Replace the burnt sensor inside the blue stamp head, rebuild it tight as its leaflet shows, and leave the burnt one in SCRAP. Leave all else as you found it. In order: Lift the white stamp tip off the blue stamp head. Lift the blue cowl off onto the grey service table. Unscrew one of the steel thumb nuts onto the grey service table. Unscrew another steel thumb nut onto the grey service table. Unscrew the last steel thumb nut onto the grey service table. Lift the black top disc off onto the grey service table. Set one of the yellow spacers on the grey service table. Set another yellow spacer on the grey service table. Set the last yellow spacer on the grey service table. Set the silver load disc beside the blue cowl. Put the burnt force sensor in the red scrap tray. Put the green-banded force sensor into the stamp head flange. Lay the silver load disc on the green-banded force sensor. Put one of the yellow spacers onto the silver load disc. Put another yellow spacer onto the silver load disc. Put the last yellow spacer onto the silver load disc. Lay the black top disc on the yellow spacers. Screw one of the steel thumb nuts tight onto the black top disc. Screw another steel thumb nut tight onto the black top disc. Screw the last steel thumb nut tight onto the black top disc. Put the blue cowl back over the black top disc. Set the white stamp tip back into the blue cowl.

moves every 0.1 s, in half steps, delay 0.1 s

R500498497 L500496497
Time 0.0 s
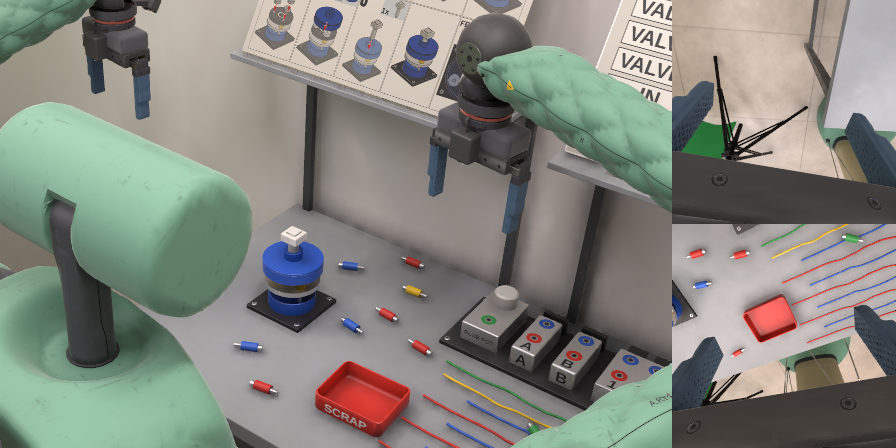C533 R551665518500600500571500429110e621627413 L424672601500600500571500429110e322672551

L506496492
L514496483500500500460
L532496472500500500460
L549496458500498500460
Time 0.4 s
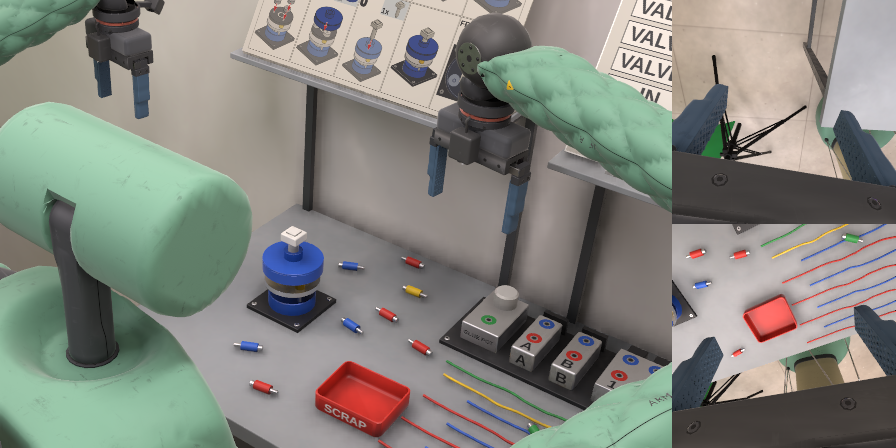C533 R551665518500600500571500429110e621628413 L427672598500600500570500429070e323670552

L562496449500498500474
L566496445500498500500
L566496445501496499500
L566496445
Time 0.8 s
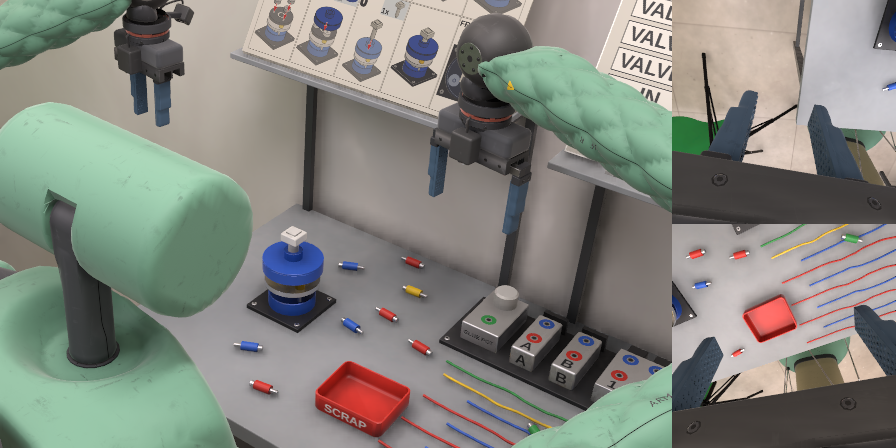C533 R552665518500600500571500429110e621627414 L441672587500600501572501431044e328662556

L569496442499496499500
L567496443499496499500
L567498443500496500500e548452529
L570498443500496500500
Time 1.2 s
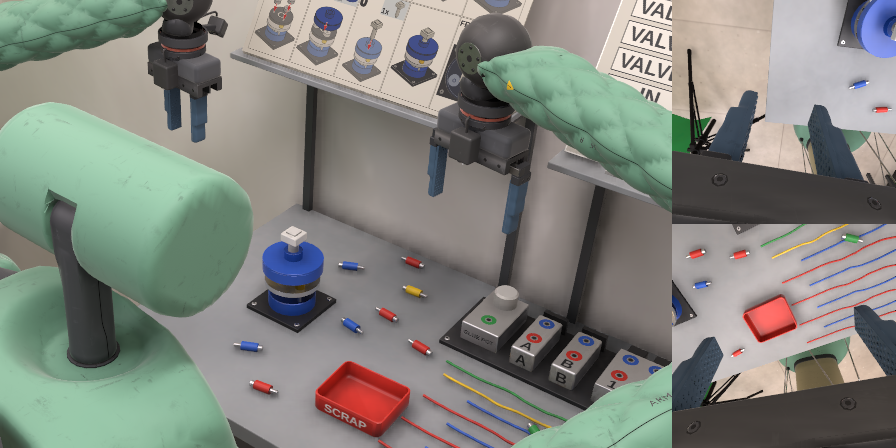C533 R551665518500600500571500429110e621627414 L456672575499600501574501433044e336651561

L570512443499496499500
L566528445
R499496496 L563542444499498499500
L562546449e559468526
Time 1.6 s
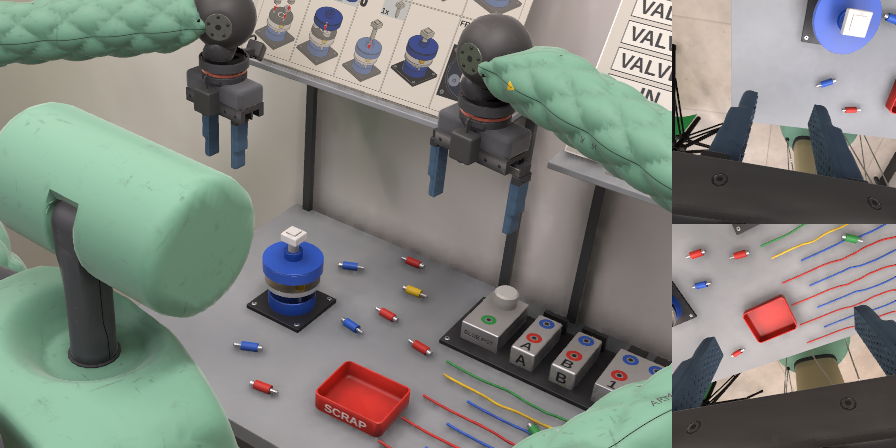C533 R551665518500600500571500429110e621627414 L471678563499600500576500435044e347641566

L550534457e553478524
L533514471501498499500
L517502483
L506498492
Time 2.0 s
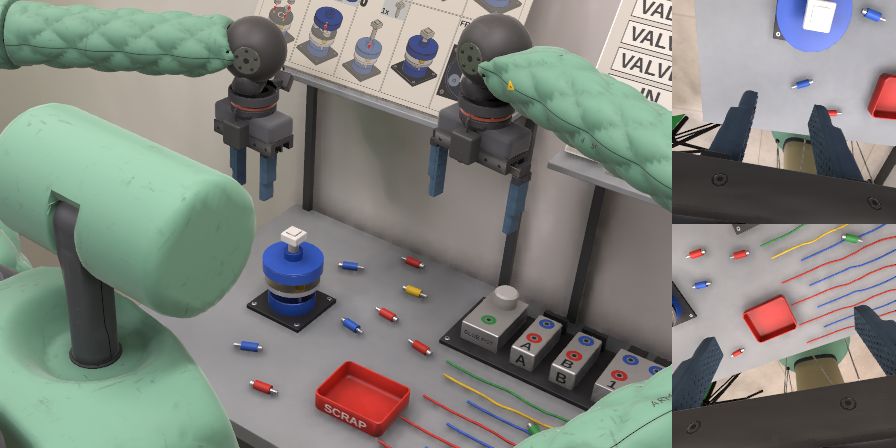C533 R551665518500600500571500429110e621627414 L479684556500600501576501436044e354636569

hold
hold
hold
hold
L501496496
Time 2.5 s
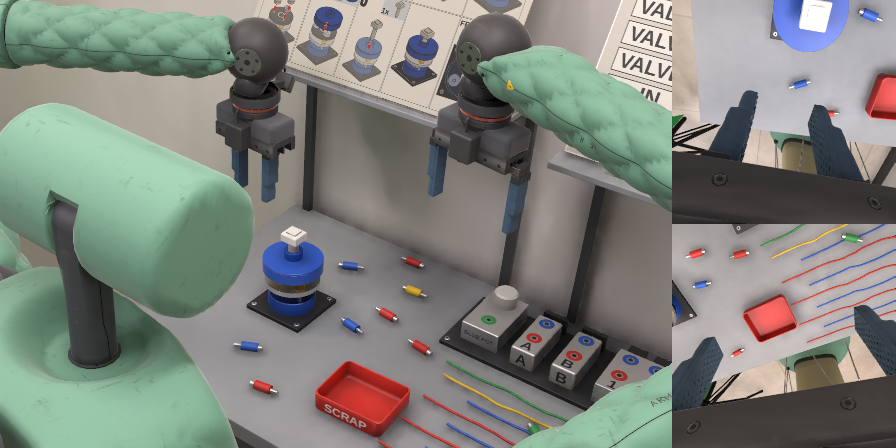C533 R551665518500600500571500429110e621627414 L480684556500600500576500435044e355636569

L500492494
hold
hold
hold
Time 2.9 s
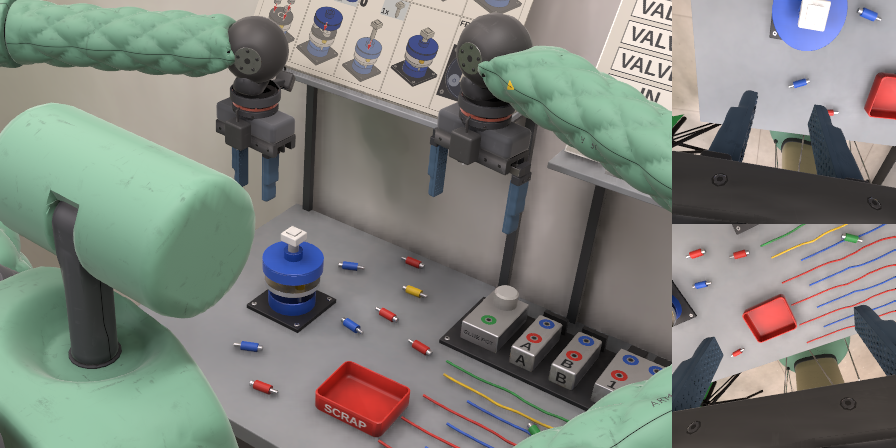C533 R551665518500600500571500429110e621627414 L480683556500600500576500435044e355636569

B497501501
B487504503
B474508505
B463511507
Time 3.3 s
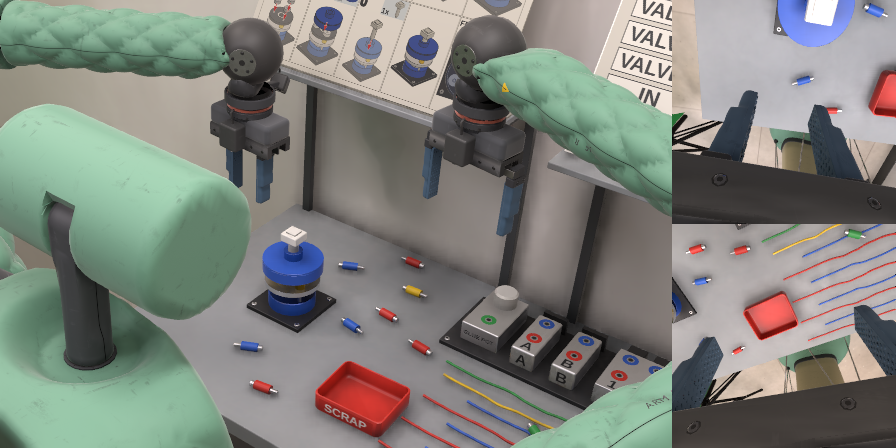C533 R546666516499600500571500430110e615627412 L474684554499600500577501436044e347637565

L493492493 B453514509
B446516510
B442517511
B444516512
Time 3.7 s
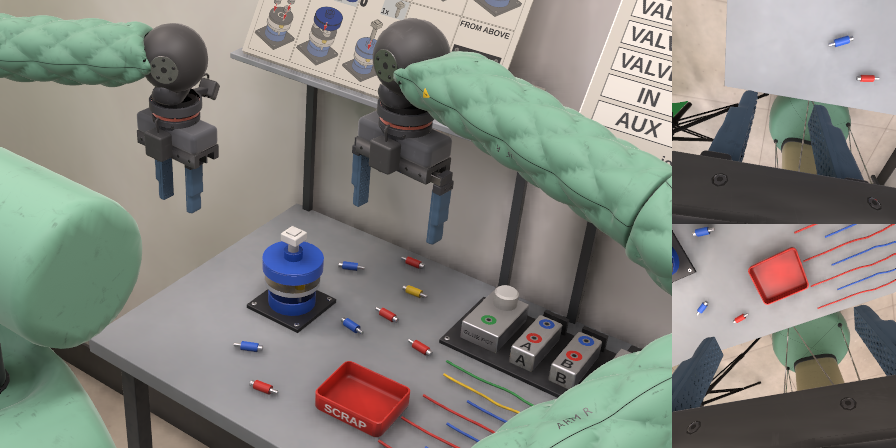C533 R520665507500600500573500432110e594627406 L447683542500600501579500439044e321636551

B449515511
B456513509
B466510507
B479506505
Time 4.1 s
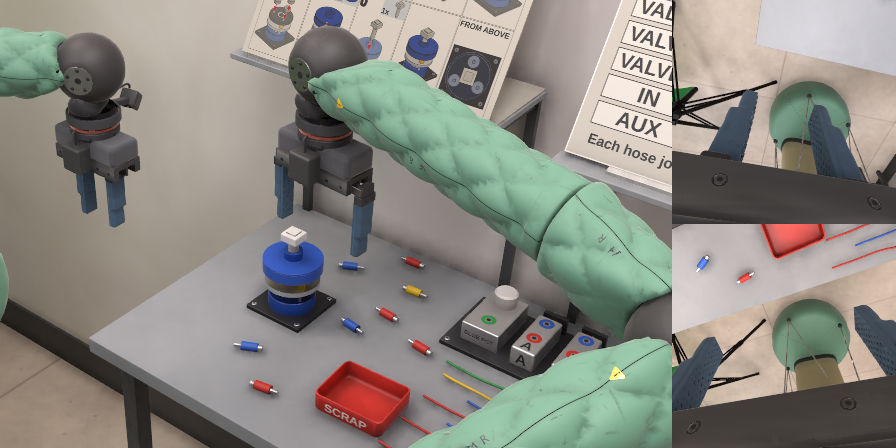C533 R499665500500600500575500434110e576628400 L425683533500600500581500441044e301636538

hold
hold
hold
hold
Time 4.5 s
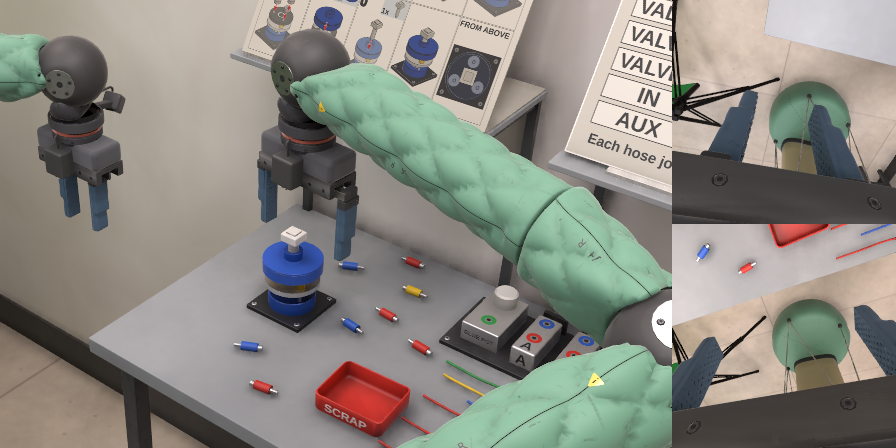C533 R499666500500600500575500434110e574628400 L424684532500600500581501441044e299636537

hold
R496494493 L507494499
L528498509
L555500519500500500500
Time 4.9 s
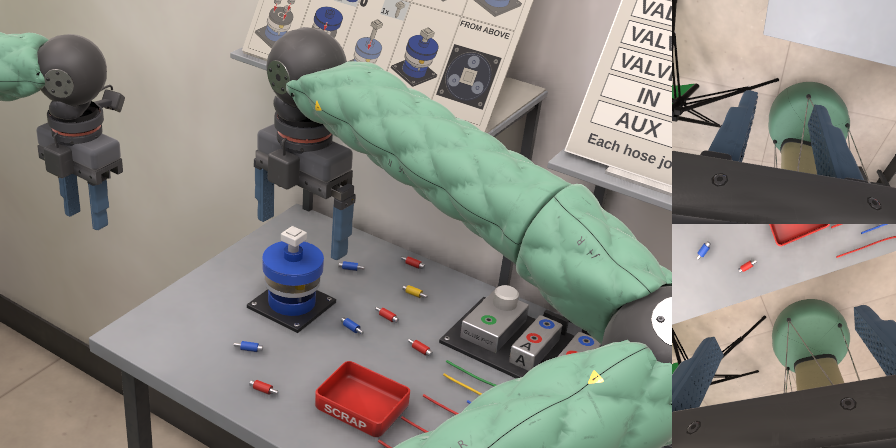C533 R497665499500600500575500434110e574627400 L426683533500600500581500441044e301634538

L572498528e572468528
L577496531e580466528
R497496497 L581496532e587442518
L581496532e589442514
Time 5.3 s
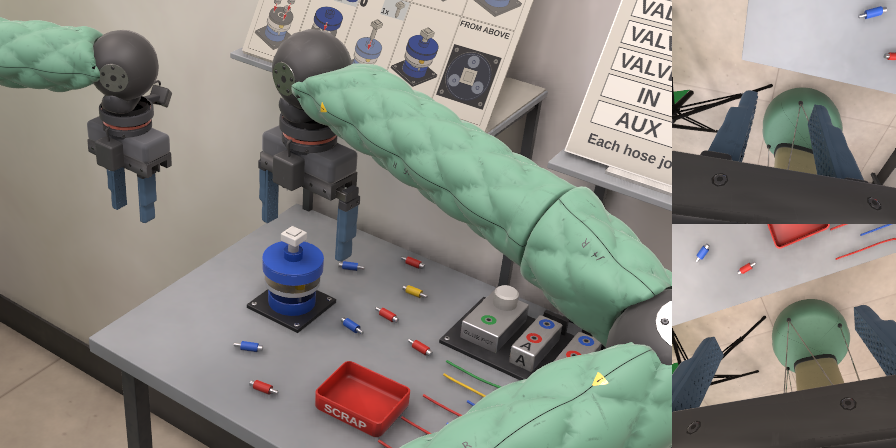C533 R498665499500600500575500434110e574627400 L443684540500600500581500441044e317624542

L583494534
L583496534
L586500534
L581520532e594498523
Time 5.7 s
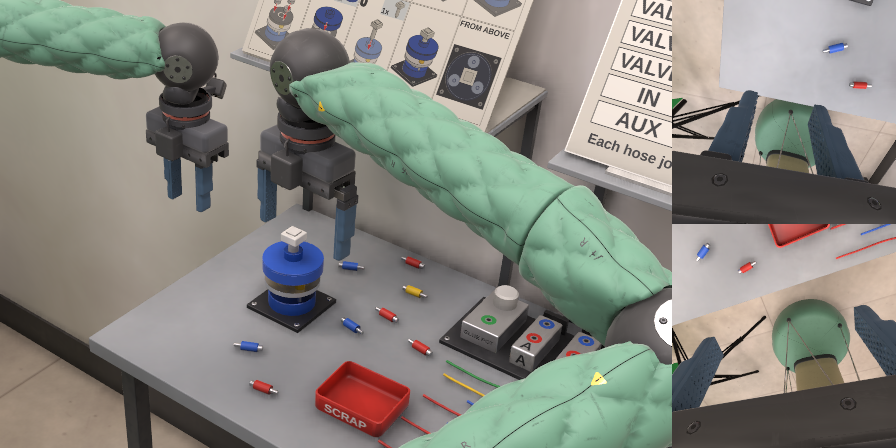C533 R498665499500600500575500434110e574627400 L462684548500600500581500441044e336615545

L581536532e594512526
L579548532e594516523
L573548530e590518519
L553532521
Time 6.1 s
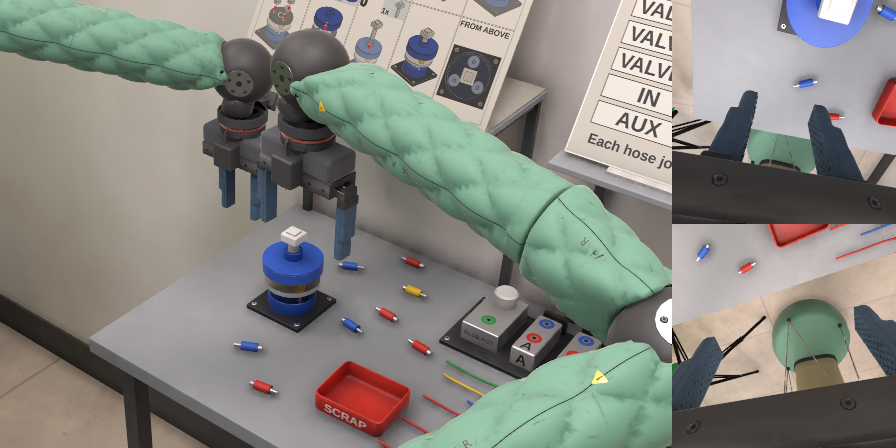C533 R498665499500600500575500434110e574627400 L479694556500600500581500441044e354617549

L534512512
L514498503
L503496497
hold
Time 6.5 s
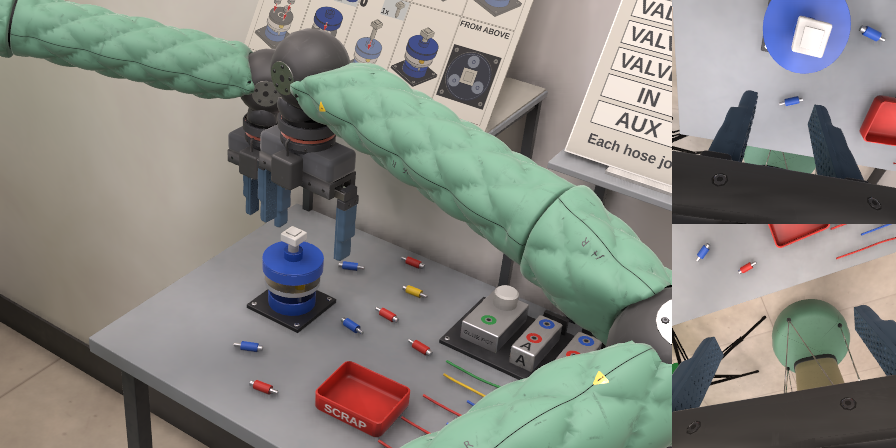C533 R498665499500600500575500434110e574627400 L484695558500600500581500441044e359617549

hold
hold
hold
hold
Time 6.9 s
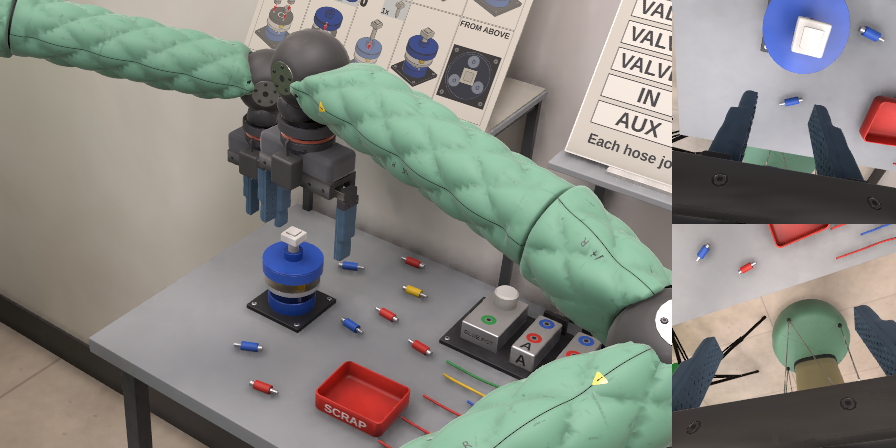C533 R498665499500600500575500434110e574627400 L484695558500600500581500441044e359617549

L497498497
hold
hold
hold
L513496507
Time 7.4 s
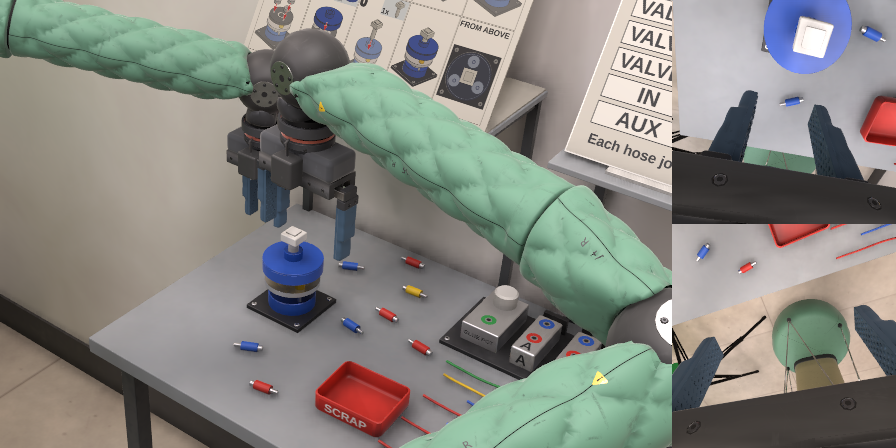C533 R498665499500600500575500434110e574627400 L484696558500600500581500441044e359618549

L527498519
L542506529
L549518536
R500498497 L535544525e555536514
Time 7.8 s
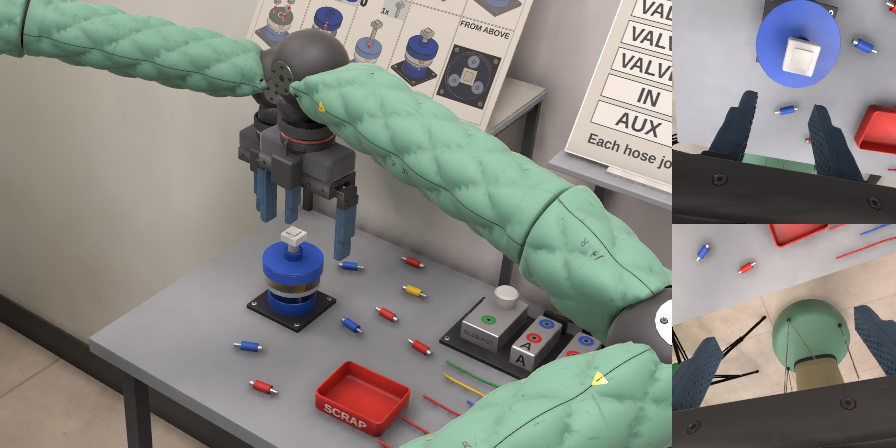C533 R498665499500600500575500434110e574627400 L490697563500600500581500441044e368618550

L515566510
L503560503
L499540499
L500518494
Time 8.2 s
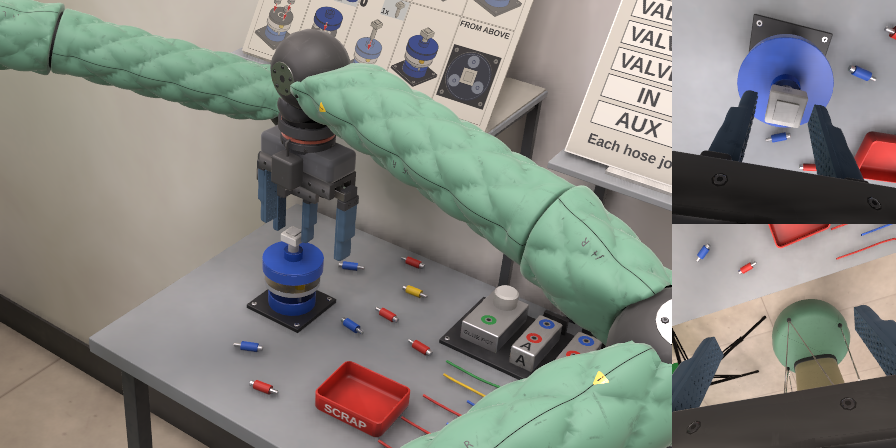C533 R498665499500600500575500434110e574627400 L494710567500600500581500441044e371624552

L500504494
hold
hold
L499496499500498500473
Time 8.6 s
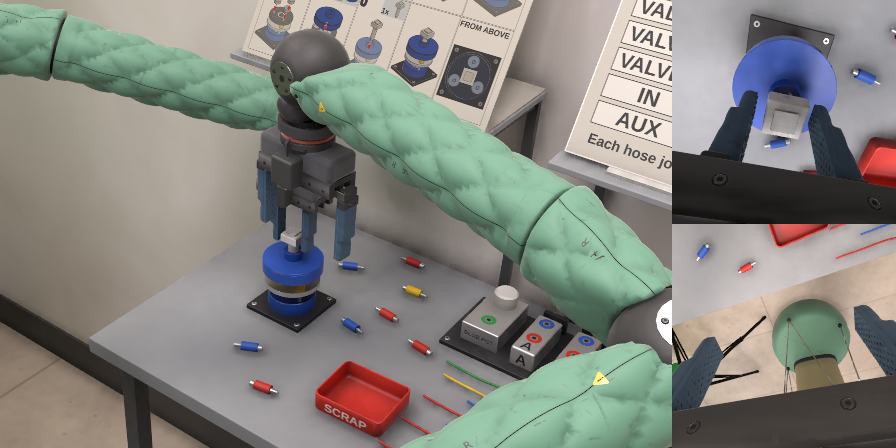C533 R498665499500600500575500434110e574627400 L494712566500600500581500441044e371624552

hold
L500496497500500500500
hold
hold
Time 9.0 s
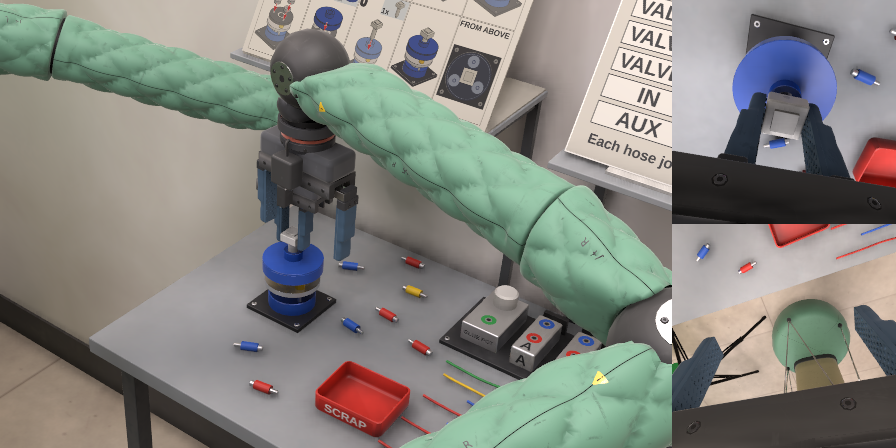C533 R498665499500600500575500434110e574627400 L494712566500600500581500441029e371624552

hold
L500494497
L500480497
L500464497
L499452496
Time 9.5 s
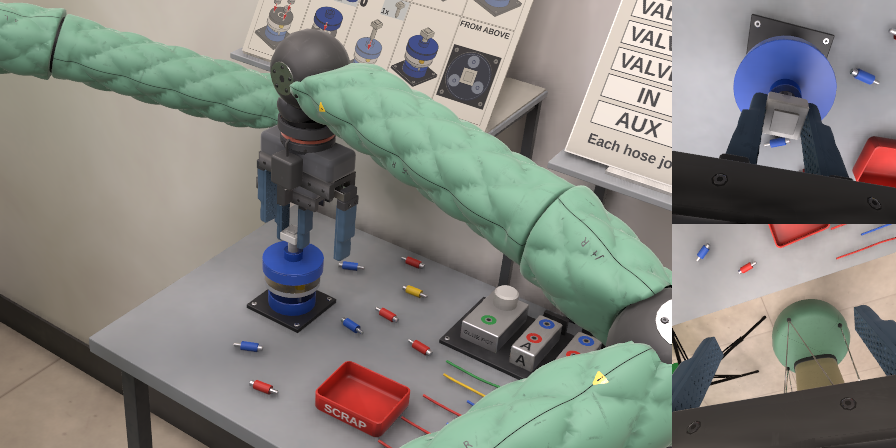C533 R498665499500600500575500434110e574627400 L494709566500600500581500441029e370623552

L499446496e510496499
R500496506 L496458499
R498498518500500500460 L487476504
R497500537500500500460 L462490518
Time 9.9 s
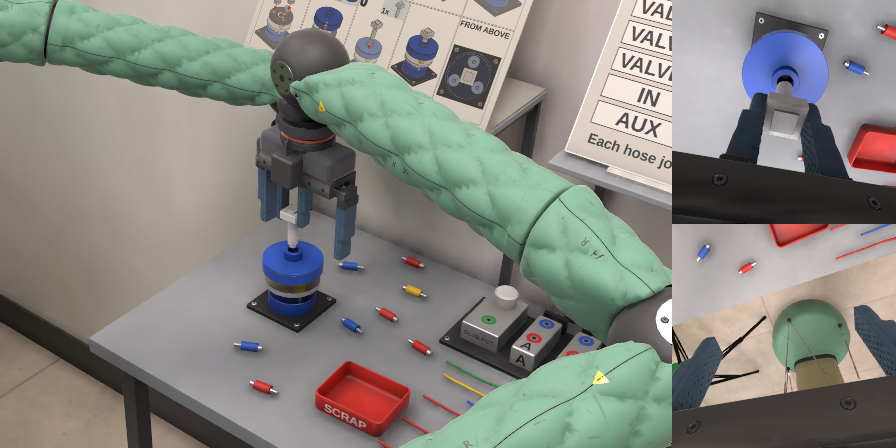C533 R498665500500600500575500434110e573627402 L493700566500600500581500441029e368620551

R496498554500498500460 L437496530e460498499
R495498566500498500464 L416496540e446490493
R495500572501498499500 L406494541
R496512571503496500500 L406494541
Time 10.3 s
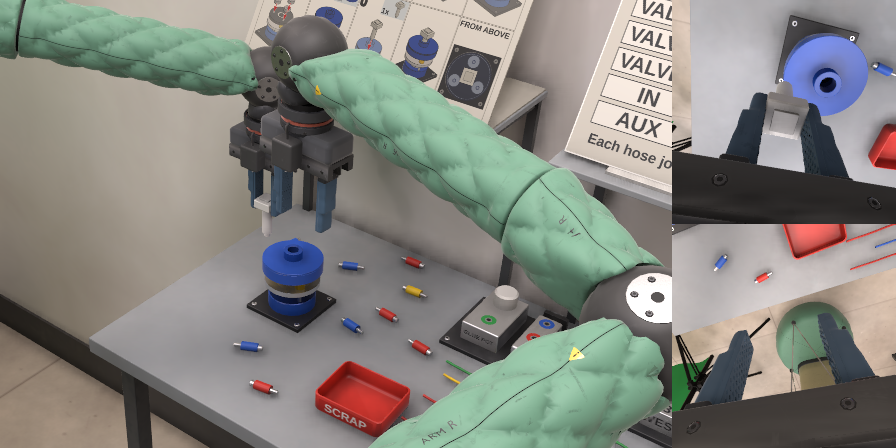C533 R497665514500600499576499435044e567628413 L478700574501600500581500441029e352619549

R496528571 L407494542e444494491
R497548572500496500500 L406496544e445494489
R497558572501494499500 L407496542e441514493
R496568573 L403498544e436528495
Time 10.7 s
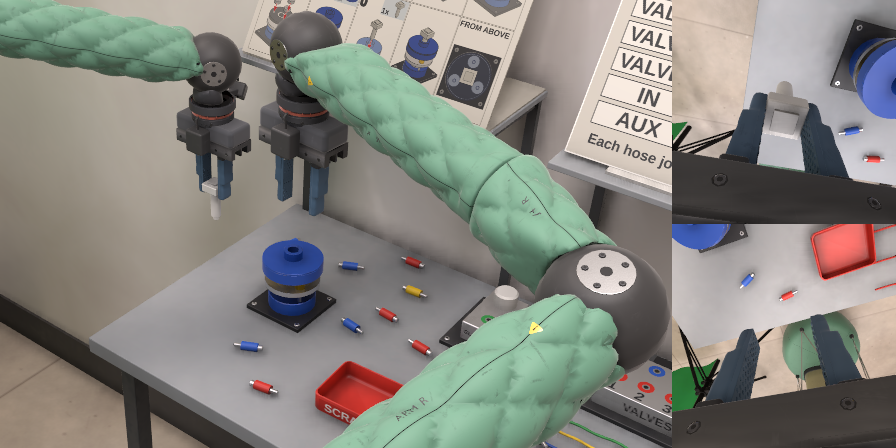C533 R496673530500600499578500437044e561633425 L457700584501600500581500441029e335619546

R494568575503496500500 L403496544e438530493
R495568572 L406496541e444530493
R496566571501496499500 L409496541e449532493
R497568572 L407494542e449530491
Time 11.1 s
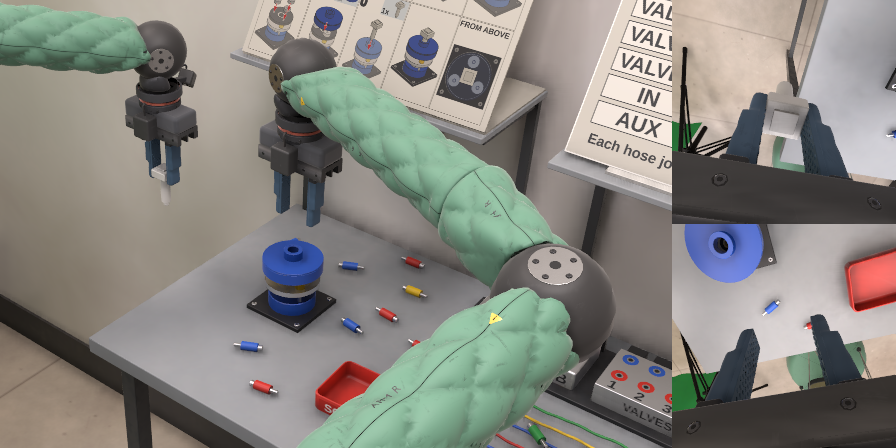C533 R495689548500600500580500440044e554642437 L436700594501600500581500441029e318625543

R496568571 L412496538e456530492
R498570564501498501500 L430496531e470526495
R498564549 L457498519
R499566531 L481496507
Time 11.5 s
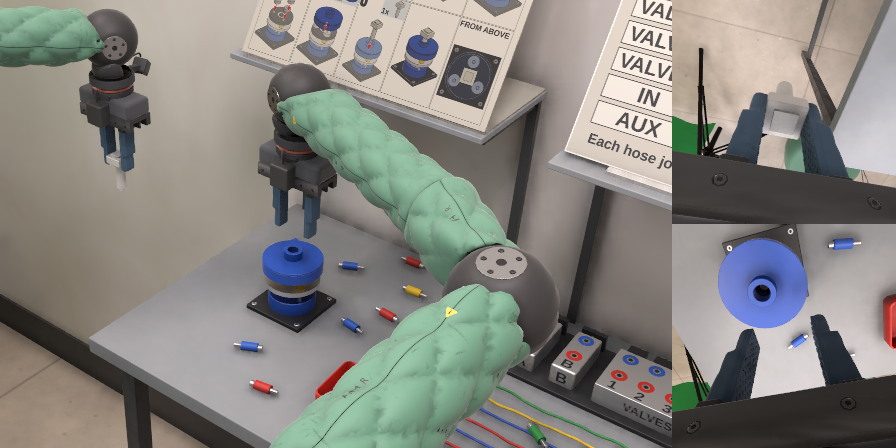C533 R494705563499600499581500441044e545651447 L419700603501600500581499441029e308631540

R501558516 L496494499
R501544504
R499524499
R499510496501500499500
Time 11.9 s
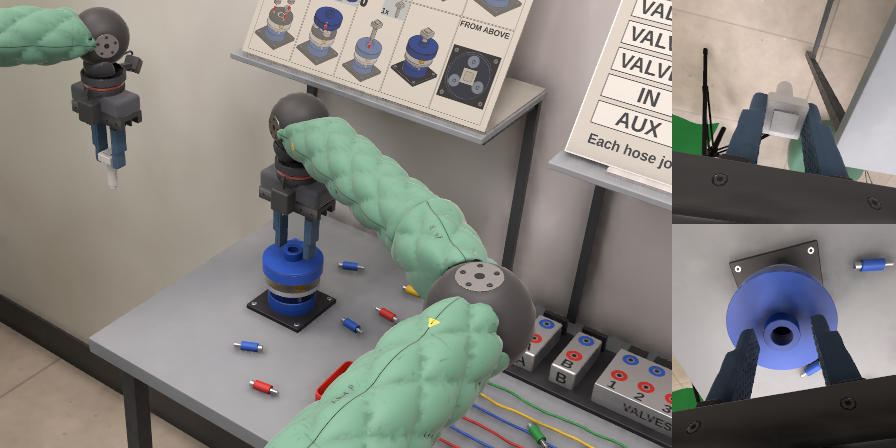C533 R494716566499600499581500441044e544657449 L417700603500600500581500441029e307631540

hold
hold
hold
hold
hold
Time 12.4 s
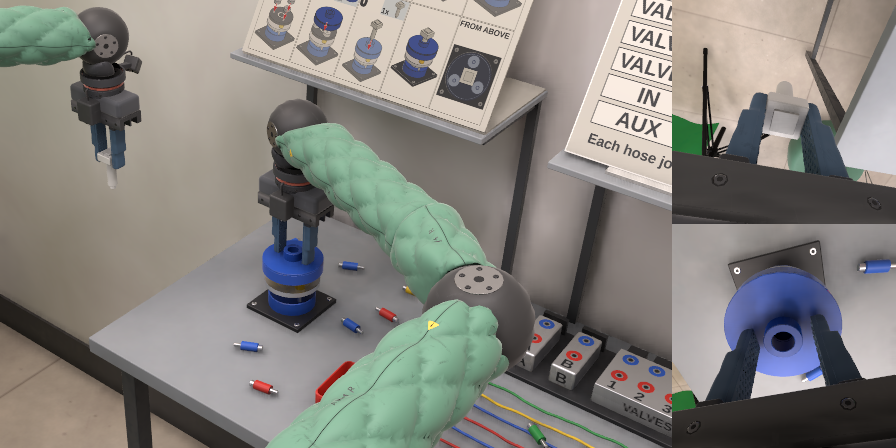C533 R494718566500600500581500441044e544657449 L417700604500600500581500441029e307631540

R499496496
R499494493
hold
hold
R500496497
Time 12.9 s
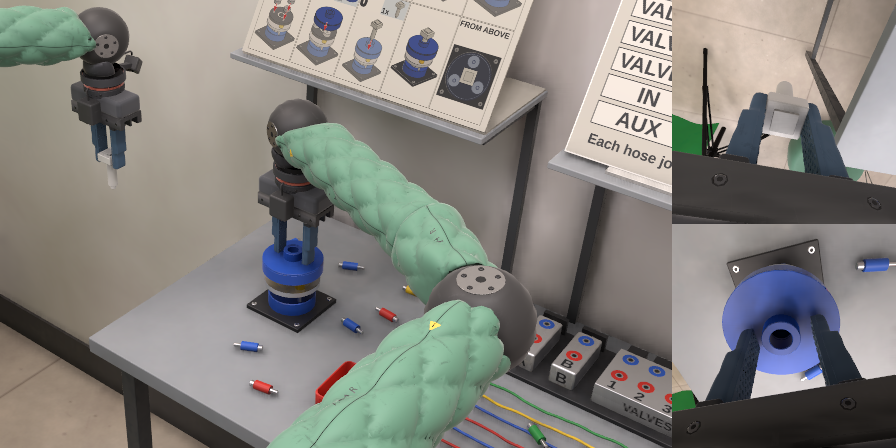C533 R494717566500600500581500441044e544657448 L417700604500600500581500441029e307631540

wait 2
Re487532515
Re490554513
Re488566514
Re487564515
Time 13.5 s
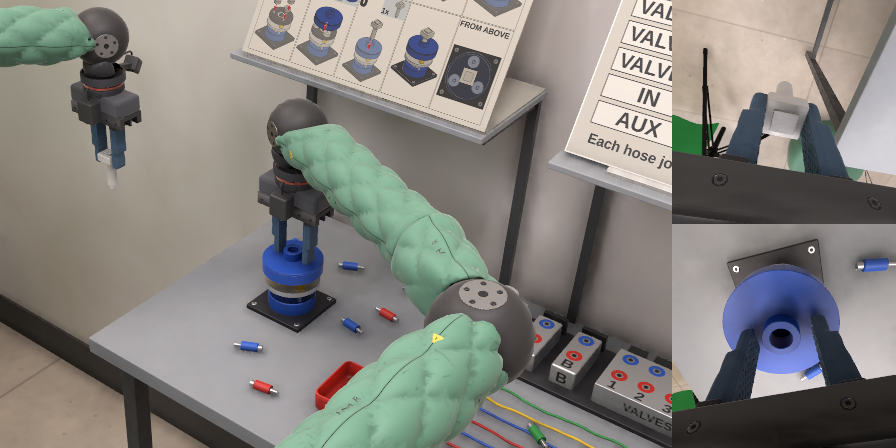C533 R494717566500600500581500441044e545665449 L417700604500600500581500441029e307631540

hold
hold
hold
R499496499
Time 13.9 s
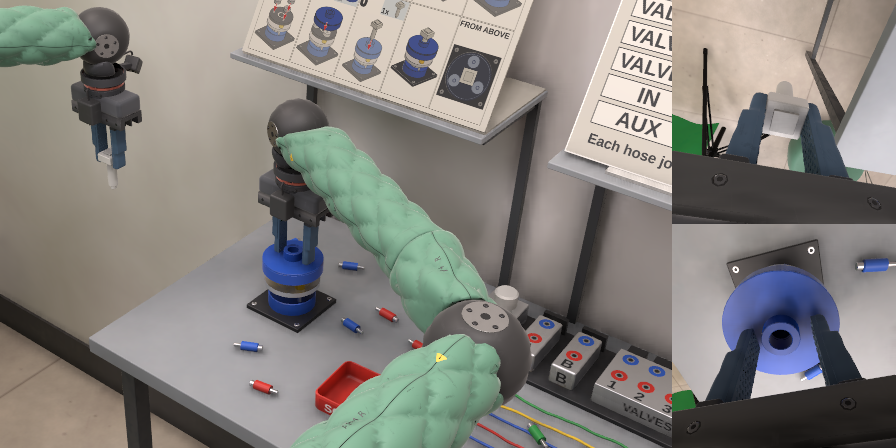C533 R494717566500600500581500441044e545668449 L417700604500600500581500441029e307631540

R497496500500500500473
hold
hold
hold
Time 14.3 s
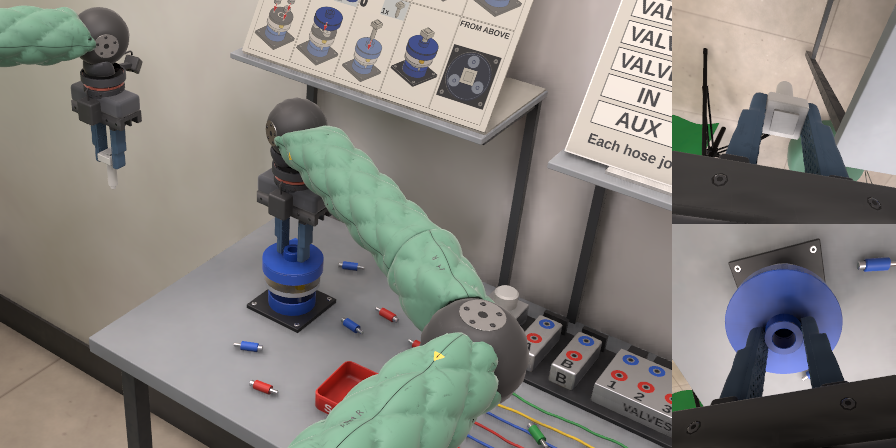C533 R494717566500600500581500441029e544668449 L417700604500600500581500441029e307631540

R500496497
R500488497
R500476497
R500466497
R497462497
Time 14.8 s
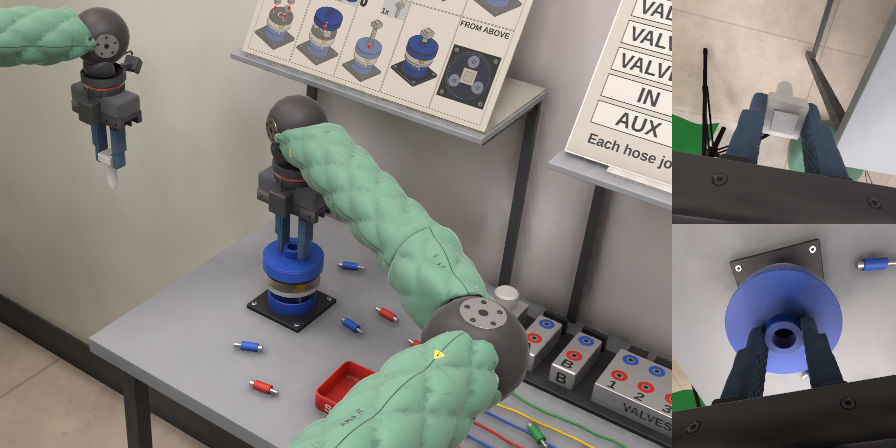C533 R494714566500600500581500441029e544666449 L417700604500600500581500441029e307631540

R493472496500502500500
R487486493500504500500
R471496487500510500500
R454498481500520500500
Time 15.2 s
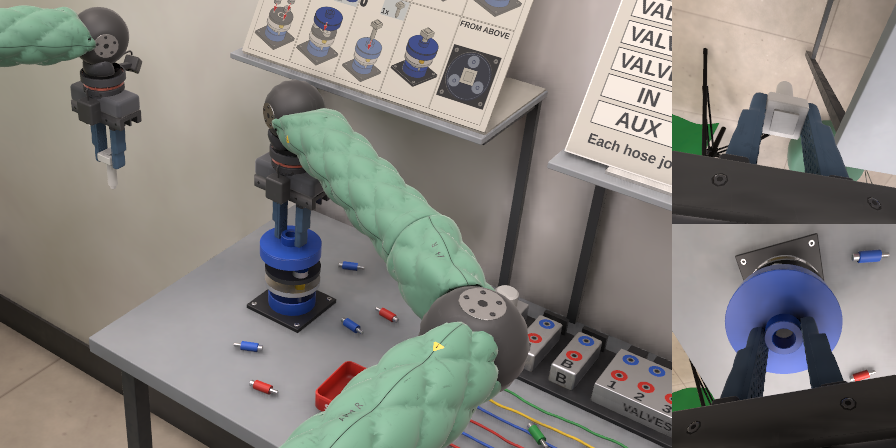C533 R491710566500600500579500439029e543665450 L417700604500600500581500441029e307631540

R438496476500528500500
R430496473500534500500e477518517
R428496472500540500500 Le517500509
R426498472500546500500e474514519
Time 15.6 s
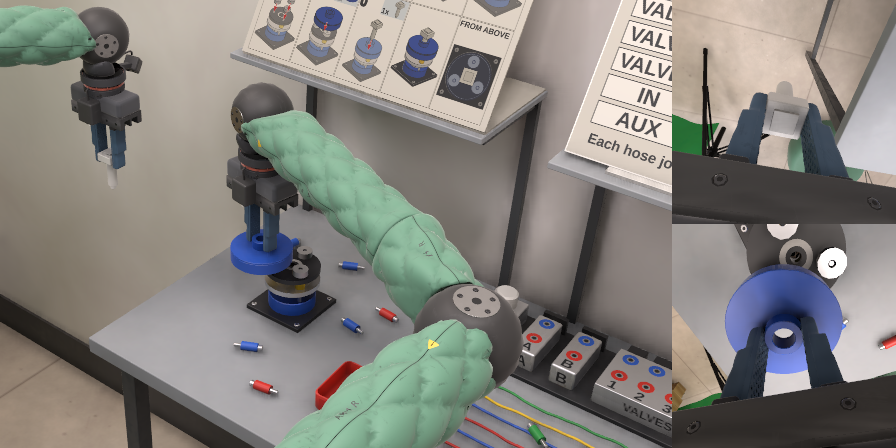C533 R477710561500600500563500422029e541666452 L417701603500600500581500441029e307632540

R428500472501548501500 L501492496
R427516470500548500500
R427526473500548500500
R427546473500544500500
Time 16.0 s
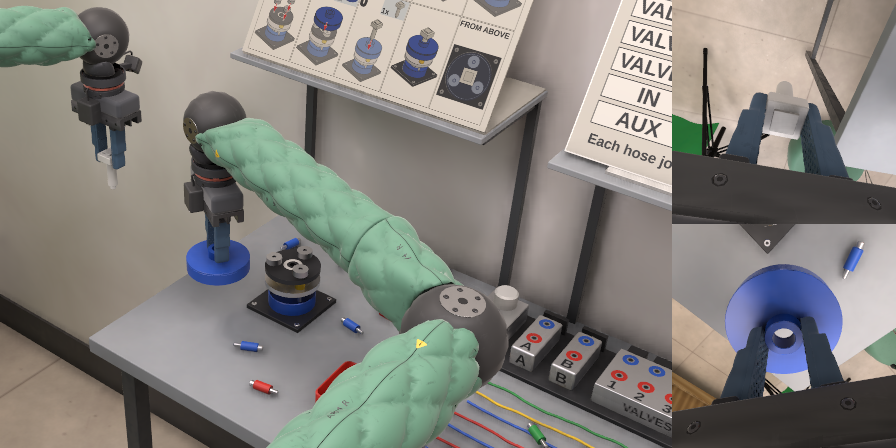C533 R461712555501600500531500405029e537668455 L417700603500600500581500441029e307631540

R430560473500538500500
R431566475501530501500
R447564479501522501500
R464560482500516500500
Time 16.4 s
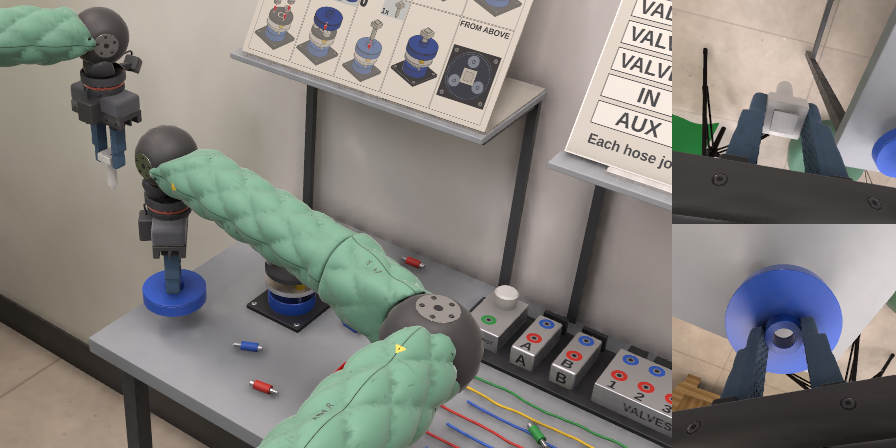C533 R446727550500600500505500400029e532676458 L417700603500600500581500441029e307631540

R479542490
R492526494500502500500
R500510497
hold
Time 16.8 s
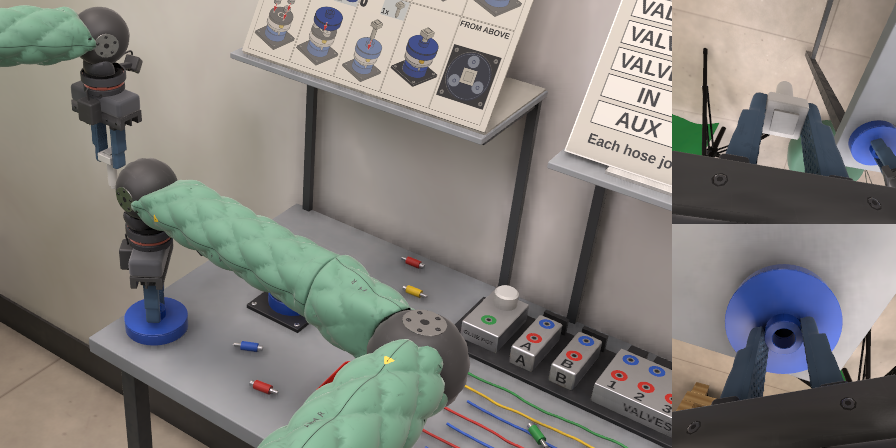C533 R442735549500600500499500400029e531680458 L417700603500600500581500441029e307631540

hold
R500498497501500501515
hold
R500498497500500500500
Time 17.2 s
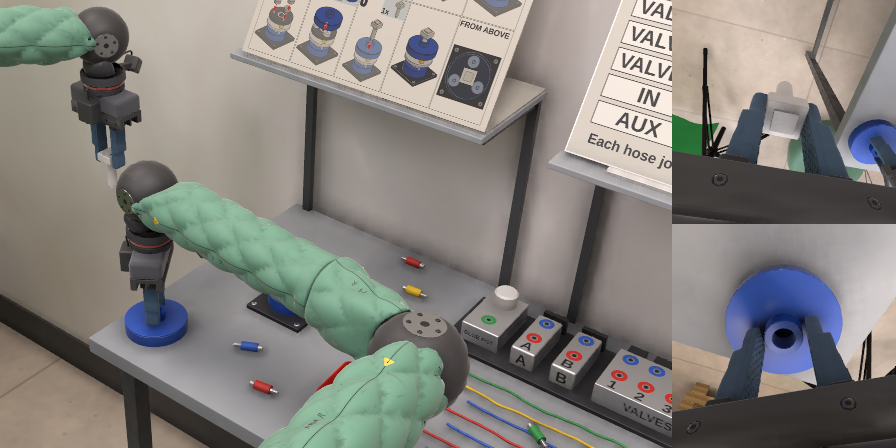C533 R442736549500600500499500400044e531680458 L417700603500600500581500441029e307631540

hold
R500488497
R500474497
R508454500500502500500
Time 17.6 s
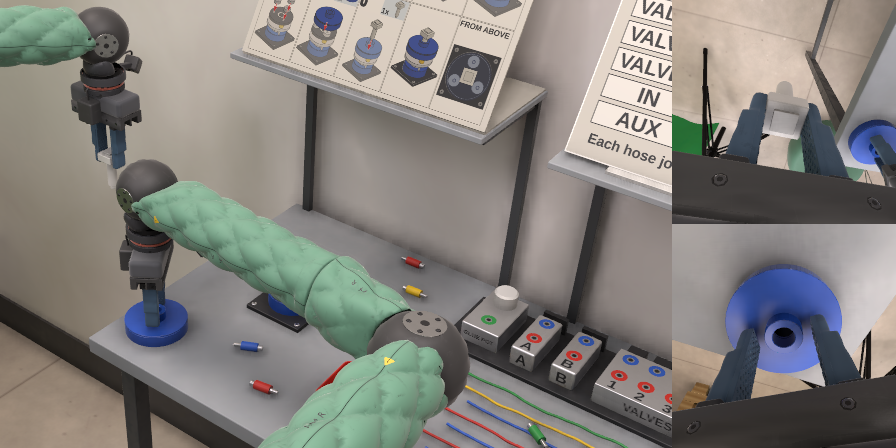C533 R442733549500600500499500400044e531679458 L417700603500600500581500441029e307631540

R523430506500504500500
R544422516500512500496
R565428524500526500500
R580450531500542500500
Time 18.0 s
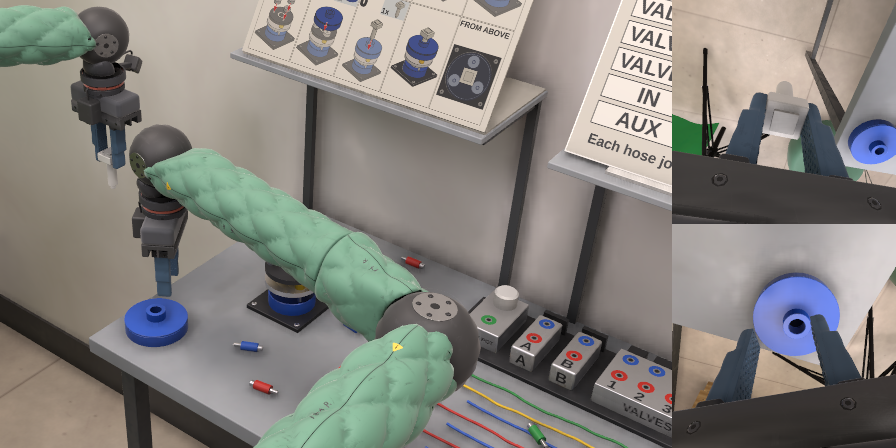C533 R451719553500600500488500401044e534671457 L417700603500600500581500441029e307631540

R584476533500554500500
R589490534501566499500e510510493 Le513500507
R584496533501570499500
R583498531500566500500
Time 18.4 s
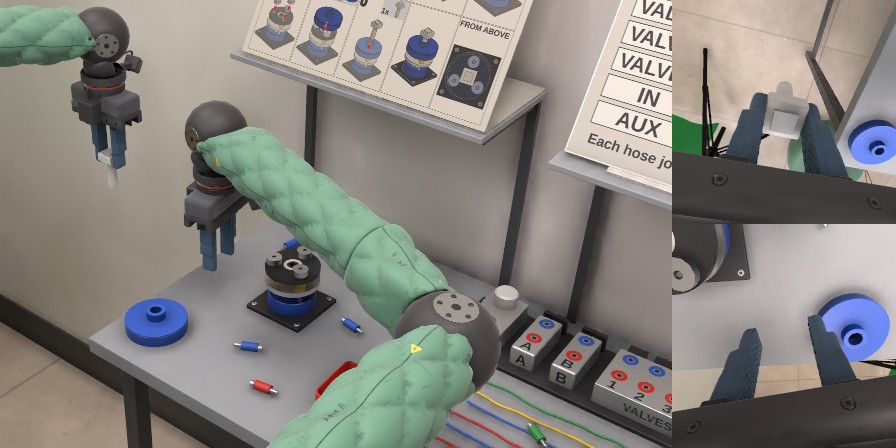C533 R470716561500600500444500417040e538670454 L417700603500600500581500441029e307631540

R582498530500558500500
R570498527501546499500
R546498516501530499500
R524500507501516499500
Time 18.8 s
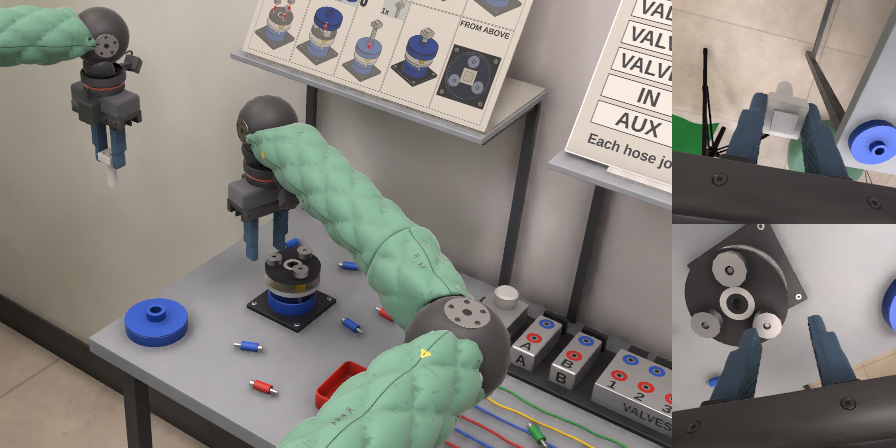C533 R485716567500600499419499442040e540670452 L417700603500600500581500441029e307631540

R510498502
hold
hold
hold
R500506497
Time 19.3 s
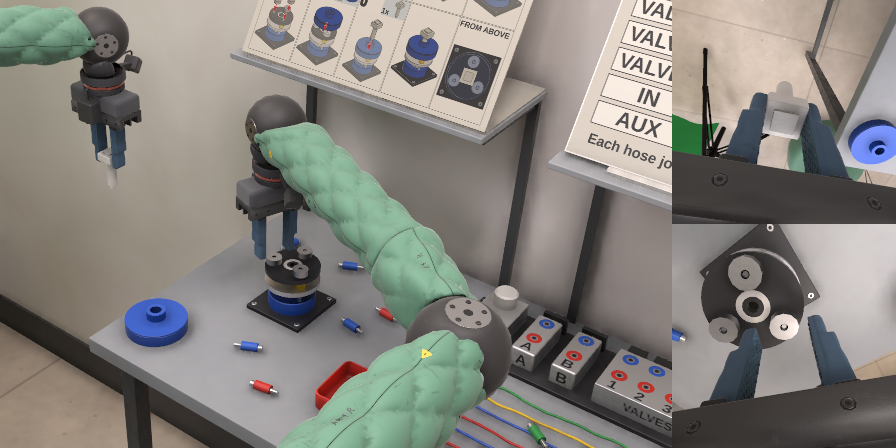C533 R486717567500600500417500444040e541670452 L417700603500600500581500441029e307631540

R499514499
R497516497
R499514496
R500508497
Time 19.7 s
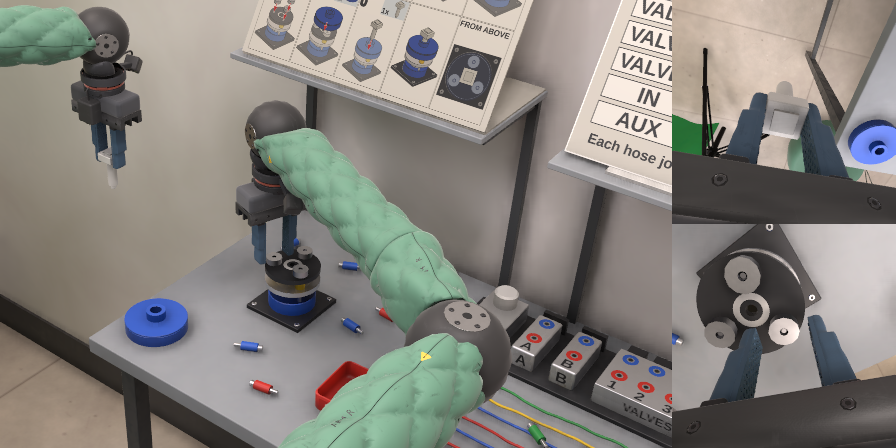C533 R486720567500600500417500444040e541672452 L417700603500600500581500441029e307631540

hold
hold
hold
R500498497501500501471
hold
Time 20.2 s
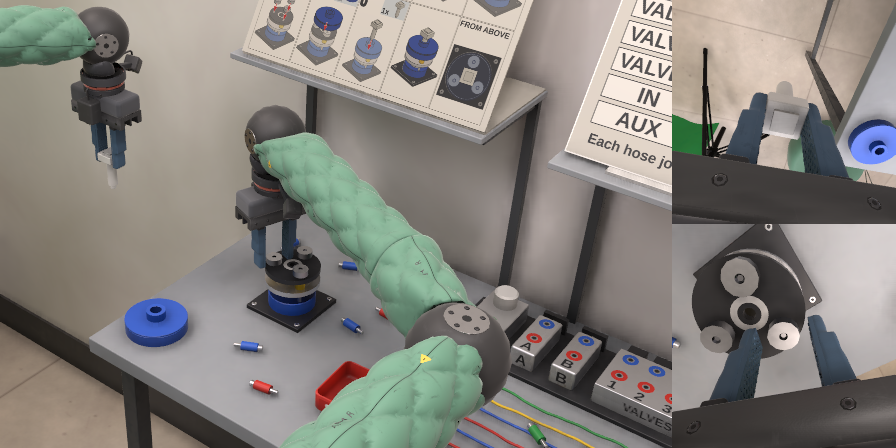C533 R486721567500600500417500444040e541672452 L417700603500600500581500441029e307631540

R501496496500500500500
hold
hold
hold
R500496497500476500500
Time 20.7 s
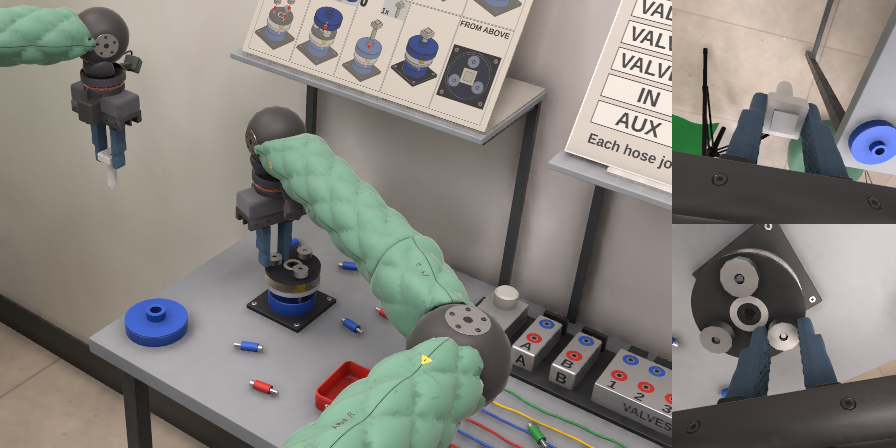C533 R486721567500600500417500444023e541672452 L417700603500600500581500441029e307631540

R499496496500434500500
R500496497500404500500
R500496497500394500500
R501496496500394500500
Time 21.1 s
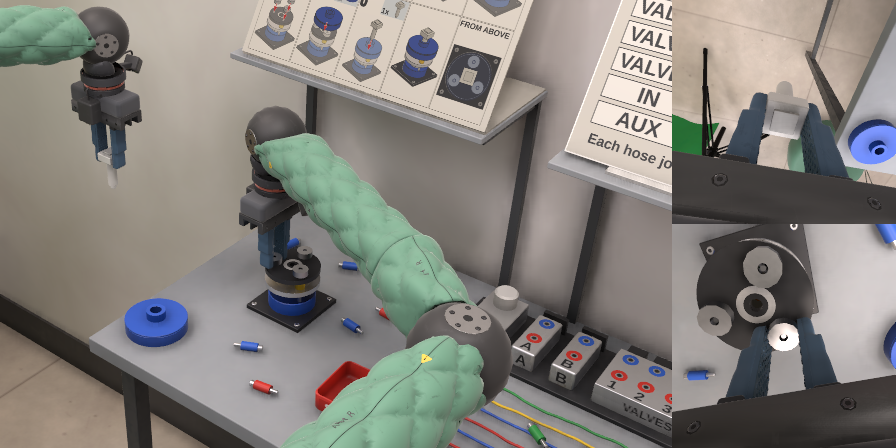C533 R486721567500600500456500410023e541671452 L417700603500600500581500441029e307631540

R501496496500392500500
R501496496500420500521
R500496497500462500500
hold
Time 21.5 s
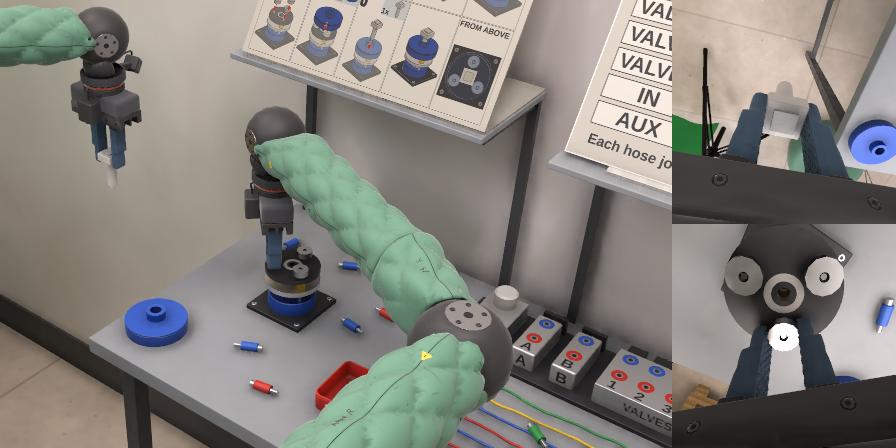C533 R486721567500600500521500402023e541671452 L417700603500600500581500441029e307631540

hold
R500496497
hold
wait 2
R491496506
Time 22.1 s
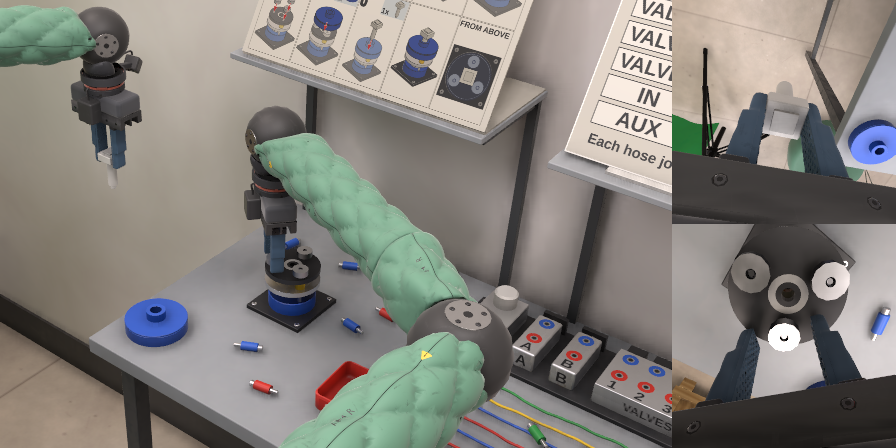C533 R486721567500600500523500403044e541671452 L417700603500600500581500441029e307631540

R487496515
R500496514
R522496509
R531496515
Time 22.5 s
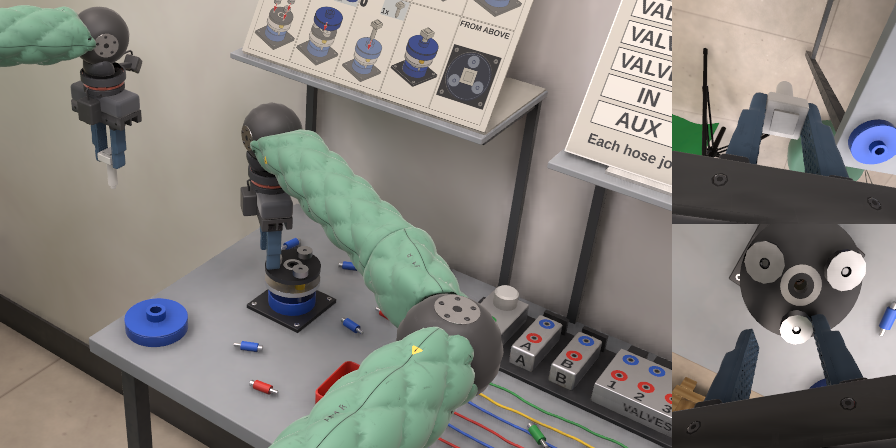C533 R485721570500600499522499403045e538670454 L417700603500600500581500441029e307631540

R526496524
R509496533
R491496534
R477496522
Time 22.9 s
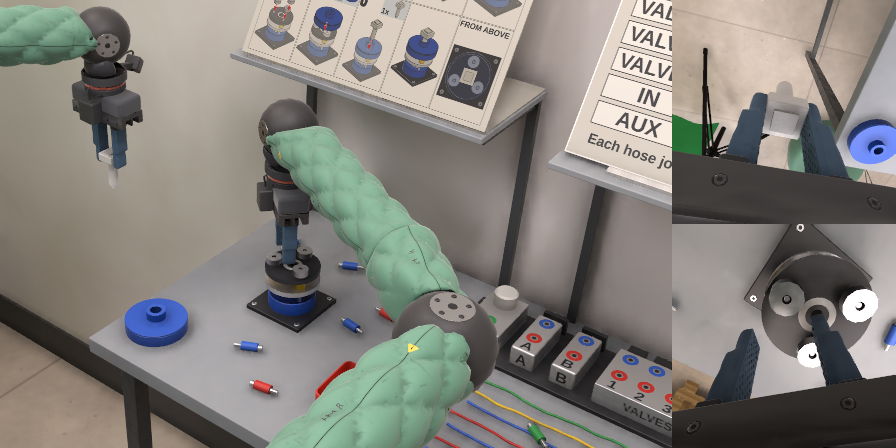C533 R490721575500600499523499403044e534670457 L418700604500600500581500441029e307631540

R469496508
R462496495
R462496487
R471496478
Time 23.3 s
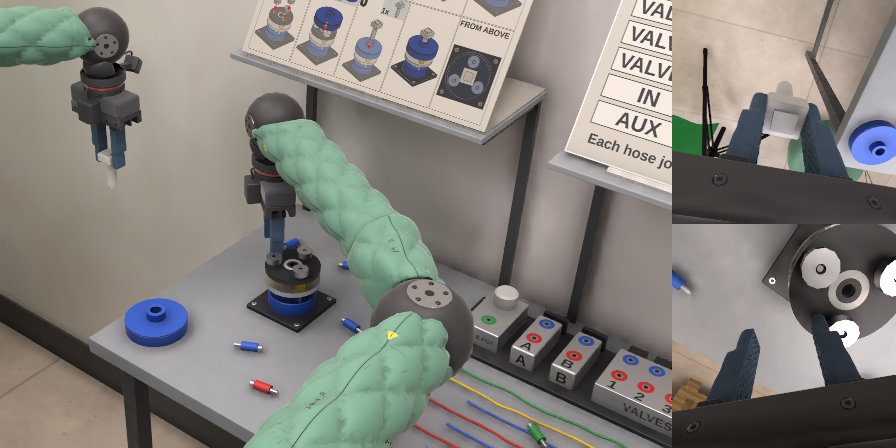C533 R483721578500600500523500403043e531669459 L417700604500600500581500441029e307631540

R476496473
R494498465
R508498462
R520498472
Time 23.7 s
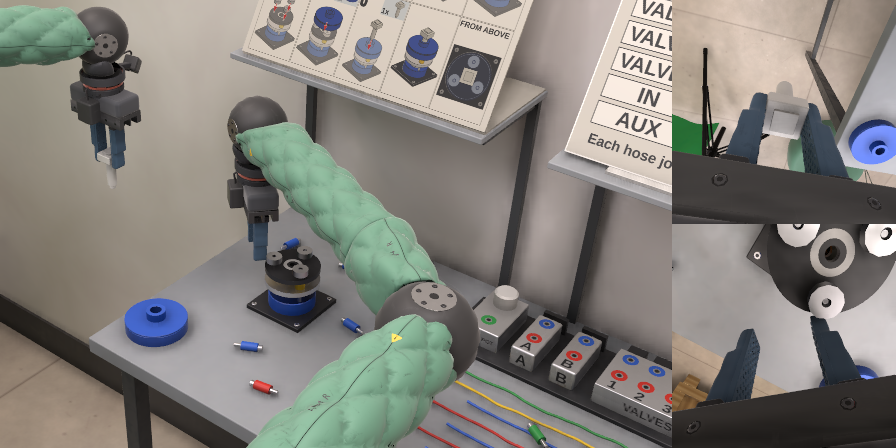C533 R479721572500600500523500403044e535670456 L417700603500600500581500441029e307631540

R531498484
R541498496
R544498508
R532496516
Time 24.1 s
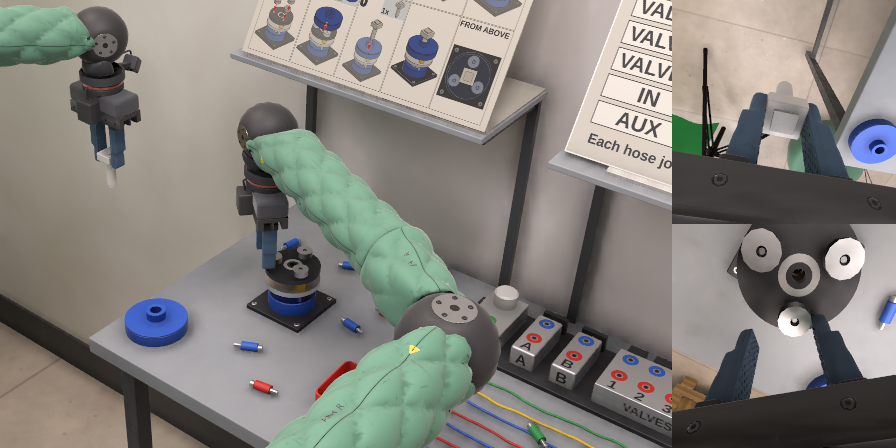C533 R486721570500600500522500402045e538670454 L417700603500600500581500441029e308631540

R524496522
R509496530
R492496532
R477496522
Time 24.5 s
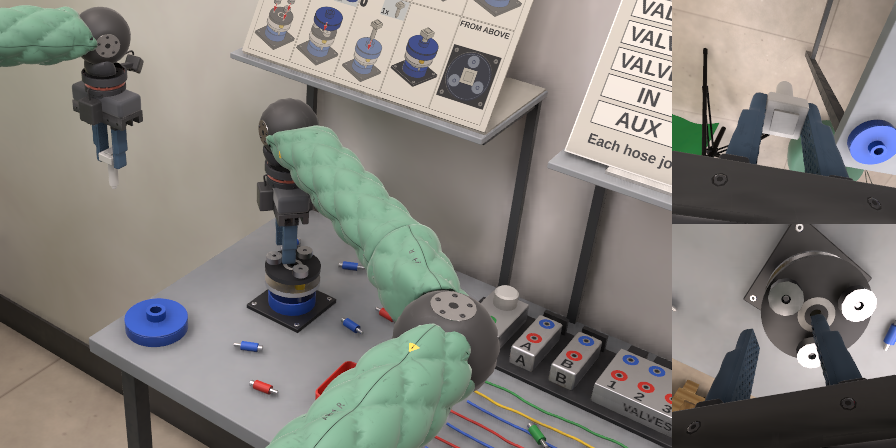C533 R490721575500600499523499403044e534669457 L418700604500600500581500441029e307631540

R470496509
R462496498
R459496487
R468496478
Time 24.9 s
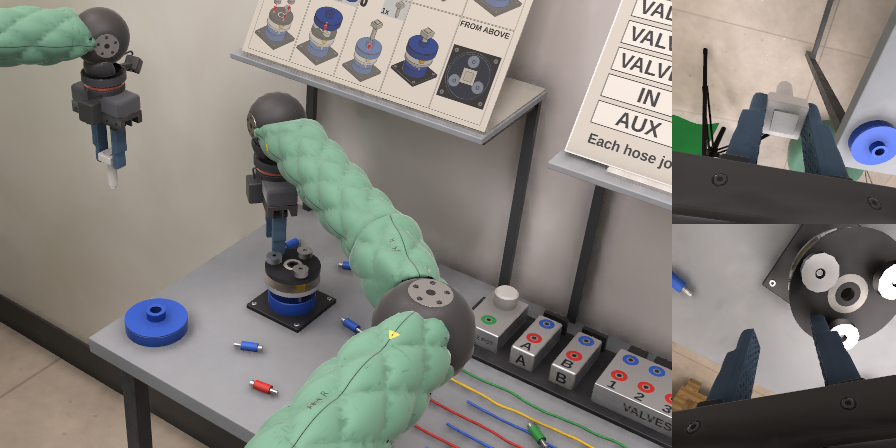C533 R484720578500600500523500403044e531669459 L417700604500600500581500441029e307631540

R476496473
R491496464
R506496463
R517498472e513518493
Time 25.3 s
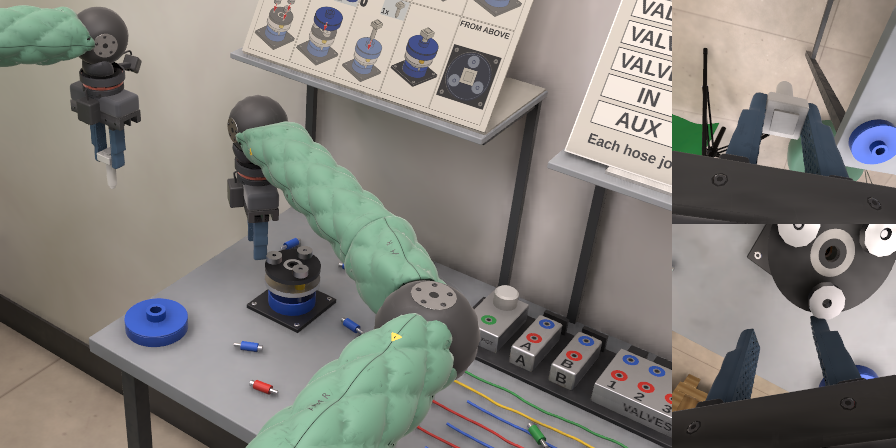C533 R479720573500600500523500403044e535669456 L417700603500600500581500441029e307631540

R530498482
R540498495
R537498503
R517498492
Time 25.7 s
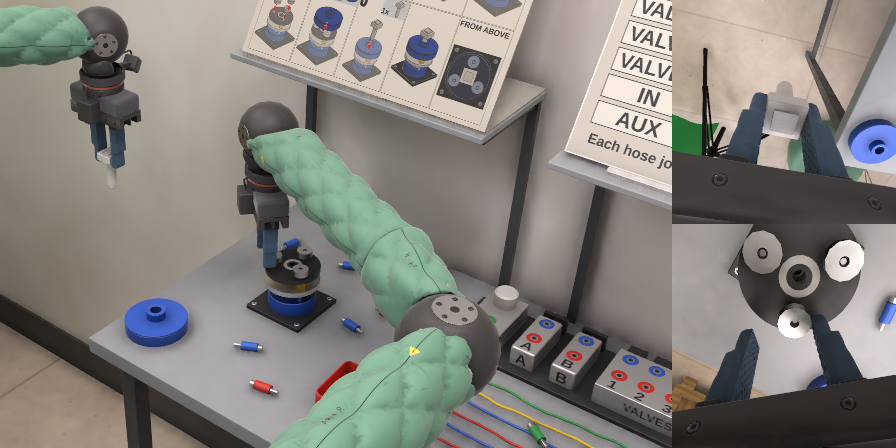C533 R486720570500600500522500402044e538670454 L418700603500600500581500441029e308632540

R499496479501500499467
R495494480
hold
hold
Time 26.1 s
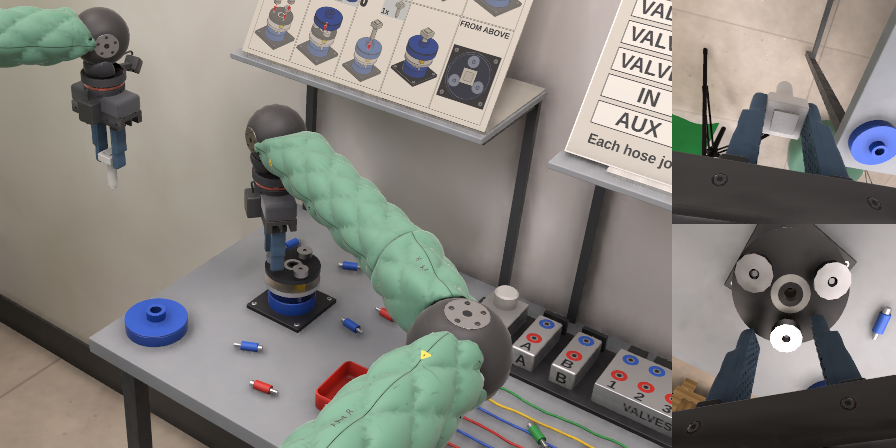C533 R486720567500600500522500403025e541670452 L417700603500600500581500441029e307632540

hold
hold
R500498497500492500500
R500498497500454500500
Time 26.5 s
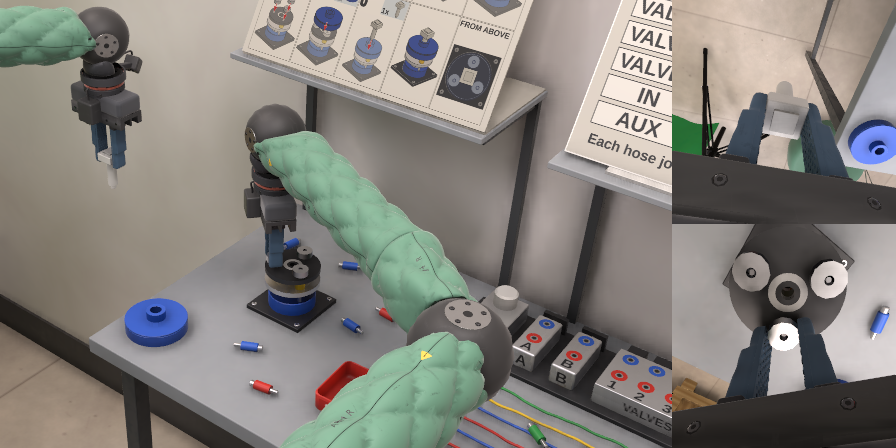C533 R486720567500600500523500403023e541670452 L417700603500600500581500441029e307632540

R500498497501416501500
R500498497501398501500
R501498499500394500500
R501498499500394500500
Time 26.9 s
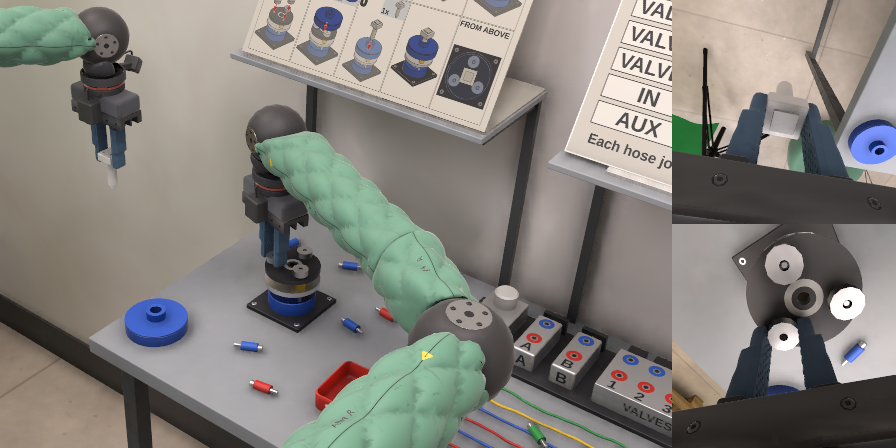C533 R486720567500600500576501435023e541670452 L417700603500600500581500441029e307632540

R501498499500400500500
R501494499501426499500
R501492499501452499500
R501492499500478500500
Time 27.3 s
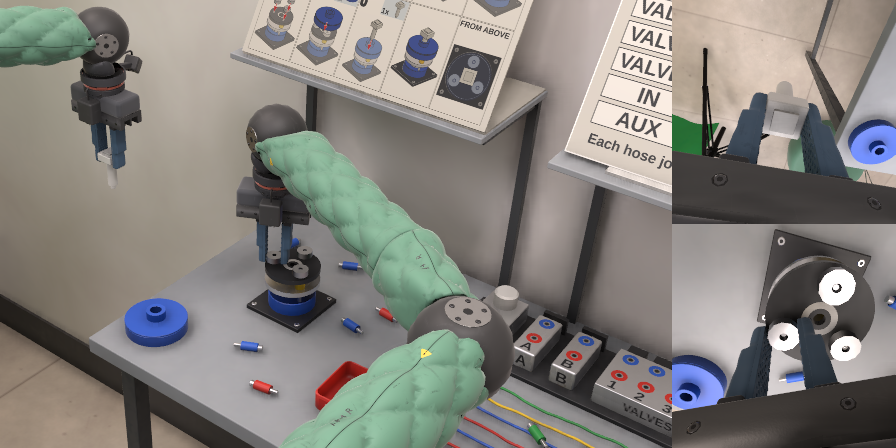C533 R486720567500600500600500494023e541669452 L417700603500600500581500441029e307632540

R501494499500494500500
hold
hold
R500484497
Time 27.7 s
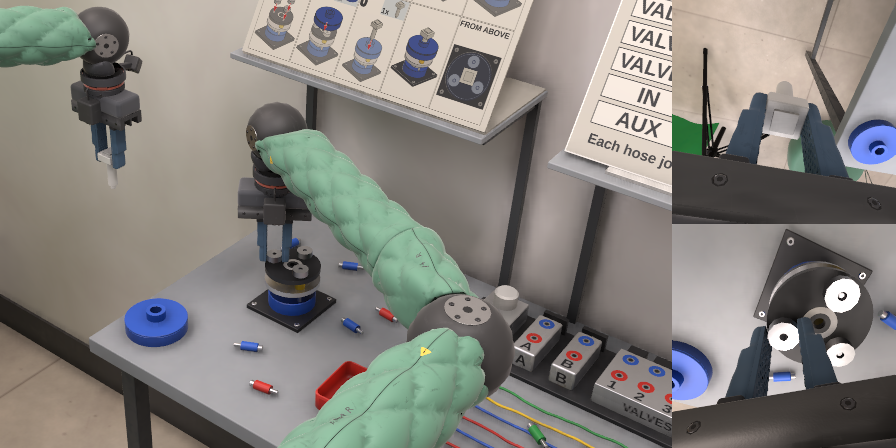C533 R486720567500600499600500501023e541669452 L417700603500600500581500441029e307632540

R500474497
R494476491503504500500
R486484483501508501500
R469490468500526500500
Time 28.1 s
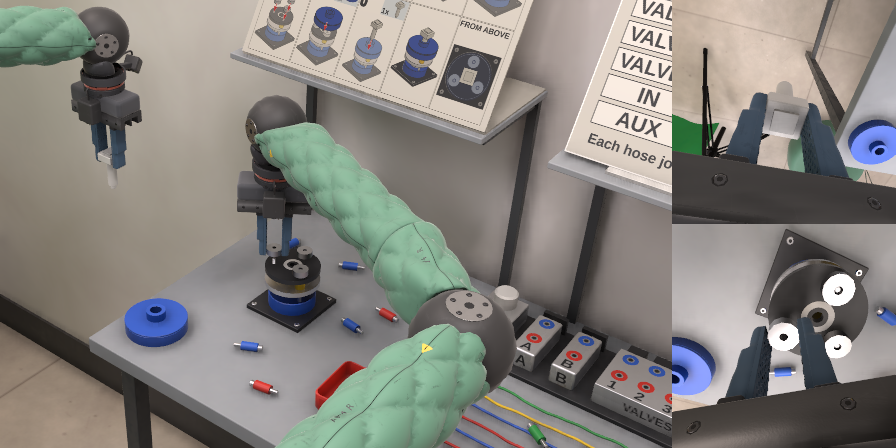C533 R485716566500600501600500498023e542667451 L417700603500600500581500441029e307632540

R453498454500546500500
R442514442500566500500
R439532440499580501500
R446552447499584501500e496550501
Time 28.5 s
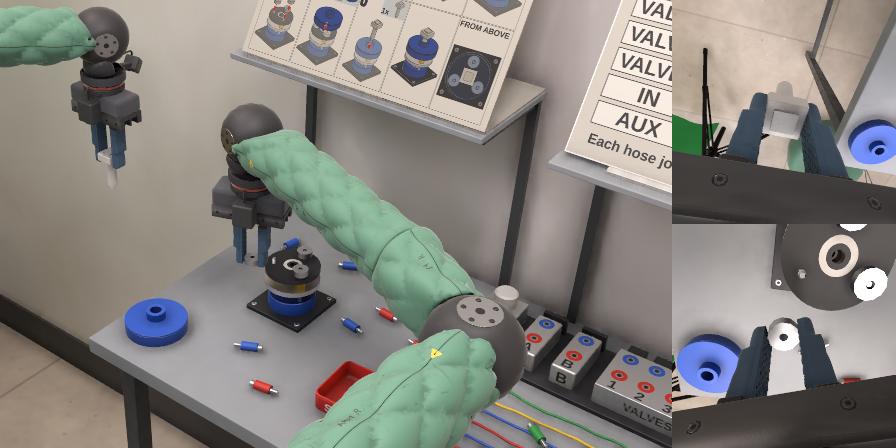C533 R475718556500600501591500459023e544669449 L417700603500600500581500441029e307632540

R458572457499584501500
R476578473500580500500
R490578487500576500500
R497552497501554501500
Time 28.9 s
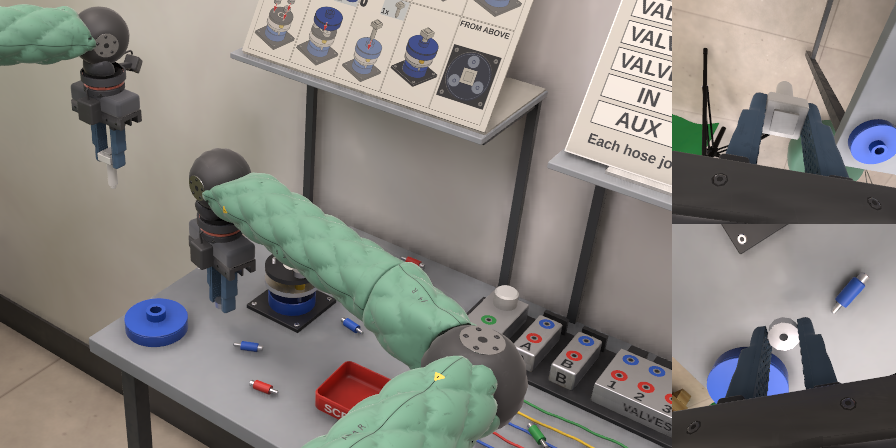C533 R467734549500600500550500414023e545680448 L417700603500600500581500441029e307630540

R499534496501534501500
R500512497500516500500
hold
hold
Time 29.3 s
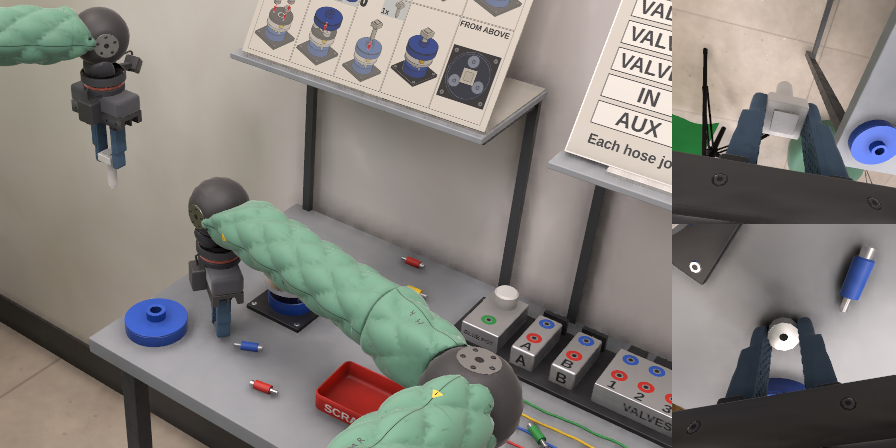C533 R467741549500600500529500404023e544683448 L417700603500600500581500441029e307630540

hold
R500500497500500500511
hold
hold
hold
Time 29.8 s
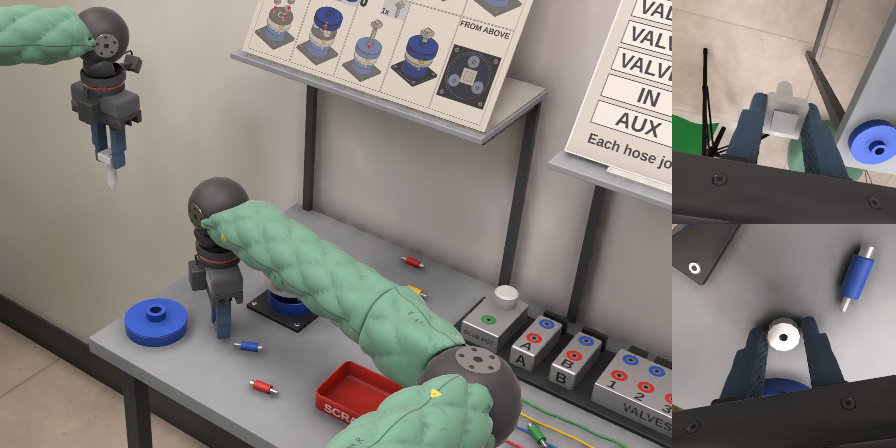C533 R467741549500600500529500404034e544684448 L417700603500600500581500441029e307630540

R500486497
R500468497
R503444497500502500500
R507420499500508500500
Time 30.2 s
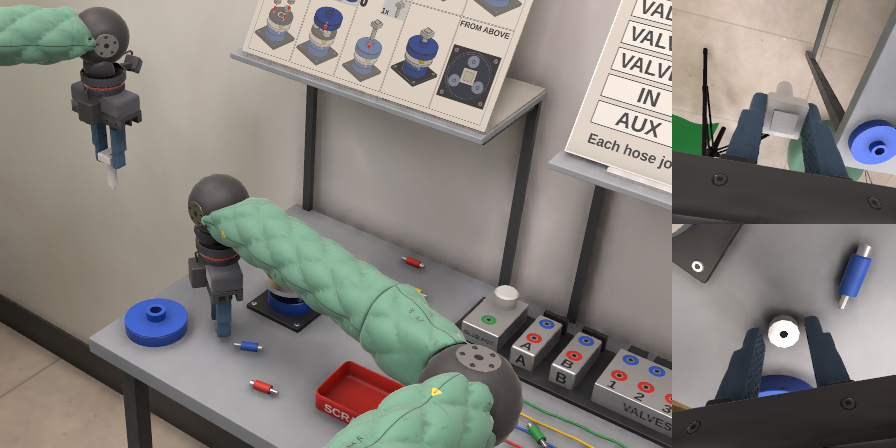C533 R467737549500600500529500404034e545680448 L417700603500600500581500441029e307630540

R523408506500522500506
R548410515500540500500
R573434524500558500500
R589462531500574500500
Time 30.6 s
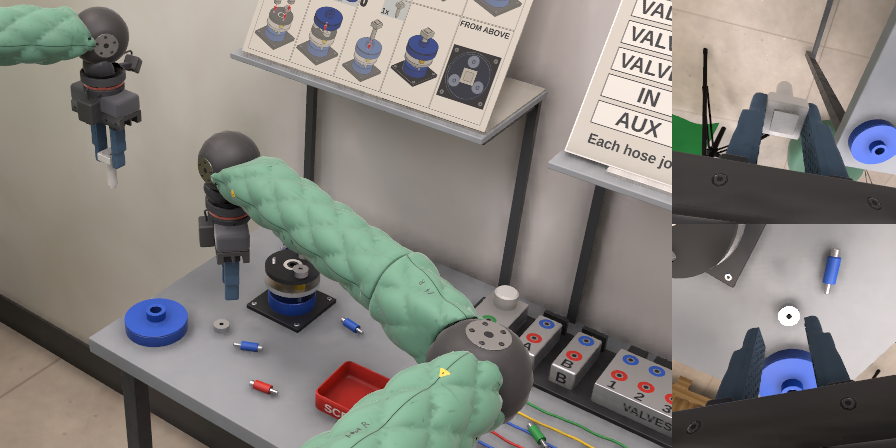C533 R475719551500600500506500400040e547671446 L417700603500600500581500441029e307630540

R590484530500582500500
R582494527501582499500
R565498521501580499500
R535502510500574500500
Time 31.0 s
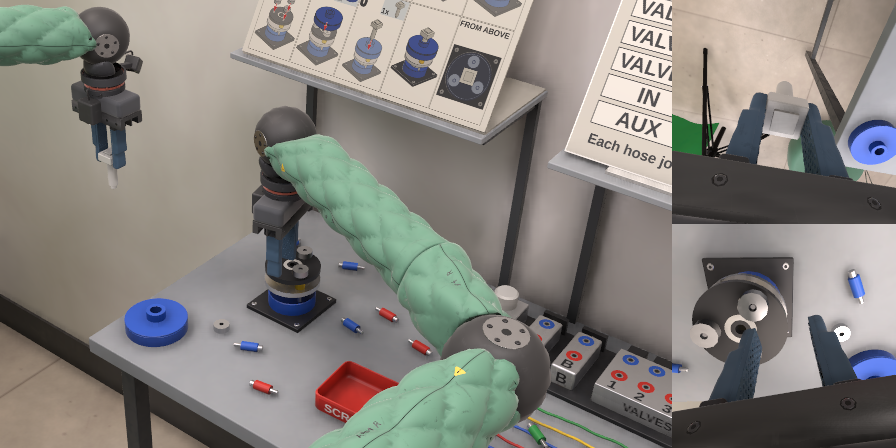C533 R494716558500600500447500415040e550670444 L418700604500600500581500441029e307630540

R514512503500562500500
R504524499501542499500
R500522497501522499500
R500508497500508500500
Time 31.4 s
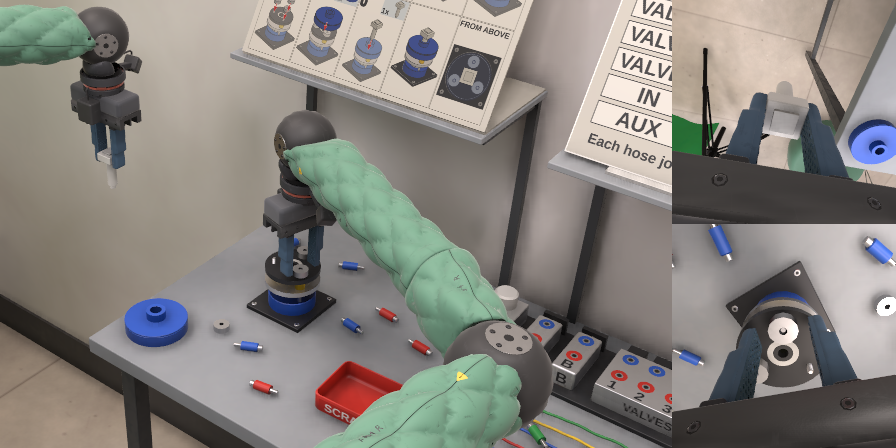C533 R497720560500600500418500443040e550673444 L417700603500600500581500441029e307630540

hold
hold
hold
hold
R500498497500500500471
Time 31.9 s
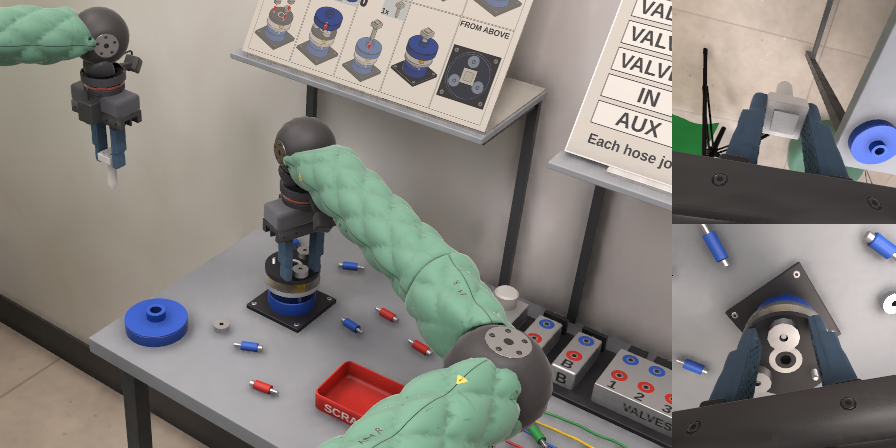C533 R497721560500600500417500444040e550673444 L417700603500600500581500441029e307630540

hold
hold
hold
R500496497501492499500
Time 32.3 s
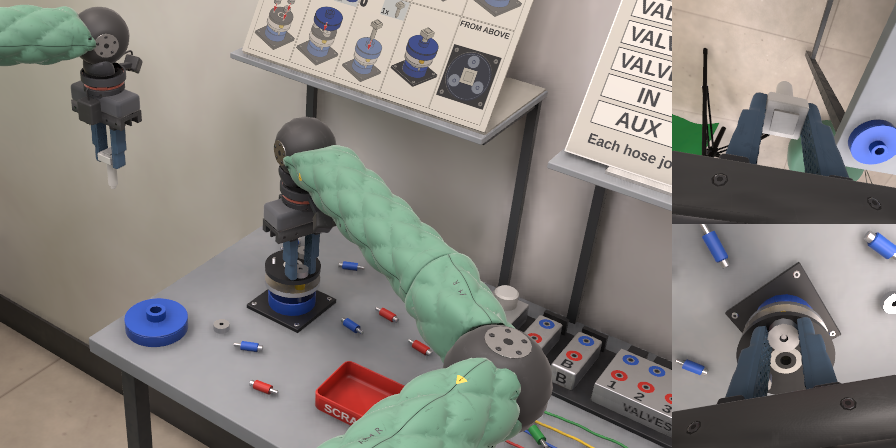C533 R497721560500600500417500444023e550673444 L417700603500600500581500441029e307630540

R500496497501456499500
R500496497500416500500
R500496497500396500500
R500496497500392500500
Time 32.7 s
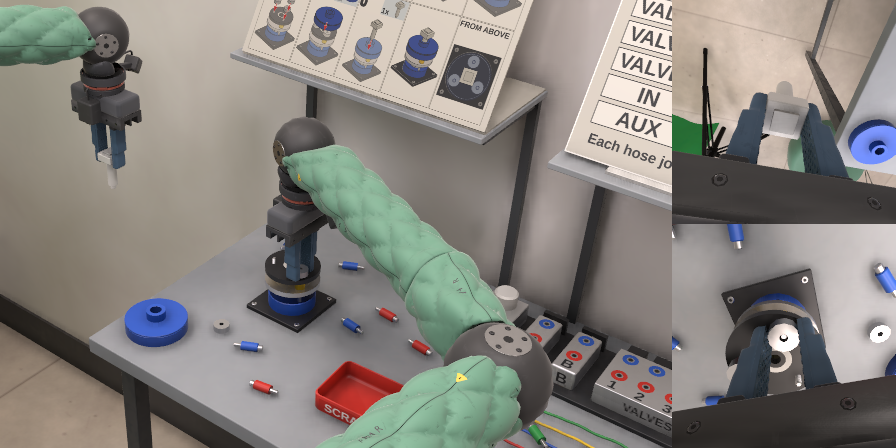C533 R497721560500600500456500410023e550672444 L417700603500600500581500441029e307630540

R500496497500392500500
R500496497500400500521
R500496497500438500500
R500496497500478500500
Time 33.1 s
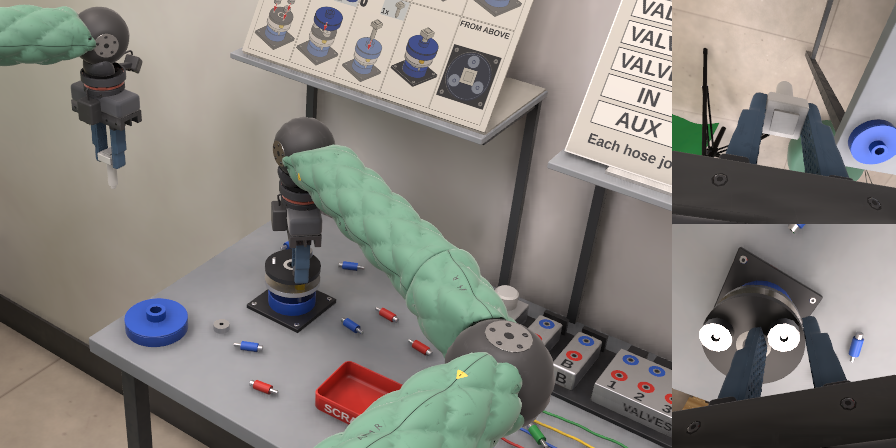C533 R497721560500600500521500402044e550671444 L417700603500600500581500441029e307630540

hold
hold
hold
R510496487
R515496478
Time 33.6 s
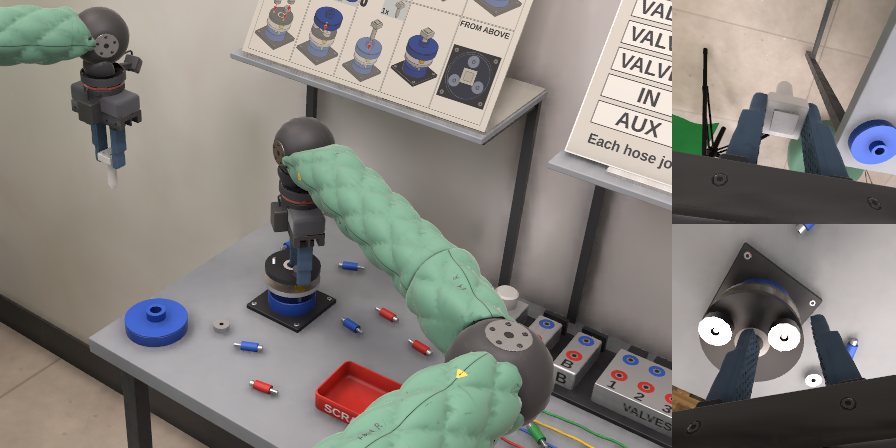C533 R497721559500600500523500403044e551671443 L417700603500600500581500441029e307630540

R499496479
R478496485
R469496480
R474496473
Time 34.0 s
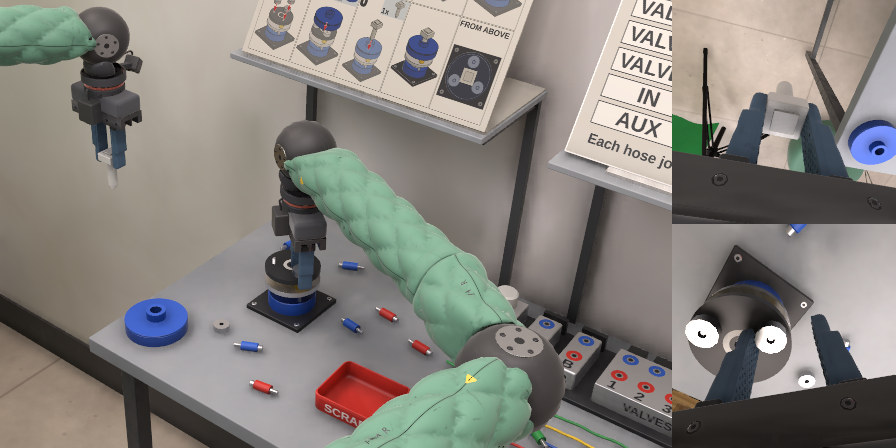C533 R496721557500600501522501403045e552671442 L417700604500600500581500441029e307630540

R489496463
R506496461e512518486
R522496471
R530498485
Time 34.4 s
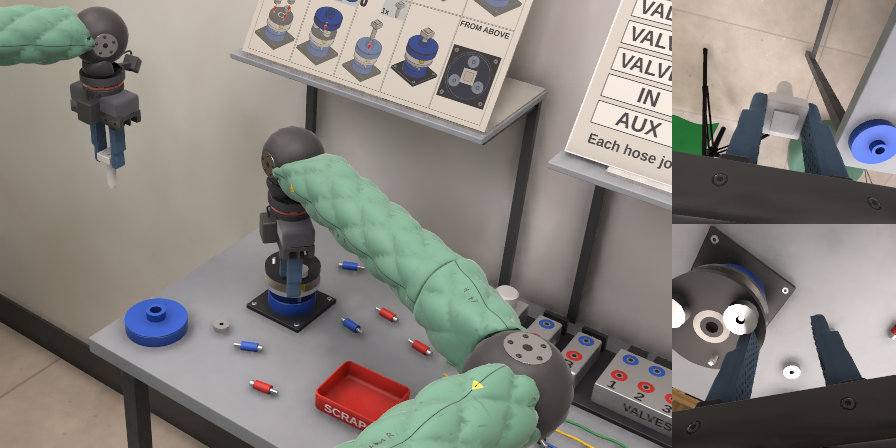C533 R494721550500600501523501403044e556672438 L417700603500600500581500441029e307629540

R537498498
R538498508
R531498517
R522498523
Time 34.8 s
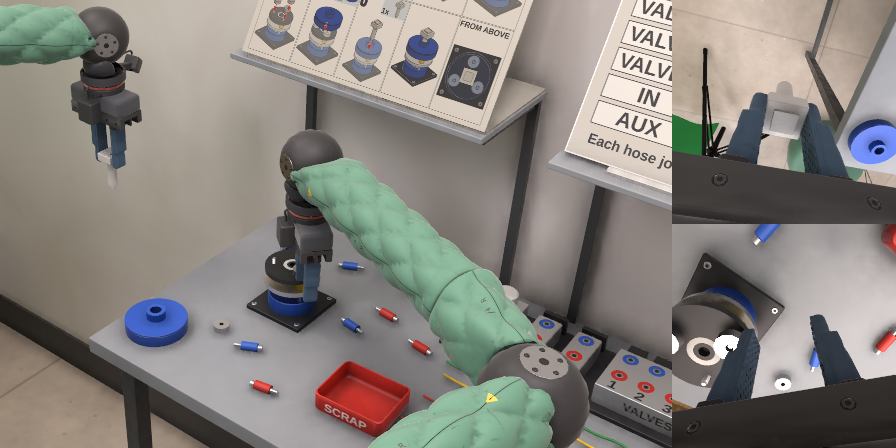C533 R501720549500600500523500403043e558672436 L418700603500600500581500441029e308629541

R508500531
R492500532
R478498524
R467496512
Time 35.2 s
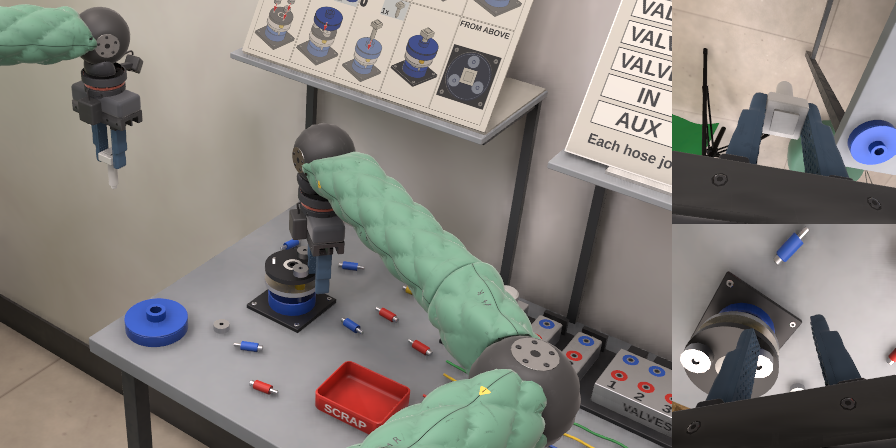C533 R503721556500600500522500402044e554671440 L418700604500600500581500441029e307630541

R458496499
R459496487
R468494478
R475496474
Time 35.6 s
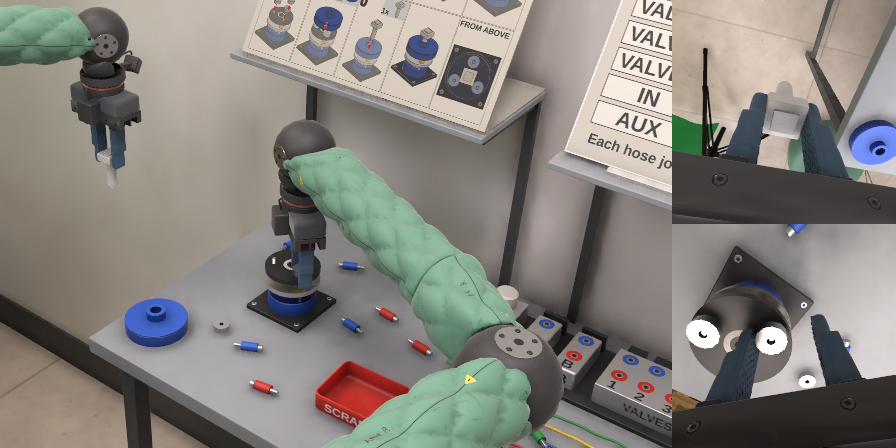C533 R495721556501600501522500403045e552671442 L417700603500600500581500441029e307629540

R492496466
R506496461
R520496472
R527496485
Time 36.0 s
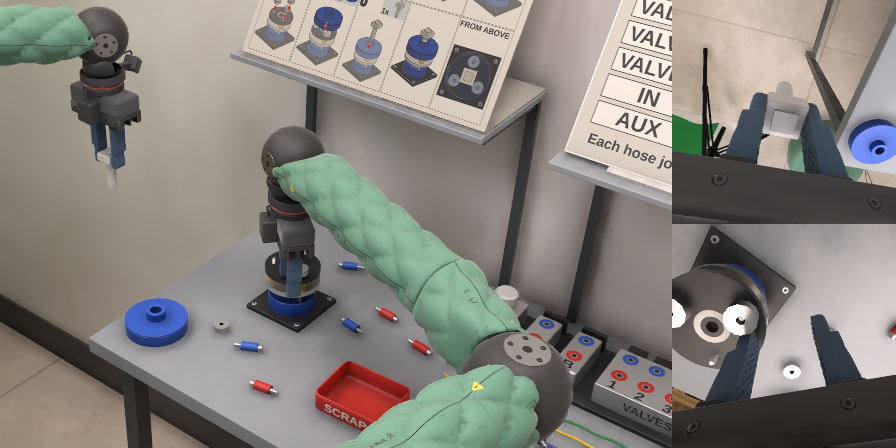C533 R494721550500600501523501403044e556672438 L417700603500600500581500441029e307629540

R537496498
R541496508
R534498518
R527498522
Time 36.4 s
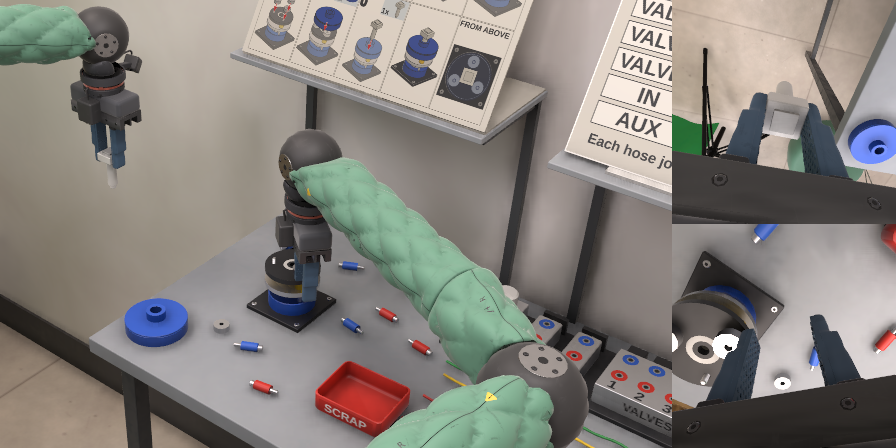C533 R501720549500600499523499403043e558672436 L418700603500600500581500441029e308629541

R509498530
R494498534
R480496525
R467496512
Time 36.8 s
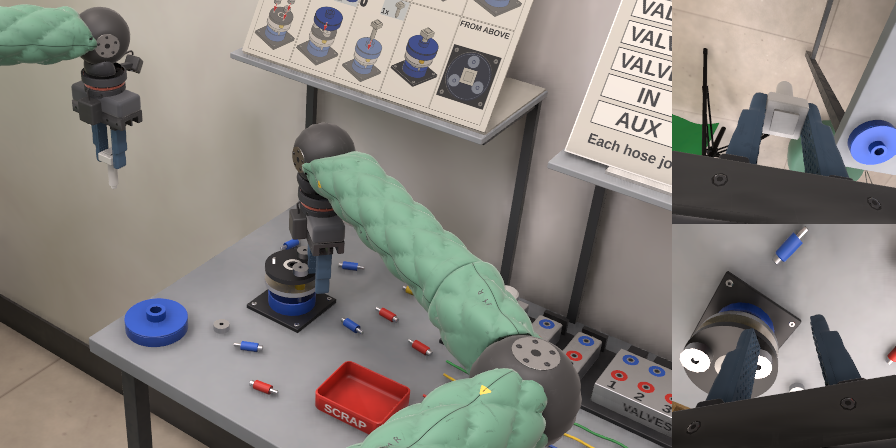C533 R503720556501600500522499402044e554671440 L418700604500600500581500441029e307630541

R458496499
R459496492
R483496503
R501496516500500503467
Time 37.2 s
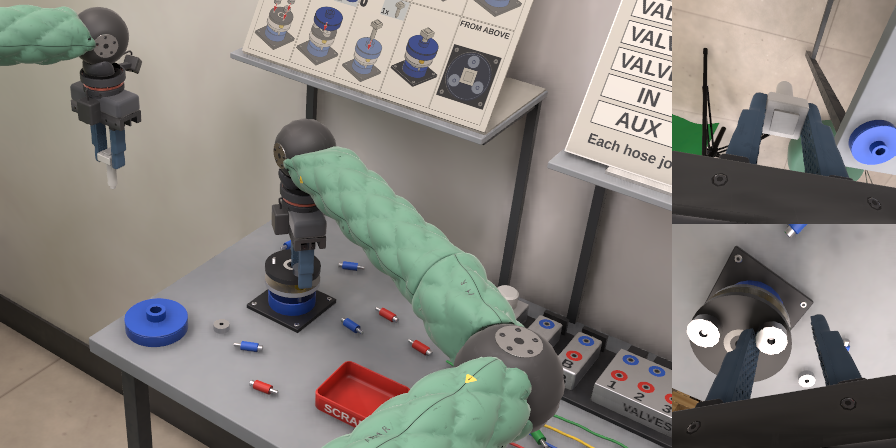C533 R496720557501600500522500403044e552671443 L417700603500600500581500441029e307629540

R505498514
R503498506500500500500
hold
R500498497501492499500
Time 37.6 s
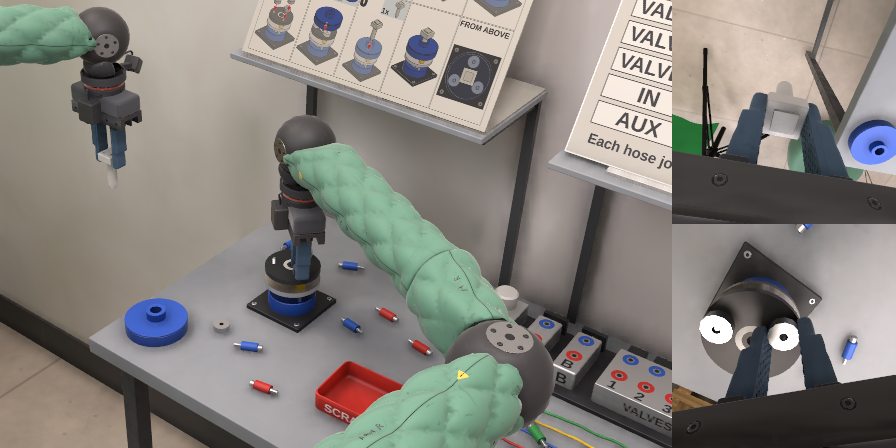C533 R497720560500600500522500403023e550671444 L417700604500600500581500441029e307629541

R500498497501456499500
R501498496500416500500
R501498496500398500500
R501498499500396500500
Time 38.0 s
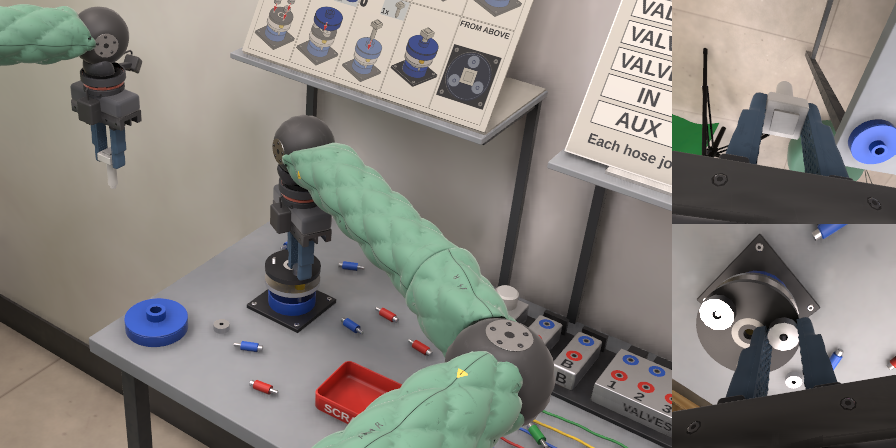C533 R497720559500600500562500421023e550670444 L417700603500600500581500441029e307629540

R501498499500396500500
R501496499500400500500
R501494499501426499500
R500490500501452499500
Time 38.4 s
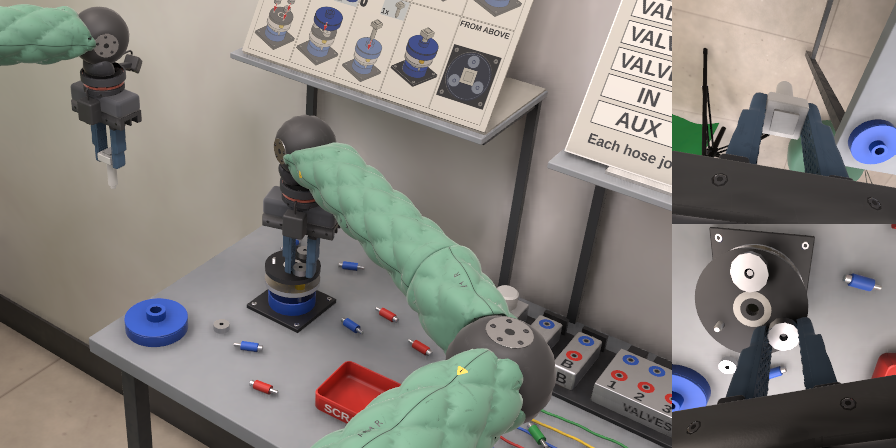C533 R497720559500600500599500484023e550669444 L417700603500600500581500441029e307629541

R500490500501476501500
hold
hold
R500484497501502499500
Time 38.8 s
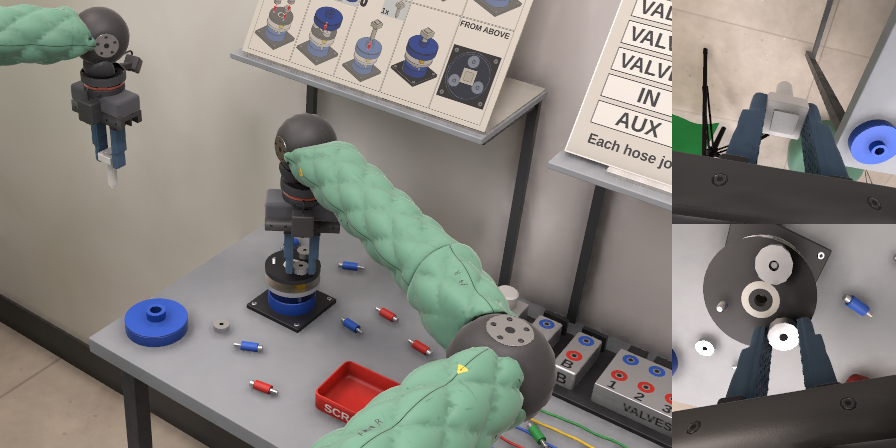C533 R497720559499600500600501501023e550669444 L417700603500600500581500441029e307629541

R499472499
R493474504
R484484512500508500500
R468492531500522500500
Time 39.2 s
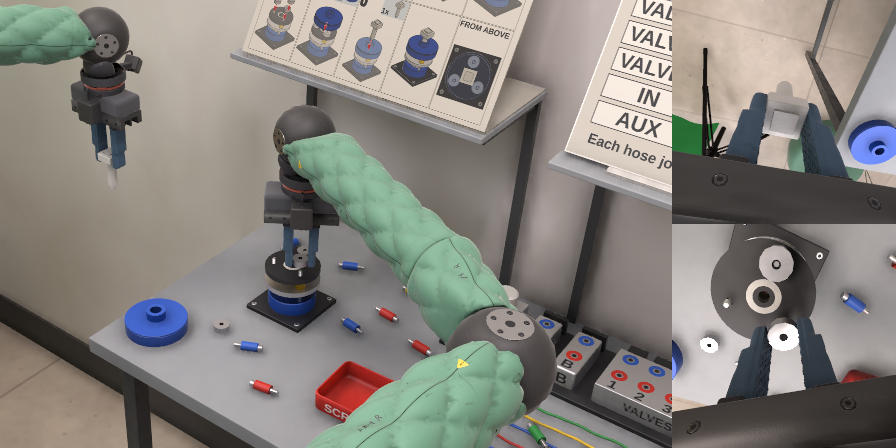C533 R496716560500600500600500499023e549666445 L417700603500600500581500441029e307629540

R450496549500534500500
R440496558501550499500
R437498561501564499500
R434510561503570500500
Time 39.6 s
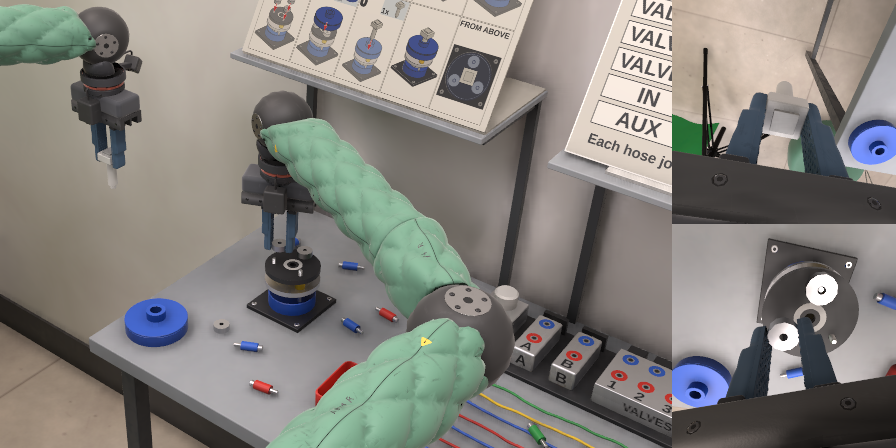C533 R485715572500600500595500468023e534666457 L417700604500600500581500441029e307629541

R435528560503572500500
R447550551501572499500
R455570543500572500500
R474578525503564500500e436558529
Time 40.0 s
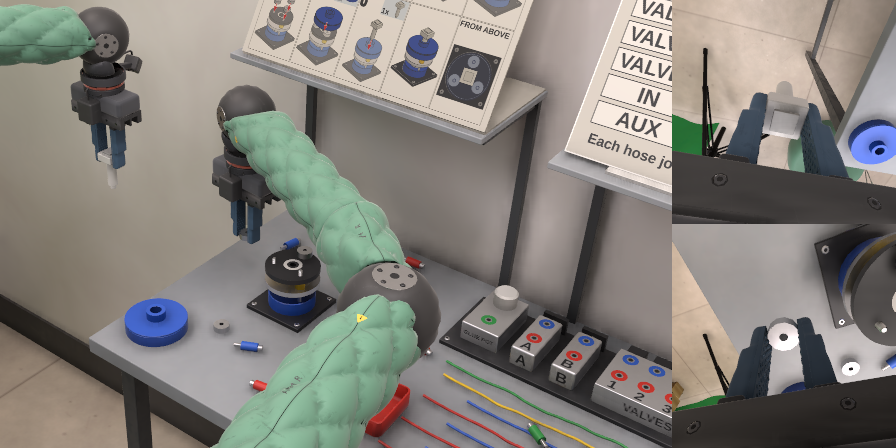C533 R472724585500600499564499423023e516671467 L417700603500600500581500441029e307629541

R490576507503554500500e460558516
R499558499503540500500e470546512
R500536497500524500500
R499516496500512500500
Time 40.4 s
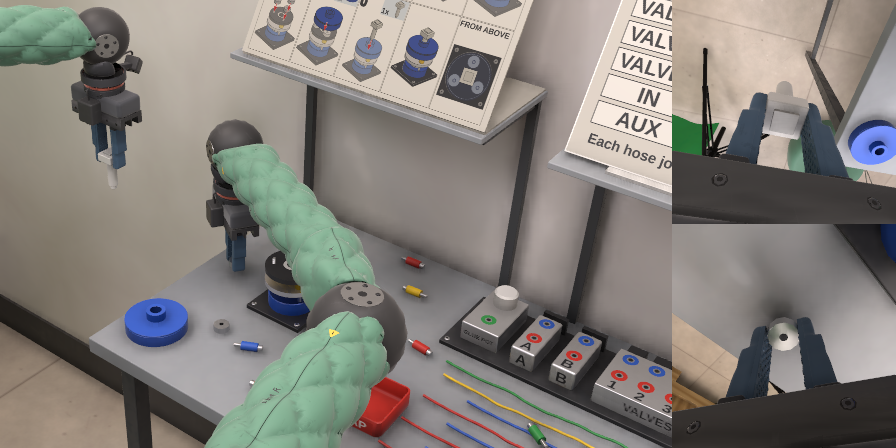C533 R469739588500600500532500405023e513679468 L418700603500600500581500441029e307630540

hold
R500498497
hold
R501498496500500500511
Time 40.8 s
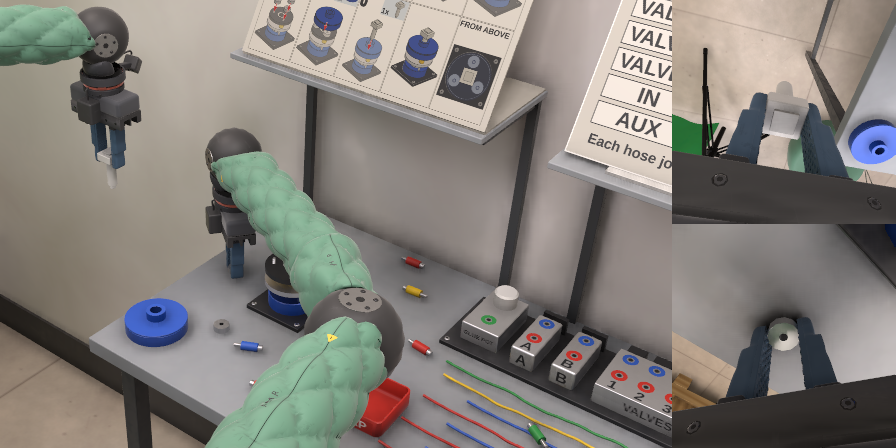C533 R469741588500600500529500404023e513680468 L417700603500600500581500442029e307630540

hold
hold
R500498497
R500494497
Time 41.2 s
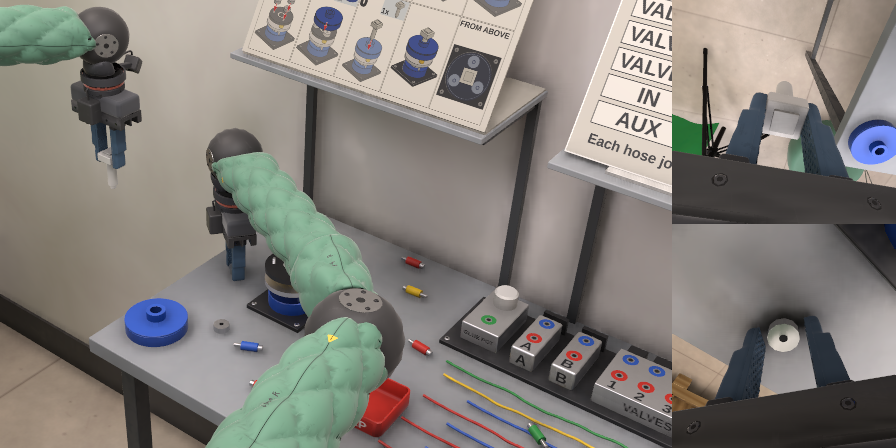C533 R469741588500600500529500404034e513680468 L417700603500600500581500441029e307630540

R500478497
R500458497
R500432497501504501500
R503414494501510501500
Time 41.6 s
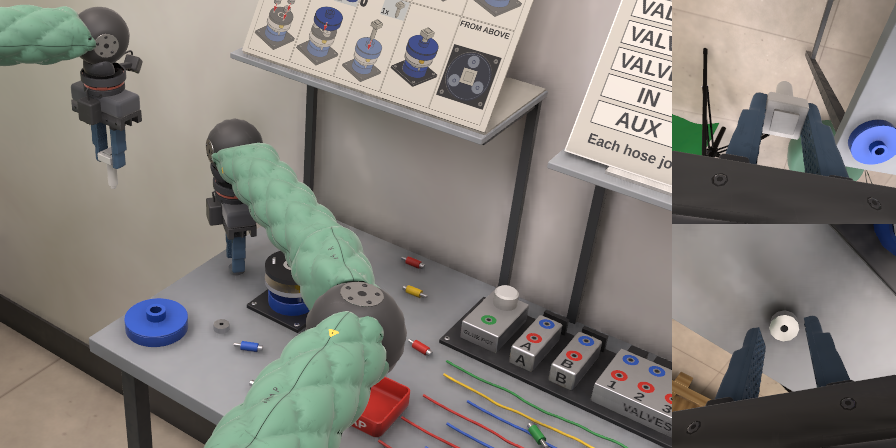C533 R469733588500600500528500404034e514676468 L417700603500600500581500441029e307630540

R516410488500522500500
R534426478500536500506
R561452466500550500500
R577478456500562500500
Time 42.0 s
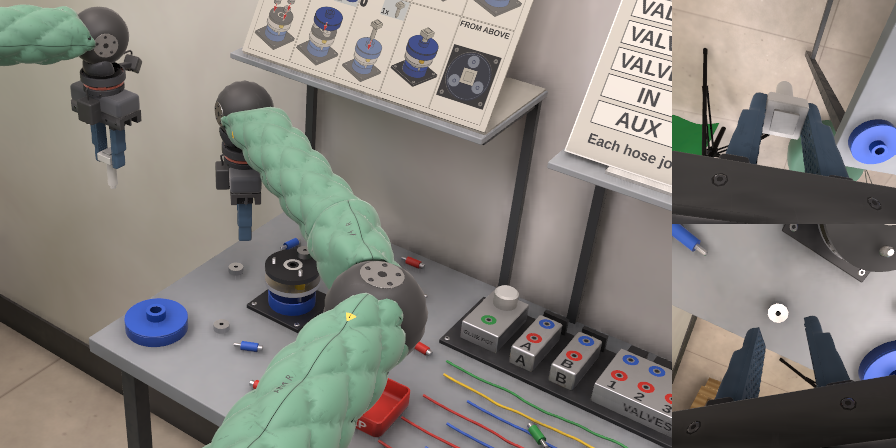C533 R477718584500600501502501400040e523668464 L417700603500600500581500441029e307630540

R587492452500568500500
R587496452500572500500
R567496460499570501500
R549496470499568501500
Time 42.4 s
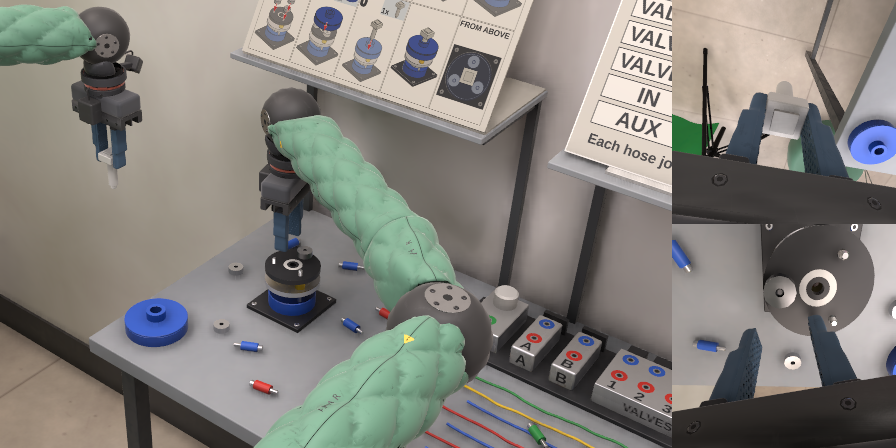C533 R495717574500600501451500413040e538668454 L418700603500600500581500442029e307630540

R526498483500562500500
R507502493500554500500e489522508
R500512497500538500500e481524515
R500522497500524500500
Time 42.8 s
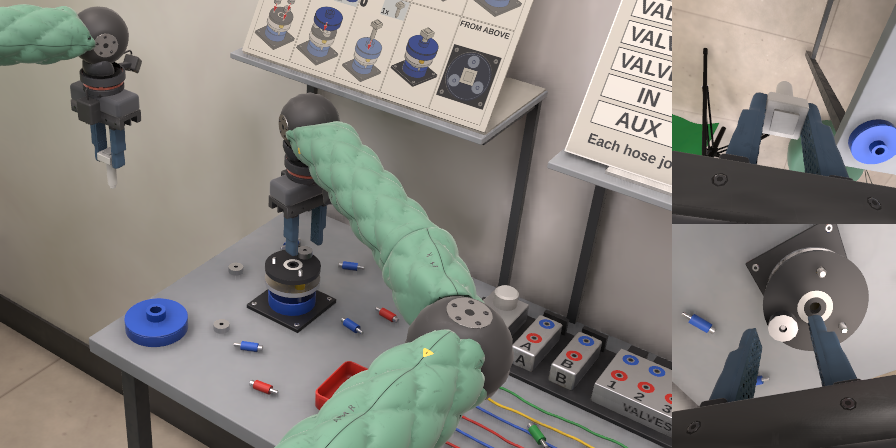C533 R498719573500600500420500440040e541671452 L417700604500600500581500441029e307629540

R500514497
R500502497500502500500
hold
hold
hold
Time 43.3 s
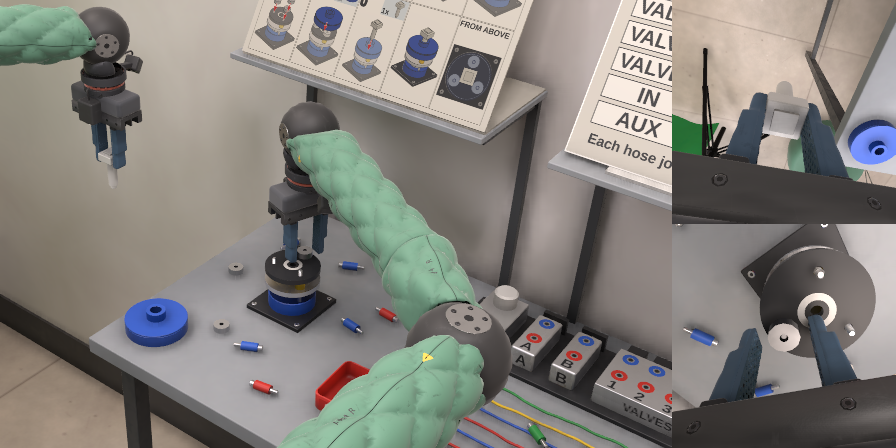C533 R498721573500600500418500443040e540672452 L417700603500600500581500441029e307629540

hold
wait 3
R499496496500500500471
hold
R500496497
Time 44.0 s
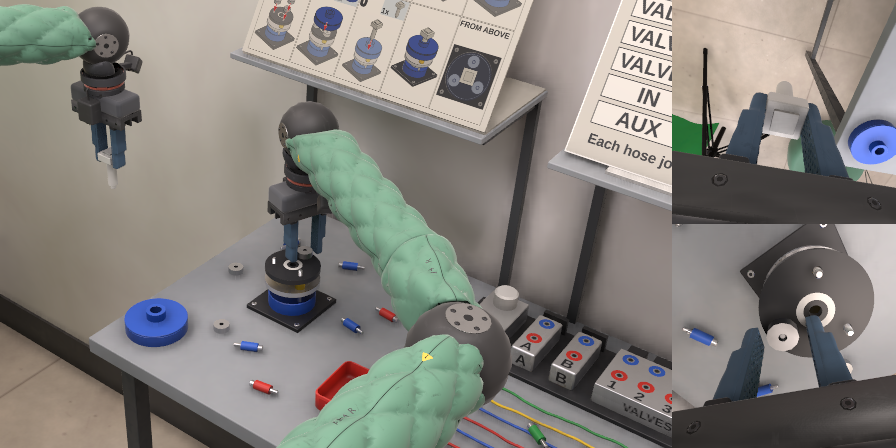C533 R498721573500600500418500443024e540672452 L417700603500600500581500441029e307629540

hold
R499496496500476500500
R499496496500434500500
R500496497500406500500
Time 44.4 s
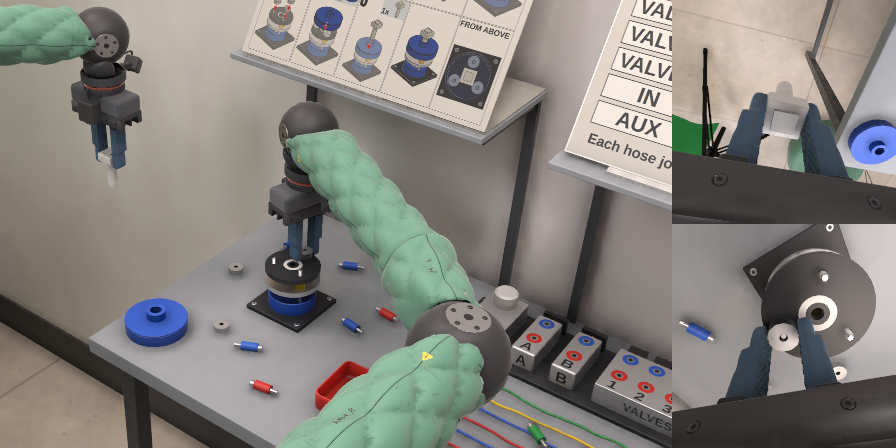C533 R498721573500600500433500426023e540671452 L417700603500600500581500441029e307629540

R500496497500394500500
R500496497500394500500
R500496497500394500500
R500496497500418500521
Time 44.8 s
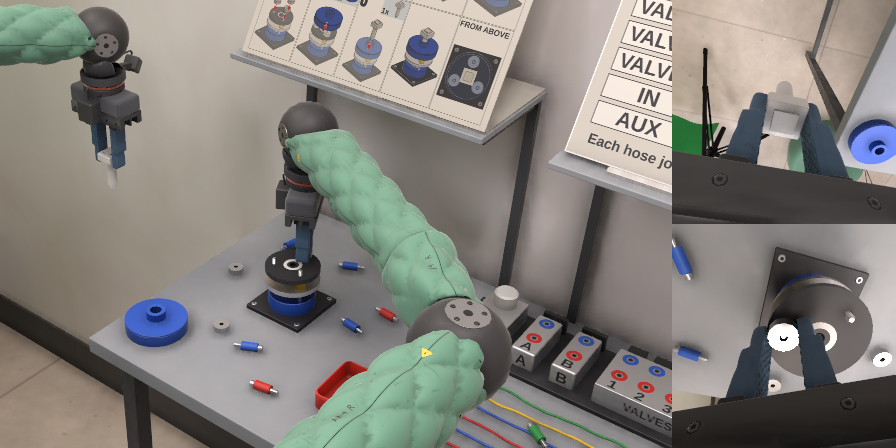C533 R498721572500600500507500400023e541670452 L417700603500600500581500441029e307629540

R500496497500462500500
R500496497500490500500
R500496497
hold
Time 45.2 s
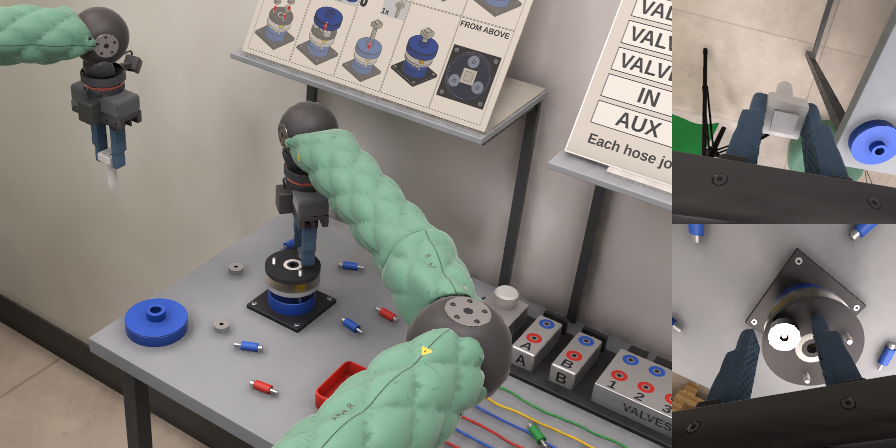C533 R498721573500600500524500403044e541670452 L417700603500600500581500441029e307629540

hold
R491496506
R486496514
R500496514
R521496510
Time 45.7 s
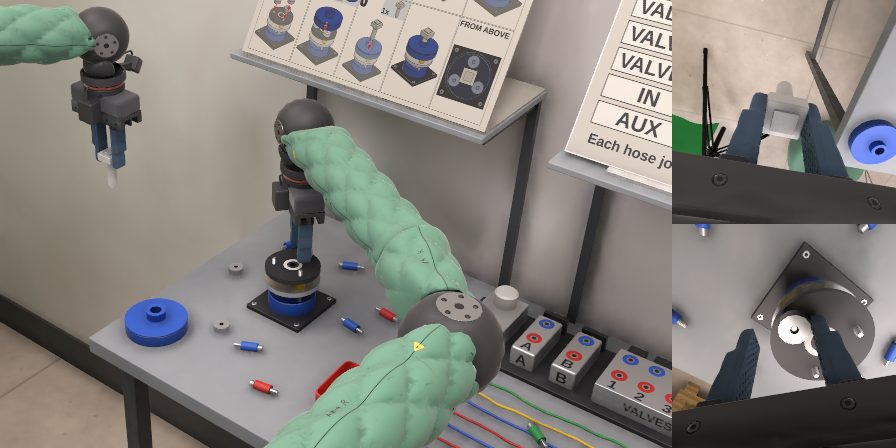C533 R497721575500600499524499403045e538669454 L417700603500600500581500441029e307629541

R531496515
R525496523
R509496533
R490496535
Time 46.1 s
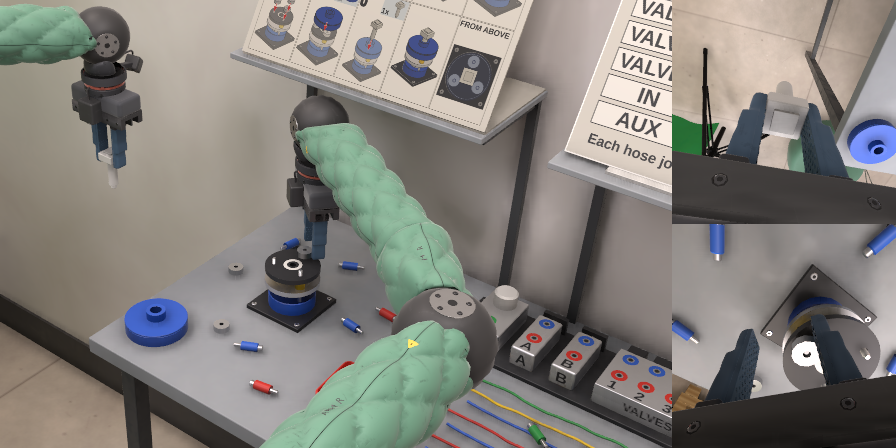C533 R502721579500600499524499403044e534669457 L418700603500600500581500441029e307629541

R474496522
R469496508
R462496495
R463496485
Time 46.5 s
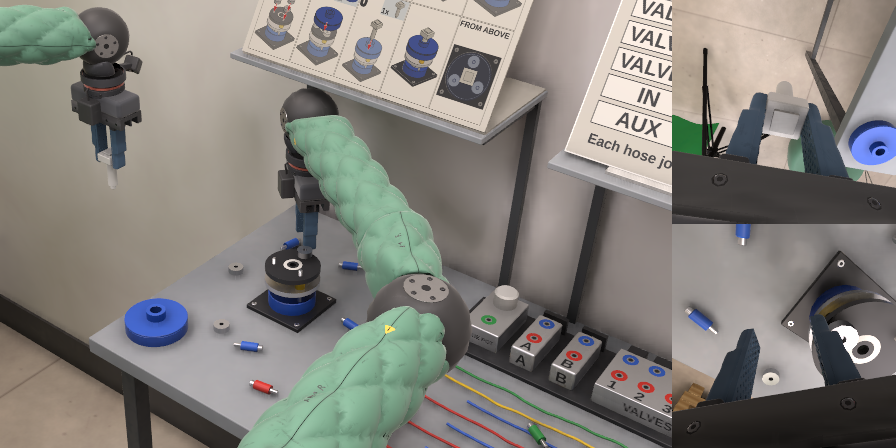C533 R496721583501600500524500403044e530668460 L417700604500600500581500441029e307629540

R469496480
R479496473
R492496463
R508496462
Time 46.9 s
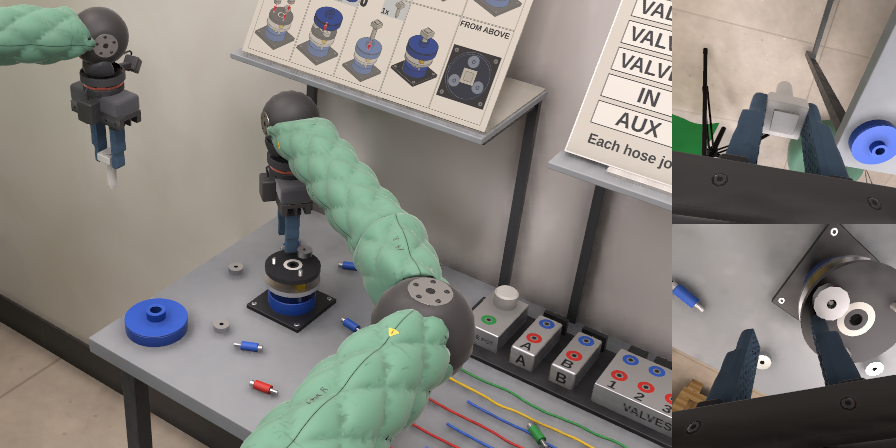C533 R491721579500600500524500403044e533669457 L417700603500600500581500441029e307629540

R520496472
R531498484
R541498496
R544498508
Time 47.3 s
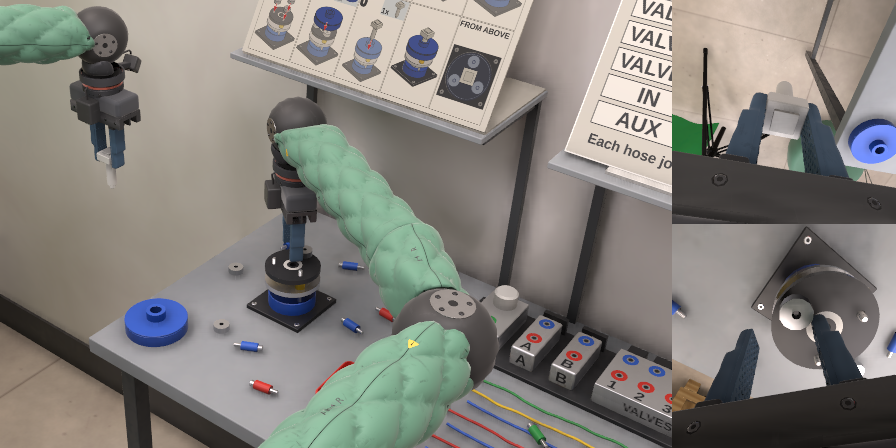C533 R496720575500600500523500403045e538669454 L417700603500600500581500442029e307629540

R535498516
R524496522
R508496531
R491496534
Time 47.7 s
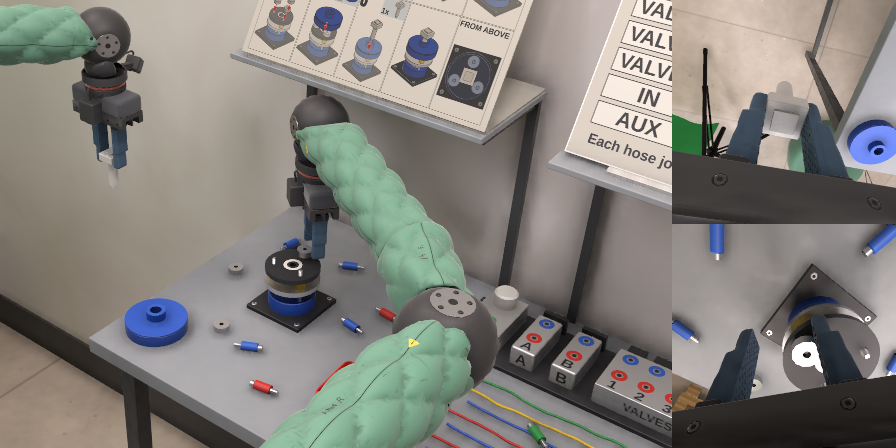C533 R502721579500600499523499403044e535668457 L418700603500600500581500441029e307629541

R477496522
R470494509
R462494498
R462496487
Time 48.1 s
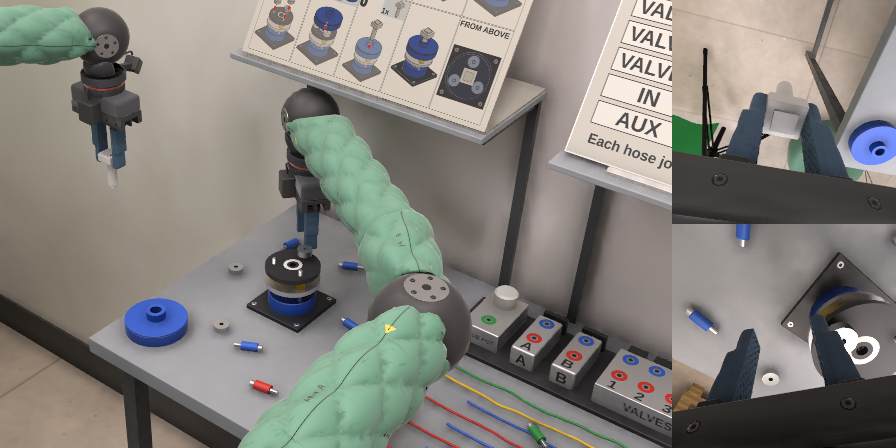C533 R496721583501600500524500403044e530668460 L417700604500600500581500441029e307629540

R468496478
R478496474e493520504
R492496466
R506496463
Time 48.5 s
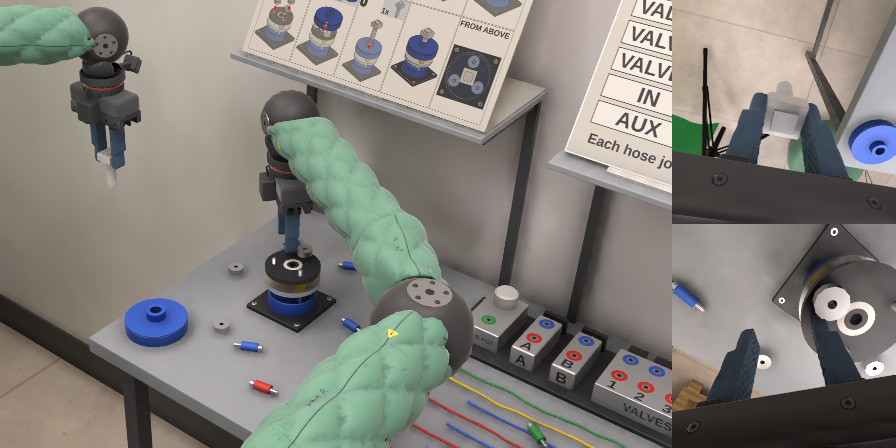C533 R491721579500600500524500403044e533670458 L417700603500600500581500441029e307630540

R519494471
R530496482
R538496496
R537496503
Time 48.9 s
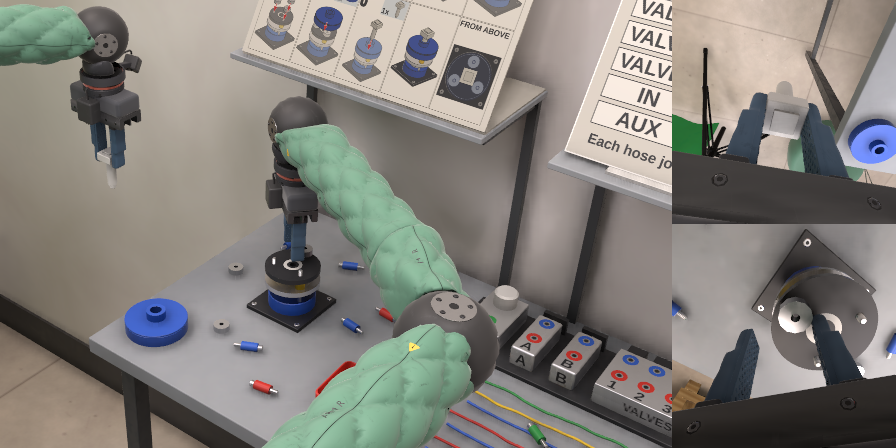C533 R496720575500600500523500403044e538670454 L417700603500600500581500441029e307630540

R516498493
R499496479501500499467
R496494479
hold
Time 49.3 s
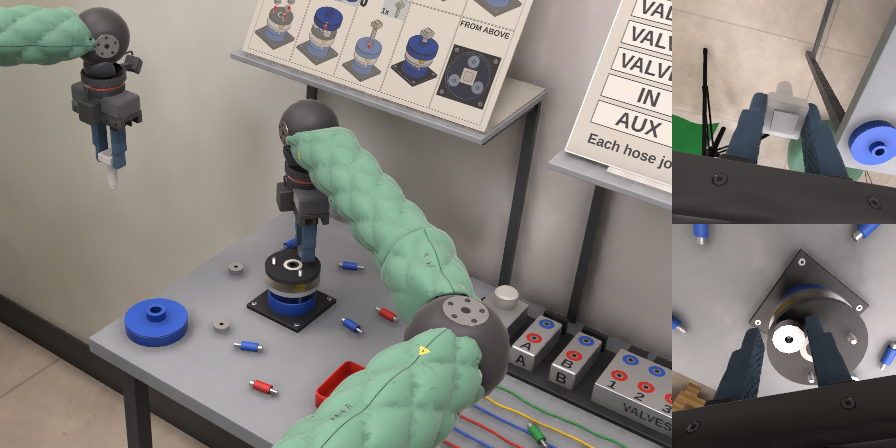C533 R498720572501600500523500403023e541670452 L417700603500600500581500441029e307630540

hold
R499498499499492501500
R500498497499454501500
R500496497500416500500
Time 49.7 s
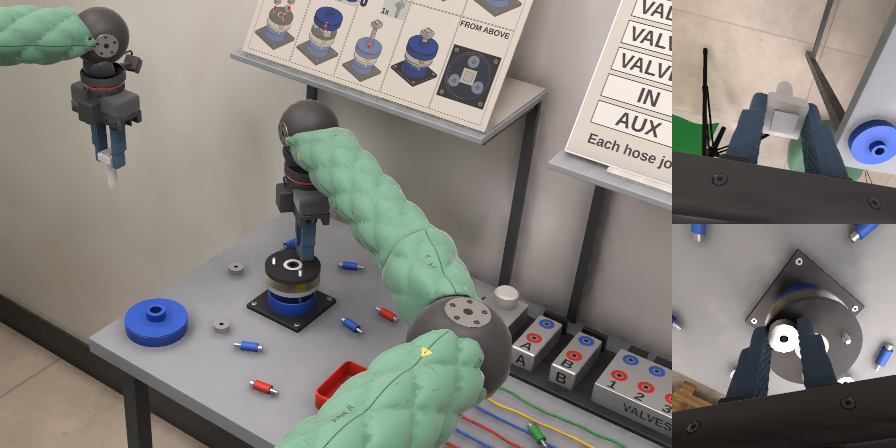C533 R498720572500600500538500408023e541670452 L417700604500600500581500441029e307630540

R500496497501400501500
R500496497501396501500
R500496497500394500500
R500494497500400500500
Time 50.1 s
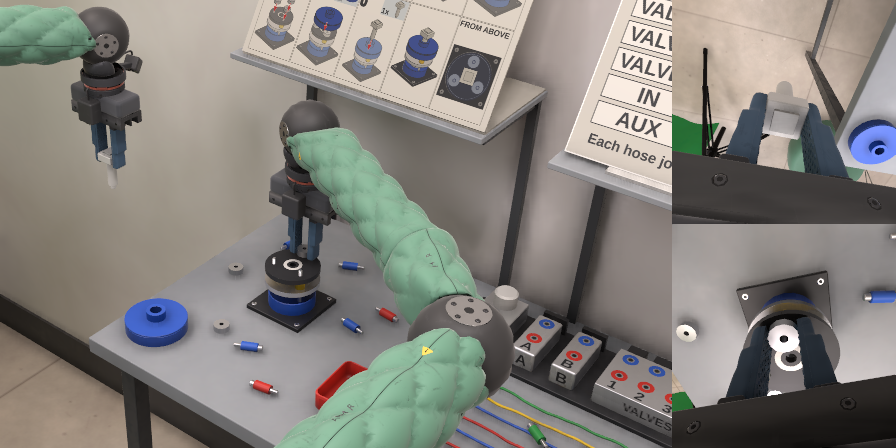C533 R498720572500600500592500461023e541669452 L417700603500600500581500441029e307630540

R500492497500424500500
R500490497501454499500
R500492497501478499500
hold
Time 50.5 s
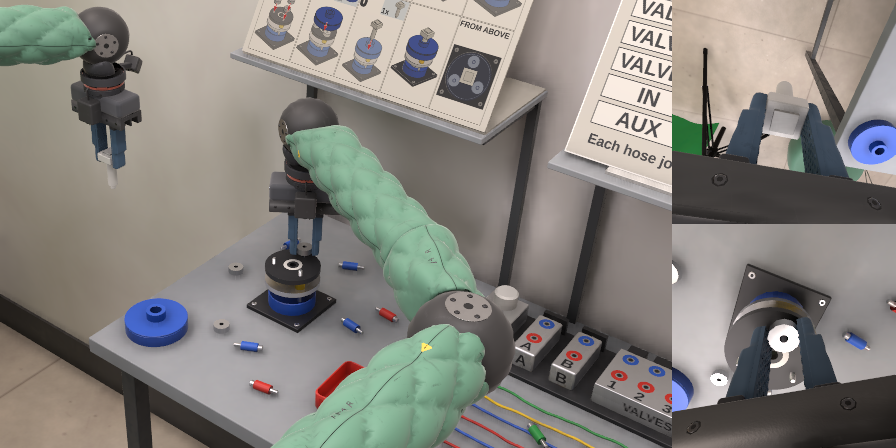C533 R498719572500600500600500501023e541668452 L417700603500600500581500441029e307630540

hold
R500488497
R500478494
R499480484
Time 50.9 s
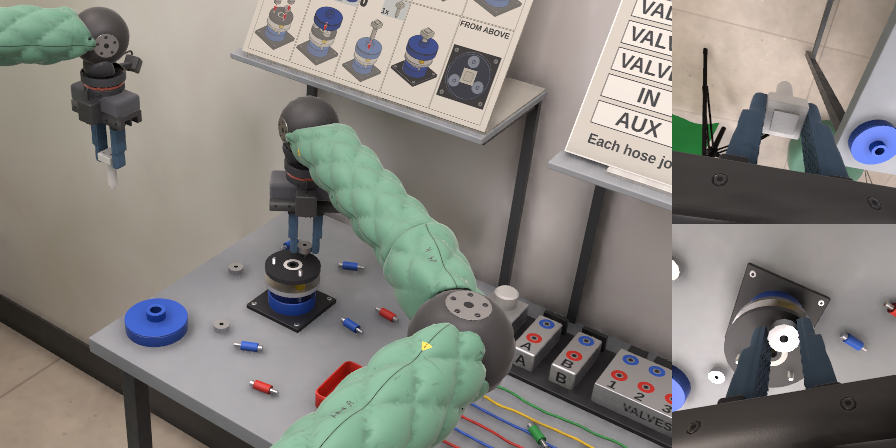C533 R498717572500600500600500501023e541667452 L417700604500600500581500441029e307630540

R498490469
R495494443499504501500
R494496425499508501500
R493496415500512500500
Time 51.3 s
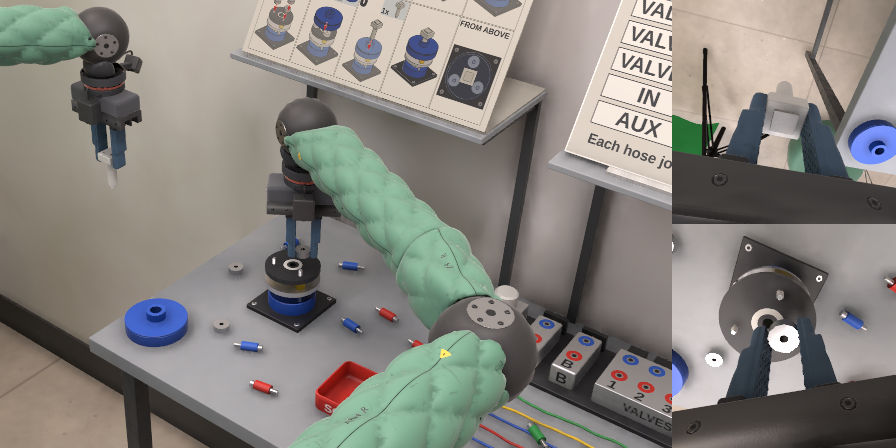C533 R497716562500600500600500498023e549667445 L418700603500600500581500441029e307630540

R490500409499516501500
R490512409499518501500
R492530411499520501500
R493550423499520501500
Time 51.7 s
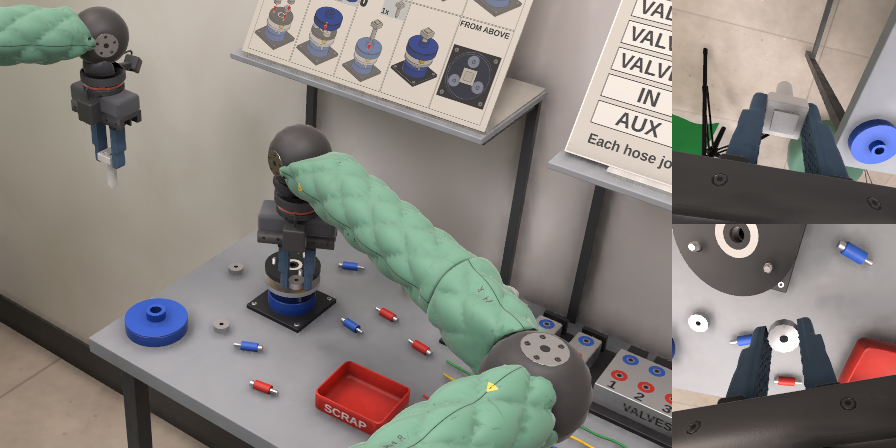C533 R495720543500600501599500485023e561670433 L417700603500600500581500442029e307630540

R495568441499518501500
R496578465500516500500
R499572484500514500500
R497554494500510500500
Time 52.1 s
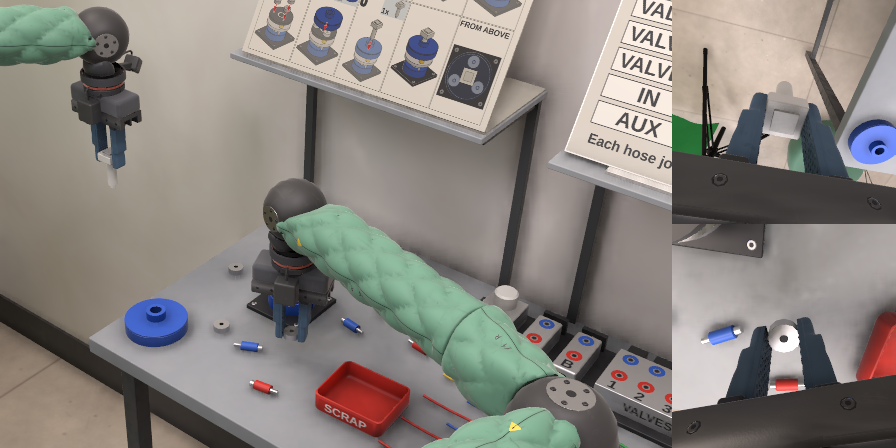C533 R494736534500600500596500472023e564679428 L417700603500600500581500441029e307630540

R500532497500506500500
R500514497
hold
hold
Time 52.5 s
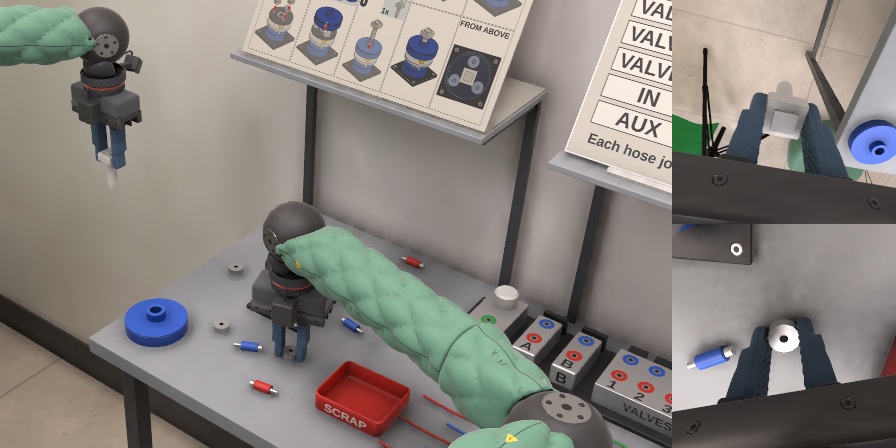C533 R494741534500600500595500470023e564681428 L417700603500600500581500441029e307630540

hold
R500496497500500500511
hold
hold
hold
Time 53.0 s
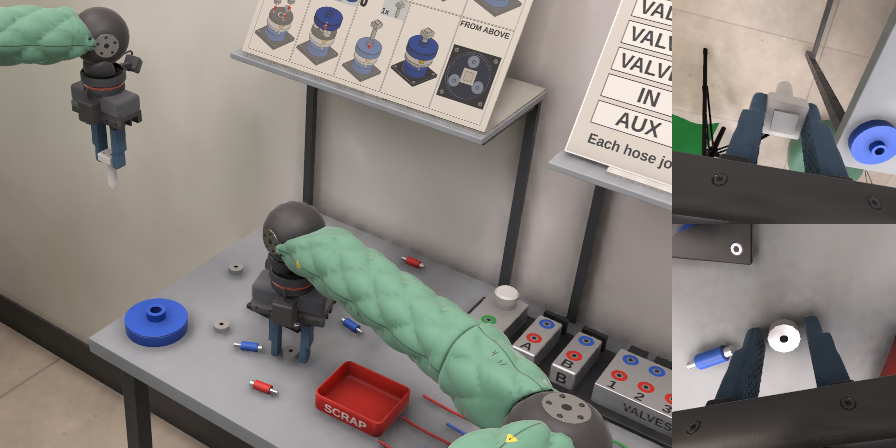C533 R494741534500600500595500470034e564681428 L417700603500600500581500441029e307630540

R500494497
R500480497
R500460497
R500432497
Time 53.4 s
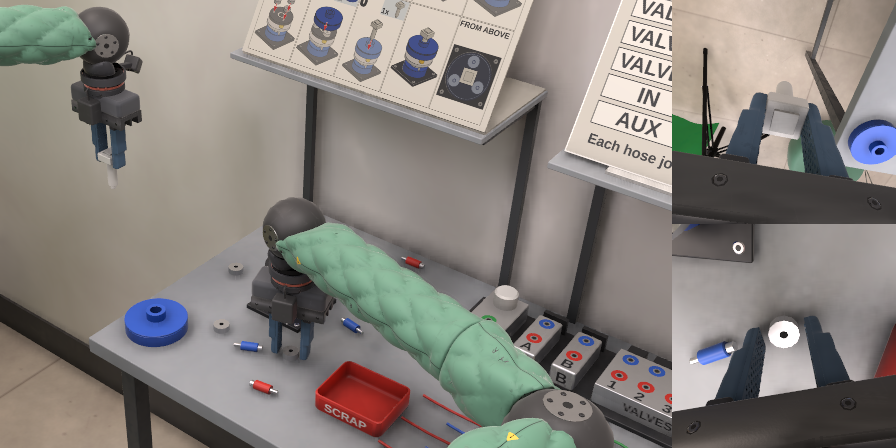C533 R494737534500600500595500470034e564679428 L417700603500600500581500441029e307630540

R500410500
R500408506500502500500
R500422517500506500540
R498452547500514500540
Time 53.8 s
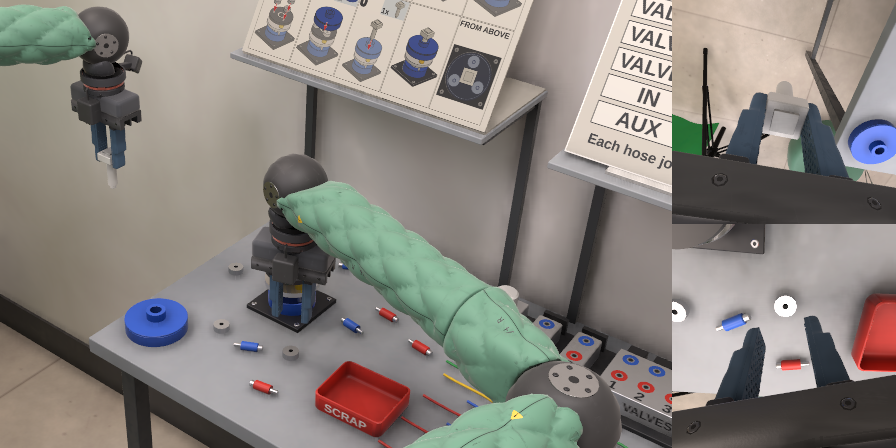C533 R494719536500600500595500468035e563670430 L417700603500600500581500441029e307630540

R496480573500522500540
R498492590500526500540
R500494598501528499525
R499496588501526499500
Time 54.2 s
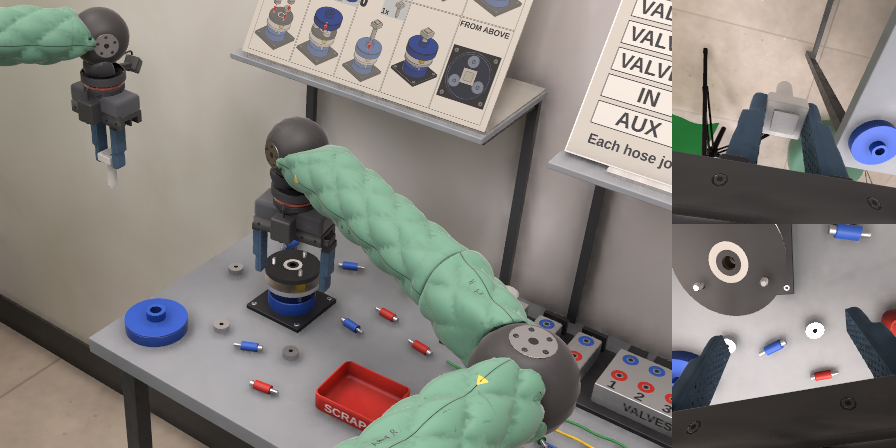C533 R494717555500600499587500451101e552668442 L417700604500600500581500441029e307630540

R496498571503522500500
R498506541503514500500
R501514516501506499500
R503524503
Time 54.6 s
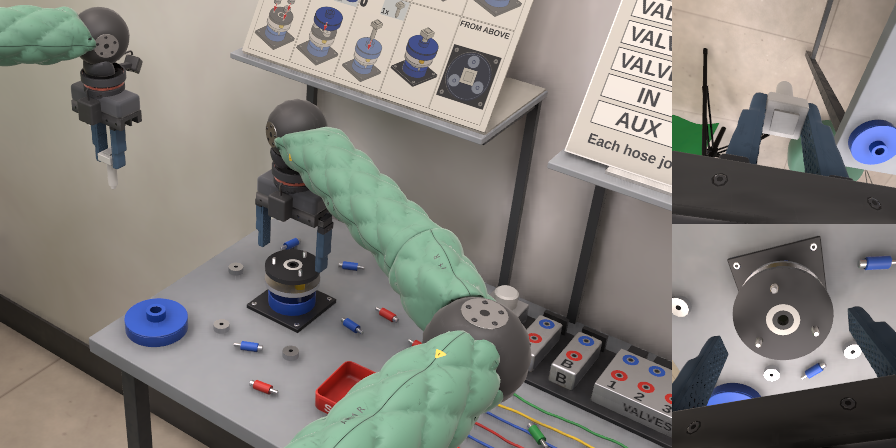C533 R494718566500600499581500441101e544668449 L417700603500600500581500441029e307630540

R501530499
R500520497
hold
R500498497
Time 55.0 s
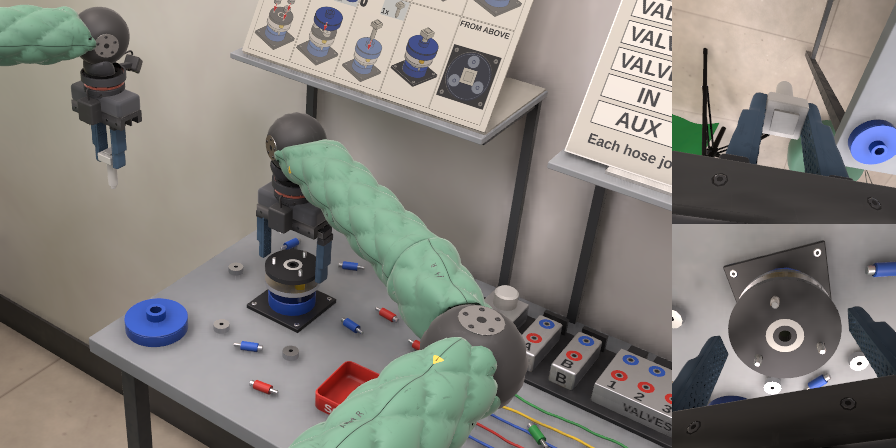C533 R494723566500600500581500441101e544670449 L417700603500600500581500441029e307630540

hold
hold
hold
R500496497500500500474
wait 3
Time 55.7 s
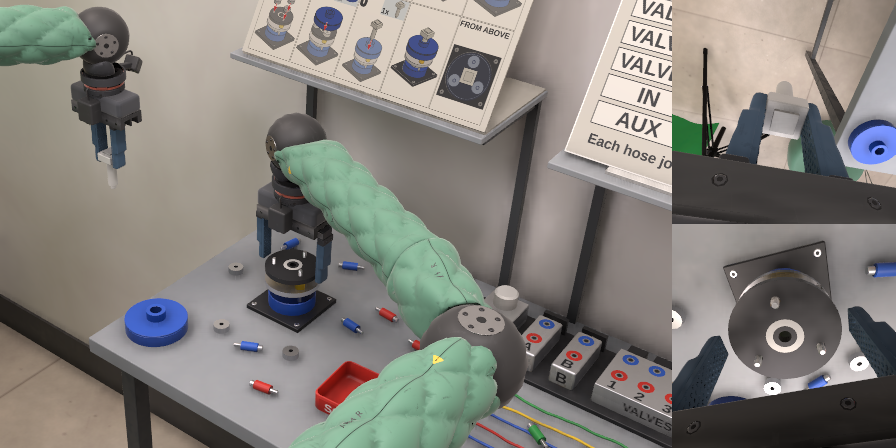C533 R494723566500600500581500441087e544670449 L417700603500600500581500441029e307630540

hold
hold
R500490497
R500480497
R501470496
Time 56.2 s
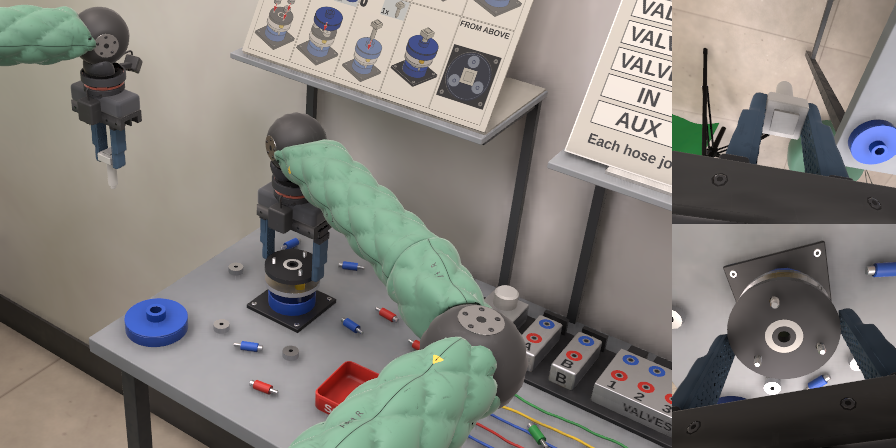C533 R494722566500600500581500441087e544670449 L417700603500600500581500441029e307630540

R501462496
R496468493
R490482487
R482494473
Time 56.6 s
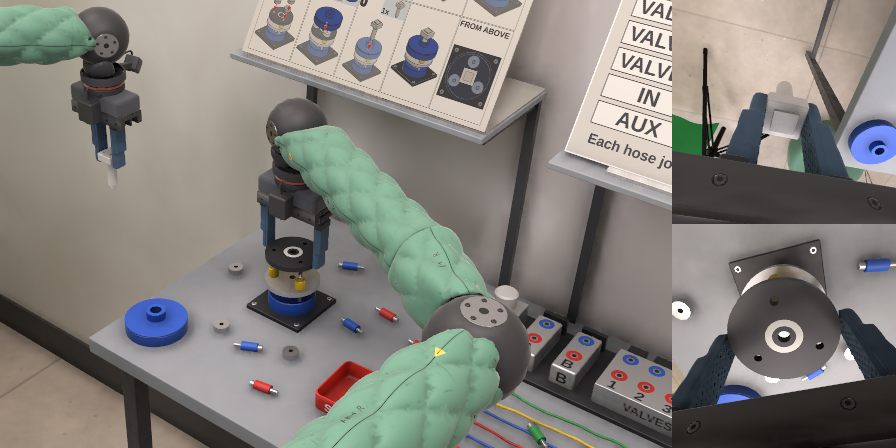C533 R493716566500600500581500441087e545667449 L417700603500600500581500441029e307630540

R470496457
R459496443
R450496437e510518490
R450498434e510520490
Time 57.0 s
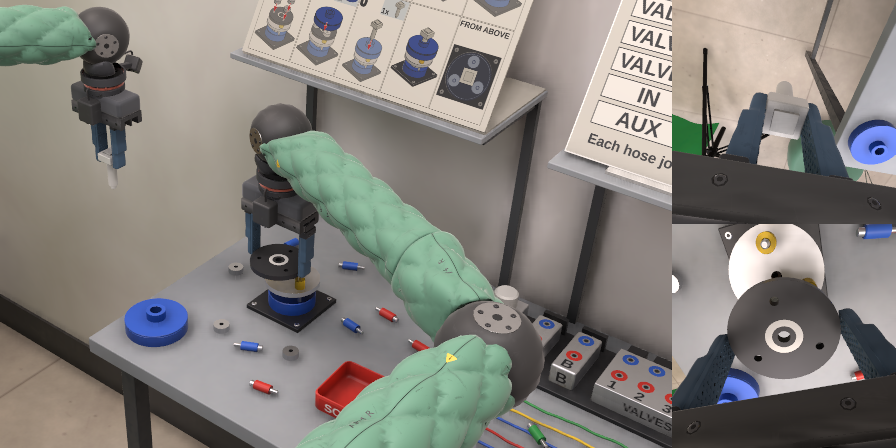C533 R486716556500600500581500441087e549668445 L417700603500600500581500441029e307630540

R447500431e509518492
R447510434
R449528435
R447550431
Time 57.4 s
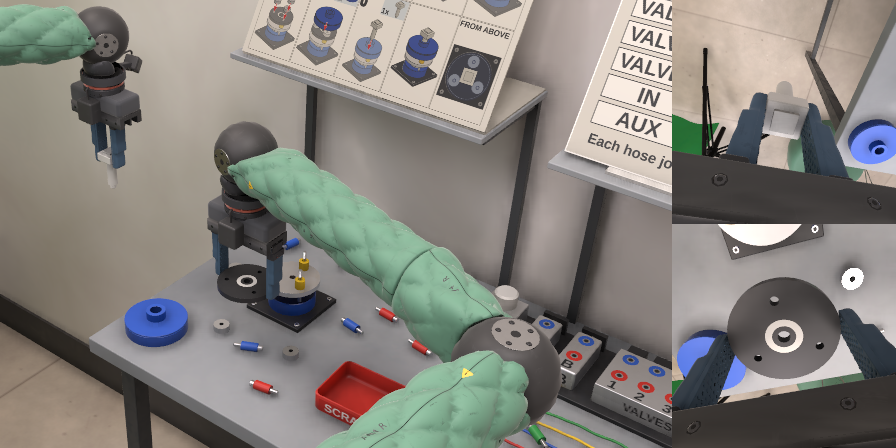C533 R474719542500600500581500441087e553671442 L417700603500600500581500441029e307630540

R450562434
R456570443
R465568456
R479556470
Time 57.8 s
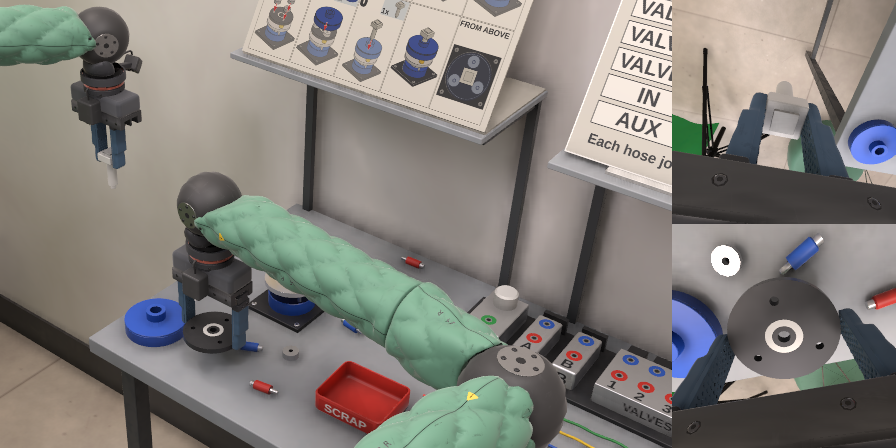C533 R464733529500600500581500441087e554680440 L417700603500600500581500441029e307630540

R490536484
R496518493
R499504496
R500498497
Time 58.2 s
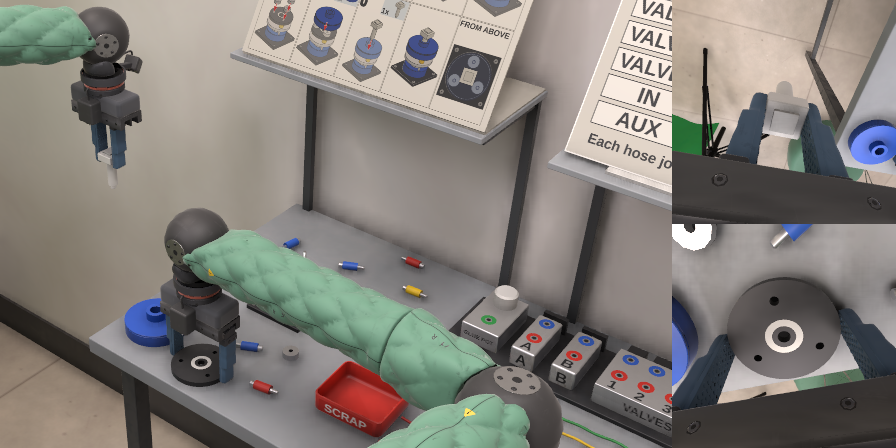C533 R462741526500600500581500441087e554683439 L417700603500600500581500441029e307630540

hold
hold
R500498497501500501514
hold
hold
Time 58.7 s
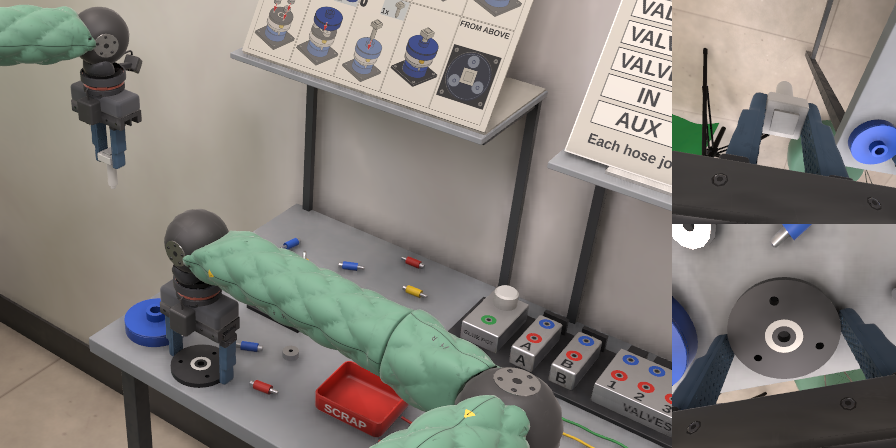C533 R462741526500600500581500441101e554683439 L417700603500600500581500441029e307630540

R500498497
R500492497
R501480499
R506460506
R512438519
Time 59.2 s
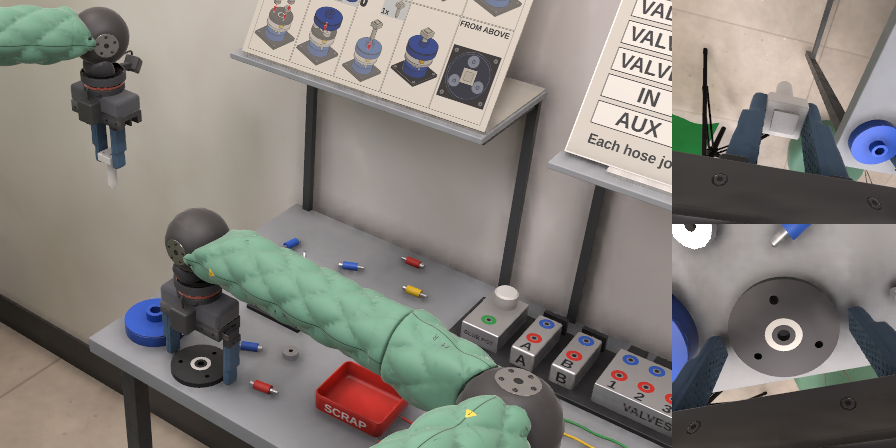C533 R462739527499600500581500441101e554681439 L417700603500600500581500441029e307630540

R521424536501500499460
R533422551500500500460
R540426564500500500460
R540444567500500500460
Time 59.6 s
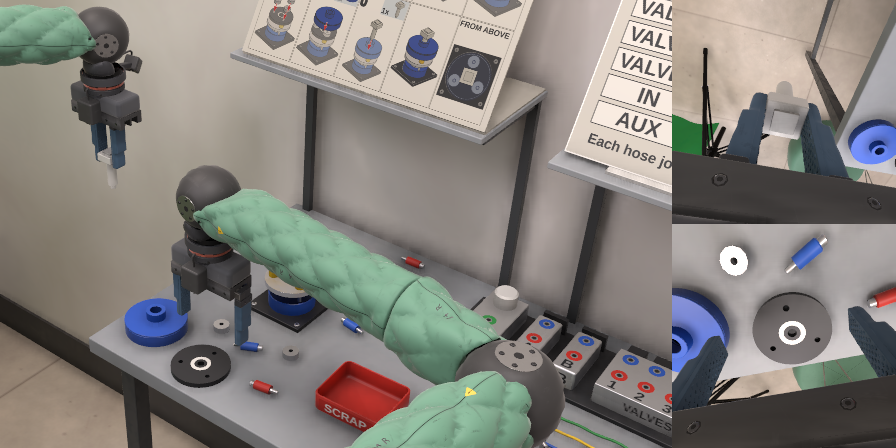C533 R468723536500600500581500441088e552672442 L417700603500600500581500441029e307630540

R543462570501500499460
R545480570501500499467
R544492569
R543496567
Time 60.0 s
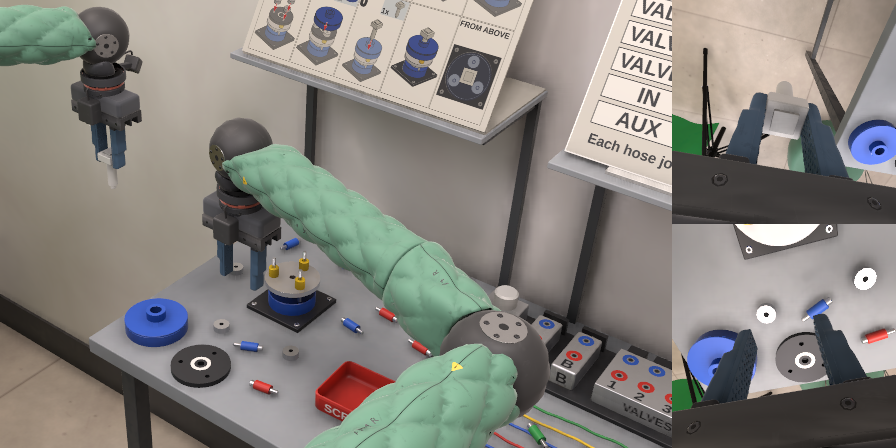C533 R477717552500600500581500442028e547668447 L417700603500600500581500441029e307630540

R539496563
R530496551
R523500536
R512504516
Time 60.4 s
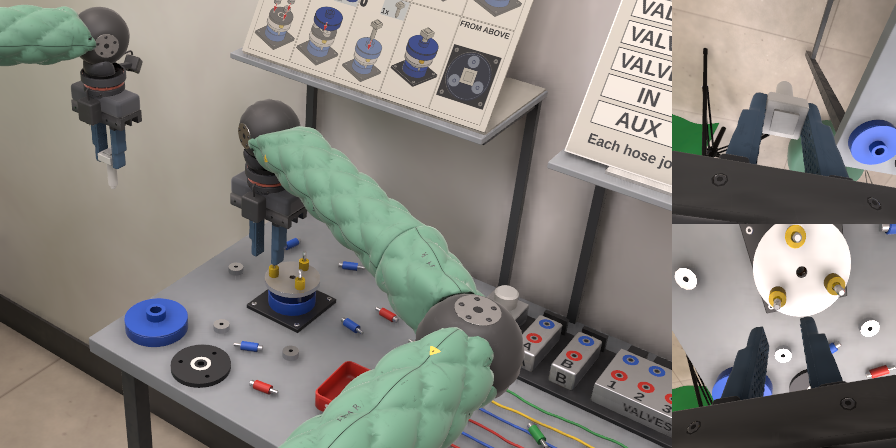C533 R485717566500600500581500441028e541667452 L417700603500600500581500441029e307630540

R504516504
R501536499
R500542497
R500534497
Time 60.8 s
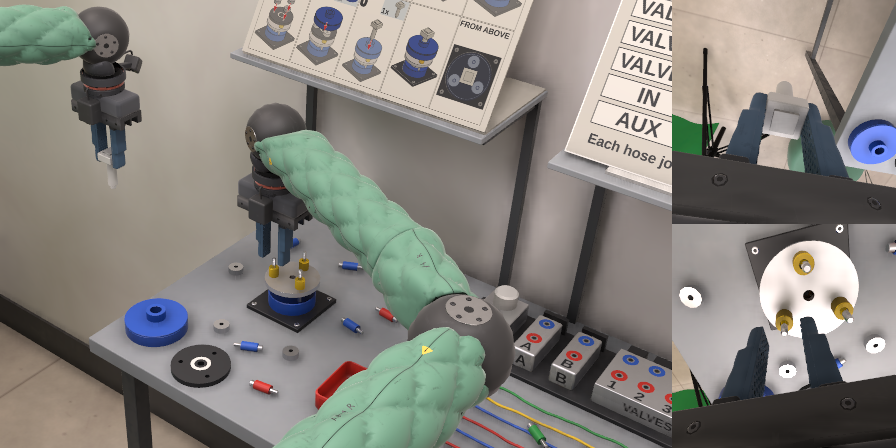C533 R486723567500600500581500441028e541671452 L417700603500600500581500441029e307630540

R500520497
hold
hold
hold
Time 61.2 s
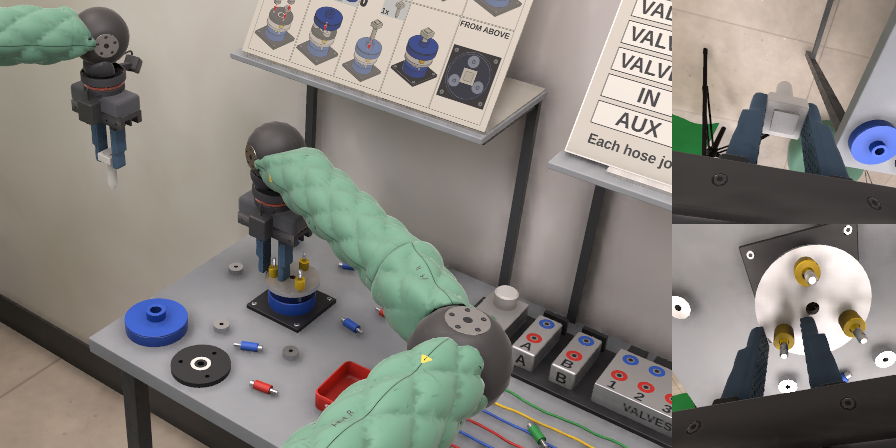C533 R486727567500600500581500442028e541672452 L417700603500600500581500441029e307630540

hold
R500498497500500500479
hold
hold
hold
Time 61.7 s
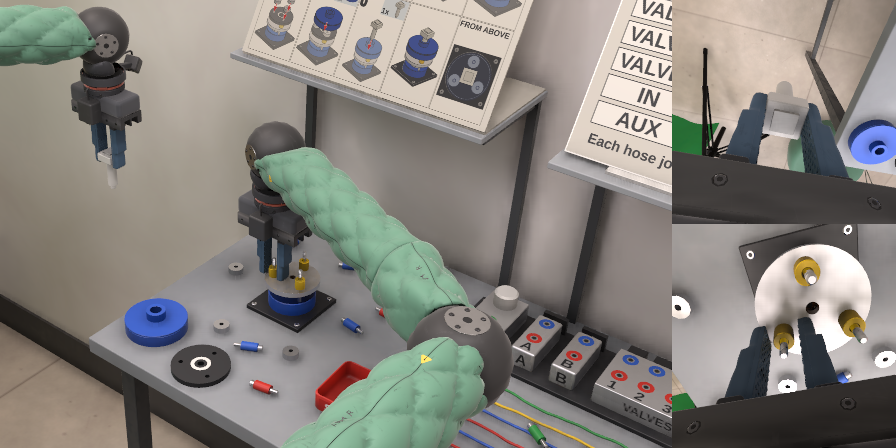C533 R486727567500600500581500442015e541673452 L417700603500600500581500441029e307630540

hold
hold
R500488497
R500476497
R500460497
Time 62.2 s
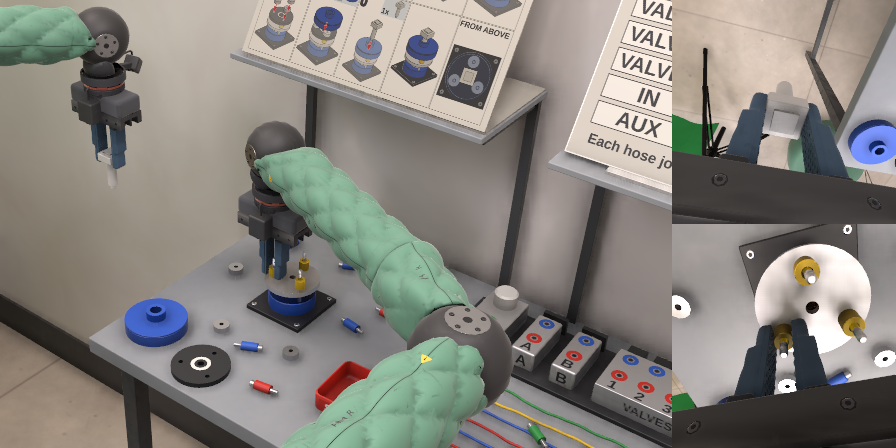C533 R486726567500600500581500442014e541671452 L417700603500600500581500441029e307630540

R500448497
R501454496
R504470493
R516486479
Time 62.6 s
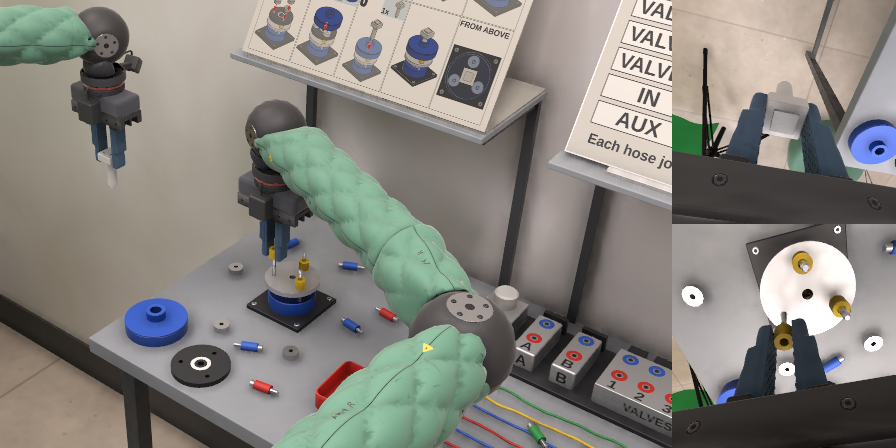C533 R487717567500600500581500442014e541667451 L417700603500600500581500441029e307630540

R532494464
R549496450
R559496437
R563504433499500501500
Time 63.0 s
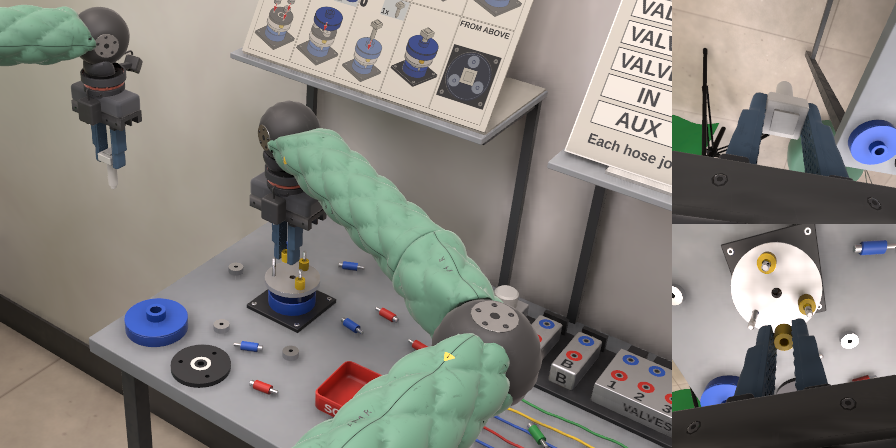C533 R495716559501600501581500441014e552667442 L418700603500600500581500441029e307630540

R562520435
R559540437
R553560446
R540574458
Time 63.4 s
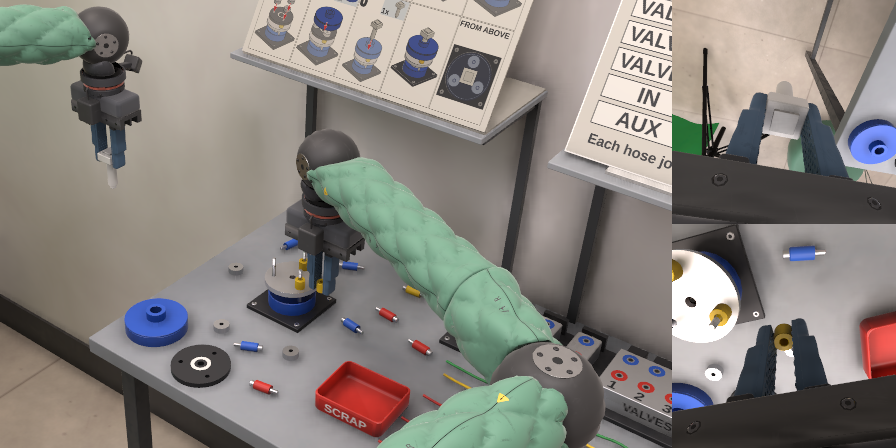C533 R508723545500600500581500442014e564672429 L417700603500600500581500442029e307630540

R524580474
R510564487
R501544496
R500524497
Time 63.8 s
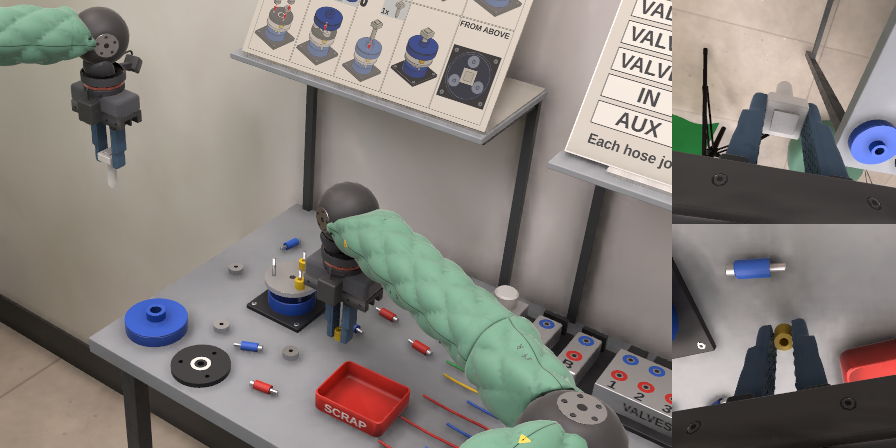C533 R513739540500600500581500442014e566680425 L417700604500600500581500441029e307630540

R499508496
hold
hold
hold
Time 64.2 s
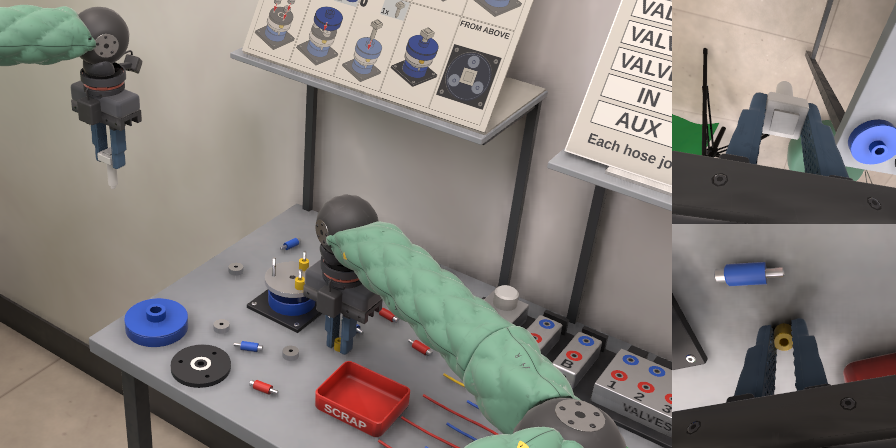C533 R513741540500600500581500441014e566681425 L417700603500600500581500441029e307630540

R500496500500500500513
hold
R500498497
hold
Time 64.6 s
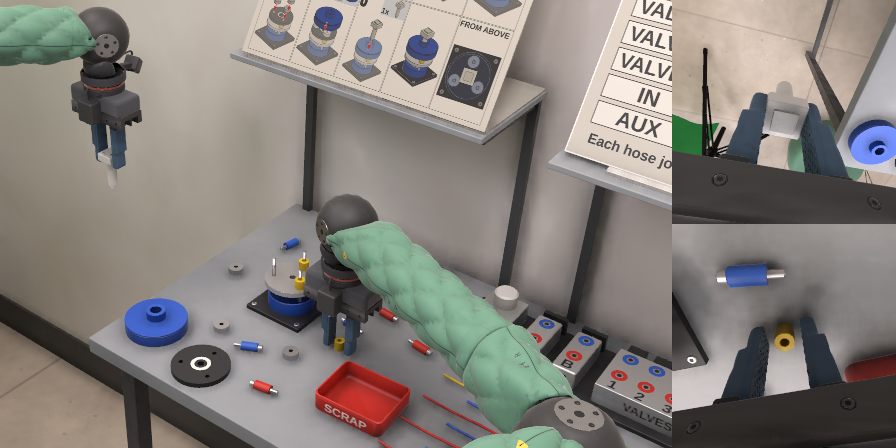C533 R513741540500600500581500441027e566681425 L417700603500600500581500441029e307630540

R500488497
R500476497
R499456499
R496434501
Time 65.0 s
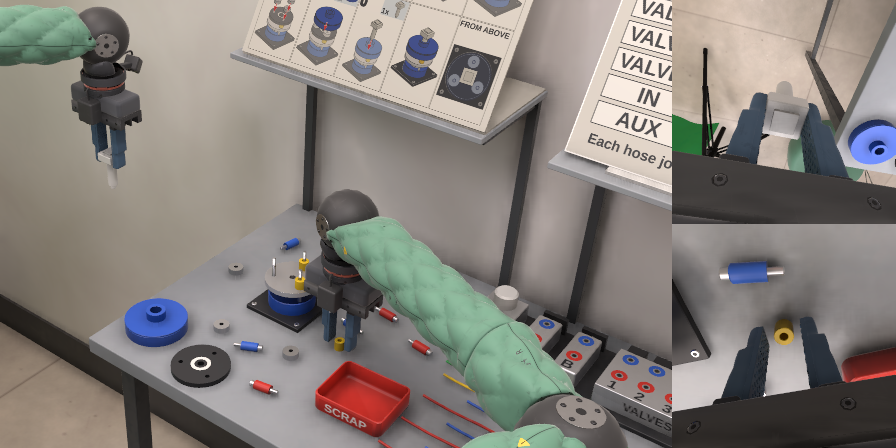C533 R513737540500600500581500442027e567678425 L417700603500600500581500441029e307630540

R486418514
R471414531
R457428547
R449450560
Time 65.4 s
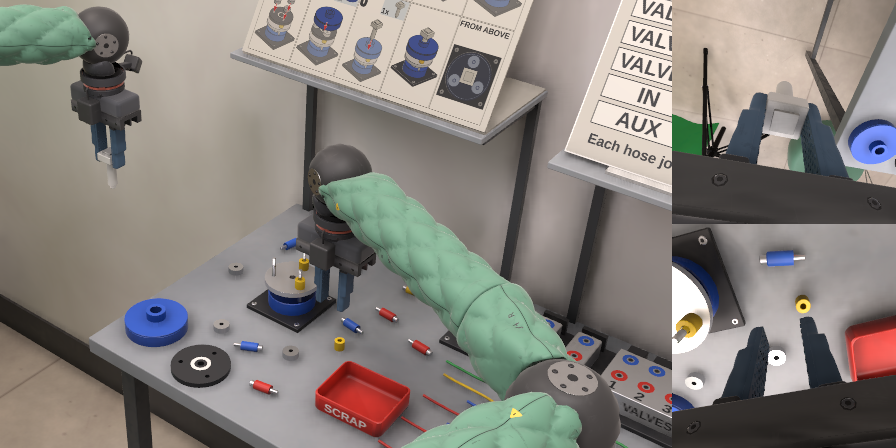C533 R507720547500600500581500442027e561670433 L417700603500600500581500442029e307630540

R450474557
R457488547
R470496532
R484500515
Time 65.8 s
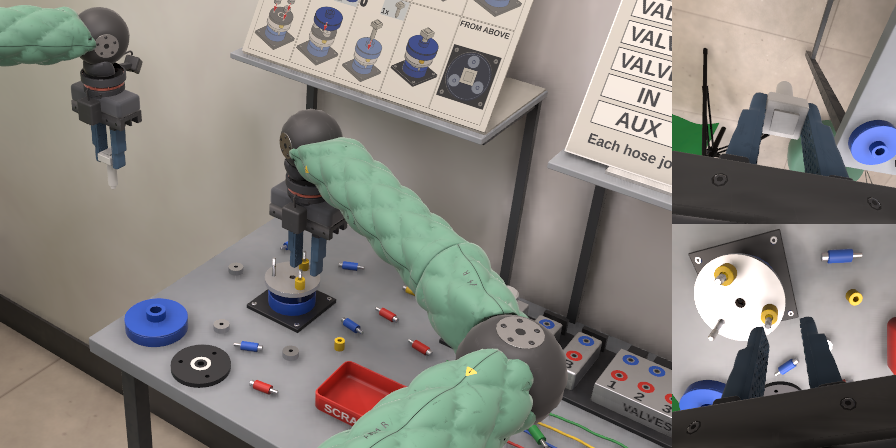C533 R498717558500600499581500441027e551667443 L418700604500600500581500441029e307630540

R496512504
R500534500
R500544497
R500538497
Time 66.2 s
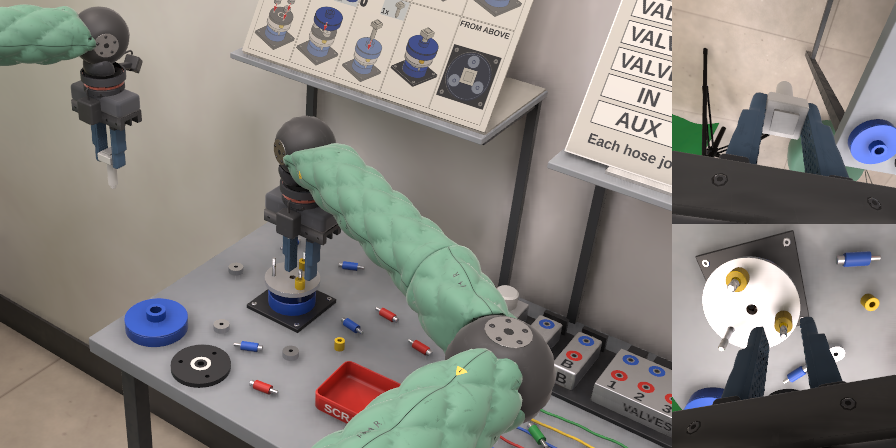C533 R497724559500600500581500442027e550671444 L417700603500600500581500441029e307630540

R500522497
R500508497
hold
hold
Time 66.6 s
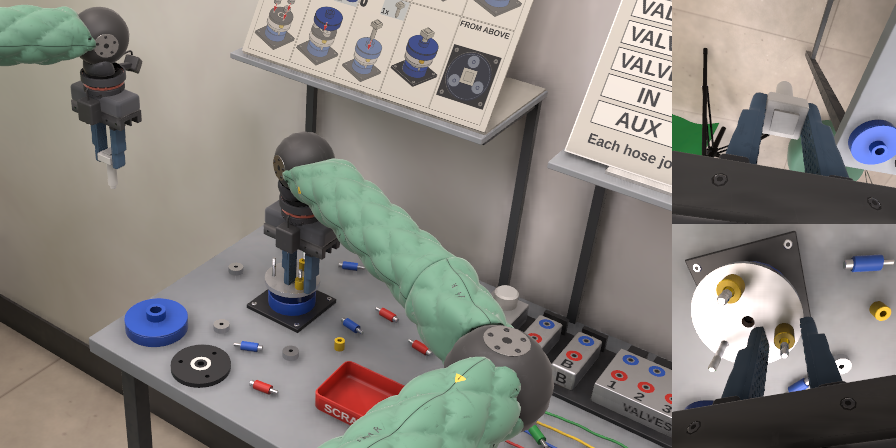C533 R497727559500600500581500442027e550673444 L417700603500600500581500441029e307630540

hold
R500496497501502501479
hold
R500496497500500500500
hold
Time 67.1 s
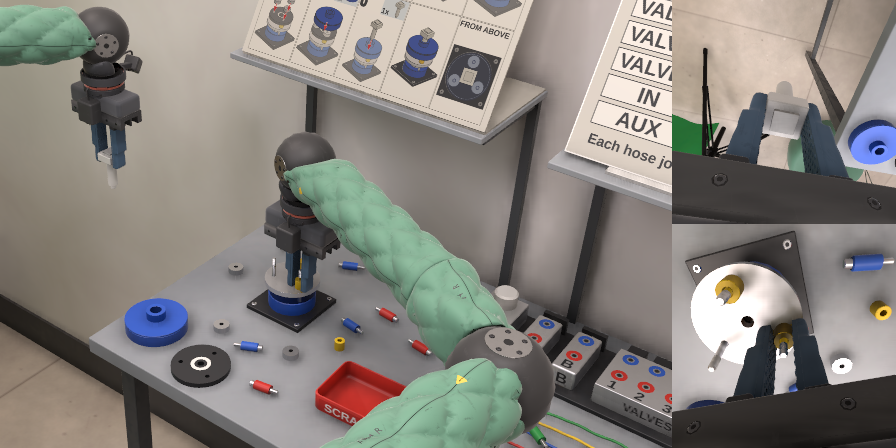C533 R497727559500600500581500441015e550673444 L417700603500600500581500441029e307630540

R500494497
R500484497
R500470497
R500454497
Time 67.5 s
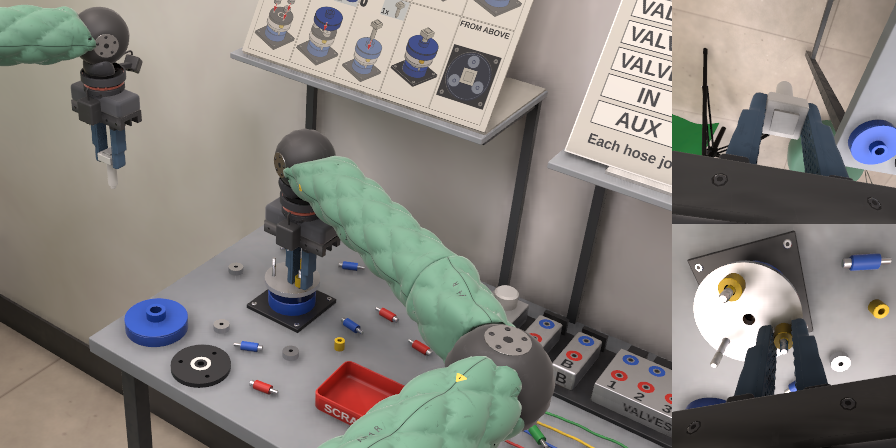C533 R497724560500600500581500441014e550671444 L417700603500600500581500441029e307630540

R500448494
R500460492
R504480487
R510492468
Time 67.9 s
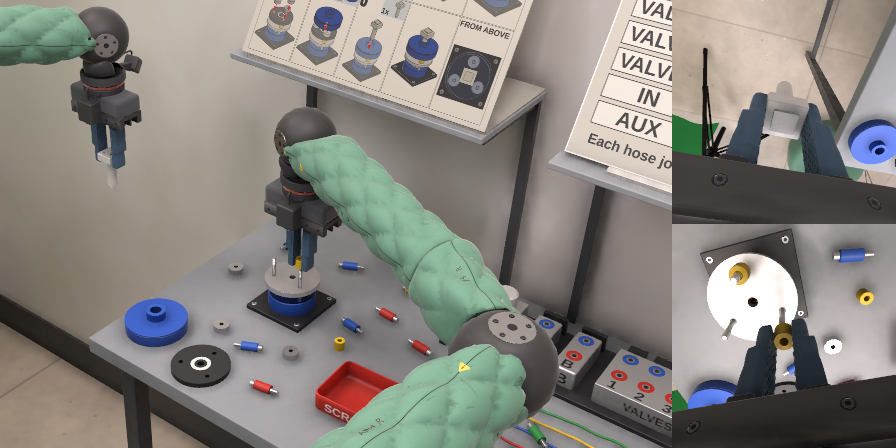C533 R497716558500600500581500441014e551667443 L417700603500600500581500441029e307630540

R518498447e527516474
R525512428e540526458
R527530418e546536447
R525552420e542542448
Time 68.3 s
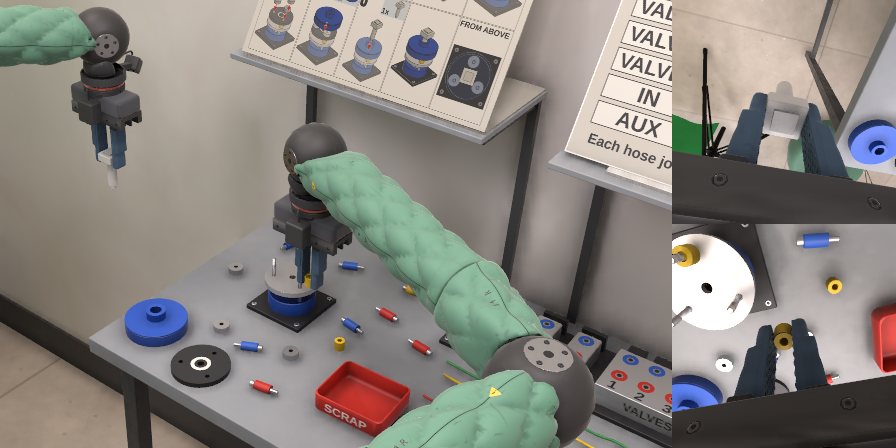C533 R502720544500600501581500441014e562671432 L418700603500600500581500441029e307630540

R522570425
R516576448
R509572469
R505556485
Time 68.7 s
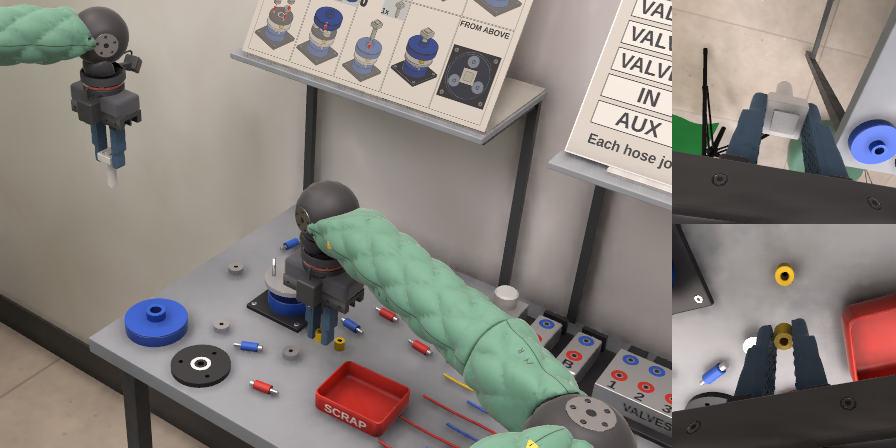C533 R506736533500600500581500441014e568680422 L417700603500600500581500442029e307630540

R500534494
R500514497
hold
hold
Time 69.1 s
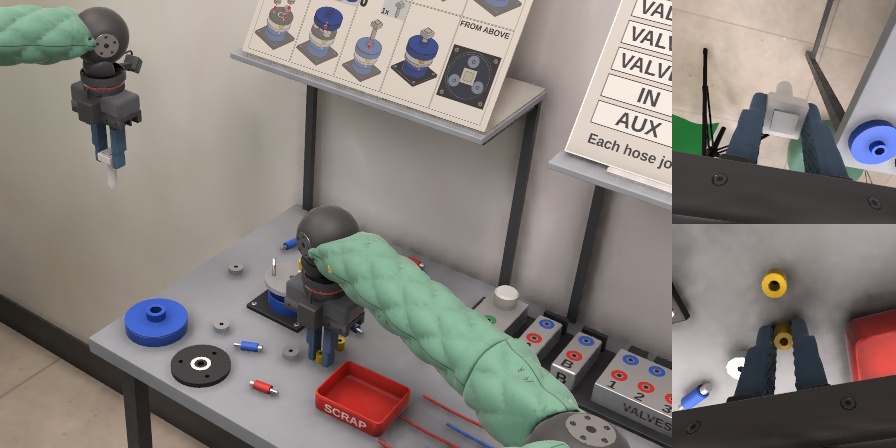C533 R506741532500600500581500441014e569682422 L417700603500600500581500441029e307630540

hold
R500498497500500500513
hold
hold
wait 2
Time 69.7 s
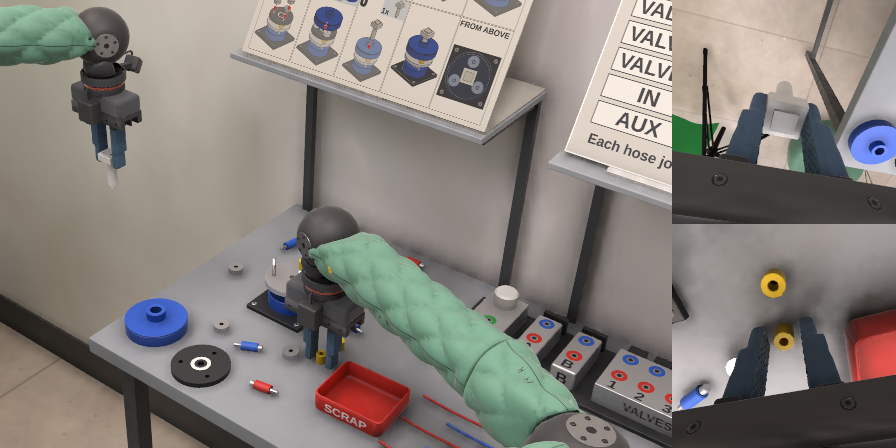C533 R506741532500600500581500441027e569682422 L417700603500600500581500441029e307630540

hold
R500490497
R500480497
R500460500
R498438507
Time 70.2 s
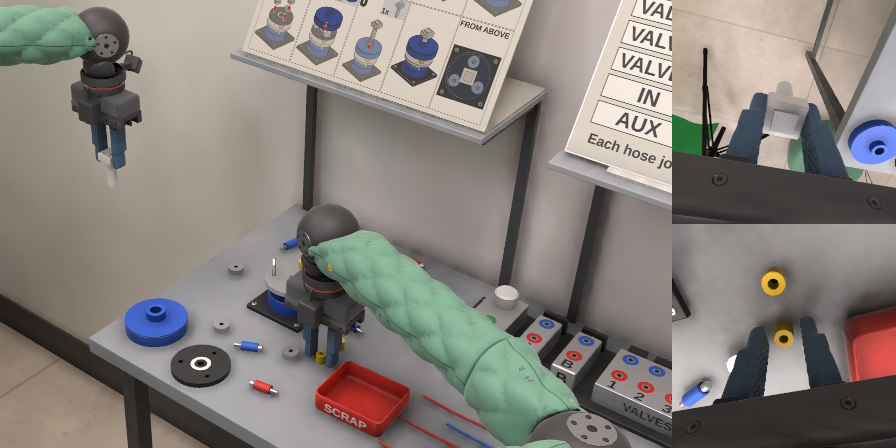C533 R506739532500600500581500441027e569680422 L417700603500600500581500441029e307630540

R495424521
R491418542
R488428559
R485442573
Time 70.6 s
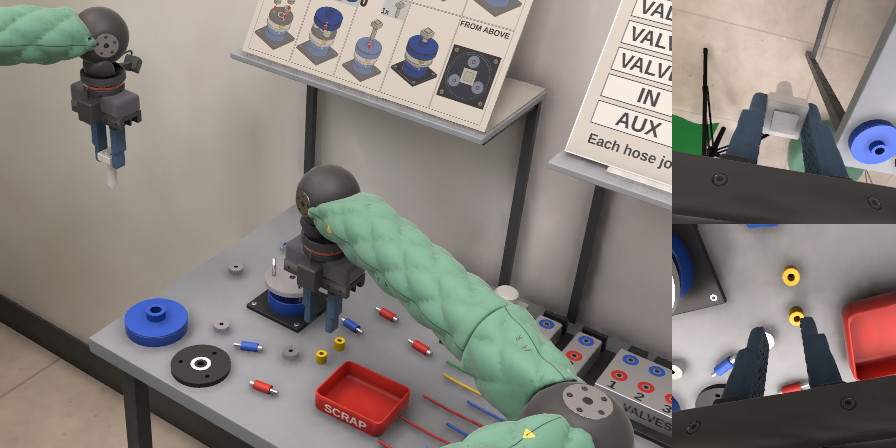C533 R505723539499600500581500441027e564672429 L417700603500600500581500442029e307630540

R485462579
R485484579
R485494579
R485496579
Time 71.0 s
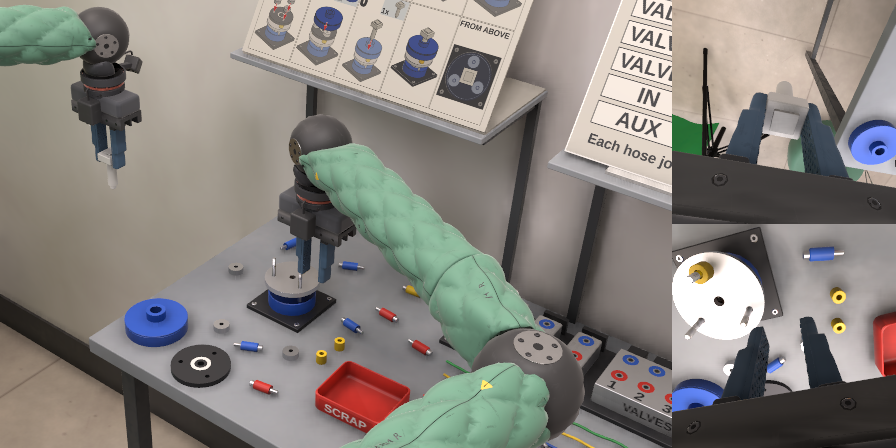C533 R501717557499600499581500441027e551668443 L417700604500600500581500441029e307630540

R485496568
R488498551
R492500532
R498504513
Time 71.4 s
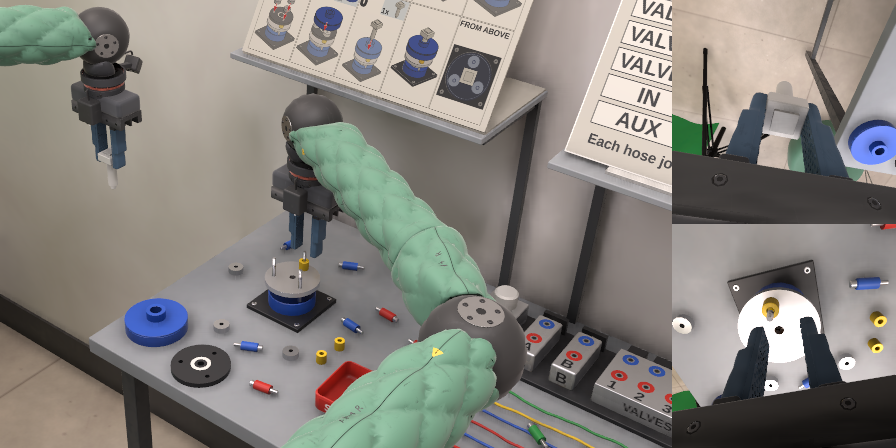C533 R498717571499600499581500441027e541668452 L417700603500600500581500441029e307630540

R503516500
R501536496
R500542497
R499534499
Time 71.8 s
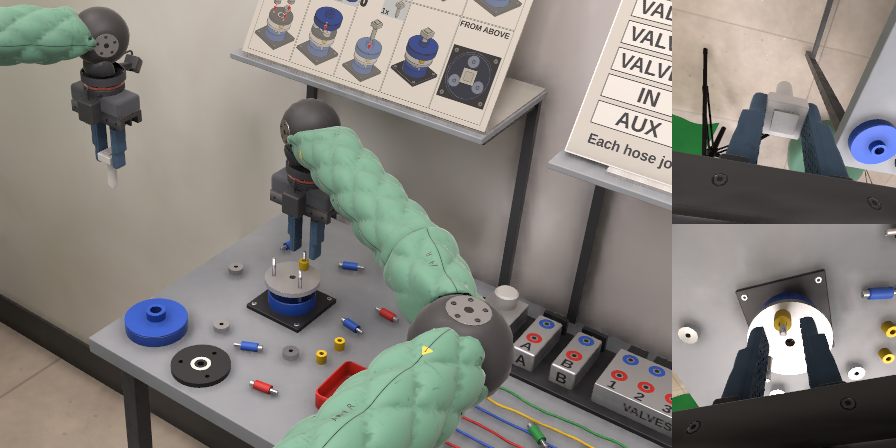C533 R498723572499600500581500441027e541671452 L417700603500600500581500441029e307630540

R499522499
hold
hold
hold
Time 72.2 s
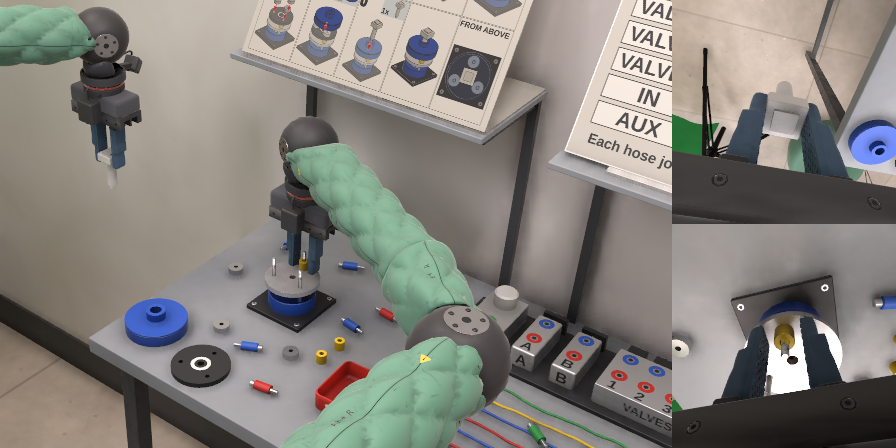C533 R498727573500600500581500441027e541673452 L417700603500600500581500441029e307630540

hold
R500496497500500500479
hold
hold
hold
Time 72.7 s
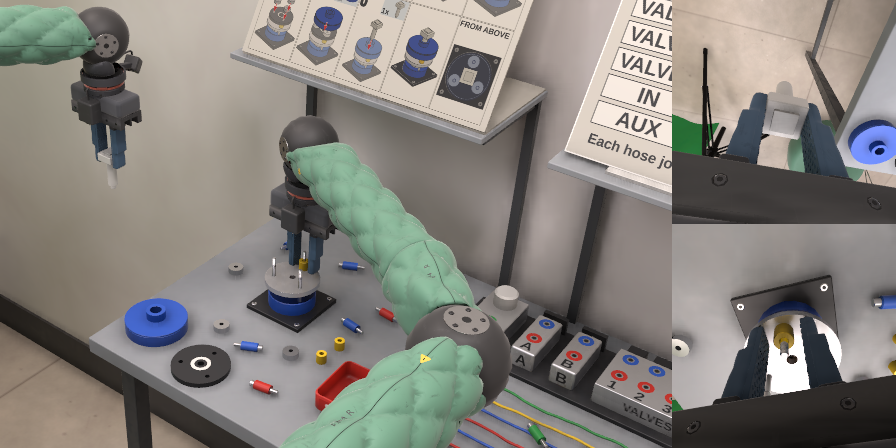C533 R498727573500600500581500441015e541673452 L417700603500600500581500441029e307630540

hold
hold
R501492496
R501482496501500499500
R500466497
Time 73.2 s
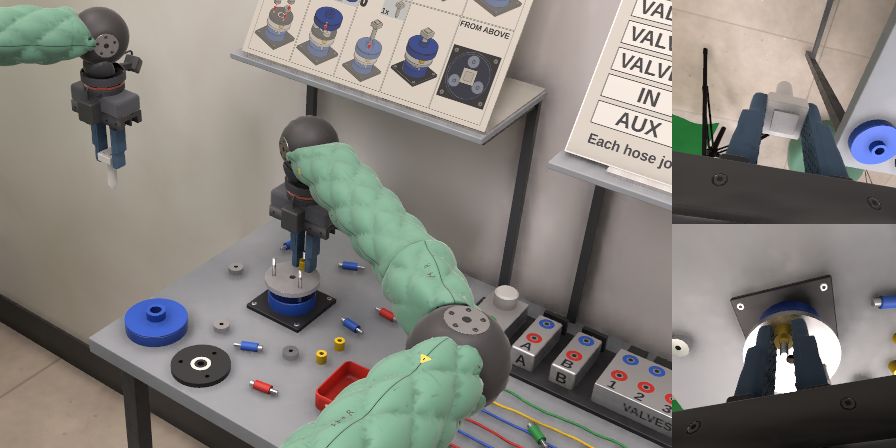C533 R498726572500600500581500441014e541672452 L417700603500600500581500441029e307630540

R500452497
R499452496
R500468497
R504482493
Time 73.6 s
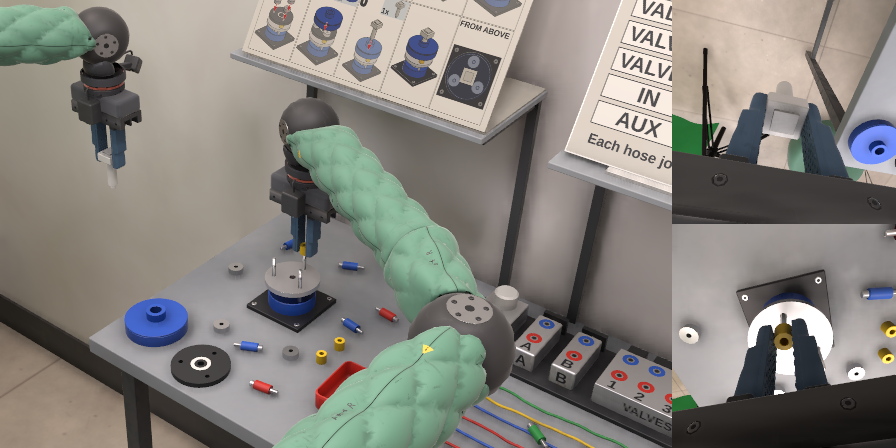C533 R498718572500600500581500441014e541667452 L417700603500600500581500441029e307630540

R510492485
R522496471
R533496454
R542498443
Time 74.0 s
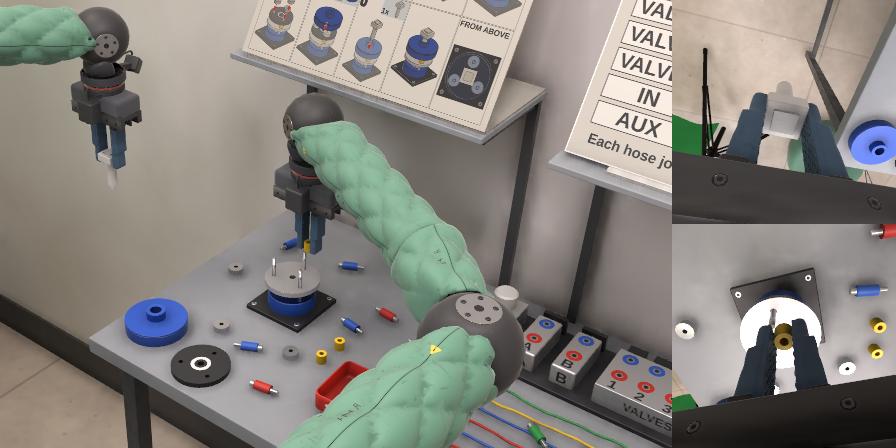C533 R502717568500600500581500441014e547667447 L418700604500600500581500441029e307630540

R548500434
R548512434
R549532436
R548550437
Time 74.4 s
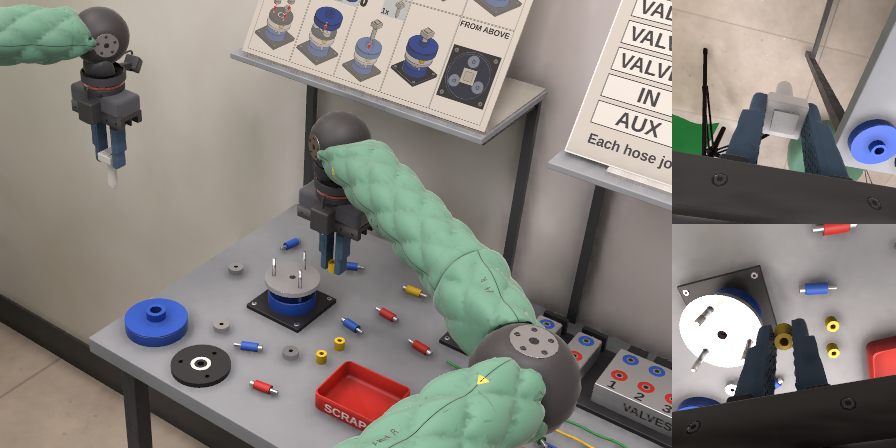C533 R512719555500600501581500441014e560670434 L417700603500600500581500441029e307630540

R548564437
R543570444
R533564457
R520556469
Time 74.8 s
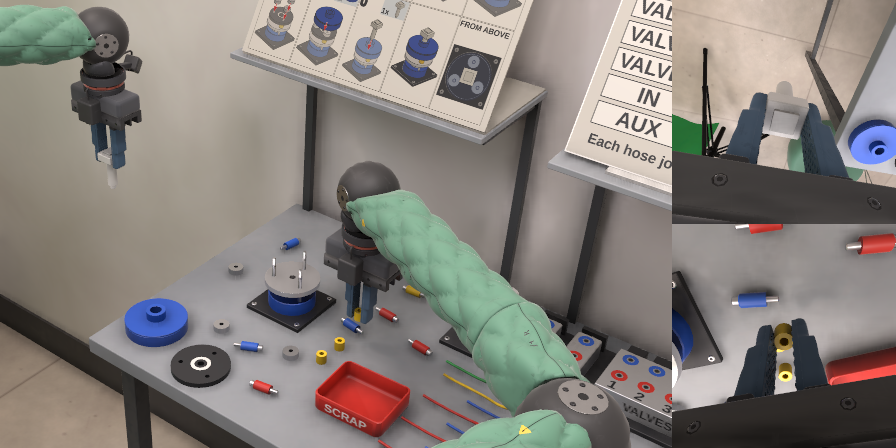C533 R522734542500600500581500441014e568678422 L417700603500600500581500441029e307630540

R509536486
R501520496
hold
hold
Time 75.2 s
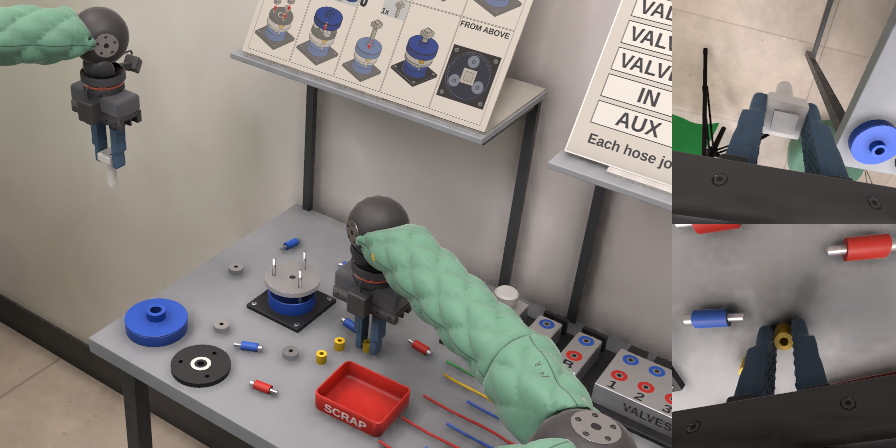C533 R524741540500600500581500441014e569681421 L417700603500600500581500441029e307630540

R500498497500500500513
hold
hold
R500498497
R500494497
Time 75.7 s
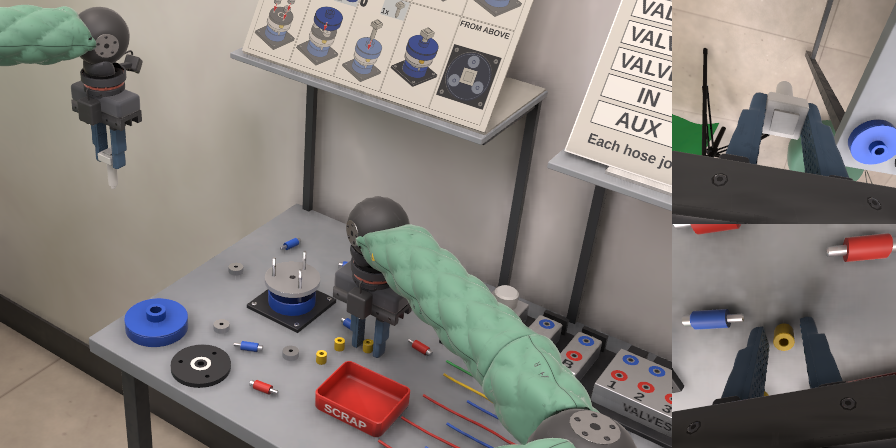C533 R524741540500600500581500441027e569681421 L418700603500600500581500441029e307630540

R500480497
R500460497
R497434500
R490416504500500500540
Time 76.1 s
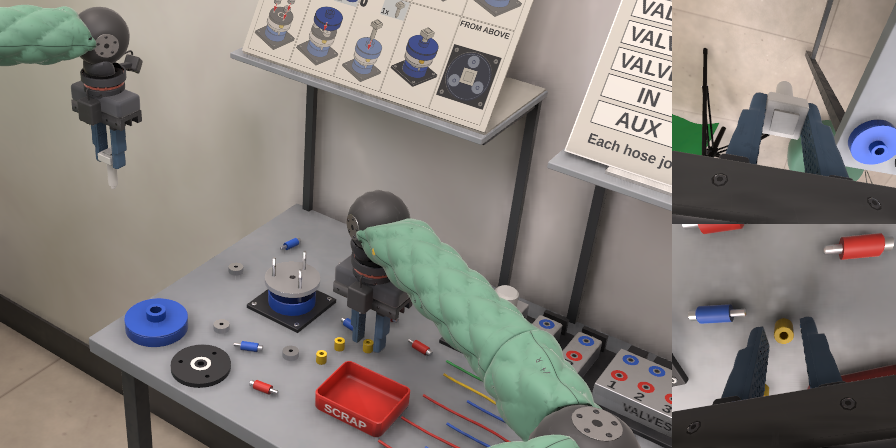C533 R524736540500600500581500441027e569677421 L417700603500600500581500441029e307630540

R473410521500500500540
R454420539500500500540
R438450551500500500540
R428472561500500500540
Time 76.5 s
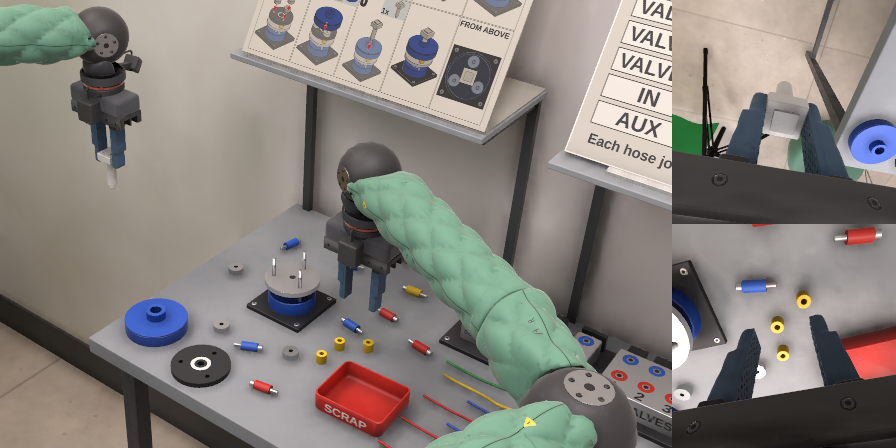C533 R516718546500600500581500441064e563669431 L417700603500600500581500442029e307630540

R424488562500500500529
R424494562
R435496554
R447496543
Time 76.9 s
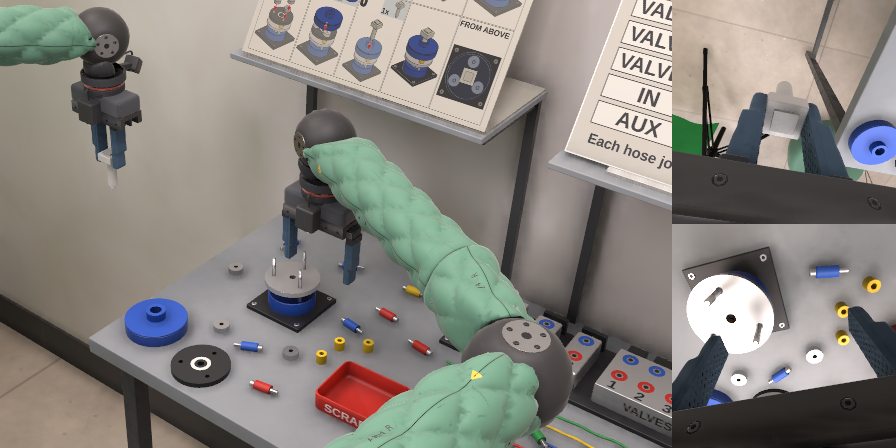C533 R500717561500600499581499441100e549667445 L417700604500600500581500441029e307630540

R467500526
R486508511
R497530500
R500550497
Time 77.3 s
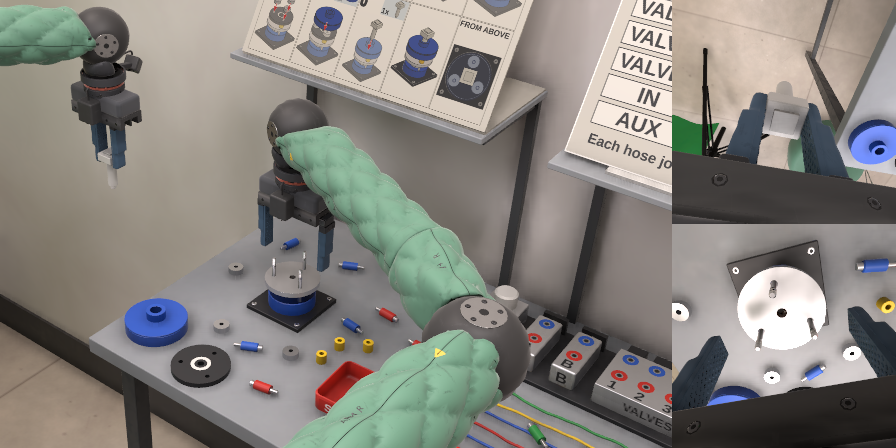C533 R494718566500600500581500441100e544669449 L417700603500600500581500441029e307630540

R500552497
R500538497
R500520497
hold
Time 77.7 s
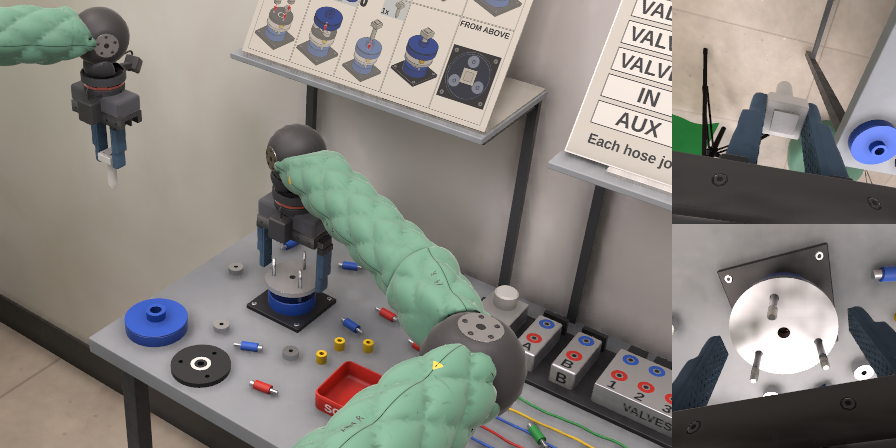C533 R494729566500600500581500441100e544674449 L417700604500600500581500441029e307630540

hold
hold
R500496497501500501474
hold
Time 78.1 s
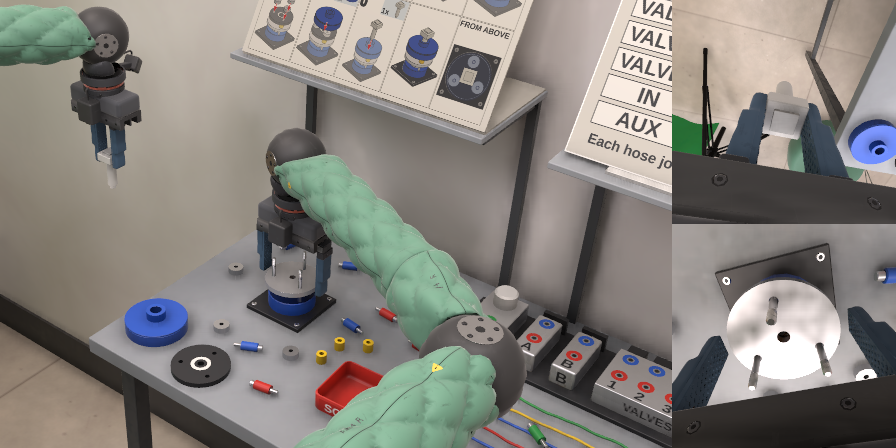C533 R494729566500600500581500441099e544674449 L417700603500600500581500441029e307630540

hold
hold
R500494497
R500480497
R500464497
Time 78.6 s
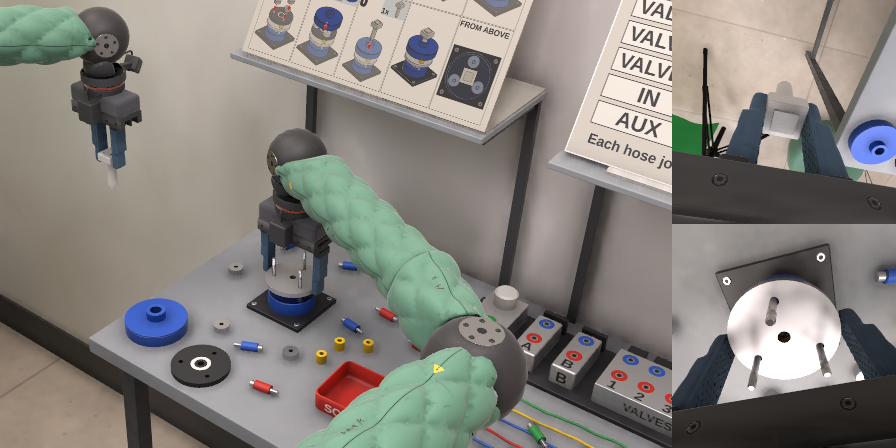C533 R494729566500600500581500441087e545673449 L417700603500600500581500441029e307630540

R500446497
R499438496
R499450496
R493472498
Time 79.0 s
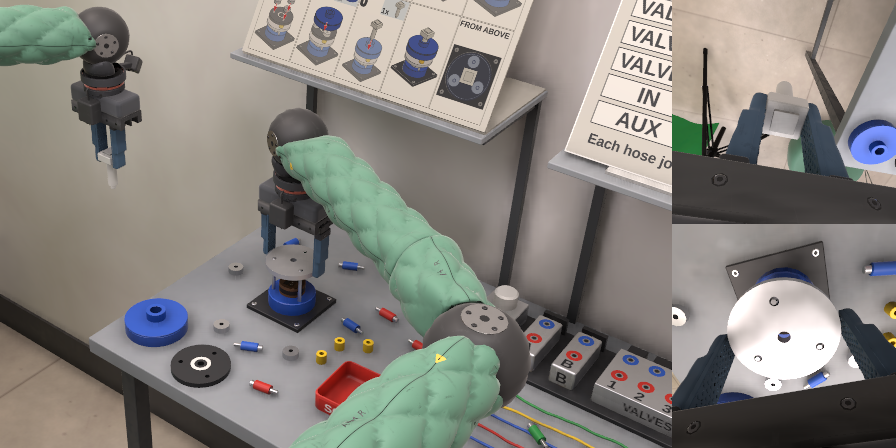C533 R494718566500600500581501441087e545667449 L417700603500600500581500441029e307630540

R472488500
R448496501
R424496502
R405496503
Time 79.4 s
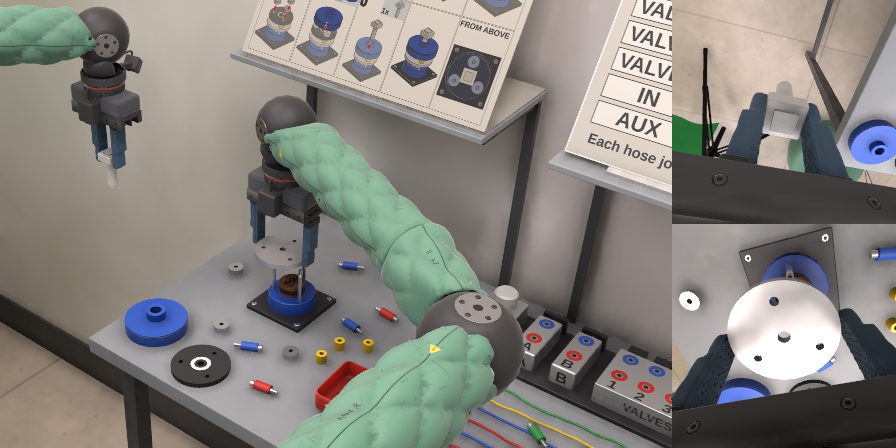C533 R486716567500600500581500441087e540667453 L417700603500600500581500441029e307630540

R402504503
R409516501
R429542502
R450566501
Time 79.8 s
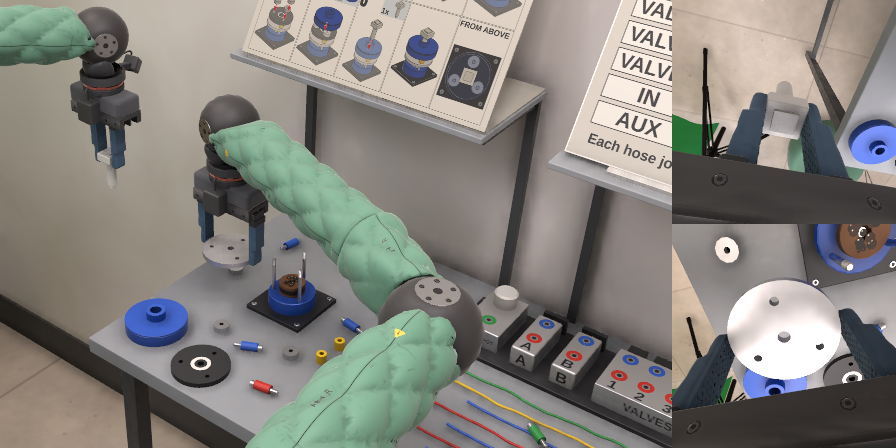C533 R465719568500600500581500441087e530669459 L417700603500600500581500441029e307630540

R476580498
R492578497e477560511
R499562499
R500540497
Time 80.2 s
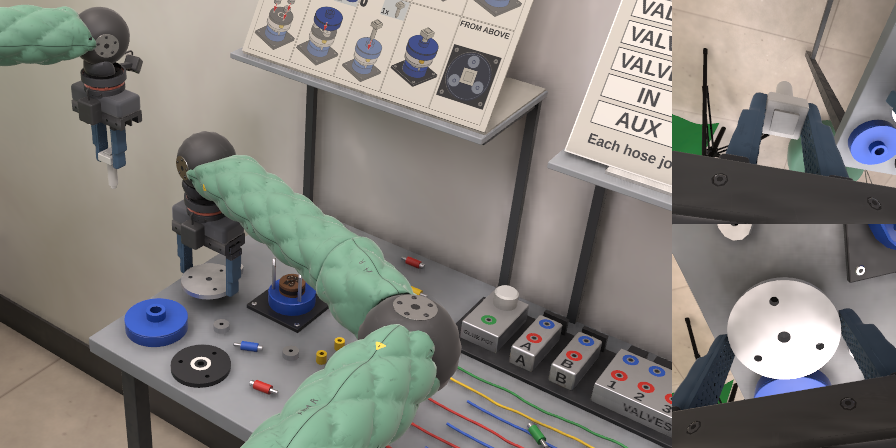C533 R460737568500600500581500441087e528680460 L418700603500600500581500441029e307630540

R499516496
hold
hold
hold
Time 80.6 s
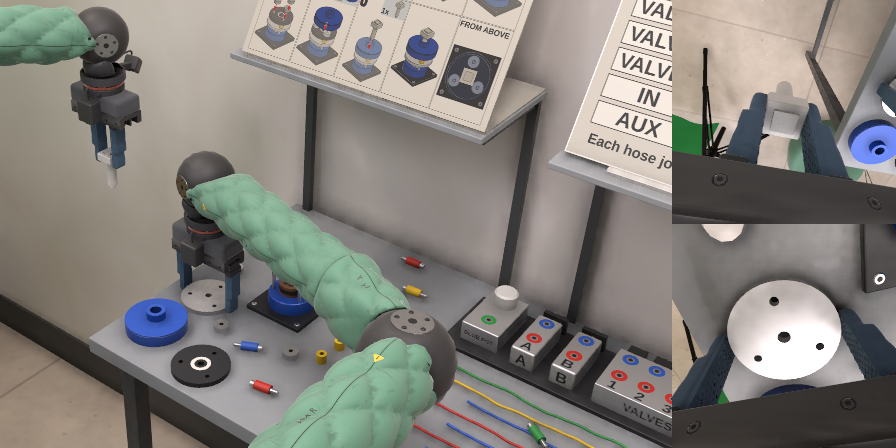C533 R460741568500600500581500441087e528681460 L417700603500600500581500441029e307630540

R501498499500500500514
hold
hold
hold
R500492497
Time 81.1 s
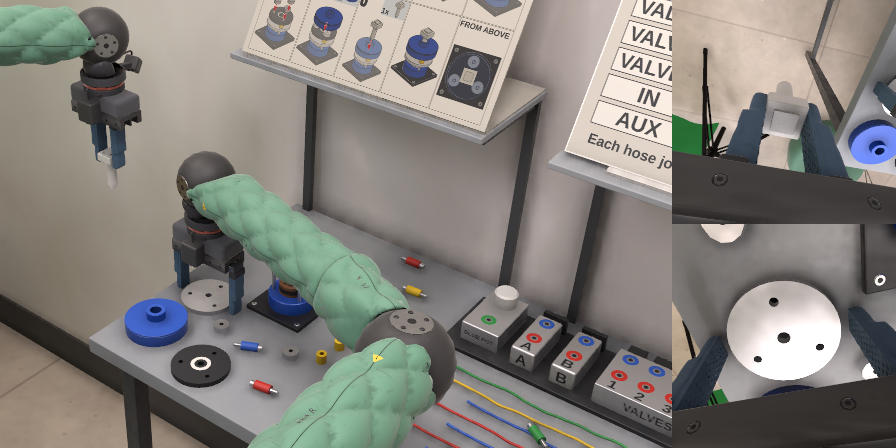C533 R460741569500600500581500441101e528681460 L417700603500600500581500441029e307630540

R500476497
R500454497
R499426496
R503408494500500500460
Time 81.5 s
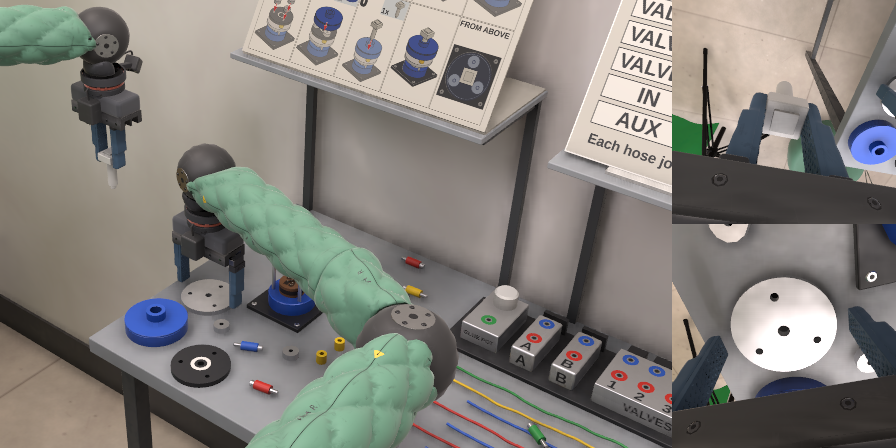C533 R460735569500600500581500441101e528676460 L417700603500600500581500441029e307630540

R518410496500500500460
R540424495500500500460
R572454494500500500474
R595482495
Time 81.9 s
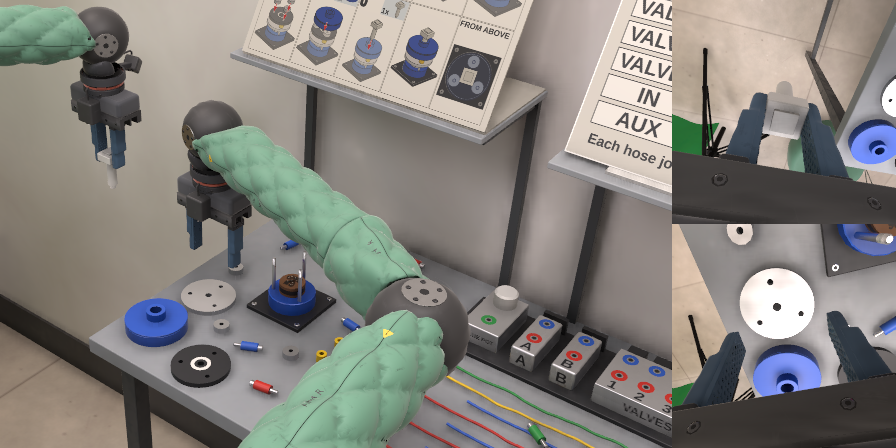C533 R466717568500600500581500441061e533668457 L417700603500600500581500441029e307630540

R608494493
R603496492
R584498492
R555498494
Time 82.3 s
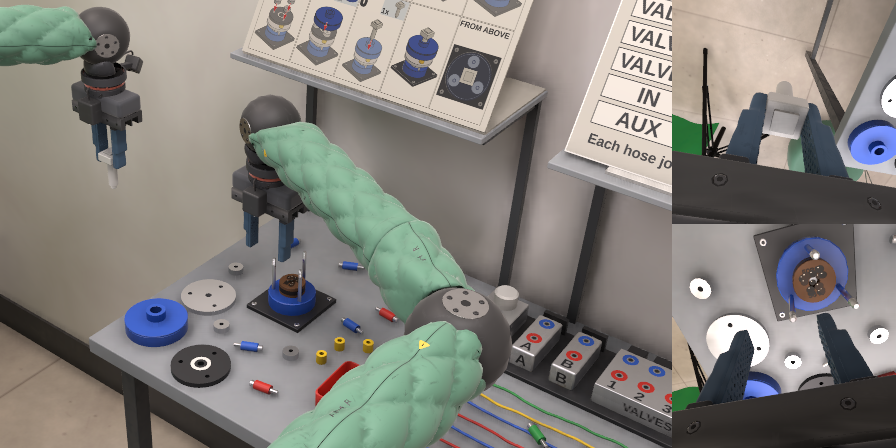C533 R489717567499600500581501441054e543667450 L418700603500600500581500441029e307630540

R527504496
R509518497
R500544497
R500564497
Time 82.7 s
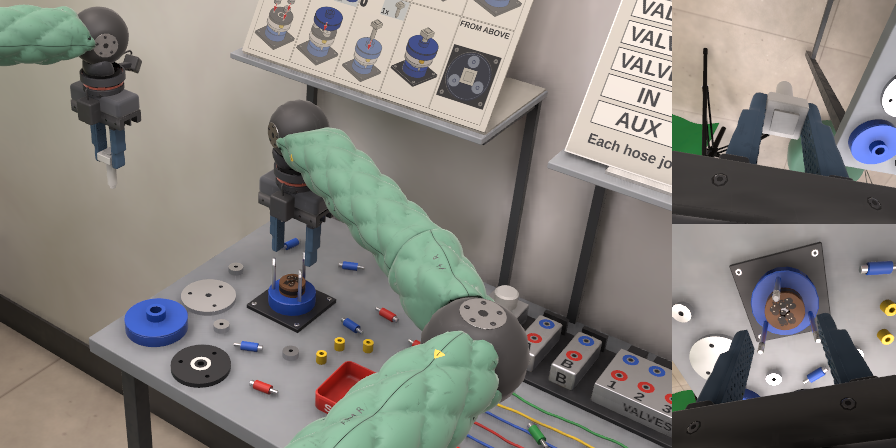C533 R494720567500600500581500441054e544670449 L417700603500600500581500442029e307630540

R503564497
R503548497
R500520497
R497504497
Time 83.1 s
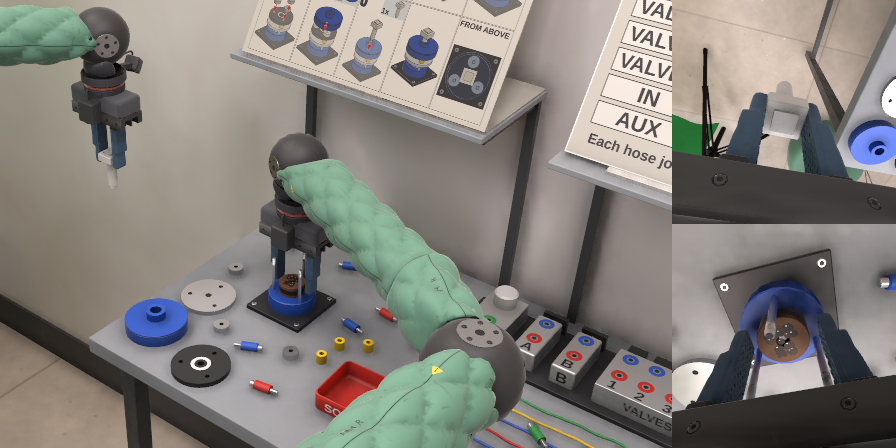C533 R495733567500600500581500441054e544676449 L418700603500600500581500441029e307630540

hold
hold
R501496496500500500475
hold
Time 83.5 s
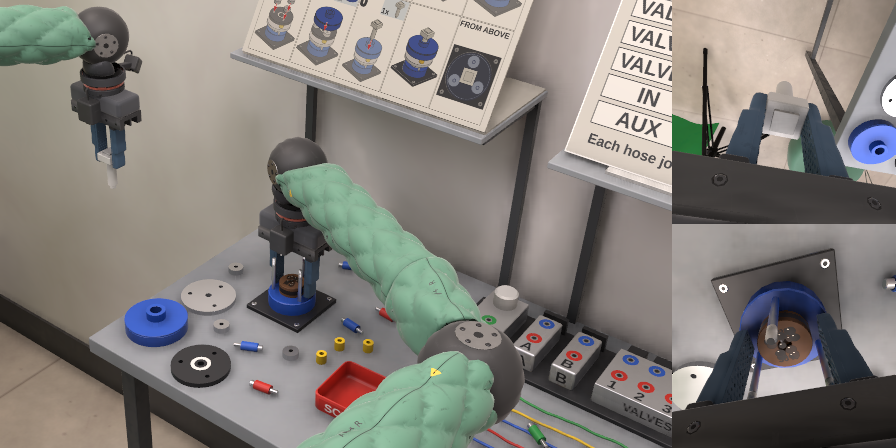C533 R494733567500600500581500441054e544676449 L417700603500600500581500441029e307630540

R500496497
hold
R500494497
R500482497
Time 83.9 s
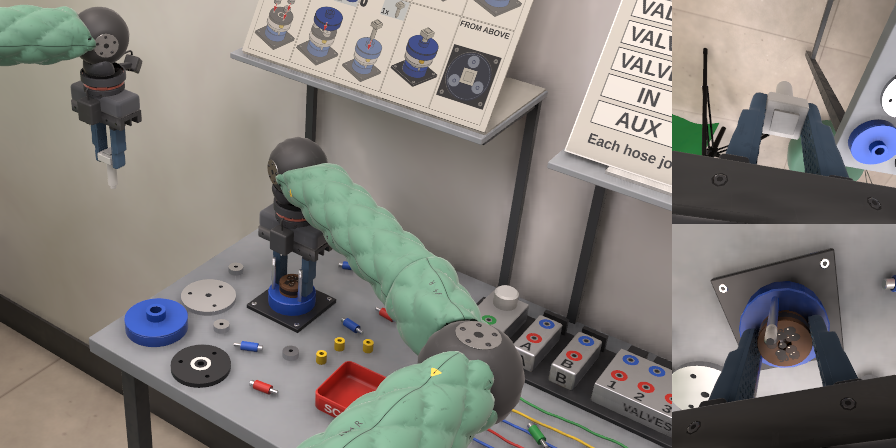C533 R494733567500600500581500441041e544676449 L417700603500600500581500441029e307630540

R500466497
R500450497
R500440497
R500438497
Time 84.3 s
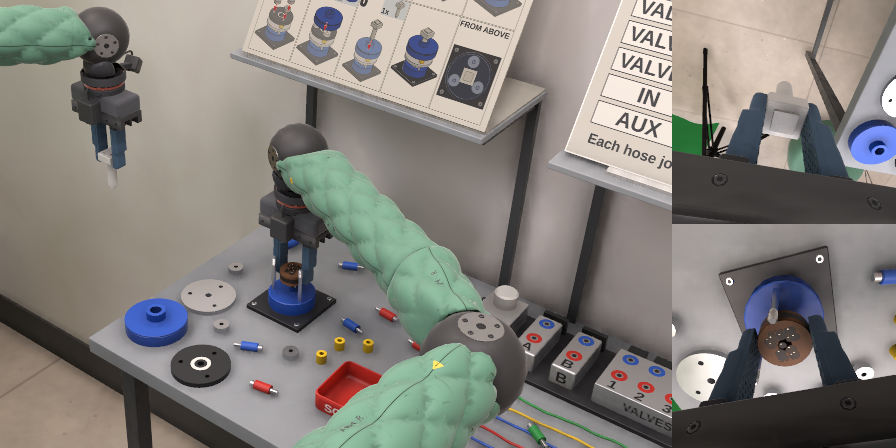C533 R494724567500600500581500441041e544671449 L417700603500600500581500441029e307630540

R500444497
R502460493
R506478486
R516492465
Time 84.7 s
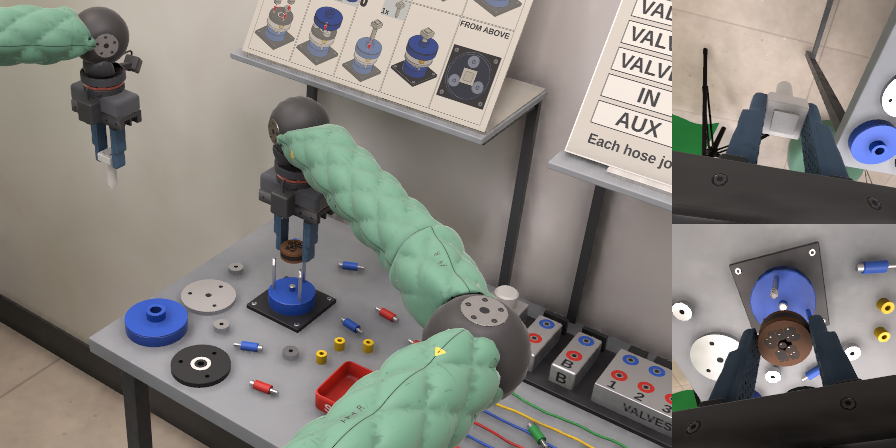C533 R495716566500600500581500441041e545666448 L417700603500600500581500441029e307630540

R525496442500498500500
R532496427
R537496417e552518447
R540496412500498500500e553518443
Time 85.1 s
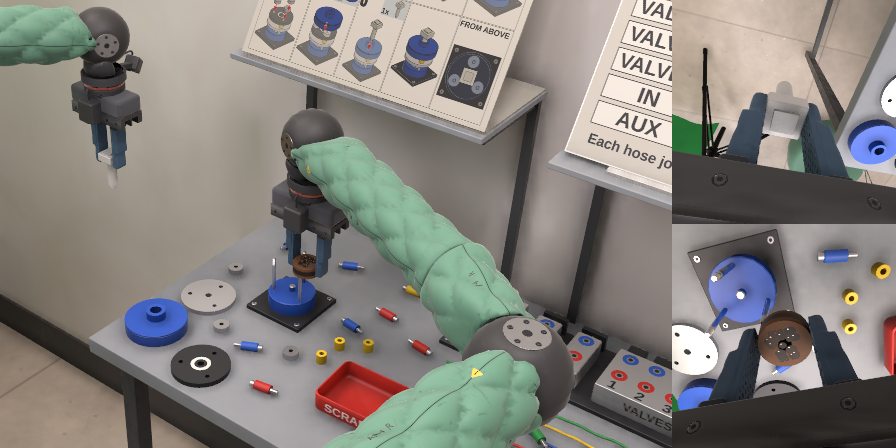C533 R502716551500600501581500442041e558667436 L418700603500600500581500441029e307630540

R538498410499496501500
R538498413499496501500
R540504412
R540518412500498500500
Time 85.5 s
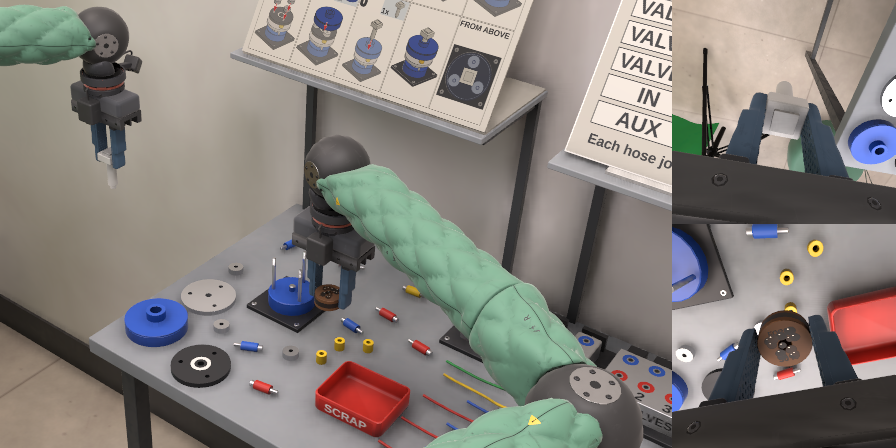C533 R510716532500600501583501444041e571669420 L417700603500600500581500442029e307630540

R540540412
R538554413497498500500
R537554420
R528536440500498500500
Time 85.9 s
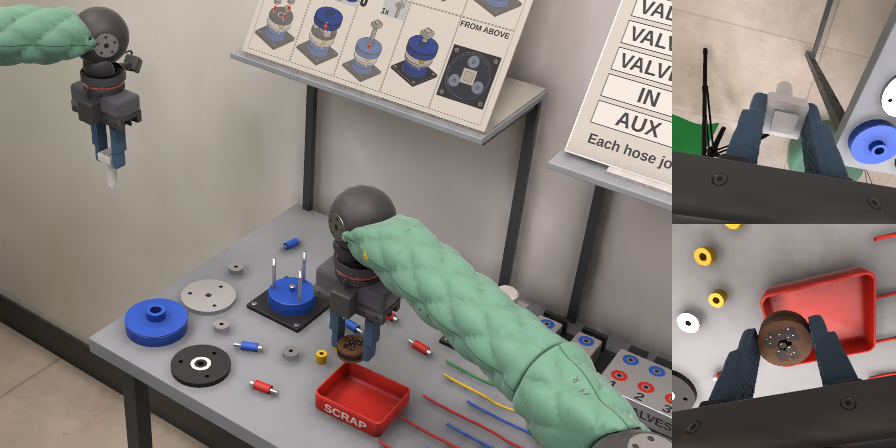C533 R519727514500600500583500445041e580675403 L417700603500600500581500441029e307630540

R515514461
R506500480
hold
hold
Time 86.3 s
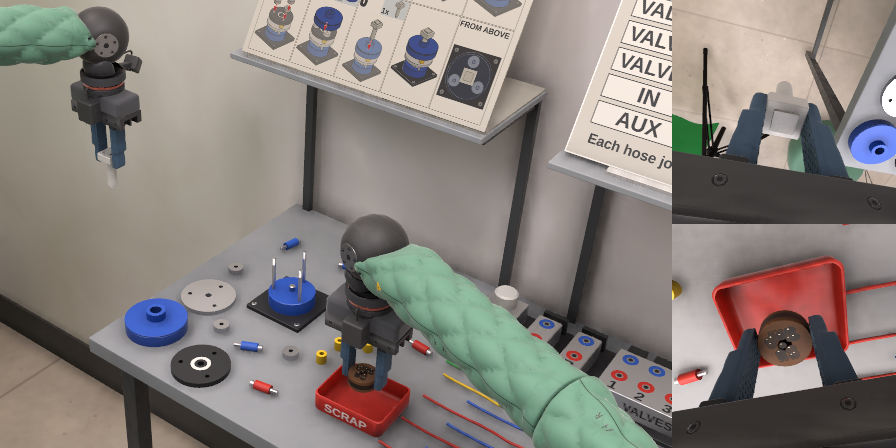C533 R521729509500600500584500445041e582677398 L417700603500600500581500442029e307630540

hold
hold
hold
R501508499
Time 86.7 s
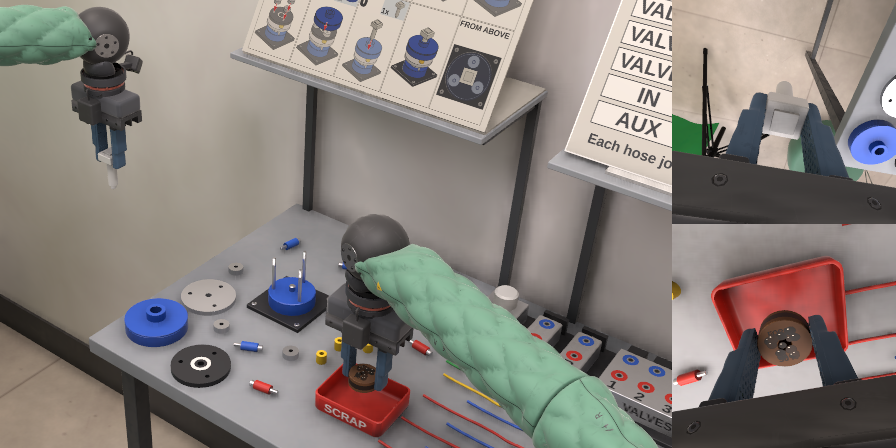C533 R521729509500600500584500445041e582677398 L418700603500600500581500441029e307630540

R501520499
R501530499
R501536499
R500532497
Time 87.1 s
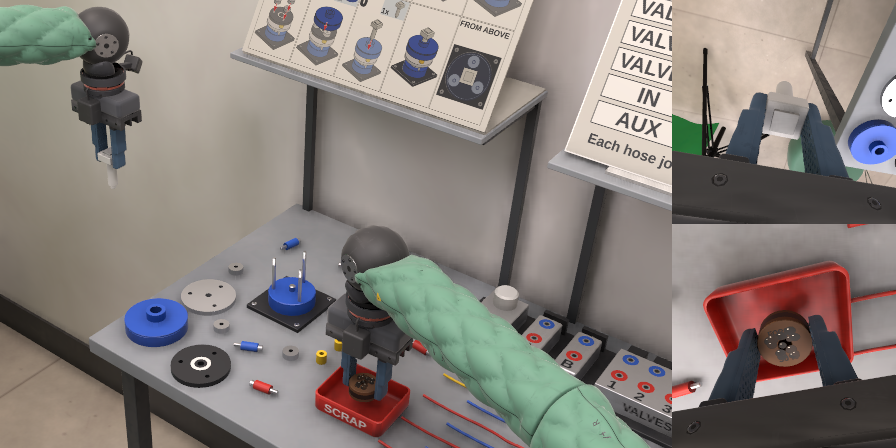C533 R521736509500600500584500445041e582680398 L417700603500600500581500441029e307630540

R499524496
R500510497
hold
hold
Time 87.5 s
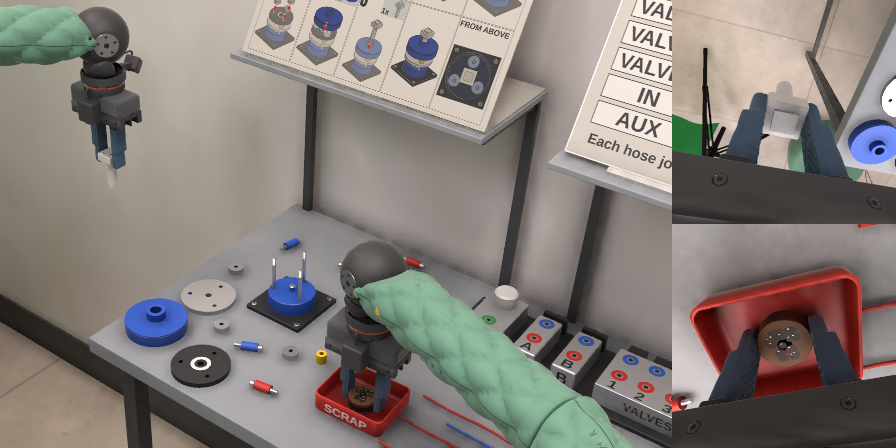C533 R521740509500600500584500445041e582682398 L417700603500600500581500441029e307630540

R500500497500500500513
hold
hold
hold
R500494497
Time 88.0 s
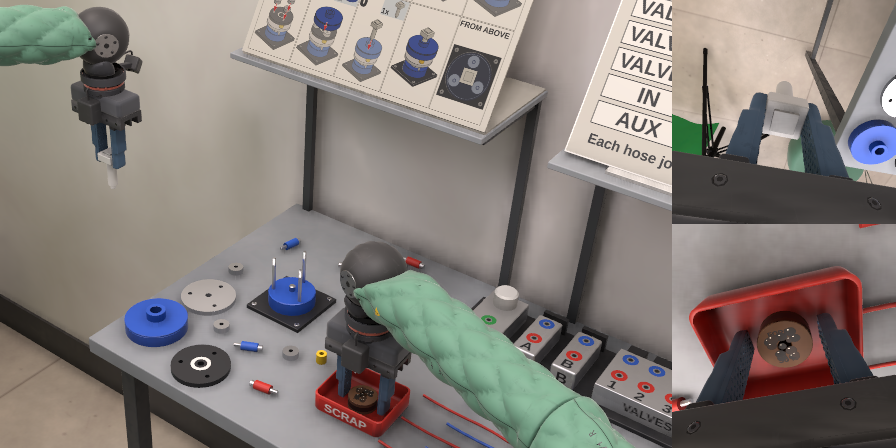C533 R521740509500600500584500445054e582682398 L417700603500600500581500441029e307630540

R500478497
R500462497
R509450494
R521448490
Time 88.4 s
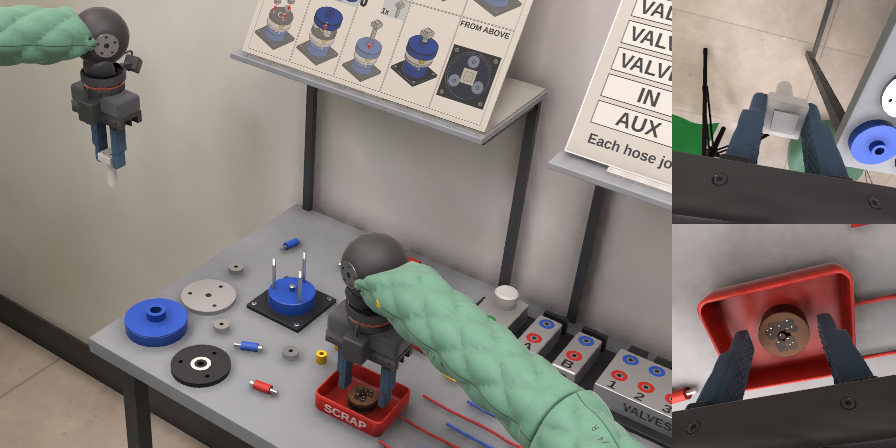C533 R522733509500600500584500445054e582679397 L417700603500600500581500441029e307630540

R547466480
R573488469
R591496462
R595498461500502500500
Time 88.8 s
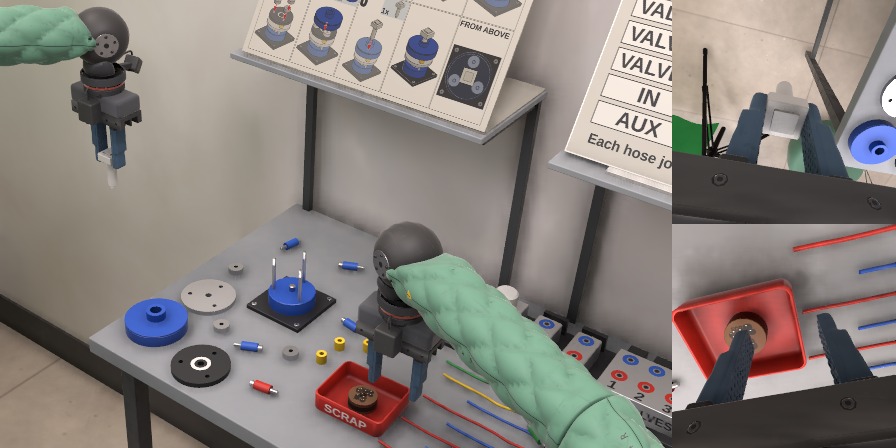C533 R536729503500600500584500445054e587677386 L418700603500600500581500441029e307630540

R597498459
R595496461500502500500
R598496461e512498449
R595498461500502500500e511494451
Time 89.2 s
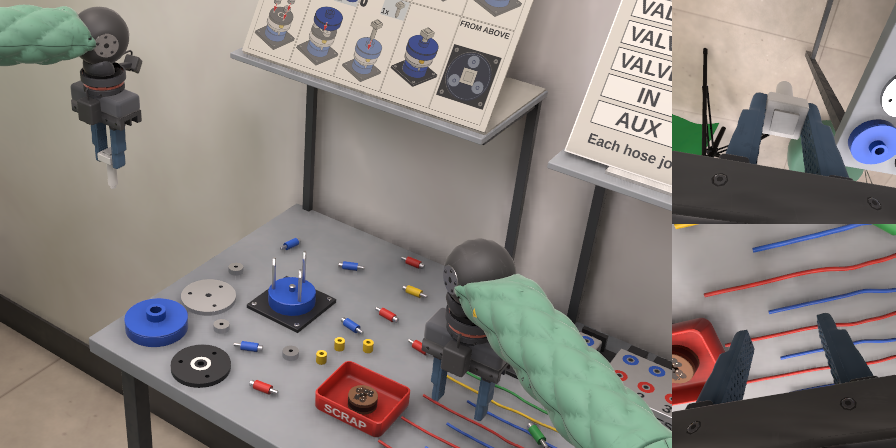C533 R558729495500600500583500444054e590676372 L417700603500600500581500442029e307630540

R597498459
R597498459500504500500
R595498461
R598496461
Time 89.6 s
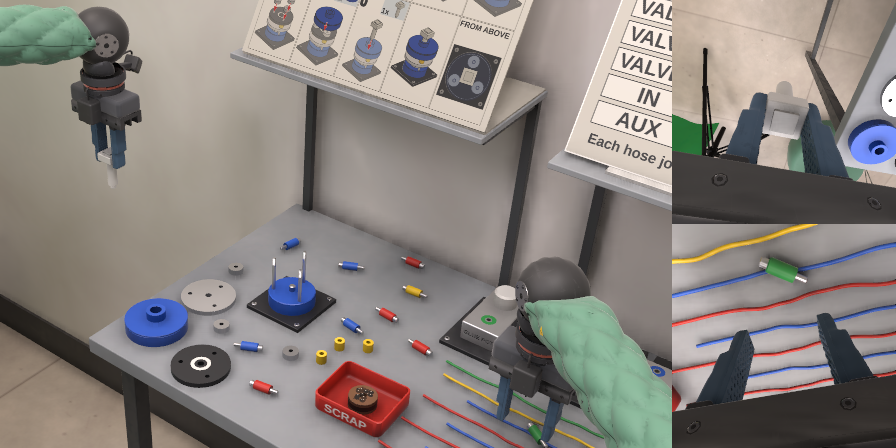C533 R579730486499600500582501442054e592675360 L417700603500600500581500441029e307630540

R598496461
R594500462500502500500
R593512461
R588524462
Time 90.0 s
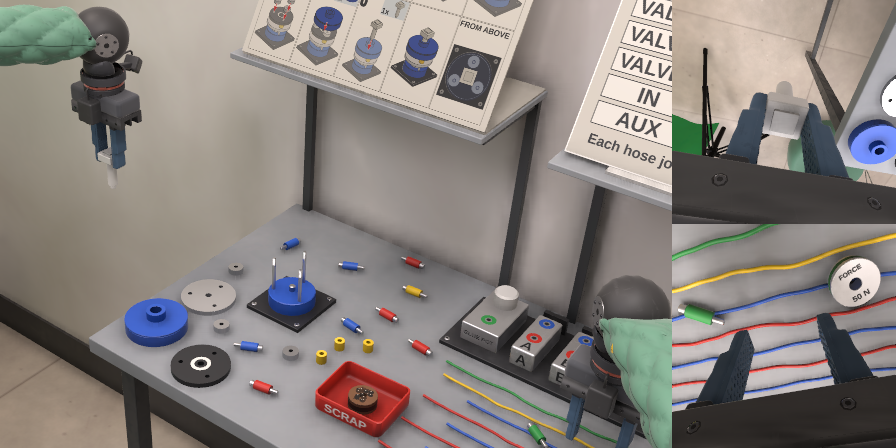C533 R600731478499600500581501442054e593675351 L417700603500600500581500441029e307630540

R567522471e500504494
R546512481
R521500490
R506500494
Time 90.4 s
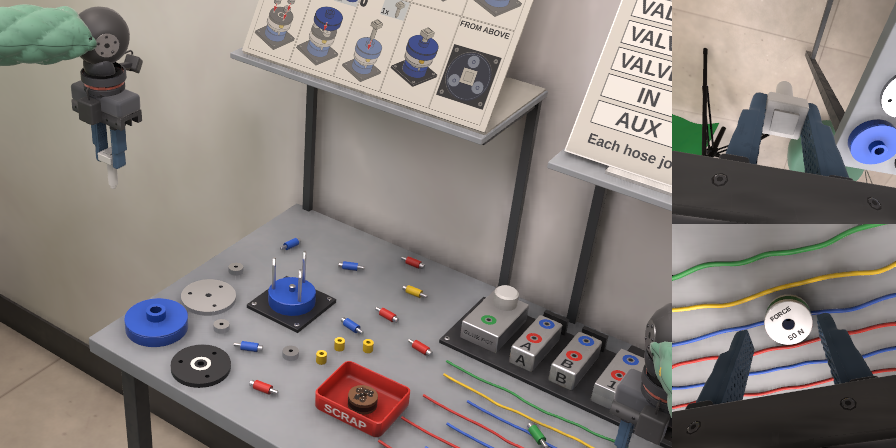C533 R611734474499600500581501442054e593676348 L417700603500600500581500441029e307630540

hold
hold
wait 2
R501510499501502499500
R504522501
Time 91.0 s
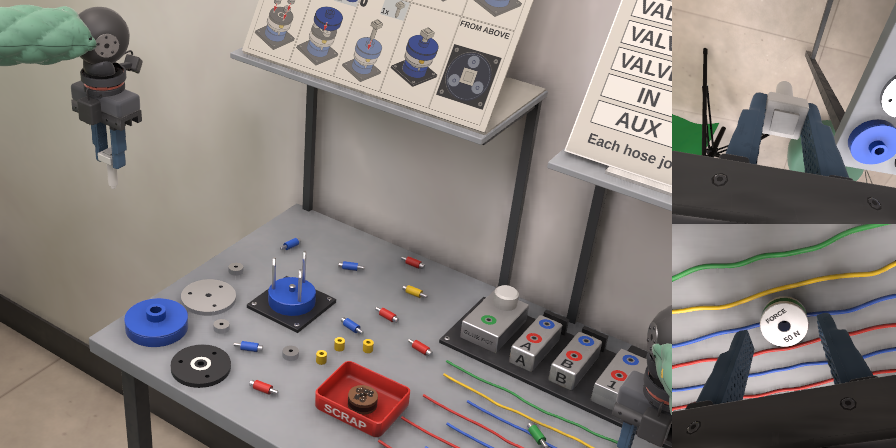C533 R611735474500600500581500441054e593676348 L417700603500600500581500441029e307630540

R503526500
R501524499
R500514497
hold
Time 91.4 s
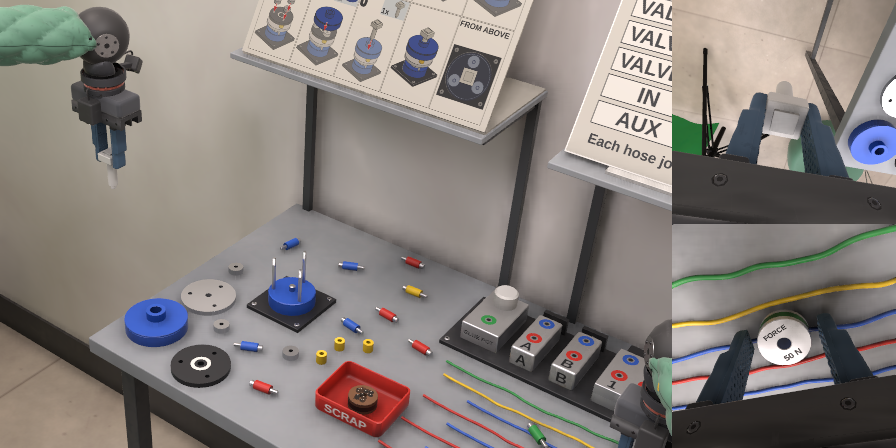C533 R612741475500600500581500441054e593678348 L418700603500600500581500441029e307630540

hold
R500498497500500500475
R500498497
hold
hold
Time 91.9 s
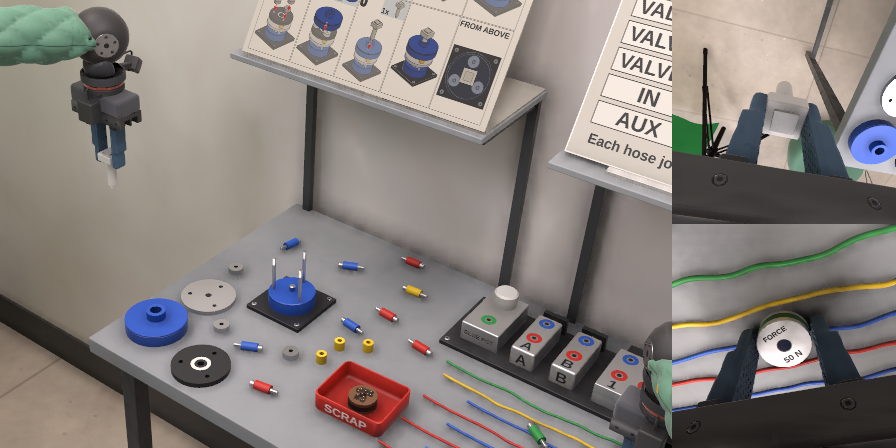C533 R612741475500600500581500441038e593678348 L417700603500600500581500441029e307630540

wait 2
R500496497
R499486499
R496474501
R483454511
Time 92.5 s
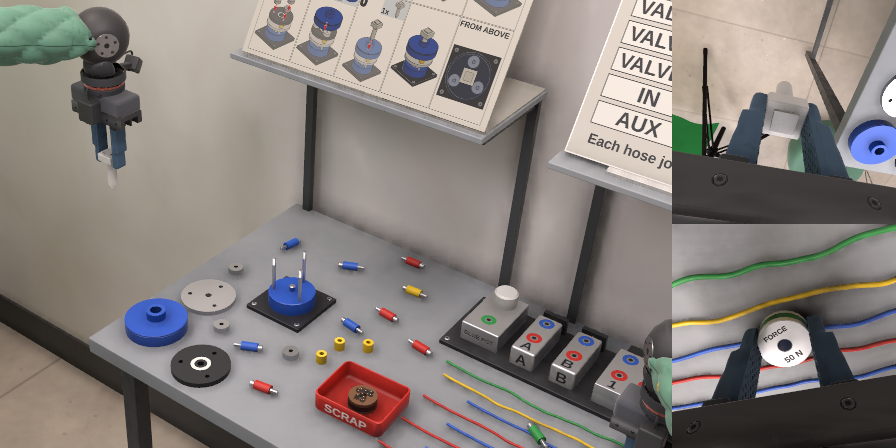C533 R611738475500600500581500441038e593677349 L417700603500600500581500441029e307630540

R470438521
R454426533499500499500
R443424541
R440432547
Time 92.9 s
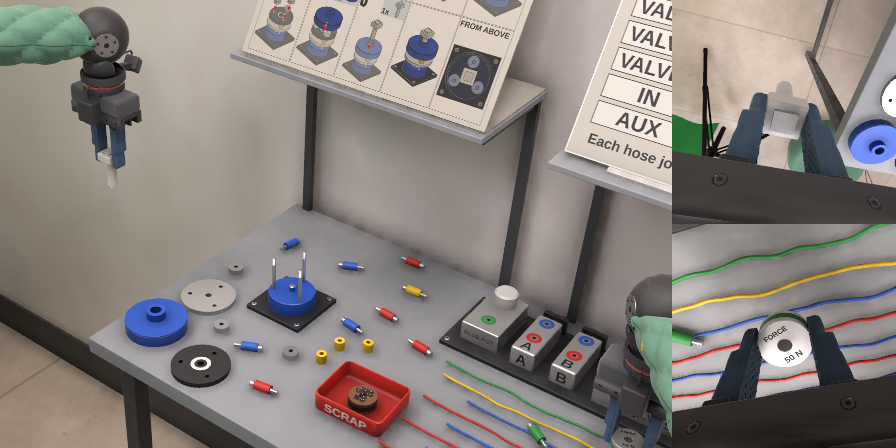C533 R602724482501600500581499441038e593672355 L417700603500600500581500441029e307630540

R438446546
R438466546
R438482546e490494562 Le518496507
R438492546e489500563
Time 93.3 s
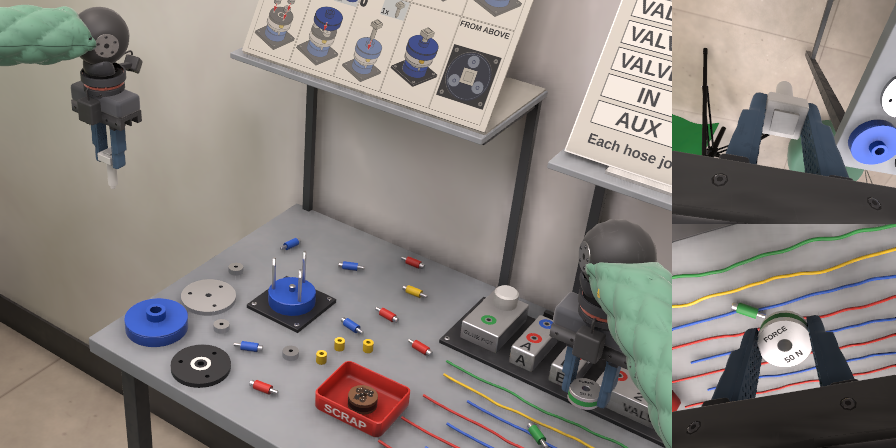C533 R588716493501600499581499441038e592669366 L417700603500600500581500441029e307630540

R438496546e488502565
R438498546
R440498544
R440496544501500501500
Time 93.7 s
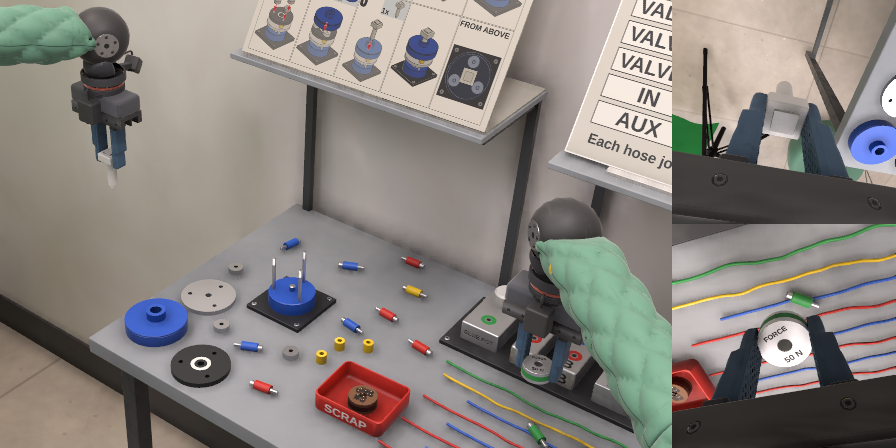C533 R575716504501600499581499441038e589669377 L417700603500600500581500441029e307630540

R438498546
R440498544
R438498546
R438496546
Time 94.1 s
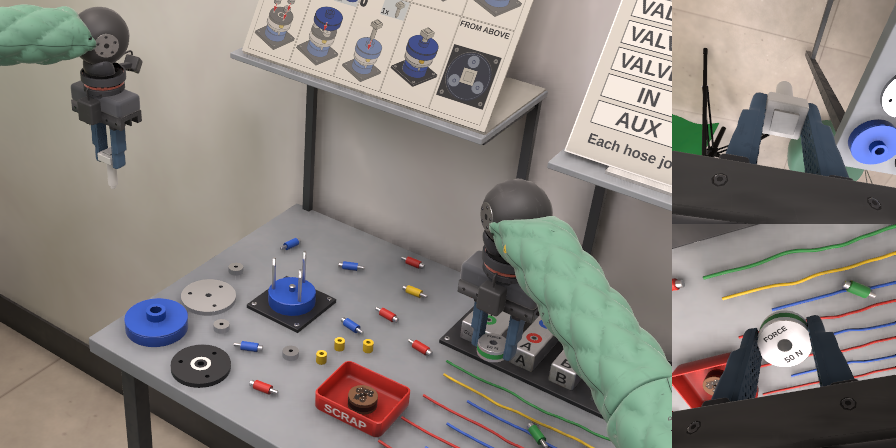C533 R562716514500600500581500441038e586669390 L417700603500600500581500441029e307630540

R436496546
R438496546
R440496544
R438496546
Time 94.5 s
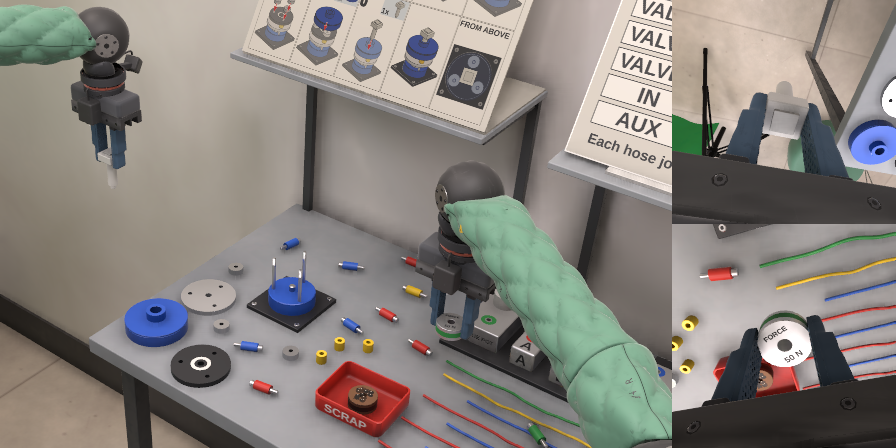C533 R547716525500600500581500441038e580669403 L417700603500600500581500441029e307630540

R440498544
R440498544
R440496544e459498567 Le518498507
R440496544
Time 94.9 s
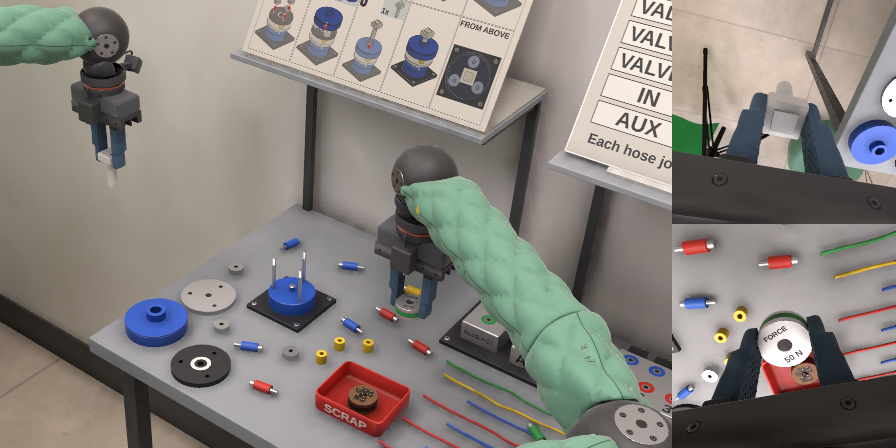C533 R534716536500600500581500441038e574669415 L417700603500600500581500441029e307630540

R440496544
R437496547
R437496547
R437496544
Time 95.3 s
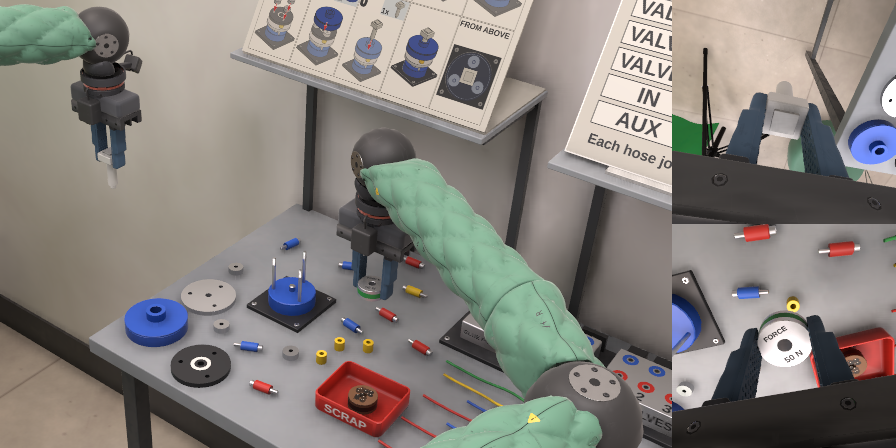C533 R520716547500600499581500441038e565668428 L417700603500600500581500441029e307630540

R440496544
R438496546
R440496544
R440496544
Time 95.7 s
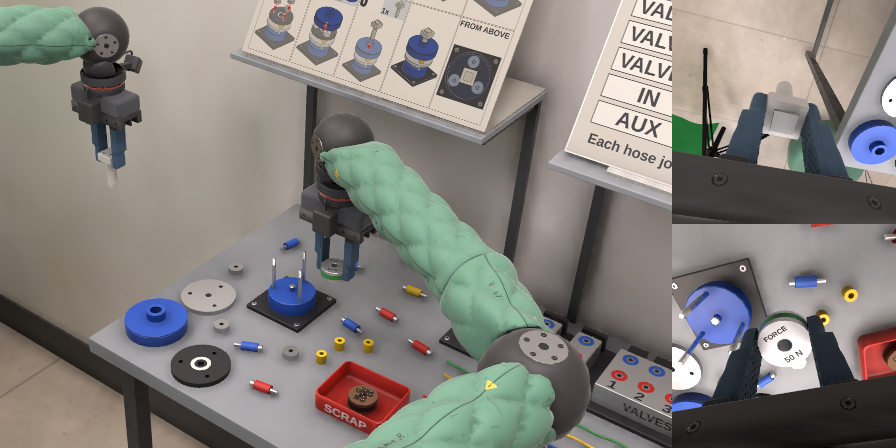C533 R507716557500600500581500441038e555668439 L417700603500600500581500441029e307630540

R438496543
R448496536
R460496528
R479498515
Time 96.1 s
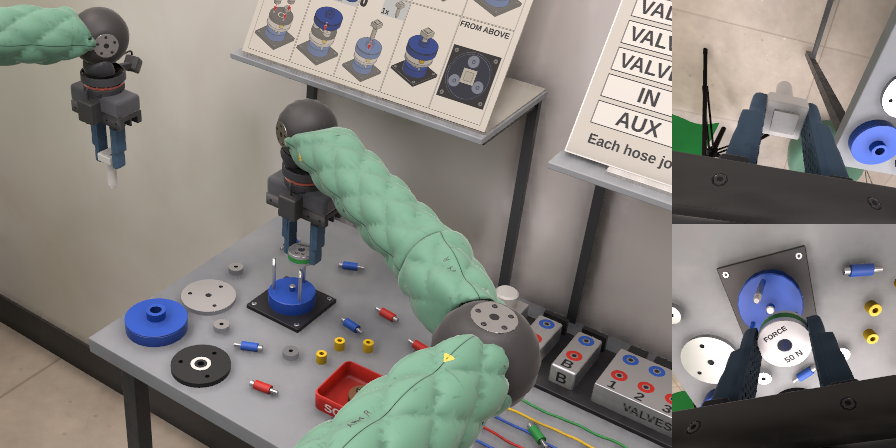C533 R496716566500600500581500441038e545667449 L417700604500600500581500441029e307630540

R490504504
R499518499
R500532497
R500542497
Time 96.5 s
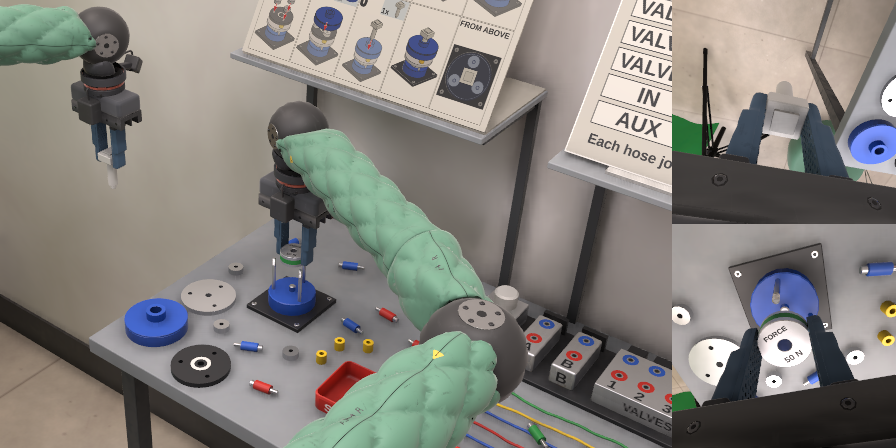C533 R494721567500600500581500441038e544670450 L418700603500600500581500441029e307629540

R500546497
R500538497
R500522497
R500508497
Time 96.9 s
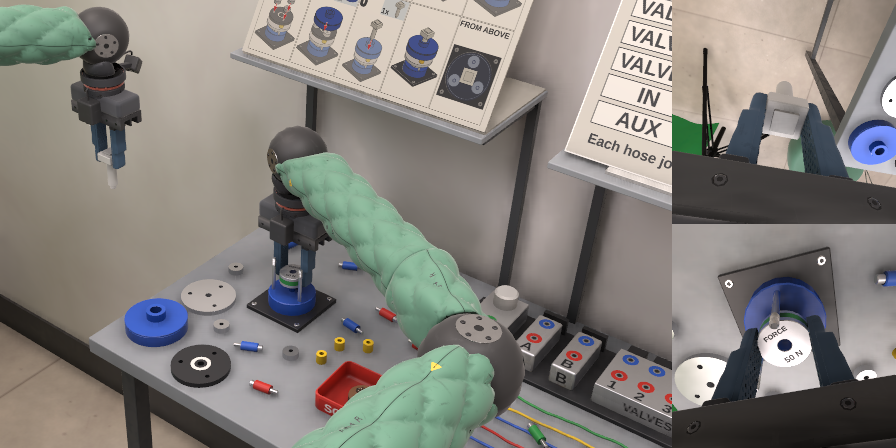C533 R494730567500600500581500441038e544674450 L417700604500600500581500441029e307630540

hold
hold
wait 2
R499496496500498500500
R500498494
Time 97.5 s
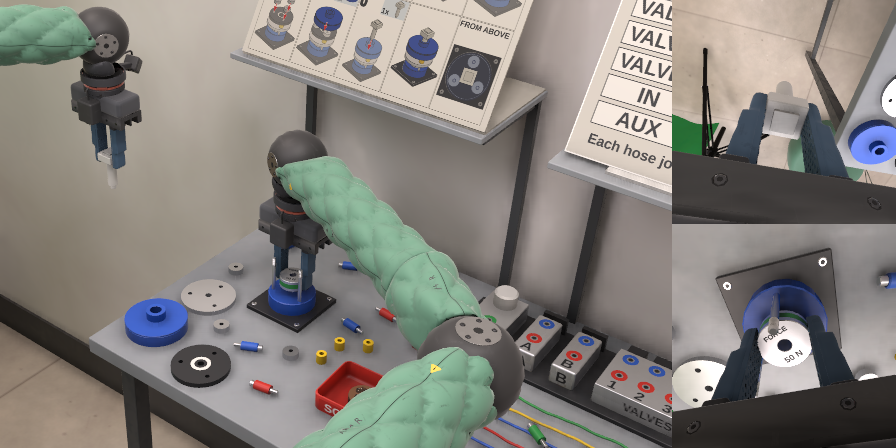C533 R494730567500600500581500441038e544674449 L417700603500600500581500441029e307630540

R501504496
R500508497
R500508497
R500508497
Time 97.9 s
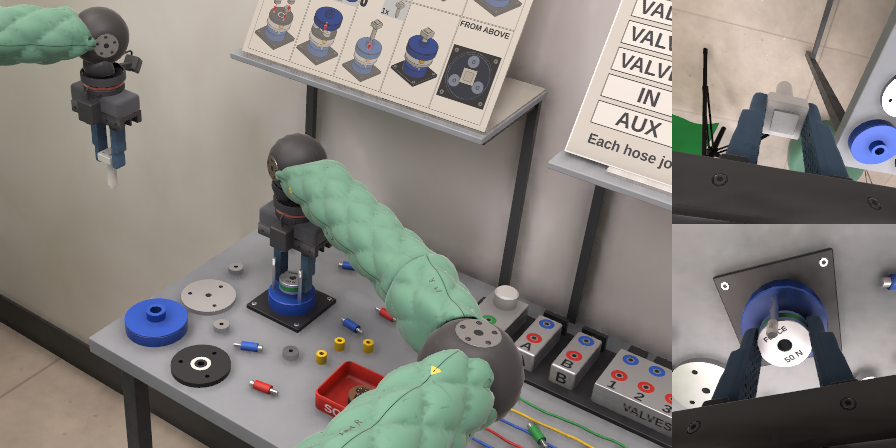C533 R494732567500600500581500442038e544675449 L417700603500600500581500441029e307629540

R500506497
R500502497
hold
hold
R500500497500500500516
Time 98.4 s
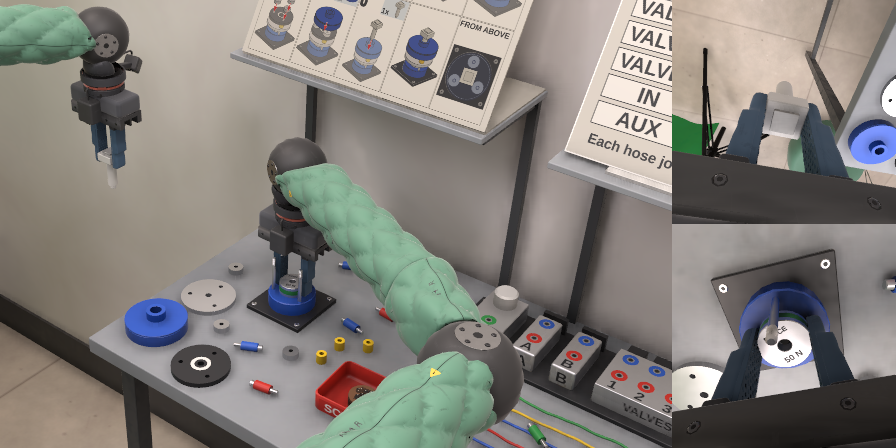C533 R494733567500600500581500442038e544676449 L417700603500600500581500441029e307629540

hold
hold
hold
R500492497
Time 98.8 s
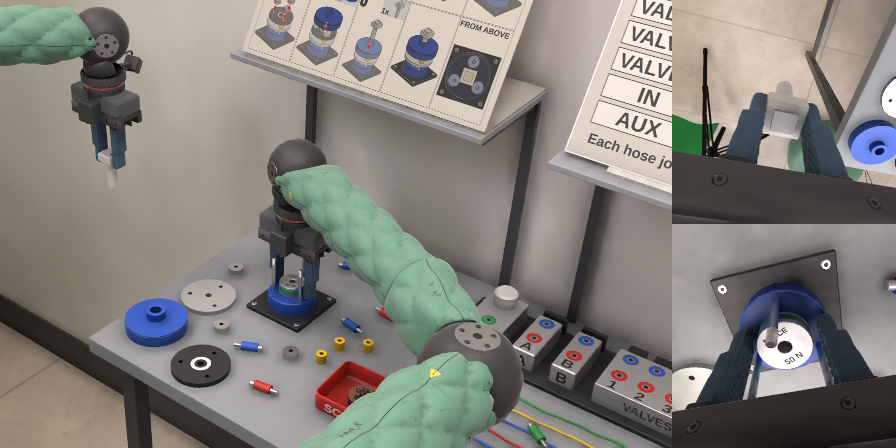C533 R494734567500600500581500442054e544676449 L417700604500600500581500441029e307630540

R500480497
R501464496
R500442497
R500428497
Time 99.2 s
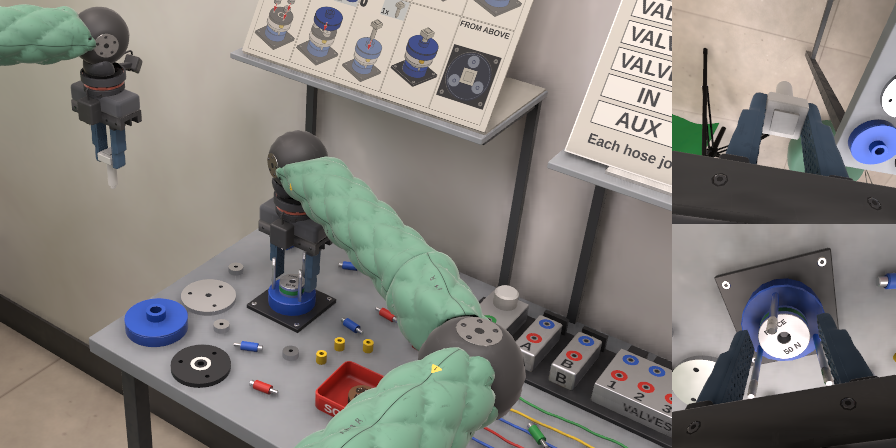C533 R494727567500600500581500442054e544672449 L417700603500600500581500441029e307630540

R499434496
R496456496
R484474498
R466488499500500500540
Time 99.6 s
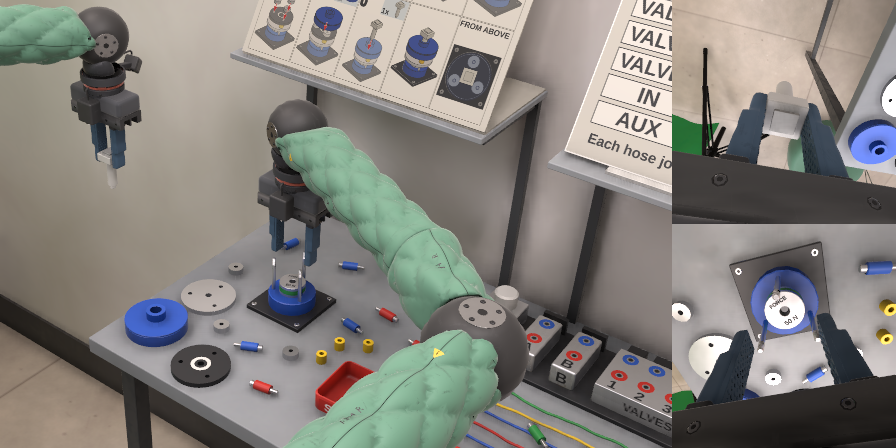C533 R493717567500600500581500442054e543667450 L417700603500600500581500441029e307630540

R442498500500500500540
R422498500500500500540
R414502500500500500540
R411512500500500500519
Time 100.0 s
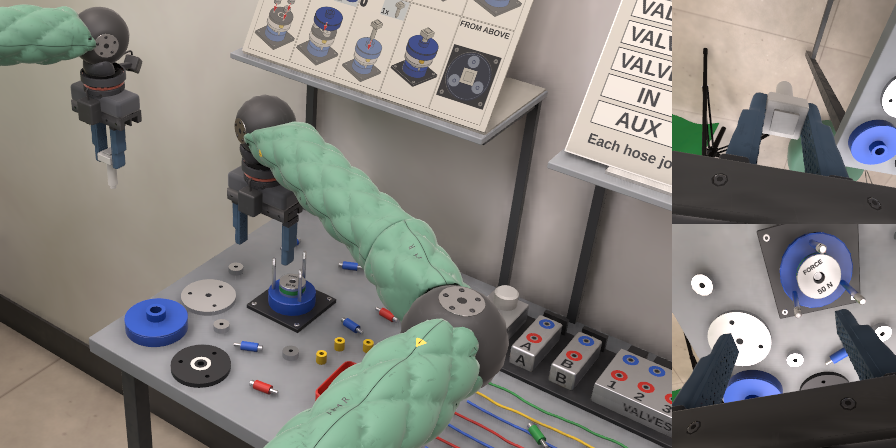C533 R477717568500600500581500442094e537667455 L417700603500600500581500441029e307630540

R415536499
R426558499
R448570501
R472566500
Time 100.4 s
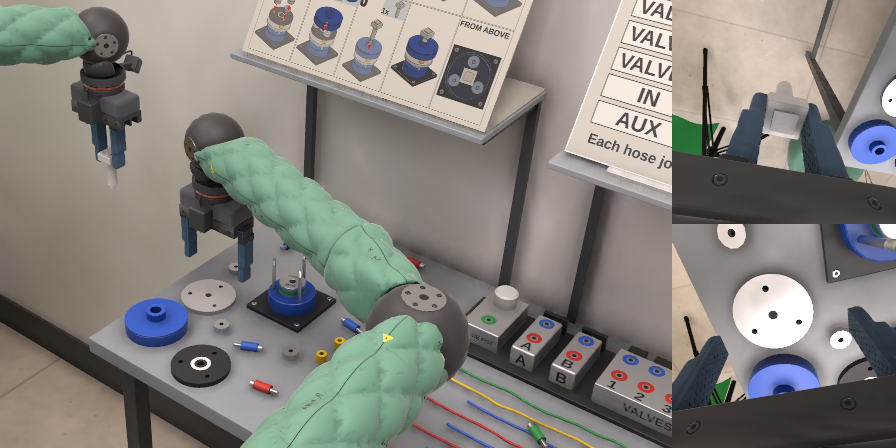C533 R462729568500600499581499441100e529673460 L417700603500600500581500441029e308629540

R487550496
R496530496
R500514497
hold
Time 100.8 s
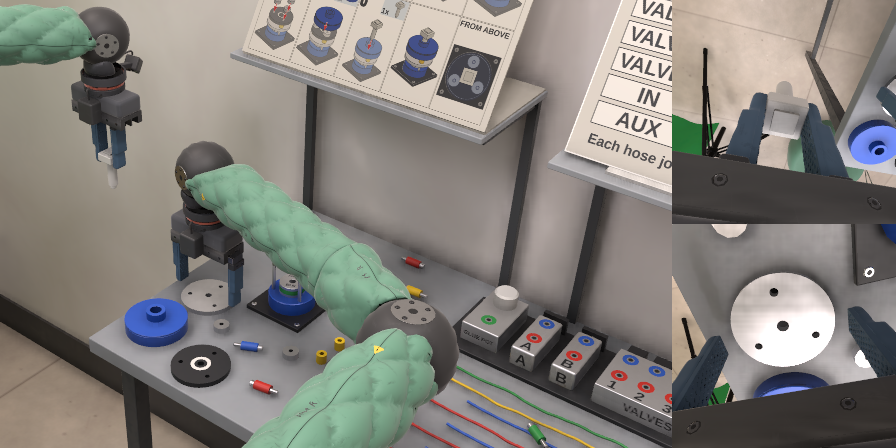C533 R460738568500600500581500442100e528678460 L417700603500600500581500441029e307629540

hold
hold
R501502499
R501508499
R500512497
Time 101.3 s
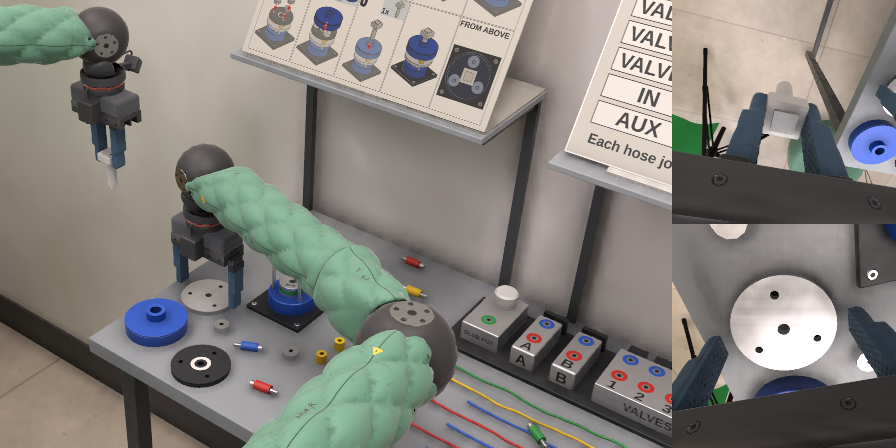C533 R460739568500600500581500442100e528679461 L417700603500600500581500441029e307629540

R500512497
hold
hold
hold
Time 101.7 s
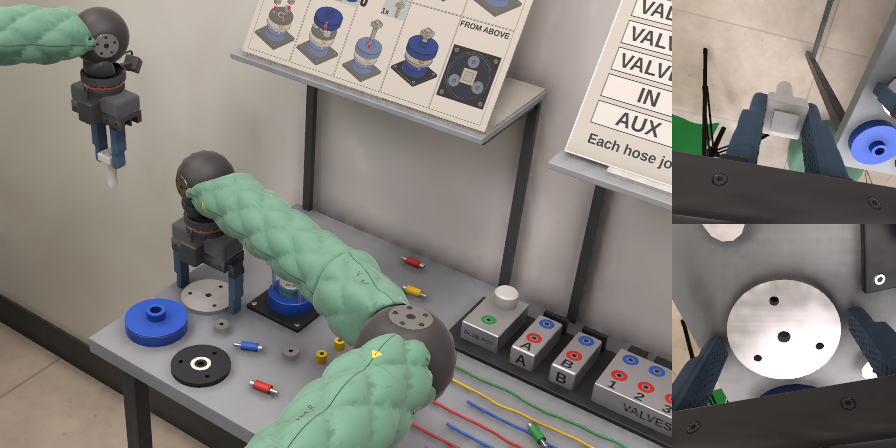C533 R460741568500600500581500442100e527680460 L417700603500600500581500441029e307629540

R500498497501500499474
hold
R500496497500500500500
hold
R500486497
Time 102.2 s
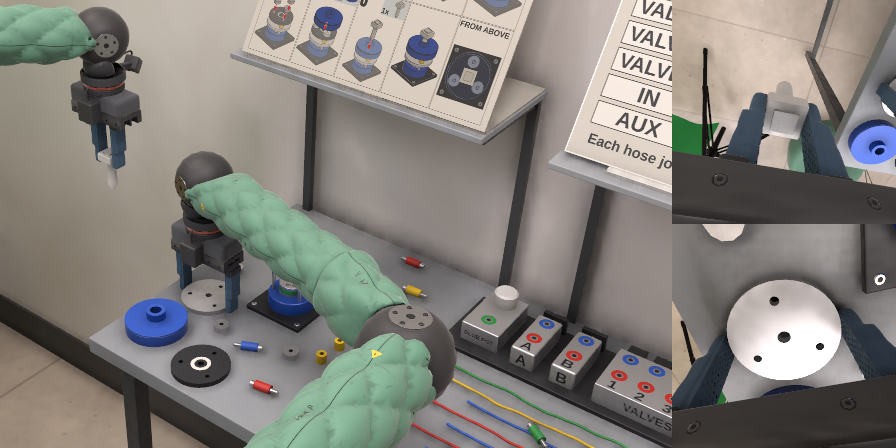C533 R460741569500600500581500442087e527679461 L417700603500600500581500441029e307629540

R500468497
R500440497
R500412497
R513404496e494466506
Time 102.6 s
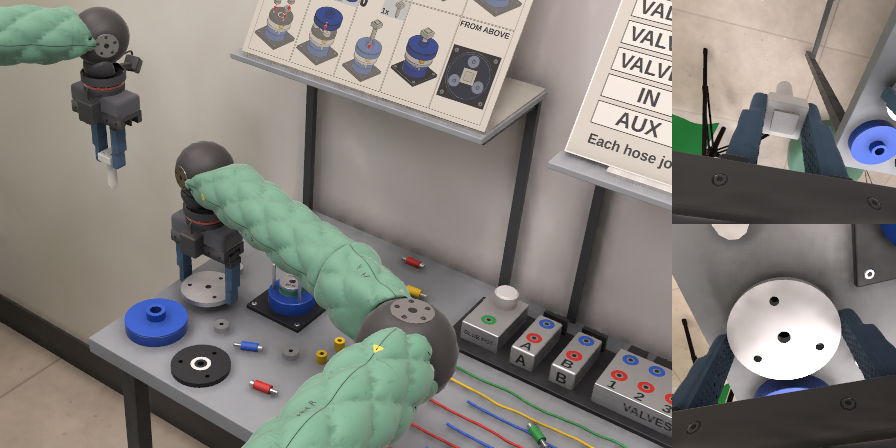C533 R460733569500600500581500442087e528673461 L417700603500600500581500441029e307629540

R535410494 Le514504509
R562438493e517484489
R588464493e530496479
R602494490
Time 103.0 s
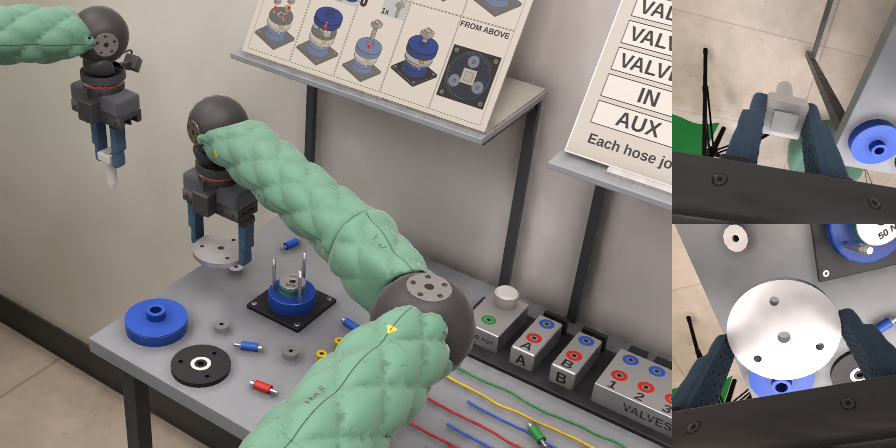C533 R470716568500600500581500442087e535667456 L417700603500600500581500441029e307630541

R603496492
R586500492
R562502493
R535502494
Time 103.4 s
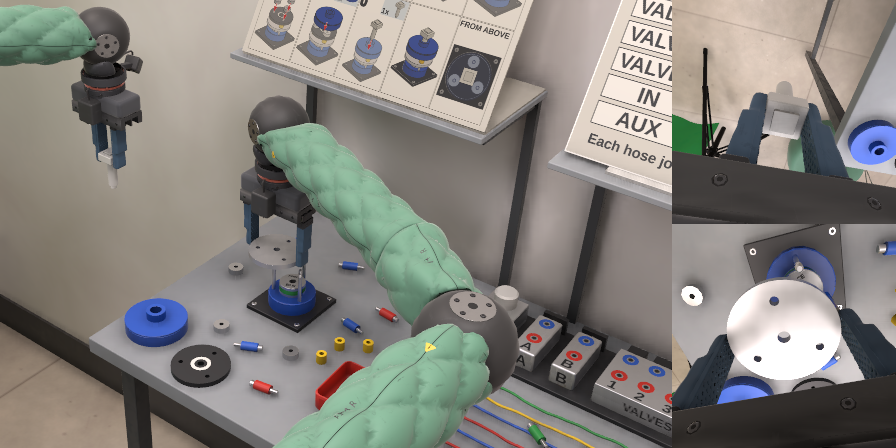C533 R491717567500600500581500441087e544667450 L417700603500600500581500442029e307630540

R513500496
hold
hold
hold
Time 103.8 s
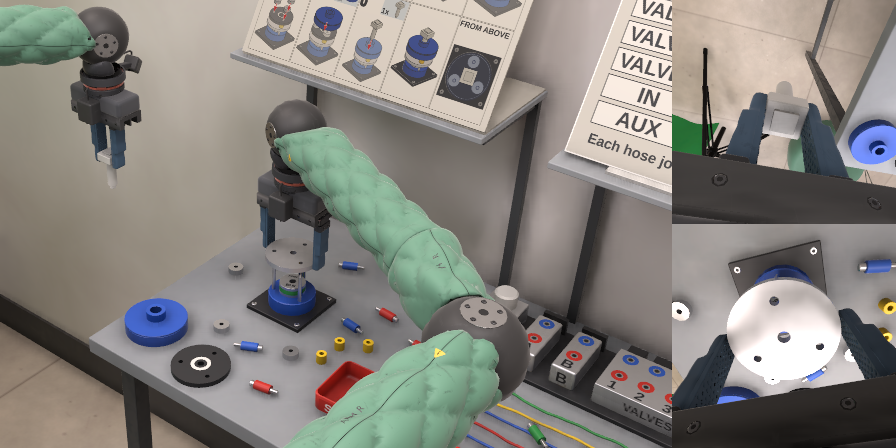C533 R494718566500600500581500442087e544668449 L417700603500600500581500441029e307630540

hold
R500500497
R500504497
R500506497
R500506497
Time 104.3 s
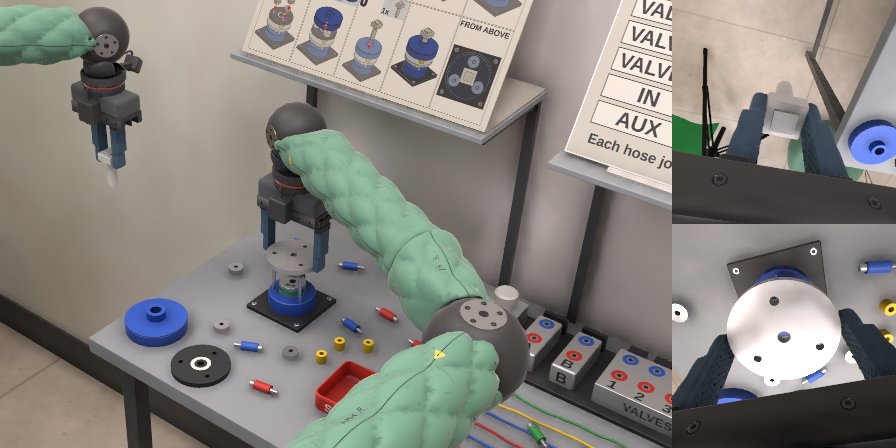C533 R494719566500600500581500442087e544668449 L417700603500600500581500441029e307630540

R500506497
R500506497
R500506497
R500508497
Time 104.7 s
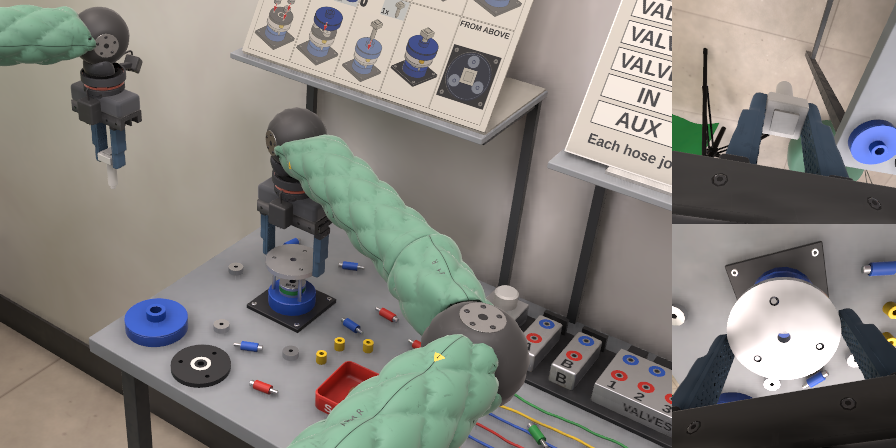C533 R494721566500600500581500442087e544669449 L417700603500600500581500441029e307630540

R500508497
R500508497
R500506497
R500506497
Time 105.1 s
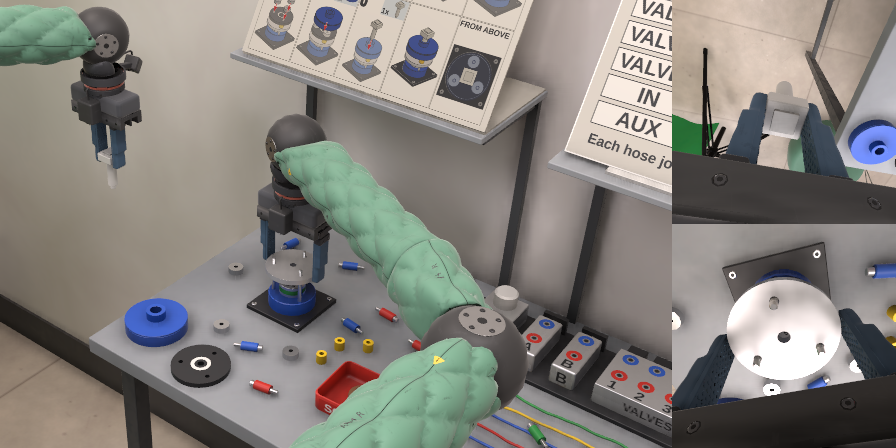C533 R494724566500600500581500442087e544671449 L417700603500600500581500441029e307630540

R500506497
R500508497
R500508497
R499506496
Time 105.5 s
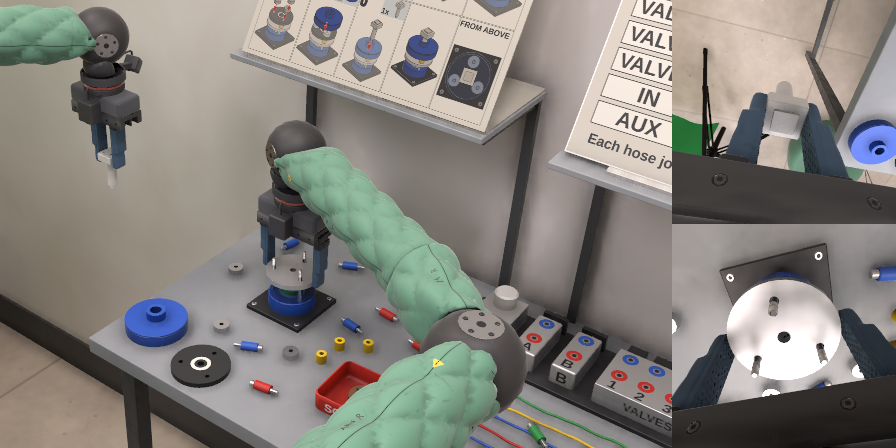C533 R494727566500600500581500442087e544672449 L417700603500600500581500441029e307630540

R499506496
R500506497
R500506497
R500504497
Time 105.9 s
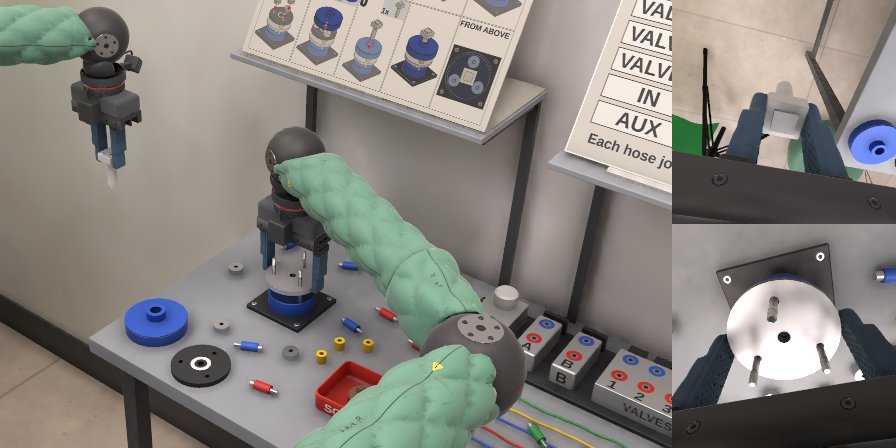C533 R494729566500600500581500442087e544673449 L417700603500600500581500441029e307630540

hold
hold
R500498497500502500514
hold
hold
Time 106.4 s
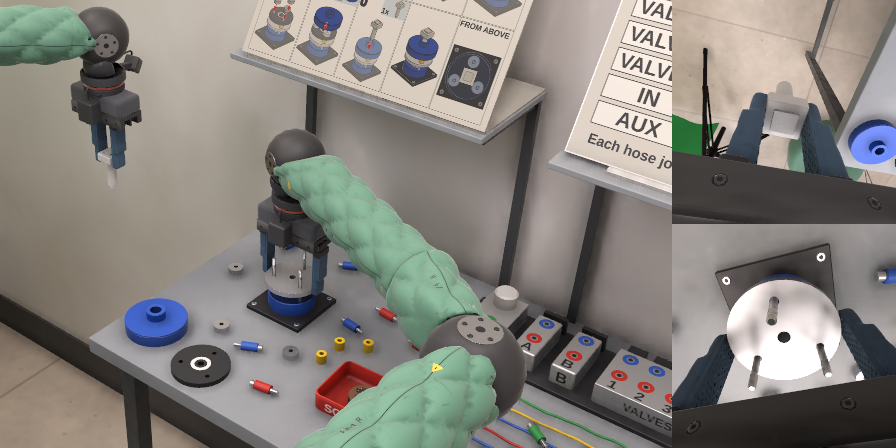C533 R494729566501600500581500441087e544674449 L417700603500600500581500441029e307630540

hold
hold
hold
R500486497
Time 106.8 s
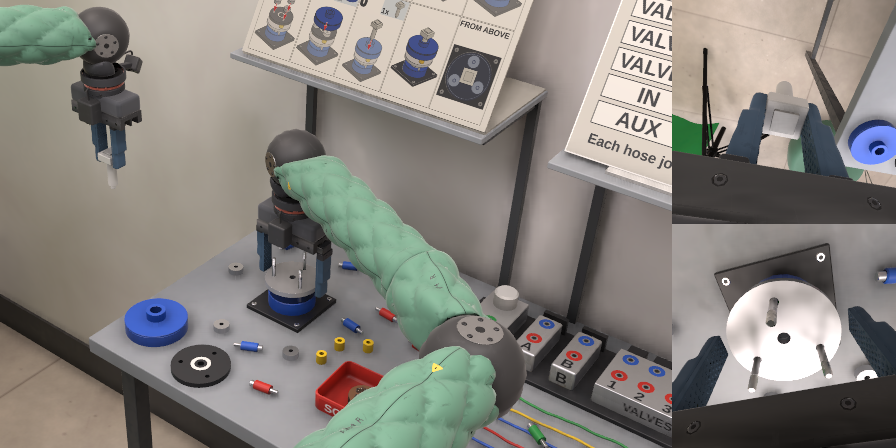C533 R494730566500600500581500441101e544674449 L417700603500600500581500441029e307630540

R500470497
R500452497
R500436497
R506444492
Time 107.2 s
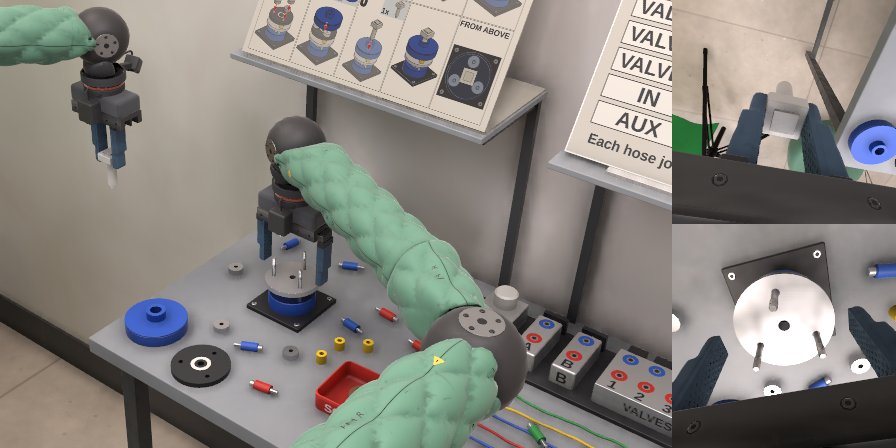C533 R494720566500600500581500441101e544669449 L417700603500600500581500441029e307630540

R513468485
R532488469501500501460
R553496451501500501460
R569498436500500500460
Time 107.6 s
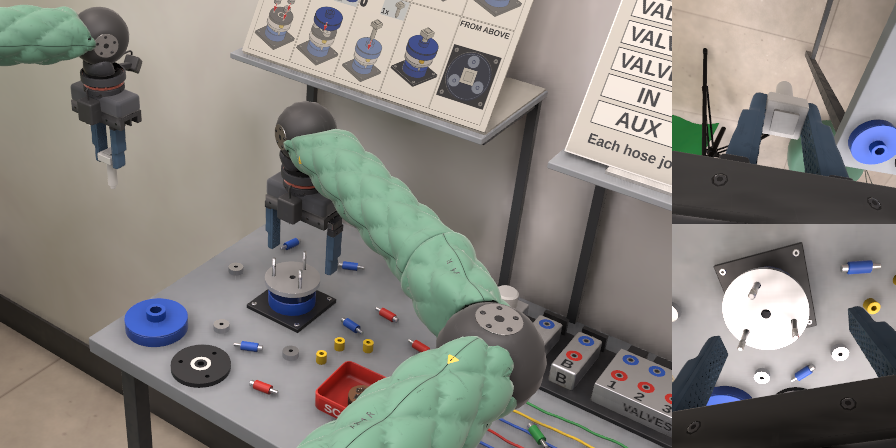C533 R501717560500600501581500441088e552667442 L418700604500600500581500441029e307630540

R572496433499500501460
R575504431499500501461
R573522432
R565546440
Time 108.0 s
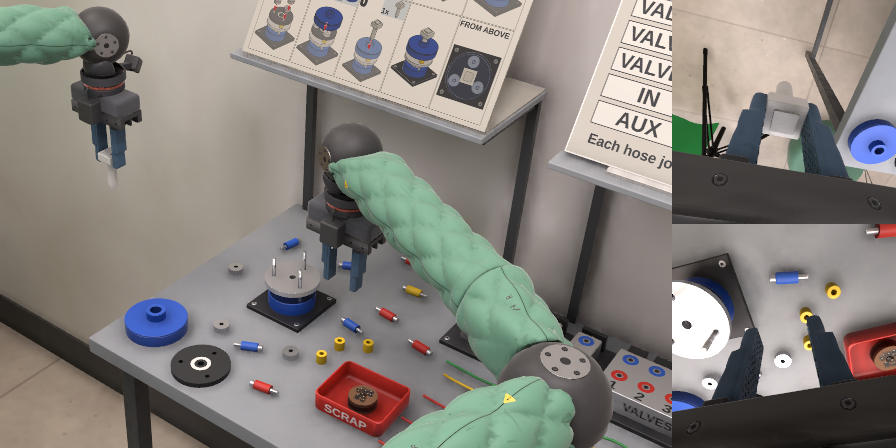C533 R517719546500600500581500441028e565669427 L417700603500600500581500441029e307630540

R545570457
R526574475
R510554490
R501530496
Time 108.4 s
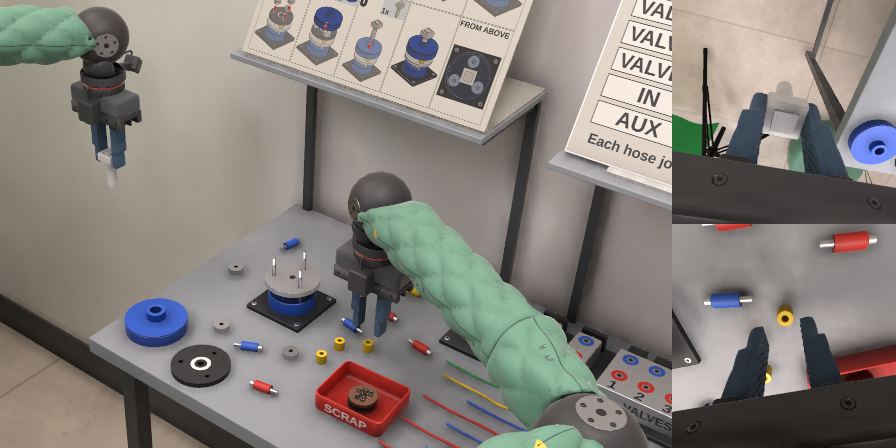C533 R524734540500600500581500441028e570677421 L417700604500600500581500442029e307630540

R500510497
hold
R500496497
hold
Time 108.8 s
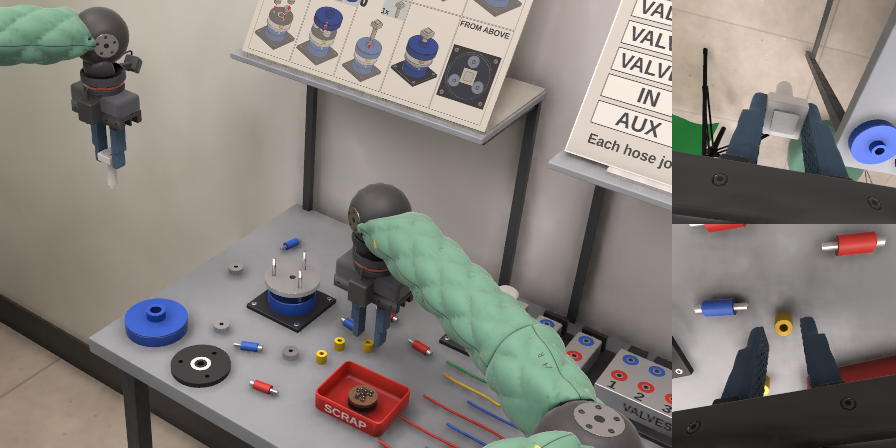C533 R524736540500600500581500441028e570678421 L417700603500600500581500441029e307630540

R500502497
R500512497
R500520497
R500522497
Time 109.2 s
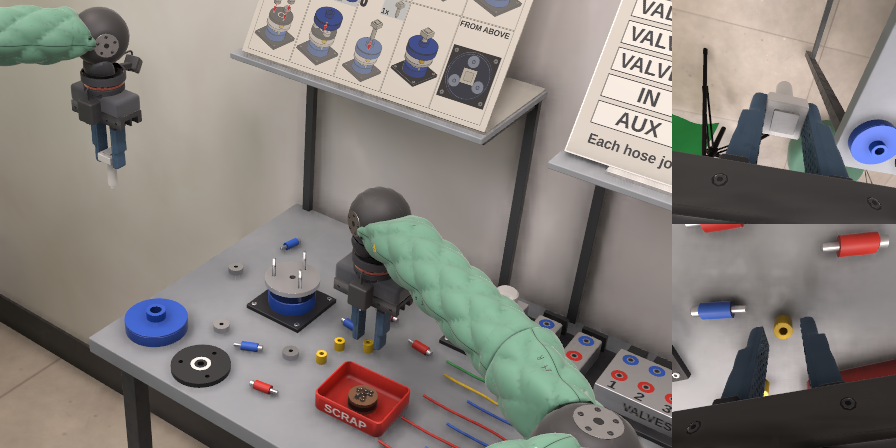C533 R524738540500600500581500441028e569679421 L417700603500600500581500441029e307630540

R500516497
hold
hold
hold
R500496497501498499479
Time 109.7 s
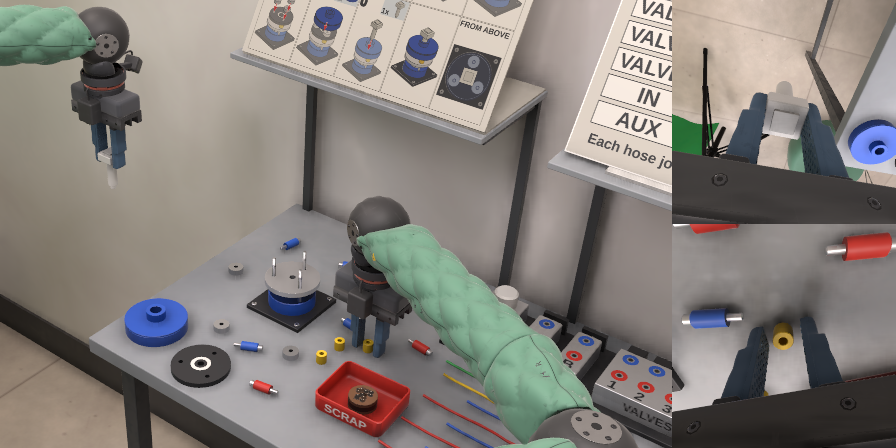C533 R524741540500600500581500441028e569680421 L417700603500600500581500441029e307630540

hold
R500498497500500500500
hold
R500492497
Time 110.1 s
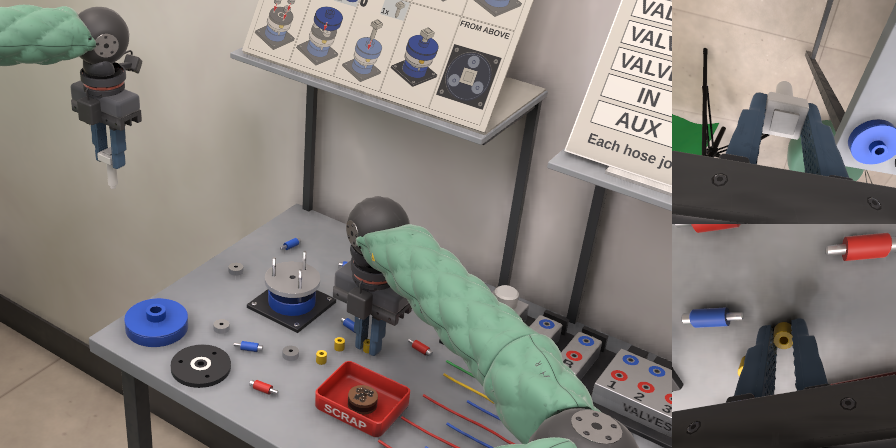C533 R524741540500600500581500441014e569680421 L417700603500600500581500441029e307630540

R499480499
R494460506
R484440515
R473426529
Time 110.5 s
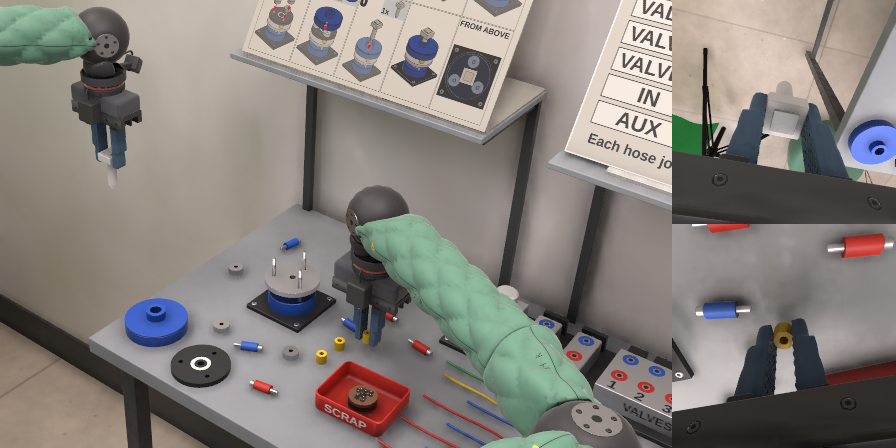C533 R522733542500600500581500441014e568676423 L417700603500600500581500441029e307630540

R461422546
R452426557
R451442561
R449462563
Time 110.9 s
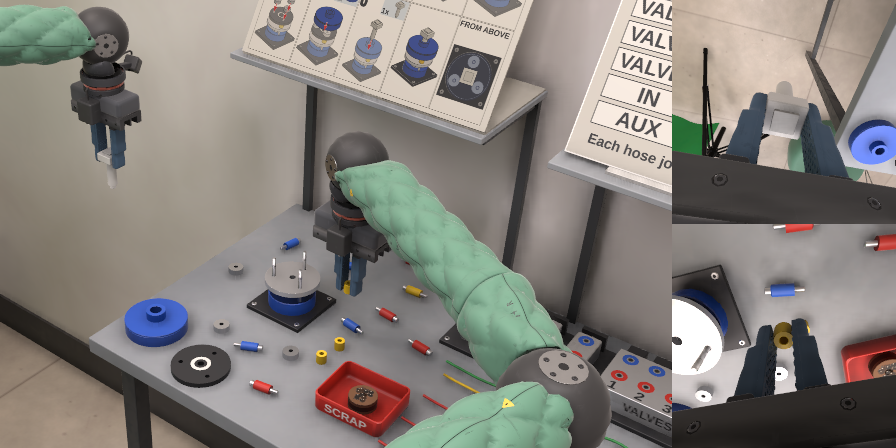C533 R513719554500600500581500441014e559669435 L417700604500600500581500441029e307630540

R448480561
R449492560
R452500557
R462502545
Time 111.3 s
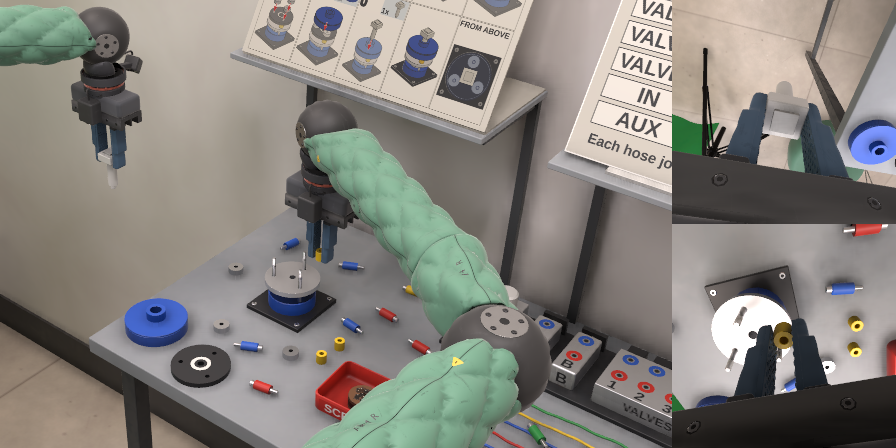C533 R502717568500600500581500441014e546667448 L417700603500600500581500441029e307630540

R474500528
R487498513
R494498503
hold
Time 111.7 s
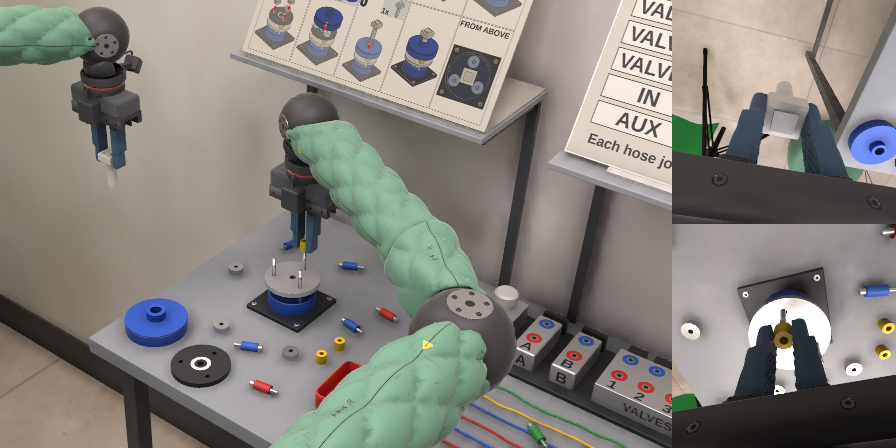C533 R498717572500600500581500441014e541667452 L417700603500600500581500441029e307630540

hold
hold
R500498497
R501500499
R501504499
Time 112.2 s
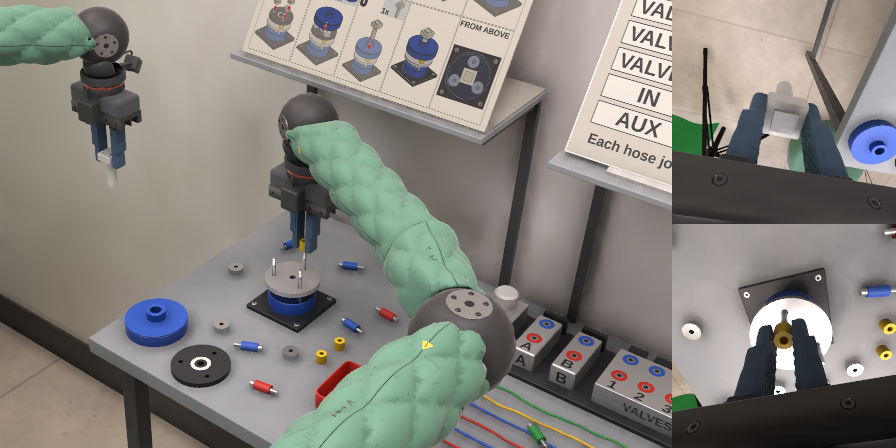C533 R498718572500600500581500441014e541667452 L417700603500600500581500441029e307630540

R500508497
R501508496
R500510497
R500508497
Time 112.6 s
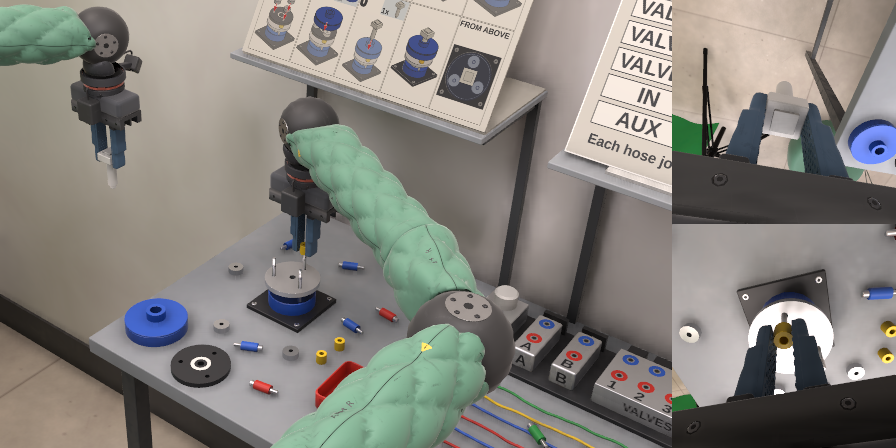C533 R498720572500600500581500441014e541668452 L417700603500600500581500441029e307630540

R500508497
R500506497
R500506497
R500508497
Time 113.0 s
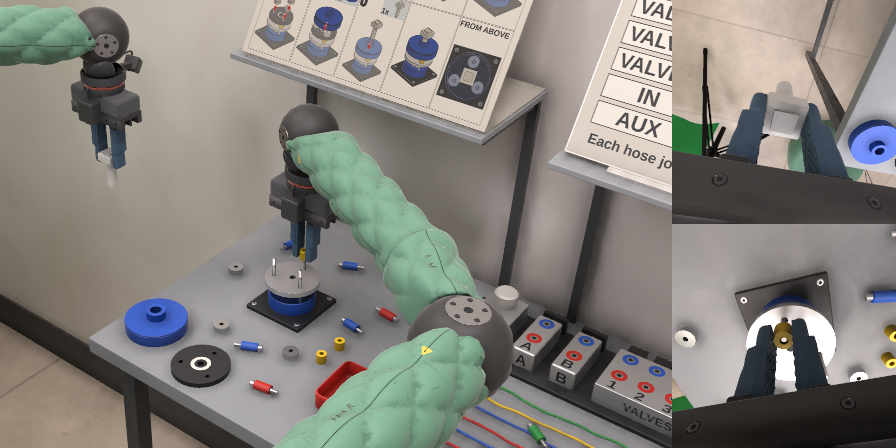C533 R498722572500600500581500441014e541670452 L417700603500600500581500441029e307630540

R500508497
R500508497
R500508497
R500508497
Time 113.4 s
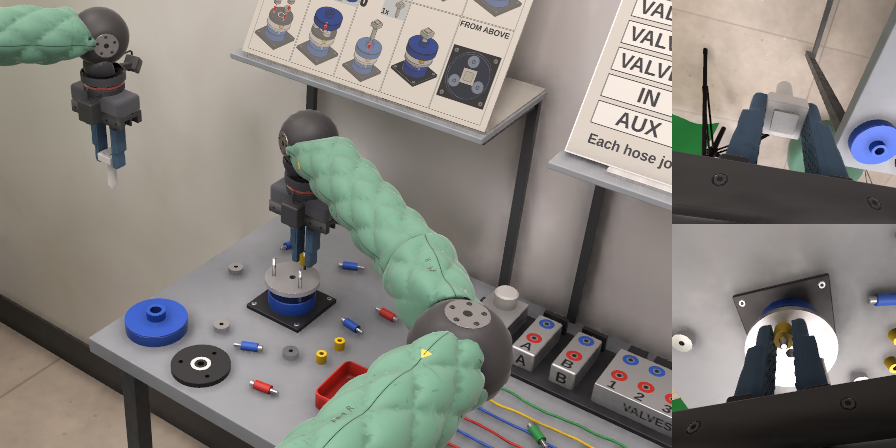C533 R498725572500600500581500441014e541671452 L417700603500600500581500441029e307630540

R500508497
R500506497
R500502497
hold
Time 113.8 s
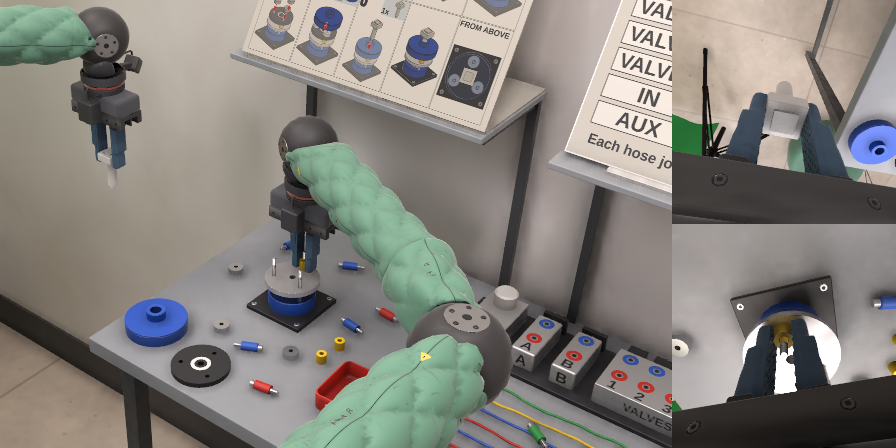C533 R498727572500600500581500441014e541672452 L417700603500600500581500441029e307630540

hold
R500500497500500500513
hold
hold
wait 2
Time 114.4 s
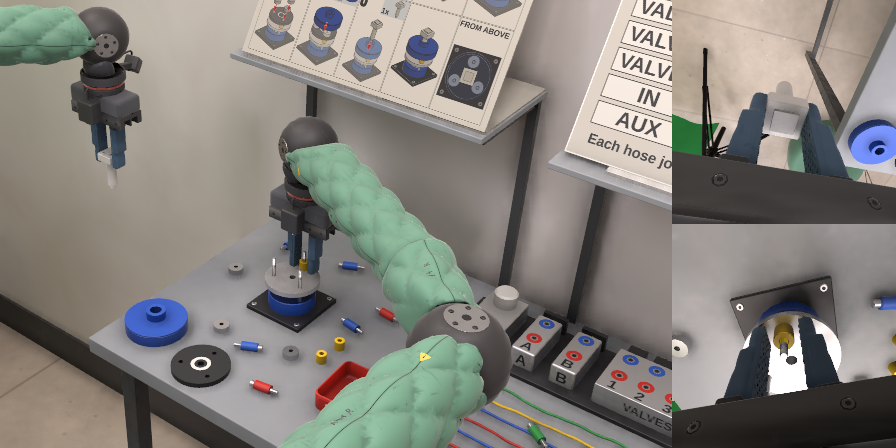C533 R498727572500600500581500441027e541672452 L417700603500600500581500441029e307630540

hold
R500490497
R500478497
R500464497
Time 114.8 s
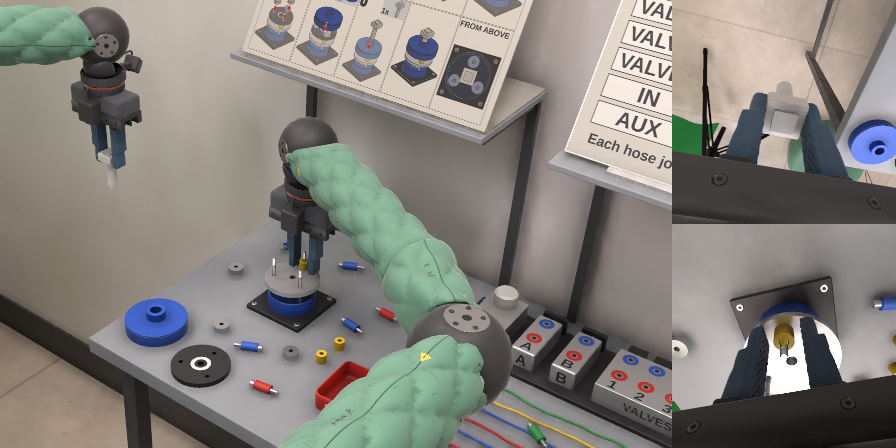C533 R498726573500600500581500441027e541671452 L417700603500600500581500441029e307630540

R500450497
R502448493
R502468482
R505488465
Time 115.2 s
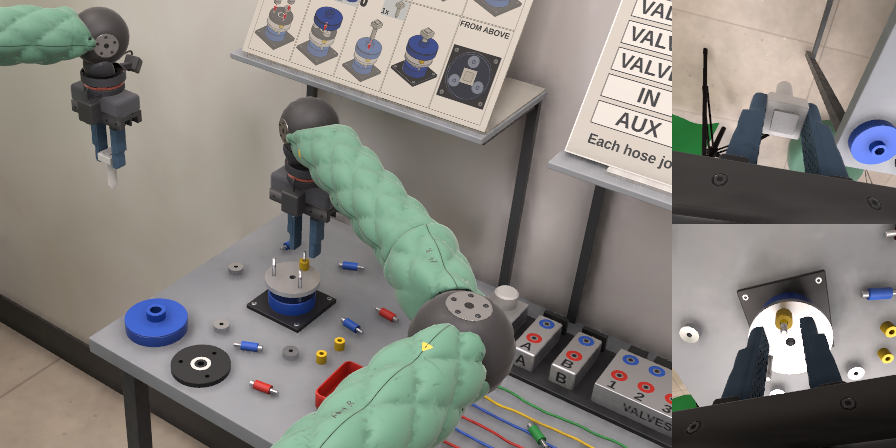C533 R498717572500600500581500441027e542666451 L417700603500600500581500441029e307630540

R512496441
R517496420
R519498407
R516504404
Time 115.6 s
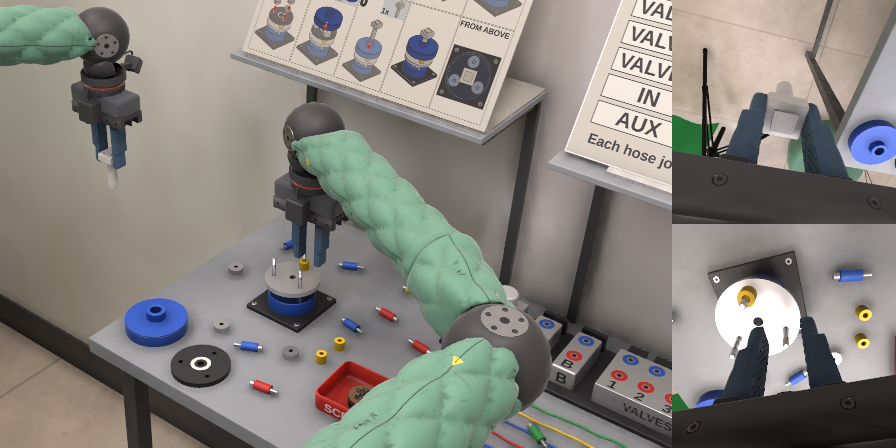C533 R501717558500600501581500441027e555667440 L418700603500600500581500441029e307630540

R517524403
R517546408e546542444
R515566424e536554451
R511572442
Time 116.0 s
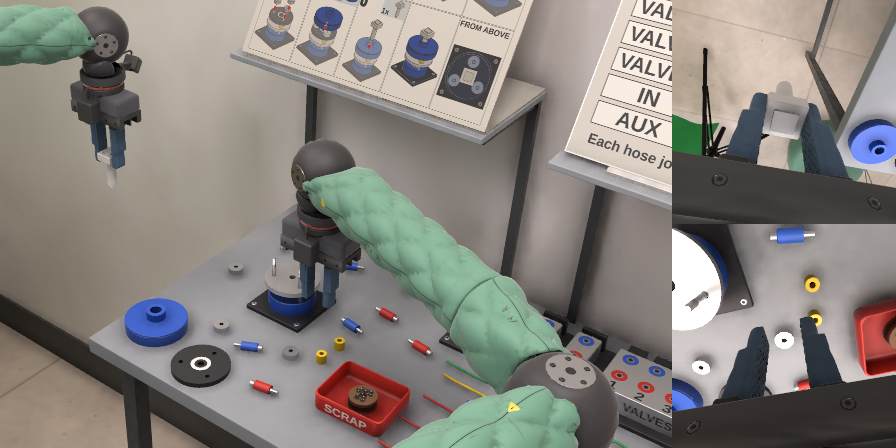C533 R505724538500600501581500441027e567674425 L417700603500600500581500442029e307630540

R505556465
R502534484
R500514494
hold
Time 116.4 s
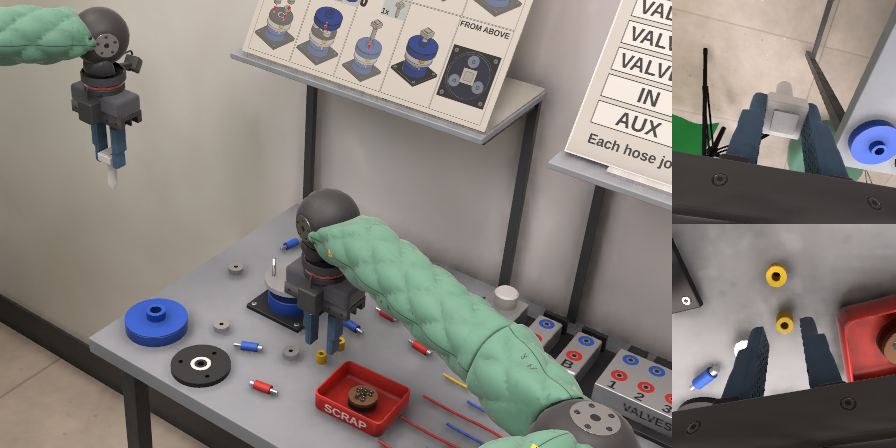C533 R506735532500600500581500441027e569679422 L417700603500600500581500441029e307630540

hold
R499508496
R499518496
R500522497
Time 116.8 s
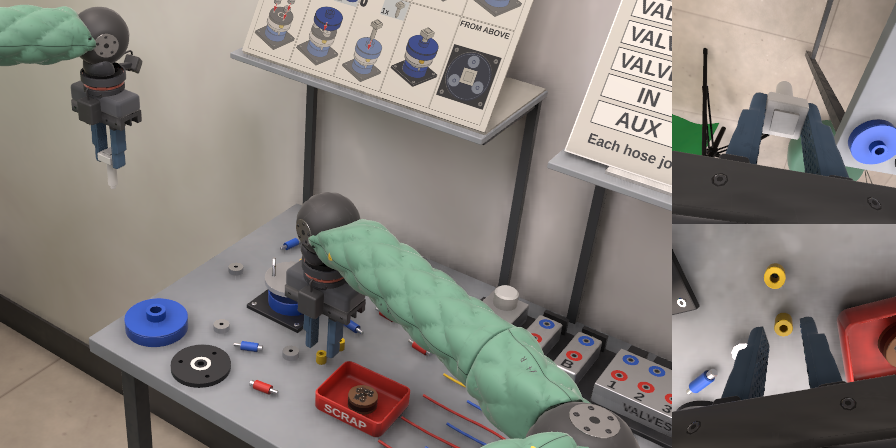C533 R506737532500600500581500441027e569680422 L417700603500600500581500441029e307630540

R500520497
R500510497
hold
hold
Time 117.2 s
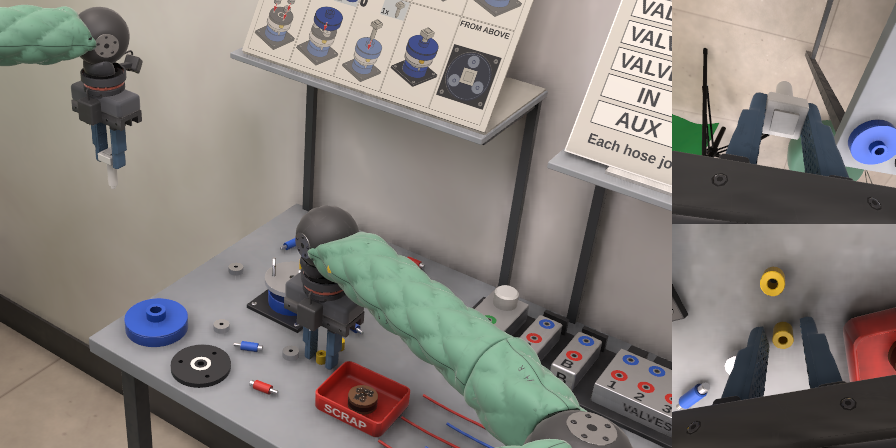C533 R506741532500600500581500441027e569682422 L417700603500600500581500441029e307630540

hold
R500498497500500500479
hold
hold
hold
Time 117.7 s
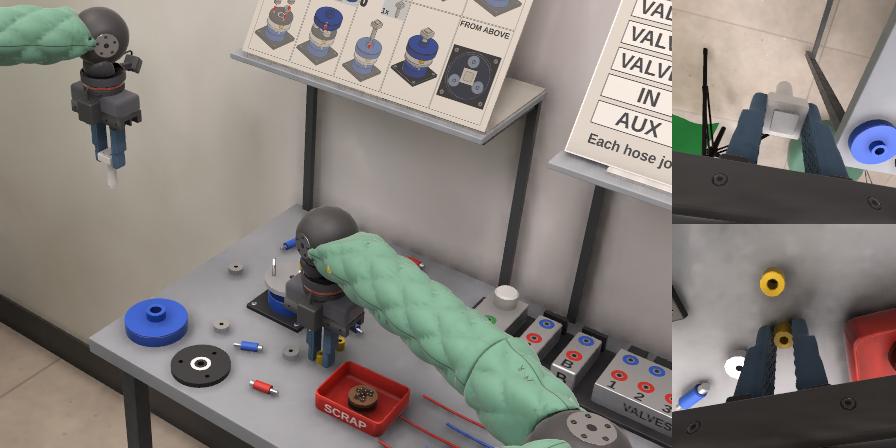C533 R506741532500600500581500441014e569682422 L417700603500600500581500441029e307630540

R500494500
R500488500
R499478501
R494460514
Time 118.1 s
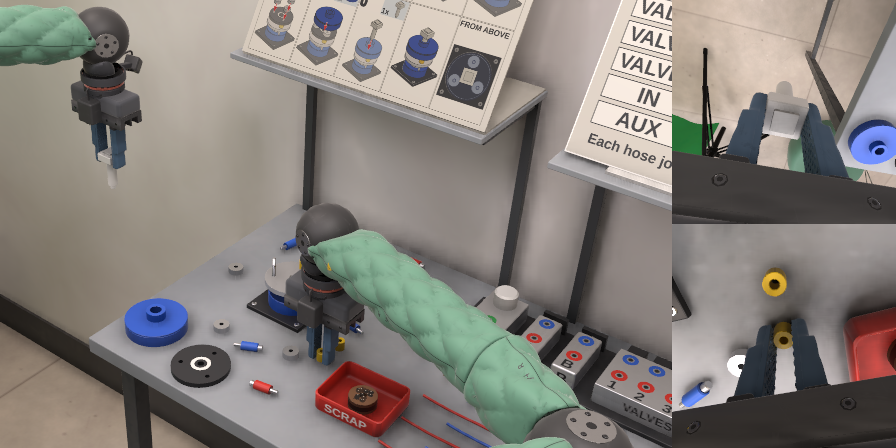C533 R506739533500600500581500441014e568680422 L417700603500600500581500441029e307630540

R488442528
R484432544
R481428558
R476432565
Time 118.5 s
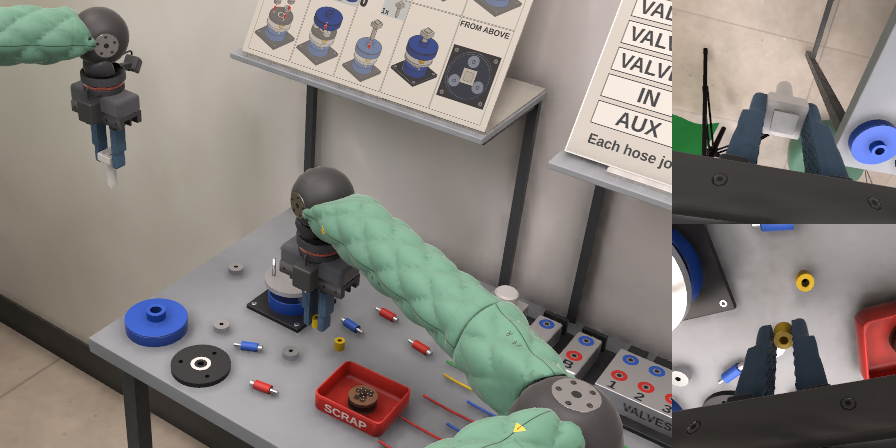C533 R503725542500600500581500441014e563673430 L417700603500600500581500441029e307630540

R475442566
R478460560
R482482551
R488494537
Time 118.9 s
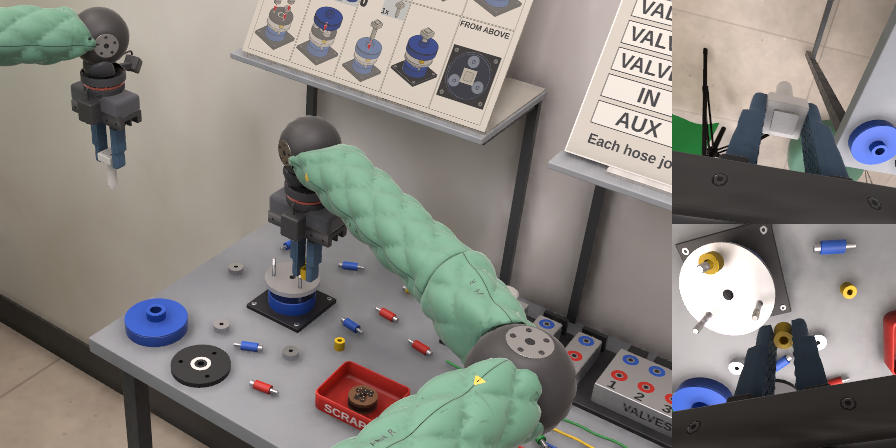C533 R498717556500600499581500441014e553669442 L417700603500600500581500441029e307630540

R493496521
R496496507
hold
hold
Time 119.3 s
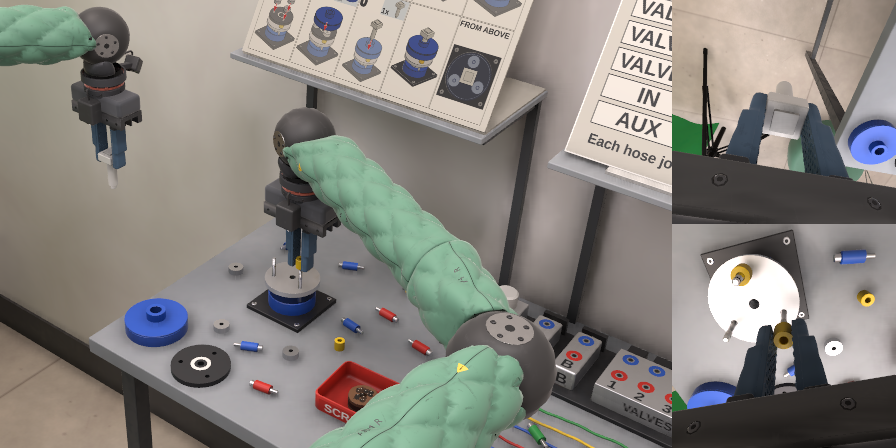C533 R497717559500600500581500441014e550668444 L417700603500600500581500441029e307630540

R500498497
R500500497
R500504497
R500506497
R500506497
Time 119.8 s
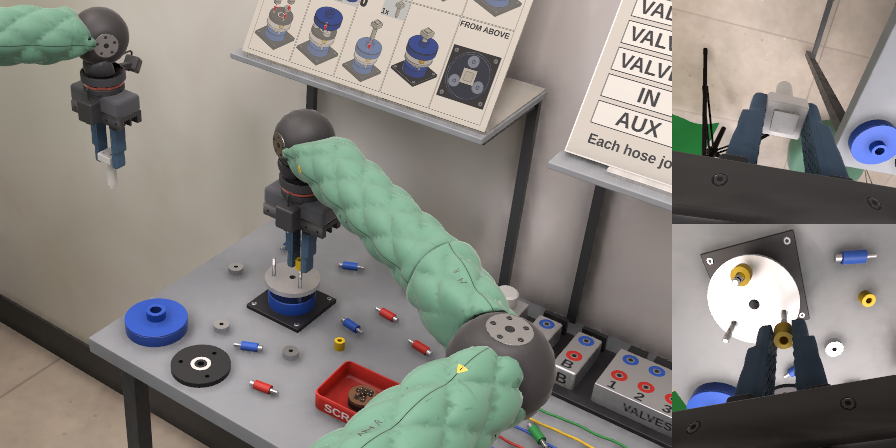C533 R497718559500600500581500441014e550669444 L417700603500600500581500441029e307630540

R500508497
R500508497
R500508497
R500508497
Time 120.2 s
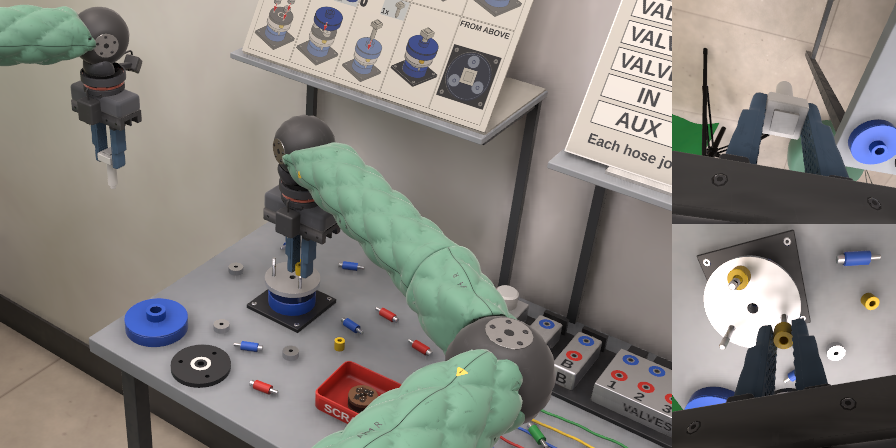C533 R497721559500600500581500441014e550670444 L417700603500600500581500441029e307630540

R500508497
R500508497
R500508497
R500508497
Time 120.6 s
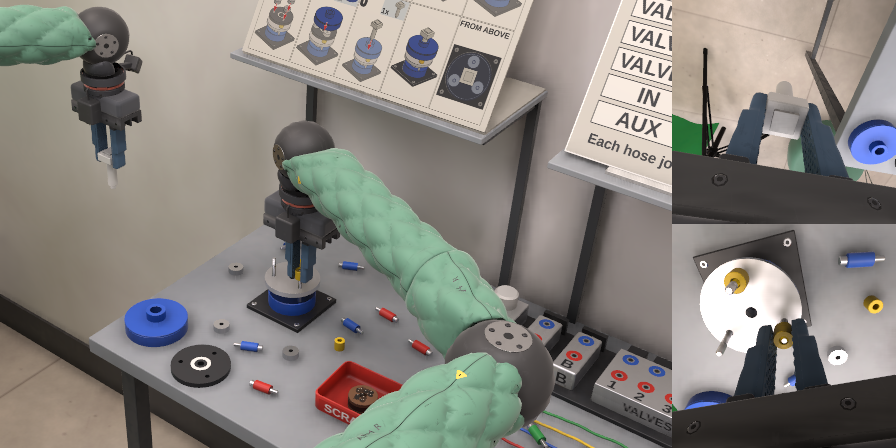C533 R497723559500600500581500441014e550671444 L417700603500600500581500441029e307630540

R500508497
R500508497
R500508497
R500508497
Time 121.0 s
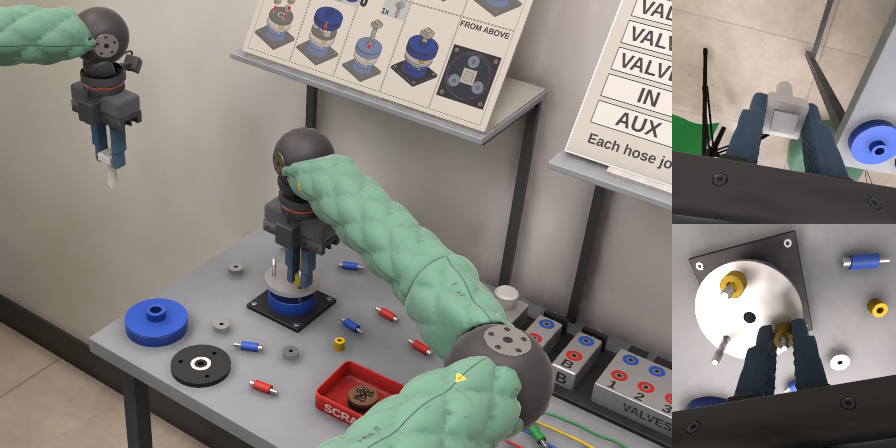C533 R497726559500600500581500441014e550673444 L417700603500600500581500441029e307630540

R500504497
hold
hold
R500498497500500500513
hold
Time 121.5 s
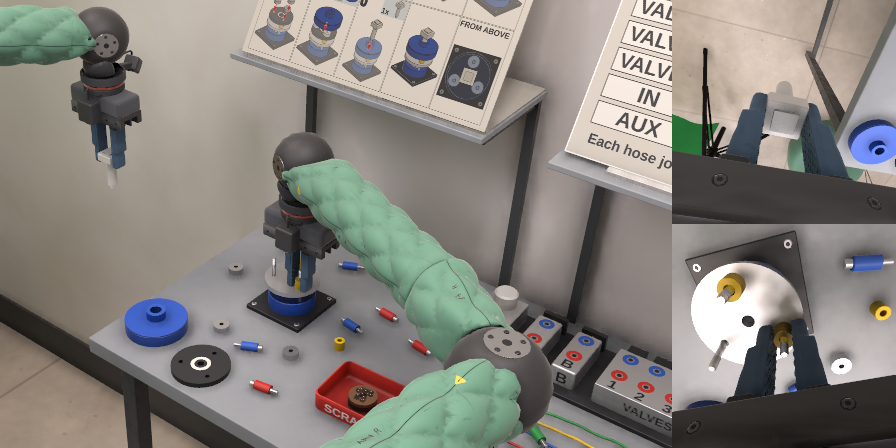C533 R497727559500600500581500441014e550673444 L417700603500600500581500441029e307630540

hold
hold
R500490497
R499474496
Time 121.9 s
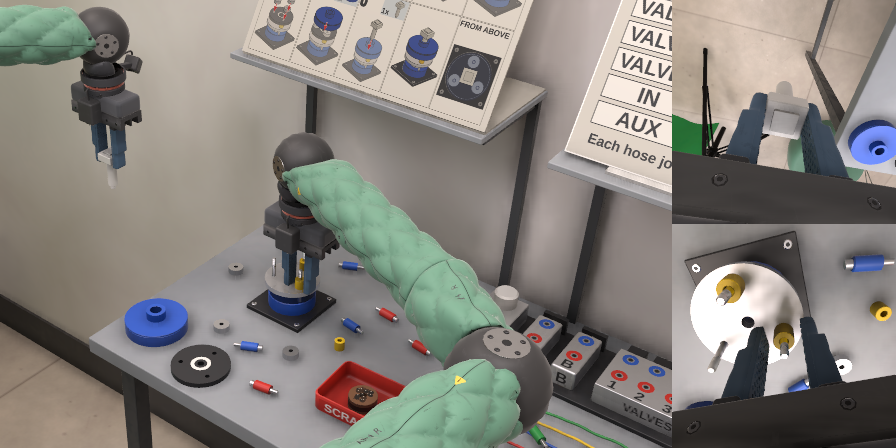C533 R497727559500600500581500441027e550673444 L417700603500600500581500441029e307630540

R500460494
R501450496
R507454490
R522470473
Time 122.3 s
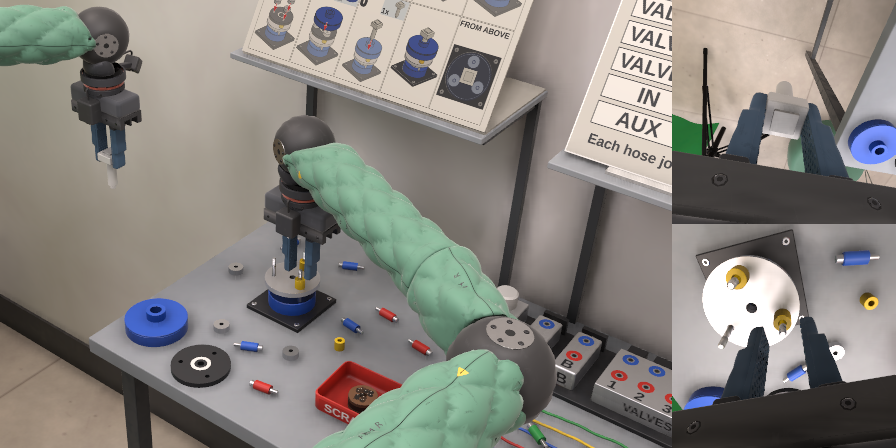C533 R497718559500600500581500441027e551668443 L417700603500600500581500441029e307630540

R539492451
R555516433
R561538427
R552564436
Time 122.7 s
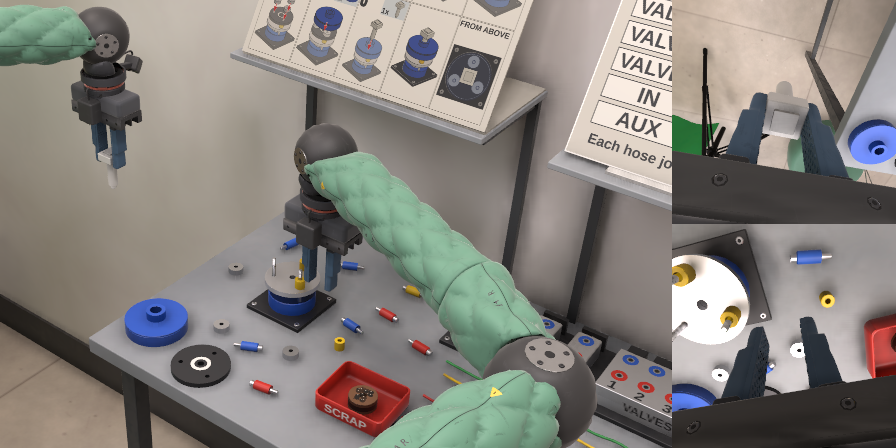C533 R508721546500600500581500441027e563671431 L418700603500600500581500441029e307630540

R535574455
R516564476
R504540490
R500516497
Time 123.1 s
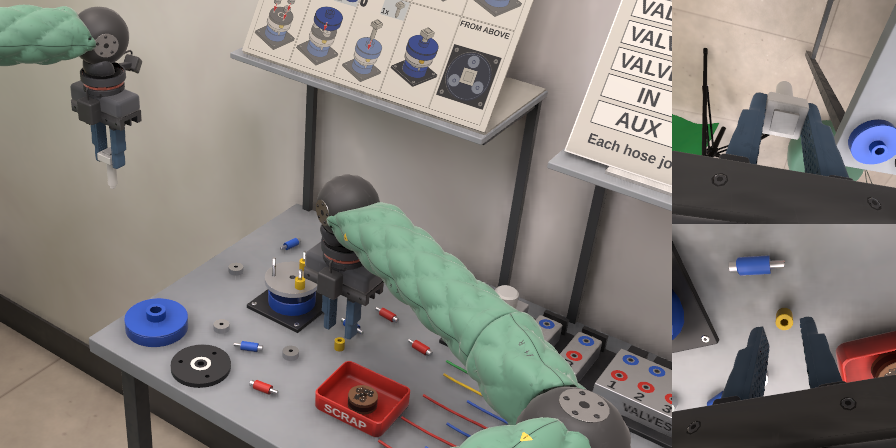C533 R513735540500600500581500441027e567678425 L417700604500600500581500442029e307630540

hold
R500496497
hold
R500500497
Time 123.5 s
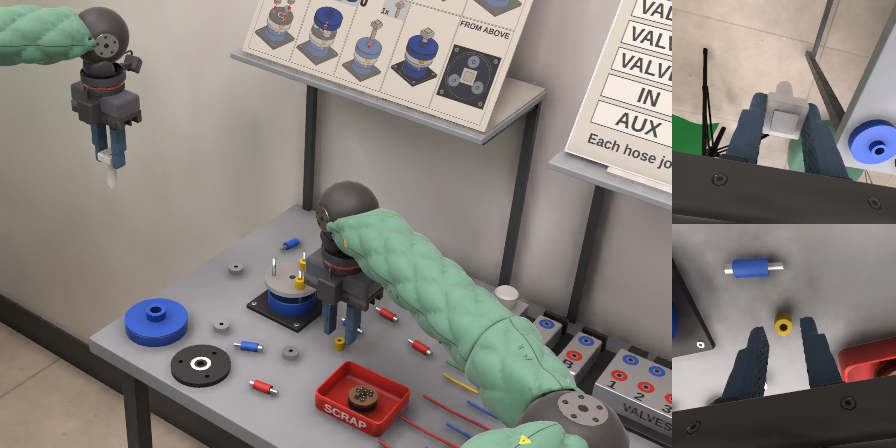C533 R513736540500600500581500441027e567678425 L417700603500600500581500441029e307630540

R500510497
R500518497
R500522497501500501500
R500518497
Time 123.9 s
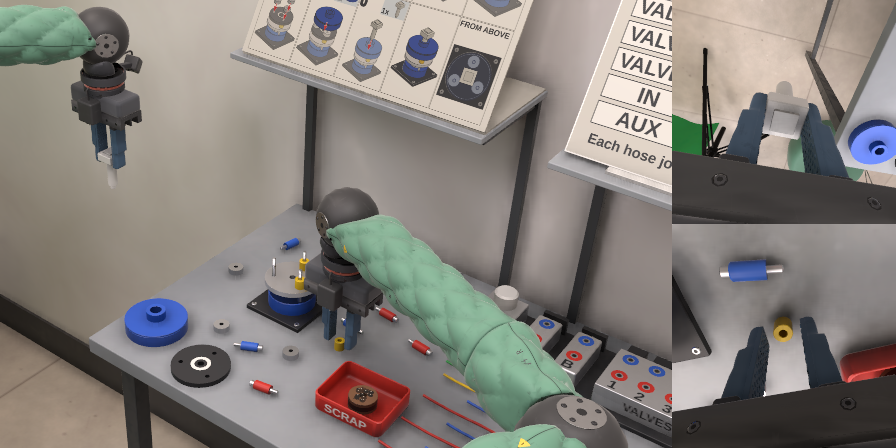C533 R513740540500600500581500441027e567680425 L417700603500600500581500441029e307630540

R500508497
hold
hold
R500496497500500500479
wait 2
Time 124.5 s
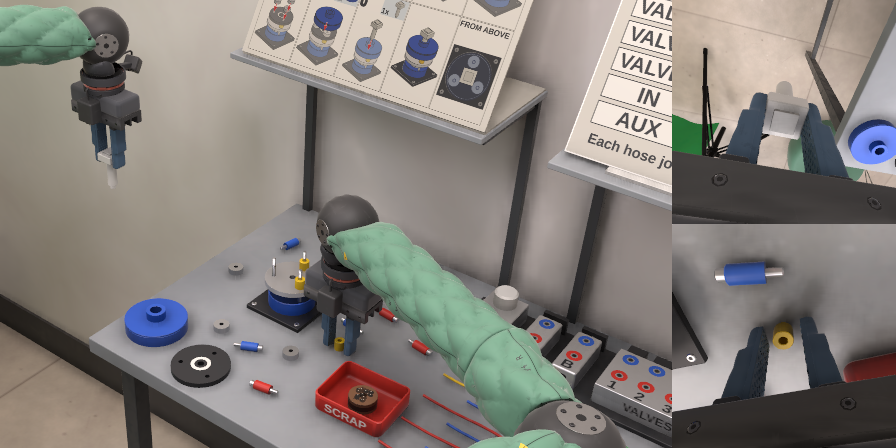C533 R513741540500600500581500441027e567681425 L417700603500600500581500441029e307630540

hold
hold
hold
R499494499
R500482497
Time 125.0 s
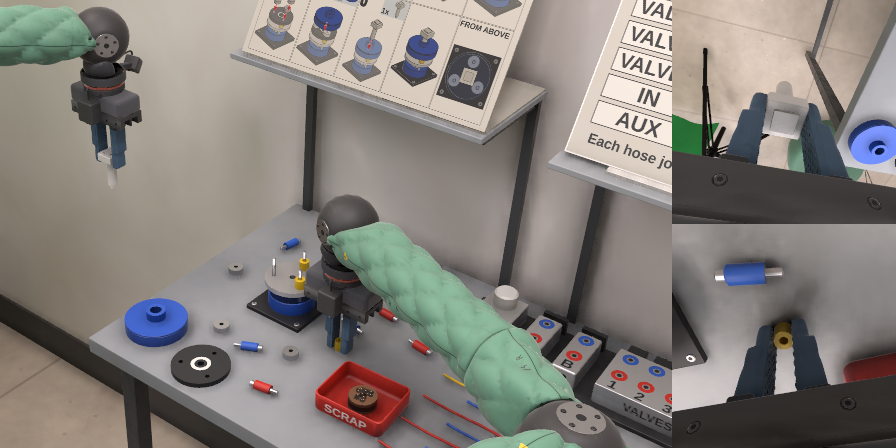C533 R513741540500600500581500441014e567681425 L417700603500600500581500441029e307630540

R500466497
R497442500
R490424507
R478418521
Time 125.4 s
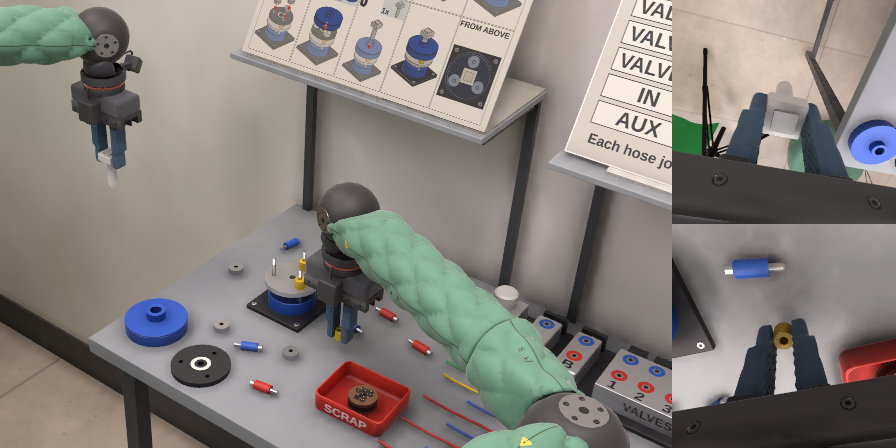C533 R512732541500600500581500441014e566675426 L417700603500600500581500441029e307630540

R463424536
R450442549499500499500
R441460554
R438478557
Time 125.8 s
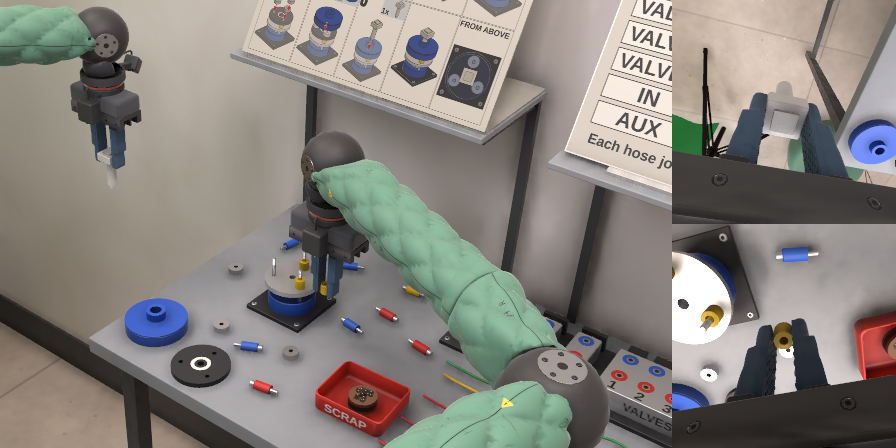C533 R503718550500600499581500441014e557668437 L417700603500600500581500442029e307630540

R440490558
R444500554
R451504547
R464504532
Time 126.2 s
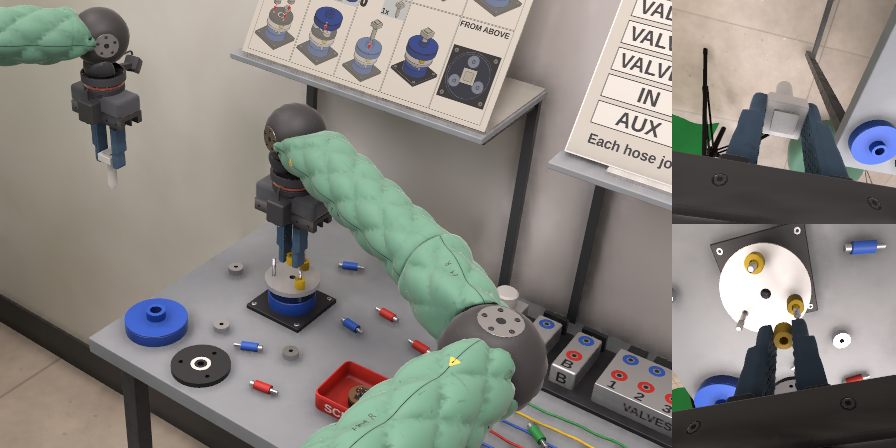C533 R490717563500600499581499441014e544668450 L417700603500600500581500441029e307630540

R480500517
R491498506
hold
hold
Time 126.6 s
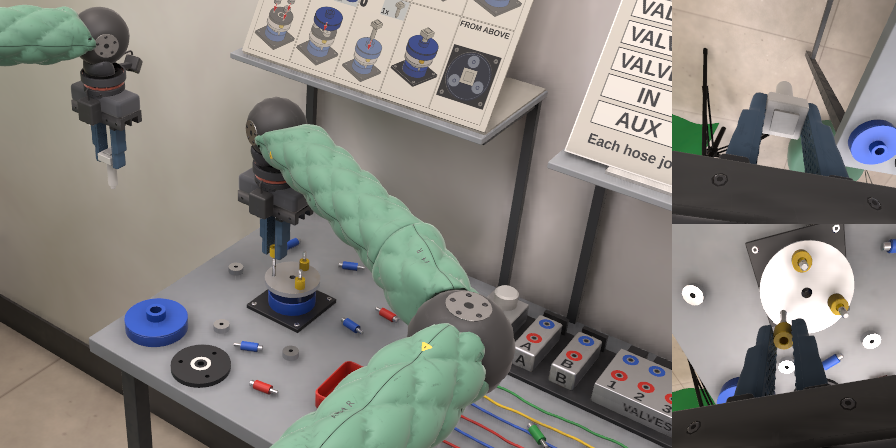C533 R486718567500600500581500441014e541668452 L417700603500600500581500441029e307630540

hold
R500498497
R500500497
R501504496
R501506496
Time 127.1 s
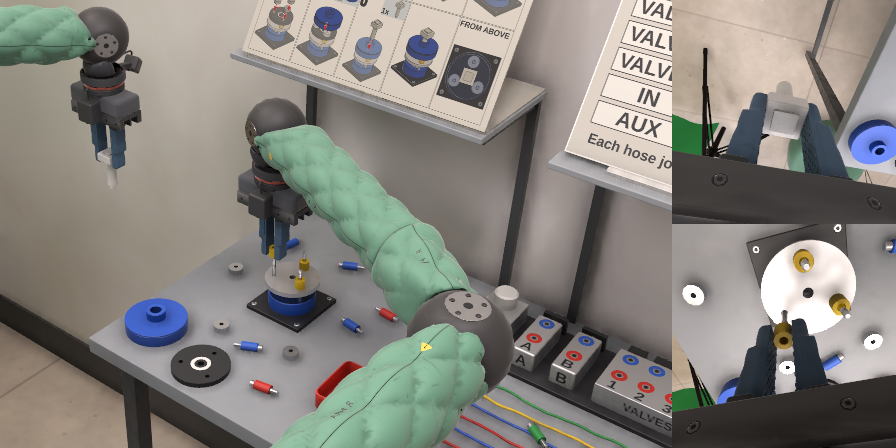C533 R486718567500600500581500441014e541668452 L417700603500600500581500441029e307630540

R500508497
R500508497
R500508497
R500508497
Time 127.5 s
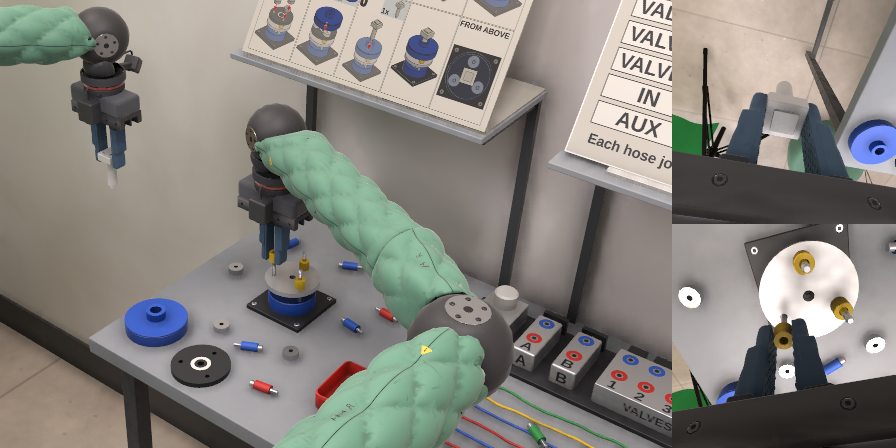C533 R486721567500600499581500441014e541669452 L417700603500600500581500441029e307630540

R500508497
R500508497
R500508497
R500508497
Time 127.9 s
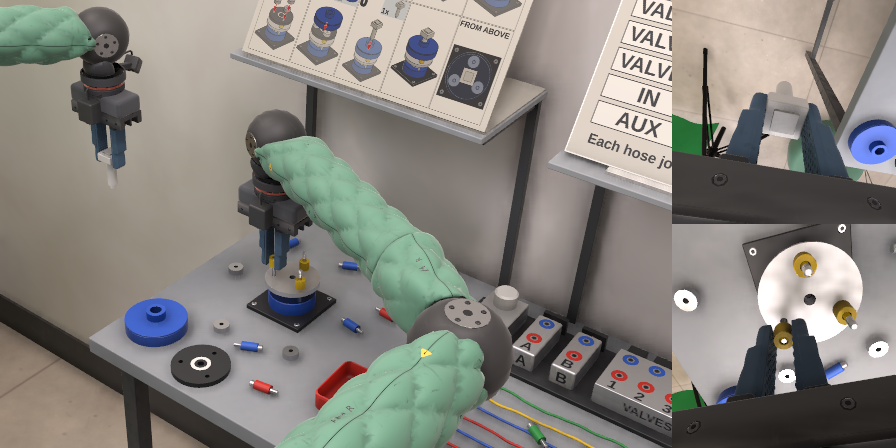C533 R486723567500600499581500441014e541671452 L417700603500600500581500441029e307630540

R500508497
R500508497
R500508497
R500508497
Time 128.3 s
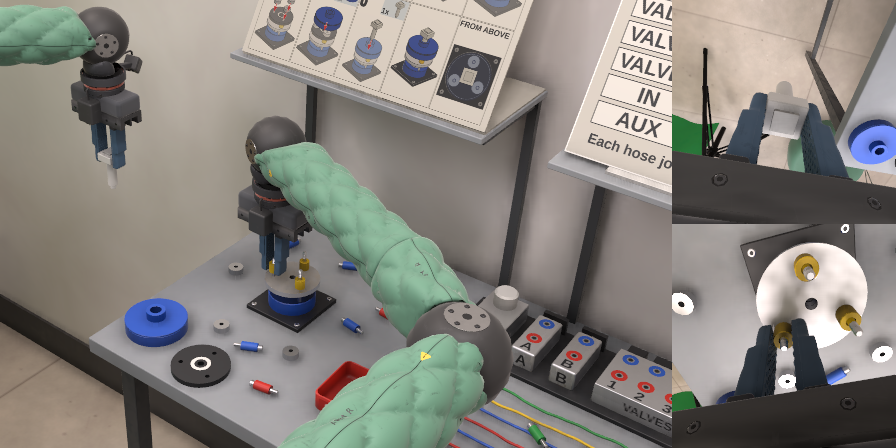C533 R486726567500600500581500441014e541672452 L417700603500600500581500441029e307630540

R500506497
R500502497
hold
hold
R500496497
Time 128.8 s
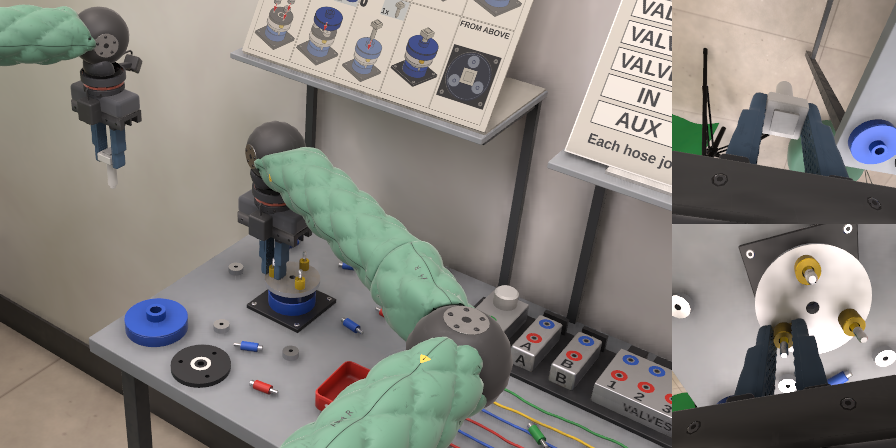C533 R486727567500600500581500441014e541673452 L417700603500600500581500441029e307630540

hold
hold
hold
R500496497500500500513
hold
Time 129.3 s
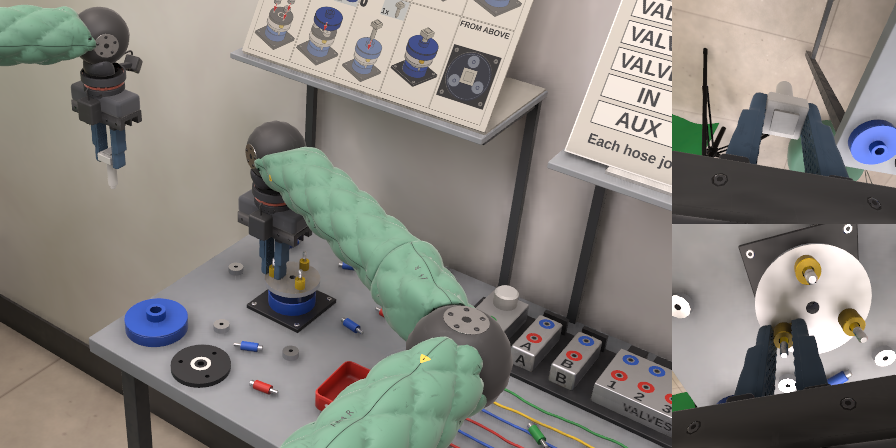C533 R486727567500600499581500441014e541673452 L417700603500600500581500441029e307630540

hold
hold
R500494497
R499484496503500500500
R499470496
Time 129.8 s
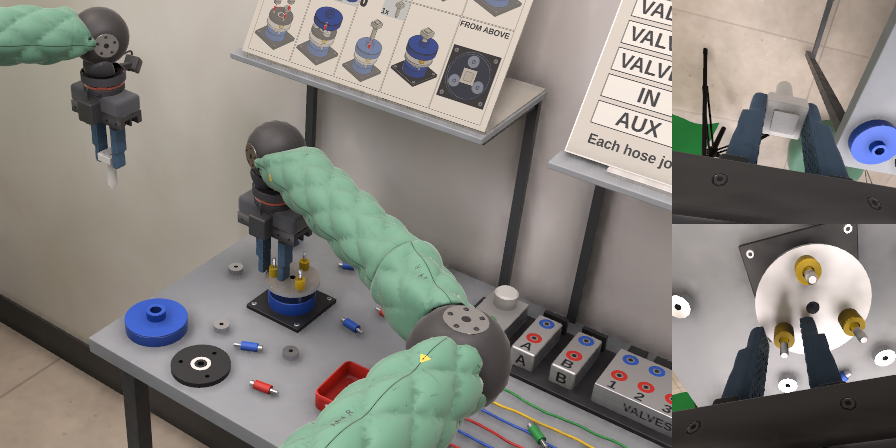C533 R486727567500600500581500441027e541672452 L417700603500600500581500441029e307630540

R500454497
R499450496
R496464490
R490480481500500500540
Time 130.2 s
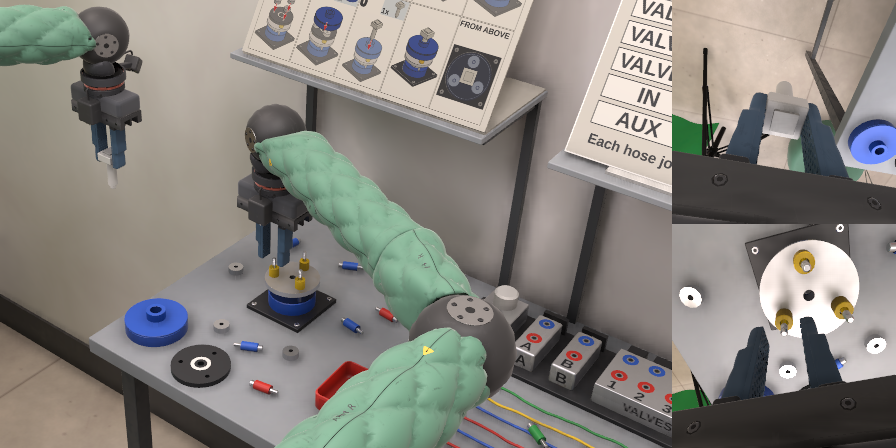C533 R486718567500600501581500441027e542668451 L417700603500600500581500441029e307630540

R481492463500500500540
R468496444500500500540
R460496430499500501540
R456498426499500501529
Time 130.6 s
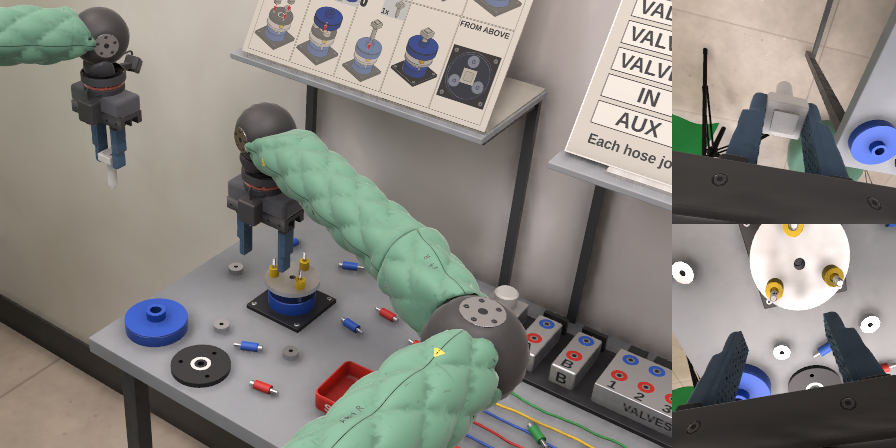C533 R481717558500600501581500441082e547668447 L417700603500600500581500441029e307630540

R456506426
R456520426
R456542426
R456560426500498500500
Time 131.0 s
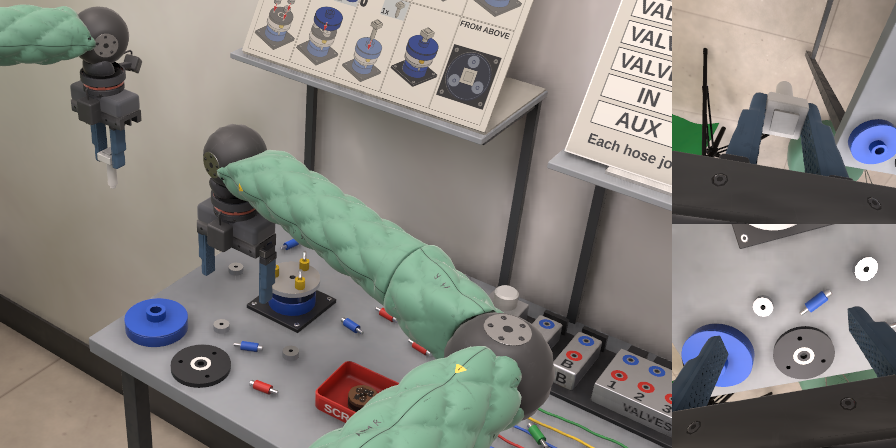C533 R471720542500600501581500441100e552671443 L417700603500600500581500441029e307630540

R459570429
R466564439
R477548456
R488526476
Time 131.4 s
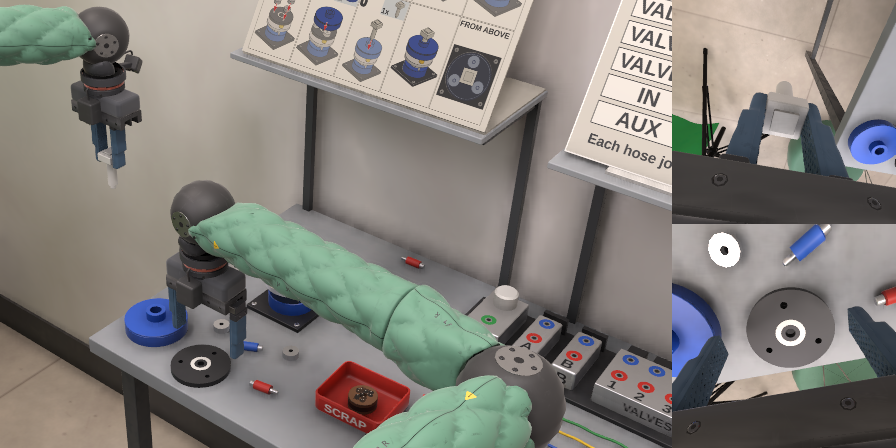C533 R463735528500600501582500442100e554679440 L417700603500600500581500441029e307630540

R495510489
R499502496
hold
hold
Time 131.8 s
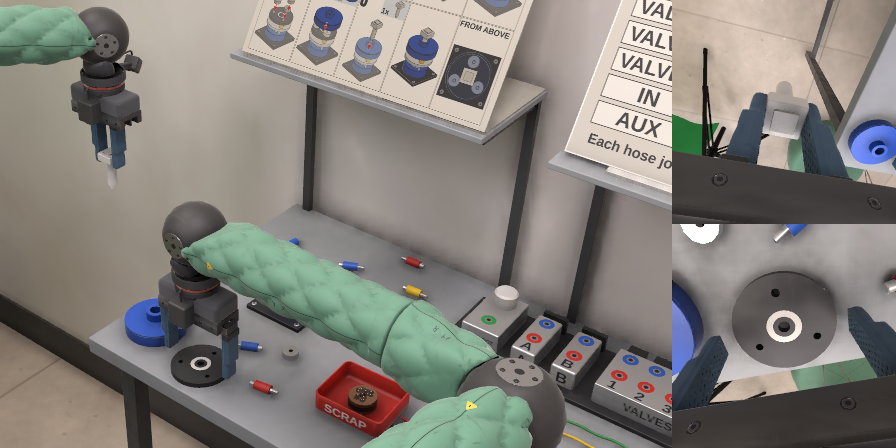C533 R462738526500600500582500442100e554680439 L417700603500600500581500441029e307630540

hold
hold
R501498499
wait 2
R501502496
R501510496
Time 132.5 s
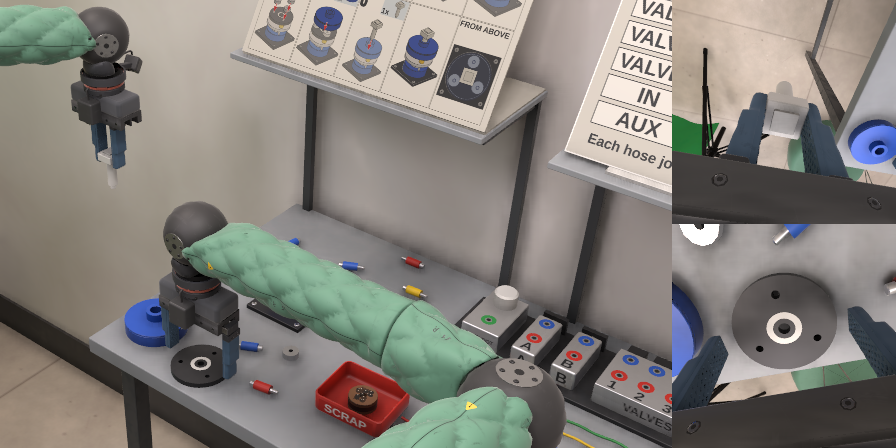C533 R462738526500600500582500442100e554680439 L417700603500600500581500441029e307630540

R501514499
R500512500
R500504497
R500498497500500500500
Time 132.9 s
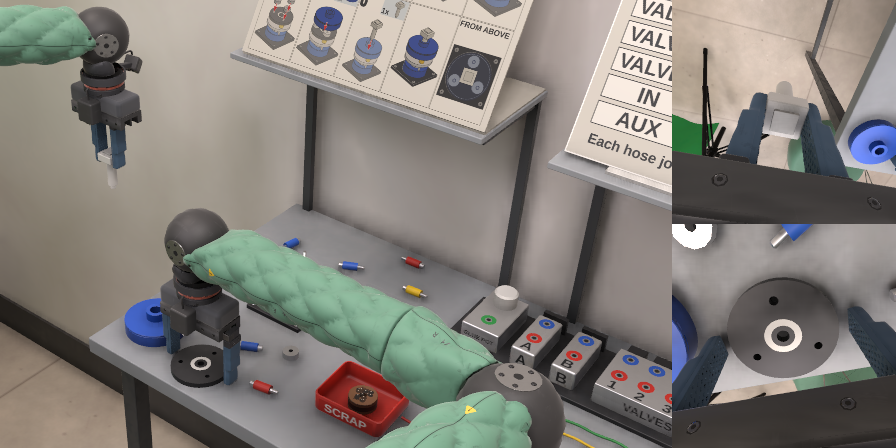C533 R462741526500600500582500442100e554682439 L417700603500600500581500441029e307630540

R500496497
hold
R500498497500500500474
hold
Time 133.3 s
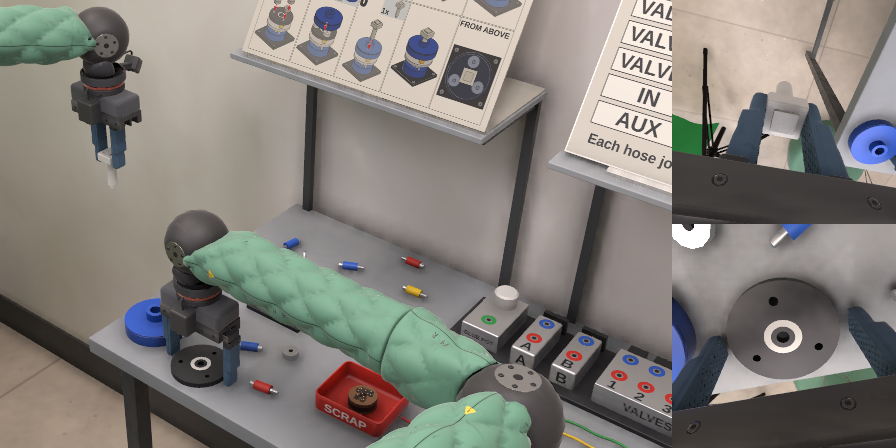C533 R462741526500600500581500442100e554682439 L417700603500600500581500441029e307630540

hold
hold
R500494497
R500484500
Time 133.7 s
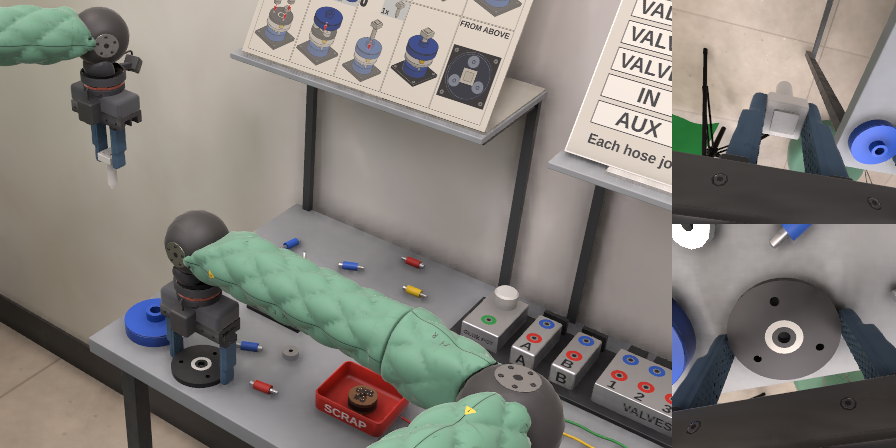C533 R462741526500600500581500442087e554682439 L417700603500600500581500441029e307630540

R504472504
R514452514
R526434527
R537422544
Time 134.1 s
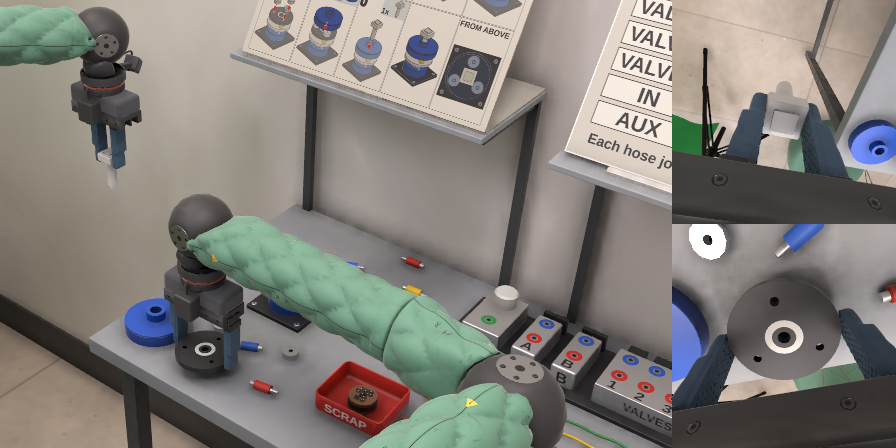C533 R465732530500600500582500442087e554677440 L417700603500600500581500441029e307630540

R544424555
R549434559
R550446560
R550466560
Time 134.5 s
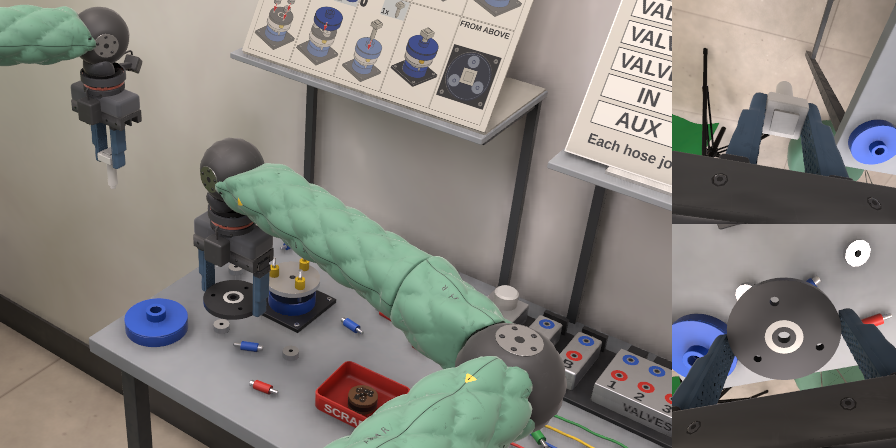C533 R476718543500600500581500442087e552669442 L417700603500600500581500441029e307630540

R550482560
R550492560
R551496559501502499500
R546502553
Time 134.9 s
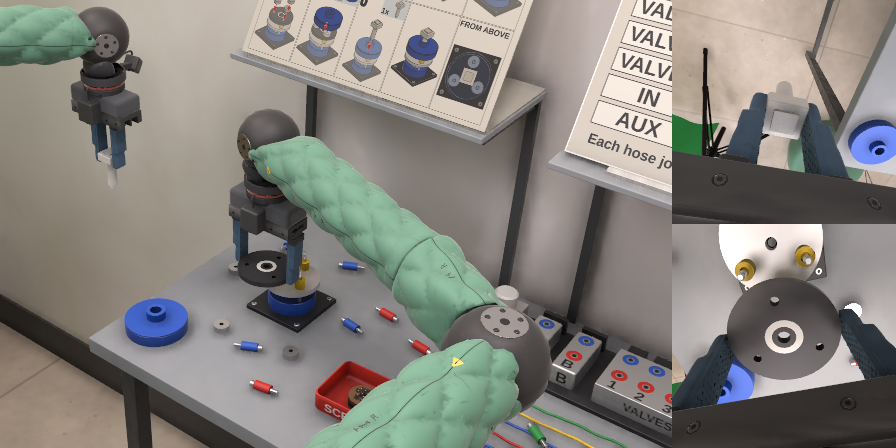C533 R487716557500600499581500442087e548667446 L417700603500600500581500441029e307630540

R542506549
R529504536
R518502522
R510498507
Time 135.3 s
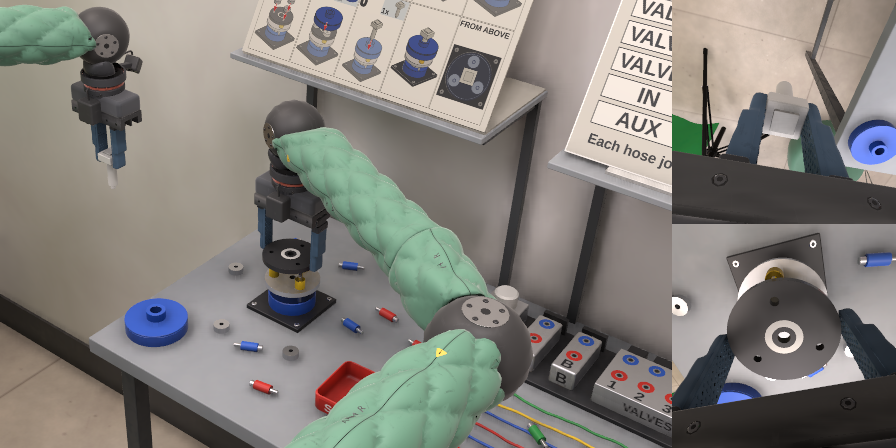C533 R494718566500600500581500441087e544667449 L417700603500600500581500441029e307630540

hold
hold
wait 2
R500500497
R499502496
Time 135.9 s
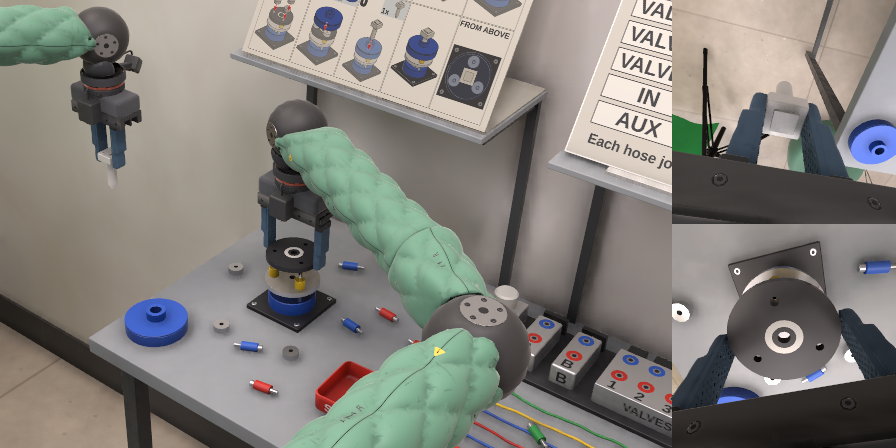C533 R494718566500600500581500441087e544667449 L417700603500600500581500441029e307630540

R499506496
R500506497
R500506497
R500506497
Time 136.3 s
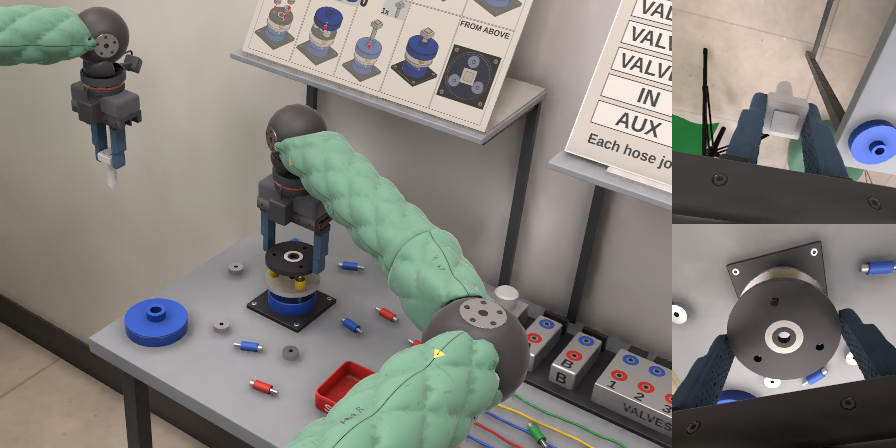C533 R494720566500600500581500441087e544668449 L417700603500600500581500441029e307630540

R500508497
R500506497
R500506497
R500506497
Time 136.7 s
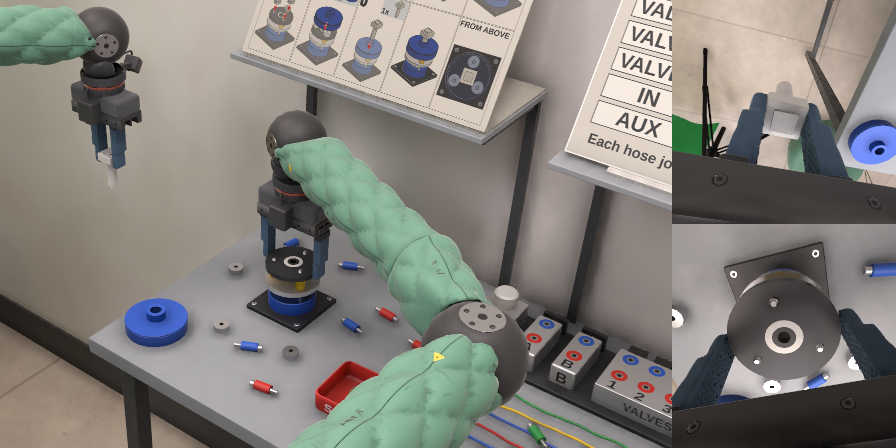C533 R494722566500600500581500441087e544670449 L417700603500600500581500441029e307630540

R500504497
hold
hold
R500500497500500500514
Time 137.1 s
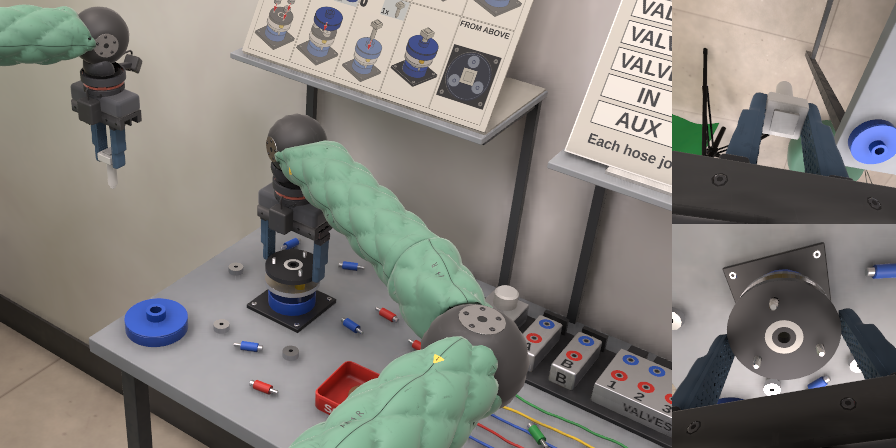C533 R494723566500600500581500441087e544670449 L417700603500600500581500441029e307630540

hold
hold
hold
R499492496
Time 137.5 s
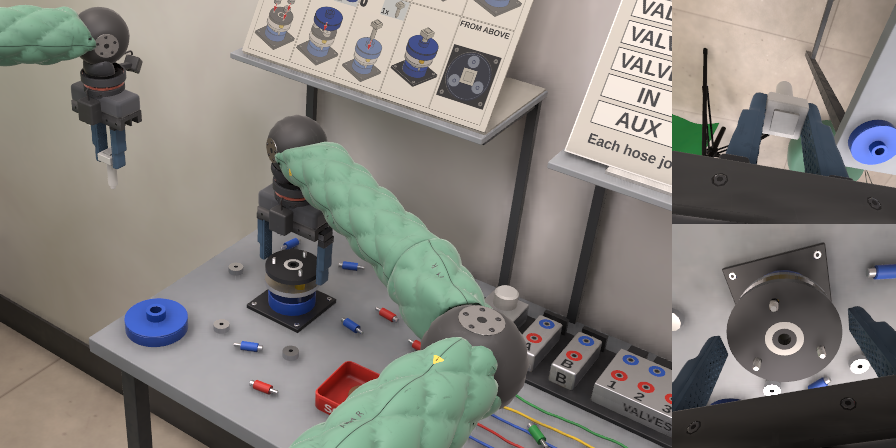C533 R494724567500600500581500441101e544670449 L417700604500600500581500441029e307630540

R500480497
R500468497
R500464492
R500468480500496500460
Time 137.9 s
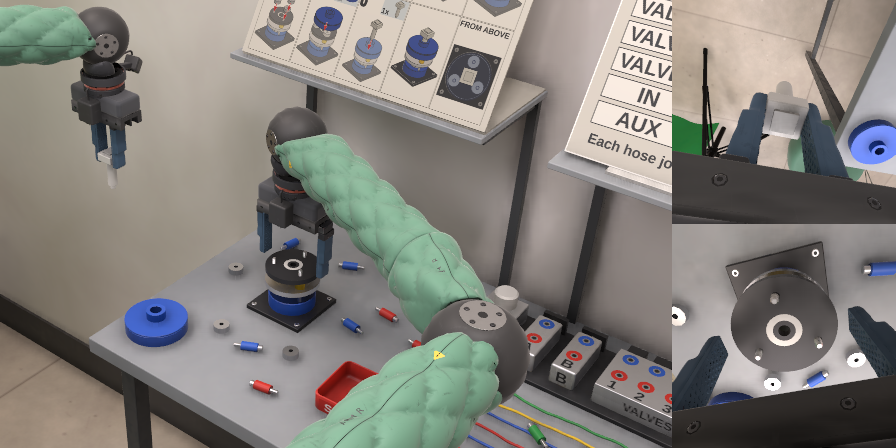C533 R494719566500600500581500441101e545668449 L417700603500600500581500441029e307630540

R501482458500492500460
R503494434500488500460
R504500418500484503460
R503506408499480501473
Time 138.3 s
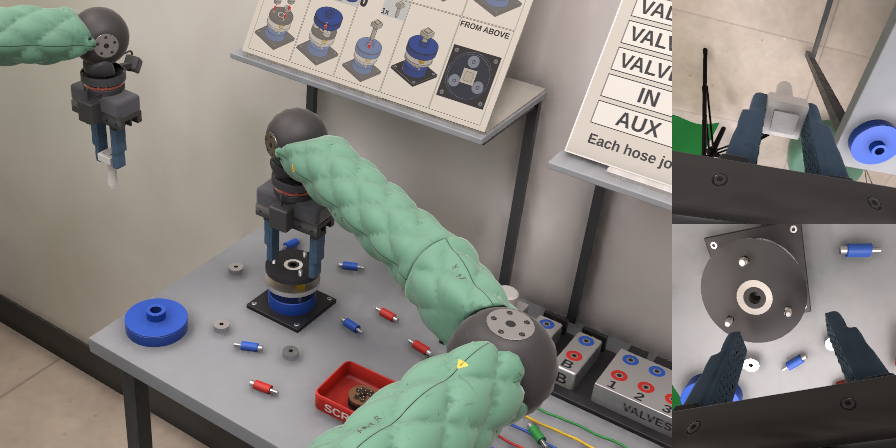C533 R494717553500600500586500449061e554667440 L418700603500600500581500441029e307630540

R502528410500478500500
R499550418500478500500
R500568439499480501500
R499574462499482501500
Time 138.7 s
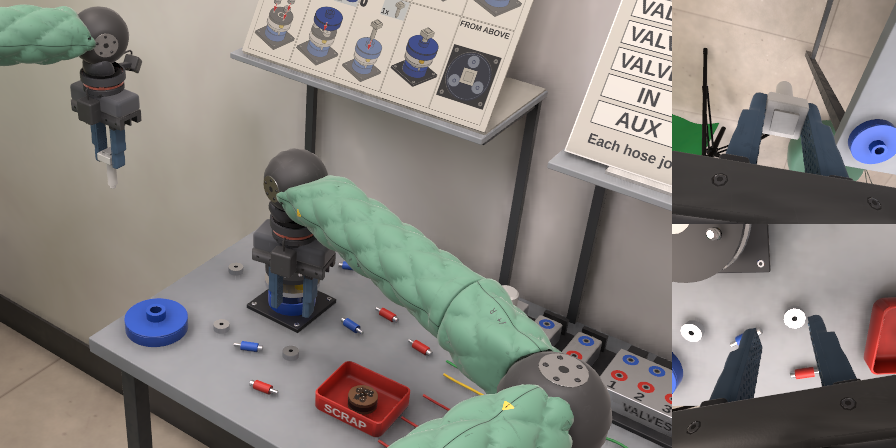C533 R494727536500600501593500464040e564673429 L417700603500600500581500442029e307630540

R500556483499488501500
R499536493500492500500
R500514497
hold
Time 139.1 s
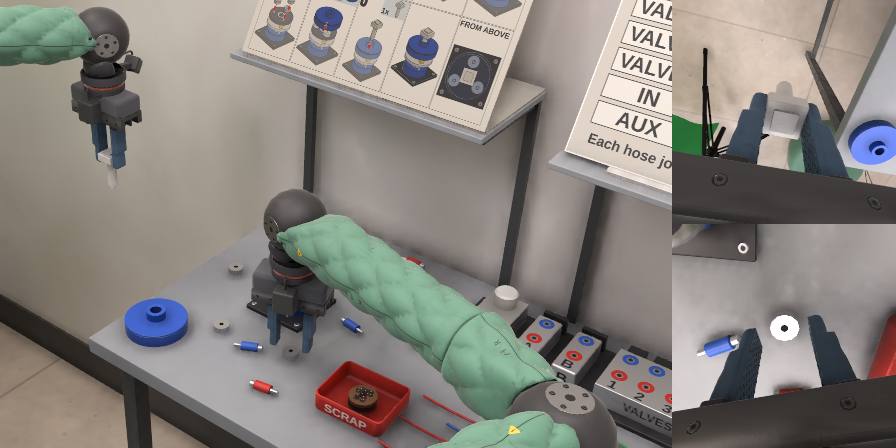C533 R494737535500600500595500470040e564678428 L417700604500600500581500441029e307630540

hold
hold
R500506497
R500514497
R500516497
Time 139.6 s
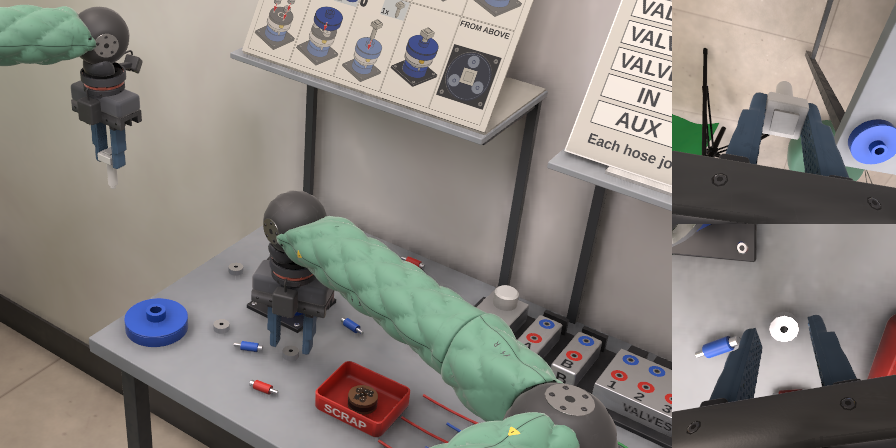C533 R495738534500600500595500470040e564679428 L417700603500600500581500441029e307630540

R500514497
R500508497
R500502497499500499500
hold
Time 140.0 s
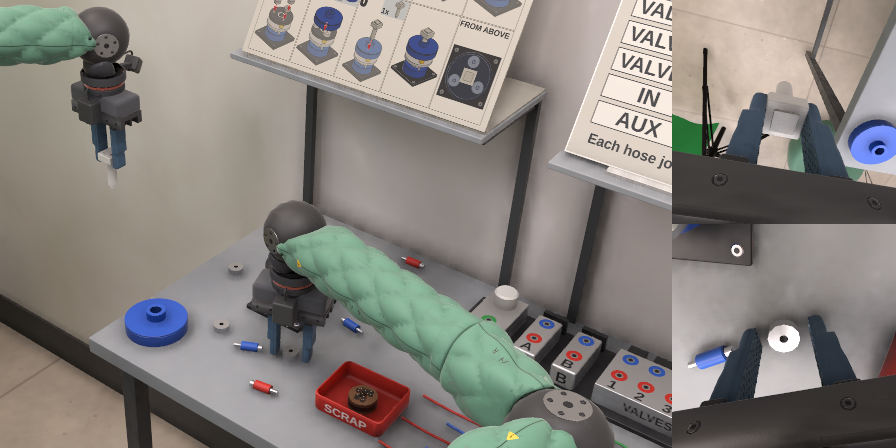C533 R495741534500600500595500470040e564680428 L417700603500600500581500441029e307630540

hold
R500496497501500501471
hold
R500496497500500500500
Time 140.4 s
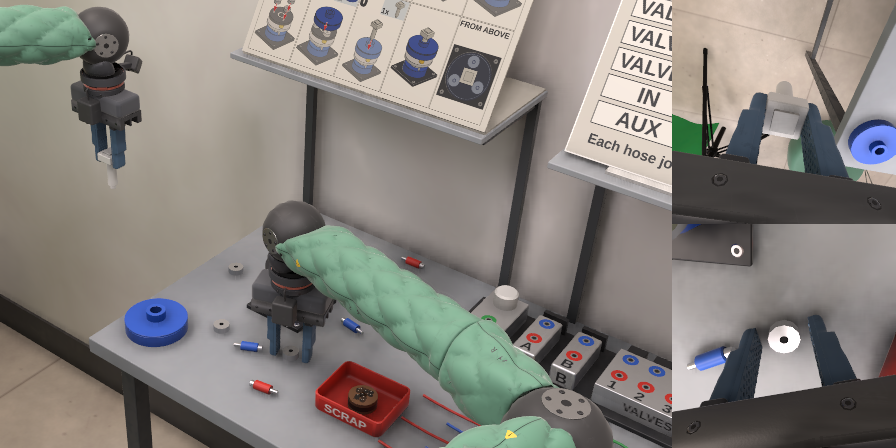C533 R495741534500600500595500470040e564680428 L417700603500600500581500441029e307630540

hold
R500498497
hold
R500494497
R500478497
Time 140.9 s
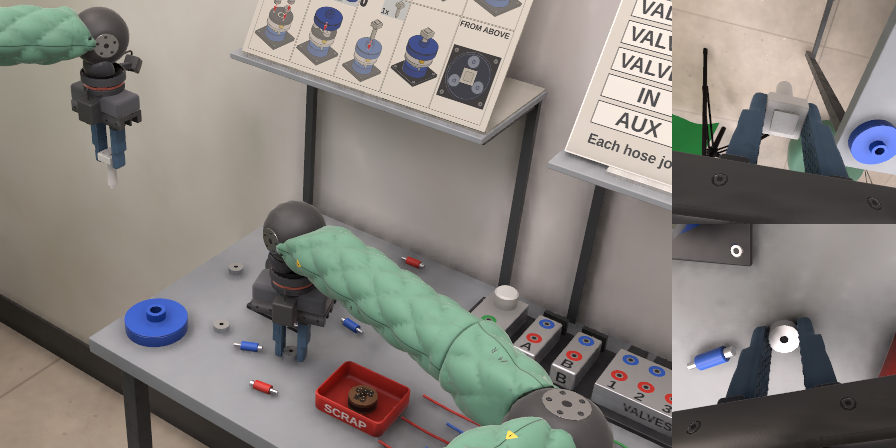C533 R495741534500600500595500470023e564680428 L417700603500600500581500441029e307630540

R500456497
R500428503500498500500
R501408513500496500500
R504406541500490500500
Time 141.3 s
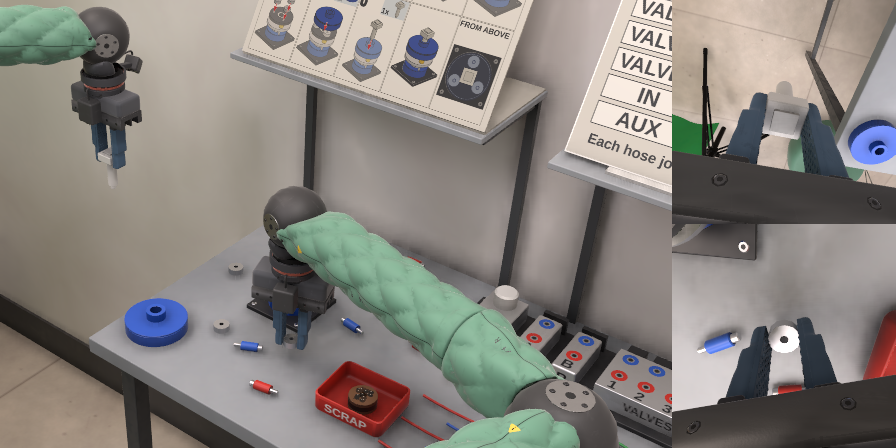C533 R495730535500600500596500471023e564673429 L417700603500600500581500441029e307630540

R507424571500482500500
R510454591500478500500
R510480599501476499500
R511494601501476499500
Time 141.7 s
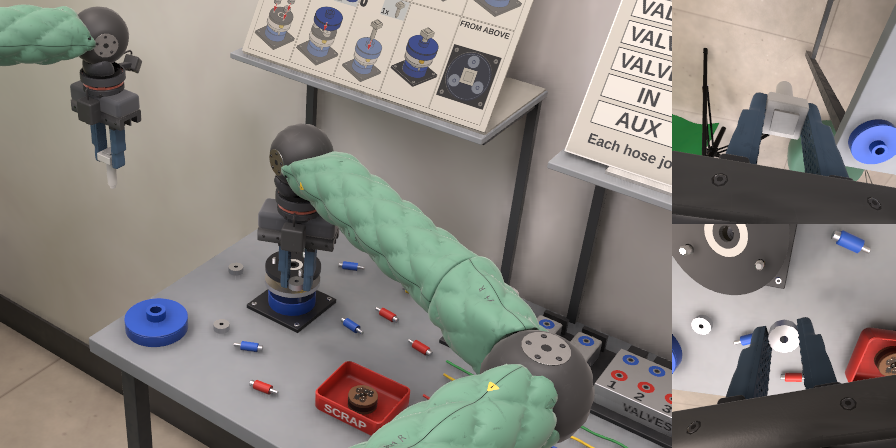C533 R496717552499600499599500484023e553667441 L417700604500600500581500442029e307630540

R511498595503478500500
R507502574503484500500
R505504545501490499500
R504502518
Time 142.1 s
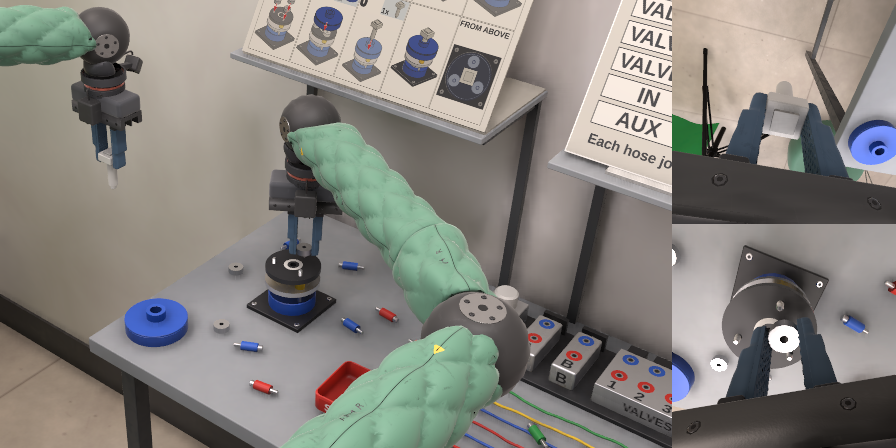C533 R498717571499600499600501498023e541666452 L417700604500600500581500441029e307630540

R503500503
hold
hold
hold
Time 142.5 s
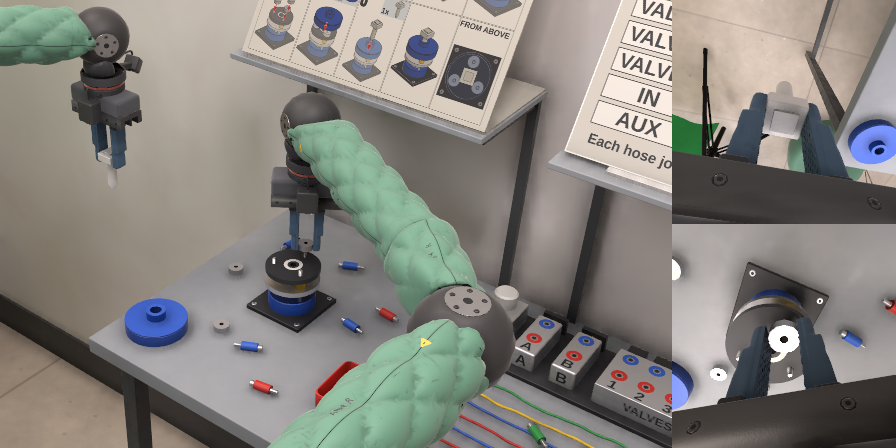C533 R498718573500600499600500500023e541666452 L417700603500600500581500441029e307630540

R500500497
R500502497503498500500
R500504497
R500506497500500500500
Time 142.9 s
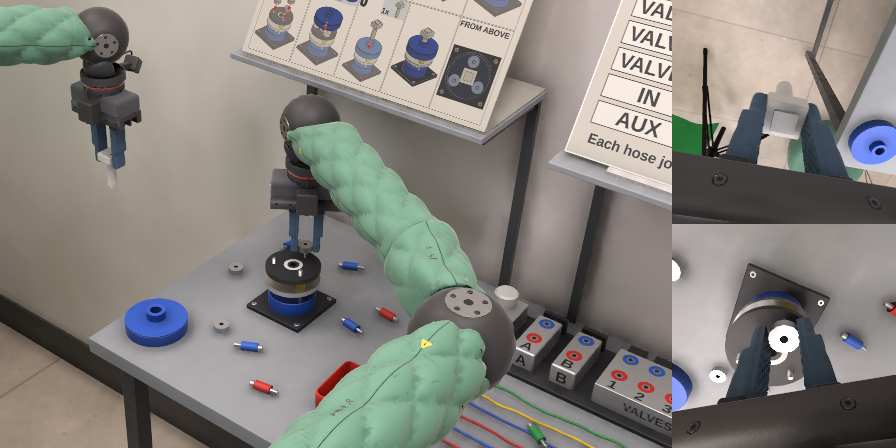C533 R498719573500600501600500501023e541667452 L417700603500600500581500441029e307630540

R500508497
R500508497
hold
R501500499
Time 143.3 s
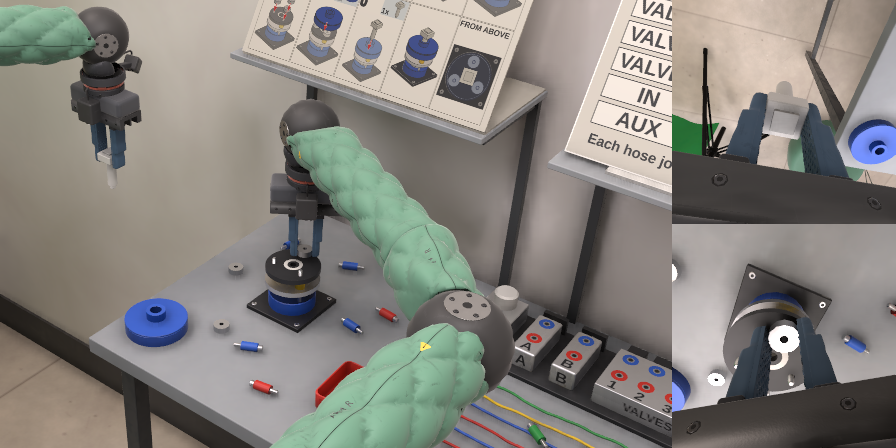C533 R498720573500600500600500500023e541668452 L417700603500600500581500441029e307630540

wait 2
R501500499501544499500
R503500497501590499500
R501500496500606500500
R501500496500608500500
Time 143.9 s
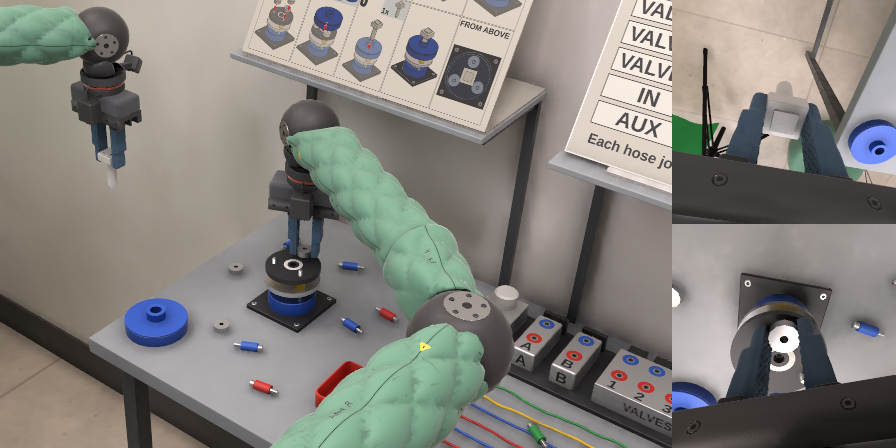C533 R498720573500600500591500459023e541668452 L417700603500600500581500441029e307630540

R500500497500606500500
R500500497500598500521e484518510
R500500497500562500500
R500500497500524500500
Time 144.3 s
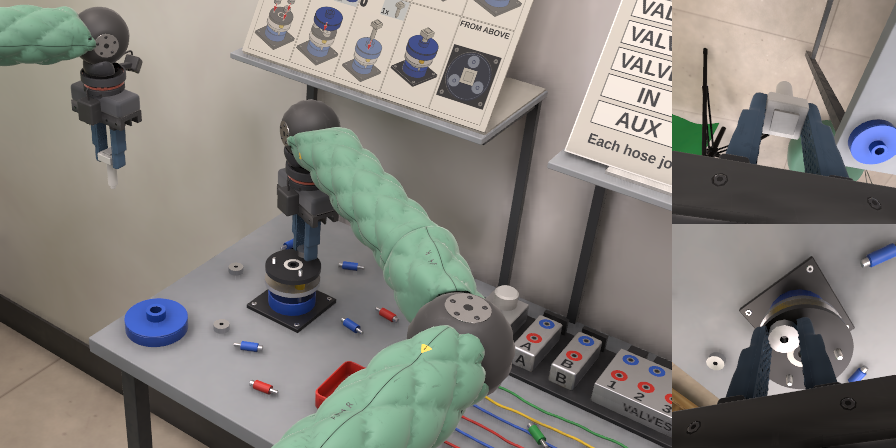C533 R498720573500600500540500408038e541669452 L418700603500600500581500441029e307629541

hold
R499494499
R501494510
R501494518
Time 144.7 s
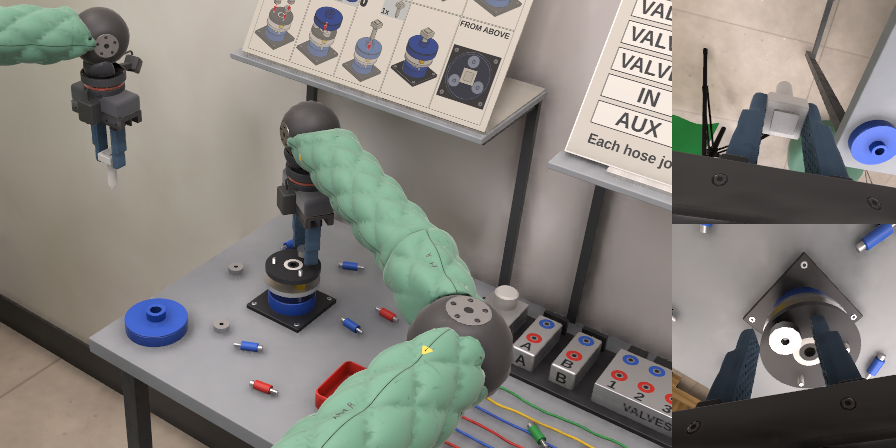C533 R498721573500600500536500407044e540669453 L417700603500600500581500441029e307629540

R489494508
R475496494
R465496495
R465496504
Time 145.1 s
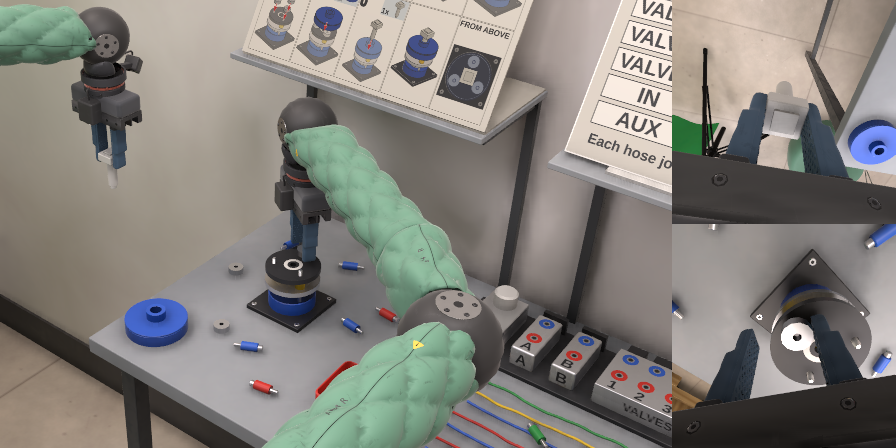C533 R496721574500600500536500407045e538669454 L418700603500600500581500441029e307629541

R469496519
R480496534
R502496537
R518496524
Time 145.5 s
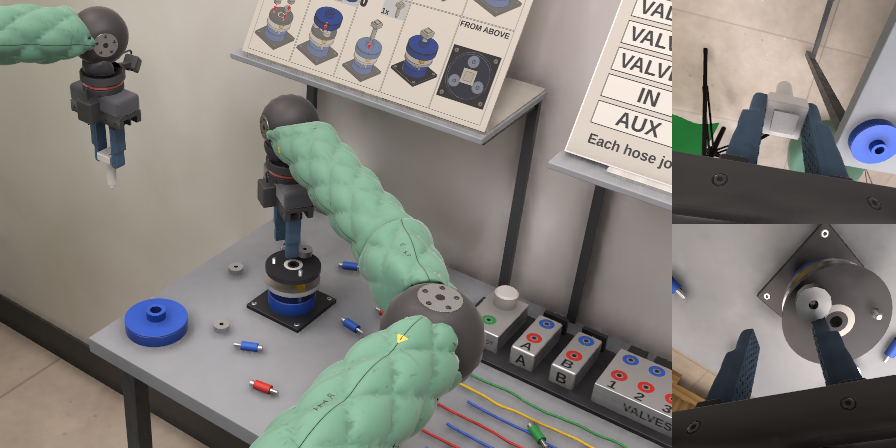C533 R490721579500600499536499407044e531669459 L417700604500600500581500442029e307629541

R531496515
R537496509
R535496499
R534496489
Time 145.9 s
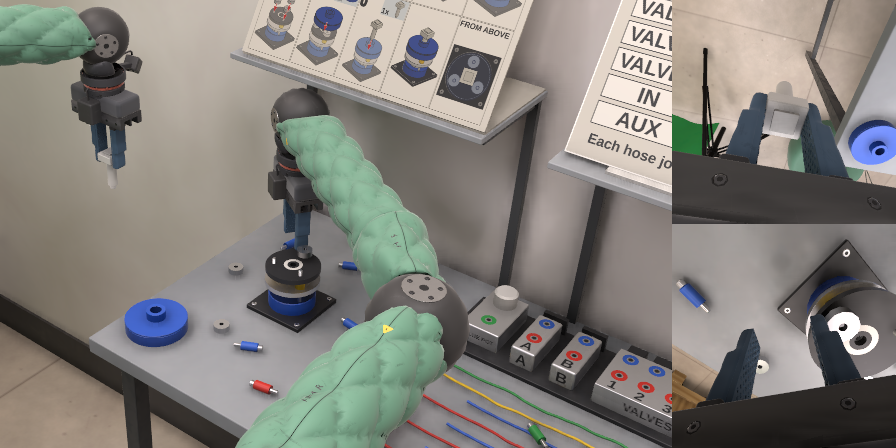C533 R496721583499600500536500407043e530668459 L418700603500600500581500441029e307629541

R526496475
R516496462
R498496463
R482496467
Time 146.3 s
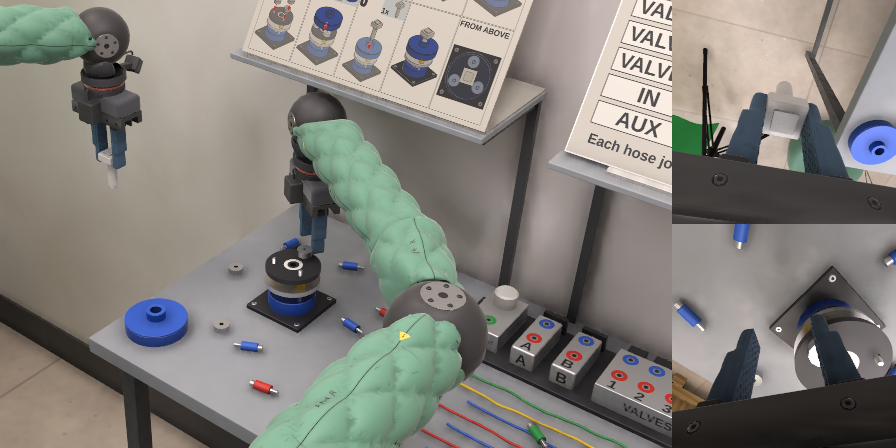C533 R502721579500600501536501407044e537668455 L418700603500600500581500441029e307629540

R468496475
R462496484
R463498494
R465498504
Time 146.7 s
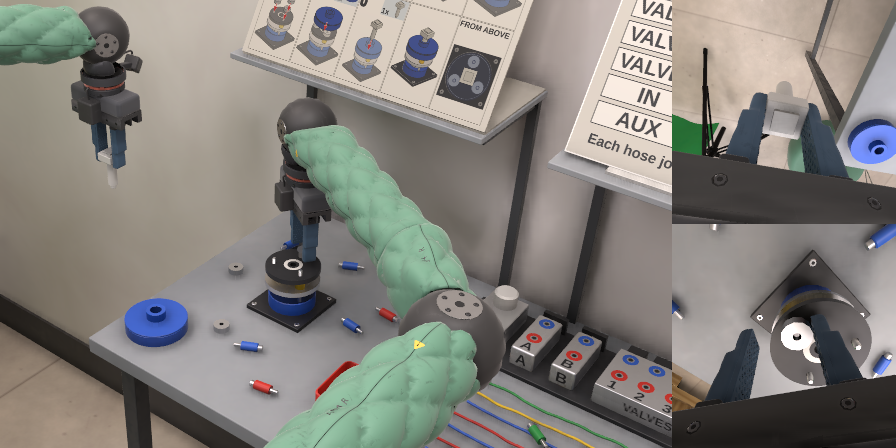C533 R496721574500600500536500407045e538669454 L417700603500600500581500441029e307629540

R471498519
R481498532
R504498533
R517496523
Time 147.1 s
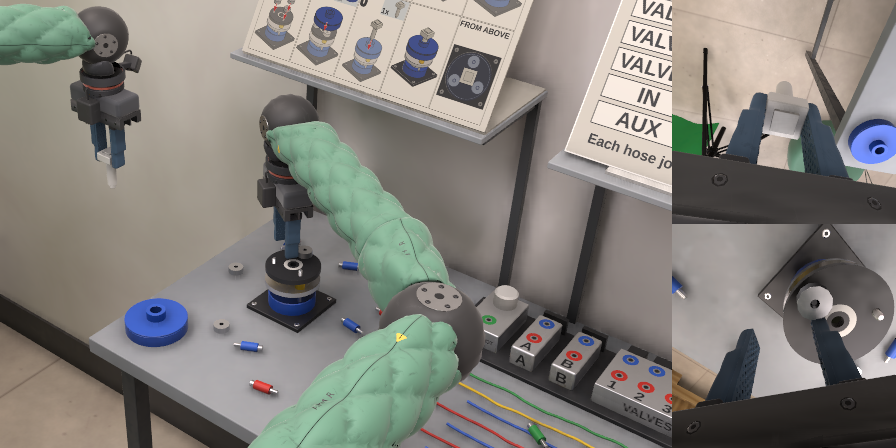C533 R490721579500600499536499407044e531668459 L417700604500600500581500442029e307629541

R529496516
R537496509
R537496501
R534498492
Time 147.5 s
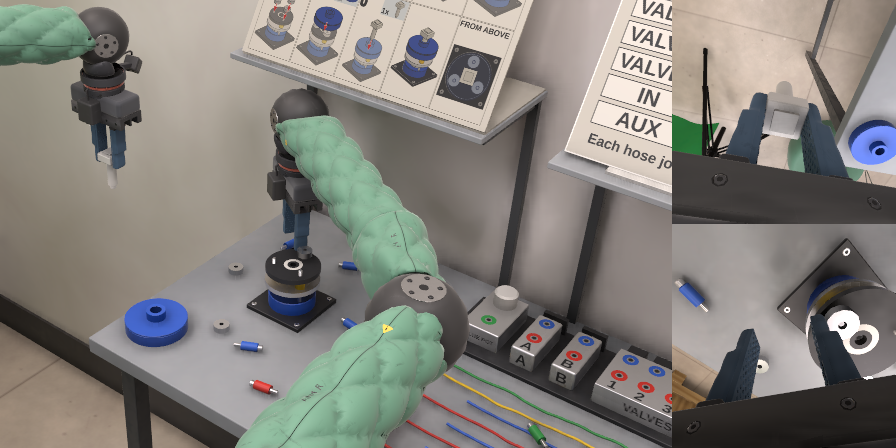C533 R496721583499600500536500407043e530668459 L418700603500600500581500441029e307629541

R529498475
R519498462
R499498462
R484498466
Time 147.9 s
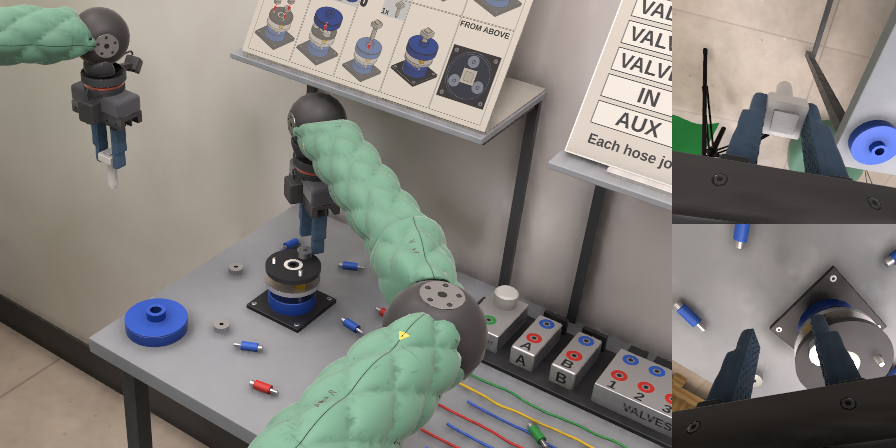C533 R501721579500600501536501407044e537668455 L418700603500600500581500441029e307629541

R468496475
R465496481
R485496481
R509498480
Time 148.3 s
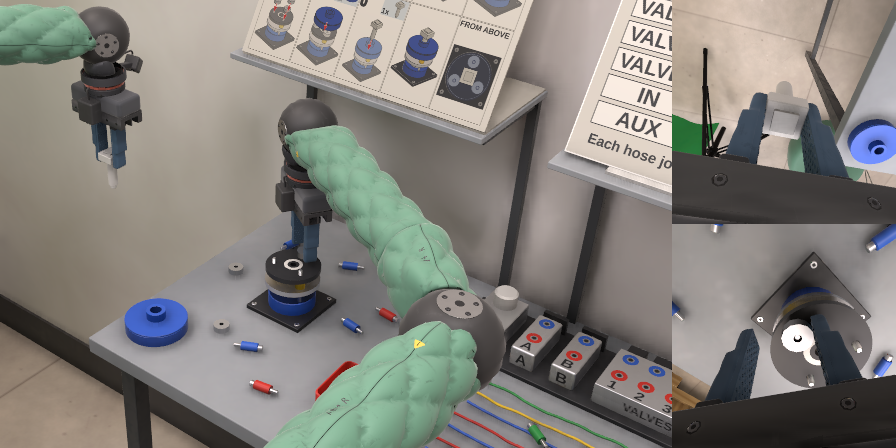C533 R496721574500600500536500407044e539668453 L417700603500600500581500441029e307629540

R516498485
hold
hold
hold
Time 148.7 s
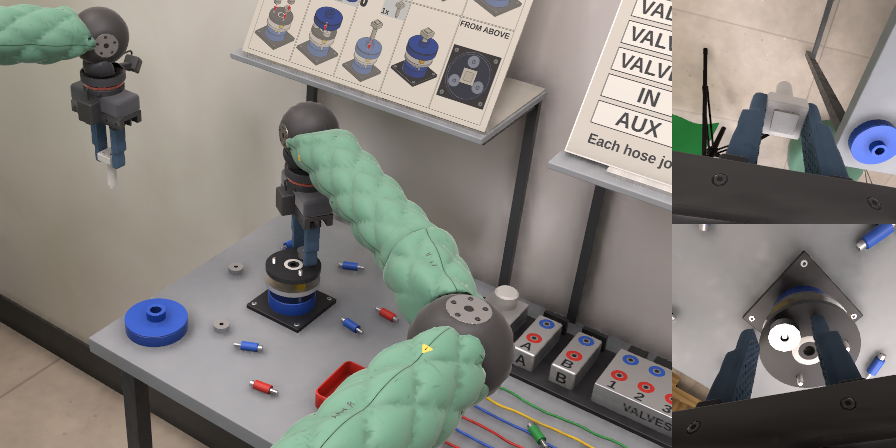C533 R498721572500600500536500407044e541669452 L417700603500600500581500441029e307629540

R500496497500500500467
hold
hold
hold
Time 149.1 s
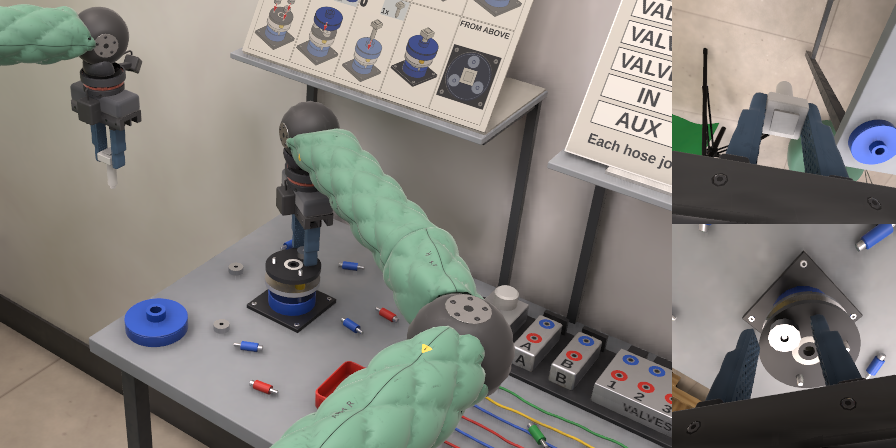C533 R498721572500600500536500407025e541669452 L417700603500600500581500441029e307629541

hold
hold
R500496497500504500500
R500496497500522500500
R500496497500544500500
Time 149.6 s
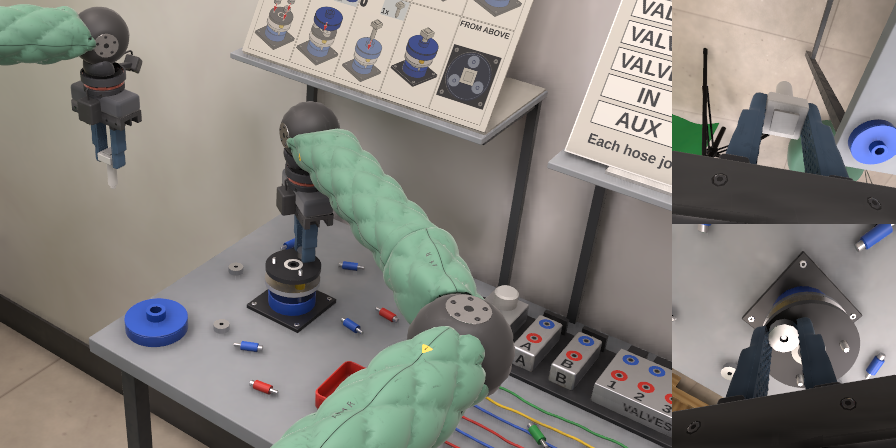C533 R498721572500600500533500406023e541669452 L417700603500600500581500441029e307629541

R500496497501554499500
R500496497501554499500
R500496497500542500500
R500496497500526500500
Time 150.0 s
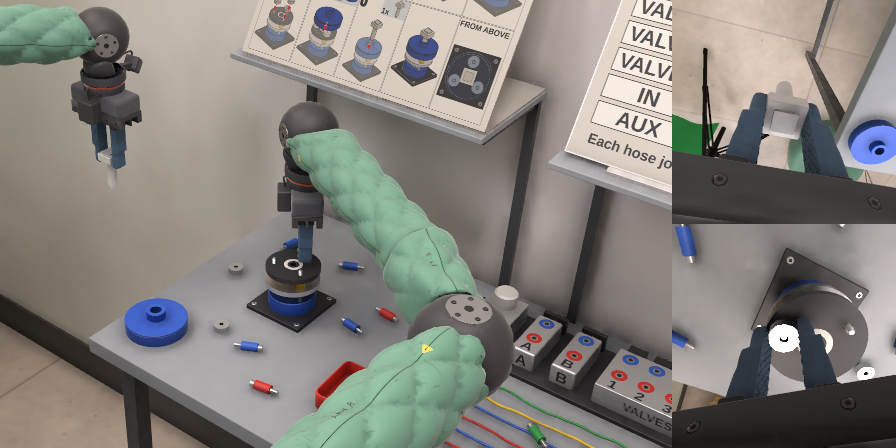C533 R498721572500600500496500400023e541669452 L417700603500600500581500441029e307629541

R499496499500522500500
R499496499501520501500
R499496499501520501500
R500496497500520500500
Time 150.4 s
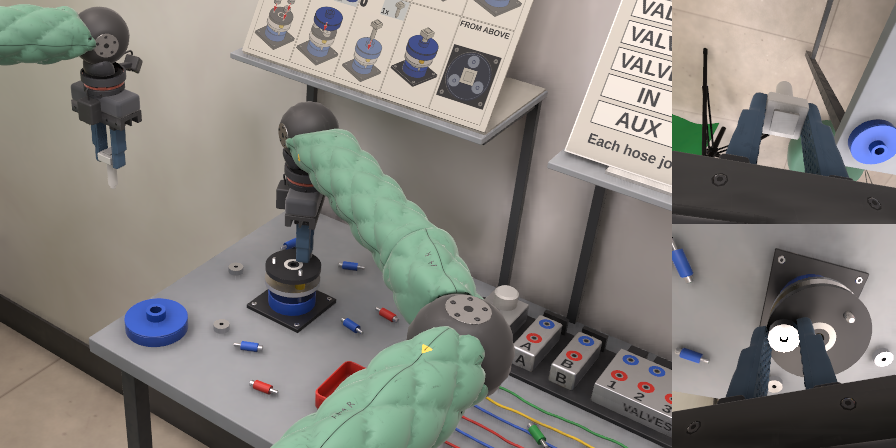C533 R498721572500600500481500402023e541669452 L417700603500600500581500441029e307629541

R500496497500520500500
R500496497499520501500
R500496497500498500500
hold
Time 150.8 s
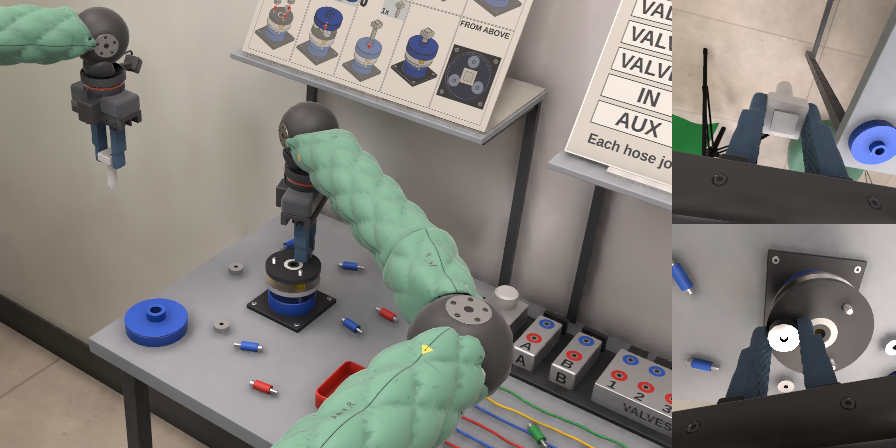C533 R498721572500600500470500404023e541669452 L417700604500600500581500441029e307629541

hold
hold
hold
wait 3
R500496497503524500500
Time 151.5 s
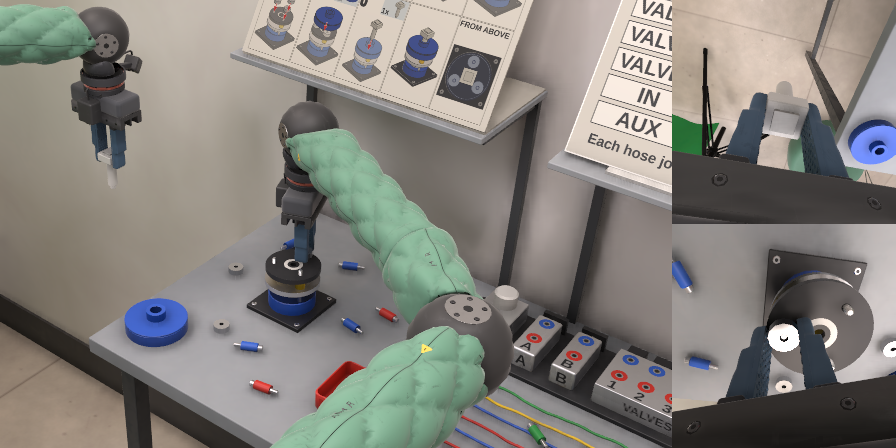C533 R498721572500600500474500403023e541669452 L417700603500600500581500441029e307629541

R500496497503548500500
R501496496500556500500
R501496496500552500500
R500496497500536500500
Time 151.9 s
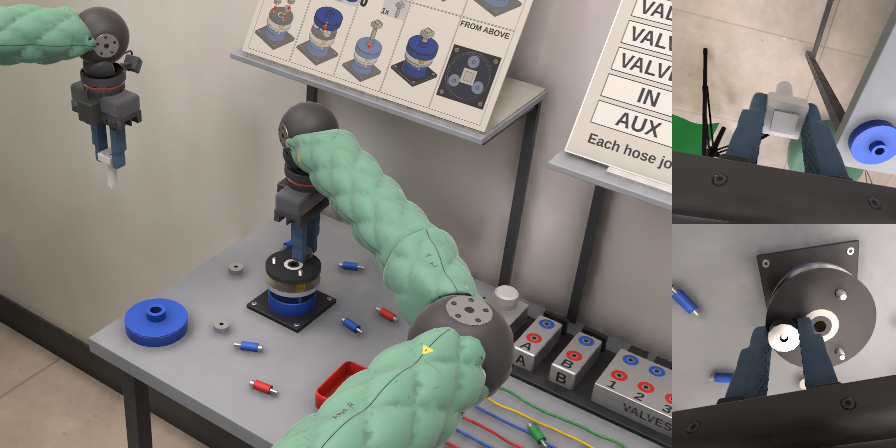C533 R498721572500600500442500419024e541669452 L417700603500600500581500441029e307629541

R500496497500520500510
hold
R500496497503504500500
hold
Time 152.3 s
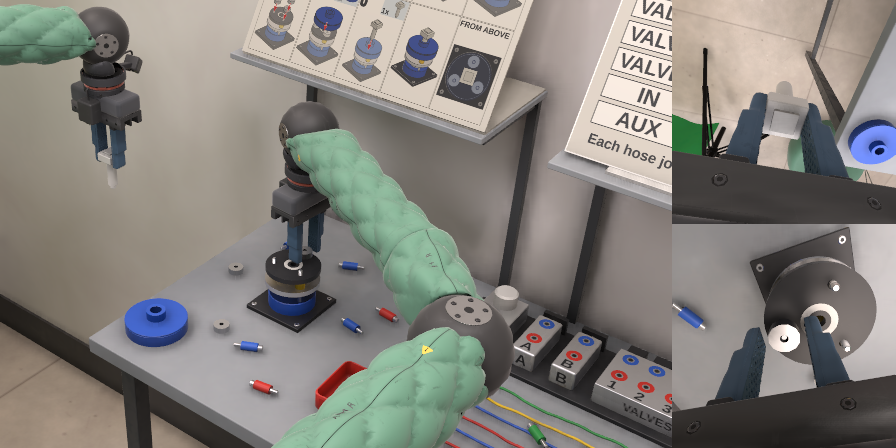C533 R498721572500600501435501424034e541669452 L417700603500600500581500441029e307629541

R499496496500500500500
R499484496
R497474497
R493478501500496500500
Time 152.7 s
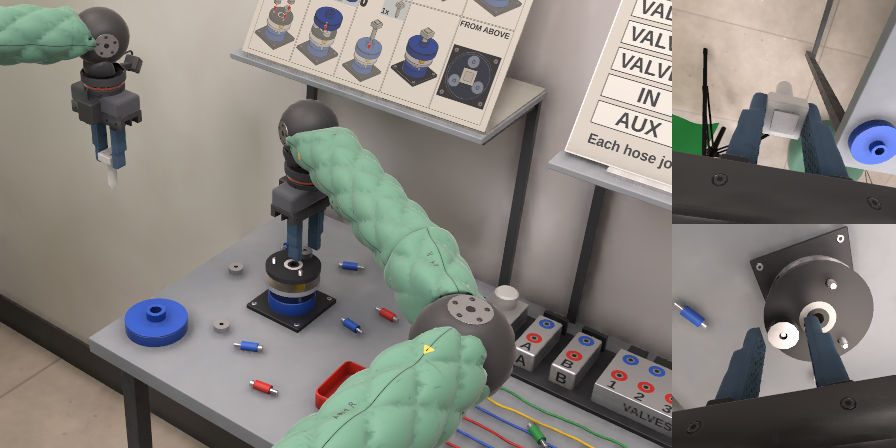C533 R498719572500600501435501424034e541668452 L417700603500600500581500441029e307629541

R483488505500486500506
R460494519500466500500
R434494533500444500500
R416496540500426500500
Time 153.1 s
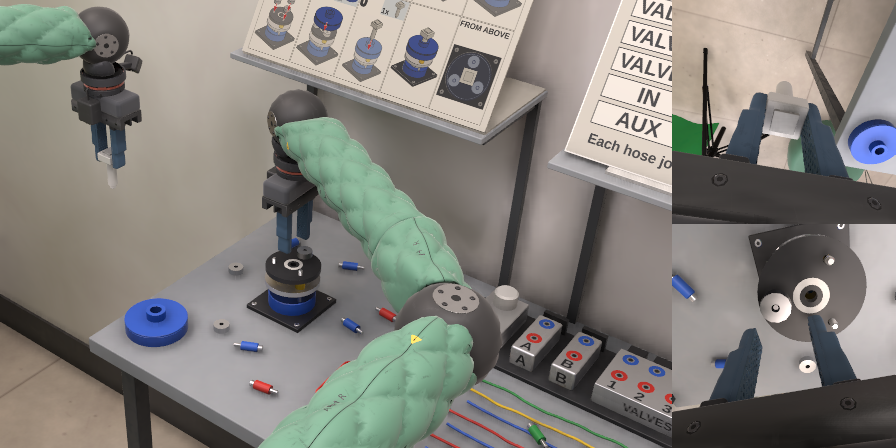C533 R489717577500600500455500411040e534667457 L417700603500600500581500442029e307629540

R413500542501416499500
R423516538501414499500
R432536533500412500500
R457560519500416500500
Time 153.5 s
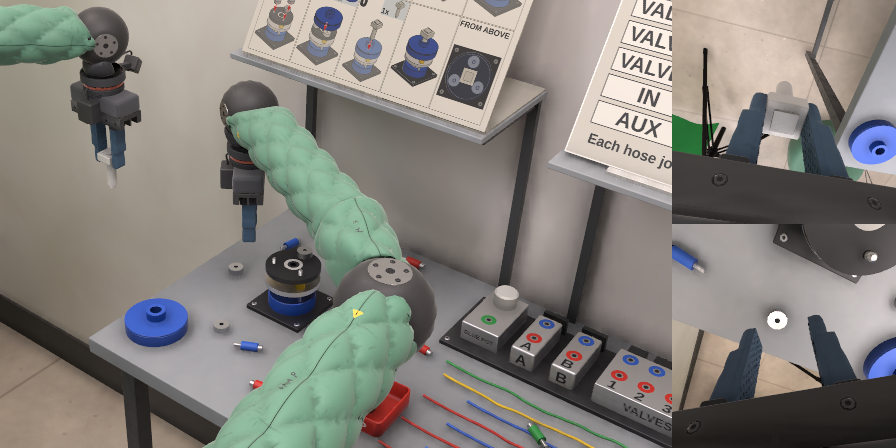C533 R472722586500600500519500402040e517668466 L417700603500600500581500441029e307629541

R479574507501422499500
R494564500503442500500
R497542497501464501500
R500518497500484500500
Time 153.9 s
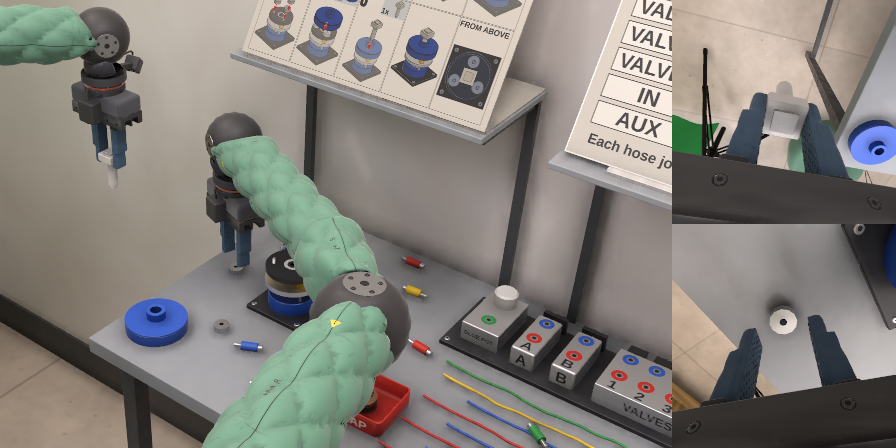C533 R470736588500600501560501420040e515675468 L418700603500600500581500441029e307629541

hold
hold
hold
hold
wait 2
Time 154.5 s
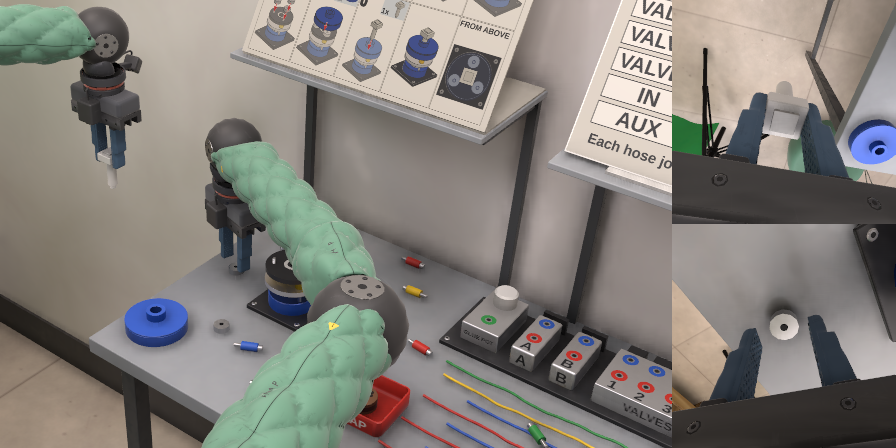C533 R469737588500600500561500421040e514675468 L417700603500600500581500441029e307629541

R500496494
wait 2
R500496497
hold
R500500497
R501508499
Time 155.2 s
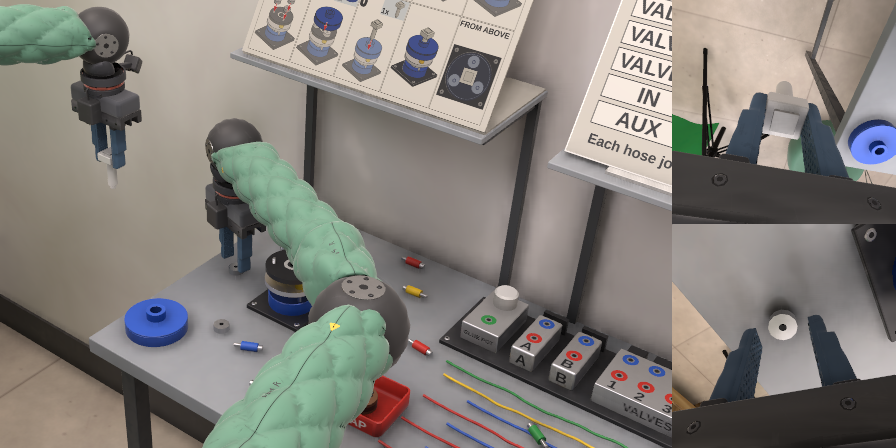C533 R469737588500600500561500421040e514675468 L417700603500600500581500441029e307629541

R501514499
R500516497
R500512497
hold
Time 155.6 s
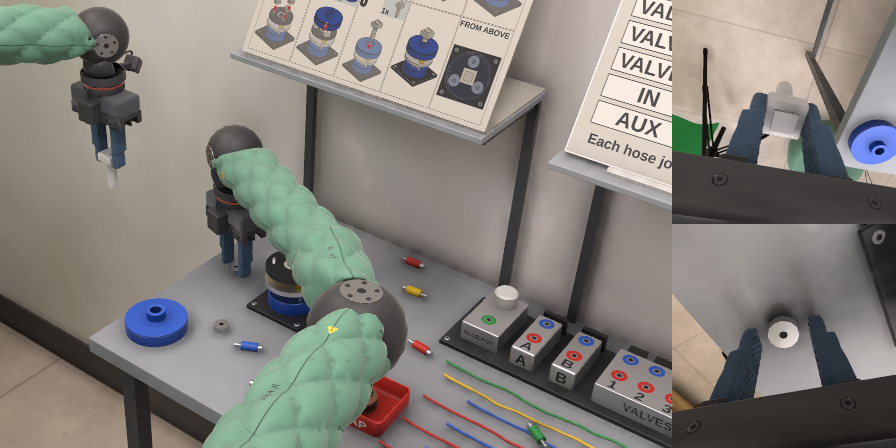C533 R470740588500600500561500421040e514677468 L417700603500600500581500441029e307629541

hold
hold
R500496497500500500471
hold
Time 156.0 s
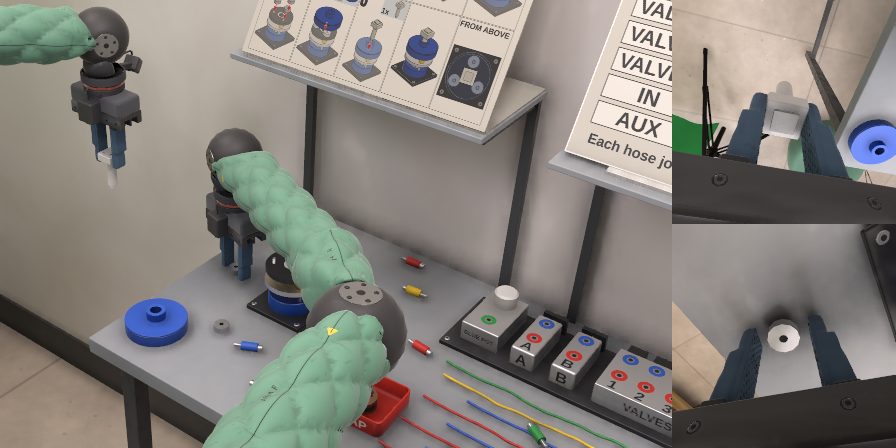C533 R470741588500600500561500421036e514677468 L417700603500600500581500441029e307629541

hold
hold
R501490496
R501476496
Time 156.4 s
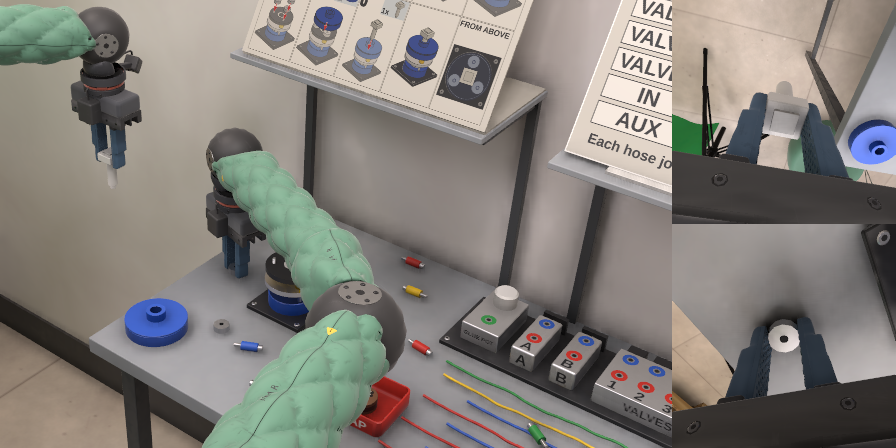C533 R470740588500600500561500421023e514677468 L417700603500600500581500441029e307629541

R500456494501498501500
R502432493
R513418482499490501500
R529414467499476501500
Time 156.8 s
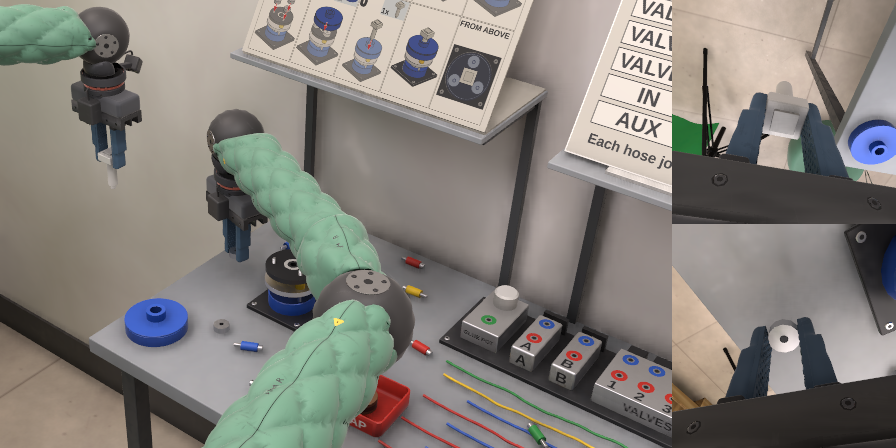C533 R471728586500600500564500423023e517670467 L417700603500600500581500441029e307629541

R548424451500462500500
R559442440500446500500
R562466435499436501500e563504461
R563486433497432500500
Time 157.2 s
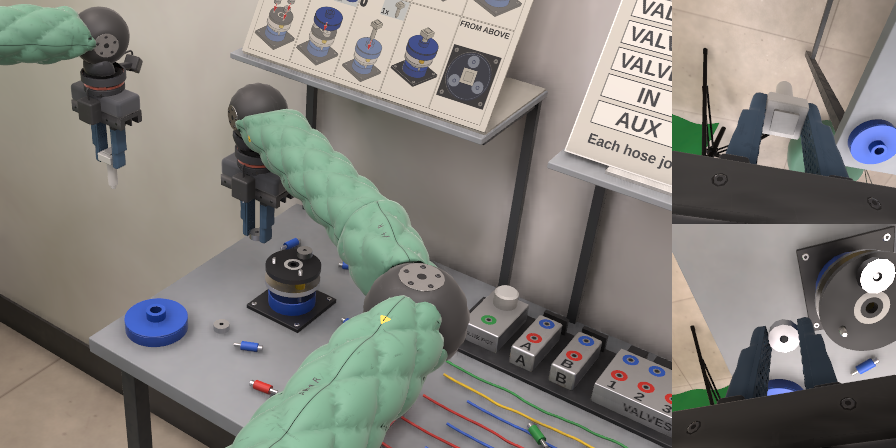C533 R483715574500600501588501453023e534665457 L418700603500600500581500441029e307629541

R560500436499434499500
R559506437500440500500
R548508448499456501500
R533506462499470501500
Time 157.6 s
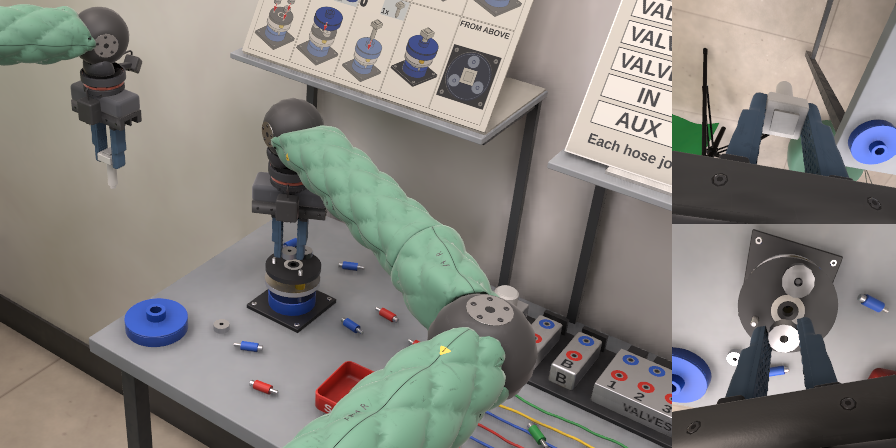C533 R495717562500600501600501494023e548666446 L417700603500600500581500442029e307629540

R517502478500484500500
R507500490500494500500
hold
hold
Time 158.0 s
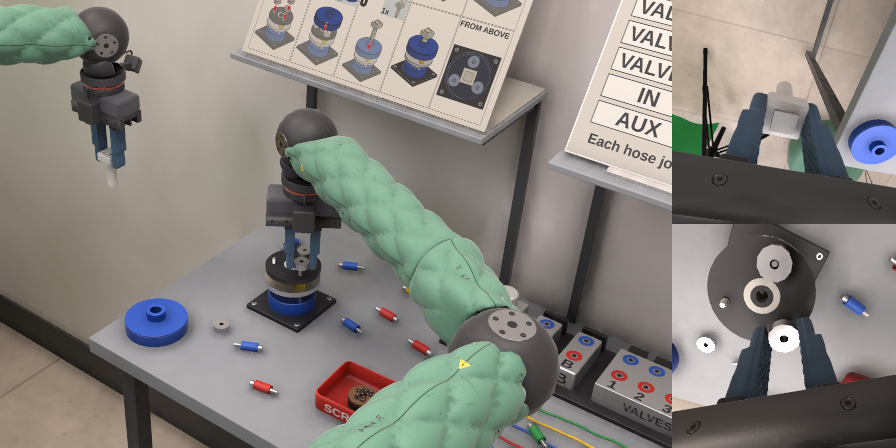C533 R497718560499600500600501502023e551667444 L417700603500600500581500441029e307629540

R500496497
hold
R500498497500500497500
R500502497
R500506497
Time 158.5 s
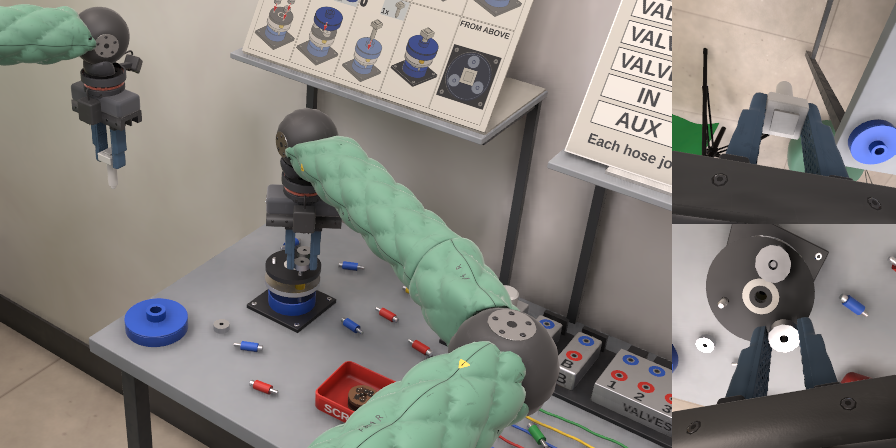C533 R497718560500600500600500502023e550667444 L418700603500600500581500441029e307629541

R500508497
R500510497
R500512497
R500498497
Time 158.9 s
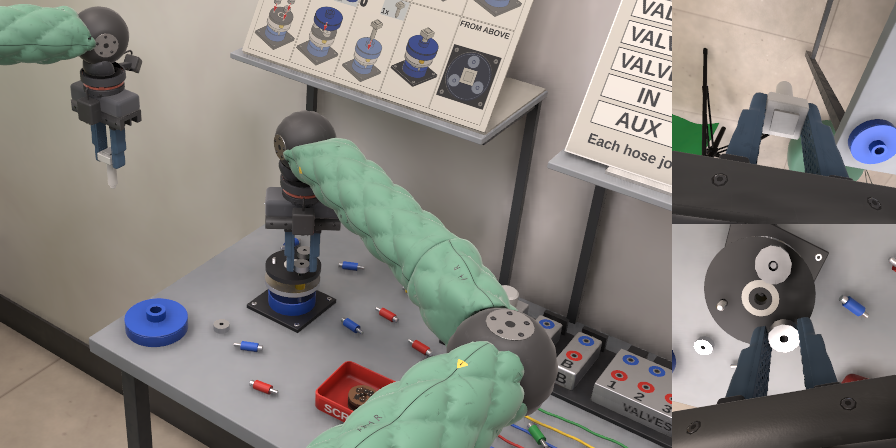C533 R497719560501600500600499502023e550667444 L417700603500600500581500441029e307629541

hold
hold
hold
hold
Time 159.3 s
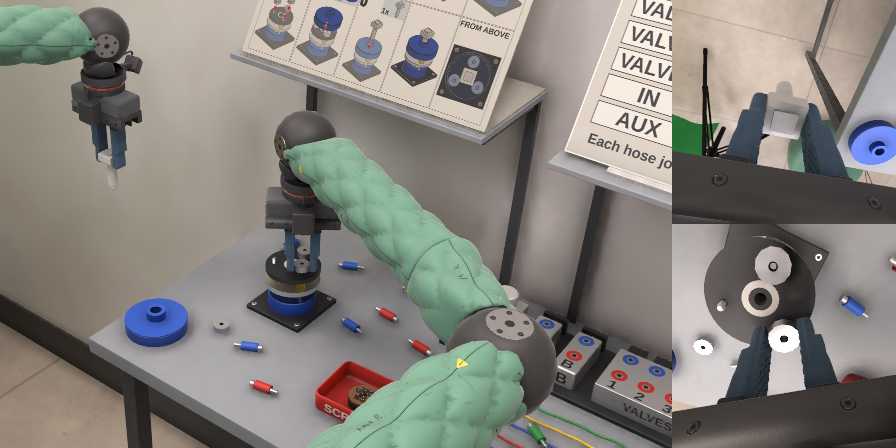C533 R497719560501600500600499502023e550667444 L417700604500600500581500441029e307629541

hold
R499494496
R499490496
R500488497
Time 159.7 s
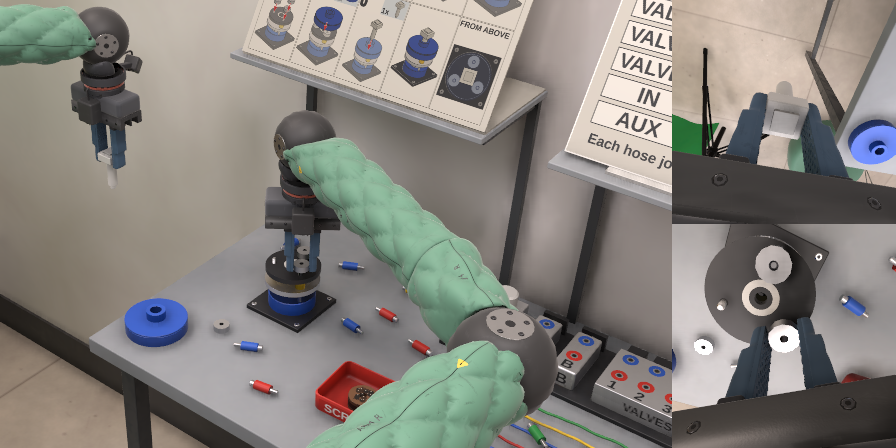C533 R497718559501600500600499502023e550667444 L417700603500600500581500441029e307629541

hold
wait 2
R500498497
R500500497
R500504497501500501500
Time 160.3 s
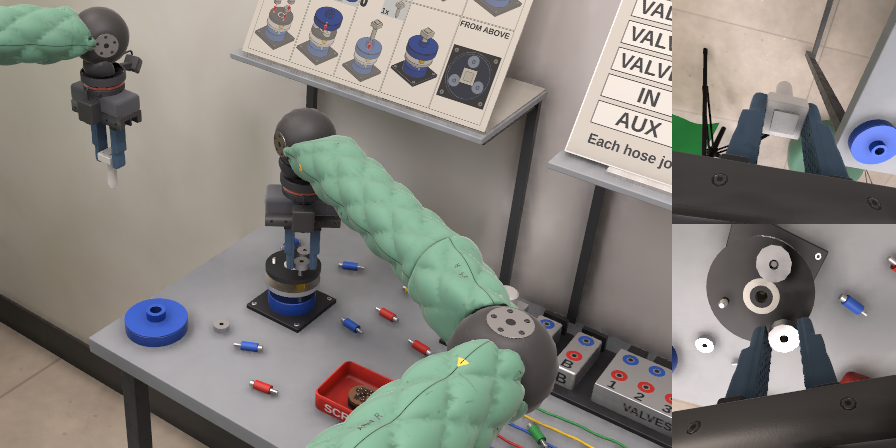C533 R497718560501600500600499502023e550666444 L417700603500600500581500441029e307629541

R500506497
R500506497
R500508497
R500508497
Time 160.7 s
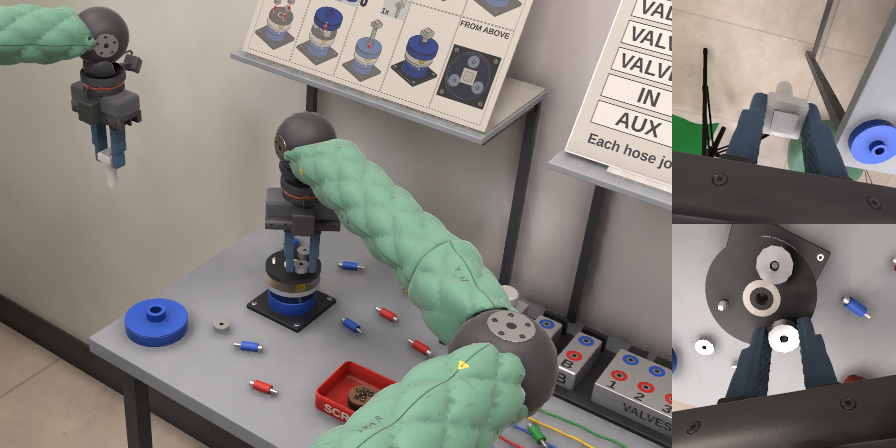C533 R497720560500600500600500502023e551668444 L417700603500600500581500441029e307629541

hold
hold
R501498496499544499500
R501498496499588499500
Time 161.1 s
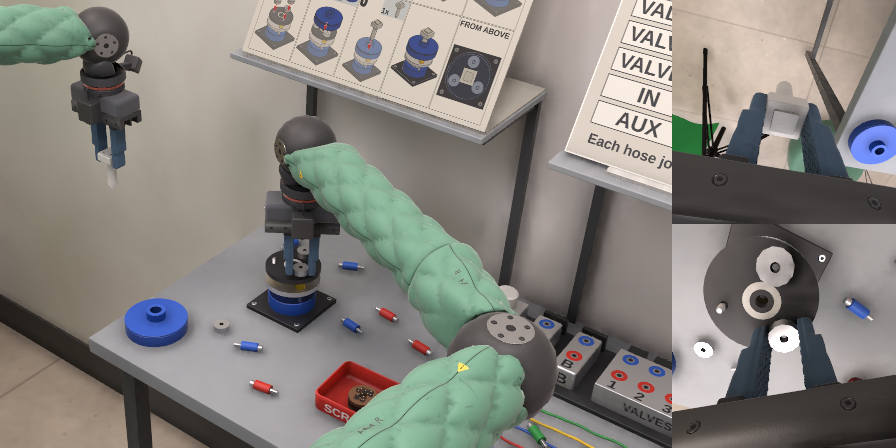C533 R497720560500600501600500498023e551668444 L417700603500600500581500441029e307629541

R501498496500606500500
R500498497500606500500
R500498497500606500500
R500498497500596500521
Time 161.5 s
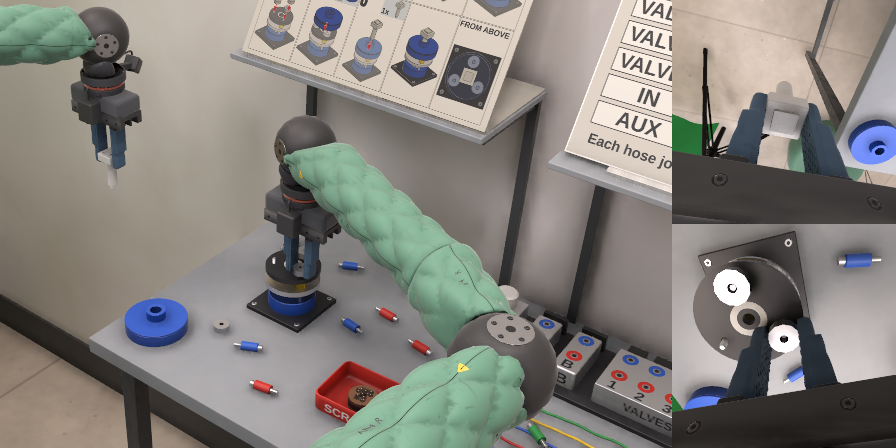C533 R497720560500600500569500427023e551669444 L417700603500600500581500441029e307629541

R500498497500562500500
R500498497500520500500
hold
R500496494
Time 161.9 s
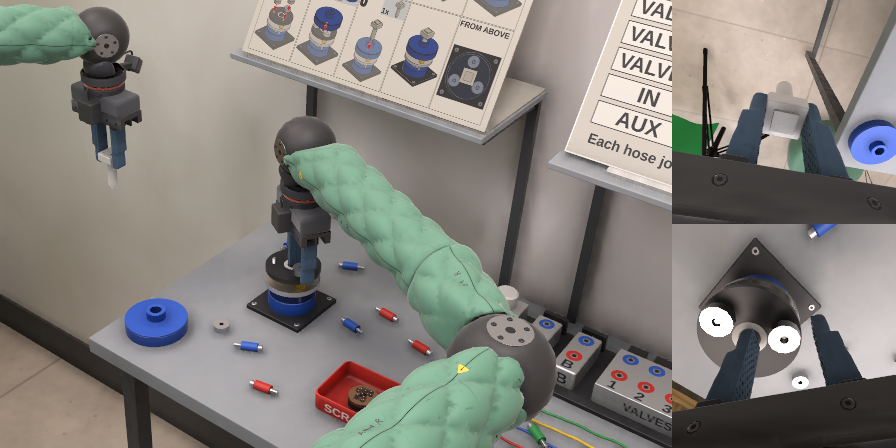C533 R497721560500600500537500407044e551669444 L417700603500600500581500441029e307629541

R497496483
R498496474
R512496486
R525496500
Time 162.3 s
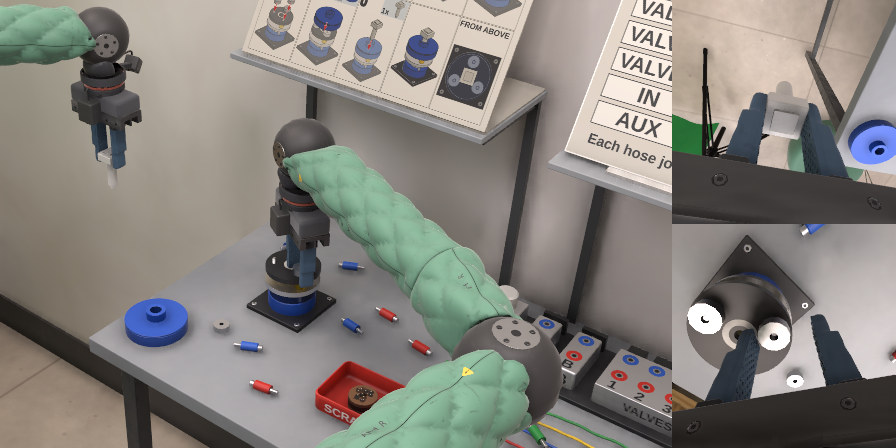C533 R497720557500600500538500407045e553669442 L417700603500600500581500441029e307629540

R533496499
R533496491
R529496475
R520496461
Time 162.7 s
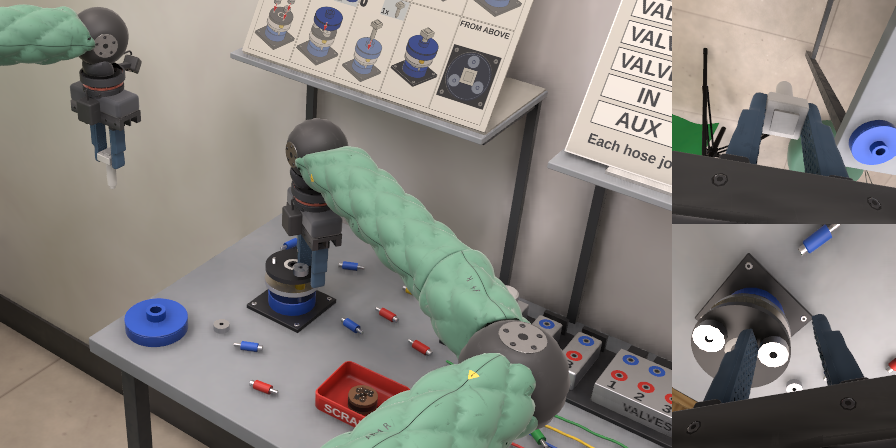C533 R503721558500600501537501407046e556669439 L417700604500600500581500442029e307629541

R498496460
R482496470
R469498480
R465498487
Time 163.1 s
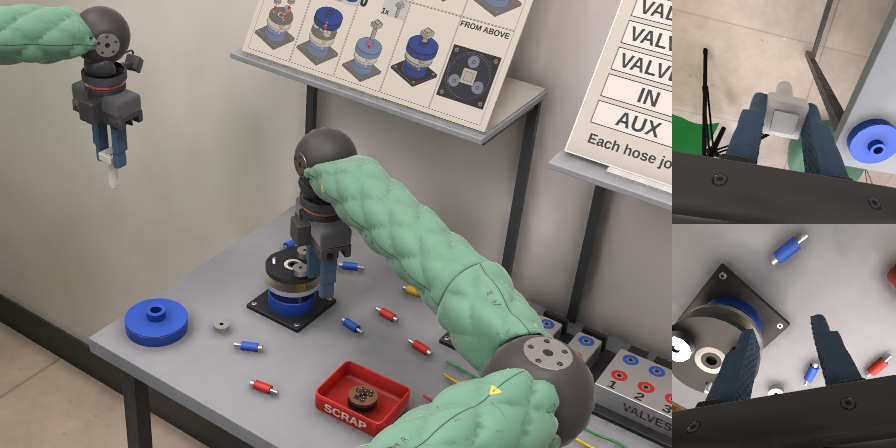C533 R503720550500600501537500407044e558669436 L418700603500600500581500441029e307629540

R463498494
R465498504
R471498519
R484498532
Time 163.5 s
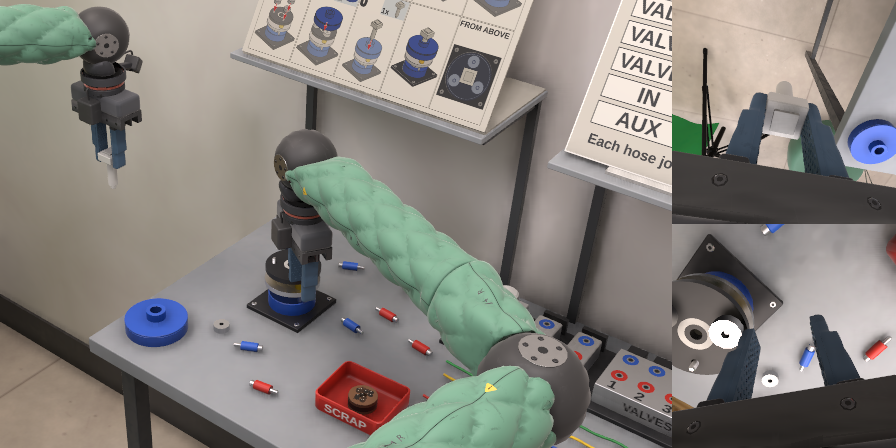C533 R496720549500600500538500407044e555669439 L418700603500600500581500441029e307629541

R501498533
R518498527
R532498519
R538498511
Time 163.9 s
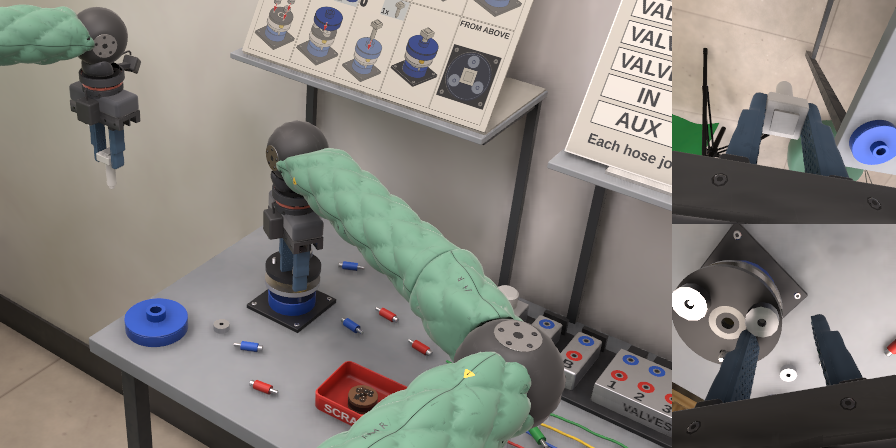C533 R496721556500600500538500408044e553669442 L417700604500600500581500442029e307629541

R534496501
R533496491
R527496476
R519496462
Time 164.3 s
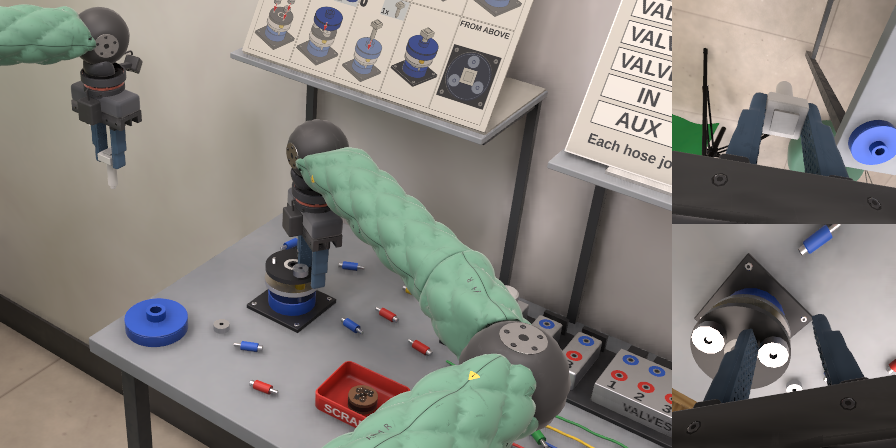C533 R503721558500600501537501407045e556669439 L417700604500600500581500441029e307629540

R498496460
R485496470
R471496478
R463496485
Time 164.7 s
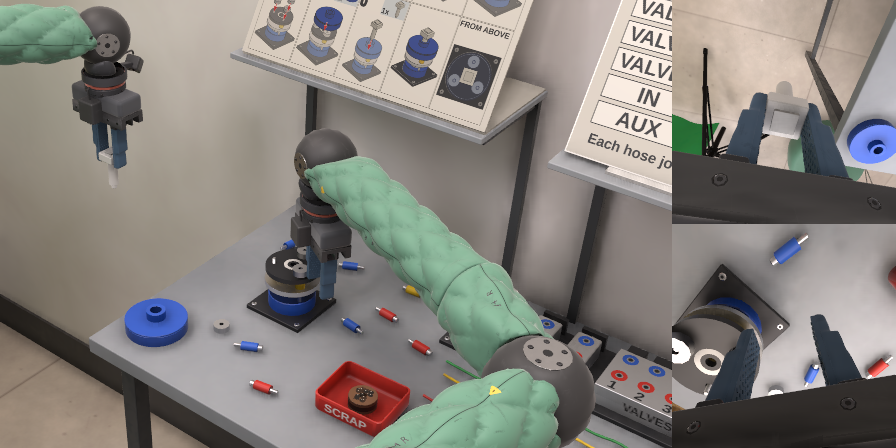C533 R503721550500600501537500407044e558669435 L418700603500600500581500441029e307629540

R463496494
R466498502
R469498516
R478498532
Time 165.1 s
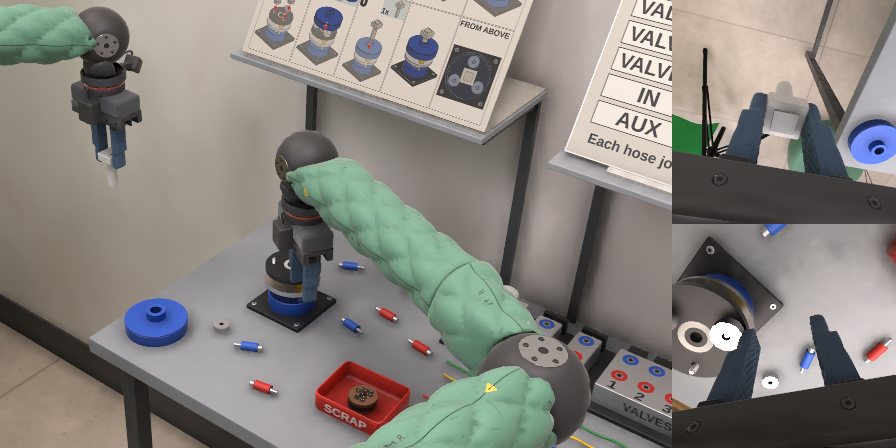C533 R496721549501600500537499407043e556669438 L418700603500600500581500441029e307629541

R497498537
R515498533
R532498525
R536498518
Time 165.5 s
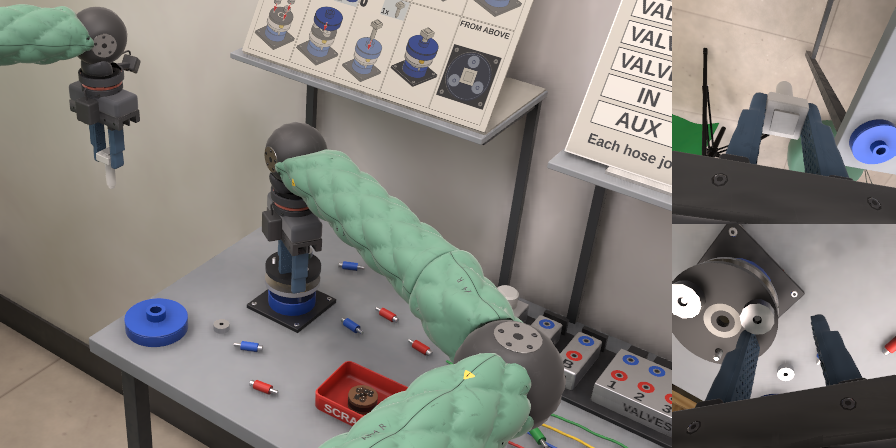C533 R495721556499600499539500408044e552669442 L417700604500600500581500442029e307629541

R514496512
R488494511
R483494508
hold
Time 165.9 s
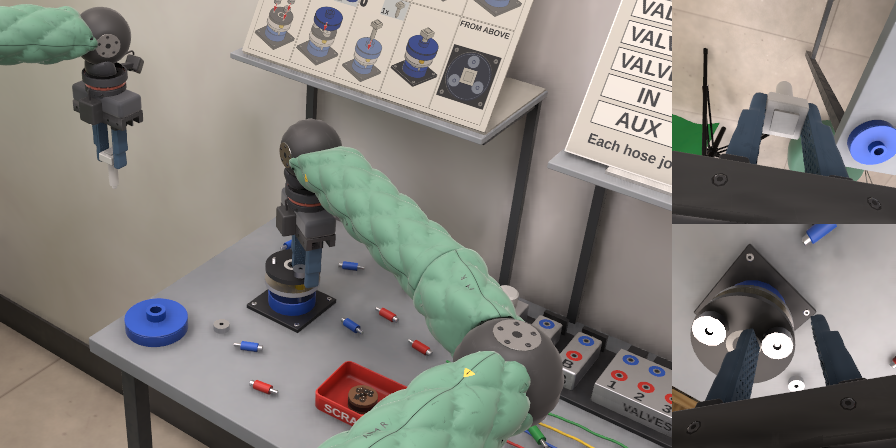C533 R497721559500600500538500407044e551669444 L418700603500600500581500441029e307629541

hold
hold
R500496497500500500467
hold
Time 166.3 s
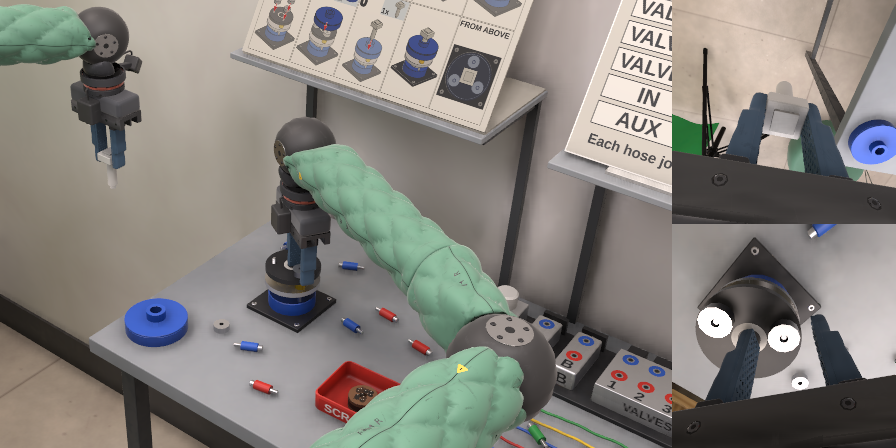C533 R497721559500600500538500407044e551669444 L418700603500600500581500441029e307629541

hold
hold
hold
hold
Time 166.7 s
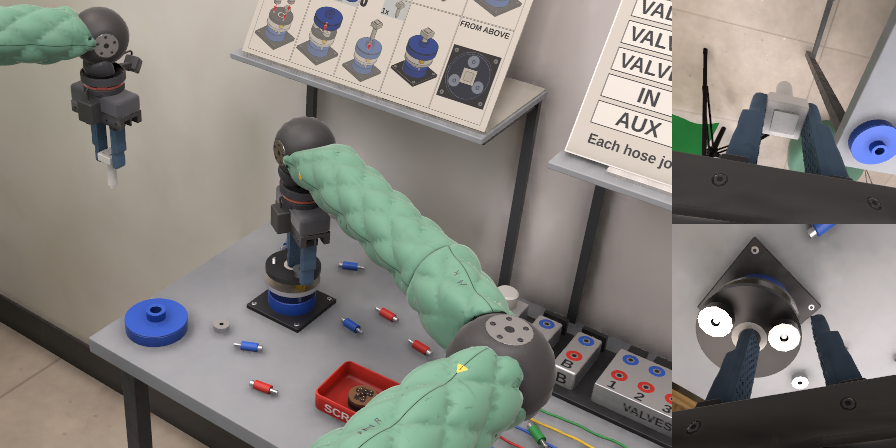C533 R497721560500600500538500407044e550669444 L417700603500600500581500441029e307629541

hold
hold
R500498497500504500500
R500498497500524500500
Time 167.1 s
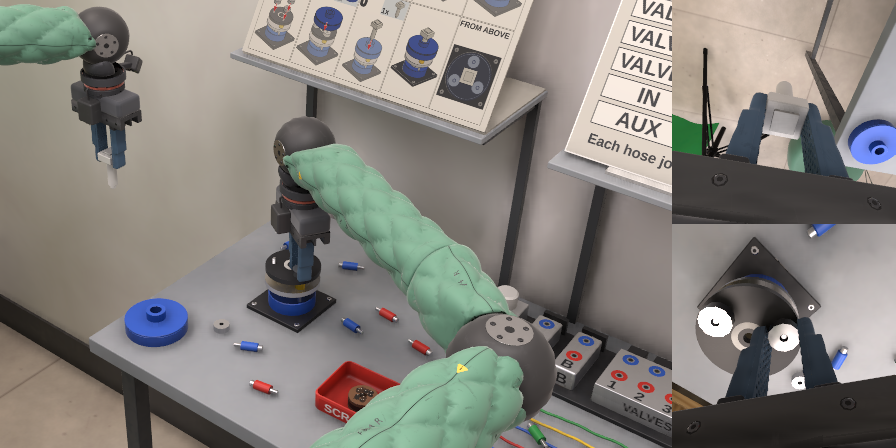C533 R497721559500600500537500407023e550669444 L417700603500600500581500441029e307629541

R500498497500544500500
R500498497500554500500
R500498497500554500500
R500496497500540500500
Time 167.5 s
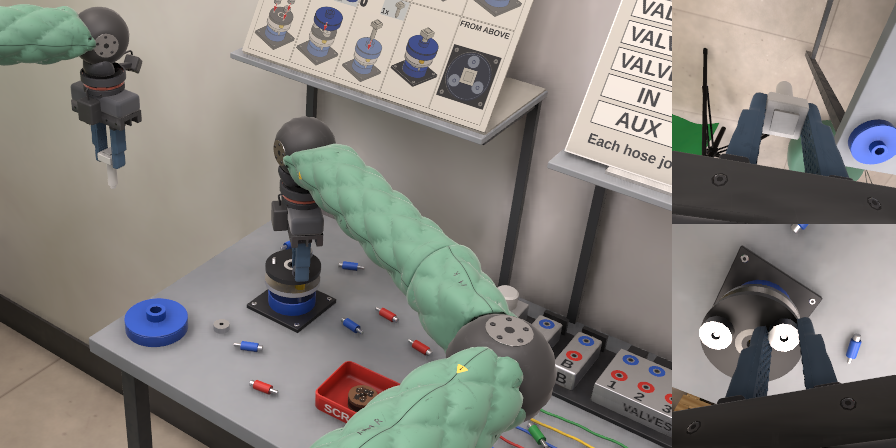C533 R497721559500600500506500400023e550669444 L417700603500600500581500441029e307629541

R500496497500526500500
R500496497500522500500
R500496497500520500500
R500496497500520500500
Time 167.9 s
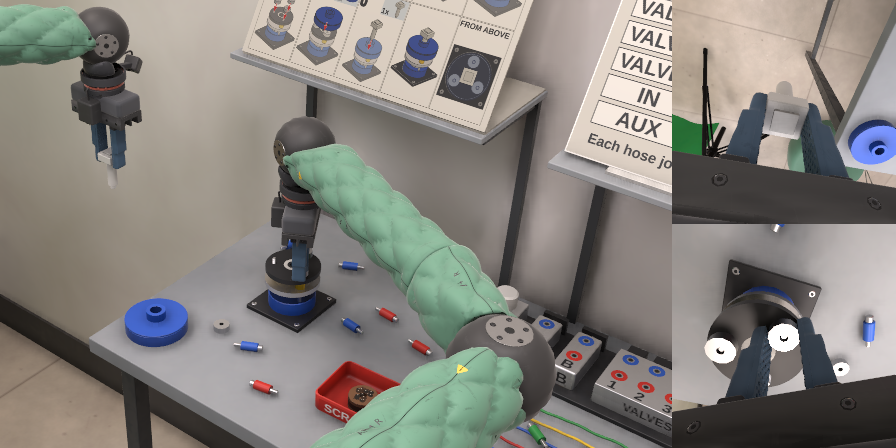C533 R497721559500600500486500401023e550669444 L417700603500600500581500441029e307629541

R500496497500520500500
R500496497501520501500
R500496497501520501500
R500496497500520500500
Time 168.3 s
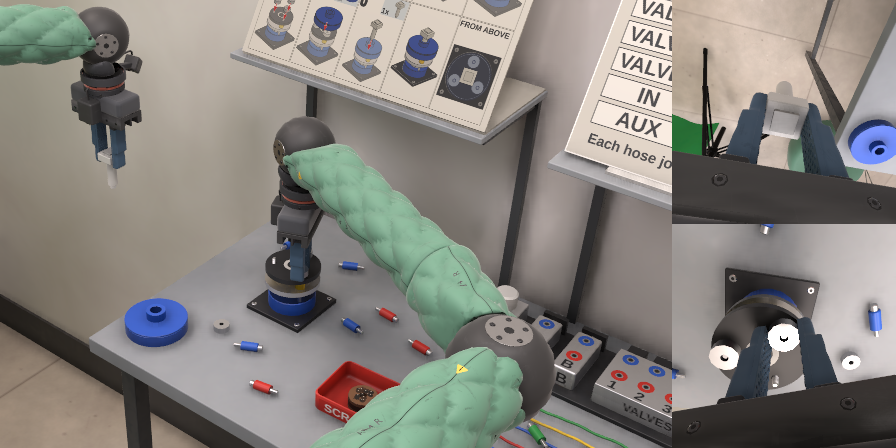C533 R497721560500600500473500404023e551669444 L417700603500600500581500441029e307629541

R500496497500494500500
hold
hold
hold
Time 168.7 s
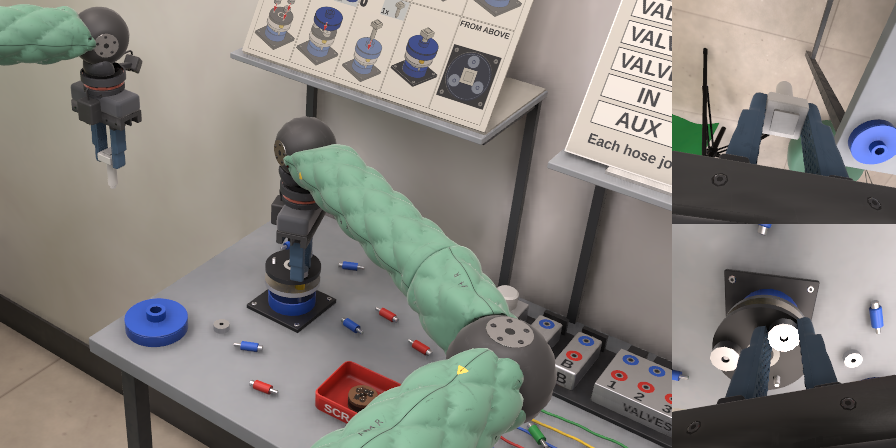C533 R497721559500600500474500404023e550669444 L417700603500600500581500441029e307629541

hold
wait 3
R500496497500524500500
R500496497500548500500
R500496497500558500500
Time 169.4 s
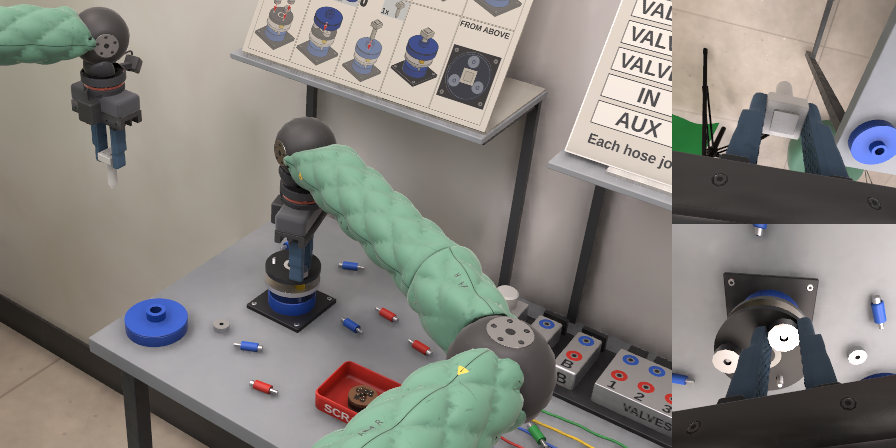C533 R497721560500600500459500409023e551669444 L417700603500600500581500441029e307629541

R500496497500554500500
R500496497500536500500
R500496497500520500510
R500496497500510500500
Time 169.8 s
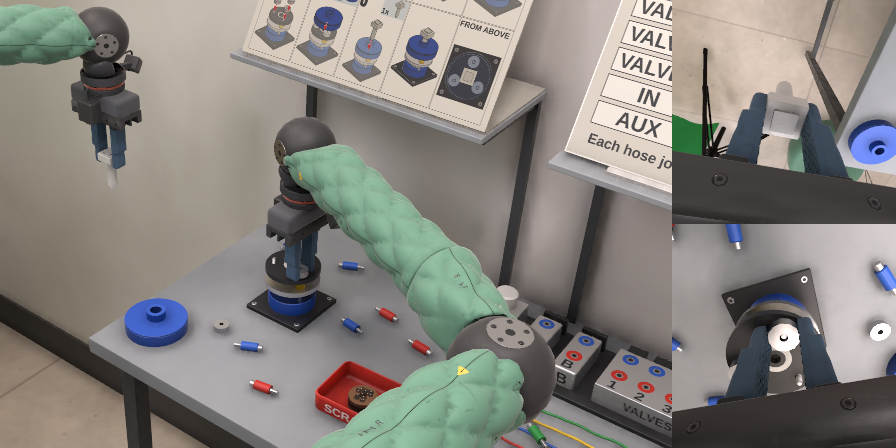C533 R497721560500600500435500424030e550670444 L417700603500600500581500441029e307629540

hold
hold
R500494497
R499482496
R496470496500498500506
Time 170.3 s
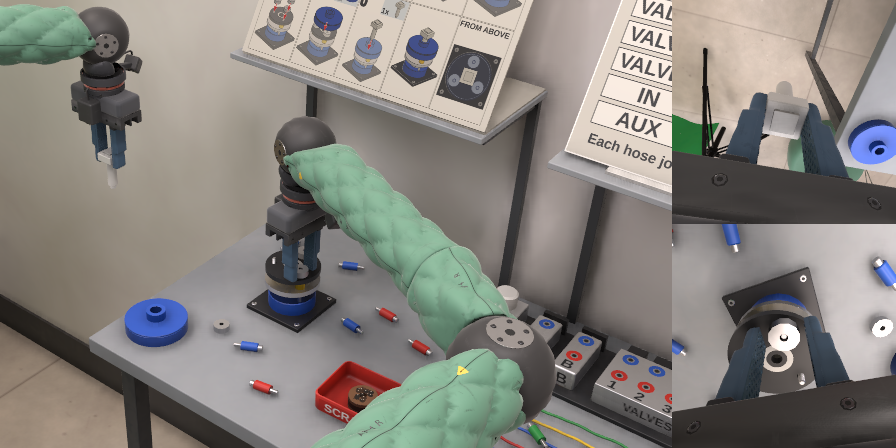C533 R497720560500600500434500425034e550669444 L417700603500600500581500441029e307629541

R480472488500492500500
R459482481500478500500
R433490473501448499500
R417498469500422500500
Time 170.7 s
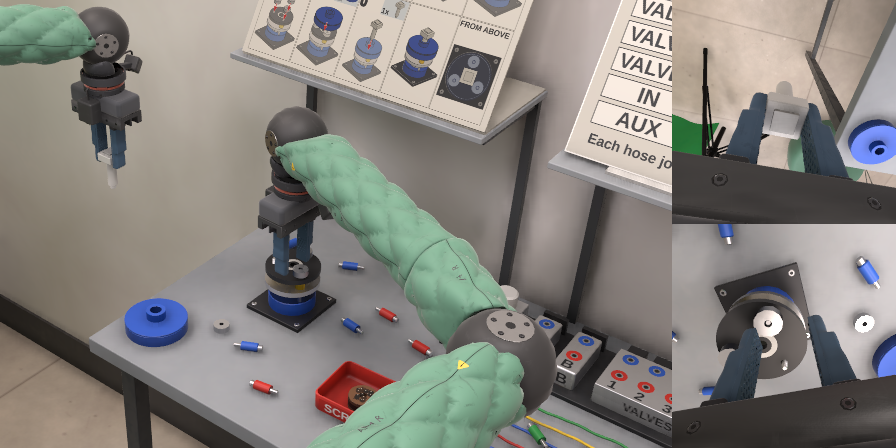C533 R490716557500600500445500417040e550667445 L417700603500600500581500441029e307629540

R409516466500406500500
R414538466500400500500
R434564472500398500500
R456580481500402500500
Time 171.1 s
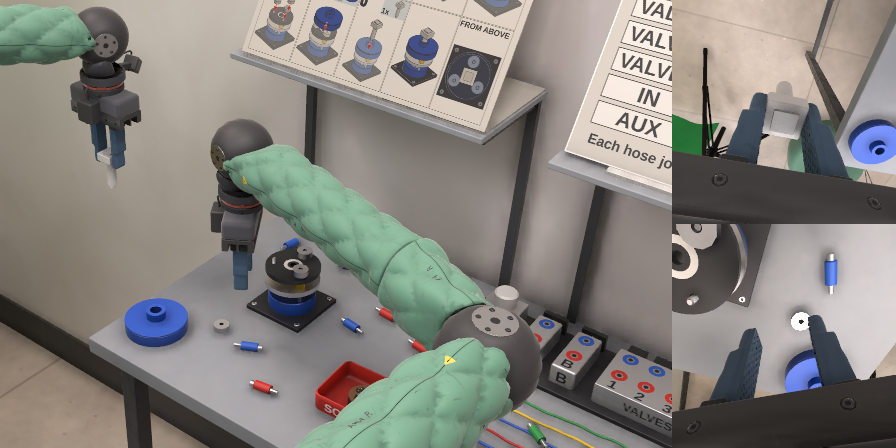C533 R471722550500600500515500401040e546671448 L417700603500600500581500441029e307629541

R478570488499426501500
R492546494499452501500
R500522497500476500500
hold
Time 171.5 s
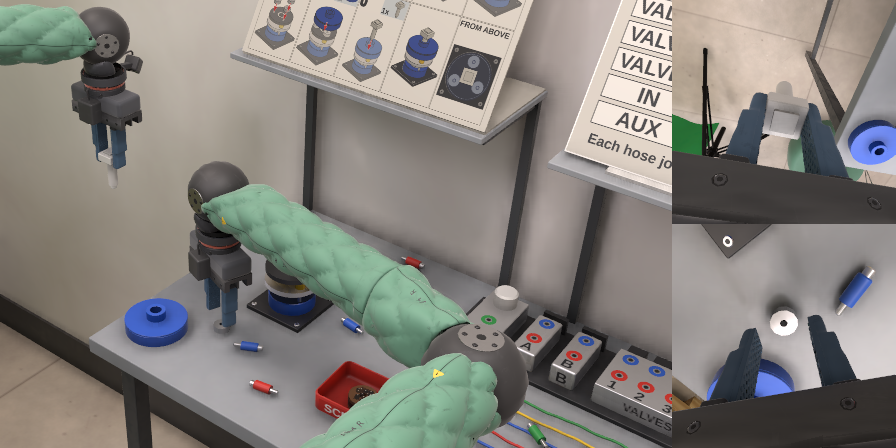C533 R467736549500600500560500420040e545677448 L418700604500600500581500441029e307629541

hold
R500496497
R500498497
R501506499
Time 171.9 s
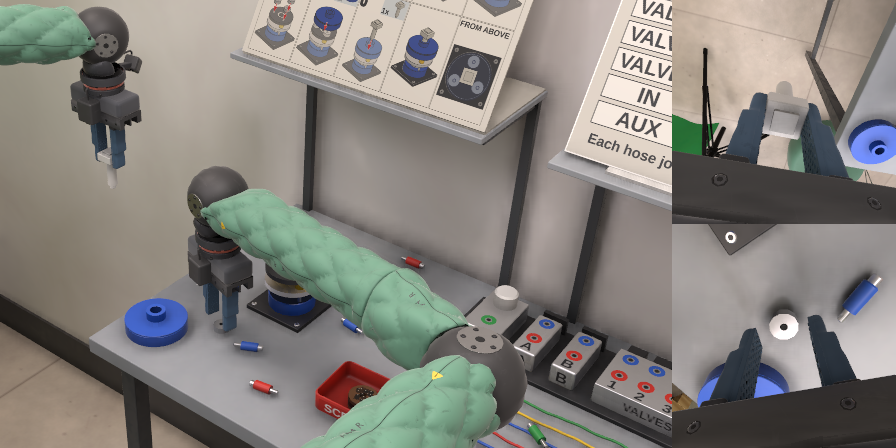C533 R467737549500600500561500421040e545677448 L417700603500600500581500441029e307629541

R501512499
R500516497
R500514497
R500508497
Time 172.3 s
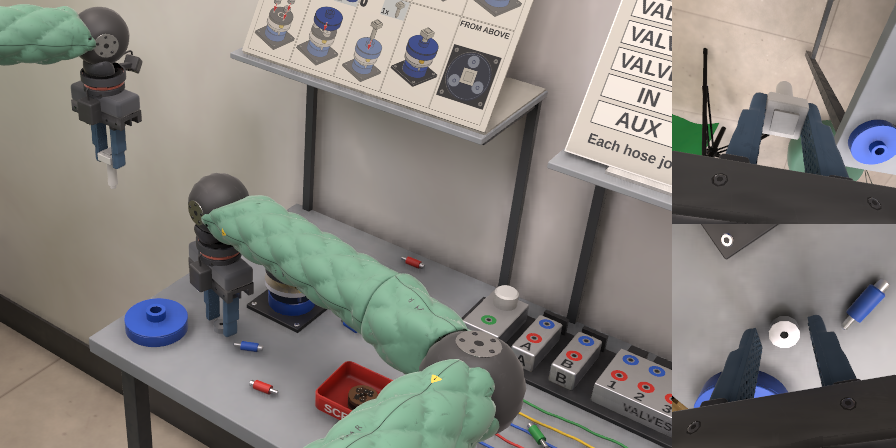C533 R467740549500600500561500420040e545679448 L417700603500600500581500441029e307629541

hold
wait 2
R500496497500500500471
hold
hold
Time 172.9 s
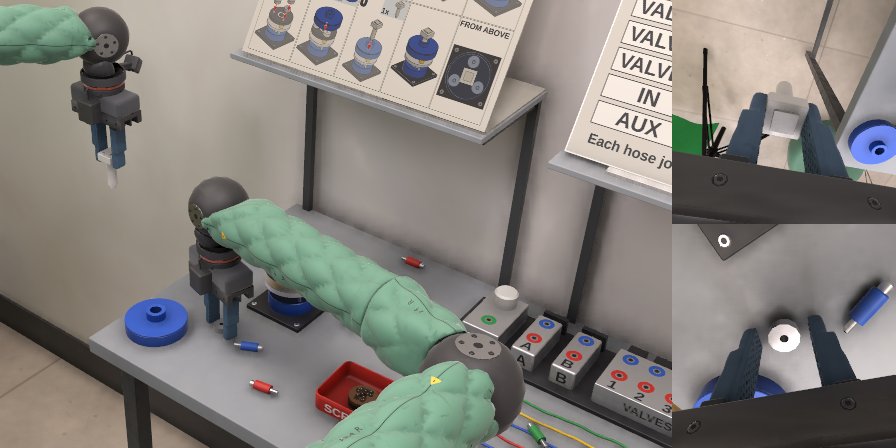C533 R467741549500600500561500420024e544679448 L417700603500600500581500441029e307629541

hold
R500490497
R501478499
R510458504501498501500
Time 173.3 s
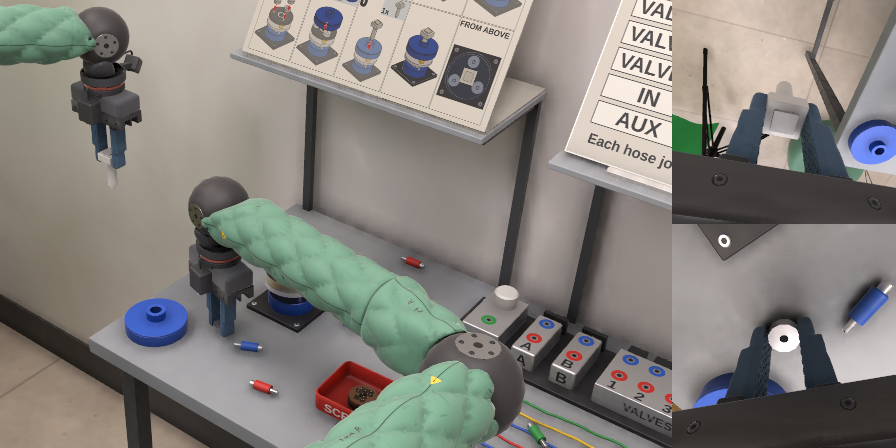C533 R467740549500600500561500420023e545678448 L417700603500600500581500441029e307629541

R518434513501496501500
R529418525500486500500
R538414536500466500500
R545426540501446499500
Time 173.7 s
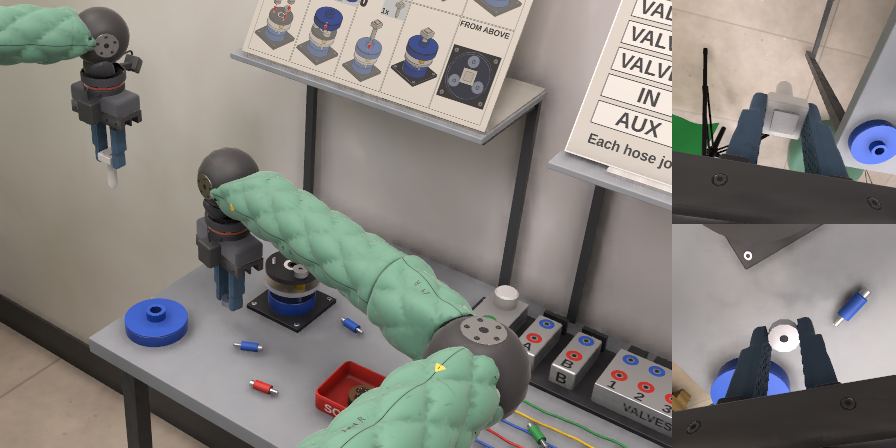C533 R472726553499600500567500426023e545669449 L417700603500600500581500441029e307629541

R550442543501428499500
R546468542500422500500
R540492536500424500500
R531504526501436499500
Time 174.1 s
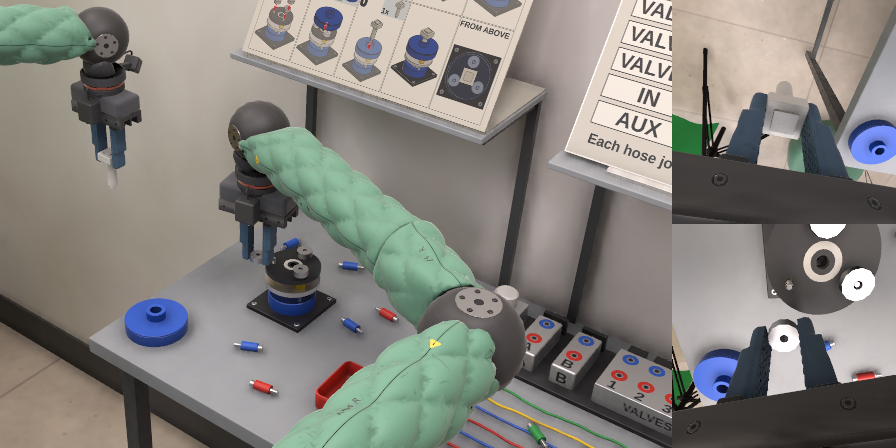C533 R482716563499600500596501472023e542665451 L417700603500600500581500441029e307629541

R521504516501456499500
R510500507501476499500
R504498501
hold
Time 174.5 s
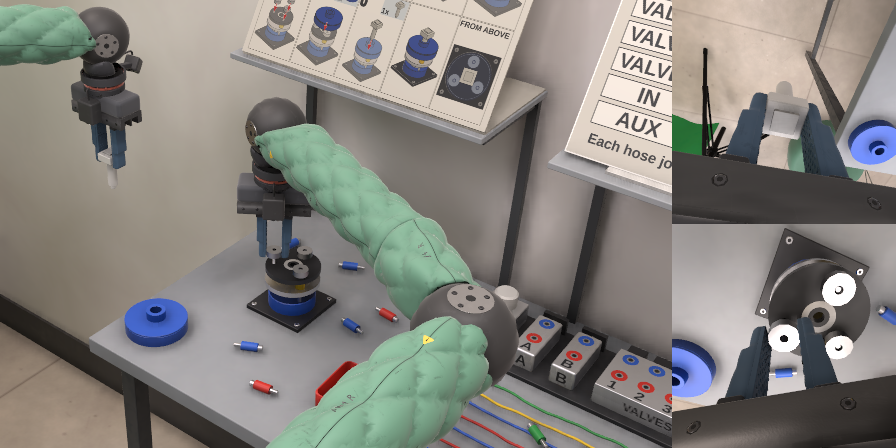C533 R486717567500600500600500501023e541665452 L417700603500600500581500441029e307629541

hold
hold
R500500497
R500502497
R500506497
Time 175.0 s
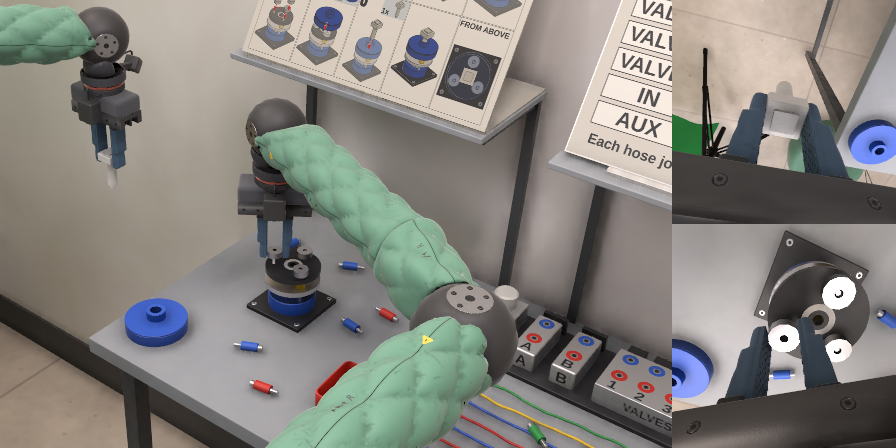C533 R486718567500600500600500500023e541665452 L417700603500600500581500441029e307629541

R500508497
R500508497
R500504497
hold
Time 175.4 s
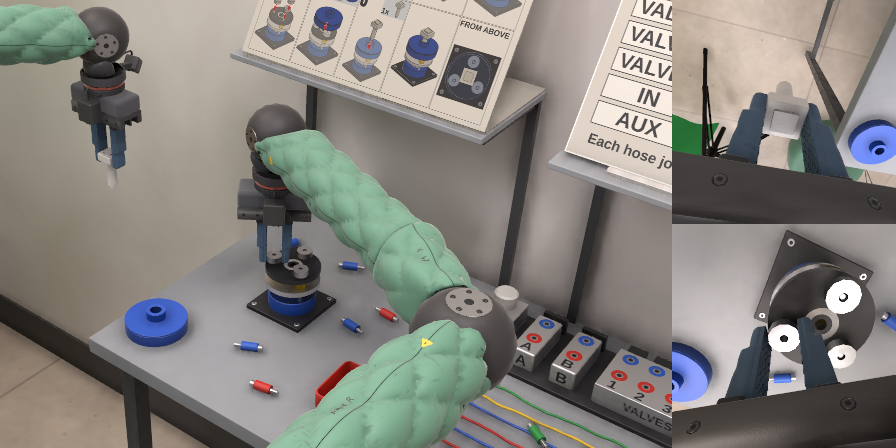C533 R486720567500600500600500500023e541667452 L417700603500600500581500441029e307629541

hold
R501498496500544500500
R501498496500588500500
R500498497500604500500
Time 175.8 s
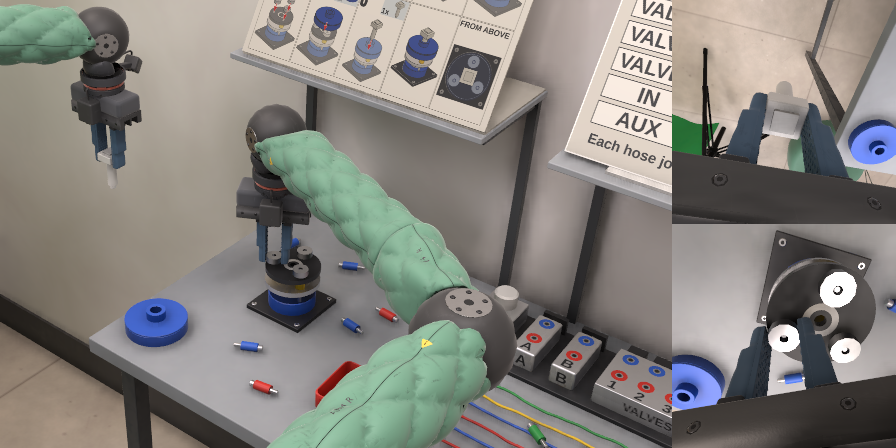C533 R486720567500600500595500468023e541667452 L417700603500600500581500441029e307629541

R500498497500606500500
R500498497500604500500
R500498497500596500520
R500498497500560500500e486516511
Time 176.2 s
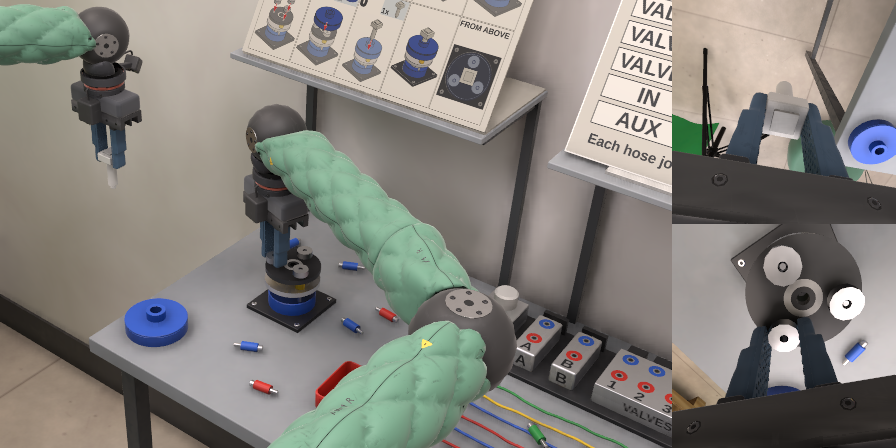C533 R486720567500600500544500410030e541667452 L417700603500600500581500441029e307629541

hold
hold
hold
R503496509
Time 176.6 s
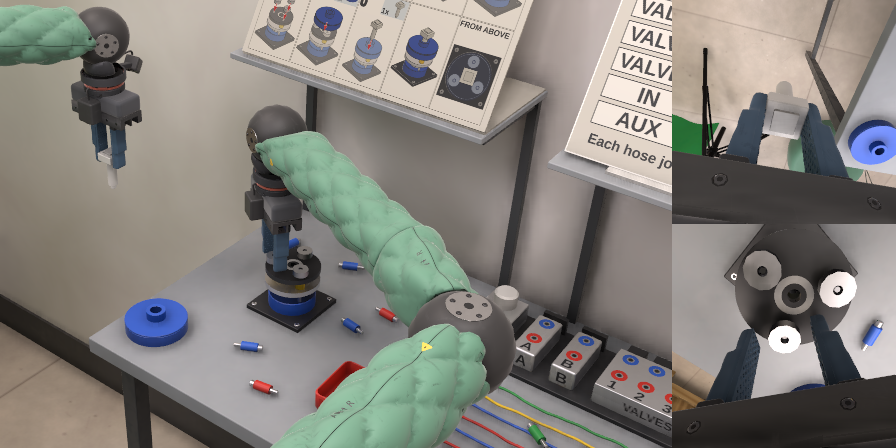C533 R486720567500600500536500407043e541668452 L417700603500600500581500441029e307630540

R502496520
R487496510
R472496494
R466496497
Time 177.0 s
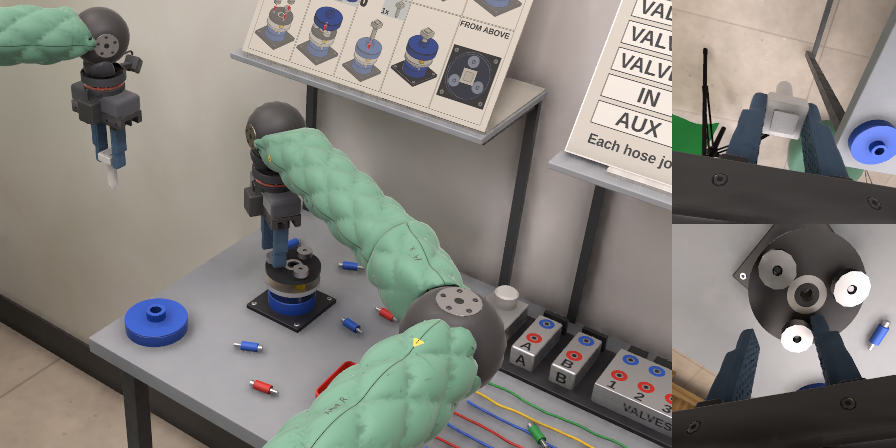C533 R485720569500600499536499407045e538668454 L418700603500600500581500441029e307630540

R465496504
R471496519
R480496534
R504496535
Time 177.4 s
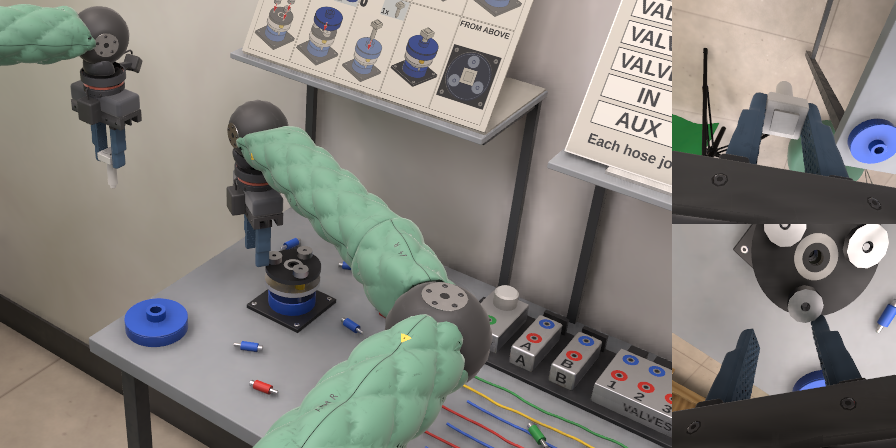C533 R478720573500600499536499407044e533668458 L417700603500600500581500442029e307630540

R518496524503500500500
R532496516
R537496509
R535496499
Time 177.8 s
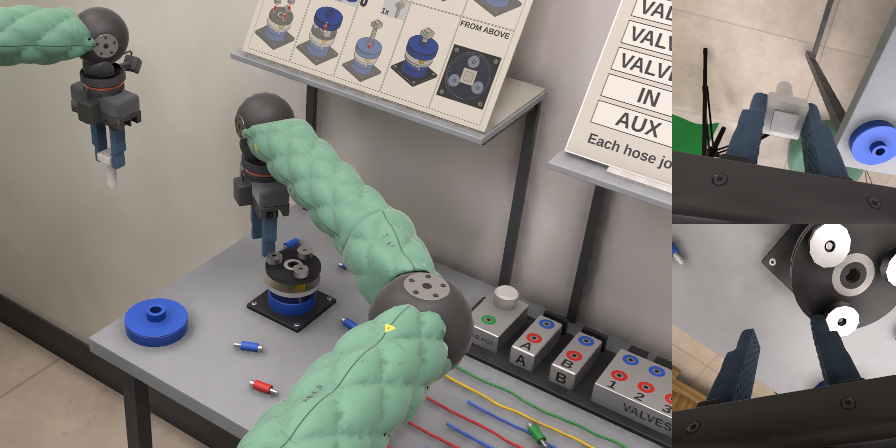C533 R483720578499600500536500407043e531667459 L418700603500600500581500441029e307630541

R534496489
R529498475
R515498463
R498498463
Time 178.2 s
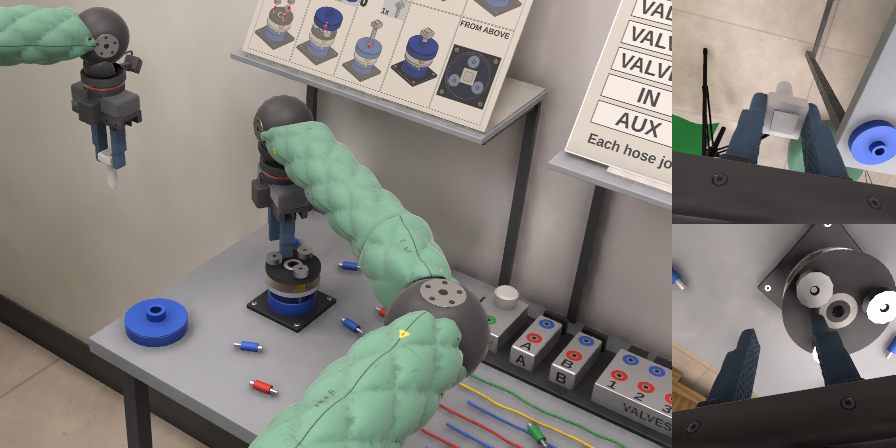C533 R489721574500600501536501407043e537667455 L418700603500600500581500441029e307630540

R481498469
R468496475
R461496482
R462498492
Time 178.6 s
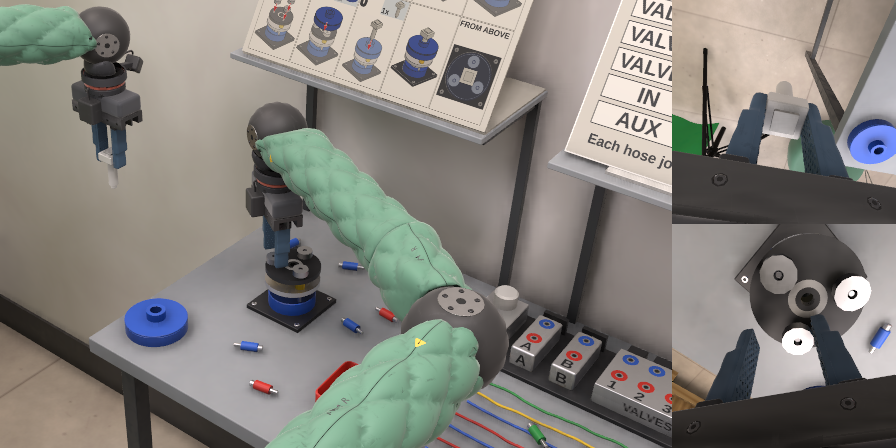C533 R485721569500600500536500407045e539667454 L417700603500600500581500441029e307630540

R465498504
R471498519
R481496532
R502498534
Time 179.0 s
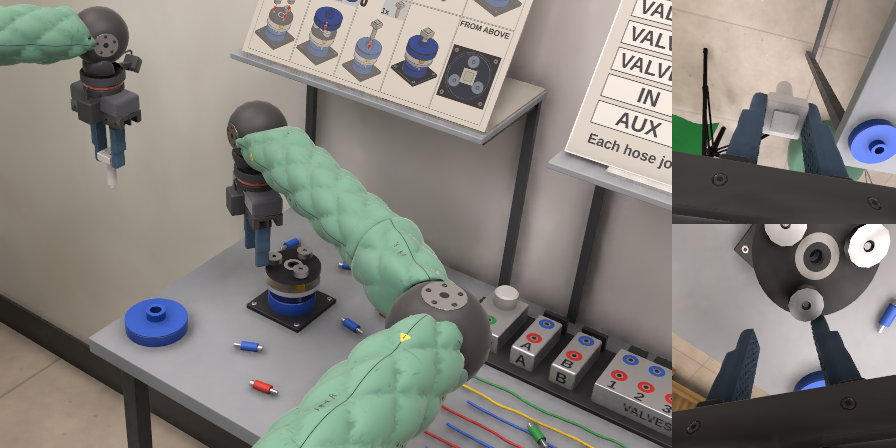C533 R478721572500600499536499407044e533667458 L417700604500600500581500442029e307630540

R517498526
R531496515
R537498509
R537498501
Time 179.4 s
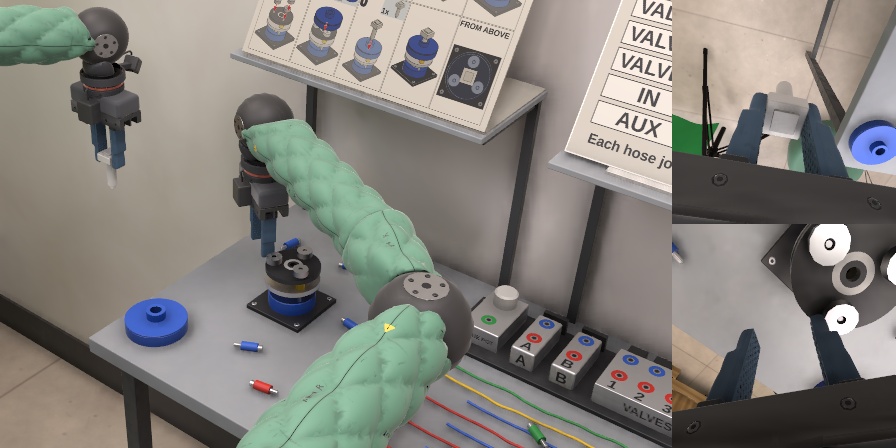C533 R483721578499600500536500407043e531667459 L417700603500600500581500441029e307630541

R533498491
R527498476
R518498464
R499498462
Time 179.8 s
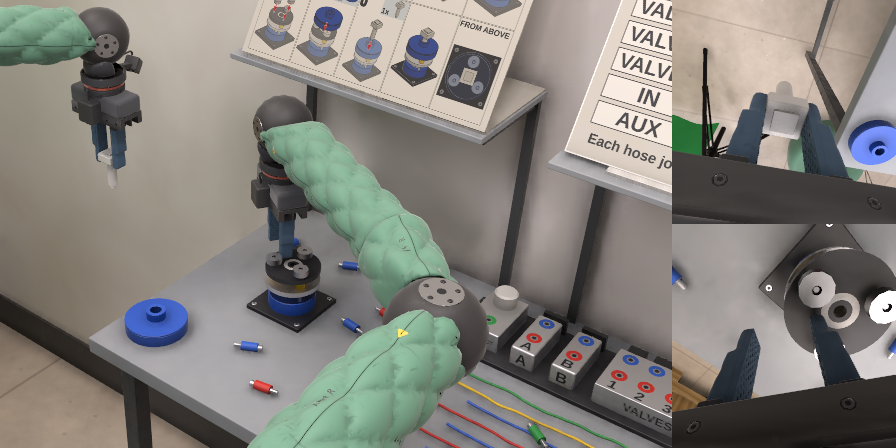C533 R489721575500600501536501407043e537667455 L418700603500600500581500441029e307630540

R484498466
R468498473
R462496478
R479496481
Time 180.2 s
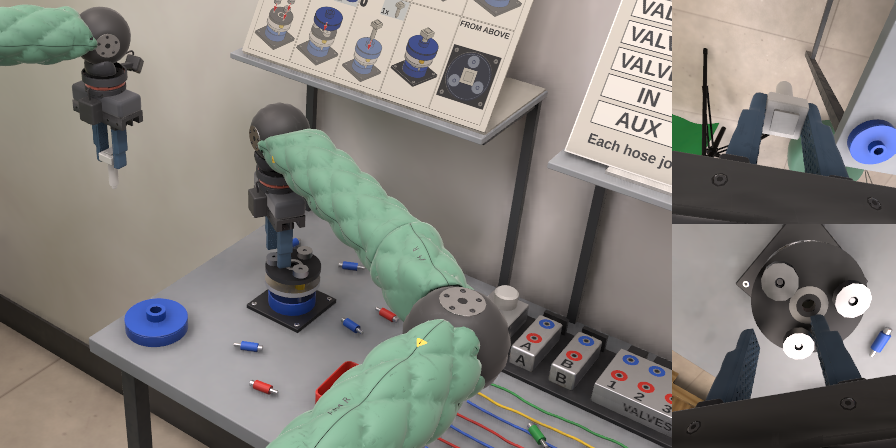C533 R486721569501600501537500407044e539667453 L418700603500600500581500441029e307630540

R506498480
R516498485
hold
hold
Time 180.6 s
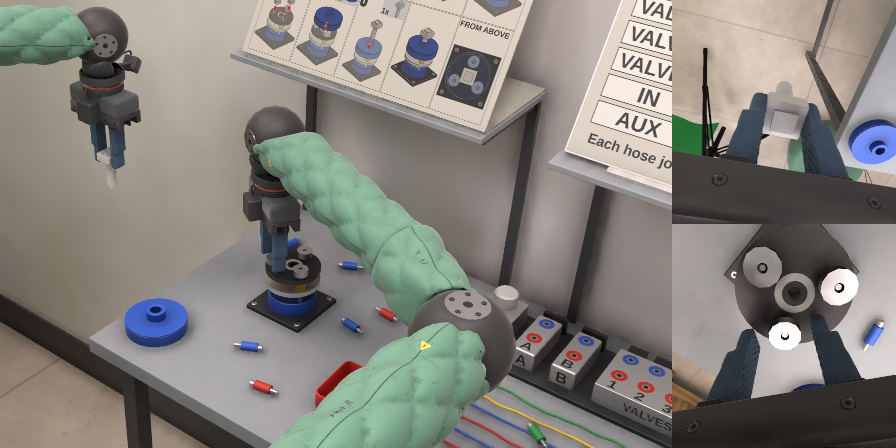C533 R486721567500600500536500407043e541667452 L417700603500600500581500442029e307630540

hold
R500496497500500500467
hold
hold
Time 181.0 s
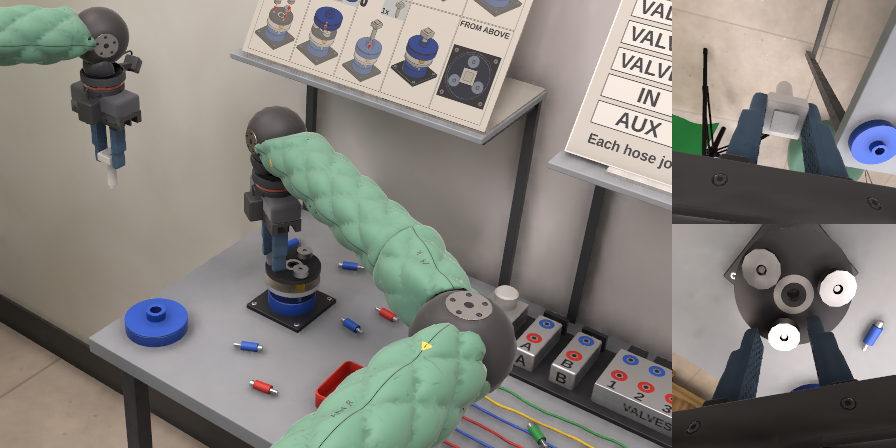C533 R486721567500600500536500407024e541667452 L417700603500600500581500441029e307630540

hold
R500498497500504500500
R500498497500522500500
R500498497500544500500
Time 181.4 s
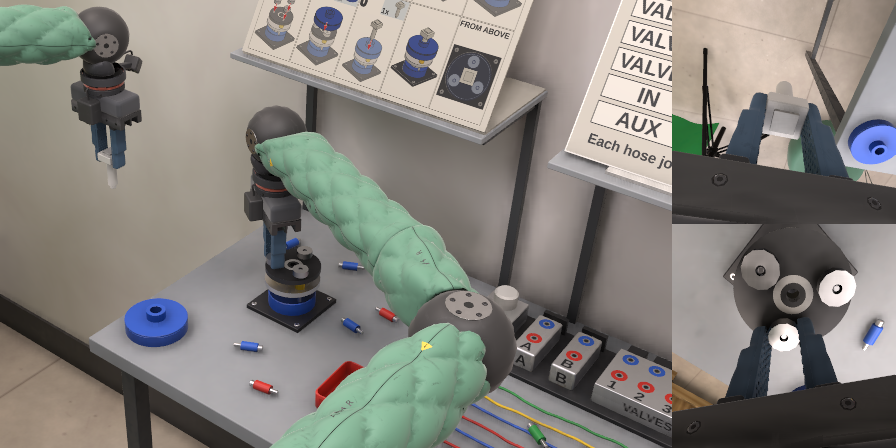C533 R486721567500600500530500405023e541668452 L417700603500600500581500441029e307630540

R500498497500554500500
R500498497500554500500
R500498497501540499500
R500498497501526499500
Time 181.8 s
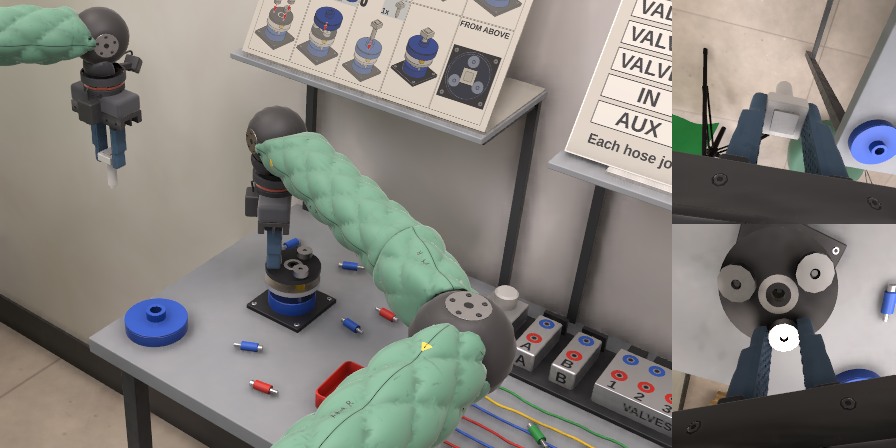C533 R486721567500600500494500400023e541668452 L417700603500600500581500441029e307630540

R500498497500522500500
R500498497500520500500e486518511 Le514500509
R500498497500520500500
R500498497501520501500
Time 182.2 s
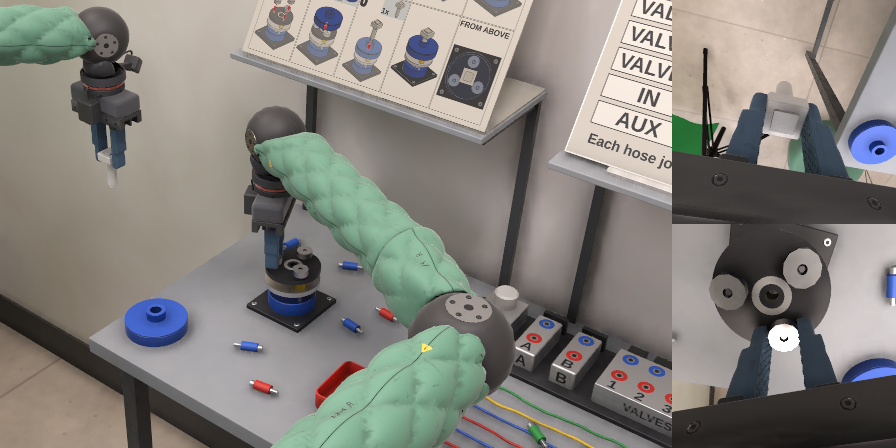C533 R486721567500600500480500402023e541669452 L417700603500600500581500441029e307630541

R500498497501520501500
R500498497500520500500
R500498497500520500500
R500498497500520500500
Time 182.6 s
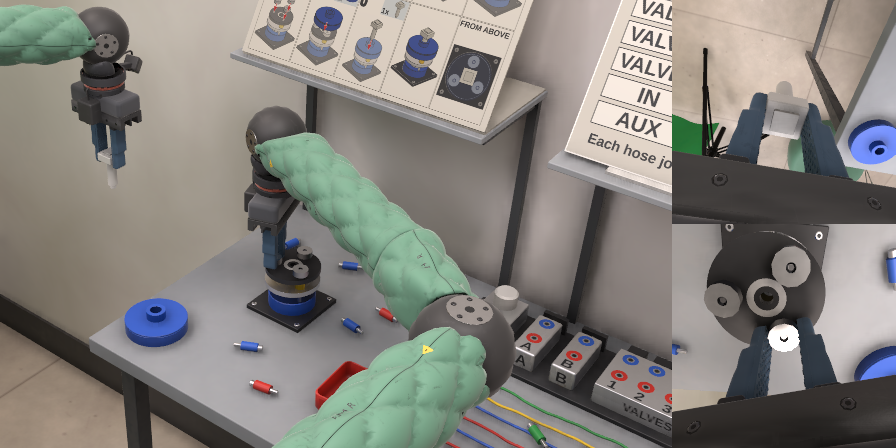C533 R486721567500600500466500406023e541669452 L417700603500600500581500441029e307630541

R500498497500520500500
R500498497500520500500
R500498497500520500500
R500498497500520500500
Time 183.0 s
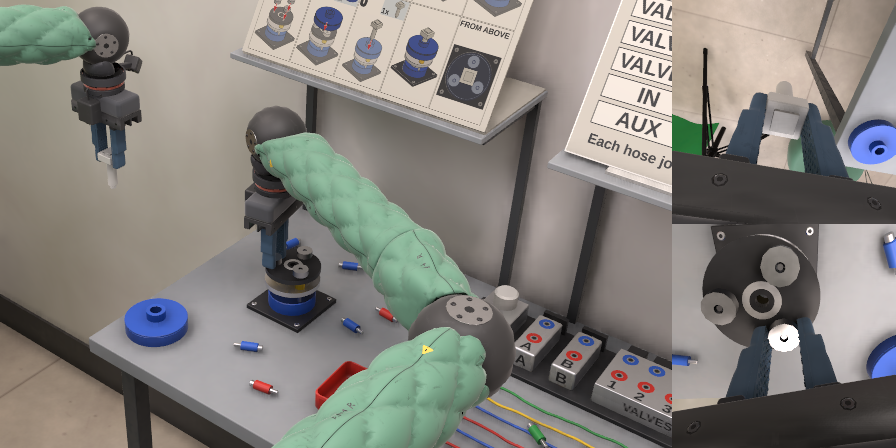C533 R486721567500600500454500411023e541669452 L417700603500600500581500441029e307630541

R499498499500520500500
R500496497500498500500
hold
hold
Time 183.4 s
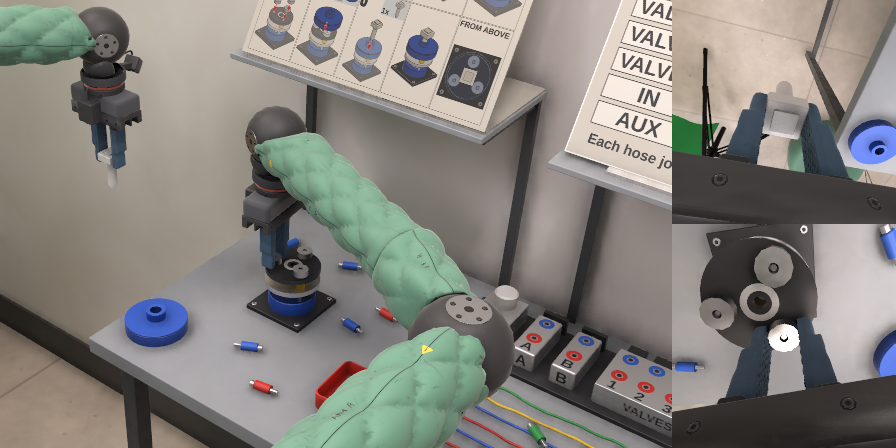C533 R486721567500600500451500413023e541669452 L417700603500600500581500441029e307630541

hold
hold
R500496497500522500500
R500496497500546500500
R500496497501556501500
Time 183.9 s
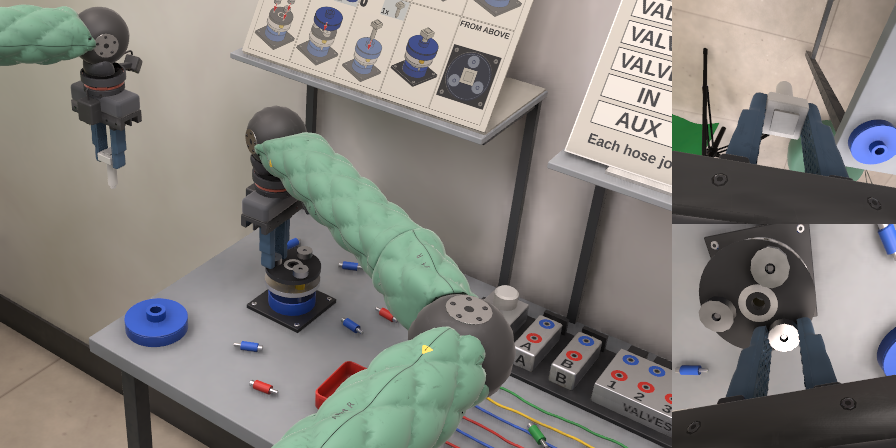C533 R486721567500600500438500422023e541669452 L417700603500600500581500441029e307630541

R500496497501552501500
R500496497500536500500
R500496497500522500511
hold
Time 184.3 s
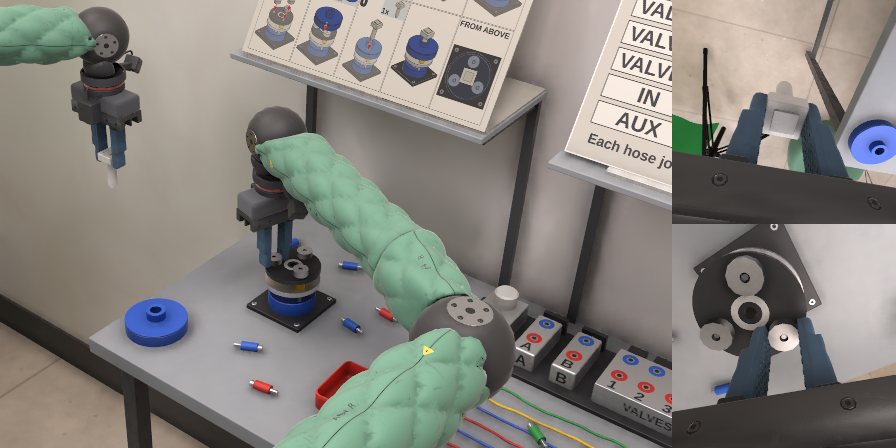C533 R486721567500600500420500440023e541669452 L417700603500600500581500441029e307630541

hold
hold
R500494497
R500484497
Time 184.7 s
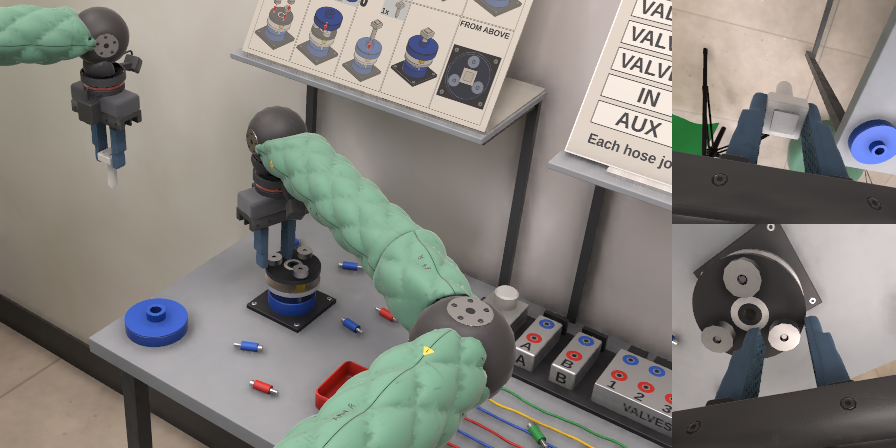C533 R486721567500600500419500442034e541669452 L417700603500600500581500441029e307630541

R499472496
R489474491500496500500
R475480485500486500510
R457490478500462500500
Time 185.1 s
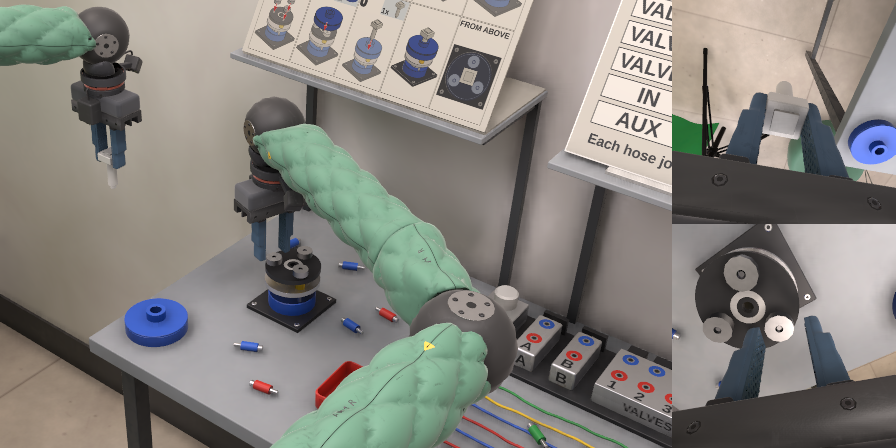C533 R484716566500600500422500438034e541667452 L417700603500600500581500441029e307630541

R441494471500438500500
R433496468500420500500
R426496466500408500500
R424498465500402500500
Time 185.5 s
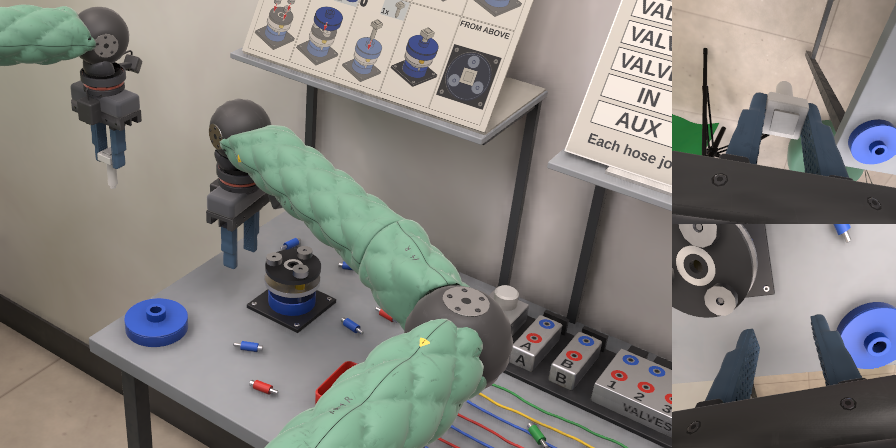C533 R469716560500600500468500405044e539666453 L417700603500600500581500441029e307630541

R426504466500404500500
R428524466500404500500
R427546465500402500500
R431558469500406500500
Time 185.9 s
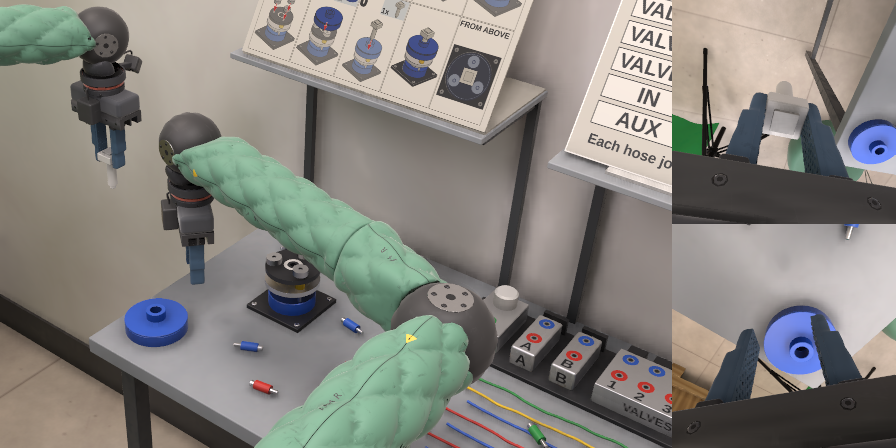C533 R453722553500600500541500409044e536669456 L417700603500600500581500441029e307630541

R437556472500414500500
R455536477500434500500
R473512484500458500500
R487500490499480501500
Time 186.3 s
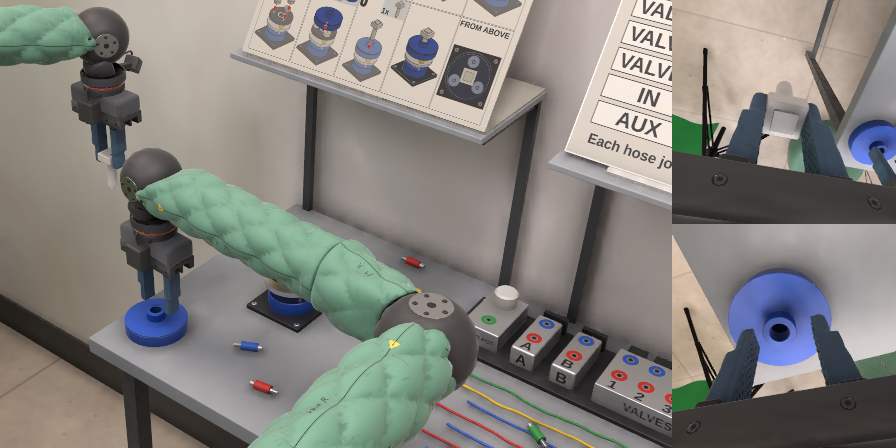C533 R443731548500600501580500440044e532673458 L417700603500600500581500441029e307630541

R496498496
hold
hold
R501506499
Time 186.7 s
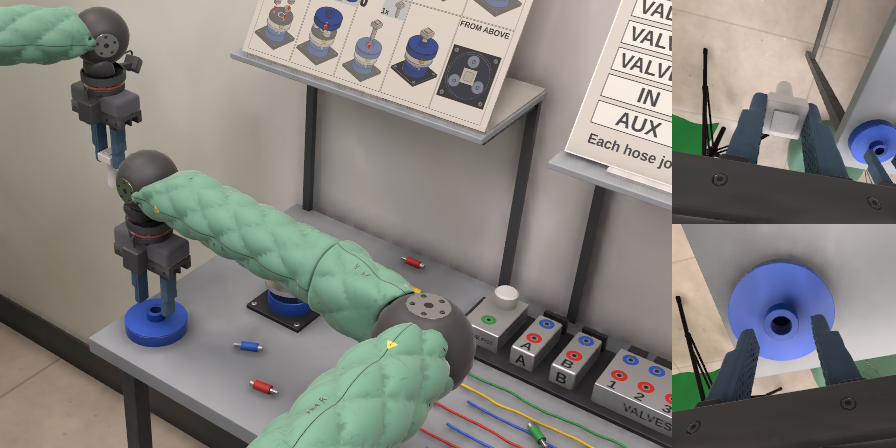C533 R442731548500600500582500442044e532673458 L417700603500600500581500441029e307630541

R500516500501502499500
R500520500
R500518497
R500508497
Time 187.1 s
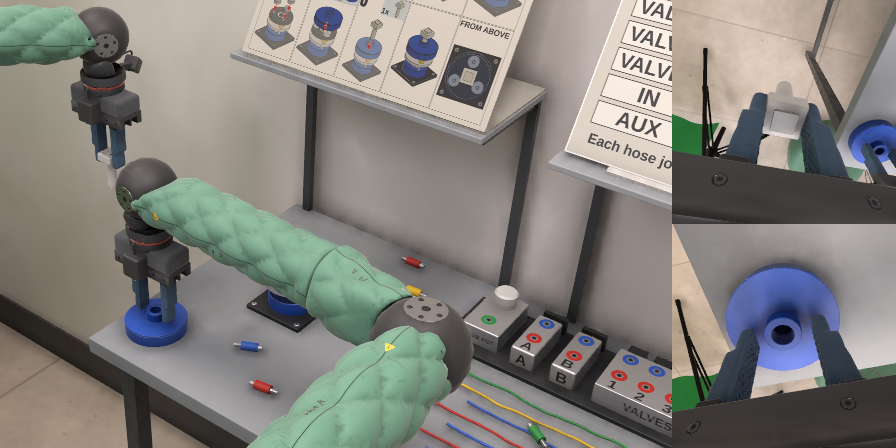C533 R442735549500600500581500442044e531675458 L417700603500600500581500441029e307630541

hold
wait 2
R500498497500500500473
hold
hold
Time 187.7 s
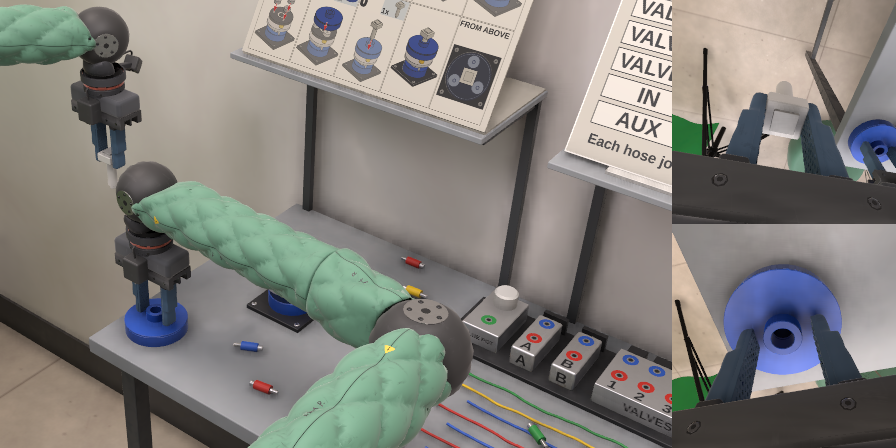C533 R442736549500600500581500442034e531676458 L417700603500600500581500441029e307630541

hold
R501494499
R501486499
R504476499
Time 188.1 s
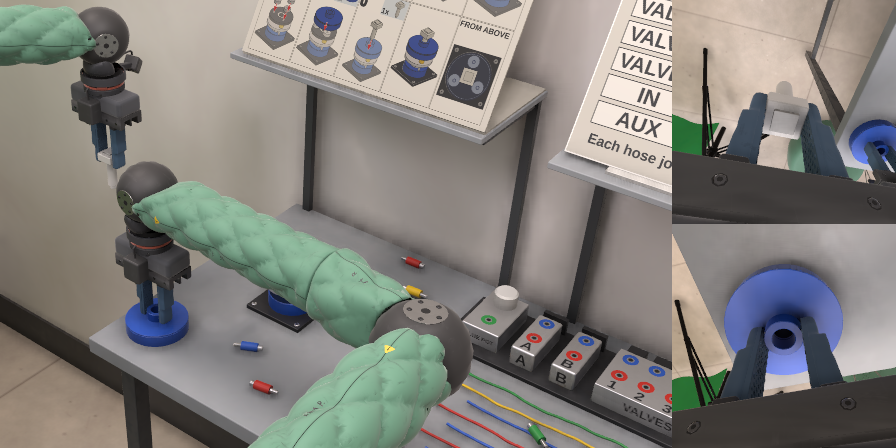C533 R442735549500600500581500442028e531675458 L417700603500600500581500441029e307630541

R517458503
R532442508
R548432512
R561428517
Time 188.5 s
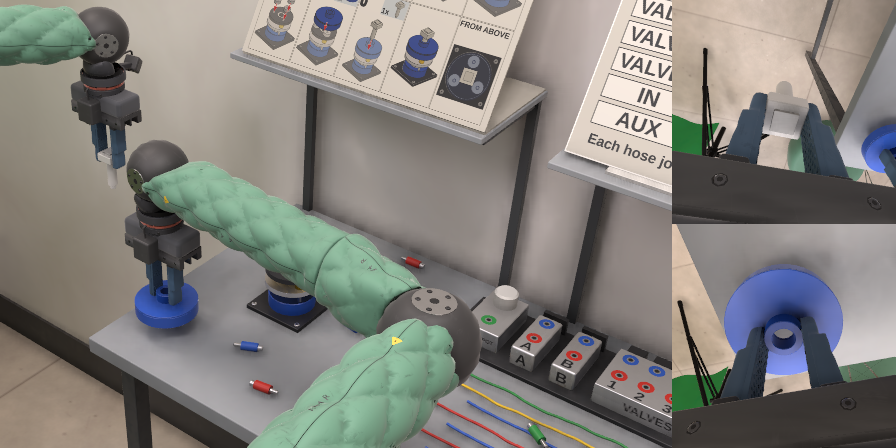C533 R449724551500600500581500442028e534669457 L417700603500600500581500441029e307630541

R568432521
R570436521
R569454520
R570472521
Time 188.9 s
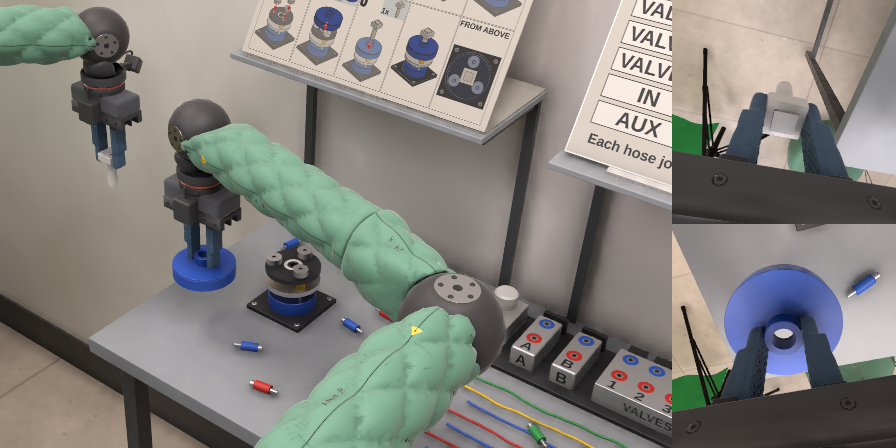C533 R464711556500600500581500442028e539662453 L417700603500600500581500441029e307630541

R570486521
R570494521
R570498521
R570498521
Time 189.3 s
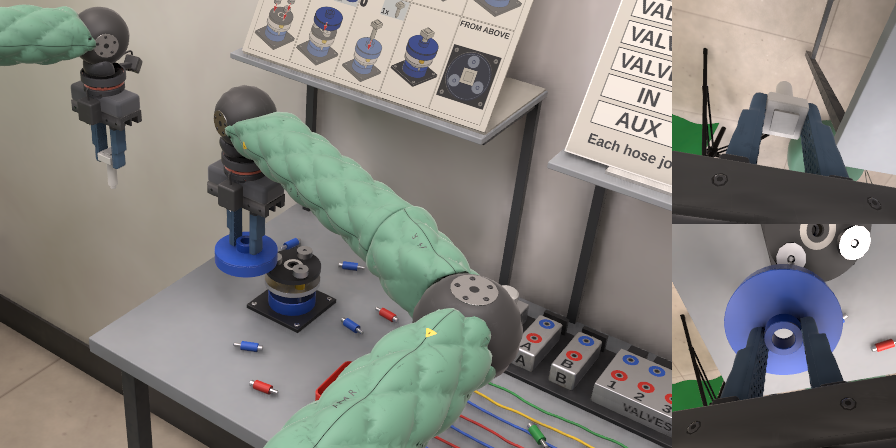C533 R480710561500600500581500442028e542662451 L417700603500600500581500441029e307630541

R565496518
R558496517
R542496512
R528498506
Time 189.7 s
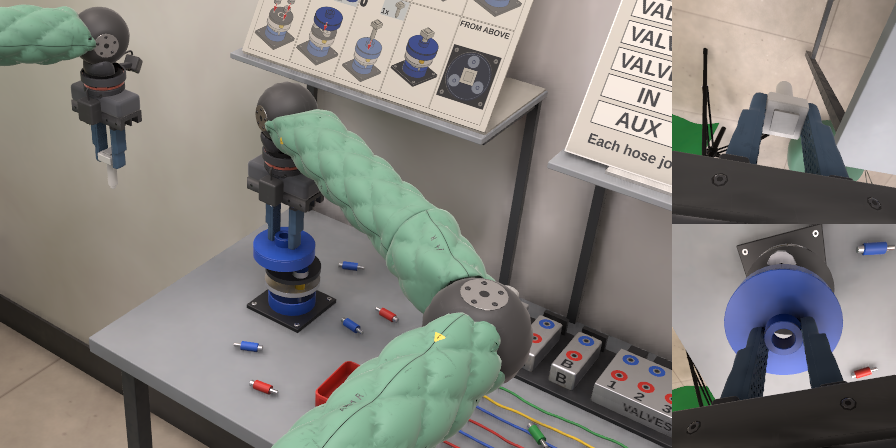C533 R492710565500600500581500442028e544661449 L417700603500600500581500441029e307630541

R514502500
R504510499
R500514497
R500514497
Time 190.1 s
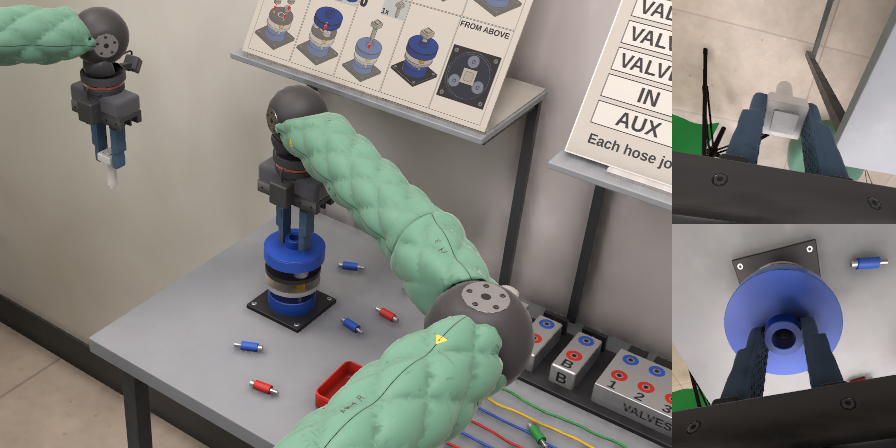C533 R494713566500600500581500442028e544663449 L417700603500600500581500441029e307630541

R500508497
hold
R500496497501500501500
hold
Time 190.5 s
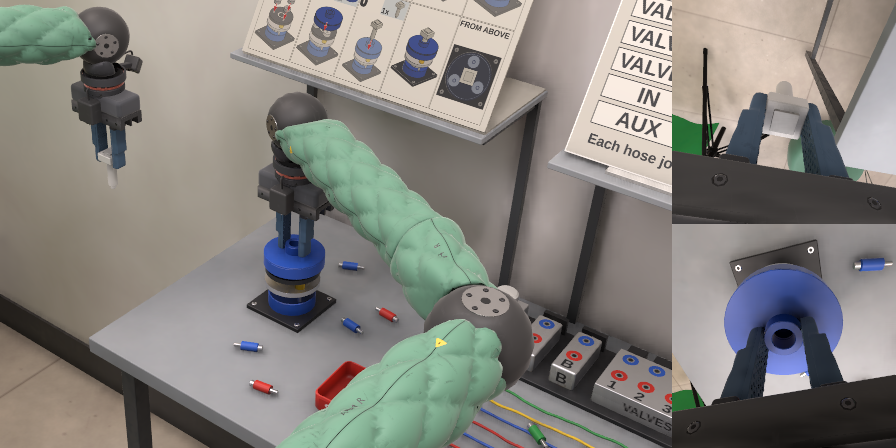C533 R494714566500600500581500442028e545664449 L417700603500600500581500441029e307630541

hold
R497498497
R497500497
R500504497
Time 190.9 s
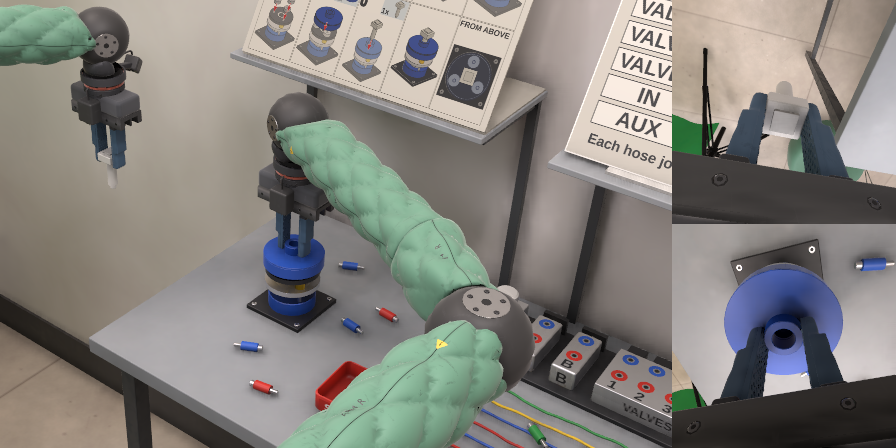C533 R494715566500600500581500442028e545664449 L417700603500600500581500441029e307630541

R500506497
R500506497
R500506497
R500504497
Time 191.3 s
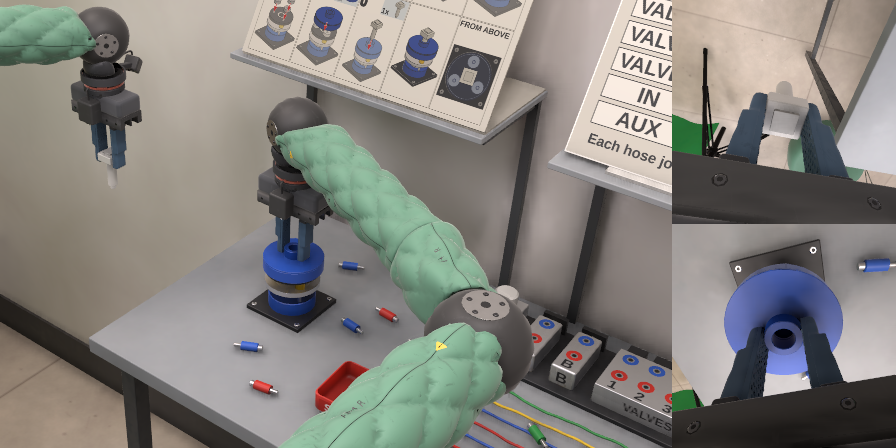C533 R494717566500600500581500442028e545665449 L417700603500600500581500441029e307630541

hold
R501498496
hold
R500498497500500500515
L509496492
L523494486
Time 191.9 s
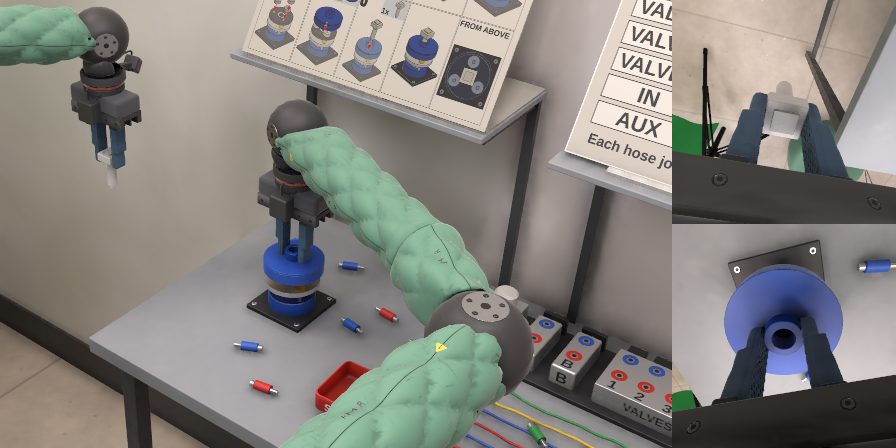C533 R494717566500600500581500442041e545665449 L418700603500600500581500442029e308630541

R500486497 L546494475
R500468494 L570494463
R506444483 L584494455
R515420466e512478489 L590494452e582478524
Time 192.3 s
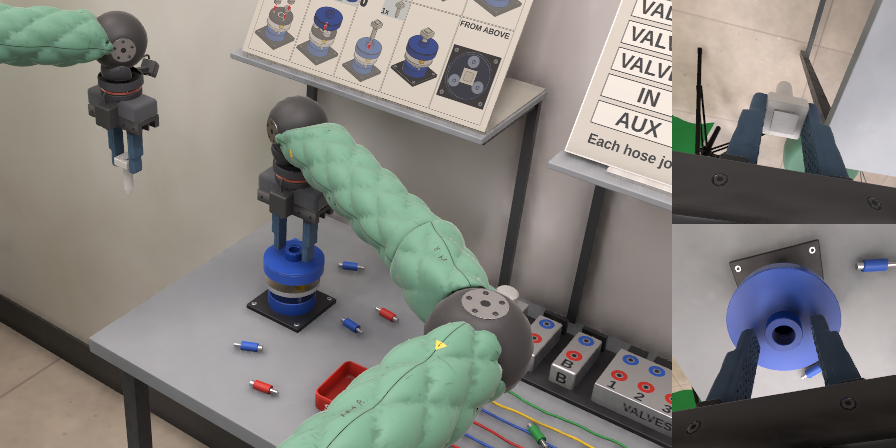C533 R494713566500600500581500442043e546662448 L430700598500600500581500441029e318624543

R526418441 L590494452e584484524
R534436420 L590496452e585482521
R543460409 L593496452e592480520
R543484406 L590498455e592484517
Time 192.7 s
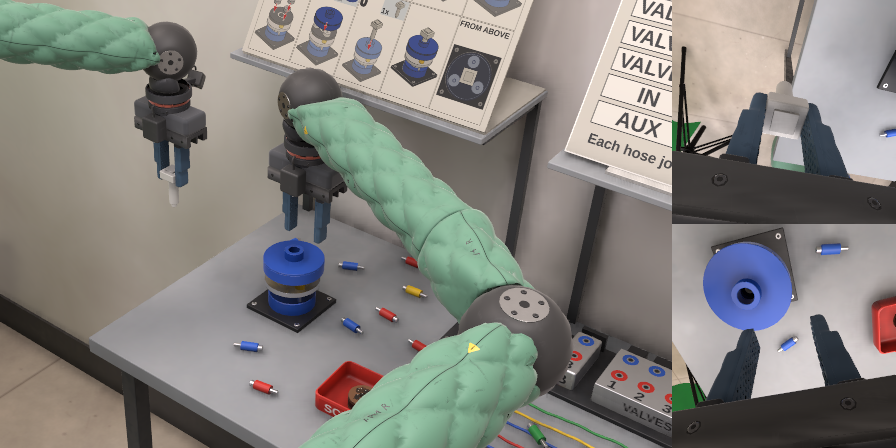C533 R500698552500600501581500442043e558657436 L450700588500600500581500442029e334618547

R543496406 L590496455e592488514
R543500406 L588496453e593490513
R543500403 L588496453e596490510
R544498402 L590496452e599492507
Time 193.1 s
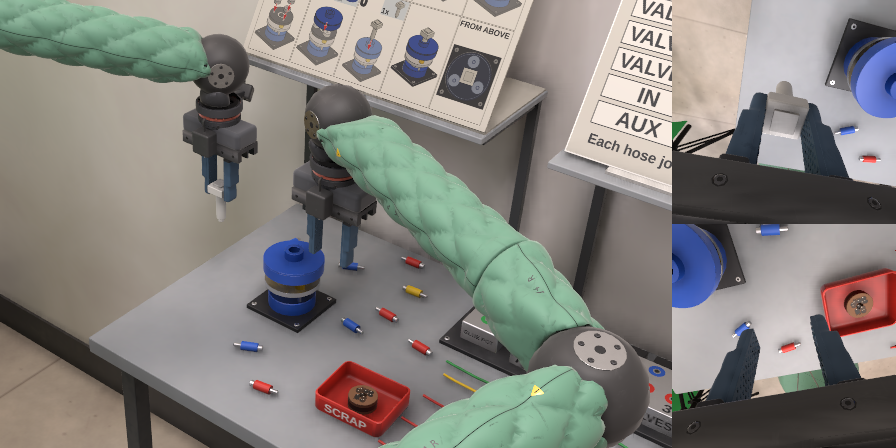C533 R510698532500600501581500442043e571658418 L470700578500600500581500442029e352613548

R543498403 L588496453e600496506
R543500406 L586500456e596500504
R541500407 L570504463e583506503
R541500407 L550506474e566510503
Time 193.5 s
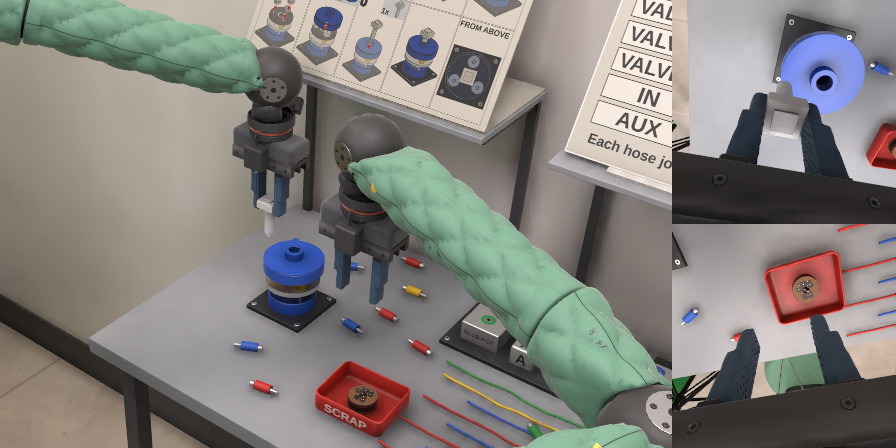C533 R520698511500600501581500442043e582659399 L489700568500600500581500441029e369611548

R534498426 L526500486e542512504
R525496445
R512496469
hold
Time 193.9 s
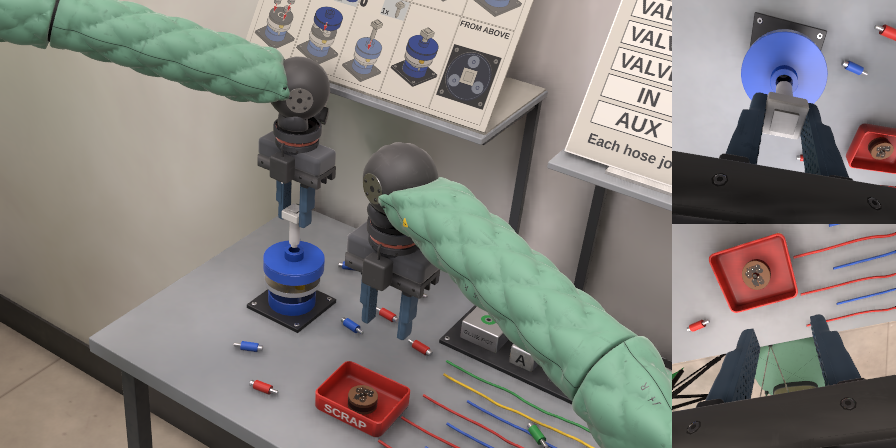C533 R526698497500600501581501442043e587660387 L494701566500600500581500442029e372611548

R500498497
hold
hold
hold
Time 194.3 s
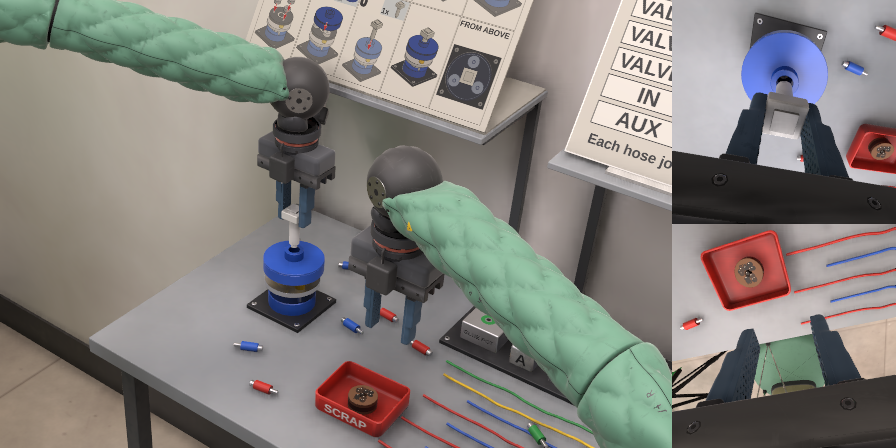C533 R527698496500600500581500442043e587660386 L494701566500600500581500441029e372611548

hold
R496498499
hold
L500498497
hold
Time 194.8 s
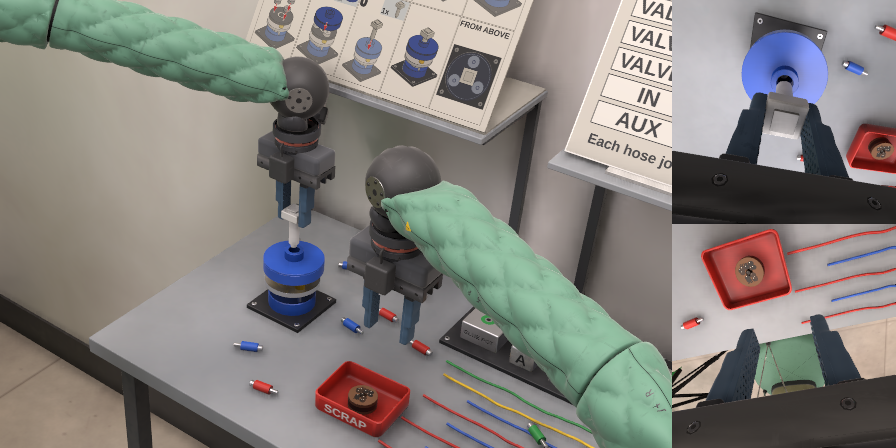C533 R526698496500600500581500442043e587660387 L494701566500600500581500441029e372611548

R500496497
hold
L500500497
L500506497
L500508497
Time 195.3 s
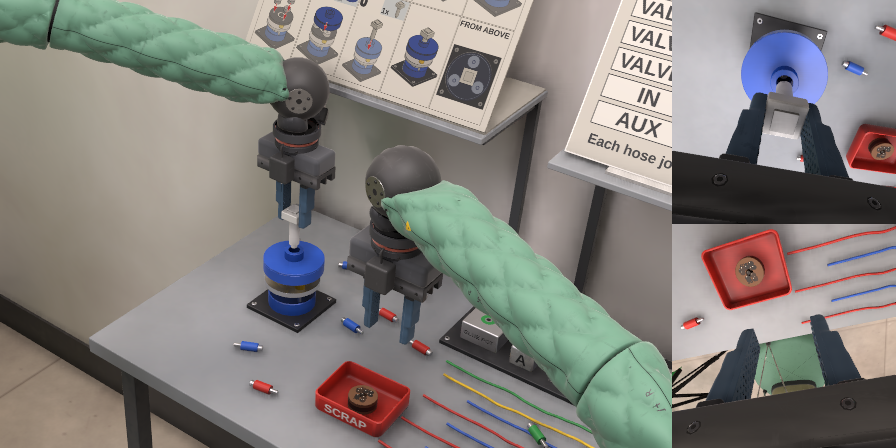C533 R526698496500600500581500442043e587660387 L494702566500600500581500441029e373612548

L500508497
L500508497
L499508496
L499506496
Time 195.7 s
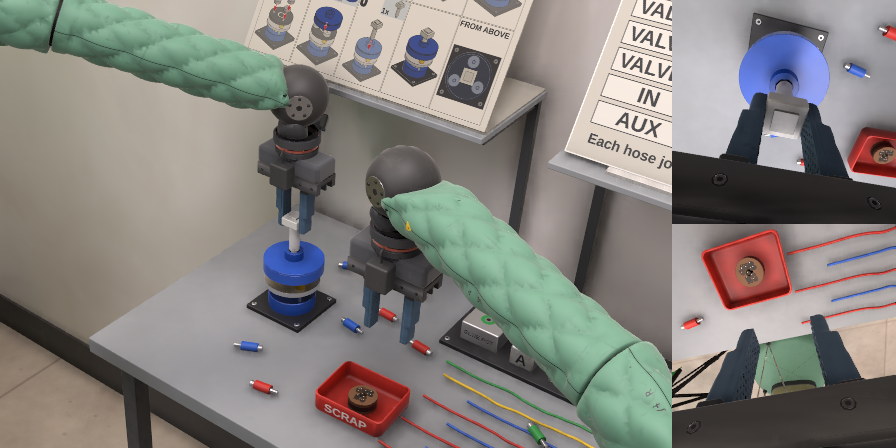C533 R526698496500600500581500442043e587660387 L494705566500600500581500441029e373612548

L500506497
L500508497
L500508497
L500506497
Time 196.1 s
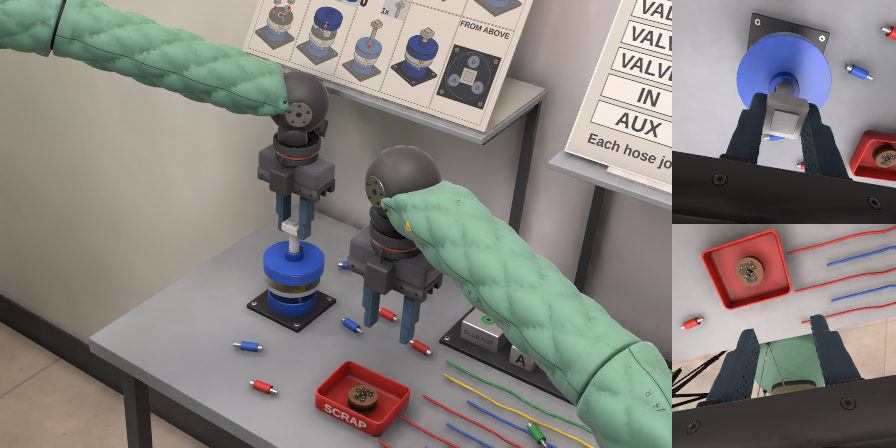C533 R526698496500600500581500442043e587660387 L494707566500600500581500441029e374613549

L499506499
L499508499
L500508497
L500508497
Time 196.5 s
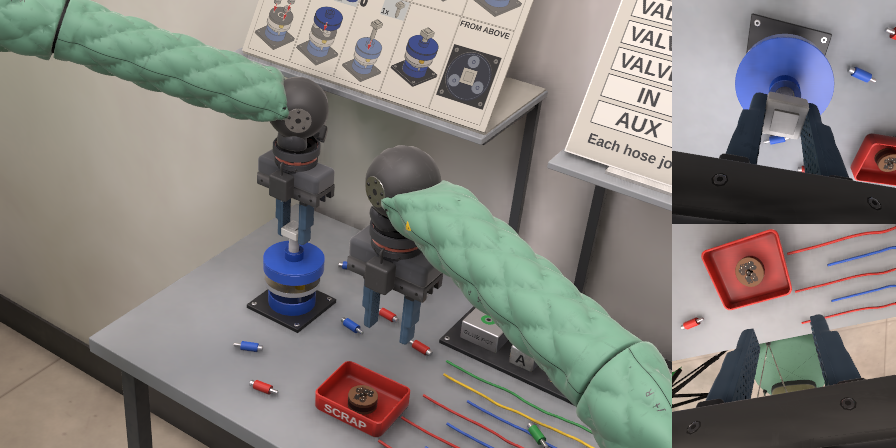C533 R526698496500600500581500442043e587660387 L494710566500600500581500441029e374614549

L500508497
hold
hold
hold
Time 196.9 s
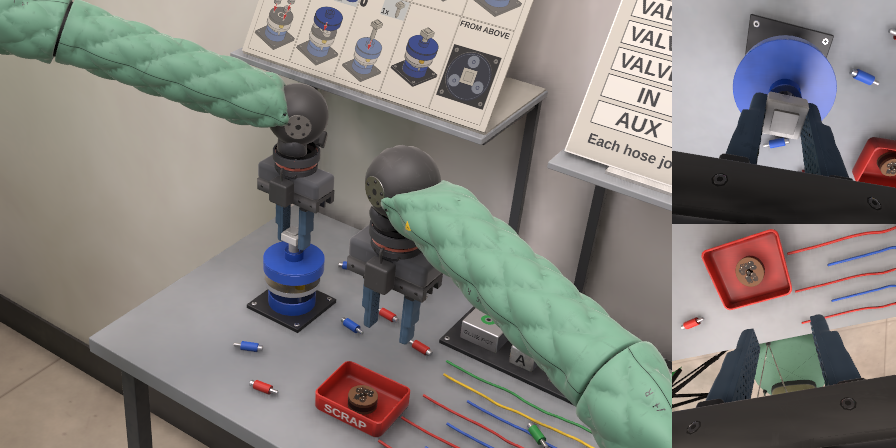C533 R526698496500600500581500442043e587660387 L494711566500600500581500441029e374615549

L500504497
L500510497
L500516497
L500522497
hold
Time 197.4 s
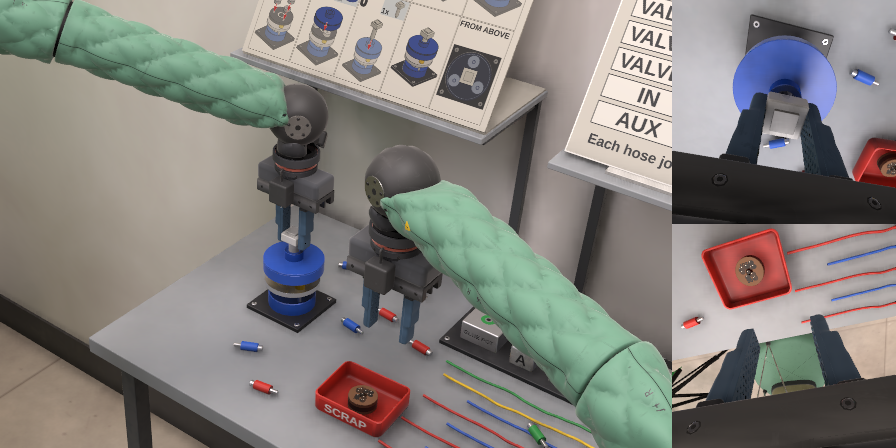C533 R526698496500600500581500442043e587660387 L494712566500600501581500441029e375615549

L500518497
L500508497
L500496497
L500490497
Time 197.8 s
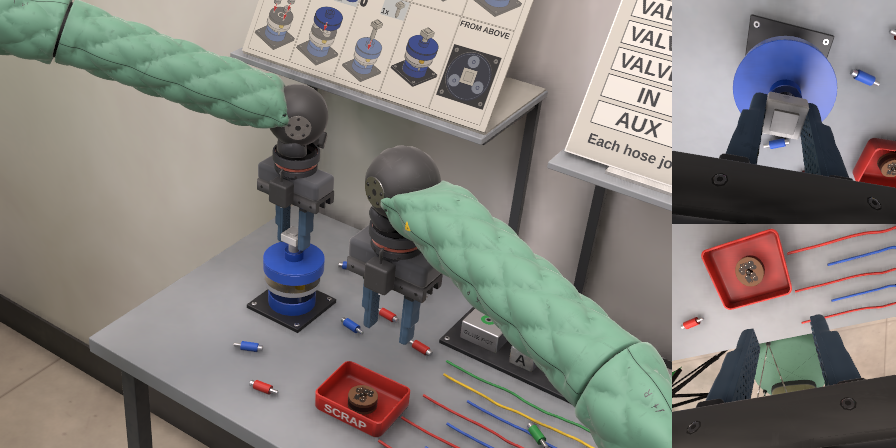C533 R526698496500600500581500442043e586660387 L494712566500600500581500441029e375615549

L500486497
hold
hold
hold
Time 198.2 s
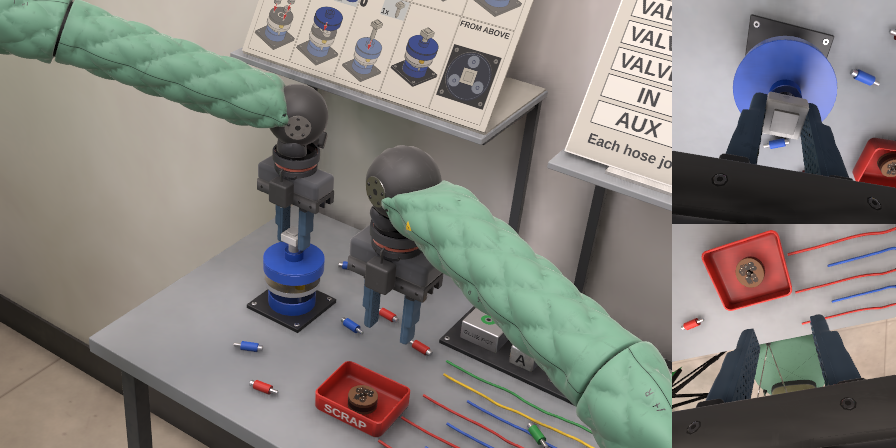C533 R526698497500600500581500442043e587660387 L494712566500600500581500441029e374614549

L501486496
hold
L501490496
L501494496500500500515
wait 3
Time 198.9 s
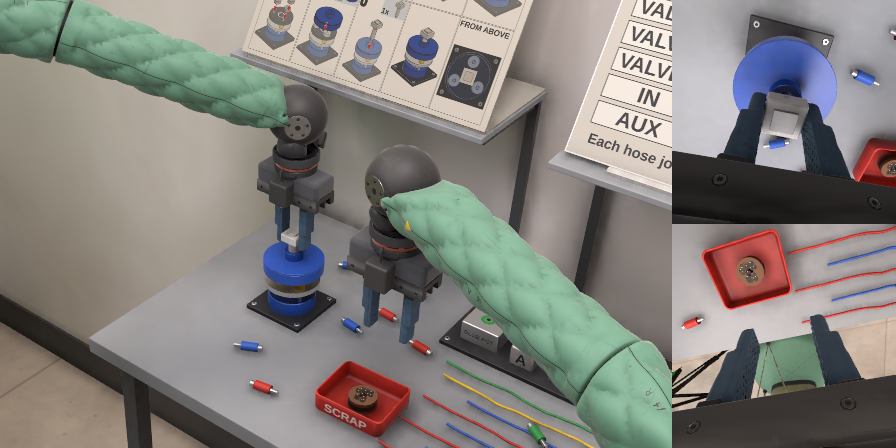C533 R526698496500600500581500442043e587660387 L494711566500600501581500441044e374614549

L499498499
L499482499
L496460499e506502500
L482432495e489492497
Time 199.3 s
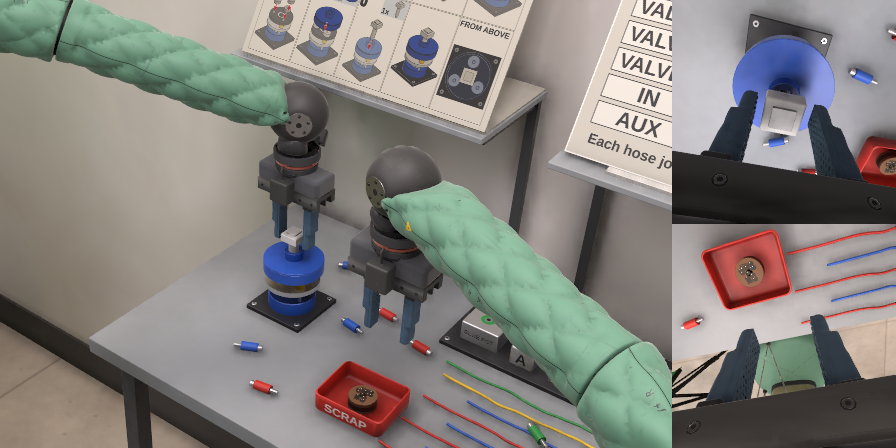C533 R526698497500600500581500442043e587660387 L494709566500600500581500441044e373613549

L463412494e468480492
L434422492
L410448490
L397474491
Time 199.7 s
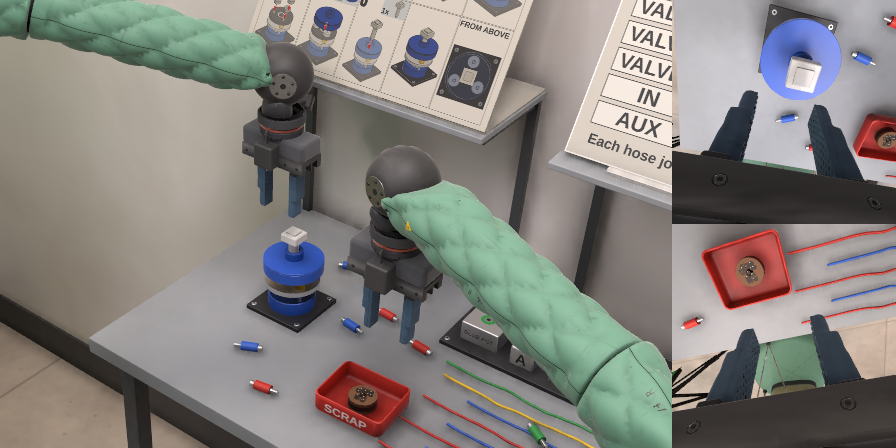C533 R526698496500600500581500442043e587660387 L483693565500600501581500442044e357608546

L398492493
L398498493e414526497
L401498490e415530496
L427496490
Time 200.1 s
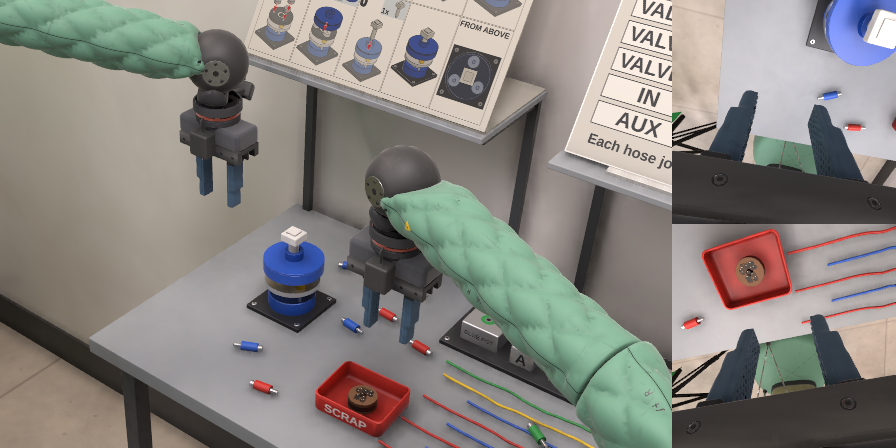C533 R526698497500600500581500442043e587660387 L461692564501600501581500441044e334612544

L453496492
L479498495
hold
hold
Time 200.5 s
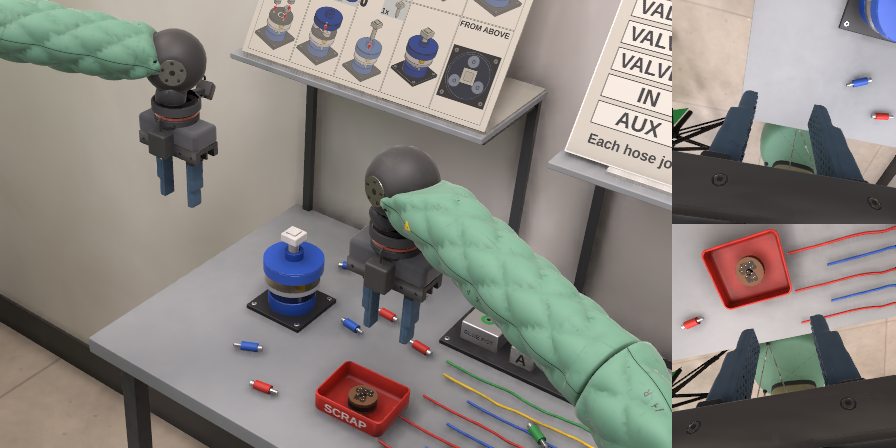C533 R526698496500600500581500442043e587660386 L452692563500600500581500441044e328613543

hold
L499496496
hold
hold
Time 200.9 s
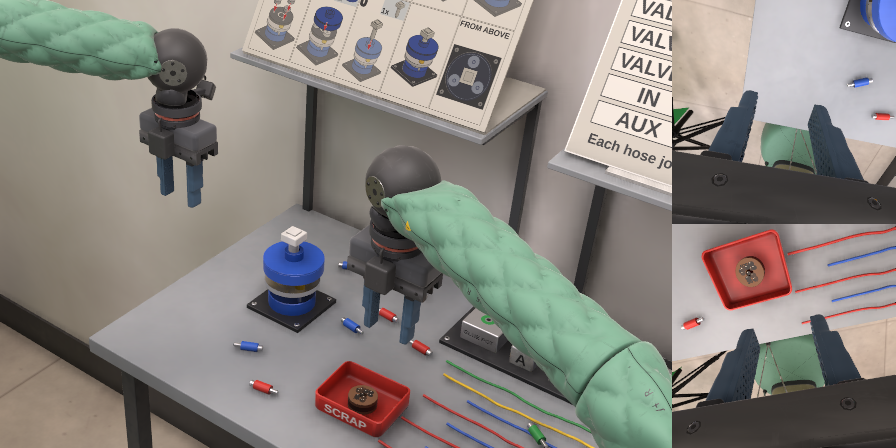C533 R526698497500600500581500442043e587660387 L451692563500600500581500442044e328613543

hold
hold
hold
hold
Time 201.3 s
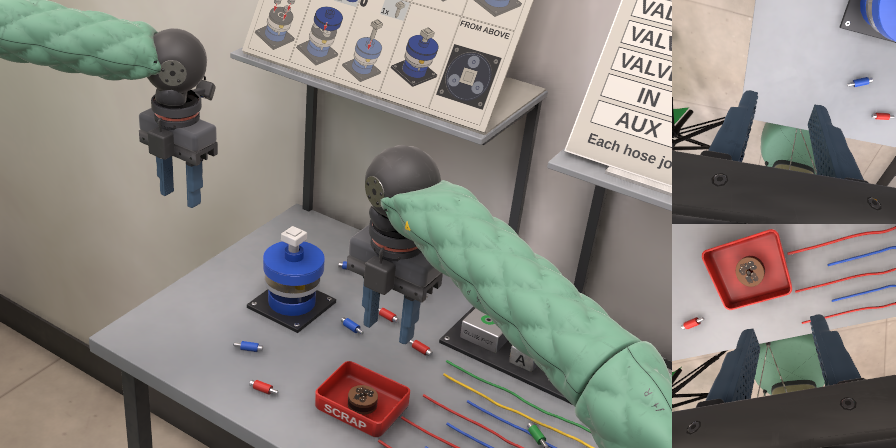C533 R526698496500600500581500442043e587660387 L452692563500600500581500442044e328613543

hold
hold
hold
hold
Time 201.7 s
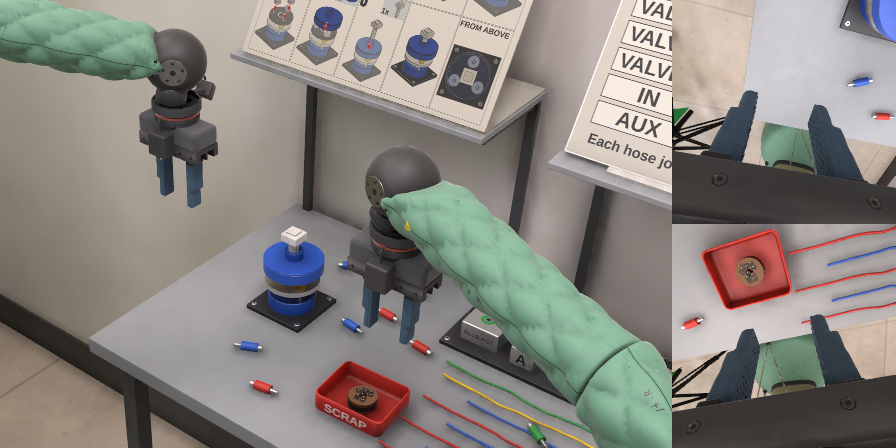C533 R526698496500600500581500442043e587660387 L452692563500600500581500441044e328613543

done
